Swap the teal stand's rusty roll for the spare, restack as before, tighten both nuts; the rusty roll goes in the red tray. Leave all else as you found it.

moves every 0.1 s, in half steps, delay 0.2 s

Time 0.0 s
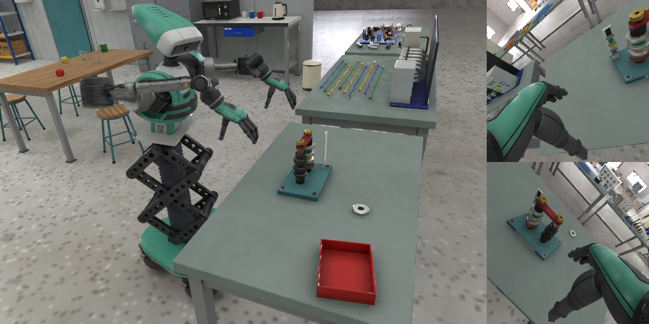C529 R491630526500600500598500483096t515488623i521606624m504606625r487607622l472604602e383583524 L535641621499600500402499518096t515512623i521394624m504394625r487393622l472396602e502615709

hold
R498492499 L498492499e497518490
R497478501e499504489 L498478499e491540478
R497466501e500502483 L498466499e482548466
R500468500e503496484 L498468499e478546461
R501482498e503494491 L500482500e476550460
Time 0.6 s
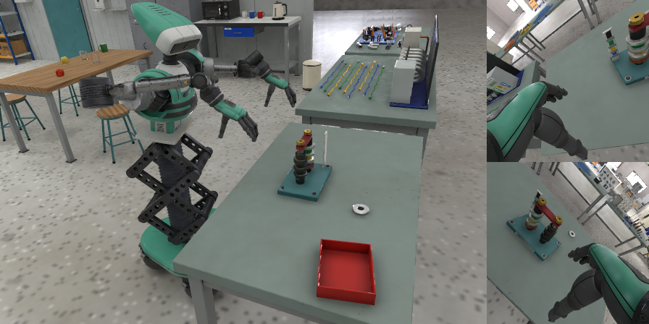C529 R491627527500600500598500483096t515488623i521606624m504606625r487607622l472604602e382583523 L535638621499600500402499518096t515512623i521394624m504394625r487393622l472396602e501619706

R502498501e504502493 L502500501e481546468
L502506501e491526484
Le499508496
hold
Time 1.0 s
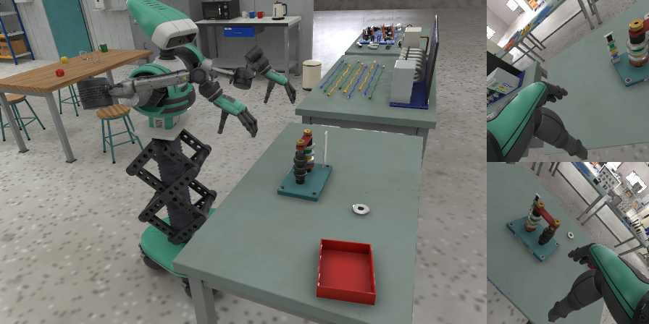C529 R491624526500600500598500483096t515488623i521606624m504606625r487607622l472604602e383583521 L535635621499600500402499518096t515512623i521394624m504394625r487393622l472396602e497628699

hold
B501498499
B503491497
B506482493
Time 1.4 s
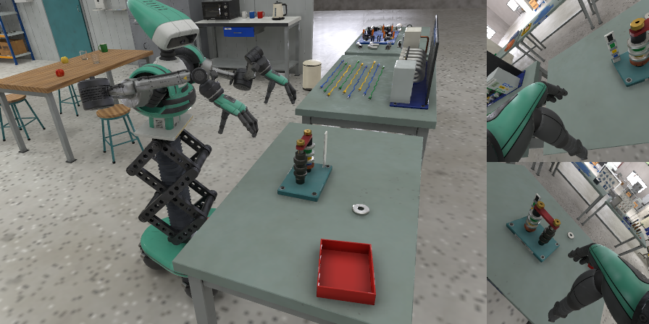C529 R491624526500600500598500483096t515488623i521606624m504606625r487607622l472604602e383583521 L535635621499600500402499518096t515512623i521394624m504394625r487393622l472396602e497630698

B510472489
B513462485
B516453483
B518447480
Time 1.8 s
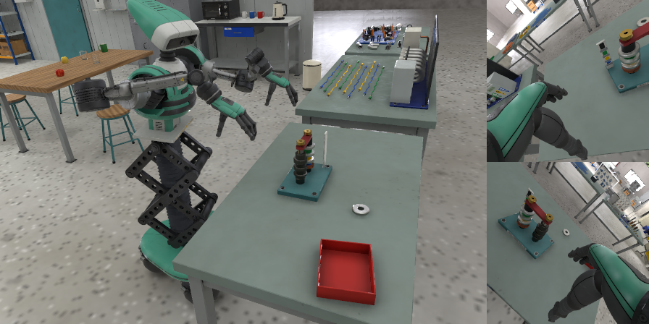C529 R490624516500600499598500480096t515488623i521606624m504606625r487607622l472604602e382583515 L535635610499600499402499520096t515512623i521394624m504394625r487393622l472396602e499630690

B519442478
B520437476
B522434475
B523432474
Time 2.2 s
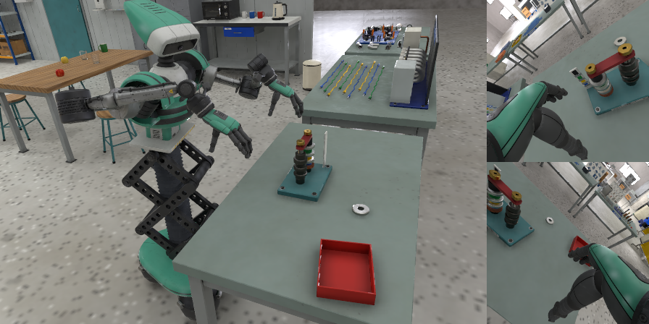C529 R485624488500600500597500475096t515488623i521606624m504606625r487607622l472604602e378583494 L536635579499600500404499526096t515512623i521394624m504394625r487393622l472396602e504630662

B522432474
B521434475
B521437476
B519442478
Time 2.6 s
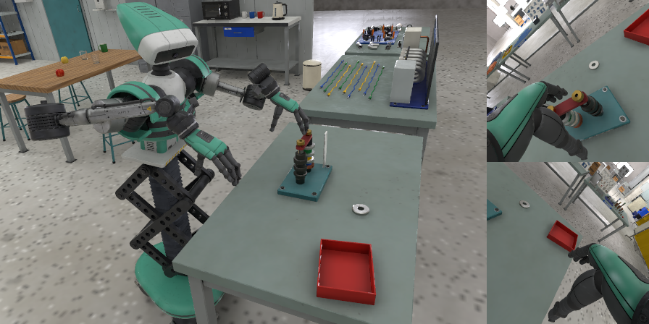C529 R477624452500600500595500467096t515488623i521606624m504606625r487607622l472604602e371583467 L535635539499600500406499533096t515512623i521394624m504394625r487393622l472396602e509629626

B517448480
B515455483
B513463486
B510472489
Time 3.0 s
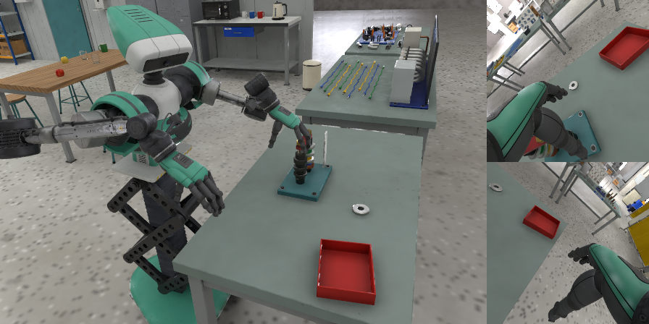C529 R468624424500600500592500462096t515488623i521606624m504606625r487607622l472604602e362583445 L531635507499600500408499539096t515512623i521394624m504394625r488393622l472396602e511629594

B506482493
hold
hold
hold
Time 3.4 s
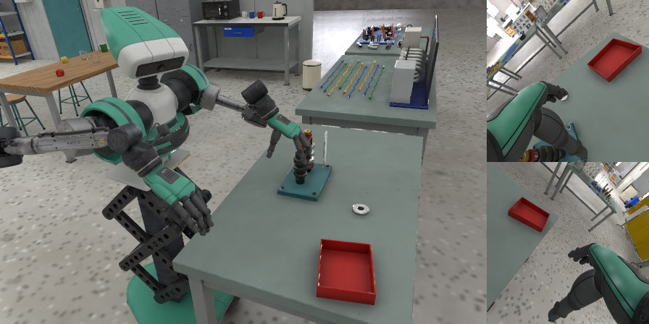C529 R463624411500600500591500459096t515488623i521606624m504606625r487607622l472604602e358583433 L529635492499600500409499542096t515512623i521394624m504394625r488393622l472396602e511629577

hold
hold
hold
hold
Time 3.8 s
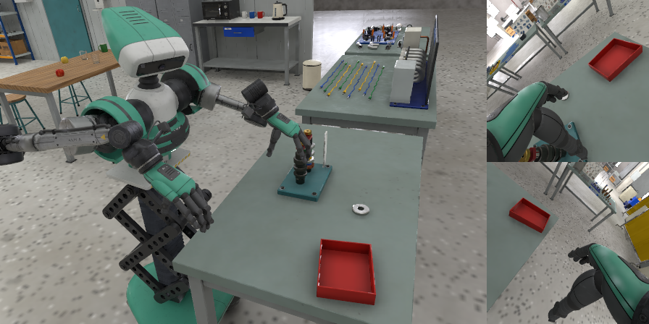C529 R463624413500600500591500459096t515488623i521606624m504606625r487607622l472604602e358583433 L529635494499600500409499542096t515512623i521394624m504394625r487393622l472396602e511629577

hold
hold
hold
Li501500500r500507501l500501501
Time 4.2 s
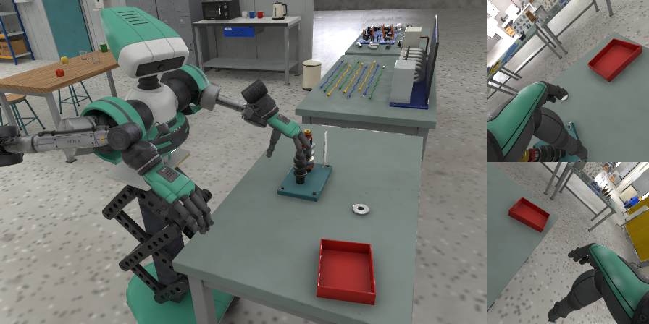C529 R463624412500600500591500459096t515488623i521606624m504606625r487607622l472604602e358583433 L529635493499600500409499542096t515512623i521394624m504394625r487393622l472396602e511629577

Li502500500m501500500r500533498l502518507
Lm502500500r501562474l505549500
Li502500500r502556453l507563475
Lr501532449l504545455
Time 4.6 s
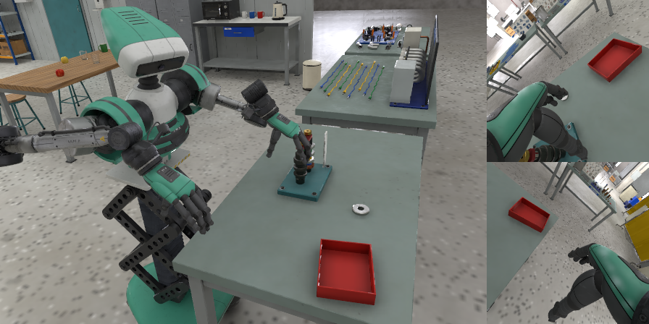C529 R463624412500600500591500459096t515488623i521606624m504606625r487607622l472604602e358583433 L529635493499600500409499542096t515512623i522395624m504394625r488414622l473405607e511629577

Lr501508471l502518457
Lr501501488l500501478
Lr500500495l501500496
L502498507500506500500t500495501i500508501m500505500l501500498
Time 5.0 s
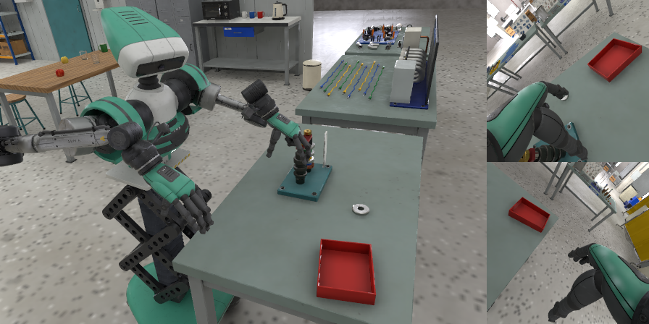C529 R463624412500600500591500459096t515488623i521606624m504606625r487607622l472604602e358583433 L529635493499600500409499542096t515512623i524395624m506394625r490460570l478461564e511629577

L507496517500518500500t500490501i500514501m500511500
L511496529500530500500t500489501i500514501m500512500
L515496537500536500500t500487500i500511500m500512500
L516494539500538500500t500488500i500511500m500512500
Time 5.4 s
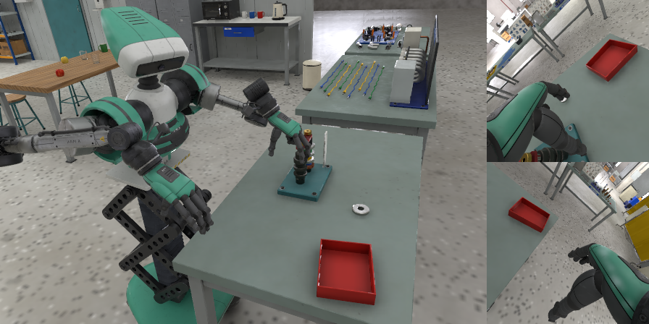C529 R463624412500600500591500459096t515488623i521606624m504606625r487607622l472604602e358583433 L530635496499600500413499549087t515505624i524405626m506401625r490460566l479461560e511630579

L516494539500538500500t500487500i500511500m500512500
L515494537500540500500t500486500i500511500m500512500
L515494537499540502500t500488500i500506500m500512500
L517494537499538502500t500491500i500505500m500505500
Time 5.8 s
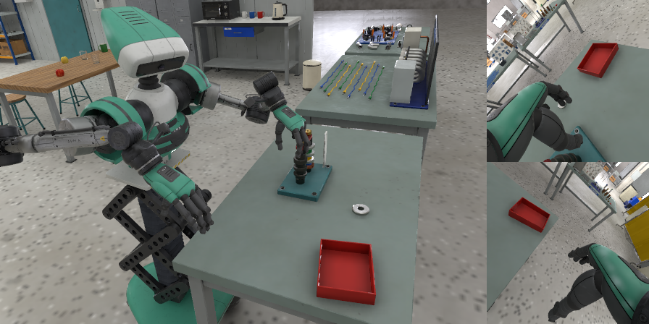C529 R463624412500600500591500459096t515488623i521606624m504606625r487607622l472604602e358583433 L533634503500600500429500571058t515491624i524419626m506416625r490460566l479461560e511631590

L517494537500538500500t500498500i500504500m500505500
L517496537500538500500t500498500
L517494537500540500500t500493499i500505499m500506499r500500499l500500499
L514496539500540500500t499500500i500501500m500501500r500500501
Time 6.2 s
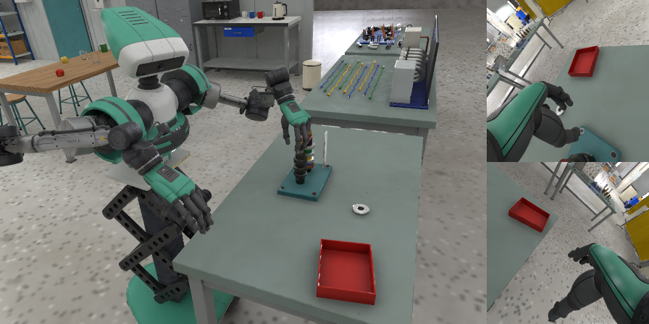C529 R463624412500600500591500459096t515488623i521606624m504606625r487607622l472604602e358583433 L536632511500600500452500588041t515481624i524426626m506425625r490460566l479461560e511632599

L514498539500538500500t499500500
L515498537500538500500t500503500r500500501
L517498537500538500500t500501500i500499500
L517500537500540500500
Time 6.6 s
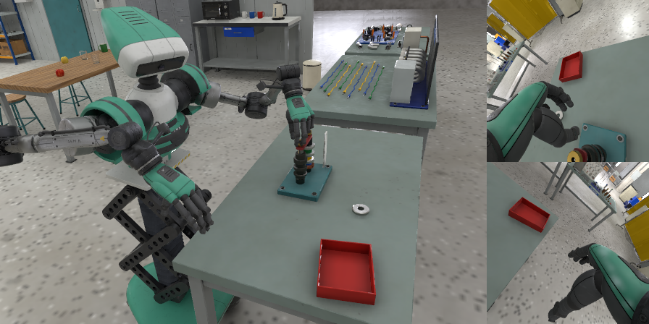C529 R463624412500600500591500459096t515488623i521606624m504606625r487607622l472604602e358583433 L539632519500600500478500598037t515479624i524427626m506427625r490460566l479461559e510632605

L517500537500540500500
L515500537500538500500
L515500537500538500500
L515502537500538500500
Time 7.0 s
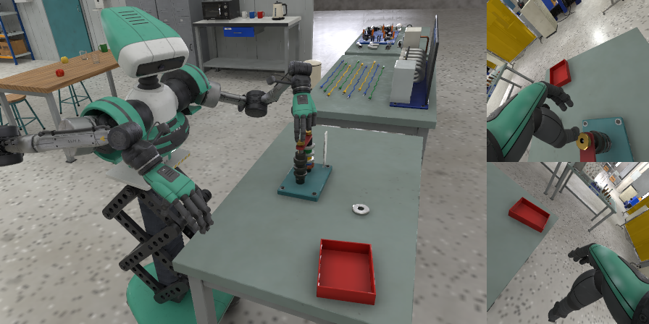C529 R463624412500600500591500459096t515488623i521606624m504606625r487607622l472604602e358583433 L543632527500600500506500600038t515480624i524427625m506426625r490460566l479461559e510631607

L515504537502540501500
L515504537502540501500e506480500
L515504537500540500500e509468511
L517506537500538500500e509460516
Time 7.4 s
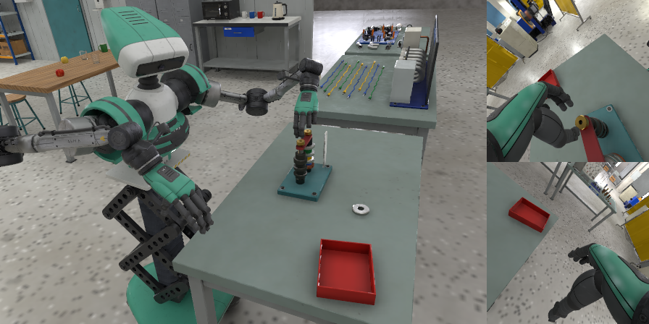C529 R463624412500600500591500459096t515488623i521606624m504606625r487607622l472604602e358583433 L546633534499600500534500594038t515480624i524427625m506426625r490460566l479461559e511629607

L516508539501538498500e508460513
L517506537501538498500e508460509
L515506537500538500500e509460505
L515506537500538500500e508462501
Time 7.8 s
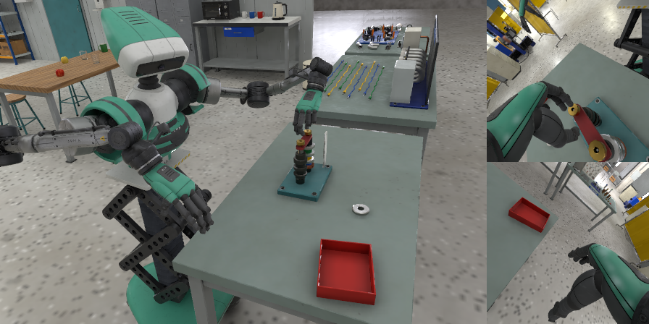C529 R463624412500600500591500459096t515488623i521606624m504606625r487607622l472604602e357583433 L549634542500600500559500581038t515480624i524427625m506426625r490460566l479461559e512622610

L515506537500538500500e507462498
L515506537500540500500e506462494
L512508532500540500500e508464490
L512508525501534498500e504464493
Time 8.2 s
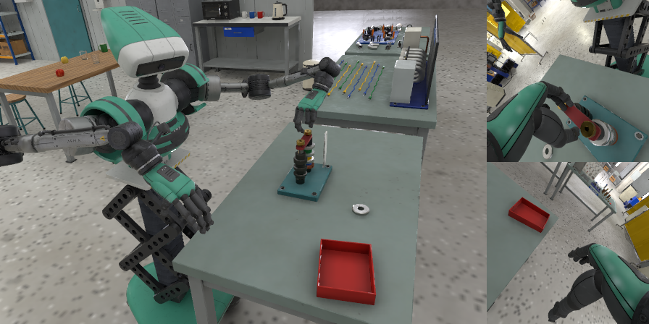C529 R463624412500600500591500459096t515488623i521606624m504606625r487607622l472604602e357583433 L552635550499600500579501562038t515480624i524427625m506426625r490460566l479461559e514614611

L509514522503524499500e503474499
L507522517502512501500e501484503
L504532512500504500500e499496508
L502528505
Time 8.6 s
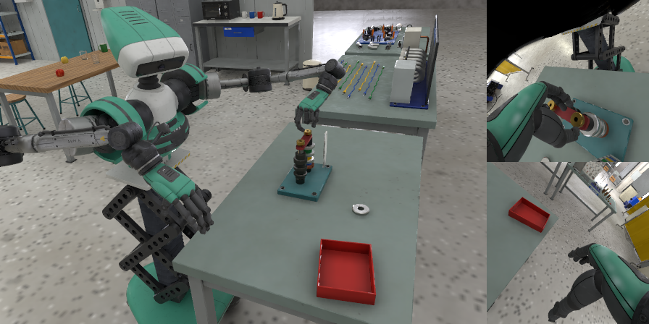C529 R463624412500600500591500459096t515488623i521606624m504606625r487607622l472604602e358583433 L555638555500600500590500543038t515480624i524427625m506426625r490460566l479461559e514607610

hold
hold
hold
hold
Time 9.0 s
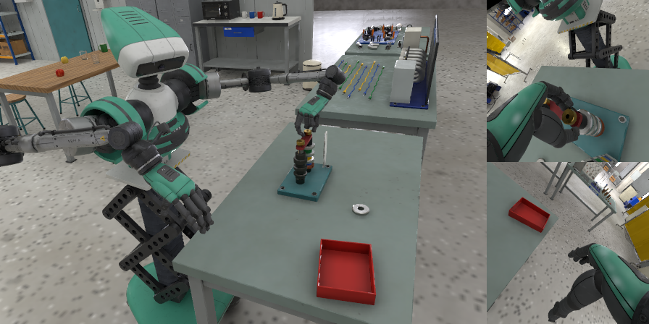C529 R463624412500600500591500459096t515488623i521606624m504606625r487607622l472604602e358583433 L555643556500600500590500543038t515480624i524427625m506426625r490460566l479461559e514607611

Lt500498500i500503500m500502500
Lt500493500i500508500m500508500
Lt500494500i500506500m500506500
L500500500t501494499i500503499m500503499r500500499
Lt501489498i499504499m500504498r500500497l500499498
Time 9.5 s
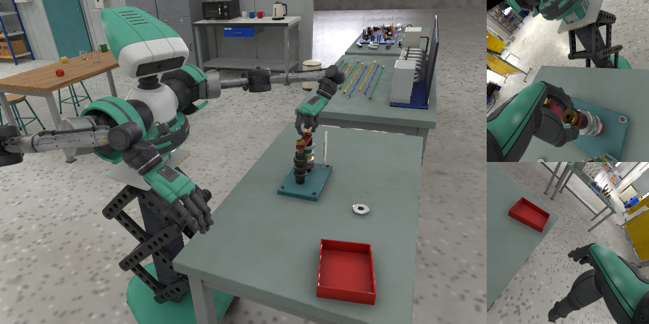C529 R463624412500600500591500459096t515488623i521606624m504606625r487607622l472604602e358583433 L555643556500600500590500543030t515476624i524431626m506431625r490460566l479461559e514607611

Lt501485496i499506498m500507497l501500497
Lt501489497i499505499m500505498r500500497l501499497
L499500497502488501500t501489497i499506498m500507498r500500497l501499497
L499500496502470501500i499506499r500500497
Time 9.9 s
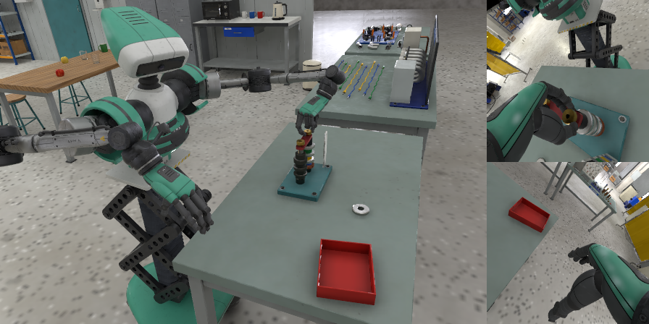C529 R463624412500600500591500459096t515488623i521606624m504606625r487607622l472604602e358583433 L555643556500600500590500543023t515471623i523434625m506432625r490460564l479461557e514607611

L499500496500450500500r500500497l500500498
L501500498498432499500t500488497r500500497l500500498
L500500500500412500500l500500498
L500500500500396500500t500486496i499507498r500499497l500499498e453498594
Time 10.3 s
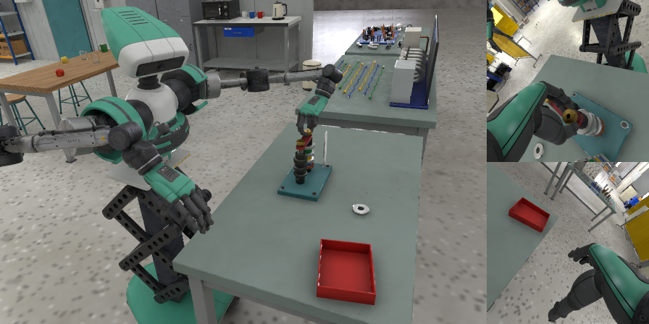C529 R463624412500600500591500459096t515488623i521606624m504606625r487607622l472604602e358583433 L555643556500600501577500564023t516472624i523435625m506434624r490460560l479460554e513608615

L500500500498388499500t500484496i499508498m500507498l500499498
L502502501498386499500t500483495m500508498
L503502499497388501500r500499499l500499499
L503502499497390501500t500483495i499509497m500509497
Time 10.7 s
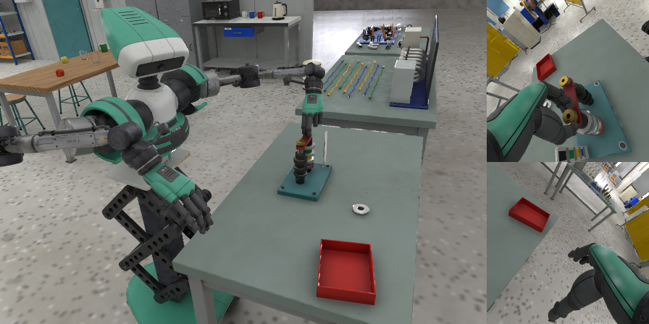C529 R463624412500600500591500459096t515488623i521606624m504606625r487607622l472604602e358583433 L555643556499600501514499599022t516471624i524435625m506433625r490459557l478459552e504608633

L503502499500392500500
L502502501500392500500r500499499
L502502501500390500500
L502502501500388500500e523494476
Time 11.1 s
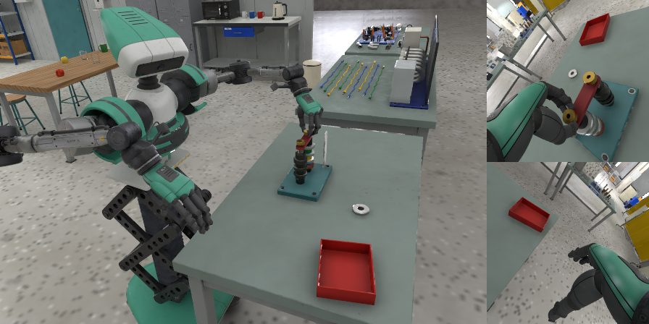C529 R463624412500600500591500459096t515488623i521606624m504606625r487607622l472604602e358583433 L554643555499600501440499580022t515471624i524435625m506434625r490458557l478458551e495606644

L502502501500386500500
L504502501500386500500
L504502501502386501500
L501500503502386501500t502482494i498508498r499499500e558500410
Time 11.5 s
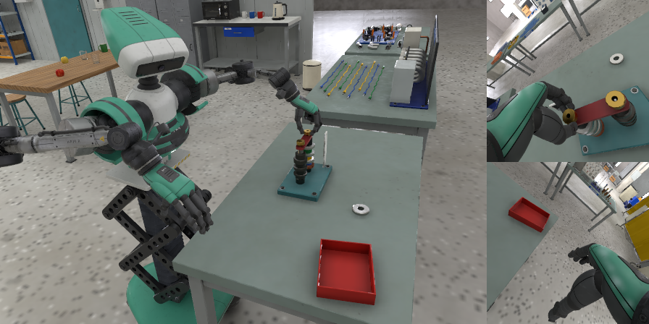C529 R463624412500600500591500459096t515488623i521606624m504606625r487607622l472604602e358583433 L554643555499600499401499514022t515471624i524435625m506433625r490458556l478458551e498605640

L501502503502390501500e550492409
L500502500501398503500e539460418
L500502500501402503500e527416422
L499502502502396501500e515390420
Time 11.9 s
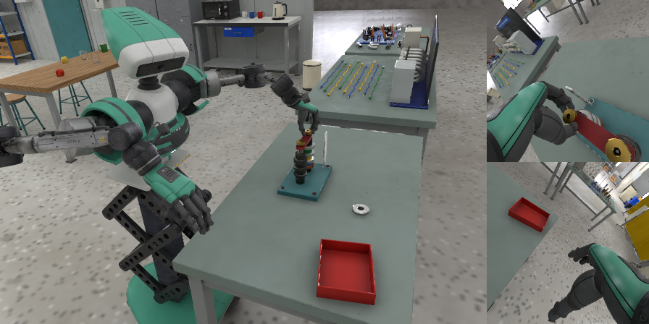C529 R463624412500600500591500459096t515488623i521606624m504606625r487607622l472604602e358583433 L555643555500600499420499440022t515471624i524435625m506434625r490457556l478458551e509605624

Re500498500 L501500504502388501500e506402415
Re500498500 L501500504500386500500e501426416
L499500502500402500500e498456432
L499498502499444502500
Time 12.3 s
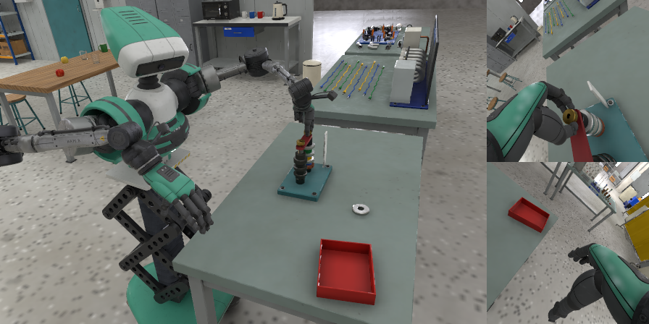C529 R463624412500600500591500459096t515488623i521606624m504606625r487607622l472604602e357583433 L555643555500600501483501401022t516472624i524435625m506434625r490457556l478458551e513587607

hold
L497500501497498501500
L497500501
hold
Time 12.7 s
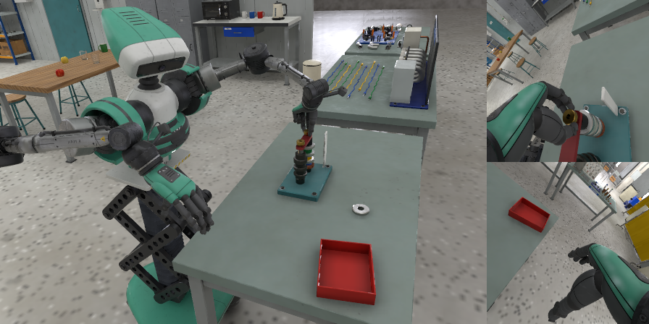C529 R464624412500600500591500459096t515488623i521606624m504606625r487607622l472604602e358583433 L555643555500600501518501402022t515472624i524436625m506434625r490457556l478458551e513581598

Lt501488497i499505499m500504499
L498500499499506502500t500498500i500501500m500501500e496490501
L498500499499518502500t500501500i500499500m500499500e492482504
L498500499498538499500t500501500i500498500m500498500e490478516
L498502499498560499500t500502500i500498500m500498500
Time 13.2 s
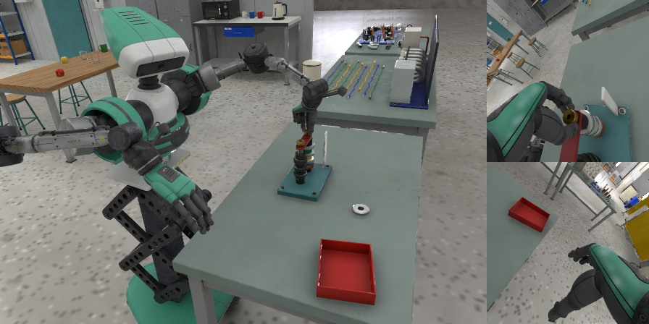C529 R463624412500600500591500459096t515488623i521606624m504606625r487607622l472604602e358583433 L555643555499600501516501401024t515473624i524435625m506434625r490457556l478458551e513581598

L498500499500586500500i500498500m500498500e483476549
L497502501500606500500
L497498501500616500500
L497500501500616500500i500498500m500499500r500501502l500501502
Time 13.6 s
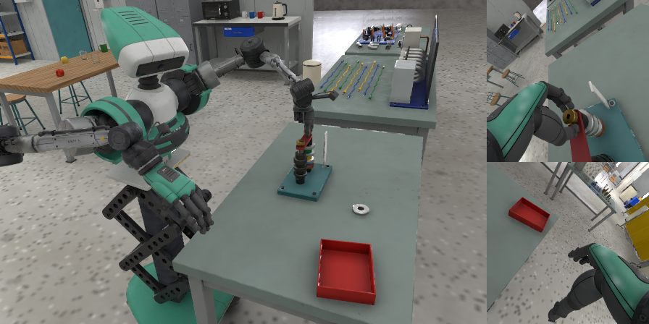C529 R463624412500600500591500459096t515488623i521606624m504606625r487607622l472604602e358583433 L555643555500600501467500406028t515475624i524433625m506431625r489457556l478458551e510576603

L500500500500614500500t500501500r500502503l501502503
L500500500500614500500r500502503
L500500500500616500500i500499500r501502504l501502503
L499498502498614499500r501502504l501502503
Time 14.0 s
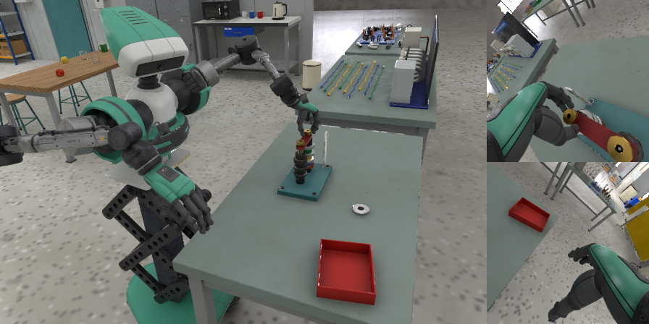C529 R463624412500600500591500459096t515488623i521606624m504606625r487607622l472604602e358583433 L555643555499600501408500460030t515476624i524431625m506430625r490459559l478460553e505578622

L501500503497610501500m500499500
L501500503497606501500r500500502l500500502
L502500501498602499500r500500502l500500502
L502498501498598499500
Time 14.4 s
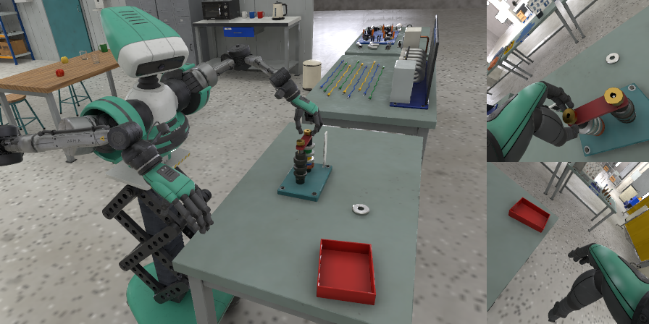C529 R463624412500600500591500459096t515488623i521606624m504606625r487607622l472604602e358583433 L554643555499600501408498539031t515476624i524430625m506430625r491461563l479462556e496589640

L504500501499596502500r500500502
L504498501497594501500l500499501
L502498501497598501500e534510469
L502498501499606502500r499499501l500499501
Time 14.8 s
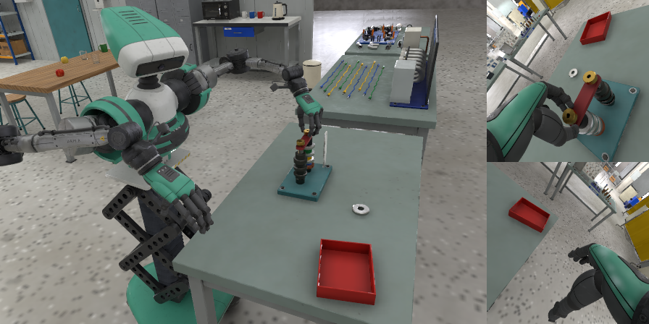C529 R463624412500600500591500459096t515488623i521606624m504606625r487607622l472604602e357583433 L555643555499600502455498589031t515476624i524430625m506429625r491461565l479462558e494593644

L503500499499614502500
L501498496498616499500
L501500498500618500500e557494401
L500500500500618500500
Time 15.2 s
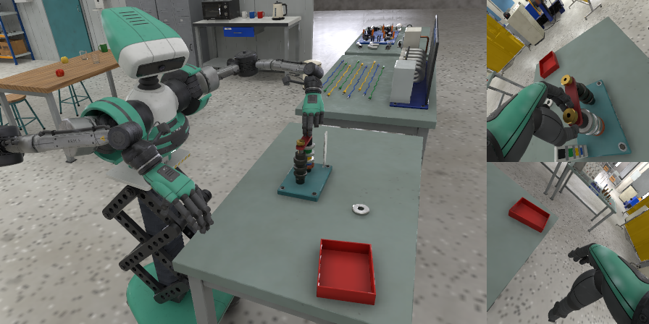C529 R463624412500600500591500459096t515488623i521606624m504606625r487607622l472604602e358583433 L555643555499600501529500596031t515476624i524430625m506429625r490460566l478461559e502594635

L500498500502616501500e543490388
L498502499502616501500
L501498498502600501500e519490409
L500500500502556501500
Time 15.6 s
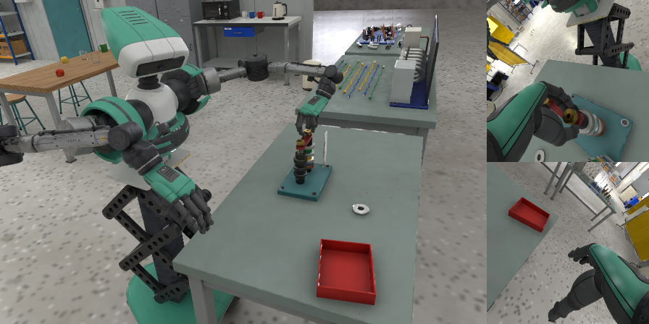C529 R463624412500600500591500459096t515488623i521606624m504606625r487607622l472604602e358583433 L555643555499600500590501544031t515476624i524430625m506429625r490460566l478461559e512594614

L501498503503518499500
L501498504503502499500
L499498502
Lt500496500i500504500m500504500
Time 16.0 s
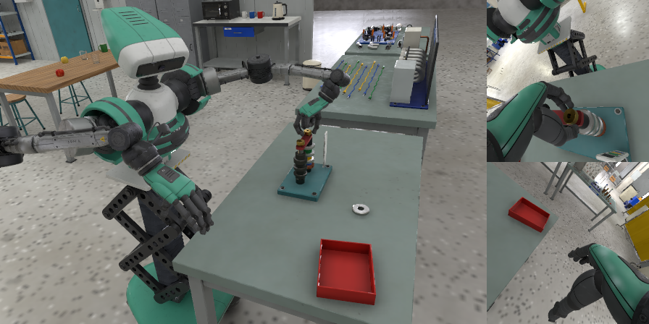C529 R463624412500600500591500459096t515488623i521606624m504606625r487607622l472604602e358583433 L555643555499600500600501510031t515476624i524430625m506429625r490460566l478461559e515593603

hold
L500500500503490499500i500504500m500505500
L499500502503470499500t500501500i500504500m500505500
L499500502500442500500t499500500i499500500m499500500
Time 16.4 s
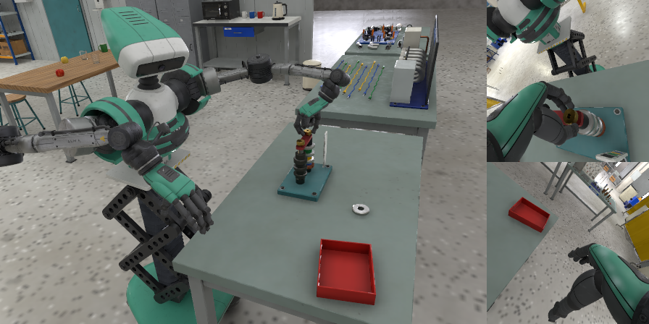C529 R463624412500600500591500459096t515488623i521606624m504606625r487607622l472604602e358583433 L555643555499600501599501510026t515474624i524433625m506433625r490460566l478461559e515593602

L499500502498412499500t500495499i499501499m500501499r500500499e482500578
L501500503500392500500t501489498i499503499m500503498r500500497l501500497
L499500502500384500500t502488497i499505499m500505498
L499498502498384499500r500500497e448500609
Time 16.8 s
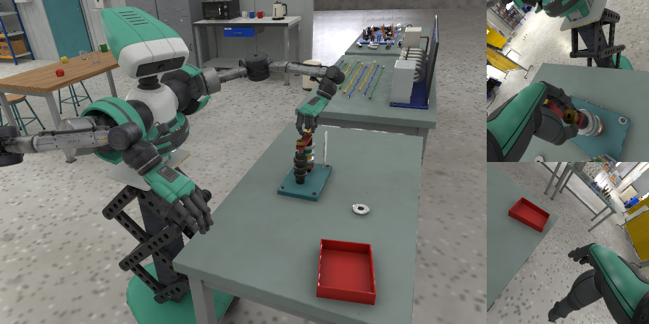C529 R463624412500600500591500459096t515488623i521606624m504606625r487607622l472604602e358583433 L555643555499600502584500555025t515473624i524434625m506433625r490460566l478461559e513593612

L499498502498382499500i499506499m500506499r500500497l501500498
L499500502498384499500t502491498l501500498
L500500500498390499500m500506498r500500497l500500498
L500500500498396499500r500499497l500500498e455504550
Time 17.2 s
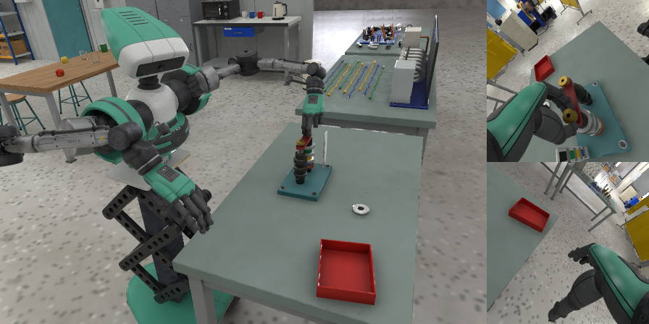C529 R463624412500600500591500459096t515488623i521606624m504606625r487607622l472604602e358583433 L555643556498600502516498599023t515471624i524434625m506434625r490460562l479461556e503593632

L500500500499400497500
L498500499501402498500r500499497l500499498
L498500499500400500500
L500500500500398500500
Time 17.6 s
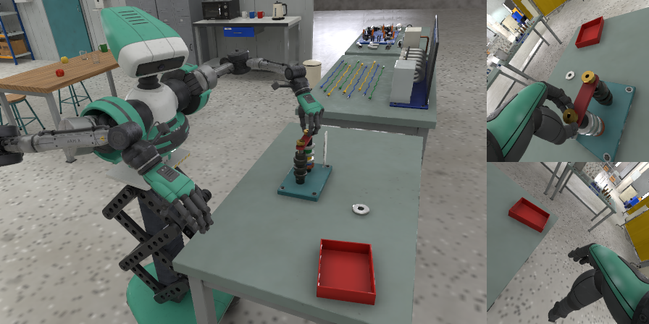C529 R463624412500600500591500459096t515488623i521606624m504606625r487607622l472604602e357583433 L555643555499600501446499584023t515472624i524434625m506434625r490459559l479461554e494594644

L500500500500396500500r500499499l500499499
L500498500500390500500
L500498500500384500500
L500500500502382501500r500499499l500499499e553456413
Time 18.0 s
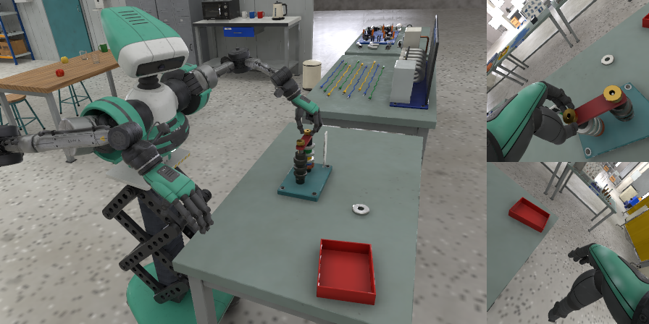C529 R463624412500600500591500459096t515488623i521606624m504606625r487607622l472604602e358583433 L555643555498600499404499527023t515472624i524434625m506434625r490459557l478459552e495592642

L500498500502382501500
L500498500502382501500e545462395
L500498500502382501500
L500498500502382501500e528478400
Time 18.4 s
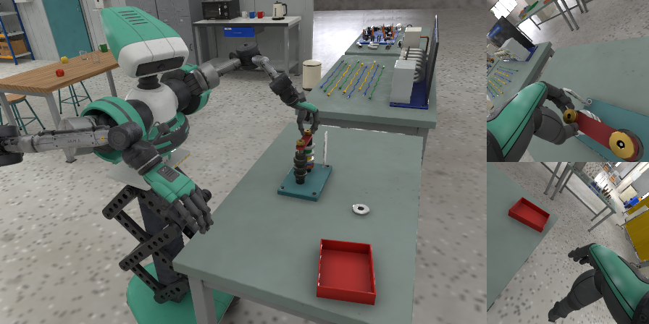C529 R463624412500600500591500459096t515488623i521606624m504606625r487607622l472604602e357583433 L555643555500600499415499447023t515472624i524435625m506435625r490458556l478458551e505585626

L500500500501384503500e519476403
L500498500501384503500e509476412
L500498500500400500500e506488432
L500498500500442500500
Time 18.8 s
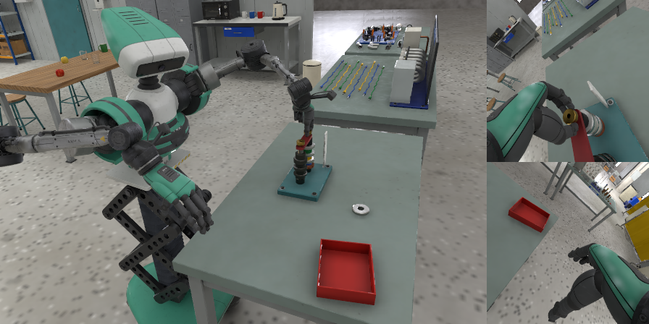C529 R463624412500600500591500459096t515488623i521606624m504606625r487607622l472604602e358583433 L555643555500600500482500402023t515473624i524435625m506435625r490458556l478458551e511580606

hold
hold
hold
L500498500500524500500t501493498i500503499m500502499
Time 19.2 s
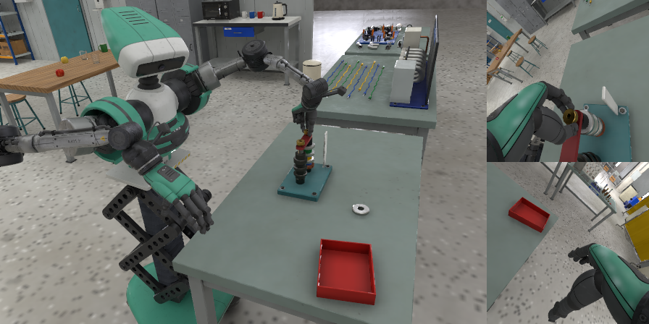C529 R463624412500600500591500459096t515488623i521606624m504606625r487607622l472604602e358583433 L555643555500600500518500402023t515473624i524435625m506435625r490458556l478458551e512579597

L499498502500552500500t500499500i500501500m500501500
L499498502501582498500t500501500i500499500m500499500
L499498502500602500500t499502500i500499500m500498500e480480563
L499500502500614500500t499502500i500498500m500498500
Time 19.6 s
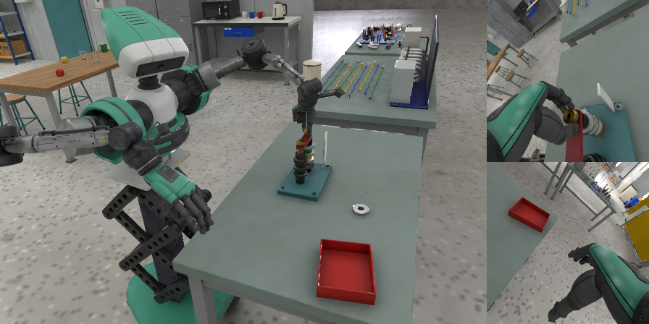C529 R463624412500600500591500459096t515488623i521606624m504606625r487607622l472604602e358583433 L555643555500600500494500400024t516473624i524434625m506434625r490458556l478458551e512578600

L497500501500616500500t499502500i500497500m500497500e471498591
L497502501500616500500m500498500
L500500500500616500500t500501500i500498500r500500501l500500501e465544608
L500500500498616499500m500499500r500500503l501502503
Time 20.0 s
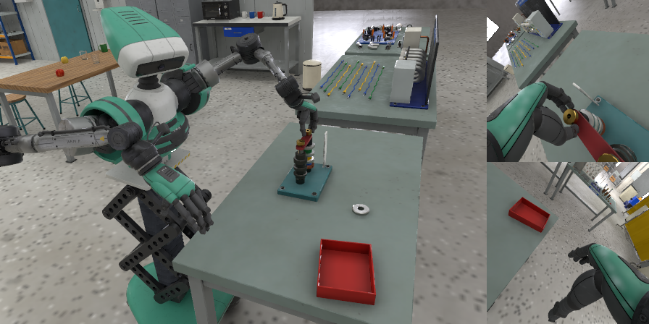C529 R463624412500600500591500459096t515488623i521606624m504606625r487607622l472604602e358583433 L555643555499600500424499435029t515476624i524432626m506431625r490458556l478458551e507576615

L499500502498616499500i500499500r500501504l501503504
L499498502498612499500r500502507l500501503
L501500503500608500500r500500504l500501502e459538558
L502500501499602502500r500500504l500500502
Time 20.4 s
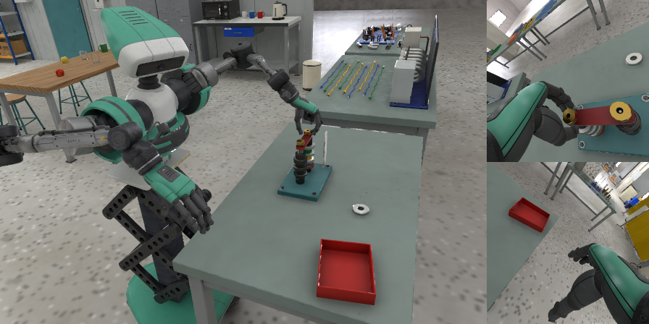C529 R463624412500600500591500459096t515488623i521606624m504606625r487607622l472604602e358583433 L554643555499600500401499513031t515476624i524430626m506430625r490458559l478460554e499585636

L504498501497598501500r500500502
L504498501497596501500l501500502
L503500503497598501500r500500502
L502500501499598502500r500500502l500500502e530514474
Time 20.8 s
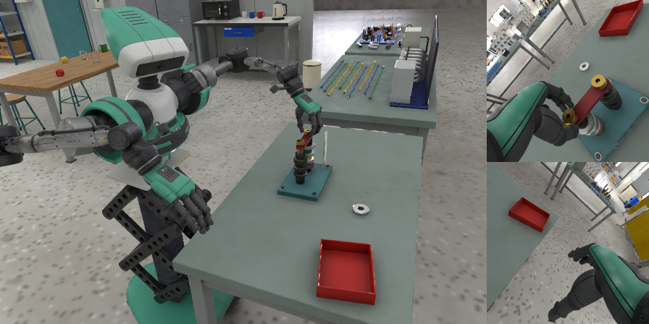C529 R463624412500600500591500459096t515488623i521606624m504606625r487607622l472604602e357583433 L554642555499600501435498576031t515476624i524430626m506430625r490459564l478460556e493592644

L500500500499604502500r500501501l500500502
L500502500499612502500
L503498499498618499500
L501498498498618499500e560494404
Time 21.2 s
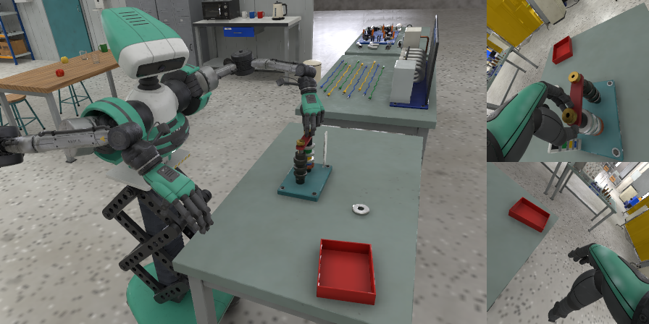C529 R463624412500600500591500459096t515488623i521606624m504606625r487607622l472604602e358584433 L555643556498600502501498600032t515476624i524430626m506430625r490460566l478461559e498594639

L501498498500618500500
L499500497502618501500e548490385
L498502499502618501500
L500498500502610501500e524490400
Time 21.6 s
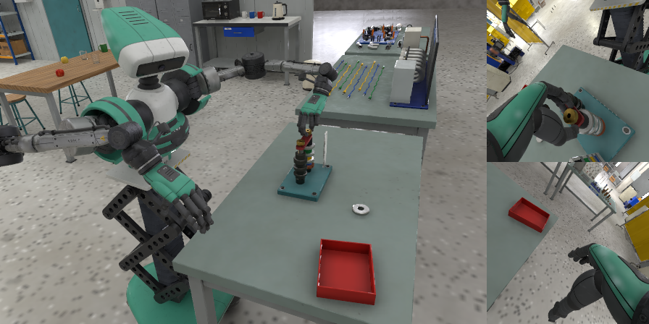C529 R463624412500600500591500459096t515488623i521606624m504606625r487607622l472604602e358583433 L555642555499600500575500566032t515476624i524430626m506430625r490460566l479461559e510594622

L500498500504570501500
L500498500504528499500
hold
hold
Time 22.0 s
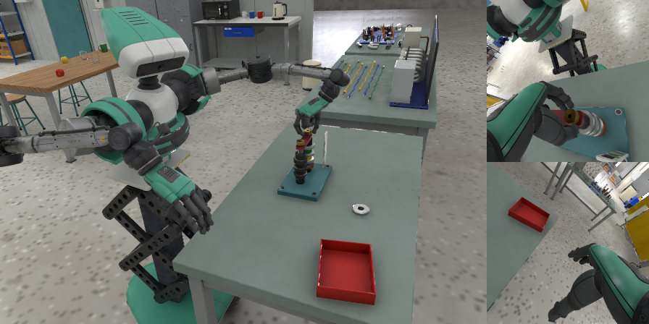C529 R463624412500600500591500459096t515488623i521606624m504606625r487607622l472604602e358583433 L555642555499600501599501510032t515476624i524430626m506430625r490460566l479461559e515592603

L501498503500498500500t500497500i500503500m500502500
L501498503498494499500t500495500i500506500m500504500
L501498503498476499500t500495500m500504500
L499500502500452500500t500495500i500506500m500504500
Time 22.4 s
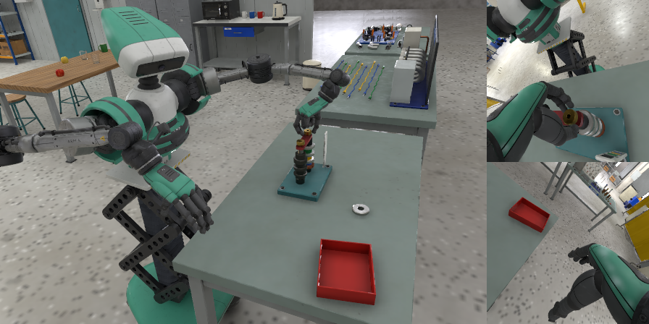C529 R463624412500600500591500459096t515488623i521606624m504606625r487607622l472604602e358583433 L555643555499600501599501510029t515475624i524431626m506431625r490460566l479461559e515592602

L499500502500420500500t500499500i499502500m500501500
L501500503501398498500t501494499i499503499m500502499e469498595
L501500503500386500500t502490497i499505498m500504498r500500497l500500498
L499498502498382499500t502489497i499507498m500506498l501500497
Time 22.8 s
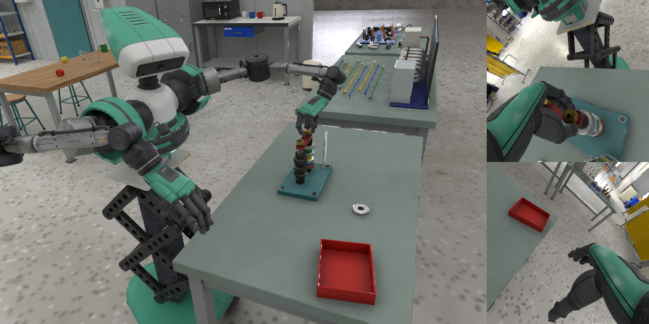C529 R463624412500600500591500459096t515488623i521606624m504606625r487607622l472604602e358583433 L555643555499600501587500550025t514473625i524434626m506433625r490460566l479461559e514593610

L499498502498382499500e443502603
L499498502498384499500r500500497l501499498
L500498500498388499500m500506498l500500498
L500500500498394499500r500500497l500500498
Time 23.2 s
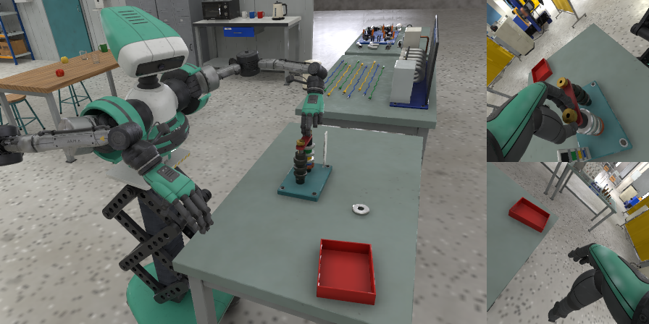C529 R463624412500600500591500459096t515488623i521606624m504606625r487607622l472604602e357583433 L555643556499600502522498597023t515471624i524434626m506433625r491460563l479461556e504593631

L502498501501398498500
Re499500502 L502498501501402498500r500500497l500499498e475494523
L500498500500402500500
L499498502498400499500
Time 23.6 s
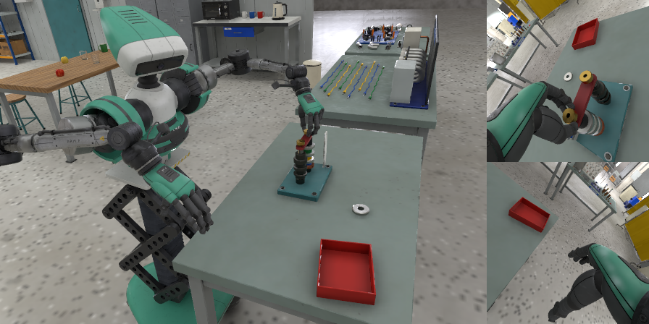C529 R463624412500600500591500459096t515488623i521606624m504606625r487607622l472604602e357583433 L555643555498600502450498587023t516471624i524434626m506433625r491460560l479460554e495595643

L501498503500396500500t500491497r499499498l500499498
L501498503501390498500
L502498501501386498500
L502498501500384500500r500498499
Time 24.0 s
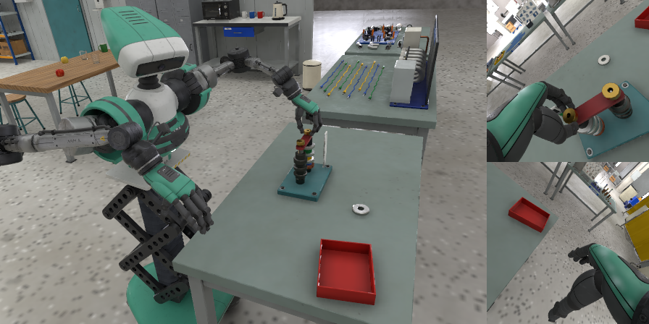C529 R463624412500600500591500459096t515488623i521606624m504606625r487607622l472604602e357583433 L555642555498600500405498533023t516472624i524434626m506434625r490460557l479459552e495592643

L501498503500382500500e552462406
L501498503502382501500e546462397
L501496503502382501500
L499498502502382501500t500488497i499505498m500502499r500499500e531484403
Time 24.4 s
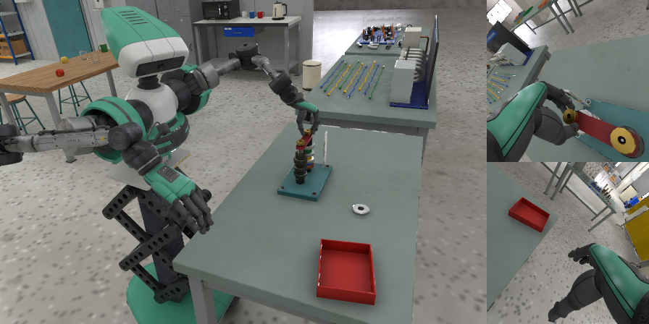C529 R463624412500600500591500459096t515488623i521606624m504606625r487607622l472604602e357583433 L555643555499600499412499452023t516473624i524435626m506435625r490458556l478458551e505585628

L499498502502384501500e518472405
L499498504500384500500e512474411
L499496502500390500500e505486430
L499496502500430500500
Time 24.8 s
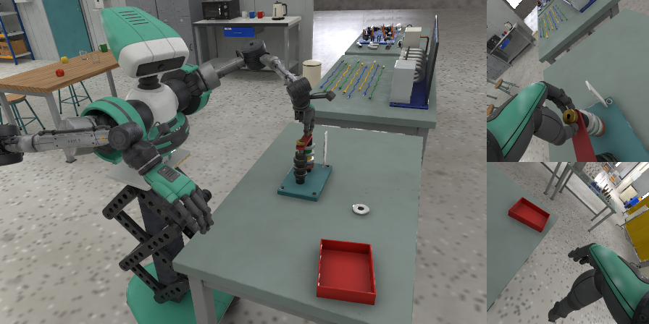C529 R464624412500600500591500459096t515488623i521606624m504606625r487607622l472604602e358583433 L555643555499600500476500403023t515473624i524436625m506435625r490457556l478458551e511580607

L499496502500472500500
L499496504
hold
L499498504500506500500t502491498i499503499
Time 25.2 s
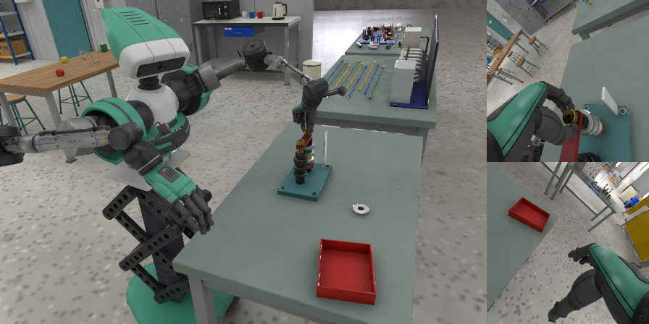C529 R464624412500600500591500459096t515488623i521606624m504606625r487607622l472604602e358583433 L555642555499600501518501402023t514473624i524436625m506434625r490457556l478458551e512579597

L499498502500524500500t500497500i500501500m500501500
L499498502498550499500t500501500i500499500m500499500
L499498504498580499500i500499500m500498500e486480548
L499500504500604500500t499502500i500498500m500497500
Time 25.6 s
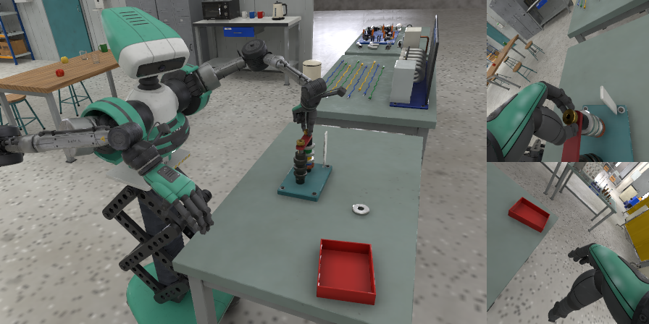C529 R463624412500600500591500459096t515488623i521606624m504606625r487607622l472604602e358583433 L555642555499600501508501400024t515474624i524435625m506434625r490457556l478458551e512578598

L499500502500614500500i500497500
L497500501500618500500e471498591
L498500499500618500500t500500499e467518603
L498500499500618500500
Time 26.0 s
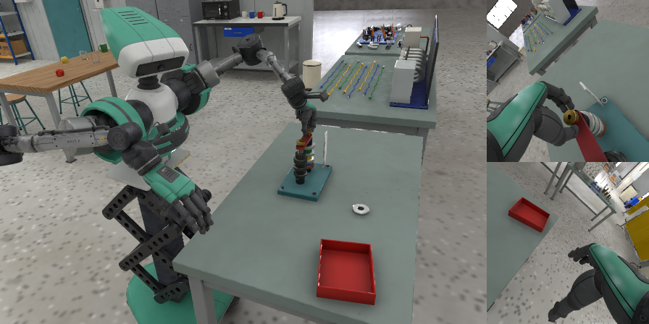C529 R463624412500600500591500459096t515488623i521606624m504606625r487607622l472604602e358583433 L555642556499600500439500420029t514476624i524433625m506431625r490457556l478458551e509576610

L499502502499616502500i500498500r500502502l500501502
L499498502498616499500t501500500m500499500r500501504l500501503
L499500502498614499500r500503505l501503504
L500500500498612499500t501501501r500501506l501501505
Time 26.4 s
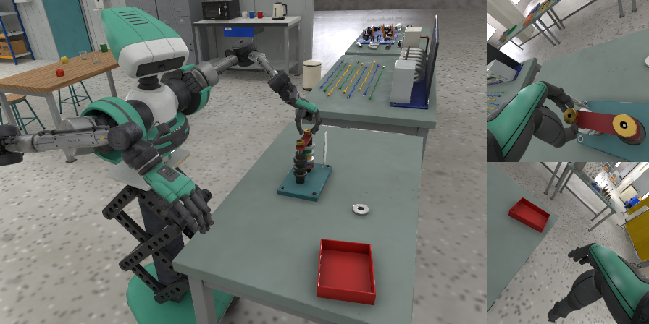C529 R463624412500600500591500459096t515488623i521606624m504606625r487607622l472604602e358583433 L555642556498600501400498491030t514476623i524431625m506431625r490458557l478459552e501582631

L502498501498608499500r500500504l500500503
L502498501497602501500r500499503l500500503e485518518
L502498501497598501500r500500502
L502500501497596501500l500500502
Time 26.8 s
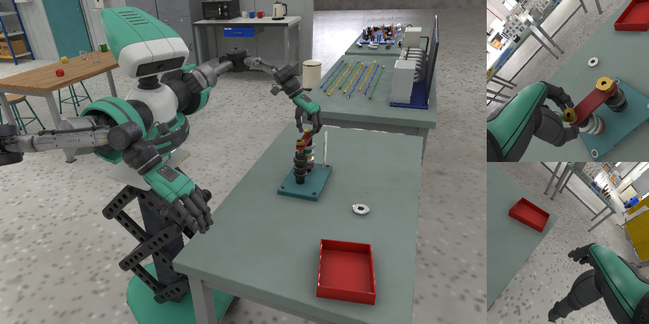C529 R463624412500600500591500459096t515488623i521606624m504606625r487607622l472604602e358583433 L555642556499600502424498564032t515477624i524430625m506430625r490459563l479460557e494592644

L502500501497598501500r500500502e529518476
L502498501497606501500r500500501l500500501
L502500501497614501500
L503498499498618499500i499500500
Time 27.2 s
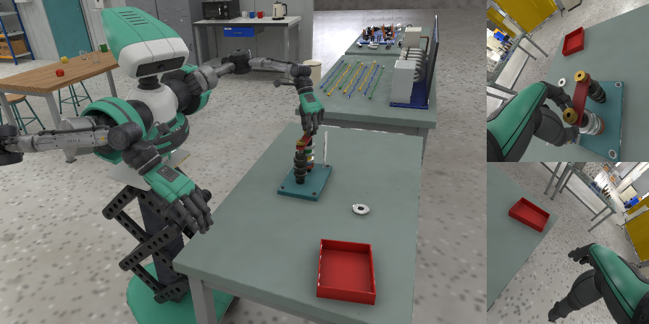C529 R463624412500600500591500459096t515488623i521606624m504606625r487607622l472604602e358583433 L555642556499600502483498598032t515477624i524430625m506430625r490459565l478461559e496593642

L501500498500618500500e559494404
L499500497500616500500
L499498497500616500500e543492392
L500502500500618500500e533488391
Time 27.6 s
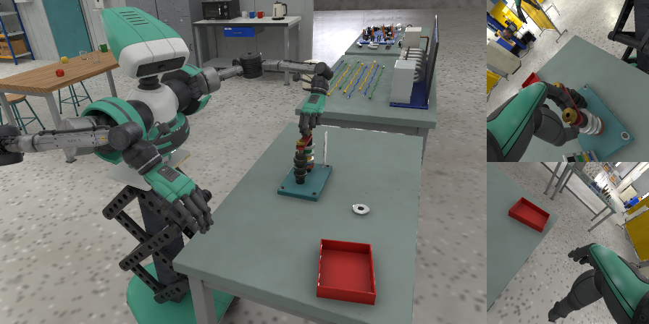C529 R463624412500600500591500459096t515488623i521606624m504606625r487607622l472604602e358583433 L555642556499600501561500579033t515477624i523430625m506430625r490459566l478461559e507594626

L502498501503606499500
L502498501503566499500
hold
L501498504503504499500
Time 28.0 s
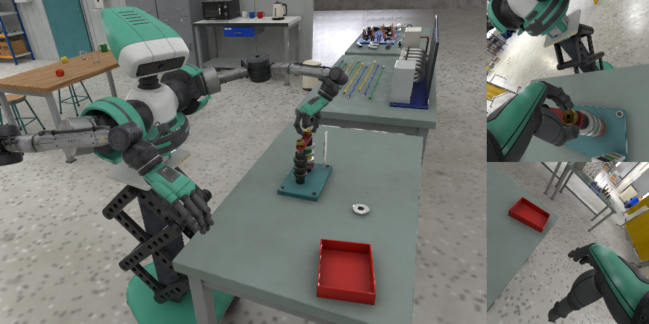C529 R463624412500600500591500459096t515488623i521606624m504606625r487607622l472604602e358583433 L555642555499600500599501514032t515477624i523430625m506430625r490459566l478461559e515592606

hold
L500500500
hold
hold
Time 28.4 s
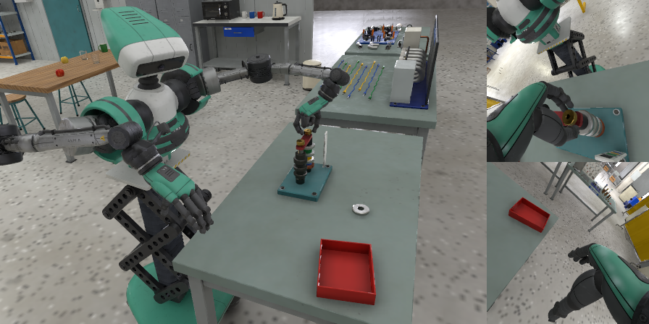C529 R463624412500600500591500459096t515488623i521606624m504606625r487607622l472604602e358583433 L555642556499600501600501510032t515477624i523430625m506430625r490459566l478461559e515592603

hold
L500500500
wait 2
Lt500499500i500499500
L501498498t500495500i500504500m500504500
L499498497498496499500
L499498497497476501500t500495500m500504500
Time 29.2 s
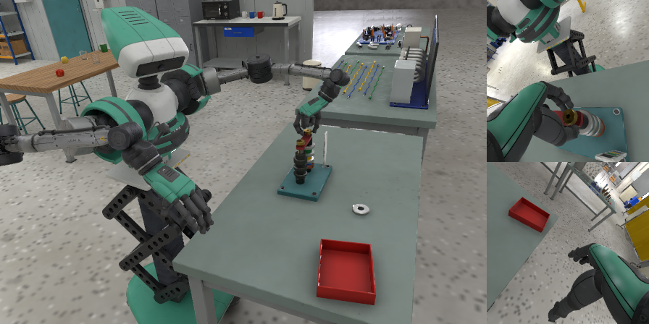C529 R463624412500600500591500459096t515488623i521606624m504606625r487607622l472604602e358583433 L555642555499600501600501510032t515477624i523430625m506430625r490459566l478461559e515593603

L500500500500452500500t500498500i500504500m500504500
L499500502500422500500i501500500m500499500e483498568
L499500504500398500500t501494498i500502499m500501499r500500499l501500499
L499500504498384499500t502489497i499503499m500503499r500500497l501500497
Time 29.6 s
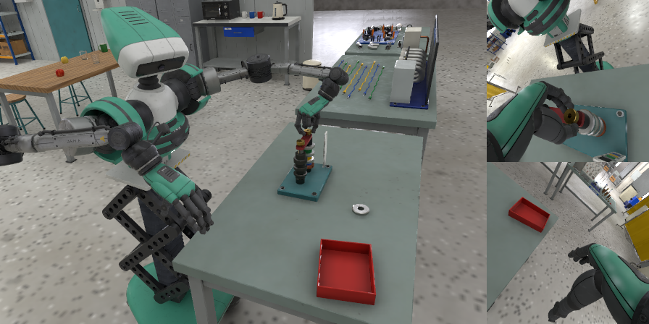C529 R463624412500600500591500459096t515488623i521606624m504606625r487607622l472604602e358583433 L555642555499600501596501526025t515474625i524433625m506434625r490459566l478461559e515593606

L497500501498382499500t502488497i499505499m500505499e449500611
L497498501498382499500m500505499r500500497
L498498499498384499500i499506499r500500497l501500498
L498500499498388499500l501499498
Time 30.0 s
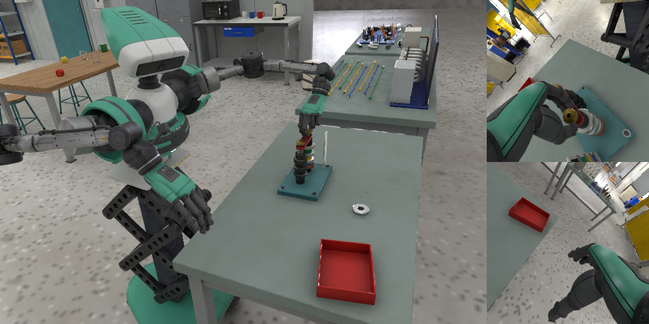C529 R463624412500600500591500459096t515488623i521606624m504606625r487607622l472604602e358583433 L555642555500600501551499586023t514472624i524433625m506434625r491459563l479461557e507593626

L498500499498394499500r499500497l500499498e449502556
L498500499498398499500r499500497l500500498
L498500499500402500500
L498500499500402500500t503489497r500499497l500499498
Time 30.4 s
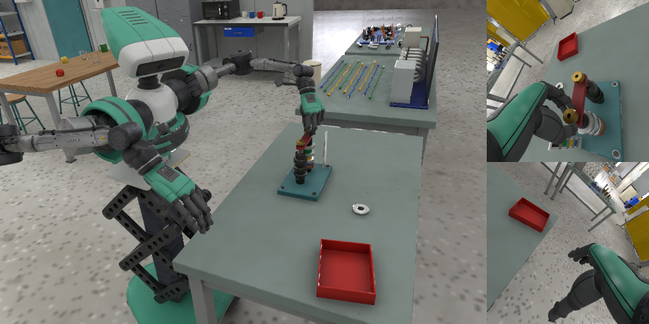C529 R463624412500600500591500459096t515488623i521606624m504606625r487607622l472604602e358583433 L555642555499600501474499597023t514472624i524433625m506434625r490460560l479460555e496594642

L498500499500400500500
L499500497501398498500
L499500497503392499500r500499499l500499499
L499500497503386499500
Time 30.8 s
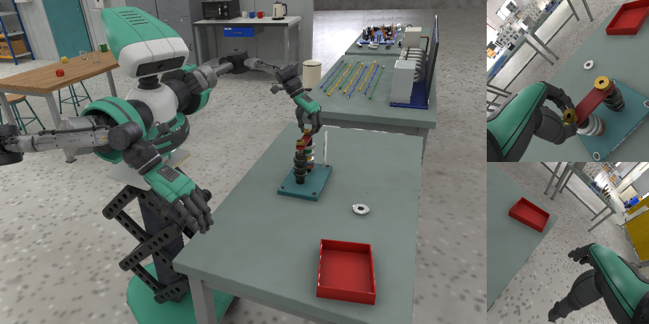C529 R463624412500600500591500459096t515488623i521606624m504606625r487607622l472604602e358583433 L555642555498600500418499557023t514472624i524433625m506434625r490459557l478459552e494593644

L501498498502382501500
L501498498502382501500t504490498m500505498r500499499l500500499e551454401
L501498498504382501500
L501498498504382499500e538468395
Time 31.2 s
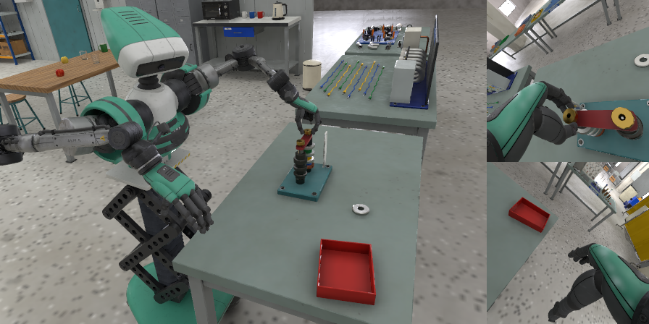C529 R463624412500600500591500459096t515488623i521606624m504606625r487607622l472604602e358583433 L555642555499600499402499482023t515472624i524433625m506434625r490458557l478458551e502587632

L501498498504382501500
L501498498502384501500e521478402
L500500500502384501500e510474408
L502498501502390501500e505482424
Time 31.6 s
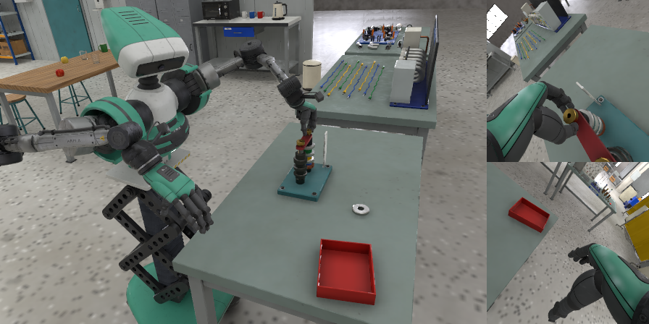C529 R463624412500600500591500459096t515488623i521606624m504606625r487607622l472604602e357583433 L555642555499600500447499415023t515472624i524434625m507434625r490457556l478458551e510581612

L503498499501428503500
L502498501501470503500
hold
hold
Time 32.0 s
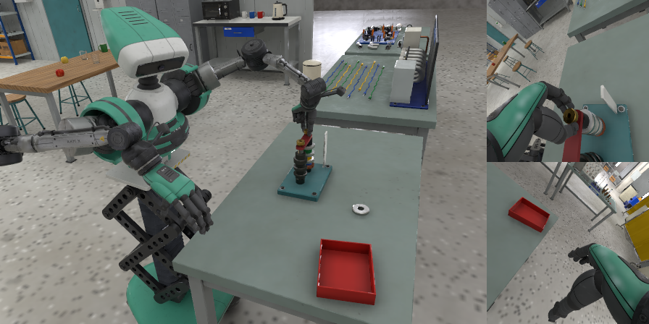C529 R463624412500600500591500459096t515488623i521606624m504606625r487607622l472604602e357583433 L555642555499600500515500401023t516472624i524433625m507434625r490457556l478458551e512578597

L500498500500524500500t502492498i499504499m500503499
L500498500500552500500t500497500i500502500m500501500
L501498503500582500500t499501500i500499500m500499500e487482544
L501500503500604500500t499502500i500499500m500499500
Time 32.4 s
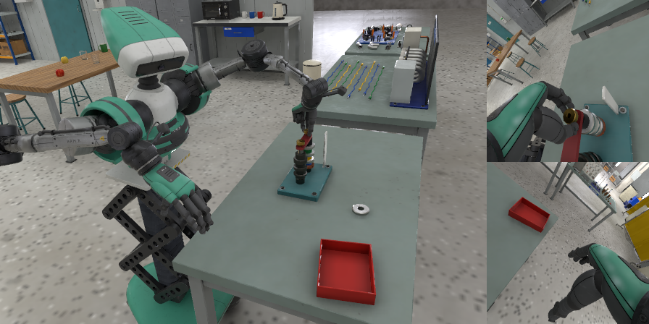C529 R463624412500600500591500459096t515488623i521606624m504606625r487607622l472604602e357583433 L555642555499600500513501401023t516472624i524433625m506434625r490457556l478458551e512578598

L499500502500614500500t499502500i500497500m500498500e475484580
L497498501500616500500t499502500i500497500m500498500
L497498501500616500500m500497500
L498502499500616500500m500499500e467546607
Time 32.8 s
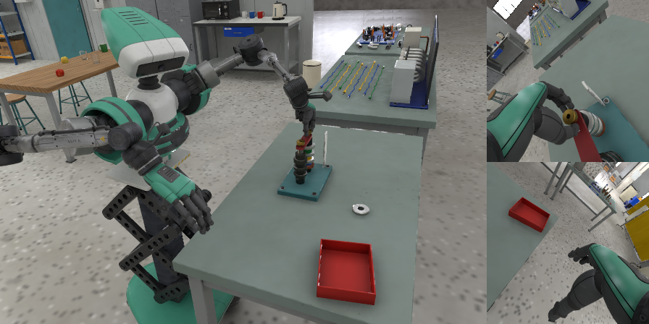C529 R463624412500600500591500459096t515488623i521606624m504606625r487607622l472604602e358583433 L555642555499600500447500415027t516475625i524432626m506433625r490457556l478458551e508575610

L500500500500616500500t500501500m500499500r500502502l500501501
L499500502500616500500r500502506l501502506
L499500502498614499500r500500505l500501504e451548580
L499500502498610499500r500501504l501501503
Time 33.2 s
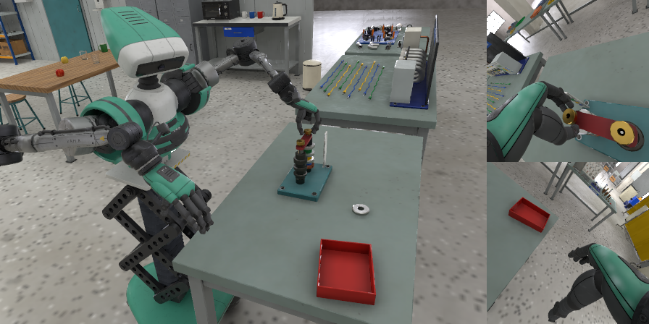C529 R463624412500600500591500459096t515488623i521606624m504606625r487607622l472604602e358583433 L555642555499600501402499482031t515476625i524430626m506430625r490458556l478459551e502582631

L501500503497606501500r500500502l500500502
L503500503497600501500r500500502
L504500501497596501500r500500502
L502498501499596502500r500500502l500500502
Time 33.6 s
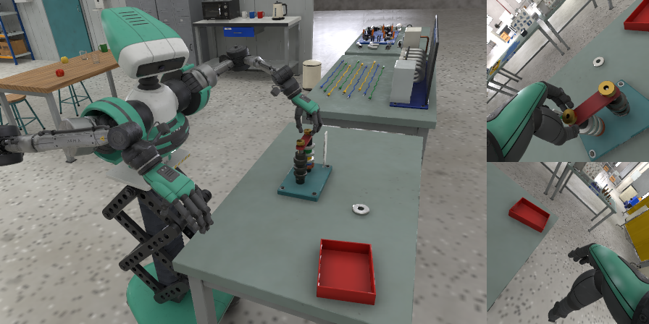C529 R463624412500600500591500459096t515488623i521606624m504606625r487607622l472604602e358583433 L554642555499600502418499558031t515476625i524430626m506430625r490460562l478460556e494591643

L502498501500600500500r500500502e530512474
L502500501500606500500r500500502
L502502501499612502500l501500501
L501498498497616501500r500501501
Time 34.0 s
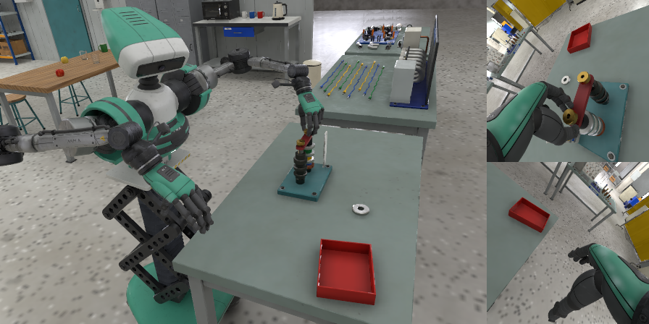C529 R463624412500600500591500459096t515488623i521606624m504606625r487607622l472604602e358583433 L555642555500600502474498597031t515476625i524430626m506430625r490459564l478460558e496593642

L501500498497618501500e558496406
L501500498500618500500l500501501
L501498498502618501500e545494387
L500502500503618499500e537492388
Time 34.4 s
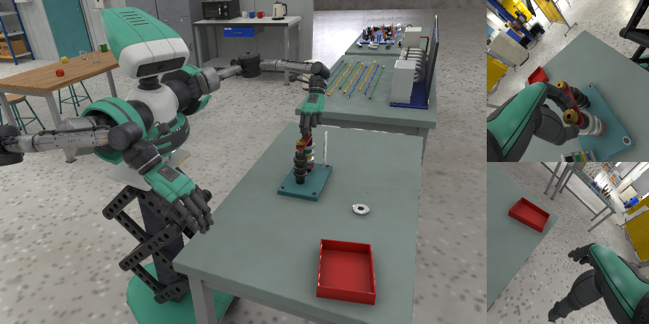C529 R463624412500600500591500459096t515488623i521606624m504606625r487607622l472604602e358583433 L555642555499600500552500585031t515476625i524430626m506430625r490460566l479460559e507594627

L500500500503606499500
L500496500502566501500
hold
L501500504503504499500
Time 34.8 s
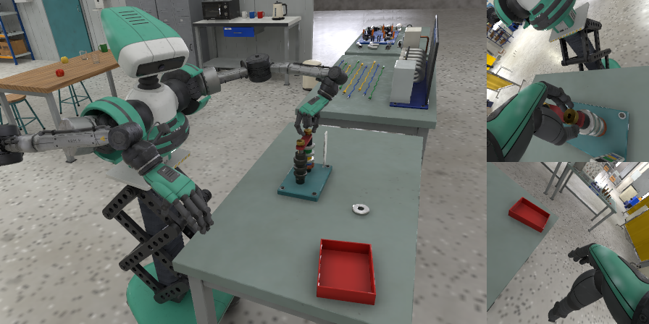C529 R463624412500600500591500459096t515488623i521606624m504606625r487607622l472604602e357583433 L555642555499600499598501521031t515476625i524430626m506430625r490460566l479461560e515593606

hold
hold
hold
Lt500498500i500501500
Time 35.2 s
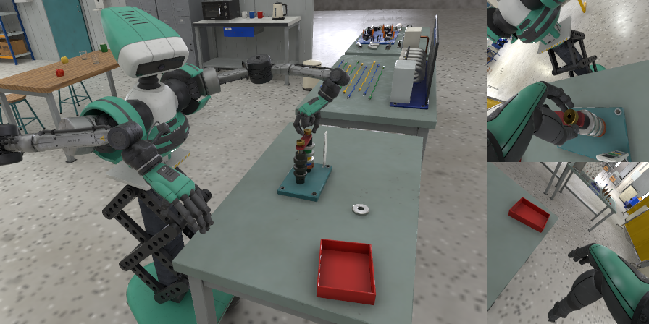C529 R463624412500600500591500459096t515488623i521606624m504606625r487607622l472604602e358583433 L555642555499600500600501510031t515476625i524430626m506430625r490460566l478461560e515593603

Lt500494500i500506500m500505500
L500498500502496501500
L500500500502476501500t499497500i500506500m500505500e498494512
L500500500500452500500t500497499i500502499m500501500
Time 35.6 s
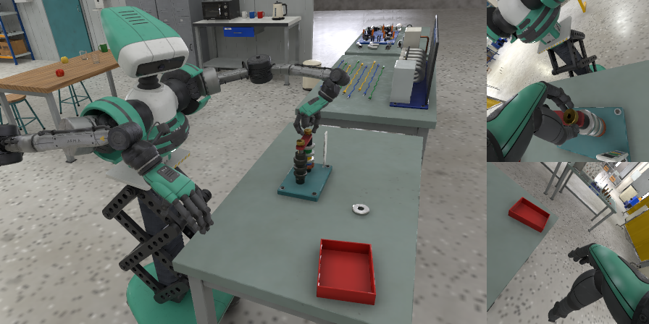C529 R463624412500600500591500459096t515488623i521606624m504606625r487607622l472604602e358583433 L555642555499600500599501510029t516475625i524431626m506431625r490460566l478461560e515593603

L499500502501422498500t500492498i499503499m500502499l500499499
L499500502500398500500t502488497i499505498m500504498r500500497l501500497e471502596
L499498502500386500500t502486497i499506499m500505498
L497498501498382499500t503487497i499506498r500500497l501499497e449498611
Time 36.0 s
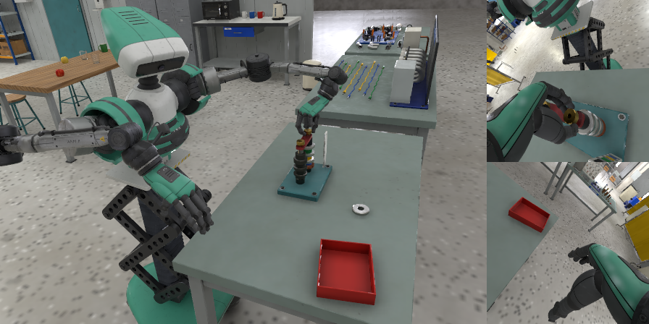C529 R463624412500600500591500459096t515488623i521606624m504606625r487607622l472604602e358583433 L555642555499600502591500541024t514473625i524434625m507434625r490460566l478461559e514593610

L497498501498382499500i499507498r500500497l501499497
L497498501498384499500r500500497
L498500499498388499500t504488497r500500497l500500498
L498498499498394499500
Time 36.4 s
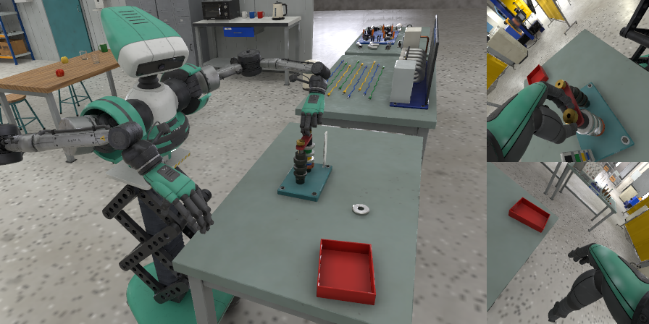C529 R463624412500600500591500459096t515488623i521606624m504606625r487607622l472604602e357582433 L555642555499600502532499595022t514472625i524434625m507434625r491460562l479460556e504593631

L496498499499400497500r500500497l500500498e462500538
L496500499501402498500
L497500497500402500500
L499498497500400500500t505488497m499505498r499499499l500499499
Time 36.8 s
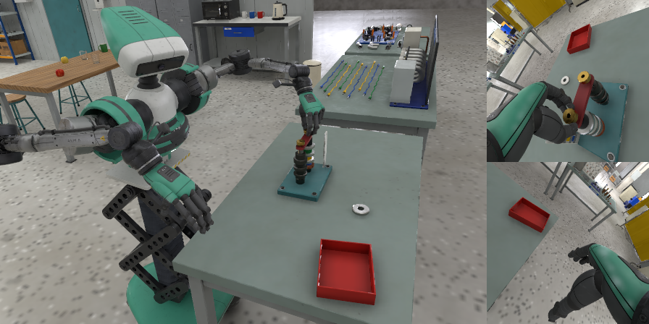C529 R463624412500600500591500459096t515488623i521606624m504606625r487607622l472604602e358583433 L555642555498600501458499591022t514472624i524434625m507434625r491460559l479460554e495594643

L498498499501396498500
L499498497503390499500
L499498497503386499500r500498499l500499499
L501498498503384499500
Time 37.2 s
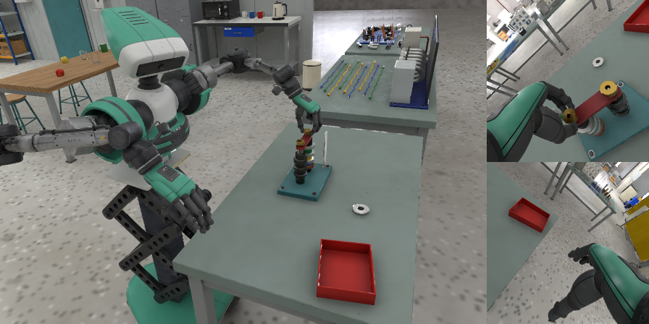C529 R463624412500600500591500459096t515488623i521606624m504606625r487607622l472604602e358583433 L555642555498600500409498541022t515471624i524434625m506434625r490460557l479459552e495592643

L501498498503382499500e553460402
L501498498503382499500e545454393
L501498498504382499500
L501498498504382501500e533484397
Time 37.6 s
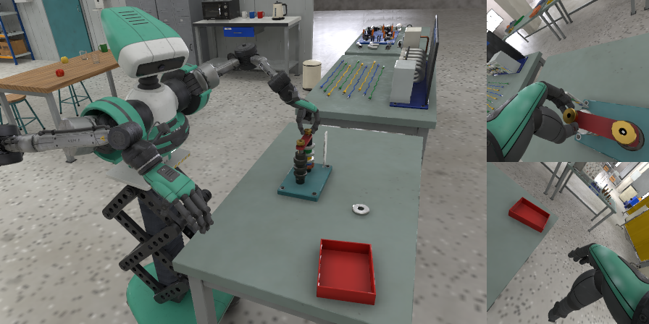C529 R463624412500600500591500459096t515488623i521606624m504606625r487607622l472604602e358583433 L555642555499600499408498462022t516472624i524434625m506435625r490458556l478458551e504585628

L503498499502382501500e521478402
L503498499502384501500e511474407
L502496501502390501500e508486420
L502496501502428501500
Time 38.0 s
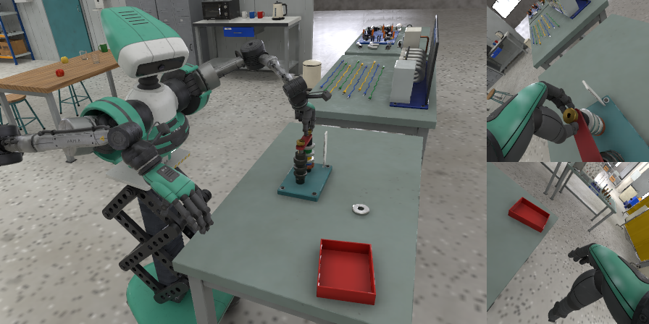C529 R463624412500600500591500459096t515488623i521606624m504606625r487607622l472604602e357583433 L555642555499600499466499406022t516472625i524434625m506435625r490458556l478458551e511580607

L502498501
hold
hold
L500498500500524500500t501491498i499506499m500503499r500499499
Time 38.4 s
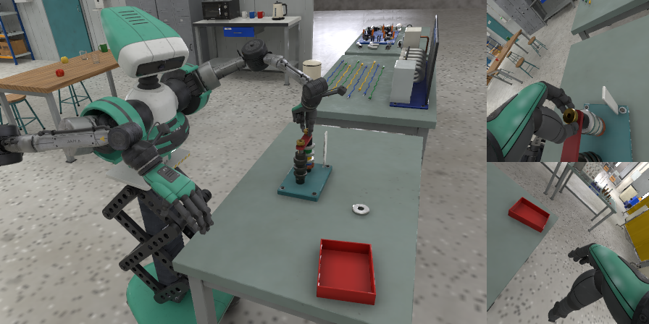C529 R463624412500600500591500459096t515488623i521606624m504606625r487607622l472604602e357583433 L555642555499600500517500402022t516472624i524434625m506435625r490458556l478458551e512578597

L500498500500550500500t500497500i500502500m500501500r500499500
L501498503500580500500t500501500i500499500m500499500r500501500e485478543
L501498503500602500500t500501500m500499500r500501500
L499498502501614498500t500502500i500498500m500498500
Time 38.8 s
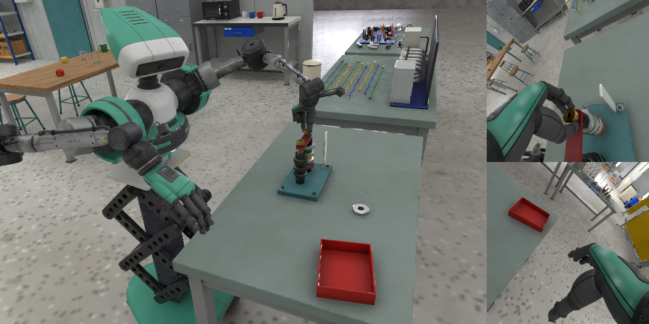C529 R463624412500600500591500459096t515488623i521606624m504606625r487607622l472604602e358583433 L555642555499600500501500400023t516472625i524434626m505434625r490457556l478458551e511577600

L497500501500616500500t499502500i500497500m500498500e473502592
L498502499500616500500t499503500m500497500
L498500499500616500500e465542607
L499500502500616500500m500499500r500500503l500501501
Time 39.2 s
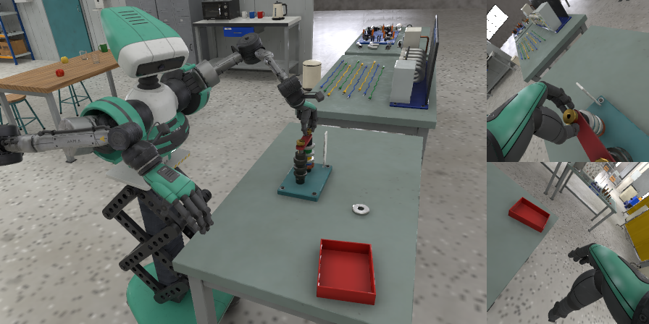C529 R463624412500600500591500459096t515488623i521606624m504606625r487607622l472604602e358583433 L555642555499600500431500428028t516475625i524432626m505432625r490458556l478458551e507575615

L499500502500616500500r500501503l500502505
L499500502498614499500m501500500r500501507l500501504e454552579
L499500502497612501500l500501503
L501498503497606501500m501499500l500500502
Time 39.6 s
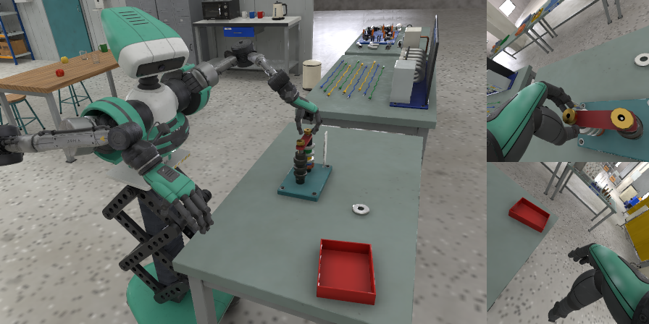C529 R463624412500600500591500459096t515488623i521606624m504606625r487607622l472604602e358583433 L554642555499600501400499502032t516477625i524430625m506430625r490459558l478460552e499585635

L504500501497600501500r500500502
L504500501497598501500r500500502l501500502
L502500501497596501500
L502500501497598501500r500500502l500500502e530512474
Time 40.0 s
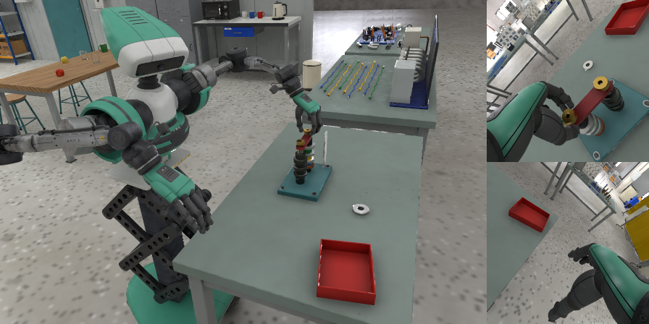C529 R463624412500600500591500459096t515488623i521606624m504606625r487607622l472604602e357583433 L554642555499600501430498571032t516477625i524430625m507430625r490460564l478460556e493592644

L502500501500606500500l500500502
L502500501500614500500
L501498498500618500500
L501500498499618502500e559496404
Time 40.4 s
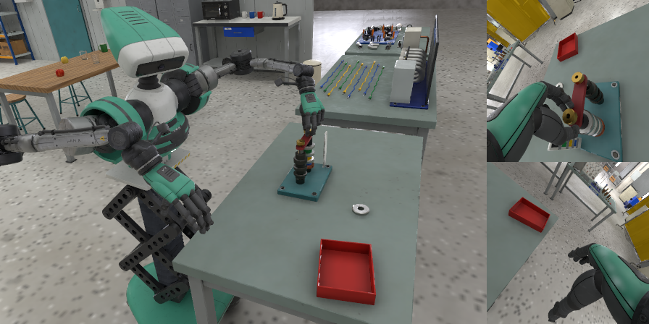C529 R463624412500600500591500459096t515488623i521606624m504606625r487607622l472604602e358583433 L555642556499600502493498600032t516477625i524430625m507429625r490460566l478460558e498594639

L501498498499618502500l500501501
L501498498500616500500e544494390
L500500500502616501500e531488390
L500498500503606499500
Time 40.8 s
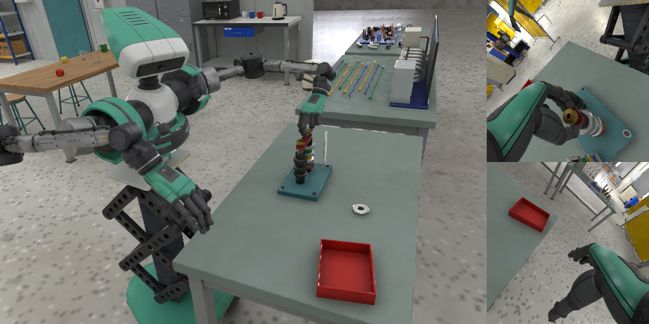C529 R463624412500600500591500459096t515488623i521606624m504606625r487607622l472604602e358583433 L555642555499600500569500572032t516477625i524430625m507429625r490460566l478461559e510594621

L498498499503568499500
L500498500
hold
hold
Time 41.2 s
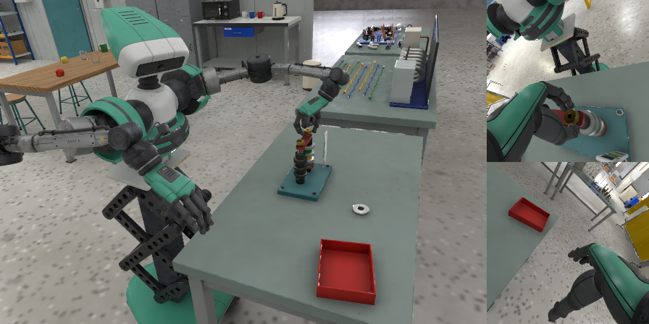C529 R463624412500600500591500459096t515488623i521606624m504606625r487607622l472604602e358583433 L555642555499600500599501511032t516477625i524430625m507429625r490460566l478461560e515593603

L499500502502500501500
Lt499498499i499501500
Lt499493499i499505500m500505500
hold
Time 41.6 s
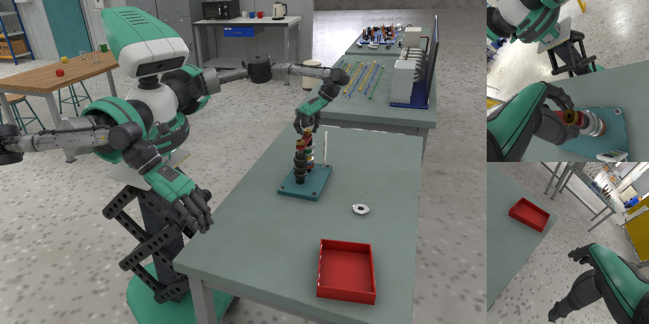C529 R463624412500600500591500459096t515488623i521606624m504606625r487607622l472604602e358583433 L555642555499600501600501509032t516477625i524430625m507429625r490460566l478461560e515593602

L499498502502484501500i500505500
L499498502500462500500t500501500i500501500m500505500
L499500502500432500500t501496499i500503499m500501499l501500499e486498559
L499500502500404500500t502491498i499505499m499503499r500500498l501499498
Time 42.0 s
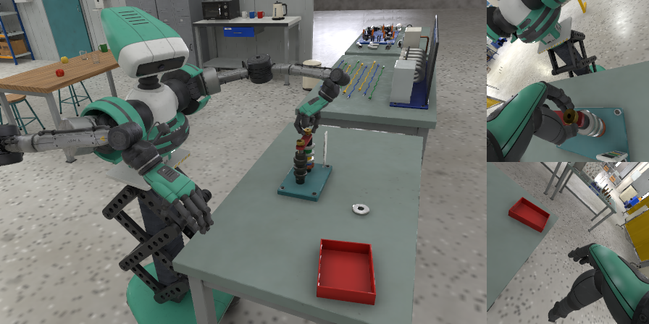C529 R463624412500600500591500459096t515488623i521606624m504606625r487607622l472604602e358583433 L555642555499600501599501513025t514474624i524433626m507433625r490460566l478461560e515593603

L499500502500388500500t503487497i499506498m499504498r500500497l501500497e464494604
L499500502498384499500l501500497
L499498502498382499500i499506498m500505498r500500497l501500497
L499498502498382499500r500500497
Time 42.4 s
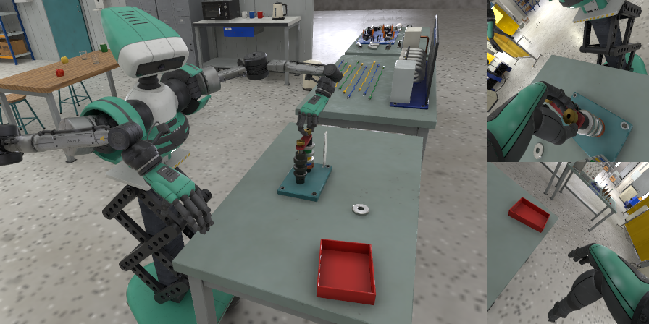C529 R463624412500600500591500459096t515488623i521606624m504606625r487607622l472604602e358583433 L555642555499600502574500568023t514473624i524435626m506434625r490460565l479461558e511592618

L498498499498386499500l500500498e440504581
Re501504498 L498500499498392499500r499500497l500500498
L498500499498396499500
L498500499500400500500r500500497l500499498
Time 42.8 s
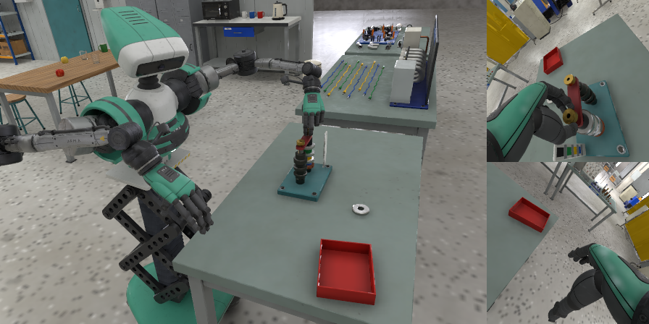C529 R463624412500600500591500459096t515488623i521606624m504606625r487607622l472604602e357583433 L555642555498600501501499600023t514472624i524435625m506434625r491460561l480461555e500593637

L498498499501402498500e482494515
L498500499501400498500
L498500499501398498500r500499498l500499499
L498498499501394498500
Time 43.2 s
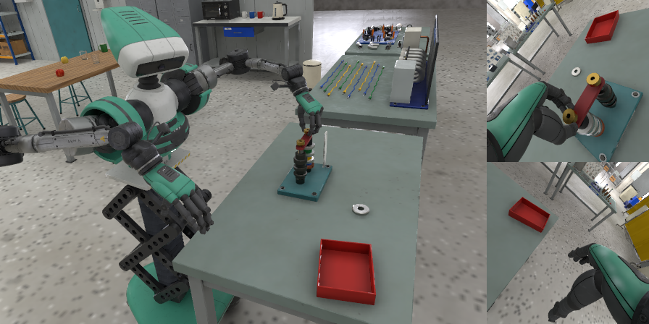C529 R463624412500600500591500459096t515488623i521606624m504606625r487607622l472604602e358583433 L555642555498600500435498576022t514472624i524435625m506434625r490460558l479460553e493594644

L500498500501388498500
L500500500503384499500r499498499l500499499
L500498500502382501500
L501498498502382501500e548454396
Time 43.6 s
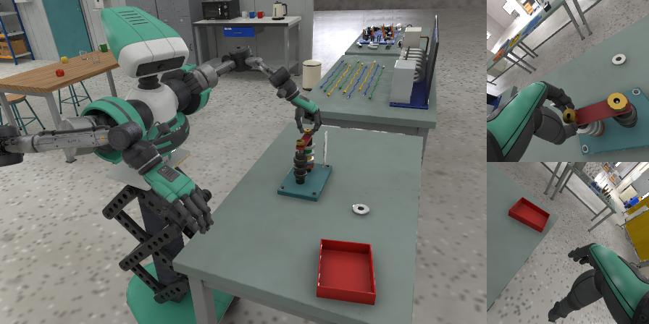C529 R463624412500600500591500459096t515488623i521606624m504606625r487607622l472604602e358583433 L555642555499600499401499511023t515472624i524434625m506434625r490459557l478459552e498589639

L500498500503382499500
L500498500504382499500e536478396
L500498500502382501500e528486400
L500498500502384501500e515478406
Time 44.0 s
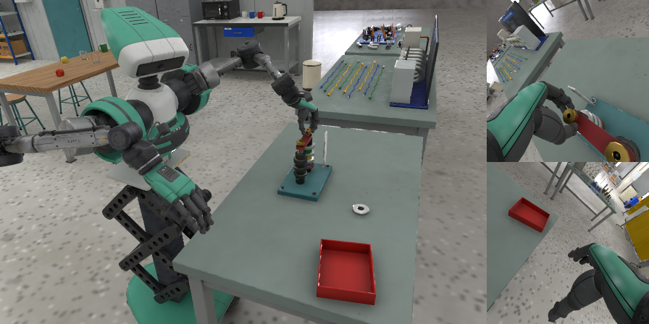C529 R463624412500600500591500459096t515488623i521606624m504606625r487607622l472604602e358583433 L555642555500600499425499434023t515472624i524434625m506434625r490458556l478458551e508582619

L500498500502384501500e508476410
L500496500502412501500
L500498500500458500500
L499500502500490500500
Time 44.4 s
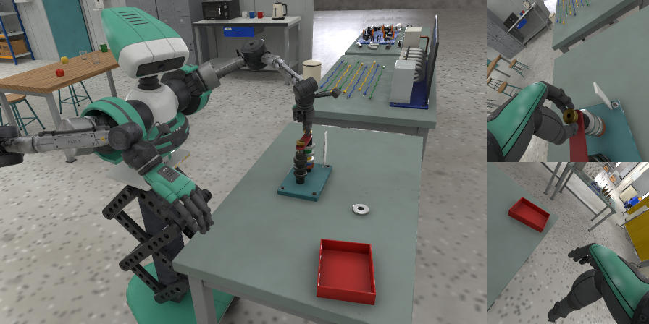C529 R463624412500600500591500459096t515488623i521606624m504606625r487607622l472604602e358583433 L555642555500600501499501400022t515472624i524434625m506435625r490458556l478458551e512578600

hold
hold
Lt500489497m500504499
hold
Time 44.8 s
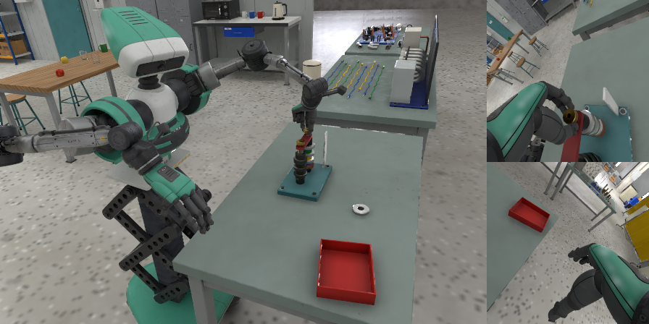C529 R463624412500600500591500459096t515488623i521606624m504606625r487607622l472604602e358583433 L555642555500600501518501402023t516472624i524434625m506435624r490458556l478458551e512578597

L499498502
hold
hold
L499498502500520500500t501492498i499505499m500503499
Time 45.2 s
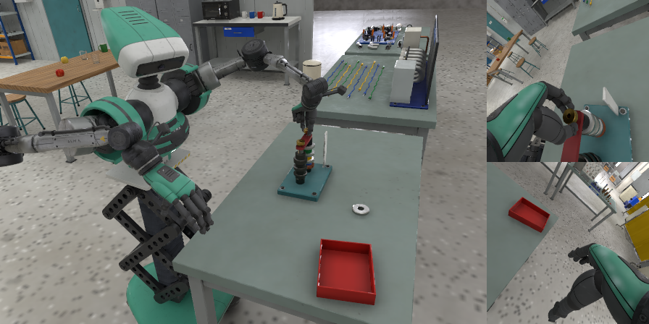C529 R463624412500600500591500459096t515488623i521606624m504606625r487607622l472604602e358583433 L555642555500600501518501402023t515472624i524435625m506435625r490458556l478458551e512578597

L499498502500546500500t500498500i500501500m500501500
L499498502500578500500t500501500i500499500m500499500e486478542
L499500502500600500500t500501500i500498500m500498500
L497498501500612500500t500501500i500498500m500498500
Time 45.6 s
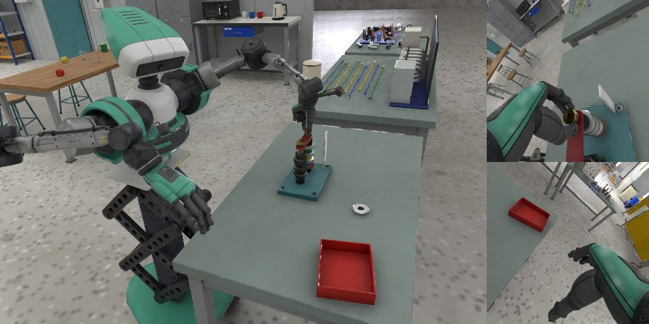C529 R463624412500600500591500459096t515488623i521606624m504606625r487607622l472604602e358583433 L555642555500600501496501400024t514473624i524434625m506434625r490458556l478458551e511577599

L497500501500616500500t500502500i500497500m500497500e471498591
L500500500500616500500e469520603
L500500500500616500500
L499500502497616501500r500500503l501502502
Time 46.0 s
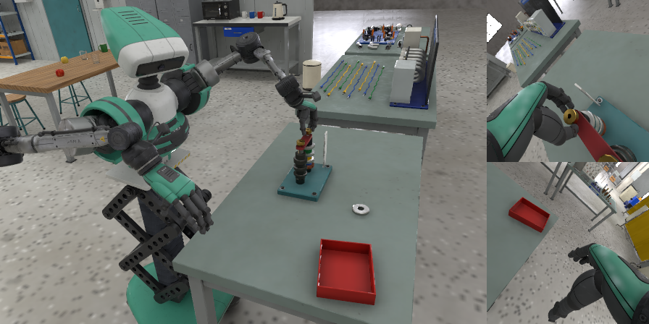C529 R463624412500600500591500459096t515488623i521606624m504606625r487607622l472604602e358583433 L555642555500600500425500434029t514475624i524432625m506432625r490458556l478458551e507574614

L499500502497616501500m500499500r500501504l501503503
L499500502498614499500i500499500r500502507l500502505
L499500502498606499500
L502500501498570499500r500500504l500500502e476526532
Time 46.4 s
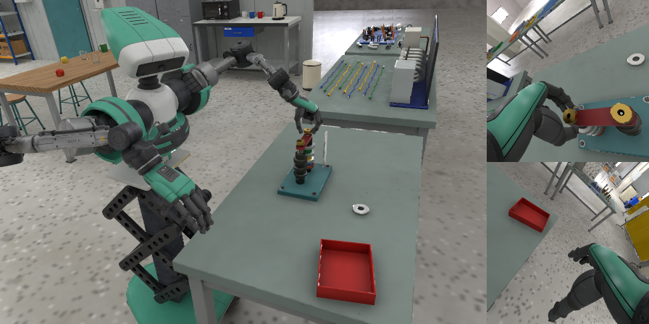C529 R463624412500600500591500459096t515488623i521606624m504606625r487607622l472604602e358583433 L554642555499600500401499510031t514476624i524430625m506430625r490458559l479461553e499584635

L504500501498530499500r500500502l501500502
Lr500500502
hold
Lt501498500i500502500m500502500r500500502l500500502
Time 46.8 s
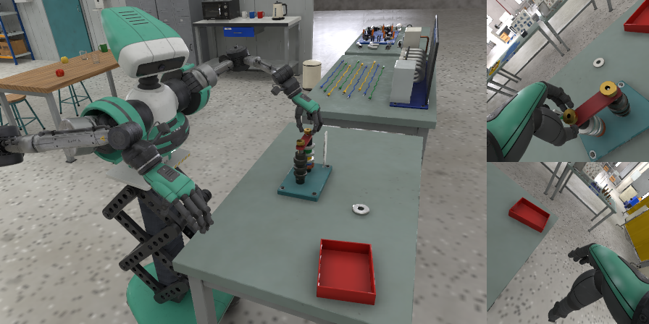C529 R463624412500600500591500459096t515488623i521606624m504606625r487607622l472604602e358583433 L555642555499600500414500550032t514476624i524430625m506430625r490459564l478461557e494590643

L500500500500498500500t501495500i500505500m500505500l500500502
L500500500502494501500
L500500500502476501500t500496500i500505500m500505500
L500500500501454503500t500499500i500501500m500501500
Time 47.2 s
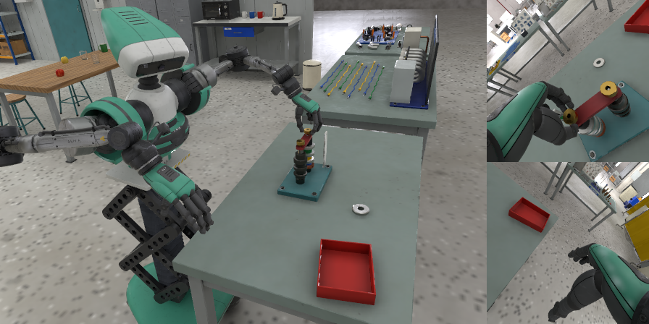C529 R463624412500600500591500459096t515488623i521606624m504606625r487607622l472604602e358583433 L555642555499600500413500549026t515474624i524432625m506433625r490459566l478461559e493591644

L500500500499424502500t500494499i499503499m500502499r500500499l500500499e527466459
L500500500500400500500t501490497i499505498m500504498r500500497l501500497
L501498498501388498500t502488497i499506498m500505498e546448414
L501500498502384501500t503488497i499506499m500505499r500500497
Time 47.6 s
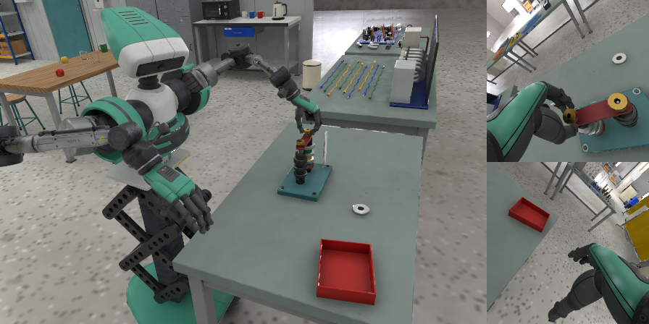C529 R463624412500600500591500459096t515488623i521606624m504606625r487607622l472604602e358583433 L555642555498600500401498511025t514473625i524433626m506433625r490459566l478461559e496587639

L501498498502384501500i499506499r500500497l501499498e543460394
L501498498502384501500t506489498m500505499l501499498
L501498496502384501500t509489497i499507498r500500497l500500498
L503500497500384500500t508488497r500500497l500500498e527502410
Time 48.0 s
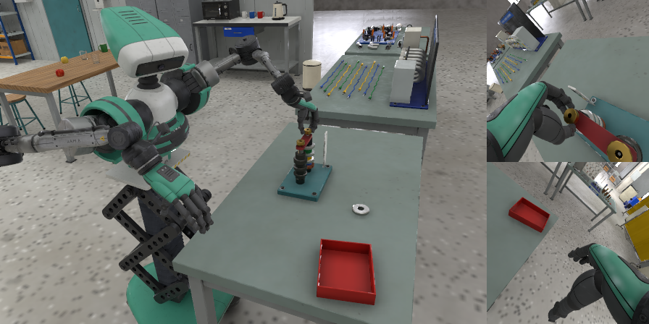C529 R463624412500600500591500459096t515488623i521606624m504606625r487607622l472604602e358583433 L555642556499600499424499436022t510472624i524434626m506435625r490459562l479460556e505578621

L503500499500384500500
L500500500501388503500i498505499r500499497l500499498e513502424
L500496500499426502500
L500490500500468500500
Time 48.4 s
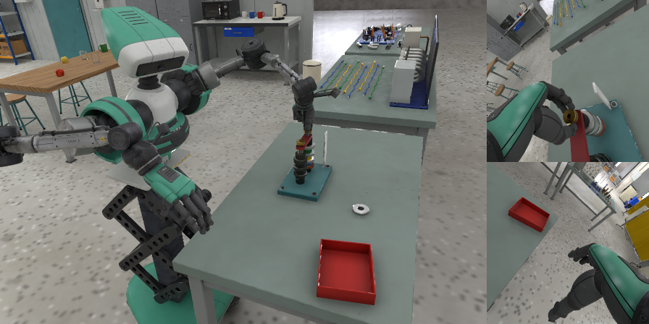C529 R463624412500600500591500459096t515488623i521606624m504606625r487607622l472604602e358583433 L555642555500600500495500400023t513472624i524435625m506434626r490460559l479460553e511578603

L499482502t504489497i499506498m499506497r500499498l500499499
L499474502
L497476501
Lt501492498i499504499r499499499
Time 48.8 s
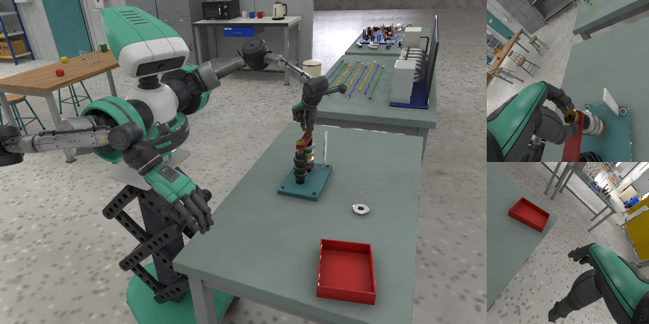C529 R464624412500600500591500459096t515488623i521606624m504606625r487607622l472604602e358583433 L555640555500600500519500402023t516472624i524435625m506434625r490458557l478459552e512578597

L500500500t498498500i500501500m501501500
Lt498499500m501501500
Lt497512503i501493502m501493503r500502510l501502508
L500496500t498517503i501488502m500488502e498492495
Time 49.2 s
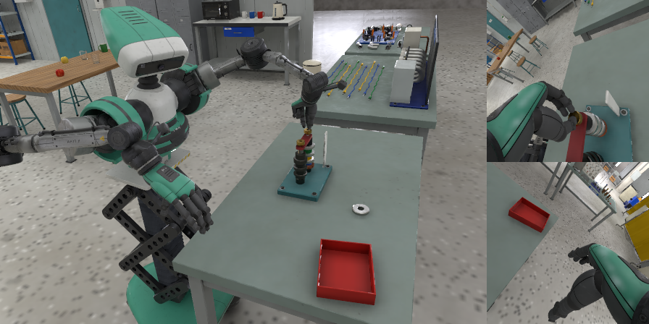C529 R463624412500600500591500459096t515488623i521606624m504606625r487607622l472604602e357583433 L555638555500600500519500402007t518462622i523440624m506440623r490457556l478459551e511577597

L501492498500502500500e494486494
L503492499502514501500r500500502l500500502e491480495
L500496500502532501500t500503500r500500501l500500501e489478507
L500498500500564500500
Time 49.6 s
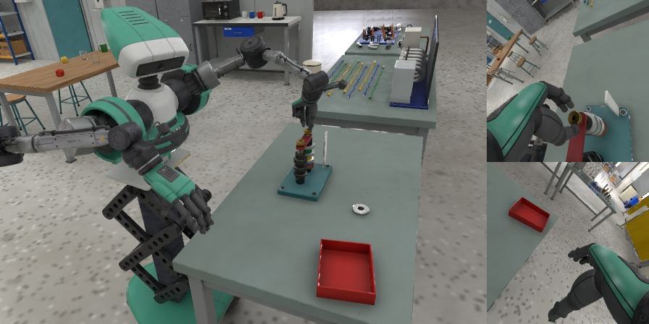C529 R463624412500600500591500459096t515488623i521606624m504606625r487607622l472604602e358583433 L555637555500600500517500401033t515477625i524429626m506429625r490459566l479461559e511575597

L499500502499592502500
L499498502500608500500
L499498502500612500500
L498498499498614499500
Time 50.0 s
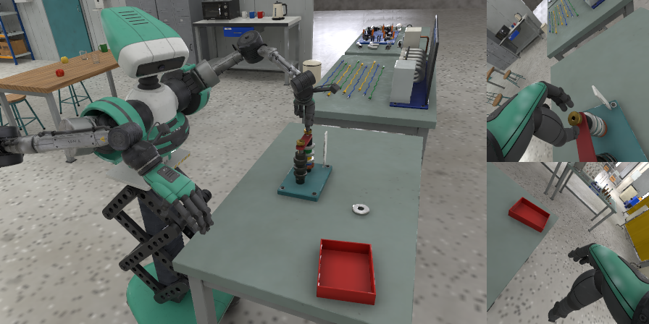C529 R463624412500600500591500459096t515488623i521606624m504606625r487607622l472604602e358583433 L555637555499600501467500406035t515478625i524428626m506428625r490459566l478461560e508571602

L498500499500614500500
L497500501500614500500e469556608
L499500502500612500500
L501500504500612500500
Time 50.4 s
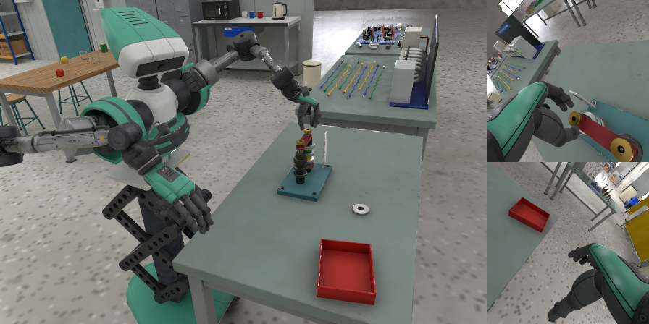C529 R463624412500600500591500459096t515488623i521606624m504606625r487607622l472604602e358583433 L555637555499600501409500460035t515478625i524428626m506428625r490459566l478461560e503574622

L501500503499612502500
L501500503497610501500
L502500501497606501500
L501500503497602501500e492518512
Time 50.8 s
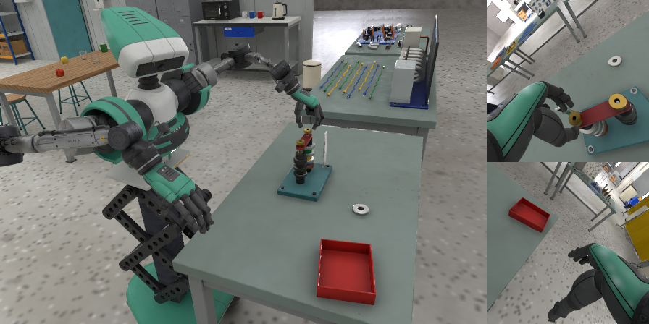C529 R463624412500600500591500459096t515488623i521606624m504606625r487607622l472604602e358583433 L555636555499600502407498538035t515478625i524428626m506428625r490459566l478461560e496587640

L503502503497598501500
L504504501497580501500
L503516499497544501500
L500524500
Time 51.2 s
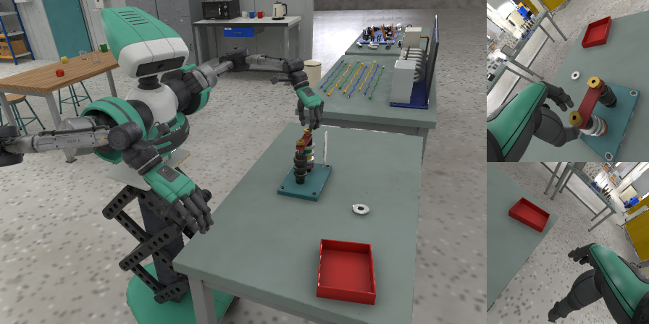C529 R463624412500600500591500459096t515488623i521606624m504606625r487607622l472604602e358583433 L555637555500600501455499589035t515478625i524428626m506428625r490460566l478461560e494591644

L497526501500502500500
L497520501
L500510500
hold
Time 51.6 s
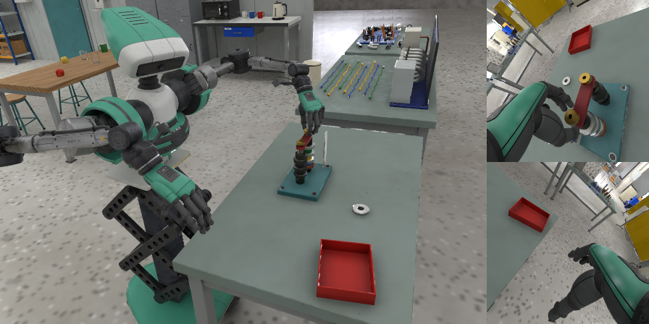C529 R463624412500600500591500459096t515488623i521606624m504606625r487607622l472604602e358583433 L555641555499600501466499594035t515478625i524428626m506428625r490459566l478461560e495593642

hold
hold
Lt500494500i500507500m500505500
L500500500500494500500
L500500500500476500500t500494500i500507500m500505500
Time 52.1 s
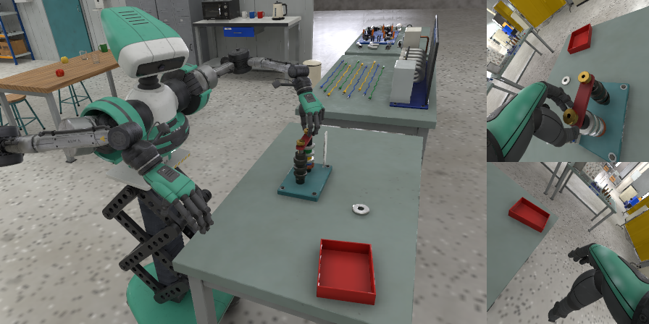C529 R463624412500600500591500459096t515488623i521606624m504606625r487607622l472604602e358583433 L555642555499600501466499594035t515478625i524428626m506428625r490460566l478461560e495593642

L500500500500452500500t500500499i500505500m500505500
L500500500500430500500i499502499m500505500
L498498499500414500500t501496499i499504499m500501500
L500498500500402500500t501491499i499505499m500501499r500500498l500500498
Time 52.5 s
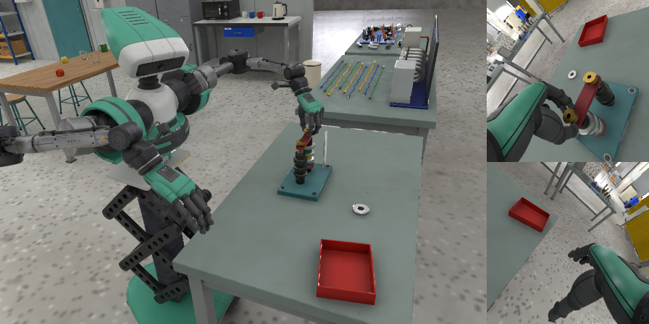C529 R463624412500600500591500459096t515488623i521606624m504606625r487607622l472604602e358583433 L555642555499600501445499584025t515475624i525435626m506434625r490460566l478461560e494593644

L500498500500396500500t501487498i499508498m500503498r500500497l501500497
L500498500501394498500m500505498
L500498500501392498500t502488498i498508498m500506498r500500497l501499497e544458433
L502498501500388500500t505489498r500500497
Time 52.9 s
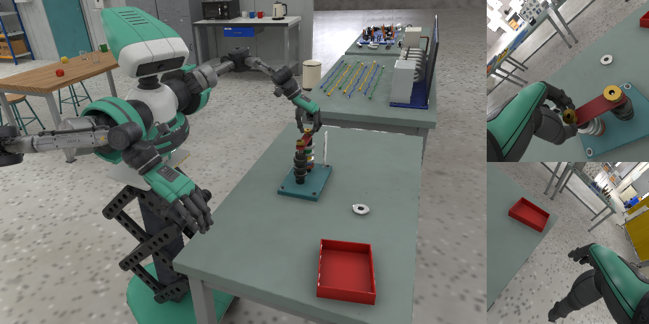C529 R463624412500600500591500459096t515488623i521606624m504606625r487607622l472604602e358583433 L555642555499600501404499530023t513472624i525435626m506434625r490460564l479461558e495591642

L501498498500388500500t508488497m500505498l500500498e547456406
L501500496500388500500t510487497i498509497m500502499r500500497l500500498
L502498494502390501500e540478397
L502498494501390503500t510487497r500499497l500499498
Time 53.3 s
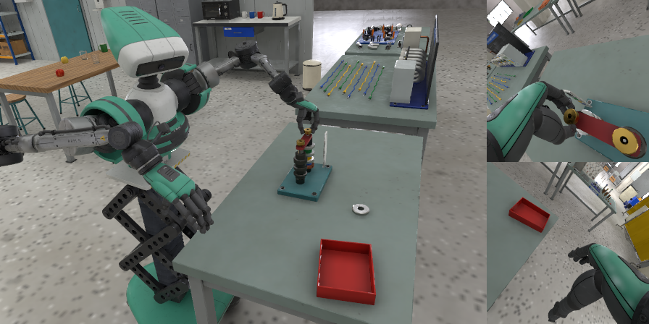C529 R463624412500600500591500459096t515488623i521606624m504606625r487607622l472604602e358583433 L555642556499600500411500454021t510473624i524436626m506437624r490460561l479460555e504583627

L501500498501388503500e523486409
L500500500499388502500i499507498m499505498r500499498l500499498e513480413
L500498500500390500500t503491498i499505499m499504499r500499498l500499498e509484418
L496496501500416500500t500491498m499506498
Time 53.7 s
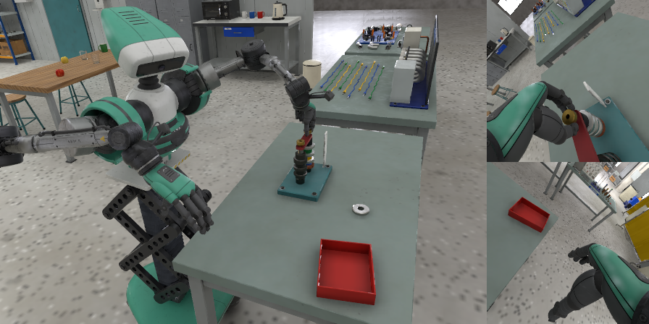C529 R463624412500600500591500459096t515488623i521606624m504606625r487607622l472604602e357583433 L555642555499600501470500405022t516473624i524437625m507434625r490459558l478459553e511580608

L494492500499458502500t498491498m500508498r500499499
L494486498t498491498i499505499m500509497r500499499
L494476498t497490497m500507497e492482497
L494476498
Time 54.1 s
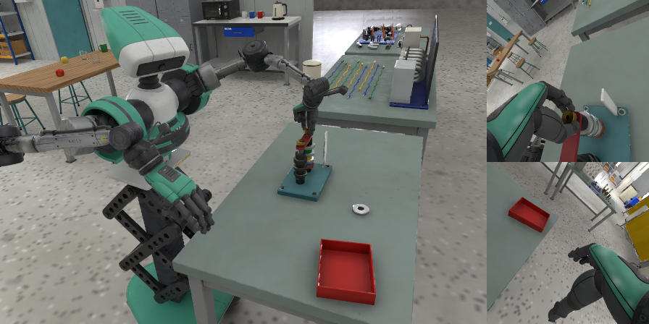C529 R464624412500600500591500459096t515488623i521606624m504606625r487607622l472604602e358583433 L556641555499600501518501402021t519472624i524438625m506434625r490458556l478458551e512579597

L496484499t496489497
Lt499494499i500504499m500504499
Lt500501501i500502499m500499501r500500501l501500501
Lt500501501i500499500m500499502r500500502
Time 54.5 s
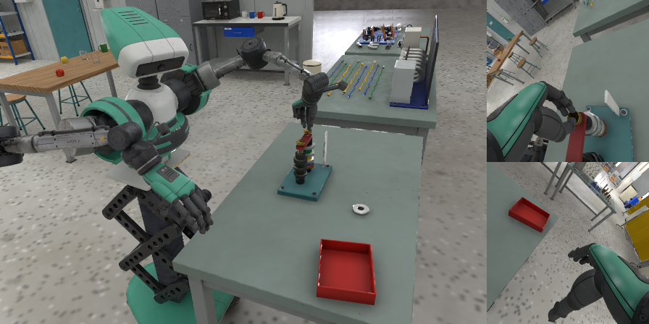C529 R463624412500600500591500459096t515488623i521606624m504606625r487607622l472604602e358583433 L555638555499600501518501402006t515462622i523442625m506440623r490457556l478458551e511576597

L500500500t500507502i500494501m500498502r500502507l501502506
L498498499t499509502i501490502m500495502
L498492499t500514502i501483501m500489501
L497488501501504498500t500512501i500486500m500489500r500500502
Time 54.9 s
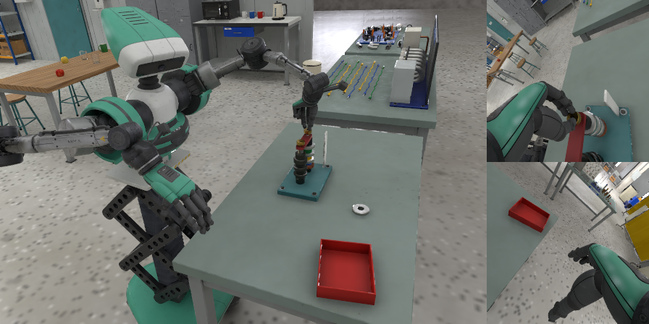C529 R463624412500600500591500459096t515488623i521606624m504606625r487607622l472604602e358583433 L555638555499600501517501402010t515465623i523441625m506438625r490459560l479460554e511576596

L499490502501516498500t500508500i500493500r500500502l500500502
L500496500500538500500i500499500m500498500
L500500500499570502500i500502500r500500502
L498500499500596500500r500500502l500500501e482482559
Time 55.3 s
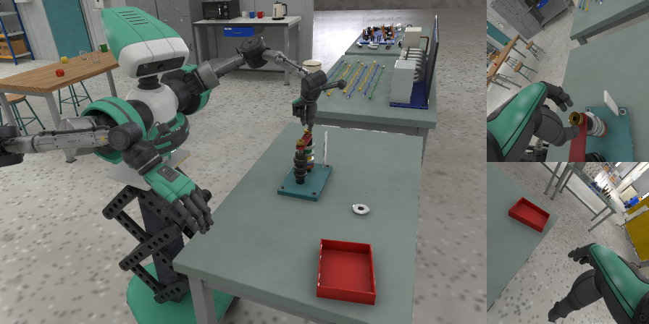C529 R463624412500600500591500459096t515488623i521606624m504606625r487607622l472604602e358583433 L555636555500600501510501400036t515478625i524426625m506427625r490459564l479460558e511575597

L497498501498610499500
L497498501500612500500e472494588
L499500502500612500500
L499502502500612500500
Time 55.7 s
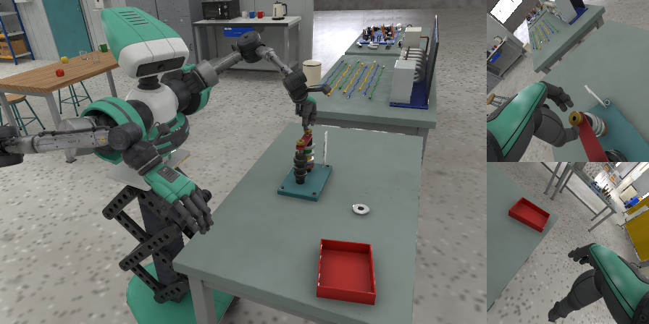C529 R463624412500600500591500459096t515488623i521606624m504606625r487607622l472604602e358584433 L555636555499600500444500417036t515479624i524428625m506428625r490459566l478460559e508573609

L499500502500612500500
L499498502500612500500
L499500502500612500500
L501500503497612501500
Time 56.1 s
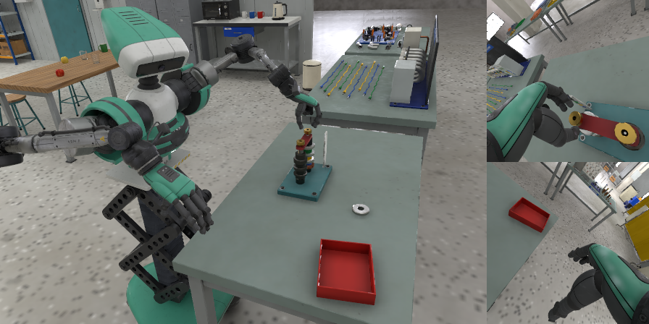C529 R463624412500600500591500459096t515488623i521606624m504606625r487607622l472604602e358584433 L555636555499600501402499483036t515479624i524428625m506428625r490459566l478460559e501578628

L502500501497608501500
L503500503497604501500
L504500501497600501500e495514509
L504500501497598501500
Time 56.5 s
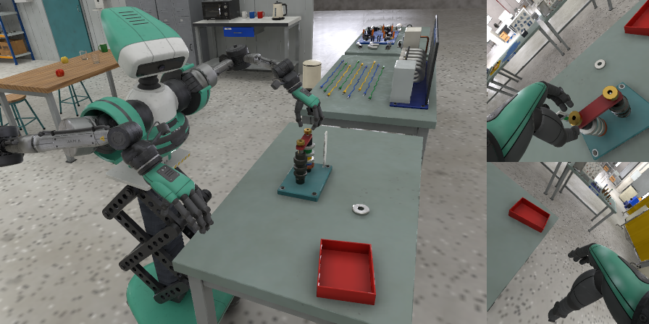C529 R463624412500600500591500459096t515488623i521606624m504606625r487607622l472604602e358584433 L555636555499600501418499558036t515479624i524428625m506428625r490459566l478460559e494589643

L502506501498574499500
L500518500498538499500
L500526500
L499526502
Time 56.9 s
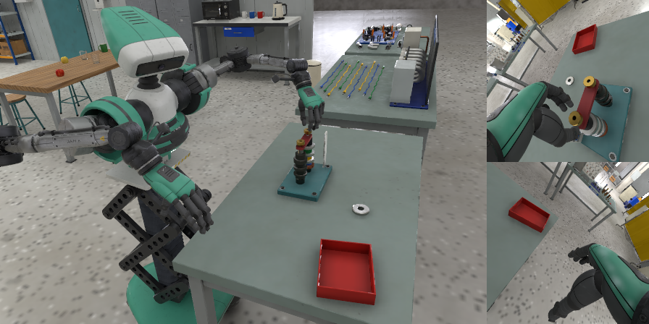C529 R463624412500600500591500459096t515488623i521606624m504606625r487607622l472604602e357583433 L555637555500600501464499593036t515479624i524428625m506428625r490459566l478460559e494591643

L499520502
hold
hold
hold
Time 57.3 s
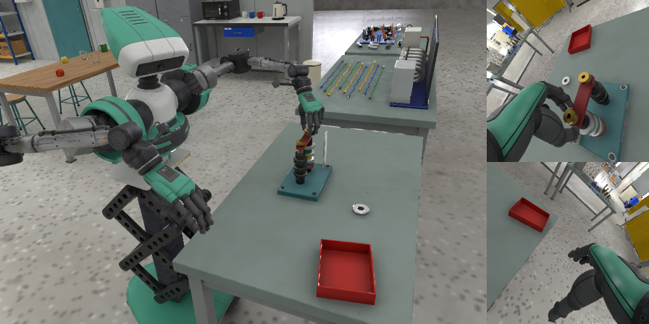C529 R463624412500600500591500459096t515488623i521606624m504606625r487607622l472604602e358583433 L555642555500600500466499594036t515479624i524428625m506428625r490459566l478460559e495593643

Lt500497500i500503500m500504500
L500498500500494500500t500495500i500509500m500505500
L500498500500476500500i500505500m500505500
L500500500500452500500t500496500i500505500m500505500
L498500499500430500500t500496500i500500499m500505500
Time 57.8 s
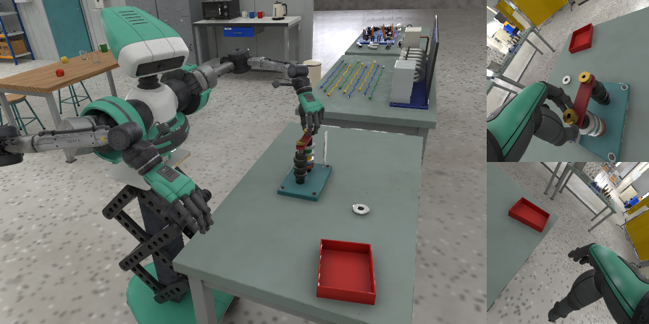C529 R463624412500600500591500459096t515488623i521606624m504606625r487607622l472604602e358583433 L555642555499600501463499593028t515475624i524433625m506432625r490459566l478460559e495593643

L498500499500414500500t500501500i500501500m500502500
L498498499500402500500t501496499i499503499m500502499r500500499
L500500500500396500500t501492498i499506499m500504498r500500497l500500498
L501498498500394500500t501489497i499507498m500506497l501500497
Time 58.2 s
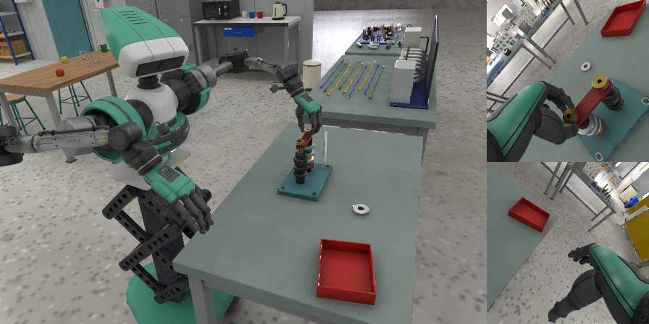C529 R463624412500600500591500459096t515488623i521606624m504606625r487607622l472604602e358583433 L555642555499600501422499562026t514474625i524433625m506434626r490459566l478460559e493593644

L501498498500392500500r500500497e544456433
L499498497500390500500t504489498r500500497l501499498
L499498497502388501500t507489498i499506499m500504499l500500498e548454404
L499500497502388501500r500500497l500500498
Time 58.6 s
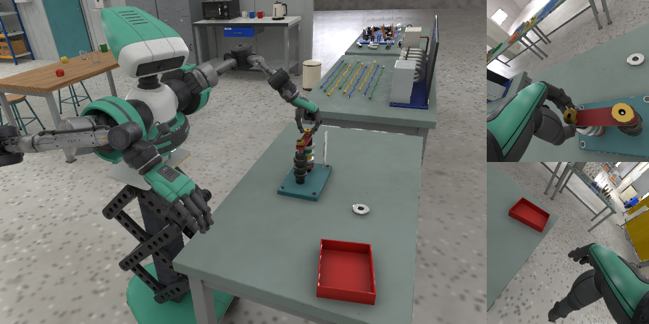C529 R463624412500600500591500459096t515488623i521606624m504606625r487607622l472604602e358583433 L555642556499600500400499491022t511473624i524435625m506436625r490459563l479460556e499587636

L501498496502388501500r500500497l500500498
L501500496502388501500e533490404
L501500498501388503500t506490498i499505499m500503499r500499497l500499498e524486407
L501500498499388502500t507489497m500505498l500499498e515484414
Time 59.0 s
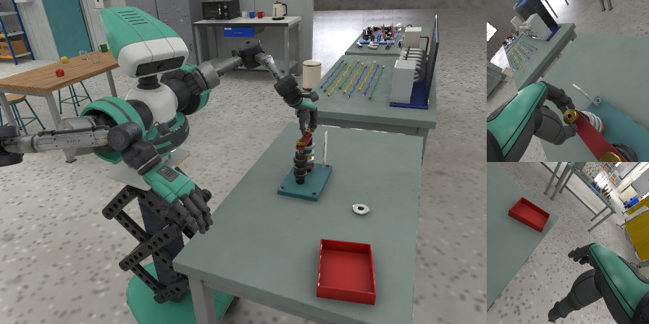C529 R463624412500600500591500459096t515488623i521606624m504606625r487607622l472604602e358583433 L555642555500600500436500423023t512473624i524435625m506435625r490460559l479460554e508581618

L500500500499390502500t505490498m500504499e511488419
L497498501501418503500t503492498i499503499r499499499l500499499
L498492499500460500500
L500484500t502493498r499499499e498492493
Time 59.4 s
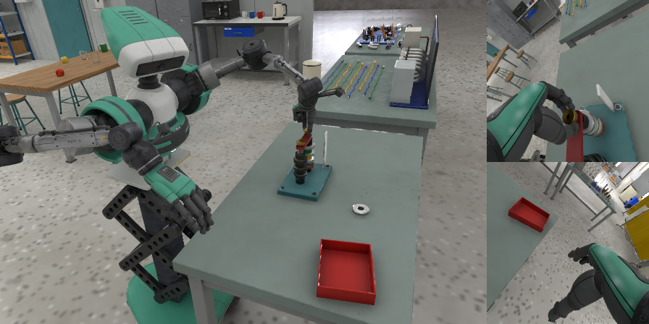C529 R463624412500600500591500459096t515488623i521606624m504606625r487607622l472604602e358583433 L555642555499600500508500400023t516472624i524436625m506434626r491459557l478459552e512578600

L499474502t502492498i499505498r500499499e493480496
L498474499500500500500t502490498m500506498e493482496
Lt500491498i499505499
Lt498497500
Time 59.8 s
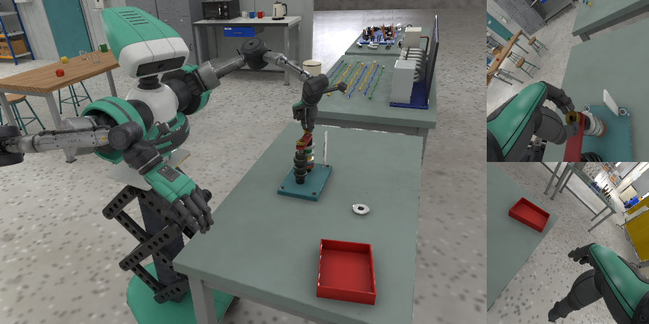C529 R463624412500600500591500459096t515488623i521606624m504606625r487607622l472604602e358583433 L555638555500600500517500402017t518469623i524438624m506436625r490458556l478458551e511576597

Lt498498499i500502500m500502499
Lt498505502i501497501m500498501r500502510l501503508
Lt499503501i500498501m500500501
L499498502t499502501r500502507l501502506
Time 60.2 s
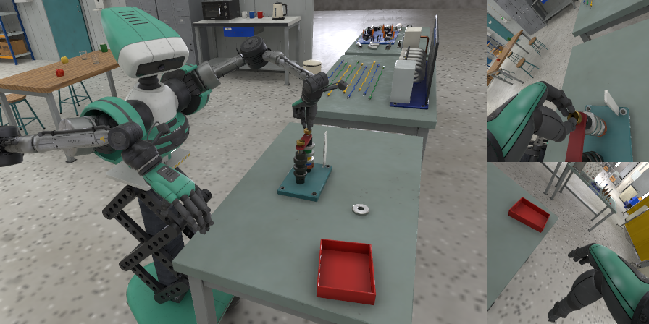C529 R463624412500600500591500459096t515488623i521606624m504606625r487607622l472604602e358583433 L555638555499600500518501402007t516463622i523441624m506440624r490457556l478458551e511576596

L499492502t500503500i500497500m500498500r500500502
L499488502500504500500t500509501i500492500m500492500r500500501l500500501
L499492502500516500500t500512501i501490500m500489500
L497498501502538501500m500491501
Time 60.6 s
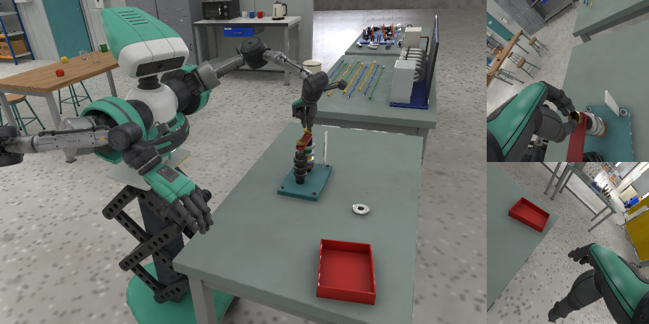C529 R463624412500600500591500459096t515488623i521606624m504606625r487607622l472604602e358583433 L555637555499600500517501402013t515466623i523438625m506439625r490460565l479461559e511575597

L500500500500570500500
L500498500500596500500m500498500e480478557
L497498501500610500500
L497498501500612500500
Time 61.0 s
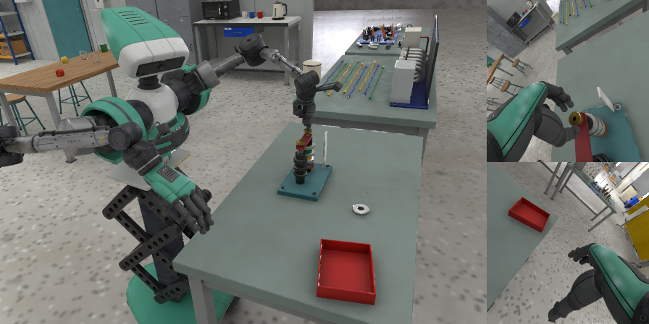C529 R463624412500600500591500459096t515488623i521606624m504606625r487607622l472604602e358583433 L555636555499600501481500402034t515478624i524428625m506428626r490460566l479461560e510574601

L497500501500612500500e471512596
L500500500500612500500e471538604
L500500500500614500500
L499500502500612500500
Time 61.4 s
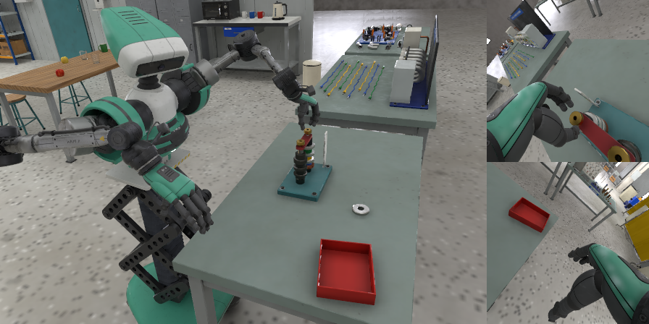C529 R463624412500600500591500459096t515488623i521606624m504606625r487607622l472604602e358583433 L555636555499600501416500445035t515478624i524428625m506428625r490460566l479461560e505573618

L499498502498612499500
L501500503497612501500e460552567
L501500503499608502500
L503498503498604499500
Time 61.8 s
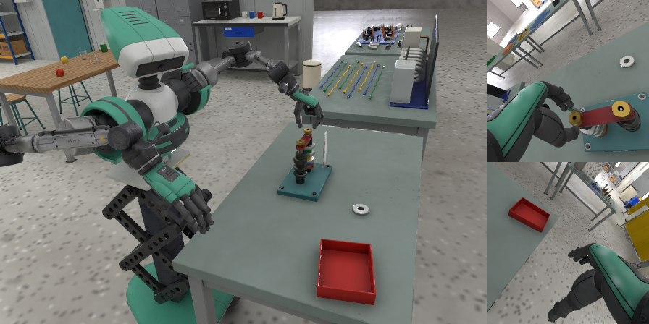C529 R463624412500600500591500459096t515488623i521606624m504606625r487607622l472604602e358583433 L554636555500600501403499523035t515478624i524428625m506428625r490460566l479461560e497584638

L503500503497600501500
L503502503497598501500
L502506501497574501500
L501516498497536501500
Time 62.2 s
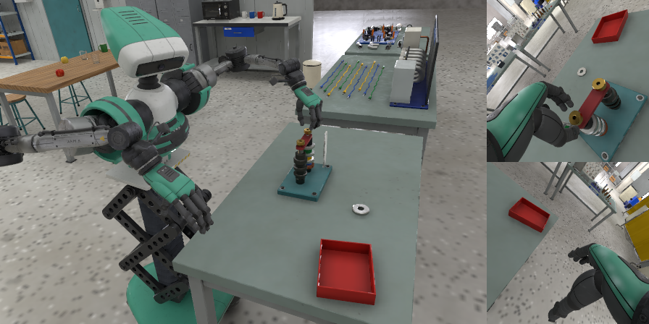C529 R463624412500600500591500459096t515488623i521606624m504606625r487607622l472604602e358583433 L555636556500600501444499583035t515478624i524428625m506428625r490460566l479461560e493591644

L500524500
L499528502
L499520502500500500500
hold
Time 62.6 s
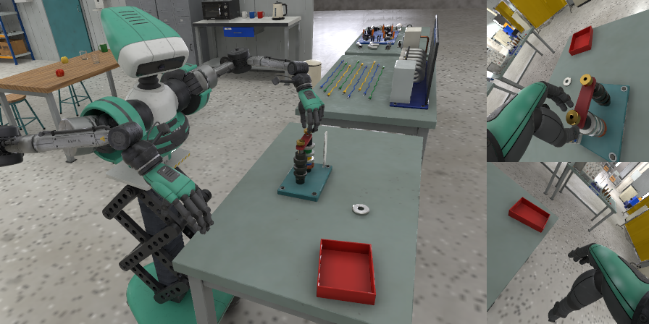C529 R463624412500600500591500459096t515488623i521606624m504606625r487607622l472604602e358583433 L555640555499600500466500594035t515478624i524428625m506428625r490460566l479461560e495593643

hold
hold
L501498498t500496500i500502500m500503500
L501498496502496501500t500495500i500508500m500509500
L501500498502488501500t500495500i500509500m500510500
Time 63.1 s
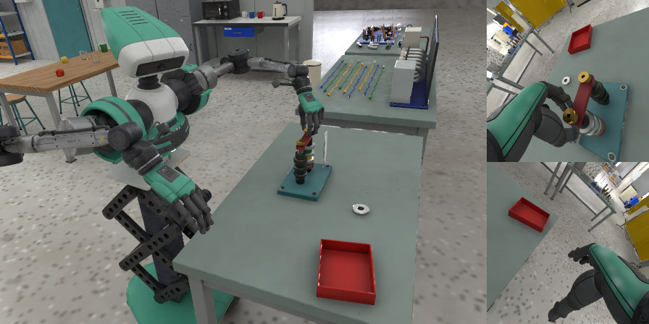C529 R463624412500600500591500459096t515488623i521606624m504606625r487607622l472604602e358583433 L555642556499600500466500594035t515478624i524428625m506428625r490460566l479461560e495593643

L500500500500474500500t500496500i500504500m500505500
L500500500500452500500t500499500i499499500m500501500
L498500499500432500500t500495499i499501500m500502499r500500499l500500499
L498498499500416500500t501491498i499504499m500504498r500500497l501500497
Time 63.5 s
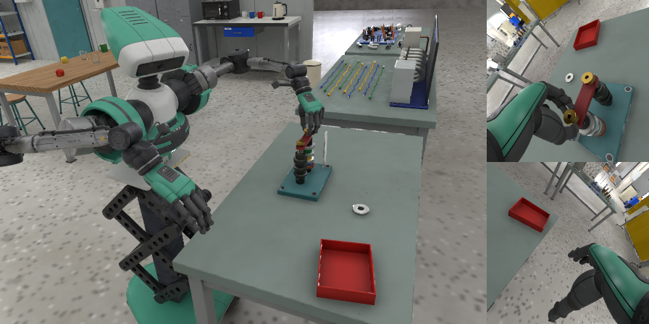C529 R463624412500600500591500459096t515488623i521606624m504606625r487607622l472604602e358583433 L555642555499600501457499590025t515475625i524435625m506435626r490460566l479461560e494593643

L498498499500406500500t501489497i499506499m500505498
L498498499500400500500m500506497r500500497e521470471
L499498497501398498500t503489498i499506499m499508498r500500497l501500497
L501496498503396499500
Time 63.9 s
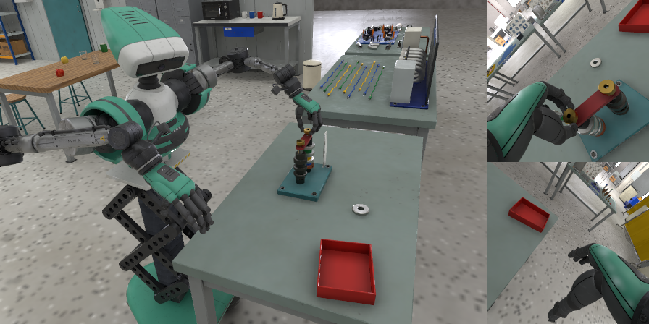C529 R463624412500600500591500459096t515488623i521606624m504606625r487607622l472604602e358583433 L555642555498600501411498546023t514472624i524435625m507434625r490460563l479461557e494592643

L501498498502396501500t505490498r500500497e546456421
L499498496500394500500t507489498i499506498m500505498r500500497l500500498
L499498497500394500500e541464406
L499496496500396500500
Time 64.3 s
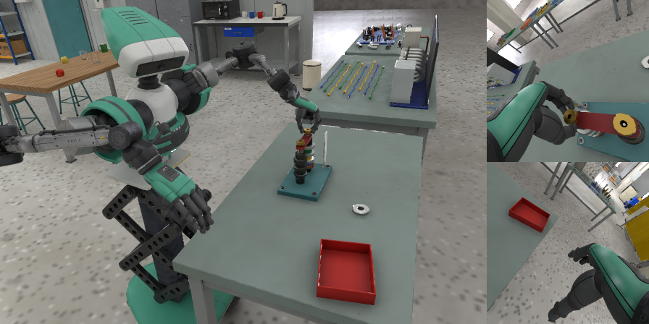C529 R463624412500600500591500459096t515488623i521606624m504606625r487607622l472604602e358583433 L555641555499600500403499475022t512473624i524435626m506436625r490460560l480461555e501584632

L501496498501396503500t507488497r500499498l500499498e532484407
L500498500501396503500
L498498499501396503500e518490417
L498498499500396500500t502489497i499504499m500508497r499499499l500499499e512490424
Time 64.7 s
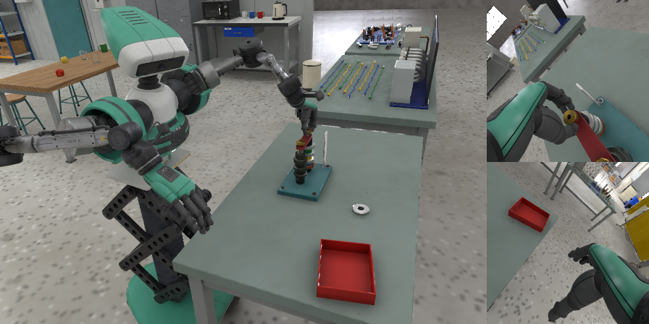C529 R463624412500600500591500459096t515488623i521606624m504606625r487607622l472604602e357583433 L555641555500600500438499422023t515473625i524436625m506434626r491460558l479461553e509579614

L498498499500400500500e504486432
L496500499499434502500
L498498499500472500500i499505499r500498499l500499500
hold
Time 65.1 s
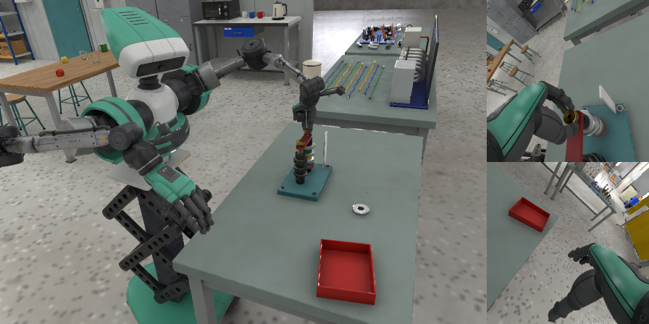C529 R464624412500600500591500459096t515488623i521606624m504606625r487607622l472604602e358583433 L555641555499600500513500401022t515472624i524435625m506434626r490459557l478459551e512577599

hold
L498498499500490500500
L500498500500478500500
L501500498500470500500
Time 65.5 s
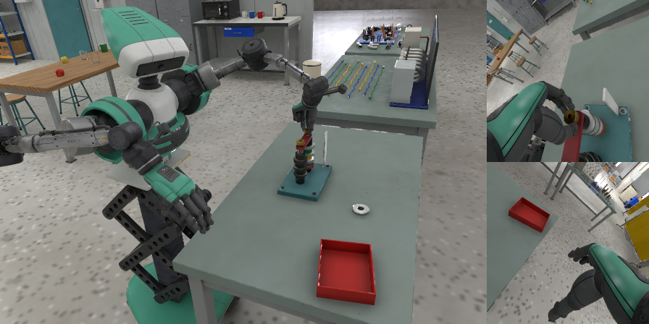C529 R463624412500600500591500459096t515488623i521606624m504606625r487607622l472604602e358583433 L555641555499600500519500402023t515472624i524435625m506434626r490457556l478459551e512577597

L499500497500472500500
L498500499500482500500t507490498
hold
hold
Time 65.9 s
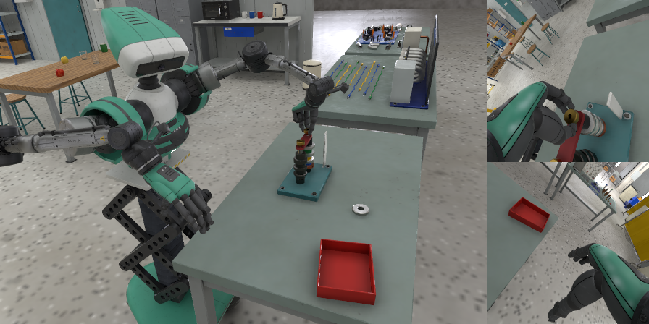C529 R463624412500600500591500459096t515488623i521606624m504606625r487607622l472604602e358583433 L555641555499600501537501407023t513472624i524435626m506435625r490457556l478459551e512579595

hold
L504500501498502499500t504492498i499505498m500504498
L504500499498510499500t501497500i500502500m500501500e498492499
L503500499500526500500t500501500i500499500m500499500
L502500501500544500500i500499500m500499500
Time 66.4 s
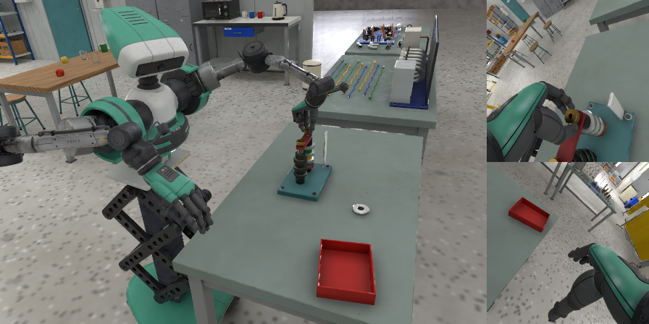C529 R463624412500600500591500459096t515488623i521606624m504606625r487607622l472604602e357583433 L555641555499600501538501407023t515473624i524434626m506436625r490457556l478459551e513579595

L504502501500574500500t500502500i500499500m500499500
L502502501500600500500t500503500i500498500m500498500e485476550
L500502500500612500500t500503500i500497500m500497500
L497502501500616500500m500498499e475484578
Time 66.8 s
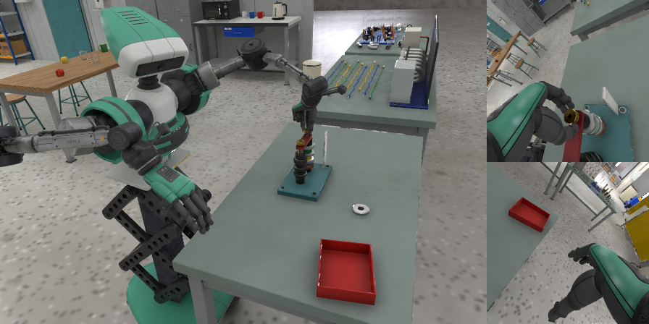C529 R463624412500600500591500459096t515488623i521606624m504606625r487607622l472604602e358583433 L555641555499600500507500400026t515474624i524432626m506433626r490457556l478459551e511577598

L497502501500616500500t500501500i500498500r500501501l500501501
L497502501500608500500m500499500r500500503l501502503e475524597
L500500500500568500500i499500500r500502506l501502505
L499500502500526500500r500501503l500500504
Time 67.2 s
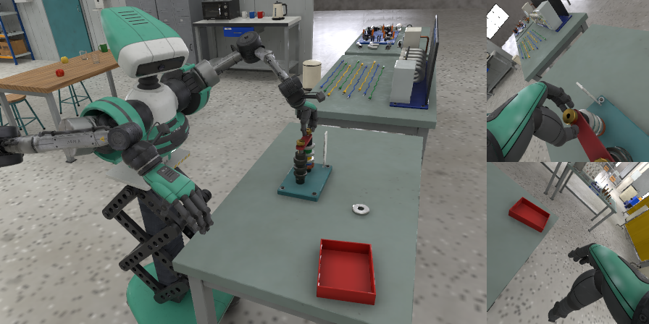C529 R463624412500600500591500459096t515488623i521606624m504606625r487607622l472604602e358584433 L555642555498600501432499427032t514477624i524430626m506430625r490457556l478459551e507574614

Lr500503504l500500503
Lr500502504
Lt501497500i500504500m500503500r500501505l501501504
Lt501495500i500506500m500505500
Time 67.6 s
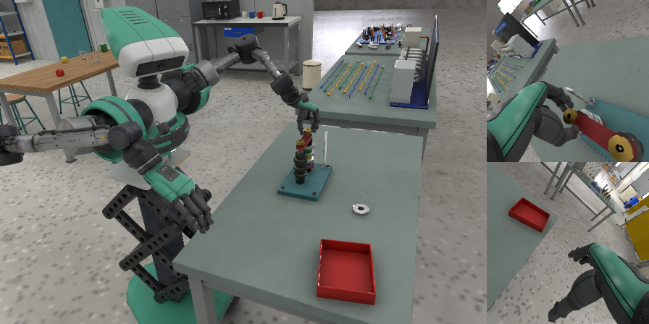C529 R463624412500600500591500459096t515488623i521606624m504606625r487607622l472604602e358583433 L555642555499600501413499451032t514477624i524429626m506430625r490459561l478460556e505577622

Li500506500m500505500
Lt500496500i500506500m500505500
Li500504499m500502499
Lt501487496i499508497m500506497r500499498l500500498
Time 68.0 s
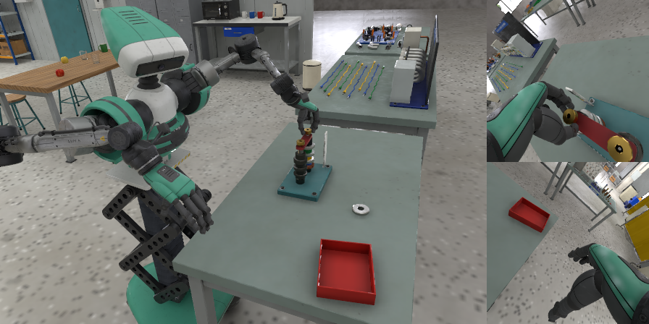C529 R463624412500600500591500459096t515488623i521606624m504606625r487607622l472604602e358583433 L555642555499600501413499451025t515474624i524434626m506433626r490460566l479461560e505577622

Lt502477492i498511495m500510495r500500497
Lt502475491i498513496m500511495l501500497
Li498513496m500512496r500500497l501499497
L500500500499500497500r500500497
L500500500499498497500i498514496r500500497l501500498
L500500500500488500500r500500497l500500498
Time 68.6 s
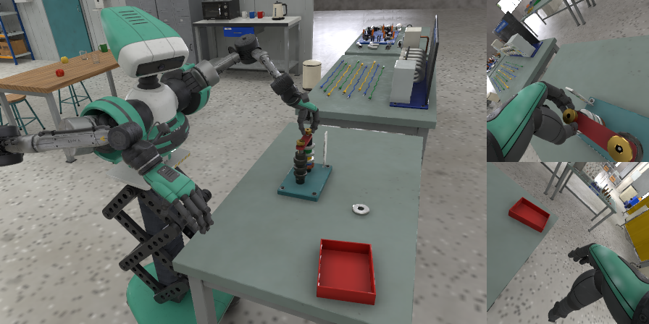C529 R463624412500600500591500459096t515488623i521606624m504606625r487607622l472604602e358583433 L555642555499600501413499451021t515471624i524435625m506435625r490460563l479461557e505577622

L501500498500476500500
L501500498500464500500t503476492r500499497l500500498
L500500500500456500500
L500500500500448500500t506476492i497512496m499512495l500499498
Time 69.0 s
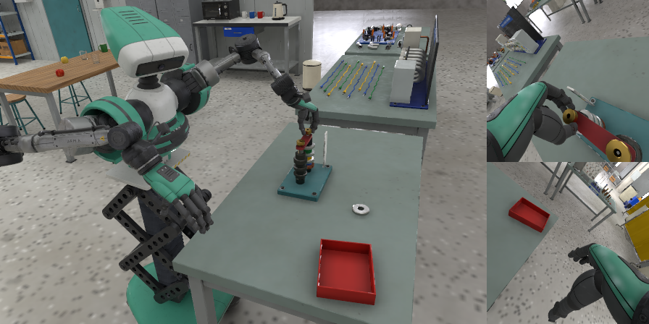C529 R463624412500600500591500459096t515488623i521606624m504606625r487607622l472604602e357583433 L555642555499600500418500443021t514471624i525436625m507435625r490460560l479460554e505577620

L500498500500444500500t508476492r499499498
L497498501500442500500
L497498501500442500500t513476492m498515494r499499499l500499499e511500455
L497496501500444500500
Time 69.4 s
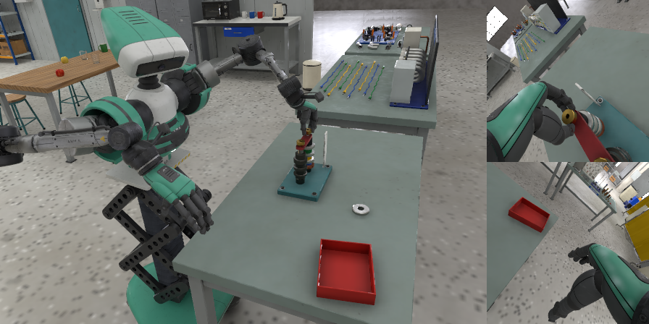C529 R463624412500600500591500459096t515488623i521606624m504606625r487607622l472604602e357583433 L555642555500600500442500419020t508471623i525437625m507433626r490459557l479460552e509577612

L501496498500452500500t516476492i497513495m499512495r500498499l500499499
L503496499500470500500
L505496498500488500500t516476492i497516495m501506498
hold
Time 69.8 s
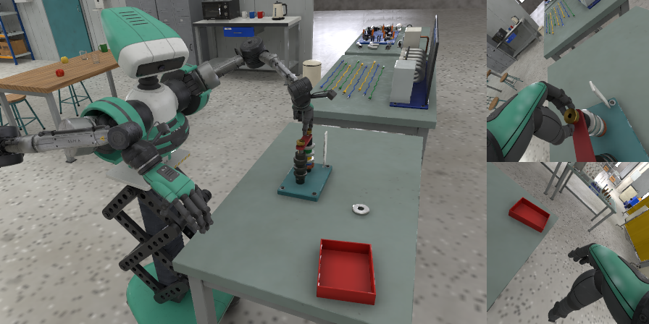C529 R463624412500600500591500459096t515488623i521606624m504606625r487607622l472604602e358584433 L554642555500600501477501403018t508470623i524435626m505439624r490458556l478459551e511577604

hold
L505498498498514499500t511476491m500508496
L507498498498530499500
L507498498498534499500
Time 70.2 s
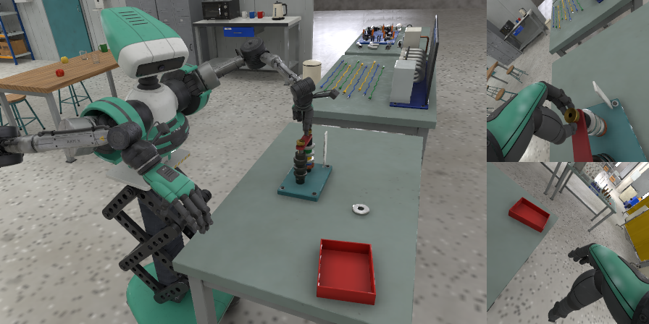C529 R463624412500600500591500459096t515488623i521606624m504606625r487607622l472604602e358584433 L554642555499600501482501402020t514471624i524434626m506437625r490457556l478458551e511578603

L507496498499528497500
L507494498499516497500
L510492497t505476491i498518494m500506498
Le497490497
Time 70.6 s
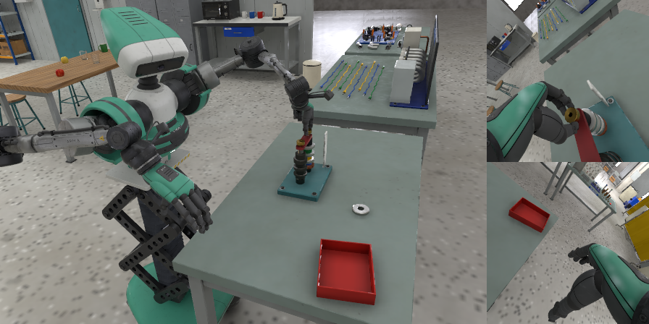C529 R463624412500600500591500459096t515488623i521606624m504606625r487607622l472604602e358584433 L554642555499600501463500407020t518471624i523433626m506438624r490457556l478458551e510577607

L508490496
L508490496
L505494498500502500500
hold
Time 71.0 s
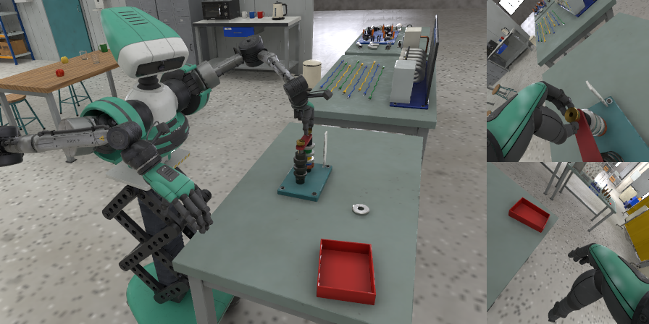C529 R463624412500600500591500459096t515488623i521606624m504606625r487607622l472604602e358583433 L554641555500600501461500408020t518471624i524433626m506439624r490457556l478458551e510576607

Lt501480493i498517494m500502499
Lt499484495i498515495m500499500
hold
L500496500
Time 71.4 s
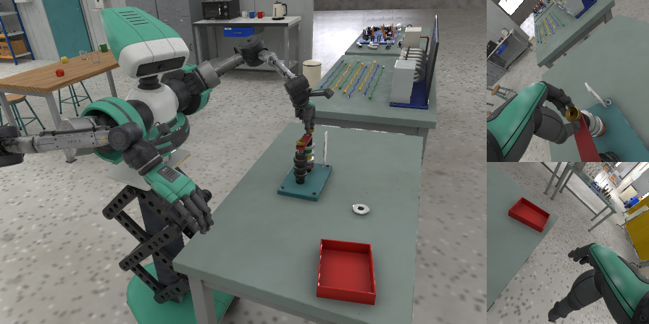C529 R464624412500600500591500459096t515488623i521606624m504606625r487607622l472604602e358583433 L555640555500600501461500408019t520471624i524433626m506440624r490457556l478458551e510576607

L500488500m500502499
L500482500
L499484502
hold
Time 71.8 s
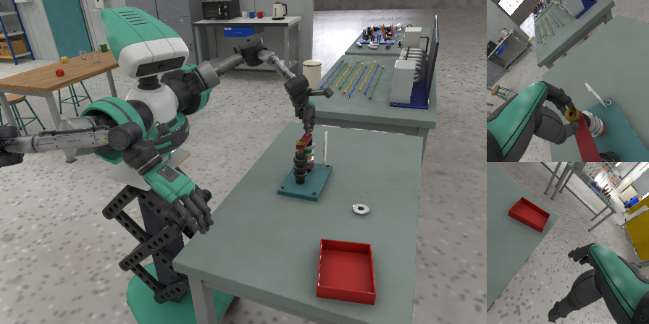C529 R463624412500600500591500459096t515488623i521606624m504606625r487607622l472604602e358583433 L555639555500600501461500408020t517470624i524433626m506438624r490457556l478458551e509576607

Lt501483495i498516495
Lt501481494i498517495m501503500
L501500503500502500500t502477492i497519494m500505499
L503502516500512500500
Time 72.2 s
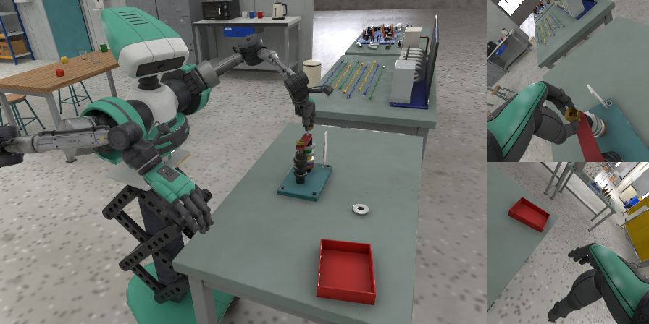C529 R463624412500600500591500459096t515488623i521606624m504606625r487607622l472604602e358583433 L555637555500600500460500408020t517471624i524433626m505438624r490457556l478458551e509575607

L506506532500522500500t504477492
L507512547501530498500
L508520556499534497500
L510528558499536497500
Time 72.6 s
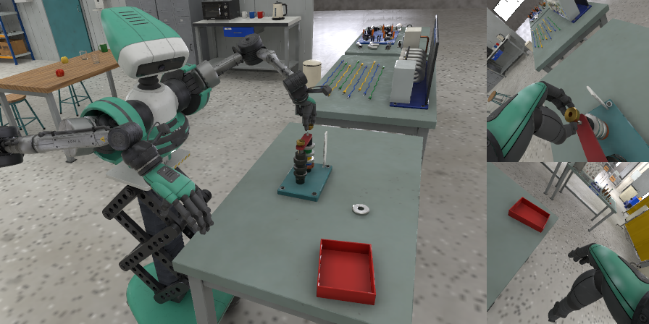C529 R463624412500600500591500459096t515488623i521606624m504606625r487607622l472604602e358583433 L556638558500600501453500412020t515470624i524433626m505438625r490457556l478458551e508576612

L511532555501536498500
L510534546501538498500
L506534538501538498500e471542566
L504534531499538497500e471548560
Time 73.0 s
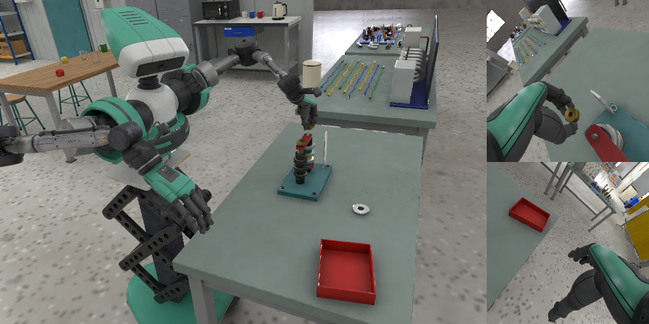C529 R463624412500600500591500459096t515488623i521606624m504606625r487607622l472604602e358583433 L558643569501600500433501426020t515470624i524433626m505438625r490457556l478458551e503581627

L504532527499536497500e472550552
L505534523501536498500e471548547
L505540523501536498500
L505544523499536497500
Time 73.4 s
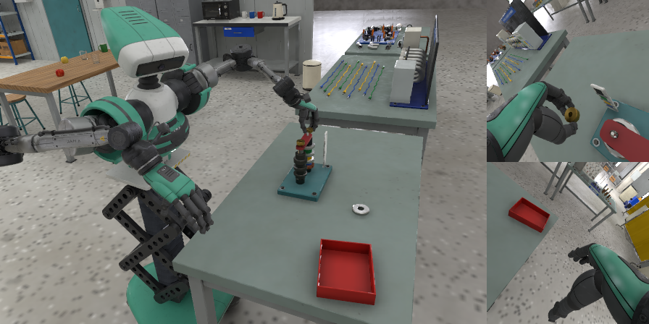C529 R463624412500600500591500459096t515488623i521606624m504606625r487607622l472604602e357583433 L559650576502600499415501447020t515470624i524433626m505438625r490457556l478458551e498590639

L502548524499536497500
L502550524499536497500
L502552524499536497500
L505552523499536497500
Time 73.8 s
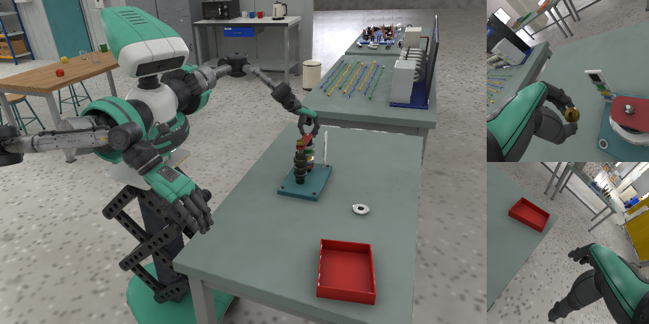C529 R463624412500600500591500459096t515488623i521606624m504606625r487607622l472604602e358583433 L560659581503600498404502471020t515470624i524433626m505438625r490457556l478458551e491598647

L505552523499536497500
L504552525501536498500
L502550524501536498500
L504544520499532497500
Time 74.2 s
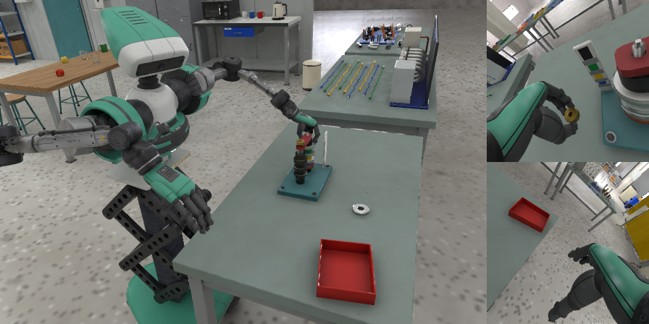C529 R463624412500600500591500459096t515488623i521606624m504606625r487607622l472604602e358583433 L561670585503600497400503497020t515470624i524433626m505438625r490457556l478458551e483604653

L504538514499528497500
L501540509
L500540506500506500500
L499532502
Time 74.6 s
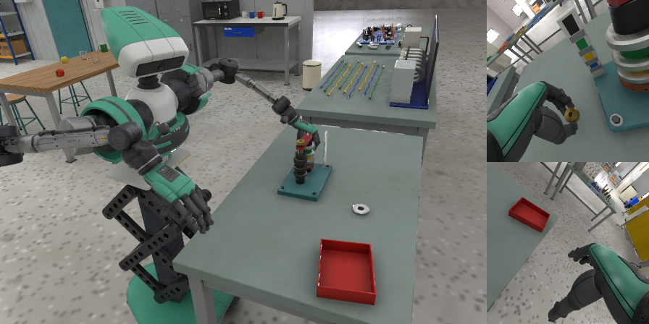C529 R463624412500600500591500459096t515488623i521606624m504606625r487607622l472604602e358583433 L562680589504600496402505520020t515470624i524433626m505438625r490457556l478458551e479606655

L500520500
L500510500
hold
Li497519493m501504498
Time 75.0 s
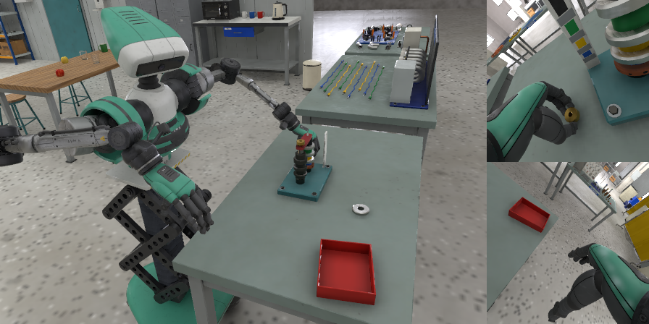C529 R463624412500600500591500459096t515488623i521606624m504606625r487607622l472604602e358583433 L562687590504600496403504523020t515470624i524433626m505438625r490457556l478458551e481606654

hold
hold
hold
Lt502488497i498510498m500502500
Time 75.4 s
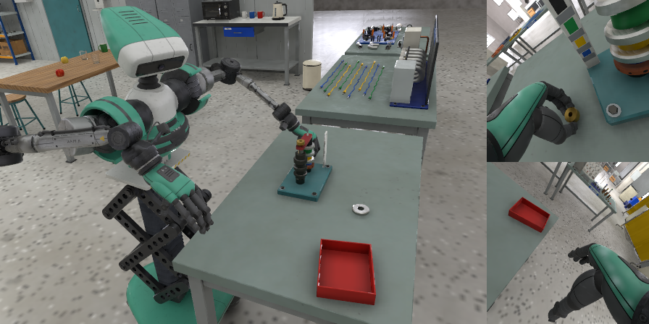C529 R463624412500600500591500459096t515488623i521606624m504606625r487607622l472604602e358583433 L562687590504600496403505523020t515470624i524434626m506438624r490457556l478458551e481606654

Lt500499500i500500501m499500500
Lt500501500i500499500m500499500
L500498500t500502500i500499500m500498500
L500482500t500502500i500499499m500498500
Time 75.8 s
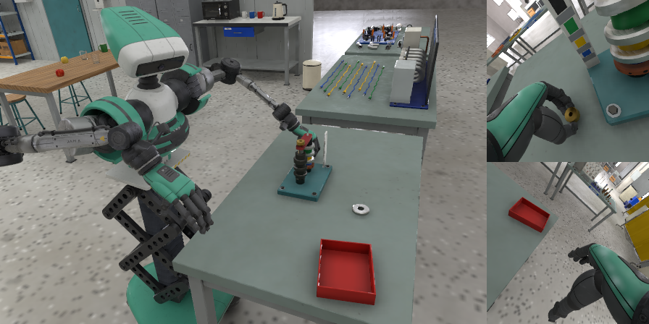C529 R463624412500600500591500459096t515488623i521606624m504606625r487607622l472604602e358583433 L562687590504600496403505523022t515471624i524432627m506437625r490457556l478458551e481606654

L499464497500502500500t500503500i500498499m500497500
L498460495500516500500t500507500i500494499m500492500r500502504l500501503
L498464493500530500500i500496499
L498466493501536498500i500497500m500494500r500502507l501502506
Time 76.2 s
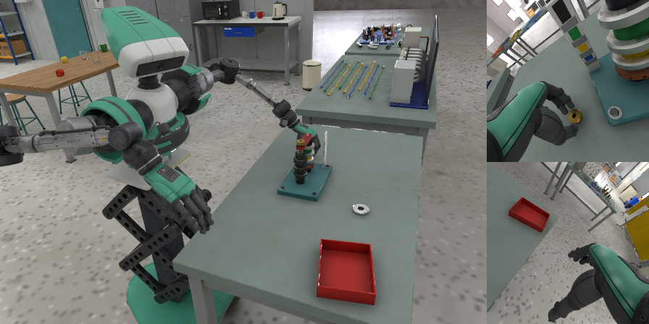C529 R463624412500600500591500459096t515488623i521606624m504606625r487607622l472604602e358583433 L561683590504600496403504524027t515474624i524430626m506434625r490457556l478458551e480606655

L499462491501538498500r500500504l500501504
L498460489501538498500r500500504l500500503
L498458489500538500500i500501500r500500502l500500502
L498458489500538500500r500500502
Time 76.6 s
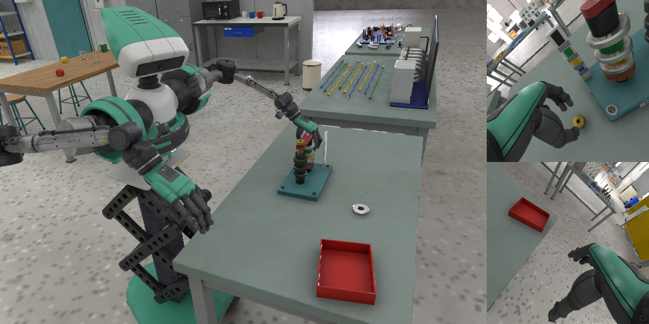C529 R463624412500600500591500459096t515488623i521606624m504606625r487607622l472604602e358583433 L561675588503600495413505548038t515480624i524426625m506427625r490459562l478460556e477607657

L498460489501538498500r500500502
L495462490503538499500l501500501
L497460490502538501500r500501501
L498458489500538500500r500501501
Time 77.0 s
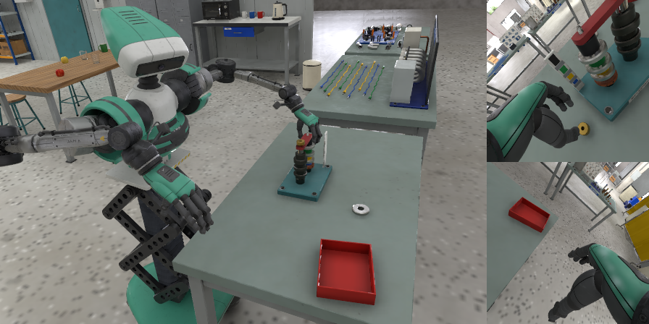C529 R463624412500600500591500459096t515488623i521606624m504606625r487607622l472604602e358583433 L560667586503600495429505570038t515480624i524427625m506427625r490459565l478460558e477606657

L498458489501538498500l500501501
L498460489501538498500
L498460489500538500500
L496460488500538500500
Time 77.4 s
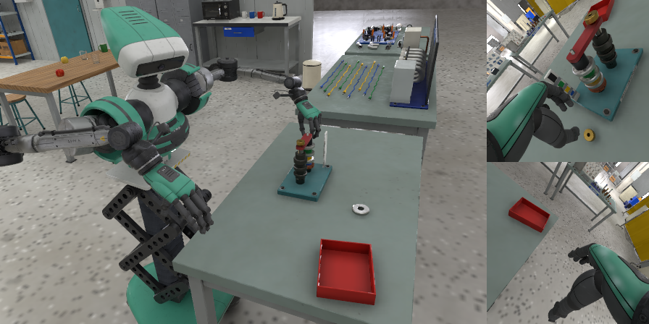C529 R463624412500600500591500459096t515488623i521606624m504606625r487607622l472604602e358583433 L560659583502600495450505587038t515480624i524427625m506427625r490460566l479461559e480605655

L498458489501538498500
L498458489503538499500
L498460489502538501500
L496464488502538501500
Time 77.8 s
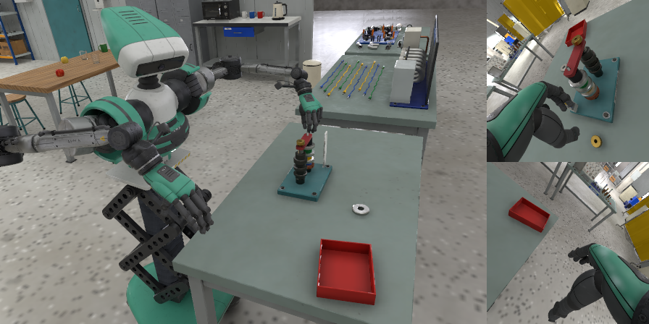C529 R463624412500600500591500459096t515488623i521606624m504606625r487607622l472604602e358583433 L559650581501600495475505597038t515480624i524427625m506427625r490460566l478461559e484602652

L496468486500538500500
L495470484500538500500
L495472484500538500500
L494474481503536499500
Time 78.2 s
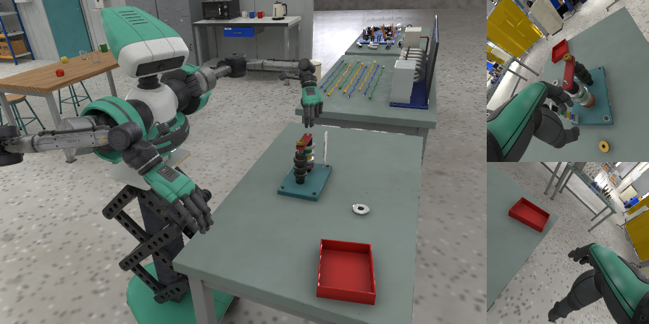C529 R463624412500600500591500459096t515488623i521606624m504606625r487607622l472604602e358583433 L558643578500600495503505600038t515480624i524427625m506427625r490460566l478461559e490599648

L494478481503536499500
L493480477501536498500
L493482477500536500500
L493484472502538501500
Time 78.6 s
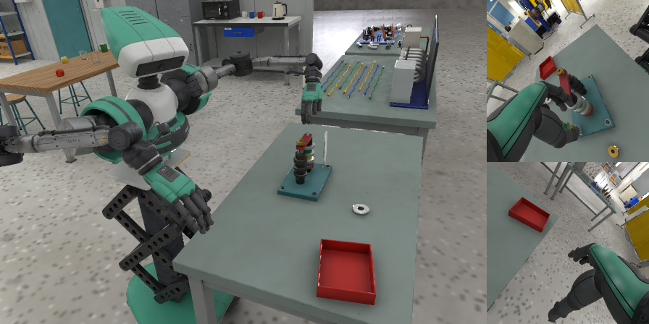C529 R463624412500600500591500459096t515488623i521606624m504606625r487607622l472604602e358583433 L557638574499600496529504596038t515480624i524427625m506427625r490460566l478461559e496596642

L491486470503538499500
L490490467503536499500e526484460
L488492466500536500500e527486459
L489494464500538500500e526488454
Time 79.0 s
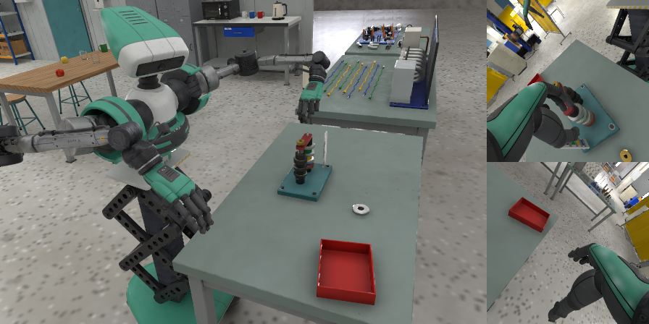C529 R463624412500600500591500459096t515488623i521606624m504606625r487607622l472604602e357583433 L556635569499600497551503586038t515480624i524427625m506427625r490460566l478461559e502594634

L490500463502538501500e524492453
L490500461503538499500
L488502460501536498500
L486502459501536498500
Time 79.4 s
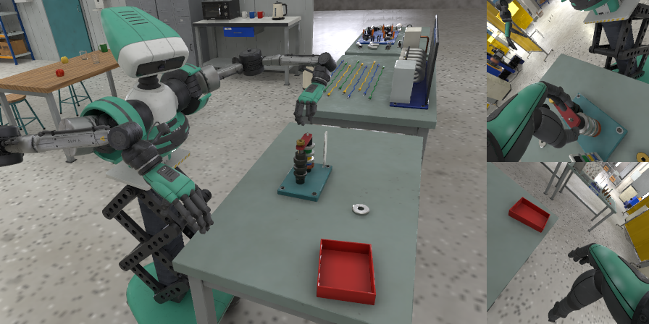C529 R463624412500600500591500459096t515488623i521606624m504606625r487607622l472604602e358583433 L553634561498600498574503567038t515480624i524427625m506427625r490460566l478461559e508591625

L488504460501538498500
L488504460502538501500
L488504460500538500500
L488504460501538498500e512494447
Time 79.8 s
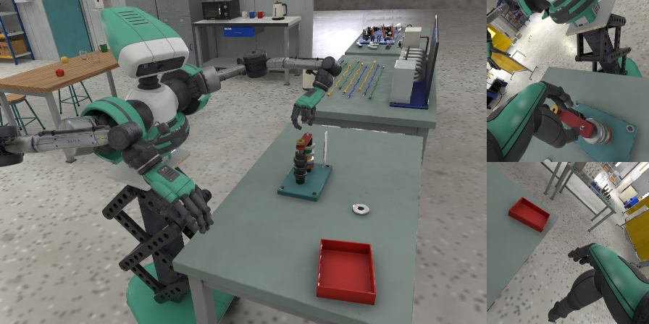C529 R463624412500600500591500459096t515488623i521606624m504606625r487607622l472604602e358583433 L551635553499600498590502544038t515480624i524427625m506427625r490460566l478461559e512590615

L488504460501536498500e511492444
L488502460503536499500e507494443
L488504460503538499500e505498442
L489506464501538498500e506502447
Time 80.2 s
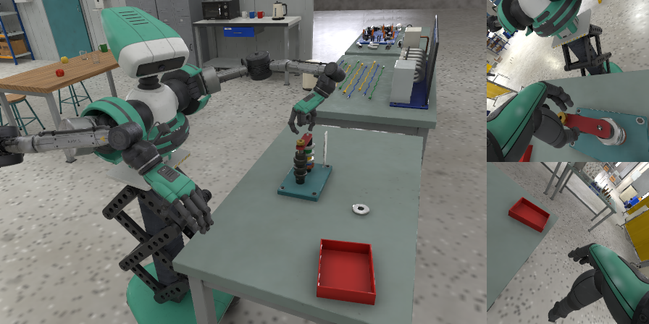C529 R463624412500600500591500459096t515488623i521606624m504606625r487607622l472604602e358583433 L549636544499600499598502519038t515480624i524427625m506427625r490460566l478461559e515590603

L490506469500536500500e501500454
L492510474500528500500
L493518478500518500500
L494526485
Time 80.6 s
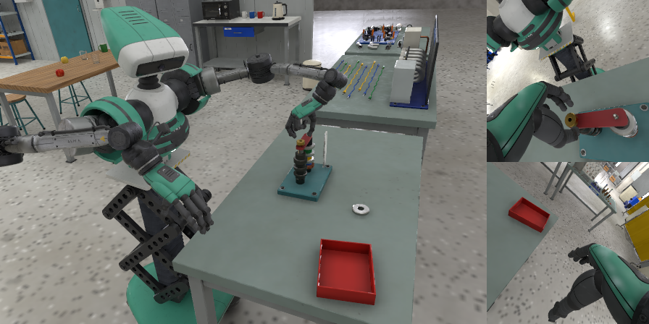C529 R463624412500600500591500459096t515488623i521606624m504606625r487607622l472604602e358583433 L546637537499600500600501493038t515480624i524427625m506427625r490460566l478461559e515590592

L498530493501502498500
L501522498
L500508500500500500500
hold
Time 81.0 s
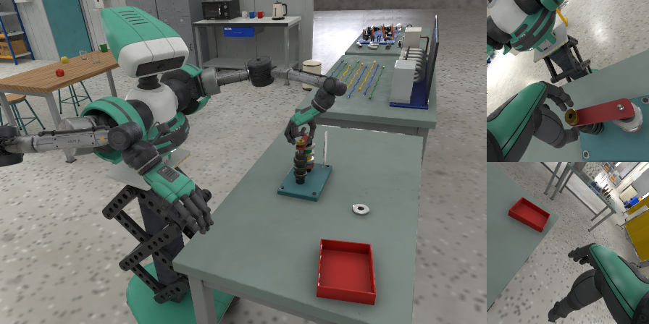C529 R463624412500600500591500459096t515488623i521606624m504606625r487607622l472604602e358583433 L546642535499600500599501487038t515480624i524427625m506427625r490460566l478461559e516592589

hold
Lt500498500i500503500m500502500
Lt500492500i500508500m500507500
Lt500494500i500505500m501505500
Lt501495500i499502500m500502500r500500499
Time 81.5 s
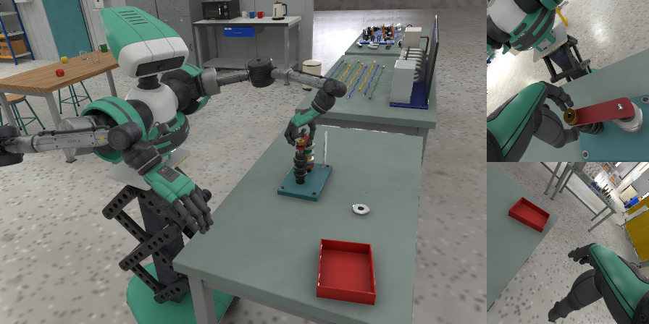C529 R463624412500600500591500459096t515488623i521606624m504606625r487607622l472604602e358583433 L546643535499600500599501487036t515479624i524428625m506428625r490460566l478461559e516592588

Lt501490498i499505499m500503499r500500497l501499498
Lt502485496i499507498m500506498
L500500500500498500500t501493498i499504499m500503499r500500497l501499497
L497500501500484500500t501493499i499505499m500503500r500500497
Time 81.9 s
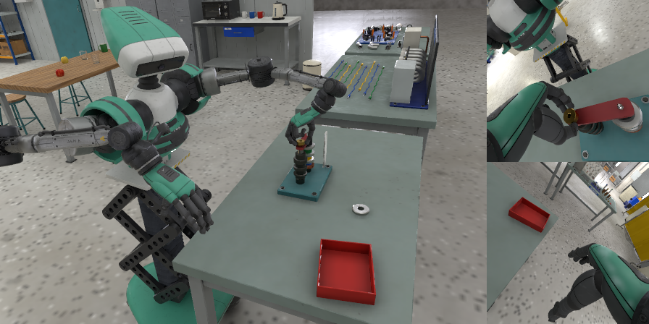C529 R463624412500600500591500459096t515488623i521606624m504606625r487607622l472604602e358583433 L546643535499600500599501487024t515472624i524433625m506433624r490460564l479461558e516592588

L497500501500468500500t501492498i499507499m500504499l500500498
L499498502500448500500t501489497i499507498m500505498r500500497l500500498e500500542
L499500502500430500500t501488497m500504499l500500498
L499500502500410500500t502487497i499507498m500505499r500499497l500499498e489494587
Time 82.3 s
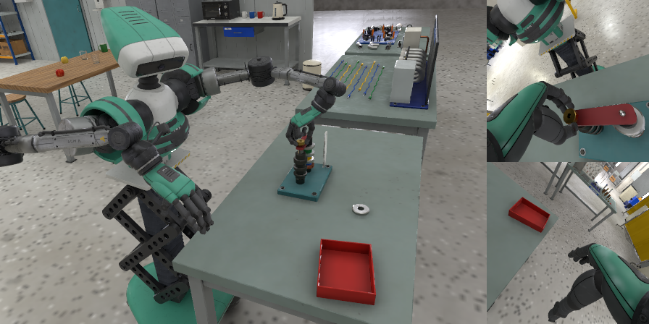C529 R463624412500600500591500459096t515488623i521606624m504606625r487607622l472604602e358583433 L545643535499600500600501503023t515472624i524434625m506434624r490460561l479460556e516592591

L499498502500398500500t502485496i499508498m500506498r500499497l500499498
L499498502498392499500t503483495i499509498m500507498l500499498
L497500501498392499500t503481494i499510497m499508497r500499498l500499498e466490605
L497500501498392499500l500499498
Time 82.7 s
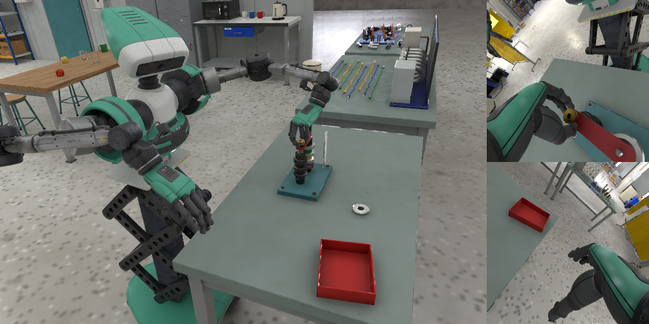C529 R463624412500600500591500459096t515488623i521606624m504606625r487607622l472604602e358583433 L546643535499600501578500563022t514472624i524434625m506434625r490459558l478459553e514592607

L497500501498392499500
L498500499498396499500i498509498r499499499e461486565
L498500499500402500500
L498500499500408500500
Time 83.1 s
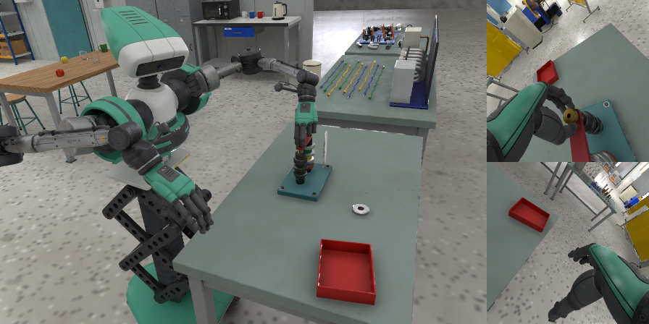C529 R463624412500600500591500459096t515488623i521606624m504606625r487607622l472604602e358583433 L545643535499600501512499599021t514471624i524435625m505435624r490458556l478458551e507590626

L498500499501410498500e480470516
L498500499501412498500e490476503
L498500499501410498500e506496489
L500500500501406498500
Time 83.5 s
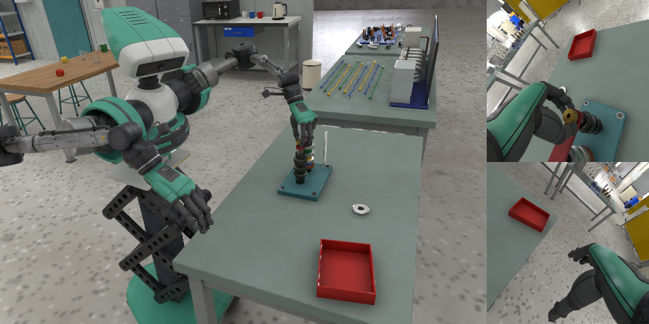C529 R463624412500600500591500459096t515488623i521606624m504606625r487607622l472604602e358583433 L545643535499600501449499586021t514471624i524435625m505435624r490458556l478458551e501585633

L501500498501398498500t505482495i498510497r500499500
L501500498503394499500e529462428
L501500498503392499500
L501500498503390499500e529462398
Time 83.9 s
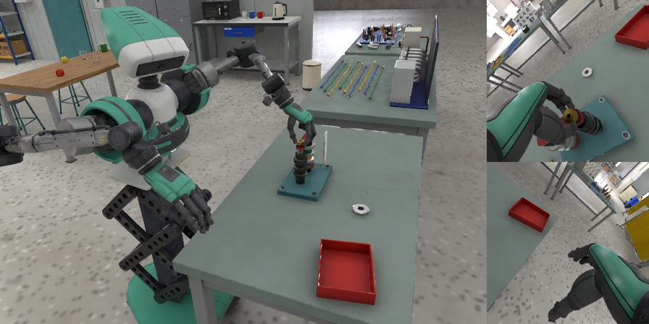C529 R463624412500600500591500459096t515488623i521606624m504606625r487607622l472604602e358583433 L545643535499600499406499534021t514471624i524434625m505434625r490457556l478458551e503583629

L503500499502390501500
L502500501504390501500e517472389
L500500500504390501500
L500500500504390499500e510498402
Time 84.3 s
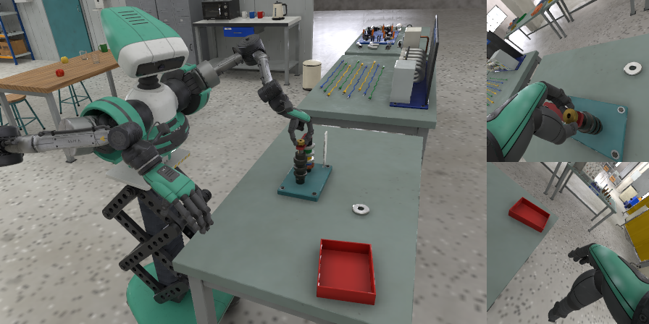C529 R463624412500600500591500459096t515488623i521606624m504606625r487607622l472604602e358583433 L545643535499600499409498459022t515471624i524434625m505435624r490457556l478458551e509576610

L502500501502390501500e509510412
L502500501502390501500e500504420
L502500501502392501500e496504431
L500500500502396501500e494502439
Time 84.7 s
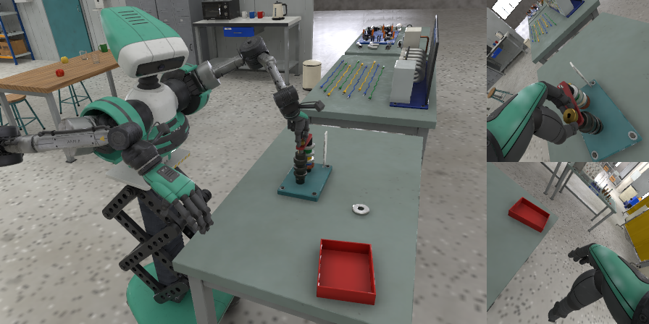C529 R463624412500600500591500459096t515488623i521606624m504606625r487607622l472604602e358583433 L545643535499600500465499407022t516471624i524434625m505435624r490457556l478458551e511575591

L500500500502430501500
Le496498482
L499500502500496500500t501484495i499509497m501506498
Lt501483495i499510497m501507498
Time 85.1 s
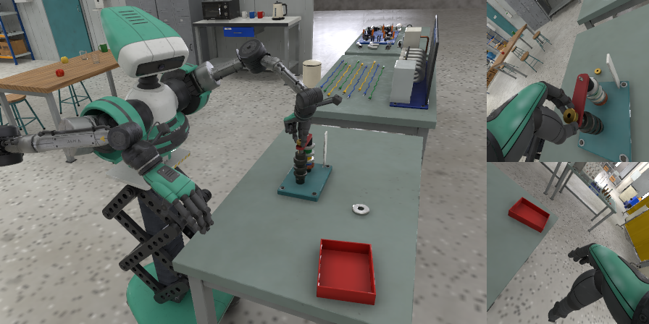C529 R463624412500600500591500459096t515488623i521606624m504606625r487607622l472604602e357583433 L545643535499600501523501403021t516471624i524434625m505435624r490457556l478458551e510575579

Lt501485496i499508498m500506498
L502500501500504500500t500494498i499503499m499502499
L502500501500510500500t500501500i499499500m499500500
L499500502500528500500t500501500i500499500m500499500
L499500502500548500500t500502500i500498500m500498500
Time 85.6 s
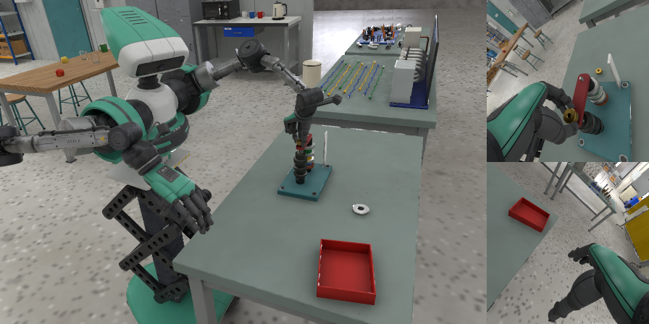C529 R463624412500600500591500459096t515488623i521606624m504606625r487607622l472604602e358583433 L545643535499600501523501403022t516471624i524434625m506435625r490457556l478458551e510575579

L500498500500576500500t500502500i500498500m500497500
L500498500500598500500i500497500m500497500e488466547
L497498501500610500500t500501500
L497498501500614500500t500501500r500502503l500501503
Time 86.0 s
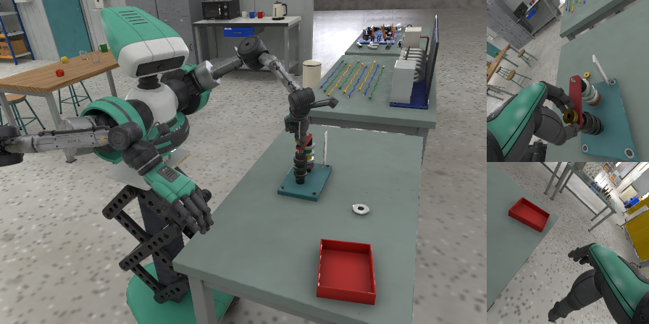C529 R463624412500600500591500459096t515488623i521606624m504606625r487607622l472604602e358583433 L545643535499600501490501400027t516475624i524432625m505433625r490457556l478458551e509572583

L497498501500614500500t499501500m501499500r500503504
L499500502500614500500t499501500r500502506l501502506e493514606
L499500502500612500500l501501503
L500500500500612500500r500500503l500500503e489548617
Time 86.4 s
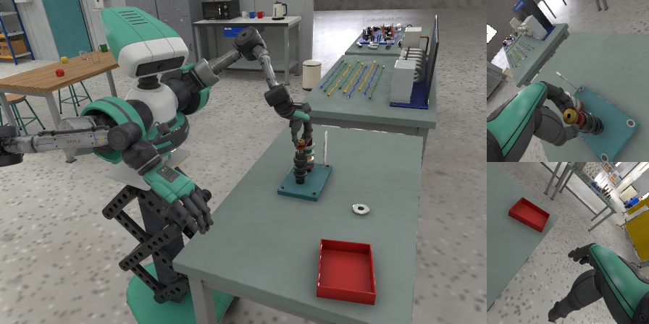C529 R463624412500600500591500459096t515488623i521606624m504606625r487607622l472604602e358583433 L545643535499600501421500438030t516476624i524430625m505431625r490459558l478459553e507567598

L500500500497612501500t500501500r500500502l500500502
L501502503497612501500r500500502
L501500504498606499500r500500502
L501500503500600500500r500500502l501500501
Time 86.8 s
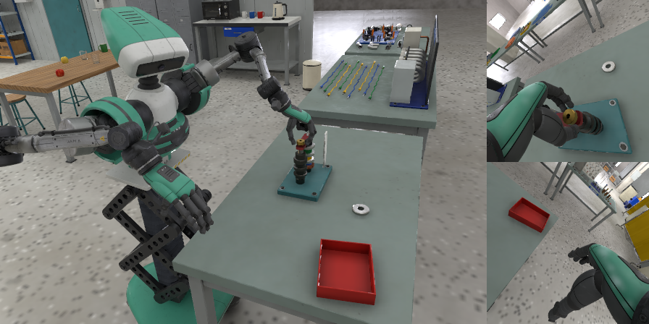C529 R463624412500600500591500459096t515488623i521606624m504606625r487607622l472604602e357583433 L545643534499600501401499514031t515476624i524430625m506430625r490460563l478460557e505576621

L502500501500594500500r500500502e488532534
L504500501499592502500
L504500501499592502500l500501501e513544500
Re500500500 L502502501499596502500e524558487
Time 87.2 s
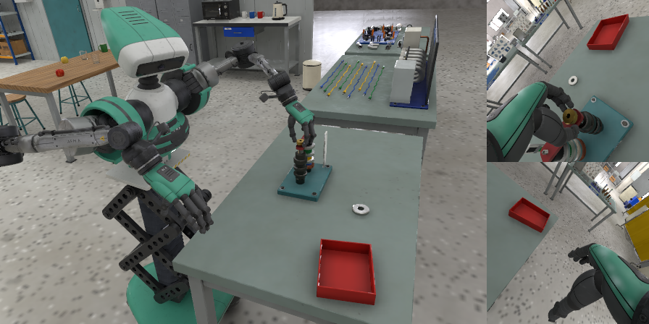C529 R463624412500600500591500459096t515488623i521606624m504606625r487607622l472604602e358583433 L545643535500600502436499577032t515477624i524430625m506430625r490460565l479460558e501585633

L501502503499600502500
L502500501499606502500
L501500498499612502500
L501500498499616502500
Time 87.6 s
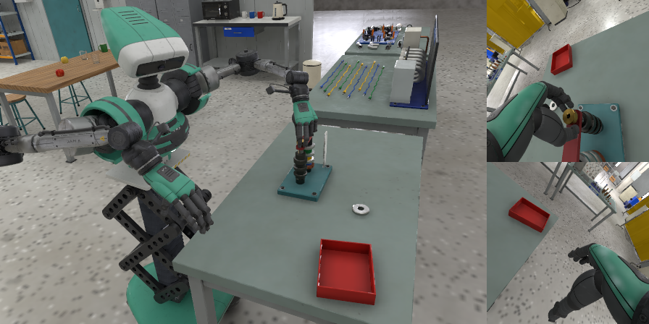C529 R463624412500600500591500459096t515488623i521606624m504606625r487607622l472604602e358583433 L545643535500600502498498600032t515477624i524430625m506430625r490460566l478461559e505594631

L501500498499616502500e537504399
L501500498500614500500
L500500500501614498500e525490386
L500500500503610499500
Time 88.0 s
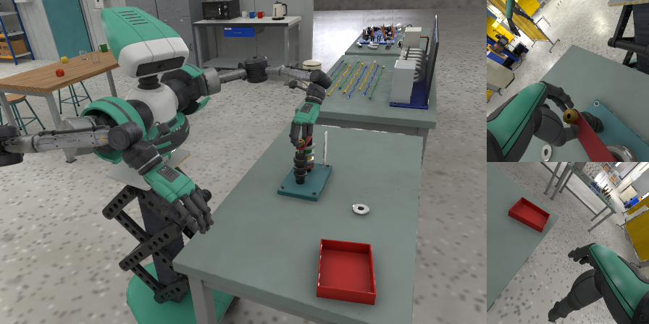C529 R463624412500600500591500459096t515488623i521606624m504606625r487607622l472604602e358583433 L545643535499600500571501570032t515477624i524430625m506430625r490460566l478461559e513597613

L500498500503604499500e507484401
L498500499503580499500e498476432
L500498500503540499500
L501498503503512499500
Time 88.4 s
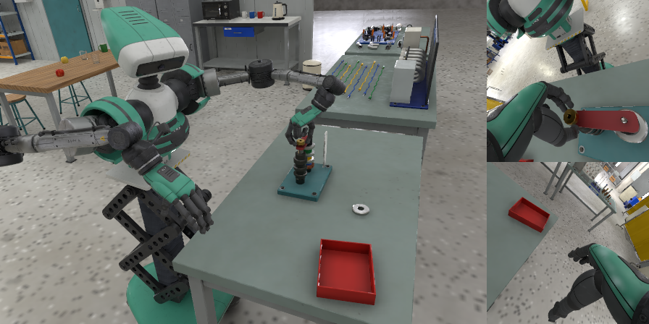C529 R463624412500600500591500459096t515488623i521606624m504606625r487607622l472604602e358583433 L545643535499600499600501500032t515477624i524430625m506430625r490460566l478461559e516595592

hold
hold
L502500501503498499500t500496500i500505500m500504500
L502500501503494497500
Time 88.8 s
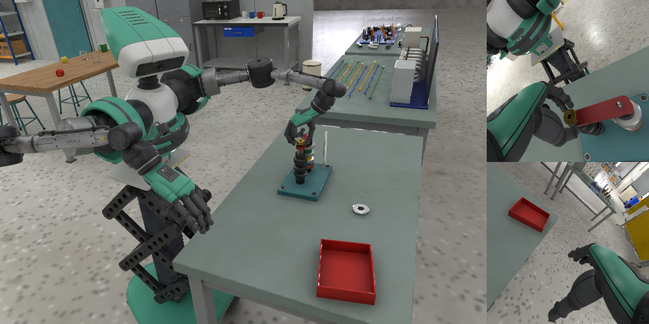C529 R463624412500600500591500459096t515488623i521606624m504606625r487607622l472604602e358583433 L545643535498600500598501482032t515477624i524430625m506430625r490460566l478461559e516593588

L502500501503474499500t500496500i500505500
L501500503500452500500t500496500i499500500m500504500
L501500503500422500500t500499500i499502500m500501500e499502563
L501500503500398500500t501495499i499504499m500503499r500500498l501500499
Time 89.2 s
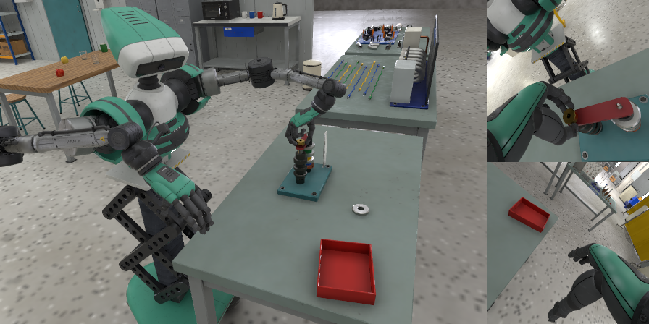C529 R463624412500600500591500459096t515488623i521606624m504606625r487607622l472604602e358583433 L546643535500600502599501489026t515474624i524433626m506433625r490460566l478461559e516593589

L501500503500386500500t501491498i500506499m500505498r500500497l501500497e484494609
L501498503498384499500t501490497i500507498
L499498502498384499500t501490498i499508498m500507498r500500497
L499498502498384499500r500500497l501499497e460490605
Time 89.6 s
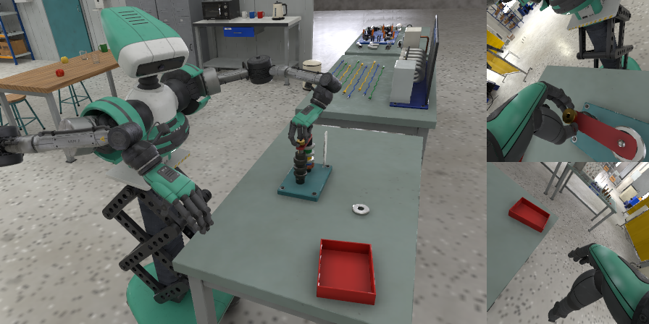C529 R463624412500600500591500459096t515488623i521606624m504606625r487607622l472604602e358583433 L546643535499600502585500552024t515472624i524433626m506433625r490460565l479461558e515593605

L501498503498386499500
L501498503498390499500r500500497
L500498500498396499500r500499497l500500498e463480553
L500498500499404497500
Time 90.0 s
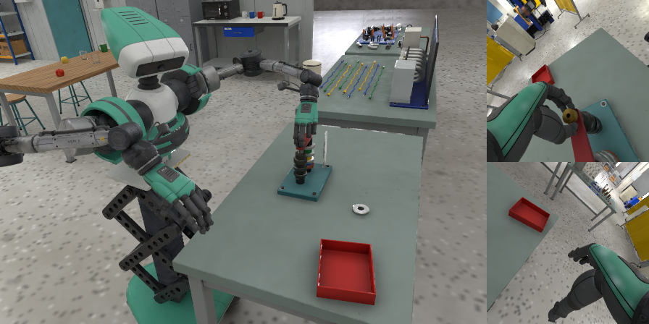C529 R463624412500600500591500459096t515488623i521606624m504606625r487607622l472604602e358584433 L545643535498600502521498598023t515472624i524434625m506434625r490460561l479460555e507591626

L500498500499408497500r500499497l500500498
L500500500500408500500
L501500503500406500500e506494489
L501500503500398500500r500499499l500499499
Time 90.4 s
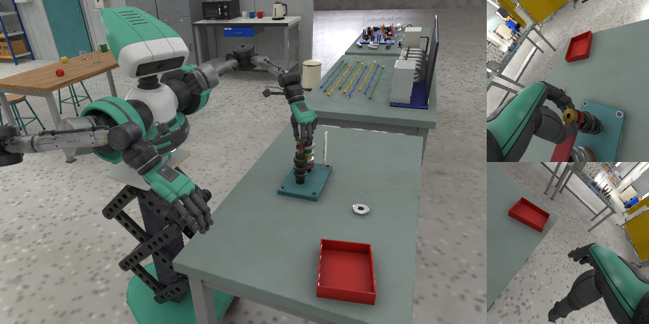C529 R463624412500600500591500459096t515488623i521606624m504606625r487607622l472604602e358583433 L545643535498600501453499588023t515472624i524434625m506434625r490459558l479460553e501587634

L502500501500390500500
L502498501500386500500
L500498500501384498500r499499499l500499499
L502498501501384498500e531472397
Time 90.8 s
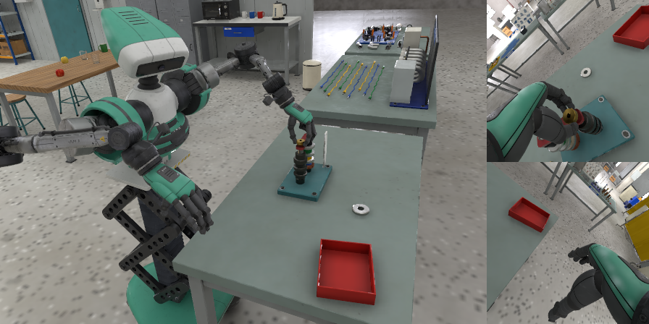C529 R463624412500600500591500459096t515488623i521606624m504606625r487607622l472604602e358583433 L545643535498600500407498536023t516472624i524434625m506435625r490458557l479459551e504584628

L502500501502384501500e523470390
L501498503502384501500e516478391
L499498502502384501500t501488497i499505499m500504499r500499500e511490400
L499500502500384500500e503490404
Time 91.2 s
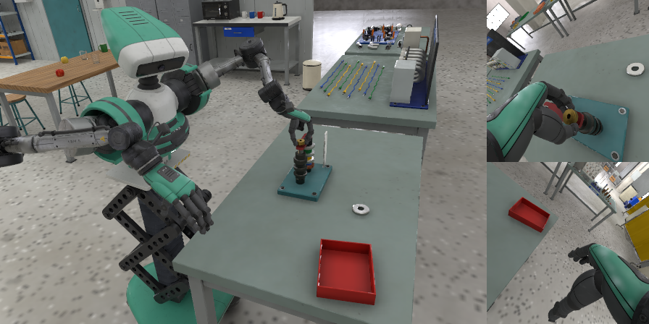C529 R463624412500600500591500459096t515488623i521606624m504606625r487607622l472604602e358583433 L545643535499600499410499456023t515473625i524436625m506435625r490458556l478458551e510578608

L500500500500384500500e493482411
L502498501500386500500e491488423
L501498503500392500500e494500439
L502498501500428500500
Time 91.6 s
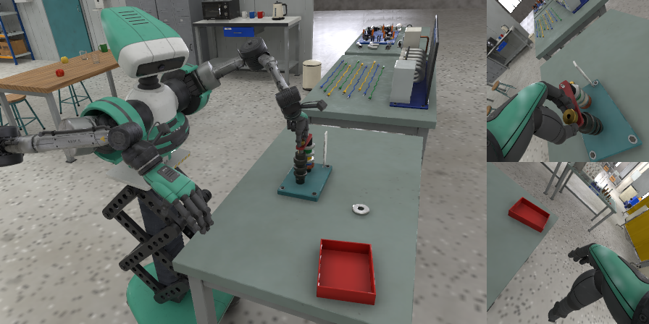C529 R463624412500600500591500459096t515488623i521606624m504606625r487607622l472604602e358583433 L545643535500600500472500404023t515473624i524435626m507435625r490457556l478458550e511575588

L500498500500470500500
L499498502500494500500t503490498i499504499
Lt503492498m499504498
L500498500500502500500t502494498i499503499m500503498e497494497
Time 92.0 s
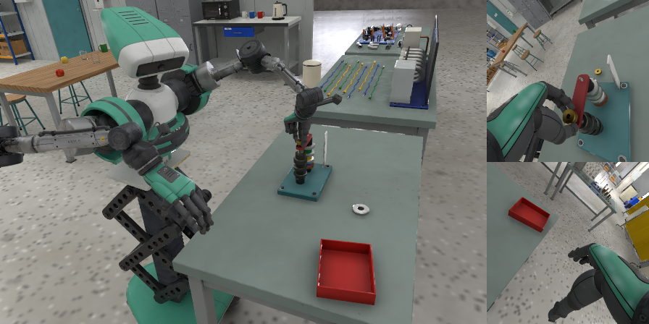C529 R463624412500600500591500459096t515488623i521606624m504606625r487607622l472604602e358583433 L546643535500600501524501403023t514472624i524435626m507434626r490457556l478458550e510576580

L502498501500514500500t500497500i500501500m500501500e496490501
L500498500500532500500t499500500i500499500m501499500
L499498502498564499500t499501500m500499500
L499500502498596499500t499502500i500498500m500498500e491468544
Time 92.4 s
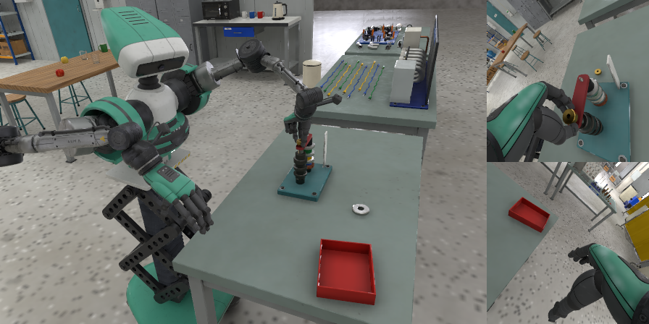C529 R463624412500600500591500459096t515488623i521606624m504606625r487607622l472604602e358583433 L546643535500600501521501402024t515473624i524435626m506434625r490457556l478458550e510575579

L499498502500612500500t499502500i500498500m500498500
L499498502500616500500t500503500i500496500m500496500e486470571
L497500501500616500500t500503500
L497500501500616500500t500502500i500497500m500498500r500501501l500500501e496512604
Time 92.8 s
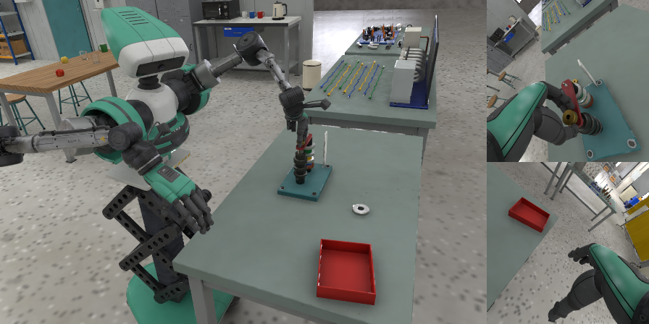C529 R463624412500600500591500459096t515488623i521606624m504606625r487607622l472604602e358583433 L546643535500600500462500408028t514476625i524433626m506432626r490457556l478458550e508569588

L499500502500616500500t501500500r500502503l500501504
L501500503500616500500r500501503l500501503
L500500500500616500500t501499500r500502506l501502505e483556617
L500498500498614499500i500501500m500501500r500500504l500501502
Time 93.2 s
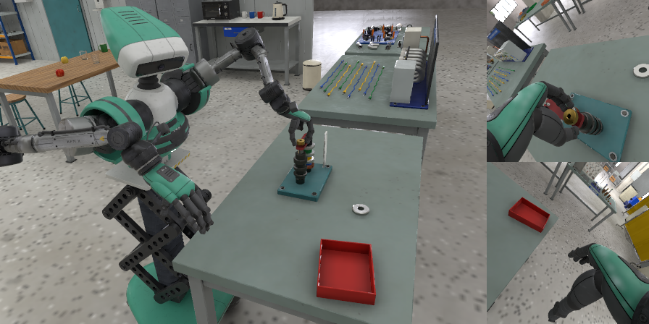C529 R463624412500600500591500459096t515488623i521606624m504606625r487607622l472604602e357583433 L545643535499600500406499466034t514478625i524429626m506429625r490458557l478459552e506570608

L501500503498608499500r500500504l501502503
L501500503497602501500r500499503l501501503
L501502503499596502500r500500502e484530539
L504500501499590502500r500500502
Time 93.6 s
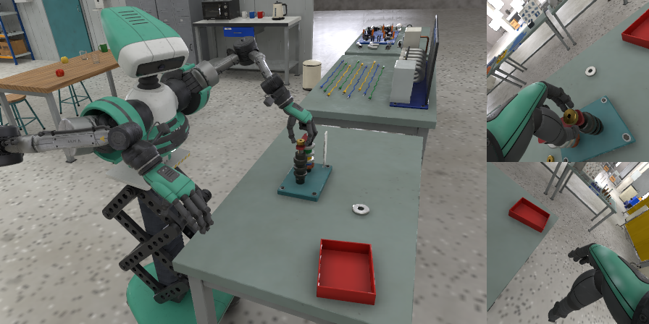C529 R463624412500600500591500459096t515488623i521606624m504606625r487607622l472604602e358583433 L545642535499600500411499545033t515477625i524430626m506430625r490459562l478461556e502581629

L504500499499590502500r500501501l500500501e506534506
L502500501499594502500r500501501l500500501e522554493
L502502501499598502500r500501501e528558474
L502500501499604502500
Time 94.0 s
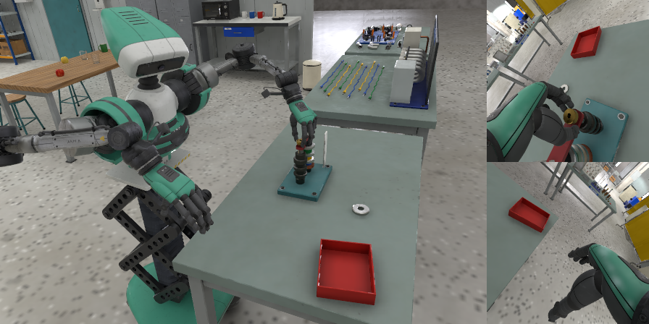C529 R463624412500600500591500459096t515488623i521606624m504606625r487607622l472604602e358583433 L545642535499600501458498591032t515477625i524430626m506430625r490459565l479461559e501587633

L500500500499612502500
L501498498498616499500e543508413
L501500498498618499500
L501498498500618500500e535498385
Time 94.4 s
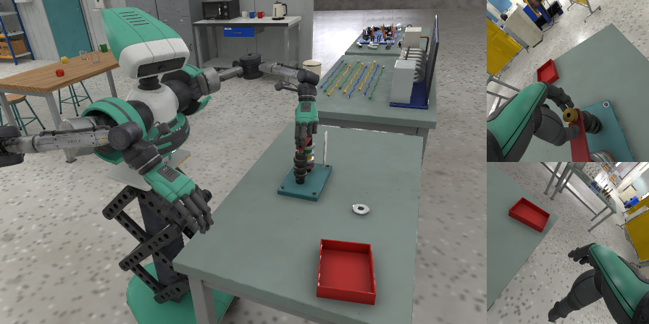C529 R463624412500600500591500459096t515488623i521606624m504606625r487607622l472604602e358584433 L546642535498600502530499595032t515477625i524430626m506430625r490460566l479461559e509596625

L498502499502618501500e526492382
L500500500503610499500
L500500500503598499500e506490409
L500500500503586499500e499476423
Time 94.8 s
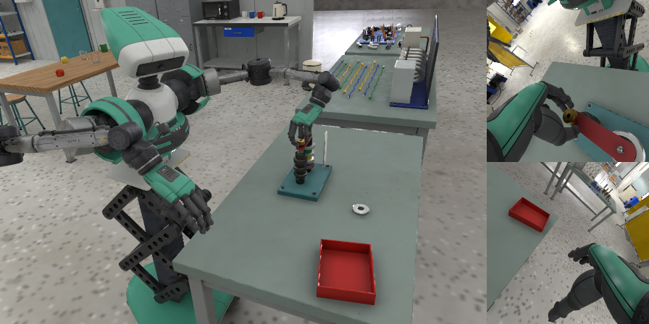C529 R463624412500600500591500459096t515488623i521606624m504606625r487607622l472604602e358583433 L546642535499600500591501542032t515477625i524430626m506430625r490460566l479461559e516596603

L500498500503556499500
hold
L501500503
hold
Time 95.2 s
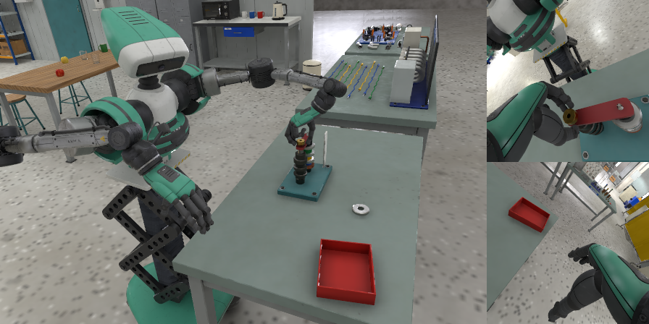C529 R463624412500600500591500459096t515488623i521606624m504606625r487607622l472604602e358583433 L545642535499600500599501484032t515477625i524430626m506430625r490460566l479461559e516593588

hold
hold
L498498499t500494500i500507500m500505500
L498498499500496500500
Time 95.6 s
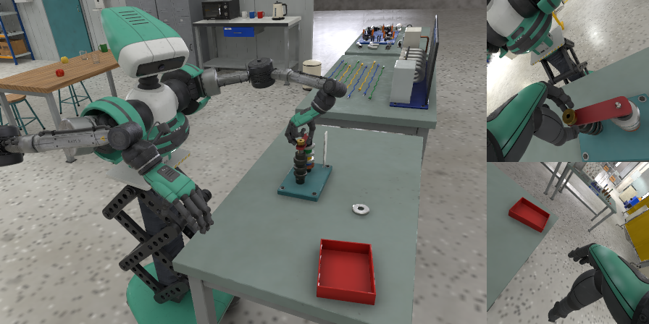C529 R463624412500600500591500459096t515488623i521606624m504606625r487607622l472604602e358583433 L546643535499600501598501483032t515477625i524430626m506430625r490460566l479461559e516593588

L498498499498478499500t500494500i500507500m500506500
L500500500498452499500t500497499i499503499m500501499e500494538
L501500503500422500500t501493498i499504498m500502498r500500499l500499499
L501500503500400500500t502488497i499506498m500504498r500500497l501499498
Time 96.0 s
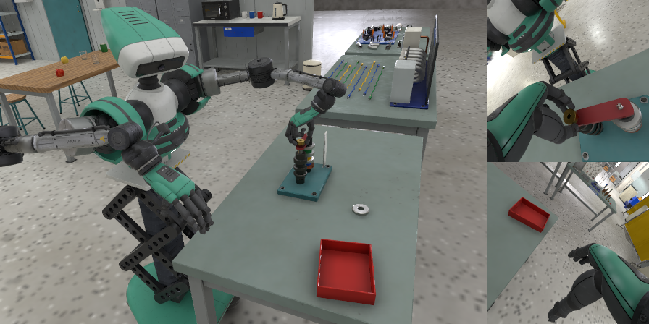C529 R463624412500600500591500459096t515488623i521606624m504606625r487607622l472604602e358583433 L545642535499600501599501489025t515474625i524434626m507434626r490460566l479461559e516593589

L499500502500388500500t502488497i499507498m500506498l501499497e484498609
L499498502500384500500r500500497
L499498502498384499500r500500497l501500498e466492611
L500498500498384499500r500500497l500500498
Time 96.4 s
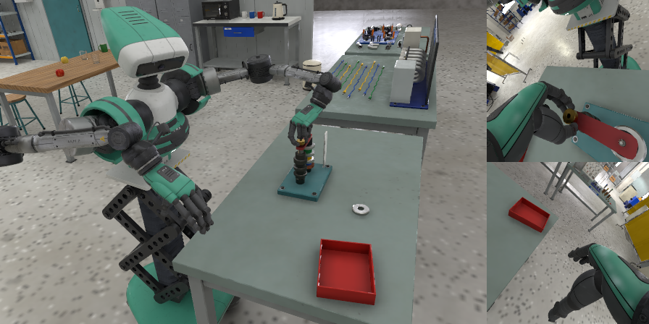C529 R463624412500600500591500459096t515488623i521606624m504606625r487607622l472604602e358583433 L545643535500600502586499551023t515472624i524435626m507434625r490460564l479460557e515592605

L500500500498386499500r500500497l500500498e455486588
L499500502498390499500
L499498502498396499500r500499497l500499498
L500500500498402499500e472476531
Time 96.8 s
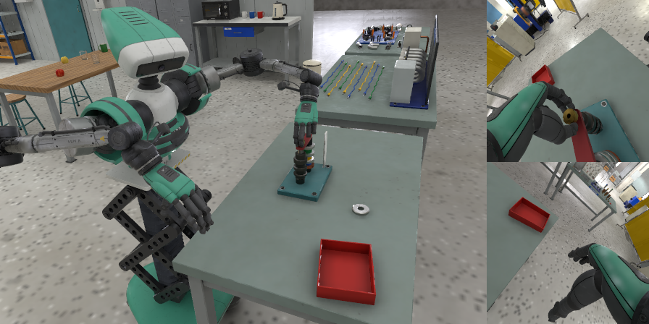C529 R463624412500600500591500459096t515488623i521606624m504606625r487607622l472604602e358583433 L545643535499600502521498598022t515472624i524435626m507434625r490460561l479460555e507590626

L500500500500408500500
L498500499500408500500r500499498l500499498e493482502
L498500499500406500500e509500486
L500500500500398500500
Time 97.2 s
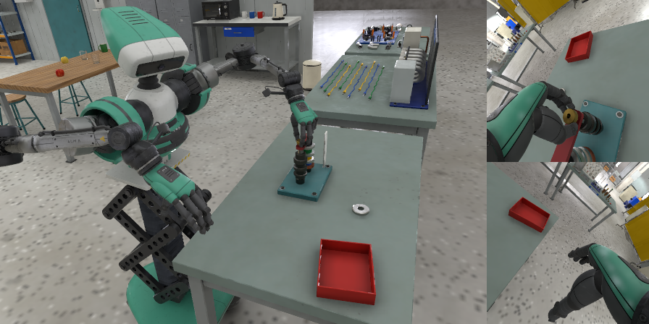C529 R463624412500600500591500459096t515488623i521606624m504606625r487607622l472604602e358583433 L545642535498600501453499588022t515472624i524435626m507434625r490459558l478459553e501586633

L500500500502390501500t503489497i498507498r499499499
L500500500502386501500
L500500500503384499500e532460401
L500500500503384499500
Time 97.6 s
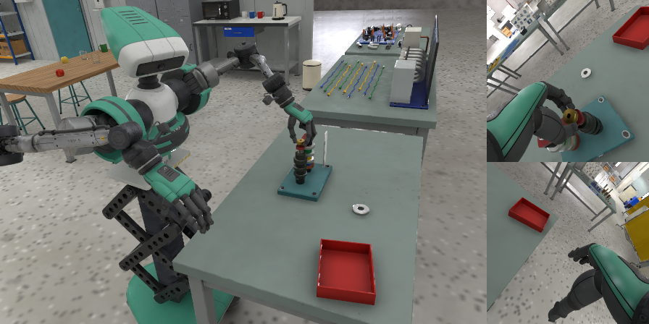C529 R463624412500600500591500459096t515488623i521606624m504606625r487607622l472604602e358583433 L545642535498600500407498536022t515472624i524435626m507434625r490458556l478458551e504583628

L500500500502384501500e521468389
L500500500502384501500
L500498500502382501500e512494396
L498500499501384503500e503492404
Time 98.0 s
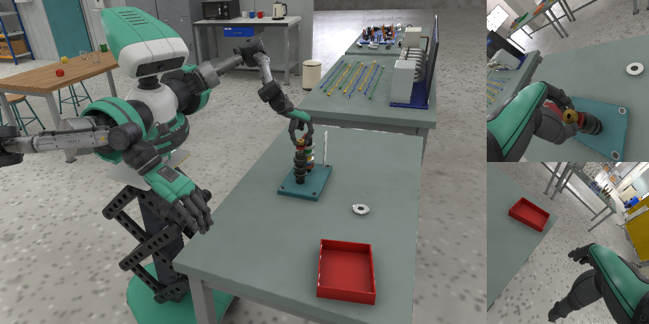C529 R463624412500600500591500459096t515488623i521606624m504606625r487607622l472604602e358583433 L545642535499600499410499457023t515473624i524435625m507435625r490458556l478458551e510576608

L500500500501384503500e497492410
L500498500501384503500e491492421
L500498500500390500500
L498498499500426500500e500510462
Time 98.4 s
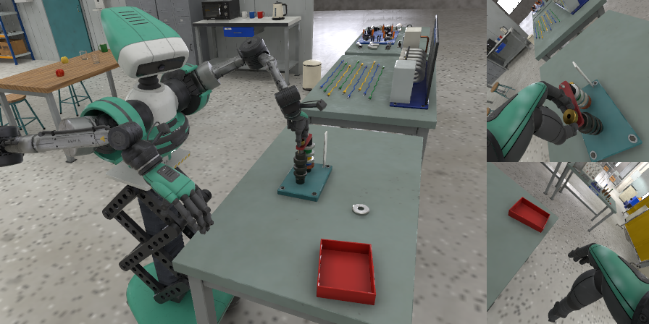C529 R463624412500600500591500459096t515488623i521606624m504606625r487607622l472604602e358583433 L545642535499600500470500404023t515473624i523435625m507435625r490458556l478458551e511574588

L500498500499468502500
L500498500
L498498499500500500500
hold
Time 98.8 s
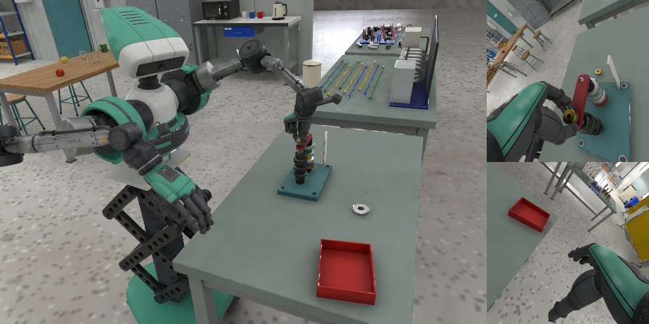C529 R464624412500600500591500459096t515488623i521606624m504606625r487607622l472604602e358583433 L545642535499600501524501403023t515473624i523435625m507435625r490458556l478458551e510575580

L500498500500502500500t502490498i500505499m499503499r500499500
L500498500500514500500t500496500i500502500m500501500
L500498500500532500500t500501500i500499500m500499500r500501500
L500498500498564499500r500501500
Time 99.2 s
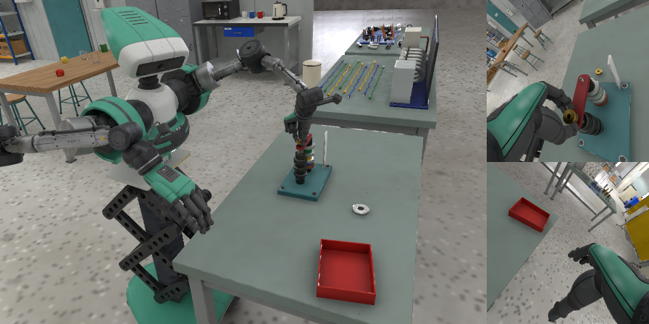C529 R463624412500600500591500459096t515488623i521606624m504606625r487607622l472604602e358583433 L545642535500600501524501403023t515473624i524435625m507435625r490458556l478458551e510576580

L500500500498596499500t500502500i499498500m500498500
L498500499500612500500t500503500i500498500m500498500e488466559
L497500501502616501500t500503500i500497500m500497500
L497498501500616500500t500502500i500498500
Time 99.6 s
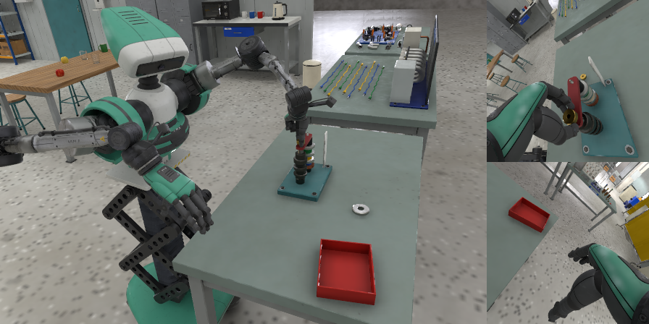C529 R463624412500600500591500459096t515488623i521606624m504606625r487607622l472604602e358583433 L546642535500600500481499402027t515474624i524433626m506433625r490458556l478458551e509572585

L499498502500616500500i500498500r500501502l500501502e485492599
L499500502500616500500r500501504l500501503
L499500502500616500500l501503504e488540614
L499500502500614500500r500501506l501501505
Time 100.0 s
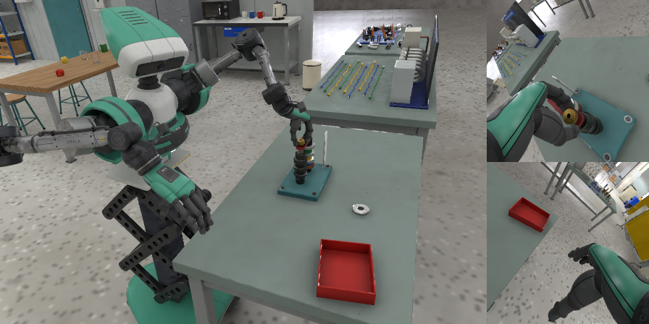C529 R463624412500600500591500459096t515488623i521606624m504606625r487607622l472604602e358583433 L545642535499600500415499448032t515477624i524430626m506430625r490459557l478459551e507568602

L501500503500614500500
L501502503497608501500r500500504l500500503e474544582
L501500503497602501500r500500502
L502500501498596499500r500500502l500500502
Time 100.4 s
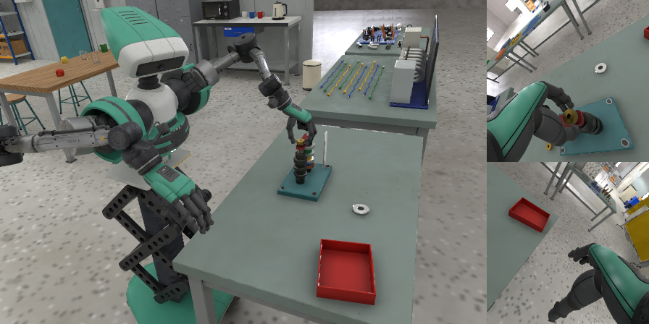C529 R463624412500600500591500459096t515488623i521606624m504606625r487607622l472604602e358583433 L545642535499600501404498528032t515477624i524430626m506430625r490460563l479461557e504577624

L502500501499594502500e500548523
L504500501499594502500l501500501
L504502501499596502500e522556491
Re501506498 L502502501499598502500e531560472
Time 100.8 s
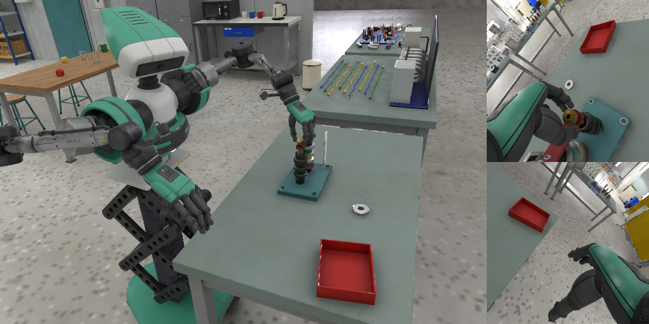C529 R463624412500600500591500459096t515488623i521606624m504606625r487607622l472604602e358583433 L545642535499600502445498584032t515477624i524430626m506430625r490460565l478461559e501585633

L501502503499606502500
L502496501499612502500
L498502499499616502500
L499500497500618500500e540502397
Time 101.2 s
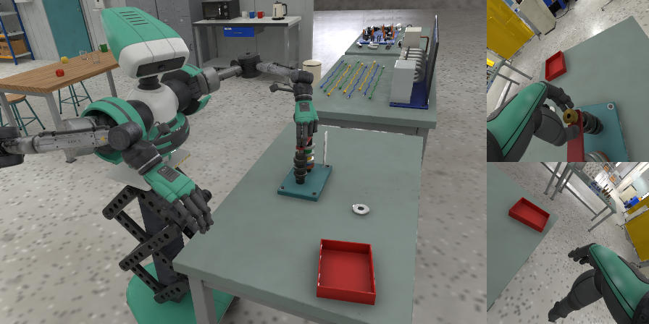C529 R463624412500600500591500459096t515488623i521606624m504606625r487607622l472604602e357584433 L545642535499600502513499599032t515477624i524430626m506430625r490460566l479461559e506596628

L501500498500618500500
L501498498502616501500e523486383
L500502500502608501500
L500498500503596499500
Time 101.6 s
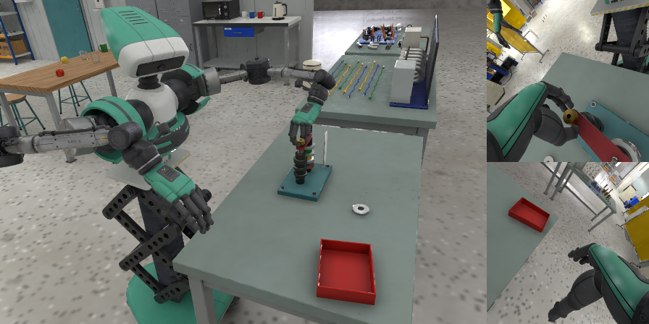C529 R463624412500600500591500459096t515488623i521606624m504606625r487607622l472604602e358584433 L545642535500600500582500558032t515477624i524430626m506430625r490460566l479461559e514597609

L500500500503582499500e497474429
L500498500503554499500
hold
hold
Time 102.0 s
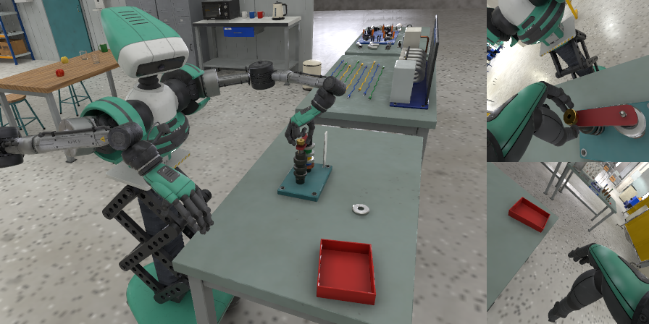C529 R463624412500600500591500459096t515488623i521606624m504606625r487607622l472604602e358584433 L545643535499600500600501492032t515477624i524430626m506430625r490460566l479461559e516595590

hold
L501500503501500498500t500497500i500504500m500502500
L501500503501496498500t500495500i500507500m500505500
L502500501501476498500t500495500m500505500e498494518
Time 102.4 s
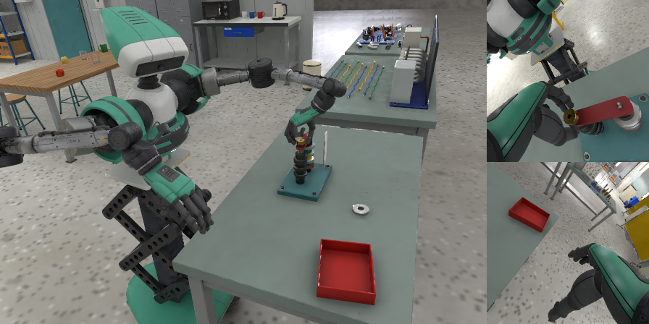C529 R463624412500600500591500459096t515488623i521606624m504606625r487607622l472604602e358584433 L545642535499600501598501482032t515477624i524430626m506430625r490460566l479461559e516593588

L500500500500450500500t500495500i500503500m500505500
L501500503500420500500t500498500i500504499m500501500
L501500503500398500500t501494498i499506498m500503498r500499499l500500499e491496592
L501498503500388500500t501489497i499507498m500505498r500500497l500500497
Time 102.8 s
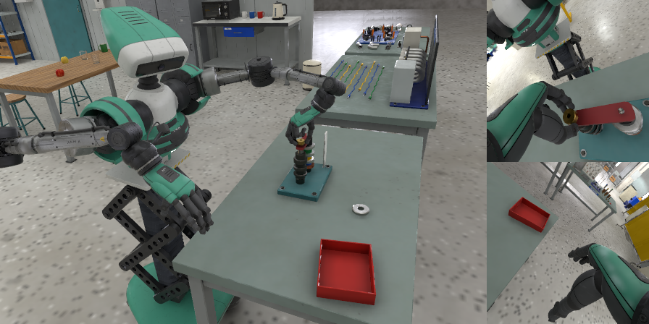C529 R463624412500600500591500459096t515488623i521606624m504606625r487607622l472604602e358584433 L545642535500600501600500499025t515474625i524434626m506433626r490460566l479461559e516592591

L502498501498386499500i498507498m500506497l501500497
L502498501498384499500r500500497e467492609
L502498501498384499500t502490498i498508498r500500497l501499498
L502498501498386499500l500500498
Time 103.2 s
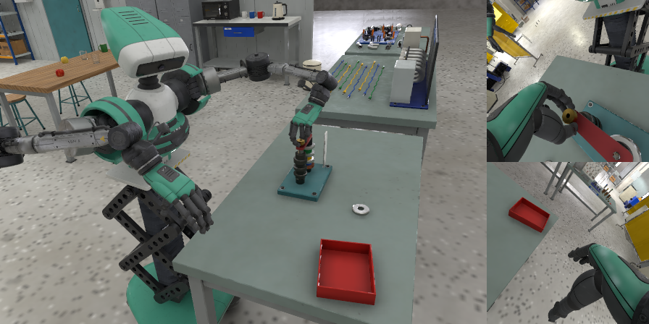C529 R463624412500600500591500459096t515488623i521606624m504606625r487607622l472604602e358584433 L545643535499600503574499567023t515472624i524435626m507433625r490460563l479461557e513592611

L502498501498388499500r500500497l500500498e456484574
Re499494502 L502498501499396497500t501490497r500500497l500500498
L502498501499404497500
L502498501499408497500r500499498l500499498
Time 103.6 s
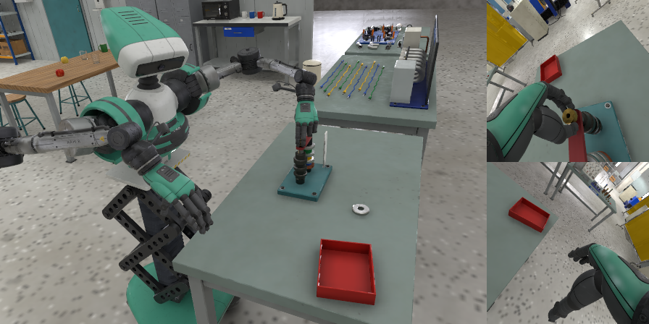C529 R463624412500600500591500459096t515488623i521606624m504606625r487607622l472604602e358584433 L545642535498600502502498600023t516472624i524435626m507434625r490460561l479461555e505589629

L501498503500408500500e492486506
L501498503500406500500e507504492
L502500501500398500500r500499498l500499499
L502498501500390500500
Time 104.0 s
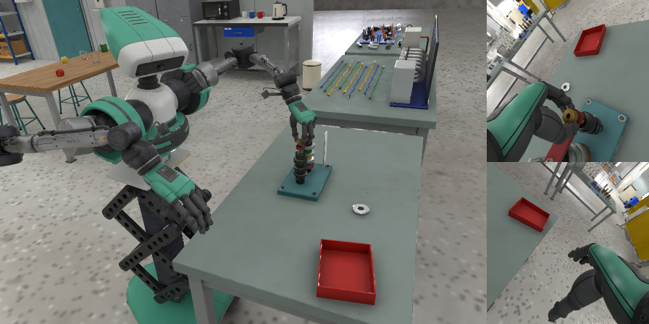C529 R463624412500600500591500459096t515488623i521606624m504606625r487607622l472604602e358583433 L545642535498600501440498580023t516472624i524435626m507434625r490459558l479460552e501585633

L502498501501384498500
L502498501501384498500m499504499r499498499l500499499e531458405
L501498503500384500500
L499498502502384501500e521468391
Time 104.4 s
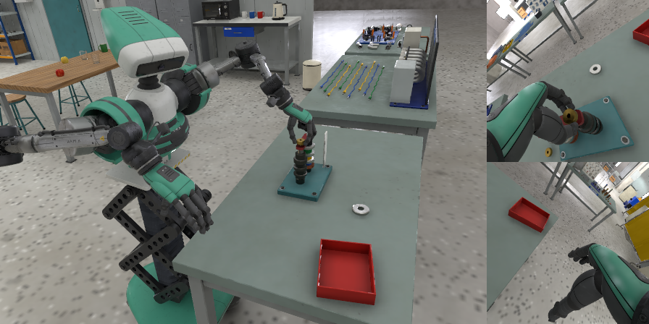C529 R463624412500600500591500459096t515488623i521606624m504606625r487607622l472604602e358583433 L545642535498600500401498516023t516472624i524435626m507434624r490459556l478459551e506582623

L499498502502384501500e516478393
L499498502502384501500
L499498502502386501500e504494408
L499498502502386501500e496490414
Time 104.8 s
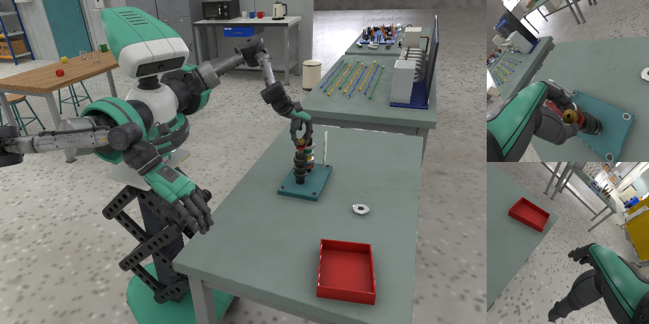C529 R463624412500600500591500459096t515488623i521606624m504606625r487607622l472604602e358583433 L545642535499600499421499439023t516473624i524436626m506435625r490457556l478458551e510575602

L499498502501386498500e490488425
L499498502500390500500
L499496502500426500500e501512466
hold
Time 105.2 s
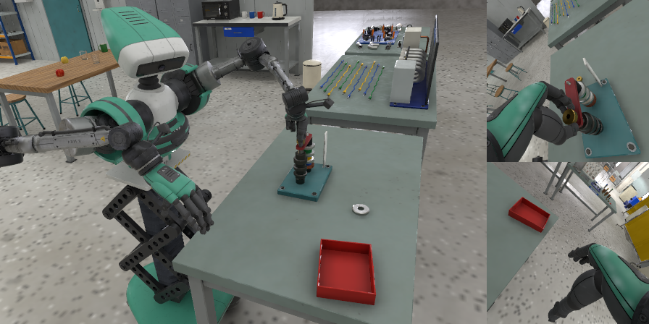C529 R463624412500600500591500459096t515488623i521606624m504606625r487607622l472604602e358583433 L546642535500600500491500400022t515473624i524436626m506435625r490457556l478458551e510574584

Lt500491498i499505498m501502499
Lt500492499m501501500
Lt500494499i500503499
L500498500500514500500t500497499i500502500m500501500
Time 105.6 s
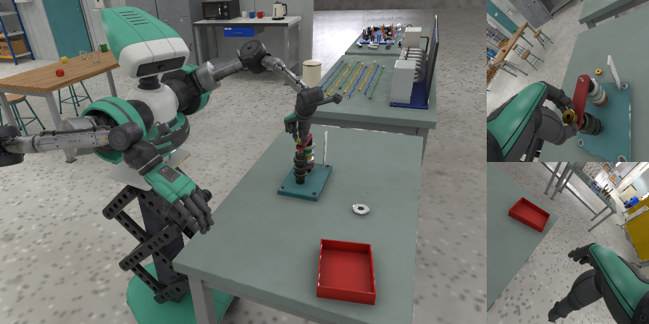C529 R463624412500600500591500459096t515488623i521606624m504606625r487607622l472604602e358583433 L546642535500600501524501403023t515473624i524436626m506435625r490457556l478458551e510576580

L500498500500532500500t500500499i500500501m499500500
L500498500498564499500t500501499i500499500m499499499
L499498502498594499500t500502500i499498500m499498500e491468545
L497498501500612500500t500502500i500498499m500498499
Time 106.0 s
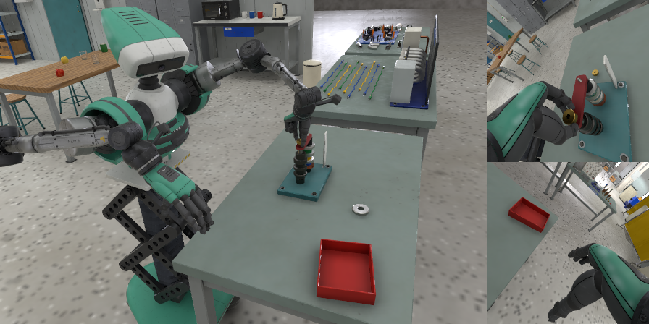C529 R463624412500600500591500459096t515488623i521606624m504606625r487607622l472604602e358583433 L546642535500600501513501401024t515474624i524435626m506434625r490457556l478458551e510575581

L497498501500616500500t500503500i500497500m500498500e488472572
L500500500500616500500t500502500i500498500
L499500502500616500500t500501500i500496500r500501504l501502502e485492594
L497500501500616500500i500498500m501499501l500501502
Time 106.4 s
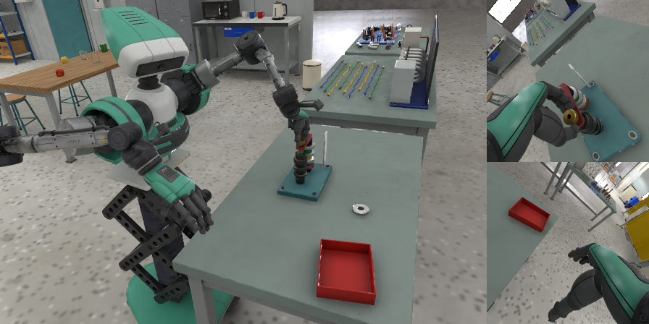C529 R463624412500600500591500459096t515488623i521606624m504606625r487607622l472604602e358583433 L545642535499600499443499418029t515476624i524433626m505432624r490457556l478458551e508569593

L497500501500616500500r500502507l500501504e487540616
L499500502500616500500r500500504l500501503
L501500503498614499500r500499504l501502504
L501500503498608499500r500500502l501502503
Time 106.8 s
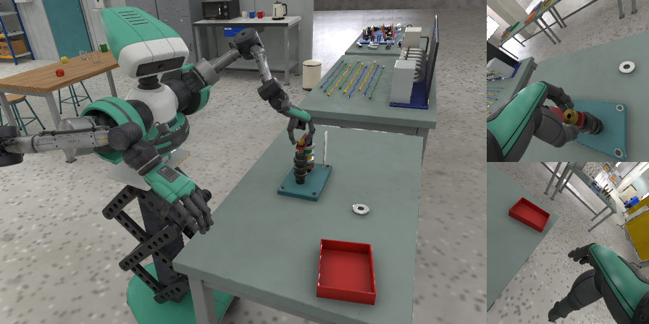C529 R463624412500600500591500459096t515488623i521606624m504606625r487607622l472604602e358583433 L545642535498600500401498487032t515477624i524430626m506430625r490458560l478459553e505571614

L501500503499602502500r500500502l501501504e480540559
L502500501499596502500l500500502
L504500499497592501500r500501501l500500502
L504500501497590501500r500501501e508544507
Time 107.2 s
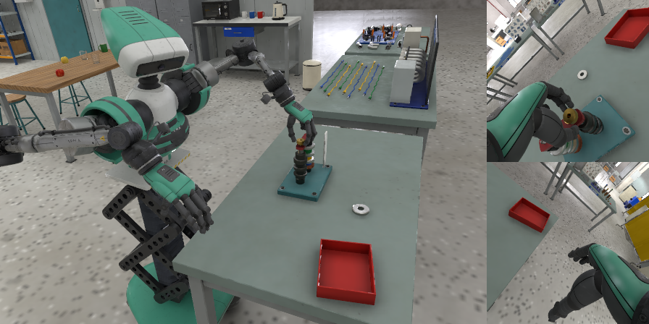C529 R463624412500600500591500459096t515488623i521606624m504606625r487607622l472604602e358583433 L545642535499600501421498561032t515477624i524430626m506430626r490459564l479461558e501582631

Re500502500 L504500501499592502500e520558492
Re500502500 L502502501499598502500r500501501e531562472
L502502501499606502500
L500500500500612500500
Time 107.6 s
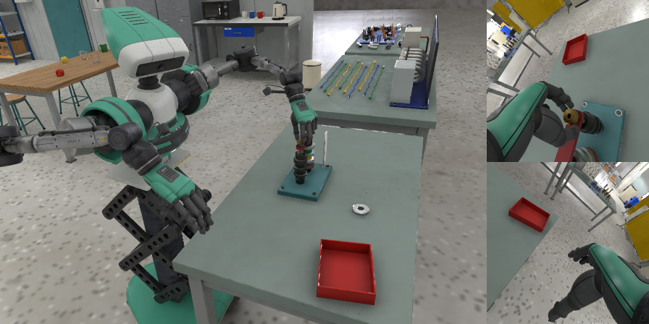C529 R463624412500600500591500459096t515488623i521606624m504606625r487607622l472604602e358583433 L545642535499600502474498597032t515477624i524430626m506430626r490459565l478461559e503590633

L501498498500616500500
L501500498500618500500
L500500500500618500500e533498391
L500500500502616501500e525488384
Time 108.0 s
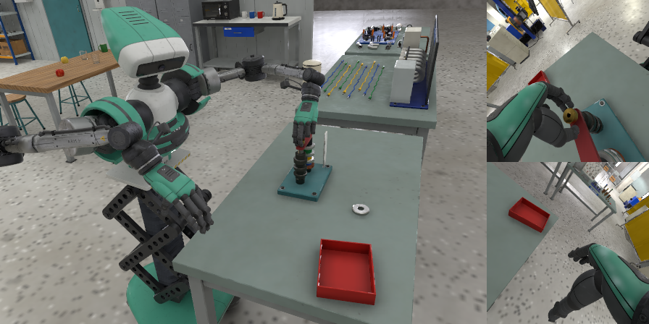C529 R463624412500600500591500459096t515488623i521606624m504606625r487607622l472604602e358583433 L546642535499600502549499587032t515477624i524430626m506430626r490460566l478461559e511597620

L500498500502608501500
L498500499503598499500e509490408
L500500500503586499500e498472425
L502498501503556497500e495466452
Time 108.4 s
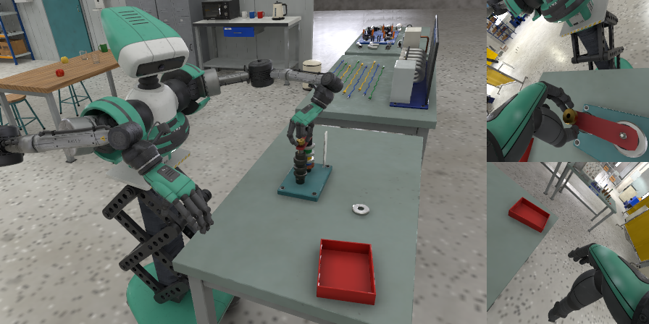C529 R463624412500600500591500459096t515488623i521606624m504606625r487607622l472604602e358583433 L546642535499600500597501524032t515477624i524430626m506430626r490460566l478461559e516597598

L502496501503524499500
hold
hold
hold
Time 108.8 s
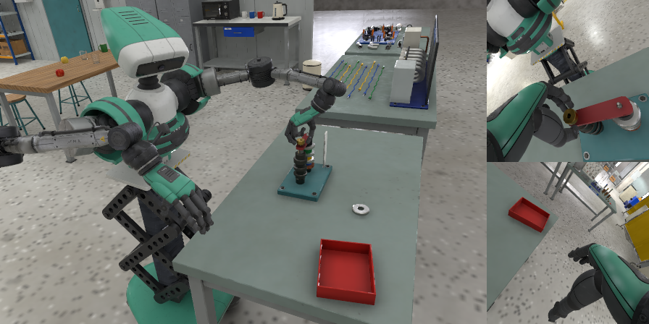C529 R463624412500600500591500459096t515488623i521606624m504606625r487607622l472604602e358583433 L546642535499600501598501482032t515477624i524430626m506430626r490460566l478461559e516592588

hold
L498500499t500496501i500506500m500506500
L498500499498494499500
L499500502498474499500t500496501i500507500m500506500
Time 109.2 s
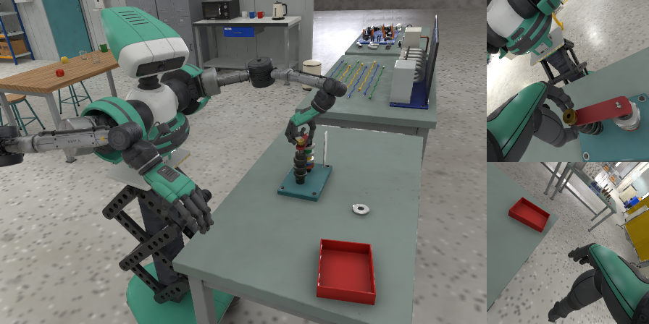C529 R463624412500600500591500459096t515488623i521606624m504606625r487607622l472604602e358583433 L546642535499600501598501482032t515477624i524430626m506430626r490460566l478461559e516592587

L499500502500450500500t500494500i500502500m500501500
L501500503500422500500t501496499i499503499m500503499e496498566
L502500501500400500500t501491498i499504499m500505498r500499498l501499499
L501498503498388499500t502488496i499507498m499507497r500500497l501499497e484496609
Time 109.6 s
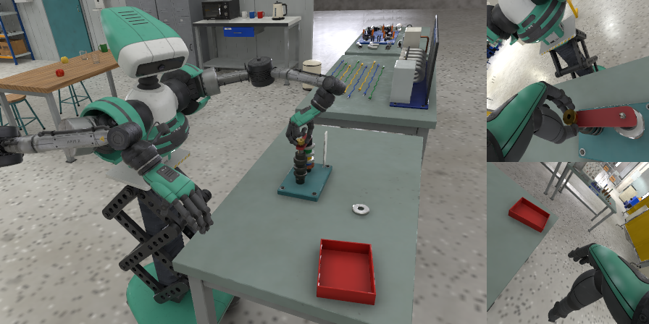C529 R463624412500600500591500459096t515488623i521606624m504606625r487607622l472604602e358583433 L545642535500600501600500506025t514474625i524435626m507434626r490460566l478461559e516593592

L499498502498384499500m499508497
L499498502498384499500r500500497e463488612
L500498500498384499500r500500497l501500498
L499498502498386499500l501500498
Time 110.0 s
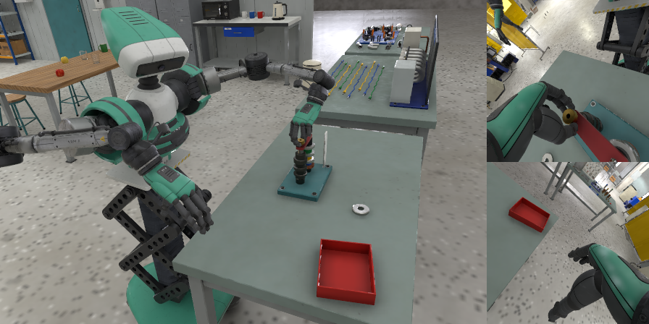C529 R463624412500600500591500459096t515488623i521606624m504606625r487607622l472604602e358584433 L545642535500600502566499575022t515472624i524435626m506435626r490460563l479460557e513592612

L499498502498388499500r500500497l500500498e457482570
L499498502500396500500l500500498
L500498500500404500500
L500498500501406498500r500499497l500499498
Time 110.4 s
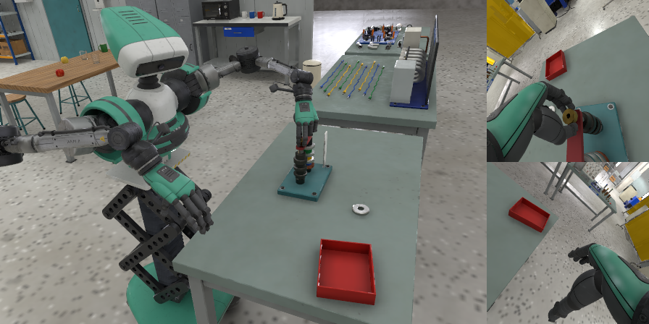C529 R463624412500600500591500459096t515488623i521606624m504606625r487607622l472604602e357583433 L545642535499600502492498600022t515472624i524435626m506435626r490460560l479460555e505589629

L499498502501408498500
L499500502501406498500e506494489
L499500502501400498500r500499499l500499499
L499500502501390498500
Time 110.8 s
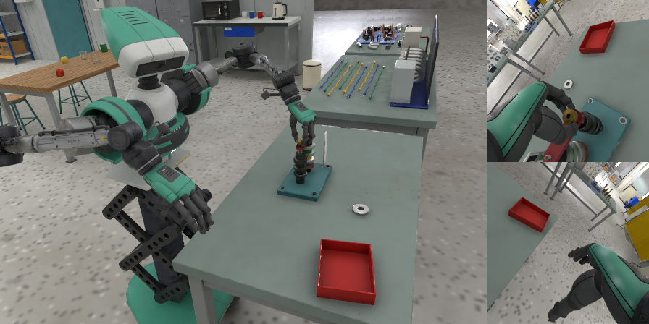C529 R463624412500600500591500459096t515488623i521606624m504606625r487607622l472604602e358583433 L545642535498600501433498574022t515472624i524435626m506435626r490459557l478459552e501584633

L500498500503386499500
L500498500502384501500i498507498r500499499l500499499
L500498500502384501500e528466393
L500498500502384501500e521468391
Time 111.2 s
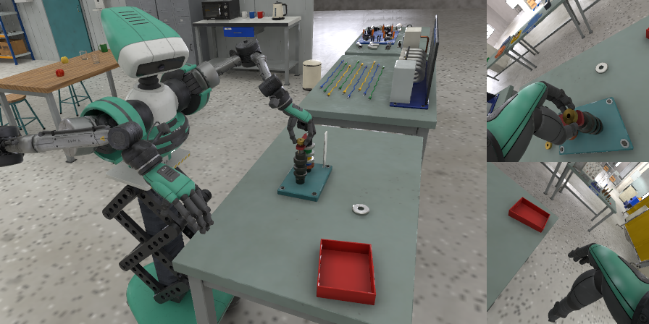C529 R463624412500600500591500459096t515488623i521606624m504606625r487607622l472604602e358583433 L545642535498600500400498506022t515472624i524435626m506435625r490458557l478459552e506581623

L500498500503384499500e515478389
L498498499503384499500
L497498501502386501500e503494410
L499498502500386500500e497492416
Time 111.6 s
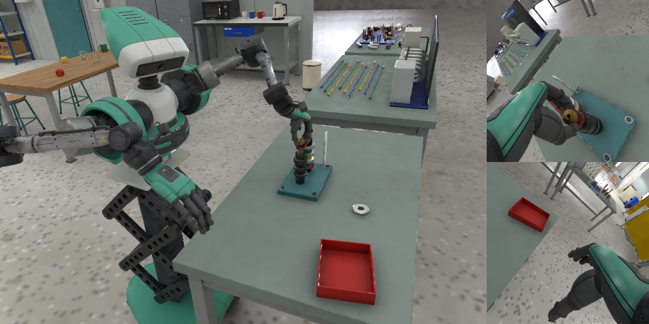C529 R463624412500600500591500459096t515488623i521606624m504606625r487607622l472604602e358583433 L545642535499600500428499430022t515473624i524436626m506436625r490458556l478458551e510575602

L500498500500386500500e492492425
L500498500500390500500e497508440
L500494500500428500500
L500492500500470500500t500489498m501505498r499499500
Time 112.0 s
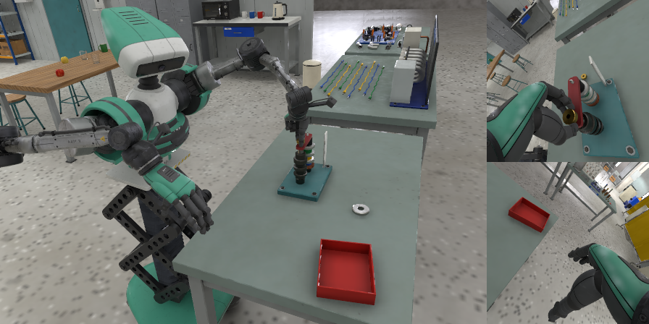C529 R463624412500600500591500459096t515488623i521606624m504606625r487607622l472604602e358583433 L545642535499600500502500400022t515473624i524436626m506436625r490458556l478458551e510574584

hold
hold
hold
hold
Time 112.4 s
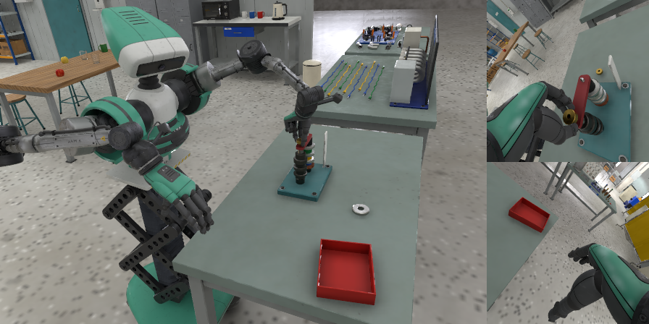C529 R463624412500600500591500459096t515488623i521606624m504606625r487607622l472604602e358583433 L545642535499600500525500403023t514473624i524436626m507435626r490457556l478458551e510576580

L498498499500516500500t501491498i499505499m500505498
L498500499500536500500t500497499i500502499m500502499
L498500499498568499500t500501500i500499500m500499500e493476525
L500500500498598499500t499501500i500499500
L500498500500614500500t499502500i500498500m500498500e488466559
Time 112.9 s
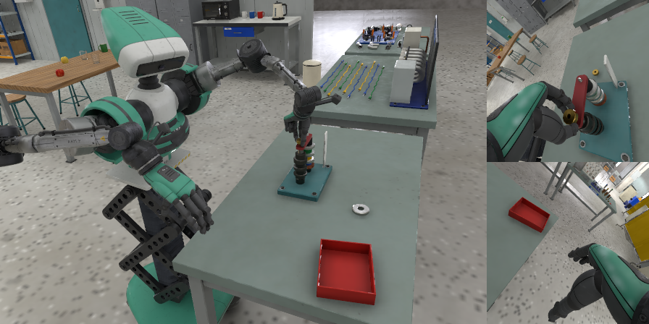C529 R463624412500600500591500459096t515488623i521606624m504606625r487607622l472604602e358583433 L545642535499600500513500401023t515473625i524435626m507435626r490457556l478458551e510575581

L500500500500616500500t500502500i500498500m500498500
L499500502500616500500t500504500i500496500m500496500e486482584
L497500501500616500500t500503500i500497500
L497500501500616500500t500501500r500500503l500500502
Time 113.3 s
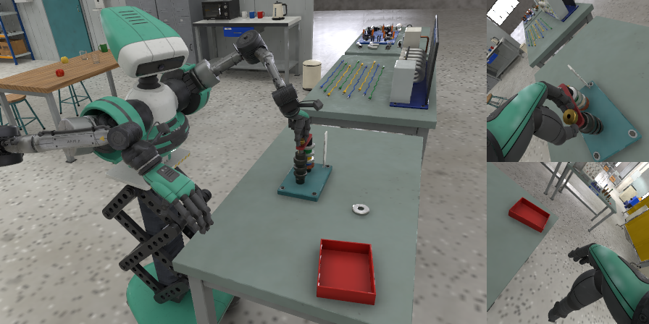C529 R463624412500600500591500459096t515488623i521606624m504606625r487607622l472604602e357583433 L545642535499600500442499419028t514475625i524433626m507432626r490457556l478458551e508569593

L497498501500616500500r500502506l501502505e488540614
L499500502500614500500r500501504l501503506
L501500503498614499500r500502506l500502503
L501502503498610499500l500500502e476550583
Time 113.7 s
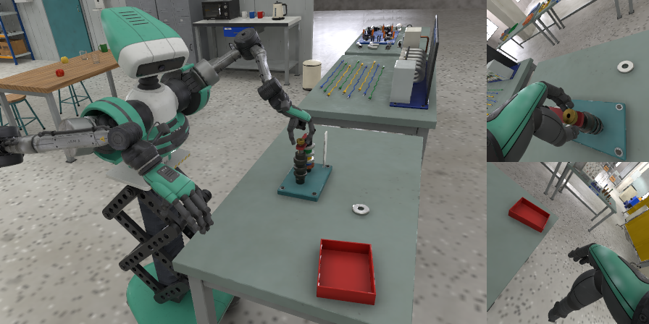C529 R463624412500600500591500459096t515488623i521606624m504606625r487607622l472604602e358584433 L545642535498600501401498489033t514478625i524430626m507429626r490458559l478458553e505572614

L501500503499604502500r500502503l500500502
L502500501499598502500r500500502
L504500501497594501500
L504500501497594501500l501500501e510550508
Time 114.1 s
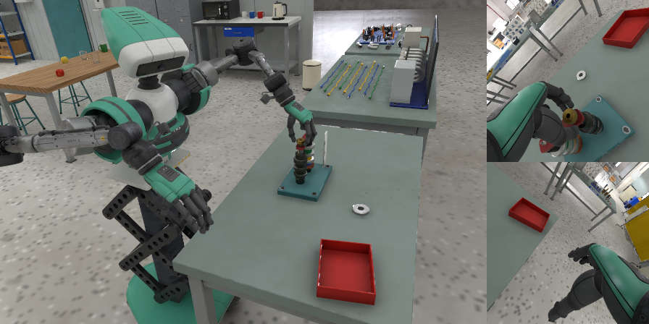C529 R463624412500600500591500459096t515488623i521606624m504606625r487607622l472604602e358583433 L545642535499600502422498563033t514477625i524430626m507429626r490460564l478460557e501581631

Re500500500 L504500501499596502500l501500501e524562487
L501502503501600503500e532560469
L500502500499608502500
L501500498499614502500
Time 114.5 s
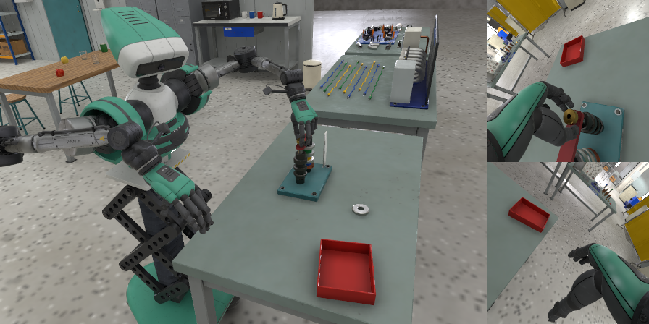C529 R463624412500600500591500459096t515488623i521606624m504606625r487607622l472604602e358583433 L545642535500600502479498598033t514477625i524430626m507429626r490459566l478460559e503591632

L501500498499616502500e542506409
L498500499500618500500
L498500499500618500500e532494388
L500500500502616501500
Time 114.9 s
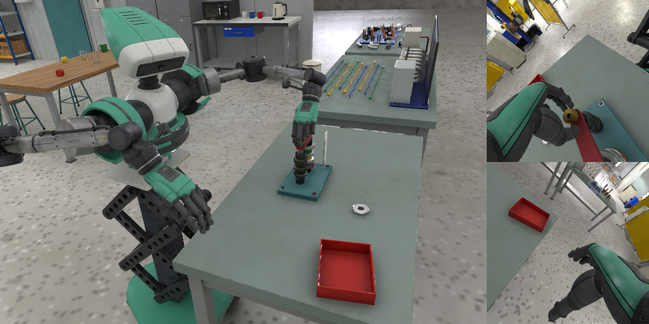C529 R463624412500600500591500459096t515488623i521606624m504606625r487607622l472604602e358583433 L545642535500600501554499584033t514477625i524430626m507429626r490459566l479460559e511597619

L501498498502604501500e512488398
L501500498503592499500
L500498500503578499500e498472432
L499498502503548499500
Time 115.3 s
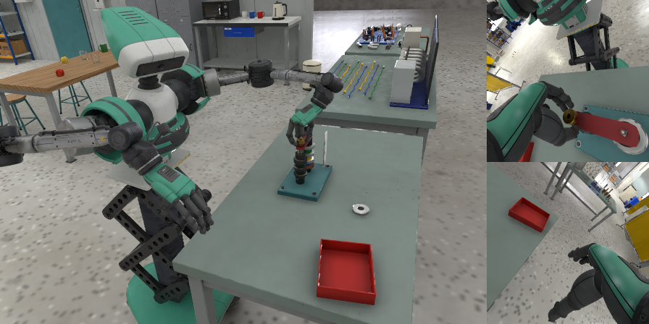C529 R463624412500600500591500459096t515488623i521606624m504606625r487607622l472604602e358583433 L545642535499600499598501519033t514477625i524430626m507429626r490459566l479460559e516596597

L501496503503518499500
L501500503
hold
Lt501496500i500505500m500505500
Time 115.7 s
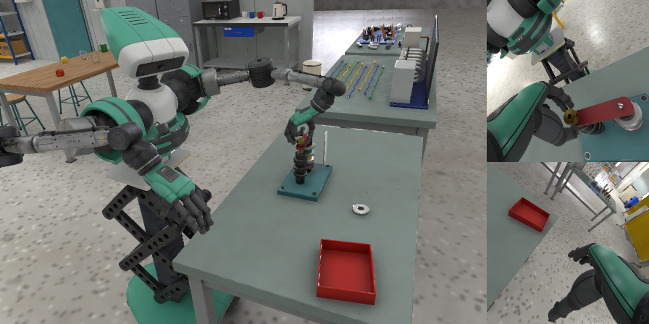C529 R463624412500600500591500459096t515488623i521606624m504606625r487607622l472604602e358583433 L545642535499600500598501482033t514477625i524430626m507429626r490459566l479460559e516593588

L500500500t501494500i500506500m500506500
L500500500502494501500i500506500m500506500e498494499
L502500501502474501500t500495500i500505500m500502500e497494514
L502500501500448500500t500496499i499503499m500503498
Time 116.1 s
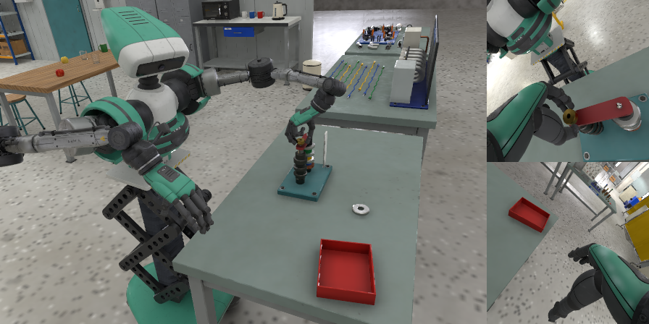C529 R463624412500600500591500459096t515488623i521606624m504606625r487607622l472604602e358583433 L545642535500600500598501483027t515474625i524433626m507432626r490459566l479460559e516593588

L501500503500418500500t501492497i499505498m499505497r500500498l500500499
L501500503498398499500t502489497i498507498m499507497r500500497l500500497e492498597
L501498503498388499500t502490497i499506498m500506498l501500497
L499498502498384499500t502490498i499507498m500506498r500500497
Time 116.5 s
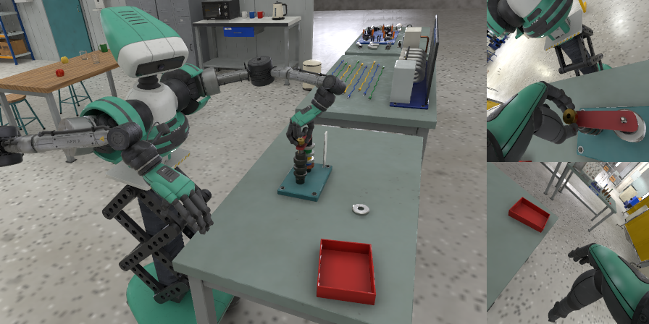C529 R463624412500600500591500459096t515488623i521606624m504606625r487607622l472604602e358583433 L545642535499600502599500517023t514473624i524435626m507434625r490459565l479460559e516593595

L499498502500384500500r500500497l501499498e464492610
L501498503498384499500l500500498
L501498503498386499500r500500497l500500498e454484586
L499498502498390499500l500500498
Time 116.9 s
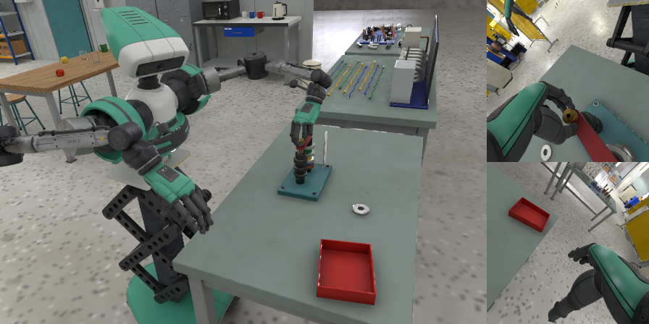C529 R463624412500600500591500459096t515488623i521606624m504606625r487607622l472604602e357583433 L545642535499600502556499583022t514472624i524435625m506434625r490460562l479460556e511592617

L499498502498398499500
L500498500499404497500r500499497l500499498e473474529
L500498500501408498500
L498498499501408498500e493480502
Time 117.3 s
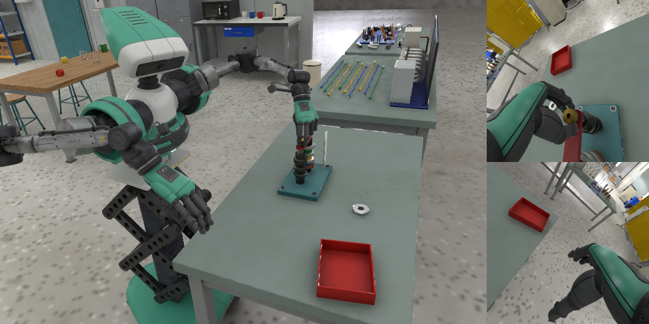C529 R463624412500600500591500459096t515488623i521606624m504606625r487607622l472604602e358583433 L545642535498600501482499598022t515472624i524435626m506434625r490460559l478460553e503589632

L498500499500406500500e509498486
L500500500500398500500i498507498r500499499l500499499
L500498500500390500500
L500498500501386498500
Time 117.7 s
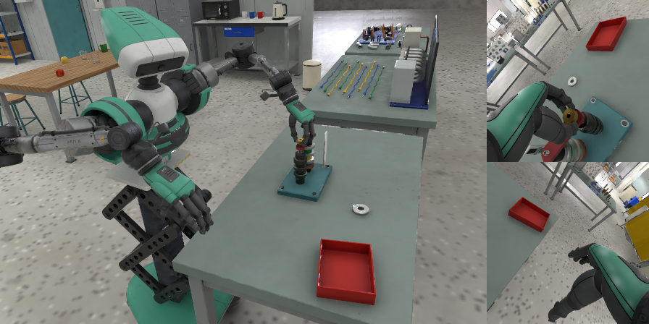C529 R463624412500600500591500459096t515488623i521606624m504606625r487607622l472604602e358584433 L545642535498600501425498567022t515472624i524435625m506435625r490459557l478459552e501585633

L500500500503384499500e533464404
L500500500502384501500
L500498500500384500500e520468386
L500498500500384500500t499489497m500504499r500499500
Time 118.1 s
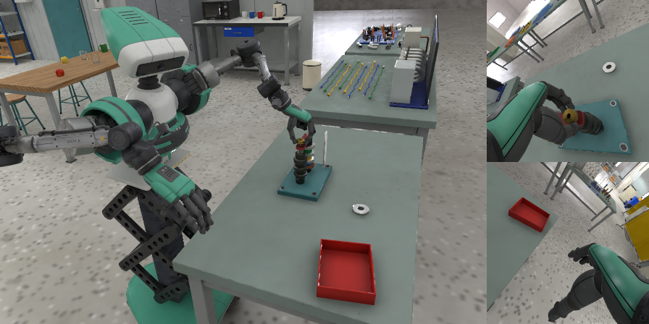C529 R463624412500600500591500459096t515488623i521606624m504606625r487607622l472604602e358583433 L545642535499600500400499493022t516472624i524435625m506435625r490458556l478458551e507579618

L500498500502384501500e511494400
L500500500502386501500e503492406
L500500500502386501500e494488413
L500498500500386500500e493494423
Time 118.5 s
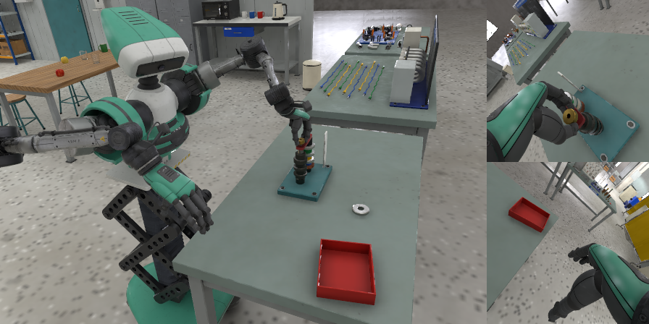C529 R463624412500600500591500459096t515488623i521606624m504606625r487607622l472604602e358583433 L545642535499600500437499422022t515473624i524435625m506435625r490457556l478458551e511576597

L500498500500394500500
L502494501500432500500e498506470
L501496503500472500500
L499494502
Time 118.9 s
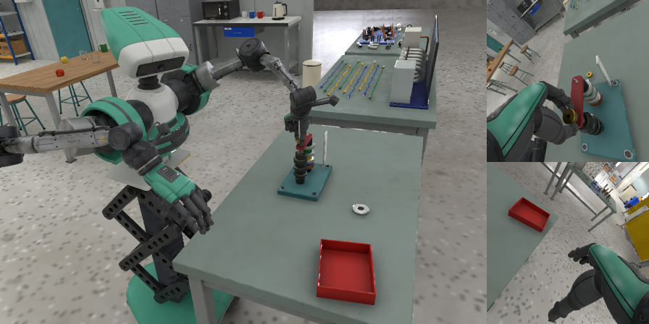C529 R463624412500600500591500459096t515488623i521606624m504606625r487607622l472604602e358583433 L545642535499600501512501401022t514472624i524435625m506435625r490457556l478458551e510575581

hold
hold
hold
L501490498499502502500
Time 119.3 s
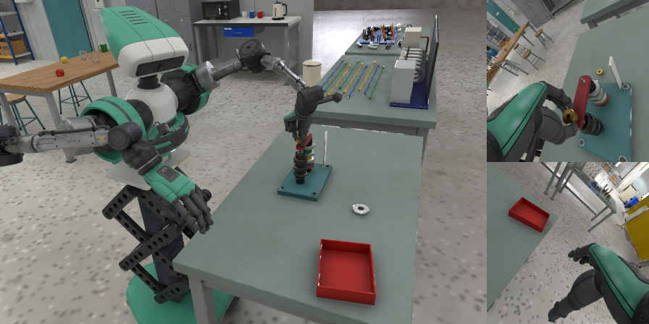C529 R463624412500600500591500459096t515488623i521606624m504606625r487607622l472604602e358583433 L545641535499600501525501403022t514472624i524435625m506435625r490457556l478458551e510575580

L499484497501504503500
L497486497
hold
hold
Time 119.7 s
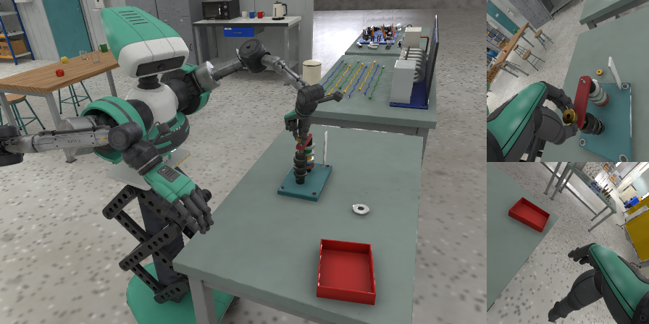C529 R463624412500600500591500459096t515488623i521606624m504606625r487607622l472604602e358583433 L545640535498600501524501403022t514472624i524435625m506435625r490457556l478458551e510575579

hold
L493500485500512500500
L486502468500524500500e489488477
L480504455500534500500e489490471
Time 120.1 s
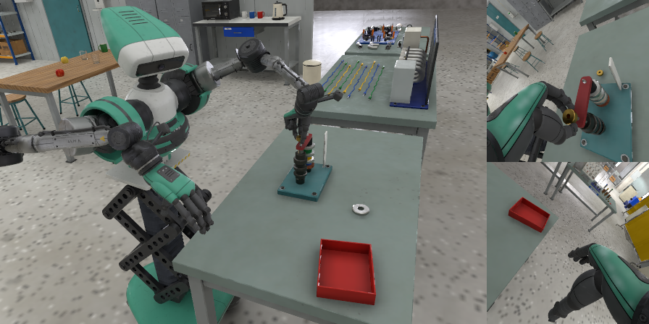C529 R463624412500600500591500459096t515488623i521606624m504606625r487607622l472604602e358583433 L545639534498600501523502403022t514472624i524435625m506435625r490457556l478458551e510575579

L478508452500536500500
L476516452500538500500t502489497
L480522455500538500500
L481524462500536500500
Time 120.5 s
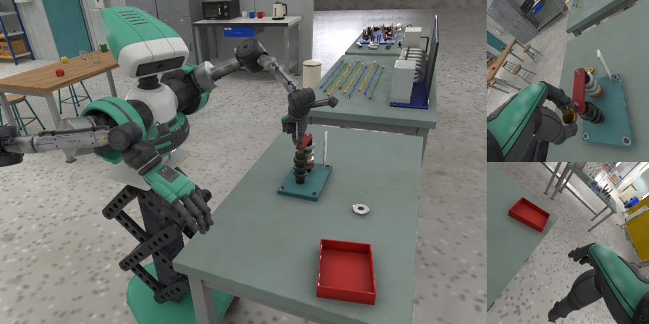C529 R463624412500600500591500459096t515488623i521606624m504606625r487607622l472604602e358583433 L542640526498600501502501400022t514472624i524435625m506435625r490457556l478458551e508573574

L485524469500534500500
L488524475498534499500
L491524478498536499500
L490526480500538500500e498498495
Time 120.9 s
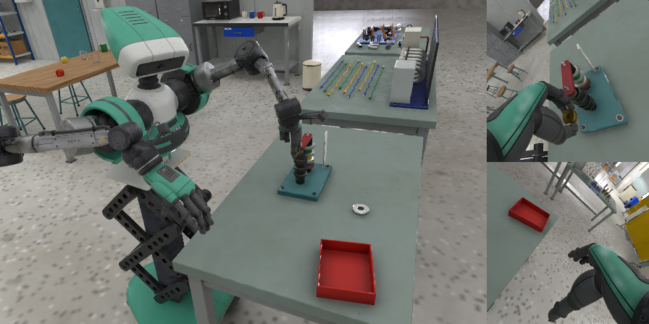C529 R463624412500600500591500459096t515488623i521606624m504606625r487607622l472604602e358583433 L538645518498600502476502403022t515472624i524435625m506435625r490457556l478458551e507574570

L490530480500538500500e496496494
L490536480500538500500
L488540479500538500500
L490544480500538500500e509520499
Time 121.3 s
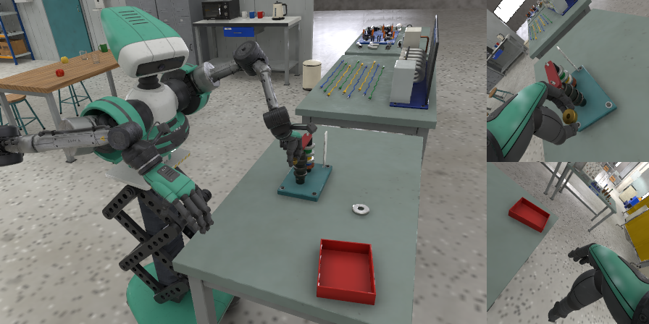C529 R463624412500600500591500459096t515488623i521606624m504606625r487607622l472604602e358583433 L536651514499600502451501413022t515472624i524435625m506435625r490457556l478458551e507574568

L490546480500538500500e515532505
L490546480499538502500e519542507
L490546480499538502500e518540508
L491542482498538499500e515536512
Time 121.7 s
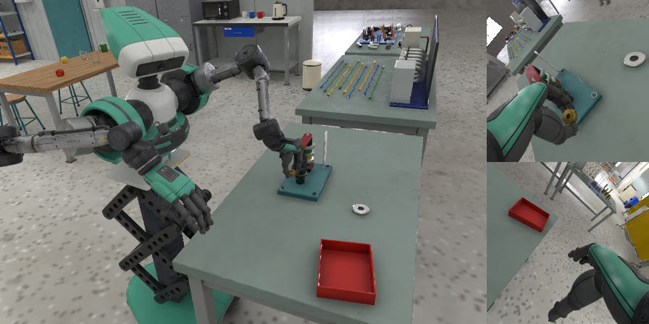C529 R463624412500600500591500459096t515488623i521606624m504606625r487607622l472604602e358583433 L534659510499600502432501427022t515472624i524435625m506435625r490457556l478458551e508578568

L492538487498536499500e514532515
L493538489500530500500e511532510
L495538490500522500500
L494548492500512500500e506536496
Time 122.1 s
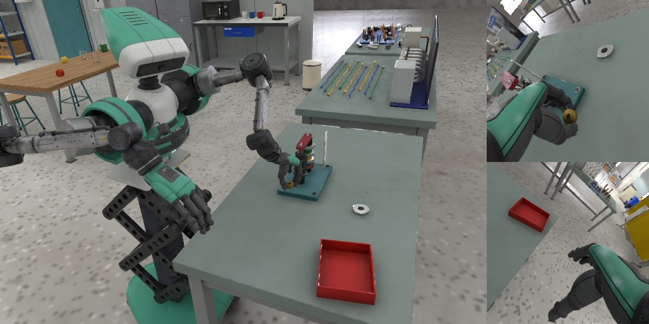C529 R463624412500600500591500459096t515488623i521606624m504606625r487607622l472604602e358584433 L531670505499600502413500451022t515472624i524435625m506435625r490457556l478458551e511586570

L496554492e506550494
L498556495e507558498
L499550497e504554499
L500536500
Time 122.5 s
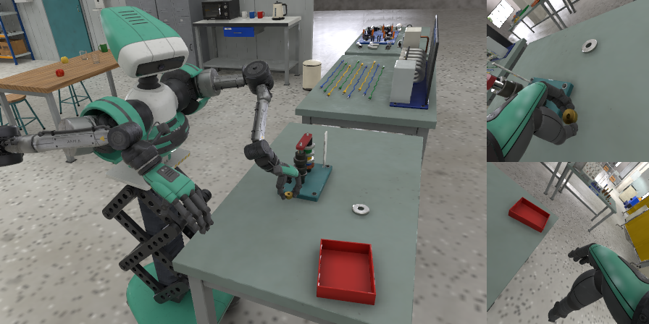C529 R463624412500600500591500459096t515488623i521606624m504606625r487607622l472604602e358583433 L530679503499600502408500460022t515472624i524435625m506435625r490457556l478458551e513594570

L501522503
hold
hold
hold
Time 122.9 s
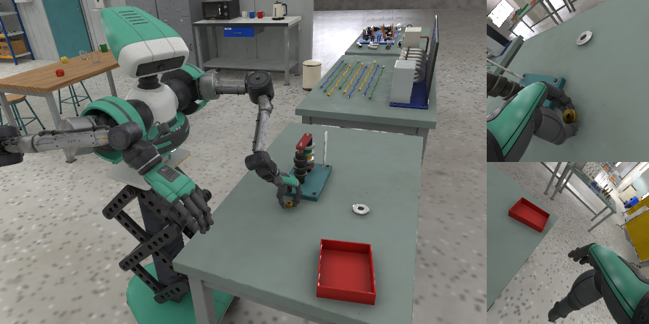C529 R463624412500600500591500459096t515488623i521606624m504606625r487607622l472604602e357583433 L530687503499600502408500460022t515472624i524435625m506435625r490457556l478458551e513602569

L500500500t501494499i499503499m500502499
Lt500499500i500501500m500501500
Lt500501500i500499500m500499500
L500496500t500502500i500498500m500498500
L501480503t500502500i500498500m500497500
L502460505500502500500t500503500i500497500m500497500
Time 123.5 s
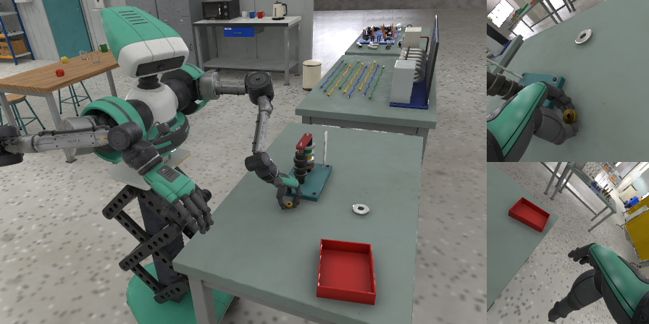C529 R463624412500600500591500459096t515488623i521606624m504606625r487607622l472604602e358583433 L530688503499600502408500460024t514474624i524434626m506434626r490457556l478458551e513602569

L506446515500510500500t500508500i500492500m500492500r500501502l500501503
L509436522500520500500i500492500m500492500r500502506
L514420532500526500500r500501505l501502506e507444566
L517406537500530500500t501502500i500497500r500501503l501501503e502436579
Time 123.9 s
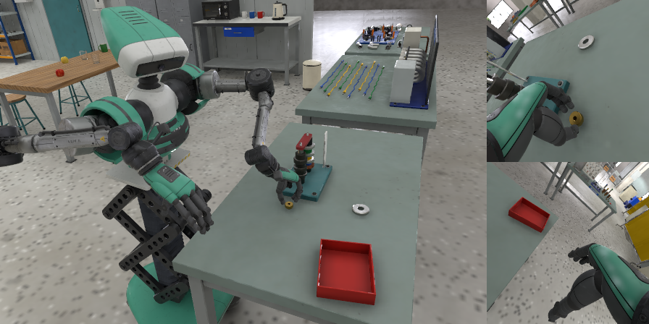C529 R463624412500600500591500459096t515488623i521606624m504606625r487607622l472604602e358583433 L531681504499600502407500463032t514477624i524430626m506430626r490457556l478458551e514598573

L518398540499532502500r500500502
L517396542499534502500r500500502l500500502
L519394543500534500500r500500502
L519398543500534500500r500500502e479464590
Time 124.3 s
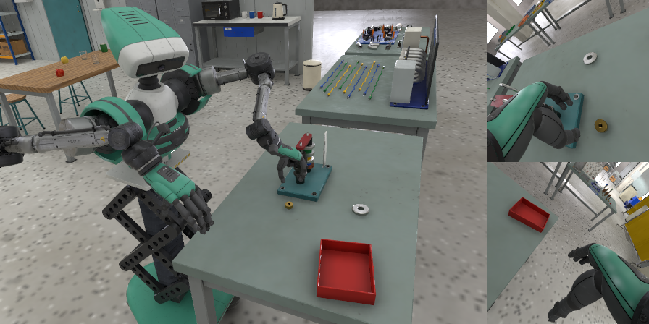C529 R463624412500600500591500459096t515488623i521606624m504606625r487607622l472604602e358583433 L534663512499600502402499483044t515483624i524424626m506424626r490459562l479460556e515587588

L519412544500536500500r500500502l500500502e476474589
L521428550500536500500e473486590
L529450563499534502500r500500502
L537472578499532502500r500501501l501501501
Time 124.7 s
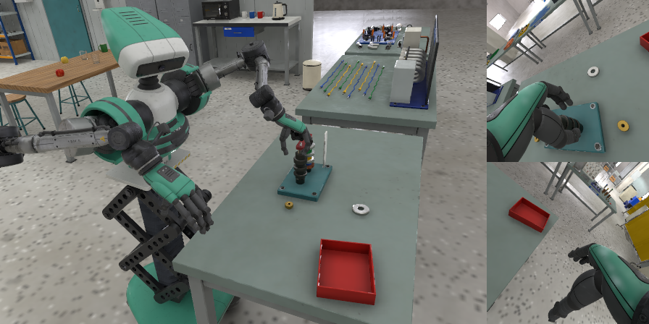C529 R463624412500600500591500459096t515488623i521606624m504606625r487607622l472604602e358584433 L538644519500600501400499504044t515483624i524424626m506423626r490459564l478460558e511580607

L540502586500530500500
L537522583500530500500
L528534565500522500500
L519536543500514500500
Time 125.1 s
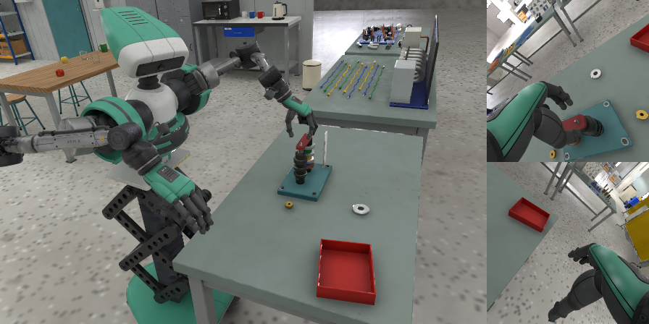C529 R463624412500600500591500459096t515488623i521606624m504606625r487607622l472604602e358583433 L546636535499600501405499531044t515483624i524424626m506423626r490460566l479461560e504584627

L508540520500508500500
L502536505
L500524500
Le501496496
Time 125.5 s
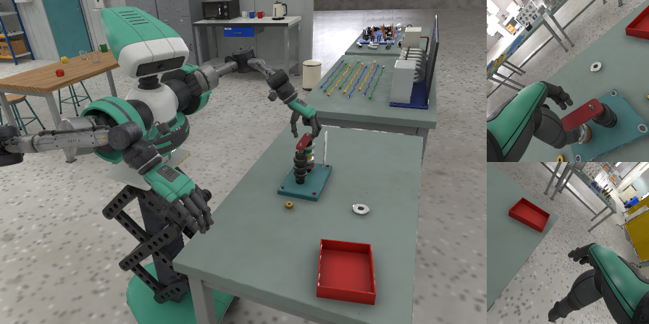C529 R463624412500600500591500459096t515488623i521606624m504606625r487607622l472604602e358583433 L550643545499600500409499542044t515483624i524424626m506423626r490460566l479461560e500591637

hold
hold
Lt500497500i500503500m500504500
Lt500492500i500509500m500509500
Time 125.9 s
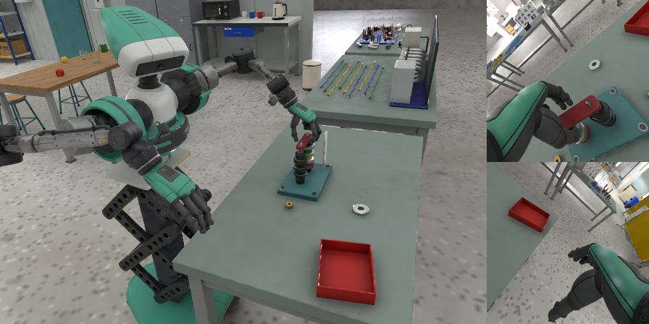C529 R463624412500600500591500459096t515488623i521606624m504606625r487607622l472604602e357583433 L550646545499600500409499542044t515483624i524424626m506423626r490460566l479461560e500591637

Lt500488500i500512500m500513500
Lt500498500i500501500m500502499
Lt500492498i499504499m500504498r500500499l500500499
Lt501485496i499507498m500507497r500500497l500500497
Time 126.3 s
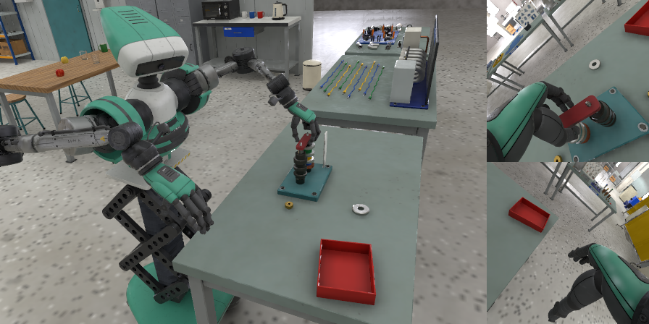C529 R463624412500600500591500459096t515488623i521606624m504606625r487607622l472604602e358583433 L550646545499600500409499542030t515476624i524431626m506431626r490460566l479461560e500591637

L500498500t502478494i499512497m500511497l501500497
L500488500r500500497
L499476502m499510496r500500497l501499497
L499462502m499511496
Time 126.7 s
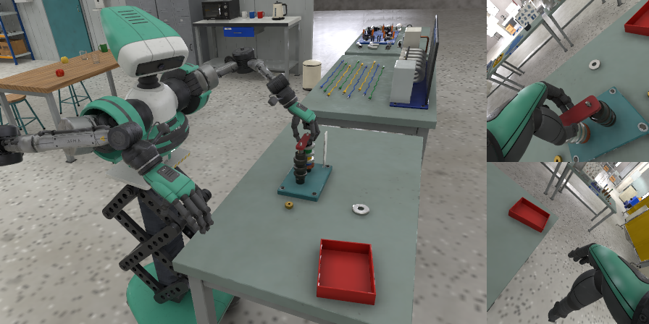C529 R463624412500600500591500459096t515488623i521606624m504606625r487607622l472604602e357583433 L550646545499600500409499542025t515473624i524433625m506433625r490460563l479461557e500591637

L500458500r500500497
L500468500t502480494r500500497l500500498
hold
L500496500r499499497l500500498
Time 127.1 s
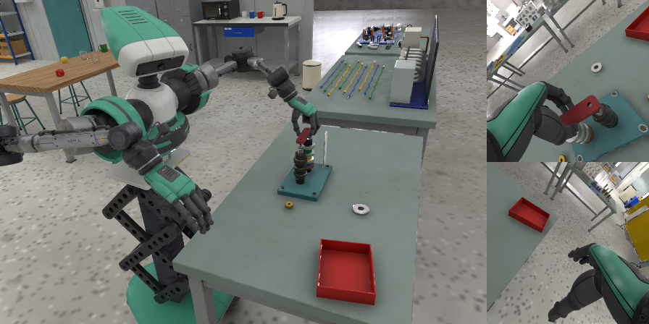C529 R463624412500600500591500459096t515488623i521606624m504606625r487607622l472604602e357583433 L550640545499600500409499542025t515473624i524433625m506433625r491460561l479460555e499590637

hold
L499496504
L497494522r500499499l500499499
L493490546
L488488576
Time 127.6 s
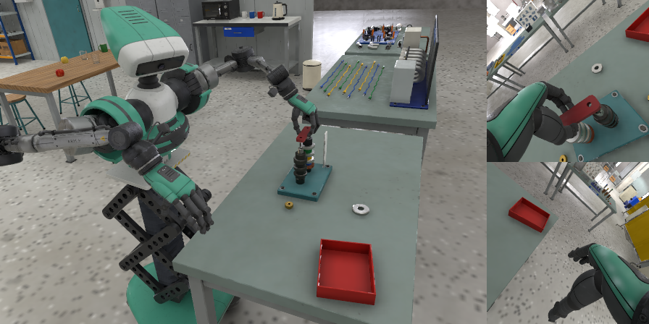C529 R463624412500600500591500459096t515488623i521606624m504606625r487607622l472604602e357583433 L550639545499600500409499542025t515473624i524433625m506433625r490459557l479460552e499590637

L485492599r500498499l500499499
L484510609
L485534605
L488560591e423556545
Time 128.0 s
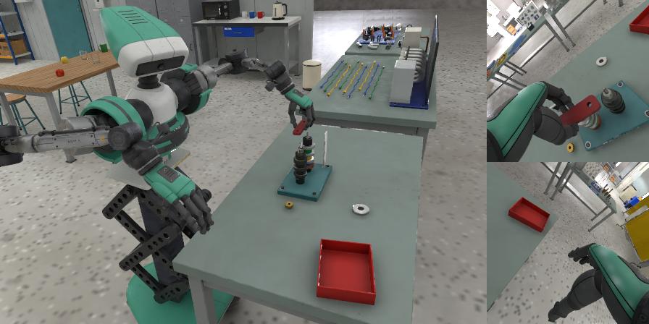C529 R463624412500600500591500459096t515488623i521606624m504606625r487607622l472604602e358583433 L548637559499600500409499542025t516473624i524433625m506434625r490458556l478459551e490596648

L488580576e432550532
L491594564502500501500e438542525
L493596557502500501500e447532518
L491600556e451526515
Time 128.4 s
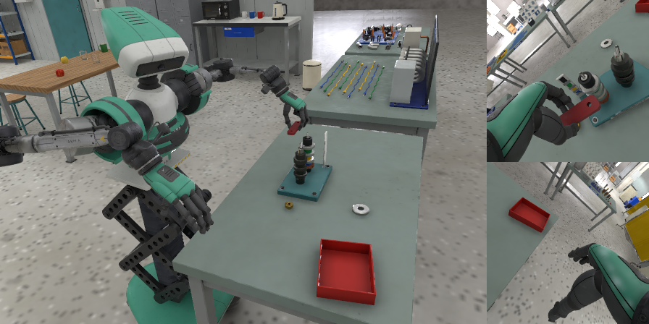C529 R463624412500600500591500459096t515488623i521606624m504606625r487607622l472604602e358584433 L546648579499600500409499542025t516473624i524433625m506434625r490457556l478458551e474607658

L492598554e453520513
L493592551
L494580542
L496568530e495488502
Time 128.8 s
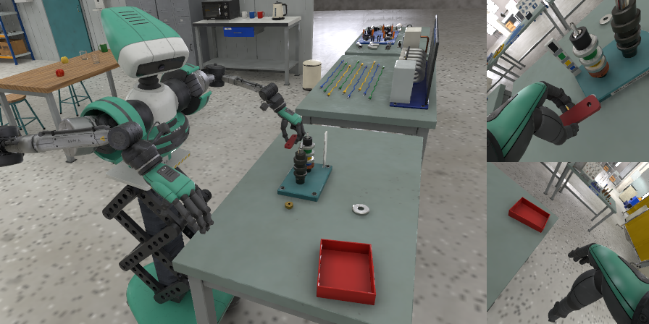C529 R463624412500600500591500459096t515488623i521606624m504606625r487607622l472604602e358583433 L544669591499600501409498542025t516473624i524433625m506434625r490457556l478458551e463613662

L497554516e508480501
L498536506
L499522502
L500508500
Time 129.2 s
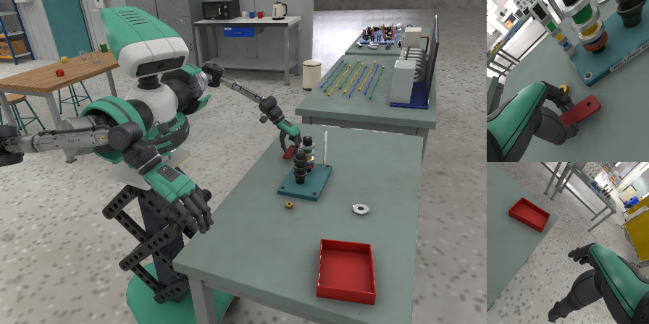C529 R463624412500600500591500459096t515488623i521606624m504606625r487607622l472604602e358583433 L543684597499600501409498542025t516473624i524433625m506434625r490457556l478458551e461611662

hold
hold
hold
L500500500t500485496i499507498m500508497
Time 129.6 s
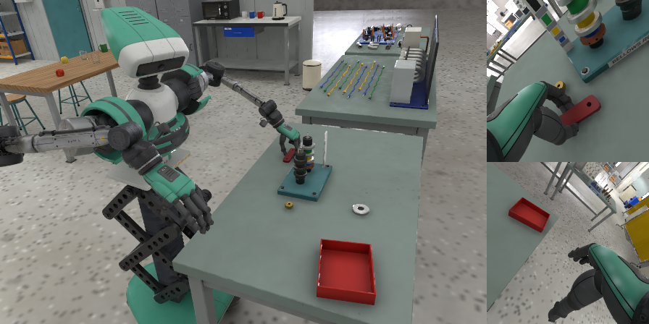C529 R463624412500600500591500459096t515488623i521606624m504606625r487607622l472604602e358583433 L543687598499600501409499542025t516473624i524433625m506434625r490457556l478458551e462610662

Lt500495499i500502499m500503499
Lt500501500i500499500m500499500
L501496498t500501500i500499500m500499500
L501482496t500502500i500498500m500498500
L501466490498498499500t500502500i500497500m500498500
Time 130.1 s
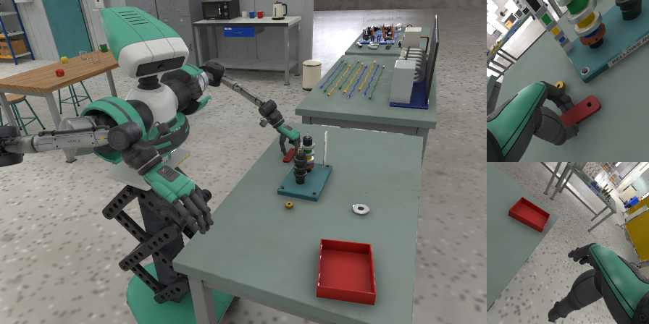C529 R463624412500600500591500459096t515488623i521606624m504606625r487607622l472604602e358583433 L543687598499600501409499542027t515475624i524432625m506432625r490457556l478458551e463610662

L503460484492492499500t500505500i500494500m500494500r500501501l500501501
L505462479485482501500t500506500i500494500m500494500r500501502
L510458470479476499500m500495500r500502506l501502505
L511452462475474498500r500501504
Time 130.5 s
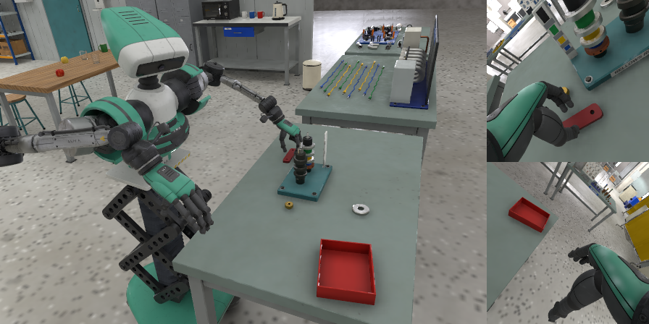C529 R463624412500600500591500459096t515488623i521606624m504606625r487607622l472604602e358583433 L544681595499600497408500539035t515478624i524428625m506428625r490458556l478459551e462610662

L512448458473474499500r500503505l501502504
L512448458473474499500r500502503l500501504
L512448460475474498500r500501503l500500504
L510448459475474498500
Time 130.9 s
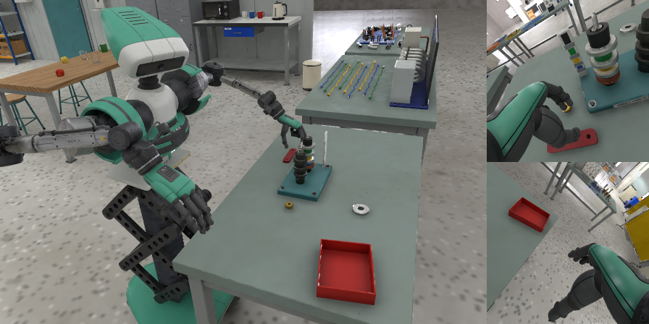C529 R463624412500600500591500459096t515488623i521606624m504606625r487607622l472604602e358583433 L546671586502598480402506520042t515482624i524425625m506425625r490460562l479461556e462611662

L511448457475472500500r500500502
L511450457475472500500r500499502
L511448457473474499500
L511448457473474497500
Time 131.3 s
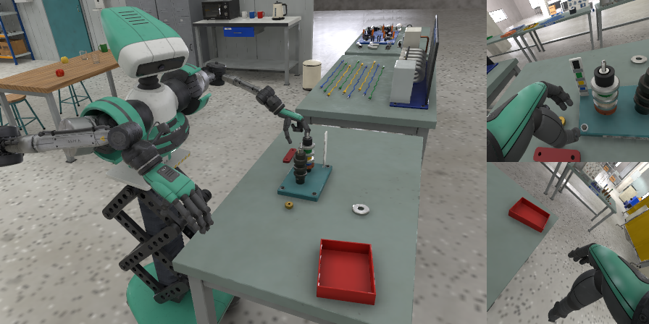C529 R463624412500600500591500459096t515488623i521606624m504606625r487607622l472604602e358583433 L549660577508593464400508499042t515482624i524425625m506425625r490461565l479461559e465611661

L511448457475474498500
L509450456475474500500
L511450457475472500500
L511450457475472500500
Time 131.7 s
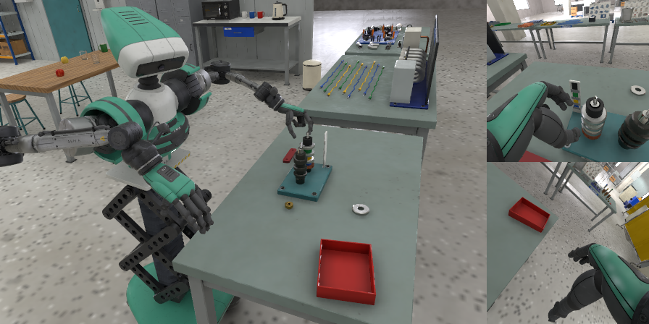C529 R463624412500600500591500459096t515488623i521606624m504606625r487607622l472604602e358583433 L551650568518585450403508479042t515482624i524425625m506425625r490460566l479461560e471609659

L509454461477476499500
L507462467479480499500
L505472474484484499500
L503480484490490499500
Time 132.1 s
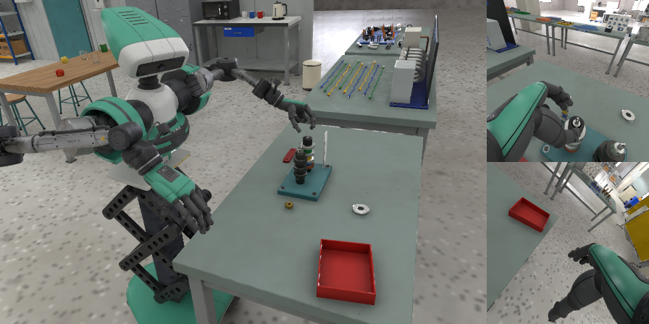C529 R463624412500600500591500459096t515488623i521606624m504606625r487607622l472604602e358583433 L554640559528575440408503461042t515482624i524425625m506425625r490460566l479461560e479605655

L501490492
hold
hold
hold
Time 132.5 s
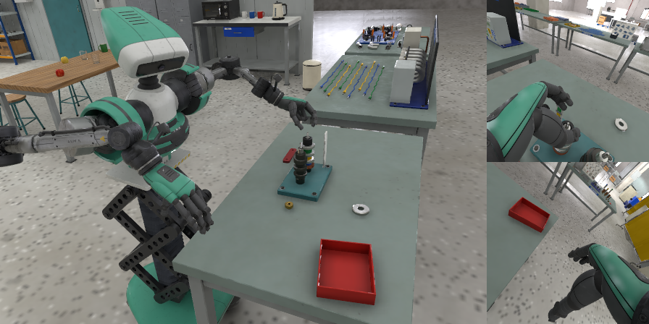C529 R463624412500600500591500459096t515488623i521606624m504606625r487607622l472604602e358583433 L554636556532571438411501455042t515482624i524425625m506425625r490460566l479461560e483602653

Lt500501500i500498501
Lt500507501i498491502m499510495
Lt500518501i495480501m499523480
Lt500526499i493475498m500530461
Lt500524498i494479497m501521456
Li495488497m501508471
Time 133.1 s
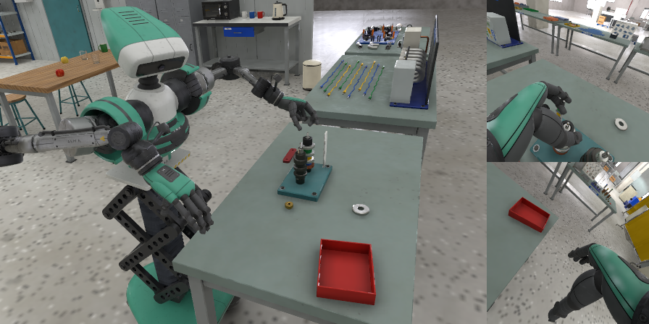C529 R463624412500600500591500459096t515488623i521606624m504606625r487607622l472604602e358583433 L554636556532571438411501455052t515493626i521411627m505442613r490460566l479461560e483602653

hold
Lm500500496
hold
L500508500t500490502i500505502
L500524500t500484502i500511502
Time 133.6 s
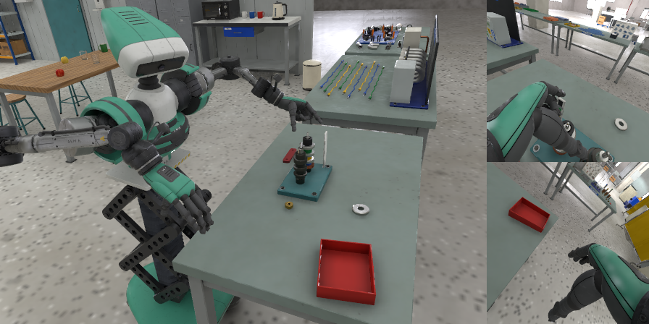C529 R463624412500600500591500459096t515488623i521606624m504606625r487607622l472604602e358583433 L554636556532571438411501455072t515512623i515394624m506456576r490460566l479461560e483602653

L500544500t500485501i500511502
L499560502t500490499i500512500
L499560502t500501500i500502500
L499554502t500492500i501511500m500500498r500500498l500500499
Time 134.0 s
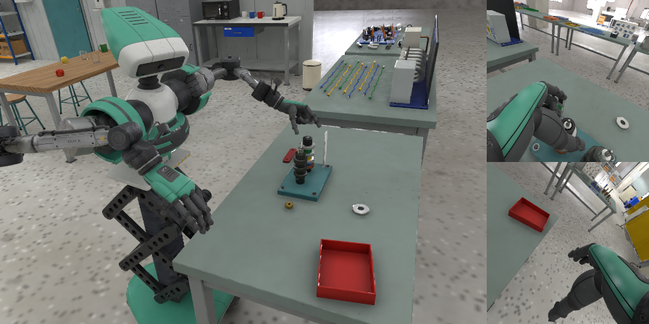C529 R463624412500600500591500459096t515488623i521606624m504606625r487607622l472604602e358583433 L554641556532571438411501455053t515498625i515404626m506456575r490460566l479461560e483603653

L500544500t500499500i500502500m500500499r499500500l501500500
L500538500t500495500
L500526500t500488500i500510500m500500498r500500499l500500498
L500514500t500501500i500500499m500500501r500500501l500500501
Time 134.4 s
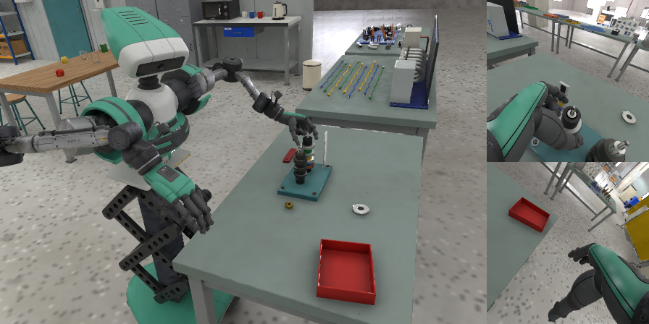C529 R463624412500600500591500459096t515488623i521606624m504606625r487607622l472604602e358583433 L554652556532571438411501455042t515492625i515414626m506456573r490460565l479461559e485604652

Li500499500l500500501
Lt500508499l500500501
hold
Lt500495500i500507500
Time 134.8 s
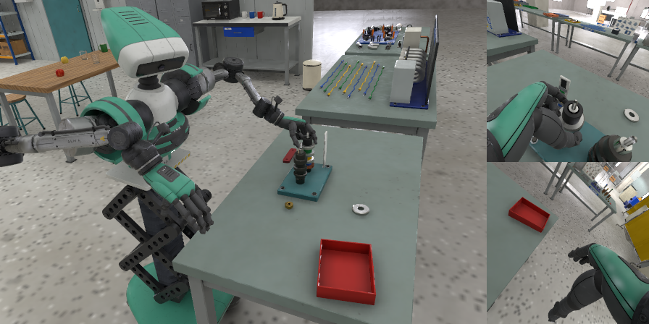C529 R463624412500600500591500459096t515488623i521606624m504606625r487607622l472604602e358583433 L554656556532571438411501455040t515490625i515415625m506456574r490460566l479461560e485605652

Lt500488500i500510500
Li500510499
Lt500497500i500501500
Lt500493499i501507499m500500498r500500498l501500499
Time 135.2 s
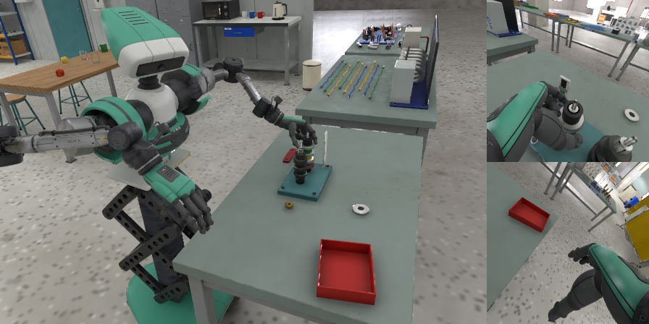C529 R463624412500600500591500459096t515488623i521606624m504606625r487607622l472604602e358583433 L554656556532571438411501455037t515489624i515418626m506456574r490460566l478461560e485605652

Lt501486498i502514498m500500497r500500497l501500497
Lt501482498i502518498
Lm500500497r500500497
L500492500t501480497i501519497m500500497r500500497l501500498
L498480499m500500497l501500498
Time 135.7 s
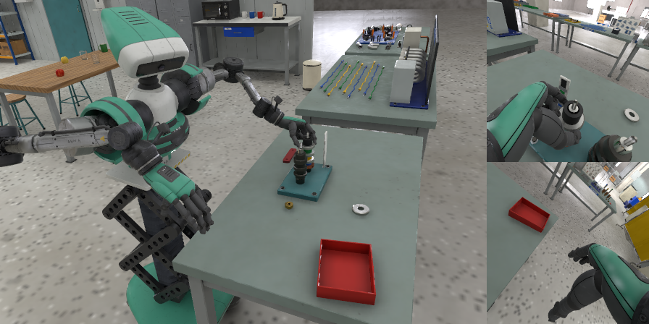C529 R463624412500600500591500459096t515488623i521606624m504606625r487607622l472604602e358583433 L554656556532571438411501455032t515485624i516421625m506456572r490460564l479461557e485605652

L498460499m500500497r500500497l500500498
L500440500t503481497i502520497m500500497l500500498
L499430502
L500430500m500500497r500499497l500499498
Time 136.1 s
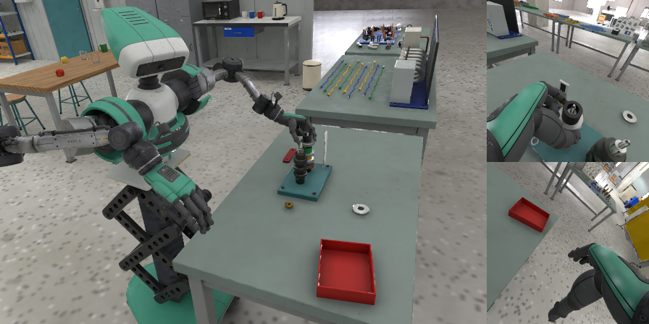C529 R463624412500600500591500459096t515488623i521606624m504606625r487607622l472604602e358583433 L554651556532571438411501455032t514485624i515421625m506456568r490460560l479461555e485604652

L498448499
L500474500
L500492500i502519497m500499498r500499499l500499498
hold
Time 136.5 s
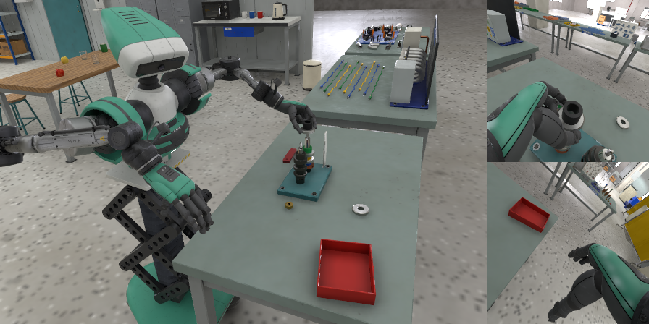C529 R463624412500600500591500459096t515488623i521606624m504606625r487607622l472604602e358583433 L554639556532571438411501455032t515485624i515421625m506456565r490460558l478460552e483603653

hold
L514494515498498499500r500499499l500499500
L533492533498494499500
L554488552500492500500
L569488564500490500500r499499499
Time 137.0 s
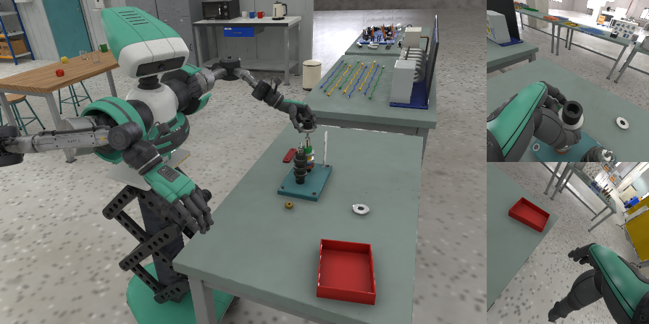C529 R463624412500600500591500459096t515488623i521606624m504606625r487607622l472604602e358583433 L555639557532571438411501455032t515485624i515421625m506455563r490459557l478459551e483603653

L578498574500490500500
L576516573500488500500
L567546563500486500500
L553574550501486498500
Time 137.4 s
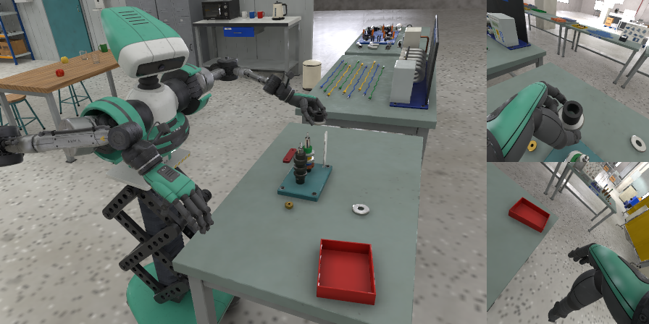C529 R463624412500600500591500459096t515488623i521606624m504606625r487607622l472604602e358583433 L569637569536571440414501449032t515485624i515421625m506455563r490457556l478458551e480604655

L534598535501486498500
L524608523500488500500e529502484
L518612517500488500500e535500478
L516608516501488498500e537504473
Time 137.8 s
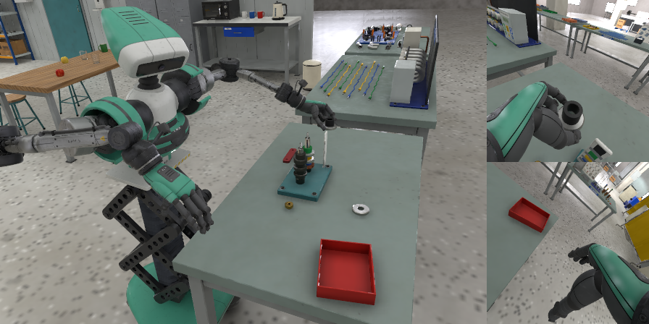C529 R463624412500600500591500459096t515488623i521606624m504606625r487607622l472604602e358583433 L581651580542571443419501441032t515485624i515421625m506455563r490457556l478458551e482605654

L512602515500490500500e535514472
L511590512500490500500e533518473
L506572508e525524477
L503556503
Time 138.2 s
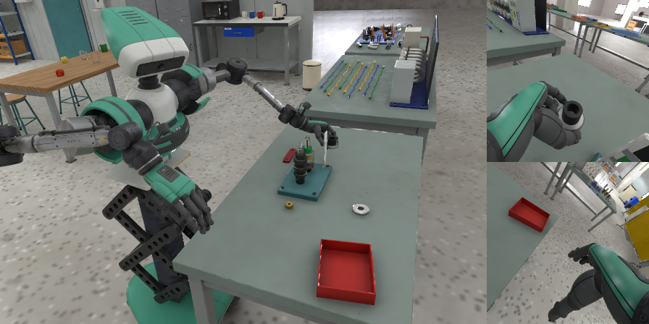C529 R463624412500600500591500459096t515488623i521606624m504606625r487607622l472604602e358583433 L584674584546571447424501435032t515485624i515421625m506455563r490457556l478458551e489606649

L499536502
L500522500
hold
hold
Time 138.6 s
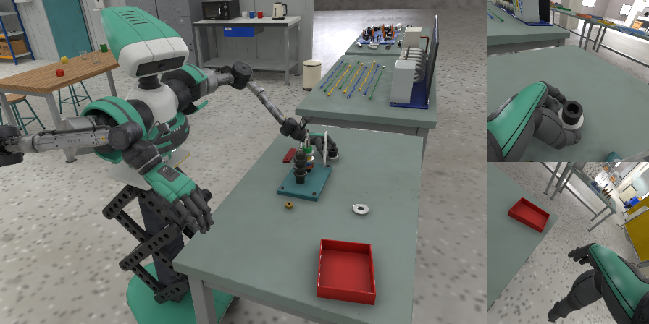C529 R463624412500600500591500459096t515488623i521606624m504606625r487607622l472604602e358583433 L585687585547571448426501433032t515485624i515421625m506455563r490457556l478458551e493610645

Lt500480497
hold
L498500499t500485498i502515498
Lt500495500i500505500
Lt500501500i500499500
Lt500502500i500499500
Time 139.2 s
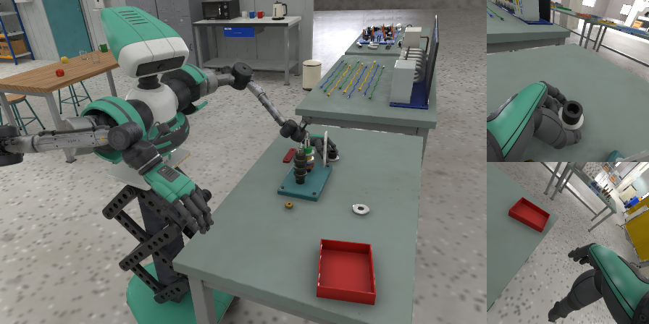C529 R463624412500600500591500459096t515488623i521606624m504606625r487607622l472604602e358583433 L586688585548571448426501433032t516485625i515421625m506455563r490457556l478458551e494610644

L500496500t500502500i500499500
L496480499t499503500i500499500
L492460497t499506500i500495500m500500502r500501501l500501501
L482440492500506500500t500507500i501493500m500501505r501503503l500500503
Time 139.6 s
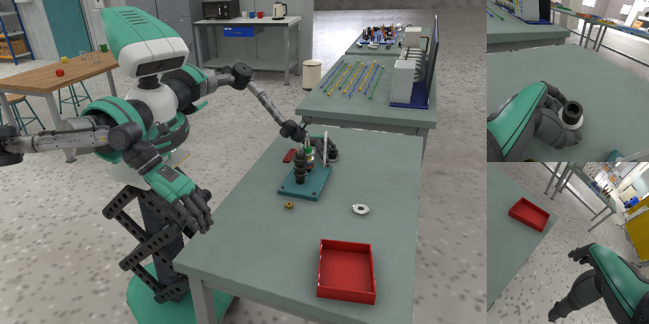C529 R463624412500600500591500459096t515488623i521606624m504606625r487607622l472604602e358583433 L585688585547571448426501433035t516487625i514418626m506455563r490457556l478458551e494610644

L469428485500510500500t500505500i501495500m500502507r500502506l500501504
L459414477500514500500m500501508l501502506
L452408475500514500500m500500506r500500503
L443410468500516500500r500500502l501501502
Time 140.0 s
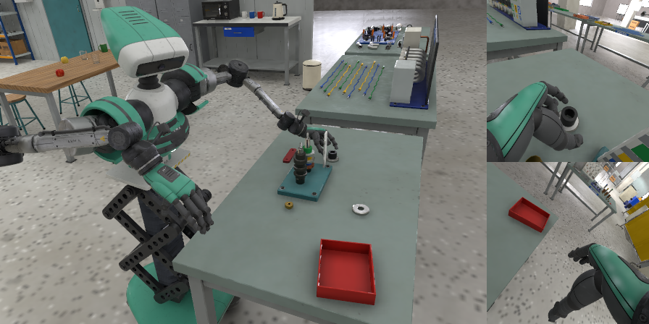C529 R463624412500600500591500459096t515488623i521606624m504606625r487607622l472604602e358583433 L582677583546571446423501436044t515493625i515412626m506456567r490460559l478458554e489608649

L434420465500516500500m500500502r500500502l500500502
L422440456499518502500r500500502
L413462451497516501500r500500502
L415484452498514499500r500500502l501500501
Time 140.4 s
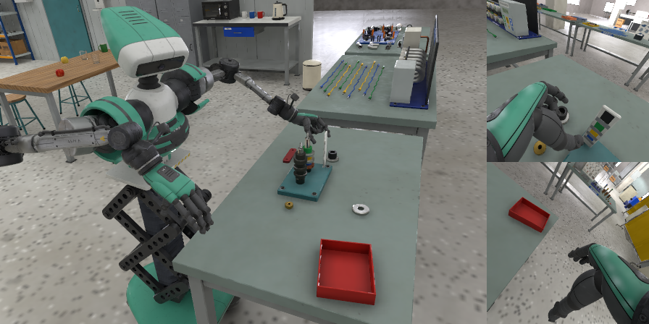C529 R463624412500600500591500459096t515488623i521606624m504606625r487607622l472604602e358583433 L570659577540571442417501444045t516494625i515412626m506456573r490460563l478460558e479606656

L429498454500512500500r500500502
L457514458499508502500
L486526459
L506534464500502500500
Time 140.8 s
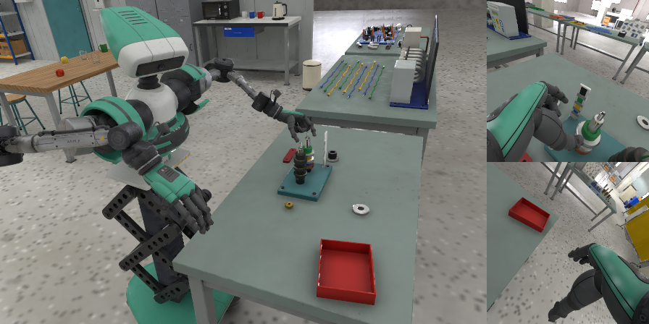C529 R463624412500600500591500459096t515488623i521606624m504606625r487607622l472604602e358583433 L553654567534571438412501452045t516494625i515412626m506457574r490460565l479460559e474606658

L514534467
L514532471
L513528475
L507516486
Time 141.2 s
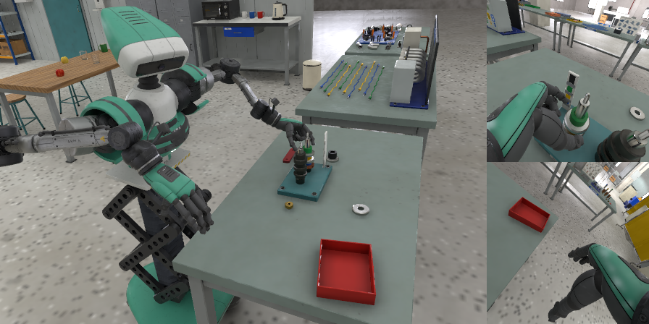C529 R463624412500600500591500459096t515488623i521606624m504606625r487607622l472604602e358583433 L552660559533571438411501454045t516494625i515412626m506457574r490460566l479460560e482606654

hold
hold
hold
L500500500t500496500i500504500
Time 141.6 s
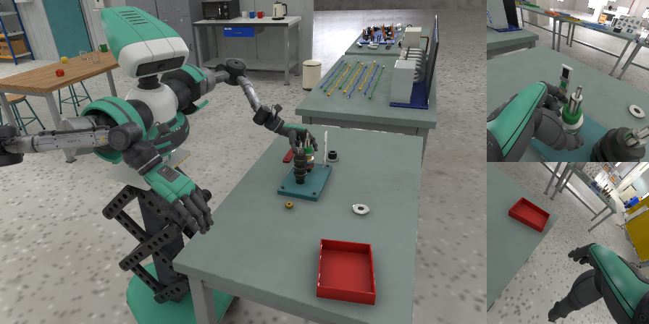C529 R463624412500600500591500459096t515488623i521606624m504606625r487607622l472604602e358583433 L554664556533571438411501454045t516494625i515412626m506457574r490460566l479460560e487607650

Lt500490500i500510500
Lt500490500i500511500
Lt500496500i500505500
Lt499499500i500503500
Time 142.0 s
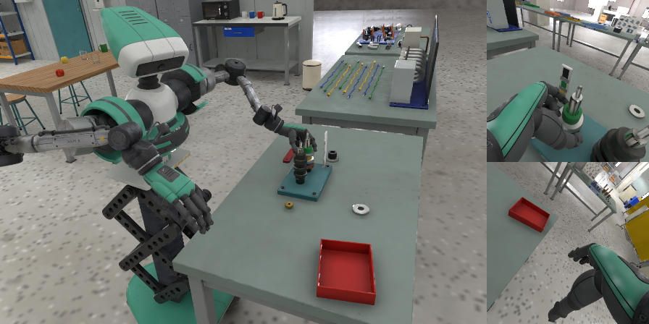C529 R463624412500600500591500459096t515488623i521606624m504606625r487607622l472604602e357583433 L554664556533571438411501454036t516489625i515418626m506457574r490460566l479460560e487607650

Lt500492499i501509499m500500497r500500497l500500498
Lt501484498i502516498
Li501516497m500500497r500500497l501500497
L500492500t501480496i501520496m500500497r500500497
L500482500i501520496m500500497l501499498
L500464500t501481497m500500497r500500497l500500498
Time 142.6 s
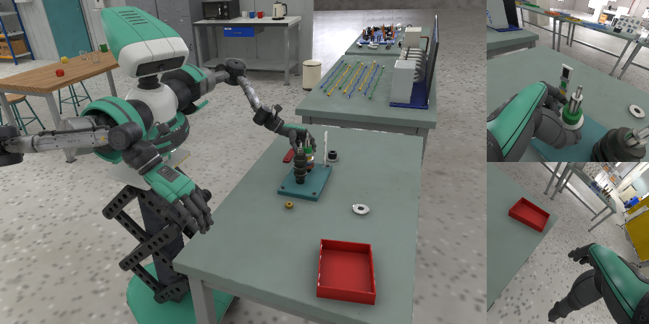C529 R463624412500600500591500459096t515488623i521606624m504606625r487607622l472604602e358583433 L554664556533571438411500454032t515486625i515421626m506457571r490460563l479460557e487607650

L499444502t502481497m500500497r500500497l500500498
L499426502
L497416501i503520497m500500497r500499497l500499498
L497416501
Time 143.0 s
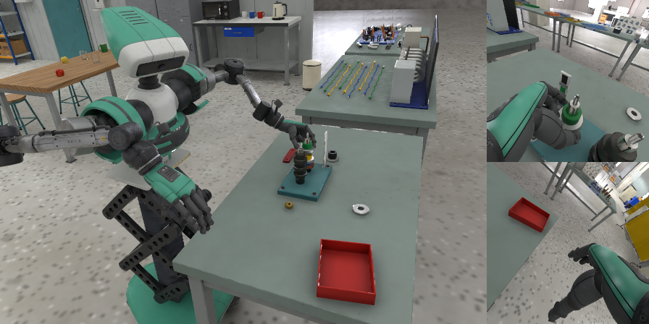C529 R463624412500600500591500459096t515488623i521606624m504606625r487607622l472604602e358583433 L554658556533571438411500454032t515486624i514421625m506457567r490460560l479460555e486606652

L498428499
L500450500m500499498r500499499l500499498
hold
hold
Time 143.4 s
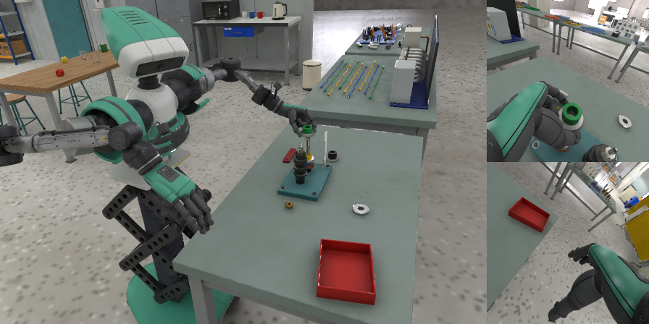C529 R463624412500600500591500459096t515488623i521606624m504606625r487607622l472604602e358583433 L554642556533571438411501454032t515486624i515421625m506457565r490459557l478459553e483604653

Lm500499499r499499499
hold
L501496509
L509492524500496500500
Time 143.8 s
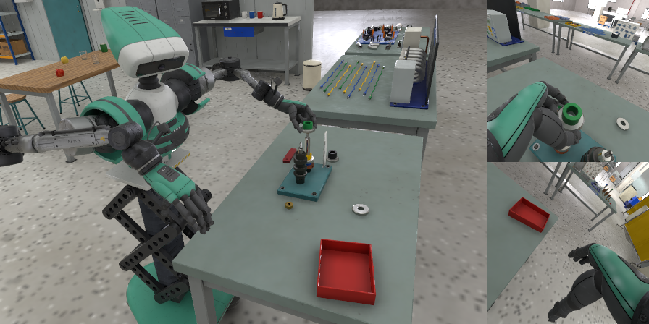C529 R463624412500600500591500459096t515488623i521606624m504606625r487607622l472604602e358583433 L554639556533571438411501454032t515486624i515421625m506455563r490458556l478458551e483604653

L520492547500490500500
L532496568500488500500
L536512580500484500500
L537530583500480500500
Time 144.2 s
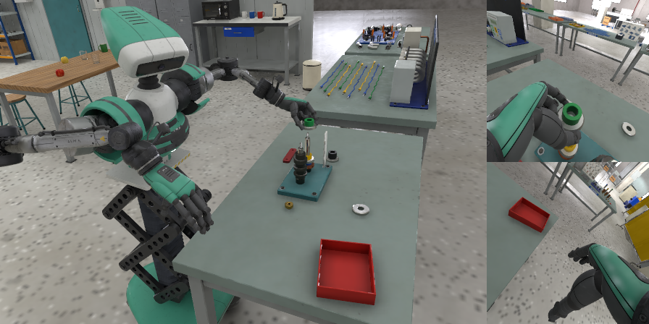C529 R463624412500600500591500459096t515488623i521606624m504606625r487607622l472604602e358583433 L557638562535571439413501450033t515486624i515421625m506455563r490458556l478458551e481604655

L535548578500476500500
L532562572500476500500
L530572567500478500500
L530576567500478500500
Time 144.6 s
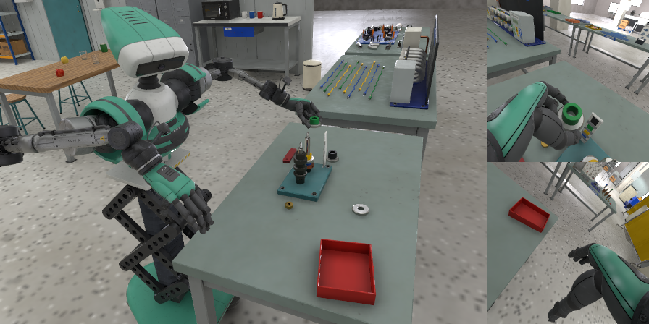C529 R463624412500600500591500459096t515488623i521606624m504606625r487607622l472604602e358583433 L565646579544571445421500438032t515486624i515421625m506455563r490458556l478458551e474604658

L530576567500478500500
L530576567500480500500
L528576565500480500500
L528576567502480501500
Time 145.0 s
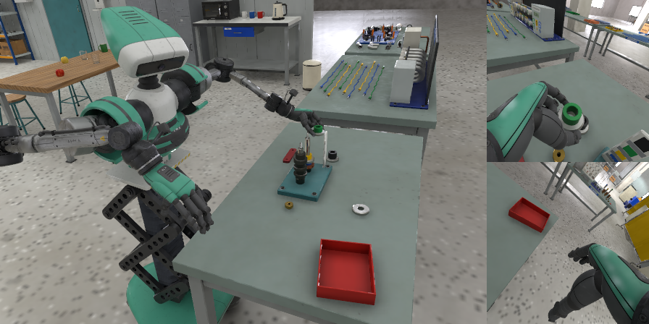C529 R463624412500600500591500459096t515488623i521606624m504606625r487607622l472604602e358583433 L571660592550571451430500428032t515486624i515421625m506455563r490458556l478458551e474605658

L526570560502480501500
L522560552500482500500
L517554537500486500500
L509548522
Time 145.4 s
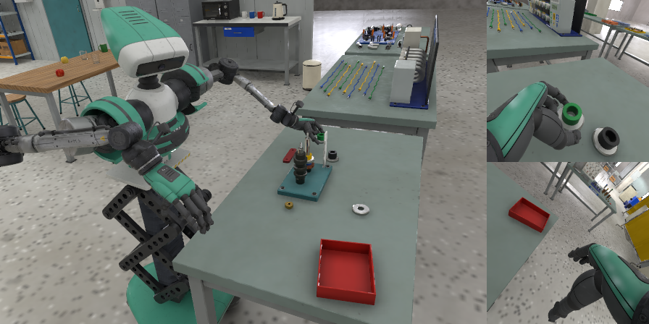C529 R463624412500600500591500459096t515488623i521606624m504606625r487607622l472604602e358583433 L578677606557571460442500419032t515486624i515421625m506455563r490458556l478458551e478607656

L503538510
L501524503
L499512502
L498504499
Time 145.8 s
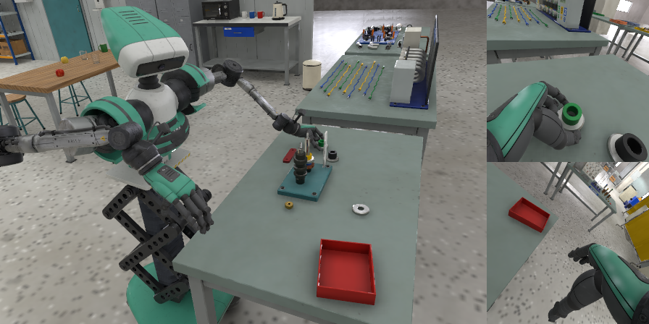C529 R463624412500600500591500459096t515488623i521606624m504606625r487607622l472604602e358583433 L580687611559571462446500416032t515486624i515421625m506455563r490458556l478458551e482609653

hold
hold
L500500500t501485498i501515498r500499500
Lt500495500i500505500
Lt500501500i500499500r500501500
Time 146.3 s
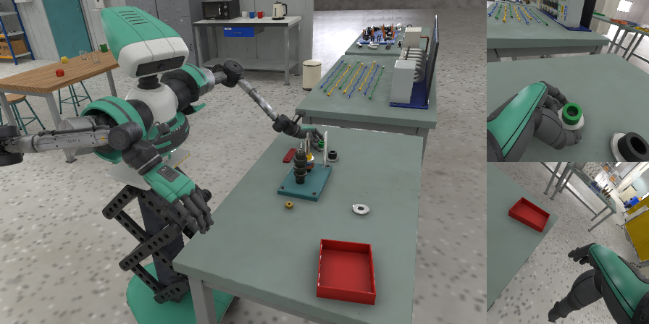C529 R463624412500600500591500459096t515488623i521606624m504606625r487607622l472604602e358583433 L580688611559571462446500416033t516486624i515421625m506455563r490458556l478458551e483609653

L500496500r500501500
L497482497t500502500i501498500
L494464492500502500500t500502500i501498500
L488448479500508500500t500506500i500495500m500501502r500500501l500501501
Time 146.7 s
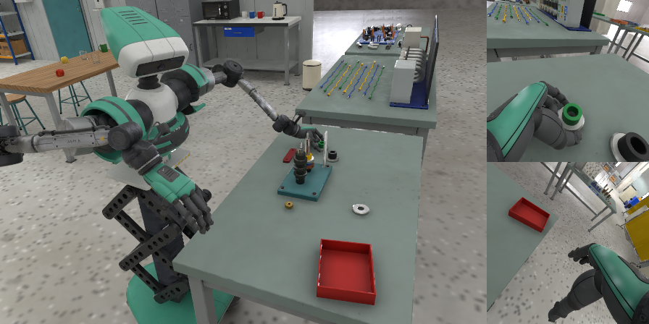C529 R463624412500600500591500459096t515488623i521606624m504606625r487607622l472604602e358583433 L580688611559572462446500416035t516487624i515419626m506455563r490458556l478458551e483609653

L480438466500516500500t500507500i500494500m500501505r500502503l500500503
L471432450500522500500t500505500m500501506r500501506l500501504
L466434438500524500500m500500506l501503504
L460444425498526499500m500500506r500500503l501502505
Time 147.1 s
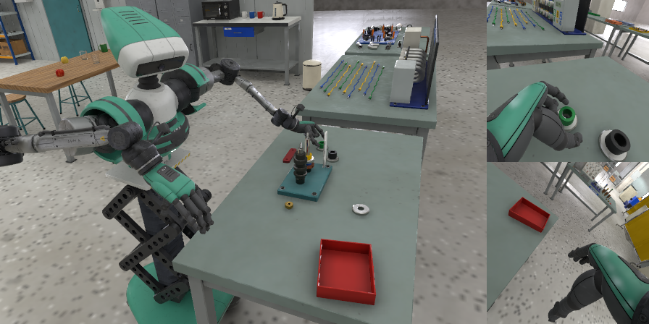C529 R463624412500600500591500459096t515488623i521606624m504606625r487607622l472604602e358583433 L578680608557572460443500418040t515491624i515416626m506455563r490459557l478459552e479607656

L455462417498526499500m500500505r500500502
L452478412500526500500r500500502
L451490409500526500500m500500502r500500502l500500502
L451498409500526500500r500500502
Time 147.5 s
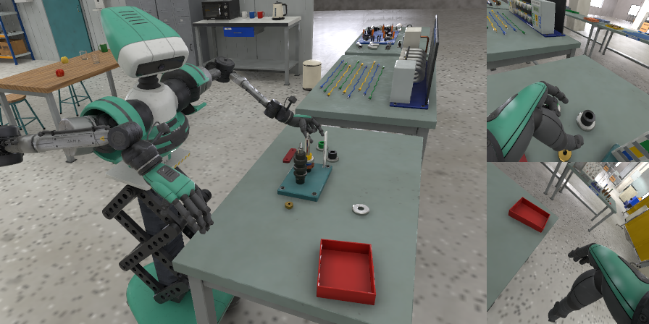C529 R463624412500600500591500459096t515488623i521606624m504606625r487607622l472604602e358583433 L569667592549571449428500431045t516494624i515413626m506456572r490460563l478461558e474605658

L450500411498526499500r500500502
L455500417498524499500
L462502426498522499500
L477508439500516500500
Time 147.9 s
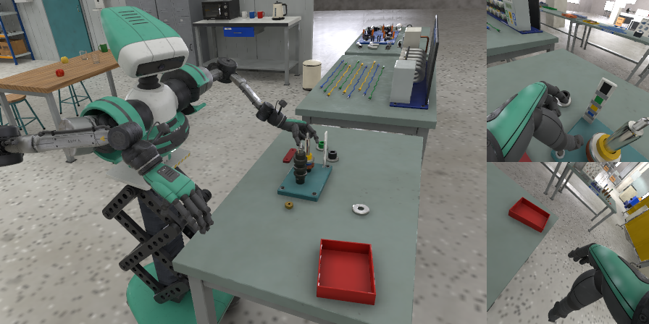C529 R463624412500600500591500459096t515488623i521606624m504606625r487607622l472604602e358583433 L559666573539571441416500445045t515494624i515413626m506456574r490460565l478461560e478606656

L489516452500508500500e538508477
L502524465e538504475
L509522474
L507518486
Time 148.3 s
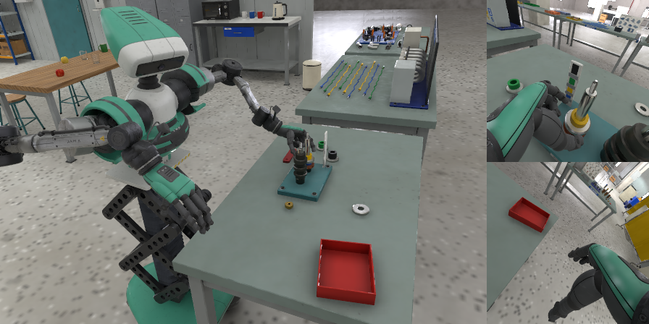C529 R463624412500600500591500459096t515488623i521606624m504606625r487607622l472604602e358583433 L552668559532571437411500455045t515494624i515413626m506456574r490460566l478461560e484608653

hold
hold
hold
Lt500495500i500505500
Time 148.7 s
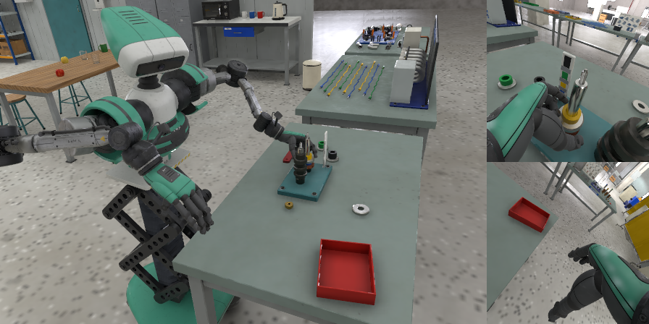C529 R463624412500600500591500459096t515488623i521606624m504606625r487607622l472604602e358583433 L554671556532571437411500455045t515494624i515413626m506456574r490460566l478461560e489608649

Lt500489500i500510500
Lt500489500i500511500
Lt500498500i500502500
Lt500495499i501506499m500500498r500500499l501500499
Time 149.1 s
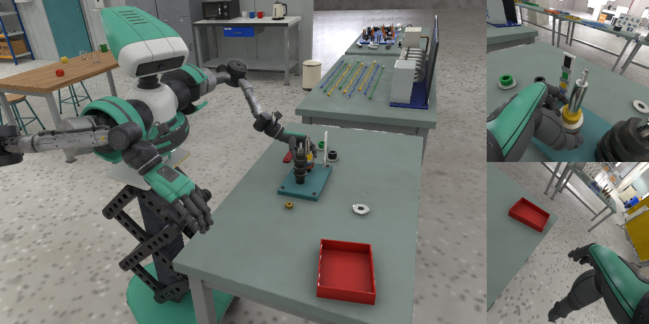C529 R463624412500600500591500459096t515488623i521606624m504606625r487607622l472604602e357583433 L554671556532571437411500455039t515490625i515417626m506456574r490460566l478461560e488608649

Lt500488498i501513498m500500497r500500497l501500497
Lt500484498i501517498
Lt501485498i501516498m500500497r500500497
L500492500t501481497i502520497m500500497r500500497l501499497
L500484500m500500497
L500468500m500500497r500500497
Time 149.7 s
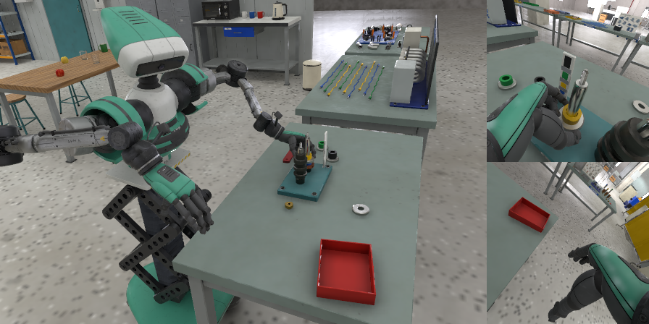C529 R463624412500600500591500459096t515488623i521606624m504606625r487607622l472604602e358583433 L554671556532571437411500455032t515486624i515421625m506456571r490460563l479461557e488608649

L499452502m500500497r500499497l500500498
L497434501
L498420499t503481497m500500497r500499497l500500498
L498412499
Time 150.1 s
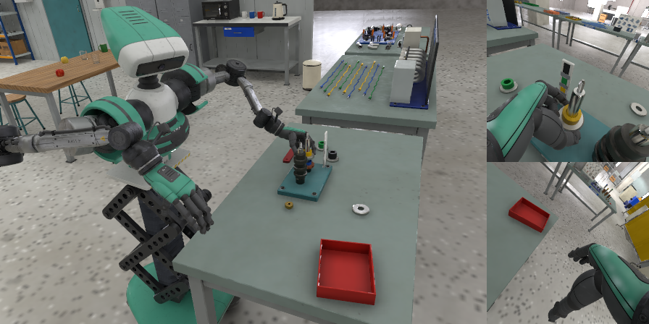C529 R463624412500600500591500459096t515488623i521606624m504606625r487607622l472604602e358583433 L554665556532571437411500455032t514485624i515421625m506456567r490460560l479460554e487607650

L499410502
L499418502m500499498r500499499l500499499
L498432499
L498454499
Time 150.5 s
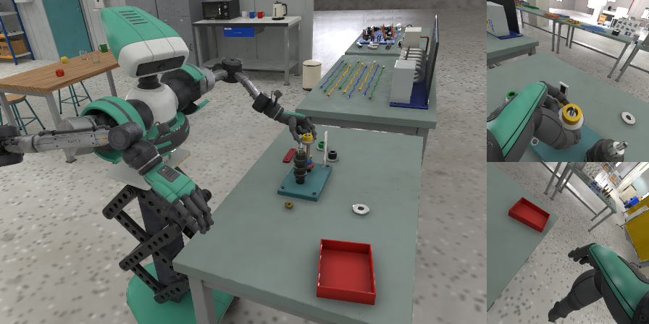C529 R463624412500600500591500459096t515488623i521606624m504606625r487607622l472604602e358583433 L554649556532571437411500455032t515485624i516421625m506456564r490459557l479460552e484605653

L500478500r499499499l500499499
hold
hold
hold
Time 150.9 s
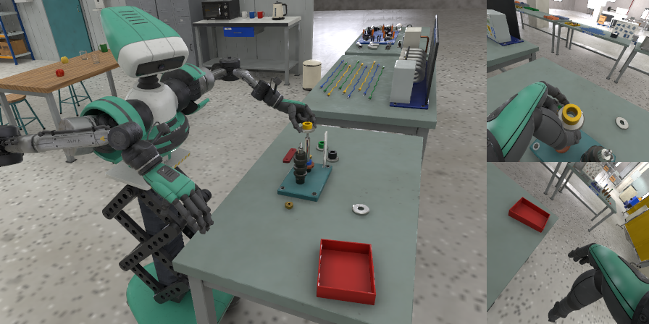C529 R463624412500600500591500459096t515488623i521606624m504606625r487607622l472604602e358583433 L554639556532571437411500455032t515485624i516421625m506455563r490458556l478459551e483604653

L500494481
L502490458500498500500
L503484431500494500500e569488448
L503480412500492500500e583482425
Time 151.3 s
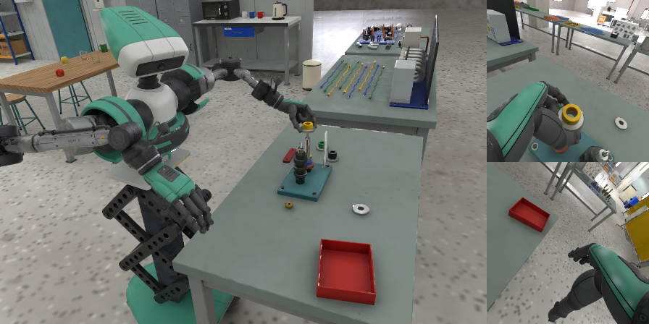C529 R463624412500600500591500459096t515488623i521606624m504606625r487607622l472604602e358583433 L554638554532571437411500455032t515485624i515421625m506455563r490458556l478458551e484604653

L504478398500492500500e588480403
L504484391500492500500e583484395
L502498391500490500500e574486384
L502516395500490500500e561496384
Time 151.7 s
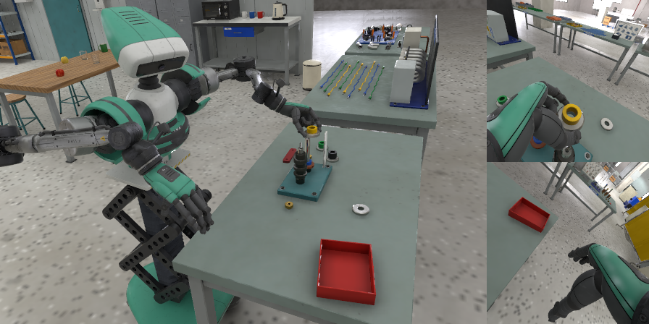C529 R463624412500600500591500459096t515488623i521606624m504606625r487607622l472604602e358583433 L555635535535571439413500450032t515485624i515421625m506455563r490458556l478458551e500601638

L502536401500490500500e547508387
L502558410500490500500e535522392
L500570420500490500500e524528398
L499580428500492500500e515536406
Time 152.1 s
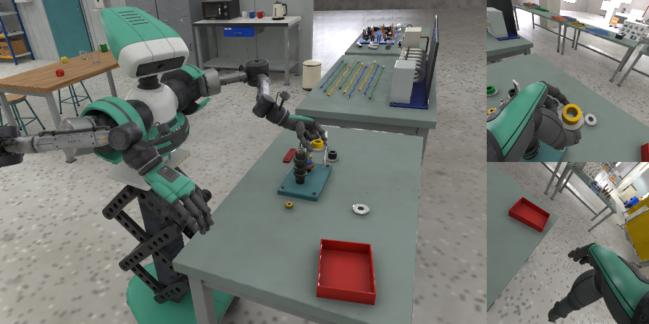C529 R463624412500600500591500459096t515488623i521606624m504606625r487607622l472604602e358583433 L556640514539571442417500444032t515485624i515421625m506455563r490458556l478458551e513600615

L501582430500492500500e508540410
L503582431499492497500e498556413
L501582430498492499500t503480497r500499500e488580418
L501580437500492500500e479586425
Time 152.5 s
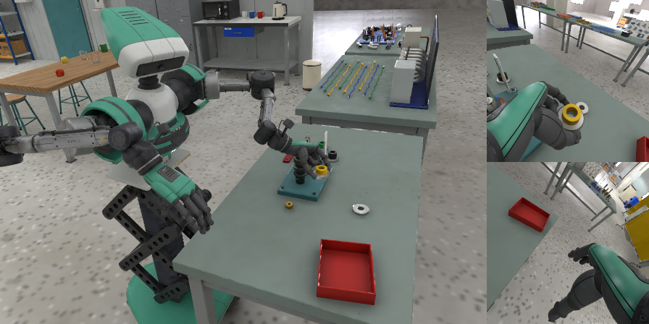C529 R463624412500600500591500459096t515488623i521606624m504606625r487607622l472604602e358583433 L556657498543572445421500438032t515485624i516421625m506455563r490458556l478458551e517607594

L500572451500492500500e476578441
L501562466e477558456
L500558481500498500500
L502554488e481538481
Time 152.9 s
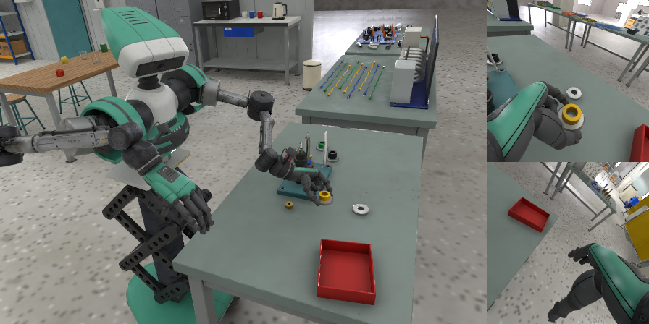C529 R463624412500600500591500459096t515488623i521606624m504606625r487607622l472604602e358583433 L556673486546571447425500434032t516485624i515421625m506455563r490457556l478458551e513622578

L500552494e481542489
L499548497
L498534499
L499520502e492518499
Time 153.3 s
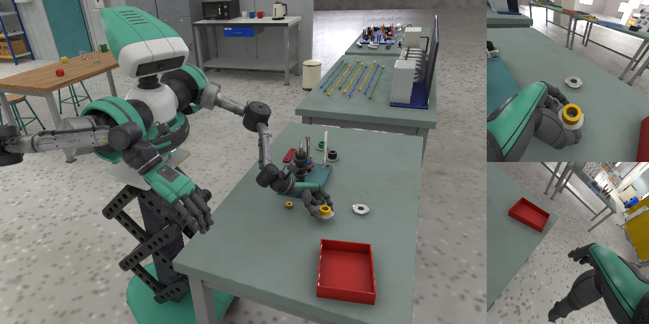C529 R463624412500600500591500459096t515488623i521606624m504606625r487607622l472604602e358583433 L557684483546572448425500433032t516485624i515421625m506455563r490457556l478458551e509631574

L499508502
L499502502
hold
hold
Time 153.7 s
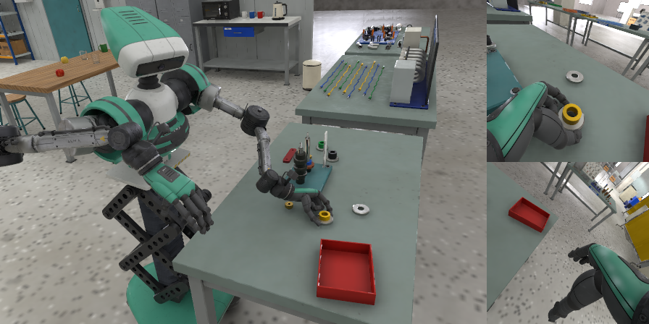C529 R463624412500600500591500459096t515488623i521606624m504606625r487607622l472604602e358583433 L556688483546571448425500434032t517485624i515421625m506455563r490457556l478458551e507635573

Lt500490499i500510499
L500500500500498500500t499500500i500501500
Lt500501500i500499500
L499498502500500500500t500501500i500498500
L499482504t500502500i500498500
L499460510t500502500i500498500
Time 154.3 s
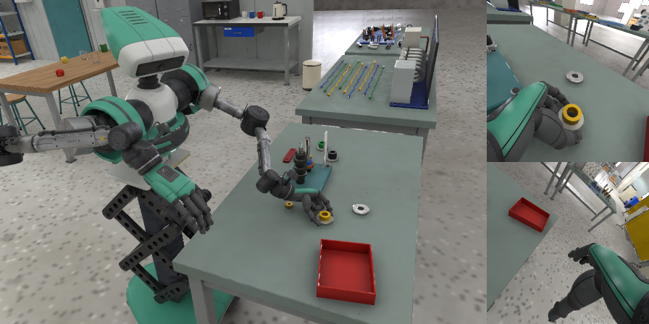C529 R463624412500600500591500459096t515488623i521606624m504606625r487607622l472604602e358583433 L557688483547571448426500433035t516487624i515420626m506455563r490457556l478458551e507635573

L500440523500504500500t499507500i500494500m500501504r500502504l500501503
L500428536500506500500t499506500m500501506r500501503
L500416549500508500500t499504500r500502507l501502506e526462566
L498406554500508500500m500500506r500500504l501501504e525454574
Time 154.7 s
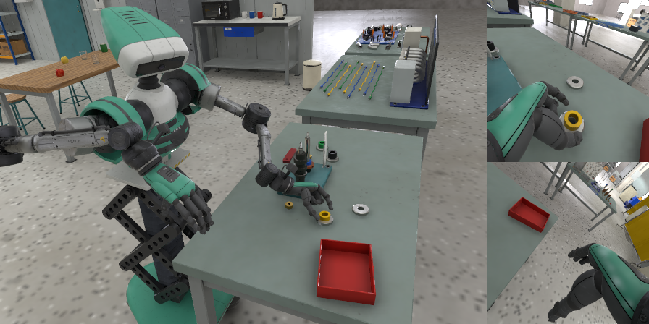C529 R463624412500600500591500459096t515488623i521606624m504606625r487607622l472604602e358583433 L556681486546571447425500434039t516490624i515417626m506455563r490457556l478458551e509633577

L499400559500508500500m500500506r500500504l500500503e518454576
L499398559500508500500r500500502l500500502e513456574
L498398561500510500500r500500502e506454574
L499404565500510500500r500500502e501458577
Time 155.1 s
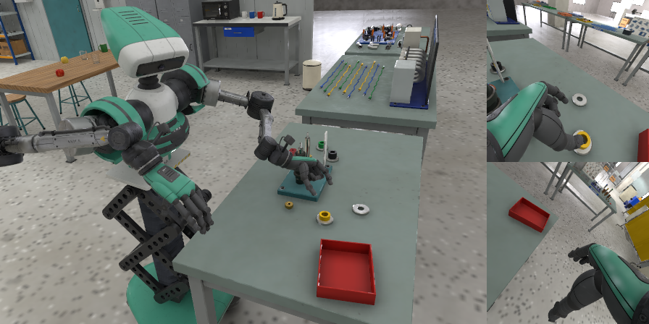C529 R463624412500600500591500459096t515488623i521606624m504606625r487607622l472604602e358583433 L556663496543571445421500438044t515494624i515413626m506456571r490459563l478460557e514625592

L500412574500510500500r500500502l501500501e492460586
L498428586500510500500r500501501e482466595
L498444599500510500500r500501501e467470609
L496466609500508500500l500501501e453476619
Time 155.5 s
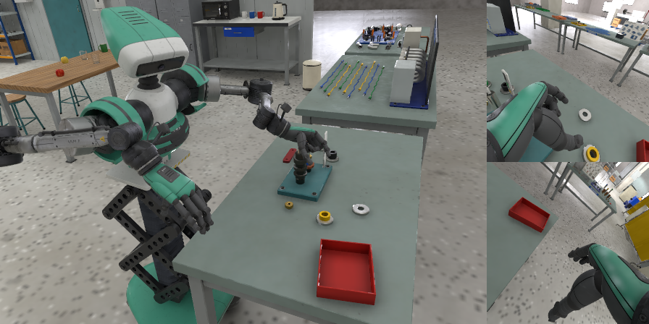C529 R463624412500600500591500459096t515488623i521606624m504606625r487607622l472604602e358583433 L556643510540571442417500444044t515494624i515413626m506456574r490459565l478460558e514616608

L496482615500508500500e436478618
L496496615502508501500e424478618
L497498613500510500500e410472609
L496504604500508500500
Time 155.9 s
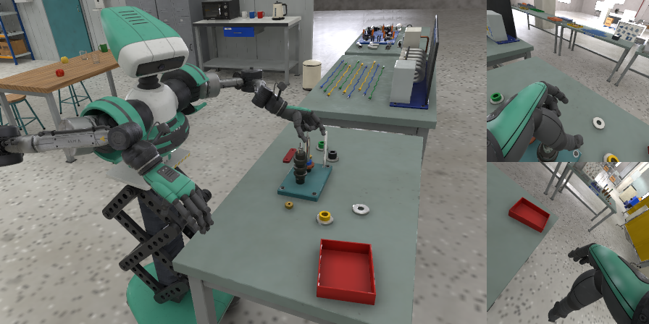C529 R463624412500600500591500459096t515488623i521606624m504606625r487607622l472604602e358583433 L555635532536571439414500449044t515494624i515413626m506456574r490460566l478461559e504611632

L495514581500506500500
L498528554500504500500
L500542525
L501550509
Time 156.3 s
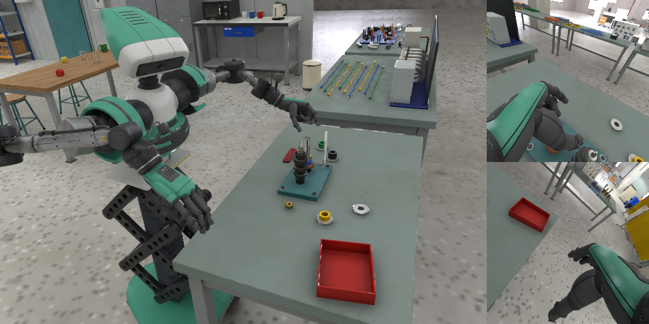C529 R463624412500600500591500459096t515488623i521606624m504606625r487607622l472604602e358583433 L554636552533571437411501454044t515494624i515413626m506456574r490460566l478461560e487606651

L502552501
L500552500
L500552500
L500552500
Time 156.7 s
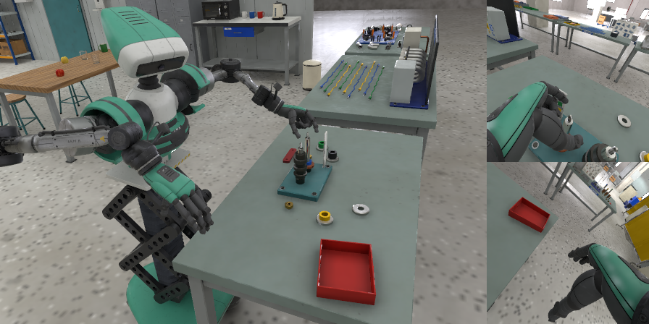C529 R463624412500600500591500459096t515488623i521606624m504606625r487607622l472604602e358583433 L554645556532571437411501455044t515494624i515413626m506456574r490460566l478461560e483606653

L500552500
L500550500
L500550500
L499550502
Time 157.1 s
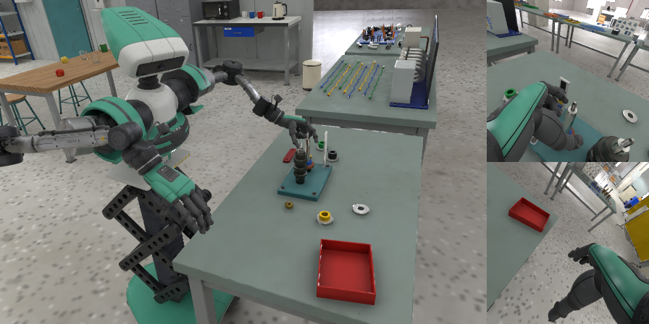C529 R463624412500600500591500459096t515488623i521606624m504606625r487607622l472604602e358583433 L554656556532571437411501455044t515494624i515413626m506456574r490460566l478461560e485608652

L497552501
L500550500
L500542500
L500534500
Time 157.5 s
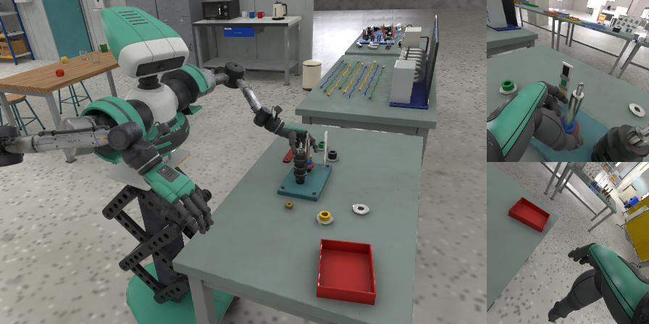C529 R463624412500600500591500459096t515488623i521606624m504606625r487607622l472604602e358583433 L554667556532571437411500455044t515494624i515413626m506456574r490460566l478461560e486611651

L500518500
hold
hold
hold
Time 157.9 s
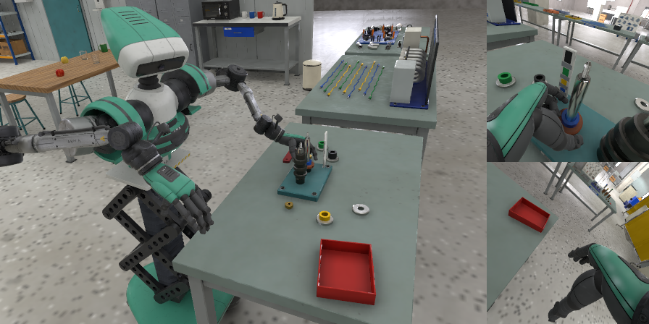C529 R463624412500600500591500459096t515488623i521606624m504606625r487607622l472604602e358583433 L554674556532571437411500455044t515494624i515413626m506456574r490460566l478461560e487613649

Lt500495500i500505500
Lt500490500i500511500
Lt500489500i500511500
Lt500490500i500512500
Lt500491500i500512500
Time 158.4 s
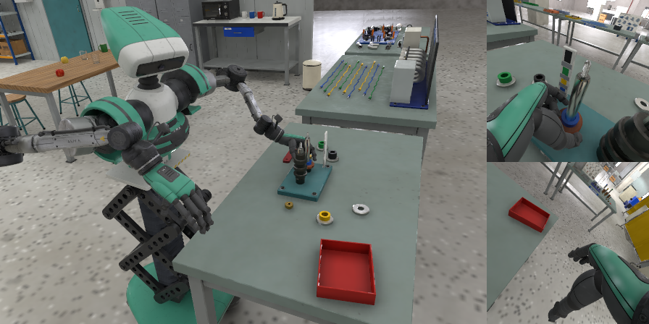C529 R463624412500600500591500459096t515488623i521606624m504606625r487607622l472604602e358583433 L554674556532571437411500455035t515488625i515420626m506456574r490460566l478461560e487614649

Lt500491500i500506500
Lt500498500i500502500
Lt500500499i500505498r500500499l501499499
Lt500497499i501508498m500500497r500500497l501499498
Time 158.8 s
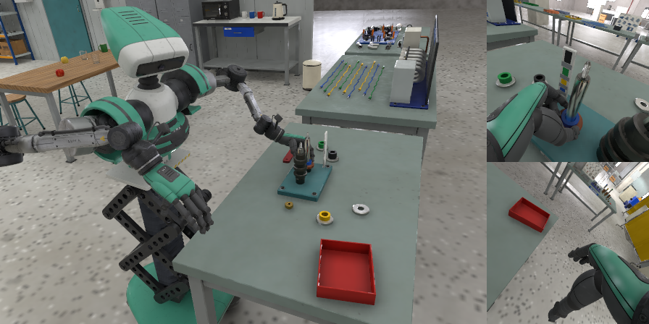C529 R463624412500600500591500459096t515488623i521606624m504606625r487607622l472604602e358583433 L554674556532571437411501455020t515478625i515429626m506456574r490460566l478461560e487613649

Ll501500497
L497494501t501495499i501508498m500500497r500500497l501500497
L497484501t500497499i500506499m500500497r500500497
L498466499t500496499i500507499m500500497r500500497l501500498
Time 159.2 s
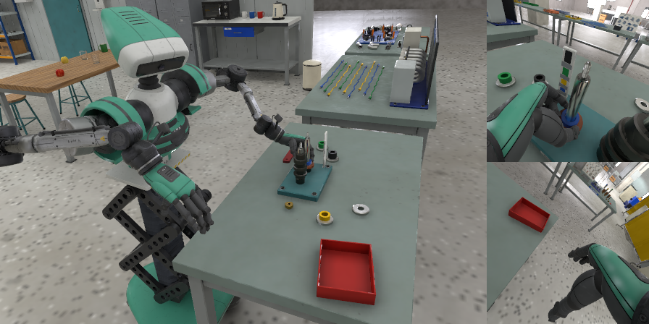C529 R463624412500600500591500459096t515488623i521606624m504606625r487607622l472604602e358583433 L554674556532571437411500455019t515478624i516431625m506456571r490460563l479461557e487613649

L498448499t500495499i501509498m500500497r500500497l500500498
L497430501t500493499i501511498m500500497l500500498
L498414499t500498500i501506499m500500497r500499497l500500498
L498406499t500499500i501505499m500500497l500499498
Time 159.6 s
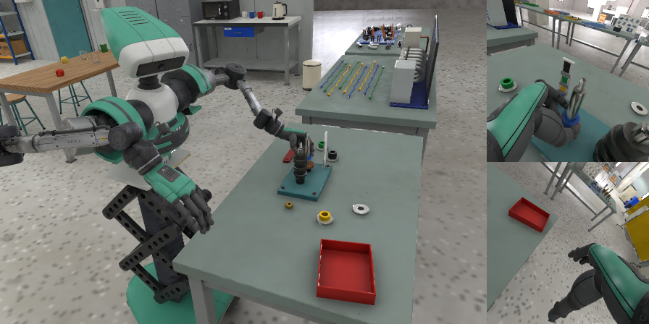C529 R463624412500600500591500459096t515488623i521606624m504606625r487607622l472604602e358583433 L554666556532571437411500455018t515477624i515431625m506456568r490460560l479461555e486611651

L498404499i501504499
L498412499t500498499i501506498r500499499l500499499
L498426499t500496499i500508498m500499499l500499499
L500450500t500498500i500503500r499499499
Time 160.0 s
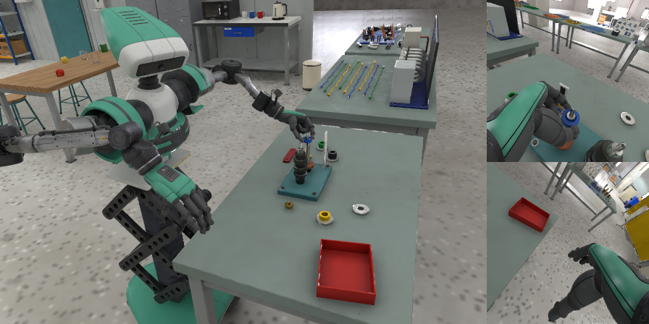C529 R463624412500600500591500459096t515488623i521606624m504606625r487607622l472604602e358583433 L554647556532571437411501455019t515477624i516431625m506456565r490459558l479460552e484607653

L502476501t500494500i500504500l500499500
Lm500500501r500499500
Lt501493499i501506499
Li501508499
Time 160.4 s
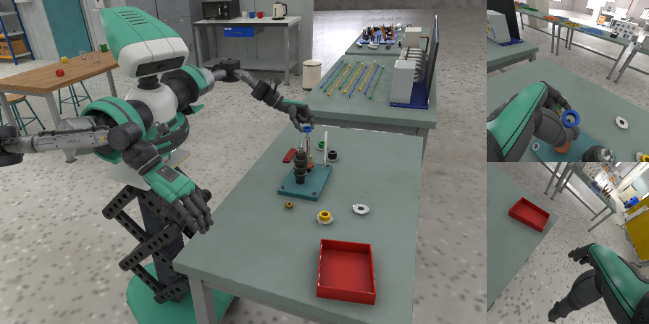C529 R463624412500600500591500459096t515488623i521606624m504606625r487607622l472604602e358583433 L554639556532571437411501455020t515478624i515432625m506455564r490458557l478459552e483605653

L509498505l501501501
L523498514500496500500
L546498526500492500500
L568496536500486500500
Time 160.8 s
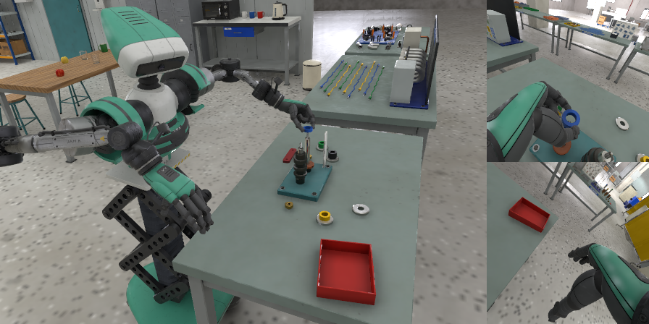C529 R463624412500600500591500459096t515488623i521606624m504606625r487607622l472604602e358583433 L555639556532571437411501455019t515478624i515432626m506455565r490458557l479459552e483605653

L582496543500484500500
L589498548500484500500t500492499
L591508550500482500500t500491499i501509498l500499499e522502484
L591522550500482500500t500489498i501511497m500500499r499500499
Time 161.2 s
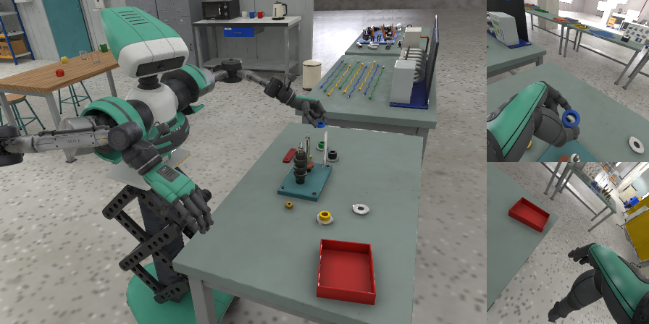C529 R463624412500600500591500459096t515488623i521606624m504606625r487607622l472604602e358583433 L570638564538571441415500447019t515478624i515433626m506455565r490458558l479459553e485606652

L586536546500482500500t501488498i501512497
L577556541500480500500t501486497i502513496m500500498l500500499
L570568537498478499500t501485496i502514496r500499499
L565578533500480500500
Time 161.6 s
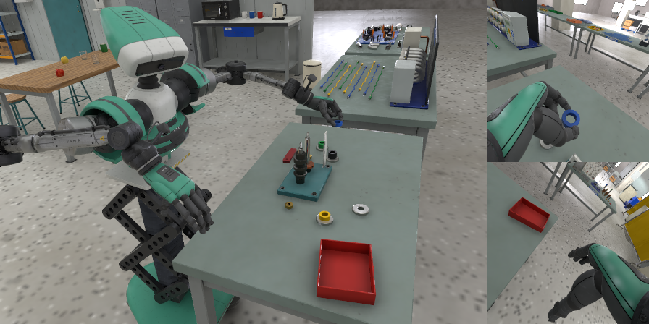C529 R463624412500600500591500459096t515488623i521606624m504606625r487607622l472604602e357583433 L589644574544571446423500437019t515478624i515433626m506455564r490458557l478458552e490607648

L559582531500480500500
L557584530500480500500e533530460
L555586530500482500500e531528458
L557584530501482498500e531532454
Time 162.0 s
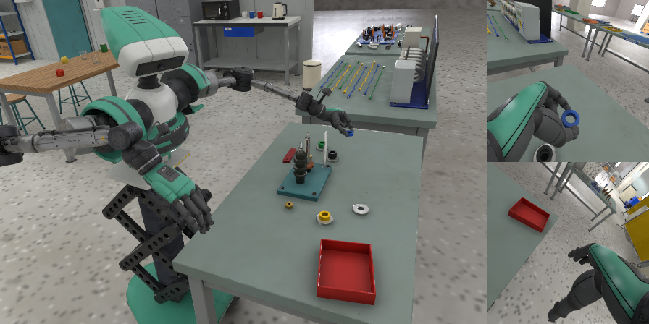C529 R463624412500600500591500459096t515488623i521606624m504606625r487607622l472604602e357583433 L602660581551571452433499426018t515477624i515433625m506455563r490457556l478459551e496613642

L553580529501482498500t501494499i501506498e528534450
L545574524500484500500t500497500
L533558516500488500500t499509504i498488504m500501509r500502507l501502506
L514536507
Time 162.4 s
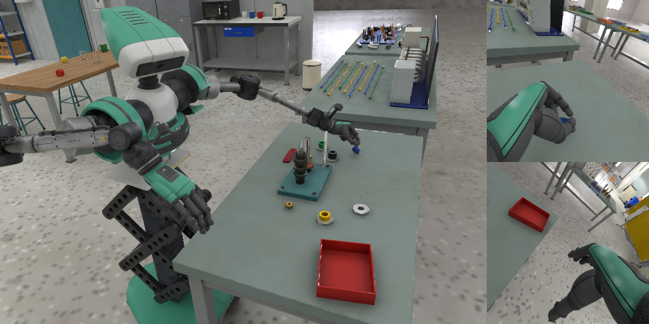C529 R463624412500600500591500459096t515488623i521606624m504606625r487607622l472604602e358583433 L614677588557571459442499419000t516463621i517447621m506455562r490457556l478459551e502620633

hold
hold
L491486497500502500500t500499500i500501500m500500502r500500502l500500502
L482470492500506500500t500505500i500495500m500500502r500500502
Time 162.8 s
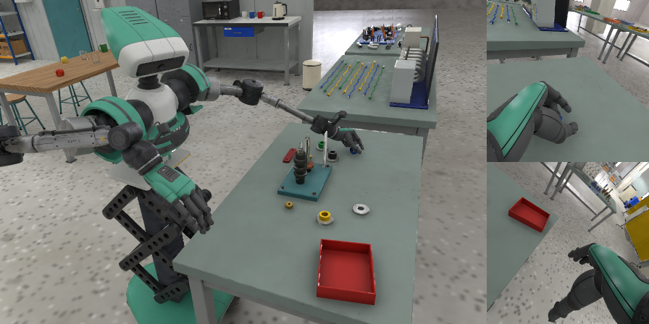C529 R463624412500600500591500459096t515488623i521606624m504606625r487607622l472604602e358583433 L617684589558571461445499416011t515472625i515435626m507456571r490459563l479461557e505623627

L468448483500510500500t500510500i500490500m500500502l500500502
L455430476500514500500t500516500i500484500m500500502r500501501
L446416473500516500500t500518500i500482500r500501501
L443408470500518500500t500514500
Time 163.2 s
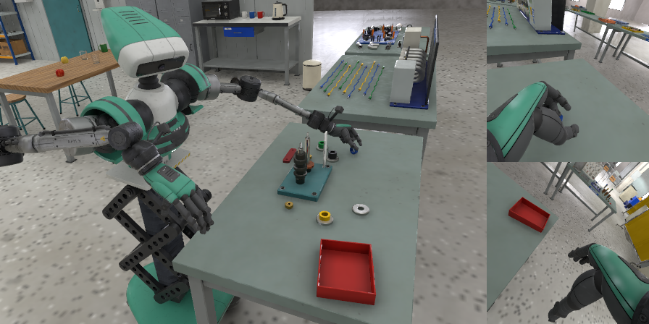C529 R463624412500600500591500459096t515488623i521606624m504606625r487607622l472604602e358583433 L612676587556571458441499419020t515478625i515428626m507456573r490459565l478461559e503621631

L441406469500518500500r500500501
L442406467500520500500
L440410467500520500500
L436412465500520500500
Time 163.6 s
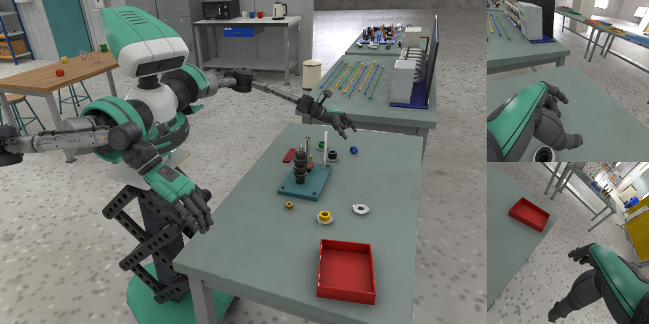C529 R463624412500600500591500459096t515488623i521606624m504606625r487607622l472604602e358583433 L600657581551571452432500427044t515494625i515413626m507457574r490460566l478461559e496614641

L426422462500520500500
L419432457500522500500
L411454452500522500500
L406470448500520500500
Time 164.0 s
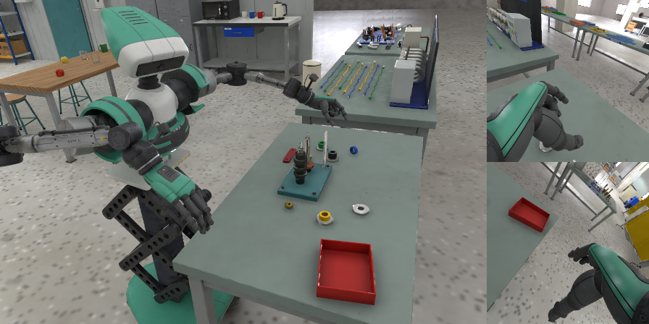C529 R463624412500600500591500459096t515488623i521606624m504606625r487607622l472604602e358583433 L586640573545571446422500437045t515494625i515413626m507457574r490460566l478461559e490608648

L403486445500518500500
L404496446499518502500
L416508454499516502500
L434518465500514500500
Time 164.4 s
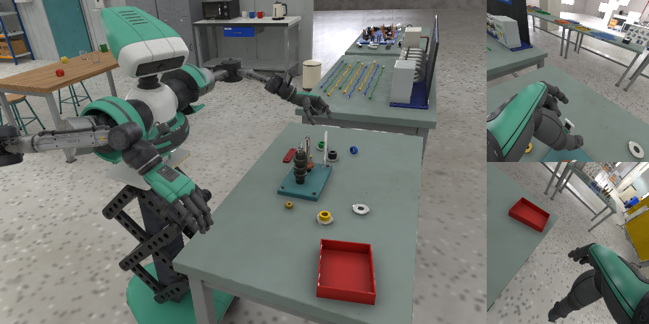C529 R463624412500600500591500459096t515488623i521606624m504606625r487607622l472604602e358583433 L566634562538571440415501448045t515494625i515413626m507457574r490460566l478461559e485605652

L459532477500510500500
L482544490
L495552496
L500552500
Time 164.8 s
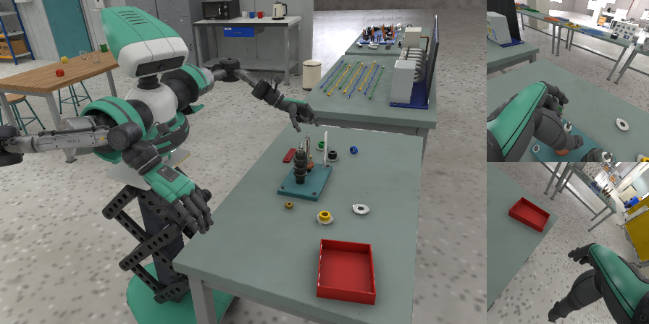C529 R463624412500600500591500459096t515488623i521606624m504606625r487607622l472604602e358583433 L554639556533571437411501455045t515494625i515413626m507457574r490460566l478461559e483605653

L500552500
L499550502
L500550500
L500550500
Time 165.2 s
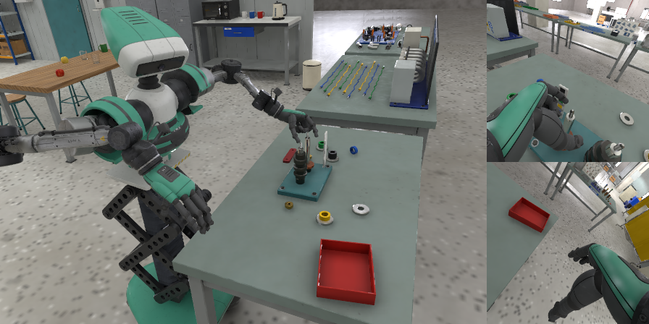C529 R463624412500600500591500459096t515488623i521606624m504606625r487607622l472604602e358583433 L554650556532571437411501455045t515494625i515413626m507457574r490460566l478461559e483607653

L500552500
L500550500
L500550500e511508491
L498552499
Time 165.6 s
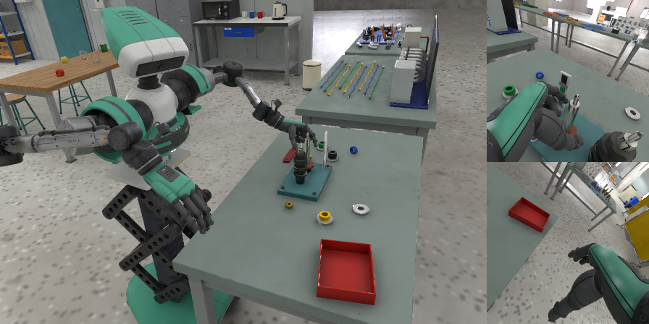C529 R463624412500600500591500459096t515488623i521606624m504606625r487607622l472604602e357583433 L554661556532571437411501455045t515494625i515413626m507457574r490460566l478461559e485609652

L500548500
L499550502
L499542502
L499532502
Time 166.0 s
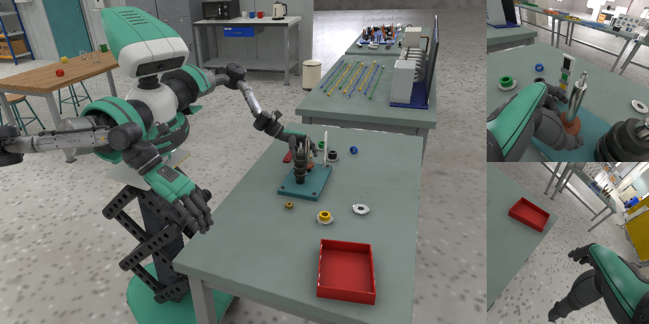C529 R463624412500600500591500459096t515488623i521606624m504606625r487607622l472604602e358583433 L554671556532571437411501455045t515494625i515413626m507457574r490460566l478461559e487612650

L498516499
hold
L500500500
hold
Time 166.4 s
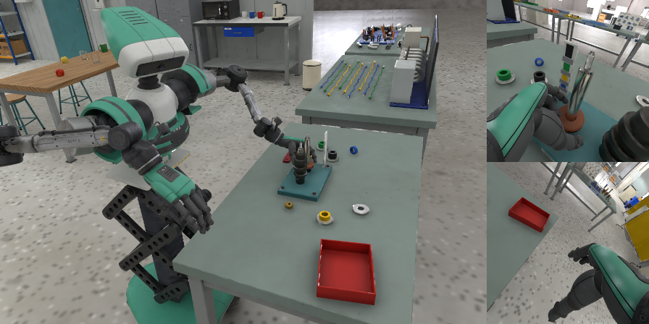C529 R463624412500600500591500459096t515488623i521606624m504606625r487607622l472604602e358583433 L554677556532571437411500455045t515494625i515413626m507457574r490460566l478461559e488614649

Lt500499500i500501500
Lt500493500i500507500
Lt500490500i500510500
Lt500490500i500510500
Lt500502500i500500499
Lt500499499i500504499m500500499r500500499
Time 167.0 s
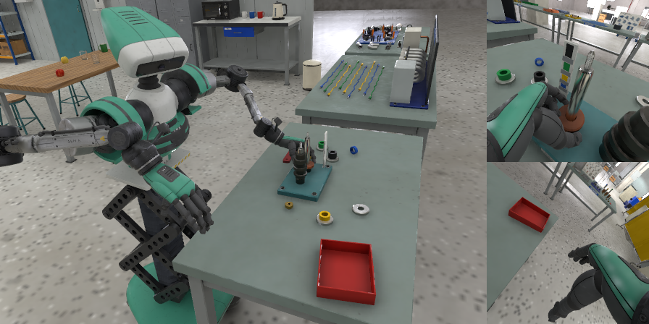C529 R463624412500600500591500459096t515488623i521606624m504606625r487607622l472604602e358583433 L554677556532571437411501455035t515487625i515419626m507457574r490460566l478461559e488614649

Lt501491499i501512499m500500497r500500497l501500497
Lt501483498i502518498
Lm500500497r500500497
Lt501481497i502521496m500500497r500500497l501500498
L500496500m500500497l501500498
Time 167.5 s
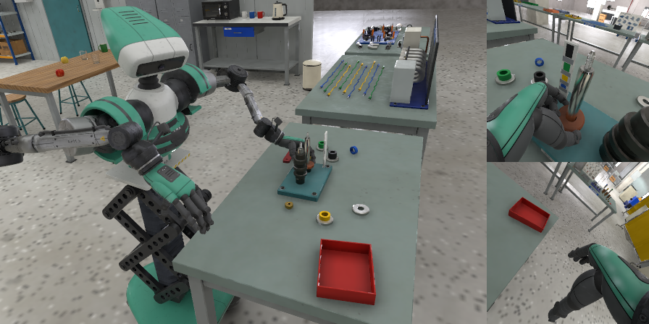C529 R463624412500600500591500459096t515488623i521606624m504606625r487607622l472604602e358583433 L554677556532571437411501455032t515486624i515421625m507457572r490460563l479461557e488614649

L500488500m500500497r500500497l500500498
L502476501m500500497r500500497l500500498
L502458501
L500442500m500500497r500499497l500499498
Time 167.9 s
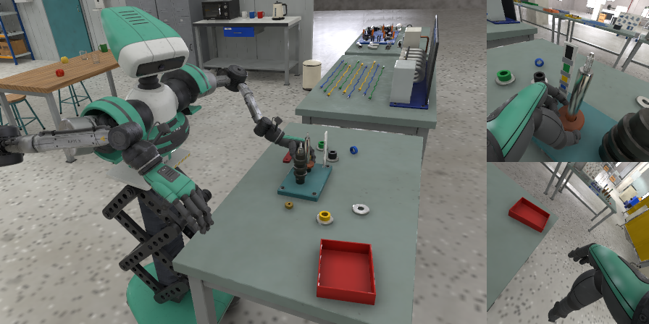C529 R463624412500600500591500459096t515488623i521606624m504606625r487607622l472604602e358583433 L554676556532571437411500455032t514485624i515421625m507456568r490460560l479461555e488614649

L498424499
L500412500
L500406500t503481497m500499498r500499499l500499499
L500406500
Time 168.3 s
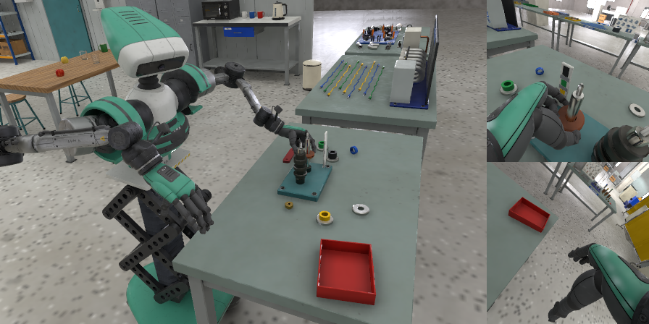C529 R463624412500600500591500459096t515488623i521606624m504606625r487607622l472604602e358583433 L554663556532571437411501455032t514486624i515421625m507456565r490459557l479460552e486610651

L500408500
L500412500t502481497m500499499r499499499l500499499
L500424500
L500440500
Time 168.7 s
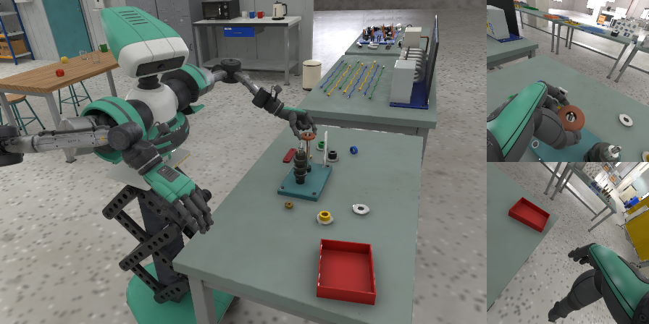C529 R463624412500600500591500459096t515488623i521606624m504606625r487607622l472604602e358583433 L554644556532571437411501455032t515486624i515421625m507455563r490458557l478459552e483606653

L500466500
hold
hold
hold
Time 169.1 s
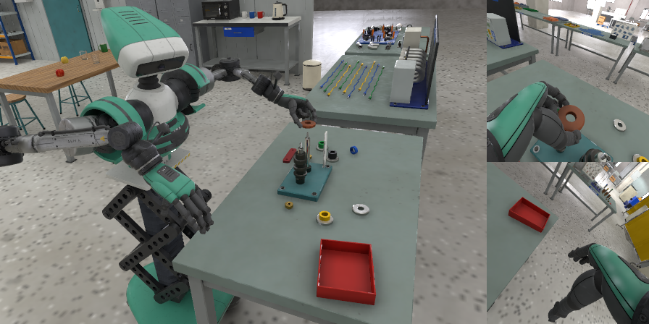C529 R463624412500600500591500459096t515488623i521606624m504606625r487607622l472604602e358583433 L554634556532571437411501455033t515486624i515421625m507455563r490458556l478458551e483604653

B500500496
B499500485
B498500469
B497499453
B496499440
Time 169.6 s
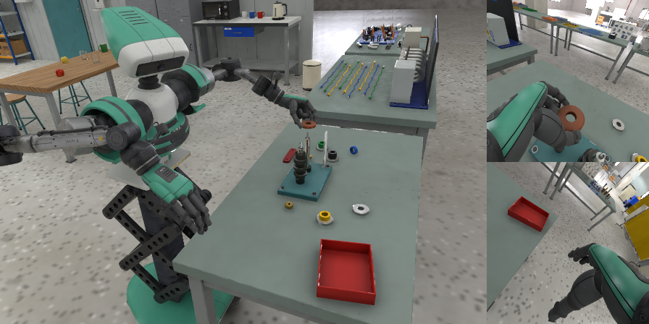C529 R461624411500600500591500458096t515488623i521606624m504606625r487607622l472604602e356583434 L555634554531571437410501457033t515486624i515421625m507455563r490458556l478458551e485604652

B495499431
B495499427
B495499428
L499498502 B495500433
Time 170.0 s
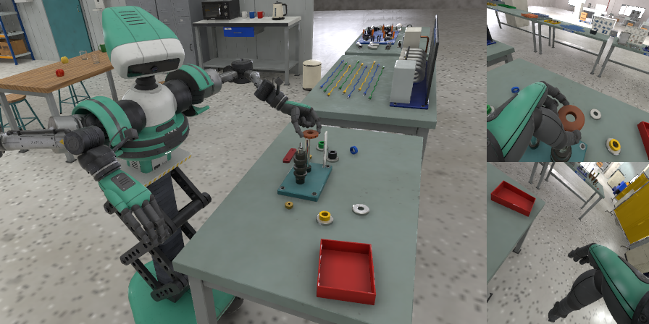C529 R437624405500600500583500444096t515488623i521606624m504606625r487607622l472604602e337583444 L552634530520571433404501472033t515486624i515421625m507455563r490458556l478458551e499604639

B496500441
B497499454
B498499470
B499500487
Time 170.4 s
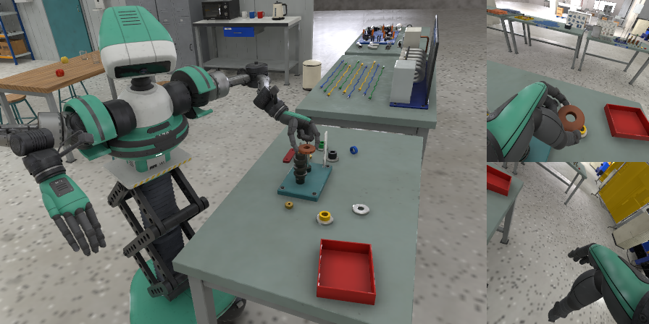C529 R408624403500600500570500429096t515488623i521606624m504606625r487607622l472604602e317583461 L545634504507571430400501491033t515486624i515421625m507455563r490458556l478458551e514604621

hold
hold
hold
hold
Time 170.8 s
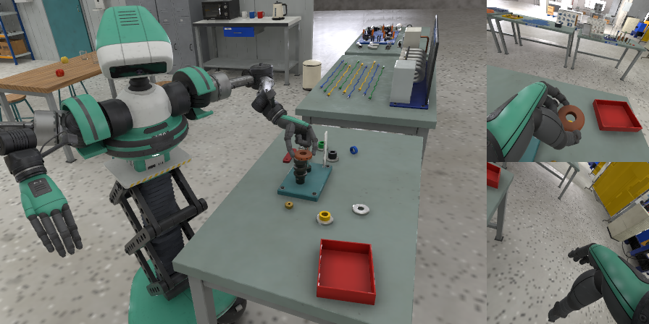C529 R399624404500600500566500425096t515488623i521606624m504606625r487607622l472604602e312583467 L542634497503571430400501496033t515486624i515421625m507455563r490458556l478458551e517604615

hold
L501504490
L505510479
L510520459
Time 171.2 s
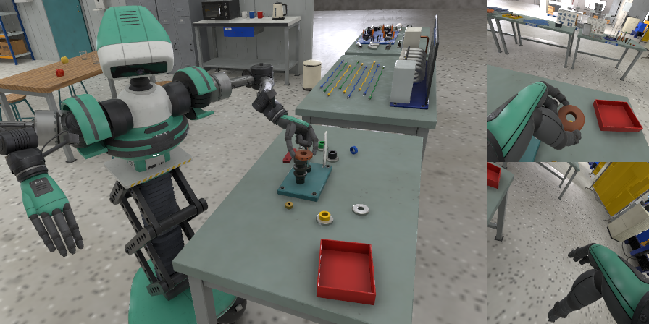C529 R399624404500600500566500425096t515488623i521606624m504606625r487607622l472604602e312583467 L542634497503571430400501496033t515486624i515421625m507455563r490458556l478458551e517604615

L513528443500498500500
L517538421
L520544405500498500500
L523550398
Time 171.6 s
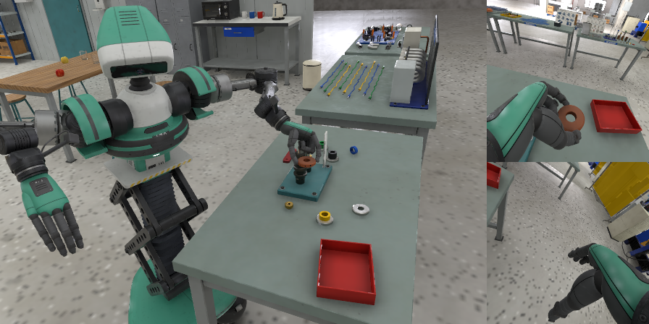C529 R400624404500600500566500425096t515488623i521606624m504606625r487607622l472604602e312583467 L544638489503571430400501496033t515486624i515421625m507455563r490458556l478458551e521608607

L523550398500498500500e517536396
L523548398500498500500e509530395
L523546398500498500500e501528392
L523550398e493528396
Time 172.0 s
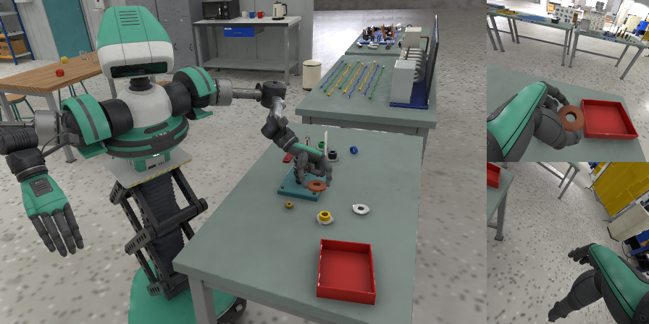C529 R400624404500600500566500425096t515488623i521606624m504606625r487607622l472604602e312583467 L548648469504571430400500495033t515486624i515421625m507455563r490458556l478458551e527617587

L523550398500498500500
L523548398
L524548398500496500500
L523546402
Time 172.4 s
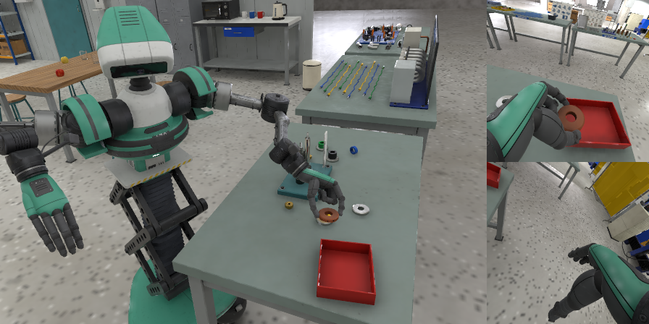C529 R400624404500600500566500425096t515488623i521606624m504606625r487607622l472604602e312583467 L553659448504572430400499494033t515486624i515421625m507455563r490458556l478458551e526622565

L521542410e452506395
L515530431
L511518455498498499500
L509510474
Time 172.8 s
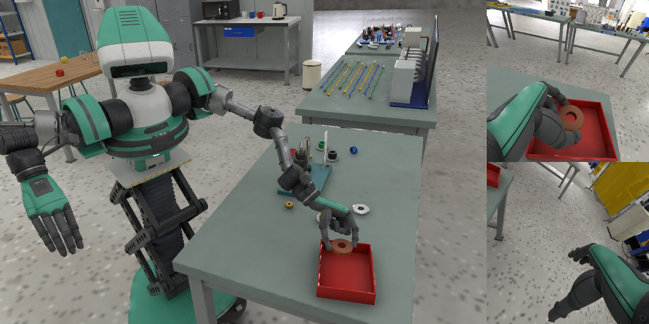C529 R400624404500600500566500425096t515488623i521606624m504606625r487607622l472604602e312583467 L557670427504572431400499492033t515486624i515421625m507455563r490458556l478458551e517626543

L507506481
L504502489
hold
hold
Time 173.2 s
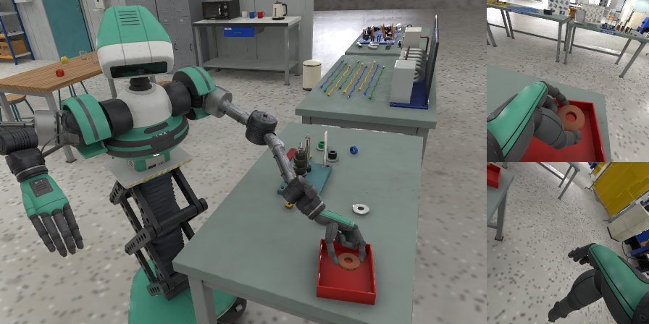C529 R400624404500600500566500425096t515488623i521606624m504606625r487607622l472604602e312583467 L559673420505572431400499492033t515486624i515421625m507455563r490458556l478458551e511626533

hold
hold
hold
L502522501
L504546501502500501500
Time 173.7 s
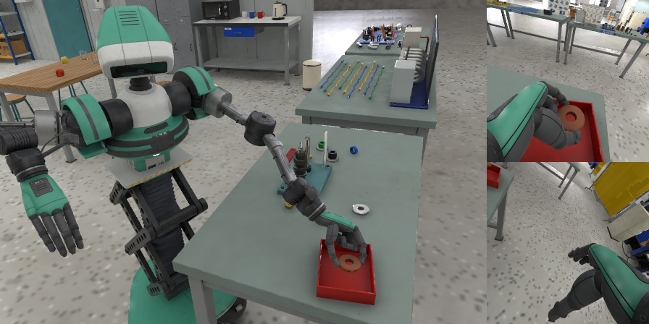C529 R400624404500600500566500425096t515488623i521606624m504606625r487607622l472604602e312583467 L559674419505572430400499492033t515486624i515421625m507455563r490458556l478458551e510626532

L503558503
L504552501
L502540501
L500522500
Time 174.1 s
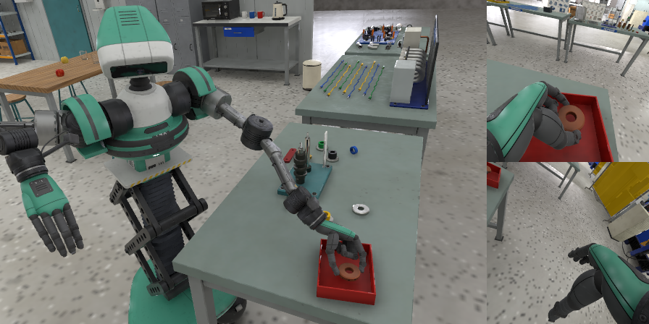C529 R400624404500600500566500425096t515488623i521606624m504606625r487607622l472604602e312583467 L560683420505572431400499492033t515486624i515421625m507455563r490458556l478458551e507629530

L499508502
hold
hold
hold
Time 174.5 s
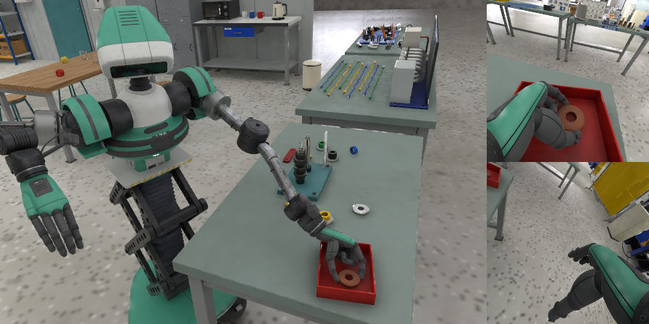C529 R400624404500600500566500425096t515488623i521606624m504606625r487607622l472604602e312583467 L560688420505572431400499492033t515486624i515421625m507455563r490458556l478458551e504631528

L500500500t501490499i501510499
Lt499500500i500501500
Lt500501500i500499500
L498496499t500502500i500498500
L498480499500498500500t500502500i500498500
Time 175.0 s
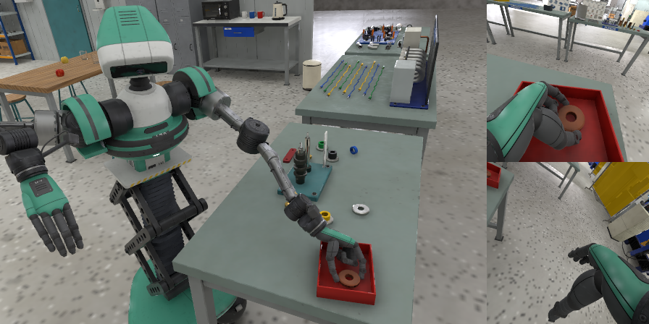C529 R399624404500600500566500425096t515488623i521606624m504606625r487607622l472604602e312583467 L560688420505572431400499492034t515487624i515420625m507455563r490458556l478458551e504631528

L499460502500496500500t500503500i500498500
L504442512500486500500t500507500i500493500m500501504r500500503l501502502e528478518
L507436523500474500500t500506500i500494500m500502507r500501504l500501503
L512450538500468500500t500504500m500501508r501503504l501502506
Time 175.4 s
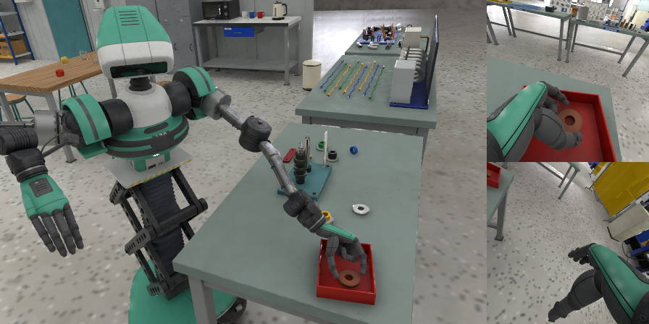C529 R400624404500600500566500425096t515488623i521606624m504606625r487607622l472604602e312583467 L560682420506572431401499489038t515490625i515418625m507455563r490458556l478458551e506630529

L515474549500468500500m500501507r500501505l500501504
L521488562500466500500m500500505
L525494570500464500500r500500504l500500502
L530498580500462500500r500500502
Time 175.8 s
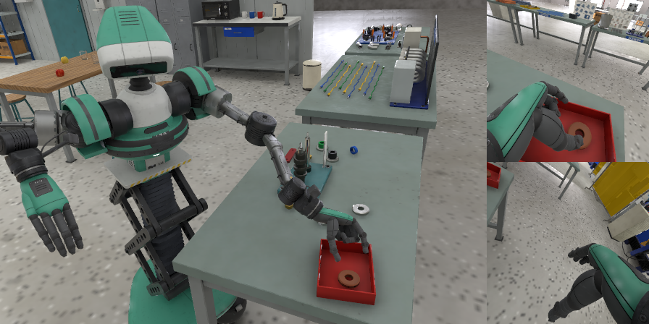C529 R399624404500600500566500425096t515488623i521606624m504606625r487607622l472604602e312583466 L563674428521572434405499468045t515495625i515412625m507457572r490460562l478460556e511627533

L530502584501462498500r500500502e521502532
L531502587501460498500r500500502l501500501e519500532
L532502585500460500500e516500529
L531506583500462500500l500500501
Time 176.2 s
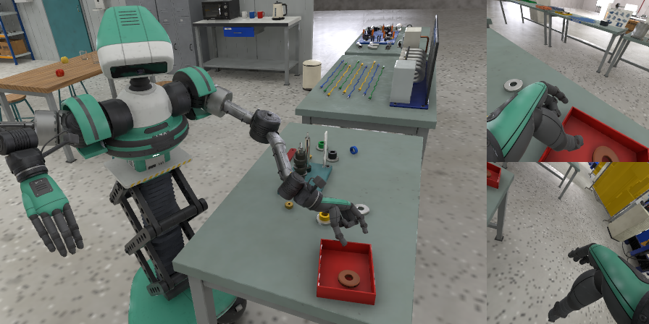C529 R400624404500600500566500425096t515488623i521606624m504606625r487607622l472604602e312583466 L570673445539572442417500444045t515495625i515412625m507457574r490460565l478460558e515628540

L530508580500462500500
L532514585500462500500l500501501
L533518590502462501500
L535522590503462499500
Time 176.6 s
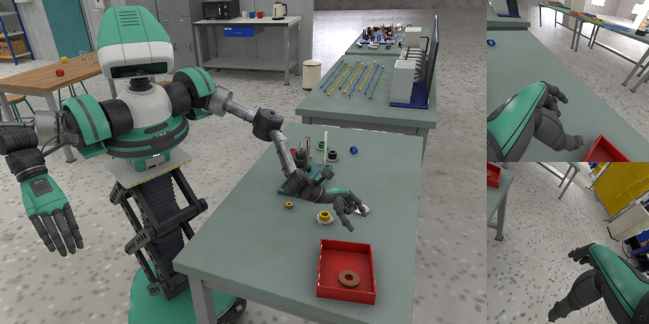C529 R400624404500600500566500425096t515488623i521606624m504606625r487607622l472604602e312583467 L577674462553572455435499424045t515495625i515412625m507457574r490460566l478460559e518629546

L533526588501462498500e503506516
L533528583500462500500e502504513
L529526576500466500500e499506508
L522522560500472500500e499508504
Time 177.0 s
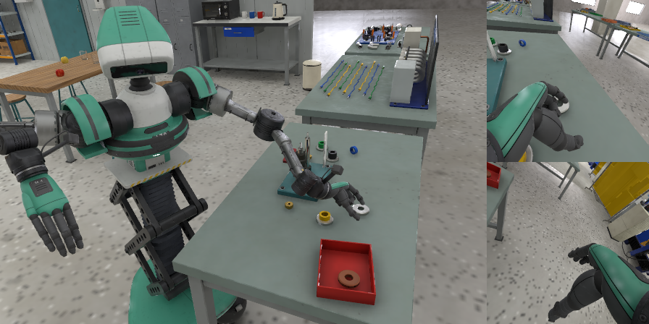C529 R400624404500600500566500425096t515488623i521606624m504606625r487607622l472604602e312583467 L584679482564571471458500409045t515495625i515412625m507457574r490460566l478461560e519631551

L515512541500480500500
L509506522
hold
hold
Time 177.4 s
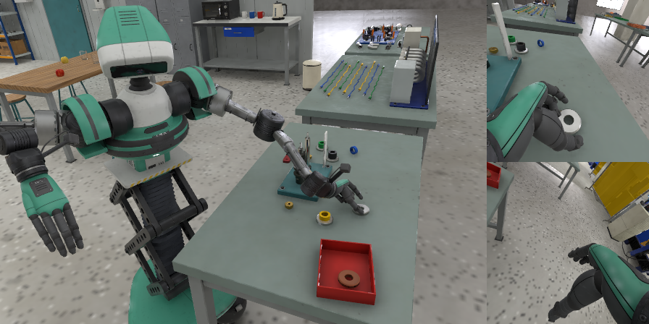C529 R400624404500600500566500425096t515488623i521606624m504606625r487607622l472604602e312583467 L589683493568572483475500403045t515495625i515412625m507457574r490460566l478461560e519632552

hold
L499512497503498499500
L499524497
L497530497
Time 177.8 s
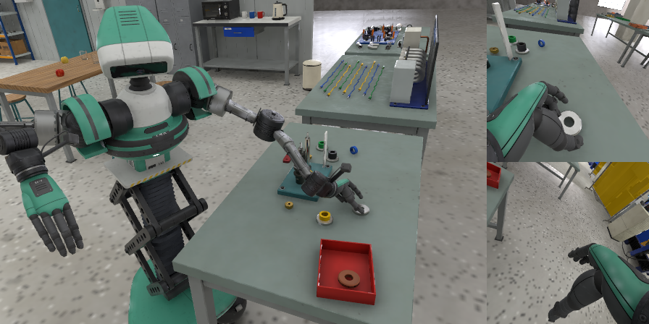C529 R399624404500600500566500425096t515488623i521606624m504606625r487607622l472604602e312583467 L589683494568572483475500403045t515495625i515412625m507457574r490460566l478461560e519632552

L499526497
L500516500
hold
hold
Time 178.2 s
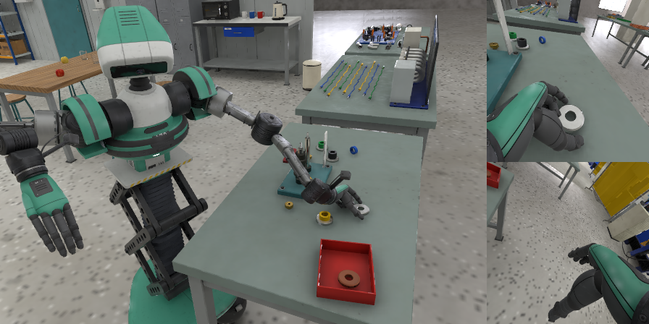C529 R399624404500600500566500425096t515488623i521606624m504606625r487607622l472604602e312583467 L589689493568571484476501403045t517495625i515412625m507457574r490460566l478461560e517634549

Lt497499500
Lt497498500i500503500
Lt498492500i500509500
Lt498489500i500512500
Lt498489500i500506500
Lt498500500i500502500
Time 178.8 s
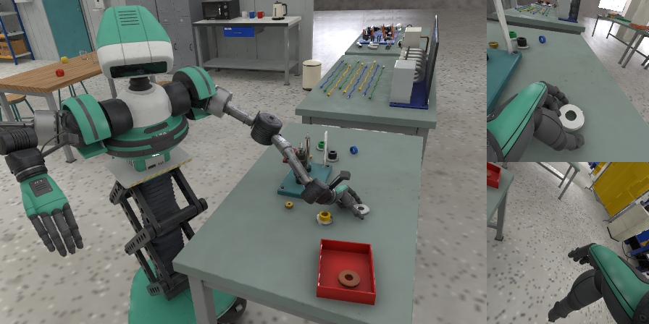C529 R399624404500600500566500425096t515488623i521606624m504606625r487607622l472604602e312583467 L589689493568571484476501403041t517492625i515417625m507457574r490460566l478461560e517634549

Lt498495499i500508499m500500499r500500498l500499498
Lt498488499i501515498m500500497r500500497l501500497
Lt498485498i501518497l501499497
L500500500t499481497i502519497m500500497r500500497l501499497
L500492500t499480497i502519497m500500497r500500497
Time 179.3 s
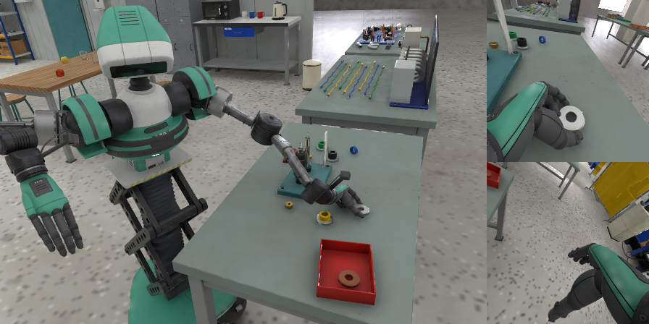C529 R399624404500600500566500425096t515488623i521606624m504606625r487607622l472604602e312583466 L589689493568571484476501403033t518487625i516422625m507456572r490460564l479461557e517634549

L500480500m500500497l500500498
L500464500i501520496m500500497r500500497l500500498
L500456500
L499468502t503481497m500500497r500499497l500499498
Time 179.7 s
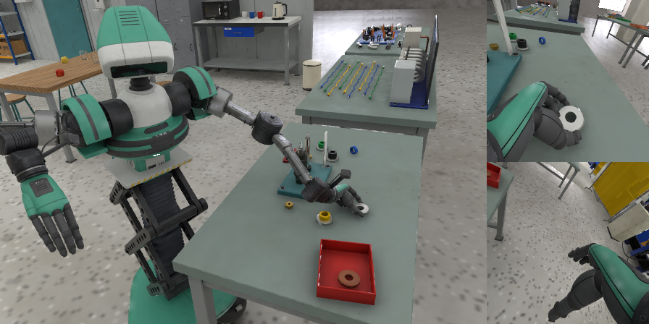C529 R400624404500600500566500425096t515488623i521606624m504606625r487607622l472604602e312583466 L589687493568572484476501403032t515486624i516422625m507456568r490460561l479460555e517634550

hold
hold
Lm500499498r500499498l500499498
L500496500
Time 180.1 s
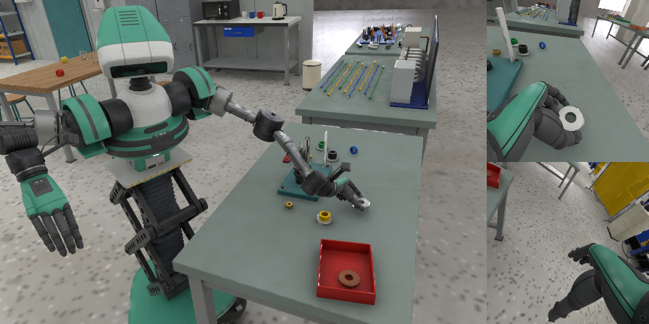C529 R399624404500600500566500425096t515488623i521606624m504606625r487607622l472604602e312583467 L589682493568572484476502403032t516487624i514422625m507456565r490459558l479459553e519632552

L500482500
L500462500m500499499r499499499
L500434500e515472512
L500412500e519464513
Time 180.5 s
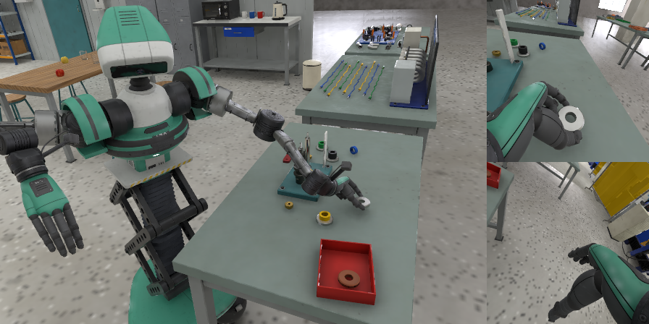C529 R400624404500600500566500425096t515488623i521606624m504606625r487607622l472604602e312583467 L589680493568571484476502403033t516487624i514422625m507455564r490458556l478458551e519632552

L498396499e519460513
L497392501e516460510
L499398502e513460506
L500412500
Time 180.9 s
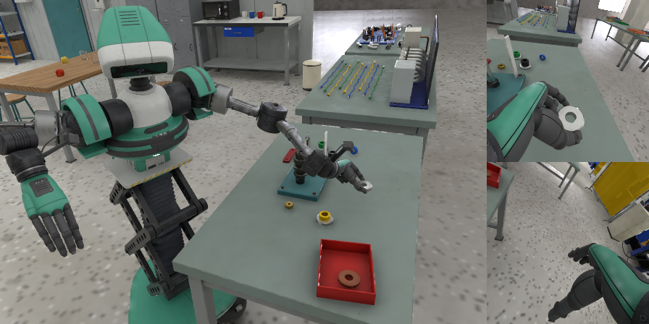C529 R400624404500600500566500425096t515488623i521606624m504606625r487607622l472604602e312583466 L589661493568571484476502403033t516487624i514422625m507455563r490458556l478458551e522625554

L500438500
L500460500
L500482500
L500492500
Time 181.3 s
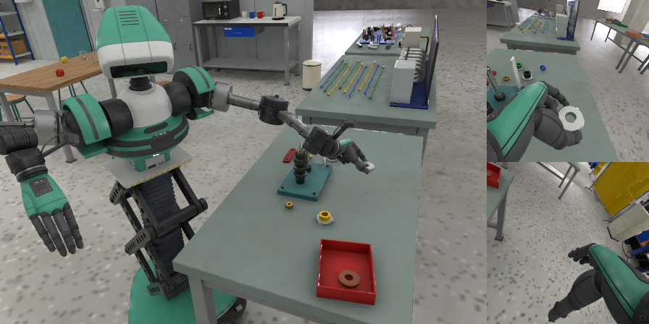C529 R399624404500600500566500425096t515488623i521606624m504606625r487607622l472604602e312583467 L589645493568572484476502403033t516487624i514422625m507455563r490458556l478458551e524619555

hold
hold
B500500504
B501500515
B502500531
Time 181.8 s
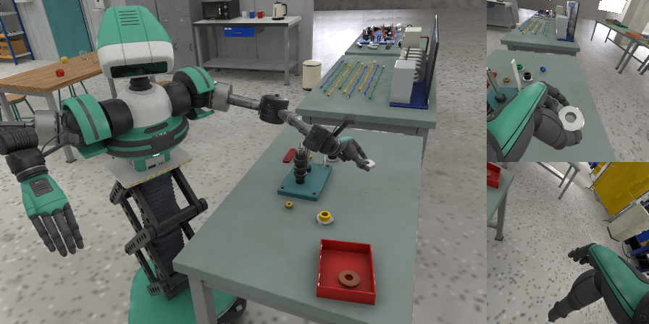C529 R400624404500600500566500425096t515488623i521606624m504606625r487607622l472604602e312583466 L589644493568571484476502403033t516487624i514422625m507455563r490458556l478458551e525618555

B503500547
B503500560
B504500568
B504500572
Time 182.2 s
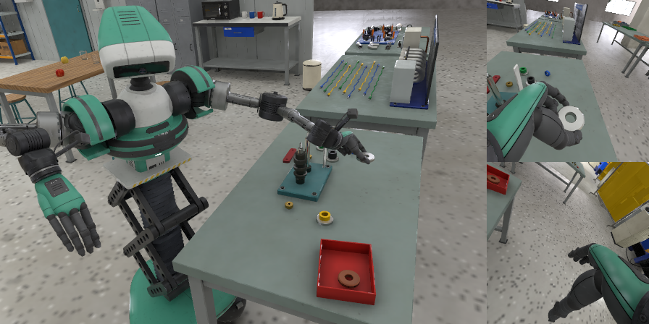C529 R411624403500600500572500431096t515488623i521606624m504606625r487607622l472604602e319583459 L593644507569571490484502401033t516487624i514422625m507455563r490458556l478458551e524618564

B504500572
B503500568
B503499558
B502499545
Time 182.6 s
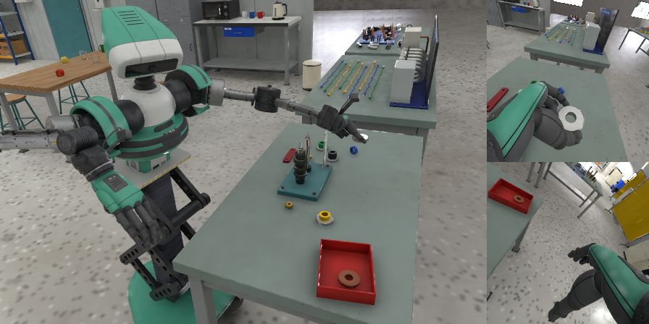C529 R442624406500600500584500446096t515488623i521606624m504606625r487607622l472604602e340583442 L599644544570571504504502400033t516487624i514422625m507455563r490458556l478458551e519618586

B502500530
hold
hold
hold
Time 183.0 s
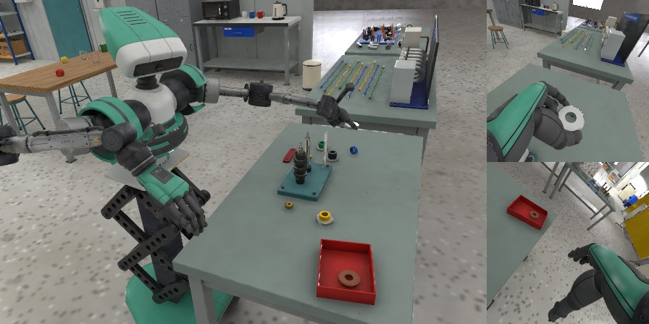C529 R461624411500600500591500459096t515488623i521606624m504606625r487607622l472604602e355583433 L598644570569571513518502402033t516487624i514422625m507455563r490458556l478458551e514618600

hold
hold
hold
L484496497500512500500
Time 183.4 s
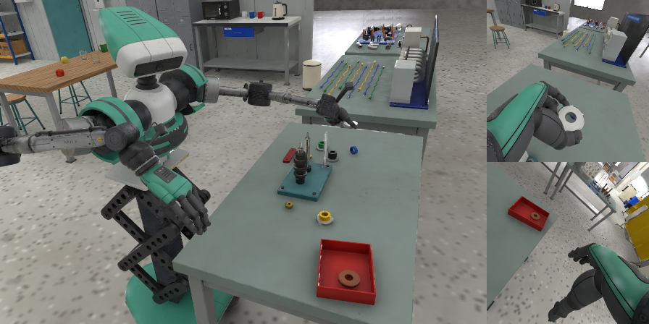C529 R462624411500600500591500459096t515488623i521606624m504606625r487607622l472604602e356583432 L598644570569571514518502402033t516487624i514422625m507455563r490458556l478458551e514618600

L468492493500526500500
L458490492500534500500
L456488491500536500500
L455490489500538500500
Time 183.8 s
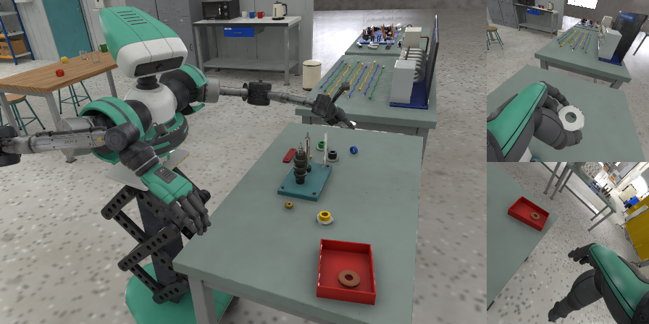C529 R462624411500600500591500459096t515488623i521606624m504606625r487607622l472604602e356583433 L595644569570571508509502400033t517487624i514422625m507455563r490458556l478458551e513618606

L457490489500538500500
L457490489499536502500
L456488491499536502500
L459490490497538501500e471482560
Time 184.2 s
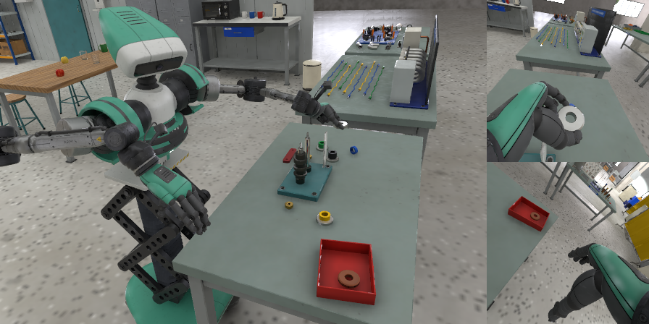C529 R462624411500600500591500459096t515488623i521606624m504606625r487607622l472604602e356583433 L587642567570571491486502401033t516487624i514422625m507455563r490458556l478458551e508619620

L463490491498538499500e467482558
L465492492500538500500e467482554
L467494493500538500500e463482551
L470494494500536500500e465478547
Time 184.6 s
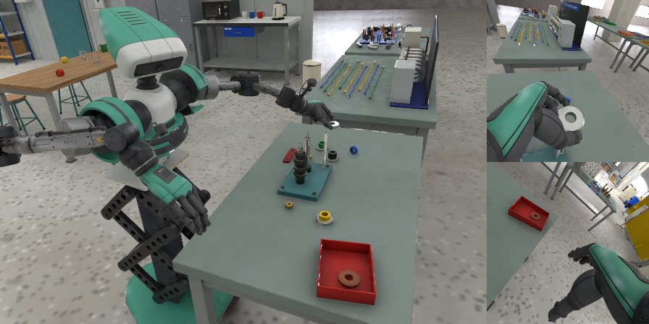C529 R462624411500600500591500459096t515488623i521606624m504606625r487607622l472604602e356583432 L578640564564571470457501410033t517487624i514422625m507455563r490458556l478458551e502616632

L470494494500536500500e463476546
L463496491499536502500e463478540
L454496486499534502500
L448496484500536500500
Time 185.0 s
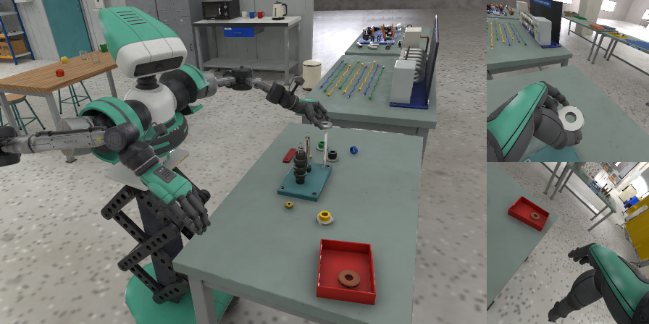C529 R462624411500600500591500459096t515488623i521606624m504606625r487607622l472604602e356583432 L572639562555571457438501422033t517487624i514422625m507455563r490458556l478458551e495612642

L446498484500536500500
L454500486498534499500
L463502490498528499500
L479502495499518502500
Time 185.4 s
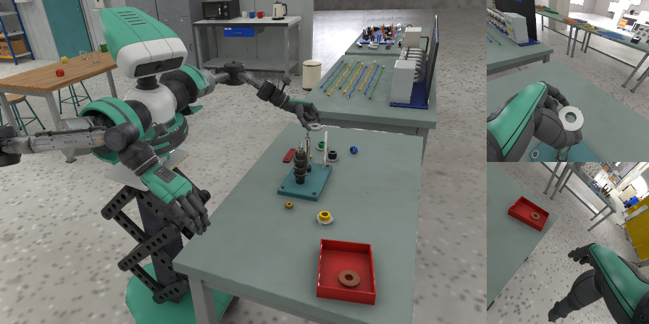C529 R462624411500600500591500459096t515488623i521606624m504606625r487607622l472604602e356583433 L560638558540572443418500443033t517487624i514422625m507455563r490458556l478458551e487608649

hold
hold
hold
hold
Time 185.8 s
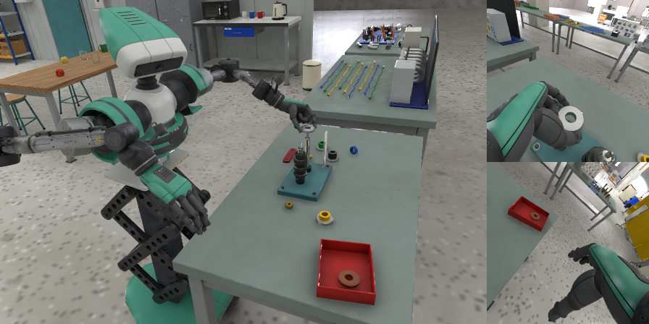C529 R462624411500600500591500459096t515488623i521606624m504606625r487607622l472604602e356583433 L555639556531571437411499455033t517487624i514422625m507455563r490458556l478458551e482605653

L500516500501500498500
L499534497
L499542497
L500538500
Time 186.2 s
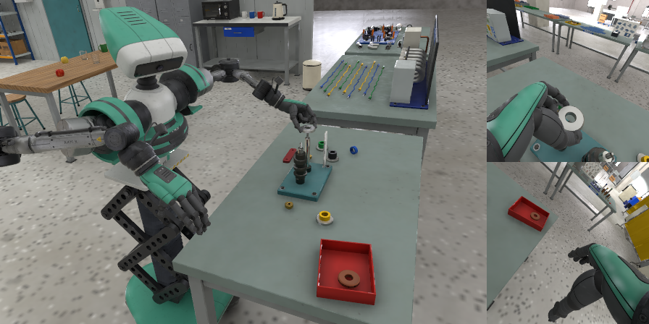C529 R462624411500600500591500459096t515488623i521606624m504606625r487607622l472604602e356583433 L555640556532571438411500455033t517487624i514422625m507455563r490458556l478458551e482605653

L500542500
L498552499
L498568499
L499580502
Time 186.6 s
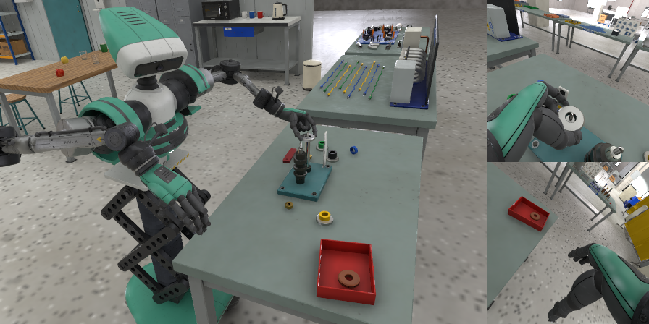C529 R462624411500600500591500459096t515488623i521606624m504606625r487607622l472604602e356583433 L555649556532571438411500455033t517487624i514422625m507455563r490458556l478458551e483607652

L499586502
L500582500t500480497i503519497r500499500
L500564500
L499542502
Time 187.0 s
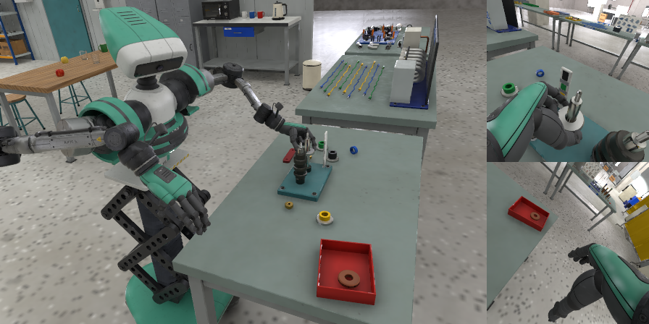C529 R462624411500600500591500459096t515488623i521606624m504606625r487607622l472604602e356583433 L555665556532571437411500455033t517487624i514422625m507455563r490458556l478458551e484611651

L499526502
L500518500
L500508500
hold
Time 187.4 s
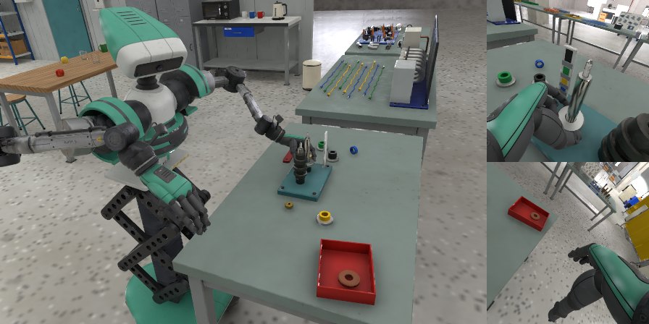C529 R462624411500600500591500459096t515488623i521606624m504606625r487607622l472604602e356583433 L555675556532571437411500455033t515486624i516422625m507455563r490457556l478458551e486615649

L499498502501500498500t503480497
hold
hold
L500500500t502485498i501515498
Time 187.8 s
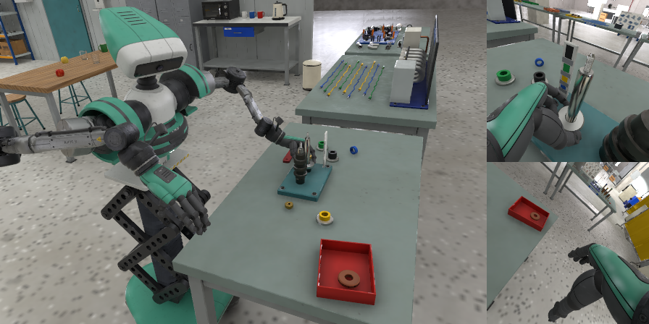C529 R462624411500600500591500459096t515488623i521606624m504606625r487607622l472604602e356583433 L555677556532571437411500455033t515486624i516422625m507455563r490457556l478458551e486616649

Lt500495500i500505500
Lt499500500i500499500
L499496502t499501500i500499500
L493484514t499502500i500498500
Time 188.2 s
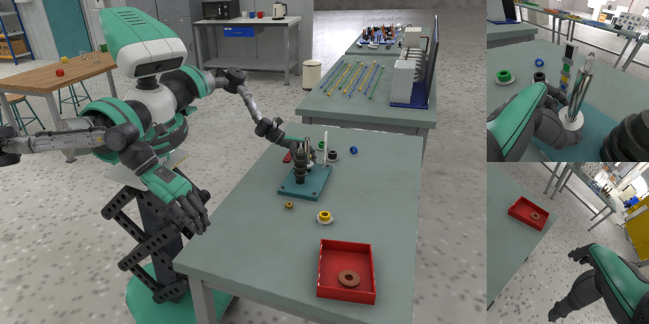C529 R462624411500600500591500459096t515488623i521606624m504606625r487607622l472604602e356583433 L555677556532571438411501455034t516487625i515422626m507455563r490457556l478458551e486616649

L486468529t500502500i501498500
L483454543t500505500i501494500m500501502r500501501l500501501
L489450549t500505500i500493500m500501505r500500503
L502460543507506498500m500500506r500501504l501502505
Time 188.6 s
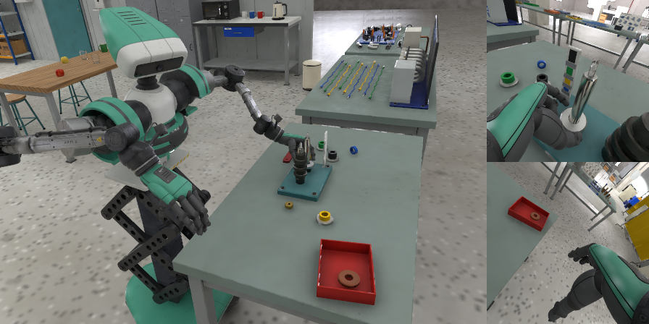C529 R462624411500600500591500459096t515488623i521606624m504606625r487607622l472604602e356583433 L553674559533571438411501455037t516489625i515419626m507455563r490457556l478458551e483612651

L512476532516510497500m500500506r500503504l501501504
L520490522523516493500m500500506r500502506l501502504
L524494517528518493500t499500500m500501505l500501505
L529498514530520491500r500500504
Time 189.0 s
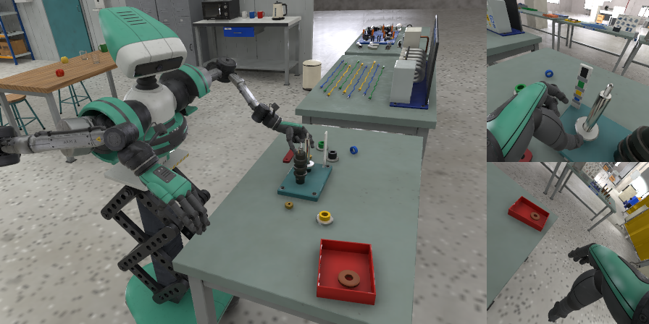C529 R461624411500600500591500459096t515488623i521606624m504606625r487607622l472604602e356583433 L553666567531574440409504458045t516494625i515413626m507455569r490459560l478460555e476604656

L533500514530520491500
L537502515530520491500
L537502515530520491500r500500501
L537504515531520490500
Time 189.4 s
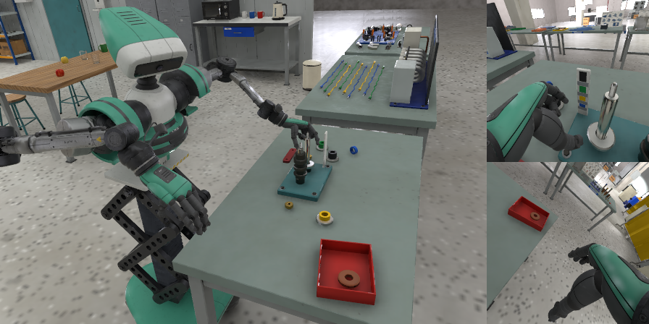C529 R462624411500600500591500459096t515488623i521606624m504606625r487607622l472604602e356583433 L559666571528583453405517473044t515494625i515413626m507456574r490460565l478461559e477604656

L540504514531520490500
L539504516530518491500
L539504516530518491500
L537504515530520491500
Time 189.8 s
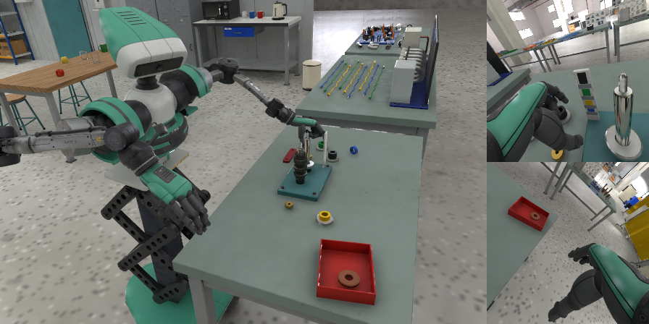C529 R462624411500600500591500459096t515488623i521606624m504606625r487607622l472604602e356583433 L567667575528590468404527492044t515494625i515413626m507456574r490460566l478461559e480607654

L538506513531520490500
L538506513531520490500
L538506513533520490500
L537506515532520492500
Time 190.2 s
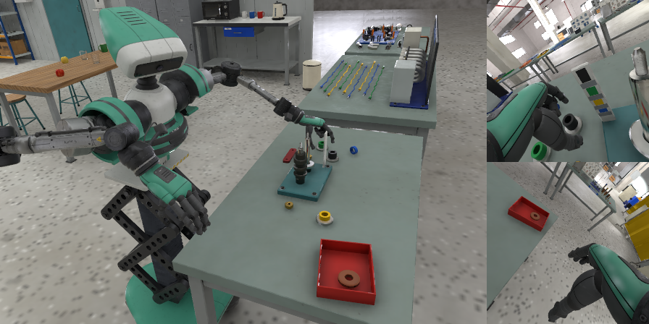C529 R462624411500600500591500459096t515488623i521606624m504606625r487607622l472604602e356583433 L575668579530594484406532512044t515494625i515413626m507456574r490460566l478461559e483609652

L537508515530518491500
L537508515530520491500e518504485
L537508515531520490500
L537506515531520490500
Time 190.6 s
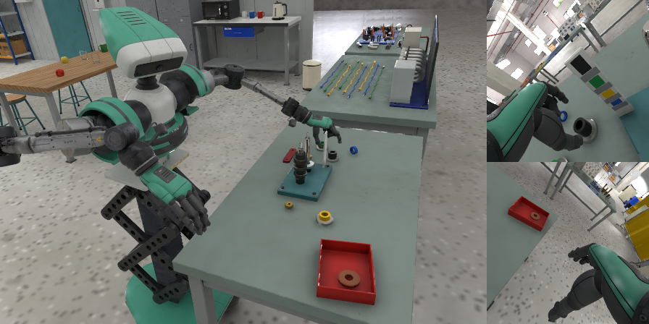C529 R462624411500600500591500459096t515488623i521606624m504606625r487607622l472604602e356583433 L582670582534594499411533531044t515494625i515413626m507456574r490460566l478461559e486612649

L535512516530520491500
L537508515530520491500
L537510515530520491500
L537510515530518491500
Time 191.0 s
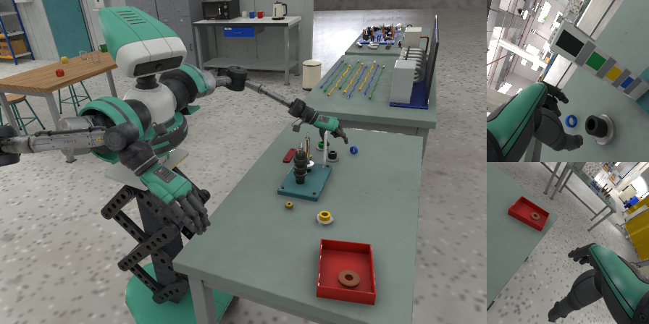C529 R462624411500600500591500459096t515488623i521606624m504606625r487607622l472604602e356583432 L591672586542589515420529552044t515494625i515413626m507456574r490460566l478461559e490613646

L537510517531520490500
L537510517531520490500
L535512516530520491500
L537510515530520491500
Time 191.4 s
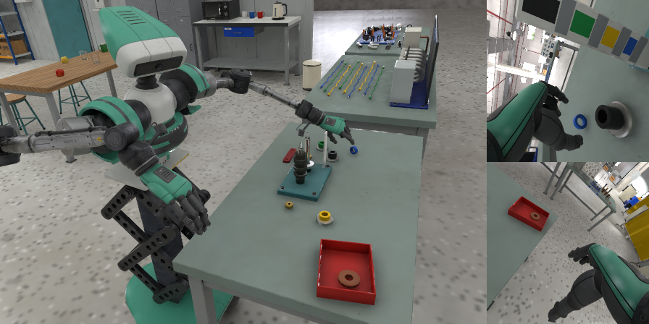C529 R462624411500600500591500459096t515488623i521606624m504606625r487607622l472604602e356583433 L599674589551582527430520569044t515494625i515413626m507456574r490460566l478461559e493615642

L535510516530520491500
L531508515529518491500
L525508513523514493500
L516504508512508496500
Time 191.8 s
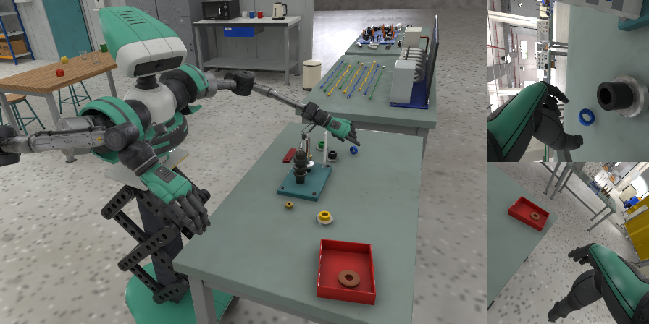C529 R462624411500600500591500459096t515488623i521606624m504606625r487607622l472604602e356583433 L607676593560571536442508581044t515494625i515413626m507456574r490460566l478461559e497617638

hold
hold
hold
L500500500
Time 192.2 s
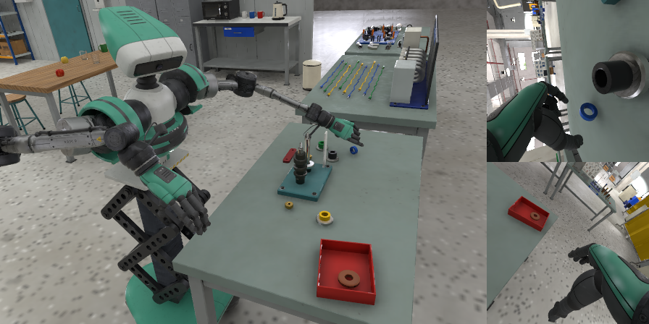C529 R462624411500600500591500459096t515488623i521606624m504606625r487607622l472604602e356583433 L611677595565565539448501586044t515494625i515413626m507456574r490460566l478461559e498617636

L500502500t500499500i499502500
L500516500502502501500t500493500i499507500
L500532500t500499500i500501500
L499536497t501493500i501507500m500500499r500500499l501500499
L499532497501502498500t500499500i500502500m500500501r500499500l501500500
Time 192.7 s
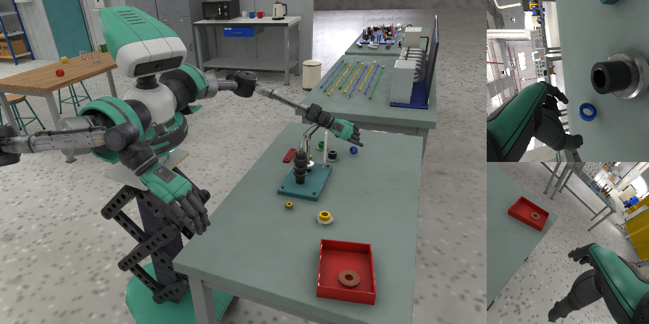C529 R462624411500600500591500459096t515488623i521606624m504606625r487607622l472604602e356583433 L611678595565565539448500586042t515492625i515415626m507456574r490460566l478461559e499617636

L500526500t500497500i500504500r500499500
L500524500t500497500i500503500r500500501
L500512500
Li500505500m500500499r500501500
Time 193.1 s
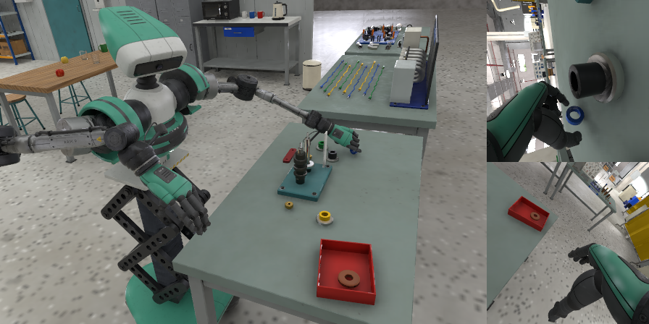C529 R462624411500600500591500459096t515488623i521606624m504606625r487607622l472604602e356583432 L611685595566564539450500586035t515488625i515419626m507456574r490459566l479461559e499621634

Lt501490498i501512498m500500497r500500497l500499498
Lt500498500i500502500m499500500r500500499l500499500
Lt500499500i500502500m500500501
Lt499497501i499502501r500500502l500500501
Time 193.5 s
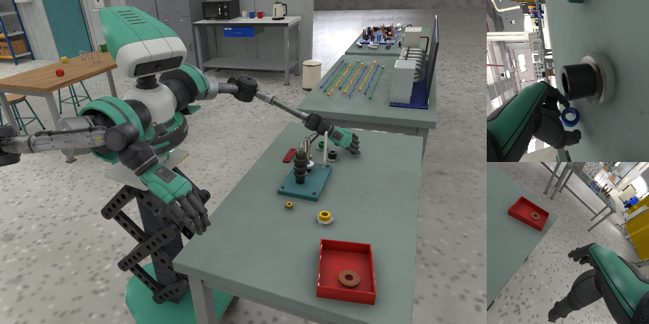C529 R462624411500600500591500459096t515488623i521606624m504606625r487607622l472604602e356583433 L611687595566564539449500586028t515484624i515426625m507456574r490460566l479461559e499622633

Lt500490500r500500501
Lt500493500i500505500
Lt500494500i500505500
Lt500497499i501507498m500500499
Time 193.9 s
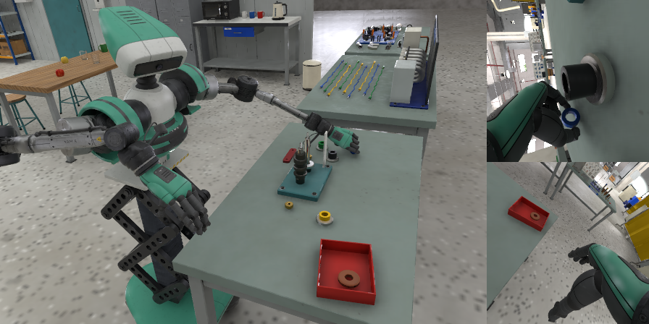C529 R462624411500600500591500459096t515488623i521606624m504606625r487607622l472604602e356583433 L611687595566564539450500586020t515479625i515430626m507456574r490460566l479460559e499622634

Lt500492498i501512497m500500497r500500497l500500498
Lt501487497i502515496l501500497
L500498500t501486497i502513497m500500497r500500497
L499488502495498502500t501485497m500500497r500500497l501499498
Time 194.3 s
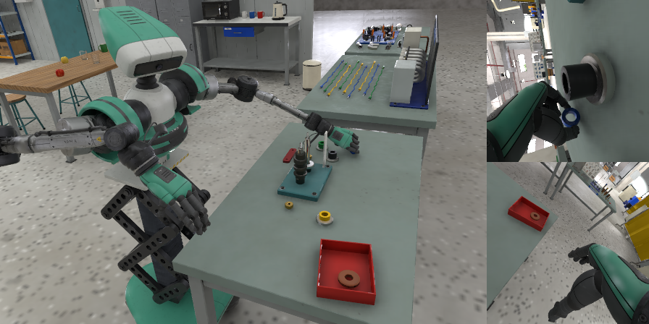C529 R462624411500600500591500459096t515488623i521606624m504606625r487607622l472604602e356583432 L611687595566564539450500586018t515477625i515432625m507456573r490460566l478461559e499622634

L501478503490494505500m500500497r500500497l501500498
L501480503482490511500m500500497l500500498
L502490501476486515500m500500497r500500497l500500498
L504496501471484516500e508484494
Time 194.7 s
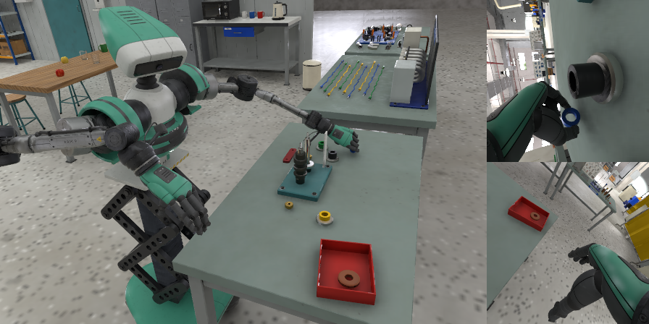C529 R462624411500600500591500459096t515488623i521606624m504606625r487607622l472604602e356583433 L611685595564567538448502585017t515477625i515432625m507456569r490460562l479460556e499620634

L502496501471484517500m500500497r500499497l500499498
L503494503471482517500
L501496503469482517500m500500497l500499498
L501498503469482517500
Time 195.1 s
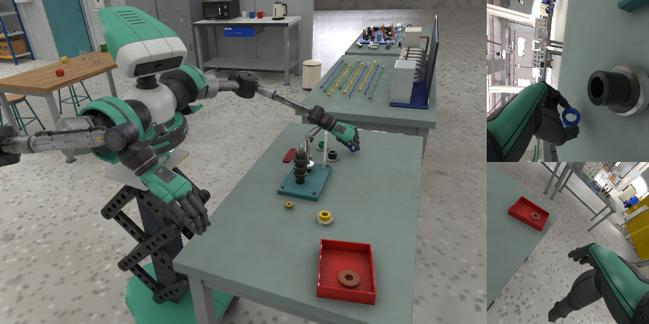C529 R462624411500600500591500459096t515488623i521606624m504606625r487607622l472604602e356583433 L611684595552580530438511578017t515477625i515432625m507456566r490460559l479460553e501617633

L503498503469484517500t502486497m500499498r500499499
L503498503471484517500
L503500503471482517500
L503500503469482517500r499499499l500499499
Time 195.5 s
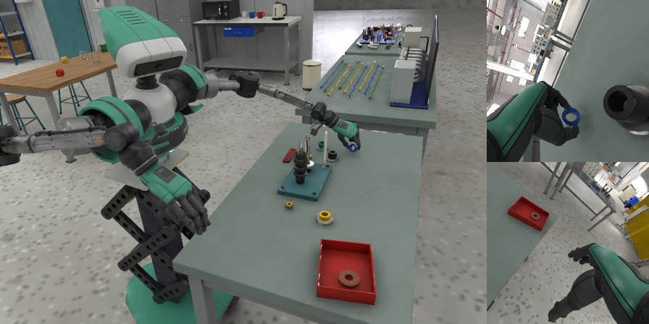C529 R462624411500600500591500459096t515488623i521606624m504606625r487607622l472604602e356583433 L611684595539591517427519566018t515477625i515432625m507456563r490459557l478459552e501617632

L503498503469484517500
L502498505469484517500
L501500504471482517500
L501500504471482517500
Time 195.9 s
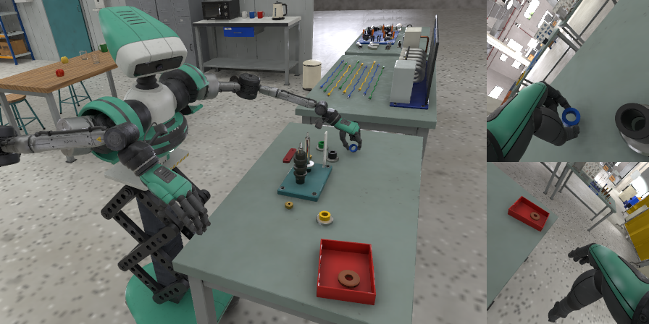C529 R462624411500600500591500459096t515488623i521606624m504606625r487607622l472604602e356583433 L611684595526597501417522552018t515477625i515432625m507455563r490458556l478458551e502618630

L502500505471482517500
L502502505469482515500
L503502503469482515500
L501502504469484517500
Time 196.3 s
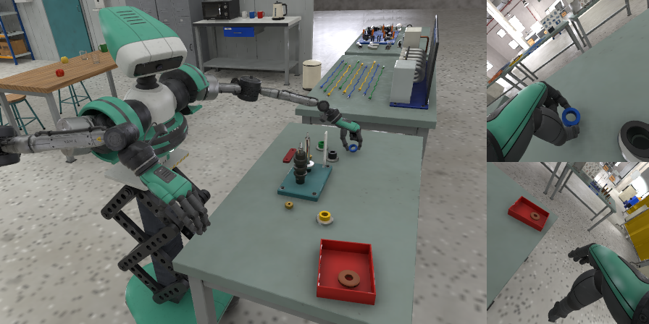C529 R462624411500600500591500459096t515488623i521606624m504606625r487607622l472604602e356583433 L611684595515597483409520536018t515477625i515432625m507455563r490458556l478458551e503621628

L501502504471484517500
L501504504471484517500
L502502505471482517500
L501502504469482517500
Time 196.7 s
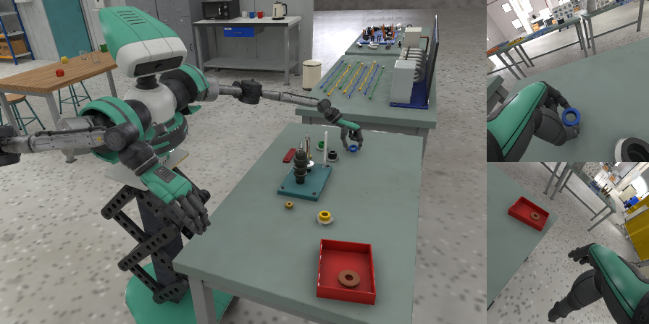C529 R462624411500600500591500459096t515488623i521606624m504606625r487607622l472604602e356583433 L611685595507593463403515520018t515477625i515432625m507455563r490458556l478458551e504623625

L501502504471484517500
L501504504474486514500
L501502503477488511500
L499502502487492508500
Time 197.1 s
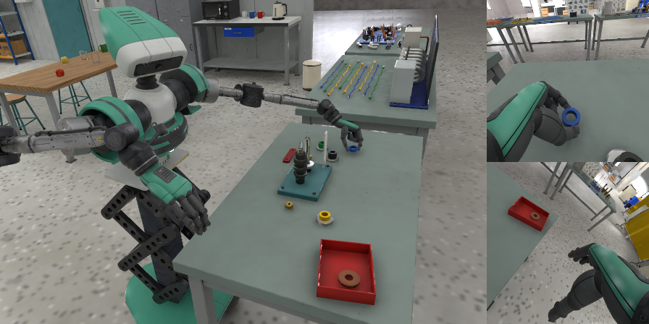C529 R462624411500600500591500459096t515488623i521606624m504606625r487607622l472604602e356583433 L611685596501583444400505506018t515477625i515432625m507455563r490458556l478458551e506625620

hold
hold
hold
hold
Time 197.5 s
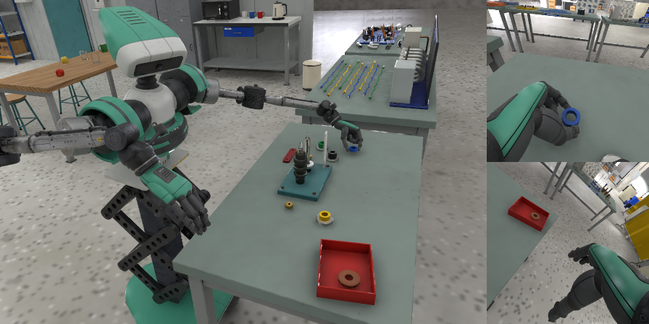C529 R462624411500600500591500459096t515488623i521606624m504606625r487607622l472604602e356583433 L611685595500577436400500500018t515477625i515432625m507455563r490458556l478458551e508626615

hold
Le497508501
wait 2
L501498498e498510495
Le498514493
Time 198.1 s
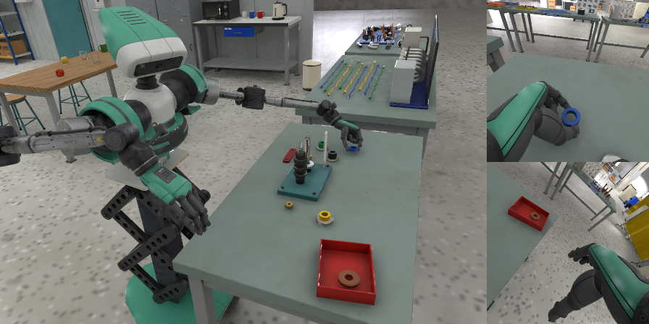C529 R462624411500600500591500459096t515488623i521606624m504606625r487607622l472604602e356583432 L611685596500577436400500499018t515477625i515432625m507455563r490458556l478458551e507627616

hold
L500500500e498508493
L500502500e499508489
L500510500498500499500e509496480
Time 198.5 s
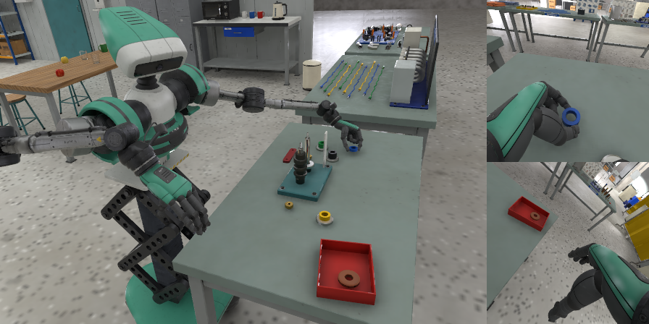C529 R462624411500600500591500459096t515488623i521606624m504606625r487607622l472604602e356583433 L611685595500577436400500499018t515477625i515432625m507455563r490458556l478458551e507629615

L498516499e516480472
L497514497498500499500e519472469
L497510497e515472474
L497506501e510484484
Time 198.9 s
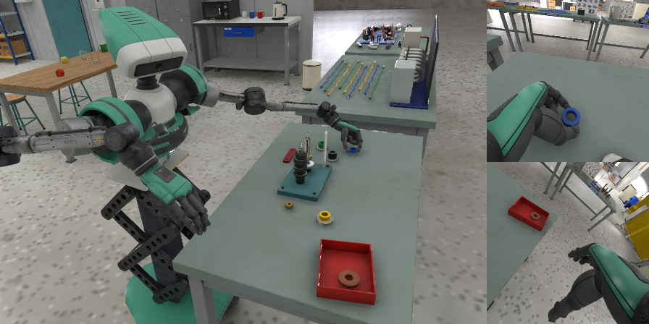C529 R462624411500600500591500459096t515488623i521606624m504606625r487607622l472604602e356583433 L611687596501576435400500499018t515477625i515432625m507455563r490458556l478458551e509628611

Le504494493
hold
hold
L500500500t500490498i501510498r500499500
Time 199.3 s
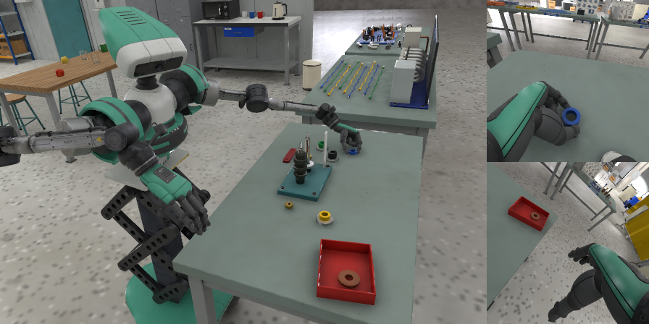C529 R462624411500600500591500459096t515488623i521606624m504606625r487607622l472604602e356583433 L611688595500576435400500499018t516476625i515432625m507455563r490458556l478458551e511624607

Lt500496499i500503499
Lt500501500i500499500r500501500
Lt500501500i500499500r500501500
Lt500502500i500498500
Lt500502500i500498500
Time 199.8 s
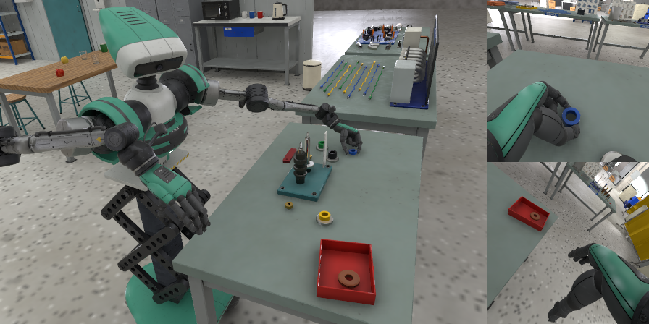C529 R462624411500600500591500459096t515488623i521606624m504606625r487607622l472604602e356583433 L611688595500576435400500499020t517478625i515430626m507455563r490458556l478458551e511624607

Lt499506500i500494500m500500502r500500501l500501501
Lt499509500i500490500m500501506r500501504l501503503
Lt498509500i500490500m500502507l501503506
Li500496500m500501507r500501507l501501504
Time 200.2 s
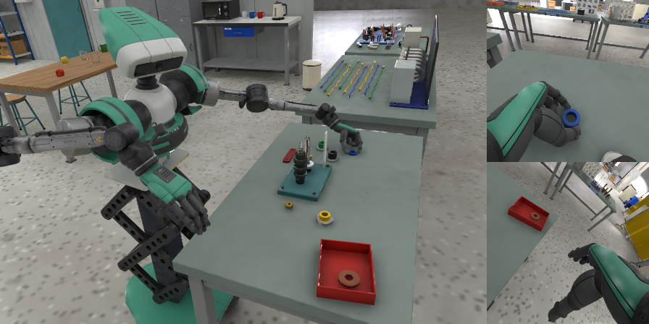C529 R462624411500600500591500459096t515488623i521606624m504606625r487607622l472604602e356583433 L611688595501576435400500499025t517481625i515427626m507455564r490458556l478458551e511624607

Lt498504499m499500506l500500502
L501494503t498502499i500502500r500500504l500500502e495506509
L505486504t497501499r500500502e488518521
L505472504t499498500m500500501r500500502e475534542
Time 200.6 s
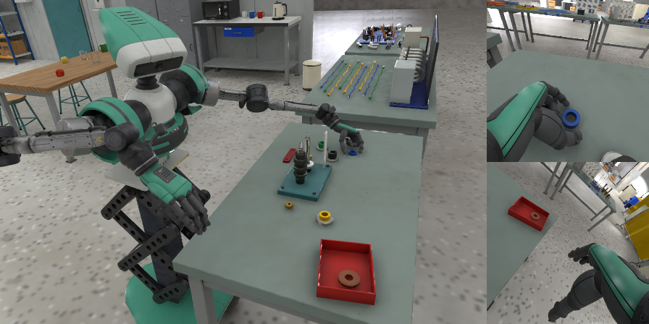C529 R462624411500600500591500459096t515488623i521606624m504606625r487607622l472604602e356583433 L611688595500576435400500499034t516488624i515420626m506457572r490460563l478460556e511624607

L502462501t500497501l501500502
L500456500t501497501
L498462499
L498478499l500500501
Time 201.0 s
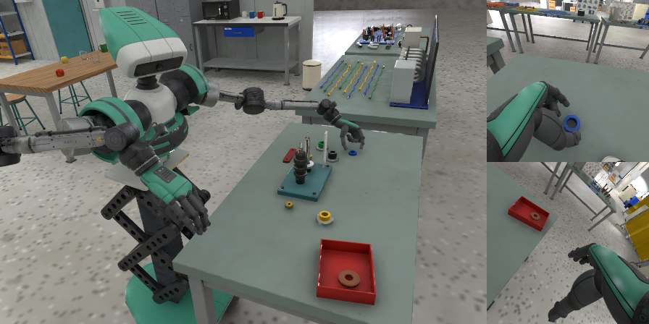C529 R462624411500600500591500459096t515488623i521606624m504606625r487607622l472604602e356583433 L612682596501576435400500499032t514486624i515421626m506457574r490460566l479461558e507630614

hold
Lt500499500
hold
L500500500498498499500t500500499
L498508499496488501500
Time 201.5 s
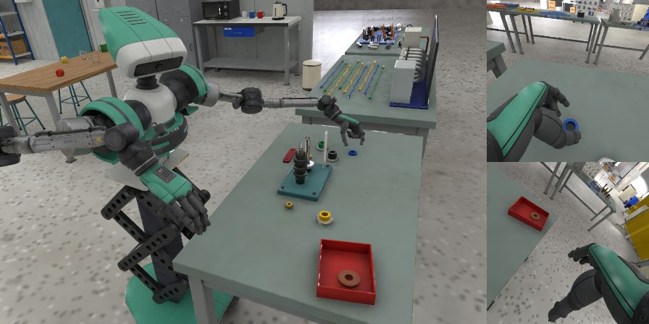C529 R462624411500600500591500459096t515488623i521606624m504606625r487607622l472604602e356583433 L611679596500576435400500499031t515485625i515421626m506457574r490460566l479461559e505631618

L494518500492480499500t500501500
L490524499490476499500
L492520499490478499500
L494512498492486499500
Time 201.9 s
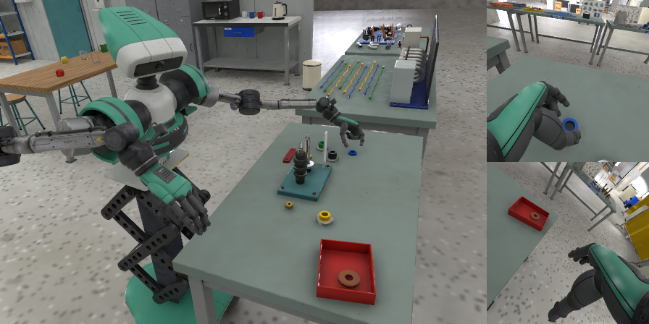C529 R462624411500600500591500459096t515488623i521606624m504606625r487607622l472604602e356583433 L611680595505574433400500492031t515485624i515421626m506457574r490460566l478461559e501634622

hold
hold
hold
L498514499503502499500
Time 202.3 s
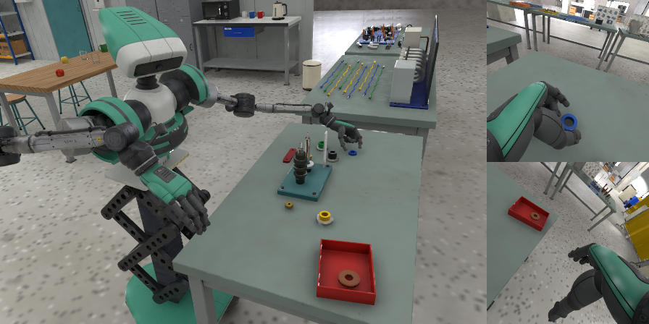C529 R462624411500600500591500459096t515488623i521606624m504606625r487607622l472604602e356583433 L610683595513571430402500481032t515486624i515421626m506457574r490460566l478461559e497638626

L498526499
L499532497
L500526500
L500516500
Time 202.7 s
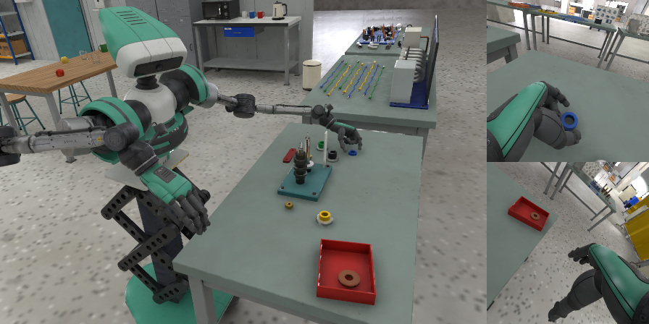C529 R462624411500600500591500459096t515488623i521606624m504606625r487607622l472604602e356583433 L610686595513571431402501482032t515486624i515421626m506457574r490460566l478461559e497639625

hold
hold
hold
Lt498497500i500503500
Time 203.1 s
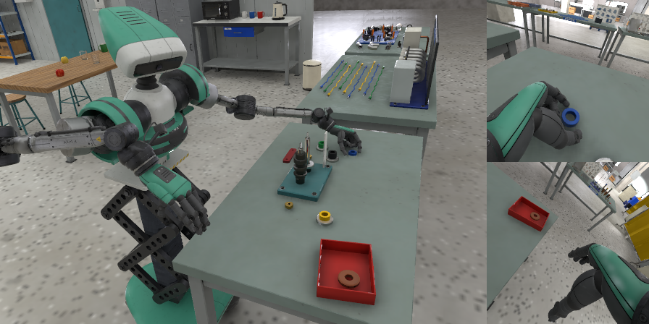C529 R462624411500600500591500459096t515488623i521606624m504606625r487607622l472604602e356583433 L610689595513571431402501482031t517486625i515421626m506457574r490460566l478461559e497640623

Lt498491500i500508500
Lt498488500i500512500
Lt498488500i500508500
Lt498495499i500506499
Lt499491497i501511497m500500497r500500497l500500498
L500504500t499487496i502515496l501500497
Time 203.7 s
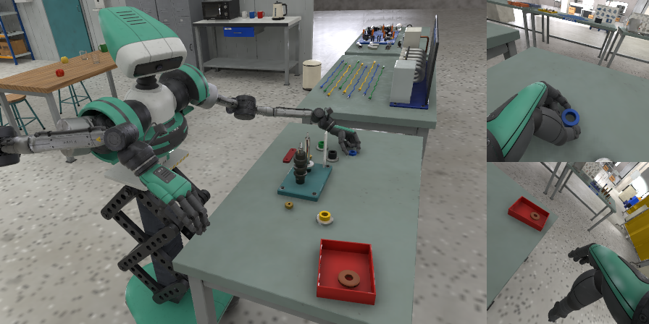C529 R461624411500600500591500459096t515488623i521606624m504606625r487607622l472604602e356583433 L610688595513571431402501482019t517477625i515430626m506457574r490460566l478461559e497640623

L500494500m500500497r500500497
L500482500t499486497m500500497r500500497l501499497
L499466502t500489498i501511497m500500497r500500497
L498458499t501494499i500507499m500500497l500500498
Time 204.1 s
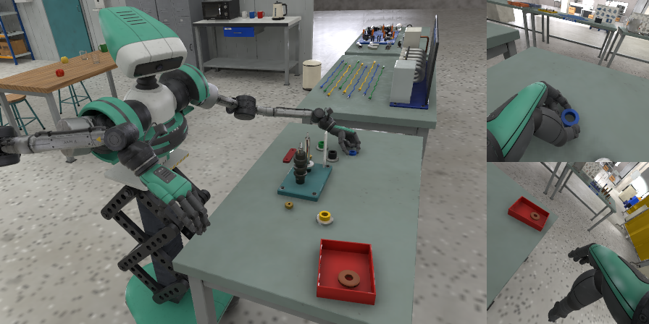C529 R462624411500600500591500459096t515488623i521606624m504606625r487607622l472604602e356583433 L610688595513571431402501482017t517476624i516431625m506457571r490460563l479461557e497640623

L498470499t501495499i500505499m500500497r500500497l500500498
L500488500m500500497r500499498
Ll500499498
Li500506499m500499498
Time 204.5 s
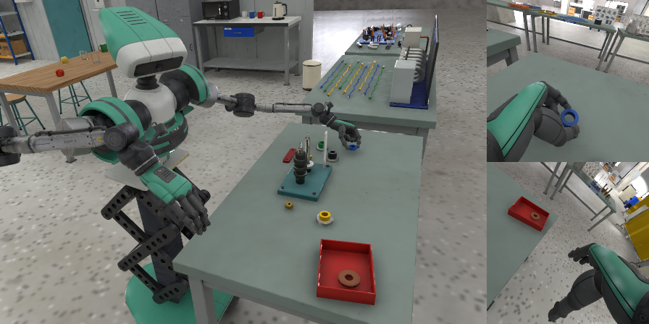C529 R462624411500600500591500459096t515488623i521606624m504606625r487607622l472604602e356583433 L610682595513571431402501482018t516476624i516431625m506456567r490460560l479460554e496638627

L498496499m500499499r500499499
L491486495
L482470490500498500500
L469448481500494500500
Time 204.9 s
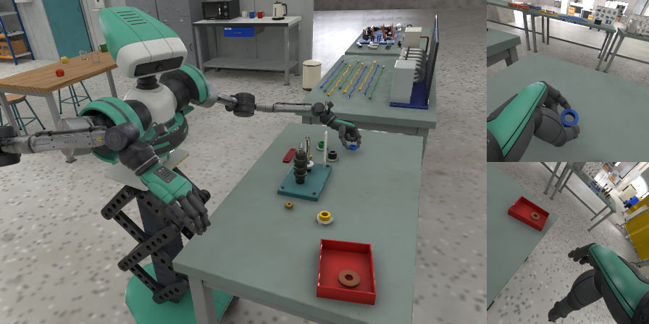C529 R462624411500600500591500459096t515488623i521606624m504606625r487607622l472604602e356583433 L610682595513571431402501482018t516477624i515431625m506456565r490459558l478459552e496638627

L457432470500492500500
L447418463498492499500t501493499i501508498e463444572
L442412459497490501500t501492499i501509498m500500499r499499499l500499499
L441410456497490501500t502490498i502510497
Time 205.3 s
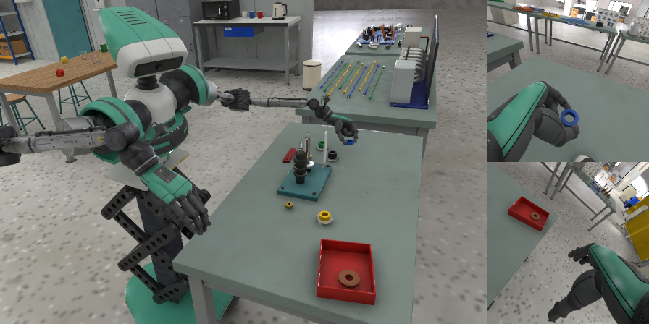C529 R462624411500600500591500459096t515488623i521606624m504606625r487607622l472604602e356583433 L605672591516572432402501478018t516477624i515431625m506456565r490458558l478459552e490634637

L441412456499490502500t502488498i502511498r500499498
L439414456500490500500t501487497i501512497m500499499
L433418454498490499500t501486497i501513497r500499499
L425434449497490501500i502514497
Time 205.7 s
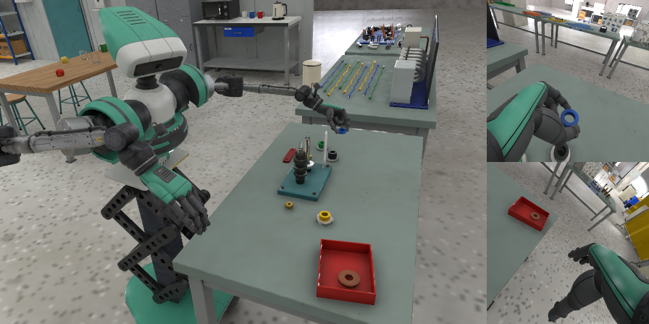C529 R462624411500600500591500459096t515488623i521606624m504606625r487607622l472604602e356583433 L593654582521571433404501471018t517477624i516432625m506456564r490458557l478458551e484621649

L418450442499488502500
L413468438499488502500
L412484436498490499500
L413498438498492499500
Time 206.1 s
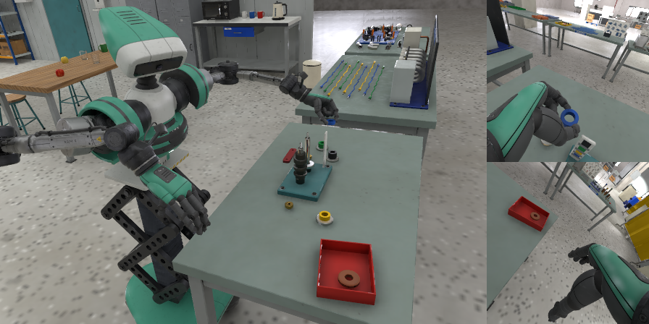C529 R462624411500600500591500459096t515488623i521606624m504606625r487607622l472604602e356583432 L578640572526571435407501464018t517476624i515432625m506455563r490457556l478458551e480607654

L420502445499492502500
L438502458499494502500
L458502469500496500500
L480502485500498500500t500488498i501512497
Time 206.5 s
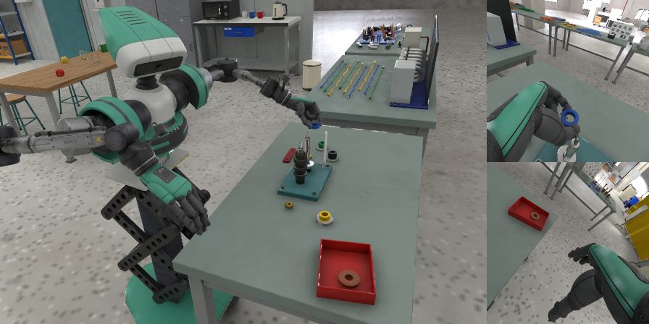C529 R462624411500600500591500459096t515488623i521606624m504606625r487607622l472604602e356583432 L560639560531571436410501457018t517476624i516432626m506455563r490457556l478458551e480607654

L494500494t500493499i500507498
Lt500494499i500506499m500501500
Lm500501501r500501501
L500502500l501500501
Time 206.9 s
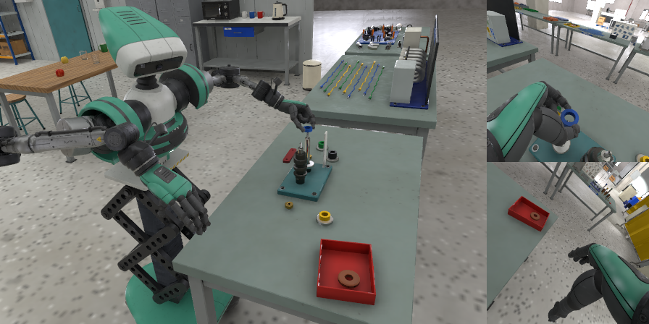C529 R462624411500600500591500459096t515488623i521606624m504606625r487607622l472604602e356583433 L555639556533571437411501455018t517476624i515432625m506455563r490457556l478458551e482613652

L502518501m500500502
L502534501501500503500
L501538503
L499536502
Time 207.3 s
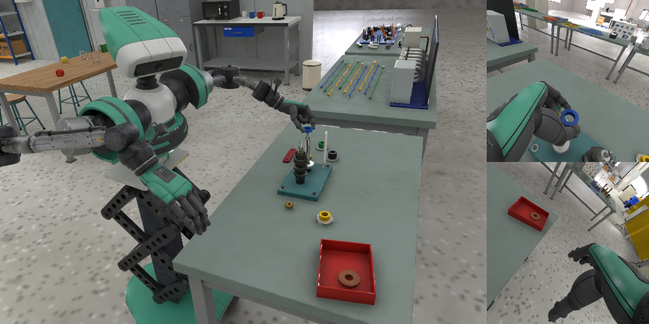C529 R462624411500600500591500459096t515488623i521606624m504606625r487607622l472604602e356583433 L555640555532571437411501455018t517476624i515431626m506456564r490458557l479458552e482613652

L500538500
L498546499
L500562500
L500576500
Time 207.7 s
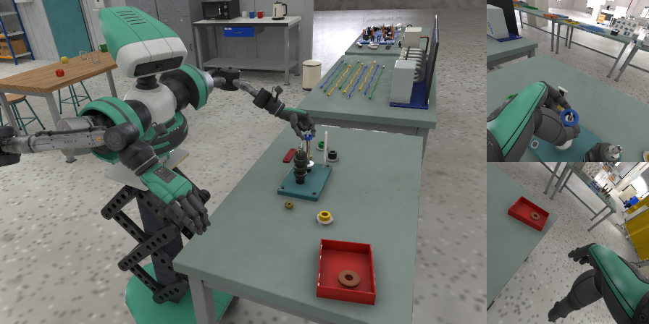C529 R462624411500600500591500459096t515488623i521606624m504606625r487607622l472604602e356583433 L555648556532571437411500455018t517476624i515431626m506455565r490458557l479458552e481616652

L500580500
L500576500e494536492
L499560502
L500540500
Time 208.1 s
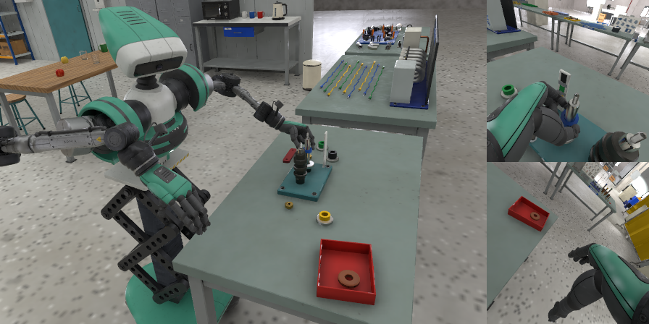C529 R462624411500600500591500459096t515488623i521606624m504606625r487607622l472604602e356583433 L555663556532571437411500455018t517476624i515431626m506455565r490458557l479458552e480623651

L498526499
L500518500
hold
L500502500
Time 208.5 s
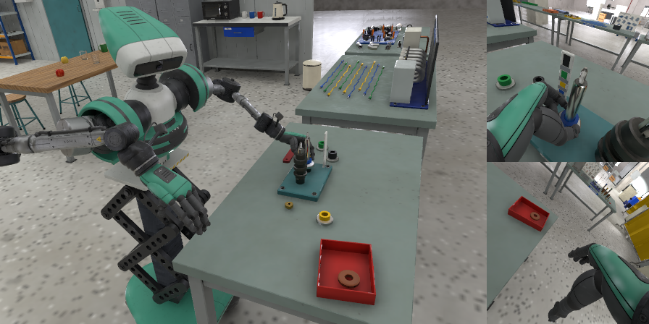C529 R462624411500600500591500459096t515488623i521606624m504606625r487607622l472604602e356583433 L555672556532571437411500455018t517476624i515431626m506455565r490458557l479458552e479627650

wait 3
Lt500495499i501505499
L500500500t500498500i500502500
Lt500501500i500499500
L500496500t500501500
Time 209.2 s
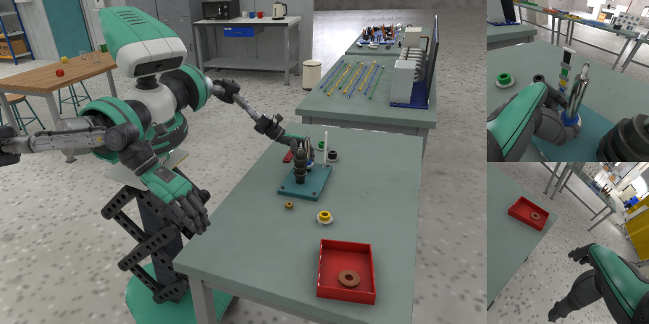C529 R462624411500600500591500459096t515488623i521606624m504606625r487607622l472604602e356583433 L555674556532571437411500455018t517477624i515431626m506455565r490458557l479458552e479628650

L500482500t500502500i500498500
L502462501t500502500i500497500
L502436501t500506500i500493500m500500501r500501501l500501501
L500414500t499510500i500489500m500501505r500500502l500502504
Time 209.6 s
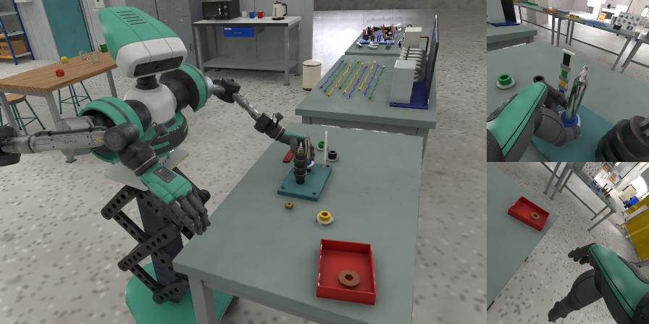C529 R462624411500600500591500459096t515488623i521606624m504606625r487607622l472604602e356583433 L555671556532571437411500455021t517478625i515429626m506455565r490458557l479458552e479627650

L498402499t499515500i500486500m500500506r500502506l500501503
L500398500t499511500i500489500m500500506l500501503
L500398500m500500504r500500504l500500503
L500402494m500501503r500500502e513486494
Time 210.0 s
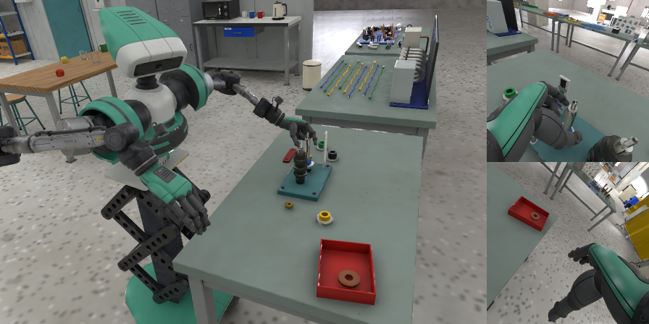C529 R462624411500600500591500459096t515488623i521606624m504606625r487607622l472604602e356583433 L555654556532571437411500455039t516490625i515416626m506456570r490459561l478460555e481619651

L502424463500496500500r500500502e540556457
L505452425500494500500r500500502l500500501e569608410
L504480396500492500500r500500502e581612376
L504496385500492500500l501500501e574582365
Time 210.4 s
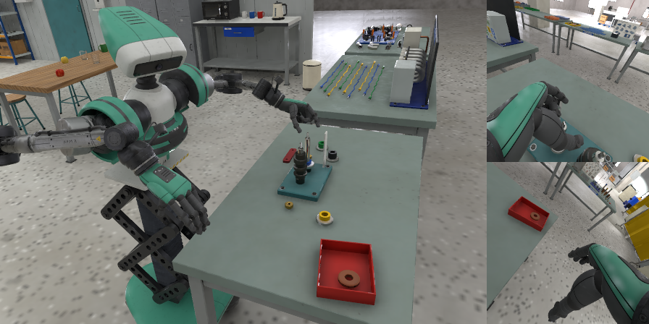C529 R461624411500600500591500459096t515488623i521606624m504606625r487607622l472604602e356583432 L555636551533571438412500453045t516494625i515412626m506457574r490460565l478460558e484619649

L502502382500490500500e561554365
L500506384500490500500e547536370
L498520389499490497500l500501501e532526382
L500540394499490497500
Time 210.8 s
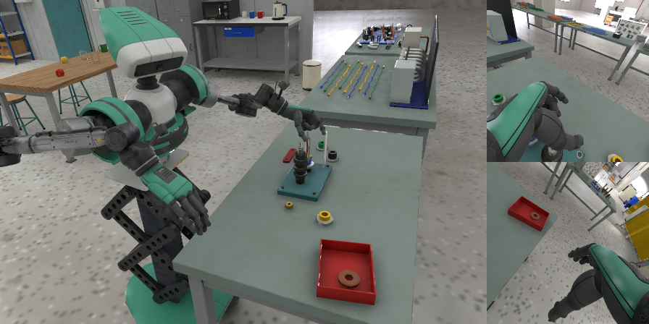C529 R462624411500600500591500459096t515488623i521606624m504606625r487607622l472604602e356583433 L556635528536572440415500448045t516494625i515412626m506457574r490460566l479460559e500637622

L503560406498490499500
L501572416498490499500
L499588428500492500500
L499594434500492500500e483524444
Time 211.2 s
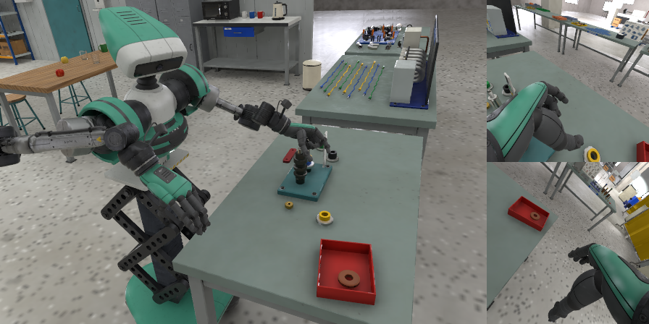C529 R462624411500600500591500459096t515488623i521606624m504606625r487607622l472604602e356583433 L556642509540571443418500443045t516494625i515412626m506457574r490460566l478461560e504642599

L502596439498492499500e483520445
L501594441498490499500e479520444
L500588445500492500500e477518443
L500576451500494500500e478512446
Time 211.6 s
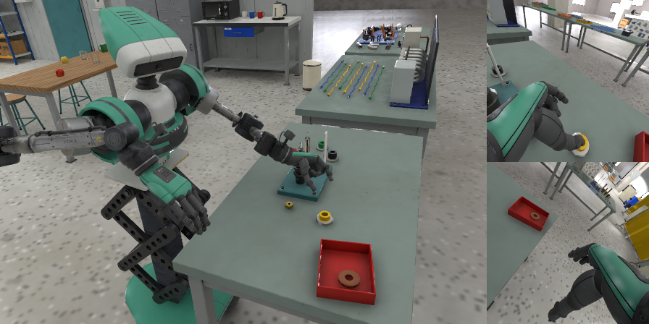C529 R462624411500600500591500459096t515488623i521606624m504606625r487607622l472604602e356583433 L557663493545571445422500437045t516494625i515412626m506457574r490460566l478461560e501647586

L501556466500494500500e488504462
L500536481e495498477
L501516492e501498492
hold
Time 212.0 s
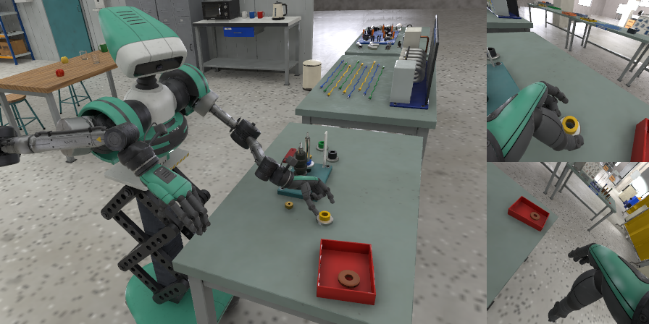C529 R462624411500600500591500459096t515488623i521606624m504606625r487607622l472604602e356583433 L557678484547571448426501433045t516494625i515412626m506457574r490460566l478461560e497650575

hold
hold
L502514501
L502530501
L500536500
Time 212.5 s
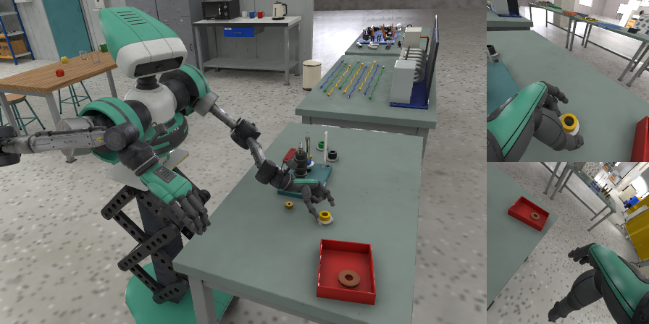C529 R462624411500600500591500459096t515488623i521606624m504606625r487607622l472604602e356583433 L557679483547571448426500433045t516494625i515412626m506457574r490460566l478461560e497650574

L500532500497500501500
L500530500
L499524502
L499514502
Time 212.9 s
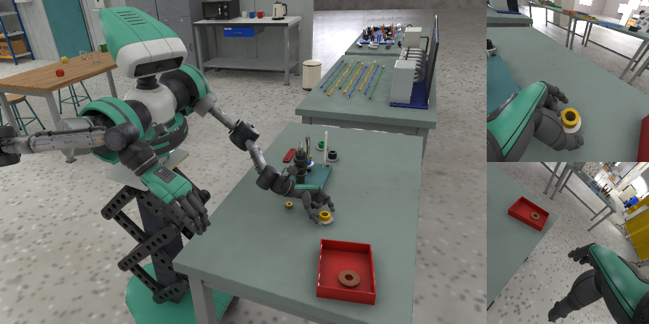C529 R462624411500600500591500459096t515488623i521606624m504606625r487607622l472604602e356583433 L557685483547571447426500433045t516494625i515412626m506457574r490460566l478461560e495651574

hold
Lt499497500i500502500
L500502500t499491500i500508500m500500498r500500497l501499498
Lt499484499i500514499m500500497
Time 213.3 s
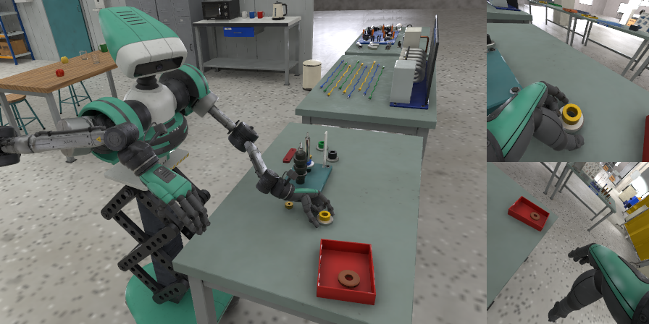C529 R462624411500600500591500459096t515488623i521606624m504606625r487607622l472604602e356583433 L557688483547571447426499433045t516494625i515412626m506457574r490460566l478461560e495652574

Lt500481498i501517498m500500497r500500497l501500497
Lt500481497i501518497m500500497r500500497l500500498
L500492500t500481497i501519497m500500497r500500497l500500498
L500480500m500500497r500500497l500500498
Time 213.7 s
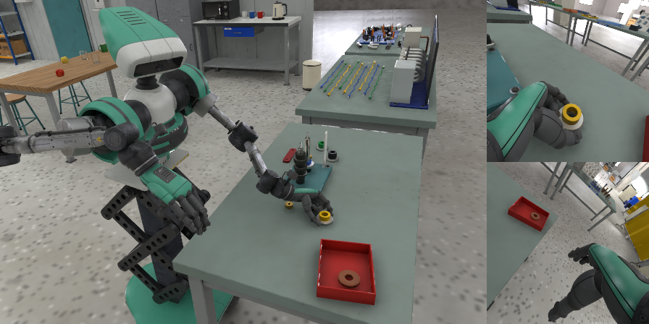C529 R462624411500600500591500459096t515488623i521606624m504606625r487607622l472604602e356583433 L557688483547571447426499433032t517485624i516420625m506457571r490460563l479461557e495652574

L502464501m500500497r500500497l501499498e512486502
L500456500t502481497m500500497l501499498
L499466502m500500497r500499497l500499498
L497486501
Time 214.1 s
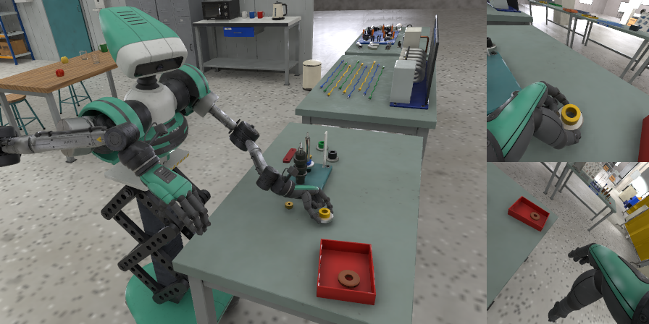C529 R462624411500600500591500459096t515488623i521606624m504606625r487607622l472604602e356583433 L557684483547571447426499433031t515485624i515420625m506457567r490460560l479460554e496651574

Lm500499498l500500498
hold
L500496500m500499498r499499499l500499498
L500482506
L499462515500502500500
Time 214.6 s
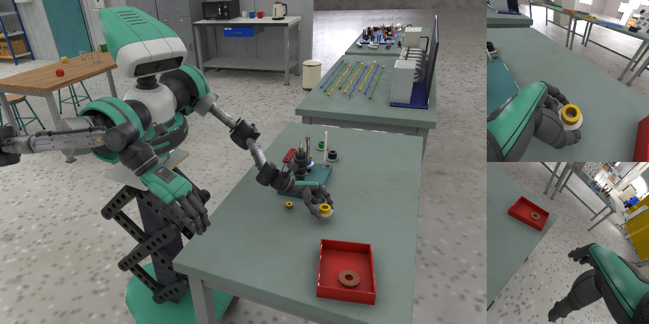C529 R462624411500600500591500459096t515488623i521606624m504606625r487607622l472604602e356583433 L557681483547571447426499433032t515485624i515420625m506456564r490459557l479459552e497650574

L499434527500504500500r500499499
L498412535500506500500e524480540
L499398540500508500500e529474544
L500392542500508500500e528470541
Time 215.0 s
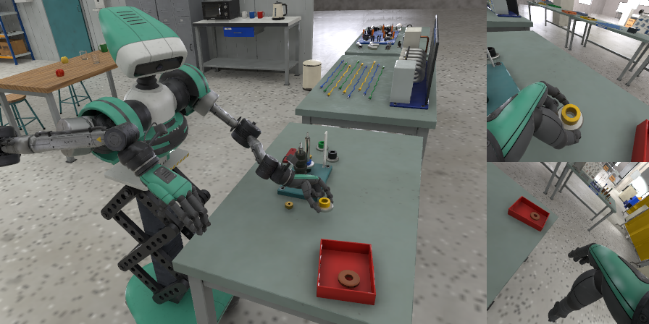C529 R462624411500600500591500459096t515488623i521606624m504606625r487607622l472604602e356583433 L557674486546571447425499434032t515485624i515420625m506455563r490458556l478458551e498649578

L499392546500508500500e524472540
L499394551500510500500e521470543
L499408565500510500500e517474556
L497422582500510500500e511478573
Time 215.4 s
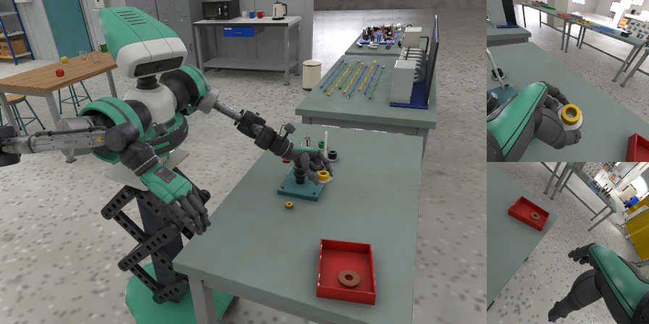C529 R462624411500600500591500459096t515488623i521606624m504606625r487607622l472604602e356583433 L557653495543571444421499438032t515485624i515420625m506455563r490457556l478458551e504644586

L495450600500510500500e499486595
L498474611500510500500e484490613
L498494616499508502500e470488625
L498504616499508502500e457478631
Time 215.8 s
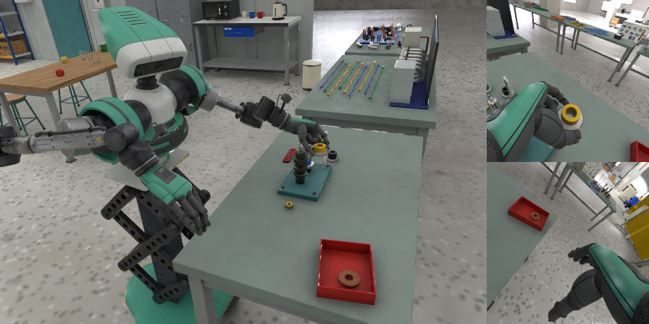C529 R462624411500600500591500459096t515488623i521606624m504606625r487607622l472604602e356583433 L556637511539571441417499444032t515485624i515420625m506455563r490457556l478458551e506639601

L496510617500508500500e445464635
L494510614500508500500e435444634
L495508606500508500500e430422622
L498504592500506500500e435396602
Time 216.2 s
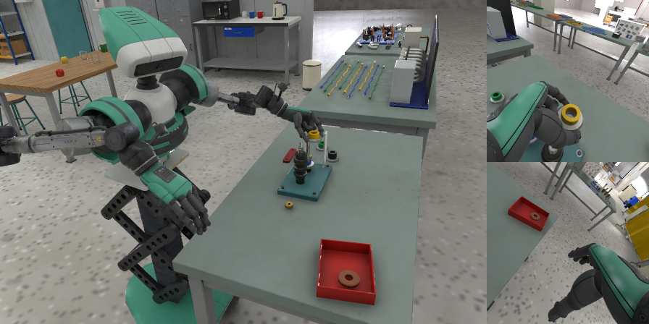C529 R462624411500600500591500459096t515488623i521606624m504606625r487607622l472604602e356583433 L556637535535570438414499450032t515485624i515420625m506455563r490457556l478458551e497635628

L498502567502504501500e450404572
L498500542
L498500518500502500500
hold
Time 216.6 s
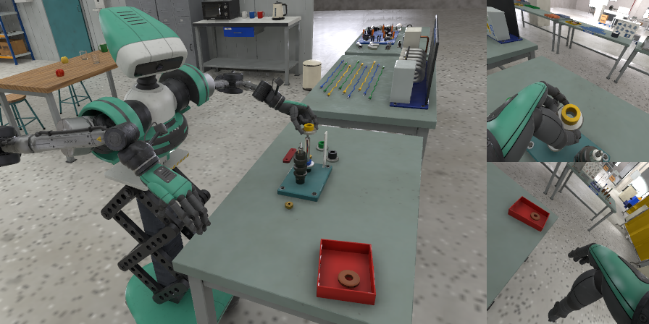C529 R462624411500600500591500459096t515488623i521606624m504606625r487607622l472604602e356583433 L555639553532571437411499454032t515485624i515420625m506455563r490457556l478458551e484617650

hold
hold
hold
hold
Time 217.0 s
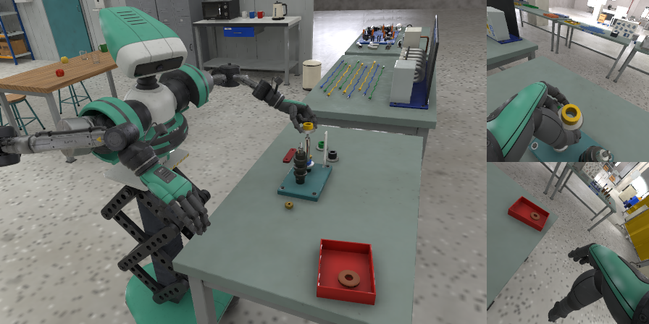C529 R462624411500600500591500459096t515488623i521606624m504606625r487607622l472604602e356583433 L555639555531570436411499455032t515485624i515420625m506455563r490457556l478458551e482611652

L500516500501500503500t504481496
L500534500
L499540502
L499534502t501482497
L498530499
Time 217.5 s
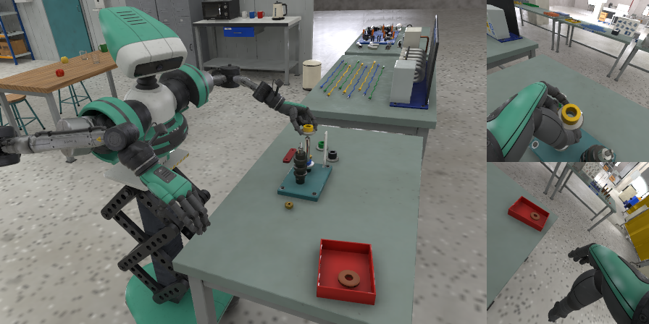C529 R462624411500600500591500459096t515488623i521606624m504606625r487607622l472604602e356583433 L555642555531571437411498455032t517484624i515420625m506455563r490457556l478458551e482612652

L498530499
L498540499
L500554500
L499568502
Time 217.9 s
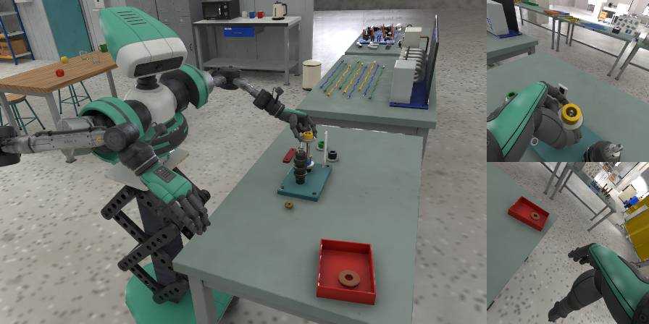C529 R462624411500600500591500459096t515488623i521606624m504606625r487607622l472604602e356583433 L554649555531571437411498455032t517484624i515420625m506455563r490457556l478458551e482614652

L499574502
L499564502
L500546500
L500528500
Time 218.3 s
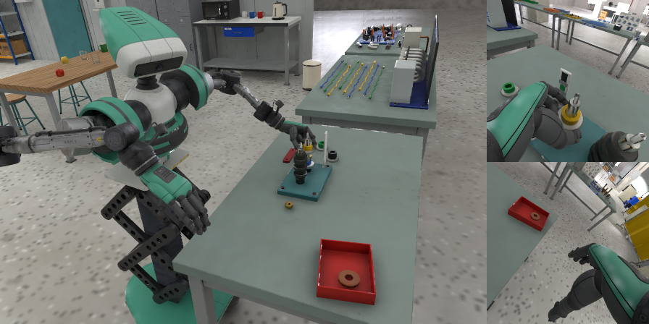C529 R462624411500600500591500459096t515488623i521606624m504606625r487607622l472604602e356583433 L554663556531571437411498455032t516485624i515420625m506455563r490457556l478458551e481619651

L498516499
L498508499
L500502500
hold
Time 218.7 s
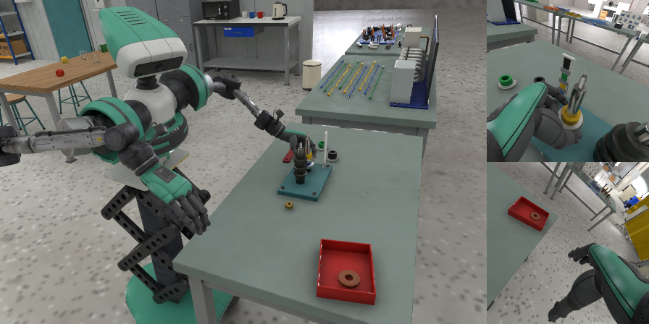C529 R462624411500600500591500459096t515488623i521606624m504606625r487607622l472604602e356583433 L554670556531571437411498455032t516485624i515420625m506455563r490457556l478458551e481624650

hold
hold
hold
Lt500491499i501510499
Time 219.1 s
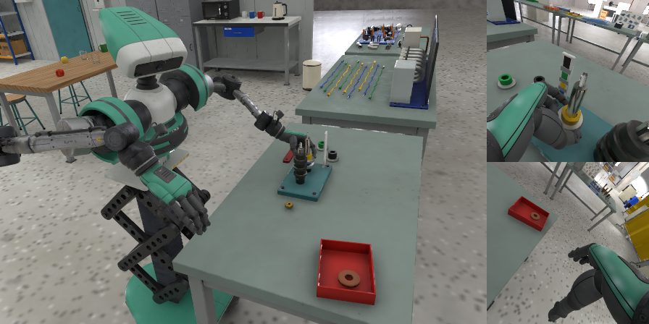C529 R462624411500600500591500459096t515488623i521606624m504606625r487607622l472604602e356583433 L554671556531571437411498454032t516485624i515420625m506455563r490457556l478458551e480624650

Lt500499500i500500501
Lt500501500i500499500
L499496504t500501500i500498500
L493484514t500502500
L488472530t500503500i500498500
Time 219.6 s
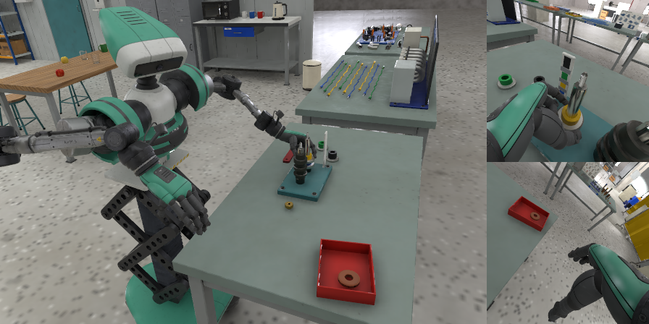C529 R462624411500600500591500459096t515488623i521606624m504606625r487607622l472604602e356583433 L554670556531571437411498454034t516486624i515418626m506455563r490457556l478458551e480624650

L491468545502498501500t500508500i500494500m500501504r500500503l500501503
L499474559502494501500i500495500m500502507r500501504
L519492568500486500500t499505500m500501509r500502507l501502506
L534510573500478500500l500501503
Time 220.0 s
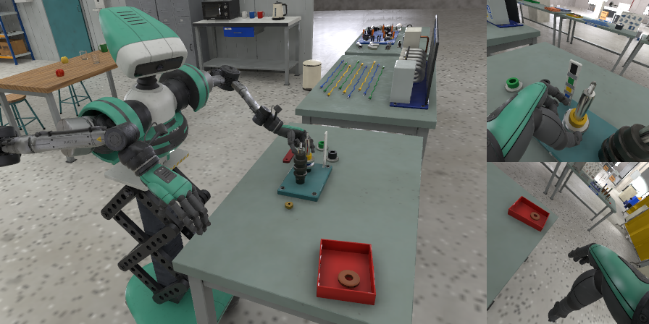C529 R462624411500600500591500459096t515488623i521606624m504606625r487607622l472604602e356583433 L553666561531571437411498454039t516489624i515416626m506456563r490458556l478458551e479611654

L546524581500472500500m500499505r500500504
L552526590503470499500r500500502l500500502
L555528593503470499500r500500502
L555528593501470498500
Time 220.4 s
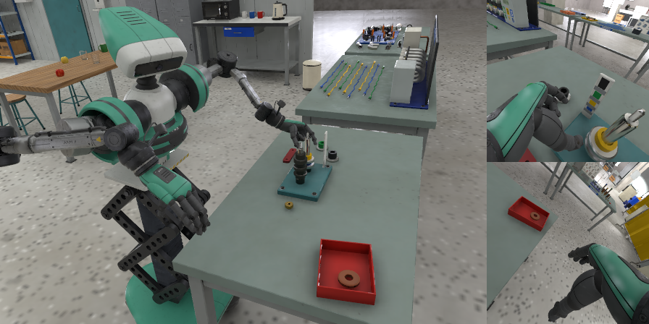C529 R462624411500600500591500459096t515488623i521606624m504606625r487607622l472604602e356583433 L559667576539571442418498442045t515495624i515413625m506457572r490459563l478460556e478598655

L553530590501470498500r500500502l500500502
L552528588503470499500
L545524577502474501500
L537518564503478499500l501500501
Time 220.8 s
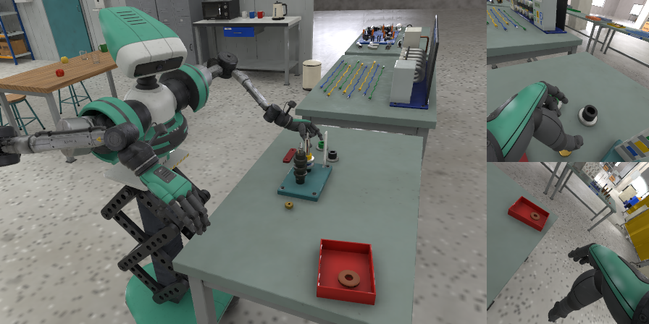C529 R462624411500600500591500459096t515488623i521606624m504606625r487607622l472604602e356583433 L571673596551571452432499426045t515495624i515413625m506456574r490459565l478460558e478600655

L526512543501486498500
L513508524500492500500
L505502510500496500500
hold
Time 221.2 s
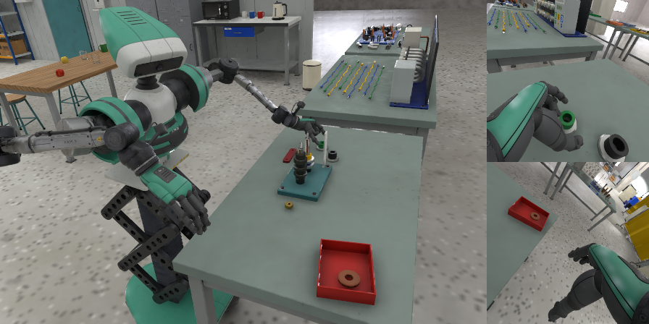C529 R462624411500600500591500459096t515488623i521606624m504606625r487607622l472604602e356583433 L579678609558572461444500417045t515495624i515413625m506456574r490459566l479460560e479606655

hold
hold
L500516500
L500534500
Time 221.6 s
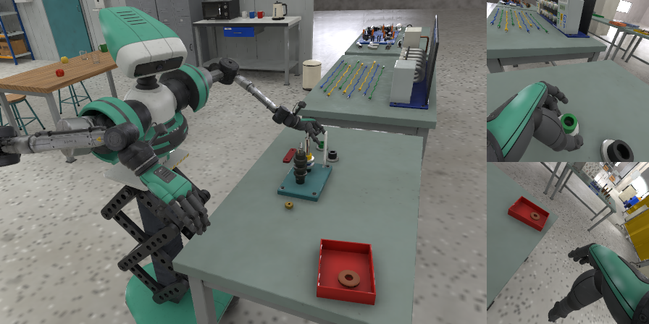C529 R462624411500600500591500459096t515488623i521606624m504606625r487607622l472604602e356583433 L580678611559572462446500416045t515495624i515413625m506456574r490459566l479460560e479606655

L500542500
L500538500501500498500
L499532502
L497526501
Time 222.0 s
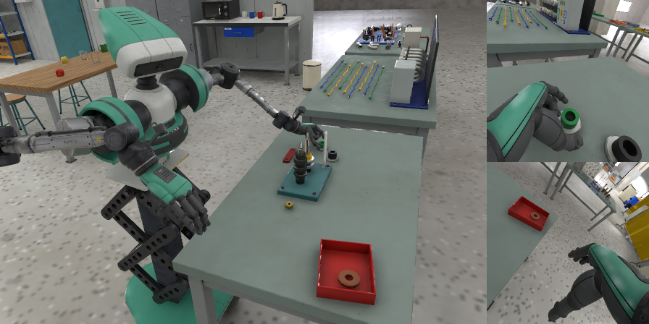C529 R462624411500600500591500459096t515488623i521606624m504606625r487607622l472604602e356583433 L580684611559571462446501416045t515495624i515413625m506456574r490459566l479460560e479611654

L498514499
hold
L500504500
hold
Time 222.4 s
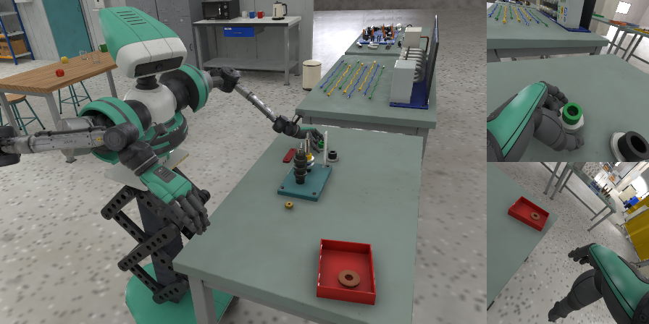C529 R462624411500600500591500459096t515488623i521606624m504606625r487607622l472604602e356583433 L580688611560571462446501416045t517494624i515413625m506456574r490459566l479460560e479616653

Lt498498500i500502500
Lt498492500i500508500
Lt498488500i500511500
Li500510500
Lt498497500i500503500
Lt499493499i501509499m500500497r500500497l500500498
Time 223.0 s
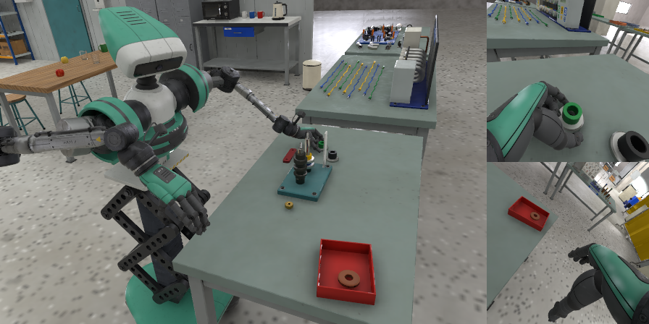C529 R462624411500600500591500459096t515488623i521606624m504606625r487607622l472604602e356583433 L580688611560571462446501416035t517488625i515419626m506456574r490459566l479460560e479616653

Lt499485498i502516498
Lt499484498m500500497r500500497l501500497
L500500500t498480497i501520497m500500497r500500497
L500492500m500500497r500500497l501500498
L500480500t499480497m500500497r500500497l500500498
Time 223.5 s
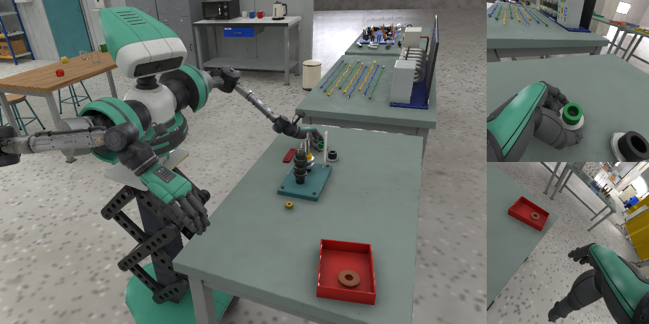C529 R462624411500600500591500459096t515488623i521606624m504606625r487607622l472604602e356583433 L580688611560571463446501416032t518486624i516421626m506456571r490459563l479460557e479616653

L500464500m500500497r500500497l500500498
L500456500
L498466499t503480497m500500497r500499497l500499498
hold
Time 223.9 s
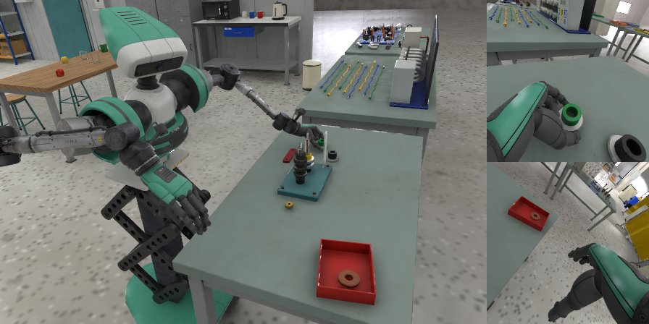C529 R462624411500600500591500459096t515488623i521606624m504606625r487607622l472604602e356583433 L580684611559571463446501416032t515486624i514421626m506456567r490460560l479460555e479613654

Lm500500497r500499498l500499498
hold
L501498498m500499498r499499498l500499498
L496488492500502500500
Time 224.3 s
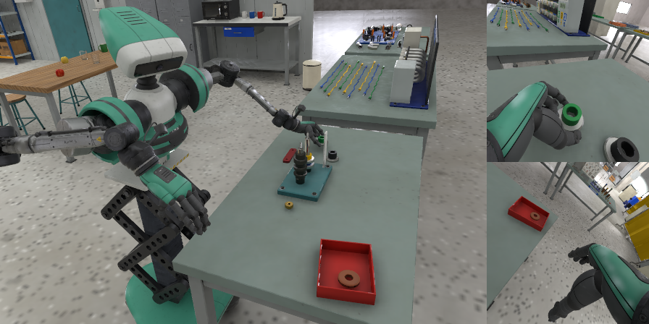C529 R462624411500600500591500459096t515488623i521606624m504606625r487607622l472604602e356583433 L580681611559571463446501416032t515486624i514422626m506456564r490459558l479459552e479609654

L491476482500506500500
L486460468500510500500
L480446455500514500500
L475434445500516500500
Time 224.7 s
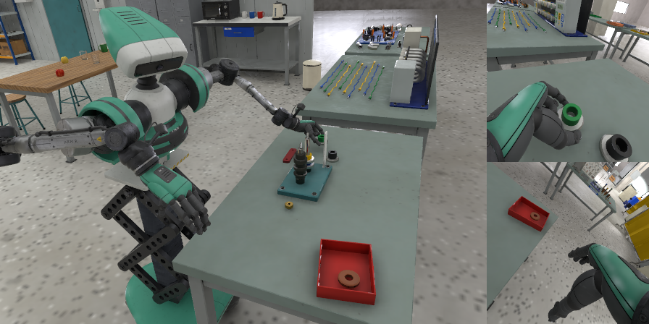C529 R462624411500600500591500459096t515488623i521606624m504606625r487607622l472604602e356583433 L579678608558571461444501417032t515486624i514421626m506455563r490458556l478458551e479608654

L471426437500518500500
L470424435499520502500
L470422435499520502500
L470422435500520500500
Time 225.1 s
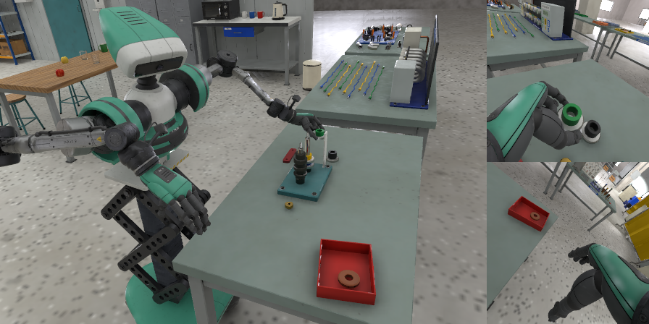C529 R462624411500600500591500459096t515488623i521606624m504606625r487607622l472604602e356583433 L573665596553571455434501425032t516486624i514421626m506455563r490458556l478458551e478598655

L472424435500522500500
L470426435500524500500
L469430430499524502500t503480497r500499500
L468442426499524502500e503492497
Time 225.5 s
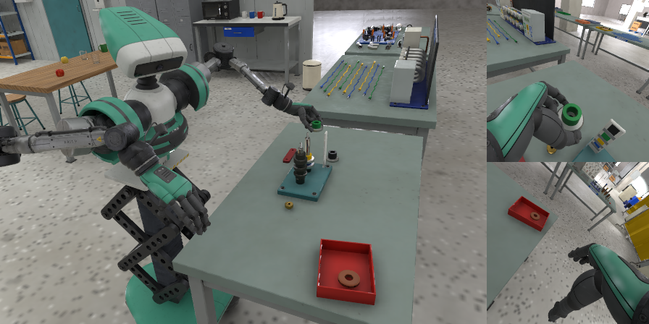C529 R462624411500600500591500459096t515488623i521606624m504606625r487607622l472604602e356583433 L567649582546572447424501435032t516486624i514421626m506455563r490458556l478458551e476589654

L467458425498522499500e511516498
L470476433498516499500e520540498
L477490445500512500500e521558501
L481498456500508500500e523538493
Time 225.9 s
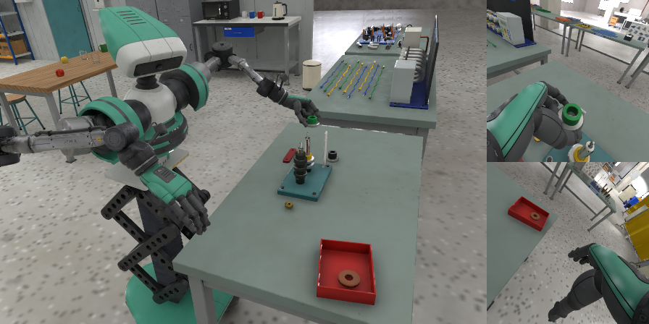C529 R462624411500600500591500459096t515488623i521606624m504606625r487607622l472604602e356583433 L560639567537572441415500448032t517486625i514421626m506455563r490457556l478458551e476588654

L483502463498508499500e520500486
L485502465498508499500e516470484
L488500475e514476484
hold
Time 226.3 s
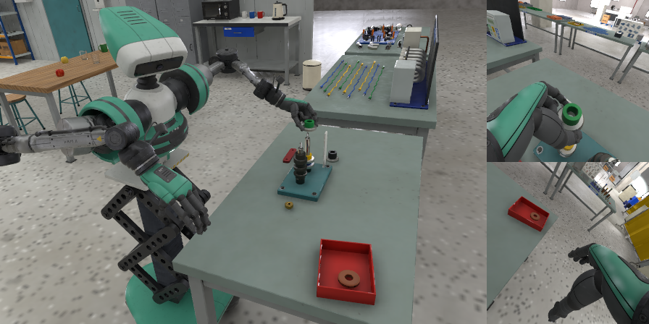C529 R462624411500600500591500459096t515488623i521606624m504606625r487607622l472604602e356583433 L556639558533572438412500453032t517486625i514421626m506455563r490457556l478458551e481594652

L501498498
hold
hold
L497516501
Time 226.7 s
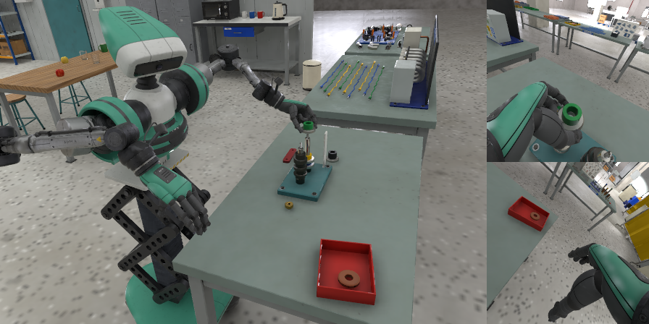C529 R462624411500600500591500459096t515488623i521606624m504606625r487607622l472604602e356583433 L555639556532571438411500454032t517486625i514421626m506455563r490457556l478458551e483590651

L496534501503502499500
L496540501
L497532501
L500530500
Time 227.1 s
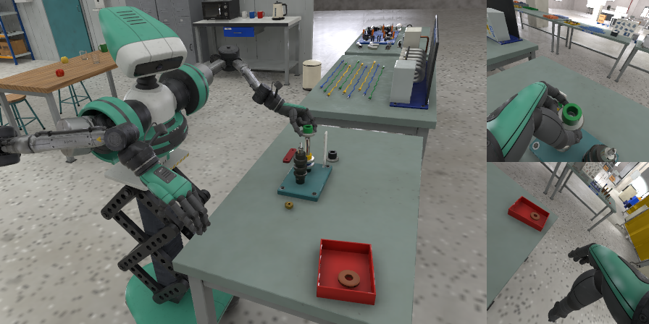C529 R462624411500600500591500459096t515488623i521606624m504606625r487607622l472604602e356583433 L554644556532572438411501455032t517486625i514421626m506455563r490457556l478458551e483591650

L500532500
L500544500
L500554500
L498556499
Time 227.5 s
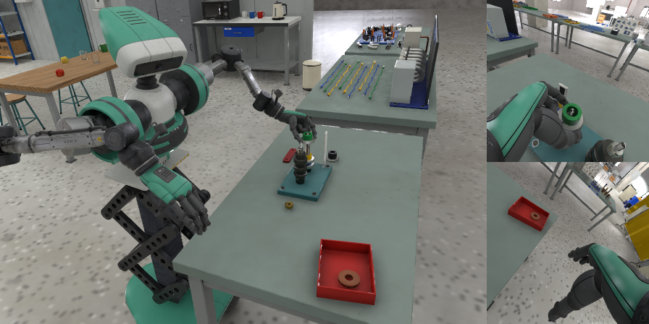C529 R462624411500600500591500459096t515488623i521606624m504606625r487607622l472604602e356583433 L554651556532572438411501455032t517486625i514421626m506455563r490457556l478458551e485591649

L498548499
L498532499
L499518502
L499506502
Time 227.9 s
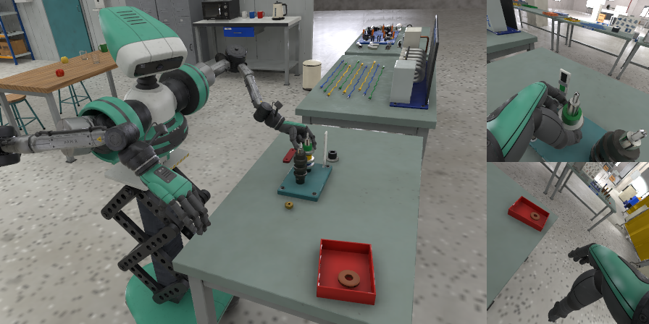C529 R462624411500600500591500459096t515488623i521606624m504606625r487607622l472604602e356583433 L554662556532572438411501455032t517486625i514421626m506455563r490457556l478458551e489591646

hold
hold
L500500500500498500500t501485498i502515498e499512504
Lt500495500i500505500e499514504
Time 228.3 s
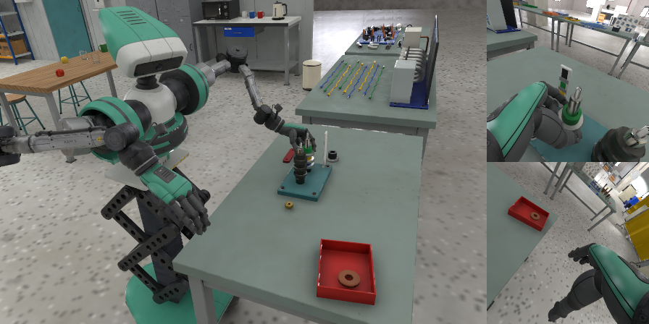C529 R462624411500600500591500459096t515488623i521606624m504606625r487607622l472604602e356583433 L554664556532572438411501455032t517486625i514421626m506455563r490457556l478458551e490591645

Lt500501500i500499500
L498496499t500501500i500499500e496510507
L498480499500502500500t500502500i500498500
L500460500t500502500i500498500
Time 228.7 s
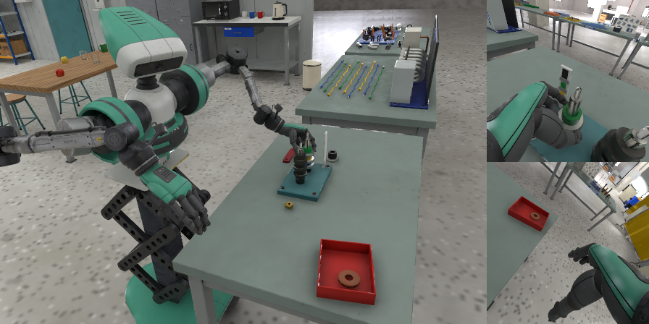C529 R462624411500600500591500459096t515488623i521606624m504606625r487607622l472604602e356583433 L554664556532572438411501454035t517487625i514420626m506455563r490457556l478458551e490593645

L500438500t500505500i500495500m500501502r500501501l500501501
L500424500t499506500i500494500m500501506r500502504
L500406500i501495500m500502507r500501504l501502505
L500396500m500501507r500501507l501501504
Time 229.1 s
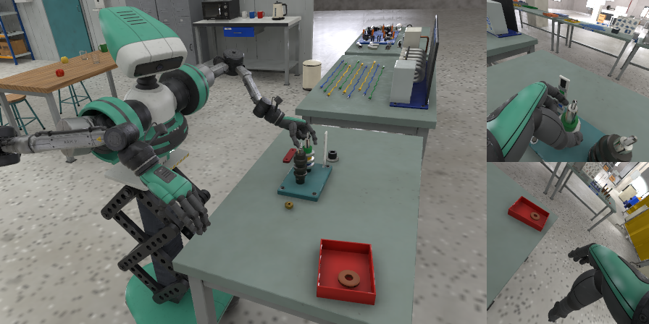C529 R462624411500600500591500459096t515488623i521606624m504606625r487607622l472604602e356583433 L554654556532572438411501455039t517490625i514416626m506456564r490458557l478459551e487595649

L498398499t499501500m500500506
L500410500r500501505l501502503
L501434498r500500502l501501503
L500458500m500500501r500500502
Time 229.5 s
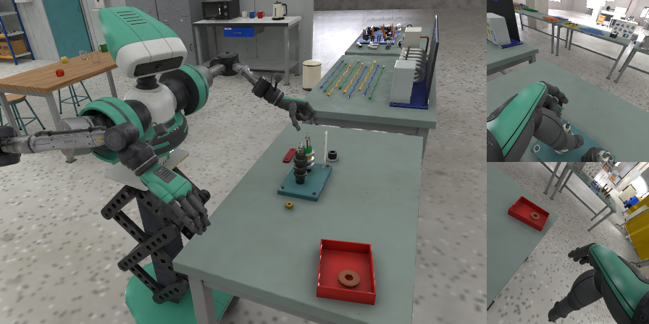C529 R462624411500600500591500459096t515488623i521606624m504606625r487607622l472604602e356583433 L554634556532572438411501455044t515494625i515412626m506457572r490459564l479460556e482597652

L500480500
Ll500500501
Ll500500501
hold
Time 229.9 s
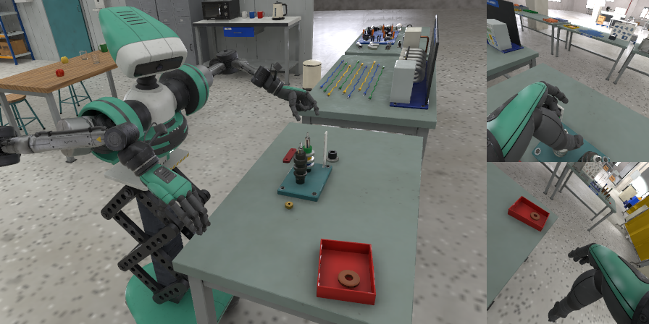C529 R462624411500600500591500459096t515488623i521606624m504606625r487607622l472604602e356583432 L554626556532572438411501455044t515494625i515412626m506457574r490460566l479461558e482595652

R500500500
R500512500e503510499 L502512501e501502498
R503530499e504524501 L503532499e503520499
R503546499e505536504 L503546499e507548498
R503550499501500503500e502540505 L503550499e506568500
R500538500500500500500e500538506 L502538501e506576502
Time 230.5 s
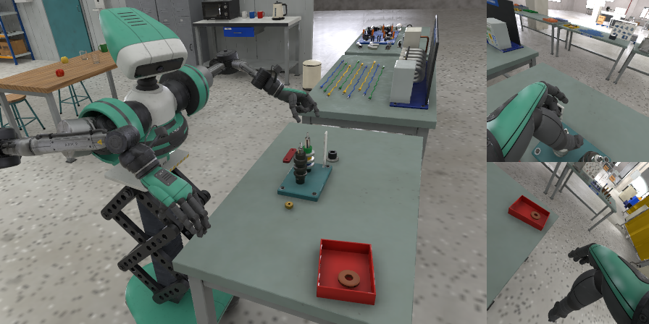C529 R462627411500600500591500459096t515488623i521606624m504606625r487607622l472604602e356585432 L555629556532572438411501455044t515494625i515412626m506457574r490460566l479461559e482596652

R497522501e497532508 L497522501e506566502
R495502502 L495502502e503538499
Le501512498
hold
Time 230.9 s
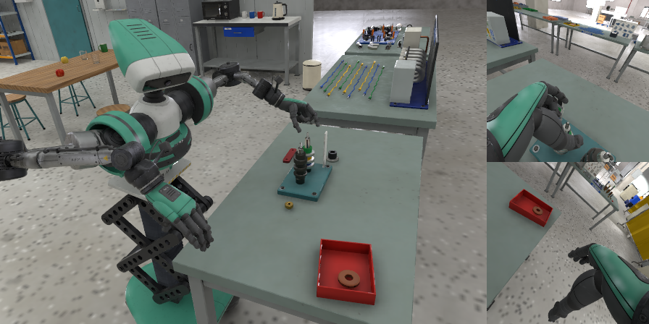C529 R462636411500600500591500459096t515488623i521606624m504606625r487607622l472604602e356593434 L555638556532572438411501455044t515494625i515412626m506457574r490460566l479461559e483611652

hold
hold
L514500513500498500500t500499500i500501500
L531496528500496500500t500493500i500507500m500500499r500500498l500499499
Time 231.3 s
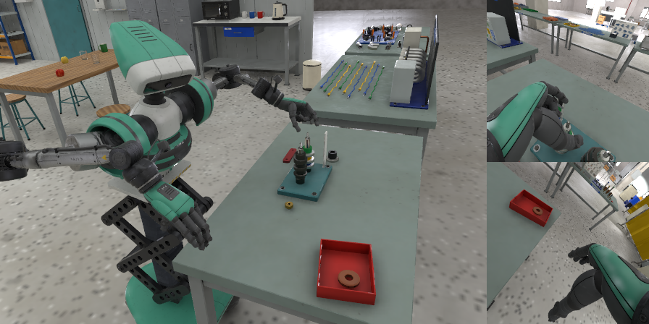C529 R461635411500600500591500459096t515488623i521606624m504606625r487607622l472604602e356593434 L554637556532572438411501455044t515494625i515412626m506457574r490460566l479461559e483612652

L550490547500492500500t500499500i500501500m500500501r500501500l500499500
L562488559500490500500t500492500i500508500m500500499r500500498l500499499
L570496566500490500500t500504500i500496500m500500501r500500501l500500501
L574508568500488500500
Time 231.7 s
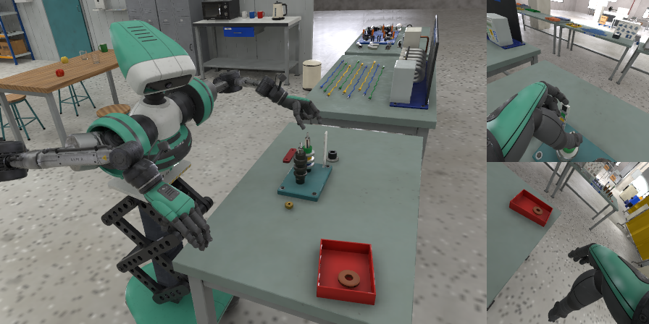C529 R462635411500600500591500459096t515488623i521606624m504606625r487607622l472604602e356593434 L560636561534572439412501453039t515490625i515417626m506457573r490460565l479461559e483619653

L569534564498486499500
L557558556499486497500e494524498
L541582540501486498500e491524501
L530594529500486500500
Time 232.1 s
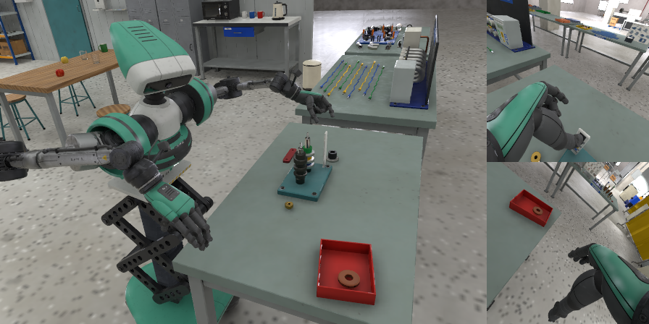C529 R462635411500600500591500459096t515488623i521606624m504606625r487607622l472604602e356593434 L575638575538572442416501446043t515493625i515413626m506457574r490460566l478461559e482627652

L521602520500488500500
L518602517500490500500
L514596513500490500500e495544490
L513584513500490500500e496542488
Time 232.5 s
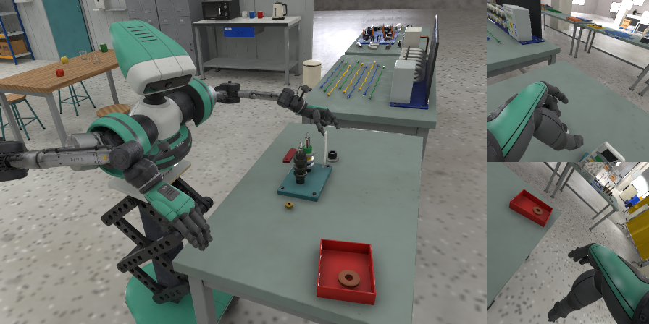C529 R462635411500600500591500459096t515488623i521606624m504606625r487607622l472604602e356593434 L583657582543571445421501438044t515494625i515413626m506457574r490460566l478461559e481632652

L509560510
L506538506500496500500
L503518503
hold
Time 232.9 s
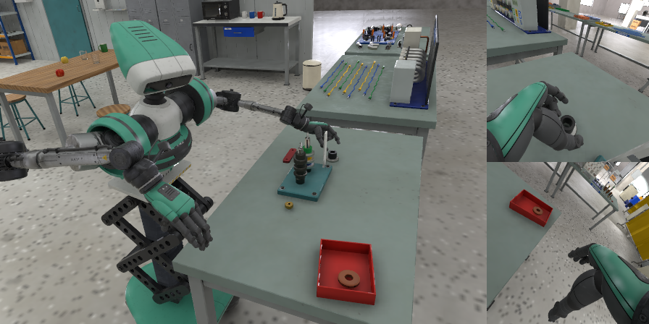C529 R462635411500600500591500459096t515488623i521606624m504606625r487607622l472604602e356593434 L585674584546571448425501434044t515494625i515413626m506457574r490460566l478461559e480641649

hold
hold
R500500500 L499516502
L499534502
L498546499
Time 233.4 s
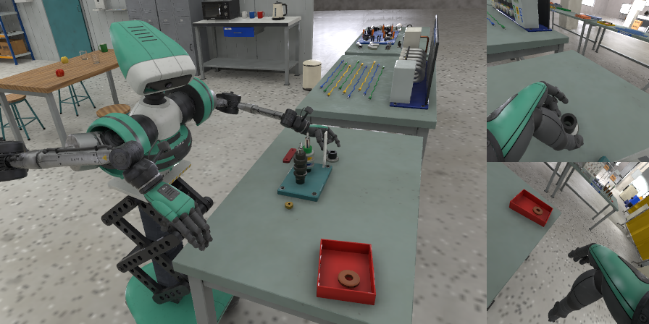C529 R462635411500600500591500459096t515488623i521606624m504606625r487607622l472604602e356593434 L586677585547571448426501433044t515494625i515413626m506457574r490460566l478461559e480643649

L500542500499498497500
L500536500
L498528499500500500500
L498516499
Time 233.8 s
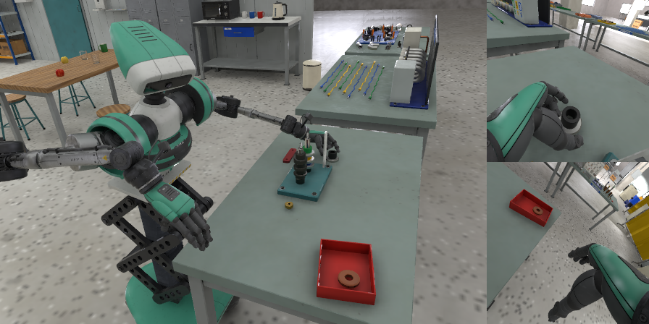C529 R462635411500600500591500459096t515488623i521606624m504606625r487607622l472604602e356593434 L586685585548571448426501433044t515494625i515413626m506457574r490460566l478461559e478647647

hold
hold
Lt498500499
Lt498499500i500501500
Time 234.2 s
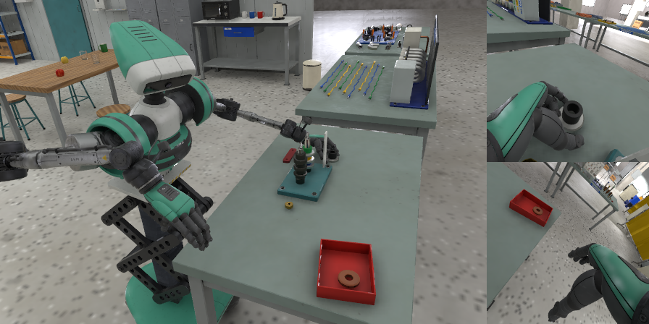C529 R462635411500600500591500459096t515488623i521606624m504606625r487607622l472604602e356593434 L585688585548571448426501433044t517494625i515413626m506457574r490460566l478461559e478649646

Lt498493500i500506500
Lt498488500i500510500
Lt498489500i500510500
Lt498502500i500499500
Lt499498499i501504499m500500499r500500499l501500499
Lt499490499i501511499m500500497r500500497l501500497
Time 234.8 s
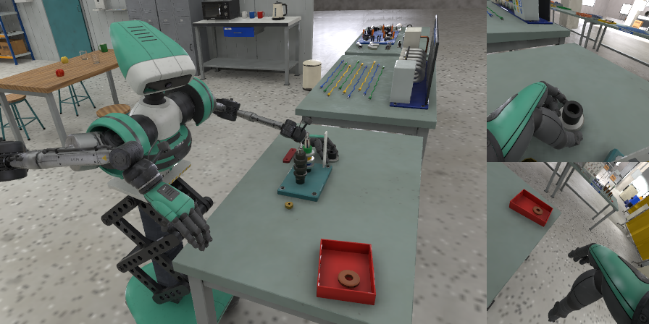C529 R462635411500600500591500459096t515488623i521606624m504606625r487607622l472604602e356593434 L585688585548571448426501433034t517487625i515419626m506457574r490460566l478461559e478649646

Lt499481497i501520497
L500500500i501518497m500500497r500500497e503494503
L502492501t499480497i501520496m500500497r500500497l500500498
L501480503t500480497m500500497l500500498
L502462501m500500497r500500497l500499498
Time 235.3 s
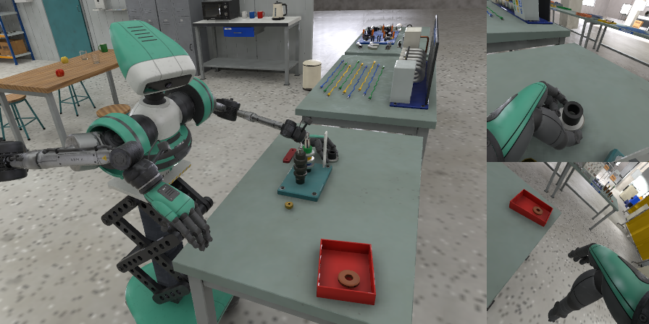C529 R462635411500600500591500459096t515488623i521606624m504606625r487607622l472604602e356593434 L585688585548571448426501433032t517486624i515421625m506457571r490460563l479461557e478649646

L498456499m500500497r500500497l501499498
L498464499
Lm500500497r500499497l500499498
hold
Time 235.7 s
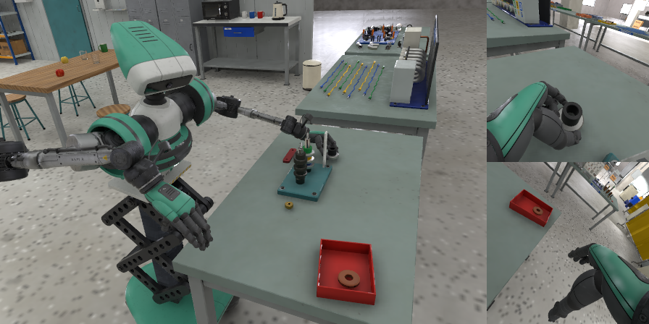C529 R462635411500600500591500459096t515488623i521606624m504606625r487607622l472604602e356594434 L586683585548571448426501433032t515486624i514422625m506457568r490460560l479460554e479646648

hold
L497480497500502500500t503480497m500499498r500499499l500499498
L494460494500504500500
L489430490500506500500e505452516
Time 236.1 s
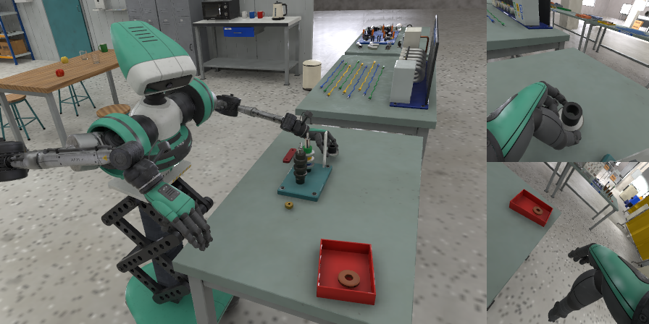C529 R462635411500600500591500459096t515488623i521606624m504606625r487607622l472604602e356594434 L586681585547571448426501433032t515486624i514422625m506457565r490459557l479459552e479645648

L485412488500508500500t502480497i503519497m500499499r499499499e506440519
L484394486500510500500e504438518
L481394483500512500500e502454513
L481388481498512499500e504462508
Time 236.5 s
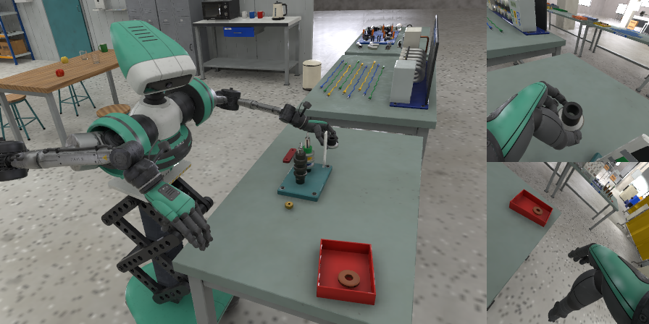C529 R462635411500600500591500459096t515488623i521606624m504606625r487607622l472604602e356593434 L584668583546571446423501436033t516486624i514422625m506455563r490458556l478458551e480637651

L476392477500512500500e504468506
L465400467500512500500e508472501
L450416455500512500500e506474502
L435450442500512500500e503476503
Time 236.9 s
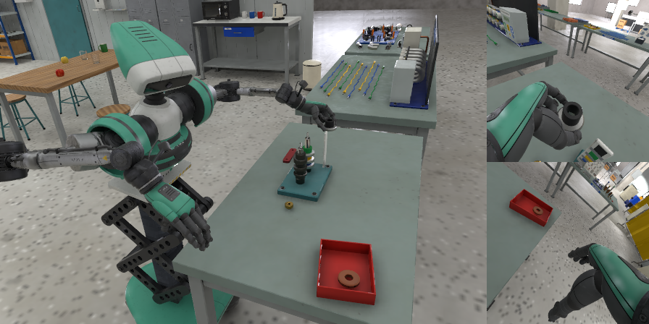C529 R462635411500600500591501459096t515488623i521606624m504606625r487607622l472604602e356594434 L580647579541571443418501442033t516486624i515422625m506455563r490458556l478458550e481628653

L427480430498512499500
L427506428498512499500
L434516435500510500500
L449518451500508500500
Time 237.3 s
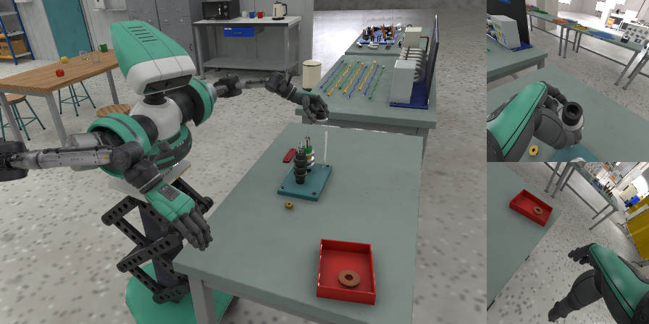C529 R462635411500600500591500459096t515488623i521606624m504606625r487607622l472604602e356594434 L567635567536571439414501449033t516486624i515422625m506455563r490458556l478458550e482623653

L465514467
L481508483
L493502496499502502500
hold
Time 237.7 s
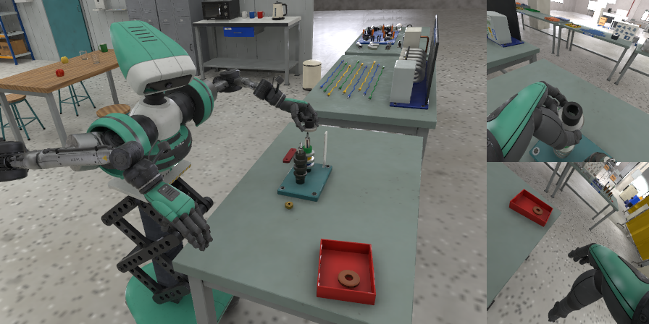C529 R462635411500600500591500459096t515488623i521606624m504606625r487607622l472604602e356593434 L556639557533570437411501454033t516486624i515422625m506455563r490458556l478458550e483616653

hold
L499516502
L499532502503500499500
L500538500
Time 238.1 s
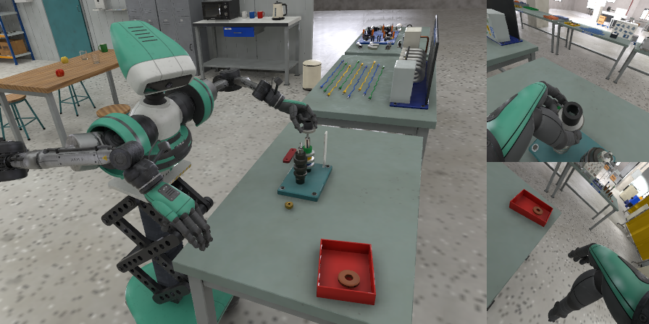C529 R462635411500600500591500459096t515488623i521606624m504606625r487607622l472604602e356593434 L555639556532570437411500455033t516486624i515422625m506455563r490458556l478458550e483616653

L500532500
L498530499
L497528501
L499532502
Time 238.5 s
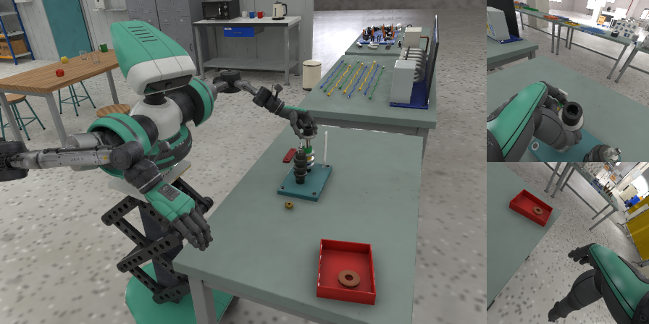C529 R462635411500600500591500459096t515488623i521606624m504606625r487607622l472604602e356593434 L555646556533571438411501455033t516486624i515422625m506455563r490458556l478458550e483619653

L499534502e500492500
L500528500e503478499
L500518500e504482499
L500508500e503494499
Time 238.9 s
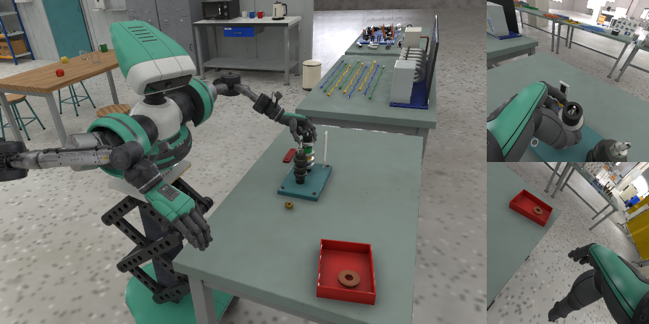C529 R462635411500600500591500459096t515488623i521606624m504606625r487607622l472604602e356593434 L555653556533571437411501455033t516486624i515422625m506455563r490458556l478458550e482621653

Le500498500
hold
hold
Lt502485498i502514498r500499500
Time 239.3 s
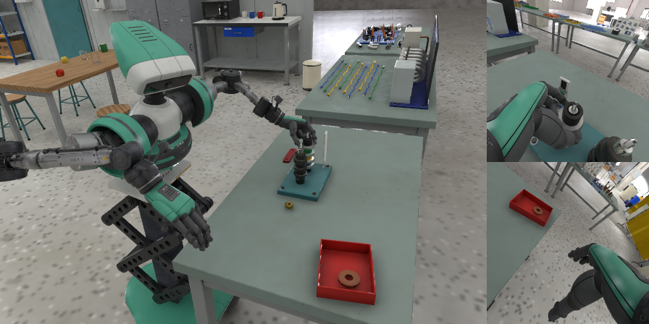C529 R462635411500600500591500459096t515488623i521606624m504606625r487607622l472604602e356593434 L555656556533571438411501455033t516486624i515422625m506455563r490458556l478458550e483618653

L500498500500498500500t500495500i500505500r500499500
Lt500501500i500499500r500501500
L497498501500500500500t500501500i500499500r500501500
L494492513t500502500i500498500e473598505
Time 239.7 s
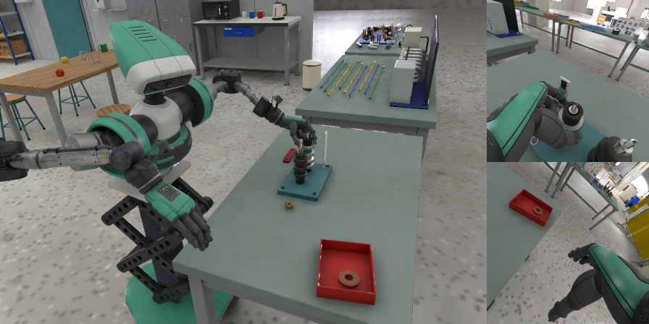C529 R462635411500600500591500459096t515488623i521606624m504606625r487607622l472604602e356593434 L555656556533571438411501454033t516487625i515422625m506455563r490457556l478458550e483617653

L488484523t500502500i500498500e456632506
L487488531506506502500t500505500i500494500m500501502r500500501l500501501e455600501
L490504535516516501500t499505500i500493500m500501505r500502503l501503503e458550505
L493516533523524500500m500500506r500501506l500501504
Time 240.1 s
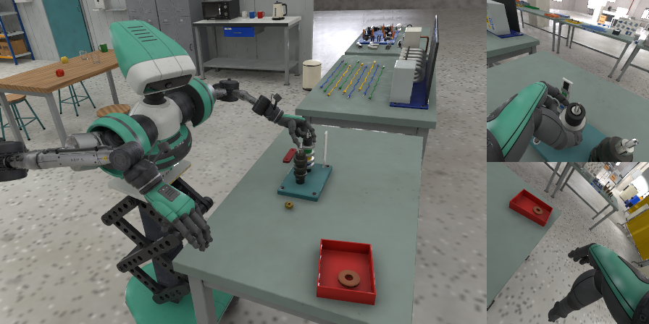C529 R462635411500600500591501459096t515488623i521606624m504606625r487607622l472604602e356593434 L554654558533571437411501454037t516489625i515419626m506455563r490458556l478458550e478632653

L491524537525526500500m500500506r500501504l501502504
L490526541527528501500m500500506r500500503l500501505
L489526543527528501500m500501505r500500502
L491526544527528501500r500500502l500500504
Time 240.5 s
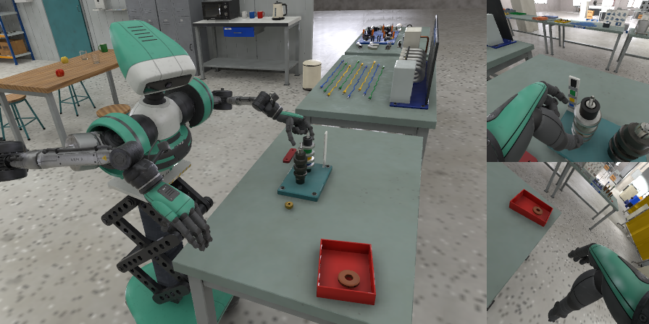C529 R462635411500600500591500459096t515488623i521606624m504606625r487607622l472604602e356593434 L552656566524579444405506468045t515494625i515413626m506455569r490460561l478460554e470641654

L490526541527528501500r500500502l501500502
L490526541527528501500m500500501r500500502
L490528541527528501500r500500502
L490528541527528501500r500500502
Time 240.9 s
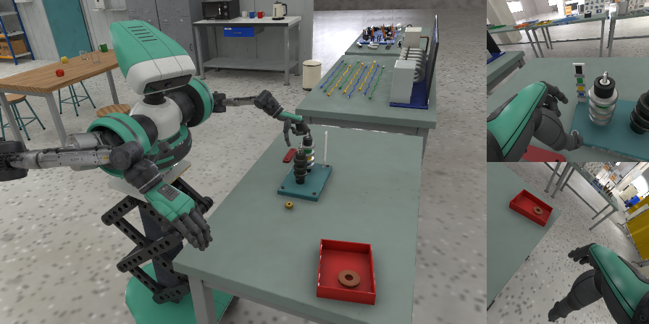C529 R462635411500600500591500459096t515488623i521606624m504606625r487607622l472604602e356593434 L549662576513589457401509489045t515494625i515413626m506456574r490460563l478461559e462644655

L490528541527528501500
L488528540527526501500
L488528540527526501500
L488528540527528503500
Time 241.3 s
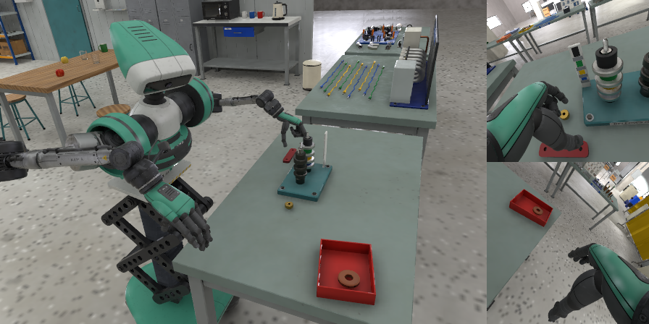C529 R462635411500600500591500459096t515488623i521606624m504606625r487607622l472604602e356593434 L547668585505596473401509511045t515494625i515413626m506456574r490460566l479461559e458644656

L491528539527528503500
L490524535525524502500
L493518527519518500500
L494512517513512500500
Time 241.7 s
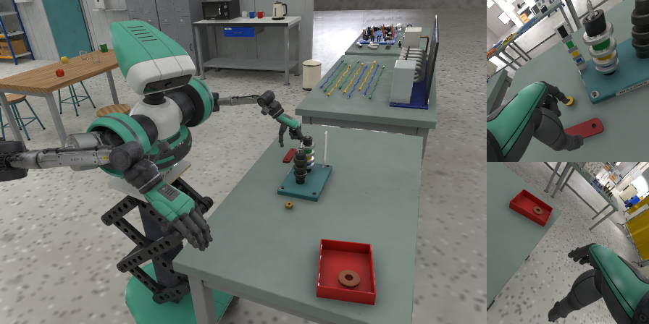C529 R462635411500600500591500459096t515488623i521606624m504606625r487607622l472604602e356593434 L544675594500600491405503531045t515494625i515413626m506456574r490460566l479461559e455642657

hold
hold
hold
Li501499500m500500501
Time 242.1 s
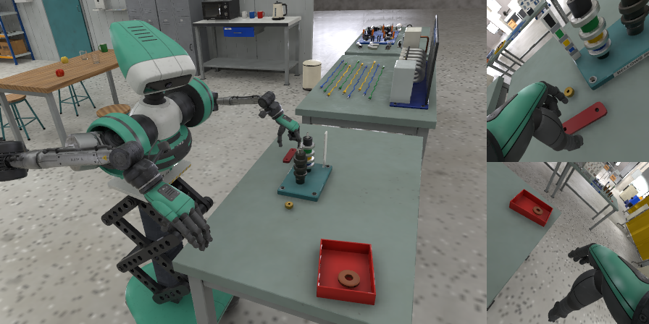C529 R462635411500600500591500459096t515488623i521606624m504606625r487607622l472604602e356593434 L543677598500600500408499540045t515494625i515413626m506456574r490460566l479461559e454642657

Lt500504500i502494500m499499511
Lt500511500i505488500m498488533
Lt500516499i506484499m499459547
Lt500514498i507488498m501445538
Lm502453520
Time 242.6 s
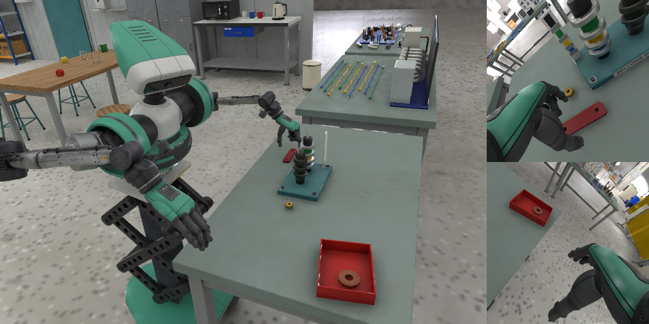C529 R462635411500600500591500459096t515488623i521606624m504606625r487607622l472604602e356593434 L543677598500600500408499540052t515498625i517407626m506456587r490460566l479461559e454642657

Lm502470503
Li501497499
Lm500494499
hold
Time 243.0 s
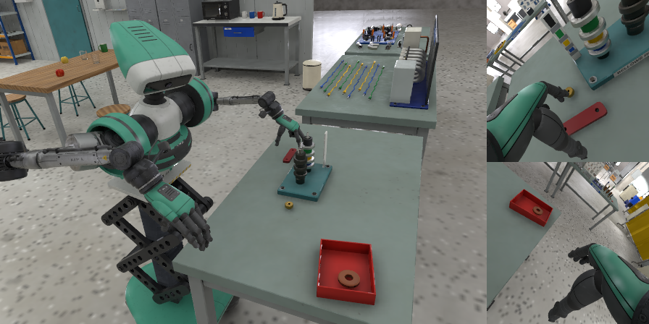C529 R462635411500600500591500459096t515488623i521606624m504606625r487607622l472604602e356593434 L543677598500600500408499540096t515512623i523398626m506400626r490460566l479461559e454642657

hold
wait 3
L500506500t500489502i500505501m500506500
L500510500t500483502i500511501m500511500
L500514500t500484501i500511500m500512500e497494503
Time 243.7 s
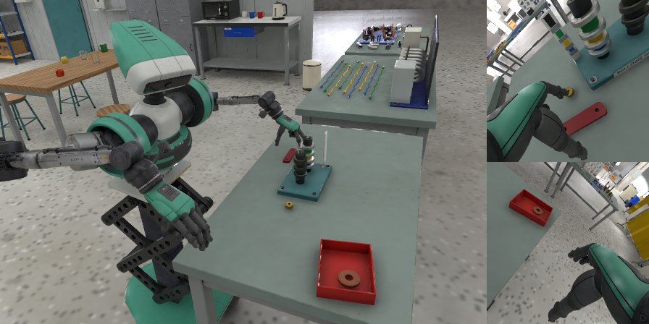C529 R462635411500600500591500459096t515488623i521606624m504606625r487607622l472604602e356593434 L543677598500600500408499540096t515512623i524396625m506394625r490460566l479461559e454642657

L500514500t500489500i500506499m500512500
L500514500t500490500i500506499m500512500
L498512499t500487500i500510500m500512500
L498512499t500493500i500511500m500512500
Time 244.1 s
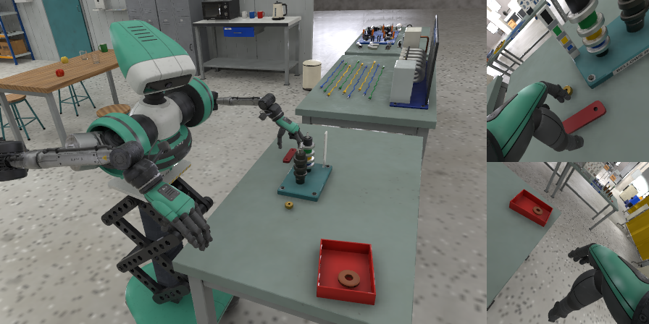C529 R462635411500600500591500459096t515488623i521606624m504606625r487607622l472604602e356593434 L543680598500600500408499540072t515495625i523408626m506406625r490460566l479461559e454641658

L500514500t500496500i500510500m500511500
L500514500t500498500i500504500m500505500
L500516500i500505500m500504500
L500522500t500497500i500504500
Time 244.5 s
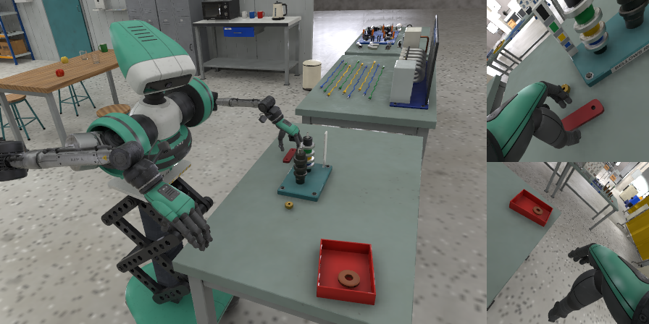C529 R462635411500600500591500459096t515488623i521606624m504606625r487607622l472604602e356593434 L543682598500600500408499540051t515485625i523418626m506419625r490460566l479461559e453641658

L500524500i500502500m500502500
L500518500t501492499i500505499m500505499r500500498l500499499
L500506500t500499500i500501500m500501500r500500501l500500501
Lm500499500r500500501l500500501
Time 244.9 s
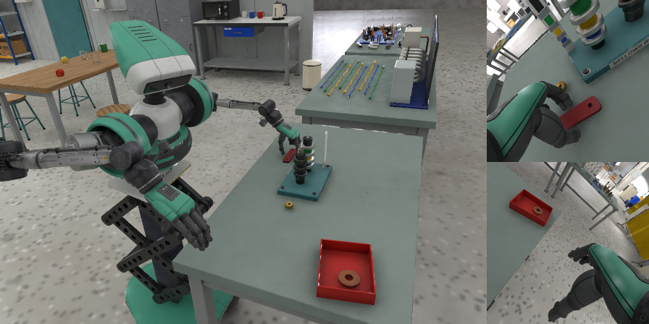C529 R462635411500600500591500459096t515488623i521606624m504606625r487607622l472604602e356593434 L543687598499600500408499540043t515482625i523424626m506425625r490460566l479461559e453642658

Lr500500501l500500501
Lt500497500i500503500m500503500
Lt500492500i500508500m500509500
Lt500488500i500506500m500511500
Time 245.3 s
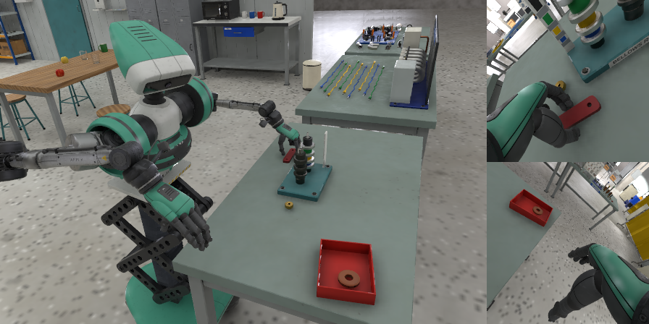C529 R462635411500600500591500459096t515488623i521606624m504606625r487607622l472604602e356593434 L543687598500600500408499540040t515481624i523426626m506426625r490460566l479461560e453642658

Lt500492500i500506500m500505500
Lt500494500i500505500m500499500
Lt501495499i500503500m500503499
Lt501486496i499506498m500508497r500500498l500500498
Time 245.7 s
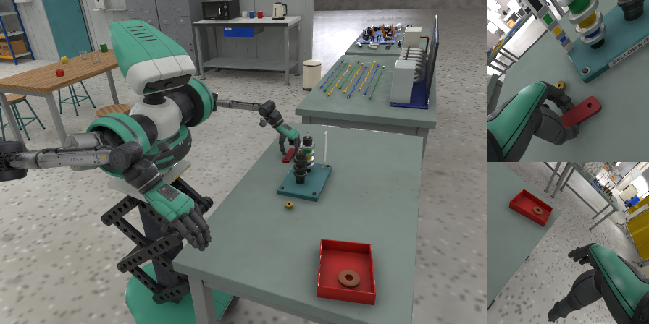C529 R461635411500600500591500459096t515488623i521606624m504606625r487607622l472604602e356593434 L543687598499600500408499540028t515476625i523433626m506434626r490460566l479461560e453642658

Lt502478493i499509496m499511496r500500497l501500497
L500504500t502476492i499510496m499510496
L500494500t502477493i499510497r500500497l501499497
L500482500m500510496r500500497
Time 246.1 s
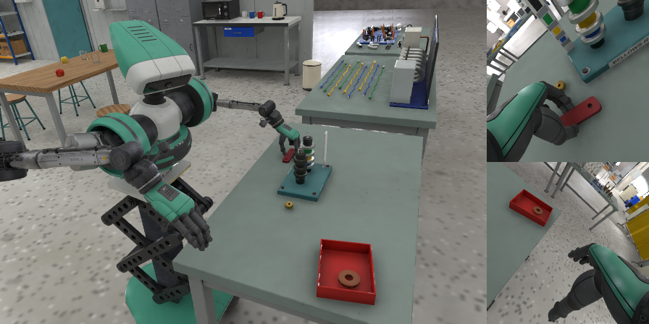C529 R462635411500600500591500459096t515488623i521606624m504606625r487607622l472604602e356593434 L543687598499600500408499540025t515475624i523435625m506435625r490460564l479461558e453642658

L503464499l500500498
L501456498r500500497l500500498
L498466499
Lr500499497l500499498
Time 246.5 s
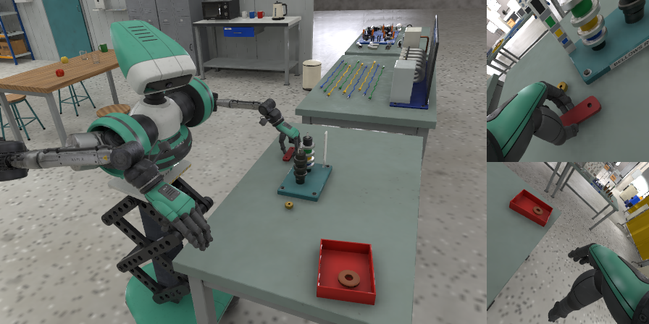C529 R462635411500600500591500459096t515488623i521606624m504606625r487607622l472604602e356593434 L543684598499600500408499540025t515474624i524434625m506435625r490460561l479460555e453642657

hold
Lr500499498l500499498
L501496498
L501482492
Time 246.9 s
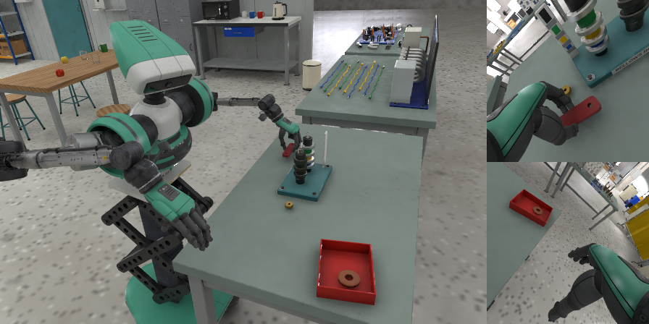C529 R462635411500600500591500459096t515488623i521606624m504606625r487607622l472604602e356593434 L543680598499600500408499540025t515474624i524434625m507435625r490459558l479459553e453642657

L502466482r499499499l500499499
L505442468500502500500
L506424458e552464503
L507408449r500498499
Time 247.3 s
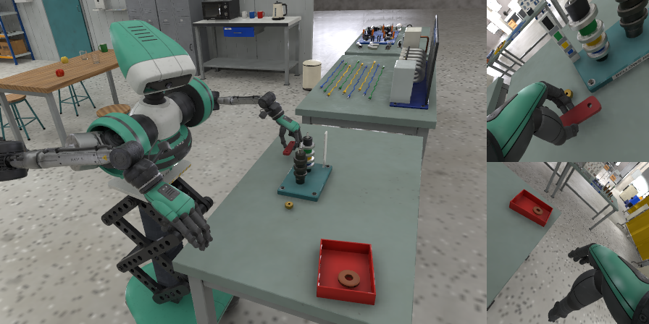C529 R462635411500600500591500459096t515488623i521606624m504606625r487607622l472604602e356593434 L543676595500600500408499540025t515474624i524434625m507435625r490458557l478458551e455641658

L508404446
L509398444500502500500
L509400444
L509406436
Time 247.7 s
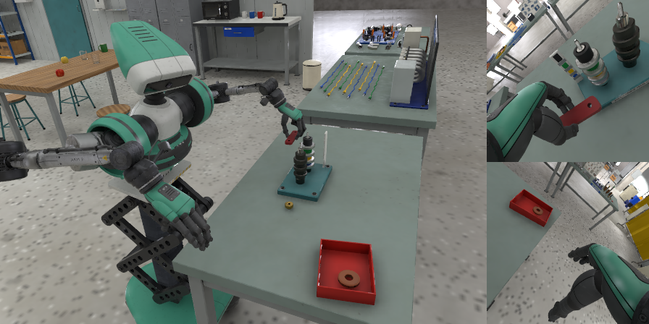C529 R462635411500600500591500459096t515488623i521606624m504606625r487607622l472604602e356593434 L545658585500600500409499541025t515474624i524434625m507435625r490457556l478458551e468632657

L511418425499502502500
L512440411
L513462401498502499500
L514486397e556416441
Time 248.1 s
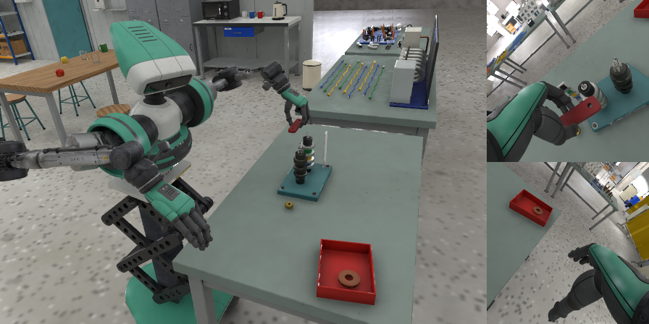C529 R462635411500600500591500459096t515488623i521606624m504606625r487607622l472604602e356593434 L547640571498600501409498542025t515474624i524434625m507435625r490457556l478458551e482615653

L514502403
L510510421500502500500
L507508448
L505504474
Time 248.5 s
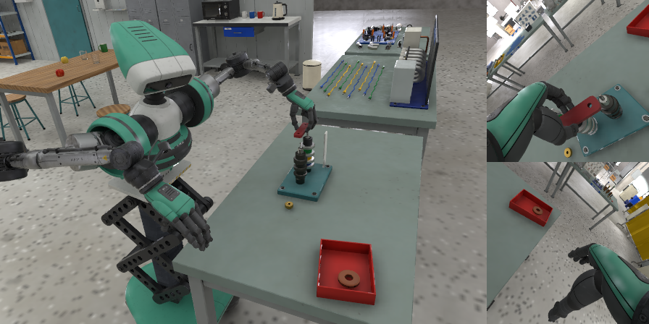C529 R462635411500600500591500459096t515488623i521606624m504606625r487607622l472604602e356593434 L550638550498600500410498543025t515474624i524434625m507435625r490457556l478458551e494596641

hold
L499498502498500499500
hold
hold
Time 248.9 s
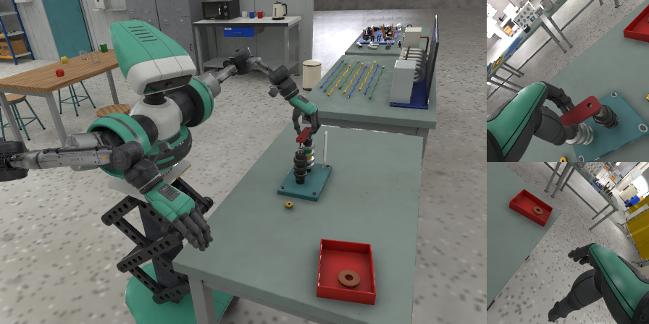C529 R462635411500600500591500459096t515488623i521606624m504606625r487607622l472604602e356593434 L551639545498600501410498544025t515474624i524434625m507435625r490457556l478458551e498592635

L498502499
L497508501
L497512501
L499512502
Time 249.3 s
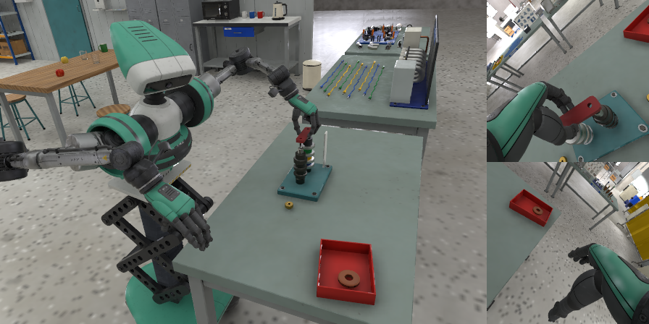C529 R462635411500600500591500459096t515488623i521606624m504606625r487607622l472604602e356593434 L551640545499600500410499544025t515474624i524434625m507435625r490457556l478458551e497592636

L500516500
L500520500
L498518499
L498514499
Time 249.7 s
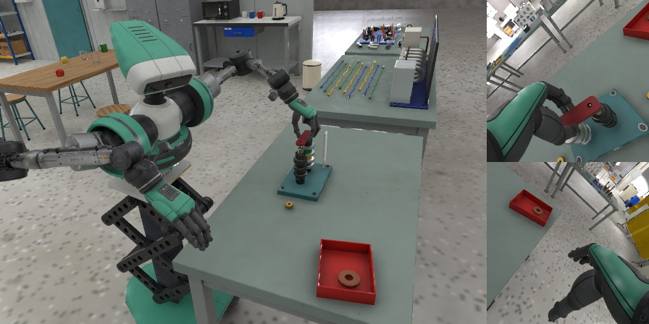C529 R462635411500600500591500459096t515488623i521606624m504606625r487607622l472604602e356593434 L551643545499600500410499544025t515474624i524434625m507435625r490457556l478458551e497593636

hold
L499502502
L499498502
hold
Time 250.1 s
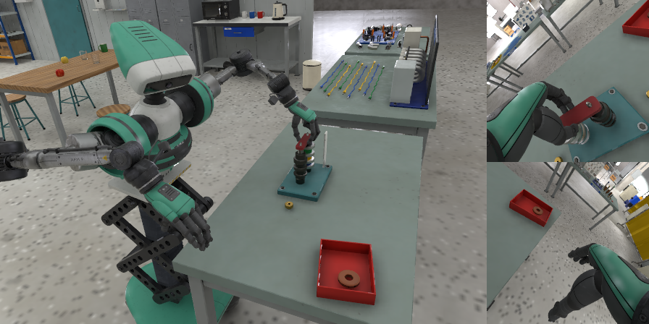C529 R462635411500600500591500459096t515488623i521606624m504606625r487607622l472604602e356593434 L550646545499600500410499544025t515474624i524434625m507435625r490457556l478458551e498594636

L500500500t502483496i499508498m499508497
Lt500494499i500503499m500503499
Lt500501500i500499500m500499500
Lt500501500i500498500
L499496502t500501500i500498500m500498500
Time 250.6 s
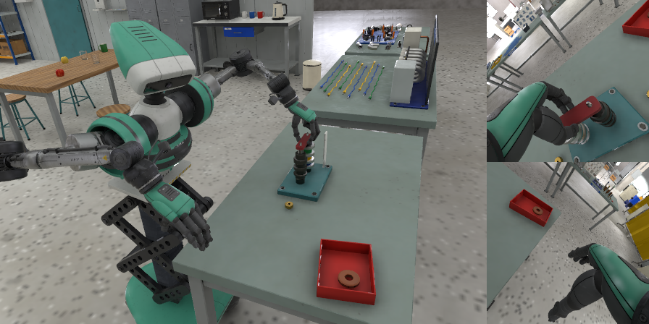C529 R462635411500600500591500459096t515488623i521606624m504606625r487607622l472604602e356593434 L550646545499600500410499544027t515475625i524434625m506434625r490457556l478458551e498594636

L501482509t500502500i500498500m500498500
L505466521500498500500t500505500i500495500m500493500r500501501l500501501
L512460546498494499500t500506500i500494500m500493500r500500503l500500503
L518462572500490500500t500504500i500494500m500494500r500501505l500501504
L521480592500488500500r500503505l501502506
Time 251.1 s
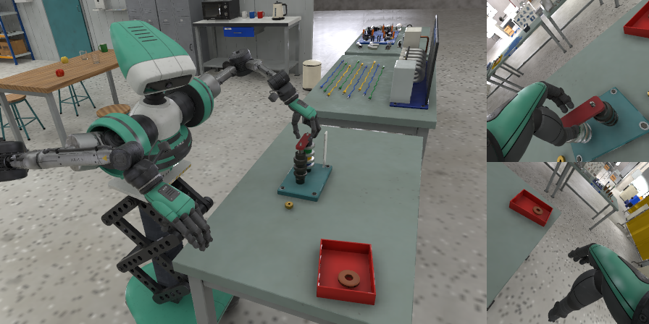C529 R462635411500600500591500459096t515488623i521606624m504606625r487607622l472604602e356593434 L551643547499600500410499543032t515478625i524431625m507431625r490457556l478458551e497594637

L525500600500488500500r500502506
L524538591500486500500r500500503l500501502
L518572576502484501500r500500503l500500502
L515594560502484501500r500500502
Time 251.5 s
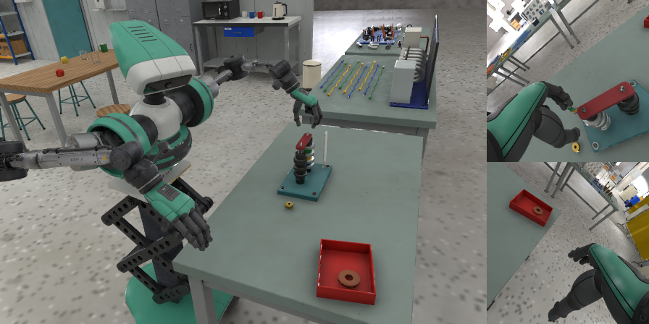C529 R462635411500600500591500459096t515488623i521606624m504606625r487607622l472604602e356593434 L555638564499600499407500536042t515482625i524425625m507425625r490460562l478460557e490602647

L512602551503486499500
L511604548501488498500
L511602548500488500500
L510592544500488500500l501501501
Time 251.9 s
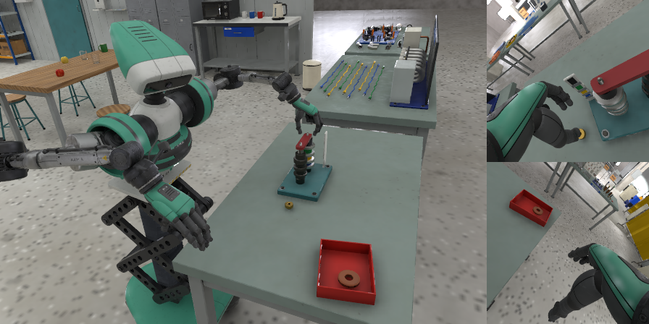C529 R462635411500600500591500459096t515488623i521606624m504606625r487607622l472604602e356593434 L559656578499600500403499526042t515482625i524425625m507425625r490459565l478460559e483614652

L510582537501490498500r500501501
L507558528501492498500
L504536518
L502516507
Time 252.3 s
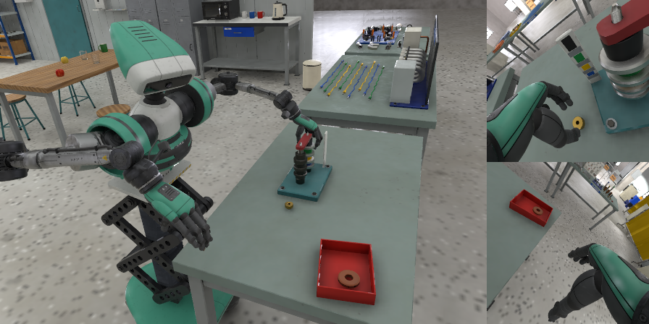C529 R462635411500600500591500459096t515488623i521606624m504606625r487607622l472604602e356593434 L561675587499600500402499518042t515482625i524425625m507425625r490459566l479461560e479621654

hold
hold
hold
L501514498t500499500
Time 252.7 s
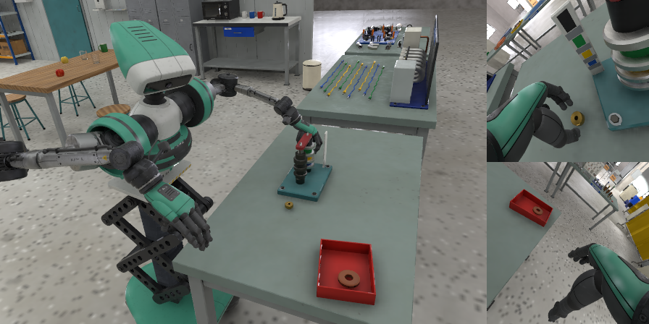C529 R462635411500600500591500459096t515488623i521606624m504606625r487607622l472604602e356593434 L561680589500600500401500516042t515482625i524425625m507425625r490460566l479461560e478622655

L501530498502500501500t501493499i500503500m500503500r500500499l500499499
L501536498t500497500i500502500m500502500r500499500
L501528498t500495500m500502500
L500516500t500489498i499506499m500506499r500499498l500500498
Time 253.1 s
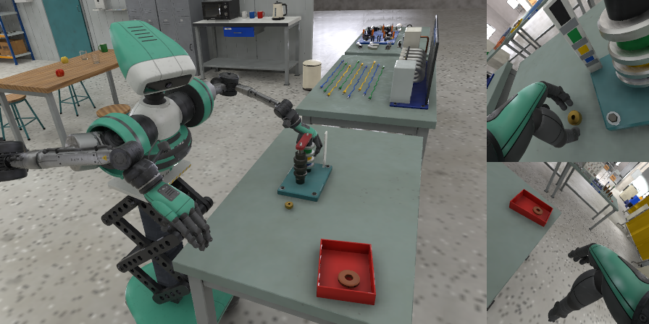C529 R462635411500600500591500459096t515488623i521606624m504606625r487607622l472604602e356593434 L561684589499600501401499516038t515479624i524426625m507426625r490460566l479461559e479621654

Lt500498500i500501500m500501500r500501500l500500501
Lt500503500i500501500r500501500
Lt500507501
Lt500500501i500502500m500502500
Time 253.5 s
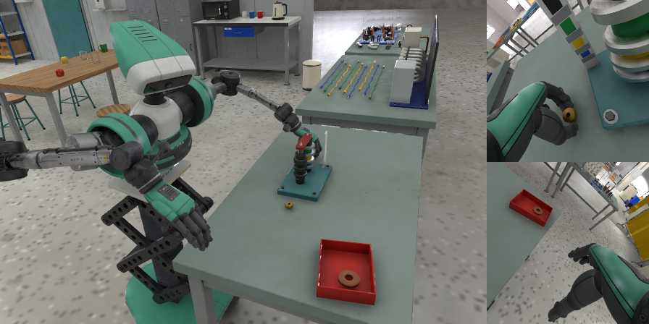C529 R462635411500600500591500459096t515488623i521606624m504606625r487607622l472604602e356593434 L561687589499600501401499516028t515473624i523429625m507429625r490460565l478461559e480620654

Lt500496500i500507500m500505500
Lt500495500i500504500
Lt500494500i500504500m500505500
Lt499500500i500499500m500505500
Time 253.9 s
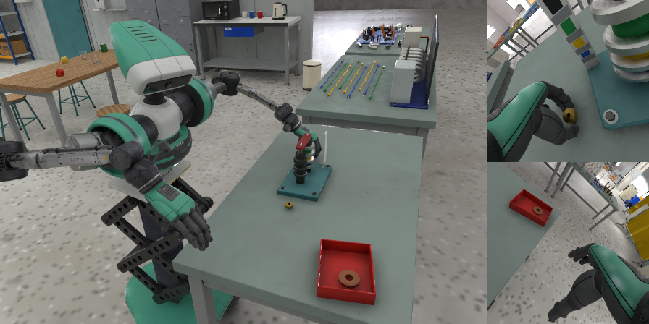C529 R462635411500600500591500459096t515488623i521606624m504606625r487607622l472604602e356593434 L561687589499600500401499516028t515474625i524432625m507431625r490460566l478460560e480620654

Lt500498499i500501500m500501500
Lt500494498i500503499m500502499r500499499l501500499
Lt501488497i499505499m499503498r500500497l501500497
L500498500t501488497m499505498
L500488500i499505499r500500497
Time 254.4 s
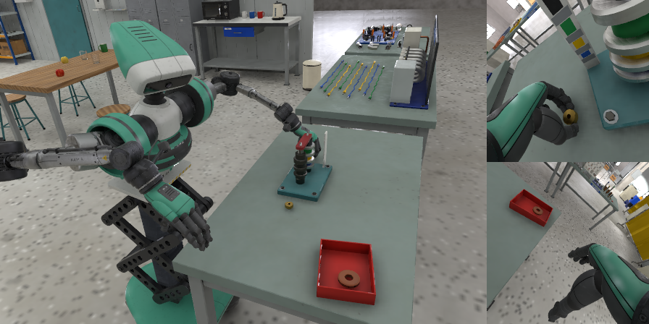C529 R462635411500600500591500459096t515488623i521606624m504606625r487607622l472604602e356593434 L561687589499600501401499516025t515474624i524434625m507433626r490460566l479460560e480620654

L500478500m500506498r500500497l500500498
L499466497l500500498
L499462497r500500497l500500498
L500472500r500500497l501499498
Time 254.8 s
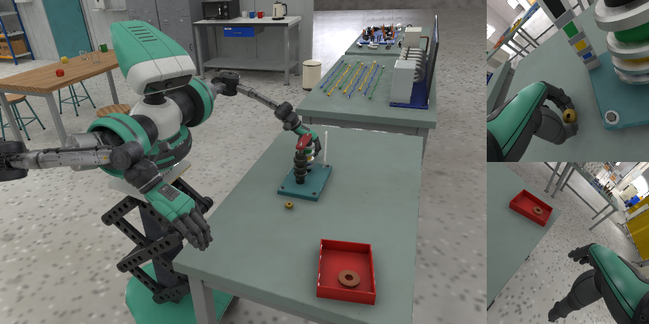C529 R462635411500600500591500459096t515488623i521606624m504606625r487607622l472604602e356593434 L562685589499600500401499516023t515472624i523434625m506433625r490460562l479460557e480621654

hold
Lt500490498r500499498l500499498
hold
R500498500 L500496500e504490501
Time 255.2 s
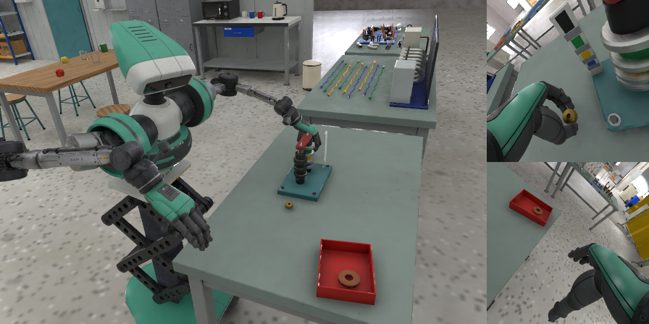C529 R462635411500600500591500459096t515488623i521606624m504606625r487607622l472604602e356593434 L561680589499600501401499516023t515472624i524434625m506433625r490460559l479460554e479622654

R498486499e497492501 L500484500r499499499l500499498e500486500
R497468501499500497500e494480498 L498468499e497482501
R497452501e495466496 L500450500499498497500e496466501
R497450501e498462493 L500448500r500499499e500450500
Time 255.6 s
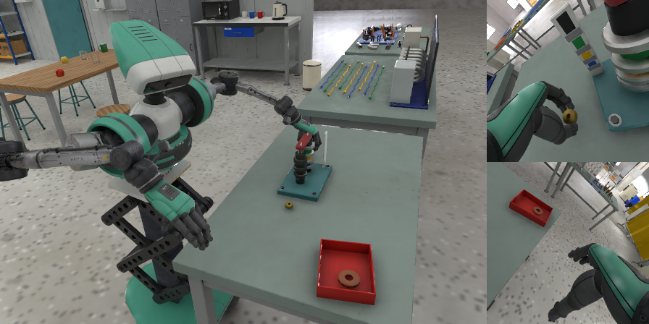C529 R462634411500600500591500459096t515488623i521606624m504606625r487607622l472604602e356593434 L561679589499600501401499516023t515472624i523434625m506433625r490459558l479459552e479620655

R498464499e503466491 L497464501e503444499
R503478499501500503500e503472491 L502476501e510414495
R503494497 L502492501501500503500e515424494
R503504499 Le510464497
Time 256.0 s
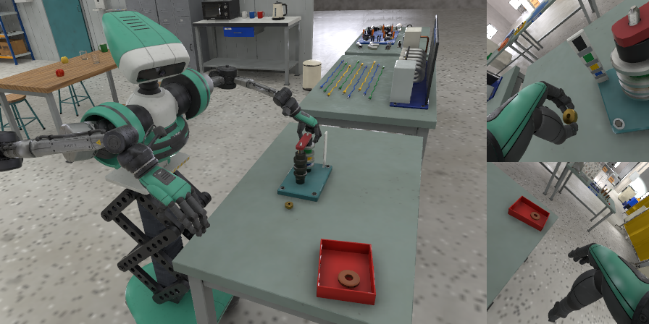C529 R461625412501600500591499459096t515488623i521606624m504606625r487607622l472604602e356586433 L561670589500600500401500515023t515472624i523434625m506433625r490458556l478458551e479612655

hold
hold
L500498500
L499492496e503484497
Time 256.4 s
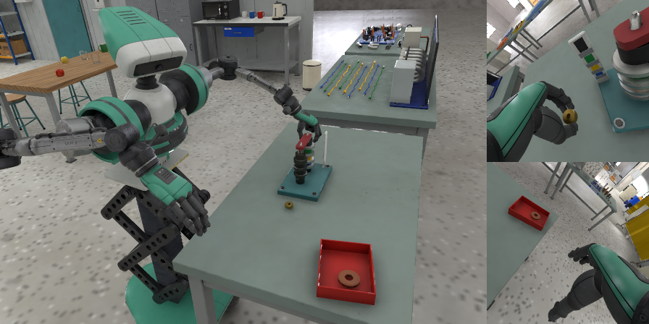C529 R462624411500600500591500459096t515488623i521606624m504606625r487607622l472604602e356585432 L561669589499600501401499515023t515472624i523434625m506433625r490458556l478458551e480602654

L498480487501496498500e512456489
L495464473501490498500e520432479
L490448454500484500500e528426469
L488434443500480500500e528420461
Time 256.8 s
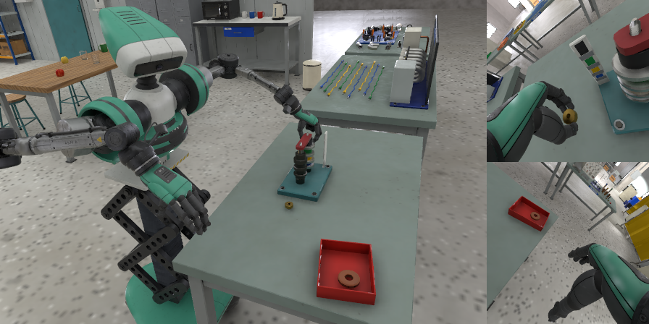C529 R462624411500600500591500459096t515488623i521606624m504606625r487607622l472604602e356585432 L561667588499600501401499514023t515472624i523434625m506433625r490458556l478458551e481598653

L486426436500478500500
L487424434500474500500
L487426432498470499500
L486432430498472499500
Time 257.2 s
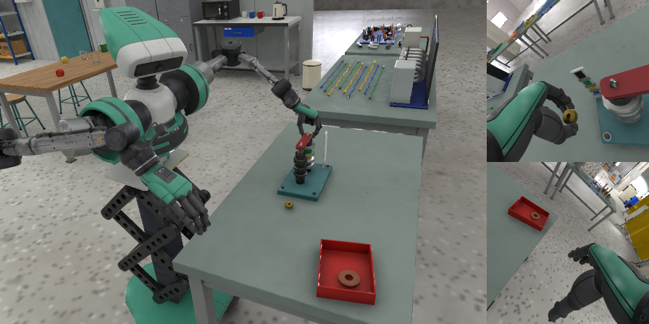C529 R462624411500600500591500459096t515488623i521606624m504606625r487607622l472604602e356585432 L559655577500600501400500501023t515472624i523434625m506433625r490458556l478458551e487582645

L486444430500478500500
L486458436500486500500
L489476447500490500500
L493486466500494500500
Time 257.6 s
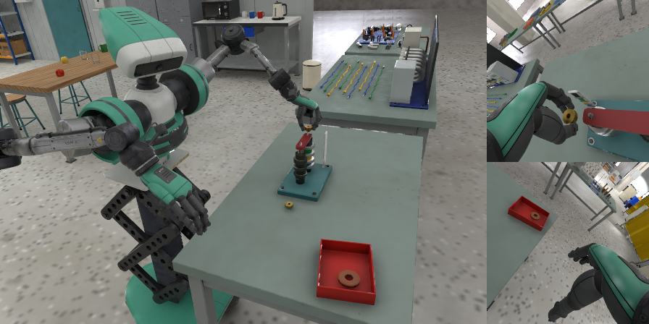C529 R462624411500600500591500459096t515488623i521606624m504606625r487607622l472604602e356585432 L557642563500600501402500482023t515472624i523434625m506433625r490458556l478458551e492567631

L497494484
hold
L499500502498500499500
hold
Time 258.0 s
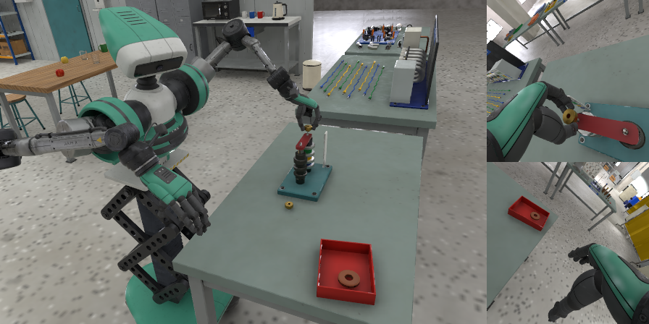C529 R462624411500600500591500459096t515488623i521606624m504606625r487607622l472604602e356585432 L555638555500600501403500477023t515472624i523434625m506433625r490458556l478458551e494563623

hold
L500502500499498502500
L502506501
L502510501
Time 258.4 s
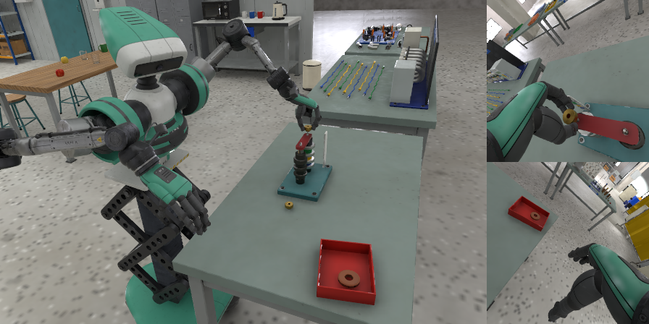C529 R462624411500600500591500459096t515488623i521606624m504606625r487607622l472604602e356585432 L555639555500600500403500477023t515472624i523434625m506433625r490458556l478458551e494563623

L500512500
L500512500
L500508500502508501500
L499506502502542501500
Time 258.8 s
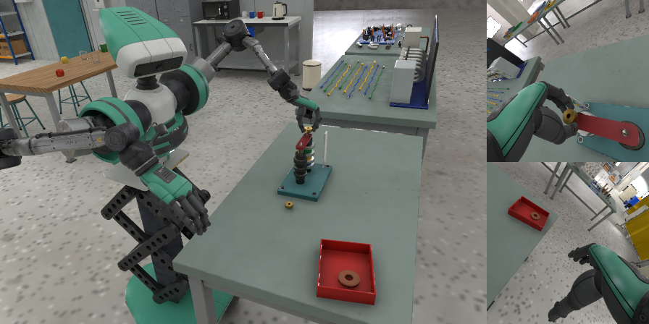C529 R462624411500600500591500459096t515488623i521606624m504606625r487607622l472604602e356585432 L555641555499600500403499476023t515472624i523434625m506433625r490458556l478458551e495564622

L499502502500578500500
L499498502497596501500
L499500502498598499500
L500500500500596500500
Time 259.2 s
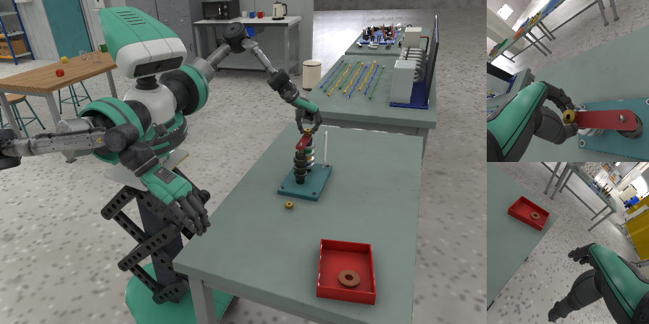C529 R462624411500600500591500459096t515488623i521606624m504606625r487607622l472604602e356585432 L555642555499600501400499504023t515473624i523435625m506434625r490458556l478458551e493568630

L500500500500590500500
L502500501500588500500
L502500501498588499500e515544505
L502500501498588499500
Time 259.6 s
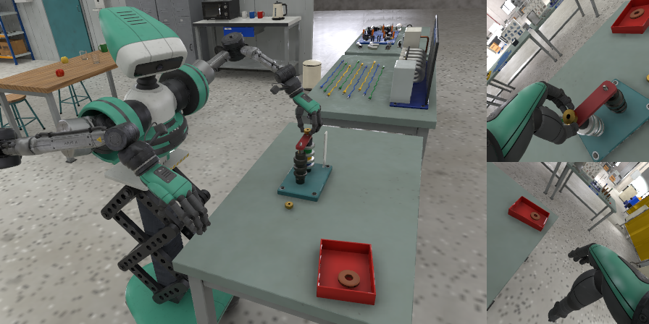C529 R462624411500600500591500459096t515488623i521606624m504606625r487607622l472604602e356585432 L555642555499600501424498566023t515473624i523435625m506434625r490458556l478458551e490578640

L501500503499594502500
L502500501500602500500
L500500500500606500500
L500500500500606500500
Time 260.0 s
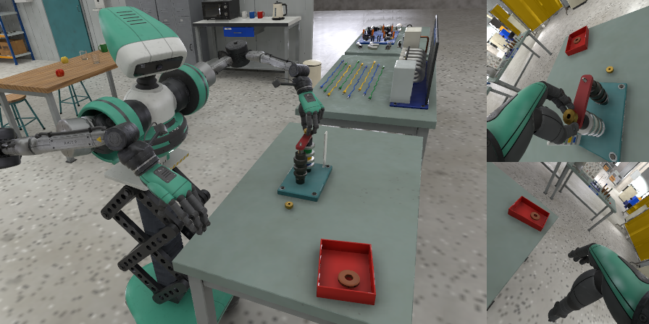C529 R462624411500600500591500459096t515488623i521606624m504606625r487607622l472604602e356585432 L555642556499600501478499597023t516472624i524434625m506434625r490458556l478458551e495585639

L500500500499606502500
L501500498501606503500
L501500498502604501500
L501500498502596501500
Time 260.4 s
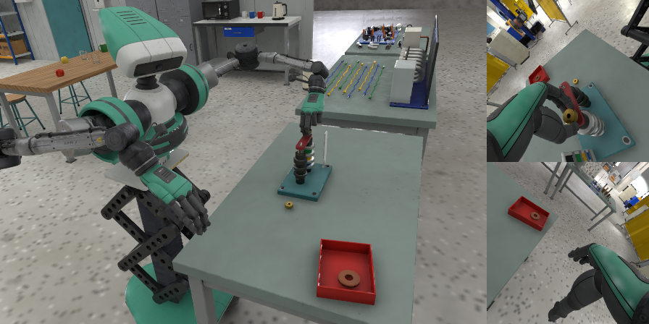C529 R462624411500600500591500459096t515488623i521606624m504606625r487607622l472604602e356585432 L555642556500600500550500587023t516472624i524434625m506434625r490458556l478458551e505585625

L500500500502560501500t497490497m500505498r500499499
L498498499502524501500
hold
hold
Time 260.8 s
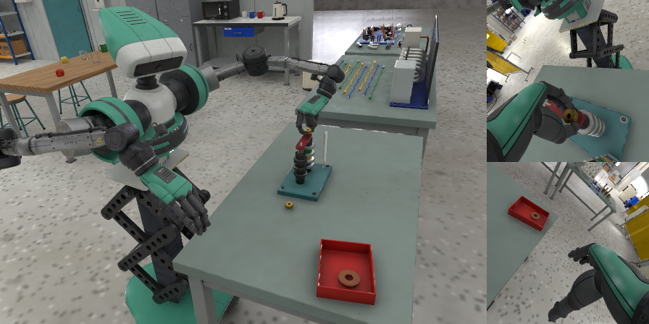C529 R462624411500600500591500459096t515488623i521606624m504606625r487607622l472604602e356585432 L555642556499600500591501542023t516472624i524434625m506434625r490458556l478458551e511586608

hold
hold
hold
hold
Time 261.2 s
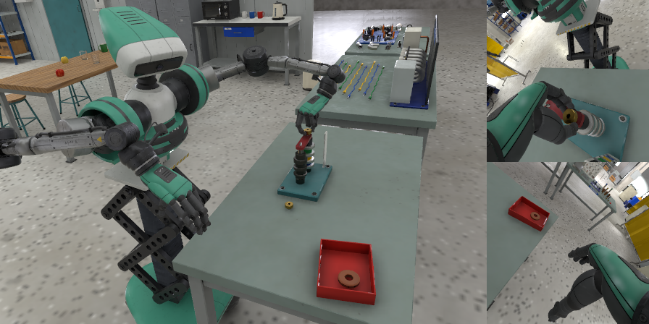C529 R462624411500600500591500459096t515488623i521606624m504606625r487607622l472604602e356585432 L555642556499600500591501540023t515472624i524434625m506433625r490457556l478458551e512586607

L501500498500476500500t499493498i500504499m500504499
L501500498500450500500t500498500i500501500m500501500
L501498498500418500500t500501500i500499500m500499500
L500500500500398500500t501502500i499498500m500498500
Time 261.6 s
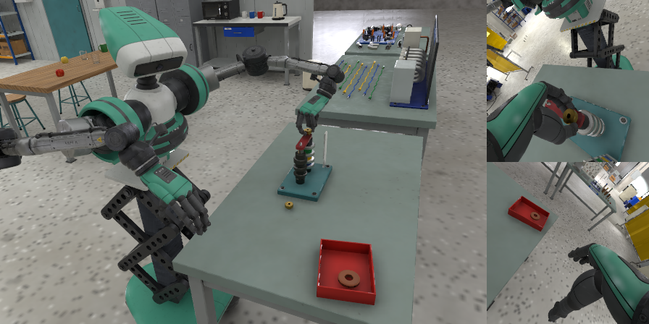C529 R462624411500600500591500459096t515488623i521606624m504606625r487607622l472604602e356585432 L555642556499600501586500550023t514472624i524434625m506434625r490457556l478458551e511586609

L499500502500386500500t501502500i499498500m500497500
L497498501498384499500t501502500i500497500m500497500
L497498501498386499500i500498500
L498498499498392499500t500502500i500499500r500501501l500501501
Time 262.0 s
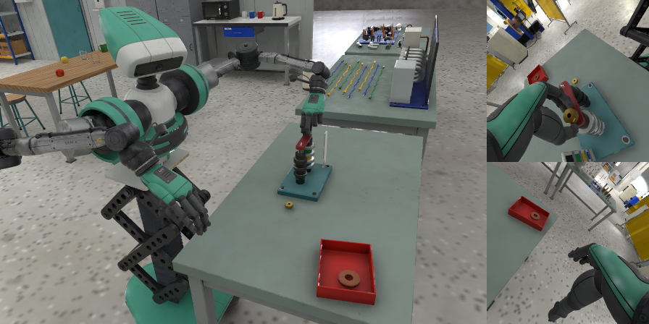C529 R462624411500600500591500459096t515488623i521606624m504606625r487607622l472604602e356585432 L555642556499600502532499595028t515475624i523432625m506431625r490457556l478458551e504585626

L498498499498400499500r500500503l500502504
L499498497498408499500r500501504l500501503
L498500499500412500500r500502507l501501505
L500500500500412500500l501501504
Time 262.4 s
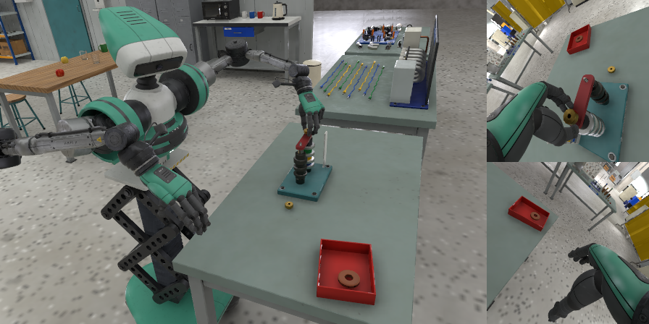C529 R462624411500600500591500459096t515488623i521606624m504606625r487607622l472604602e356585432 L555642555499600500459499591031t515476624i523430625m506430625r490458558l478460553e493584640

L500498500500412500500r500501505l501501504
L500498500500410500500e505446460
L500500500502406501500r500500502l500500502e516450446
L501500498503398499500
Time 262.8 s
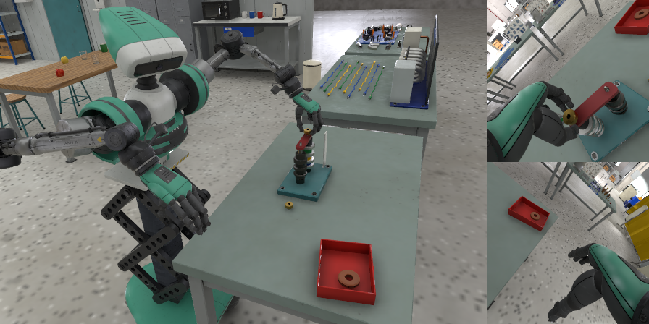C529 R462624411500600500591500459096t515488623i521606624m504606625r487607622l472604602e356585432 L555642555499600500414499550032t515477624i523430625m506430625r490460564l479461558e490575639

L501500498501390498500e532448407
L503498497501386498500e546484410
L501500498500384500500e562528420
L500504500501382503500e562540420
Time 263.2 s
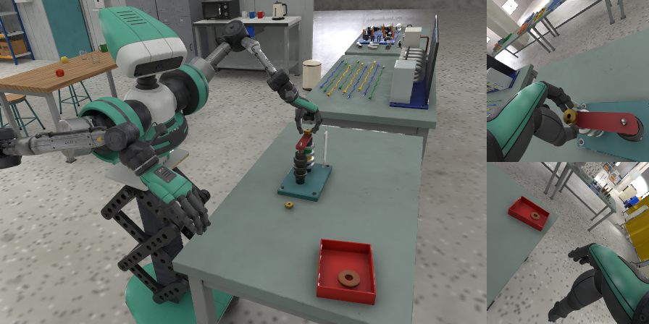C529 R462624411500600500591500459096t515488623i521606624m504606625r487607622l472604602e356585432 L555642555500600500402500480032t515477624i523430625m506430625r490460566l479461559e494564626

L500502500501382503500
L498502499501392503500
L497500497499434502500
L497498497499474502500
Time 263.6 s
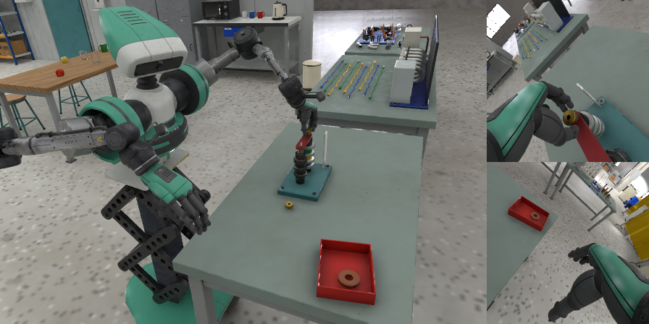C529 R462624411500600500591500459096t515488623i521606624m504606625r487607622l472604602e356584432 L555642555500600500449500414032t515477624i523430625m506430625r490460566l479461559e505569609

L497498501
hold
hold
hold
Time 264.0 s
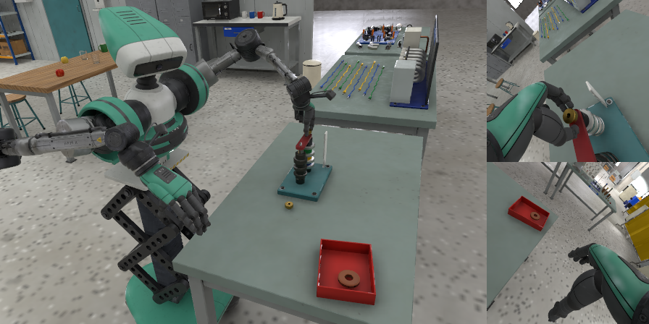C529 R462624411500600500591500459096t515488623i521606624m504606625r487607622l472604602e356584432 L555642555499600500467500406032t515477624i523430625m506430625r490460566l479461559e506570602

L502502501
hold
hold
hold
L499498502500502500500t500496500i500503500m500503500
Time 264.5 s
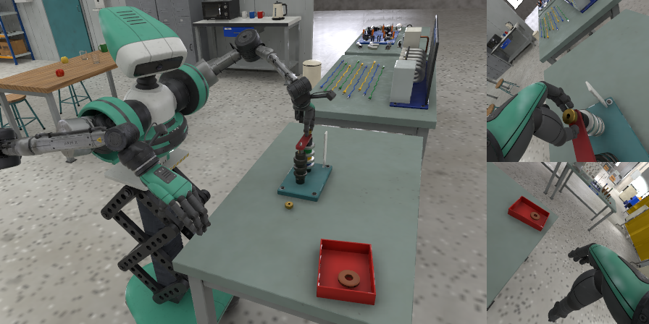C529 R462624411500600500591500459096t515488623i521606624m504606625r487607622l472604602e356584432 L555642555499600500467500406032t515477624i523430625m506430625r490460566l479461559e507570602

L497498501500506500500t500495500i500505500m500504500
L498498499500526500500m500504500
L500498500500550500500t501500500i500505500m500504500e491500539
L499498502500580500500t500499500i500501500m500501500
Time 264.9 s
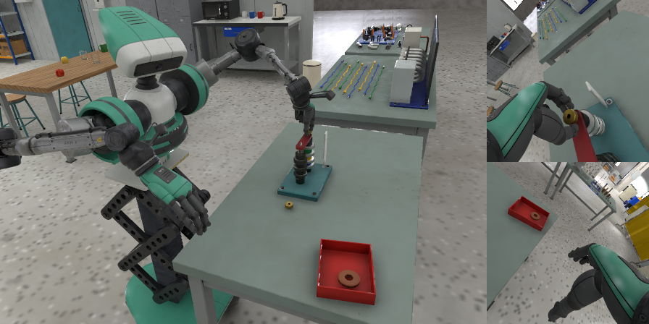C529 R462624411500600500591500459096t515488623i521606624m504606625r487607622l472604602e356584432 L555642555499600500464500407026t515474625i523433625m506433625r490460566l479461559e506570602

L499500502498602499500t500494498i500502499m500502499r500500499l500500499
L497500501498612499500t500488497i500503498m500503498r500500497l500500497
L497500501500616500500t500487497i499505499m500504499l501500497
L499498502500616500500i499505499m500504499r500500497
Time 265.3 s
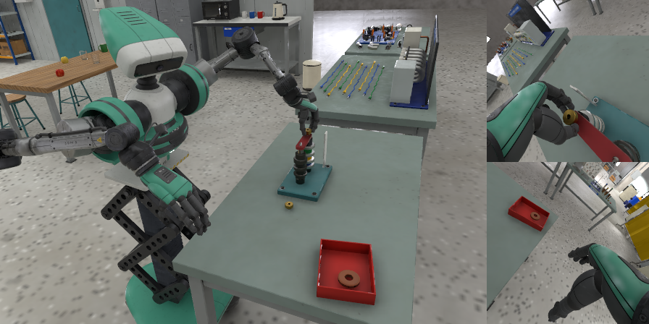C529 R462624411500600500591500459096t515488623i521606624m504606625r487607622l472604602e356585432 L555642555499600500417499444024t516473624i524435625m506434625r490460565l478461559e503570615

L499498502498616499500r500500497l501499498
L501500503498610499500m500505498l501499498e464566579
L501500503498602499500t499490497r500500497l500500498
L501500503498596499500r500500497l500500498
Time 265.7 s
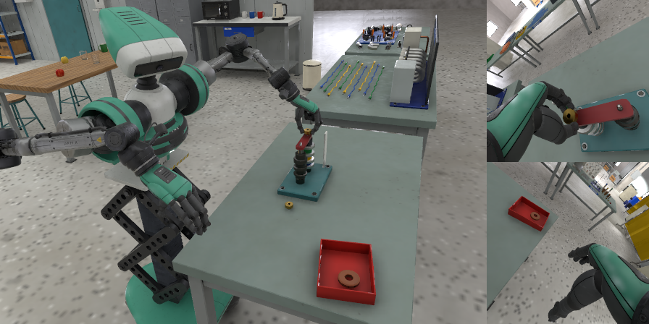C529 R462624411500600500591500459096t515488623i521606624m504606625r487607622l472604602e356585432 L555642555498600501403498523023t516472624i524434625m506434625r490460561l479460556e495578635

L502500501498594499500
L502500501497594501500r500499498l500499498
L502500501499592502500
L502498501499592502500
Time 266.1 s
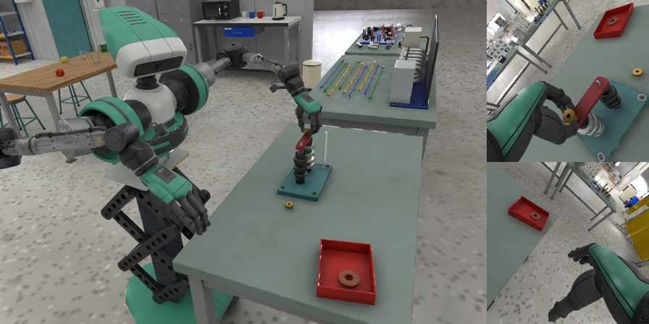C529 R462624411500600500591500459096t515488623i521606624m504606625r487607622l472604602e356585432 L555642556499600501439499580023t516472624i524434625m506434625r491460559l479460553e491587643

L502498501499600502500t499490498r499499499l500499499
L502500501499610502500e552502435
L502500501499616502500
L503500499499616502500t498491497i499506498r500499499
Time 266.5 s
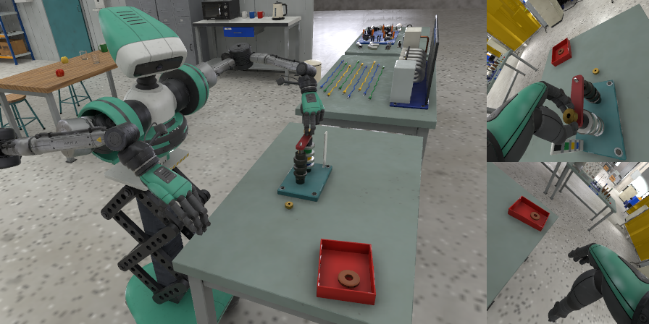C529 R462624411500600500591500459096t515488623i521606624m504606625r487607622l472604602e356585432 L555642556499600501504499600023t516472624i524434625m506434625r490459557l478459552e497587637

L501500498499616502500
L501500498499618502500
L501498498501590503500
L501498498501544503500
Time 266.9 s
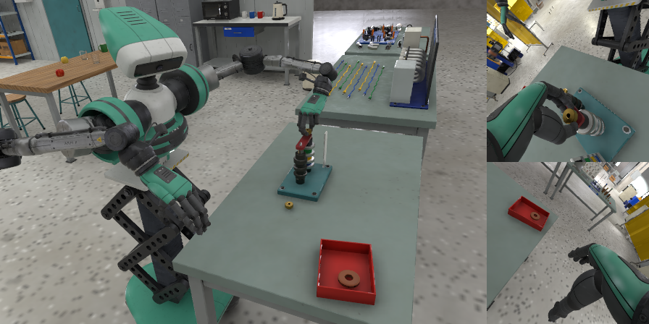C529 R462624411500600500591500459096t515488623i521606624m504606625r487607622l472604602e356585432 L555642556500600500576500565023t515471624i524434625m506433625r490458556l478458551e508587619

hold
hold
L500498500502476501500t499494499i500504499m500504499
L500498500502448501500t500498500i500501500m500501500
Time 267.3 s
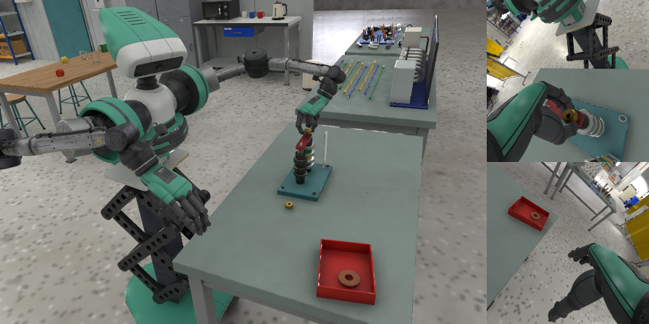C529 R462624411500600500591500459096t515488623i521606624m504606625r487607622l472604602e356585432 L555642556499600500592501540023t515472624i524434625m506434625r490458556l478458551e512588607

L500498500500418500500t500501500i500499500m500499500
L500498500500398500500t501501500i499498500m500499500
L499498502500386500500t501502500i499498500m500498500
L497500501500384500500m500498500
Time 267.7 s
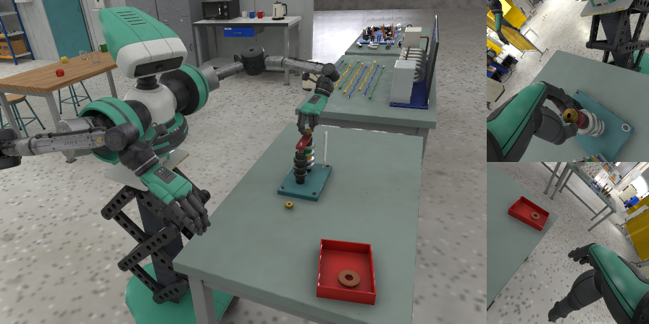C529 R462624411500600500591500459096t515488623i521606624m504606625r487607622l472604602e356585432 L555642556499600501568500574025t514473624i524433625m506433625r490458556l478458551e509587616

L497500501498386499500i500499500
L498498499498390499500
L498498499498398499500t500501500r500501501l500501501
L498498499499406497500r500501502
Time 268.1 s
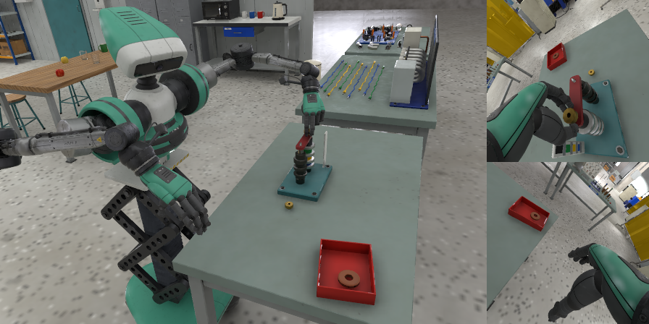C529 R462624411500600500591500459096t515488623i521606624m504606625r487607622l472604602e356585432 L555642556498600501493499600029t515474624i523431625m506431625r490458556l478458551e498587635

L498500499500410500500t500502500r500503503l500501504
L499498497500410500500i500499500m500499500r500501505e490482503
L501498498500410500500
L500500500500406500500r500500503l501502503
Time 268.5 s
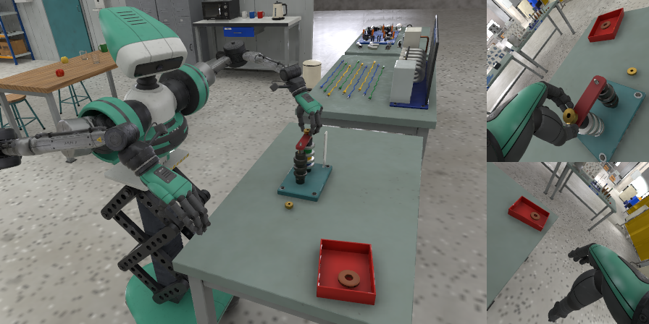C529 R462624411500600500591500459096t515488623i521606624m504606625r487607622l472604602e356585432 L555642556498600500432499574030t515476624i523431625m506430625r490460559l478460554e491585643

L502500501500398500500r500500502l501502503
L503498499502392501500r500500502l501501503
L501498498502388501500r500500502e540440404
L501500498503384499500r500500502
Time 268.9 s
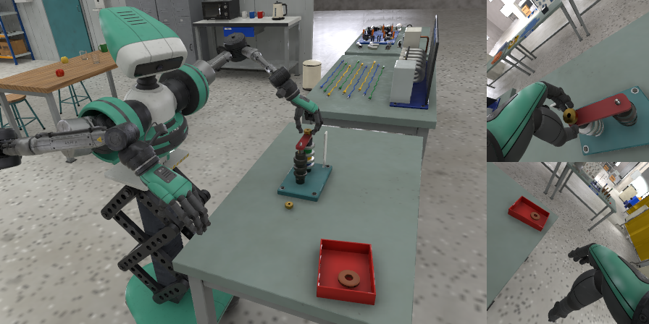C529 R462624411500600500591500459096t515488623i521606624m504606625r487607622l472604602e356585432 L555642556499600499401499514032t515476624i524430625m506430625r490460563l479461558e493577637

L500500500502382501500r500500502l500500501e545480393
L500500500502382501500e547508402
L500502500501382503500
L499502497501402503500
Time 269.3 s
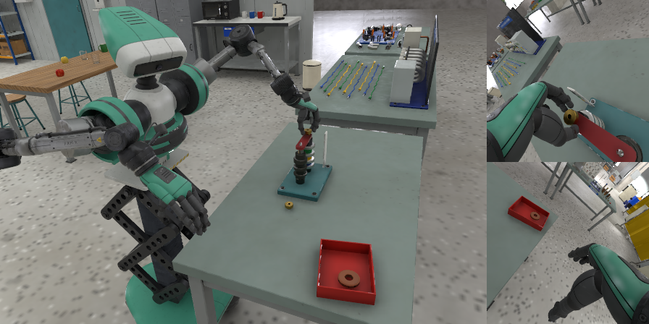C529 R462624411500600500591500459096t515488623i521606624m504606625r487607622l472604602e356584432 L555642556500600499422499438032t515476624i524430625m506430625r490460565l479461559e501568617

L497500497501446503500
hold
hold
hold
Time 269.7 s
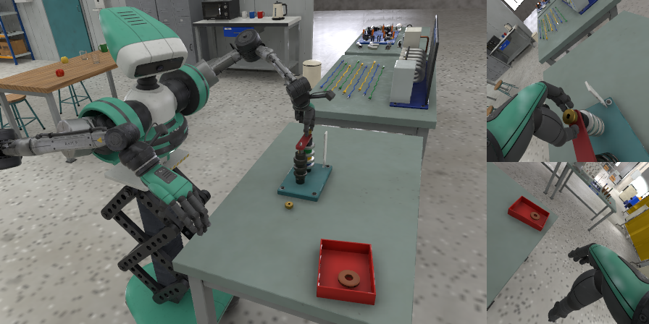C529 R462624411500600500591500459096t515488623i521606624m504606625r487607622l472604602e356585432 L555642555499600500466500406032t515476624i524430625m506430625r490460566l479461559e506570603

hold
L503500499t500499500i500502500m500502500
L503502499500504500500t500496500i500505500m500505500
L502500501500524500500
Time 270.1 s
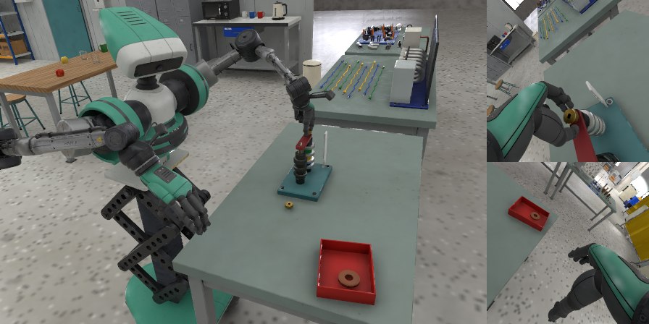C529 R462624411500600500591500459096t515488623i521606624m504606625r487607622l472604602e356585432 L555642555499600500466500406032t515476624i524430625m506430625r490460566l479461559e506570602

L499500502500548500500t500496500i500505500m500505500e493502540
L499498502500578500500t500501500i501500500m500501500
L500500500498602499500t500496499i500501499m500502499r500499499
L499500502500614500500t500491498i499503499m500504498r500500497l501500497
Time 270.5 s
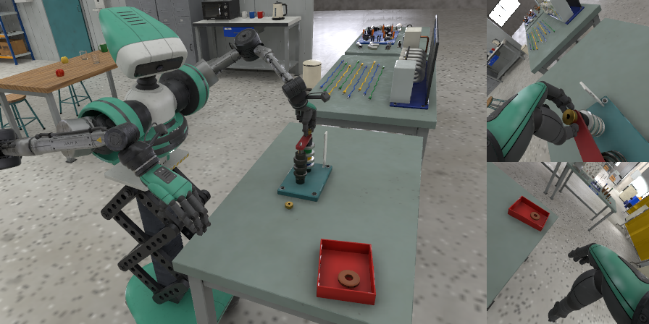C529 R462624411500600500591500459096t515488623i521606624m504606625r487607622l472604602e356585432 L555642555499600501445500416025t515474624i524434626m506433626r490460566l479461559e506570606

L497500501500616500500t500488497i499505499m500504498
L499498502500616500500r500500497
L499500502498616499500m500505499r500500497l501500497
L501500503498610499500r500500497e464566579
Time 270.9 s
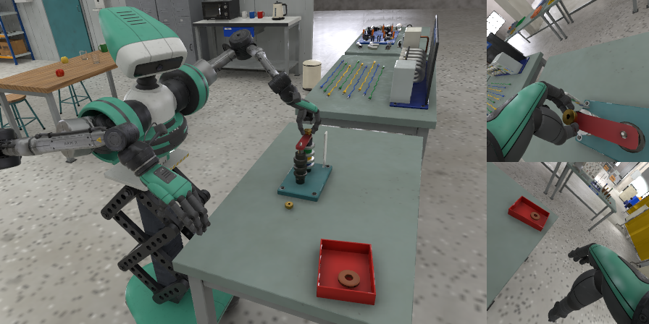C529 R462624411500600500591500459096t515488623i521606624m504606625r487607622l472604602e356585432 L555642555499600501402499481023t516473624i523435625m506434625r490460563l479461557e500573625

L501498503498602499500t499490498i499505499r500500497
L501500503498596499500m500505498r500500497l500500498
L501500503497592501500
L503500503499590502500
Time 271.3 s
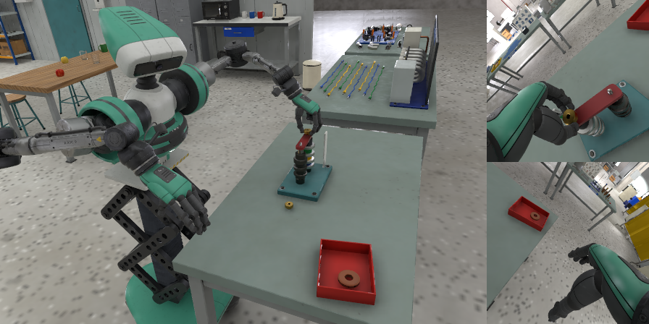C529 R462624411500600500591500459096t515488623i521606624m504606625r487607622l472604602e356584432 L555642555499600501416499555023t516473624i524435625m506434625r491460560l480461554e492584641

L503500503499590502500t498490497r499499498l500499499
L504500501497592501500
L504500501497598501500
L504500501499608502500t497490497r500499499l500499499e551504437
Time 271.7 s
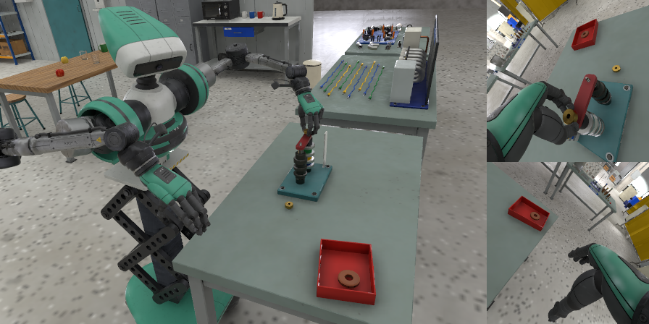C529 R462624411500600500591500459096t515488623i521606624m504606625r487607622l472604602e356584432 L555642556499600501466499594023t517472624i523435625m506434625r490460558l479460553e493588641

L504500501499614502500
L504500499499618502500
L504500499499618502500t497492498r500498499l500499499
L503500499499618502500
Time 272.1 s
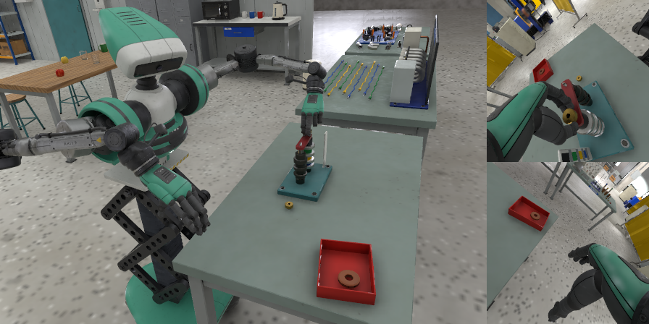C529 R462624411500600500591500459096t515488623i521606624m504606625r487607622l472604602e356585432 L555642556500600501531499595023t516472624i524434626m506433625r490459557l478459552e502588630

L503500499499592502500
L501500496501548503500
L501498498502514501500
hold
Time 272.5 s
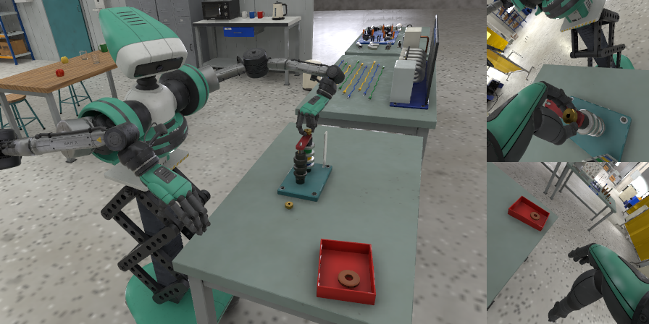C529 R462624411500600500591500459096t515488623i521606624m504606625r487607622l472604602e356585432 L555642556499600499591501542023t515472624i524434626m506433625r490457556l478458551e512588610

hold
L503500499502476501500t499496499i500503499m500503499
L503500499500448500500t501500500i500499500m500501500
L500500500500418500500t500501500m500499500
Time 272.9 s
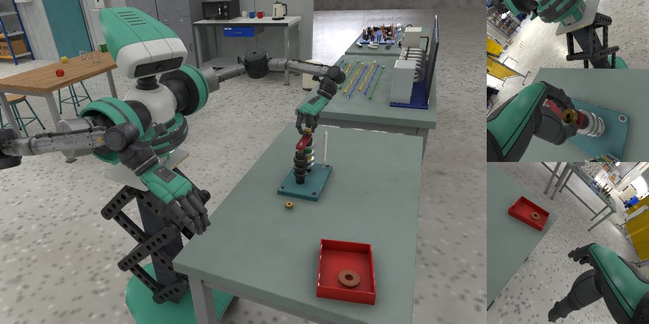C529 R462624411500600500591500459096t515488623i521606624m504606625r487607622l472604602e356585432 L555642556499600500591501541023t515472624i524434626m506433625r490457556l478458551e512588608

L500498500500396500500t501502500i499499500m500498500
L500498500499384502500t501502500i499499500m500497500
L500498500497382501500t501502500i500499500
L498498499497384501500t500501500i500499500
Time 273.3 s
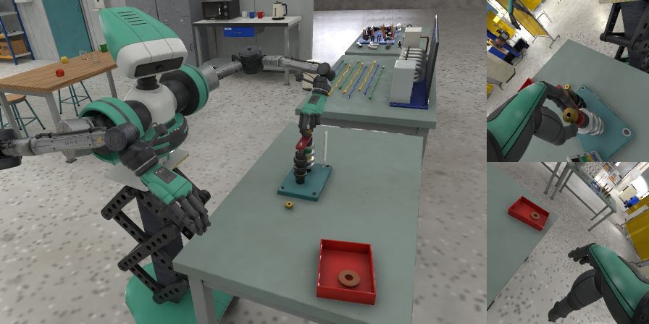C529 R462624411500600500591500459096t515488623i521606624m504606625r487607622l472604602e356585432 L556643556500600501552499585027t515473624i524431626m507432625r490457556l478458551e507588621

L498498499498388499500
L496498499498398499500
L497498497498406499500t500501501i500499500r500500503l500502504
L499498497498408499500r500501504l500501503
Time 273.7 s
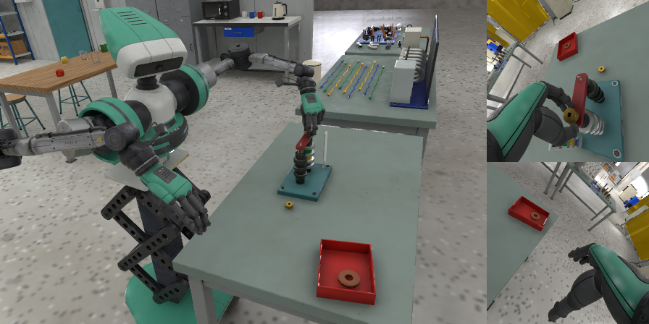C529 R462624411500600500591500459096t515488623i521606624m504606625r487607622l472604602e356585432 L555643556499600501475499597030t515475624i524430626m507430626r490457556l478458551e496587638

L501498498500410500500r500503505l501503504
L500498500500410500500t500501500r500502505l501501504e503472486
L500500500500404500500r500500504l501501504
L502500501500396500500r500500504
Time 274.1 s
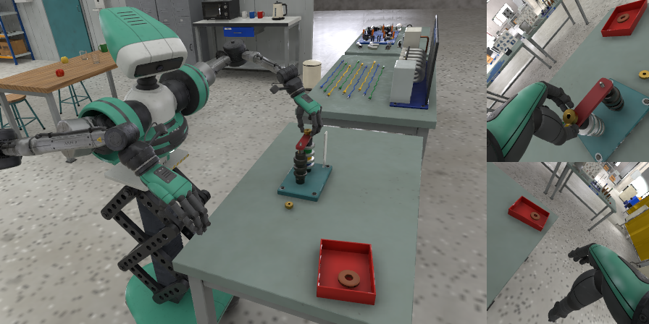C529 R462624411500600500591500459096t515488623i521606624m504606625r487607622l472604602e356585432 L555642555499600500422499562031t515476625i524429626m507430626r490459560l478461555e491584642

L502500501502388501500r500500502l500500502
L501498498502384501500r500500502l500500502e540440402
L501498498502382501500
L501500498502382501500r500500501e544478390
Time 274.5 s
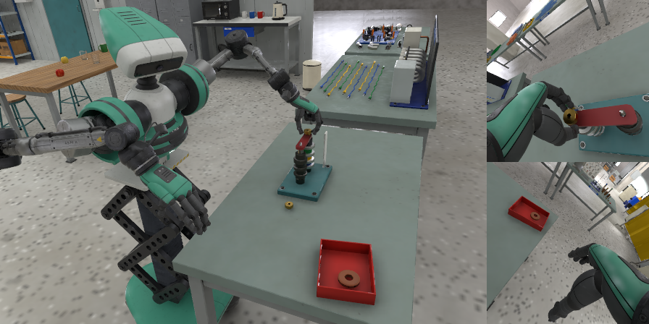C529 R462624411500600500591500459096t515488623i521606624m504606625r487607622l472604602e356585432 L555642556499600500400499493032t515476624i524429626m507430626r490460565l479461558e495574632

L501500498502382501500e547510400
L501502498502382501500
L498502499501408503500
L497500497501452503500
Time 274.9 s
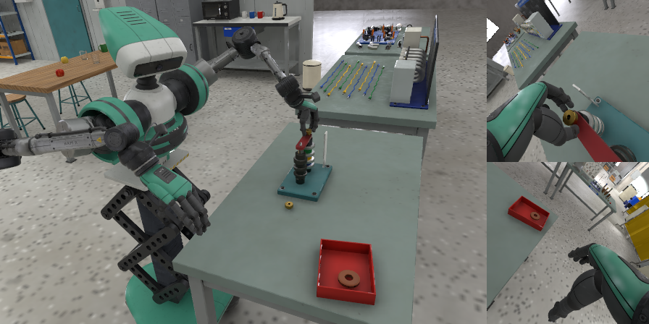C529 R462624411500600500591500459096t515488623i521606624m504606625r487607622l472604602e356585432 L555642555500600500439500421032t515477624i524429626m507430626r490459566l478461560e503569612

hold
hold
hold
L499500502t500495500i500507500m500506500
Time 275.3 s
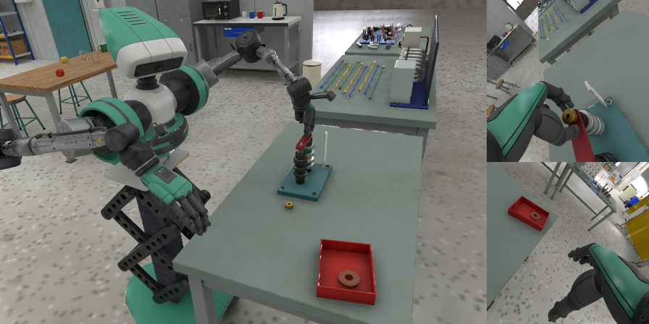C529 R462624411500600500591500459096t515488623i521606624m504606625r487607622l472604602e356585432 L555642555499600501466500406032t515477624i524429626m507430626r490459566l478461560e507571602

R500500500 L499500502500504500500
L499498502500524500500t500495500i500507500m500506500
L499498502500548500500t500498499i500503499m500501499e490498541
L499498502498580499500t500494498i499504498m500503498r500500499l500500499
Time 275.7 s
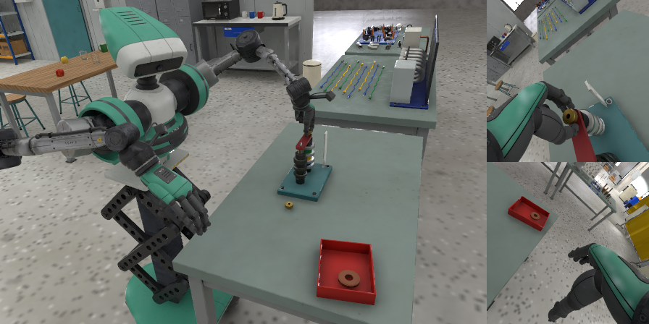C529 R462624411500600500591500459096t515488623i521606624m504606625r487607622l472604602e356585432 L555643555499600501464500407025t515474625i524434626m507434626r490459566l478461560e507571603

L499498502498602499500t500489497i499505498m500504498r500500497l501500497
L497500501500614500500t500487497m500506498
L497500501500616500500r500500497e462538610
L497500501500618500500i499505499r500500497l501499497
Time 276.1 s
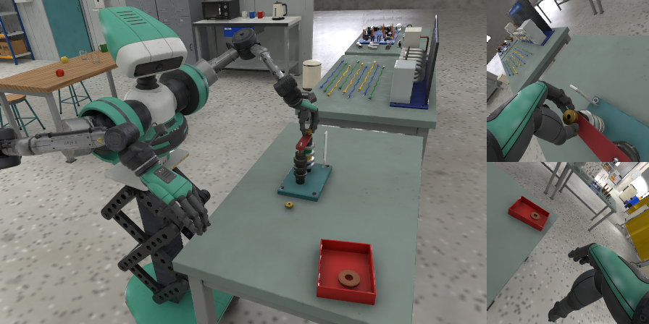C529 R462624411500600500591500459096t515488623i521606624m504606625r487607622l472604602e356585432 L555642555499600500418499443023t516474624i524436625m507434625r490459564l479461558e503571615

L499500504498616499500t499489497
L499500504498612499500r500500497
L499500504498606499500i499506498r500500497l500500498
L501500503500600500500
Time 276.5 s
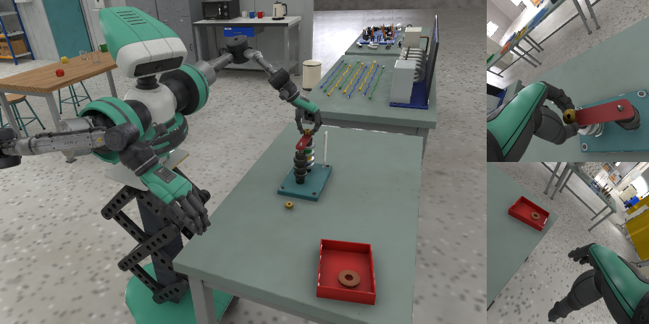C529 R462624411500600500591500459096t515488623i521606624m504606625r487607622l472604602e356585432 L555642555499600501403499522023t516472624i524435626m507434625r491460561l479460555e495580636

L501500503500596500500r499499497l500500498e495528515
L501500503497594501500
L501500503497592501500
L501500503499592502500t498490498r500499499l500499499
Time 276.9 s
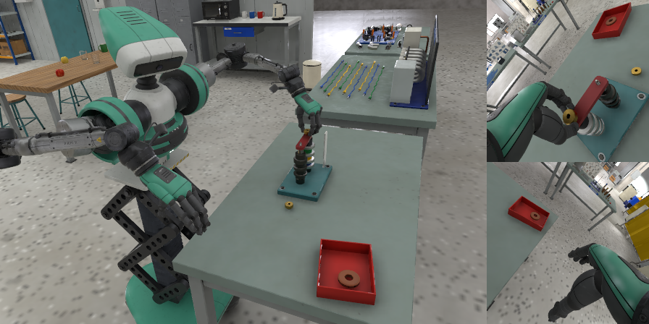C529 R462624411500600500591500459096t515488623i521606624m504606625r487607622l472604602e356585432 L555642555500600501441499580023t516472624i524435625m507434625r490459558l479460552e492587643

L503500503499600502500
L503500503499610502500
L502500501499616502500r500499499l500499499
L502500501499618502500
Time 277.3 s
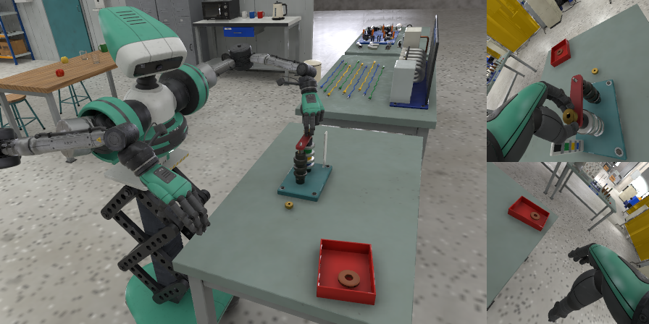C529 R462624411500600500591500459096t515488623i521606624m504606625r487607622l472604602e356584432 L555642556500600501505499600023t516472624i524434625m507434625r490458556l478459551e497588637

L502500501499618502500
L502500501499616502500
L503500499501584503500
L501498498501540503500
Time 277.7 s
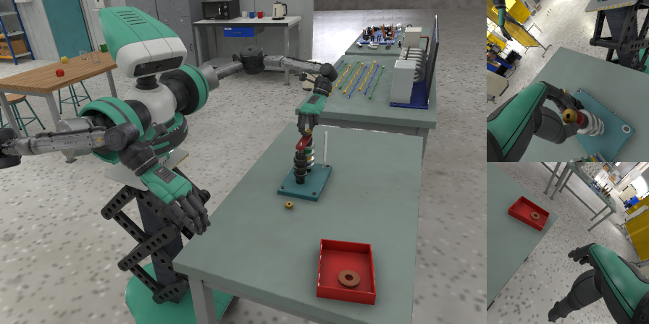C529 R462624411500600500591500459096t515488623i521606624m504606625r487607622l472604602e356584432 L555643556500600500577500563023t516472624i524434625m507433626r490458556l478458551e508587618

L500498500
hold
Lt498493498i500505499m499506498
L500500500502482501500t499497499i500502499m500503499
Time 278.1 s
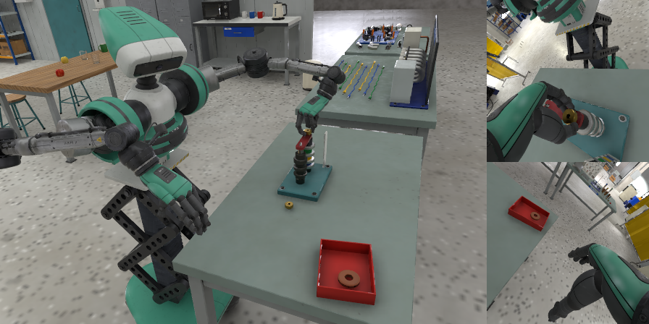C529 R462624411500600500591500459096t515488623i521606624m504606625r487607622l472604602e356584432 L555643556499600500592501540023t515472624i524434625m507433626r490458556l478458551e512588608

L500500500500458500500t501500500i500499500m501500500
L502498501500428500500t500501500m500499500
L501498503500404500500t501501500i499498500m500498500
L499500502500388500500t500502500i500498500m500497500
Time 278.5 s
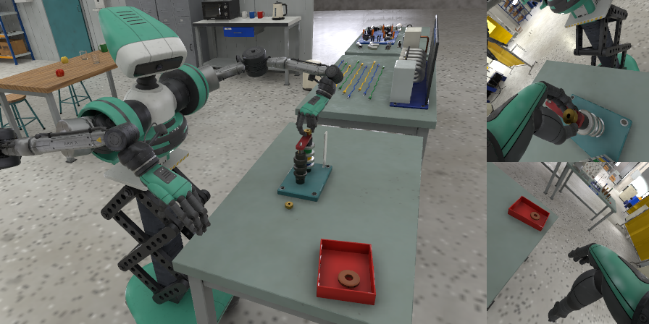C529 R462624411500600500591500459096t515488623i521606624m504606625r487607622l472604602e356584432 L555643556499600501586501552024t515473624i524434625m507433626r490458556l478458551e511588611

L497500501500384500500t500503500i500498500m500497500
L497498501498388499500t500503500i500498500
L498498499498396499500
L498498499498402499500r500502503l500501501
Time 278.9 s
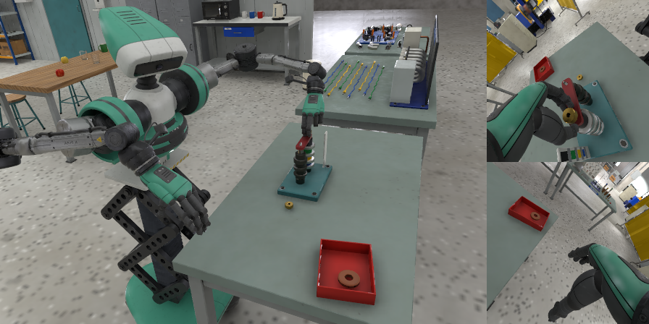C529 R462624411500600500591500459096t515488623i521606624m504606625r487607622l472604602e356584432 L555643556499600502519499598030t515475624i524430626m507429626r490458556l478458551e502587630

L499498497498406499500m500501500r500502506l501502505
L498498499498408499500r500501505l500502504
L498498499500410500500r500500503l501501506e485482507
L500498500500410500500r500500502
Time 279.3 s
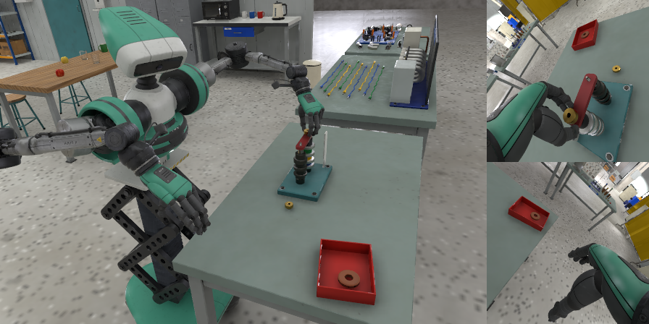C529 R462624411500600500591500459096t515488623i521606624m504606625r487607622l472604602e356584432 L555642556499600500452499587032t515477624i524430625m507429626r490460560l478460553e493586641

L501500498502408501500r500500502l501500504
L503500499502402501500r500500502l500500502e519450456
L503500499503396499500r500500502
L500498500501390498500r500500502l500500501
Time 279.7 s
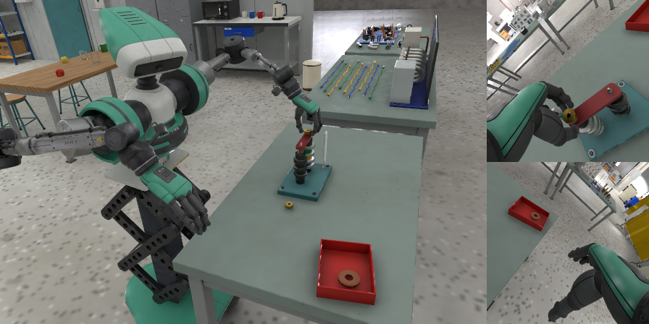C529 R462624411500600500591500459096t515488623i521606624m504606625r487607622l472604602e356585432 L555643556498600500409498541032t515477624i524429625m507430626r490459563l479461558e491580641

L500498500502386501500r500500502
L501500498502382501500e542464390
L501500498502382501500e550502399
L501502498502382501500
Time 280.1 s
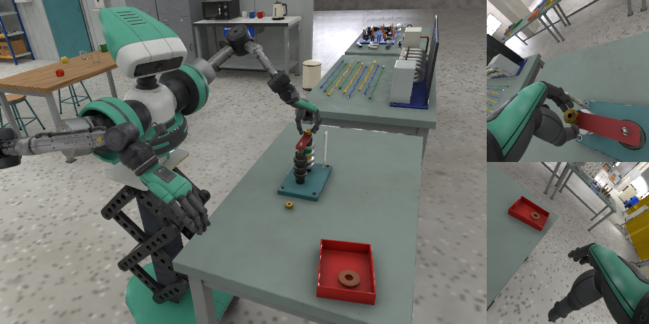C529 R462624411500600500591500459096t515488623i521606624m504606625r487607622l472604602e356585432 L555642556499600499406499465032t515477624i524429625m507430626r490459565l479461559e497569625

L500502500501386503500
L499500497501424503500
L497500497501468503500
hold
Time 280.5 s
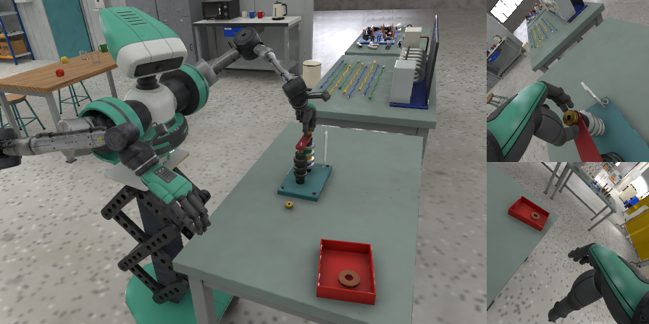C529 R462624411500600500591500459096t515488623i521606624m504606625r487607622l472604602e356585432 L555643556500600500461500408032t515477624i524429625m507430626r490459565l479461560e505569605

hold
Lt500498500i500503500m499503500
L499500502500506500500t500495500i500505500m499506500
L500500500500524500500i500505500
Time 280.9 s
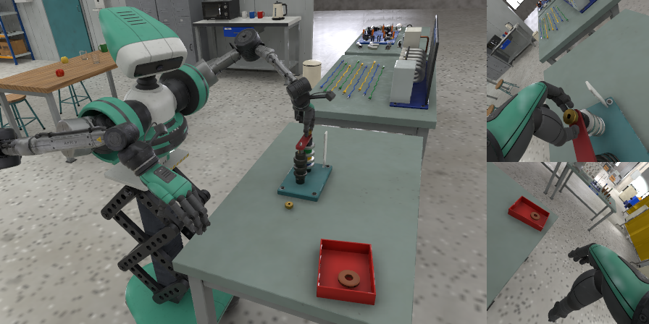C529 R462624411500600500591500459096t515488623i521606624m504606625r487607622l472604602e356585432 L555643556499600500466500406032t515477624i524430625m507430626r490459565l479461560e506569602

L499498502498548499500t500495500i500506500m500505500e490498541
L499498502498580499500t500497499i500501499m500502498
L497498501500602500500t500493498i499502499m500504498r500500498l500500498
L497500501500614500500t500489497i499503499m500504498r500500497l501500497
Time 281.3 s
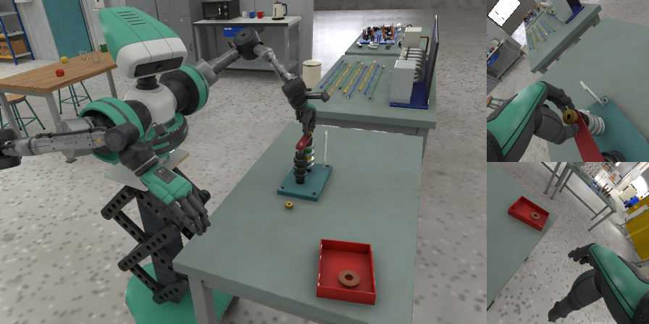C529 R462624411500600500591500459096t515488623i521606624m504606625r487607622l472604602e356585432 L555643556499600500445499416024t515474625i524435626m506435626r490459565l479461560e505569606

L499500502500616500500i499504499e463540612
L499498502500616500500t499489497i500506498m500506498r500500497l501499497
L499498502498616499500r500500497
L499500502498610499500i499506499l500500498
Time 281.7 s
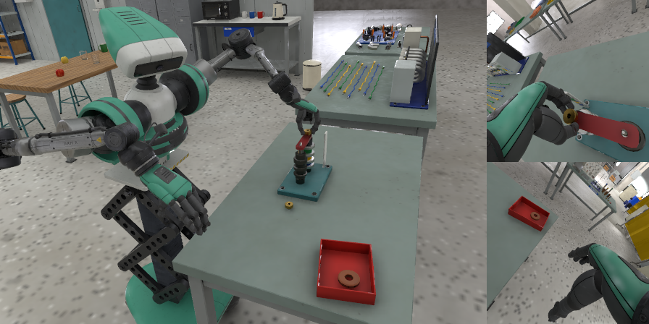C529 R462624411500600500591500459096t515488623i521606624m504606625r487607622l472604602e356585432 L555643556498600501402499482023t516473624i523434625m506435625r490459563l479461557e499572625

L499498502498602499500r500500497l500500498
L499498502498596499500
L499500502497592501500r499499497l500499498
L499500502499590502500
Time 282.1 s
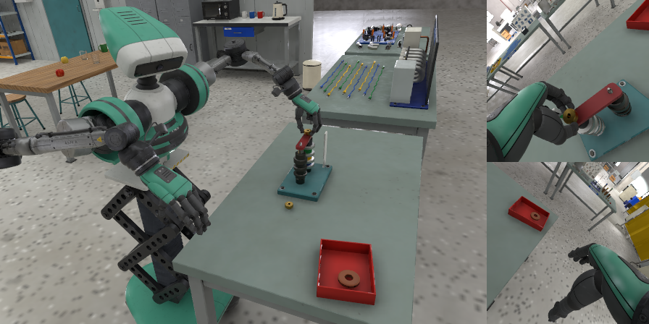C529 R462624411500600500591500459096t515488623i521606624m504606625r487607622l472604602e356585432 L555643556499600501417499555023t516472624i524434626m506435625r491459559l479460554e492583641

L499500502499590502500
L499500502499592502500r500499499l500499498e531510472
L499500502499598502500
L501500503499608502500
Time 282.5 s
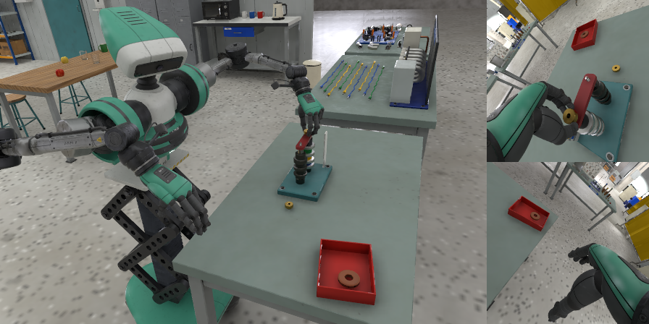C529 R462624411500600500591500459096t515488623i521606624m504606625r487607622l472604602e356585432 L555643556500600501467499594023t516472624i524434626m506435625r490459557l478459552e493587642

L500500500499614502500t499491498r500499499
L500500500499616502500
L500500500501618503500
L500500500501618503500
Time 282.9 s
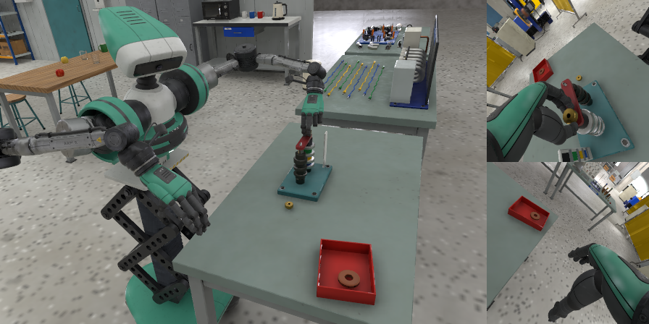C529 R462624411500600500591500459096t515488623i521606624m504606625r487607622l472604602e356584432 L555643556500600501541499591023t515472624i524434626m506434625r490458556l478458551e502587630

L500498500501592503500
L500498500501548503500
Lt500492498
Lt500490498
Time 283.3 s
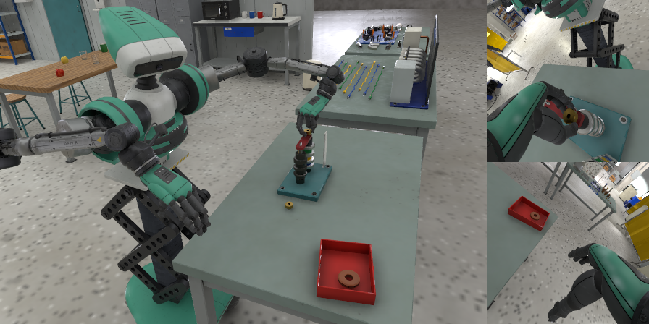C529 R462624411500600500591500459096t515488623i521606624m504606625r487607622l472604602e356584432 L555643556499600500591501542023t515472624i523434626m506435625r490457556l478458551e511588609

Lt499494499i500504499m500505499
L499500502500486500500t500497499i500502499m500502499
L499500502500464500500t501500500i499500500m500501500
L499500502500436500500t500501500i500499500m500499500
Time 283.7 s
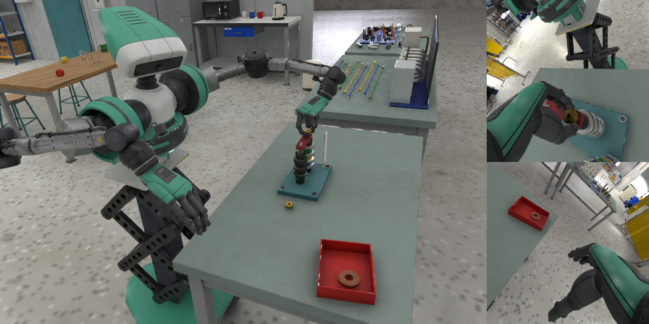C529 R462624411500600500591500459096t515488623i521606624m504606625r487607622l472604602e356584432 L555643556499600501592501540023t515473624i524435626m506435626r490457556l478458551e512588607

L501498503501408498500t501501500i500498500m500498500
L499498502501390498500t501502500i500498500m500498500
L499498502498382499500t501503500i500497500m500498500
L498498499498384499500t500502500m500498499
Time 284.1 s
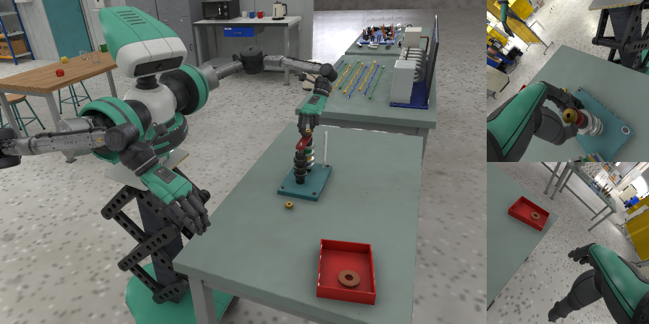C529 R462624411500600500591500459096t515488623i521606624m504606625r487607622l472604602e356584432 L555643556499600502560499580027t515474624i524432626m506432626r490457556l478458551e508587618

L498498499498388499500i499498500
L498498499498394499500
L499498497498402499500i500499500r500500503l500502504
L499498497498408499500i501500500r500501504l500501503
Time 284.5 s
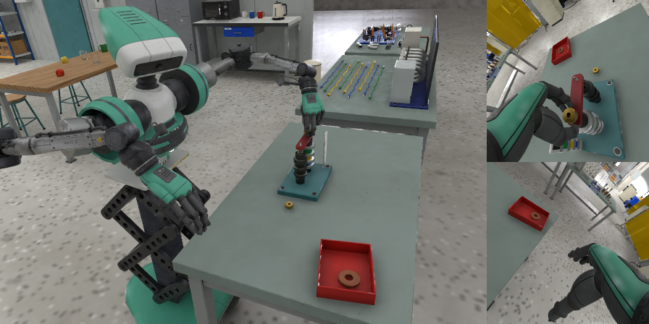C529 R462624411500600500591500459096t515488623i521606624m504606625r487607622l472604602e356584432 L555643556498600502483498599032t515476624i523429626m506430625r490457556l478458551e497586637

L499498497498410499500r500502507l501502506e484486509
L498500499501410498500r500501504l500500503
L500500500500408500500r500499504l500500503
L501498498500402500500r500500502l500500502e518452460
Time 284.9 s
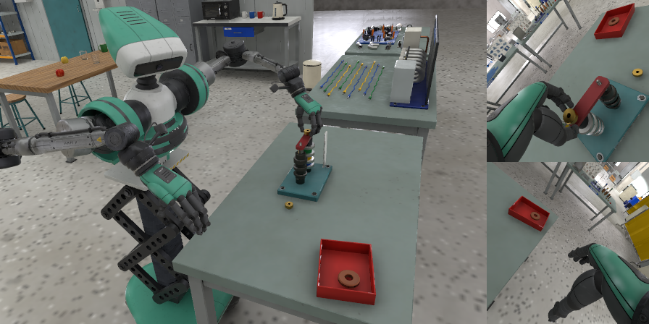C529 R462624411500600500591500459096t515488623i521606624m504606625r487607622l472604602e356585432 L555643556498600500427499568032t515476624i524429626m506430625r490459561l478460555e491584642

L501498498502396501500r500500502
L501498498502390501500
L503500499503386499500r500501501l501500501
L501500498503384499500r500501501e541466394
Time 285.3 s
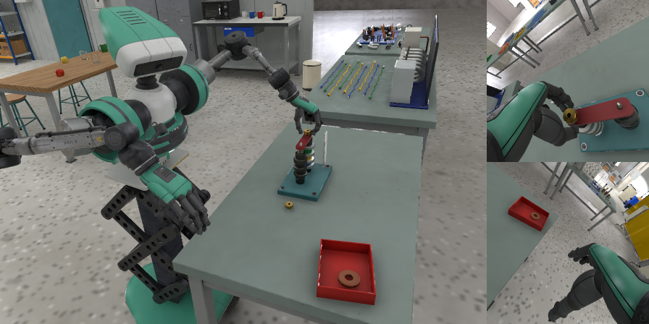C529 R462624411500600500591500459096t515488623i521606624m504606625r487607622l472604602e356584432 L555642556498600500400498504032t515476624i524429626m506430625r490459564l478460558e494575635

L501500498502382501500r500501501e548502402
L500502500501382503500l500501501
L498502499501386503500r500500501
L496500499502424501500
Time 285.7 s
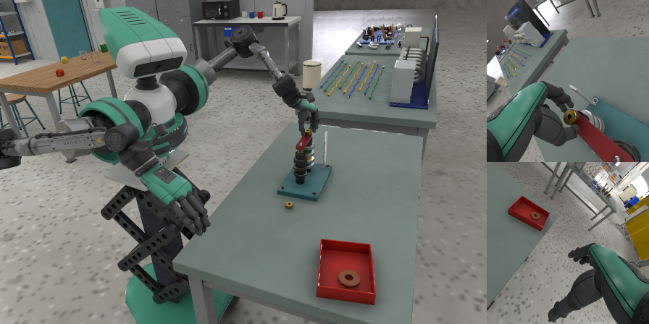C529 R462624411500600500591500459096t515488623i521606624m504606625r487607622l472604602e356585432 L555642556500600500429499430032t515476624i524429626m506430625r490460565l479460559e502569615

L497500497500468500500
hold
L499500502
hold
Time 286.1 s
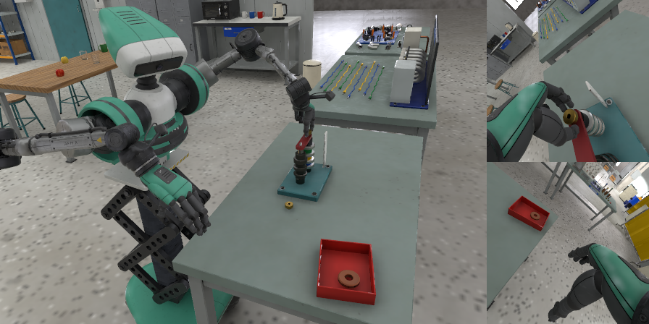C529 R462624411500600500591500459096t515488623i521606624m504606625r487607622l472604602e356584432 L555643555500600500467500406032t515477624i524429626m506430625r490460566l479461560e506569602

hold
L501500498t500495500i500507499m501504500
L501500498501506503500
L501500498501524503500i500506500m500504500e499504516
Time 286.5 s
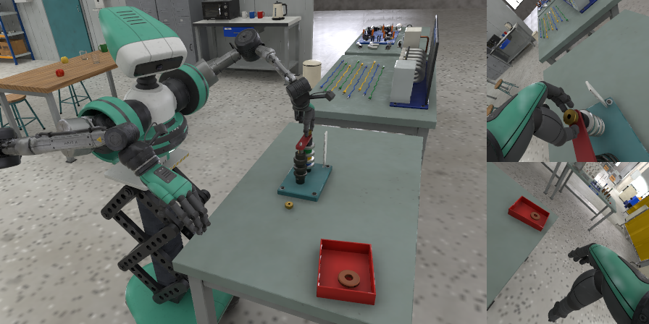C529 R462624411500600500591500459096t515488623i521606624m504606625r487607622l472604602e356584432 L555643556499600500466500406032t515476624i524429626m506430625r490460566l479461560e506570602

L500500500500548500500t500501500i499500500m500505500
L499500502500580500500t500498500i499501500m500501500
L499498502500602500500t501493498i499503499m500502499r500500498l500499499
L497498501498614499500t501488497i500505499m500503498r500500497l501500497
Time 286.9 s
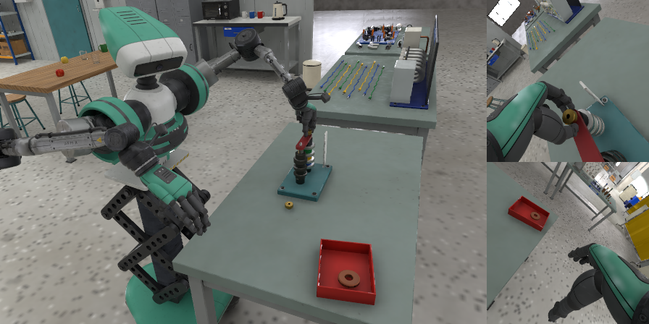C529 R462624411500600500591500459096t515488623i521606624m504606625r487607622l472604602e356585432 L555643555498600501445500416025t515474625i524434626m506434626r490460566l479461560e506570606

L497500501498616499500t500487496m500504498
L499500502500616500500t499489497r500500497l501499497
L499500502500616500500i499506499m500505499r500500497l501499497e460564596
L501500503498610499500
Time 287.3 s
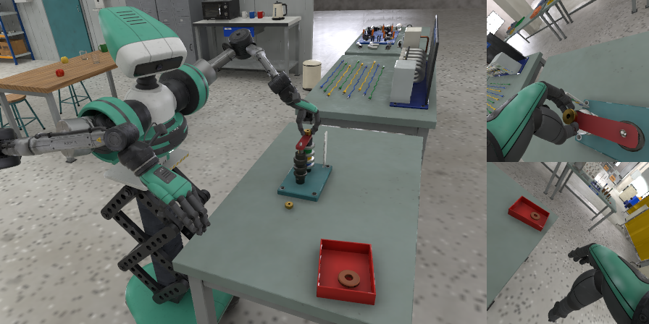C529 R462624411500600500591500459096t515488623i521606624m504606625r487607622l472604602e356584432 L555643555498600501402499482023t516472624i524435625m506434625r490460563l479461557e499572625

L501498503498602499500r500500497l500500498
L501498503498596499500
L501500503497592501500r500500497l500500498
L501500503497590501500
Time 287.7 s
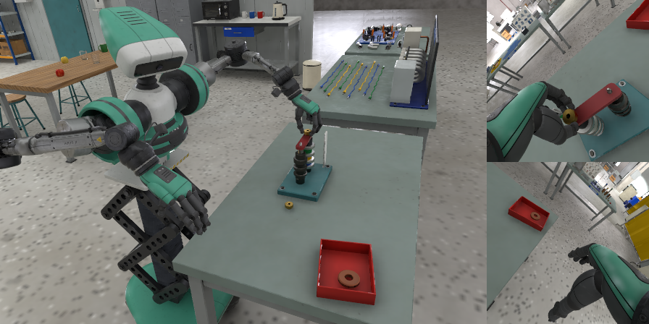C529 R462624411500600500591500459096t515488623i521606624m504606625r487607622l472604602e356585432 L555643555499600502417499555023t516472624i524435626m506434625r491460560l479460554e492584641

L502500501499590502500
L502500501499592502500t498489498m500505498r499499498l500499499
L502500501499598502500
L504500501499608502500
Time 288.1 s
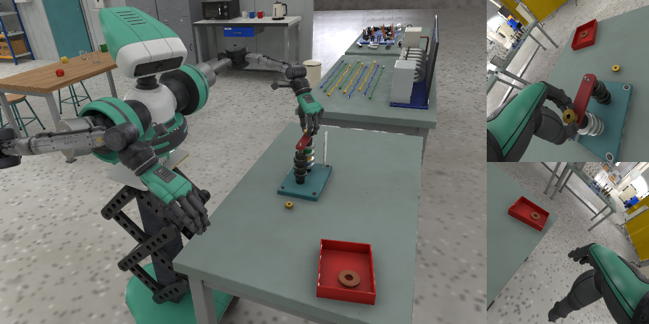C529 R462624411500600500591500459096t515488623i521606624m504606625r487607622l472604602e356585432 L555643556500600501467499594023t516472624i524435626m506434625r491460558l479460552e493587642

L504500501499614502500e560504419
L503500499499616502500t498490497i499506498r500498499l500499499
L503500499499618502500
L501500498499618502500
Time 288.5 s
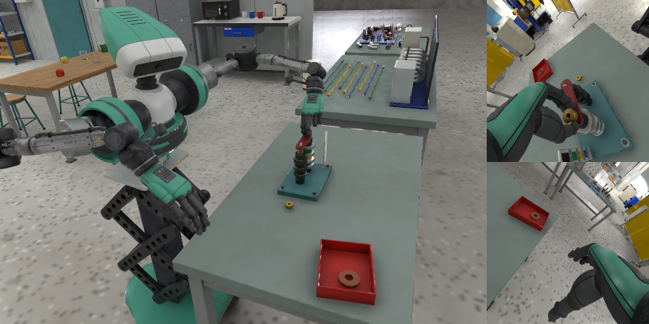C529 R461624411500600500591500459096t515488623i521606624m504606625r487607622l472604602e356585432 L555643556500600501541499591022t516471624i524434626m506433625r490459557l478459552e502587630

L501500498501592504500
L501498498501548503500
hold
hold
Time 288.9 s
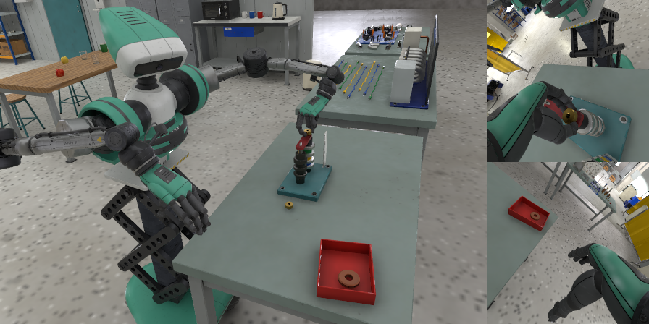C529 R462624411500600500591500459096t515488623i521606624m504606625r487607622l472604602e356585432 L555643556499600500591501542022t515471624i524435625m506433625r490457556l478458551e511588610

L501500498502476501500t499493499i499505499m500504499
L501500498502448501500t500498500i500502500m500501500
L500498500500418500500t501500500i500499500m500499500
L500500500498396499500t501501500i500498500m500499500
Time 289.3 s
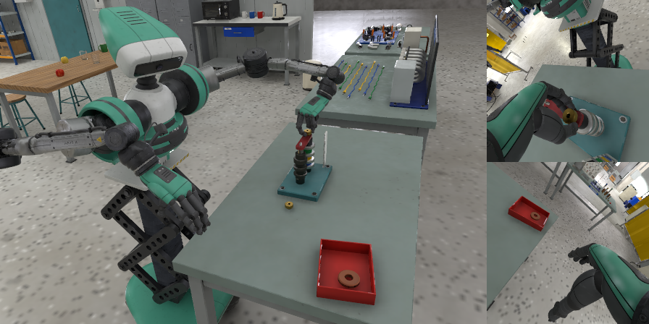C529 R462624411500600500591500459096t515488623i521606624m504606625r487607622l472604602e356585432 L555643556500600501587500549023t515472624i524434626m507433625r490457556l478458551e512588609

L500500500498386499500t501502500i500498500m500498500
L497498501497384501500t500502500i500498500m500497500
L497498501497386501500t500502500i500498500
L498498499498390499500m500499500
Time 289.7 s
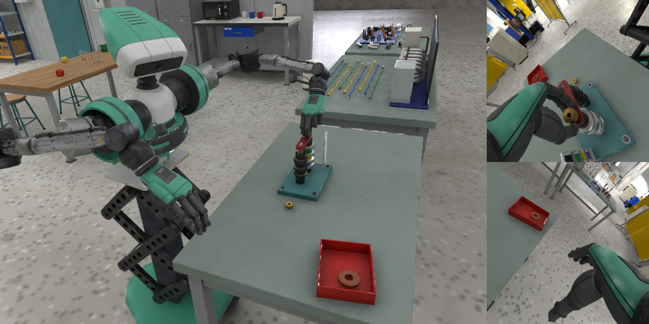C529 R462624411500600500591500459096t515488623i521606624m504606625r487607622l472604602e356585432 L555643556500600501533499595027t515474625i525432626m507432625r490457556l478458551e504587627

L499498497500400500500t500502500i499498500r500500503l500502504
L499498497500406500500i499499500r500501504l500501503
L498500499500410500500r500502507l501502506
L498498499500410500500r500501504
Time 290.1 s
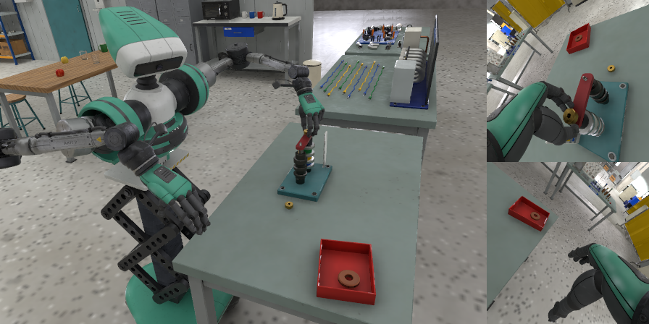C529 R462624411500600500591500459096t515488623i521606624m504606625r487607622l472604602e356585432 L555643556499600501459499591031t515476625i524430626m507430625r490458557l478459553e494587640

L500498500500410500500r500500504l500500503e503472484
L502498501501404498500r500500502l500500502
L503500499501394498500r500500502l500500502
L503498499501388498500r500500502
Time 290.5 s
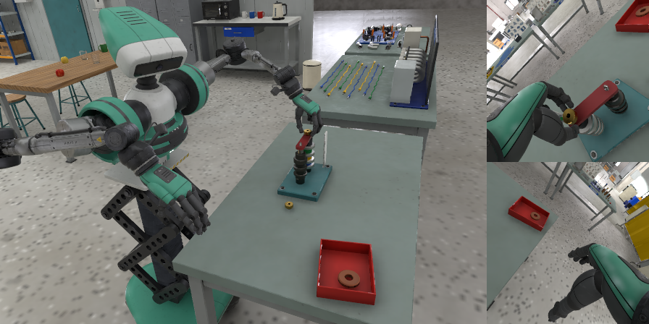C529 R462624411500600500591500459096t515488623i521606624m504606625r487607622l472604602e356585432 L555643556498600500413498549032t515476625i524429626m507430625r490459563l478460557e491582641

L501500498502384501500r500500502
L501498498502382501500r500501501e540452391
L501498498502382501500r500501501e548492398
L500500500502382501500e548514404
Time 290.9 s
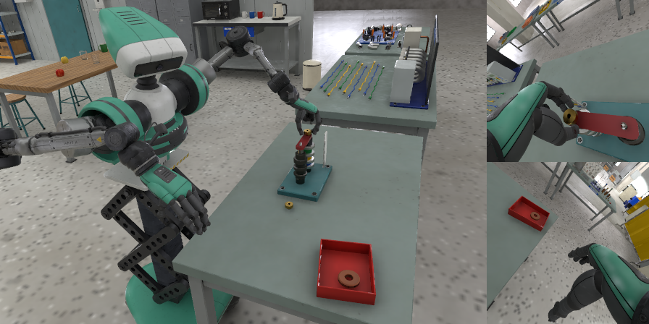C529 R462624411500600500591500459096t515488623i521606624m504606625r487607622l472604602e356585432 L555643555499600500404499472032t515477625i524429626m507430625r490459565l478461559e497570627

L500504500501382503500
L499502497501408503500
L497500497501452503500
hold
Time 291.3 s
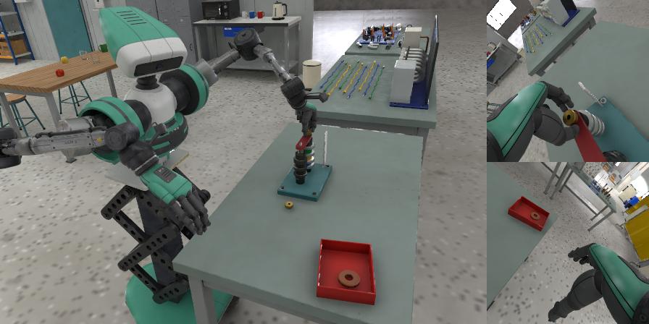C529 R462624411500600500591500459096t515488623i521606624m504606625r487607622l472604602e356584432 L555643556499600500455500411032t515477625i524429626m507430625r490460566l478460559e505570607

hold
hold
hold
L500500500t500497500i500505500m500503500
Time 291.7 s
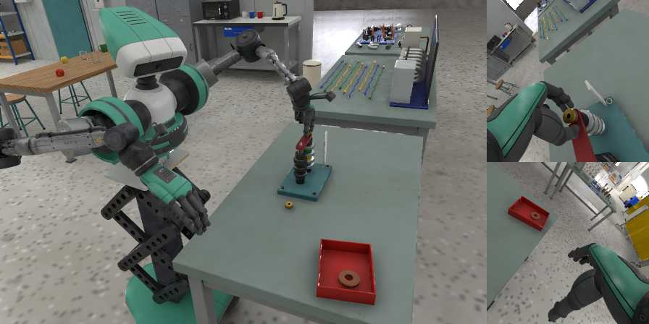C529 R462624411500600500591500459096t515488623i521606624m504606625r487607622l472604602e356584432 L555643555499600501466500406032t515477625i524429626m507430625r490460566l478461559e507570602

L500500500500504500500t500494500i500507500m500505500
L499500502498524499500i500507500m500505500
L499500502498548499500t500495500m500505500
L499500502500578500500t500496499i500503499m500502499
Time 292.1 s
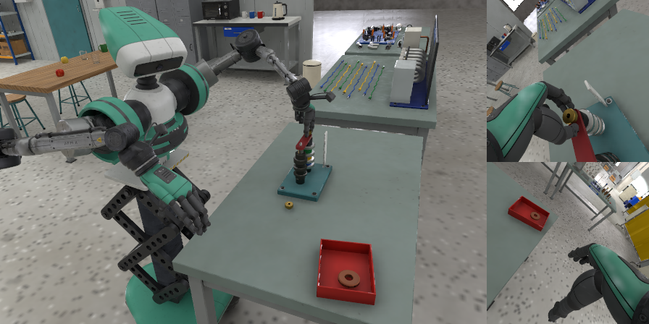C529 R462624411500600500591500459096t515488623i521606624m504606625r487607622l472604602e356584432 L555643555498600501464500407025t515473625i524434626m507433626r490460566l478461559e507570602

L500500500500602500500t500492497i499505498m500503498r500500498l501500499e476510589
L500500500500614500500t500487496i499506498m500504498r500500497l501500497
L499498502498616499500
L499498502498616499500i499506498m500505498r500500497
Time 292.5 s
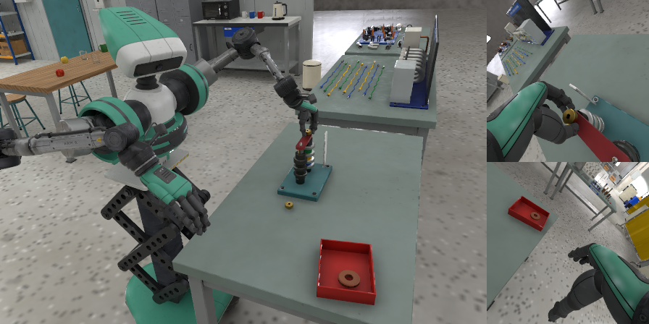C529 R462624411500600500591500459096t515488623i521606624m504606625r487607622l472604602e356585432 L555643555498600500417499444023t516473624i524435626m507434625r490460565l479461559e503570614

L499498502498616499500r500500497l500500498
L499498502498610499500l500500498
L499498502498602499500r500500497l500499498
L502498501498596499500
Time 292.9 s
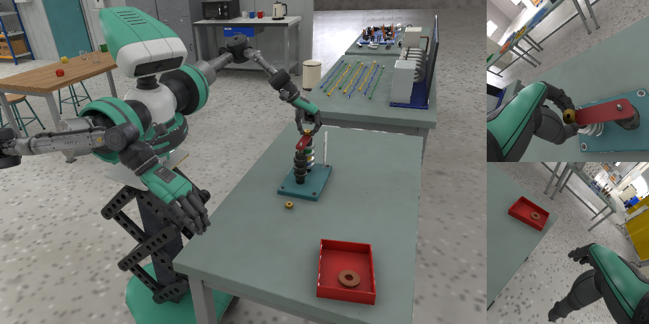C529 R462624411500600500591500459096t515488623i521606624m504606625r487607622l472604602e356585432 L555643555498600501403498523023t516472624i524435625m507434625r490460562l479460555e495579635

L502498501498592499500r500499497l500499498e494532517
L501498503500590500500
L502498501499590502500
L502498501499592502500r500499498l500499498
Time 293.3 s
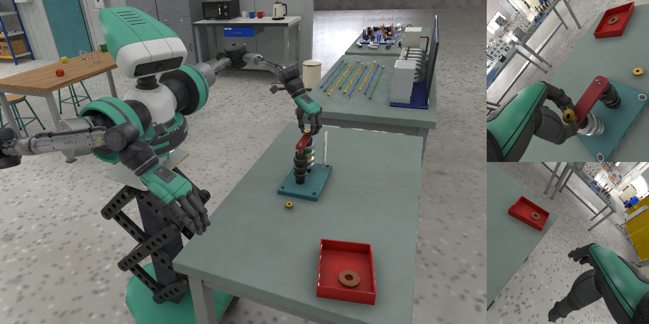C529 R462624411500600500591500459096t515488623i521606624m504606625r487607622l472604602e356585432 L555643555499600501439499579022t516472624i524435625m507434625r490460559l479459553e491587643

L502498501499598502500
L502498501499608502500
L502498501499614502500t499489497i499508498r499499499
L503498499499618502500
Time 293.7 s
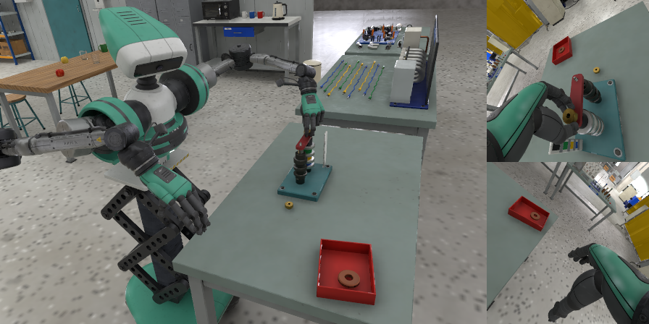C529 R462624411500600500591500459096t515488623i521606624m504606625r487607622l472604602e356585432 L555643556500600502501498600022t516472624i524435625m507434625r490459556l478458551e497588637

L501498498499618502500
L501498498499618502500
L501498498499592502500
L501498498501548503500
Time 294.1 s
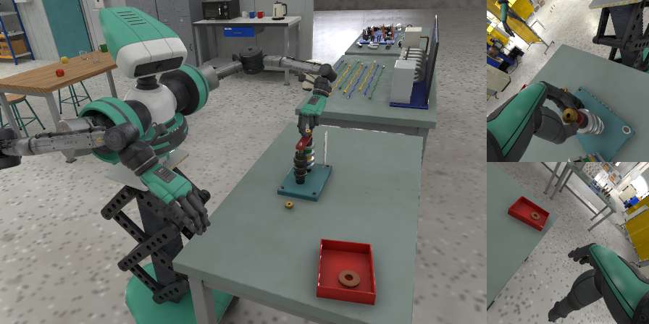C529 R462624411500600500591500459096t515488623i521606624m504606625r487607622l472604602e356585432 L555643556500600500575500567022t516471624i525434625m507433625r490458556l478458551e508587619

hold
hold
hold
L500498500502476501500t500495499i499504499m500503499
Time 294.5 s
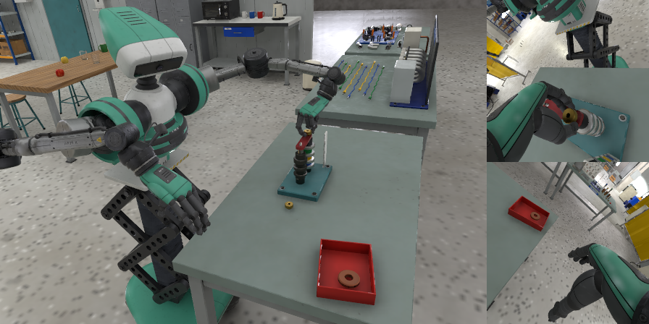C529 R462624411500600500591500459096t515488623i521606624m504606625r487607622l472604602e356585432 L555643556499600500592501540022t516471624i525435625m507433625r490458556l478458551e512588608

L500498500502450501500t501500500i500499500m500501500
L500498500500420500500t500501500m500499500
L500498500500398500500t500501500i500498500m500498500
L497498501500384500500t500502500i500498500m500497500
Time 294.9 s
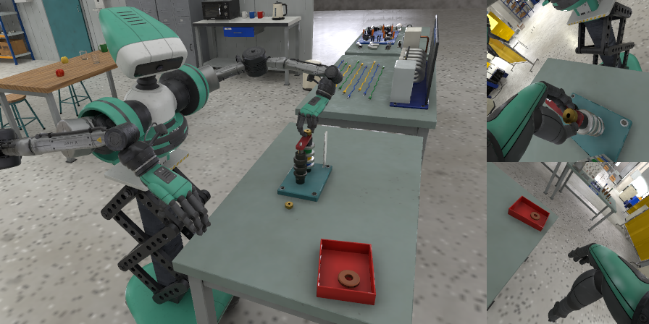C529 R462624411500600500591500459096t515488623i521606624m504606625r487607622l472604602e356585432 L555643556499600501580500560024t516473624i525433626m507433625r490458556l478458551e511588612

L497498501498382499500t501502500i500498500m500497500e441510604
L497498501498386499500i500498500m500499500
L498498499498392499500t500502500i500498500r500501502l500501501
L498500499498400499500i499499500r500500503l500502504
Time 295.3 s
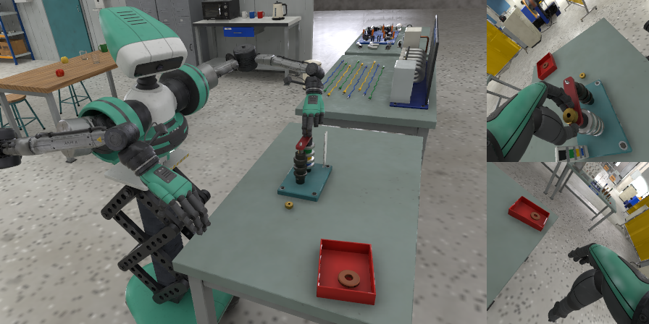C529 R462624411500600500591500459096t515488623i521606624m504606625r487607622l472604602e356585432 L555643556499600501512499599029t516475624i525431626m507430625r490458556l478458551e501587631

L499500497498406499500r500501503l500501503
L499498497500408500500r500501506l501501505
L498498499500410500500m500499500r500500504
L500498500500410500500r500500503
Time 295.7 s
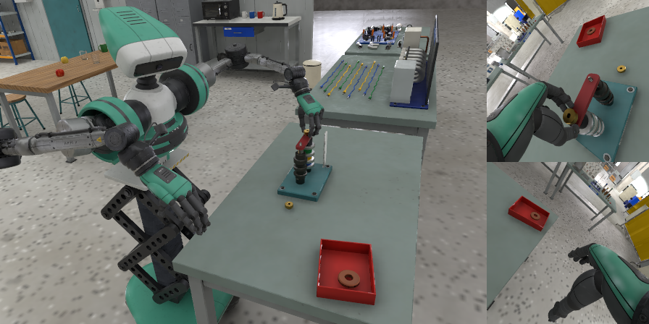C529 R462624411500600500591500459096t515488623i521606624m504606625r487607622l472604602e356584432 L555643555499600500445499583031t516476624i524429626m507430625r490459559l478460554e492588642

L500500500502406501500r500500502l500500502
L500500500502398501500r500500502
L503498499503392499500r500500502l500500502
L503500499503388499500r500500502
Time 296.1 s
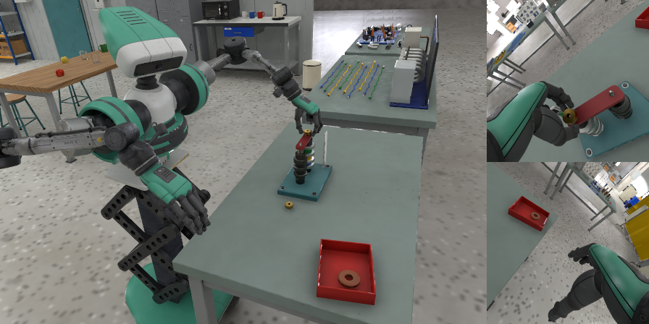C529 R462624411500600500591500459096t515488623i521606624m504606625r487607622l472604602e356584432 L555643555498600500405498533032t516476624i524429626m507429625r490459563l478460558e492581640

L501500498502384501500
L500500500502382501500l501501501e543478392
L500500500502382501500e547510402
L500502500501382503500
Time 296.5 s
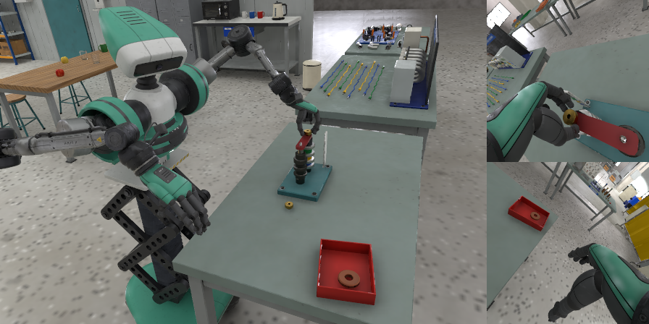C529 R462624411500600500591500459096t515488623i521606624m504606625r487607622l472604602e356584432 L555643555499600500411499455032t516476624i524429626m507429625r490459566l478460559e499569622

L498502499501402503500
L497498497502446501500
hold
hold
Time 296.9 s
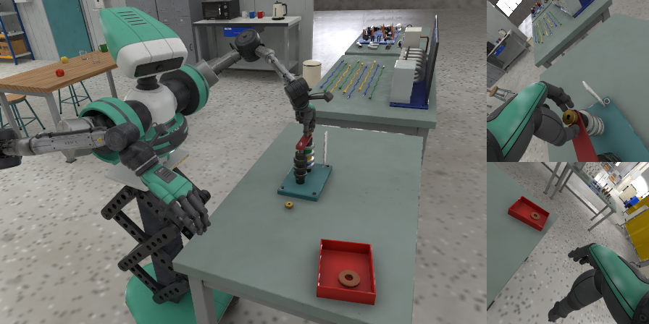C529 R462624411500600500591500459096t515488623i521606624m504606625r487607622l472604602e356585432 L555643556499600500464500407032t516476624i524429626m507429625r490459566l479461560e506570604

hold
hold
L502502501499500502500t499498500i500503500m500502500
L502502501499504502500t499495500i500506500m500505500
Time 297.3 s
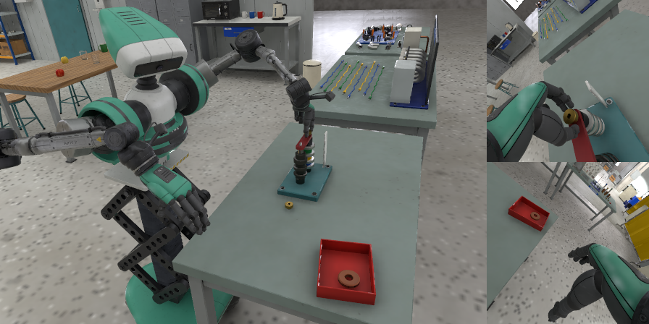C529 R462624411500600500591500459096t515488623i521606624m504606625r487607622l472604602e356585432 L555643555499600501466500406032t516476624i524429626m507429625r490459566l479461560e507570602

L500500500499524502500i500506500
L498500499500548500500t500496500i500506500m500505500e493502540
L499500502500580500500t500499500i500502500m499501500
L499498502498602499500t500495499i499503499m499502499r500500499l500500499
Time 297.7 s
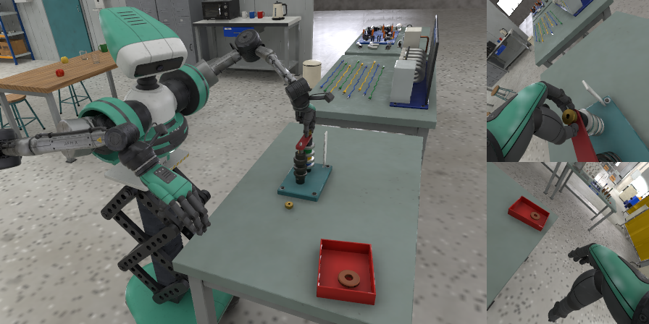C529 R462624411500600500591500459096t515488623i521606624m504606625r487607622l472604602e356585432 L555643555498600500456500410025t515473625i524434626m507433625r490459566l479461560e506570603

L499500502500614500500t500490497i499505498m500504498r500500497l500500497
L497500501500616500500t500487497m500504498l501500497
L499500502500616500500t499487497i499506499m500505499r500500497
L499500502498616499500r500500497l501499497
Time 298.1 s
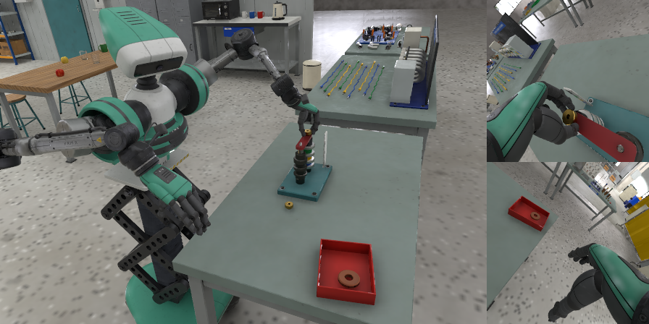C529 R462624411500600500591500459096t515488623i521606624m504606625r487607622l472604602e356585432 L555643555498600501408499462023t516473624i524436625m506434625r490459564l479461558e502572620

L499500502498612499500i499507498
L501500503498606499500m500505498r500500497e472558556
L501500503499598502500r500499497l500500498
L503500503499594502500
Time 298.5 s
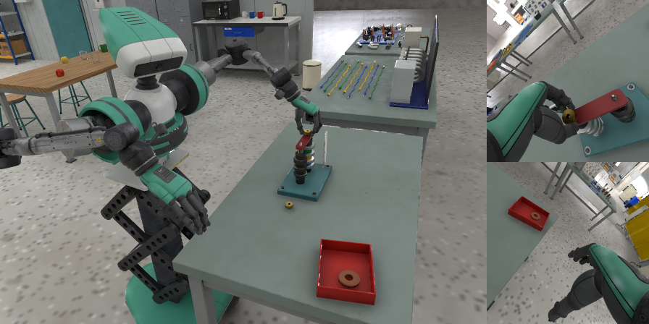C529 R462624411500600500591500459096t515488623i521606624m504606625r487607622l472604602e356585432 L555643555499600502409498540022t516472624i524436626m506434625r490460561l479460555e494581638

L503500503497594501500r500499497l500500498
L503500503497594501500
L504500501497594501500
L504500501499600502500t498489497r500499499l500499499
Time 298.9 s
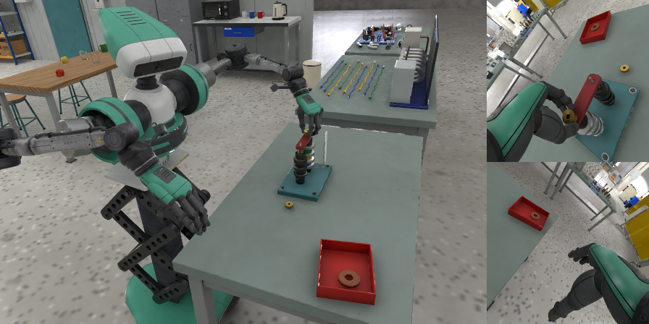C529 R462624411500600500591500459096t515488623i521606624m504606625r487607622l472604602e356585432 L555643555499600502454498589022t516472625i524436625m506434625r490459558l479460553e492588642

L502500501499608502500
L500500500499616502500
L500500500499616502500
L498500499497584501500i499509498r499499499l500499499
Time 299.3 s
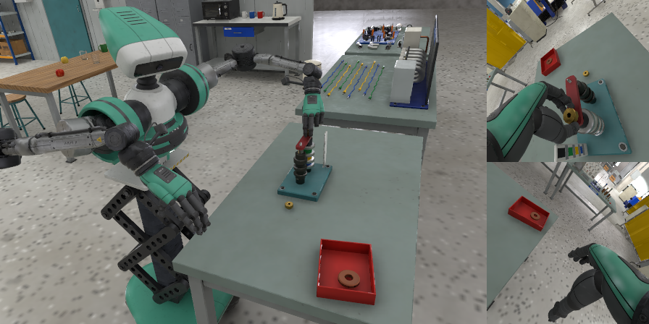C529 R462624411500600500591500459096t515488623i521606624m504606625r487607622l472604602e356585432 L555643556500600502525499597023t516472624i524434626m506435625r490458557l478459552e500587633

L498500499499540502500
Lm501502500
hold
Lt499488497i498510498
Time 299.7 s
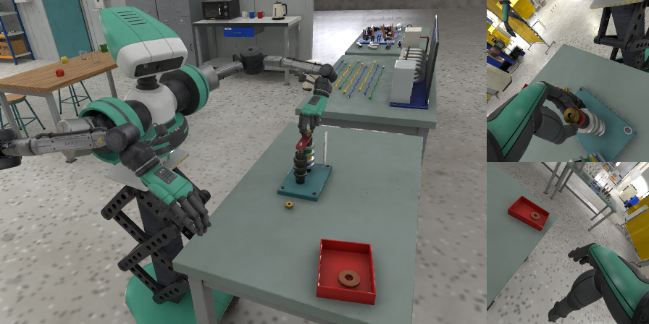C529 R462624411500600500591500459096t515488623i521606624m504606625r487607622l472604602e356585432 L556643555500600500567500574022t515472624i524434626m506436624r490457556l478458551e508587619

L499500502500500500500t500480494i498513496m500507497r500500501l501500501
L499500502500502500500t502474491i497516495m499511496
L499500502500512500500m499511495
L499498502500526500500t503473490i497517494m499512495r500500499
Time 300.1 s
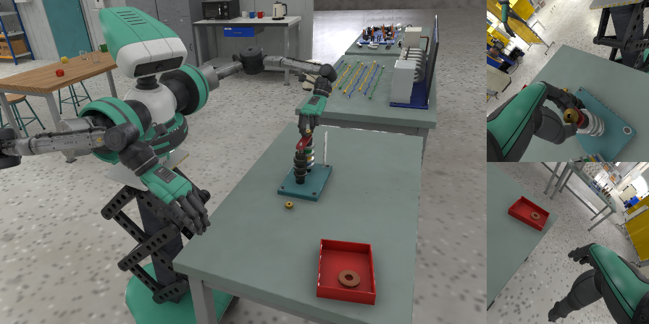C529 R462624411500600500591500459096t515488623i521606624m504606625r487607622l472604602e356585432 L555643555500600500568500574022t514472624i524434626m507435625r490457556l478458551e508587619

L500498500500536500500l500500499
L500498500500538500500m500511496
L500498500500538500500
L499498502502538501500
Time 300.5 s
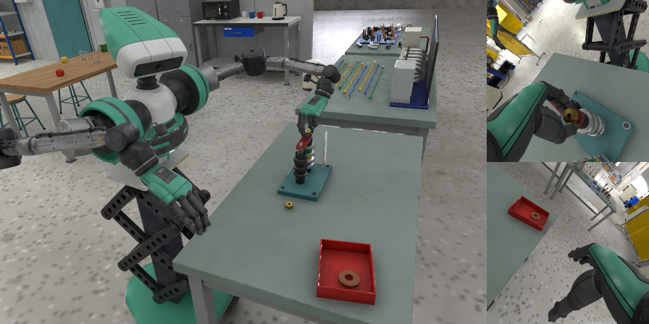C529 R462624411500600500591500459096t515488623i521606624m504606625r487607622l472604602e356585432 L555643556499600500580501560021t516471624i523434626m505436625r490457556l478458551e510588615

L499498502503528499500
L499500502501514498500t497474490i498518494
hold
Lt495474490m501509496
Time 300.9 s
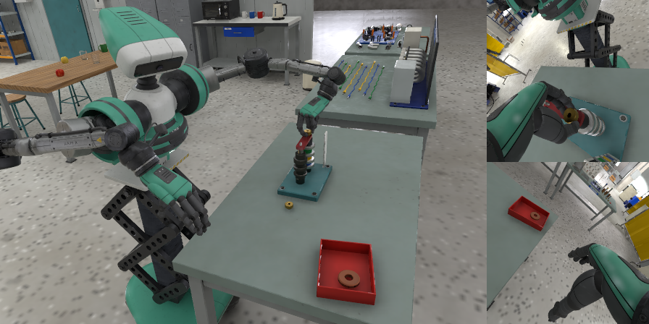C529 R462624411500600500591500459096t515488623i521606624m504606625r487607622l472604602e356585432 L555643555499600500591500541020t519471624i523434626m505437625r490457556l478458551e512588608

hold
hold
Lt496483495i499512497m500506498
Lt499496499i500503499m500502499
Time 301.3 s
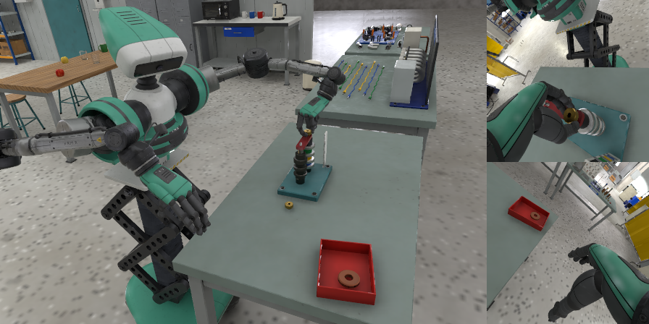C529 R462624411500600500591500459096t515488623i521606624m504606625r487607622l472604602e356585432 L555643555500600500592500540020t518471624i524434626m506437625r490457556l478458551e512588607

Lt500501500i500499500m500499500
L499498502t500501500i499498500m500499500
L499486502t500502500i499498500m500498500
L499472502t500502500i500498500m500498500
L499460502t499506500i500494500m500494500r500501502l500501501
L500456500t498506500m501493500r500503503l501503503
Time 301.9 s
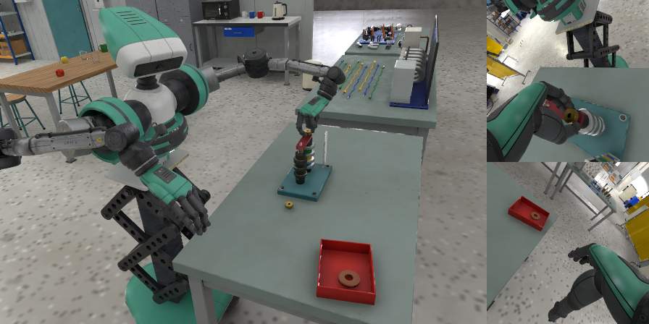C529 R462624411500600500591500459096t515488623i521606624m504606625r487607622l472604602e356585432 L555642556500600500592500540025t519473624i523431626m505434625r490457556l478458551e512588607

L498460499t497505500i500497499m501494500r500502506l501502505
L500468500m501498500r500501504
L500482500t498501500r500500503l500500502
Lr500500502l500499503
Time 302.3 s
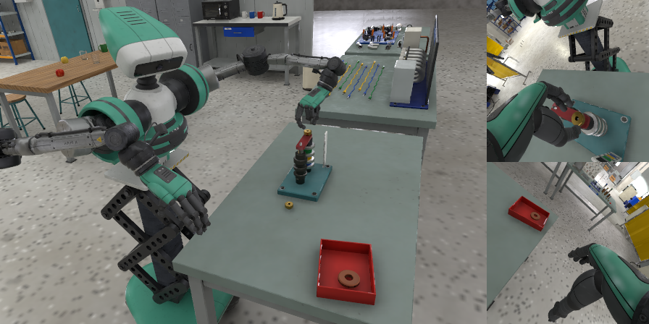C529 R462624411500600500591500459096t515488623i521606624m504606625r487607622l472604602e356585432 L555634556500600500592500540037t517479624i523426626m506427625r490460559l478461553e511585607

Lr500500502
Lr500500502
Lr500500502l500500502 B500500499
Lr500500502 B499500492
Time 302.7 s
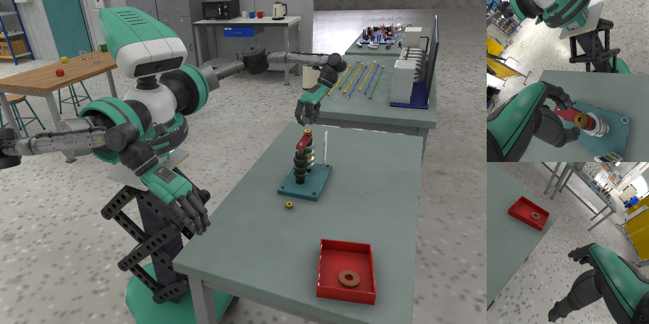C529 R462624411500600500591500459096t515488623i521606624m504606625r487607622l472604602e356585432 L555632556500600500592500540038t515480624i523427625m506427625r490460563l478460557e511584607

Lr500500502 B499500477
Ll501501501 B498499460
Lr500500501 B497499446
B495499436
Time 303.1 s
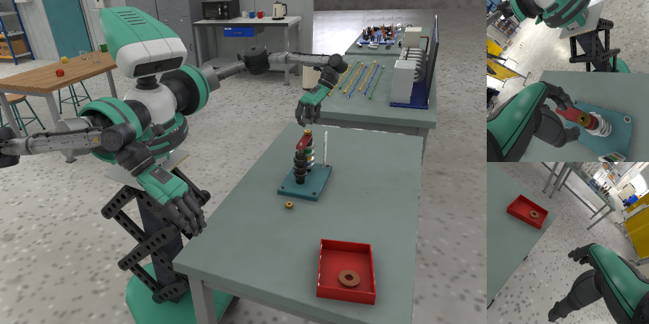C529 R458624410499600500590500456096t515488623i521606624m504606625r487607622l472604602e353585434 L556632552500600500593500538038t515480624i523427625m506427625r490460565l478460559e513584604

B495500429
B495499427
B496499429
B496499436
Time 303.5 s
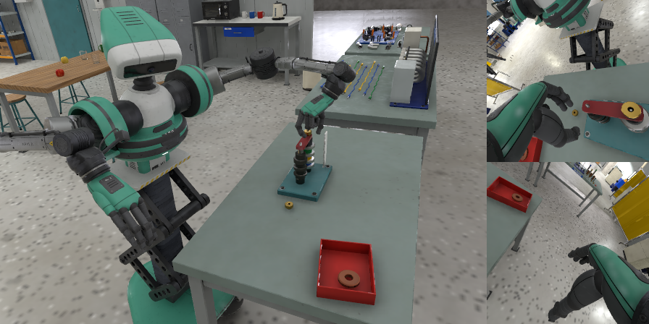C529 R432624404500600500581500441096t515488623i521606624m504606625r487607622l472604602e332585446 L553632526500600500598500521038t515480624i523427625m506427625r490460566l479461560e520584585

B497500448
B498500462
B499500479
hold
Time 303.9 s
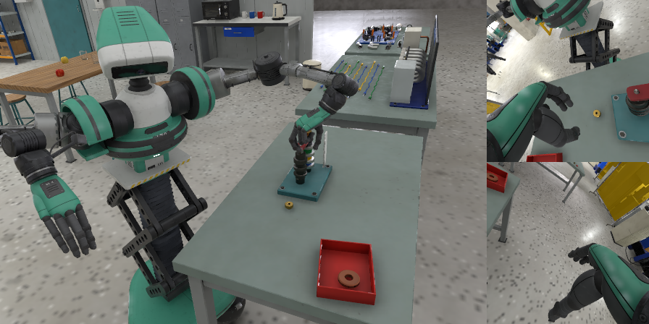C529 R404624402500600500569500427096t515488623i521606624m504606625r487607622l472604602e314585462 L545632501500600500600500502038t515480624i523427625m506427625r490460566l479461560e524584565

hold
hold
hold
hold
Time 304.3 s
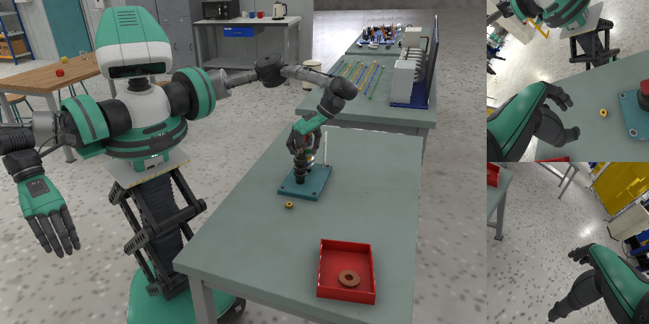C529 R398624403500600500566500425096t515488623i521606624m504606625r487607622l472604602e311585466 L543632496500600500600500499038t515480624i523427625m506427625r490460566l479461560e524584561

L497504501500492500500t500498500i500501500m500501500
L497512503500482500500t500494499i500502500m500503499l500500499
L496518505500472500500t500499500i500501500m500501500
L494520504500468500500
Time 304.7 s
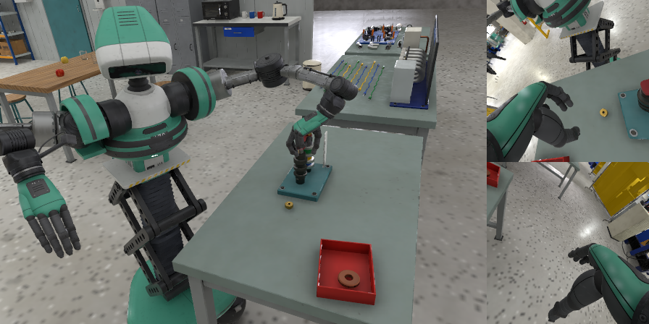C529 R398624403500600500566500425096t515488623i521606624m504606625r487607622l472604602e311585465 L543632496500600500600500501038t515480624i523427625m506427625r490460566l479461560e524584561

L492522504500464500500
L492524504500462500500
L494526504499462502500
L494526506497462501500l500500501
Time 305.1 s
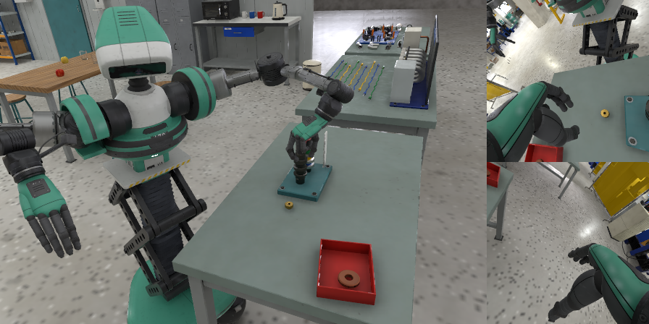C529 R398624403500600500566500425096t515488623i521606624m504606625r487607622l472604602e311585465 L542637497500600501597500523035t515478624i523428625m506428625r490460566l479461559e525585569

L494526506498460499500
L492526506500460500500
L492526504500460500500
L492526504498462499500
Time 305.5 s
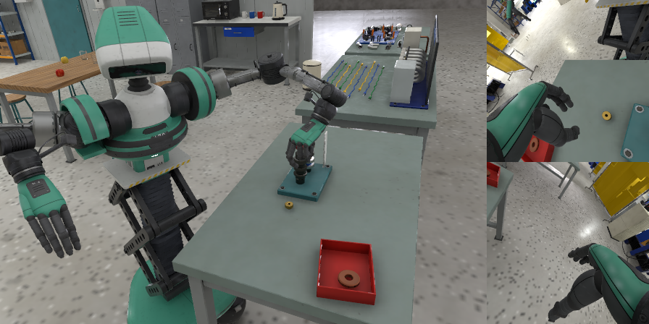C529 R398624403500600500566500425096t515488623i521606624m504606625r487607622l472604602e311585465 L541642498500600500587500549035t515478624i523428625m506428625r490460566l478461560e526587579

L494524504498462499500
L494526506499462502500
L492526506499460502500
L492526506500460500500
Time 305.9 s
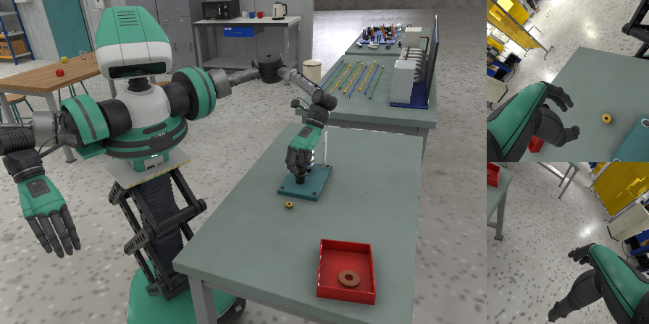C529 R398624403500600500566500425096t515488623i521606624m504606625r487607622l472604602e311585465 L539648498500600501570499571035t515478624i523428625m506428625r490460566l478461560e525589588

L492524504500460500500
L492526504500462500500
L494526504500462500500
L494526504500462500500
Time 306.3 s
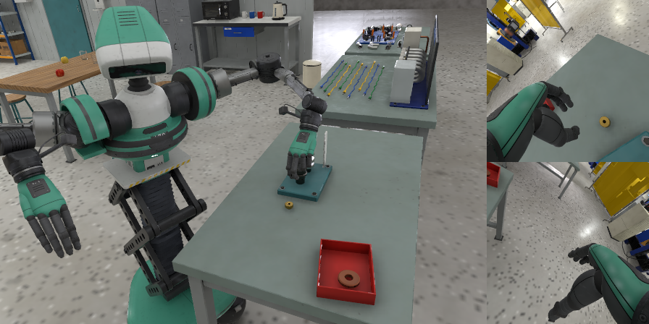C529 R398624403500600500566500425096t515488623i521606624m504606625r487607622l472604602e311585465 L537653499500600501547500588035t515478624i523428625m506428625r490460566l478461560e524591596

L492526504498460499500
L492526506498460499500
L492526506500460500500
L494526504500460500500
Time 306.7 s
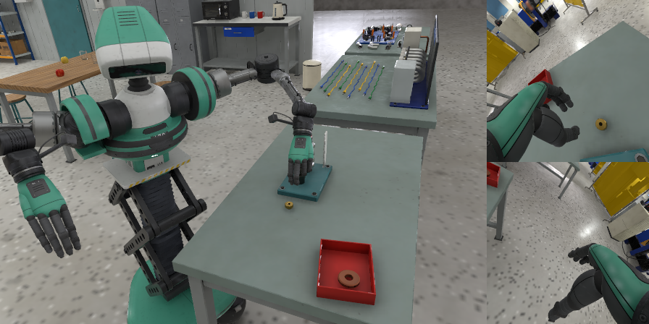C529 R398624403500600500566500425096t515488623i521606624m504606625r487607622l472604602e311585465 L536659500500600501521500598035t515478624i523428625m506428625r490460566l478461560e522593602

L494526504500460500500e496510511
L494526504500462500500e497510508
L492526504500462500500e500512506
L492526504500460500500e500504500
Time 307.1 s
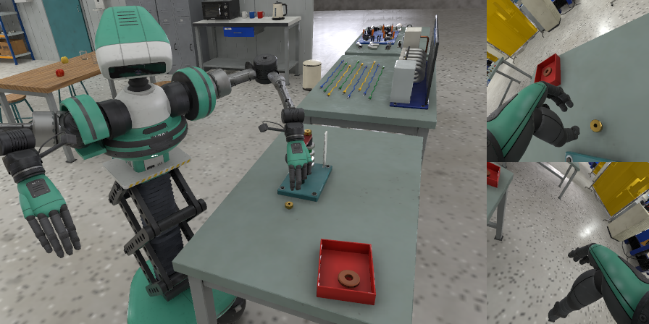C529 R398624403500600500566500425096t515488623i521606624m504606625r487607622l472604602e311585465 L535664501500600500493500600035t515478624i523428625m506428625r490460566l478461560e521594605

L494526506500460500500e501500496
L494526504500460500500e505502491
L494526504500460500500
L492526504500460500500
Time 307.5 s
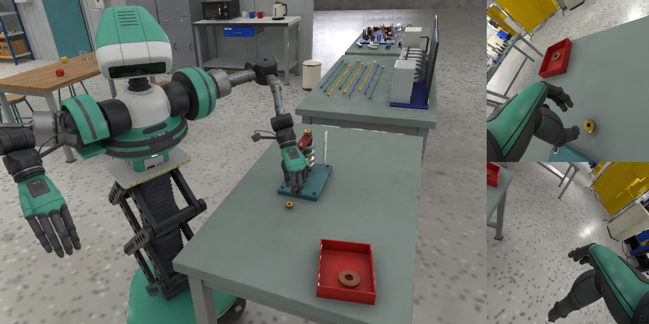C529 R398624403500600500566500425096t515488623i521606624m504606625r487607622l472604602e311585465 L533670502499600500466499594035t515478624i523428625m506428625r490460566l478461560e521595606

L492526504500460500500
L492524504500460500500e510484470
L494520504500466500500e510484465
L497516503500474500500e508482471
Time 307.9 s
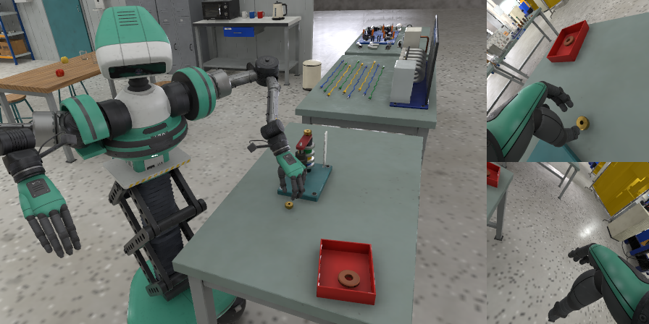C529 R398624403500600500566500425096t515488623i521606624m504606625r487607622l472604602e311585465 L531675503499600501441499581035t515478624i523428625m506428625r490460566l478461560e522595602

L497512501500480500500e507484475
L497512503500484500500e505486474
L497506501500490500500
hold
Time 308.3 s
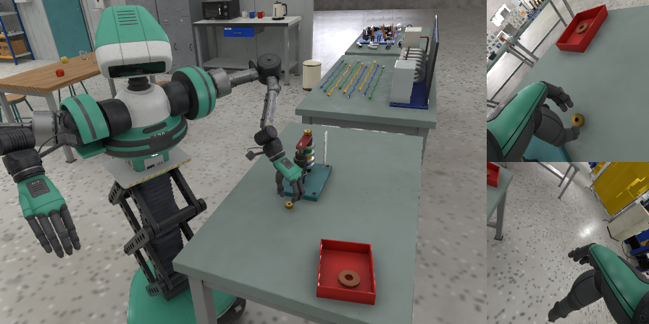C529 R398624403500600500566500425096t515488623i521606624m504606625r487607622l472604602e311584465 L531679504499600500426499567035t515478624i523428625m506428625r490460566l478461560e524592596

hold
hold
L501516503
L503532503e504498482
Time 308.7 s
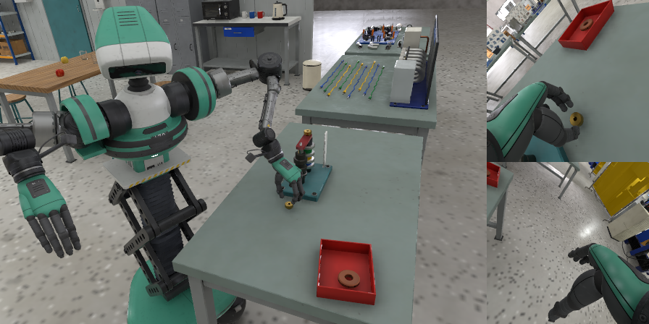C529 R398624403500600500566500425096t515488623i521606624m504606625r487607622l472604602e311585465 L530680504499600500423499564035t515478624i523428625m506428625r490460566l478461560e524591594

L504538501e505494472
L502530501e504492476
L500516500e503498486
hold
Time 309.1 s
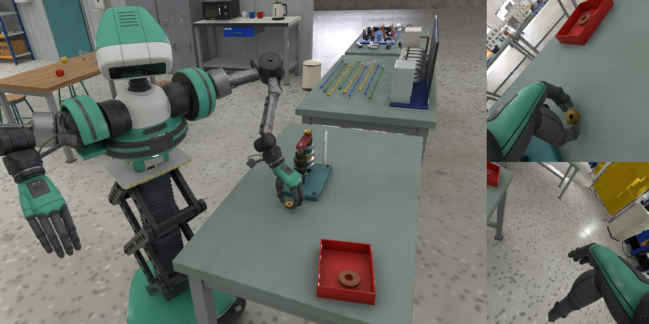C529 R398624403500600500566500425096t515488623i521606624m504606625r487607622l472604602e311585465 L531686504499600500423499564035t515478624i523428625m506428625r490460566l478461560e525591591

hold
hold
Lt500497500i500502500m500503500
Lt500495500i500508500m500505500
Li500510500m500505500
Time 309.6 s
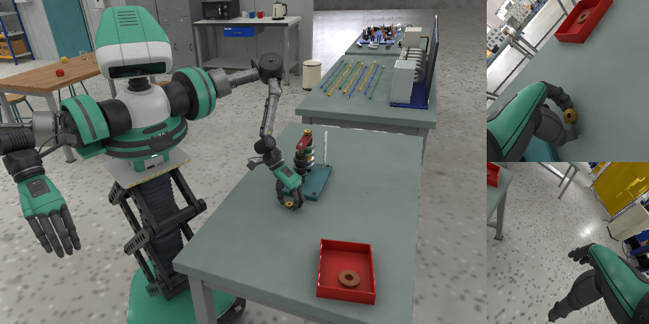C529 R398624403500600500566500425096t515488623i521606624m504606625r487607622l472604602e311585465 L531687504499600500423499564035t515478624i523428625m506428625r490460566l478461560e525590590

Lt500495500i500504500m500505500
Lt500499500m500505500
Lt500496499i500501499m500501499l501500499
Lt501492498i499504499m500502499r500500497l501500497
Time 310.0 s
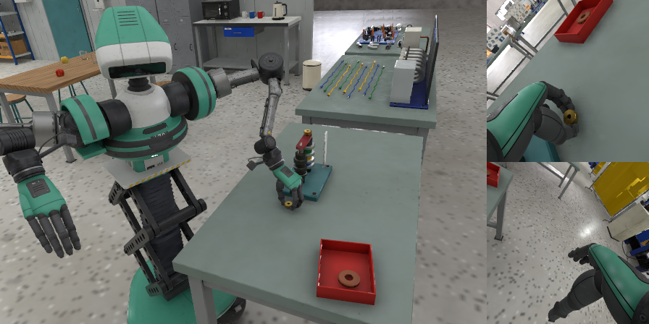C529 R398624403500600500566500425096t515488623i521606624m504606625r487607622l472604602e311585465 L531687504499600500423499564025t515474625i524435626m506434625r490460566l478461560e525590590

Lt500495499i500503500m500500499
Lt500495499m500502499r500500497
L500490500t500494499i500504499m500503499r500500497l500500497
L498480499
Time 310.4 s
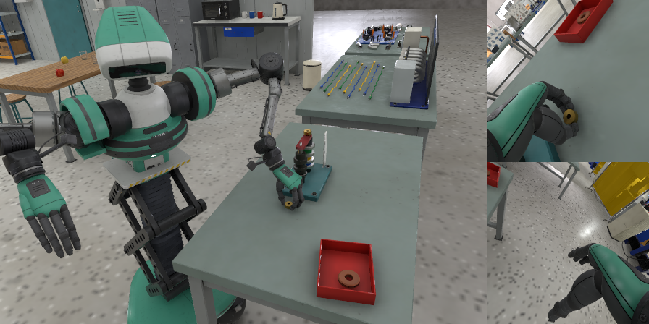C529 R398624403500600500566500425096t515488623i521606624m504606625r487607622l472604602e311585465 L531687504499600500423499564024t515473624i524435625m506434625r490460563l479461557e525590590

L498468499t501492499i499505499m500504499r500500497
L500462500t501492498r500500497l501499498
L500472500t501491498l501499498
Lt501490498i499506499m500505499r500499497l501499498
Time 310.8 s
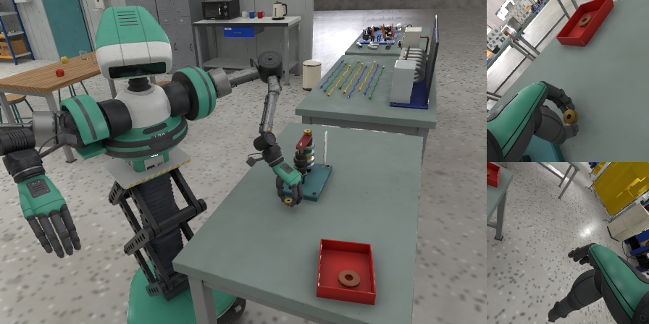C529 R398624403500600500566500425096t515488623i521606624m504606625r487607622l472604602e311585465 L531683504499600500423499564023t515473624i524435625m506434625r490460560l479461555e525589591

Lt501489497i499506498l500499498
Li499507498m500505498
L502498501500498500500r500499499
L502484505500488500500i499506498l500499499
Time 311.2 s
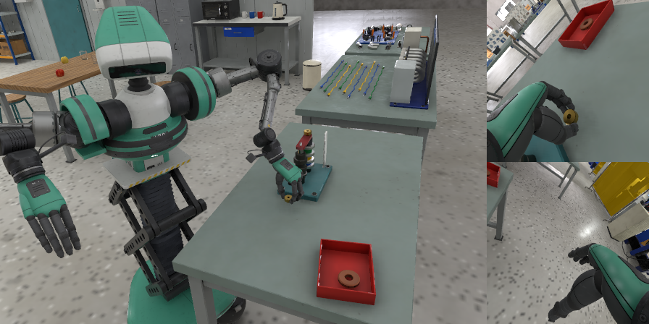C529 R398624403500600500566500425096t515488623i521606624m504606625r487607622l472604602e311585465 L531680504499600500423499564023t515473624i524435626m507435625r490459558l479460552e524588593

L504470512500478500500
L506458515500470500500t502489497r499499499
L509454518501466503500
L509450518502464501500
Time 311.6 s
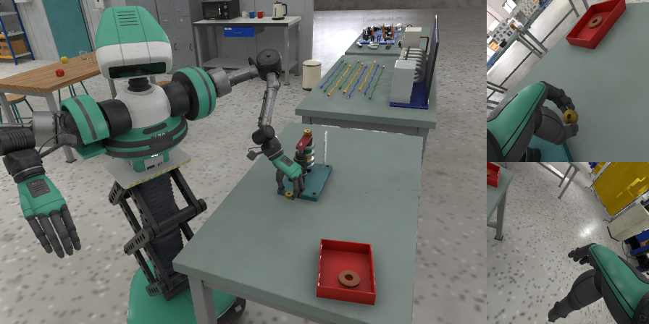C529 R398624403500600500566500425096t515488623i521606624m504606625r487607622l472604602e311585465 L531676506499600500417499555023t515473624i524436625m507435625r490459557l478458551e524588594

L509450518500464500500
L507450517500464500500
L509450518500464500500
L509450518502462501500
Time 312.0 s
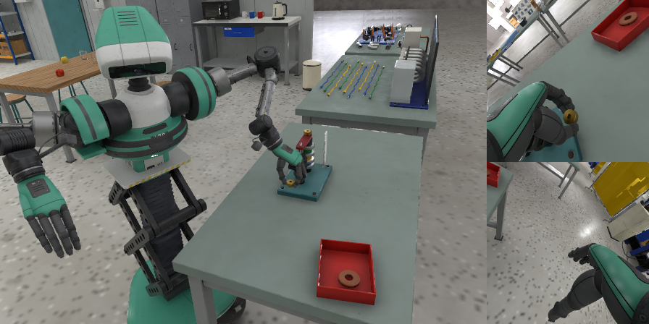C529 R398624403500600500566500425096t515488623i521606624m504606625r487607622l472604602e311585465 L533666509499600500405499532023t516473624i524435625m507435625r490458556l478458551e522585596

L509452518502462501500
L509452518500464500500
L509454518500464500500
L509458518502464501500
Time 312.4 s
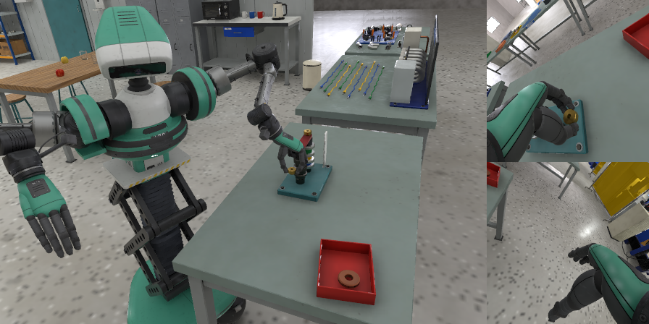C529 R398624403500600500566500425096t515488623i521606624m504606625r487607622l472604602e311585465 L535656513498600500400498506023t516473624i524435625m507435625r490458556l478458551e521582596

L509464518502464501500
L509468518500464500500
L508472520500464500500
L511470525502462501500
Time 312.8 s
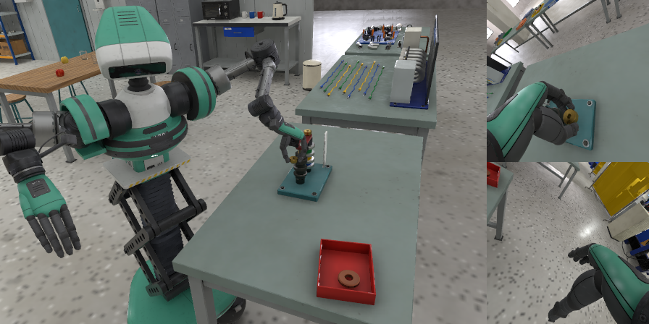C529 R398624403500600500566500425096t515488623i521606624m504606625r487607622l472604602e311585465 L537648517498600500402498480023t516473624i524435625m507435625r490458556l478458551e520578594

L515468531502462501500e499498504
L519470538500462500500
L520476545500462500500
L522480548502464501500e493500519
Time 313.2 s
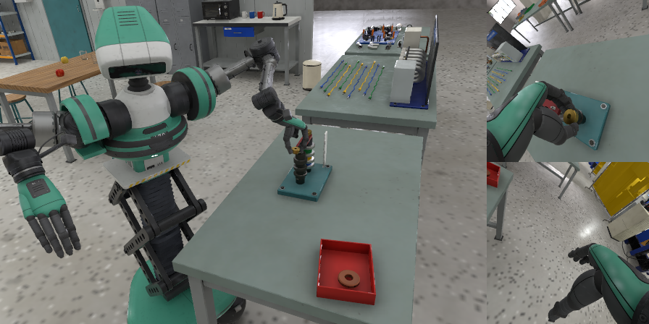C529 R398624403500600500566500425096t515488623i521606624m504606625r487607622l472604602e311585465 L540642522498600500411498454023t516473624i524435625m507435625r490458556l478458551e520576594

L524486548502464501500e492494518
L519492543500468500500e489488513
L515496535500474500500e489482509
L510498520500484500500e494490504
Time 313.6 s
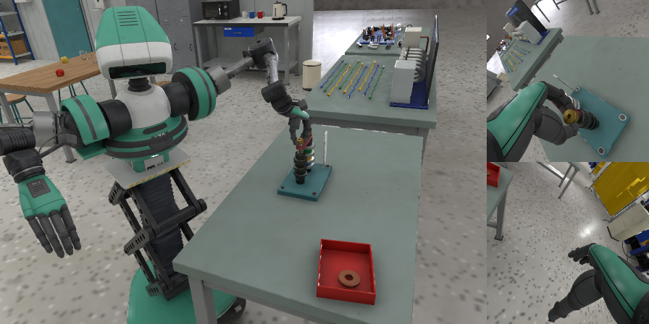C529 R398624403500600500566500425096t515488623i521606624m504606625r487607622l472604602e311585465 L544639532498600499426498433023t516473624i524435625m507435625r490458556l478458551e519577598

hold
hold
hold
L498502499504502499500
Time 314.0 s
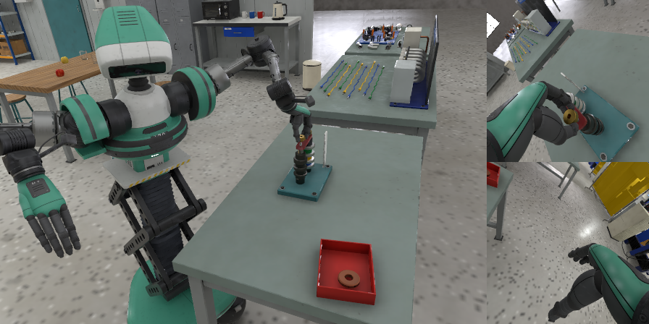C529 R398624403500600500566500425096t515488623i521606624m504606625r487607622l472604602e311584465 L546638535498600499433498426023t516473624i524435625m507435625r490458556l478458551e517575600

L496506499e496482488
L498510499503502499500t500489498r500499499e495482490
L500510500e496488494
L499510502
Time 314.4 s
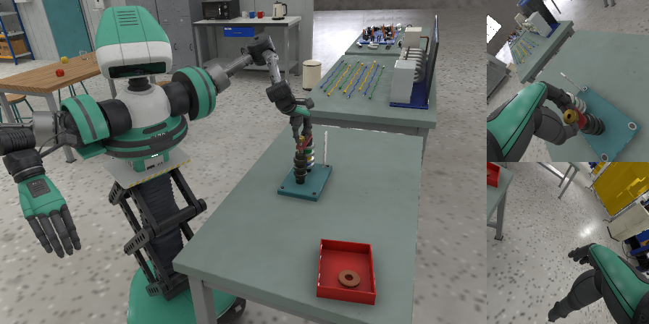C529 R398624403500600500566500425096t515488623i521606624m504606625r487607622l472604602e311585465 L546639535499600501432500426023t516473624i524435625m507435625r490458556l478458551e517573598

L499510502500506500500
L500504500500542500500
L500500500500580500500e494568578
L499498502500586500500
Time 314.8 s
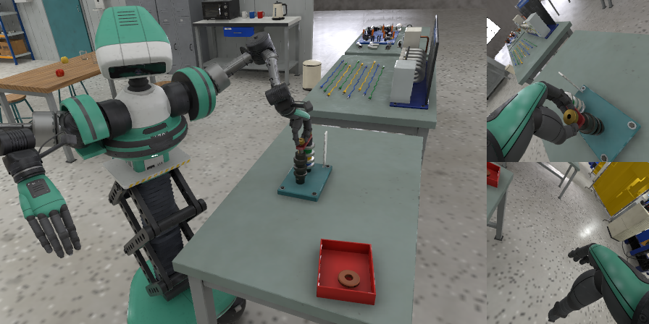C529 R398624403500600500566500425096t515488623i521606624m504606625r487607622l472604602e311585465 L546641535499600501429500430023t515473625i524436625m507435625r490457556l478458551e517572598

L501500503500576500500
L500500500500568500500
L498500495500574500500e480700540
L499500497500584500500e460684524
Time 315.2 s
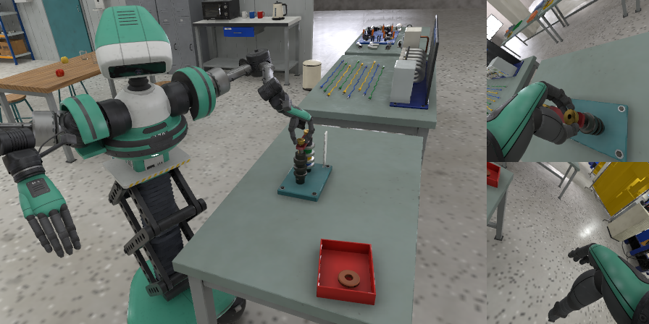C529 R398624403500600500566500425096t515488623i521606624m504606625r487607622l472604602e311584465 L546641535499600501402499480023t516473625i524436625m507436625r490457556l478458551e515590614

L501502504500594500500
L501500503501602498500
L501500503501606498500
L502500501500608500500
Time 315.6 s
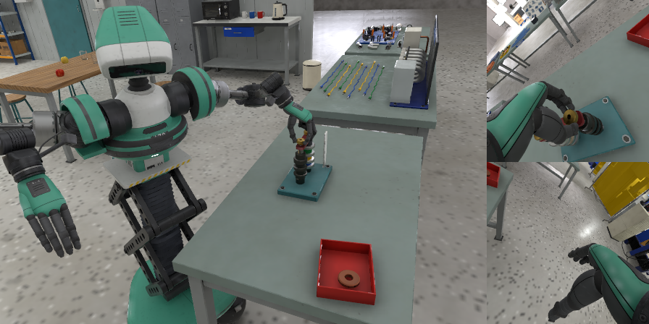C529 R398624403500600500566500425096t515488623i521606624m504606625r487607622l472604602e311584466 L546641535499600501408499540022t516473625i524436625m506435625r490457556l478458551e508626620

L502502501498608499500
L500500500498610499500
L500500500500610500500
L501500498500610500500
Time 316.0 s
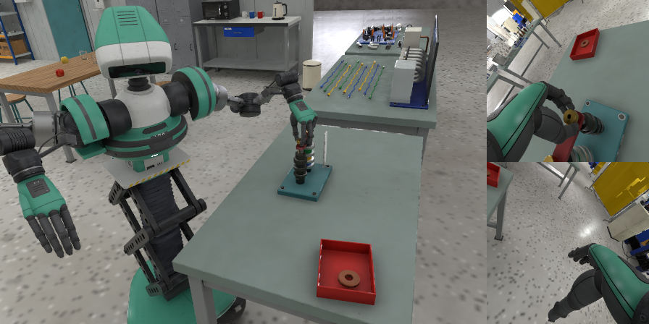C529 R398624403500600500566500425096t515488623i521606624m504606625r487607622l472604602e311584465 L546641535500600500462500592022t516473625i524436625m506435625r490457556l478458551e503636620

L500500500500600500500
L500500500500580500500t499488497m500503500
L501500498500564500500e533440484
L501500498499558502500
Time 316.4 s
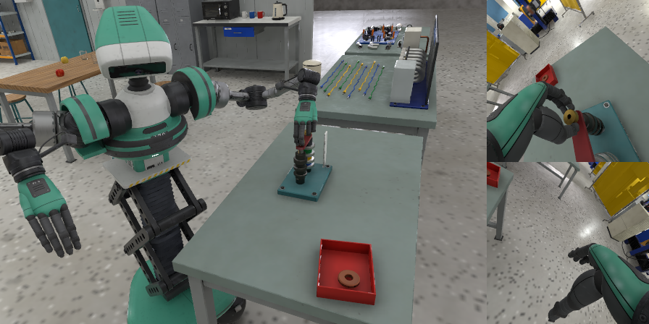C529 R398624403500600500566500425096t515488623i521606624m504606625r487607622l472604602e311584465 L546641535500600500533500594023t516473625i524436625m506435625r490457556l478458551e510627617

L500500500499554502500
L501500503502550501500
L502500501502548501500
L500500500502548501500
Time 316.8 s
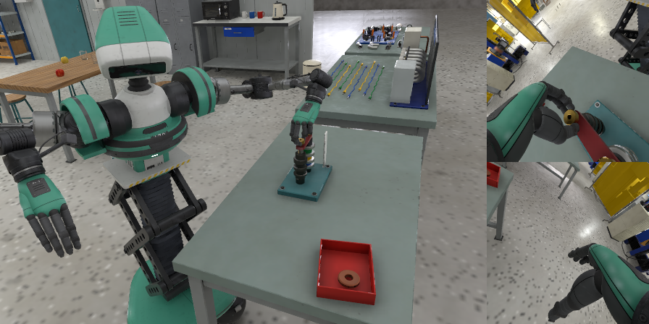C529 R398624403500600500566500425096t515488623i521606624m504606625r487607622l472604602e311585465 L545641535499600499568501573023t517473625i524436625m506435626r490457556l478458551e516616614

L500500500500546500500e518518453
L500500500503544499500e517498462
L500500500503542499500t497488497e514488471
L499500497503540499500e515466480
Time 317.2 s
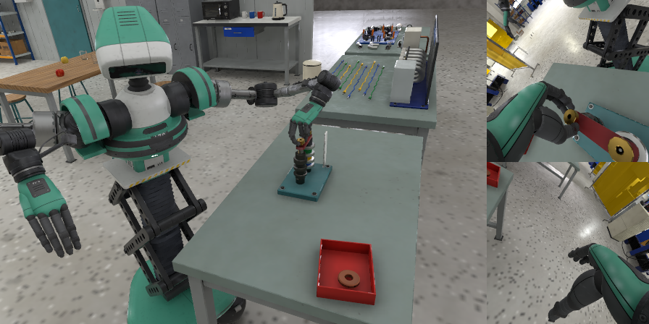C529 R398624403500600500566500425096t515488623i521606624m504606625r487607622l472604602e311585465 L546641535499600499588501547023t517473625i524436625m506435626r490457556l478458551e520621604

L499500497502538501500e511450491
L500500500502538501500e511444491
L500500500500530500500e510452491
L500500500500516500500
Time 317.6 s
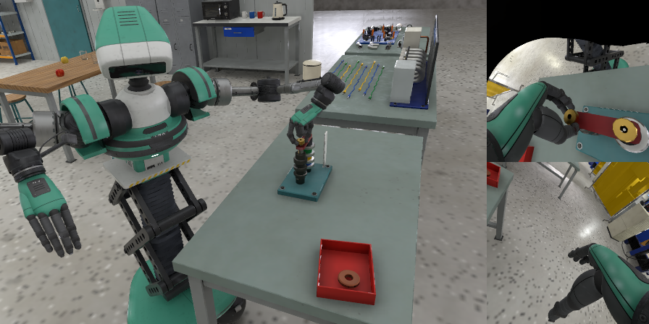C529 R398624403500600500566500425096t515488623i521606624m504606625r487607622l472604602e311585465 L545641535499600500598501520023t517473625i524436625m507435626r490457556l478458551e523614599

hold
hold
L500500500502476501500t498491498i499505499
L500502500502448501500t499497499i500502499m500501499
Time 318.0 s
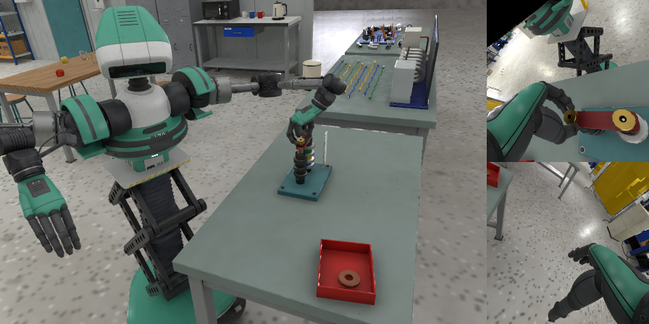C529 R398624403500600500566500425096t515488623i521606624m504606625r487607622l472604602e311585465 L546641535499600499600501509023t516473625i524436625m507435626r490457556l478458551e524609598

L501502503502418501500t500501500i500499500m500499500
L499502502500396500500t501501500i500499500
L499500504500384500500t501502500i499498500m500498500
L499498504500382500500t502502500i500498500m500497500
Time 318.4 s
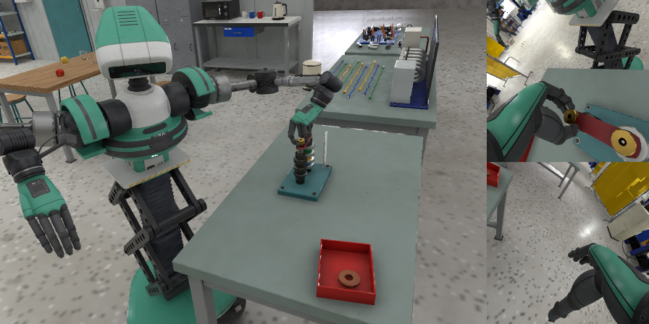C529 R398624403500600500566500425096t515488623i521606624m504606625r487607622l472604602e311585465 L546642535499600500588501548025t515474625i525434625m507434626r490457556l478458551e521607605

L499498504500382500500t501503500i500496500m500496500e428458587
L499500504500382500500i500497500
L499500502498388499500t500501500m500497500r500501502l500501501
L497500501500394500500t499500500m500499500r500502506l501502505
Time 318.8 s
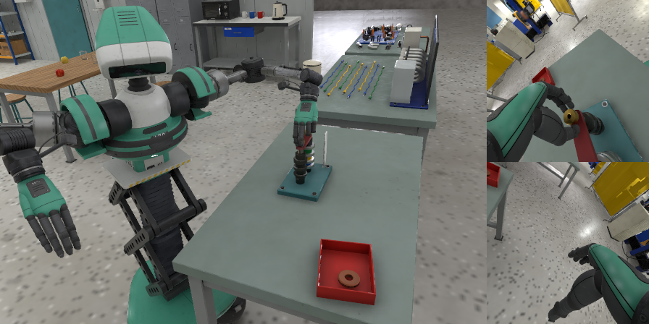C529 R398624403500600500566500425096t515488623i521606624m504606625r487607622l472604602e311585465 L546642535500600501523499597031t516477625i524431625m507431626r490457556l478458551e509599624

L497498501500400500500t499499500r500501504l500501504
L499500502498404499500r500502504l501502504
L500500500500404500500r500501505l501502503e503492497
L498500499500400500500l501502503
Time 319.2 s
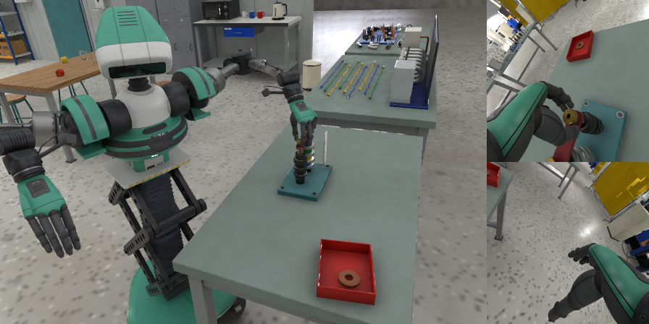C529 R398624403500600500566500425096t515488623i521606624m504606625r487607622l472604602e311585465 L545642535500600501451499587033t515478625i524430625m507429626r490459560l478460555e499591632

L501498498500394500500r500499503l500500502
L503500499500388500500r500500502l500500501
L503500499501390498500l500500501
L502500501503422499500r500500501l500500501
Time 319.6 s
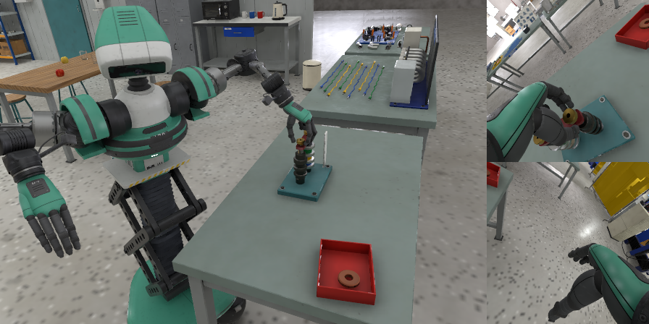C529 R398624403500600500566500425096t515488623i521606624m504606625r487607622l472604602e311584465 L545642535499600501406499534032t515477625i524430625m507429626r490460565l479462558e503592629

L499500502502458501500
L499500504502476501500l500499501
L497500501502480501500
L498500499502482501500
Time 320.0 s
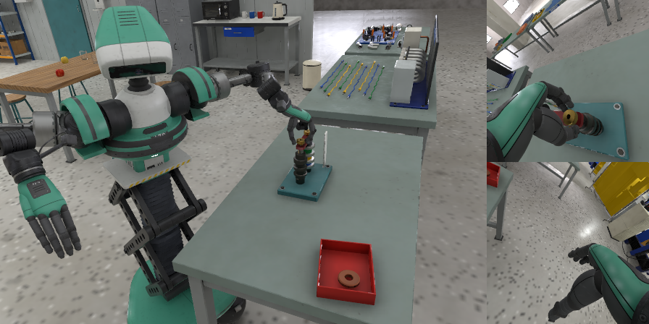C529 R398624403500600500566500425096t515488623i521606624m504606625r487607622l472604602e311584465 L546641535500600500401500486032t515477625i524430625m507429626r490460566l479462559e514602617

L500500500502484501500
L500500500502484501500
L500500500500482500500
L500500500500482500500
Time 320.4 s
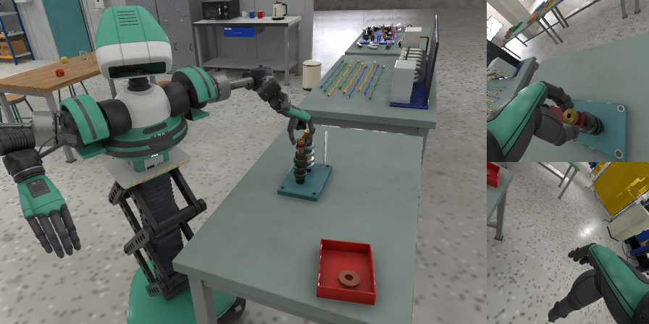C529 R398624403500600500566500425096t515488623i521606624m504606625r487607622l472604602e311584465 L545641535500600501404500473032t515477625i524430625m507429626r490460566l478461560e517606613

L500500500500482500500e510496484
L501500498500484500500e509482486
L501498498500482500500e509472486
Re500498500 L498500499500482500500e506468487
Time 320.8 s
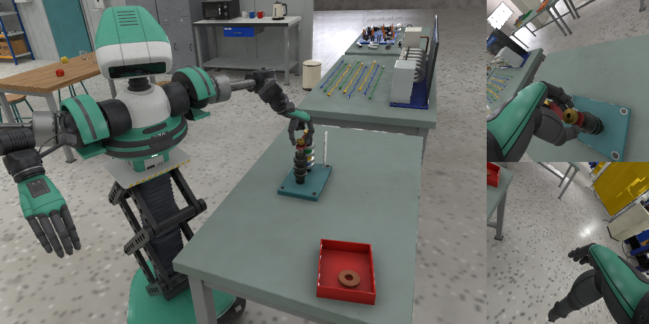C529 R398624403500600500566500425096t515488623i521606624m504606625r487607622l472604602e311585465 L545642535500600501408500461032t515477625i524430625m507429626r490460566l478461560e519608609

Re500500500 L498498499500480500500e504462489
L499500502500480500500e506464487
Re502496501 L501500503500478500500e505464487
L502500501499478502500e503466486
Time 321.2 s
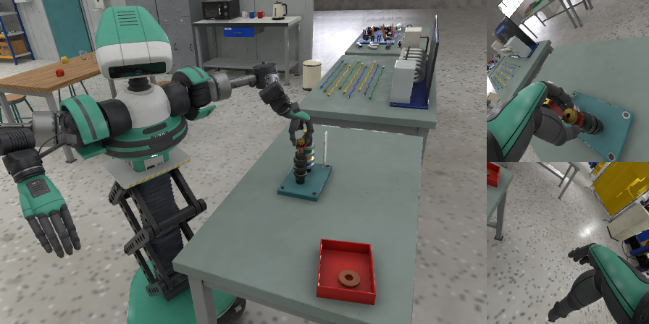C529 R398624403500600500566500425096t515488623i521606624m504606625r487607622l472604602e311585465 L545641535500600501414501449032t515477625i524430625m507429626r490460566l478461560e521601607

Re500506500 L500500500501478503500e504470482
L500498500502478501500e503470484
L499500502501478498500
L500496500500480500500e501476484
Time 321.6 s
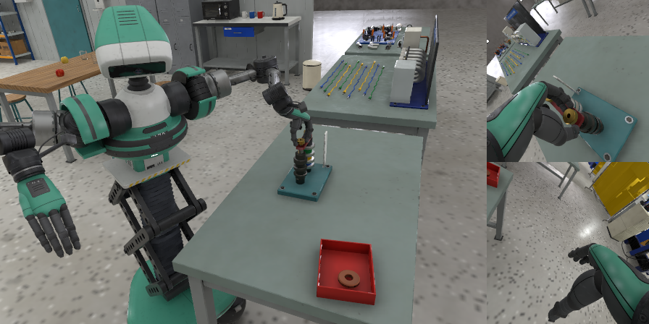C529 R398624403500600500566500425096t515488623i521606624m504606625r487607622l472604602e311584466 L545642535499600501423500436032t515477625i524430625m507429626r490460566l478461560e521594603

L499500502500480500500
L502498501500478500500e501476485
L500500500500460500500e502464469
L501500498500426500500e502444446
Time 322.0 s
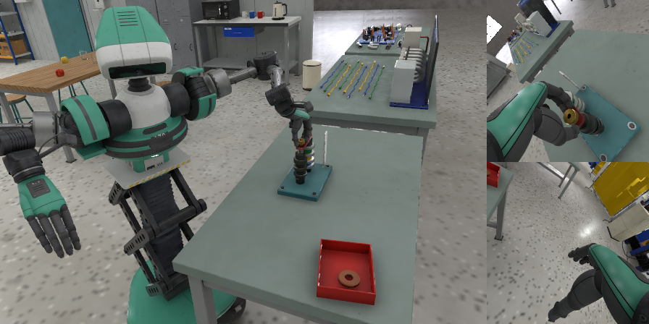C529 R398624403500600500566500425096t515488623i521606624m504606625r487607622l472604602e311585465 L545641535500600501434501425032t515477625i524430625m507429626r490460566l478461560e522590600

L501500498500418500500e501448443
L501498498500450500500
hold
hold
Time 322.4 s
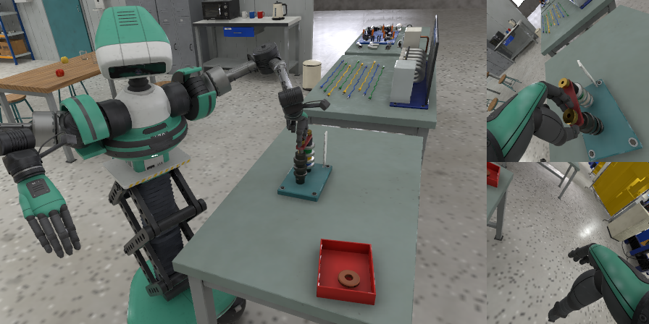C529 R398624403500600500566500425096t515488623i521606624m504606625r487607622l472604602e311584466 L546642535500600501474501404032t515477625i524430625m507429626r490460566l478461560e522581591

hold
hold
L500500500t500494500i500505500m500506500
L500502500499504502500
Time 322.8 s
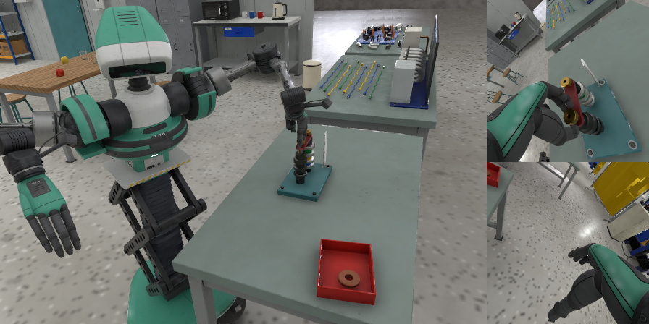C529 R398624403500600500566500425096t515488623i521606624m504606625r487607622l472604602e311584465 L546641535500600501476501403032t515477625i524430625m507429626r490460566l478461560e522580590

L499500502499524502500t500494500i500505500m500506500
L499500502500548500500t500499499i500501500m500502499
L499500502500580500500t500494498i499502499m500503498r500500499l500500499
L500500500500604500500t500490497i499504499m500504498r500500497l501500497e490556573
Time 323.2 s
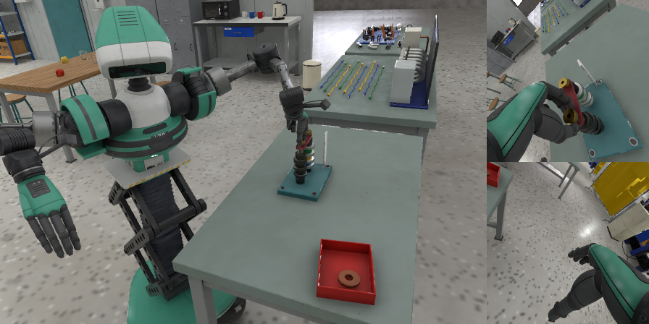C529 R398624403500600500566500425096t515488623i521606624m504606625r487607622l472604602e311584465 L545642535499600501465500406024t516473625i524434626m507434626r490460566l478461560e522580592

L500500500500614500500t500487497i499505499m500505498
L500500500498616499500r500500497
L499498502498616499500r500500497l501500498
L499498502499616497500t500489497l501500498e443602592
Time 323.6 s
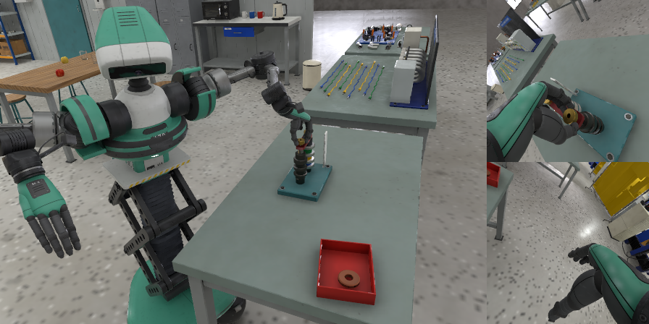C529 R398624403500600500566500425096t515488623i521606624m504606625r487607622l472604602e311585465 L545642535499600501412499453023t516472624i524434625m507434625r490460563l479461557e520590605

L501498503501616498500r500500497l500500498
L501498503501616498500i499505498m500506498r500500497l500500498e435572560
L500500500500616500500
L502500501498616499500r500499497l500499498e466542520
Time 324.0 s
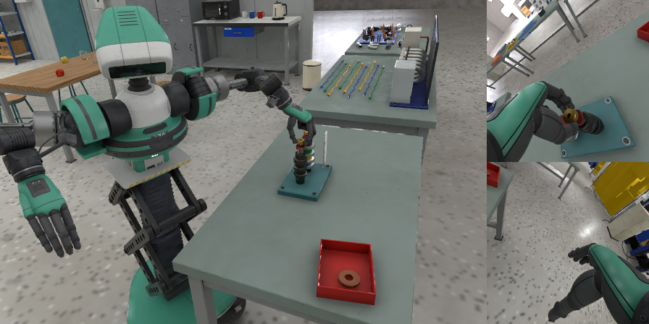C529 R398624403500600500566500425096t515488623i521606624m504606625r487607622l472604602e311584466 L545642535500600502406499533023t516472624i524434626m507434625r490460560l479461555e509610624

L501500503497618501500
L500498500499618502500e512500489
L500498500499618502500t498490498i499506499r500499499l500499499
L500498500499618502500
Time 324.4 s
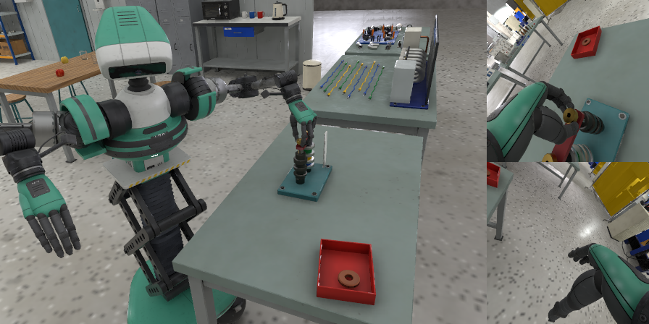C529 R398624403500600500566500425096t515488623i521606624m504606625r487607622l472604602e311584466 L546642536501600501461499592023t516471624i524433625m507434625r490459557l479460553e501619629

L500498500499618502500
L500500500501618503500r499499499l500499499
L500500500501618503500
L500500500501618503500
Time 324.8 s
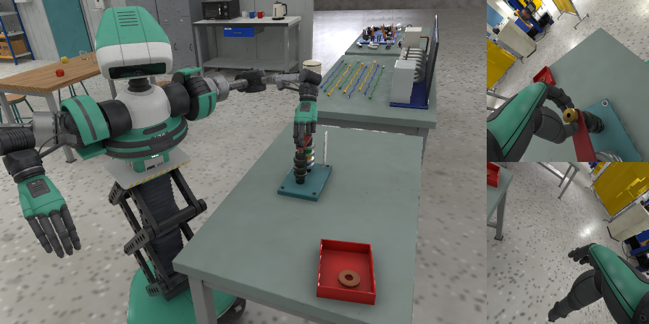C529 R398624403500600500566500425096t515488623i521606624m504606625r487607622l472604602e311585466 L546642535501600500541499591023t515471624i524433625m507434625r490458557l478459552e509611623

L500500500501618503500
L500500500500610500500
L498498499500572500500
hold
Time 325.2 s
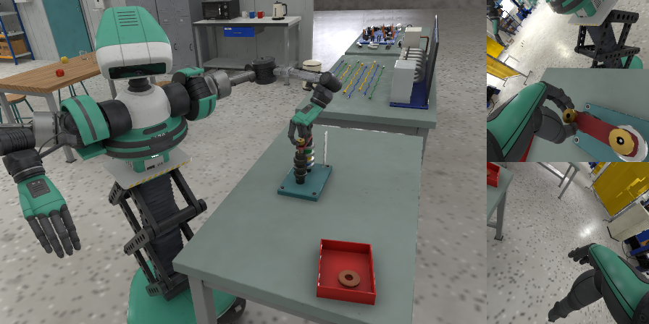C529 R398624403500600500566500425096t515488623i521606624m504606625r487607622l472604602e311585466 L546642535500600500595500530023t514471624i523434625m507433625r490458556l478458551e520596607

hold
hold
L500500500500476500500t501492498i500504499m500504499r500499500
L500500500500450500500t500497500i500501500m500501500
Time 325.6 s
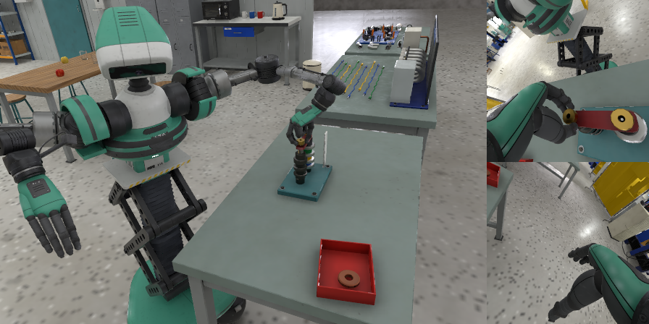C529 R398624403500600500566500425096t515488623i521606624m504606625r487607622l472604602e311585466 L546642535500600500600500509023t514472625i523434625m507434625r490458556l478458551e523593600

L499498502500418500500t500501500i500499500m500499500r500501500
L499500502500396500500t500501500i499498500m500499500r500501500
L499500502500386500500t501502500i499498500m500498500
L499498502500384500500t501502500i500498500m500498500
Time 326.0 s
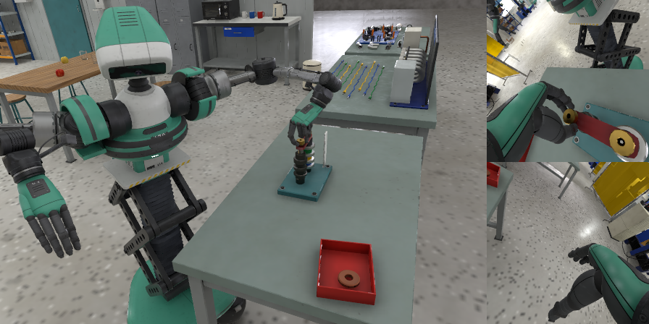C529 R398624403500600500566500425096t515488623i521606624m504606625r487607622l472604602e311585466 L546642535500600501587500549025t513473625i524433626m507433626r490458556l478458551e520596607

L500498500498384499500t501503500i500497500m500497500
L498500499498384499500e443560556
L498500499498384499500t500502500i500499500m500499500r500501502l500501501
L498498499500382500500r500503503l501503503e460536531
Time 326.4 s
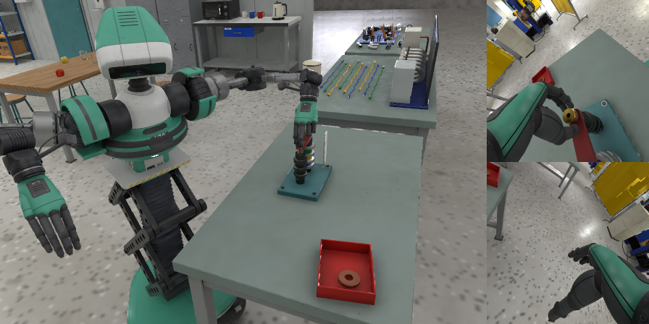C529 R398624403500600500566500425096t515488623i521606624m504606625r487607622l472604602e311585465 L546642535500600501523499597031t514476625i523430625m507430626r490458556l478458551e509608623

L498498499500382500500r500501506l500501504
L499498497500384500500t501500500l500501503
L499500497500384500500r500500504l500500502e522476484
L501500498500382500500r500500502l500500503
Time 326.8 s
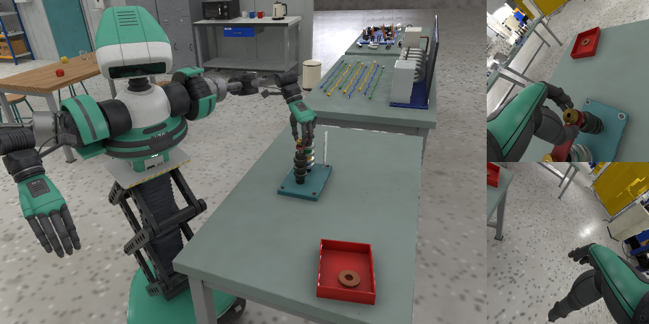C529 R398624403500600500566500425096t515488623i521606624m504606625r487607622l472604602e311584465 L545642535500600501443499582033t514477625i523430625m507429626r490460560l478460554e501616630

L503500499502382501500r500500502
L501500498502382501500r500500502l500500503
L500500500503382499500r500500502l501500502e571430406
L500500500504384499500r500500502
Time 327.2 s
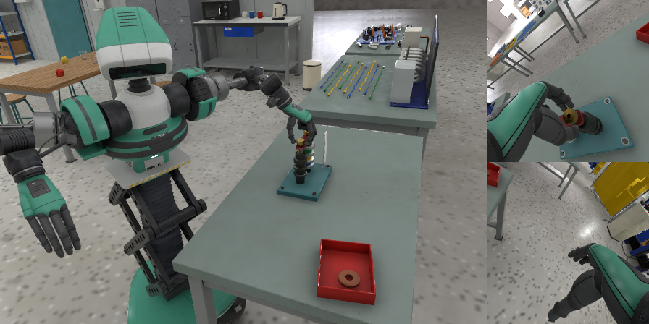C529 R398624403500600500566500425096t515488623i521606624m504606625r487607622l472604602e311585465 L545642535499600500401499514033t515477625i523430625m507429626r490460564l478460557e508609625

Re500498500 L500500500504394501500l501500501e547438406
L498504499503406503500e530436419
L502498501504408501500l500501501e515418425
L502496501504398501500e507416424
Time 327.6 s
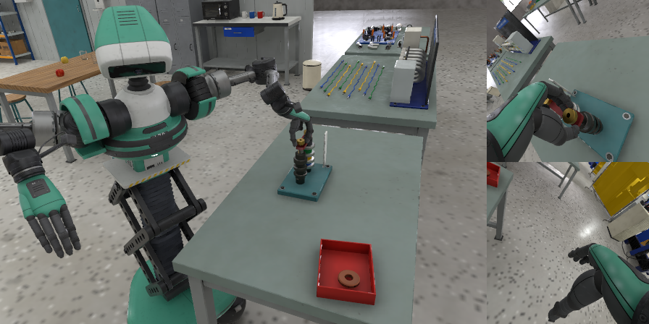C529 R398624403500600500566500425096t515488623i521606624m504606625r487607622l472604602e311584466 L545642535500600500420500440033t515477625i523430625m507429626r490460566l479460559e520596607

L501496503502404501500e501436435
L500498500500444500500
L502498501500482500500
hold
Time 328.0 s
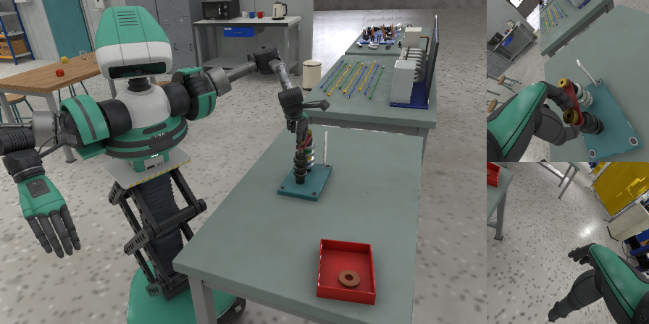C529 R398624403500600500566500425096t515488623i521606624m504606625r487607622l472604602e311584466 L546642535499600501473501404033t515477625i523430625m507429626r490460566l478461560e522581592

hold
L498500499t500494500i500505500m500506500
L498500499500504500500
L498500499500524500500t500494500i500506500m500506500
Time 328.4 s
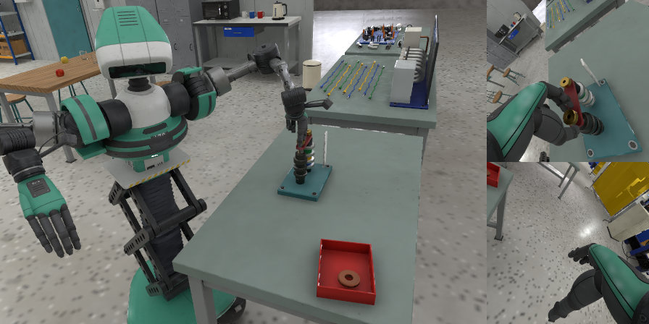C529 R398624403500600500566500425096t515488623i521606624m504606625r487607622l472604602e311584466 L546642535499600501476501403032t515477625i523430626m507429626r490460566l478461560e522580591

L500500500500548500500t500498499i500501500m499502499
L499500502500580500500t500494498i500503499m499504498r500500499l501500499
L497500501498602499500t500489497i499505498m500505497r500500497l501500497
L498500499498614499500t500487497m500506498e483586592
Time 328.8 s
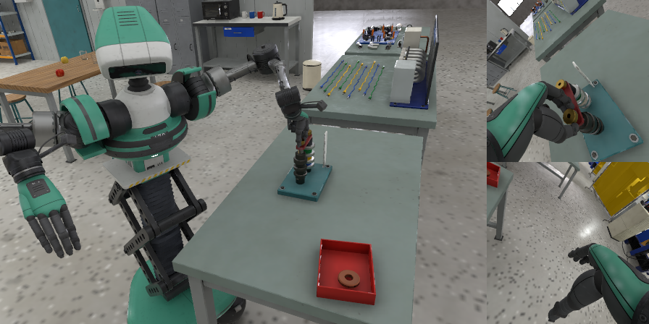C529 R398624403500600500566500425096t515488623i521606624m504606625r487607622l472604602e311584466 L546642535499600501454501411025t516473625i524434626m506434626r490460566l478461560e522581593

L498500499500616500500r500500497l501500497
L501498503500616500500t500490498i499506499m500507498r500500497l501500497
L499498502499616497500t500490497
L499498502499616497500r500500497l500500498
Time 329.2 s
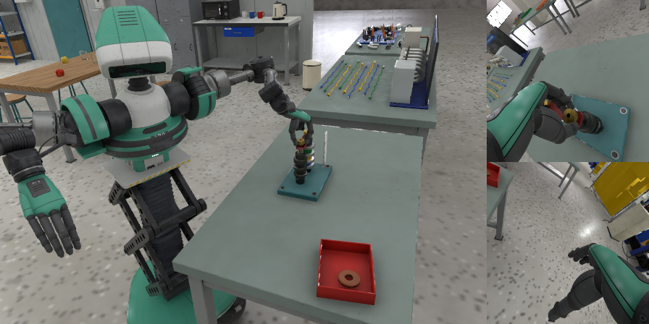C529 R398624403500600500566500425096t515488623i521606624m504606625r487607622l472604602e311584466 L545642535499600501404499472023t516472624i523434625m506434625r490460563l479461557e518596610

L499498502500616500500r500500497l500500498
L499500502500618500500
L499500502498618499500t499489497r500499498l500499498e462540525
L499498502497616501500
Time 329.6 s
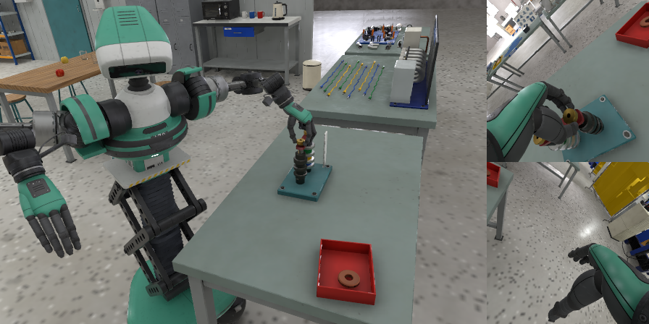C529 R398624403500600500566500425096t515488623i521606624m504606625r487607622l472604602e311584466 L545642535500600502414499552023t516472624i523434626m506434625r490461559l479461554e506614626

L500498500499616502500e512500489
L500498500499618502500r500499499l500499499
L500498500499618502500
L500498500499618502500
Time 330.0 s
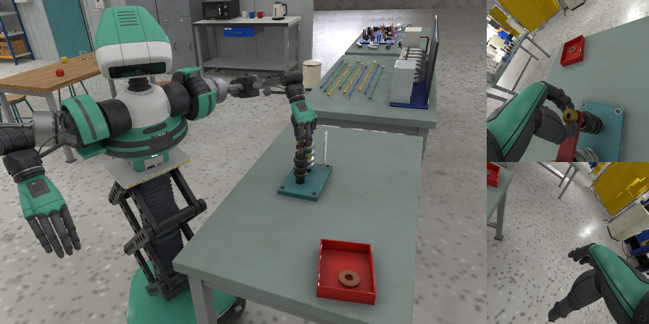C529 R398624403500600500566500425096t515488623i521606624m504606625r487607622l472604602e311584466 L546642535501600502480499598023t516472624i523434626m506434626r490460558l479460552e502618629

L500498500499618502500r499499499l500499499
L500498500500618500500
L500498500500616500500
L498500499500616500500t500490498r500498499
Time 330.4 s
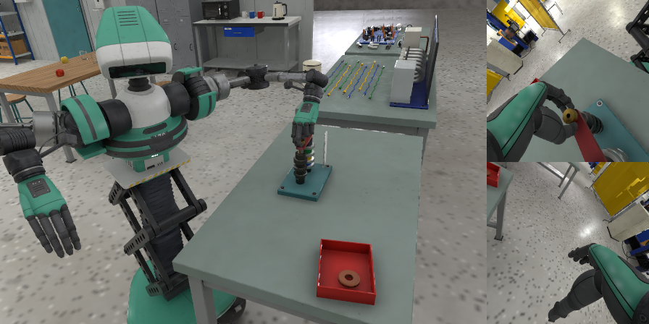C529 R398624403500600500566500425096t515488623i521606624m504606625r487607622l472604602e311584466 L546642535500600501560499580023t515472624i523434626m506434626r490459557l478459551e512606620

L498500499500610500500
L498498499500572500500
hold
L499498502500504500500
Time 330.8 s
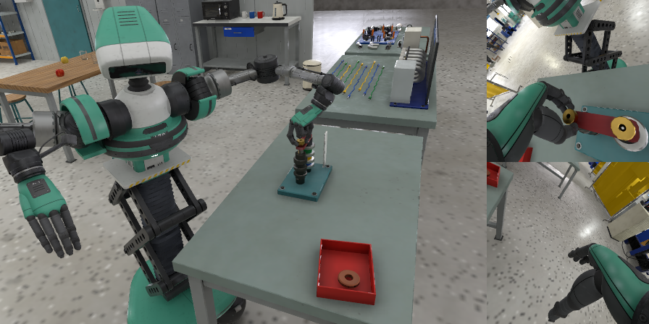C529 R398624403500600500566500425096t515488623i521606624m504606625r487607622l472604602e311584466 L546642535499600501599501514023t515473625i523435625m506435625r490457556l478458551e522593603

hold
L500498500500496500500t500491498i500503499m500504499
L500498500500476500500t500497500i500501500m500501500
L500498500500450500500t500501500i500499500m500499500
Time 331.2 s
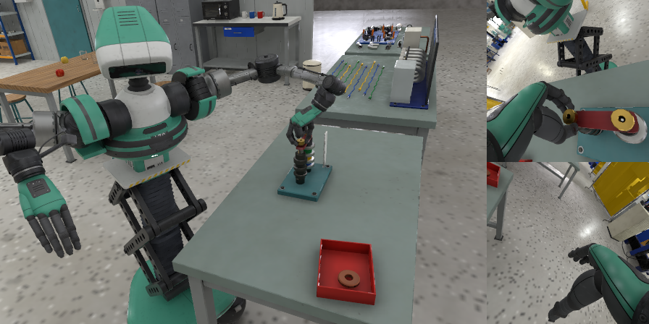C529 R398624403500600500566500425096t515488623i521606624m504606625r487607622l472604602e311584466 L546642535499600501600501509023t515473625i523435625m506435625r490457556l478458551e523592600

L499500502500420500500t500502500i500499500m500499500
L499500502500398500500t501502500i499498500m500498500
L499500502500386500500t501502500i500498500m500497500
L499500502500384500500t501503500i500497500m500496500
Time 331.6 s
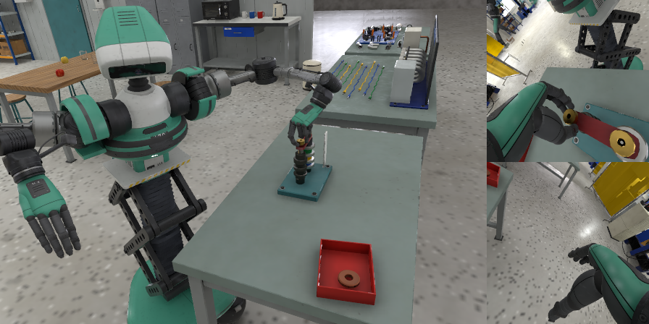C529 R398624403500600500566500425096t515488623i521606624m504606625r487607622l472604602e311584466 L546642535499600501587500549027t514475625i524433626m506433626r490457556l478458551e520596607

L497500501499382497500m500497500e439568572
L498498499499382497500t500501500i500498500r500501502l500501501
L498498499498384499500r500502506l501502505e446552547
L498498499500384500500r500502504l500501504
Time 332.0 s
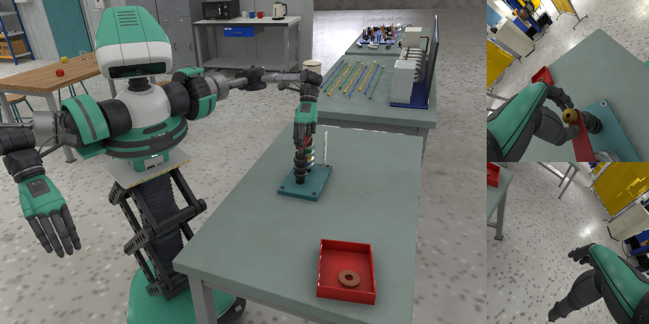C529 R398624403500600500566500425096t515488623i521606624m504606625r487607622l472604602e311584466 L545642535500600502522498598033t515477625i524430626m506429626r490457556l478458551e509608623

L498498499500384500500r500502507l500501503
L498500499500382500500l501502503e497498503
L501500498500382500500r500501505l501502503
L501500498500382500500r500500502
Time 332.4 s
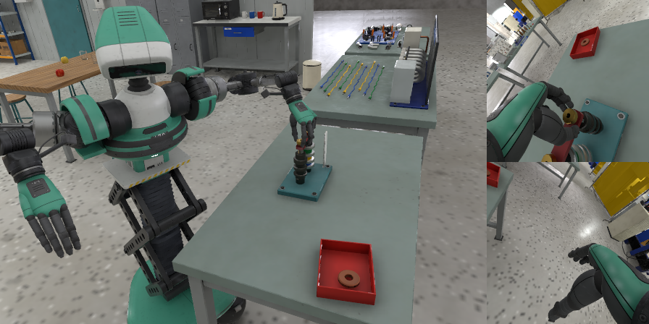C529 R398624403500600500566500425096t515488623i521606624m504606625r487607622l472604602e311584466 L545642535500600502452498588033t515477625i523429626m506429626r490459561l478460555e501615630

L501500498500384500500r500500501l500500502
L501500498502384501500
L503500499502382501500l500499501
L503500499504384499500l500499501e562434399
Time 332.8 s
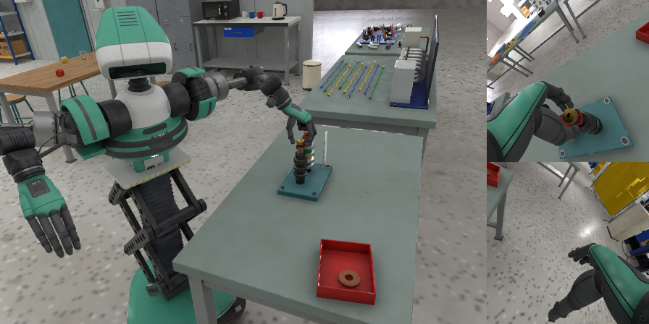C529 R398624403500600500566500425096t515488623i521606624m504606625r487607622l472604602e311585466 L545642535499600500401499514033t515477625i523429626m506429626r490460566l479462558e508609625

L500500500504394499500e547440406
Re502496501 L498500499504406501500e531430417
L497500501503406503500e517420421
L501496503502396501500e506418426
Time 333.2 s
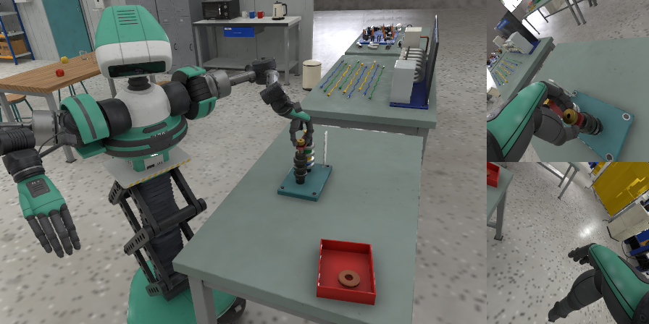C529 R398624403500600500566500425096t515488623i521606624m504606625r487607622l472604602e311584466 L545642535500600500420500440033t515477625i523429626m506429626r490460566l478461559e520596607

L502494501502404501500e501436435
L502498501502444501500
L500498500500482500500
hold
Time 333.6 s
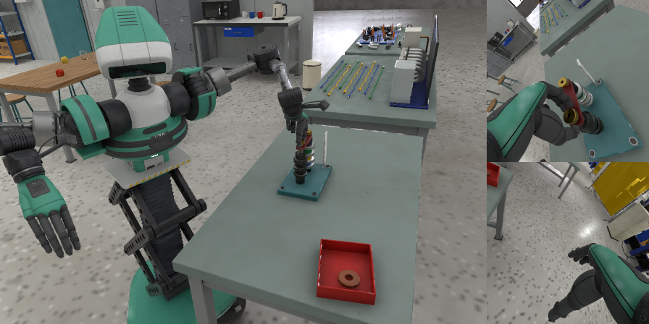C529 R398624403500600500566500425096t515488623i521606624m504606625r487607622l472604602e311584466 L545642535499600501473501404033t515477625i523429626m506429626r490460566l478461560e522581592

hold
L502500501t500494500i500506500m500506500
L502500501500506500500t500493500
L502500501500524500500i500506500m500506500
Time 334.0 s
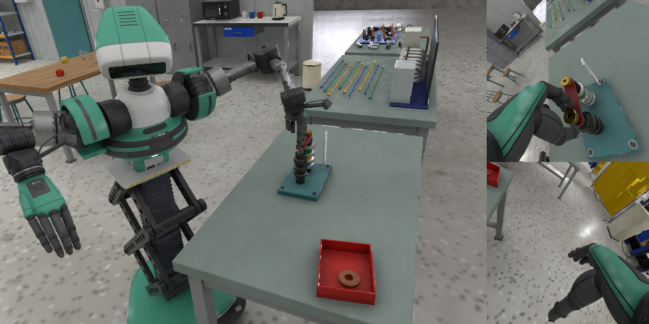C529 R398624403500600500566500425096t515488623i521606624m504606625r487607622l472604602e311584466 L545642535499600501476501403033t515477625i523429626m506429626r490460566l478461560e522580591

L499500502500548500500t500497499i500502499m500501499
L499500502500578500500t500493498i500503499m500503498r500500499l501500499
L499500502500602500500t500488496i499505498m500504497r500500497l501500497
L498500499500614500500t500487496m500505498e484584590
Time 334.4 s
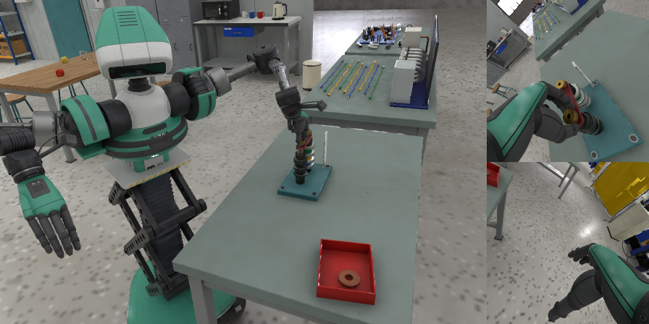C529 R398624403500600500566500425096t515488623i521606624m504606625r487607622l472604602e311584466 L546642535499600501454500411025t516474625i524434626m506434626r490460566l478461560e522582594

Re499506497 L499500502498618499500i499506499r500500497
L501498504498616499500t500489497i499507498m500507498r500500497l501500498
L499498502499616497500l501499498
L501498503501616498500m500505498r500500497l500499498
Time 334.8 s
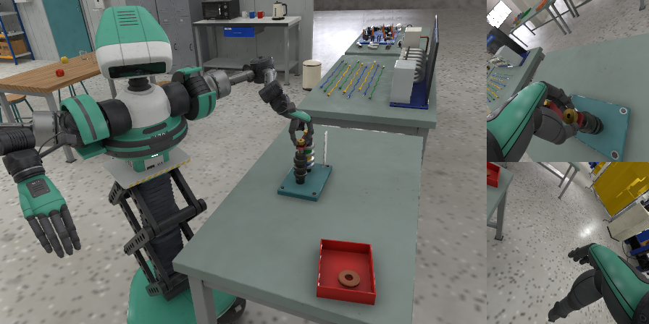C529 R398624403500600500566500425096t515488623i521606624m504606625r487607622l472604602e311584466 L545642535499600501404499472023t516472624i524435625m506434625r490460562l479461557e518596611

L501498503500616500500r500500497l500500498
L501498503499616502500
L501498503497618501500t499488497m500505499r500499498l500499498
L501498503497618501500e487518508
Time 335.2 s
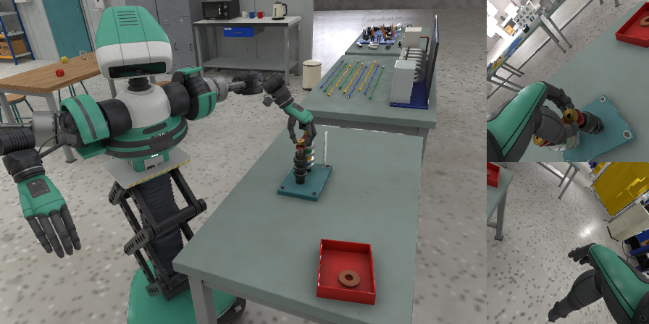C529 R398624403500600500566500425096t515488623i521606624m504606625r487607622l472604602e311585465 L546642535500600502414499552023t516472624i524434625m506435625r490460559l479460554e506614626

L501498503497616501500
L502498501497616501500t498489497m500506498r499499499l500499498
L502498501497618501500
L501498503499618502500
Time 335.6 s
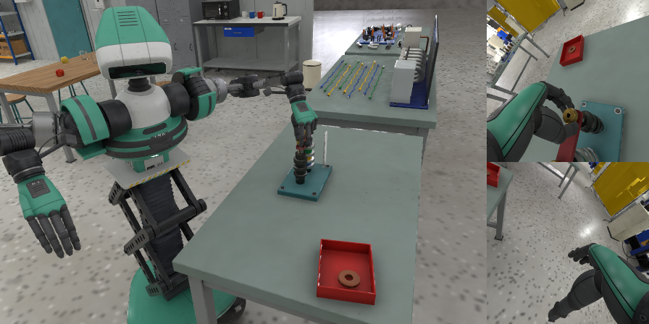C529 R398624403500600500566500425096t515488623i521606624m504606625r487607622l472604602e311585465 L546642535501600502480498598023t516471624i524434625m506434626r490459558l479459552e502618629

L502498501501618503500r500499499
L502498501501616503500
L500498500501616503500
L500498500501618503500
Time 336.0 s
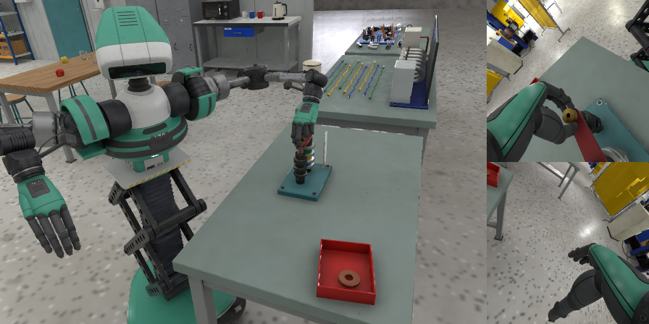C529 R398624403500600500566500425096t515488623i521606624m504606625r487607622l472604602e311585465 L546642535501600501560498580023t515471624i524434625m506433626r490458557l478458551e512606620

L500498500501610503500
L500498500501570503500
L500498500501528503500
hold
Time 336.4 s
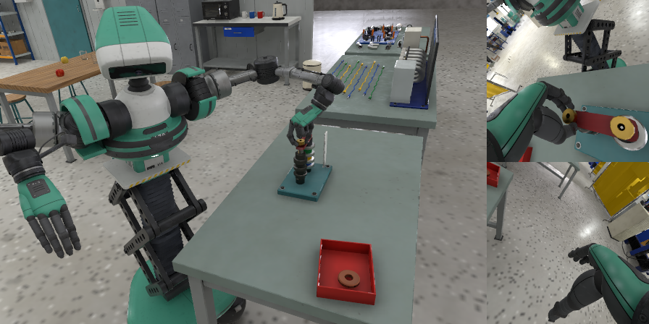C529 R398624403500600500566500425096t515488623i521606624m504606625r487607622l472604602e311585465 L546642535500600501599500515022t514471624i524434625m506433625r490458556l478458551e522594603

L499498502500500500500t501489498r500499499
L500498500501496498500t501492498i499505499m500505498
L500498500501476498500t501497500i500501500m500502500r500499500
L500498500500450500500t500500499i500499500m500499500r500501500
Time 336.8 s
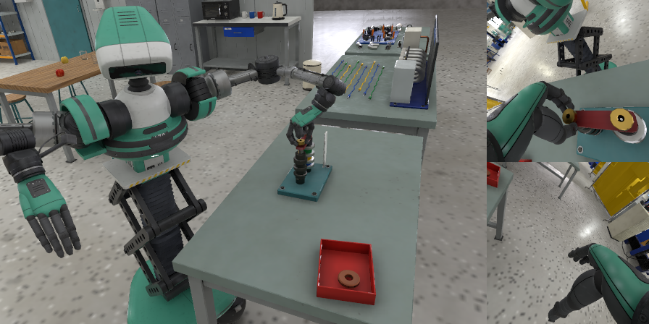C529 R398624403500600500566500425096t515488623i521606624m504606625r487607622l472604602e311585465 L546642535499600501600501509023t514472624i524435625m506434625r490458556l478458551e523593600

L499498502498420499500t500501500i500499500m500498500
L499500502500398500500t500502500i500498500m500498500
L499500502500386500500t500502500i500498500m500497500
L500498500498384499500t500502500i500497500
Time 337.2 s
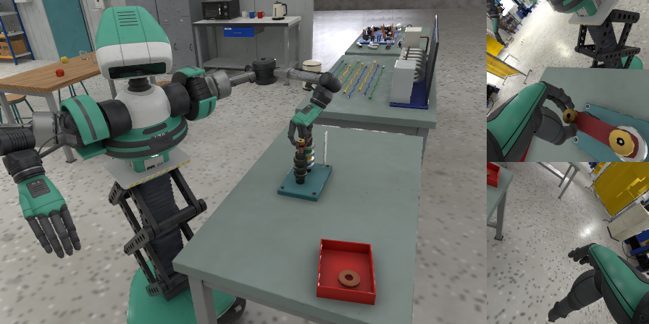C529 R398624403500600500566500425096t515488623i521606624m504606625r487607622l472604602e311585465 L546642535500600501587499549026t514473624i524432625m506432626r490458556l478458551e520597607

L498498499498384499500i500498500e440564570
L498500499498384499500t501501500r500500501l500500501
L498498499498384499500t501501500r500502503l501503503
L497500501500382500500r500501506l500501504e457534534
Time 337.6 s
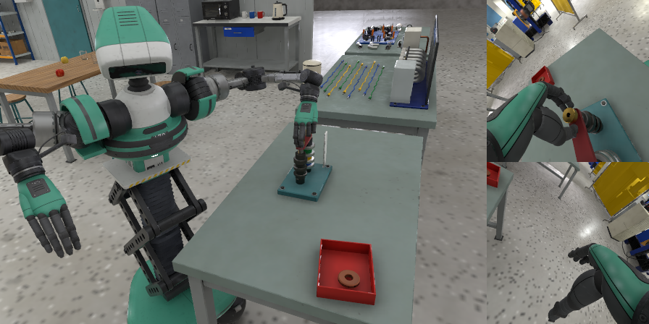C529 R398624403500600500566500425096t515488623i521606624m504606625r487607622l472604602e311585465 L546642535500600501523499597031t513475624i524430625m506429626r490458556l478458551e509608623

L498500499500382500500t501501500r500501504l501502504
L499498497500384500500r500499505l500500505
L499500497500384500500r500499504e522478484
L501500498500382500500l500500504
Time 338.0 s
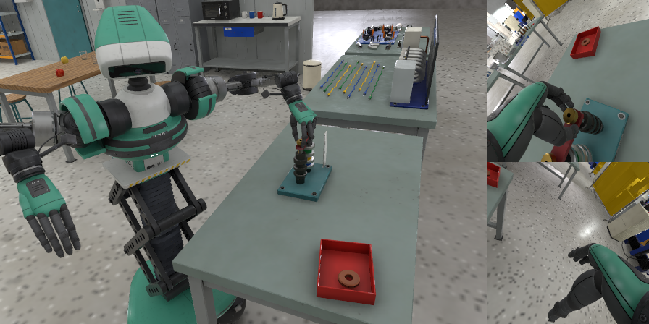C529 R398624403500600500566500425096t515488623i521606624m504606625r487607622l472604602e311584465 L545642535500600501443499582032t515476624i524430625m506429626r490460561l479461555e501615630

L501502498500382500500r500500502l500500502
L501498498502382501500
L500500500504382501500r500501501
L502500501504384501500e562436401
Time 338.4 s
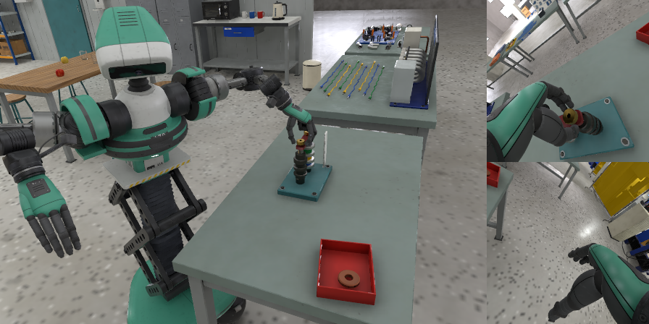C529 R398624403500600500566500425096t515488623i521606624m504606625r487607622l472604602e311585465 L545642535500600499401500514032t515476624i524430625m506429626r490459565l478461559e508609625

L502500501504396501500
Re499498502 L500500500504410501500e531438422
L498502499504416501500e517424426
L502496501503404499500e508418429
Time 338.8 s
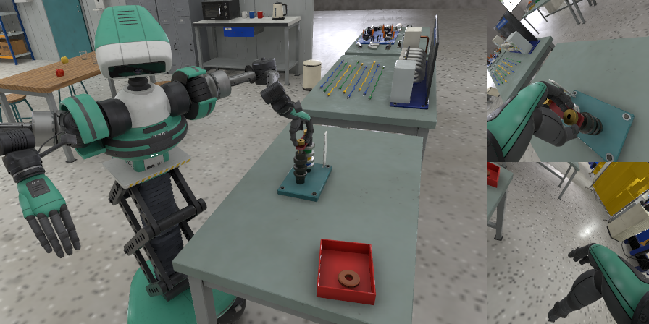C529 R398624403500600500566500425096t515488623i521606624m504606625r487607622l472604602e311584465 L546642535499600500419499441032t515476624i524430625m506429626r490460566l478461559e520597607

L501496503502400501500e502430433
L500496500500434500500
hold
hold
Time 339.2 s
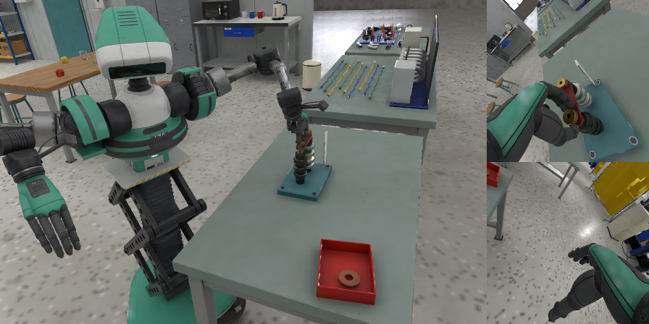C529 R398624403500600500566500425096t515488623i521606624m504606625r487607622l472604602e311584466 L546642535500600501472501404032t515476624i524430626m506429626r490460566l478461559e522582593

L501500503500500500500
Lt500497500i500504500m500504500
Lt500496500i500506500m500506500
L500500500502506501500t500496500
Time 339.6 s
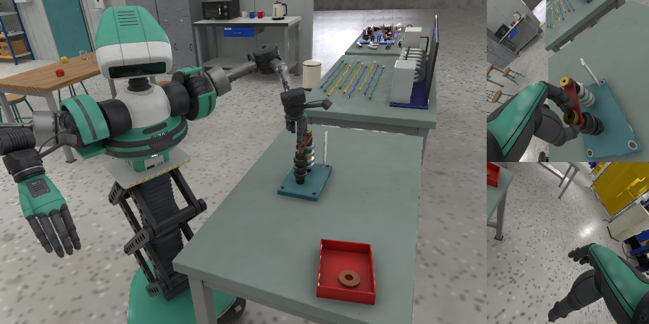C529 R398624403500600500566500425096t515488623i521606624m504606625r487607622l472604602e311584466 L546642535500600501476501403032t515476624i524430625m506429626r490460566l478461559e522581591

L500498500502528501500t500499500i500501500m500501499
L500498500500552500500t500496499i499501499m500502499
L500500500497582501500t501491498i499503499m500503498r500500497l501500498
L497500501499604502500t501489497i499505498m500505498e488556578
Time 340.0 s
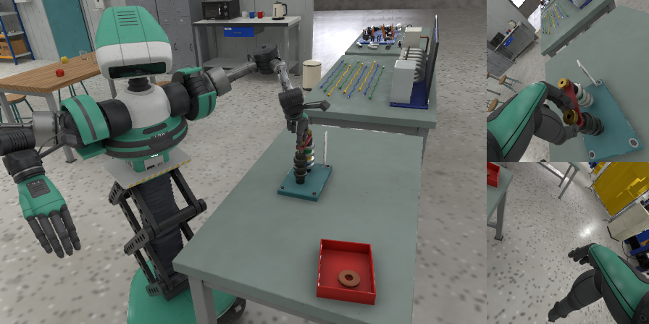C529 R398624403500600500566500425096t515488623i521606624m504606625r487607622l472604602e311584466 L546642535499600502464501407026t515474624i524434626m506434626r490460566l478461559e522581592

L497500501500614500500r500500497l501499497
L499500502498616499500t499490498i500506499m500506499r500500497
L499498502498616499500t498490498r500500497l501500498
L499498504499616497500r500500497l500500498e438604593
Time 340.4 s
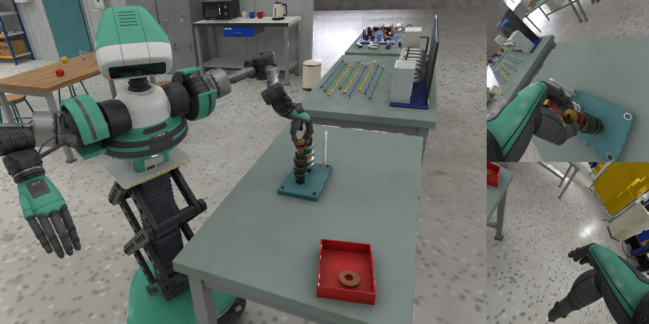C529 R398624403500600500566500425096t515488623i521606624m504606625r487607622l472604602e311584466 L546642535499600501411500454023t517473624i523435625m506434625r490460563l479460557e520591606

L499500504499618497500m500505498r500500497l500500498
L501500504501618498500
L501500504500616500500t498490497r500499497l500499498
L501500504497616501500e465538522
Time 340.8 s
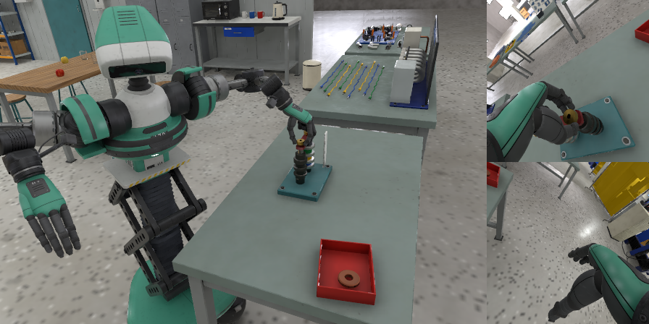C529 R398624403500600500566500425096t515488623i521606624m504606625r487607622l472604602e311584466 L545642535500600501406499535023t516473624i524435625m507434626r490460559l479460554e508611624

L503500503497616501500
L503500503497618501500r499499499l500499498e512500489
L503500503497618501500
L503500503499616502500
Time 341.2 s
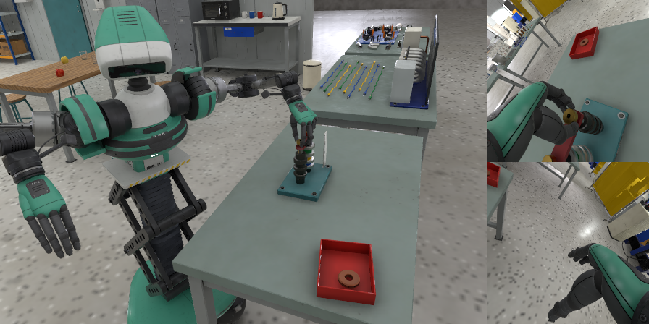C529 R398624403500600500566500425096t515488623i521606624m504606625r487607622l472604602e311584465 L545642535501600502463498593023t516472624i524434626m507434625r490459557l479459552e501618629

L503500503499616502500t497491498m499507498r500498499
L504500501499618502500
L504500501499618502500
L502500501501616503500
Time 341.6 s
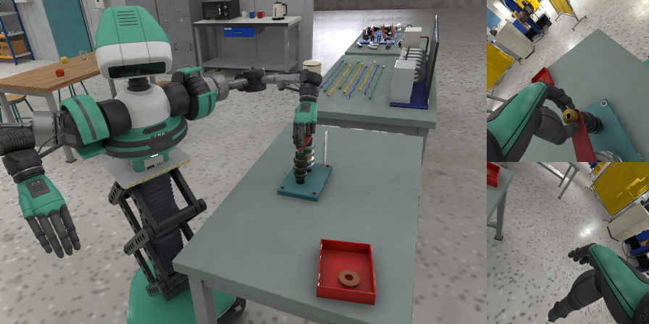C529 R398624403500600500566500425096t515488623i521606624m504606625r487607622l472604602e311584466 L546642535501600501544499590023t516472624i525434626m506433626r490457556l478458551e509610623

L503500499501616503500
L503500499501608503500
L501500498501568503500
hold
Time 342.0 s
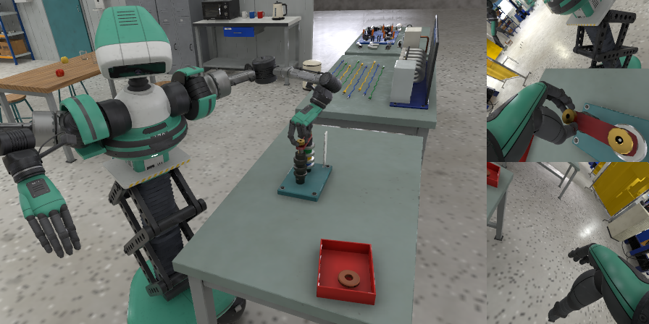C529 R398624403500600500566500425096t515488623i521606624m504606625r487607622l472604602e311584466 L546642536500600500596500529023t515472624i524435626m506433626r490457556l478458551e520595607

hold
L501498498500500500500
L501500498t498495499i499503499m501505498
hold
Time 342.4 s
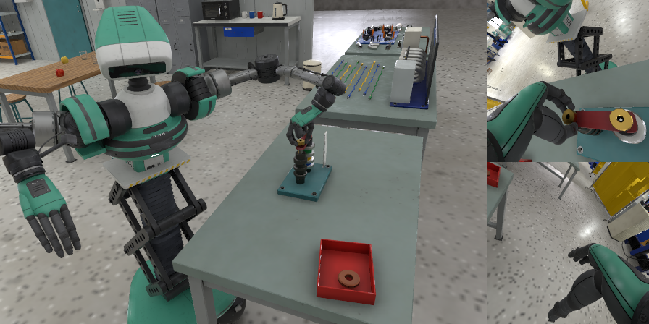C529 R398624403500600500566500425096t515488623i521606624m504606625r487607622l472604602e311584466 L546642536499600500600501509022t515472624i524435625m506434626r490457556l478458551e523592600

L501500498500494500500t499496499m500504499
L501500498500474500500t500498500i500501500m499501500
L501500498500448500500t500500499i500499500m499499500
L502500501500416500500t500501500i500499500m500499500
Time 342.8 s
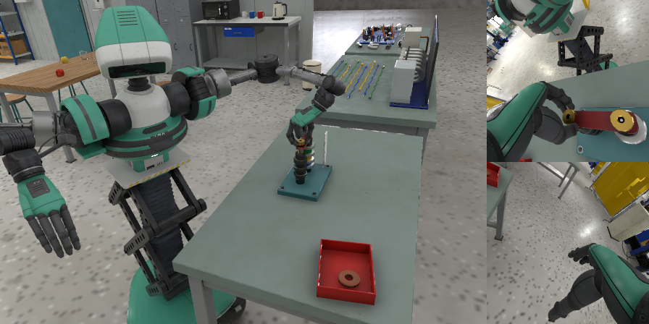C529 R398624403500600500566500425096t515488623i521606624m504606625r487607622l472604602e311584466 L546642535499600500599501512024t515473624i524435625m506434626r490457556l478458551e523593600

L501500503500394500500t500502500i500498500m500498500
L499498502500386500500t500502500i500498500m500497500
L499498502500384500500t500502500i500498500m500497500
L497498501500384500500i500498500e441568568
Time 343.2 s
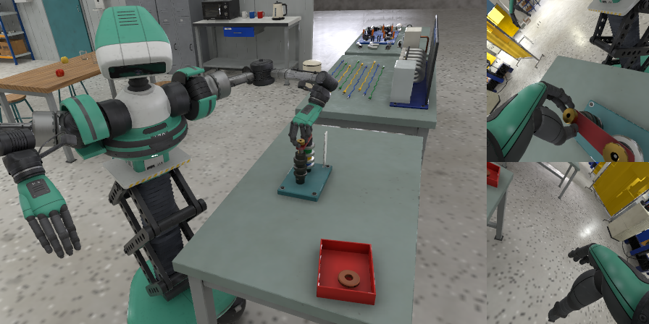C529 R398624403500600500566500425096t515488623i521606624m504606625r487607622l472604602e311584465 L546643535500600501574499568027t515474624i525432626m506432626r490457556l478458551e518599612

L497500501500384500500
L499498497498384499500
L498500499498382499500r500500503l500501501e460526531
L498498499500382500500r500502506l501502505
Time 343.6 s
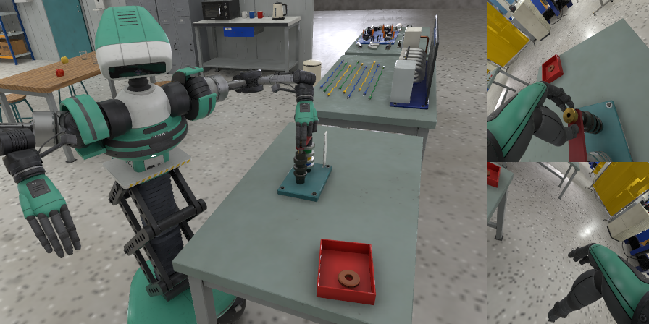C529 R398624403500600500566500425096t515488623i521606624m504606625r487607622l472604602e311584465 L546642536500600501500499600031t514476624i525430626m506429626r490457556l478458551e506612626

L498500499500384500500t501501500i499500499r500504506l500502504e501496498
L501500498500384500500m500501499r500502506l501502506
L501500498500382500500i499500500r500499503
L500502500502382501500r500499503l501500504
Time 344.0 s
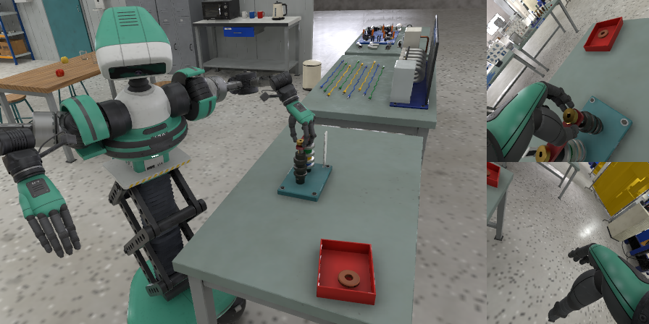C529 R398624403500600500566500425096t515488623i521606624m504606625r487607622l472604602e311585466 L545642535500600501426499568032t515476624i524430625m506429626r490460562l478460555e501615630

L501500498502382501500r500500502l500500502
L503500499502382501500
Re500498500 L503500499504386501500r500501501e562434401
L500500500504398501500
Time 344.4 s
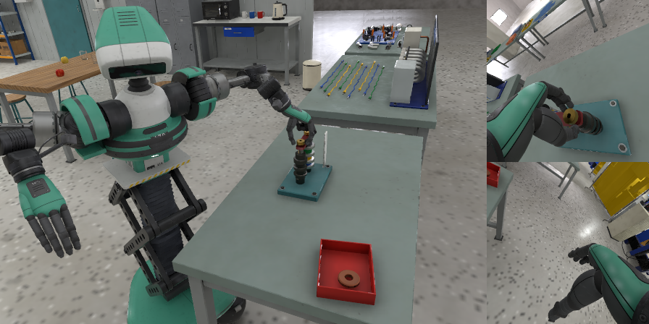C529 R398624403500600500566500425096t515488623i521606624m504606625r487607622l472604602e311585466 L545642535500600499400500491032t515477624i524430626m506430625r490459565l479461559e512605621

L500498500504410501500e529438421
L497502501504414501500e517426427
L501496503504402501500e508416422
L501496503502402501500e503436431
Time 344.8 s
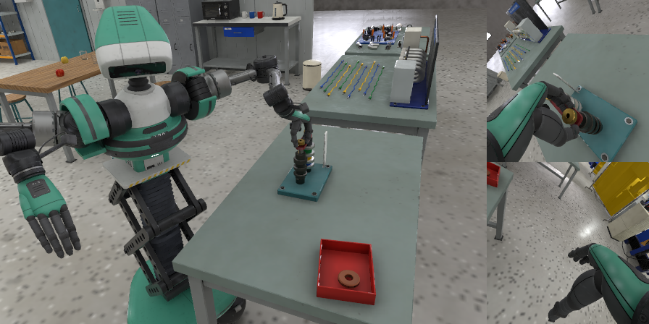C529 R398624403500600500566500425096t515488623i521606624m504606625r487607622l472604602e311584466 L545643535499600500430499429032t515477624i524430626m506430625r490460566l479461559e522594603

L503494499502438501500
hold
L499500502500498500500
hold
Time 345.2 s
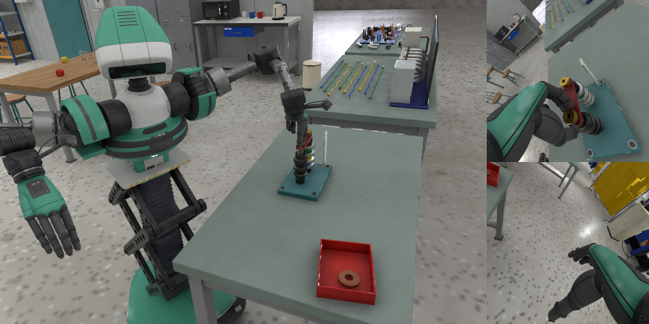C529 R398624403500600500566500425096t515488623i521606624m504606625r487607622l472604602e311584466 L546642535499600502476501403032t515477624i524430626m506430625r490460566l479461559e522581591

hold
Lt500497500i500504500m500503500
L500500500500506500500t500496500i500505500m500504500
L500500500500524500500t500496500i500505500m500504500
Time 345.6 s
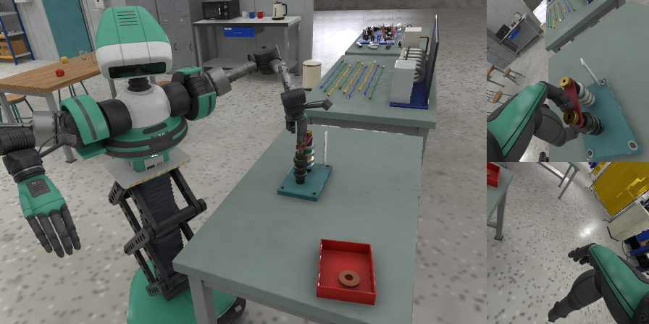C529 R398624403500600500566500425096t515488623i521606624m504606625r487607622l472604602e311584466 L546642535500600501476501403032t515477624i524430626m506430625r490460566l479461559e523581591

L500500500498548499500t500496500i500505500m500504500
L499500502497580501500t499500500i500502500m501500500
L497500501499604502500t500495499i500503499m500502499r500500499
L498500499500614500500t500491497i499505498m500503498r500500497l501499498e481578591
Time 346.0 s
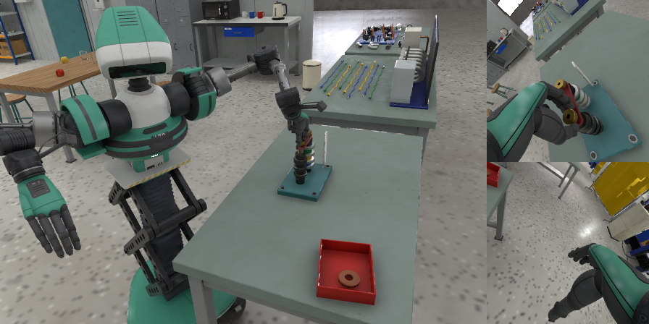C529 R398624403500600500566500425096t515488623i521606624m504606625r487607622l472604602e311584466 L546642535500600501454500411025t516474624i524434626m506434625r490460566l479461559e522582593

L498500499501616498500t500488497i499506498m500504498
L499500502499616497500t500491498m500505499r500500497l501499497
L499498502498616499500t500490498i499507498m500505499r500500497
L501498503498616499500l500500498
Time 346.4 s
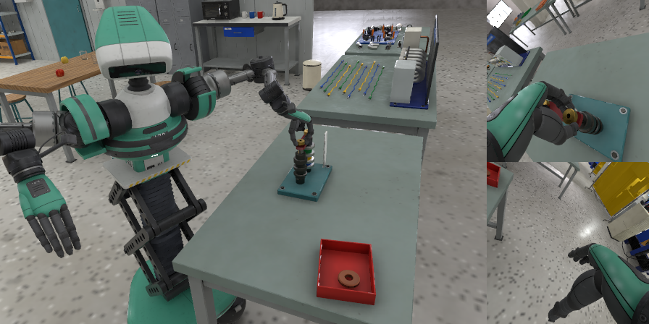C529 R398624403500600500566500425096t515488623i521606624m504606625r487607622l472604602e311584466 L545642535499600501404499472023t516472624i524435625m506434624r490460563l479460557e518596610

L501500503500616500500r500500497l500500498
L501500503498618499500
L501500503498618499500r500500497l500499498
L501500503498616499500
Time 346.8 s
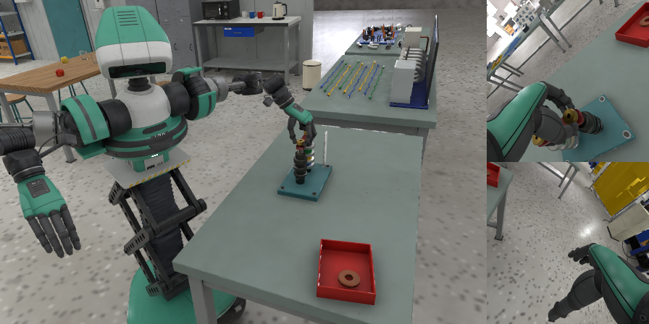C529 R398624403500600500566500425096t515488623i521606624m504606625r487607622l472604602e311584466 L545642535499600502414498552022t516472624i524435625m506435625r490460560l479460555e506614626

L501500503497616501500r500499498l500499498e508496494
L502500501499618502500
L502500501499618502500
L502500501499618502500r499499499l500499498
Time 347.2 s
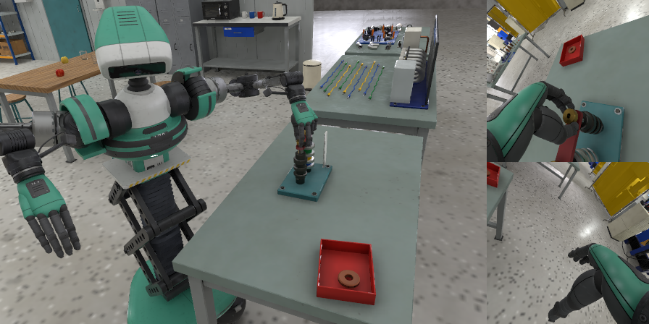C529 R398624403500600500566500425096t515488623i521606624m504606625r487607622l472604602e311584466 L546643535501600502481498598022t516472624i524435625m506434625r490459558l479459553e502617629

L502500501499616502500
L502500501501616503500
L502500501501618503500t498491497r500499499
L500500500501618503500
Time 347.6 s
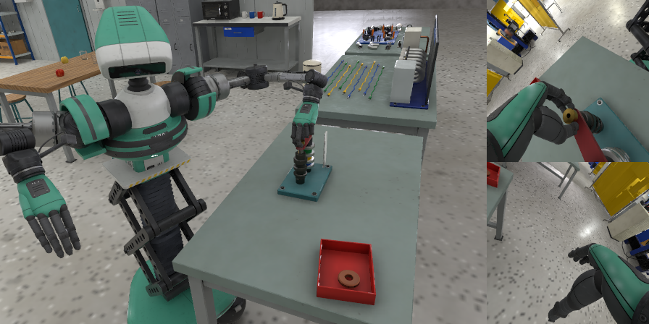C529 R398624403500600500566500425096t515488623i521606624m504606625r487607622l472604602e311584466 L546643535501600501560498580022t516472624i524434625m506434625r490458557l478458551e512606620

L500500500501610503500
L500498500501570503500
L500498500501528503500
hold
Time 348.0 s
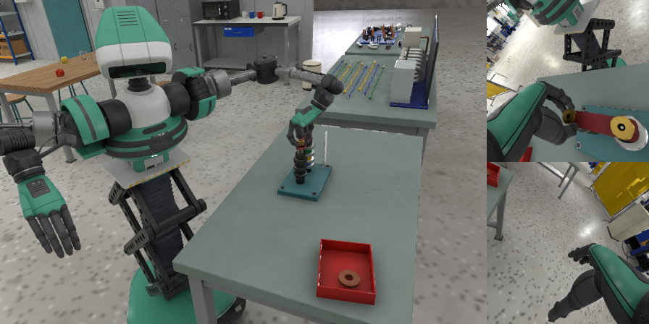C529 R398624403500600500566500425096t515488623i521606624m504606625r487607622l472604602e311584466 L546643535500600500599500514022t515472624i524435625m506434625r490458556l478458550e522594603

hold
L500498500500476500500t501493499i499505499m500504499
L500498500500450500500t500498500i500502500m500501500
L500498500500418500500t500501500i500499500m500499500
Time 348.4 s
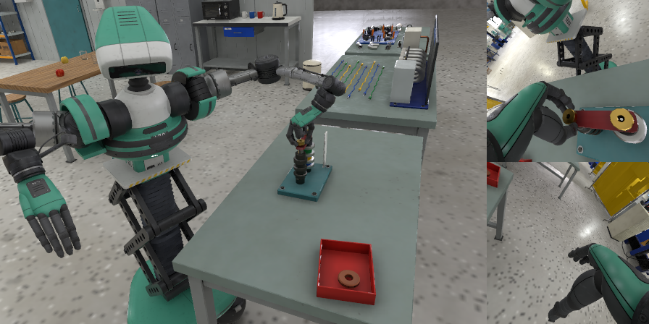C529 R398624403500600500566500425096t515488623i521606624m504606625r487607622l472604602e311584466 L546643535499600501599501510022t515472624i524435625m506434625r490458556l478458550e523593600

L500500500500398500500t500501500i500499500m500499500
L500500500500386500500t500502500i500498500m500498500
L499500502500384500500t501502500i500498500m500498500
L499500502500382500500e439566572
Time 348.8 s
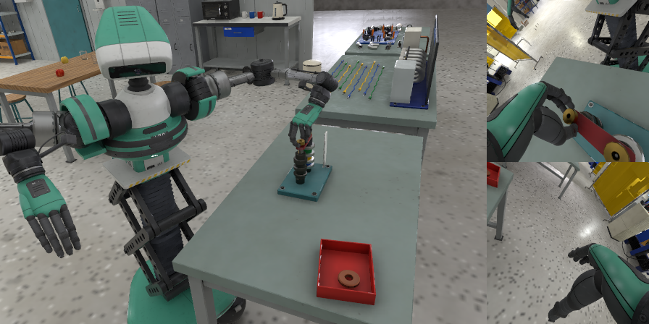C529 R398624403500600500566500425096t515488623i521606624m504606625r487607622l472604602e311584466 L546643535500600501575499566026t514474624i524433626m506433625r490458556l478458550e518599611

L497500501500384500500t501500500
L498498499498384499500
L498498499500384500500t500501500i499499500m500499500r500500503l500502503e460532531
L498498499500384500500t500501500r500501504l500501503
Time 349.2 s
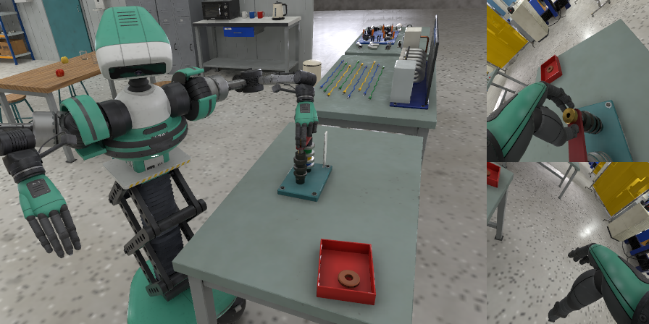C529 R398624403500600500566500425096t515488623i521606624m504606625r487607622l472604602e311585466 L546643535500600502502498600029t515475624i524431626m506431625r490458556l478458550e507611626

L499498497500382500500r500503505l501502506
L501502498500382500500r500501505l500500504
L501500498500382500500i500499500l500501502
L501500498500384500500r500499503l500500502
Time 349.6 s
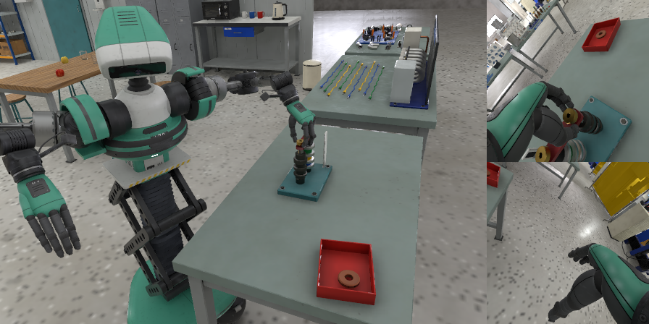C529 R398624403500600500566500425096t515488623i521606624m504606625r487607622l472604602e311584466 L545642535499600501427499569031t515476624i523430626m506430625r490460561l478460555e501615631

L501500498502382501500r500500502
L502500501504382501500r500500502
Re500500500 L502500501504384501500l500500502e564436399
L500500500504398499500r500500502
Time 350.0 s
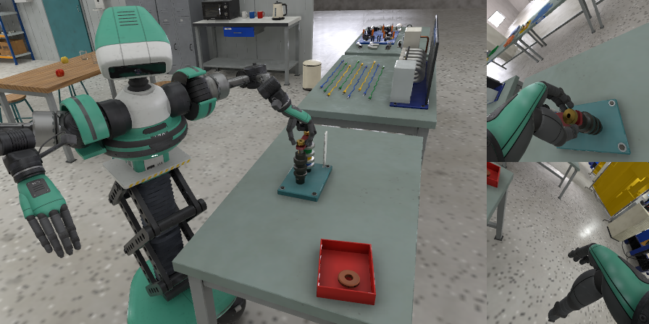C529 R398624403500600500566500425096t515488623i521606624m504606625r487607622l472604602e311584466 L545642535499600499400499493031t515476624i523429626m506430625r490459564l478460558e511605621

L500498500504412499500e531444422
L498502499503418503500l501501501e518434428
L502498501501406503500e508418427
L501498503502398501500e503430429
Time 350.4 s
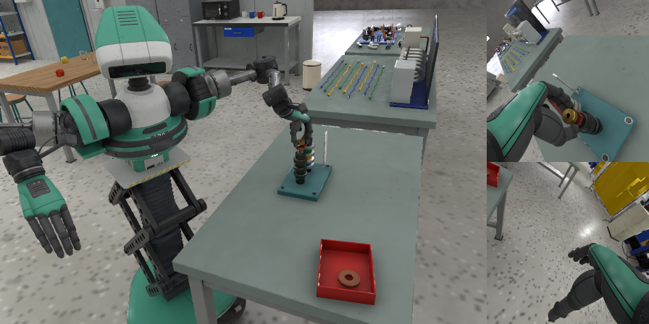C529 R398624403500600500566500425096t515488623i521606624m504606625r487607622l472604602e311584466 L545643535500600500428500431031t515476624i523429626m506430625r490459566l478460559e521594604

L502498501502430501500t500501500
L502498501502472501500
hold
hold
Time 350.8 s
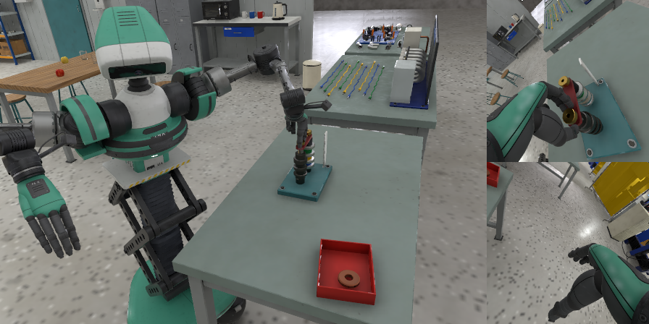C529 R398624403500600500566500425096t515488623i521606624m504606625r487607622l472604602e311584466 L546643535499600501476501403031t515476624i523430626m506430625r490459567l479461560e523581591

L497500501t500498501i500504500m500503500
L497500501498506499500t500496501i500506500m500505500
L497500501498526499500t500495500i500506500m500505500
L499500502500550500500t500494500i500505500m500505500
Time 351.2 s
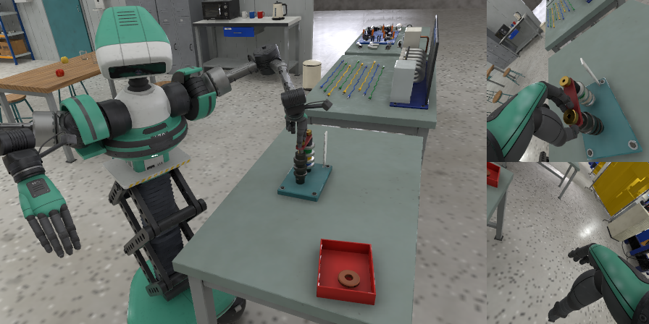C529 R398624403500600500566500425096t515488623i521606624m504606625r487607622l472604602e311584466 L545643535499600501476501403030t515476624i523431626m506431625r490459567l479461560e523581591

L500500500500580500500t500496499i500503499m500501499r500500499
L500500500500602500500t500492498i499505499m500502499r500500498l500500498
L498500499498614499500t501487497i499507498m500504498r500500497l501500497e479578590
L497500501498616499500t500488497r500500497
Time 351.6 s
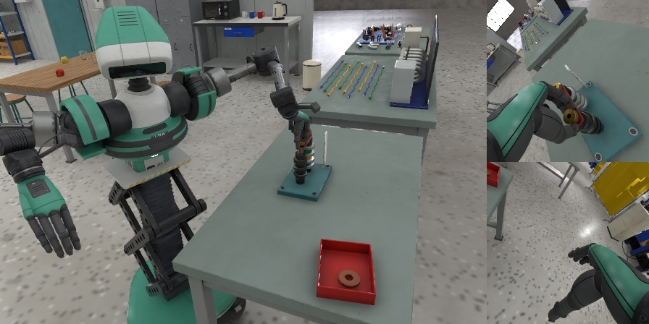C529 R398624403500600500566500425096t515488623i521606624m504606625r487607622l472604602e311584466 L545643535499600500438500422024t515473625i524434626m506435625r490459566l479461560e522584597

L499498502498616499500t500490497m500505498r500500497l501499497
L499498502501616498500r500500497
L499498502499616497500r500500497l500500498e430588580
L499498502498616499500r500500497l500500498
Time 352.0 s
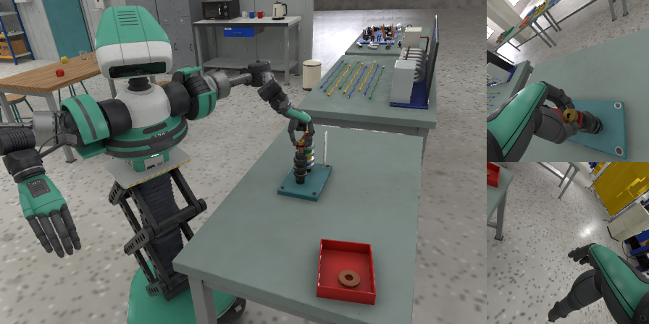C529 R398624403500600500566500425096t515488623i521606624m504606625r487607622l472604602e311584466 L545643535499600501400499493022t516472624i524434626m506434625r490460563l479461556e515601616

L499498502498616499500e445552542
L499498502498618499500i499508497r500499497l500499498
L499498502497618501500e488520504
L500498500499618502500t496491498r500499498l500499498
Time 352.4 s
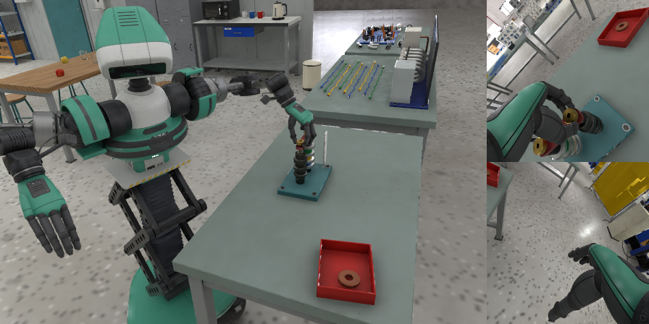C529 R398624403500600500566500425096t515488623i521606624m504606625r487607622l472604602e311585466 L545643535500600502427499568022t517472624i524434626m506435625r490460560l479460554e503616629

L500498500499618502500
L500500500499618502500r499499498
L499500502499618504500
L499500502499616504500l500499499
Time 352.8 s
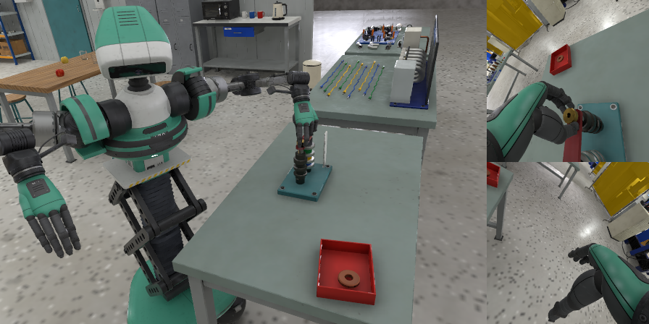C529 R398624403500600500566500425096t515488623i521606624m504606625r487607622l472604602e311584466 L546643535501600502502498600023t516472624i524434625m506434625r490459557l479459552e504615628

L499498502499616502500
L500498500499610502500
L498498499501572503500
L501498498499530502500
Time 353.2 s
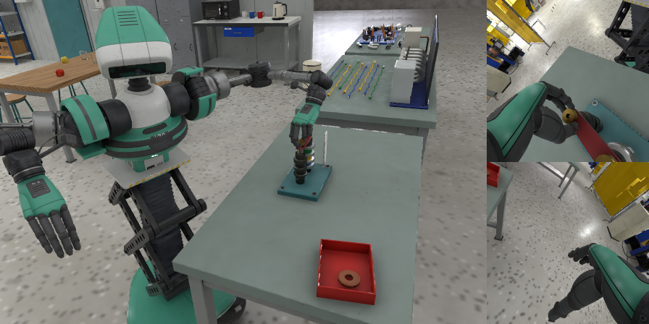C529 R398624403500600500566500425096t515488623i521606624m504606625r487607622l472604602e311584466 L546643535501600501574499567022t516472624i524434625m506434625r490458556l478458551e515602616

Lt495490497i499504499r500499500
hold
Lt495487496i499506499m501507497
Lt496479493i498510497m500511496l500500501
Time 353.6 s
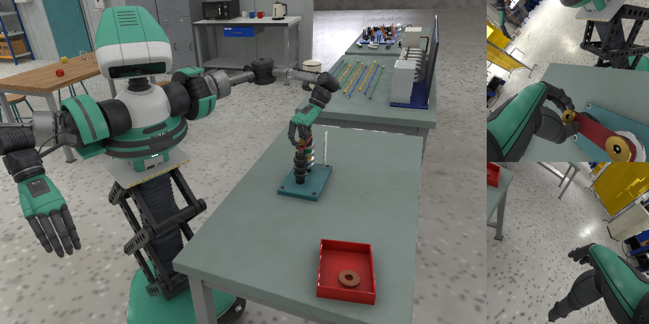C529 R398624403500600500566500425096t515488623i521606624m504606625r487607622l472604602e311584466 L545643536500600501588500548022t518472624i524436625m506434625r490458556l478458551e519597609

L501498498502502501500t496476491i498512496m500513495
L501498498500516500500t496475491i498513496m500514495
L501498496500530500500l501500500
L501498496500536500500t495475491
L499498496500538500500
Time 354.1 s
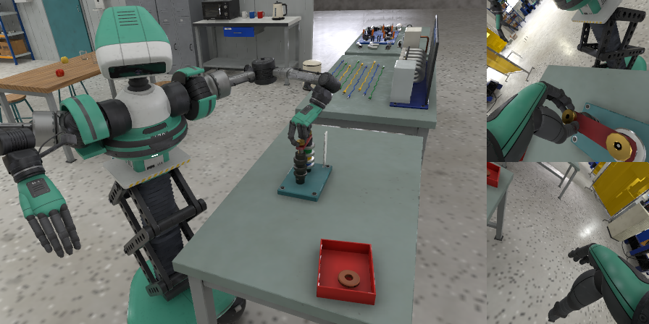C529 R398624403500600500566500425096t515488623i521606624m504606625r487607622l472604602e311584466 L545643536499600501591500542020t518471624i524437625m506434625r490457556l478458552e520597608

L501498498500540500500
L501498498500538500500t492475490i498512496
L501500498501524498500
hold
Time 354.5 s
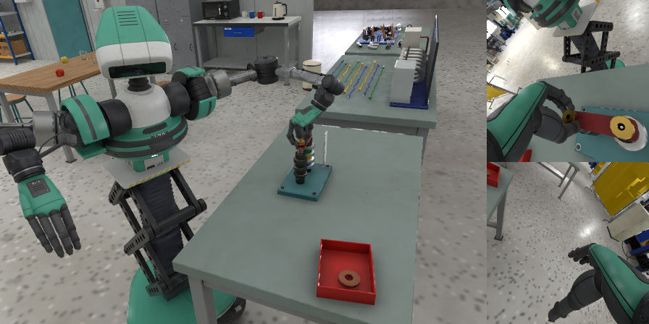C529 R398624403500600500566500425096t515488623i521606624m504606625r487607622l472604602e311584466 L545643536499600501599501516020t520471624i524437625m506435625r490457556l478458551e522594602

hold
L499498496500502500500
Lt494475491i499510497m499514494
hold
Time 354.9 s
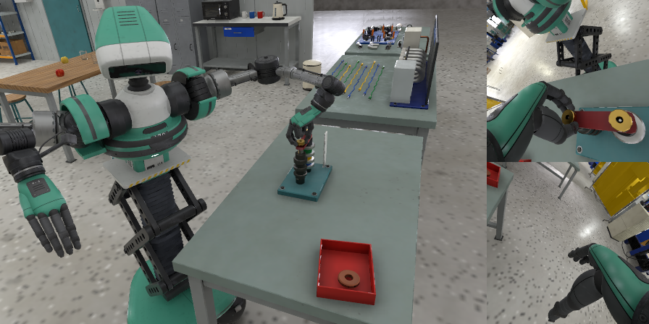C529 R398624403500600500566500425096t515488623i521606624m504606625r487607622l472604602e311584466 L546643536500600501600500509020t516471624i524438625m507434625r490457556l478458551e523594600

L499498496500498500500t495481494i499507498m499510496
L499498496500496500500t498493498i499502499m500504499
L499498496500488500500t500501500i499499500m501500500
L499498496500470500500t500501500i499498500m501499500
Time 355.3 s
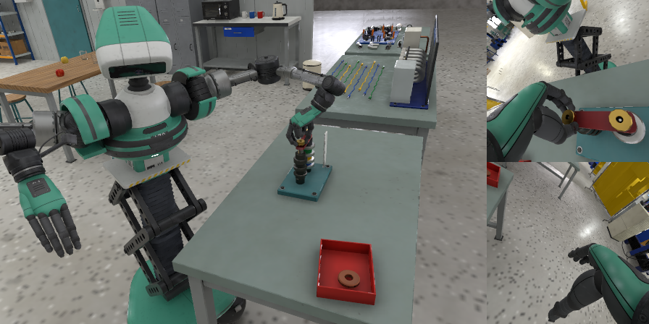C529 R398624403500600500566500425096t515488623i521606624m504606625r487607622l472604602e311584466 L545643536500600501600500509021t516472624i524438625m506434625r490457556l478458551e523593600

L499500496500450500500t500501500i500498500m500498500
L501500498500426500500t499501500i500498500m500497500
L500500500500406500500t499503500i500497500m500496500
L499498502500398500500i500497500
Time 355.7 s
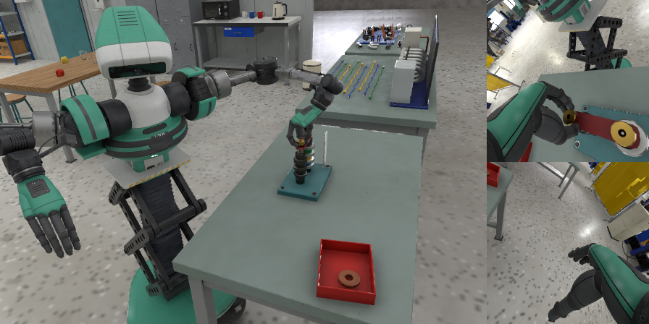C529 R398624403500600500566500425096t515488623i521606624m504606625r487607622l472604602e311584466 L545643535500600501594500534026t517475625i524435625m507433625r490457556l478458551e521595604

L499498502500396500500m500499500
L499498502500396500500r500502502l500501501e446558564
L497500501500396500500i500499500r500501504l501502505
L498500499498398499500t499500500r500501503l500501504
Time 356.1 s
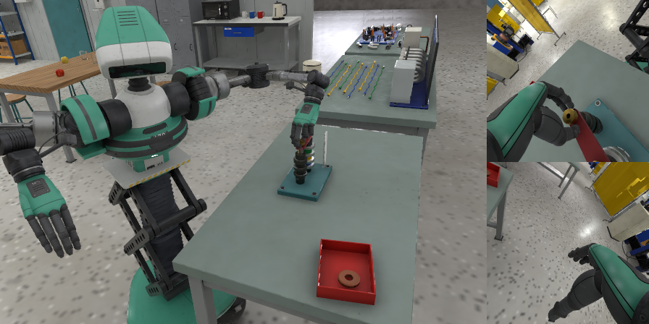C529 R398624403500600500566500425096t515488623i521606624m504606625r487607622l472604602e311584466 L546643535500600502548499588032t516477625i524431625m507429626r490457556l478458551e513604619

L498500499498396499500i500499500r500503504l500501502
L498498499500396500500r500501505l500500502e465526528
L498498499500404500500l500500503
L501498498498438499500r500499503
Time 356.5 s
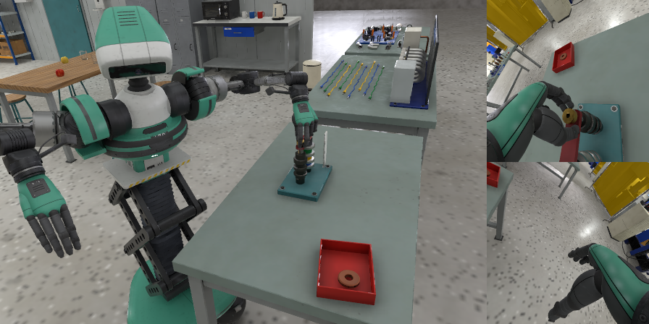C529 R398624403500600500566500425096t515488623i521606624m504606625r487607622l472604602e311584466 L545643535500600501476499597032t515477625i524430625m507430626r490460561l478460555e503614629

L503500499500474500500r500500502
L502500501l501500501
Lr500500501
Lt500496500i500502500m500503500l501501501
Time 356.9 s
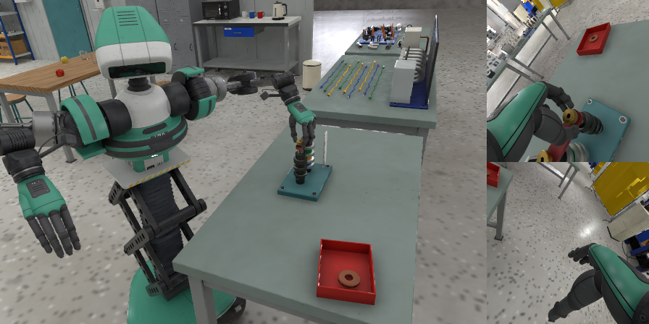C529 R398624403500600500566500425096t515488623i521606624m504606625r487607622l472604602e311584466 L545642535500600501442499582032t515477625i524430625m507430626r490460565l478460558e500615631

Lt500494500i500504500m500506500l500501501
L500500500500504500500l500501501
L502500501500524500500t500495500i500504500m500501500
L500500500499548502500t500497499i499501500m500502499
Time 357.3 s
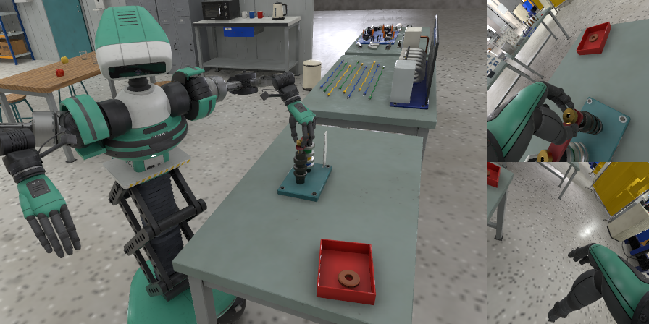C529 R398624403500600500566500425096t515488623i521606624m504606625r487607622l472604602e311584466 L545643535500600501443499582026t515473625i524432625m507432626r490460566l479461559e501615631

L500500500499576502500t500493498i499502499m499504498r500500498l500500499
L502500501500596500500t500489497i499504499m499507498r500500497l501500497e529486476
L502500501500606500500
L502498501498608499500i499505499m500507498r500500497l501499497
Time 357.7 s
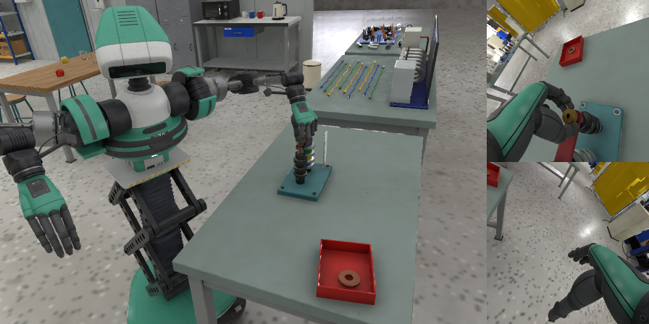C529 R398624403500600500566500425096t515488623i521606624m504606625r487607622l472604602e311584466 L545643535499600501479498598024t516472624i524433625m506433626r490460565l478461559e502614630

L500500500500608500500t497492498i499504499m501505498r500500497l501499497
L498500499500608500500
L500500500500608500500t495490497i500505499r500500497l500500498
L501498498499600502500m500506498l500500498
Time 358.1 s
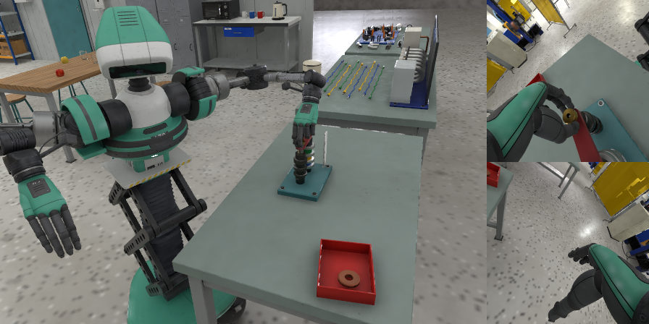C529 R398624403500600500566500425096t515488623i521606624m504606625r487607622l472604602e311584466 L545643535500600502553499585023t519471624i523434625m506434625r490460561l479460555e511606621

L501498498499564502500r500499497l500500498e525468447
L501498498500526500500t495490497l500499498
hold
Lt492490497r500499499l500499499
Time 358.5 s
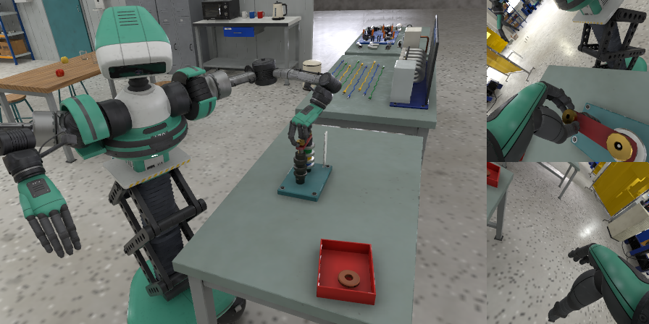C529 R398624403500600500566500425096t515488623i521606624m504606625r487607622l472604602e311584466 L546643536498600501590501544022t519471624i524435625m506434625r490460558l479460553e520597608

Lt492487496i499504499m500507497l500499499
Lt493479493i499508498m500511496r499498499l500499500
L501498496499504497500t494475491i499509497m500513495
L501498496499520497500t494474490i499510497m500514495
L501498496501538498500t493474490l500500499
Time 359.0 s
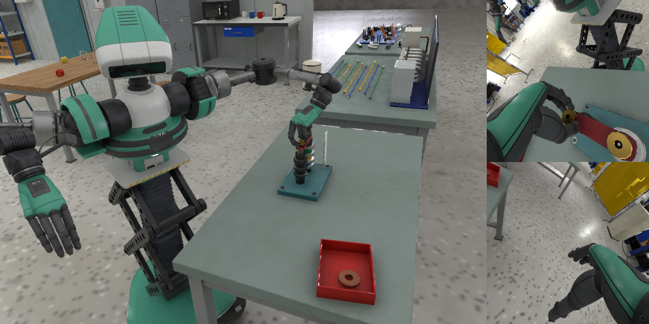C529 R398624403500600500566500425096t515488623i521606624m504606625r487607622l472604602e311584466 L545643536499600502590501543021t519471624i524436625m506434625r490458557l478458551e520597607

L499498496501546498500m500514494
L499498496500546500500e510480463
L499498496500530500500
Lt490475490r500500499
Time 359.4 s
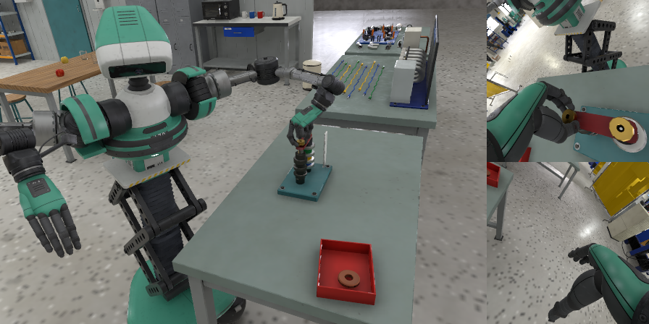C529 R398624403500600500566500425096t515488623i521606624m504606625r487607622l472604602e311584466 L546643536499600501598501519020t519470624i524436625m506434625r490457556l478458551e522595603

L499498497
L499498497499502497500
hold
Lt488475490
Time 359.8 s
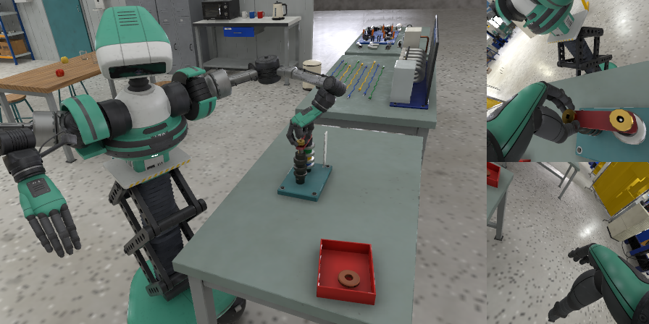C529 R398624403500600500566500425096t515488623i521606624m504606625r487607622l472604602e311584466 L546643536499600501600501510020t520470624i524436625m506434625r490457556l478458551e523593599

Lt494481494i499507498m500510496
L499498497501496498500t496493498i500502499m500504499
L499498497501490498500t500501500i500499500m500499500
L499498497501472498500i500499500
L501500498500450500500t499502500i500498500m500498500
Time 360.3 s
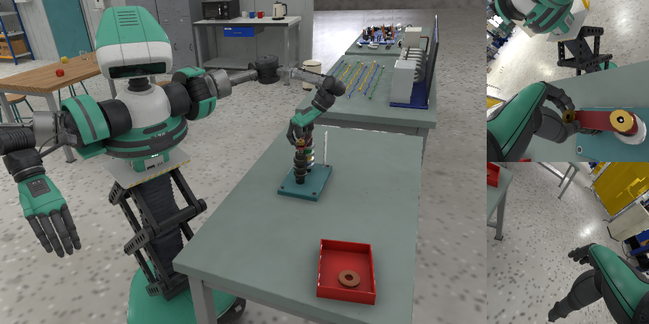C529 R398624403500600500566500425096t515488623i521606624m504606625r487607622l472604602e311584466 L546643535499600501599501511021t521471624i524436625m505434625r490457556l478458550e523593600

L500500500500426500500t499502500i500498500m500497500
L499500502498408499500t499503500i500496500m500497500
L499500502499398497500
L499500502500396500500i500499500m500499500
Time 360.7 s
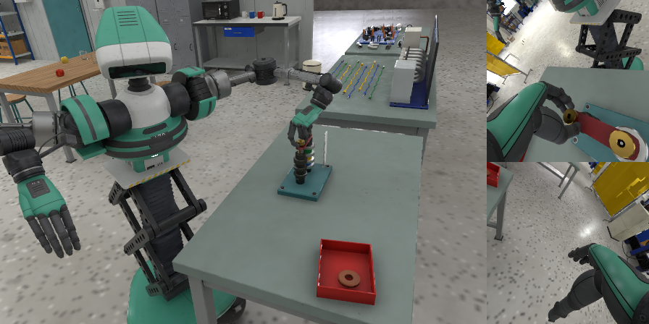C529 R398624403500600500566500425096t515488623i521606624m504606625r487607622l472604602e311584466 L546643535499600502587500549027t520474625i524433625m505432625r490457556l478458550e520597607

L499498502500396500500t498501500i499500500r500501502l500501501
L497498501500396500500t496501500i499500500r500502506l501502505e447556556
L498498499498396499500m501499500r500501505l501502504
L499500497498396499500i500499500r500501503l501501506
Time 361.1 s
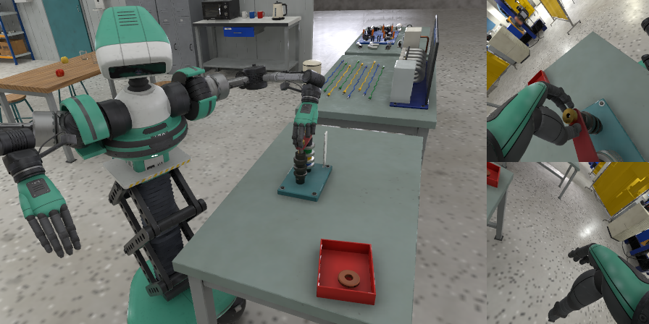C529 R398624403500600500566500425096t515488623i521606624m504606625r487607622l472604602e311584466 L546643535499600502531498595031t519476625i524431625m506430625r490458557l478459551e511607622

L500500500500396500500t498500500r500500502e465524528
L500500500500404500500r500500502l500500504
L500498500498438499500r500500502l500500502
Lr500500502
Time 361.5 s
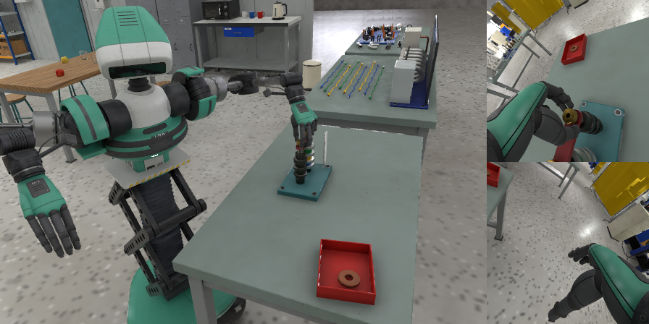C529 R398624403500600500566500425096t515488623i521606624m504606625r487607622l472604602e311584466 L545643535499600501459499591032t516477625i524430625m506429625r490459562l478460557e502615630

L500500500r500500502l501500501
Lr500500502
Lt500497500i500501501m500503500r500501502
L500500500502498501500t500494500i500504501m500505500
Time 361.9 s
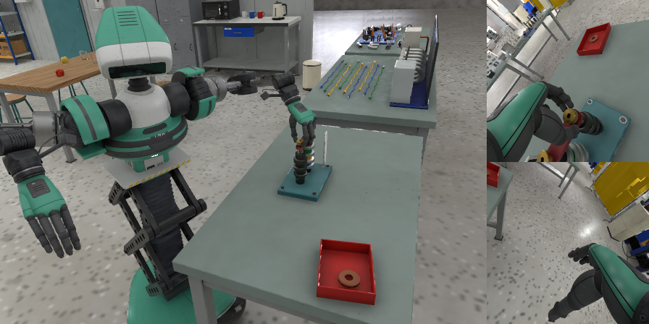C529 R398624403500600500566500425096t515488623i521606624m504606625r487607622l472604602e311584466 L545643535500600500443500582032t515477625i524430625m506429625r490459564l478461559e500615631

L500500500502502501500i500504500m500505500
L500500500502522501500t500495500i500507500m500505500
L500500500500548500500t500497499i500503499m500502499
L500500500500576500500t500493498i499504499m500504498r500500498l500500499e515496486
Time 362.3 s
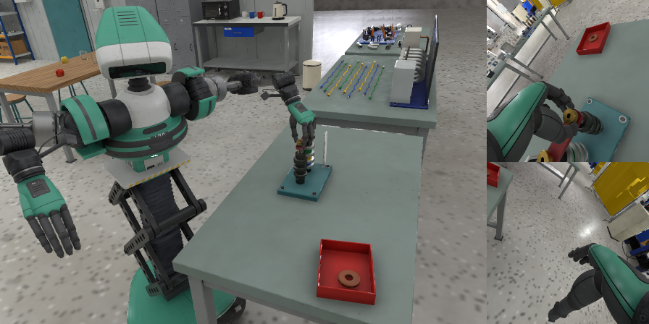C529 R398624403500600500566500425096t515488623i521606624m504606625r487607622l472604602e311584466 L545643535499600501444499583025t515473625i524433626m506433626r490460566l479461559e501615631

L502500501500596500500t500488496i499505498m500505497r500500497l500500497
L502500501500606500500
L502500501499608502500t499488497i499506498m500506498r500500497
L501498498500608500500t496491498i499506499m500505499r500500497l501499498
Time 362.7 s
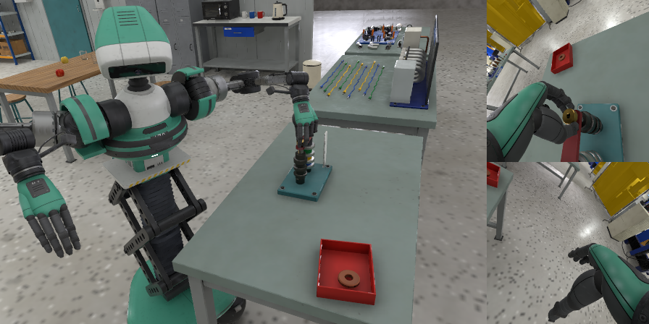C529 R398624403500600500566500425096t515488623i521606624m504606625r487607622l472604602e311584466 L545643535500600502497498600023t517472624i524434625m506434625r490460564l479460558e504613628

L503498499498608499500t494491498m500506499l501499498
L504500499498608499500t491490497m500507498r500500497l501499498
L505500498500600500500i500504499m500506498l500500498e544450422
L501500496502566501500r500499497l500500498
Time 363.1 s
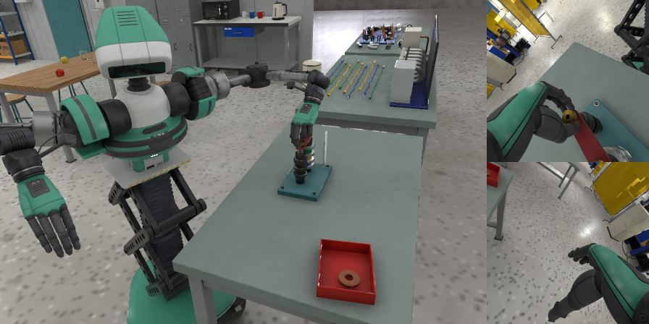C529 R398624403500600500566500425096t515488623i521606624m504606625r487607622l472604602e311584466 L545643536500600501567499574021t519471624i523435625m506434625r490460561l479460555e514604618

hold
Li499506498m500504498r500499498l500499498
hold
Lt501486496i499507498m500505498r500499499
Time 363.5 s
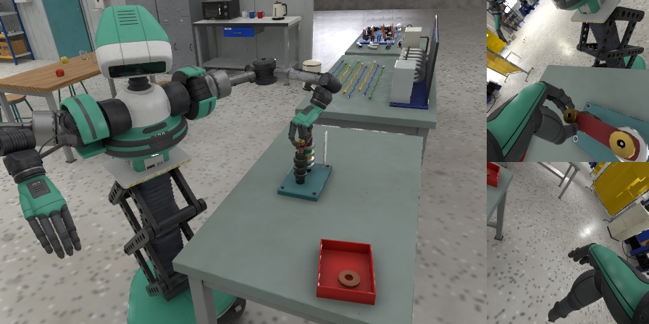C529 R398624403500600500566500425096t515488623i521606624m504606625r487607622l472604602e311584465 L546643535500600501590500543022t513472624i524434626m506435625r490459558l479459553e520597607

Lt503477493i499511497m500509497r500498499
L499498502500504500500t504474491i498514496m500511496
L499498502500520500500t504473491
L497498503500538500500
L497500503501548498500i498515495l500500499e512480464
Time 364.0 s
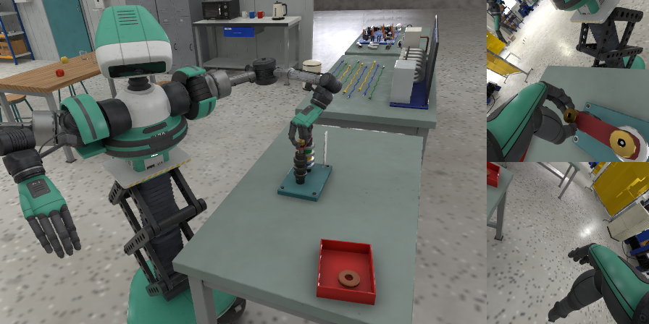C529 R398624403500600500566500425096t515488623i521606624m504606625r487607622l472604602e311584466 L546643535500600501591500541021t513471624i524434625m506436625r490457556l478459552e520597607

L497500503501546498500
L498498506501530498500
hold
hold
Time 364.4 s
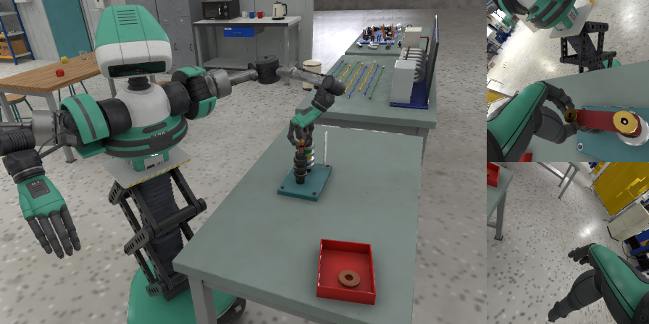C529 R398624403500600500566500425096t515488623i521606624m504606625r487607622l472604602e311584466 L546643534500600500599500512021t517471624i524434625m506437624r490457556l478459551e523593601

hold
L499500504502500501500t499486496i499507498m500504498
Lt500501500i500501500m500501500
Li500499500m500499500
L500496506t500501500i500498500m500498500
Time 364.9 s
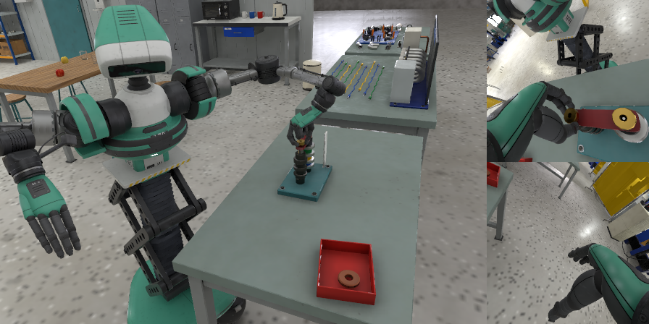C529 R398624403500600500566500425096t515488623i521606624m504606625r487607622l472604602e311584466 L546643534500600501599500510021t517472625i525434625m506437624r490457556l478459551e523593600

L503484510501496498500t500501500i500497500m500498500
L505472510500490500500t500502500i500497500m500498500
L504474512500480500500t499507500i500494500m500494500r500501502l500500502
L506482513500468500500t499506500i499496500m501494499r500502506l500501503
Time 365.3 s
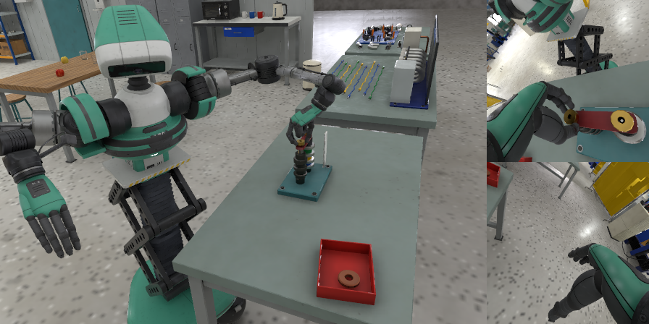C529 R398624403500600500566500425096t515488623i521606624m504606625r487607622l472604602e311584466 L546641536500600501599500512027t517474625i525432625m506432626r490457556l478459551e523593600

L507488515500462500500m500495500r500501505l501502506
L507488515500462500500t499501500m500498500r500501503l501501503
L507488517500462500500r500500502
L507488517500462500500r500500502l500500502
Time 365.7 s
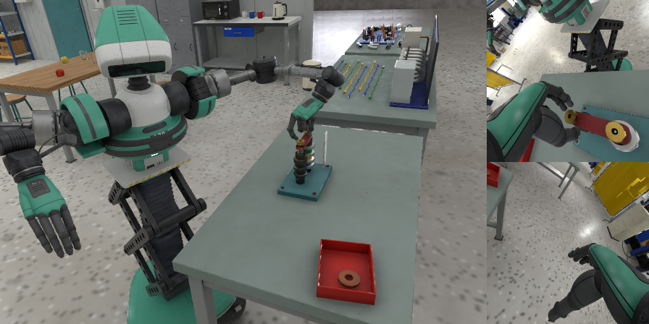C529 R398624403500600500566500425096t515488623i521606624m504606625r487607622l472604602e311584466 L547637538500600501594500534038t516480625i524427625m506427625r490459561l478460555e521595605

L508488520500462500500r500500503
L509490518500462500500
L509492518500462500500r500500502l500500502
L509494518500462500500
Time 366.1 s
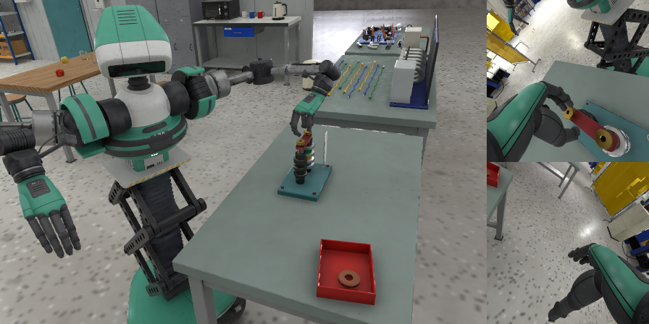C529 R398624403500600500566500425096t515488623i521606624m504606625r487607622l472604602e311584466 L549635542500600501581499558038t515480625i524427625m506426625r490459564l478460557e517598612

L508496520500462500500r500501501e479530531
L508498520500462500500r500501501e478532528
L508500520500462500500e476532526
L509500518500462500500l501501501e477528524
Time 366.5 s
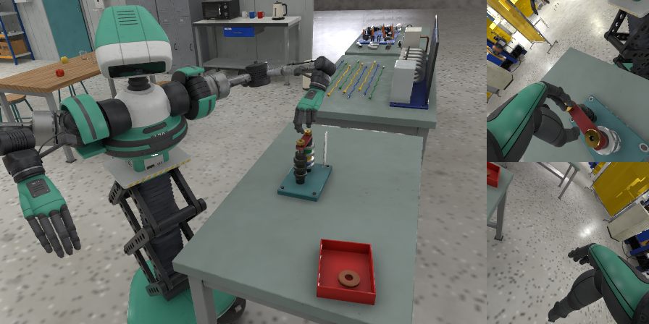C529 R398624403500600500566500425096t515488623i521606624m504606625r487607622l472604602e311584466 L551634546500600502563499578038t515480625i524427625m506426625r490459565l478460559e513603619

L508504520500462500500e477530524
L508506520500462500500
L508508520500462500500
L509508518500462500500
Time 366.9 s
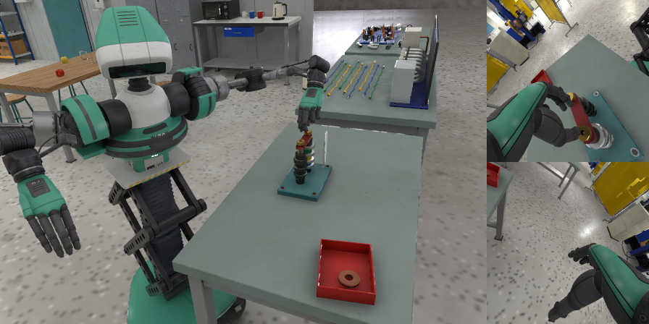C529 R398624403500600500566500425096t515488623i521606624m504606625r487607622l472604602e311584466 L553634550500600502539499592038t515480625i524427625m506426625r490460566l479461560e509609624

L507508517500462500500
L506508515501464498500
L506514515501472498500
L506520513500480500500e482520511
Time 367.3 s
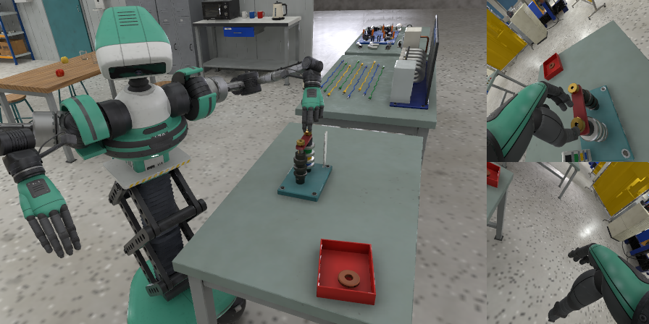C529 R398624403500600500566500425096t515488623i521606624m504606625r487607622l472604602e311584466 L554636553499600501512499599038t515480625i524427625m506426625r490460566l479461560e504614628

L504528508e487518506
L503532503
L501524503
hold
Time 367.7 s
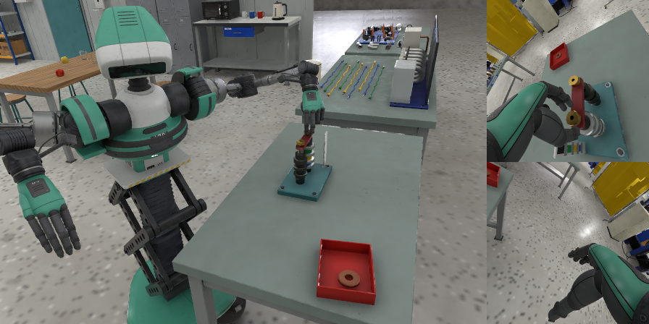C529 R398624403500600500566500425096t515488623i521606624m504606625r487607622l472604602e311584466 L555641555499600501500499600038t515480625i524427625m506426625r490460566l479461560e500618631

hold
L498498499
Lt500496500i500503500m500502500
Lt500490500i500509500m500508500
Lt500487500i500512500m500512500
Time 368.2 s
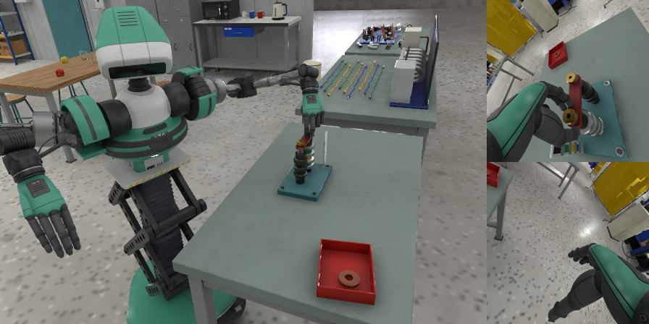C529 R398624403500600500566500425096t515488623i521606624m504606625r487607622l472604602e311584466 L555643556499600501500499600038t515480625i524427625m506426625r490460566l479461560e499619631

Lt500494500i500506500m500511500
Lt500500499i500501499m500502500
Lt501488496i499506498m500503498r500500499l500499499
Lt502477493i498511497m500507496r500500497l500500497
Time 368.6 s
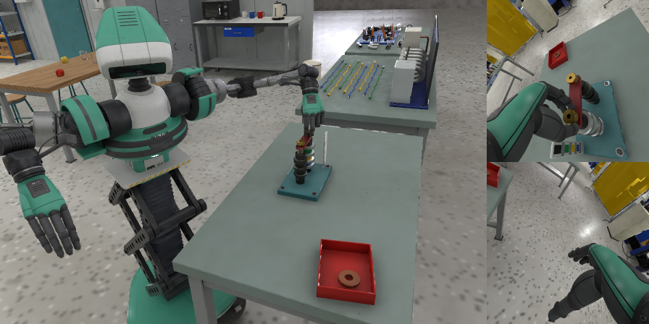C529 R398624403500600500566500425096t515488623i521606624m504606625r487607622l472604602e311584466 L555642555500600501500499600024t515473626i524435626m506435626r490460566l479461560e499619631

Lt502474491i498512496m500510495l501500497
Li498512496r500500497l501500497
Lt502475492i498513496m500511496r500500497l501499497
L500498500498502499500
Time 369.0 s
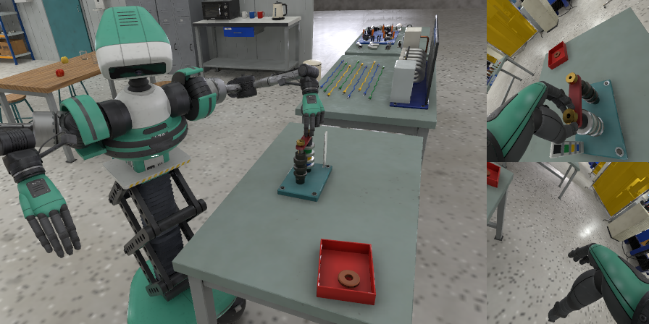C529 R398624403500600500566500425096t515488623i521606624m504606625r487607622l472604602e311584466 L555643556499600501500499600021t515471624i524435625m506435625r490460563l479461557e499619631

L498498499498514499500t502475491i498514496r500500497l500500498
L500498500500526500500t502474490m499512495r500500497l500500498
L501498498500534500500l500500498
L501498498500536500500t503473490r499499498l500499498
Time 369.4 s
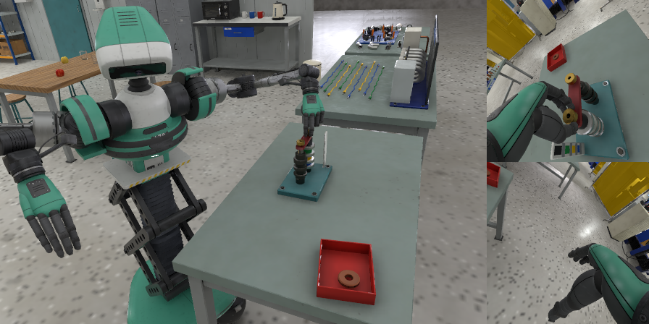C529 R398624403500600500566500425096t515488623i521606624m504606625r487607622l472604602e311585466 L555643556500600501507499600021t515471624i524435626m506434625r491460560l479460554e499619631

L500498500500536500500r499499498
L500498500500534500500
L498498499500522500500
Li497515495r500499499l500499499
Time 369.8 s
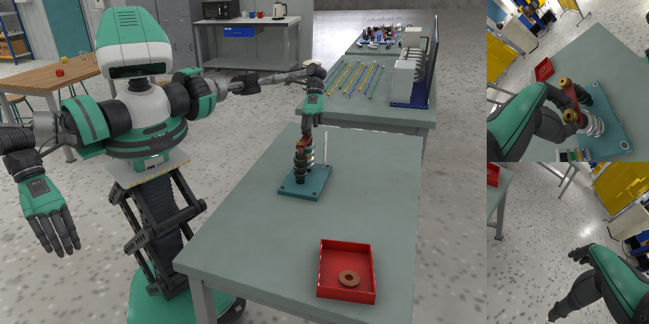C529 R398624403500600500566500425096t515488623i521606624m504606625r487607622l472604602e311584466 L555643556499600501531499595021t516471624i524435626m505435625r490460558l479459552e504615628

hold
hold
Lt501473490r500498499
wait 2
L500498500501504498500
L500498500501516498500
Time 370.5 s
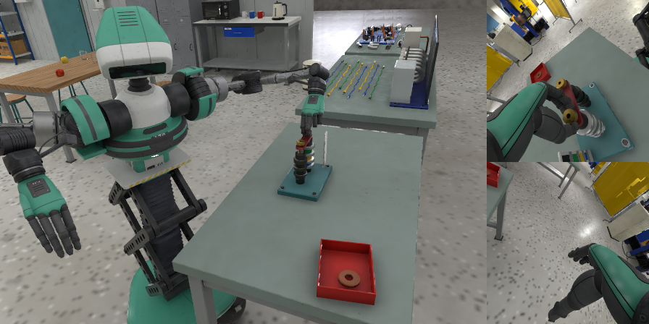C529 R398624403500600500566500425096t515488623i521606624m504606625r487607622l472604602e311584466 L555643556499600501537500593021t516471624i523435626m505435625r490457556l478458551e505613627

L501498498500526500500
L501498498500534500500
L500498500500536500500
L498498499500536500500t499473490
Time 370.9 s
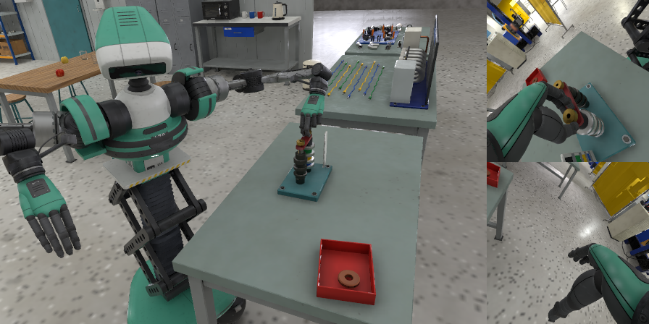C529 R398624403500600500566500425096t515488623i521606624m504606625r487607622l472604602e311584466 L555643556500600501549499587021t516471624i523435626m505435625r490457556l478458551e507611626

L498498499500534500500
L500498500500522500500
hold
hold
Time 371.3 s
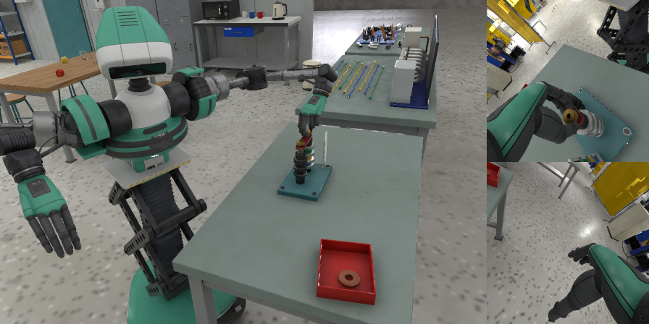C529 R398624403500600500566500425096t515488623i521606624m504606625r487607622l472604602e311584466 L555643556500600501568500573021t517471624i523435626m505436625r490457556l478458551e511607622

hold
Lt497473490
L498496499
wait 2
L498496499500502500500
L498496499500504500500
L498496499500516500500
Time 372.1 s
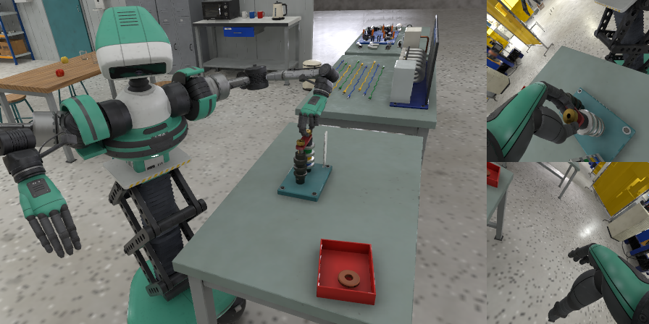C529 R398624403500600500566500425096t515488623i521606624m504606625r487607622l472604602e311584466 L555643556500600501569500572021t517471624i523435626m505436625r490457556l478458551e511607621

L498496499500528500500
L498496499500534500500t496473490m501511495
L500496500500536500500
L498496499500538500500
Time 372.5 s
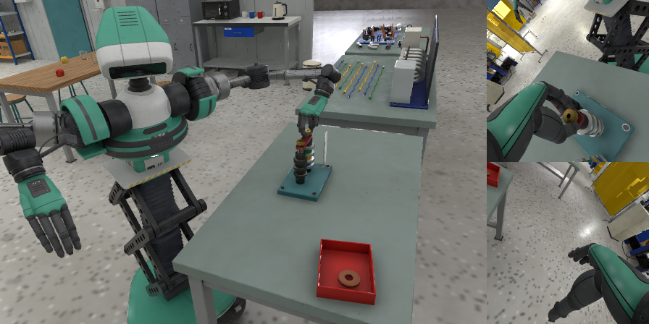C529 R398624403500600500566500425096t515488623i521606624m504606625r487607622l472604602e311584466 L555643556499600501578500563021t517471624i523435626m505436625r490457556l478458551e513605619

L498496499500536500500
L500496500500524500500
Lt494473490
hold
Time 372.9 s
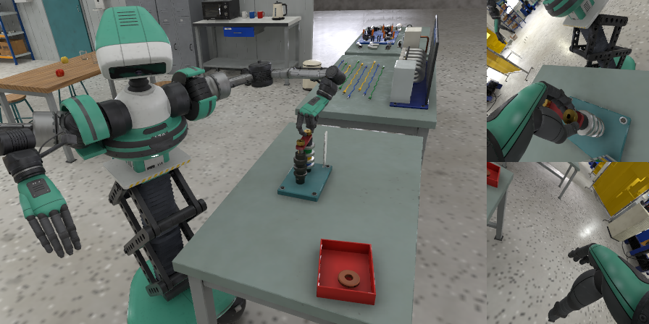C529 R398624403500600500566500425096t515488623i521606624m504606625r487607622l472604602e311584466 L555642556499600501591500542021t517472625i523436626m506435625r490457556l478458551e516602615

hold
L501496498501512498500
L499496496501524498500e508484484
L499498496500530500500
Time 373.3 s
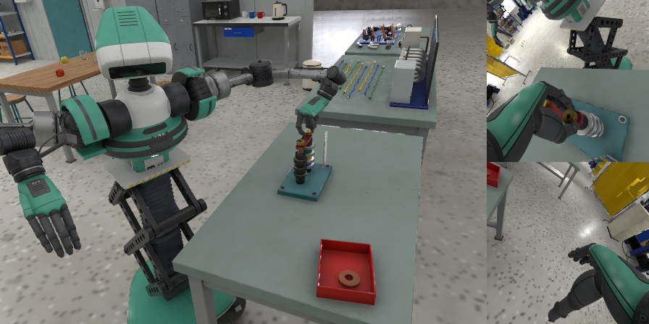C529 R398624403500600500566500425096t515488623i521606624m504606625r487607622l472604602e311584466 L555642556499600501592501540021t517471624i523436625m506435625r490457556l478458551e517601614

L501498496500530500500t492473490i499513496
L499498497500530500500
L498498499501528498500
L498498499500518500500t498473490
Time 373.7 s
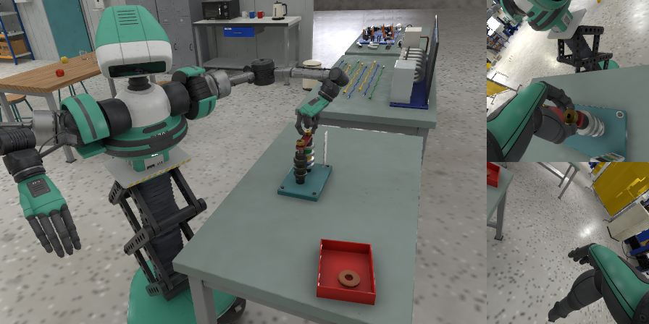C529 R398624403500600500566500425096t515488623i521606624m504606625r487607622l472604602e311584466 L555642555499600501598501521021t513471624i524435626m506435625r490457556l478458551e519598610

Lt507477492i497515495
Lt514483495i496516494
hold
Lt512487497i497513496m500506498
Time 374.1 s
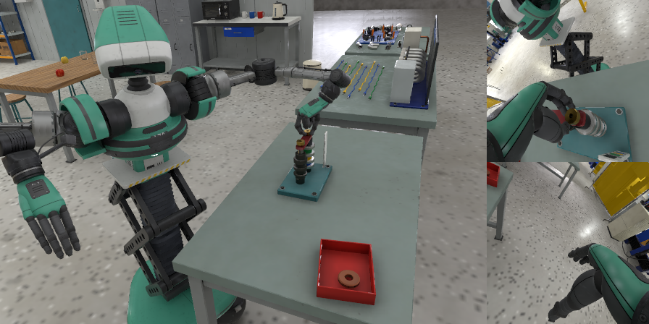C529 R398624403500600500566500425096t515488623i521606624m504606625r487607622l472604602e311584466 L555642554499600501599501510011t502464621i525436626m506439623r490457556l478458551e520597608

L502498507t504495499i500504499m500502499
Lt499500499i501499500m500499500
Lt499501500i501499500m500498500
Lt500501500i500498500m500498500
Lt501502500i500498500m500498500
Lt504507501i499495500m500495500r500501501l500501501
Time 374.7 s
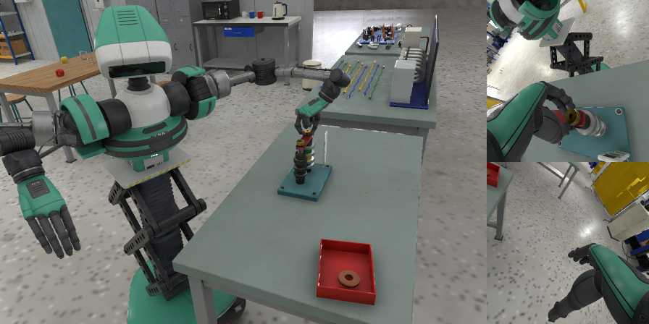C529 R398624403500600500566500425096t515488623i521606624m504606625r487607622l472604602e311584466 L555642555499600501599501510015t501466621i525434626m506437624r490457556l478458551e520597608

Lt510516502i499491500m500487500r500501502l501502503
Lt514522502i499488499m500482500r500502506l501502505
Lt512516502m500488501r500501504
Lt505506501i499495500m500497501r500503504
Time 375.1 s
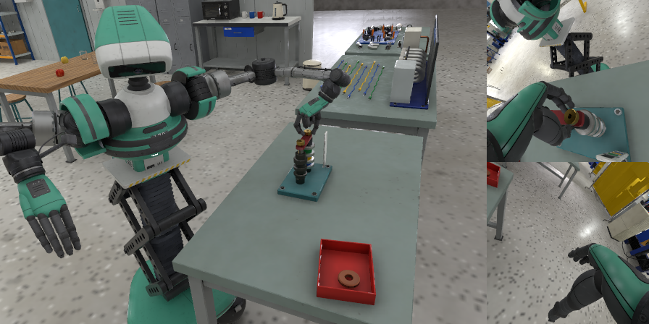C529 R398624403500600500566500425096t515488623i521606624m504606625r487607622l472604602e311584466 L555642555499600501599501510028t504473623i525429626m506430624r490458557l478459552e520597608

Lr500502503l500500502
Lr500501503
Li500501500r500500502l500500502
Lt500499500l500500502
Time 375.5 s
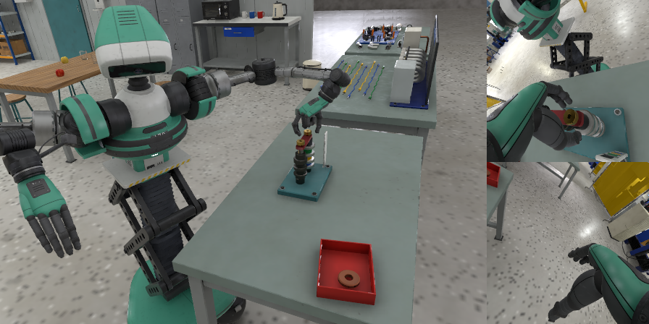C529 R398624403500600500566500425096t515488623i521606624m504606625r487607622l472604602e311584466 L555642555499600501599501511052t515487624i524420626m506420625r490461562l479461556e520597608

Lr500499502
L499496502
L494484504l500500501
Re500500500 L489470509501496498500e491492514
L482468515501482498500e483502530
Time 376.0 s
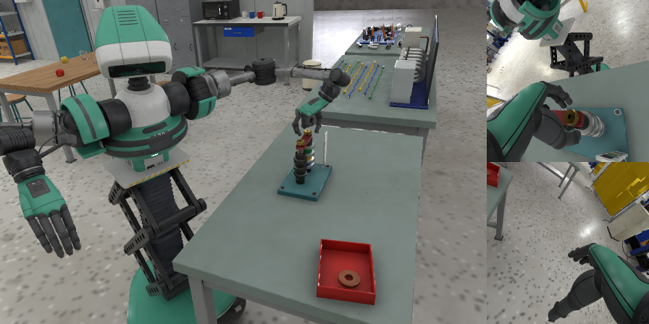C529 R398624403500600500566500425096t515488623i521606624m504606625r487607622l472604602e311584466 L555642556499600501599501511050t515486625i524421626m506421625r490460566l478461559e520597608

L474474521500470500500
L467480527499464502500
L464478530499462502500
L464476532499462502500
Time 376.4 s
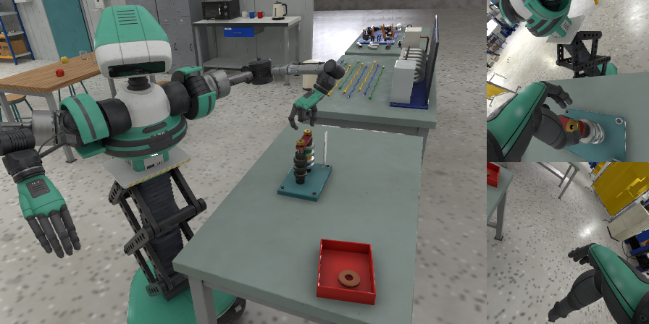C529 R398624403500600500566500425096t515488623i521606624m504606625r487607622l472604602e311584466 L551636559500600501597500525050t515486625i524421626m506421625r490460566l478461560e517599614

L464476532500462500500
L462476531500462500500
L462476531499460502500
L464476532501462503500
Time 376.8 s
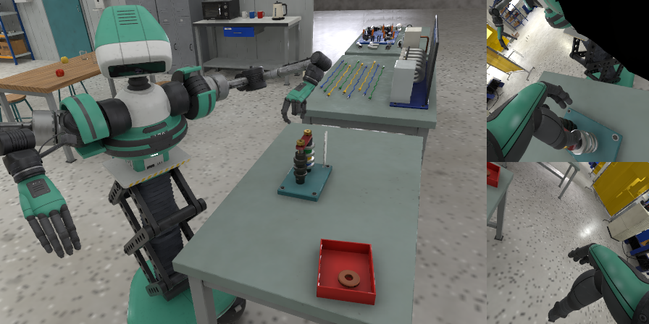C529 R398624403500600500566500425096t515488623i521606624m504606625r487607622l472604602e311584466 L543631565500600501586499550050t515486625i524421626m506421625r490460566l478461560e509609624

L466478531502464501500
L470480526500468500500e464520526
L476484519499474502500e469506523
L486490510499486502500e480502514
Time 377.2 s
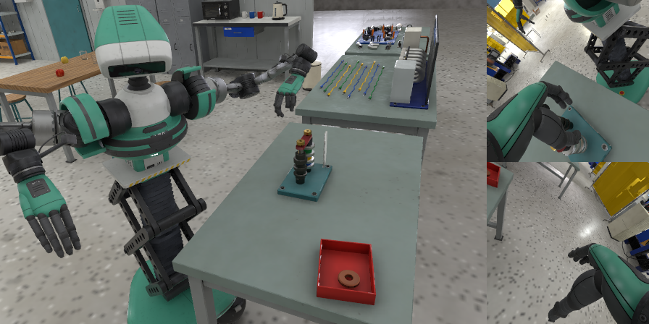C529 R398624403500600500566500425096t515488623i521606624m504606625r487607622l472604602e311584466 L536626572500600501570499572050t515486625i524421626m506421625r490460566l478461560e501618630

L495496502500496500500e494498504
L500500500
hold
hold
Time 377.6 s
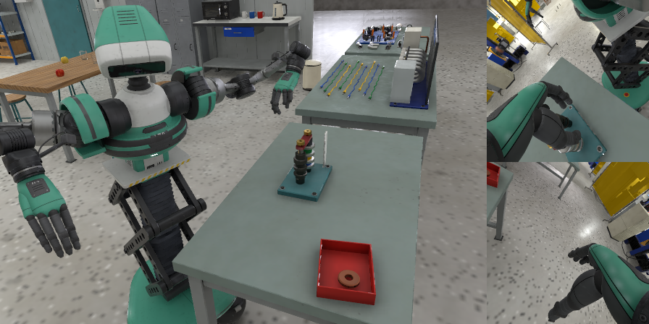C529 R398624403500600500566500425096t515488623i521606624m504606625r487607622l472604602e311584466 L533625574500600501563499578050t515486625i524421626m506421625r490460566l478461560e496619633

hold
hold
hold
hold
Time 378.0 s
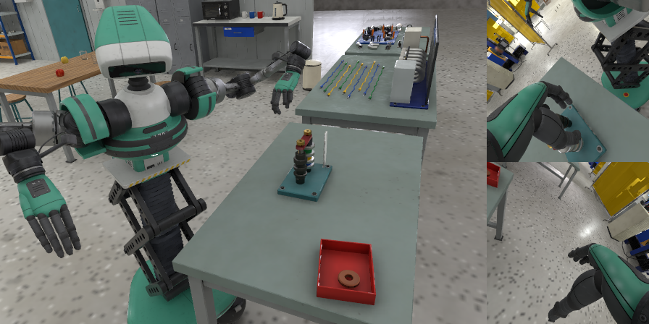C529 R398624403500600500566500425096t515488623i521606624m504606625r487607622l472604602e311584466 L533624574500600501563500578050t515486625i524421626m506421625r490460566l478461560e496619633

hold
hold
hold
hold
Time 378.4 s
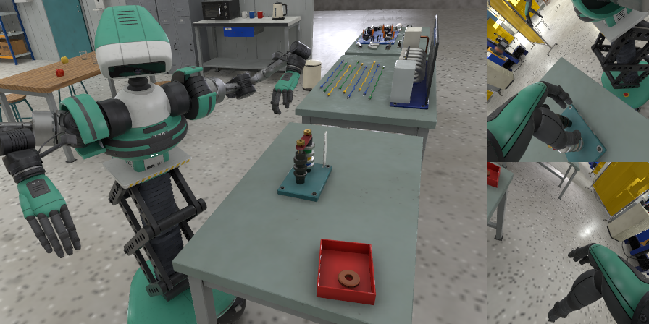C529 R398624403500600500566500425096t515488623i521606624m504606625r487607622l472604602e311584466 L534624574500600501563500578050t515486625i524421626m506421625r490460566l478461560e496619633

done
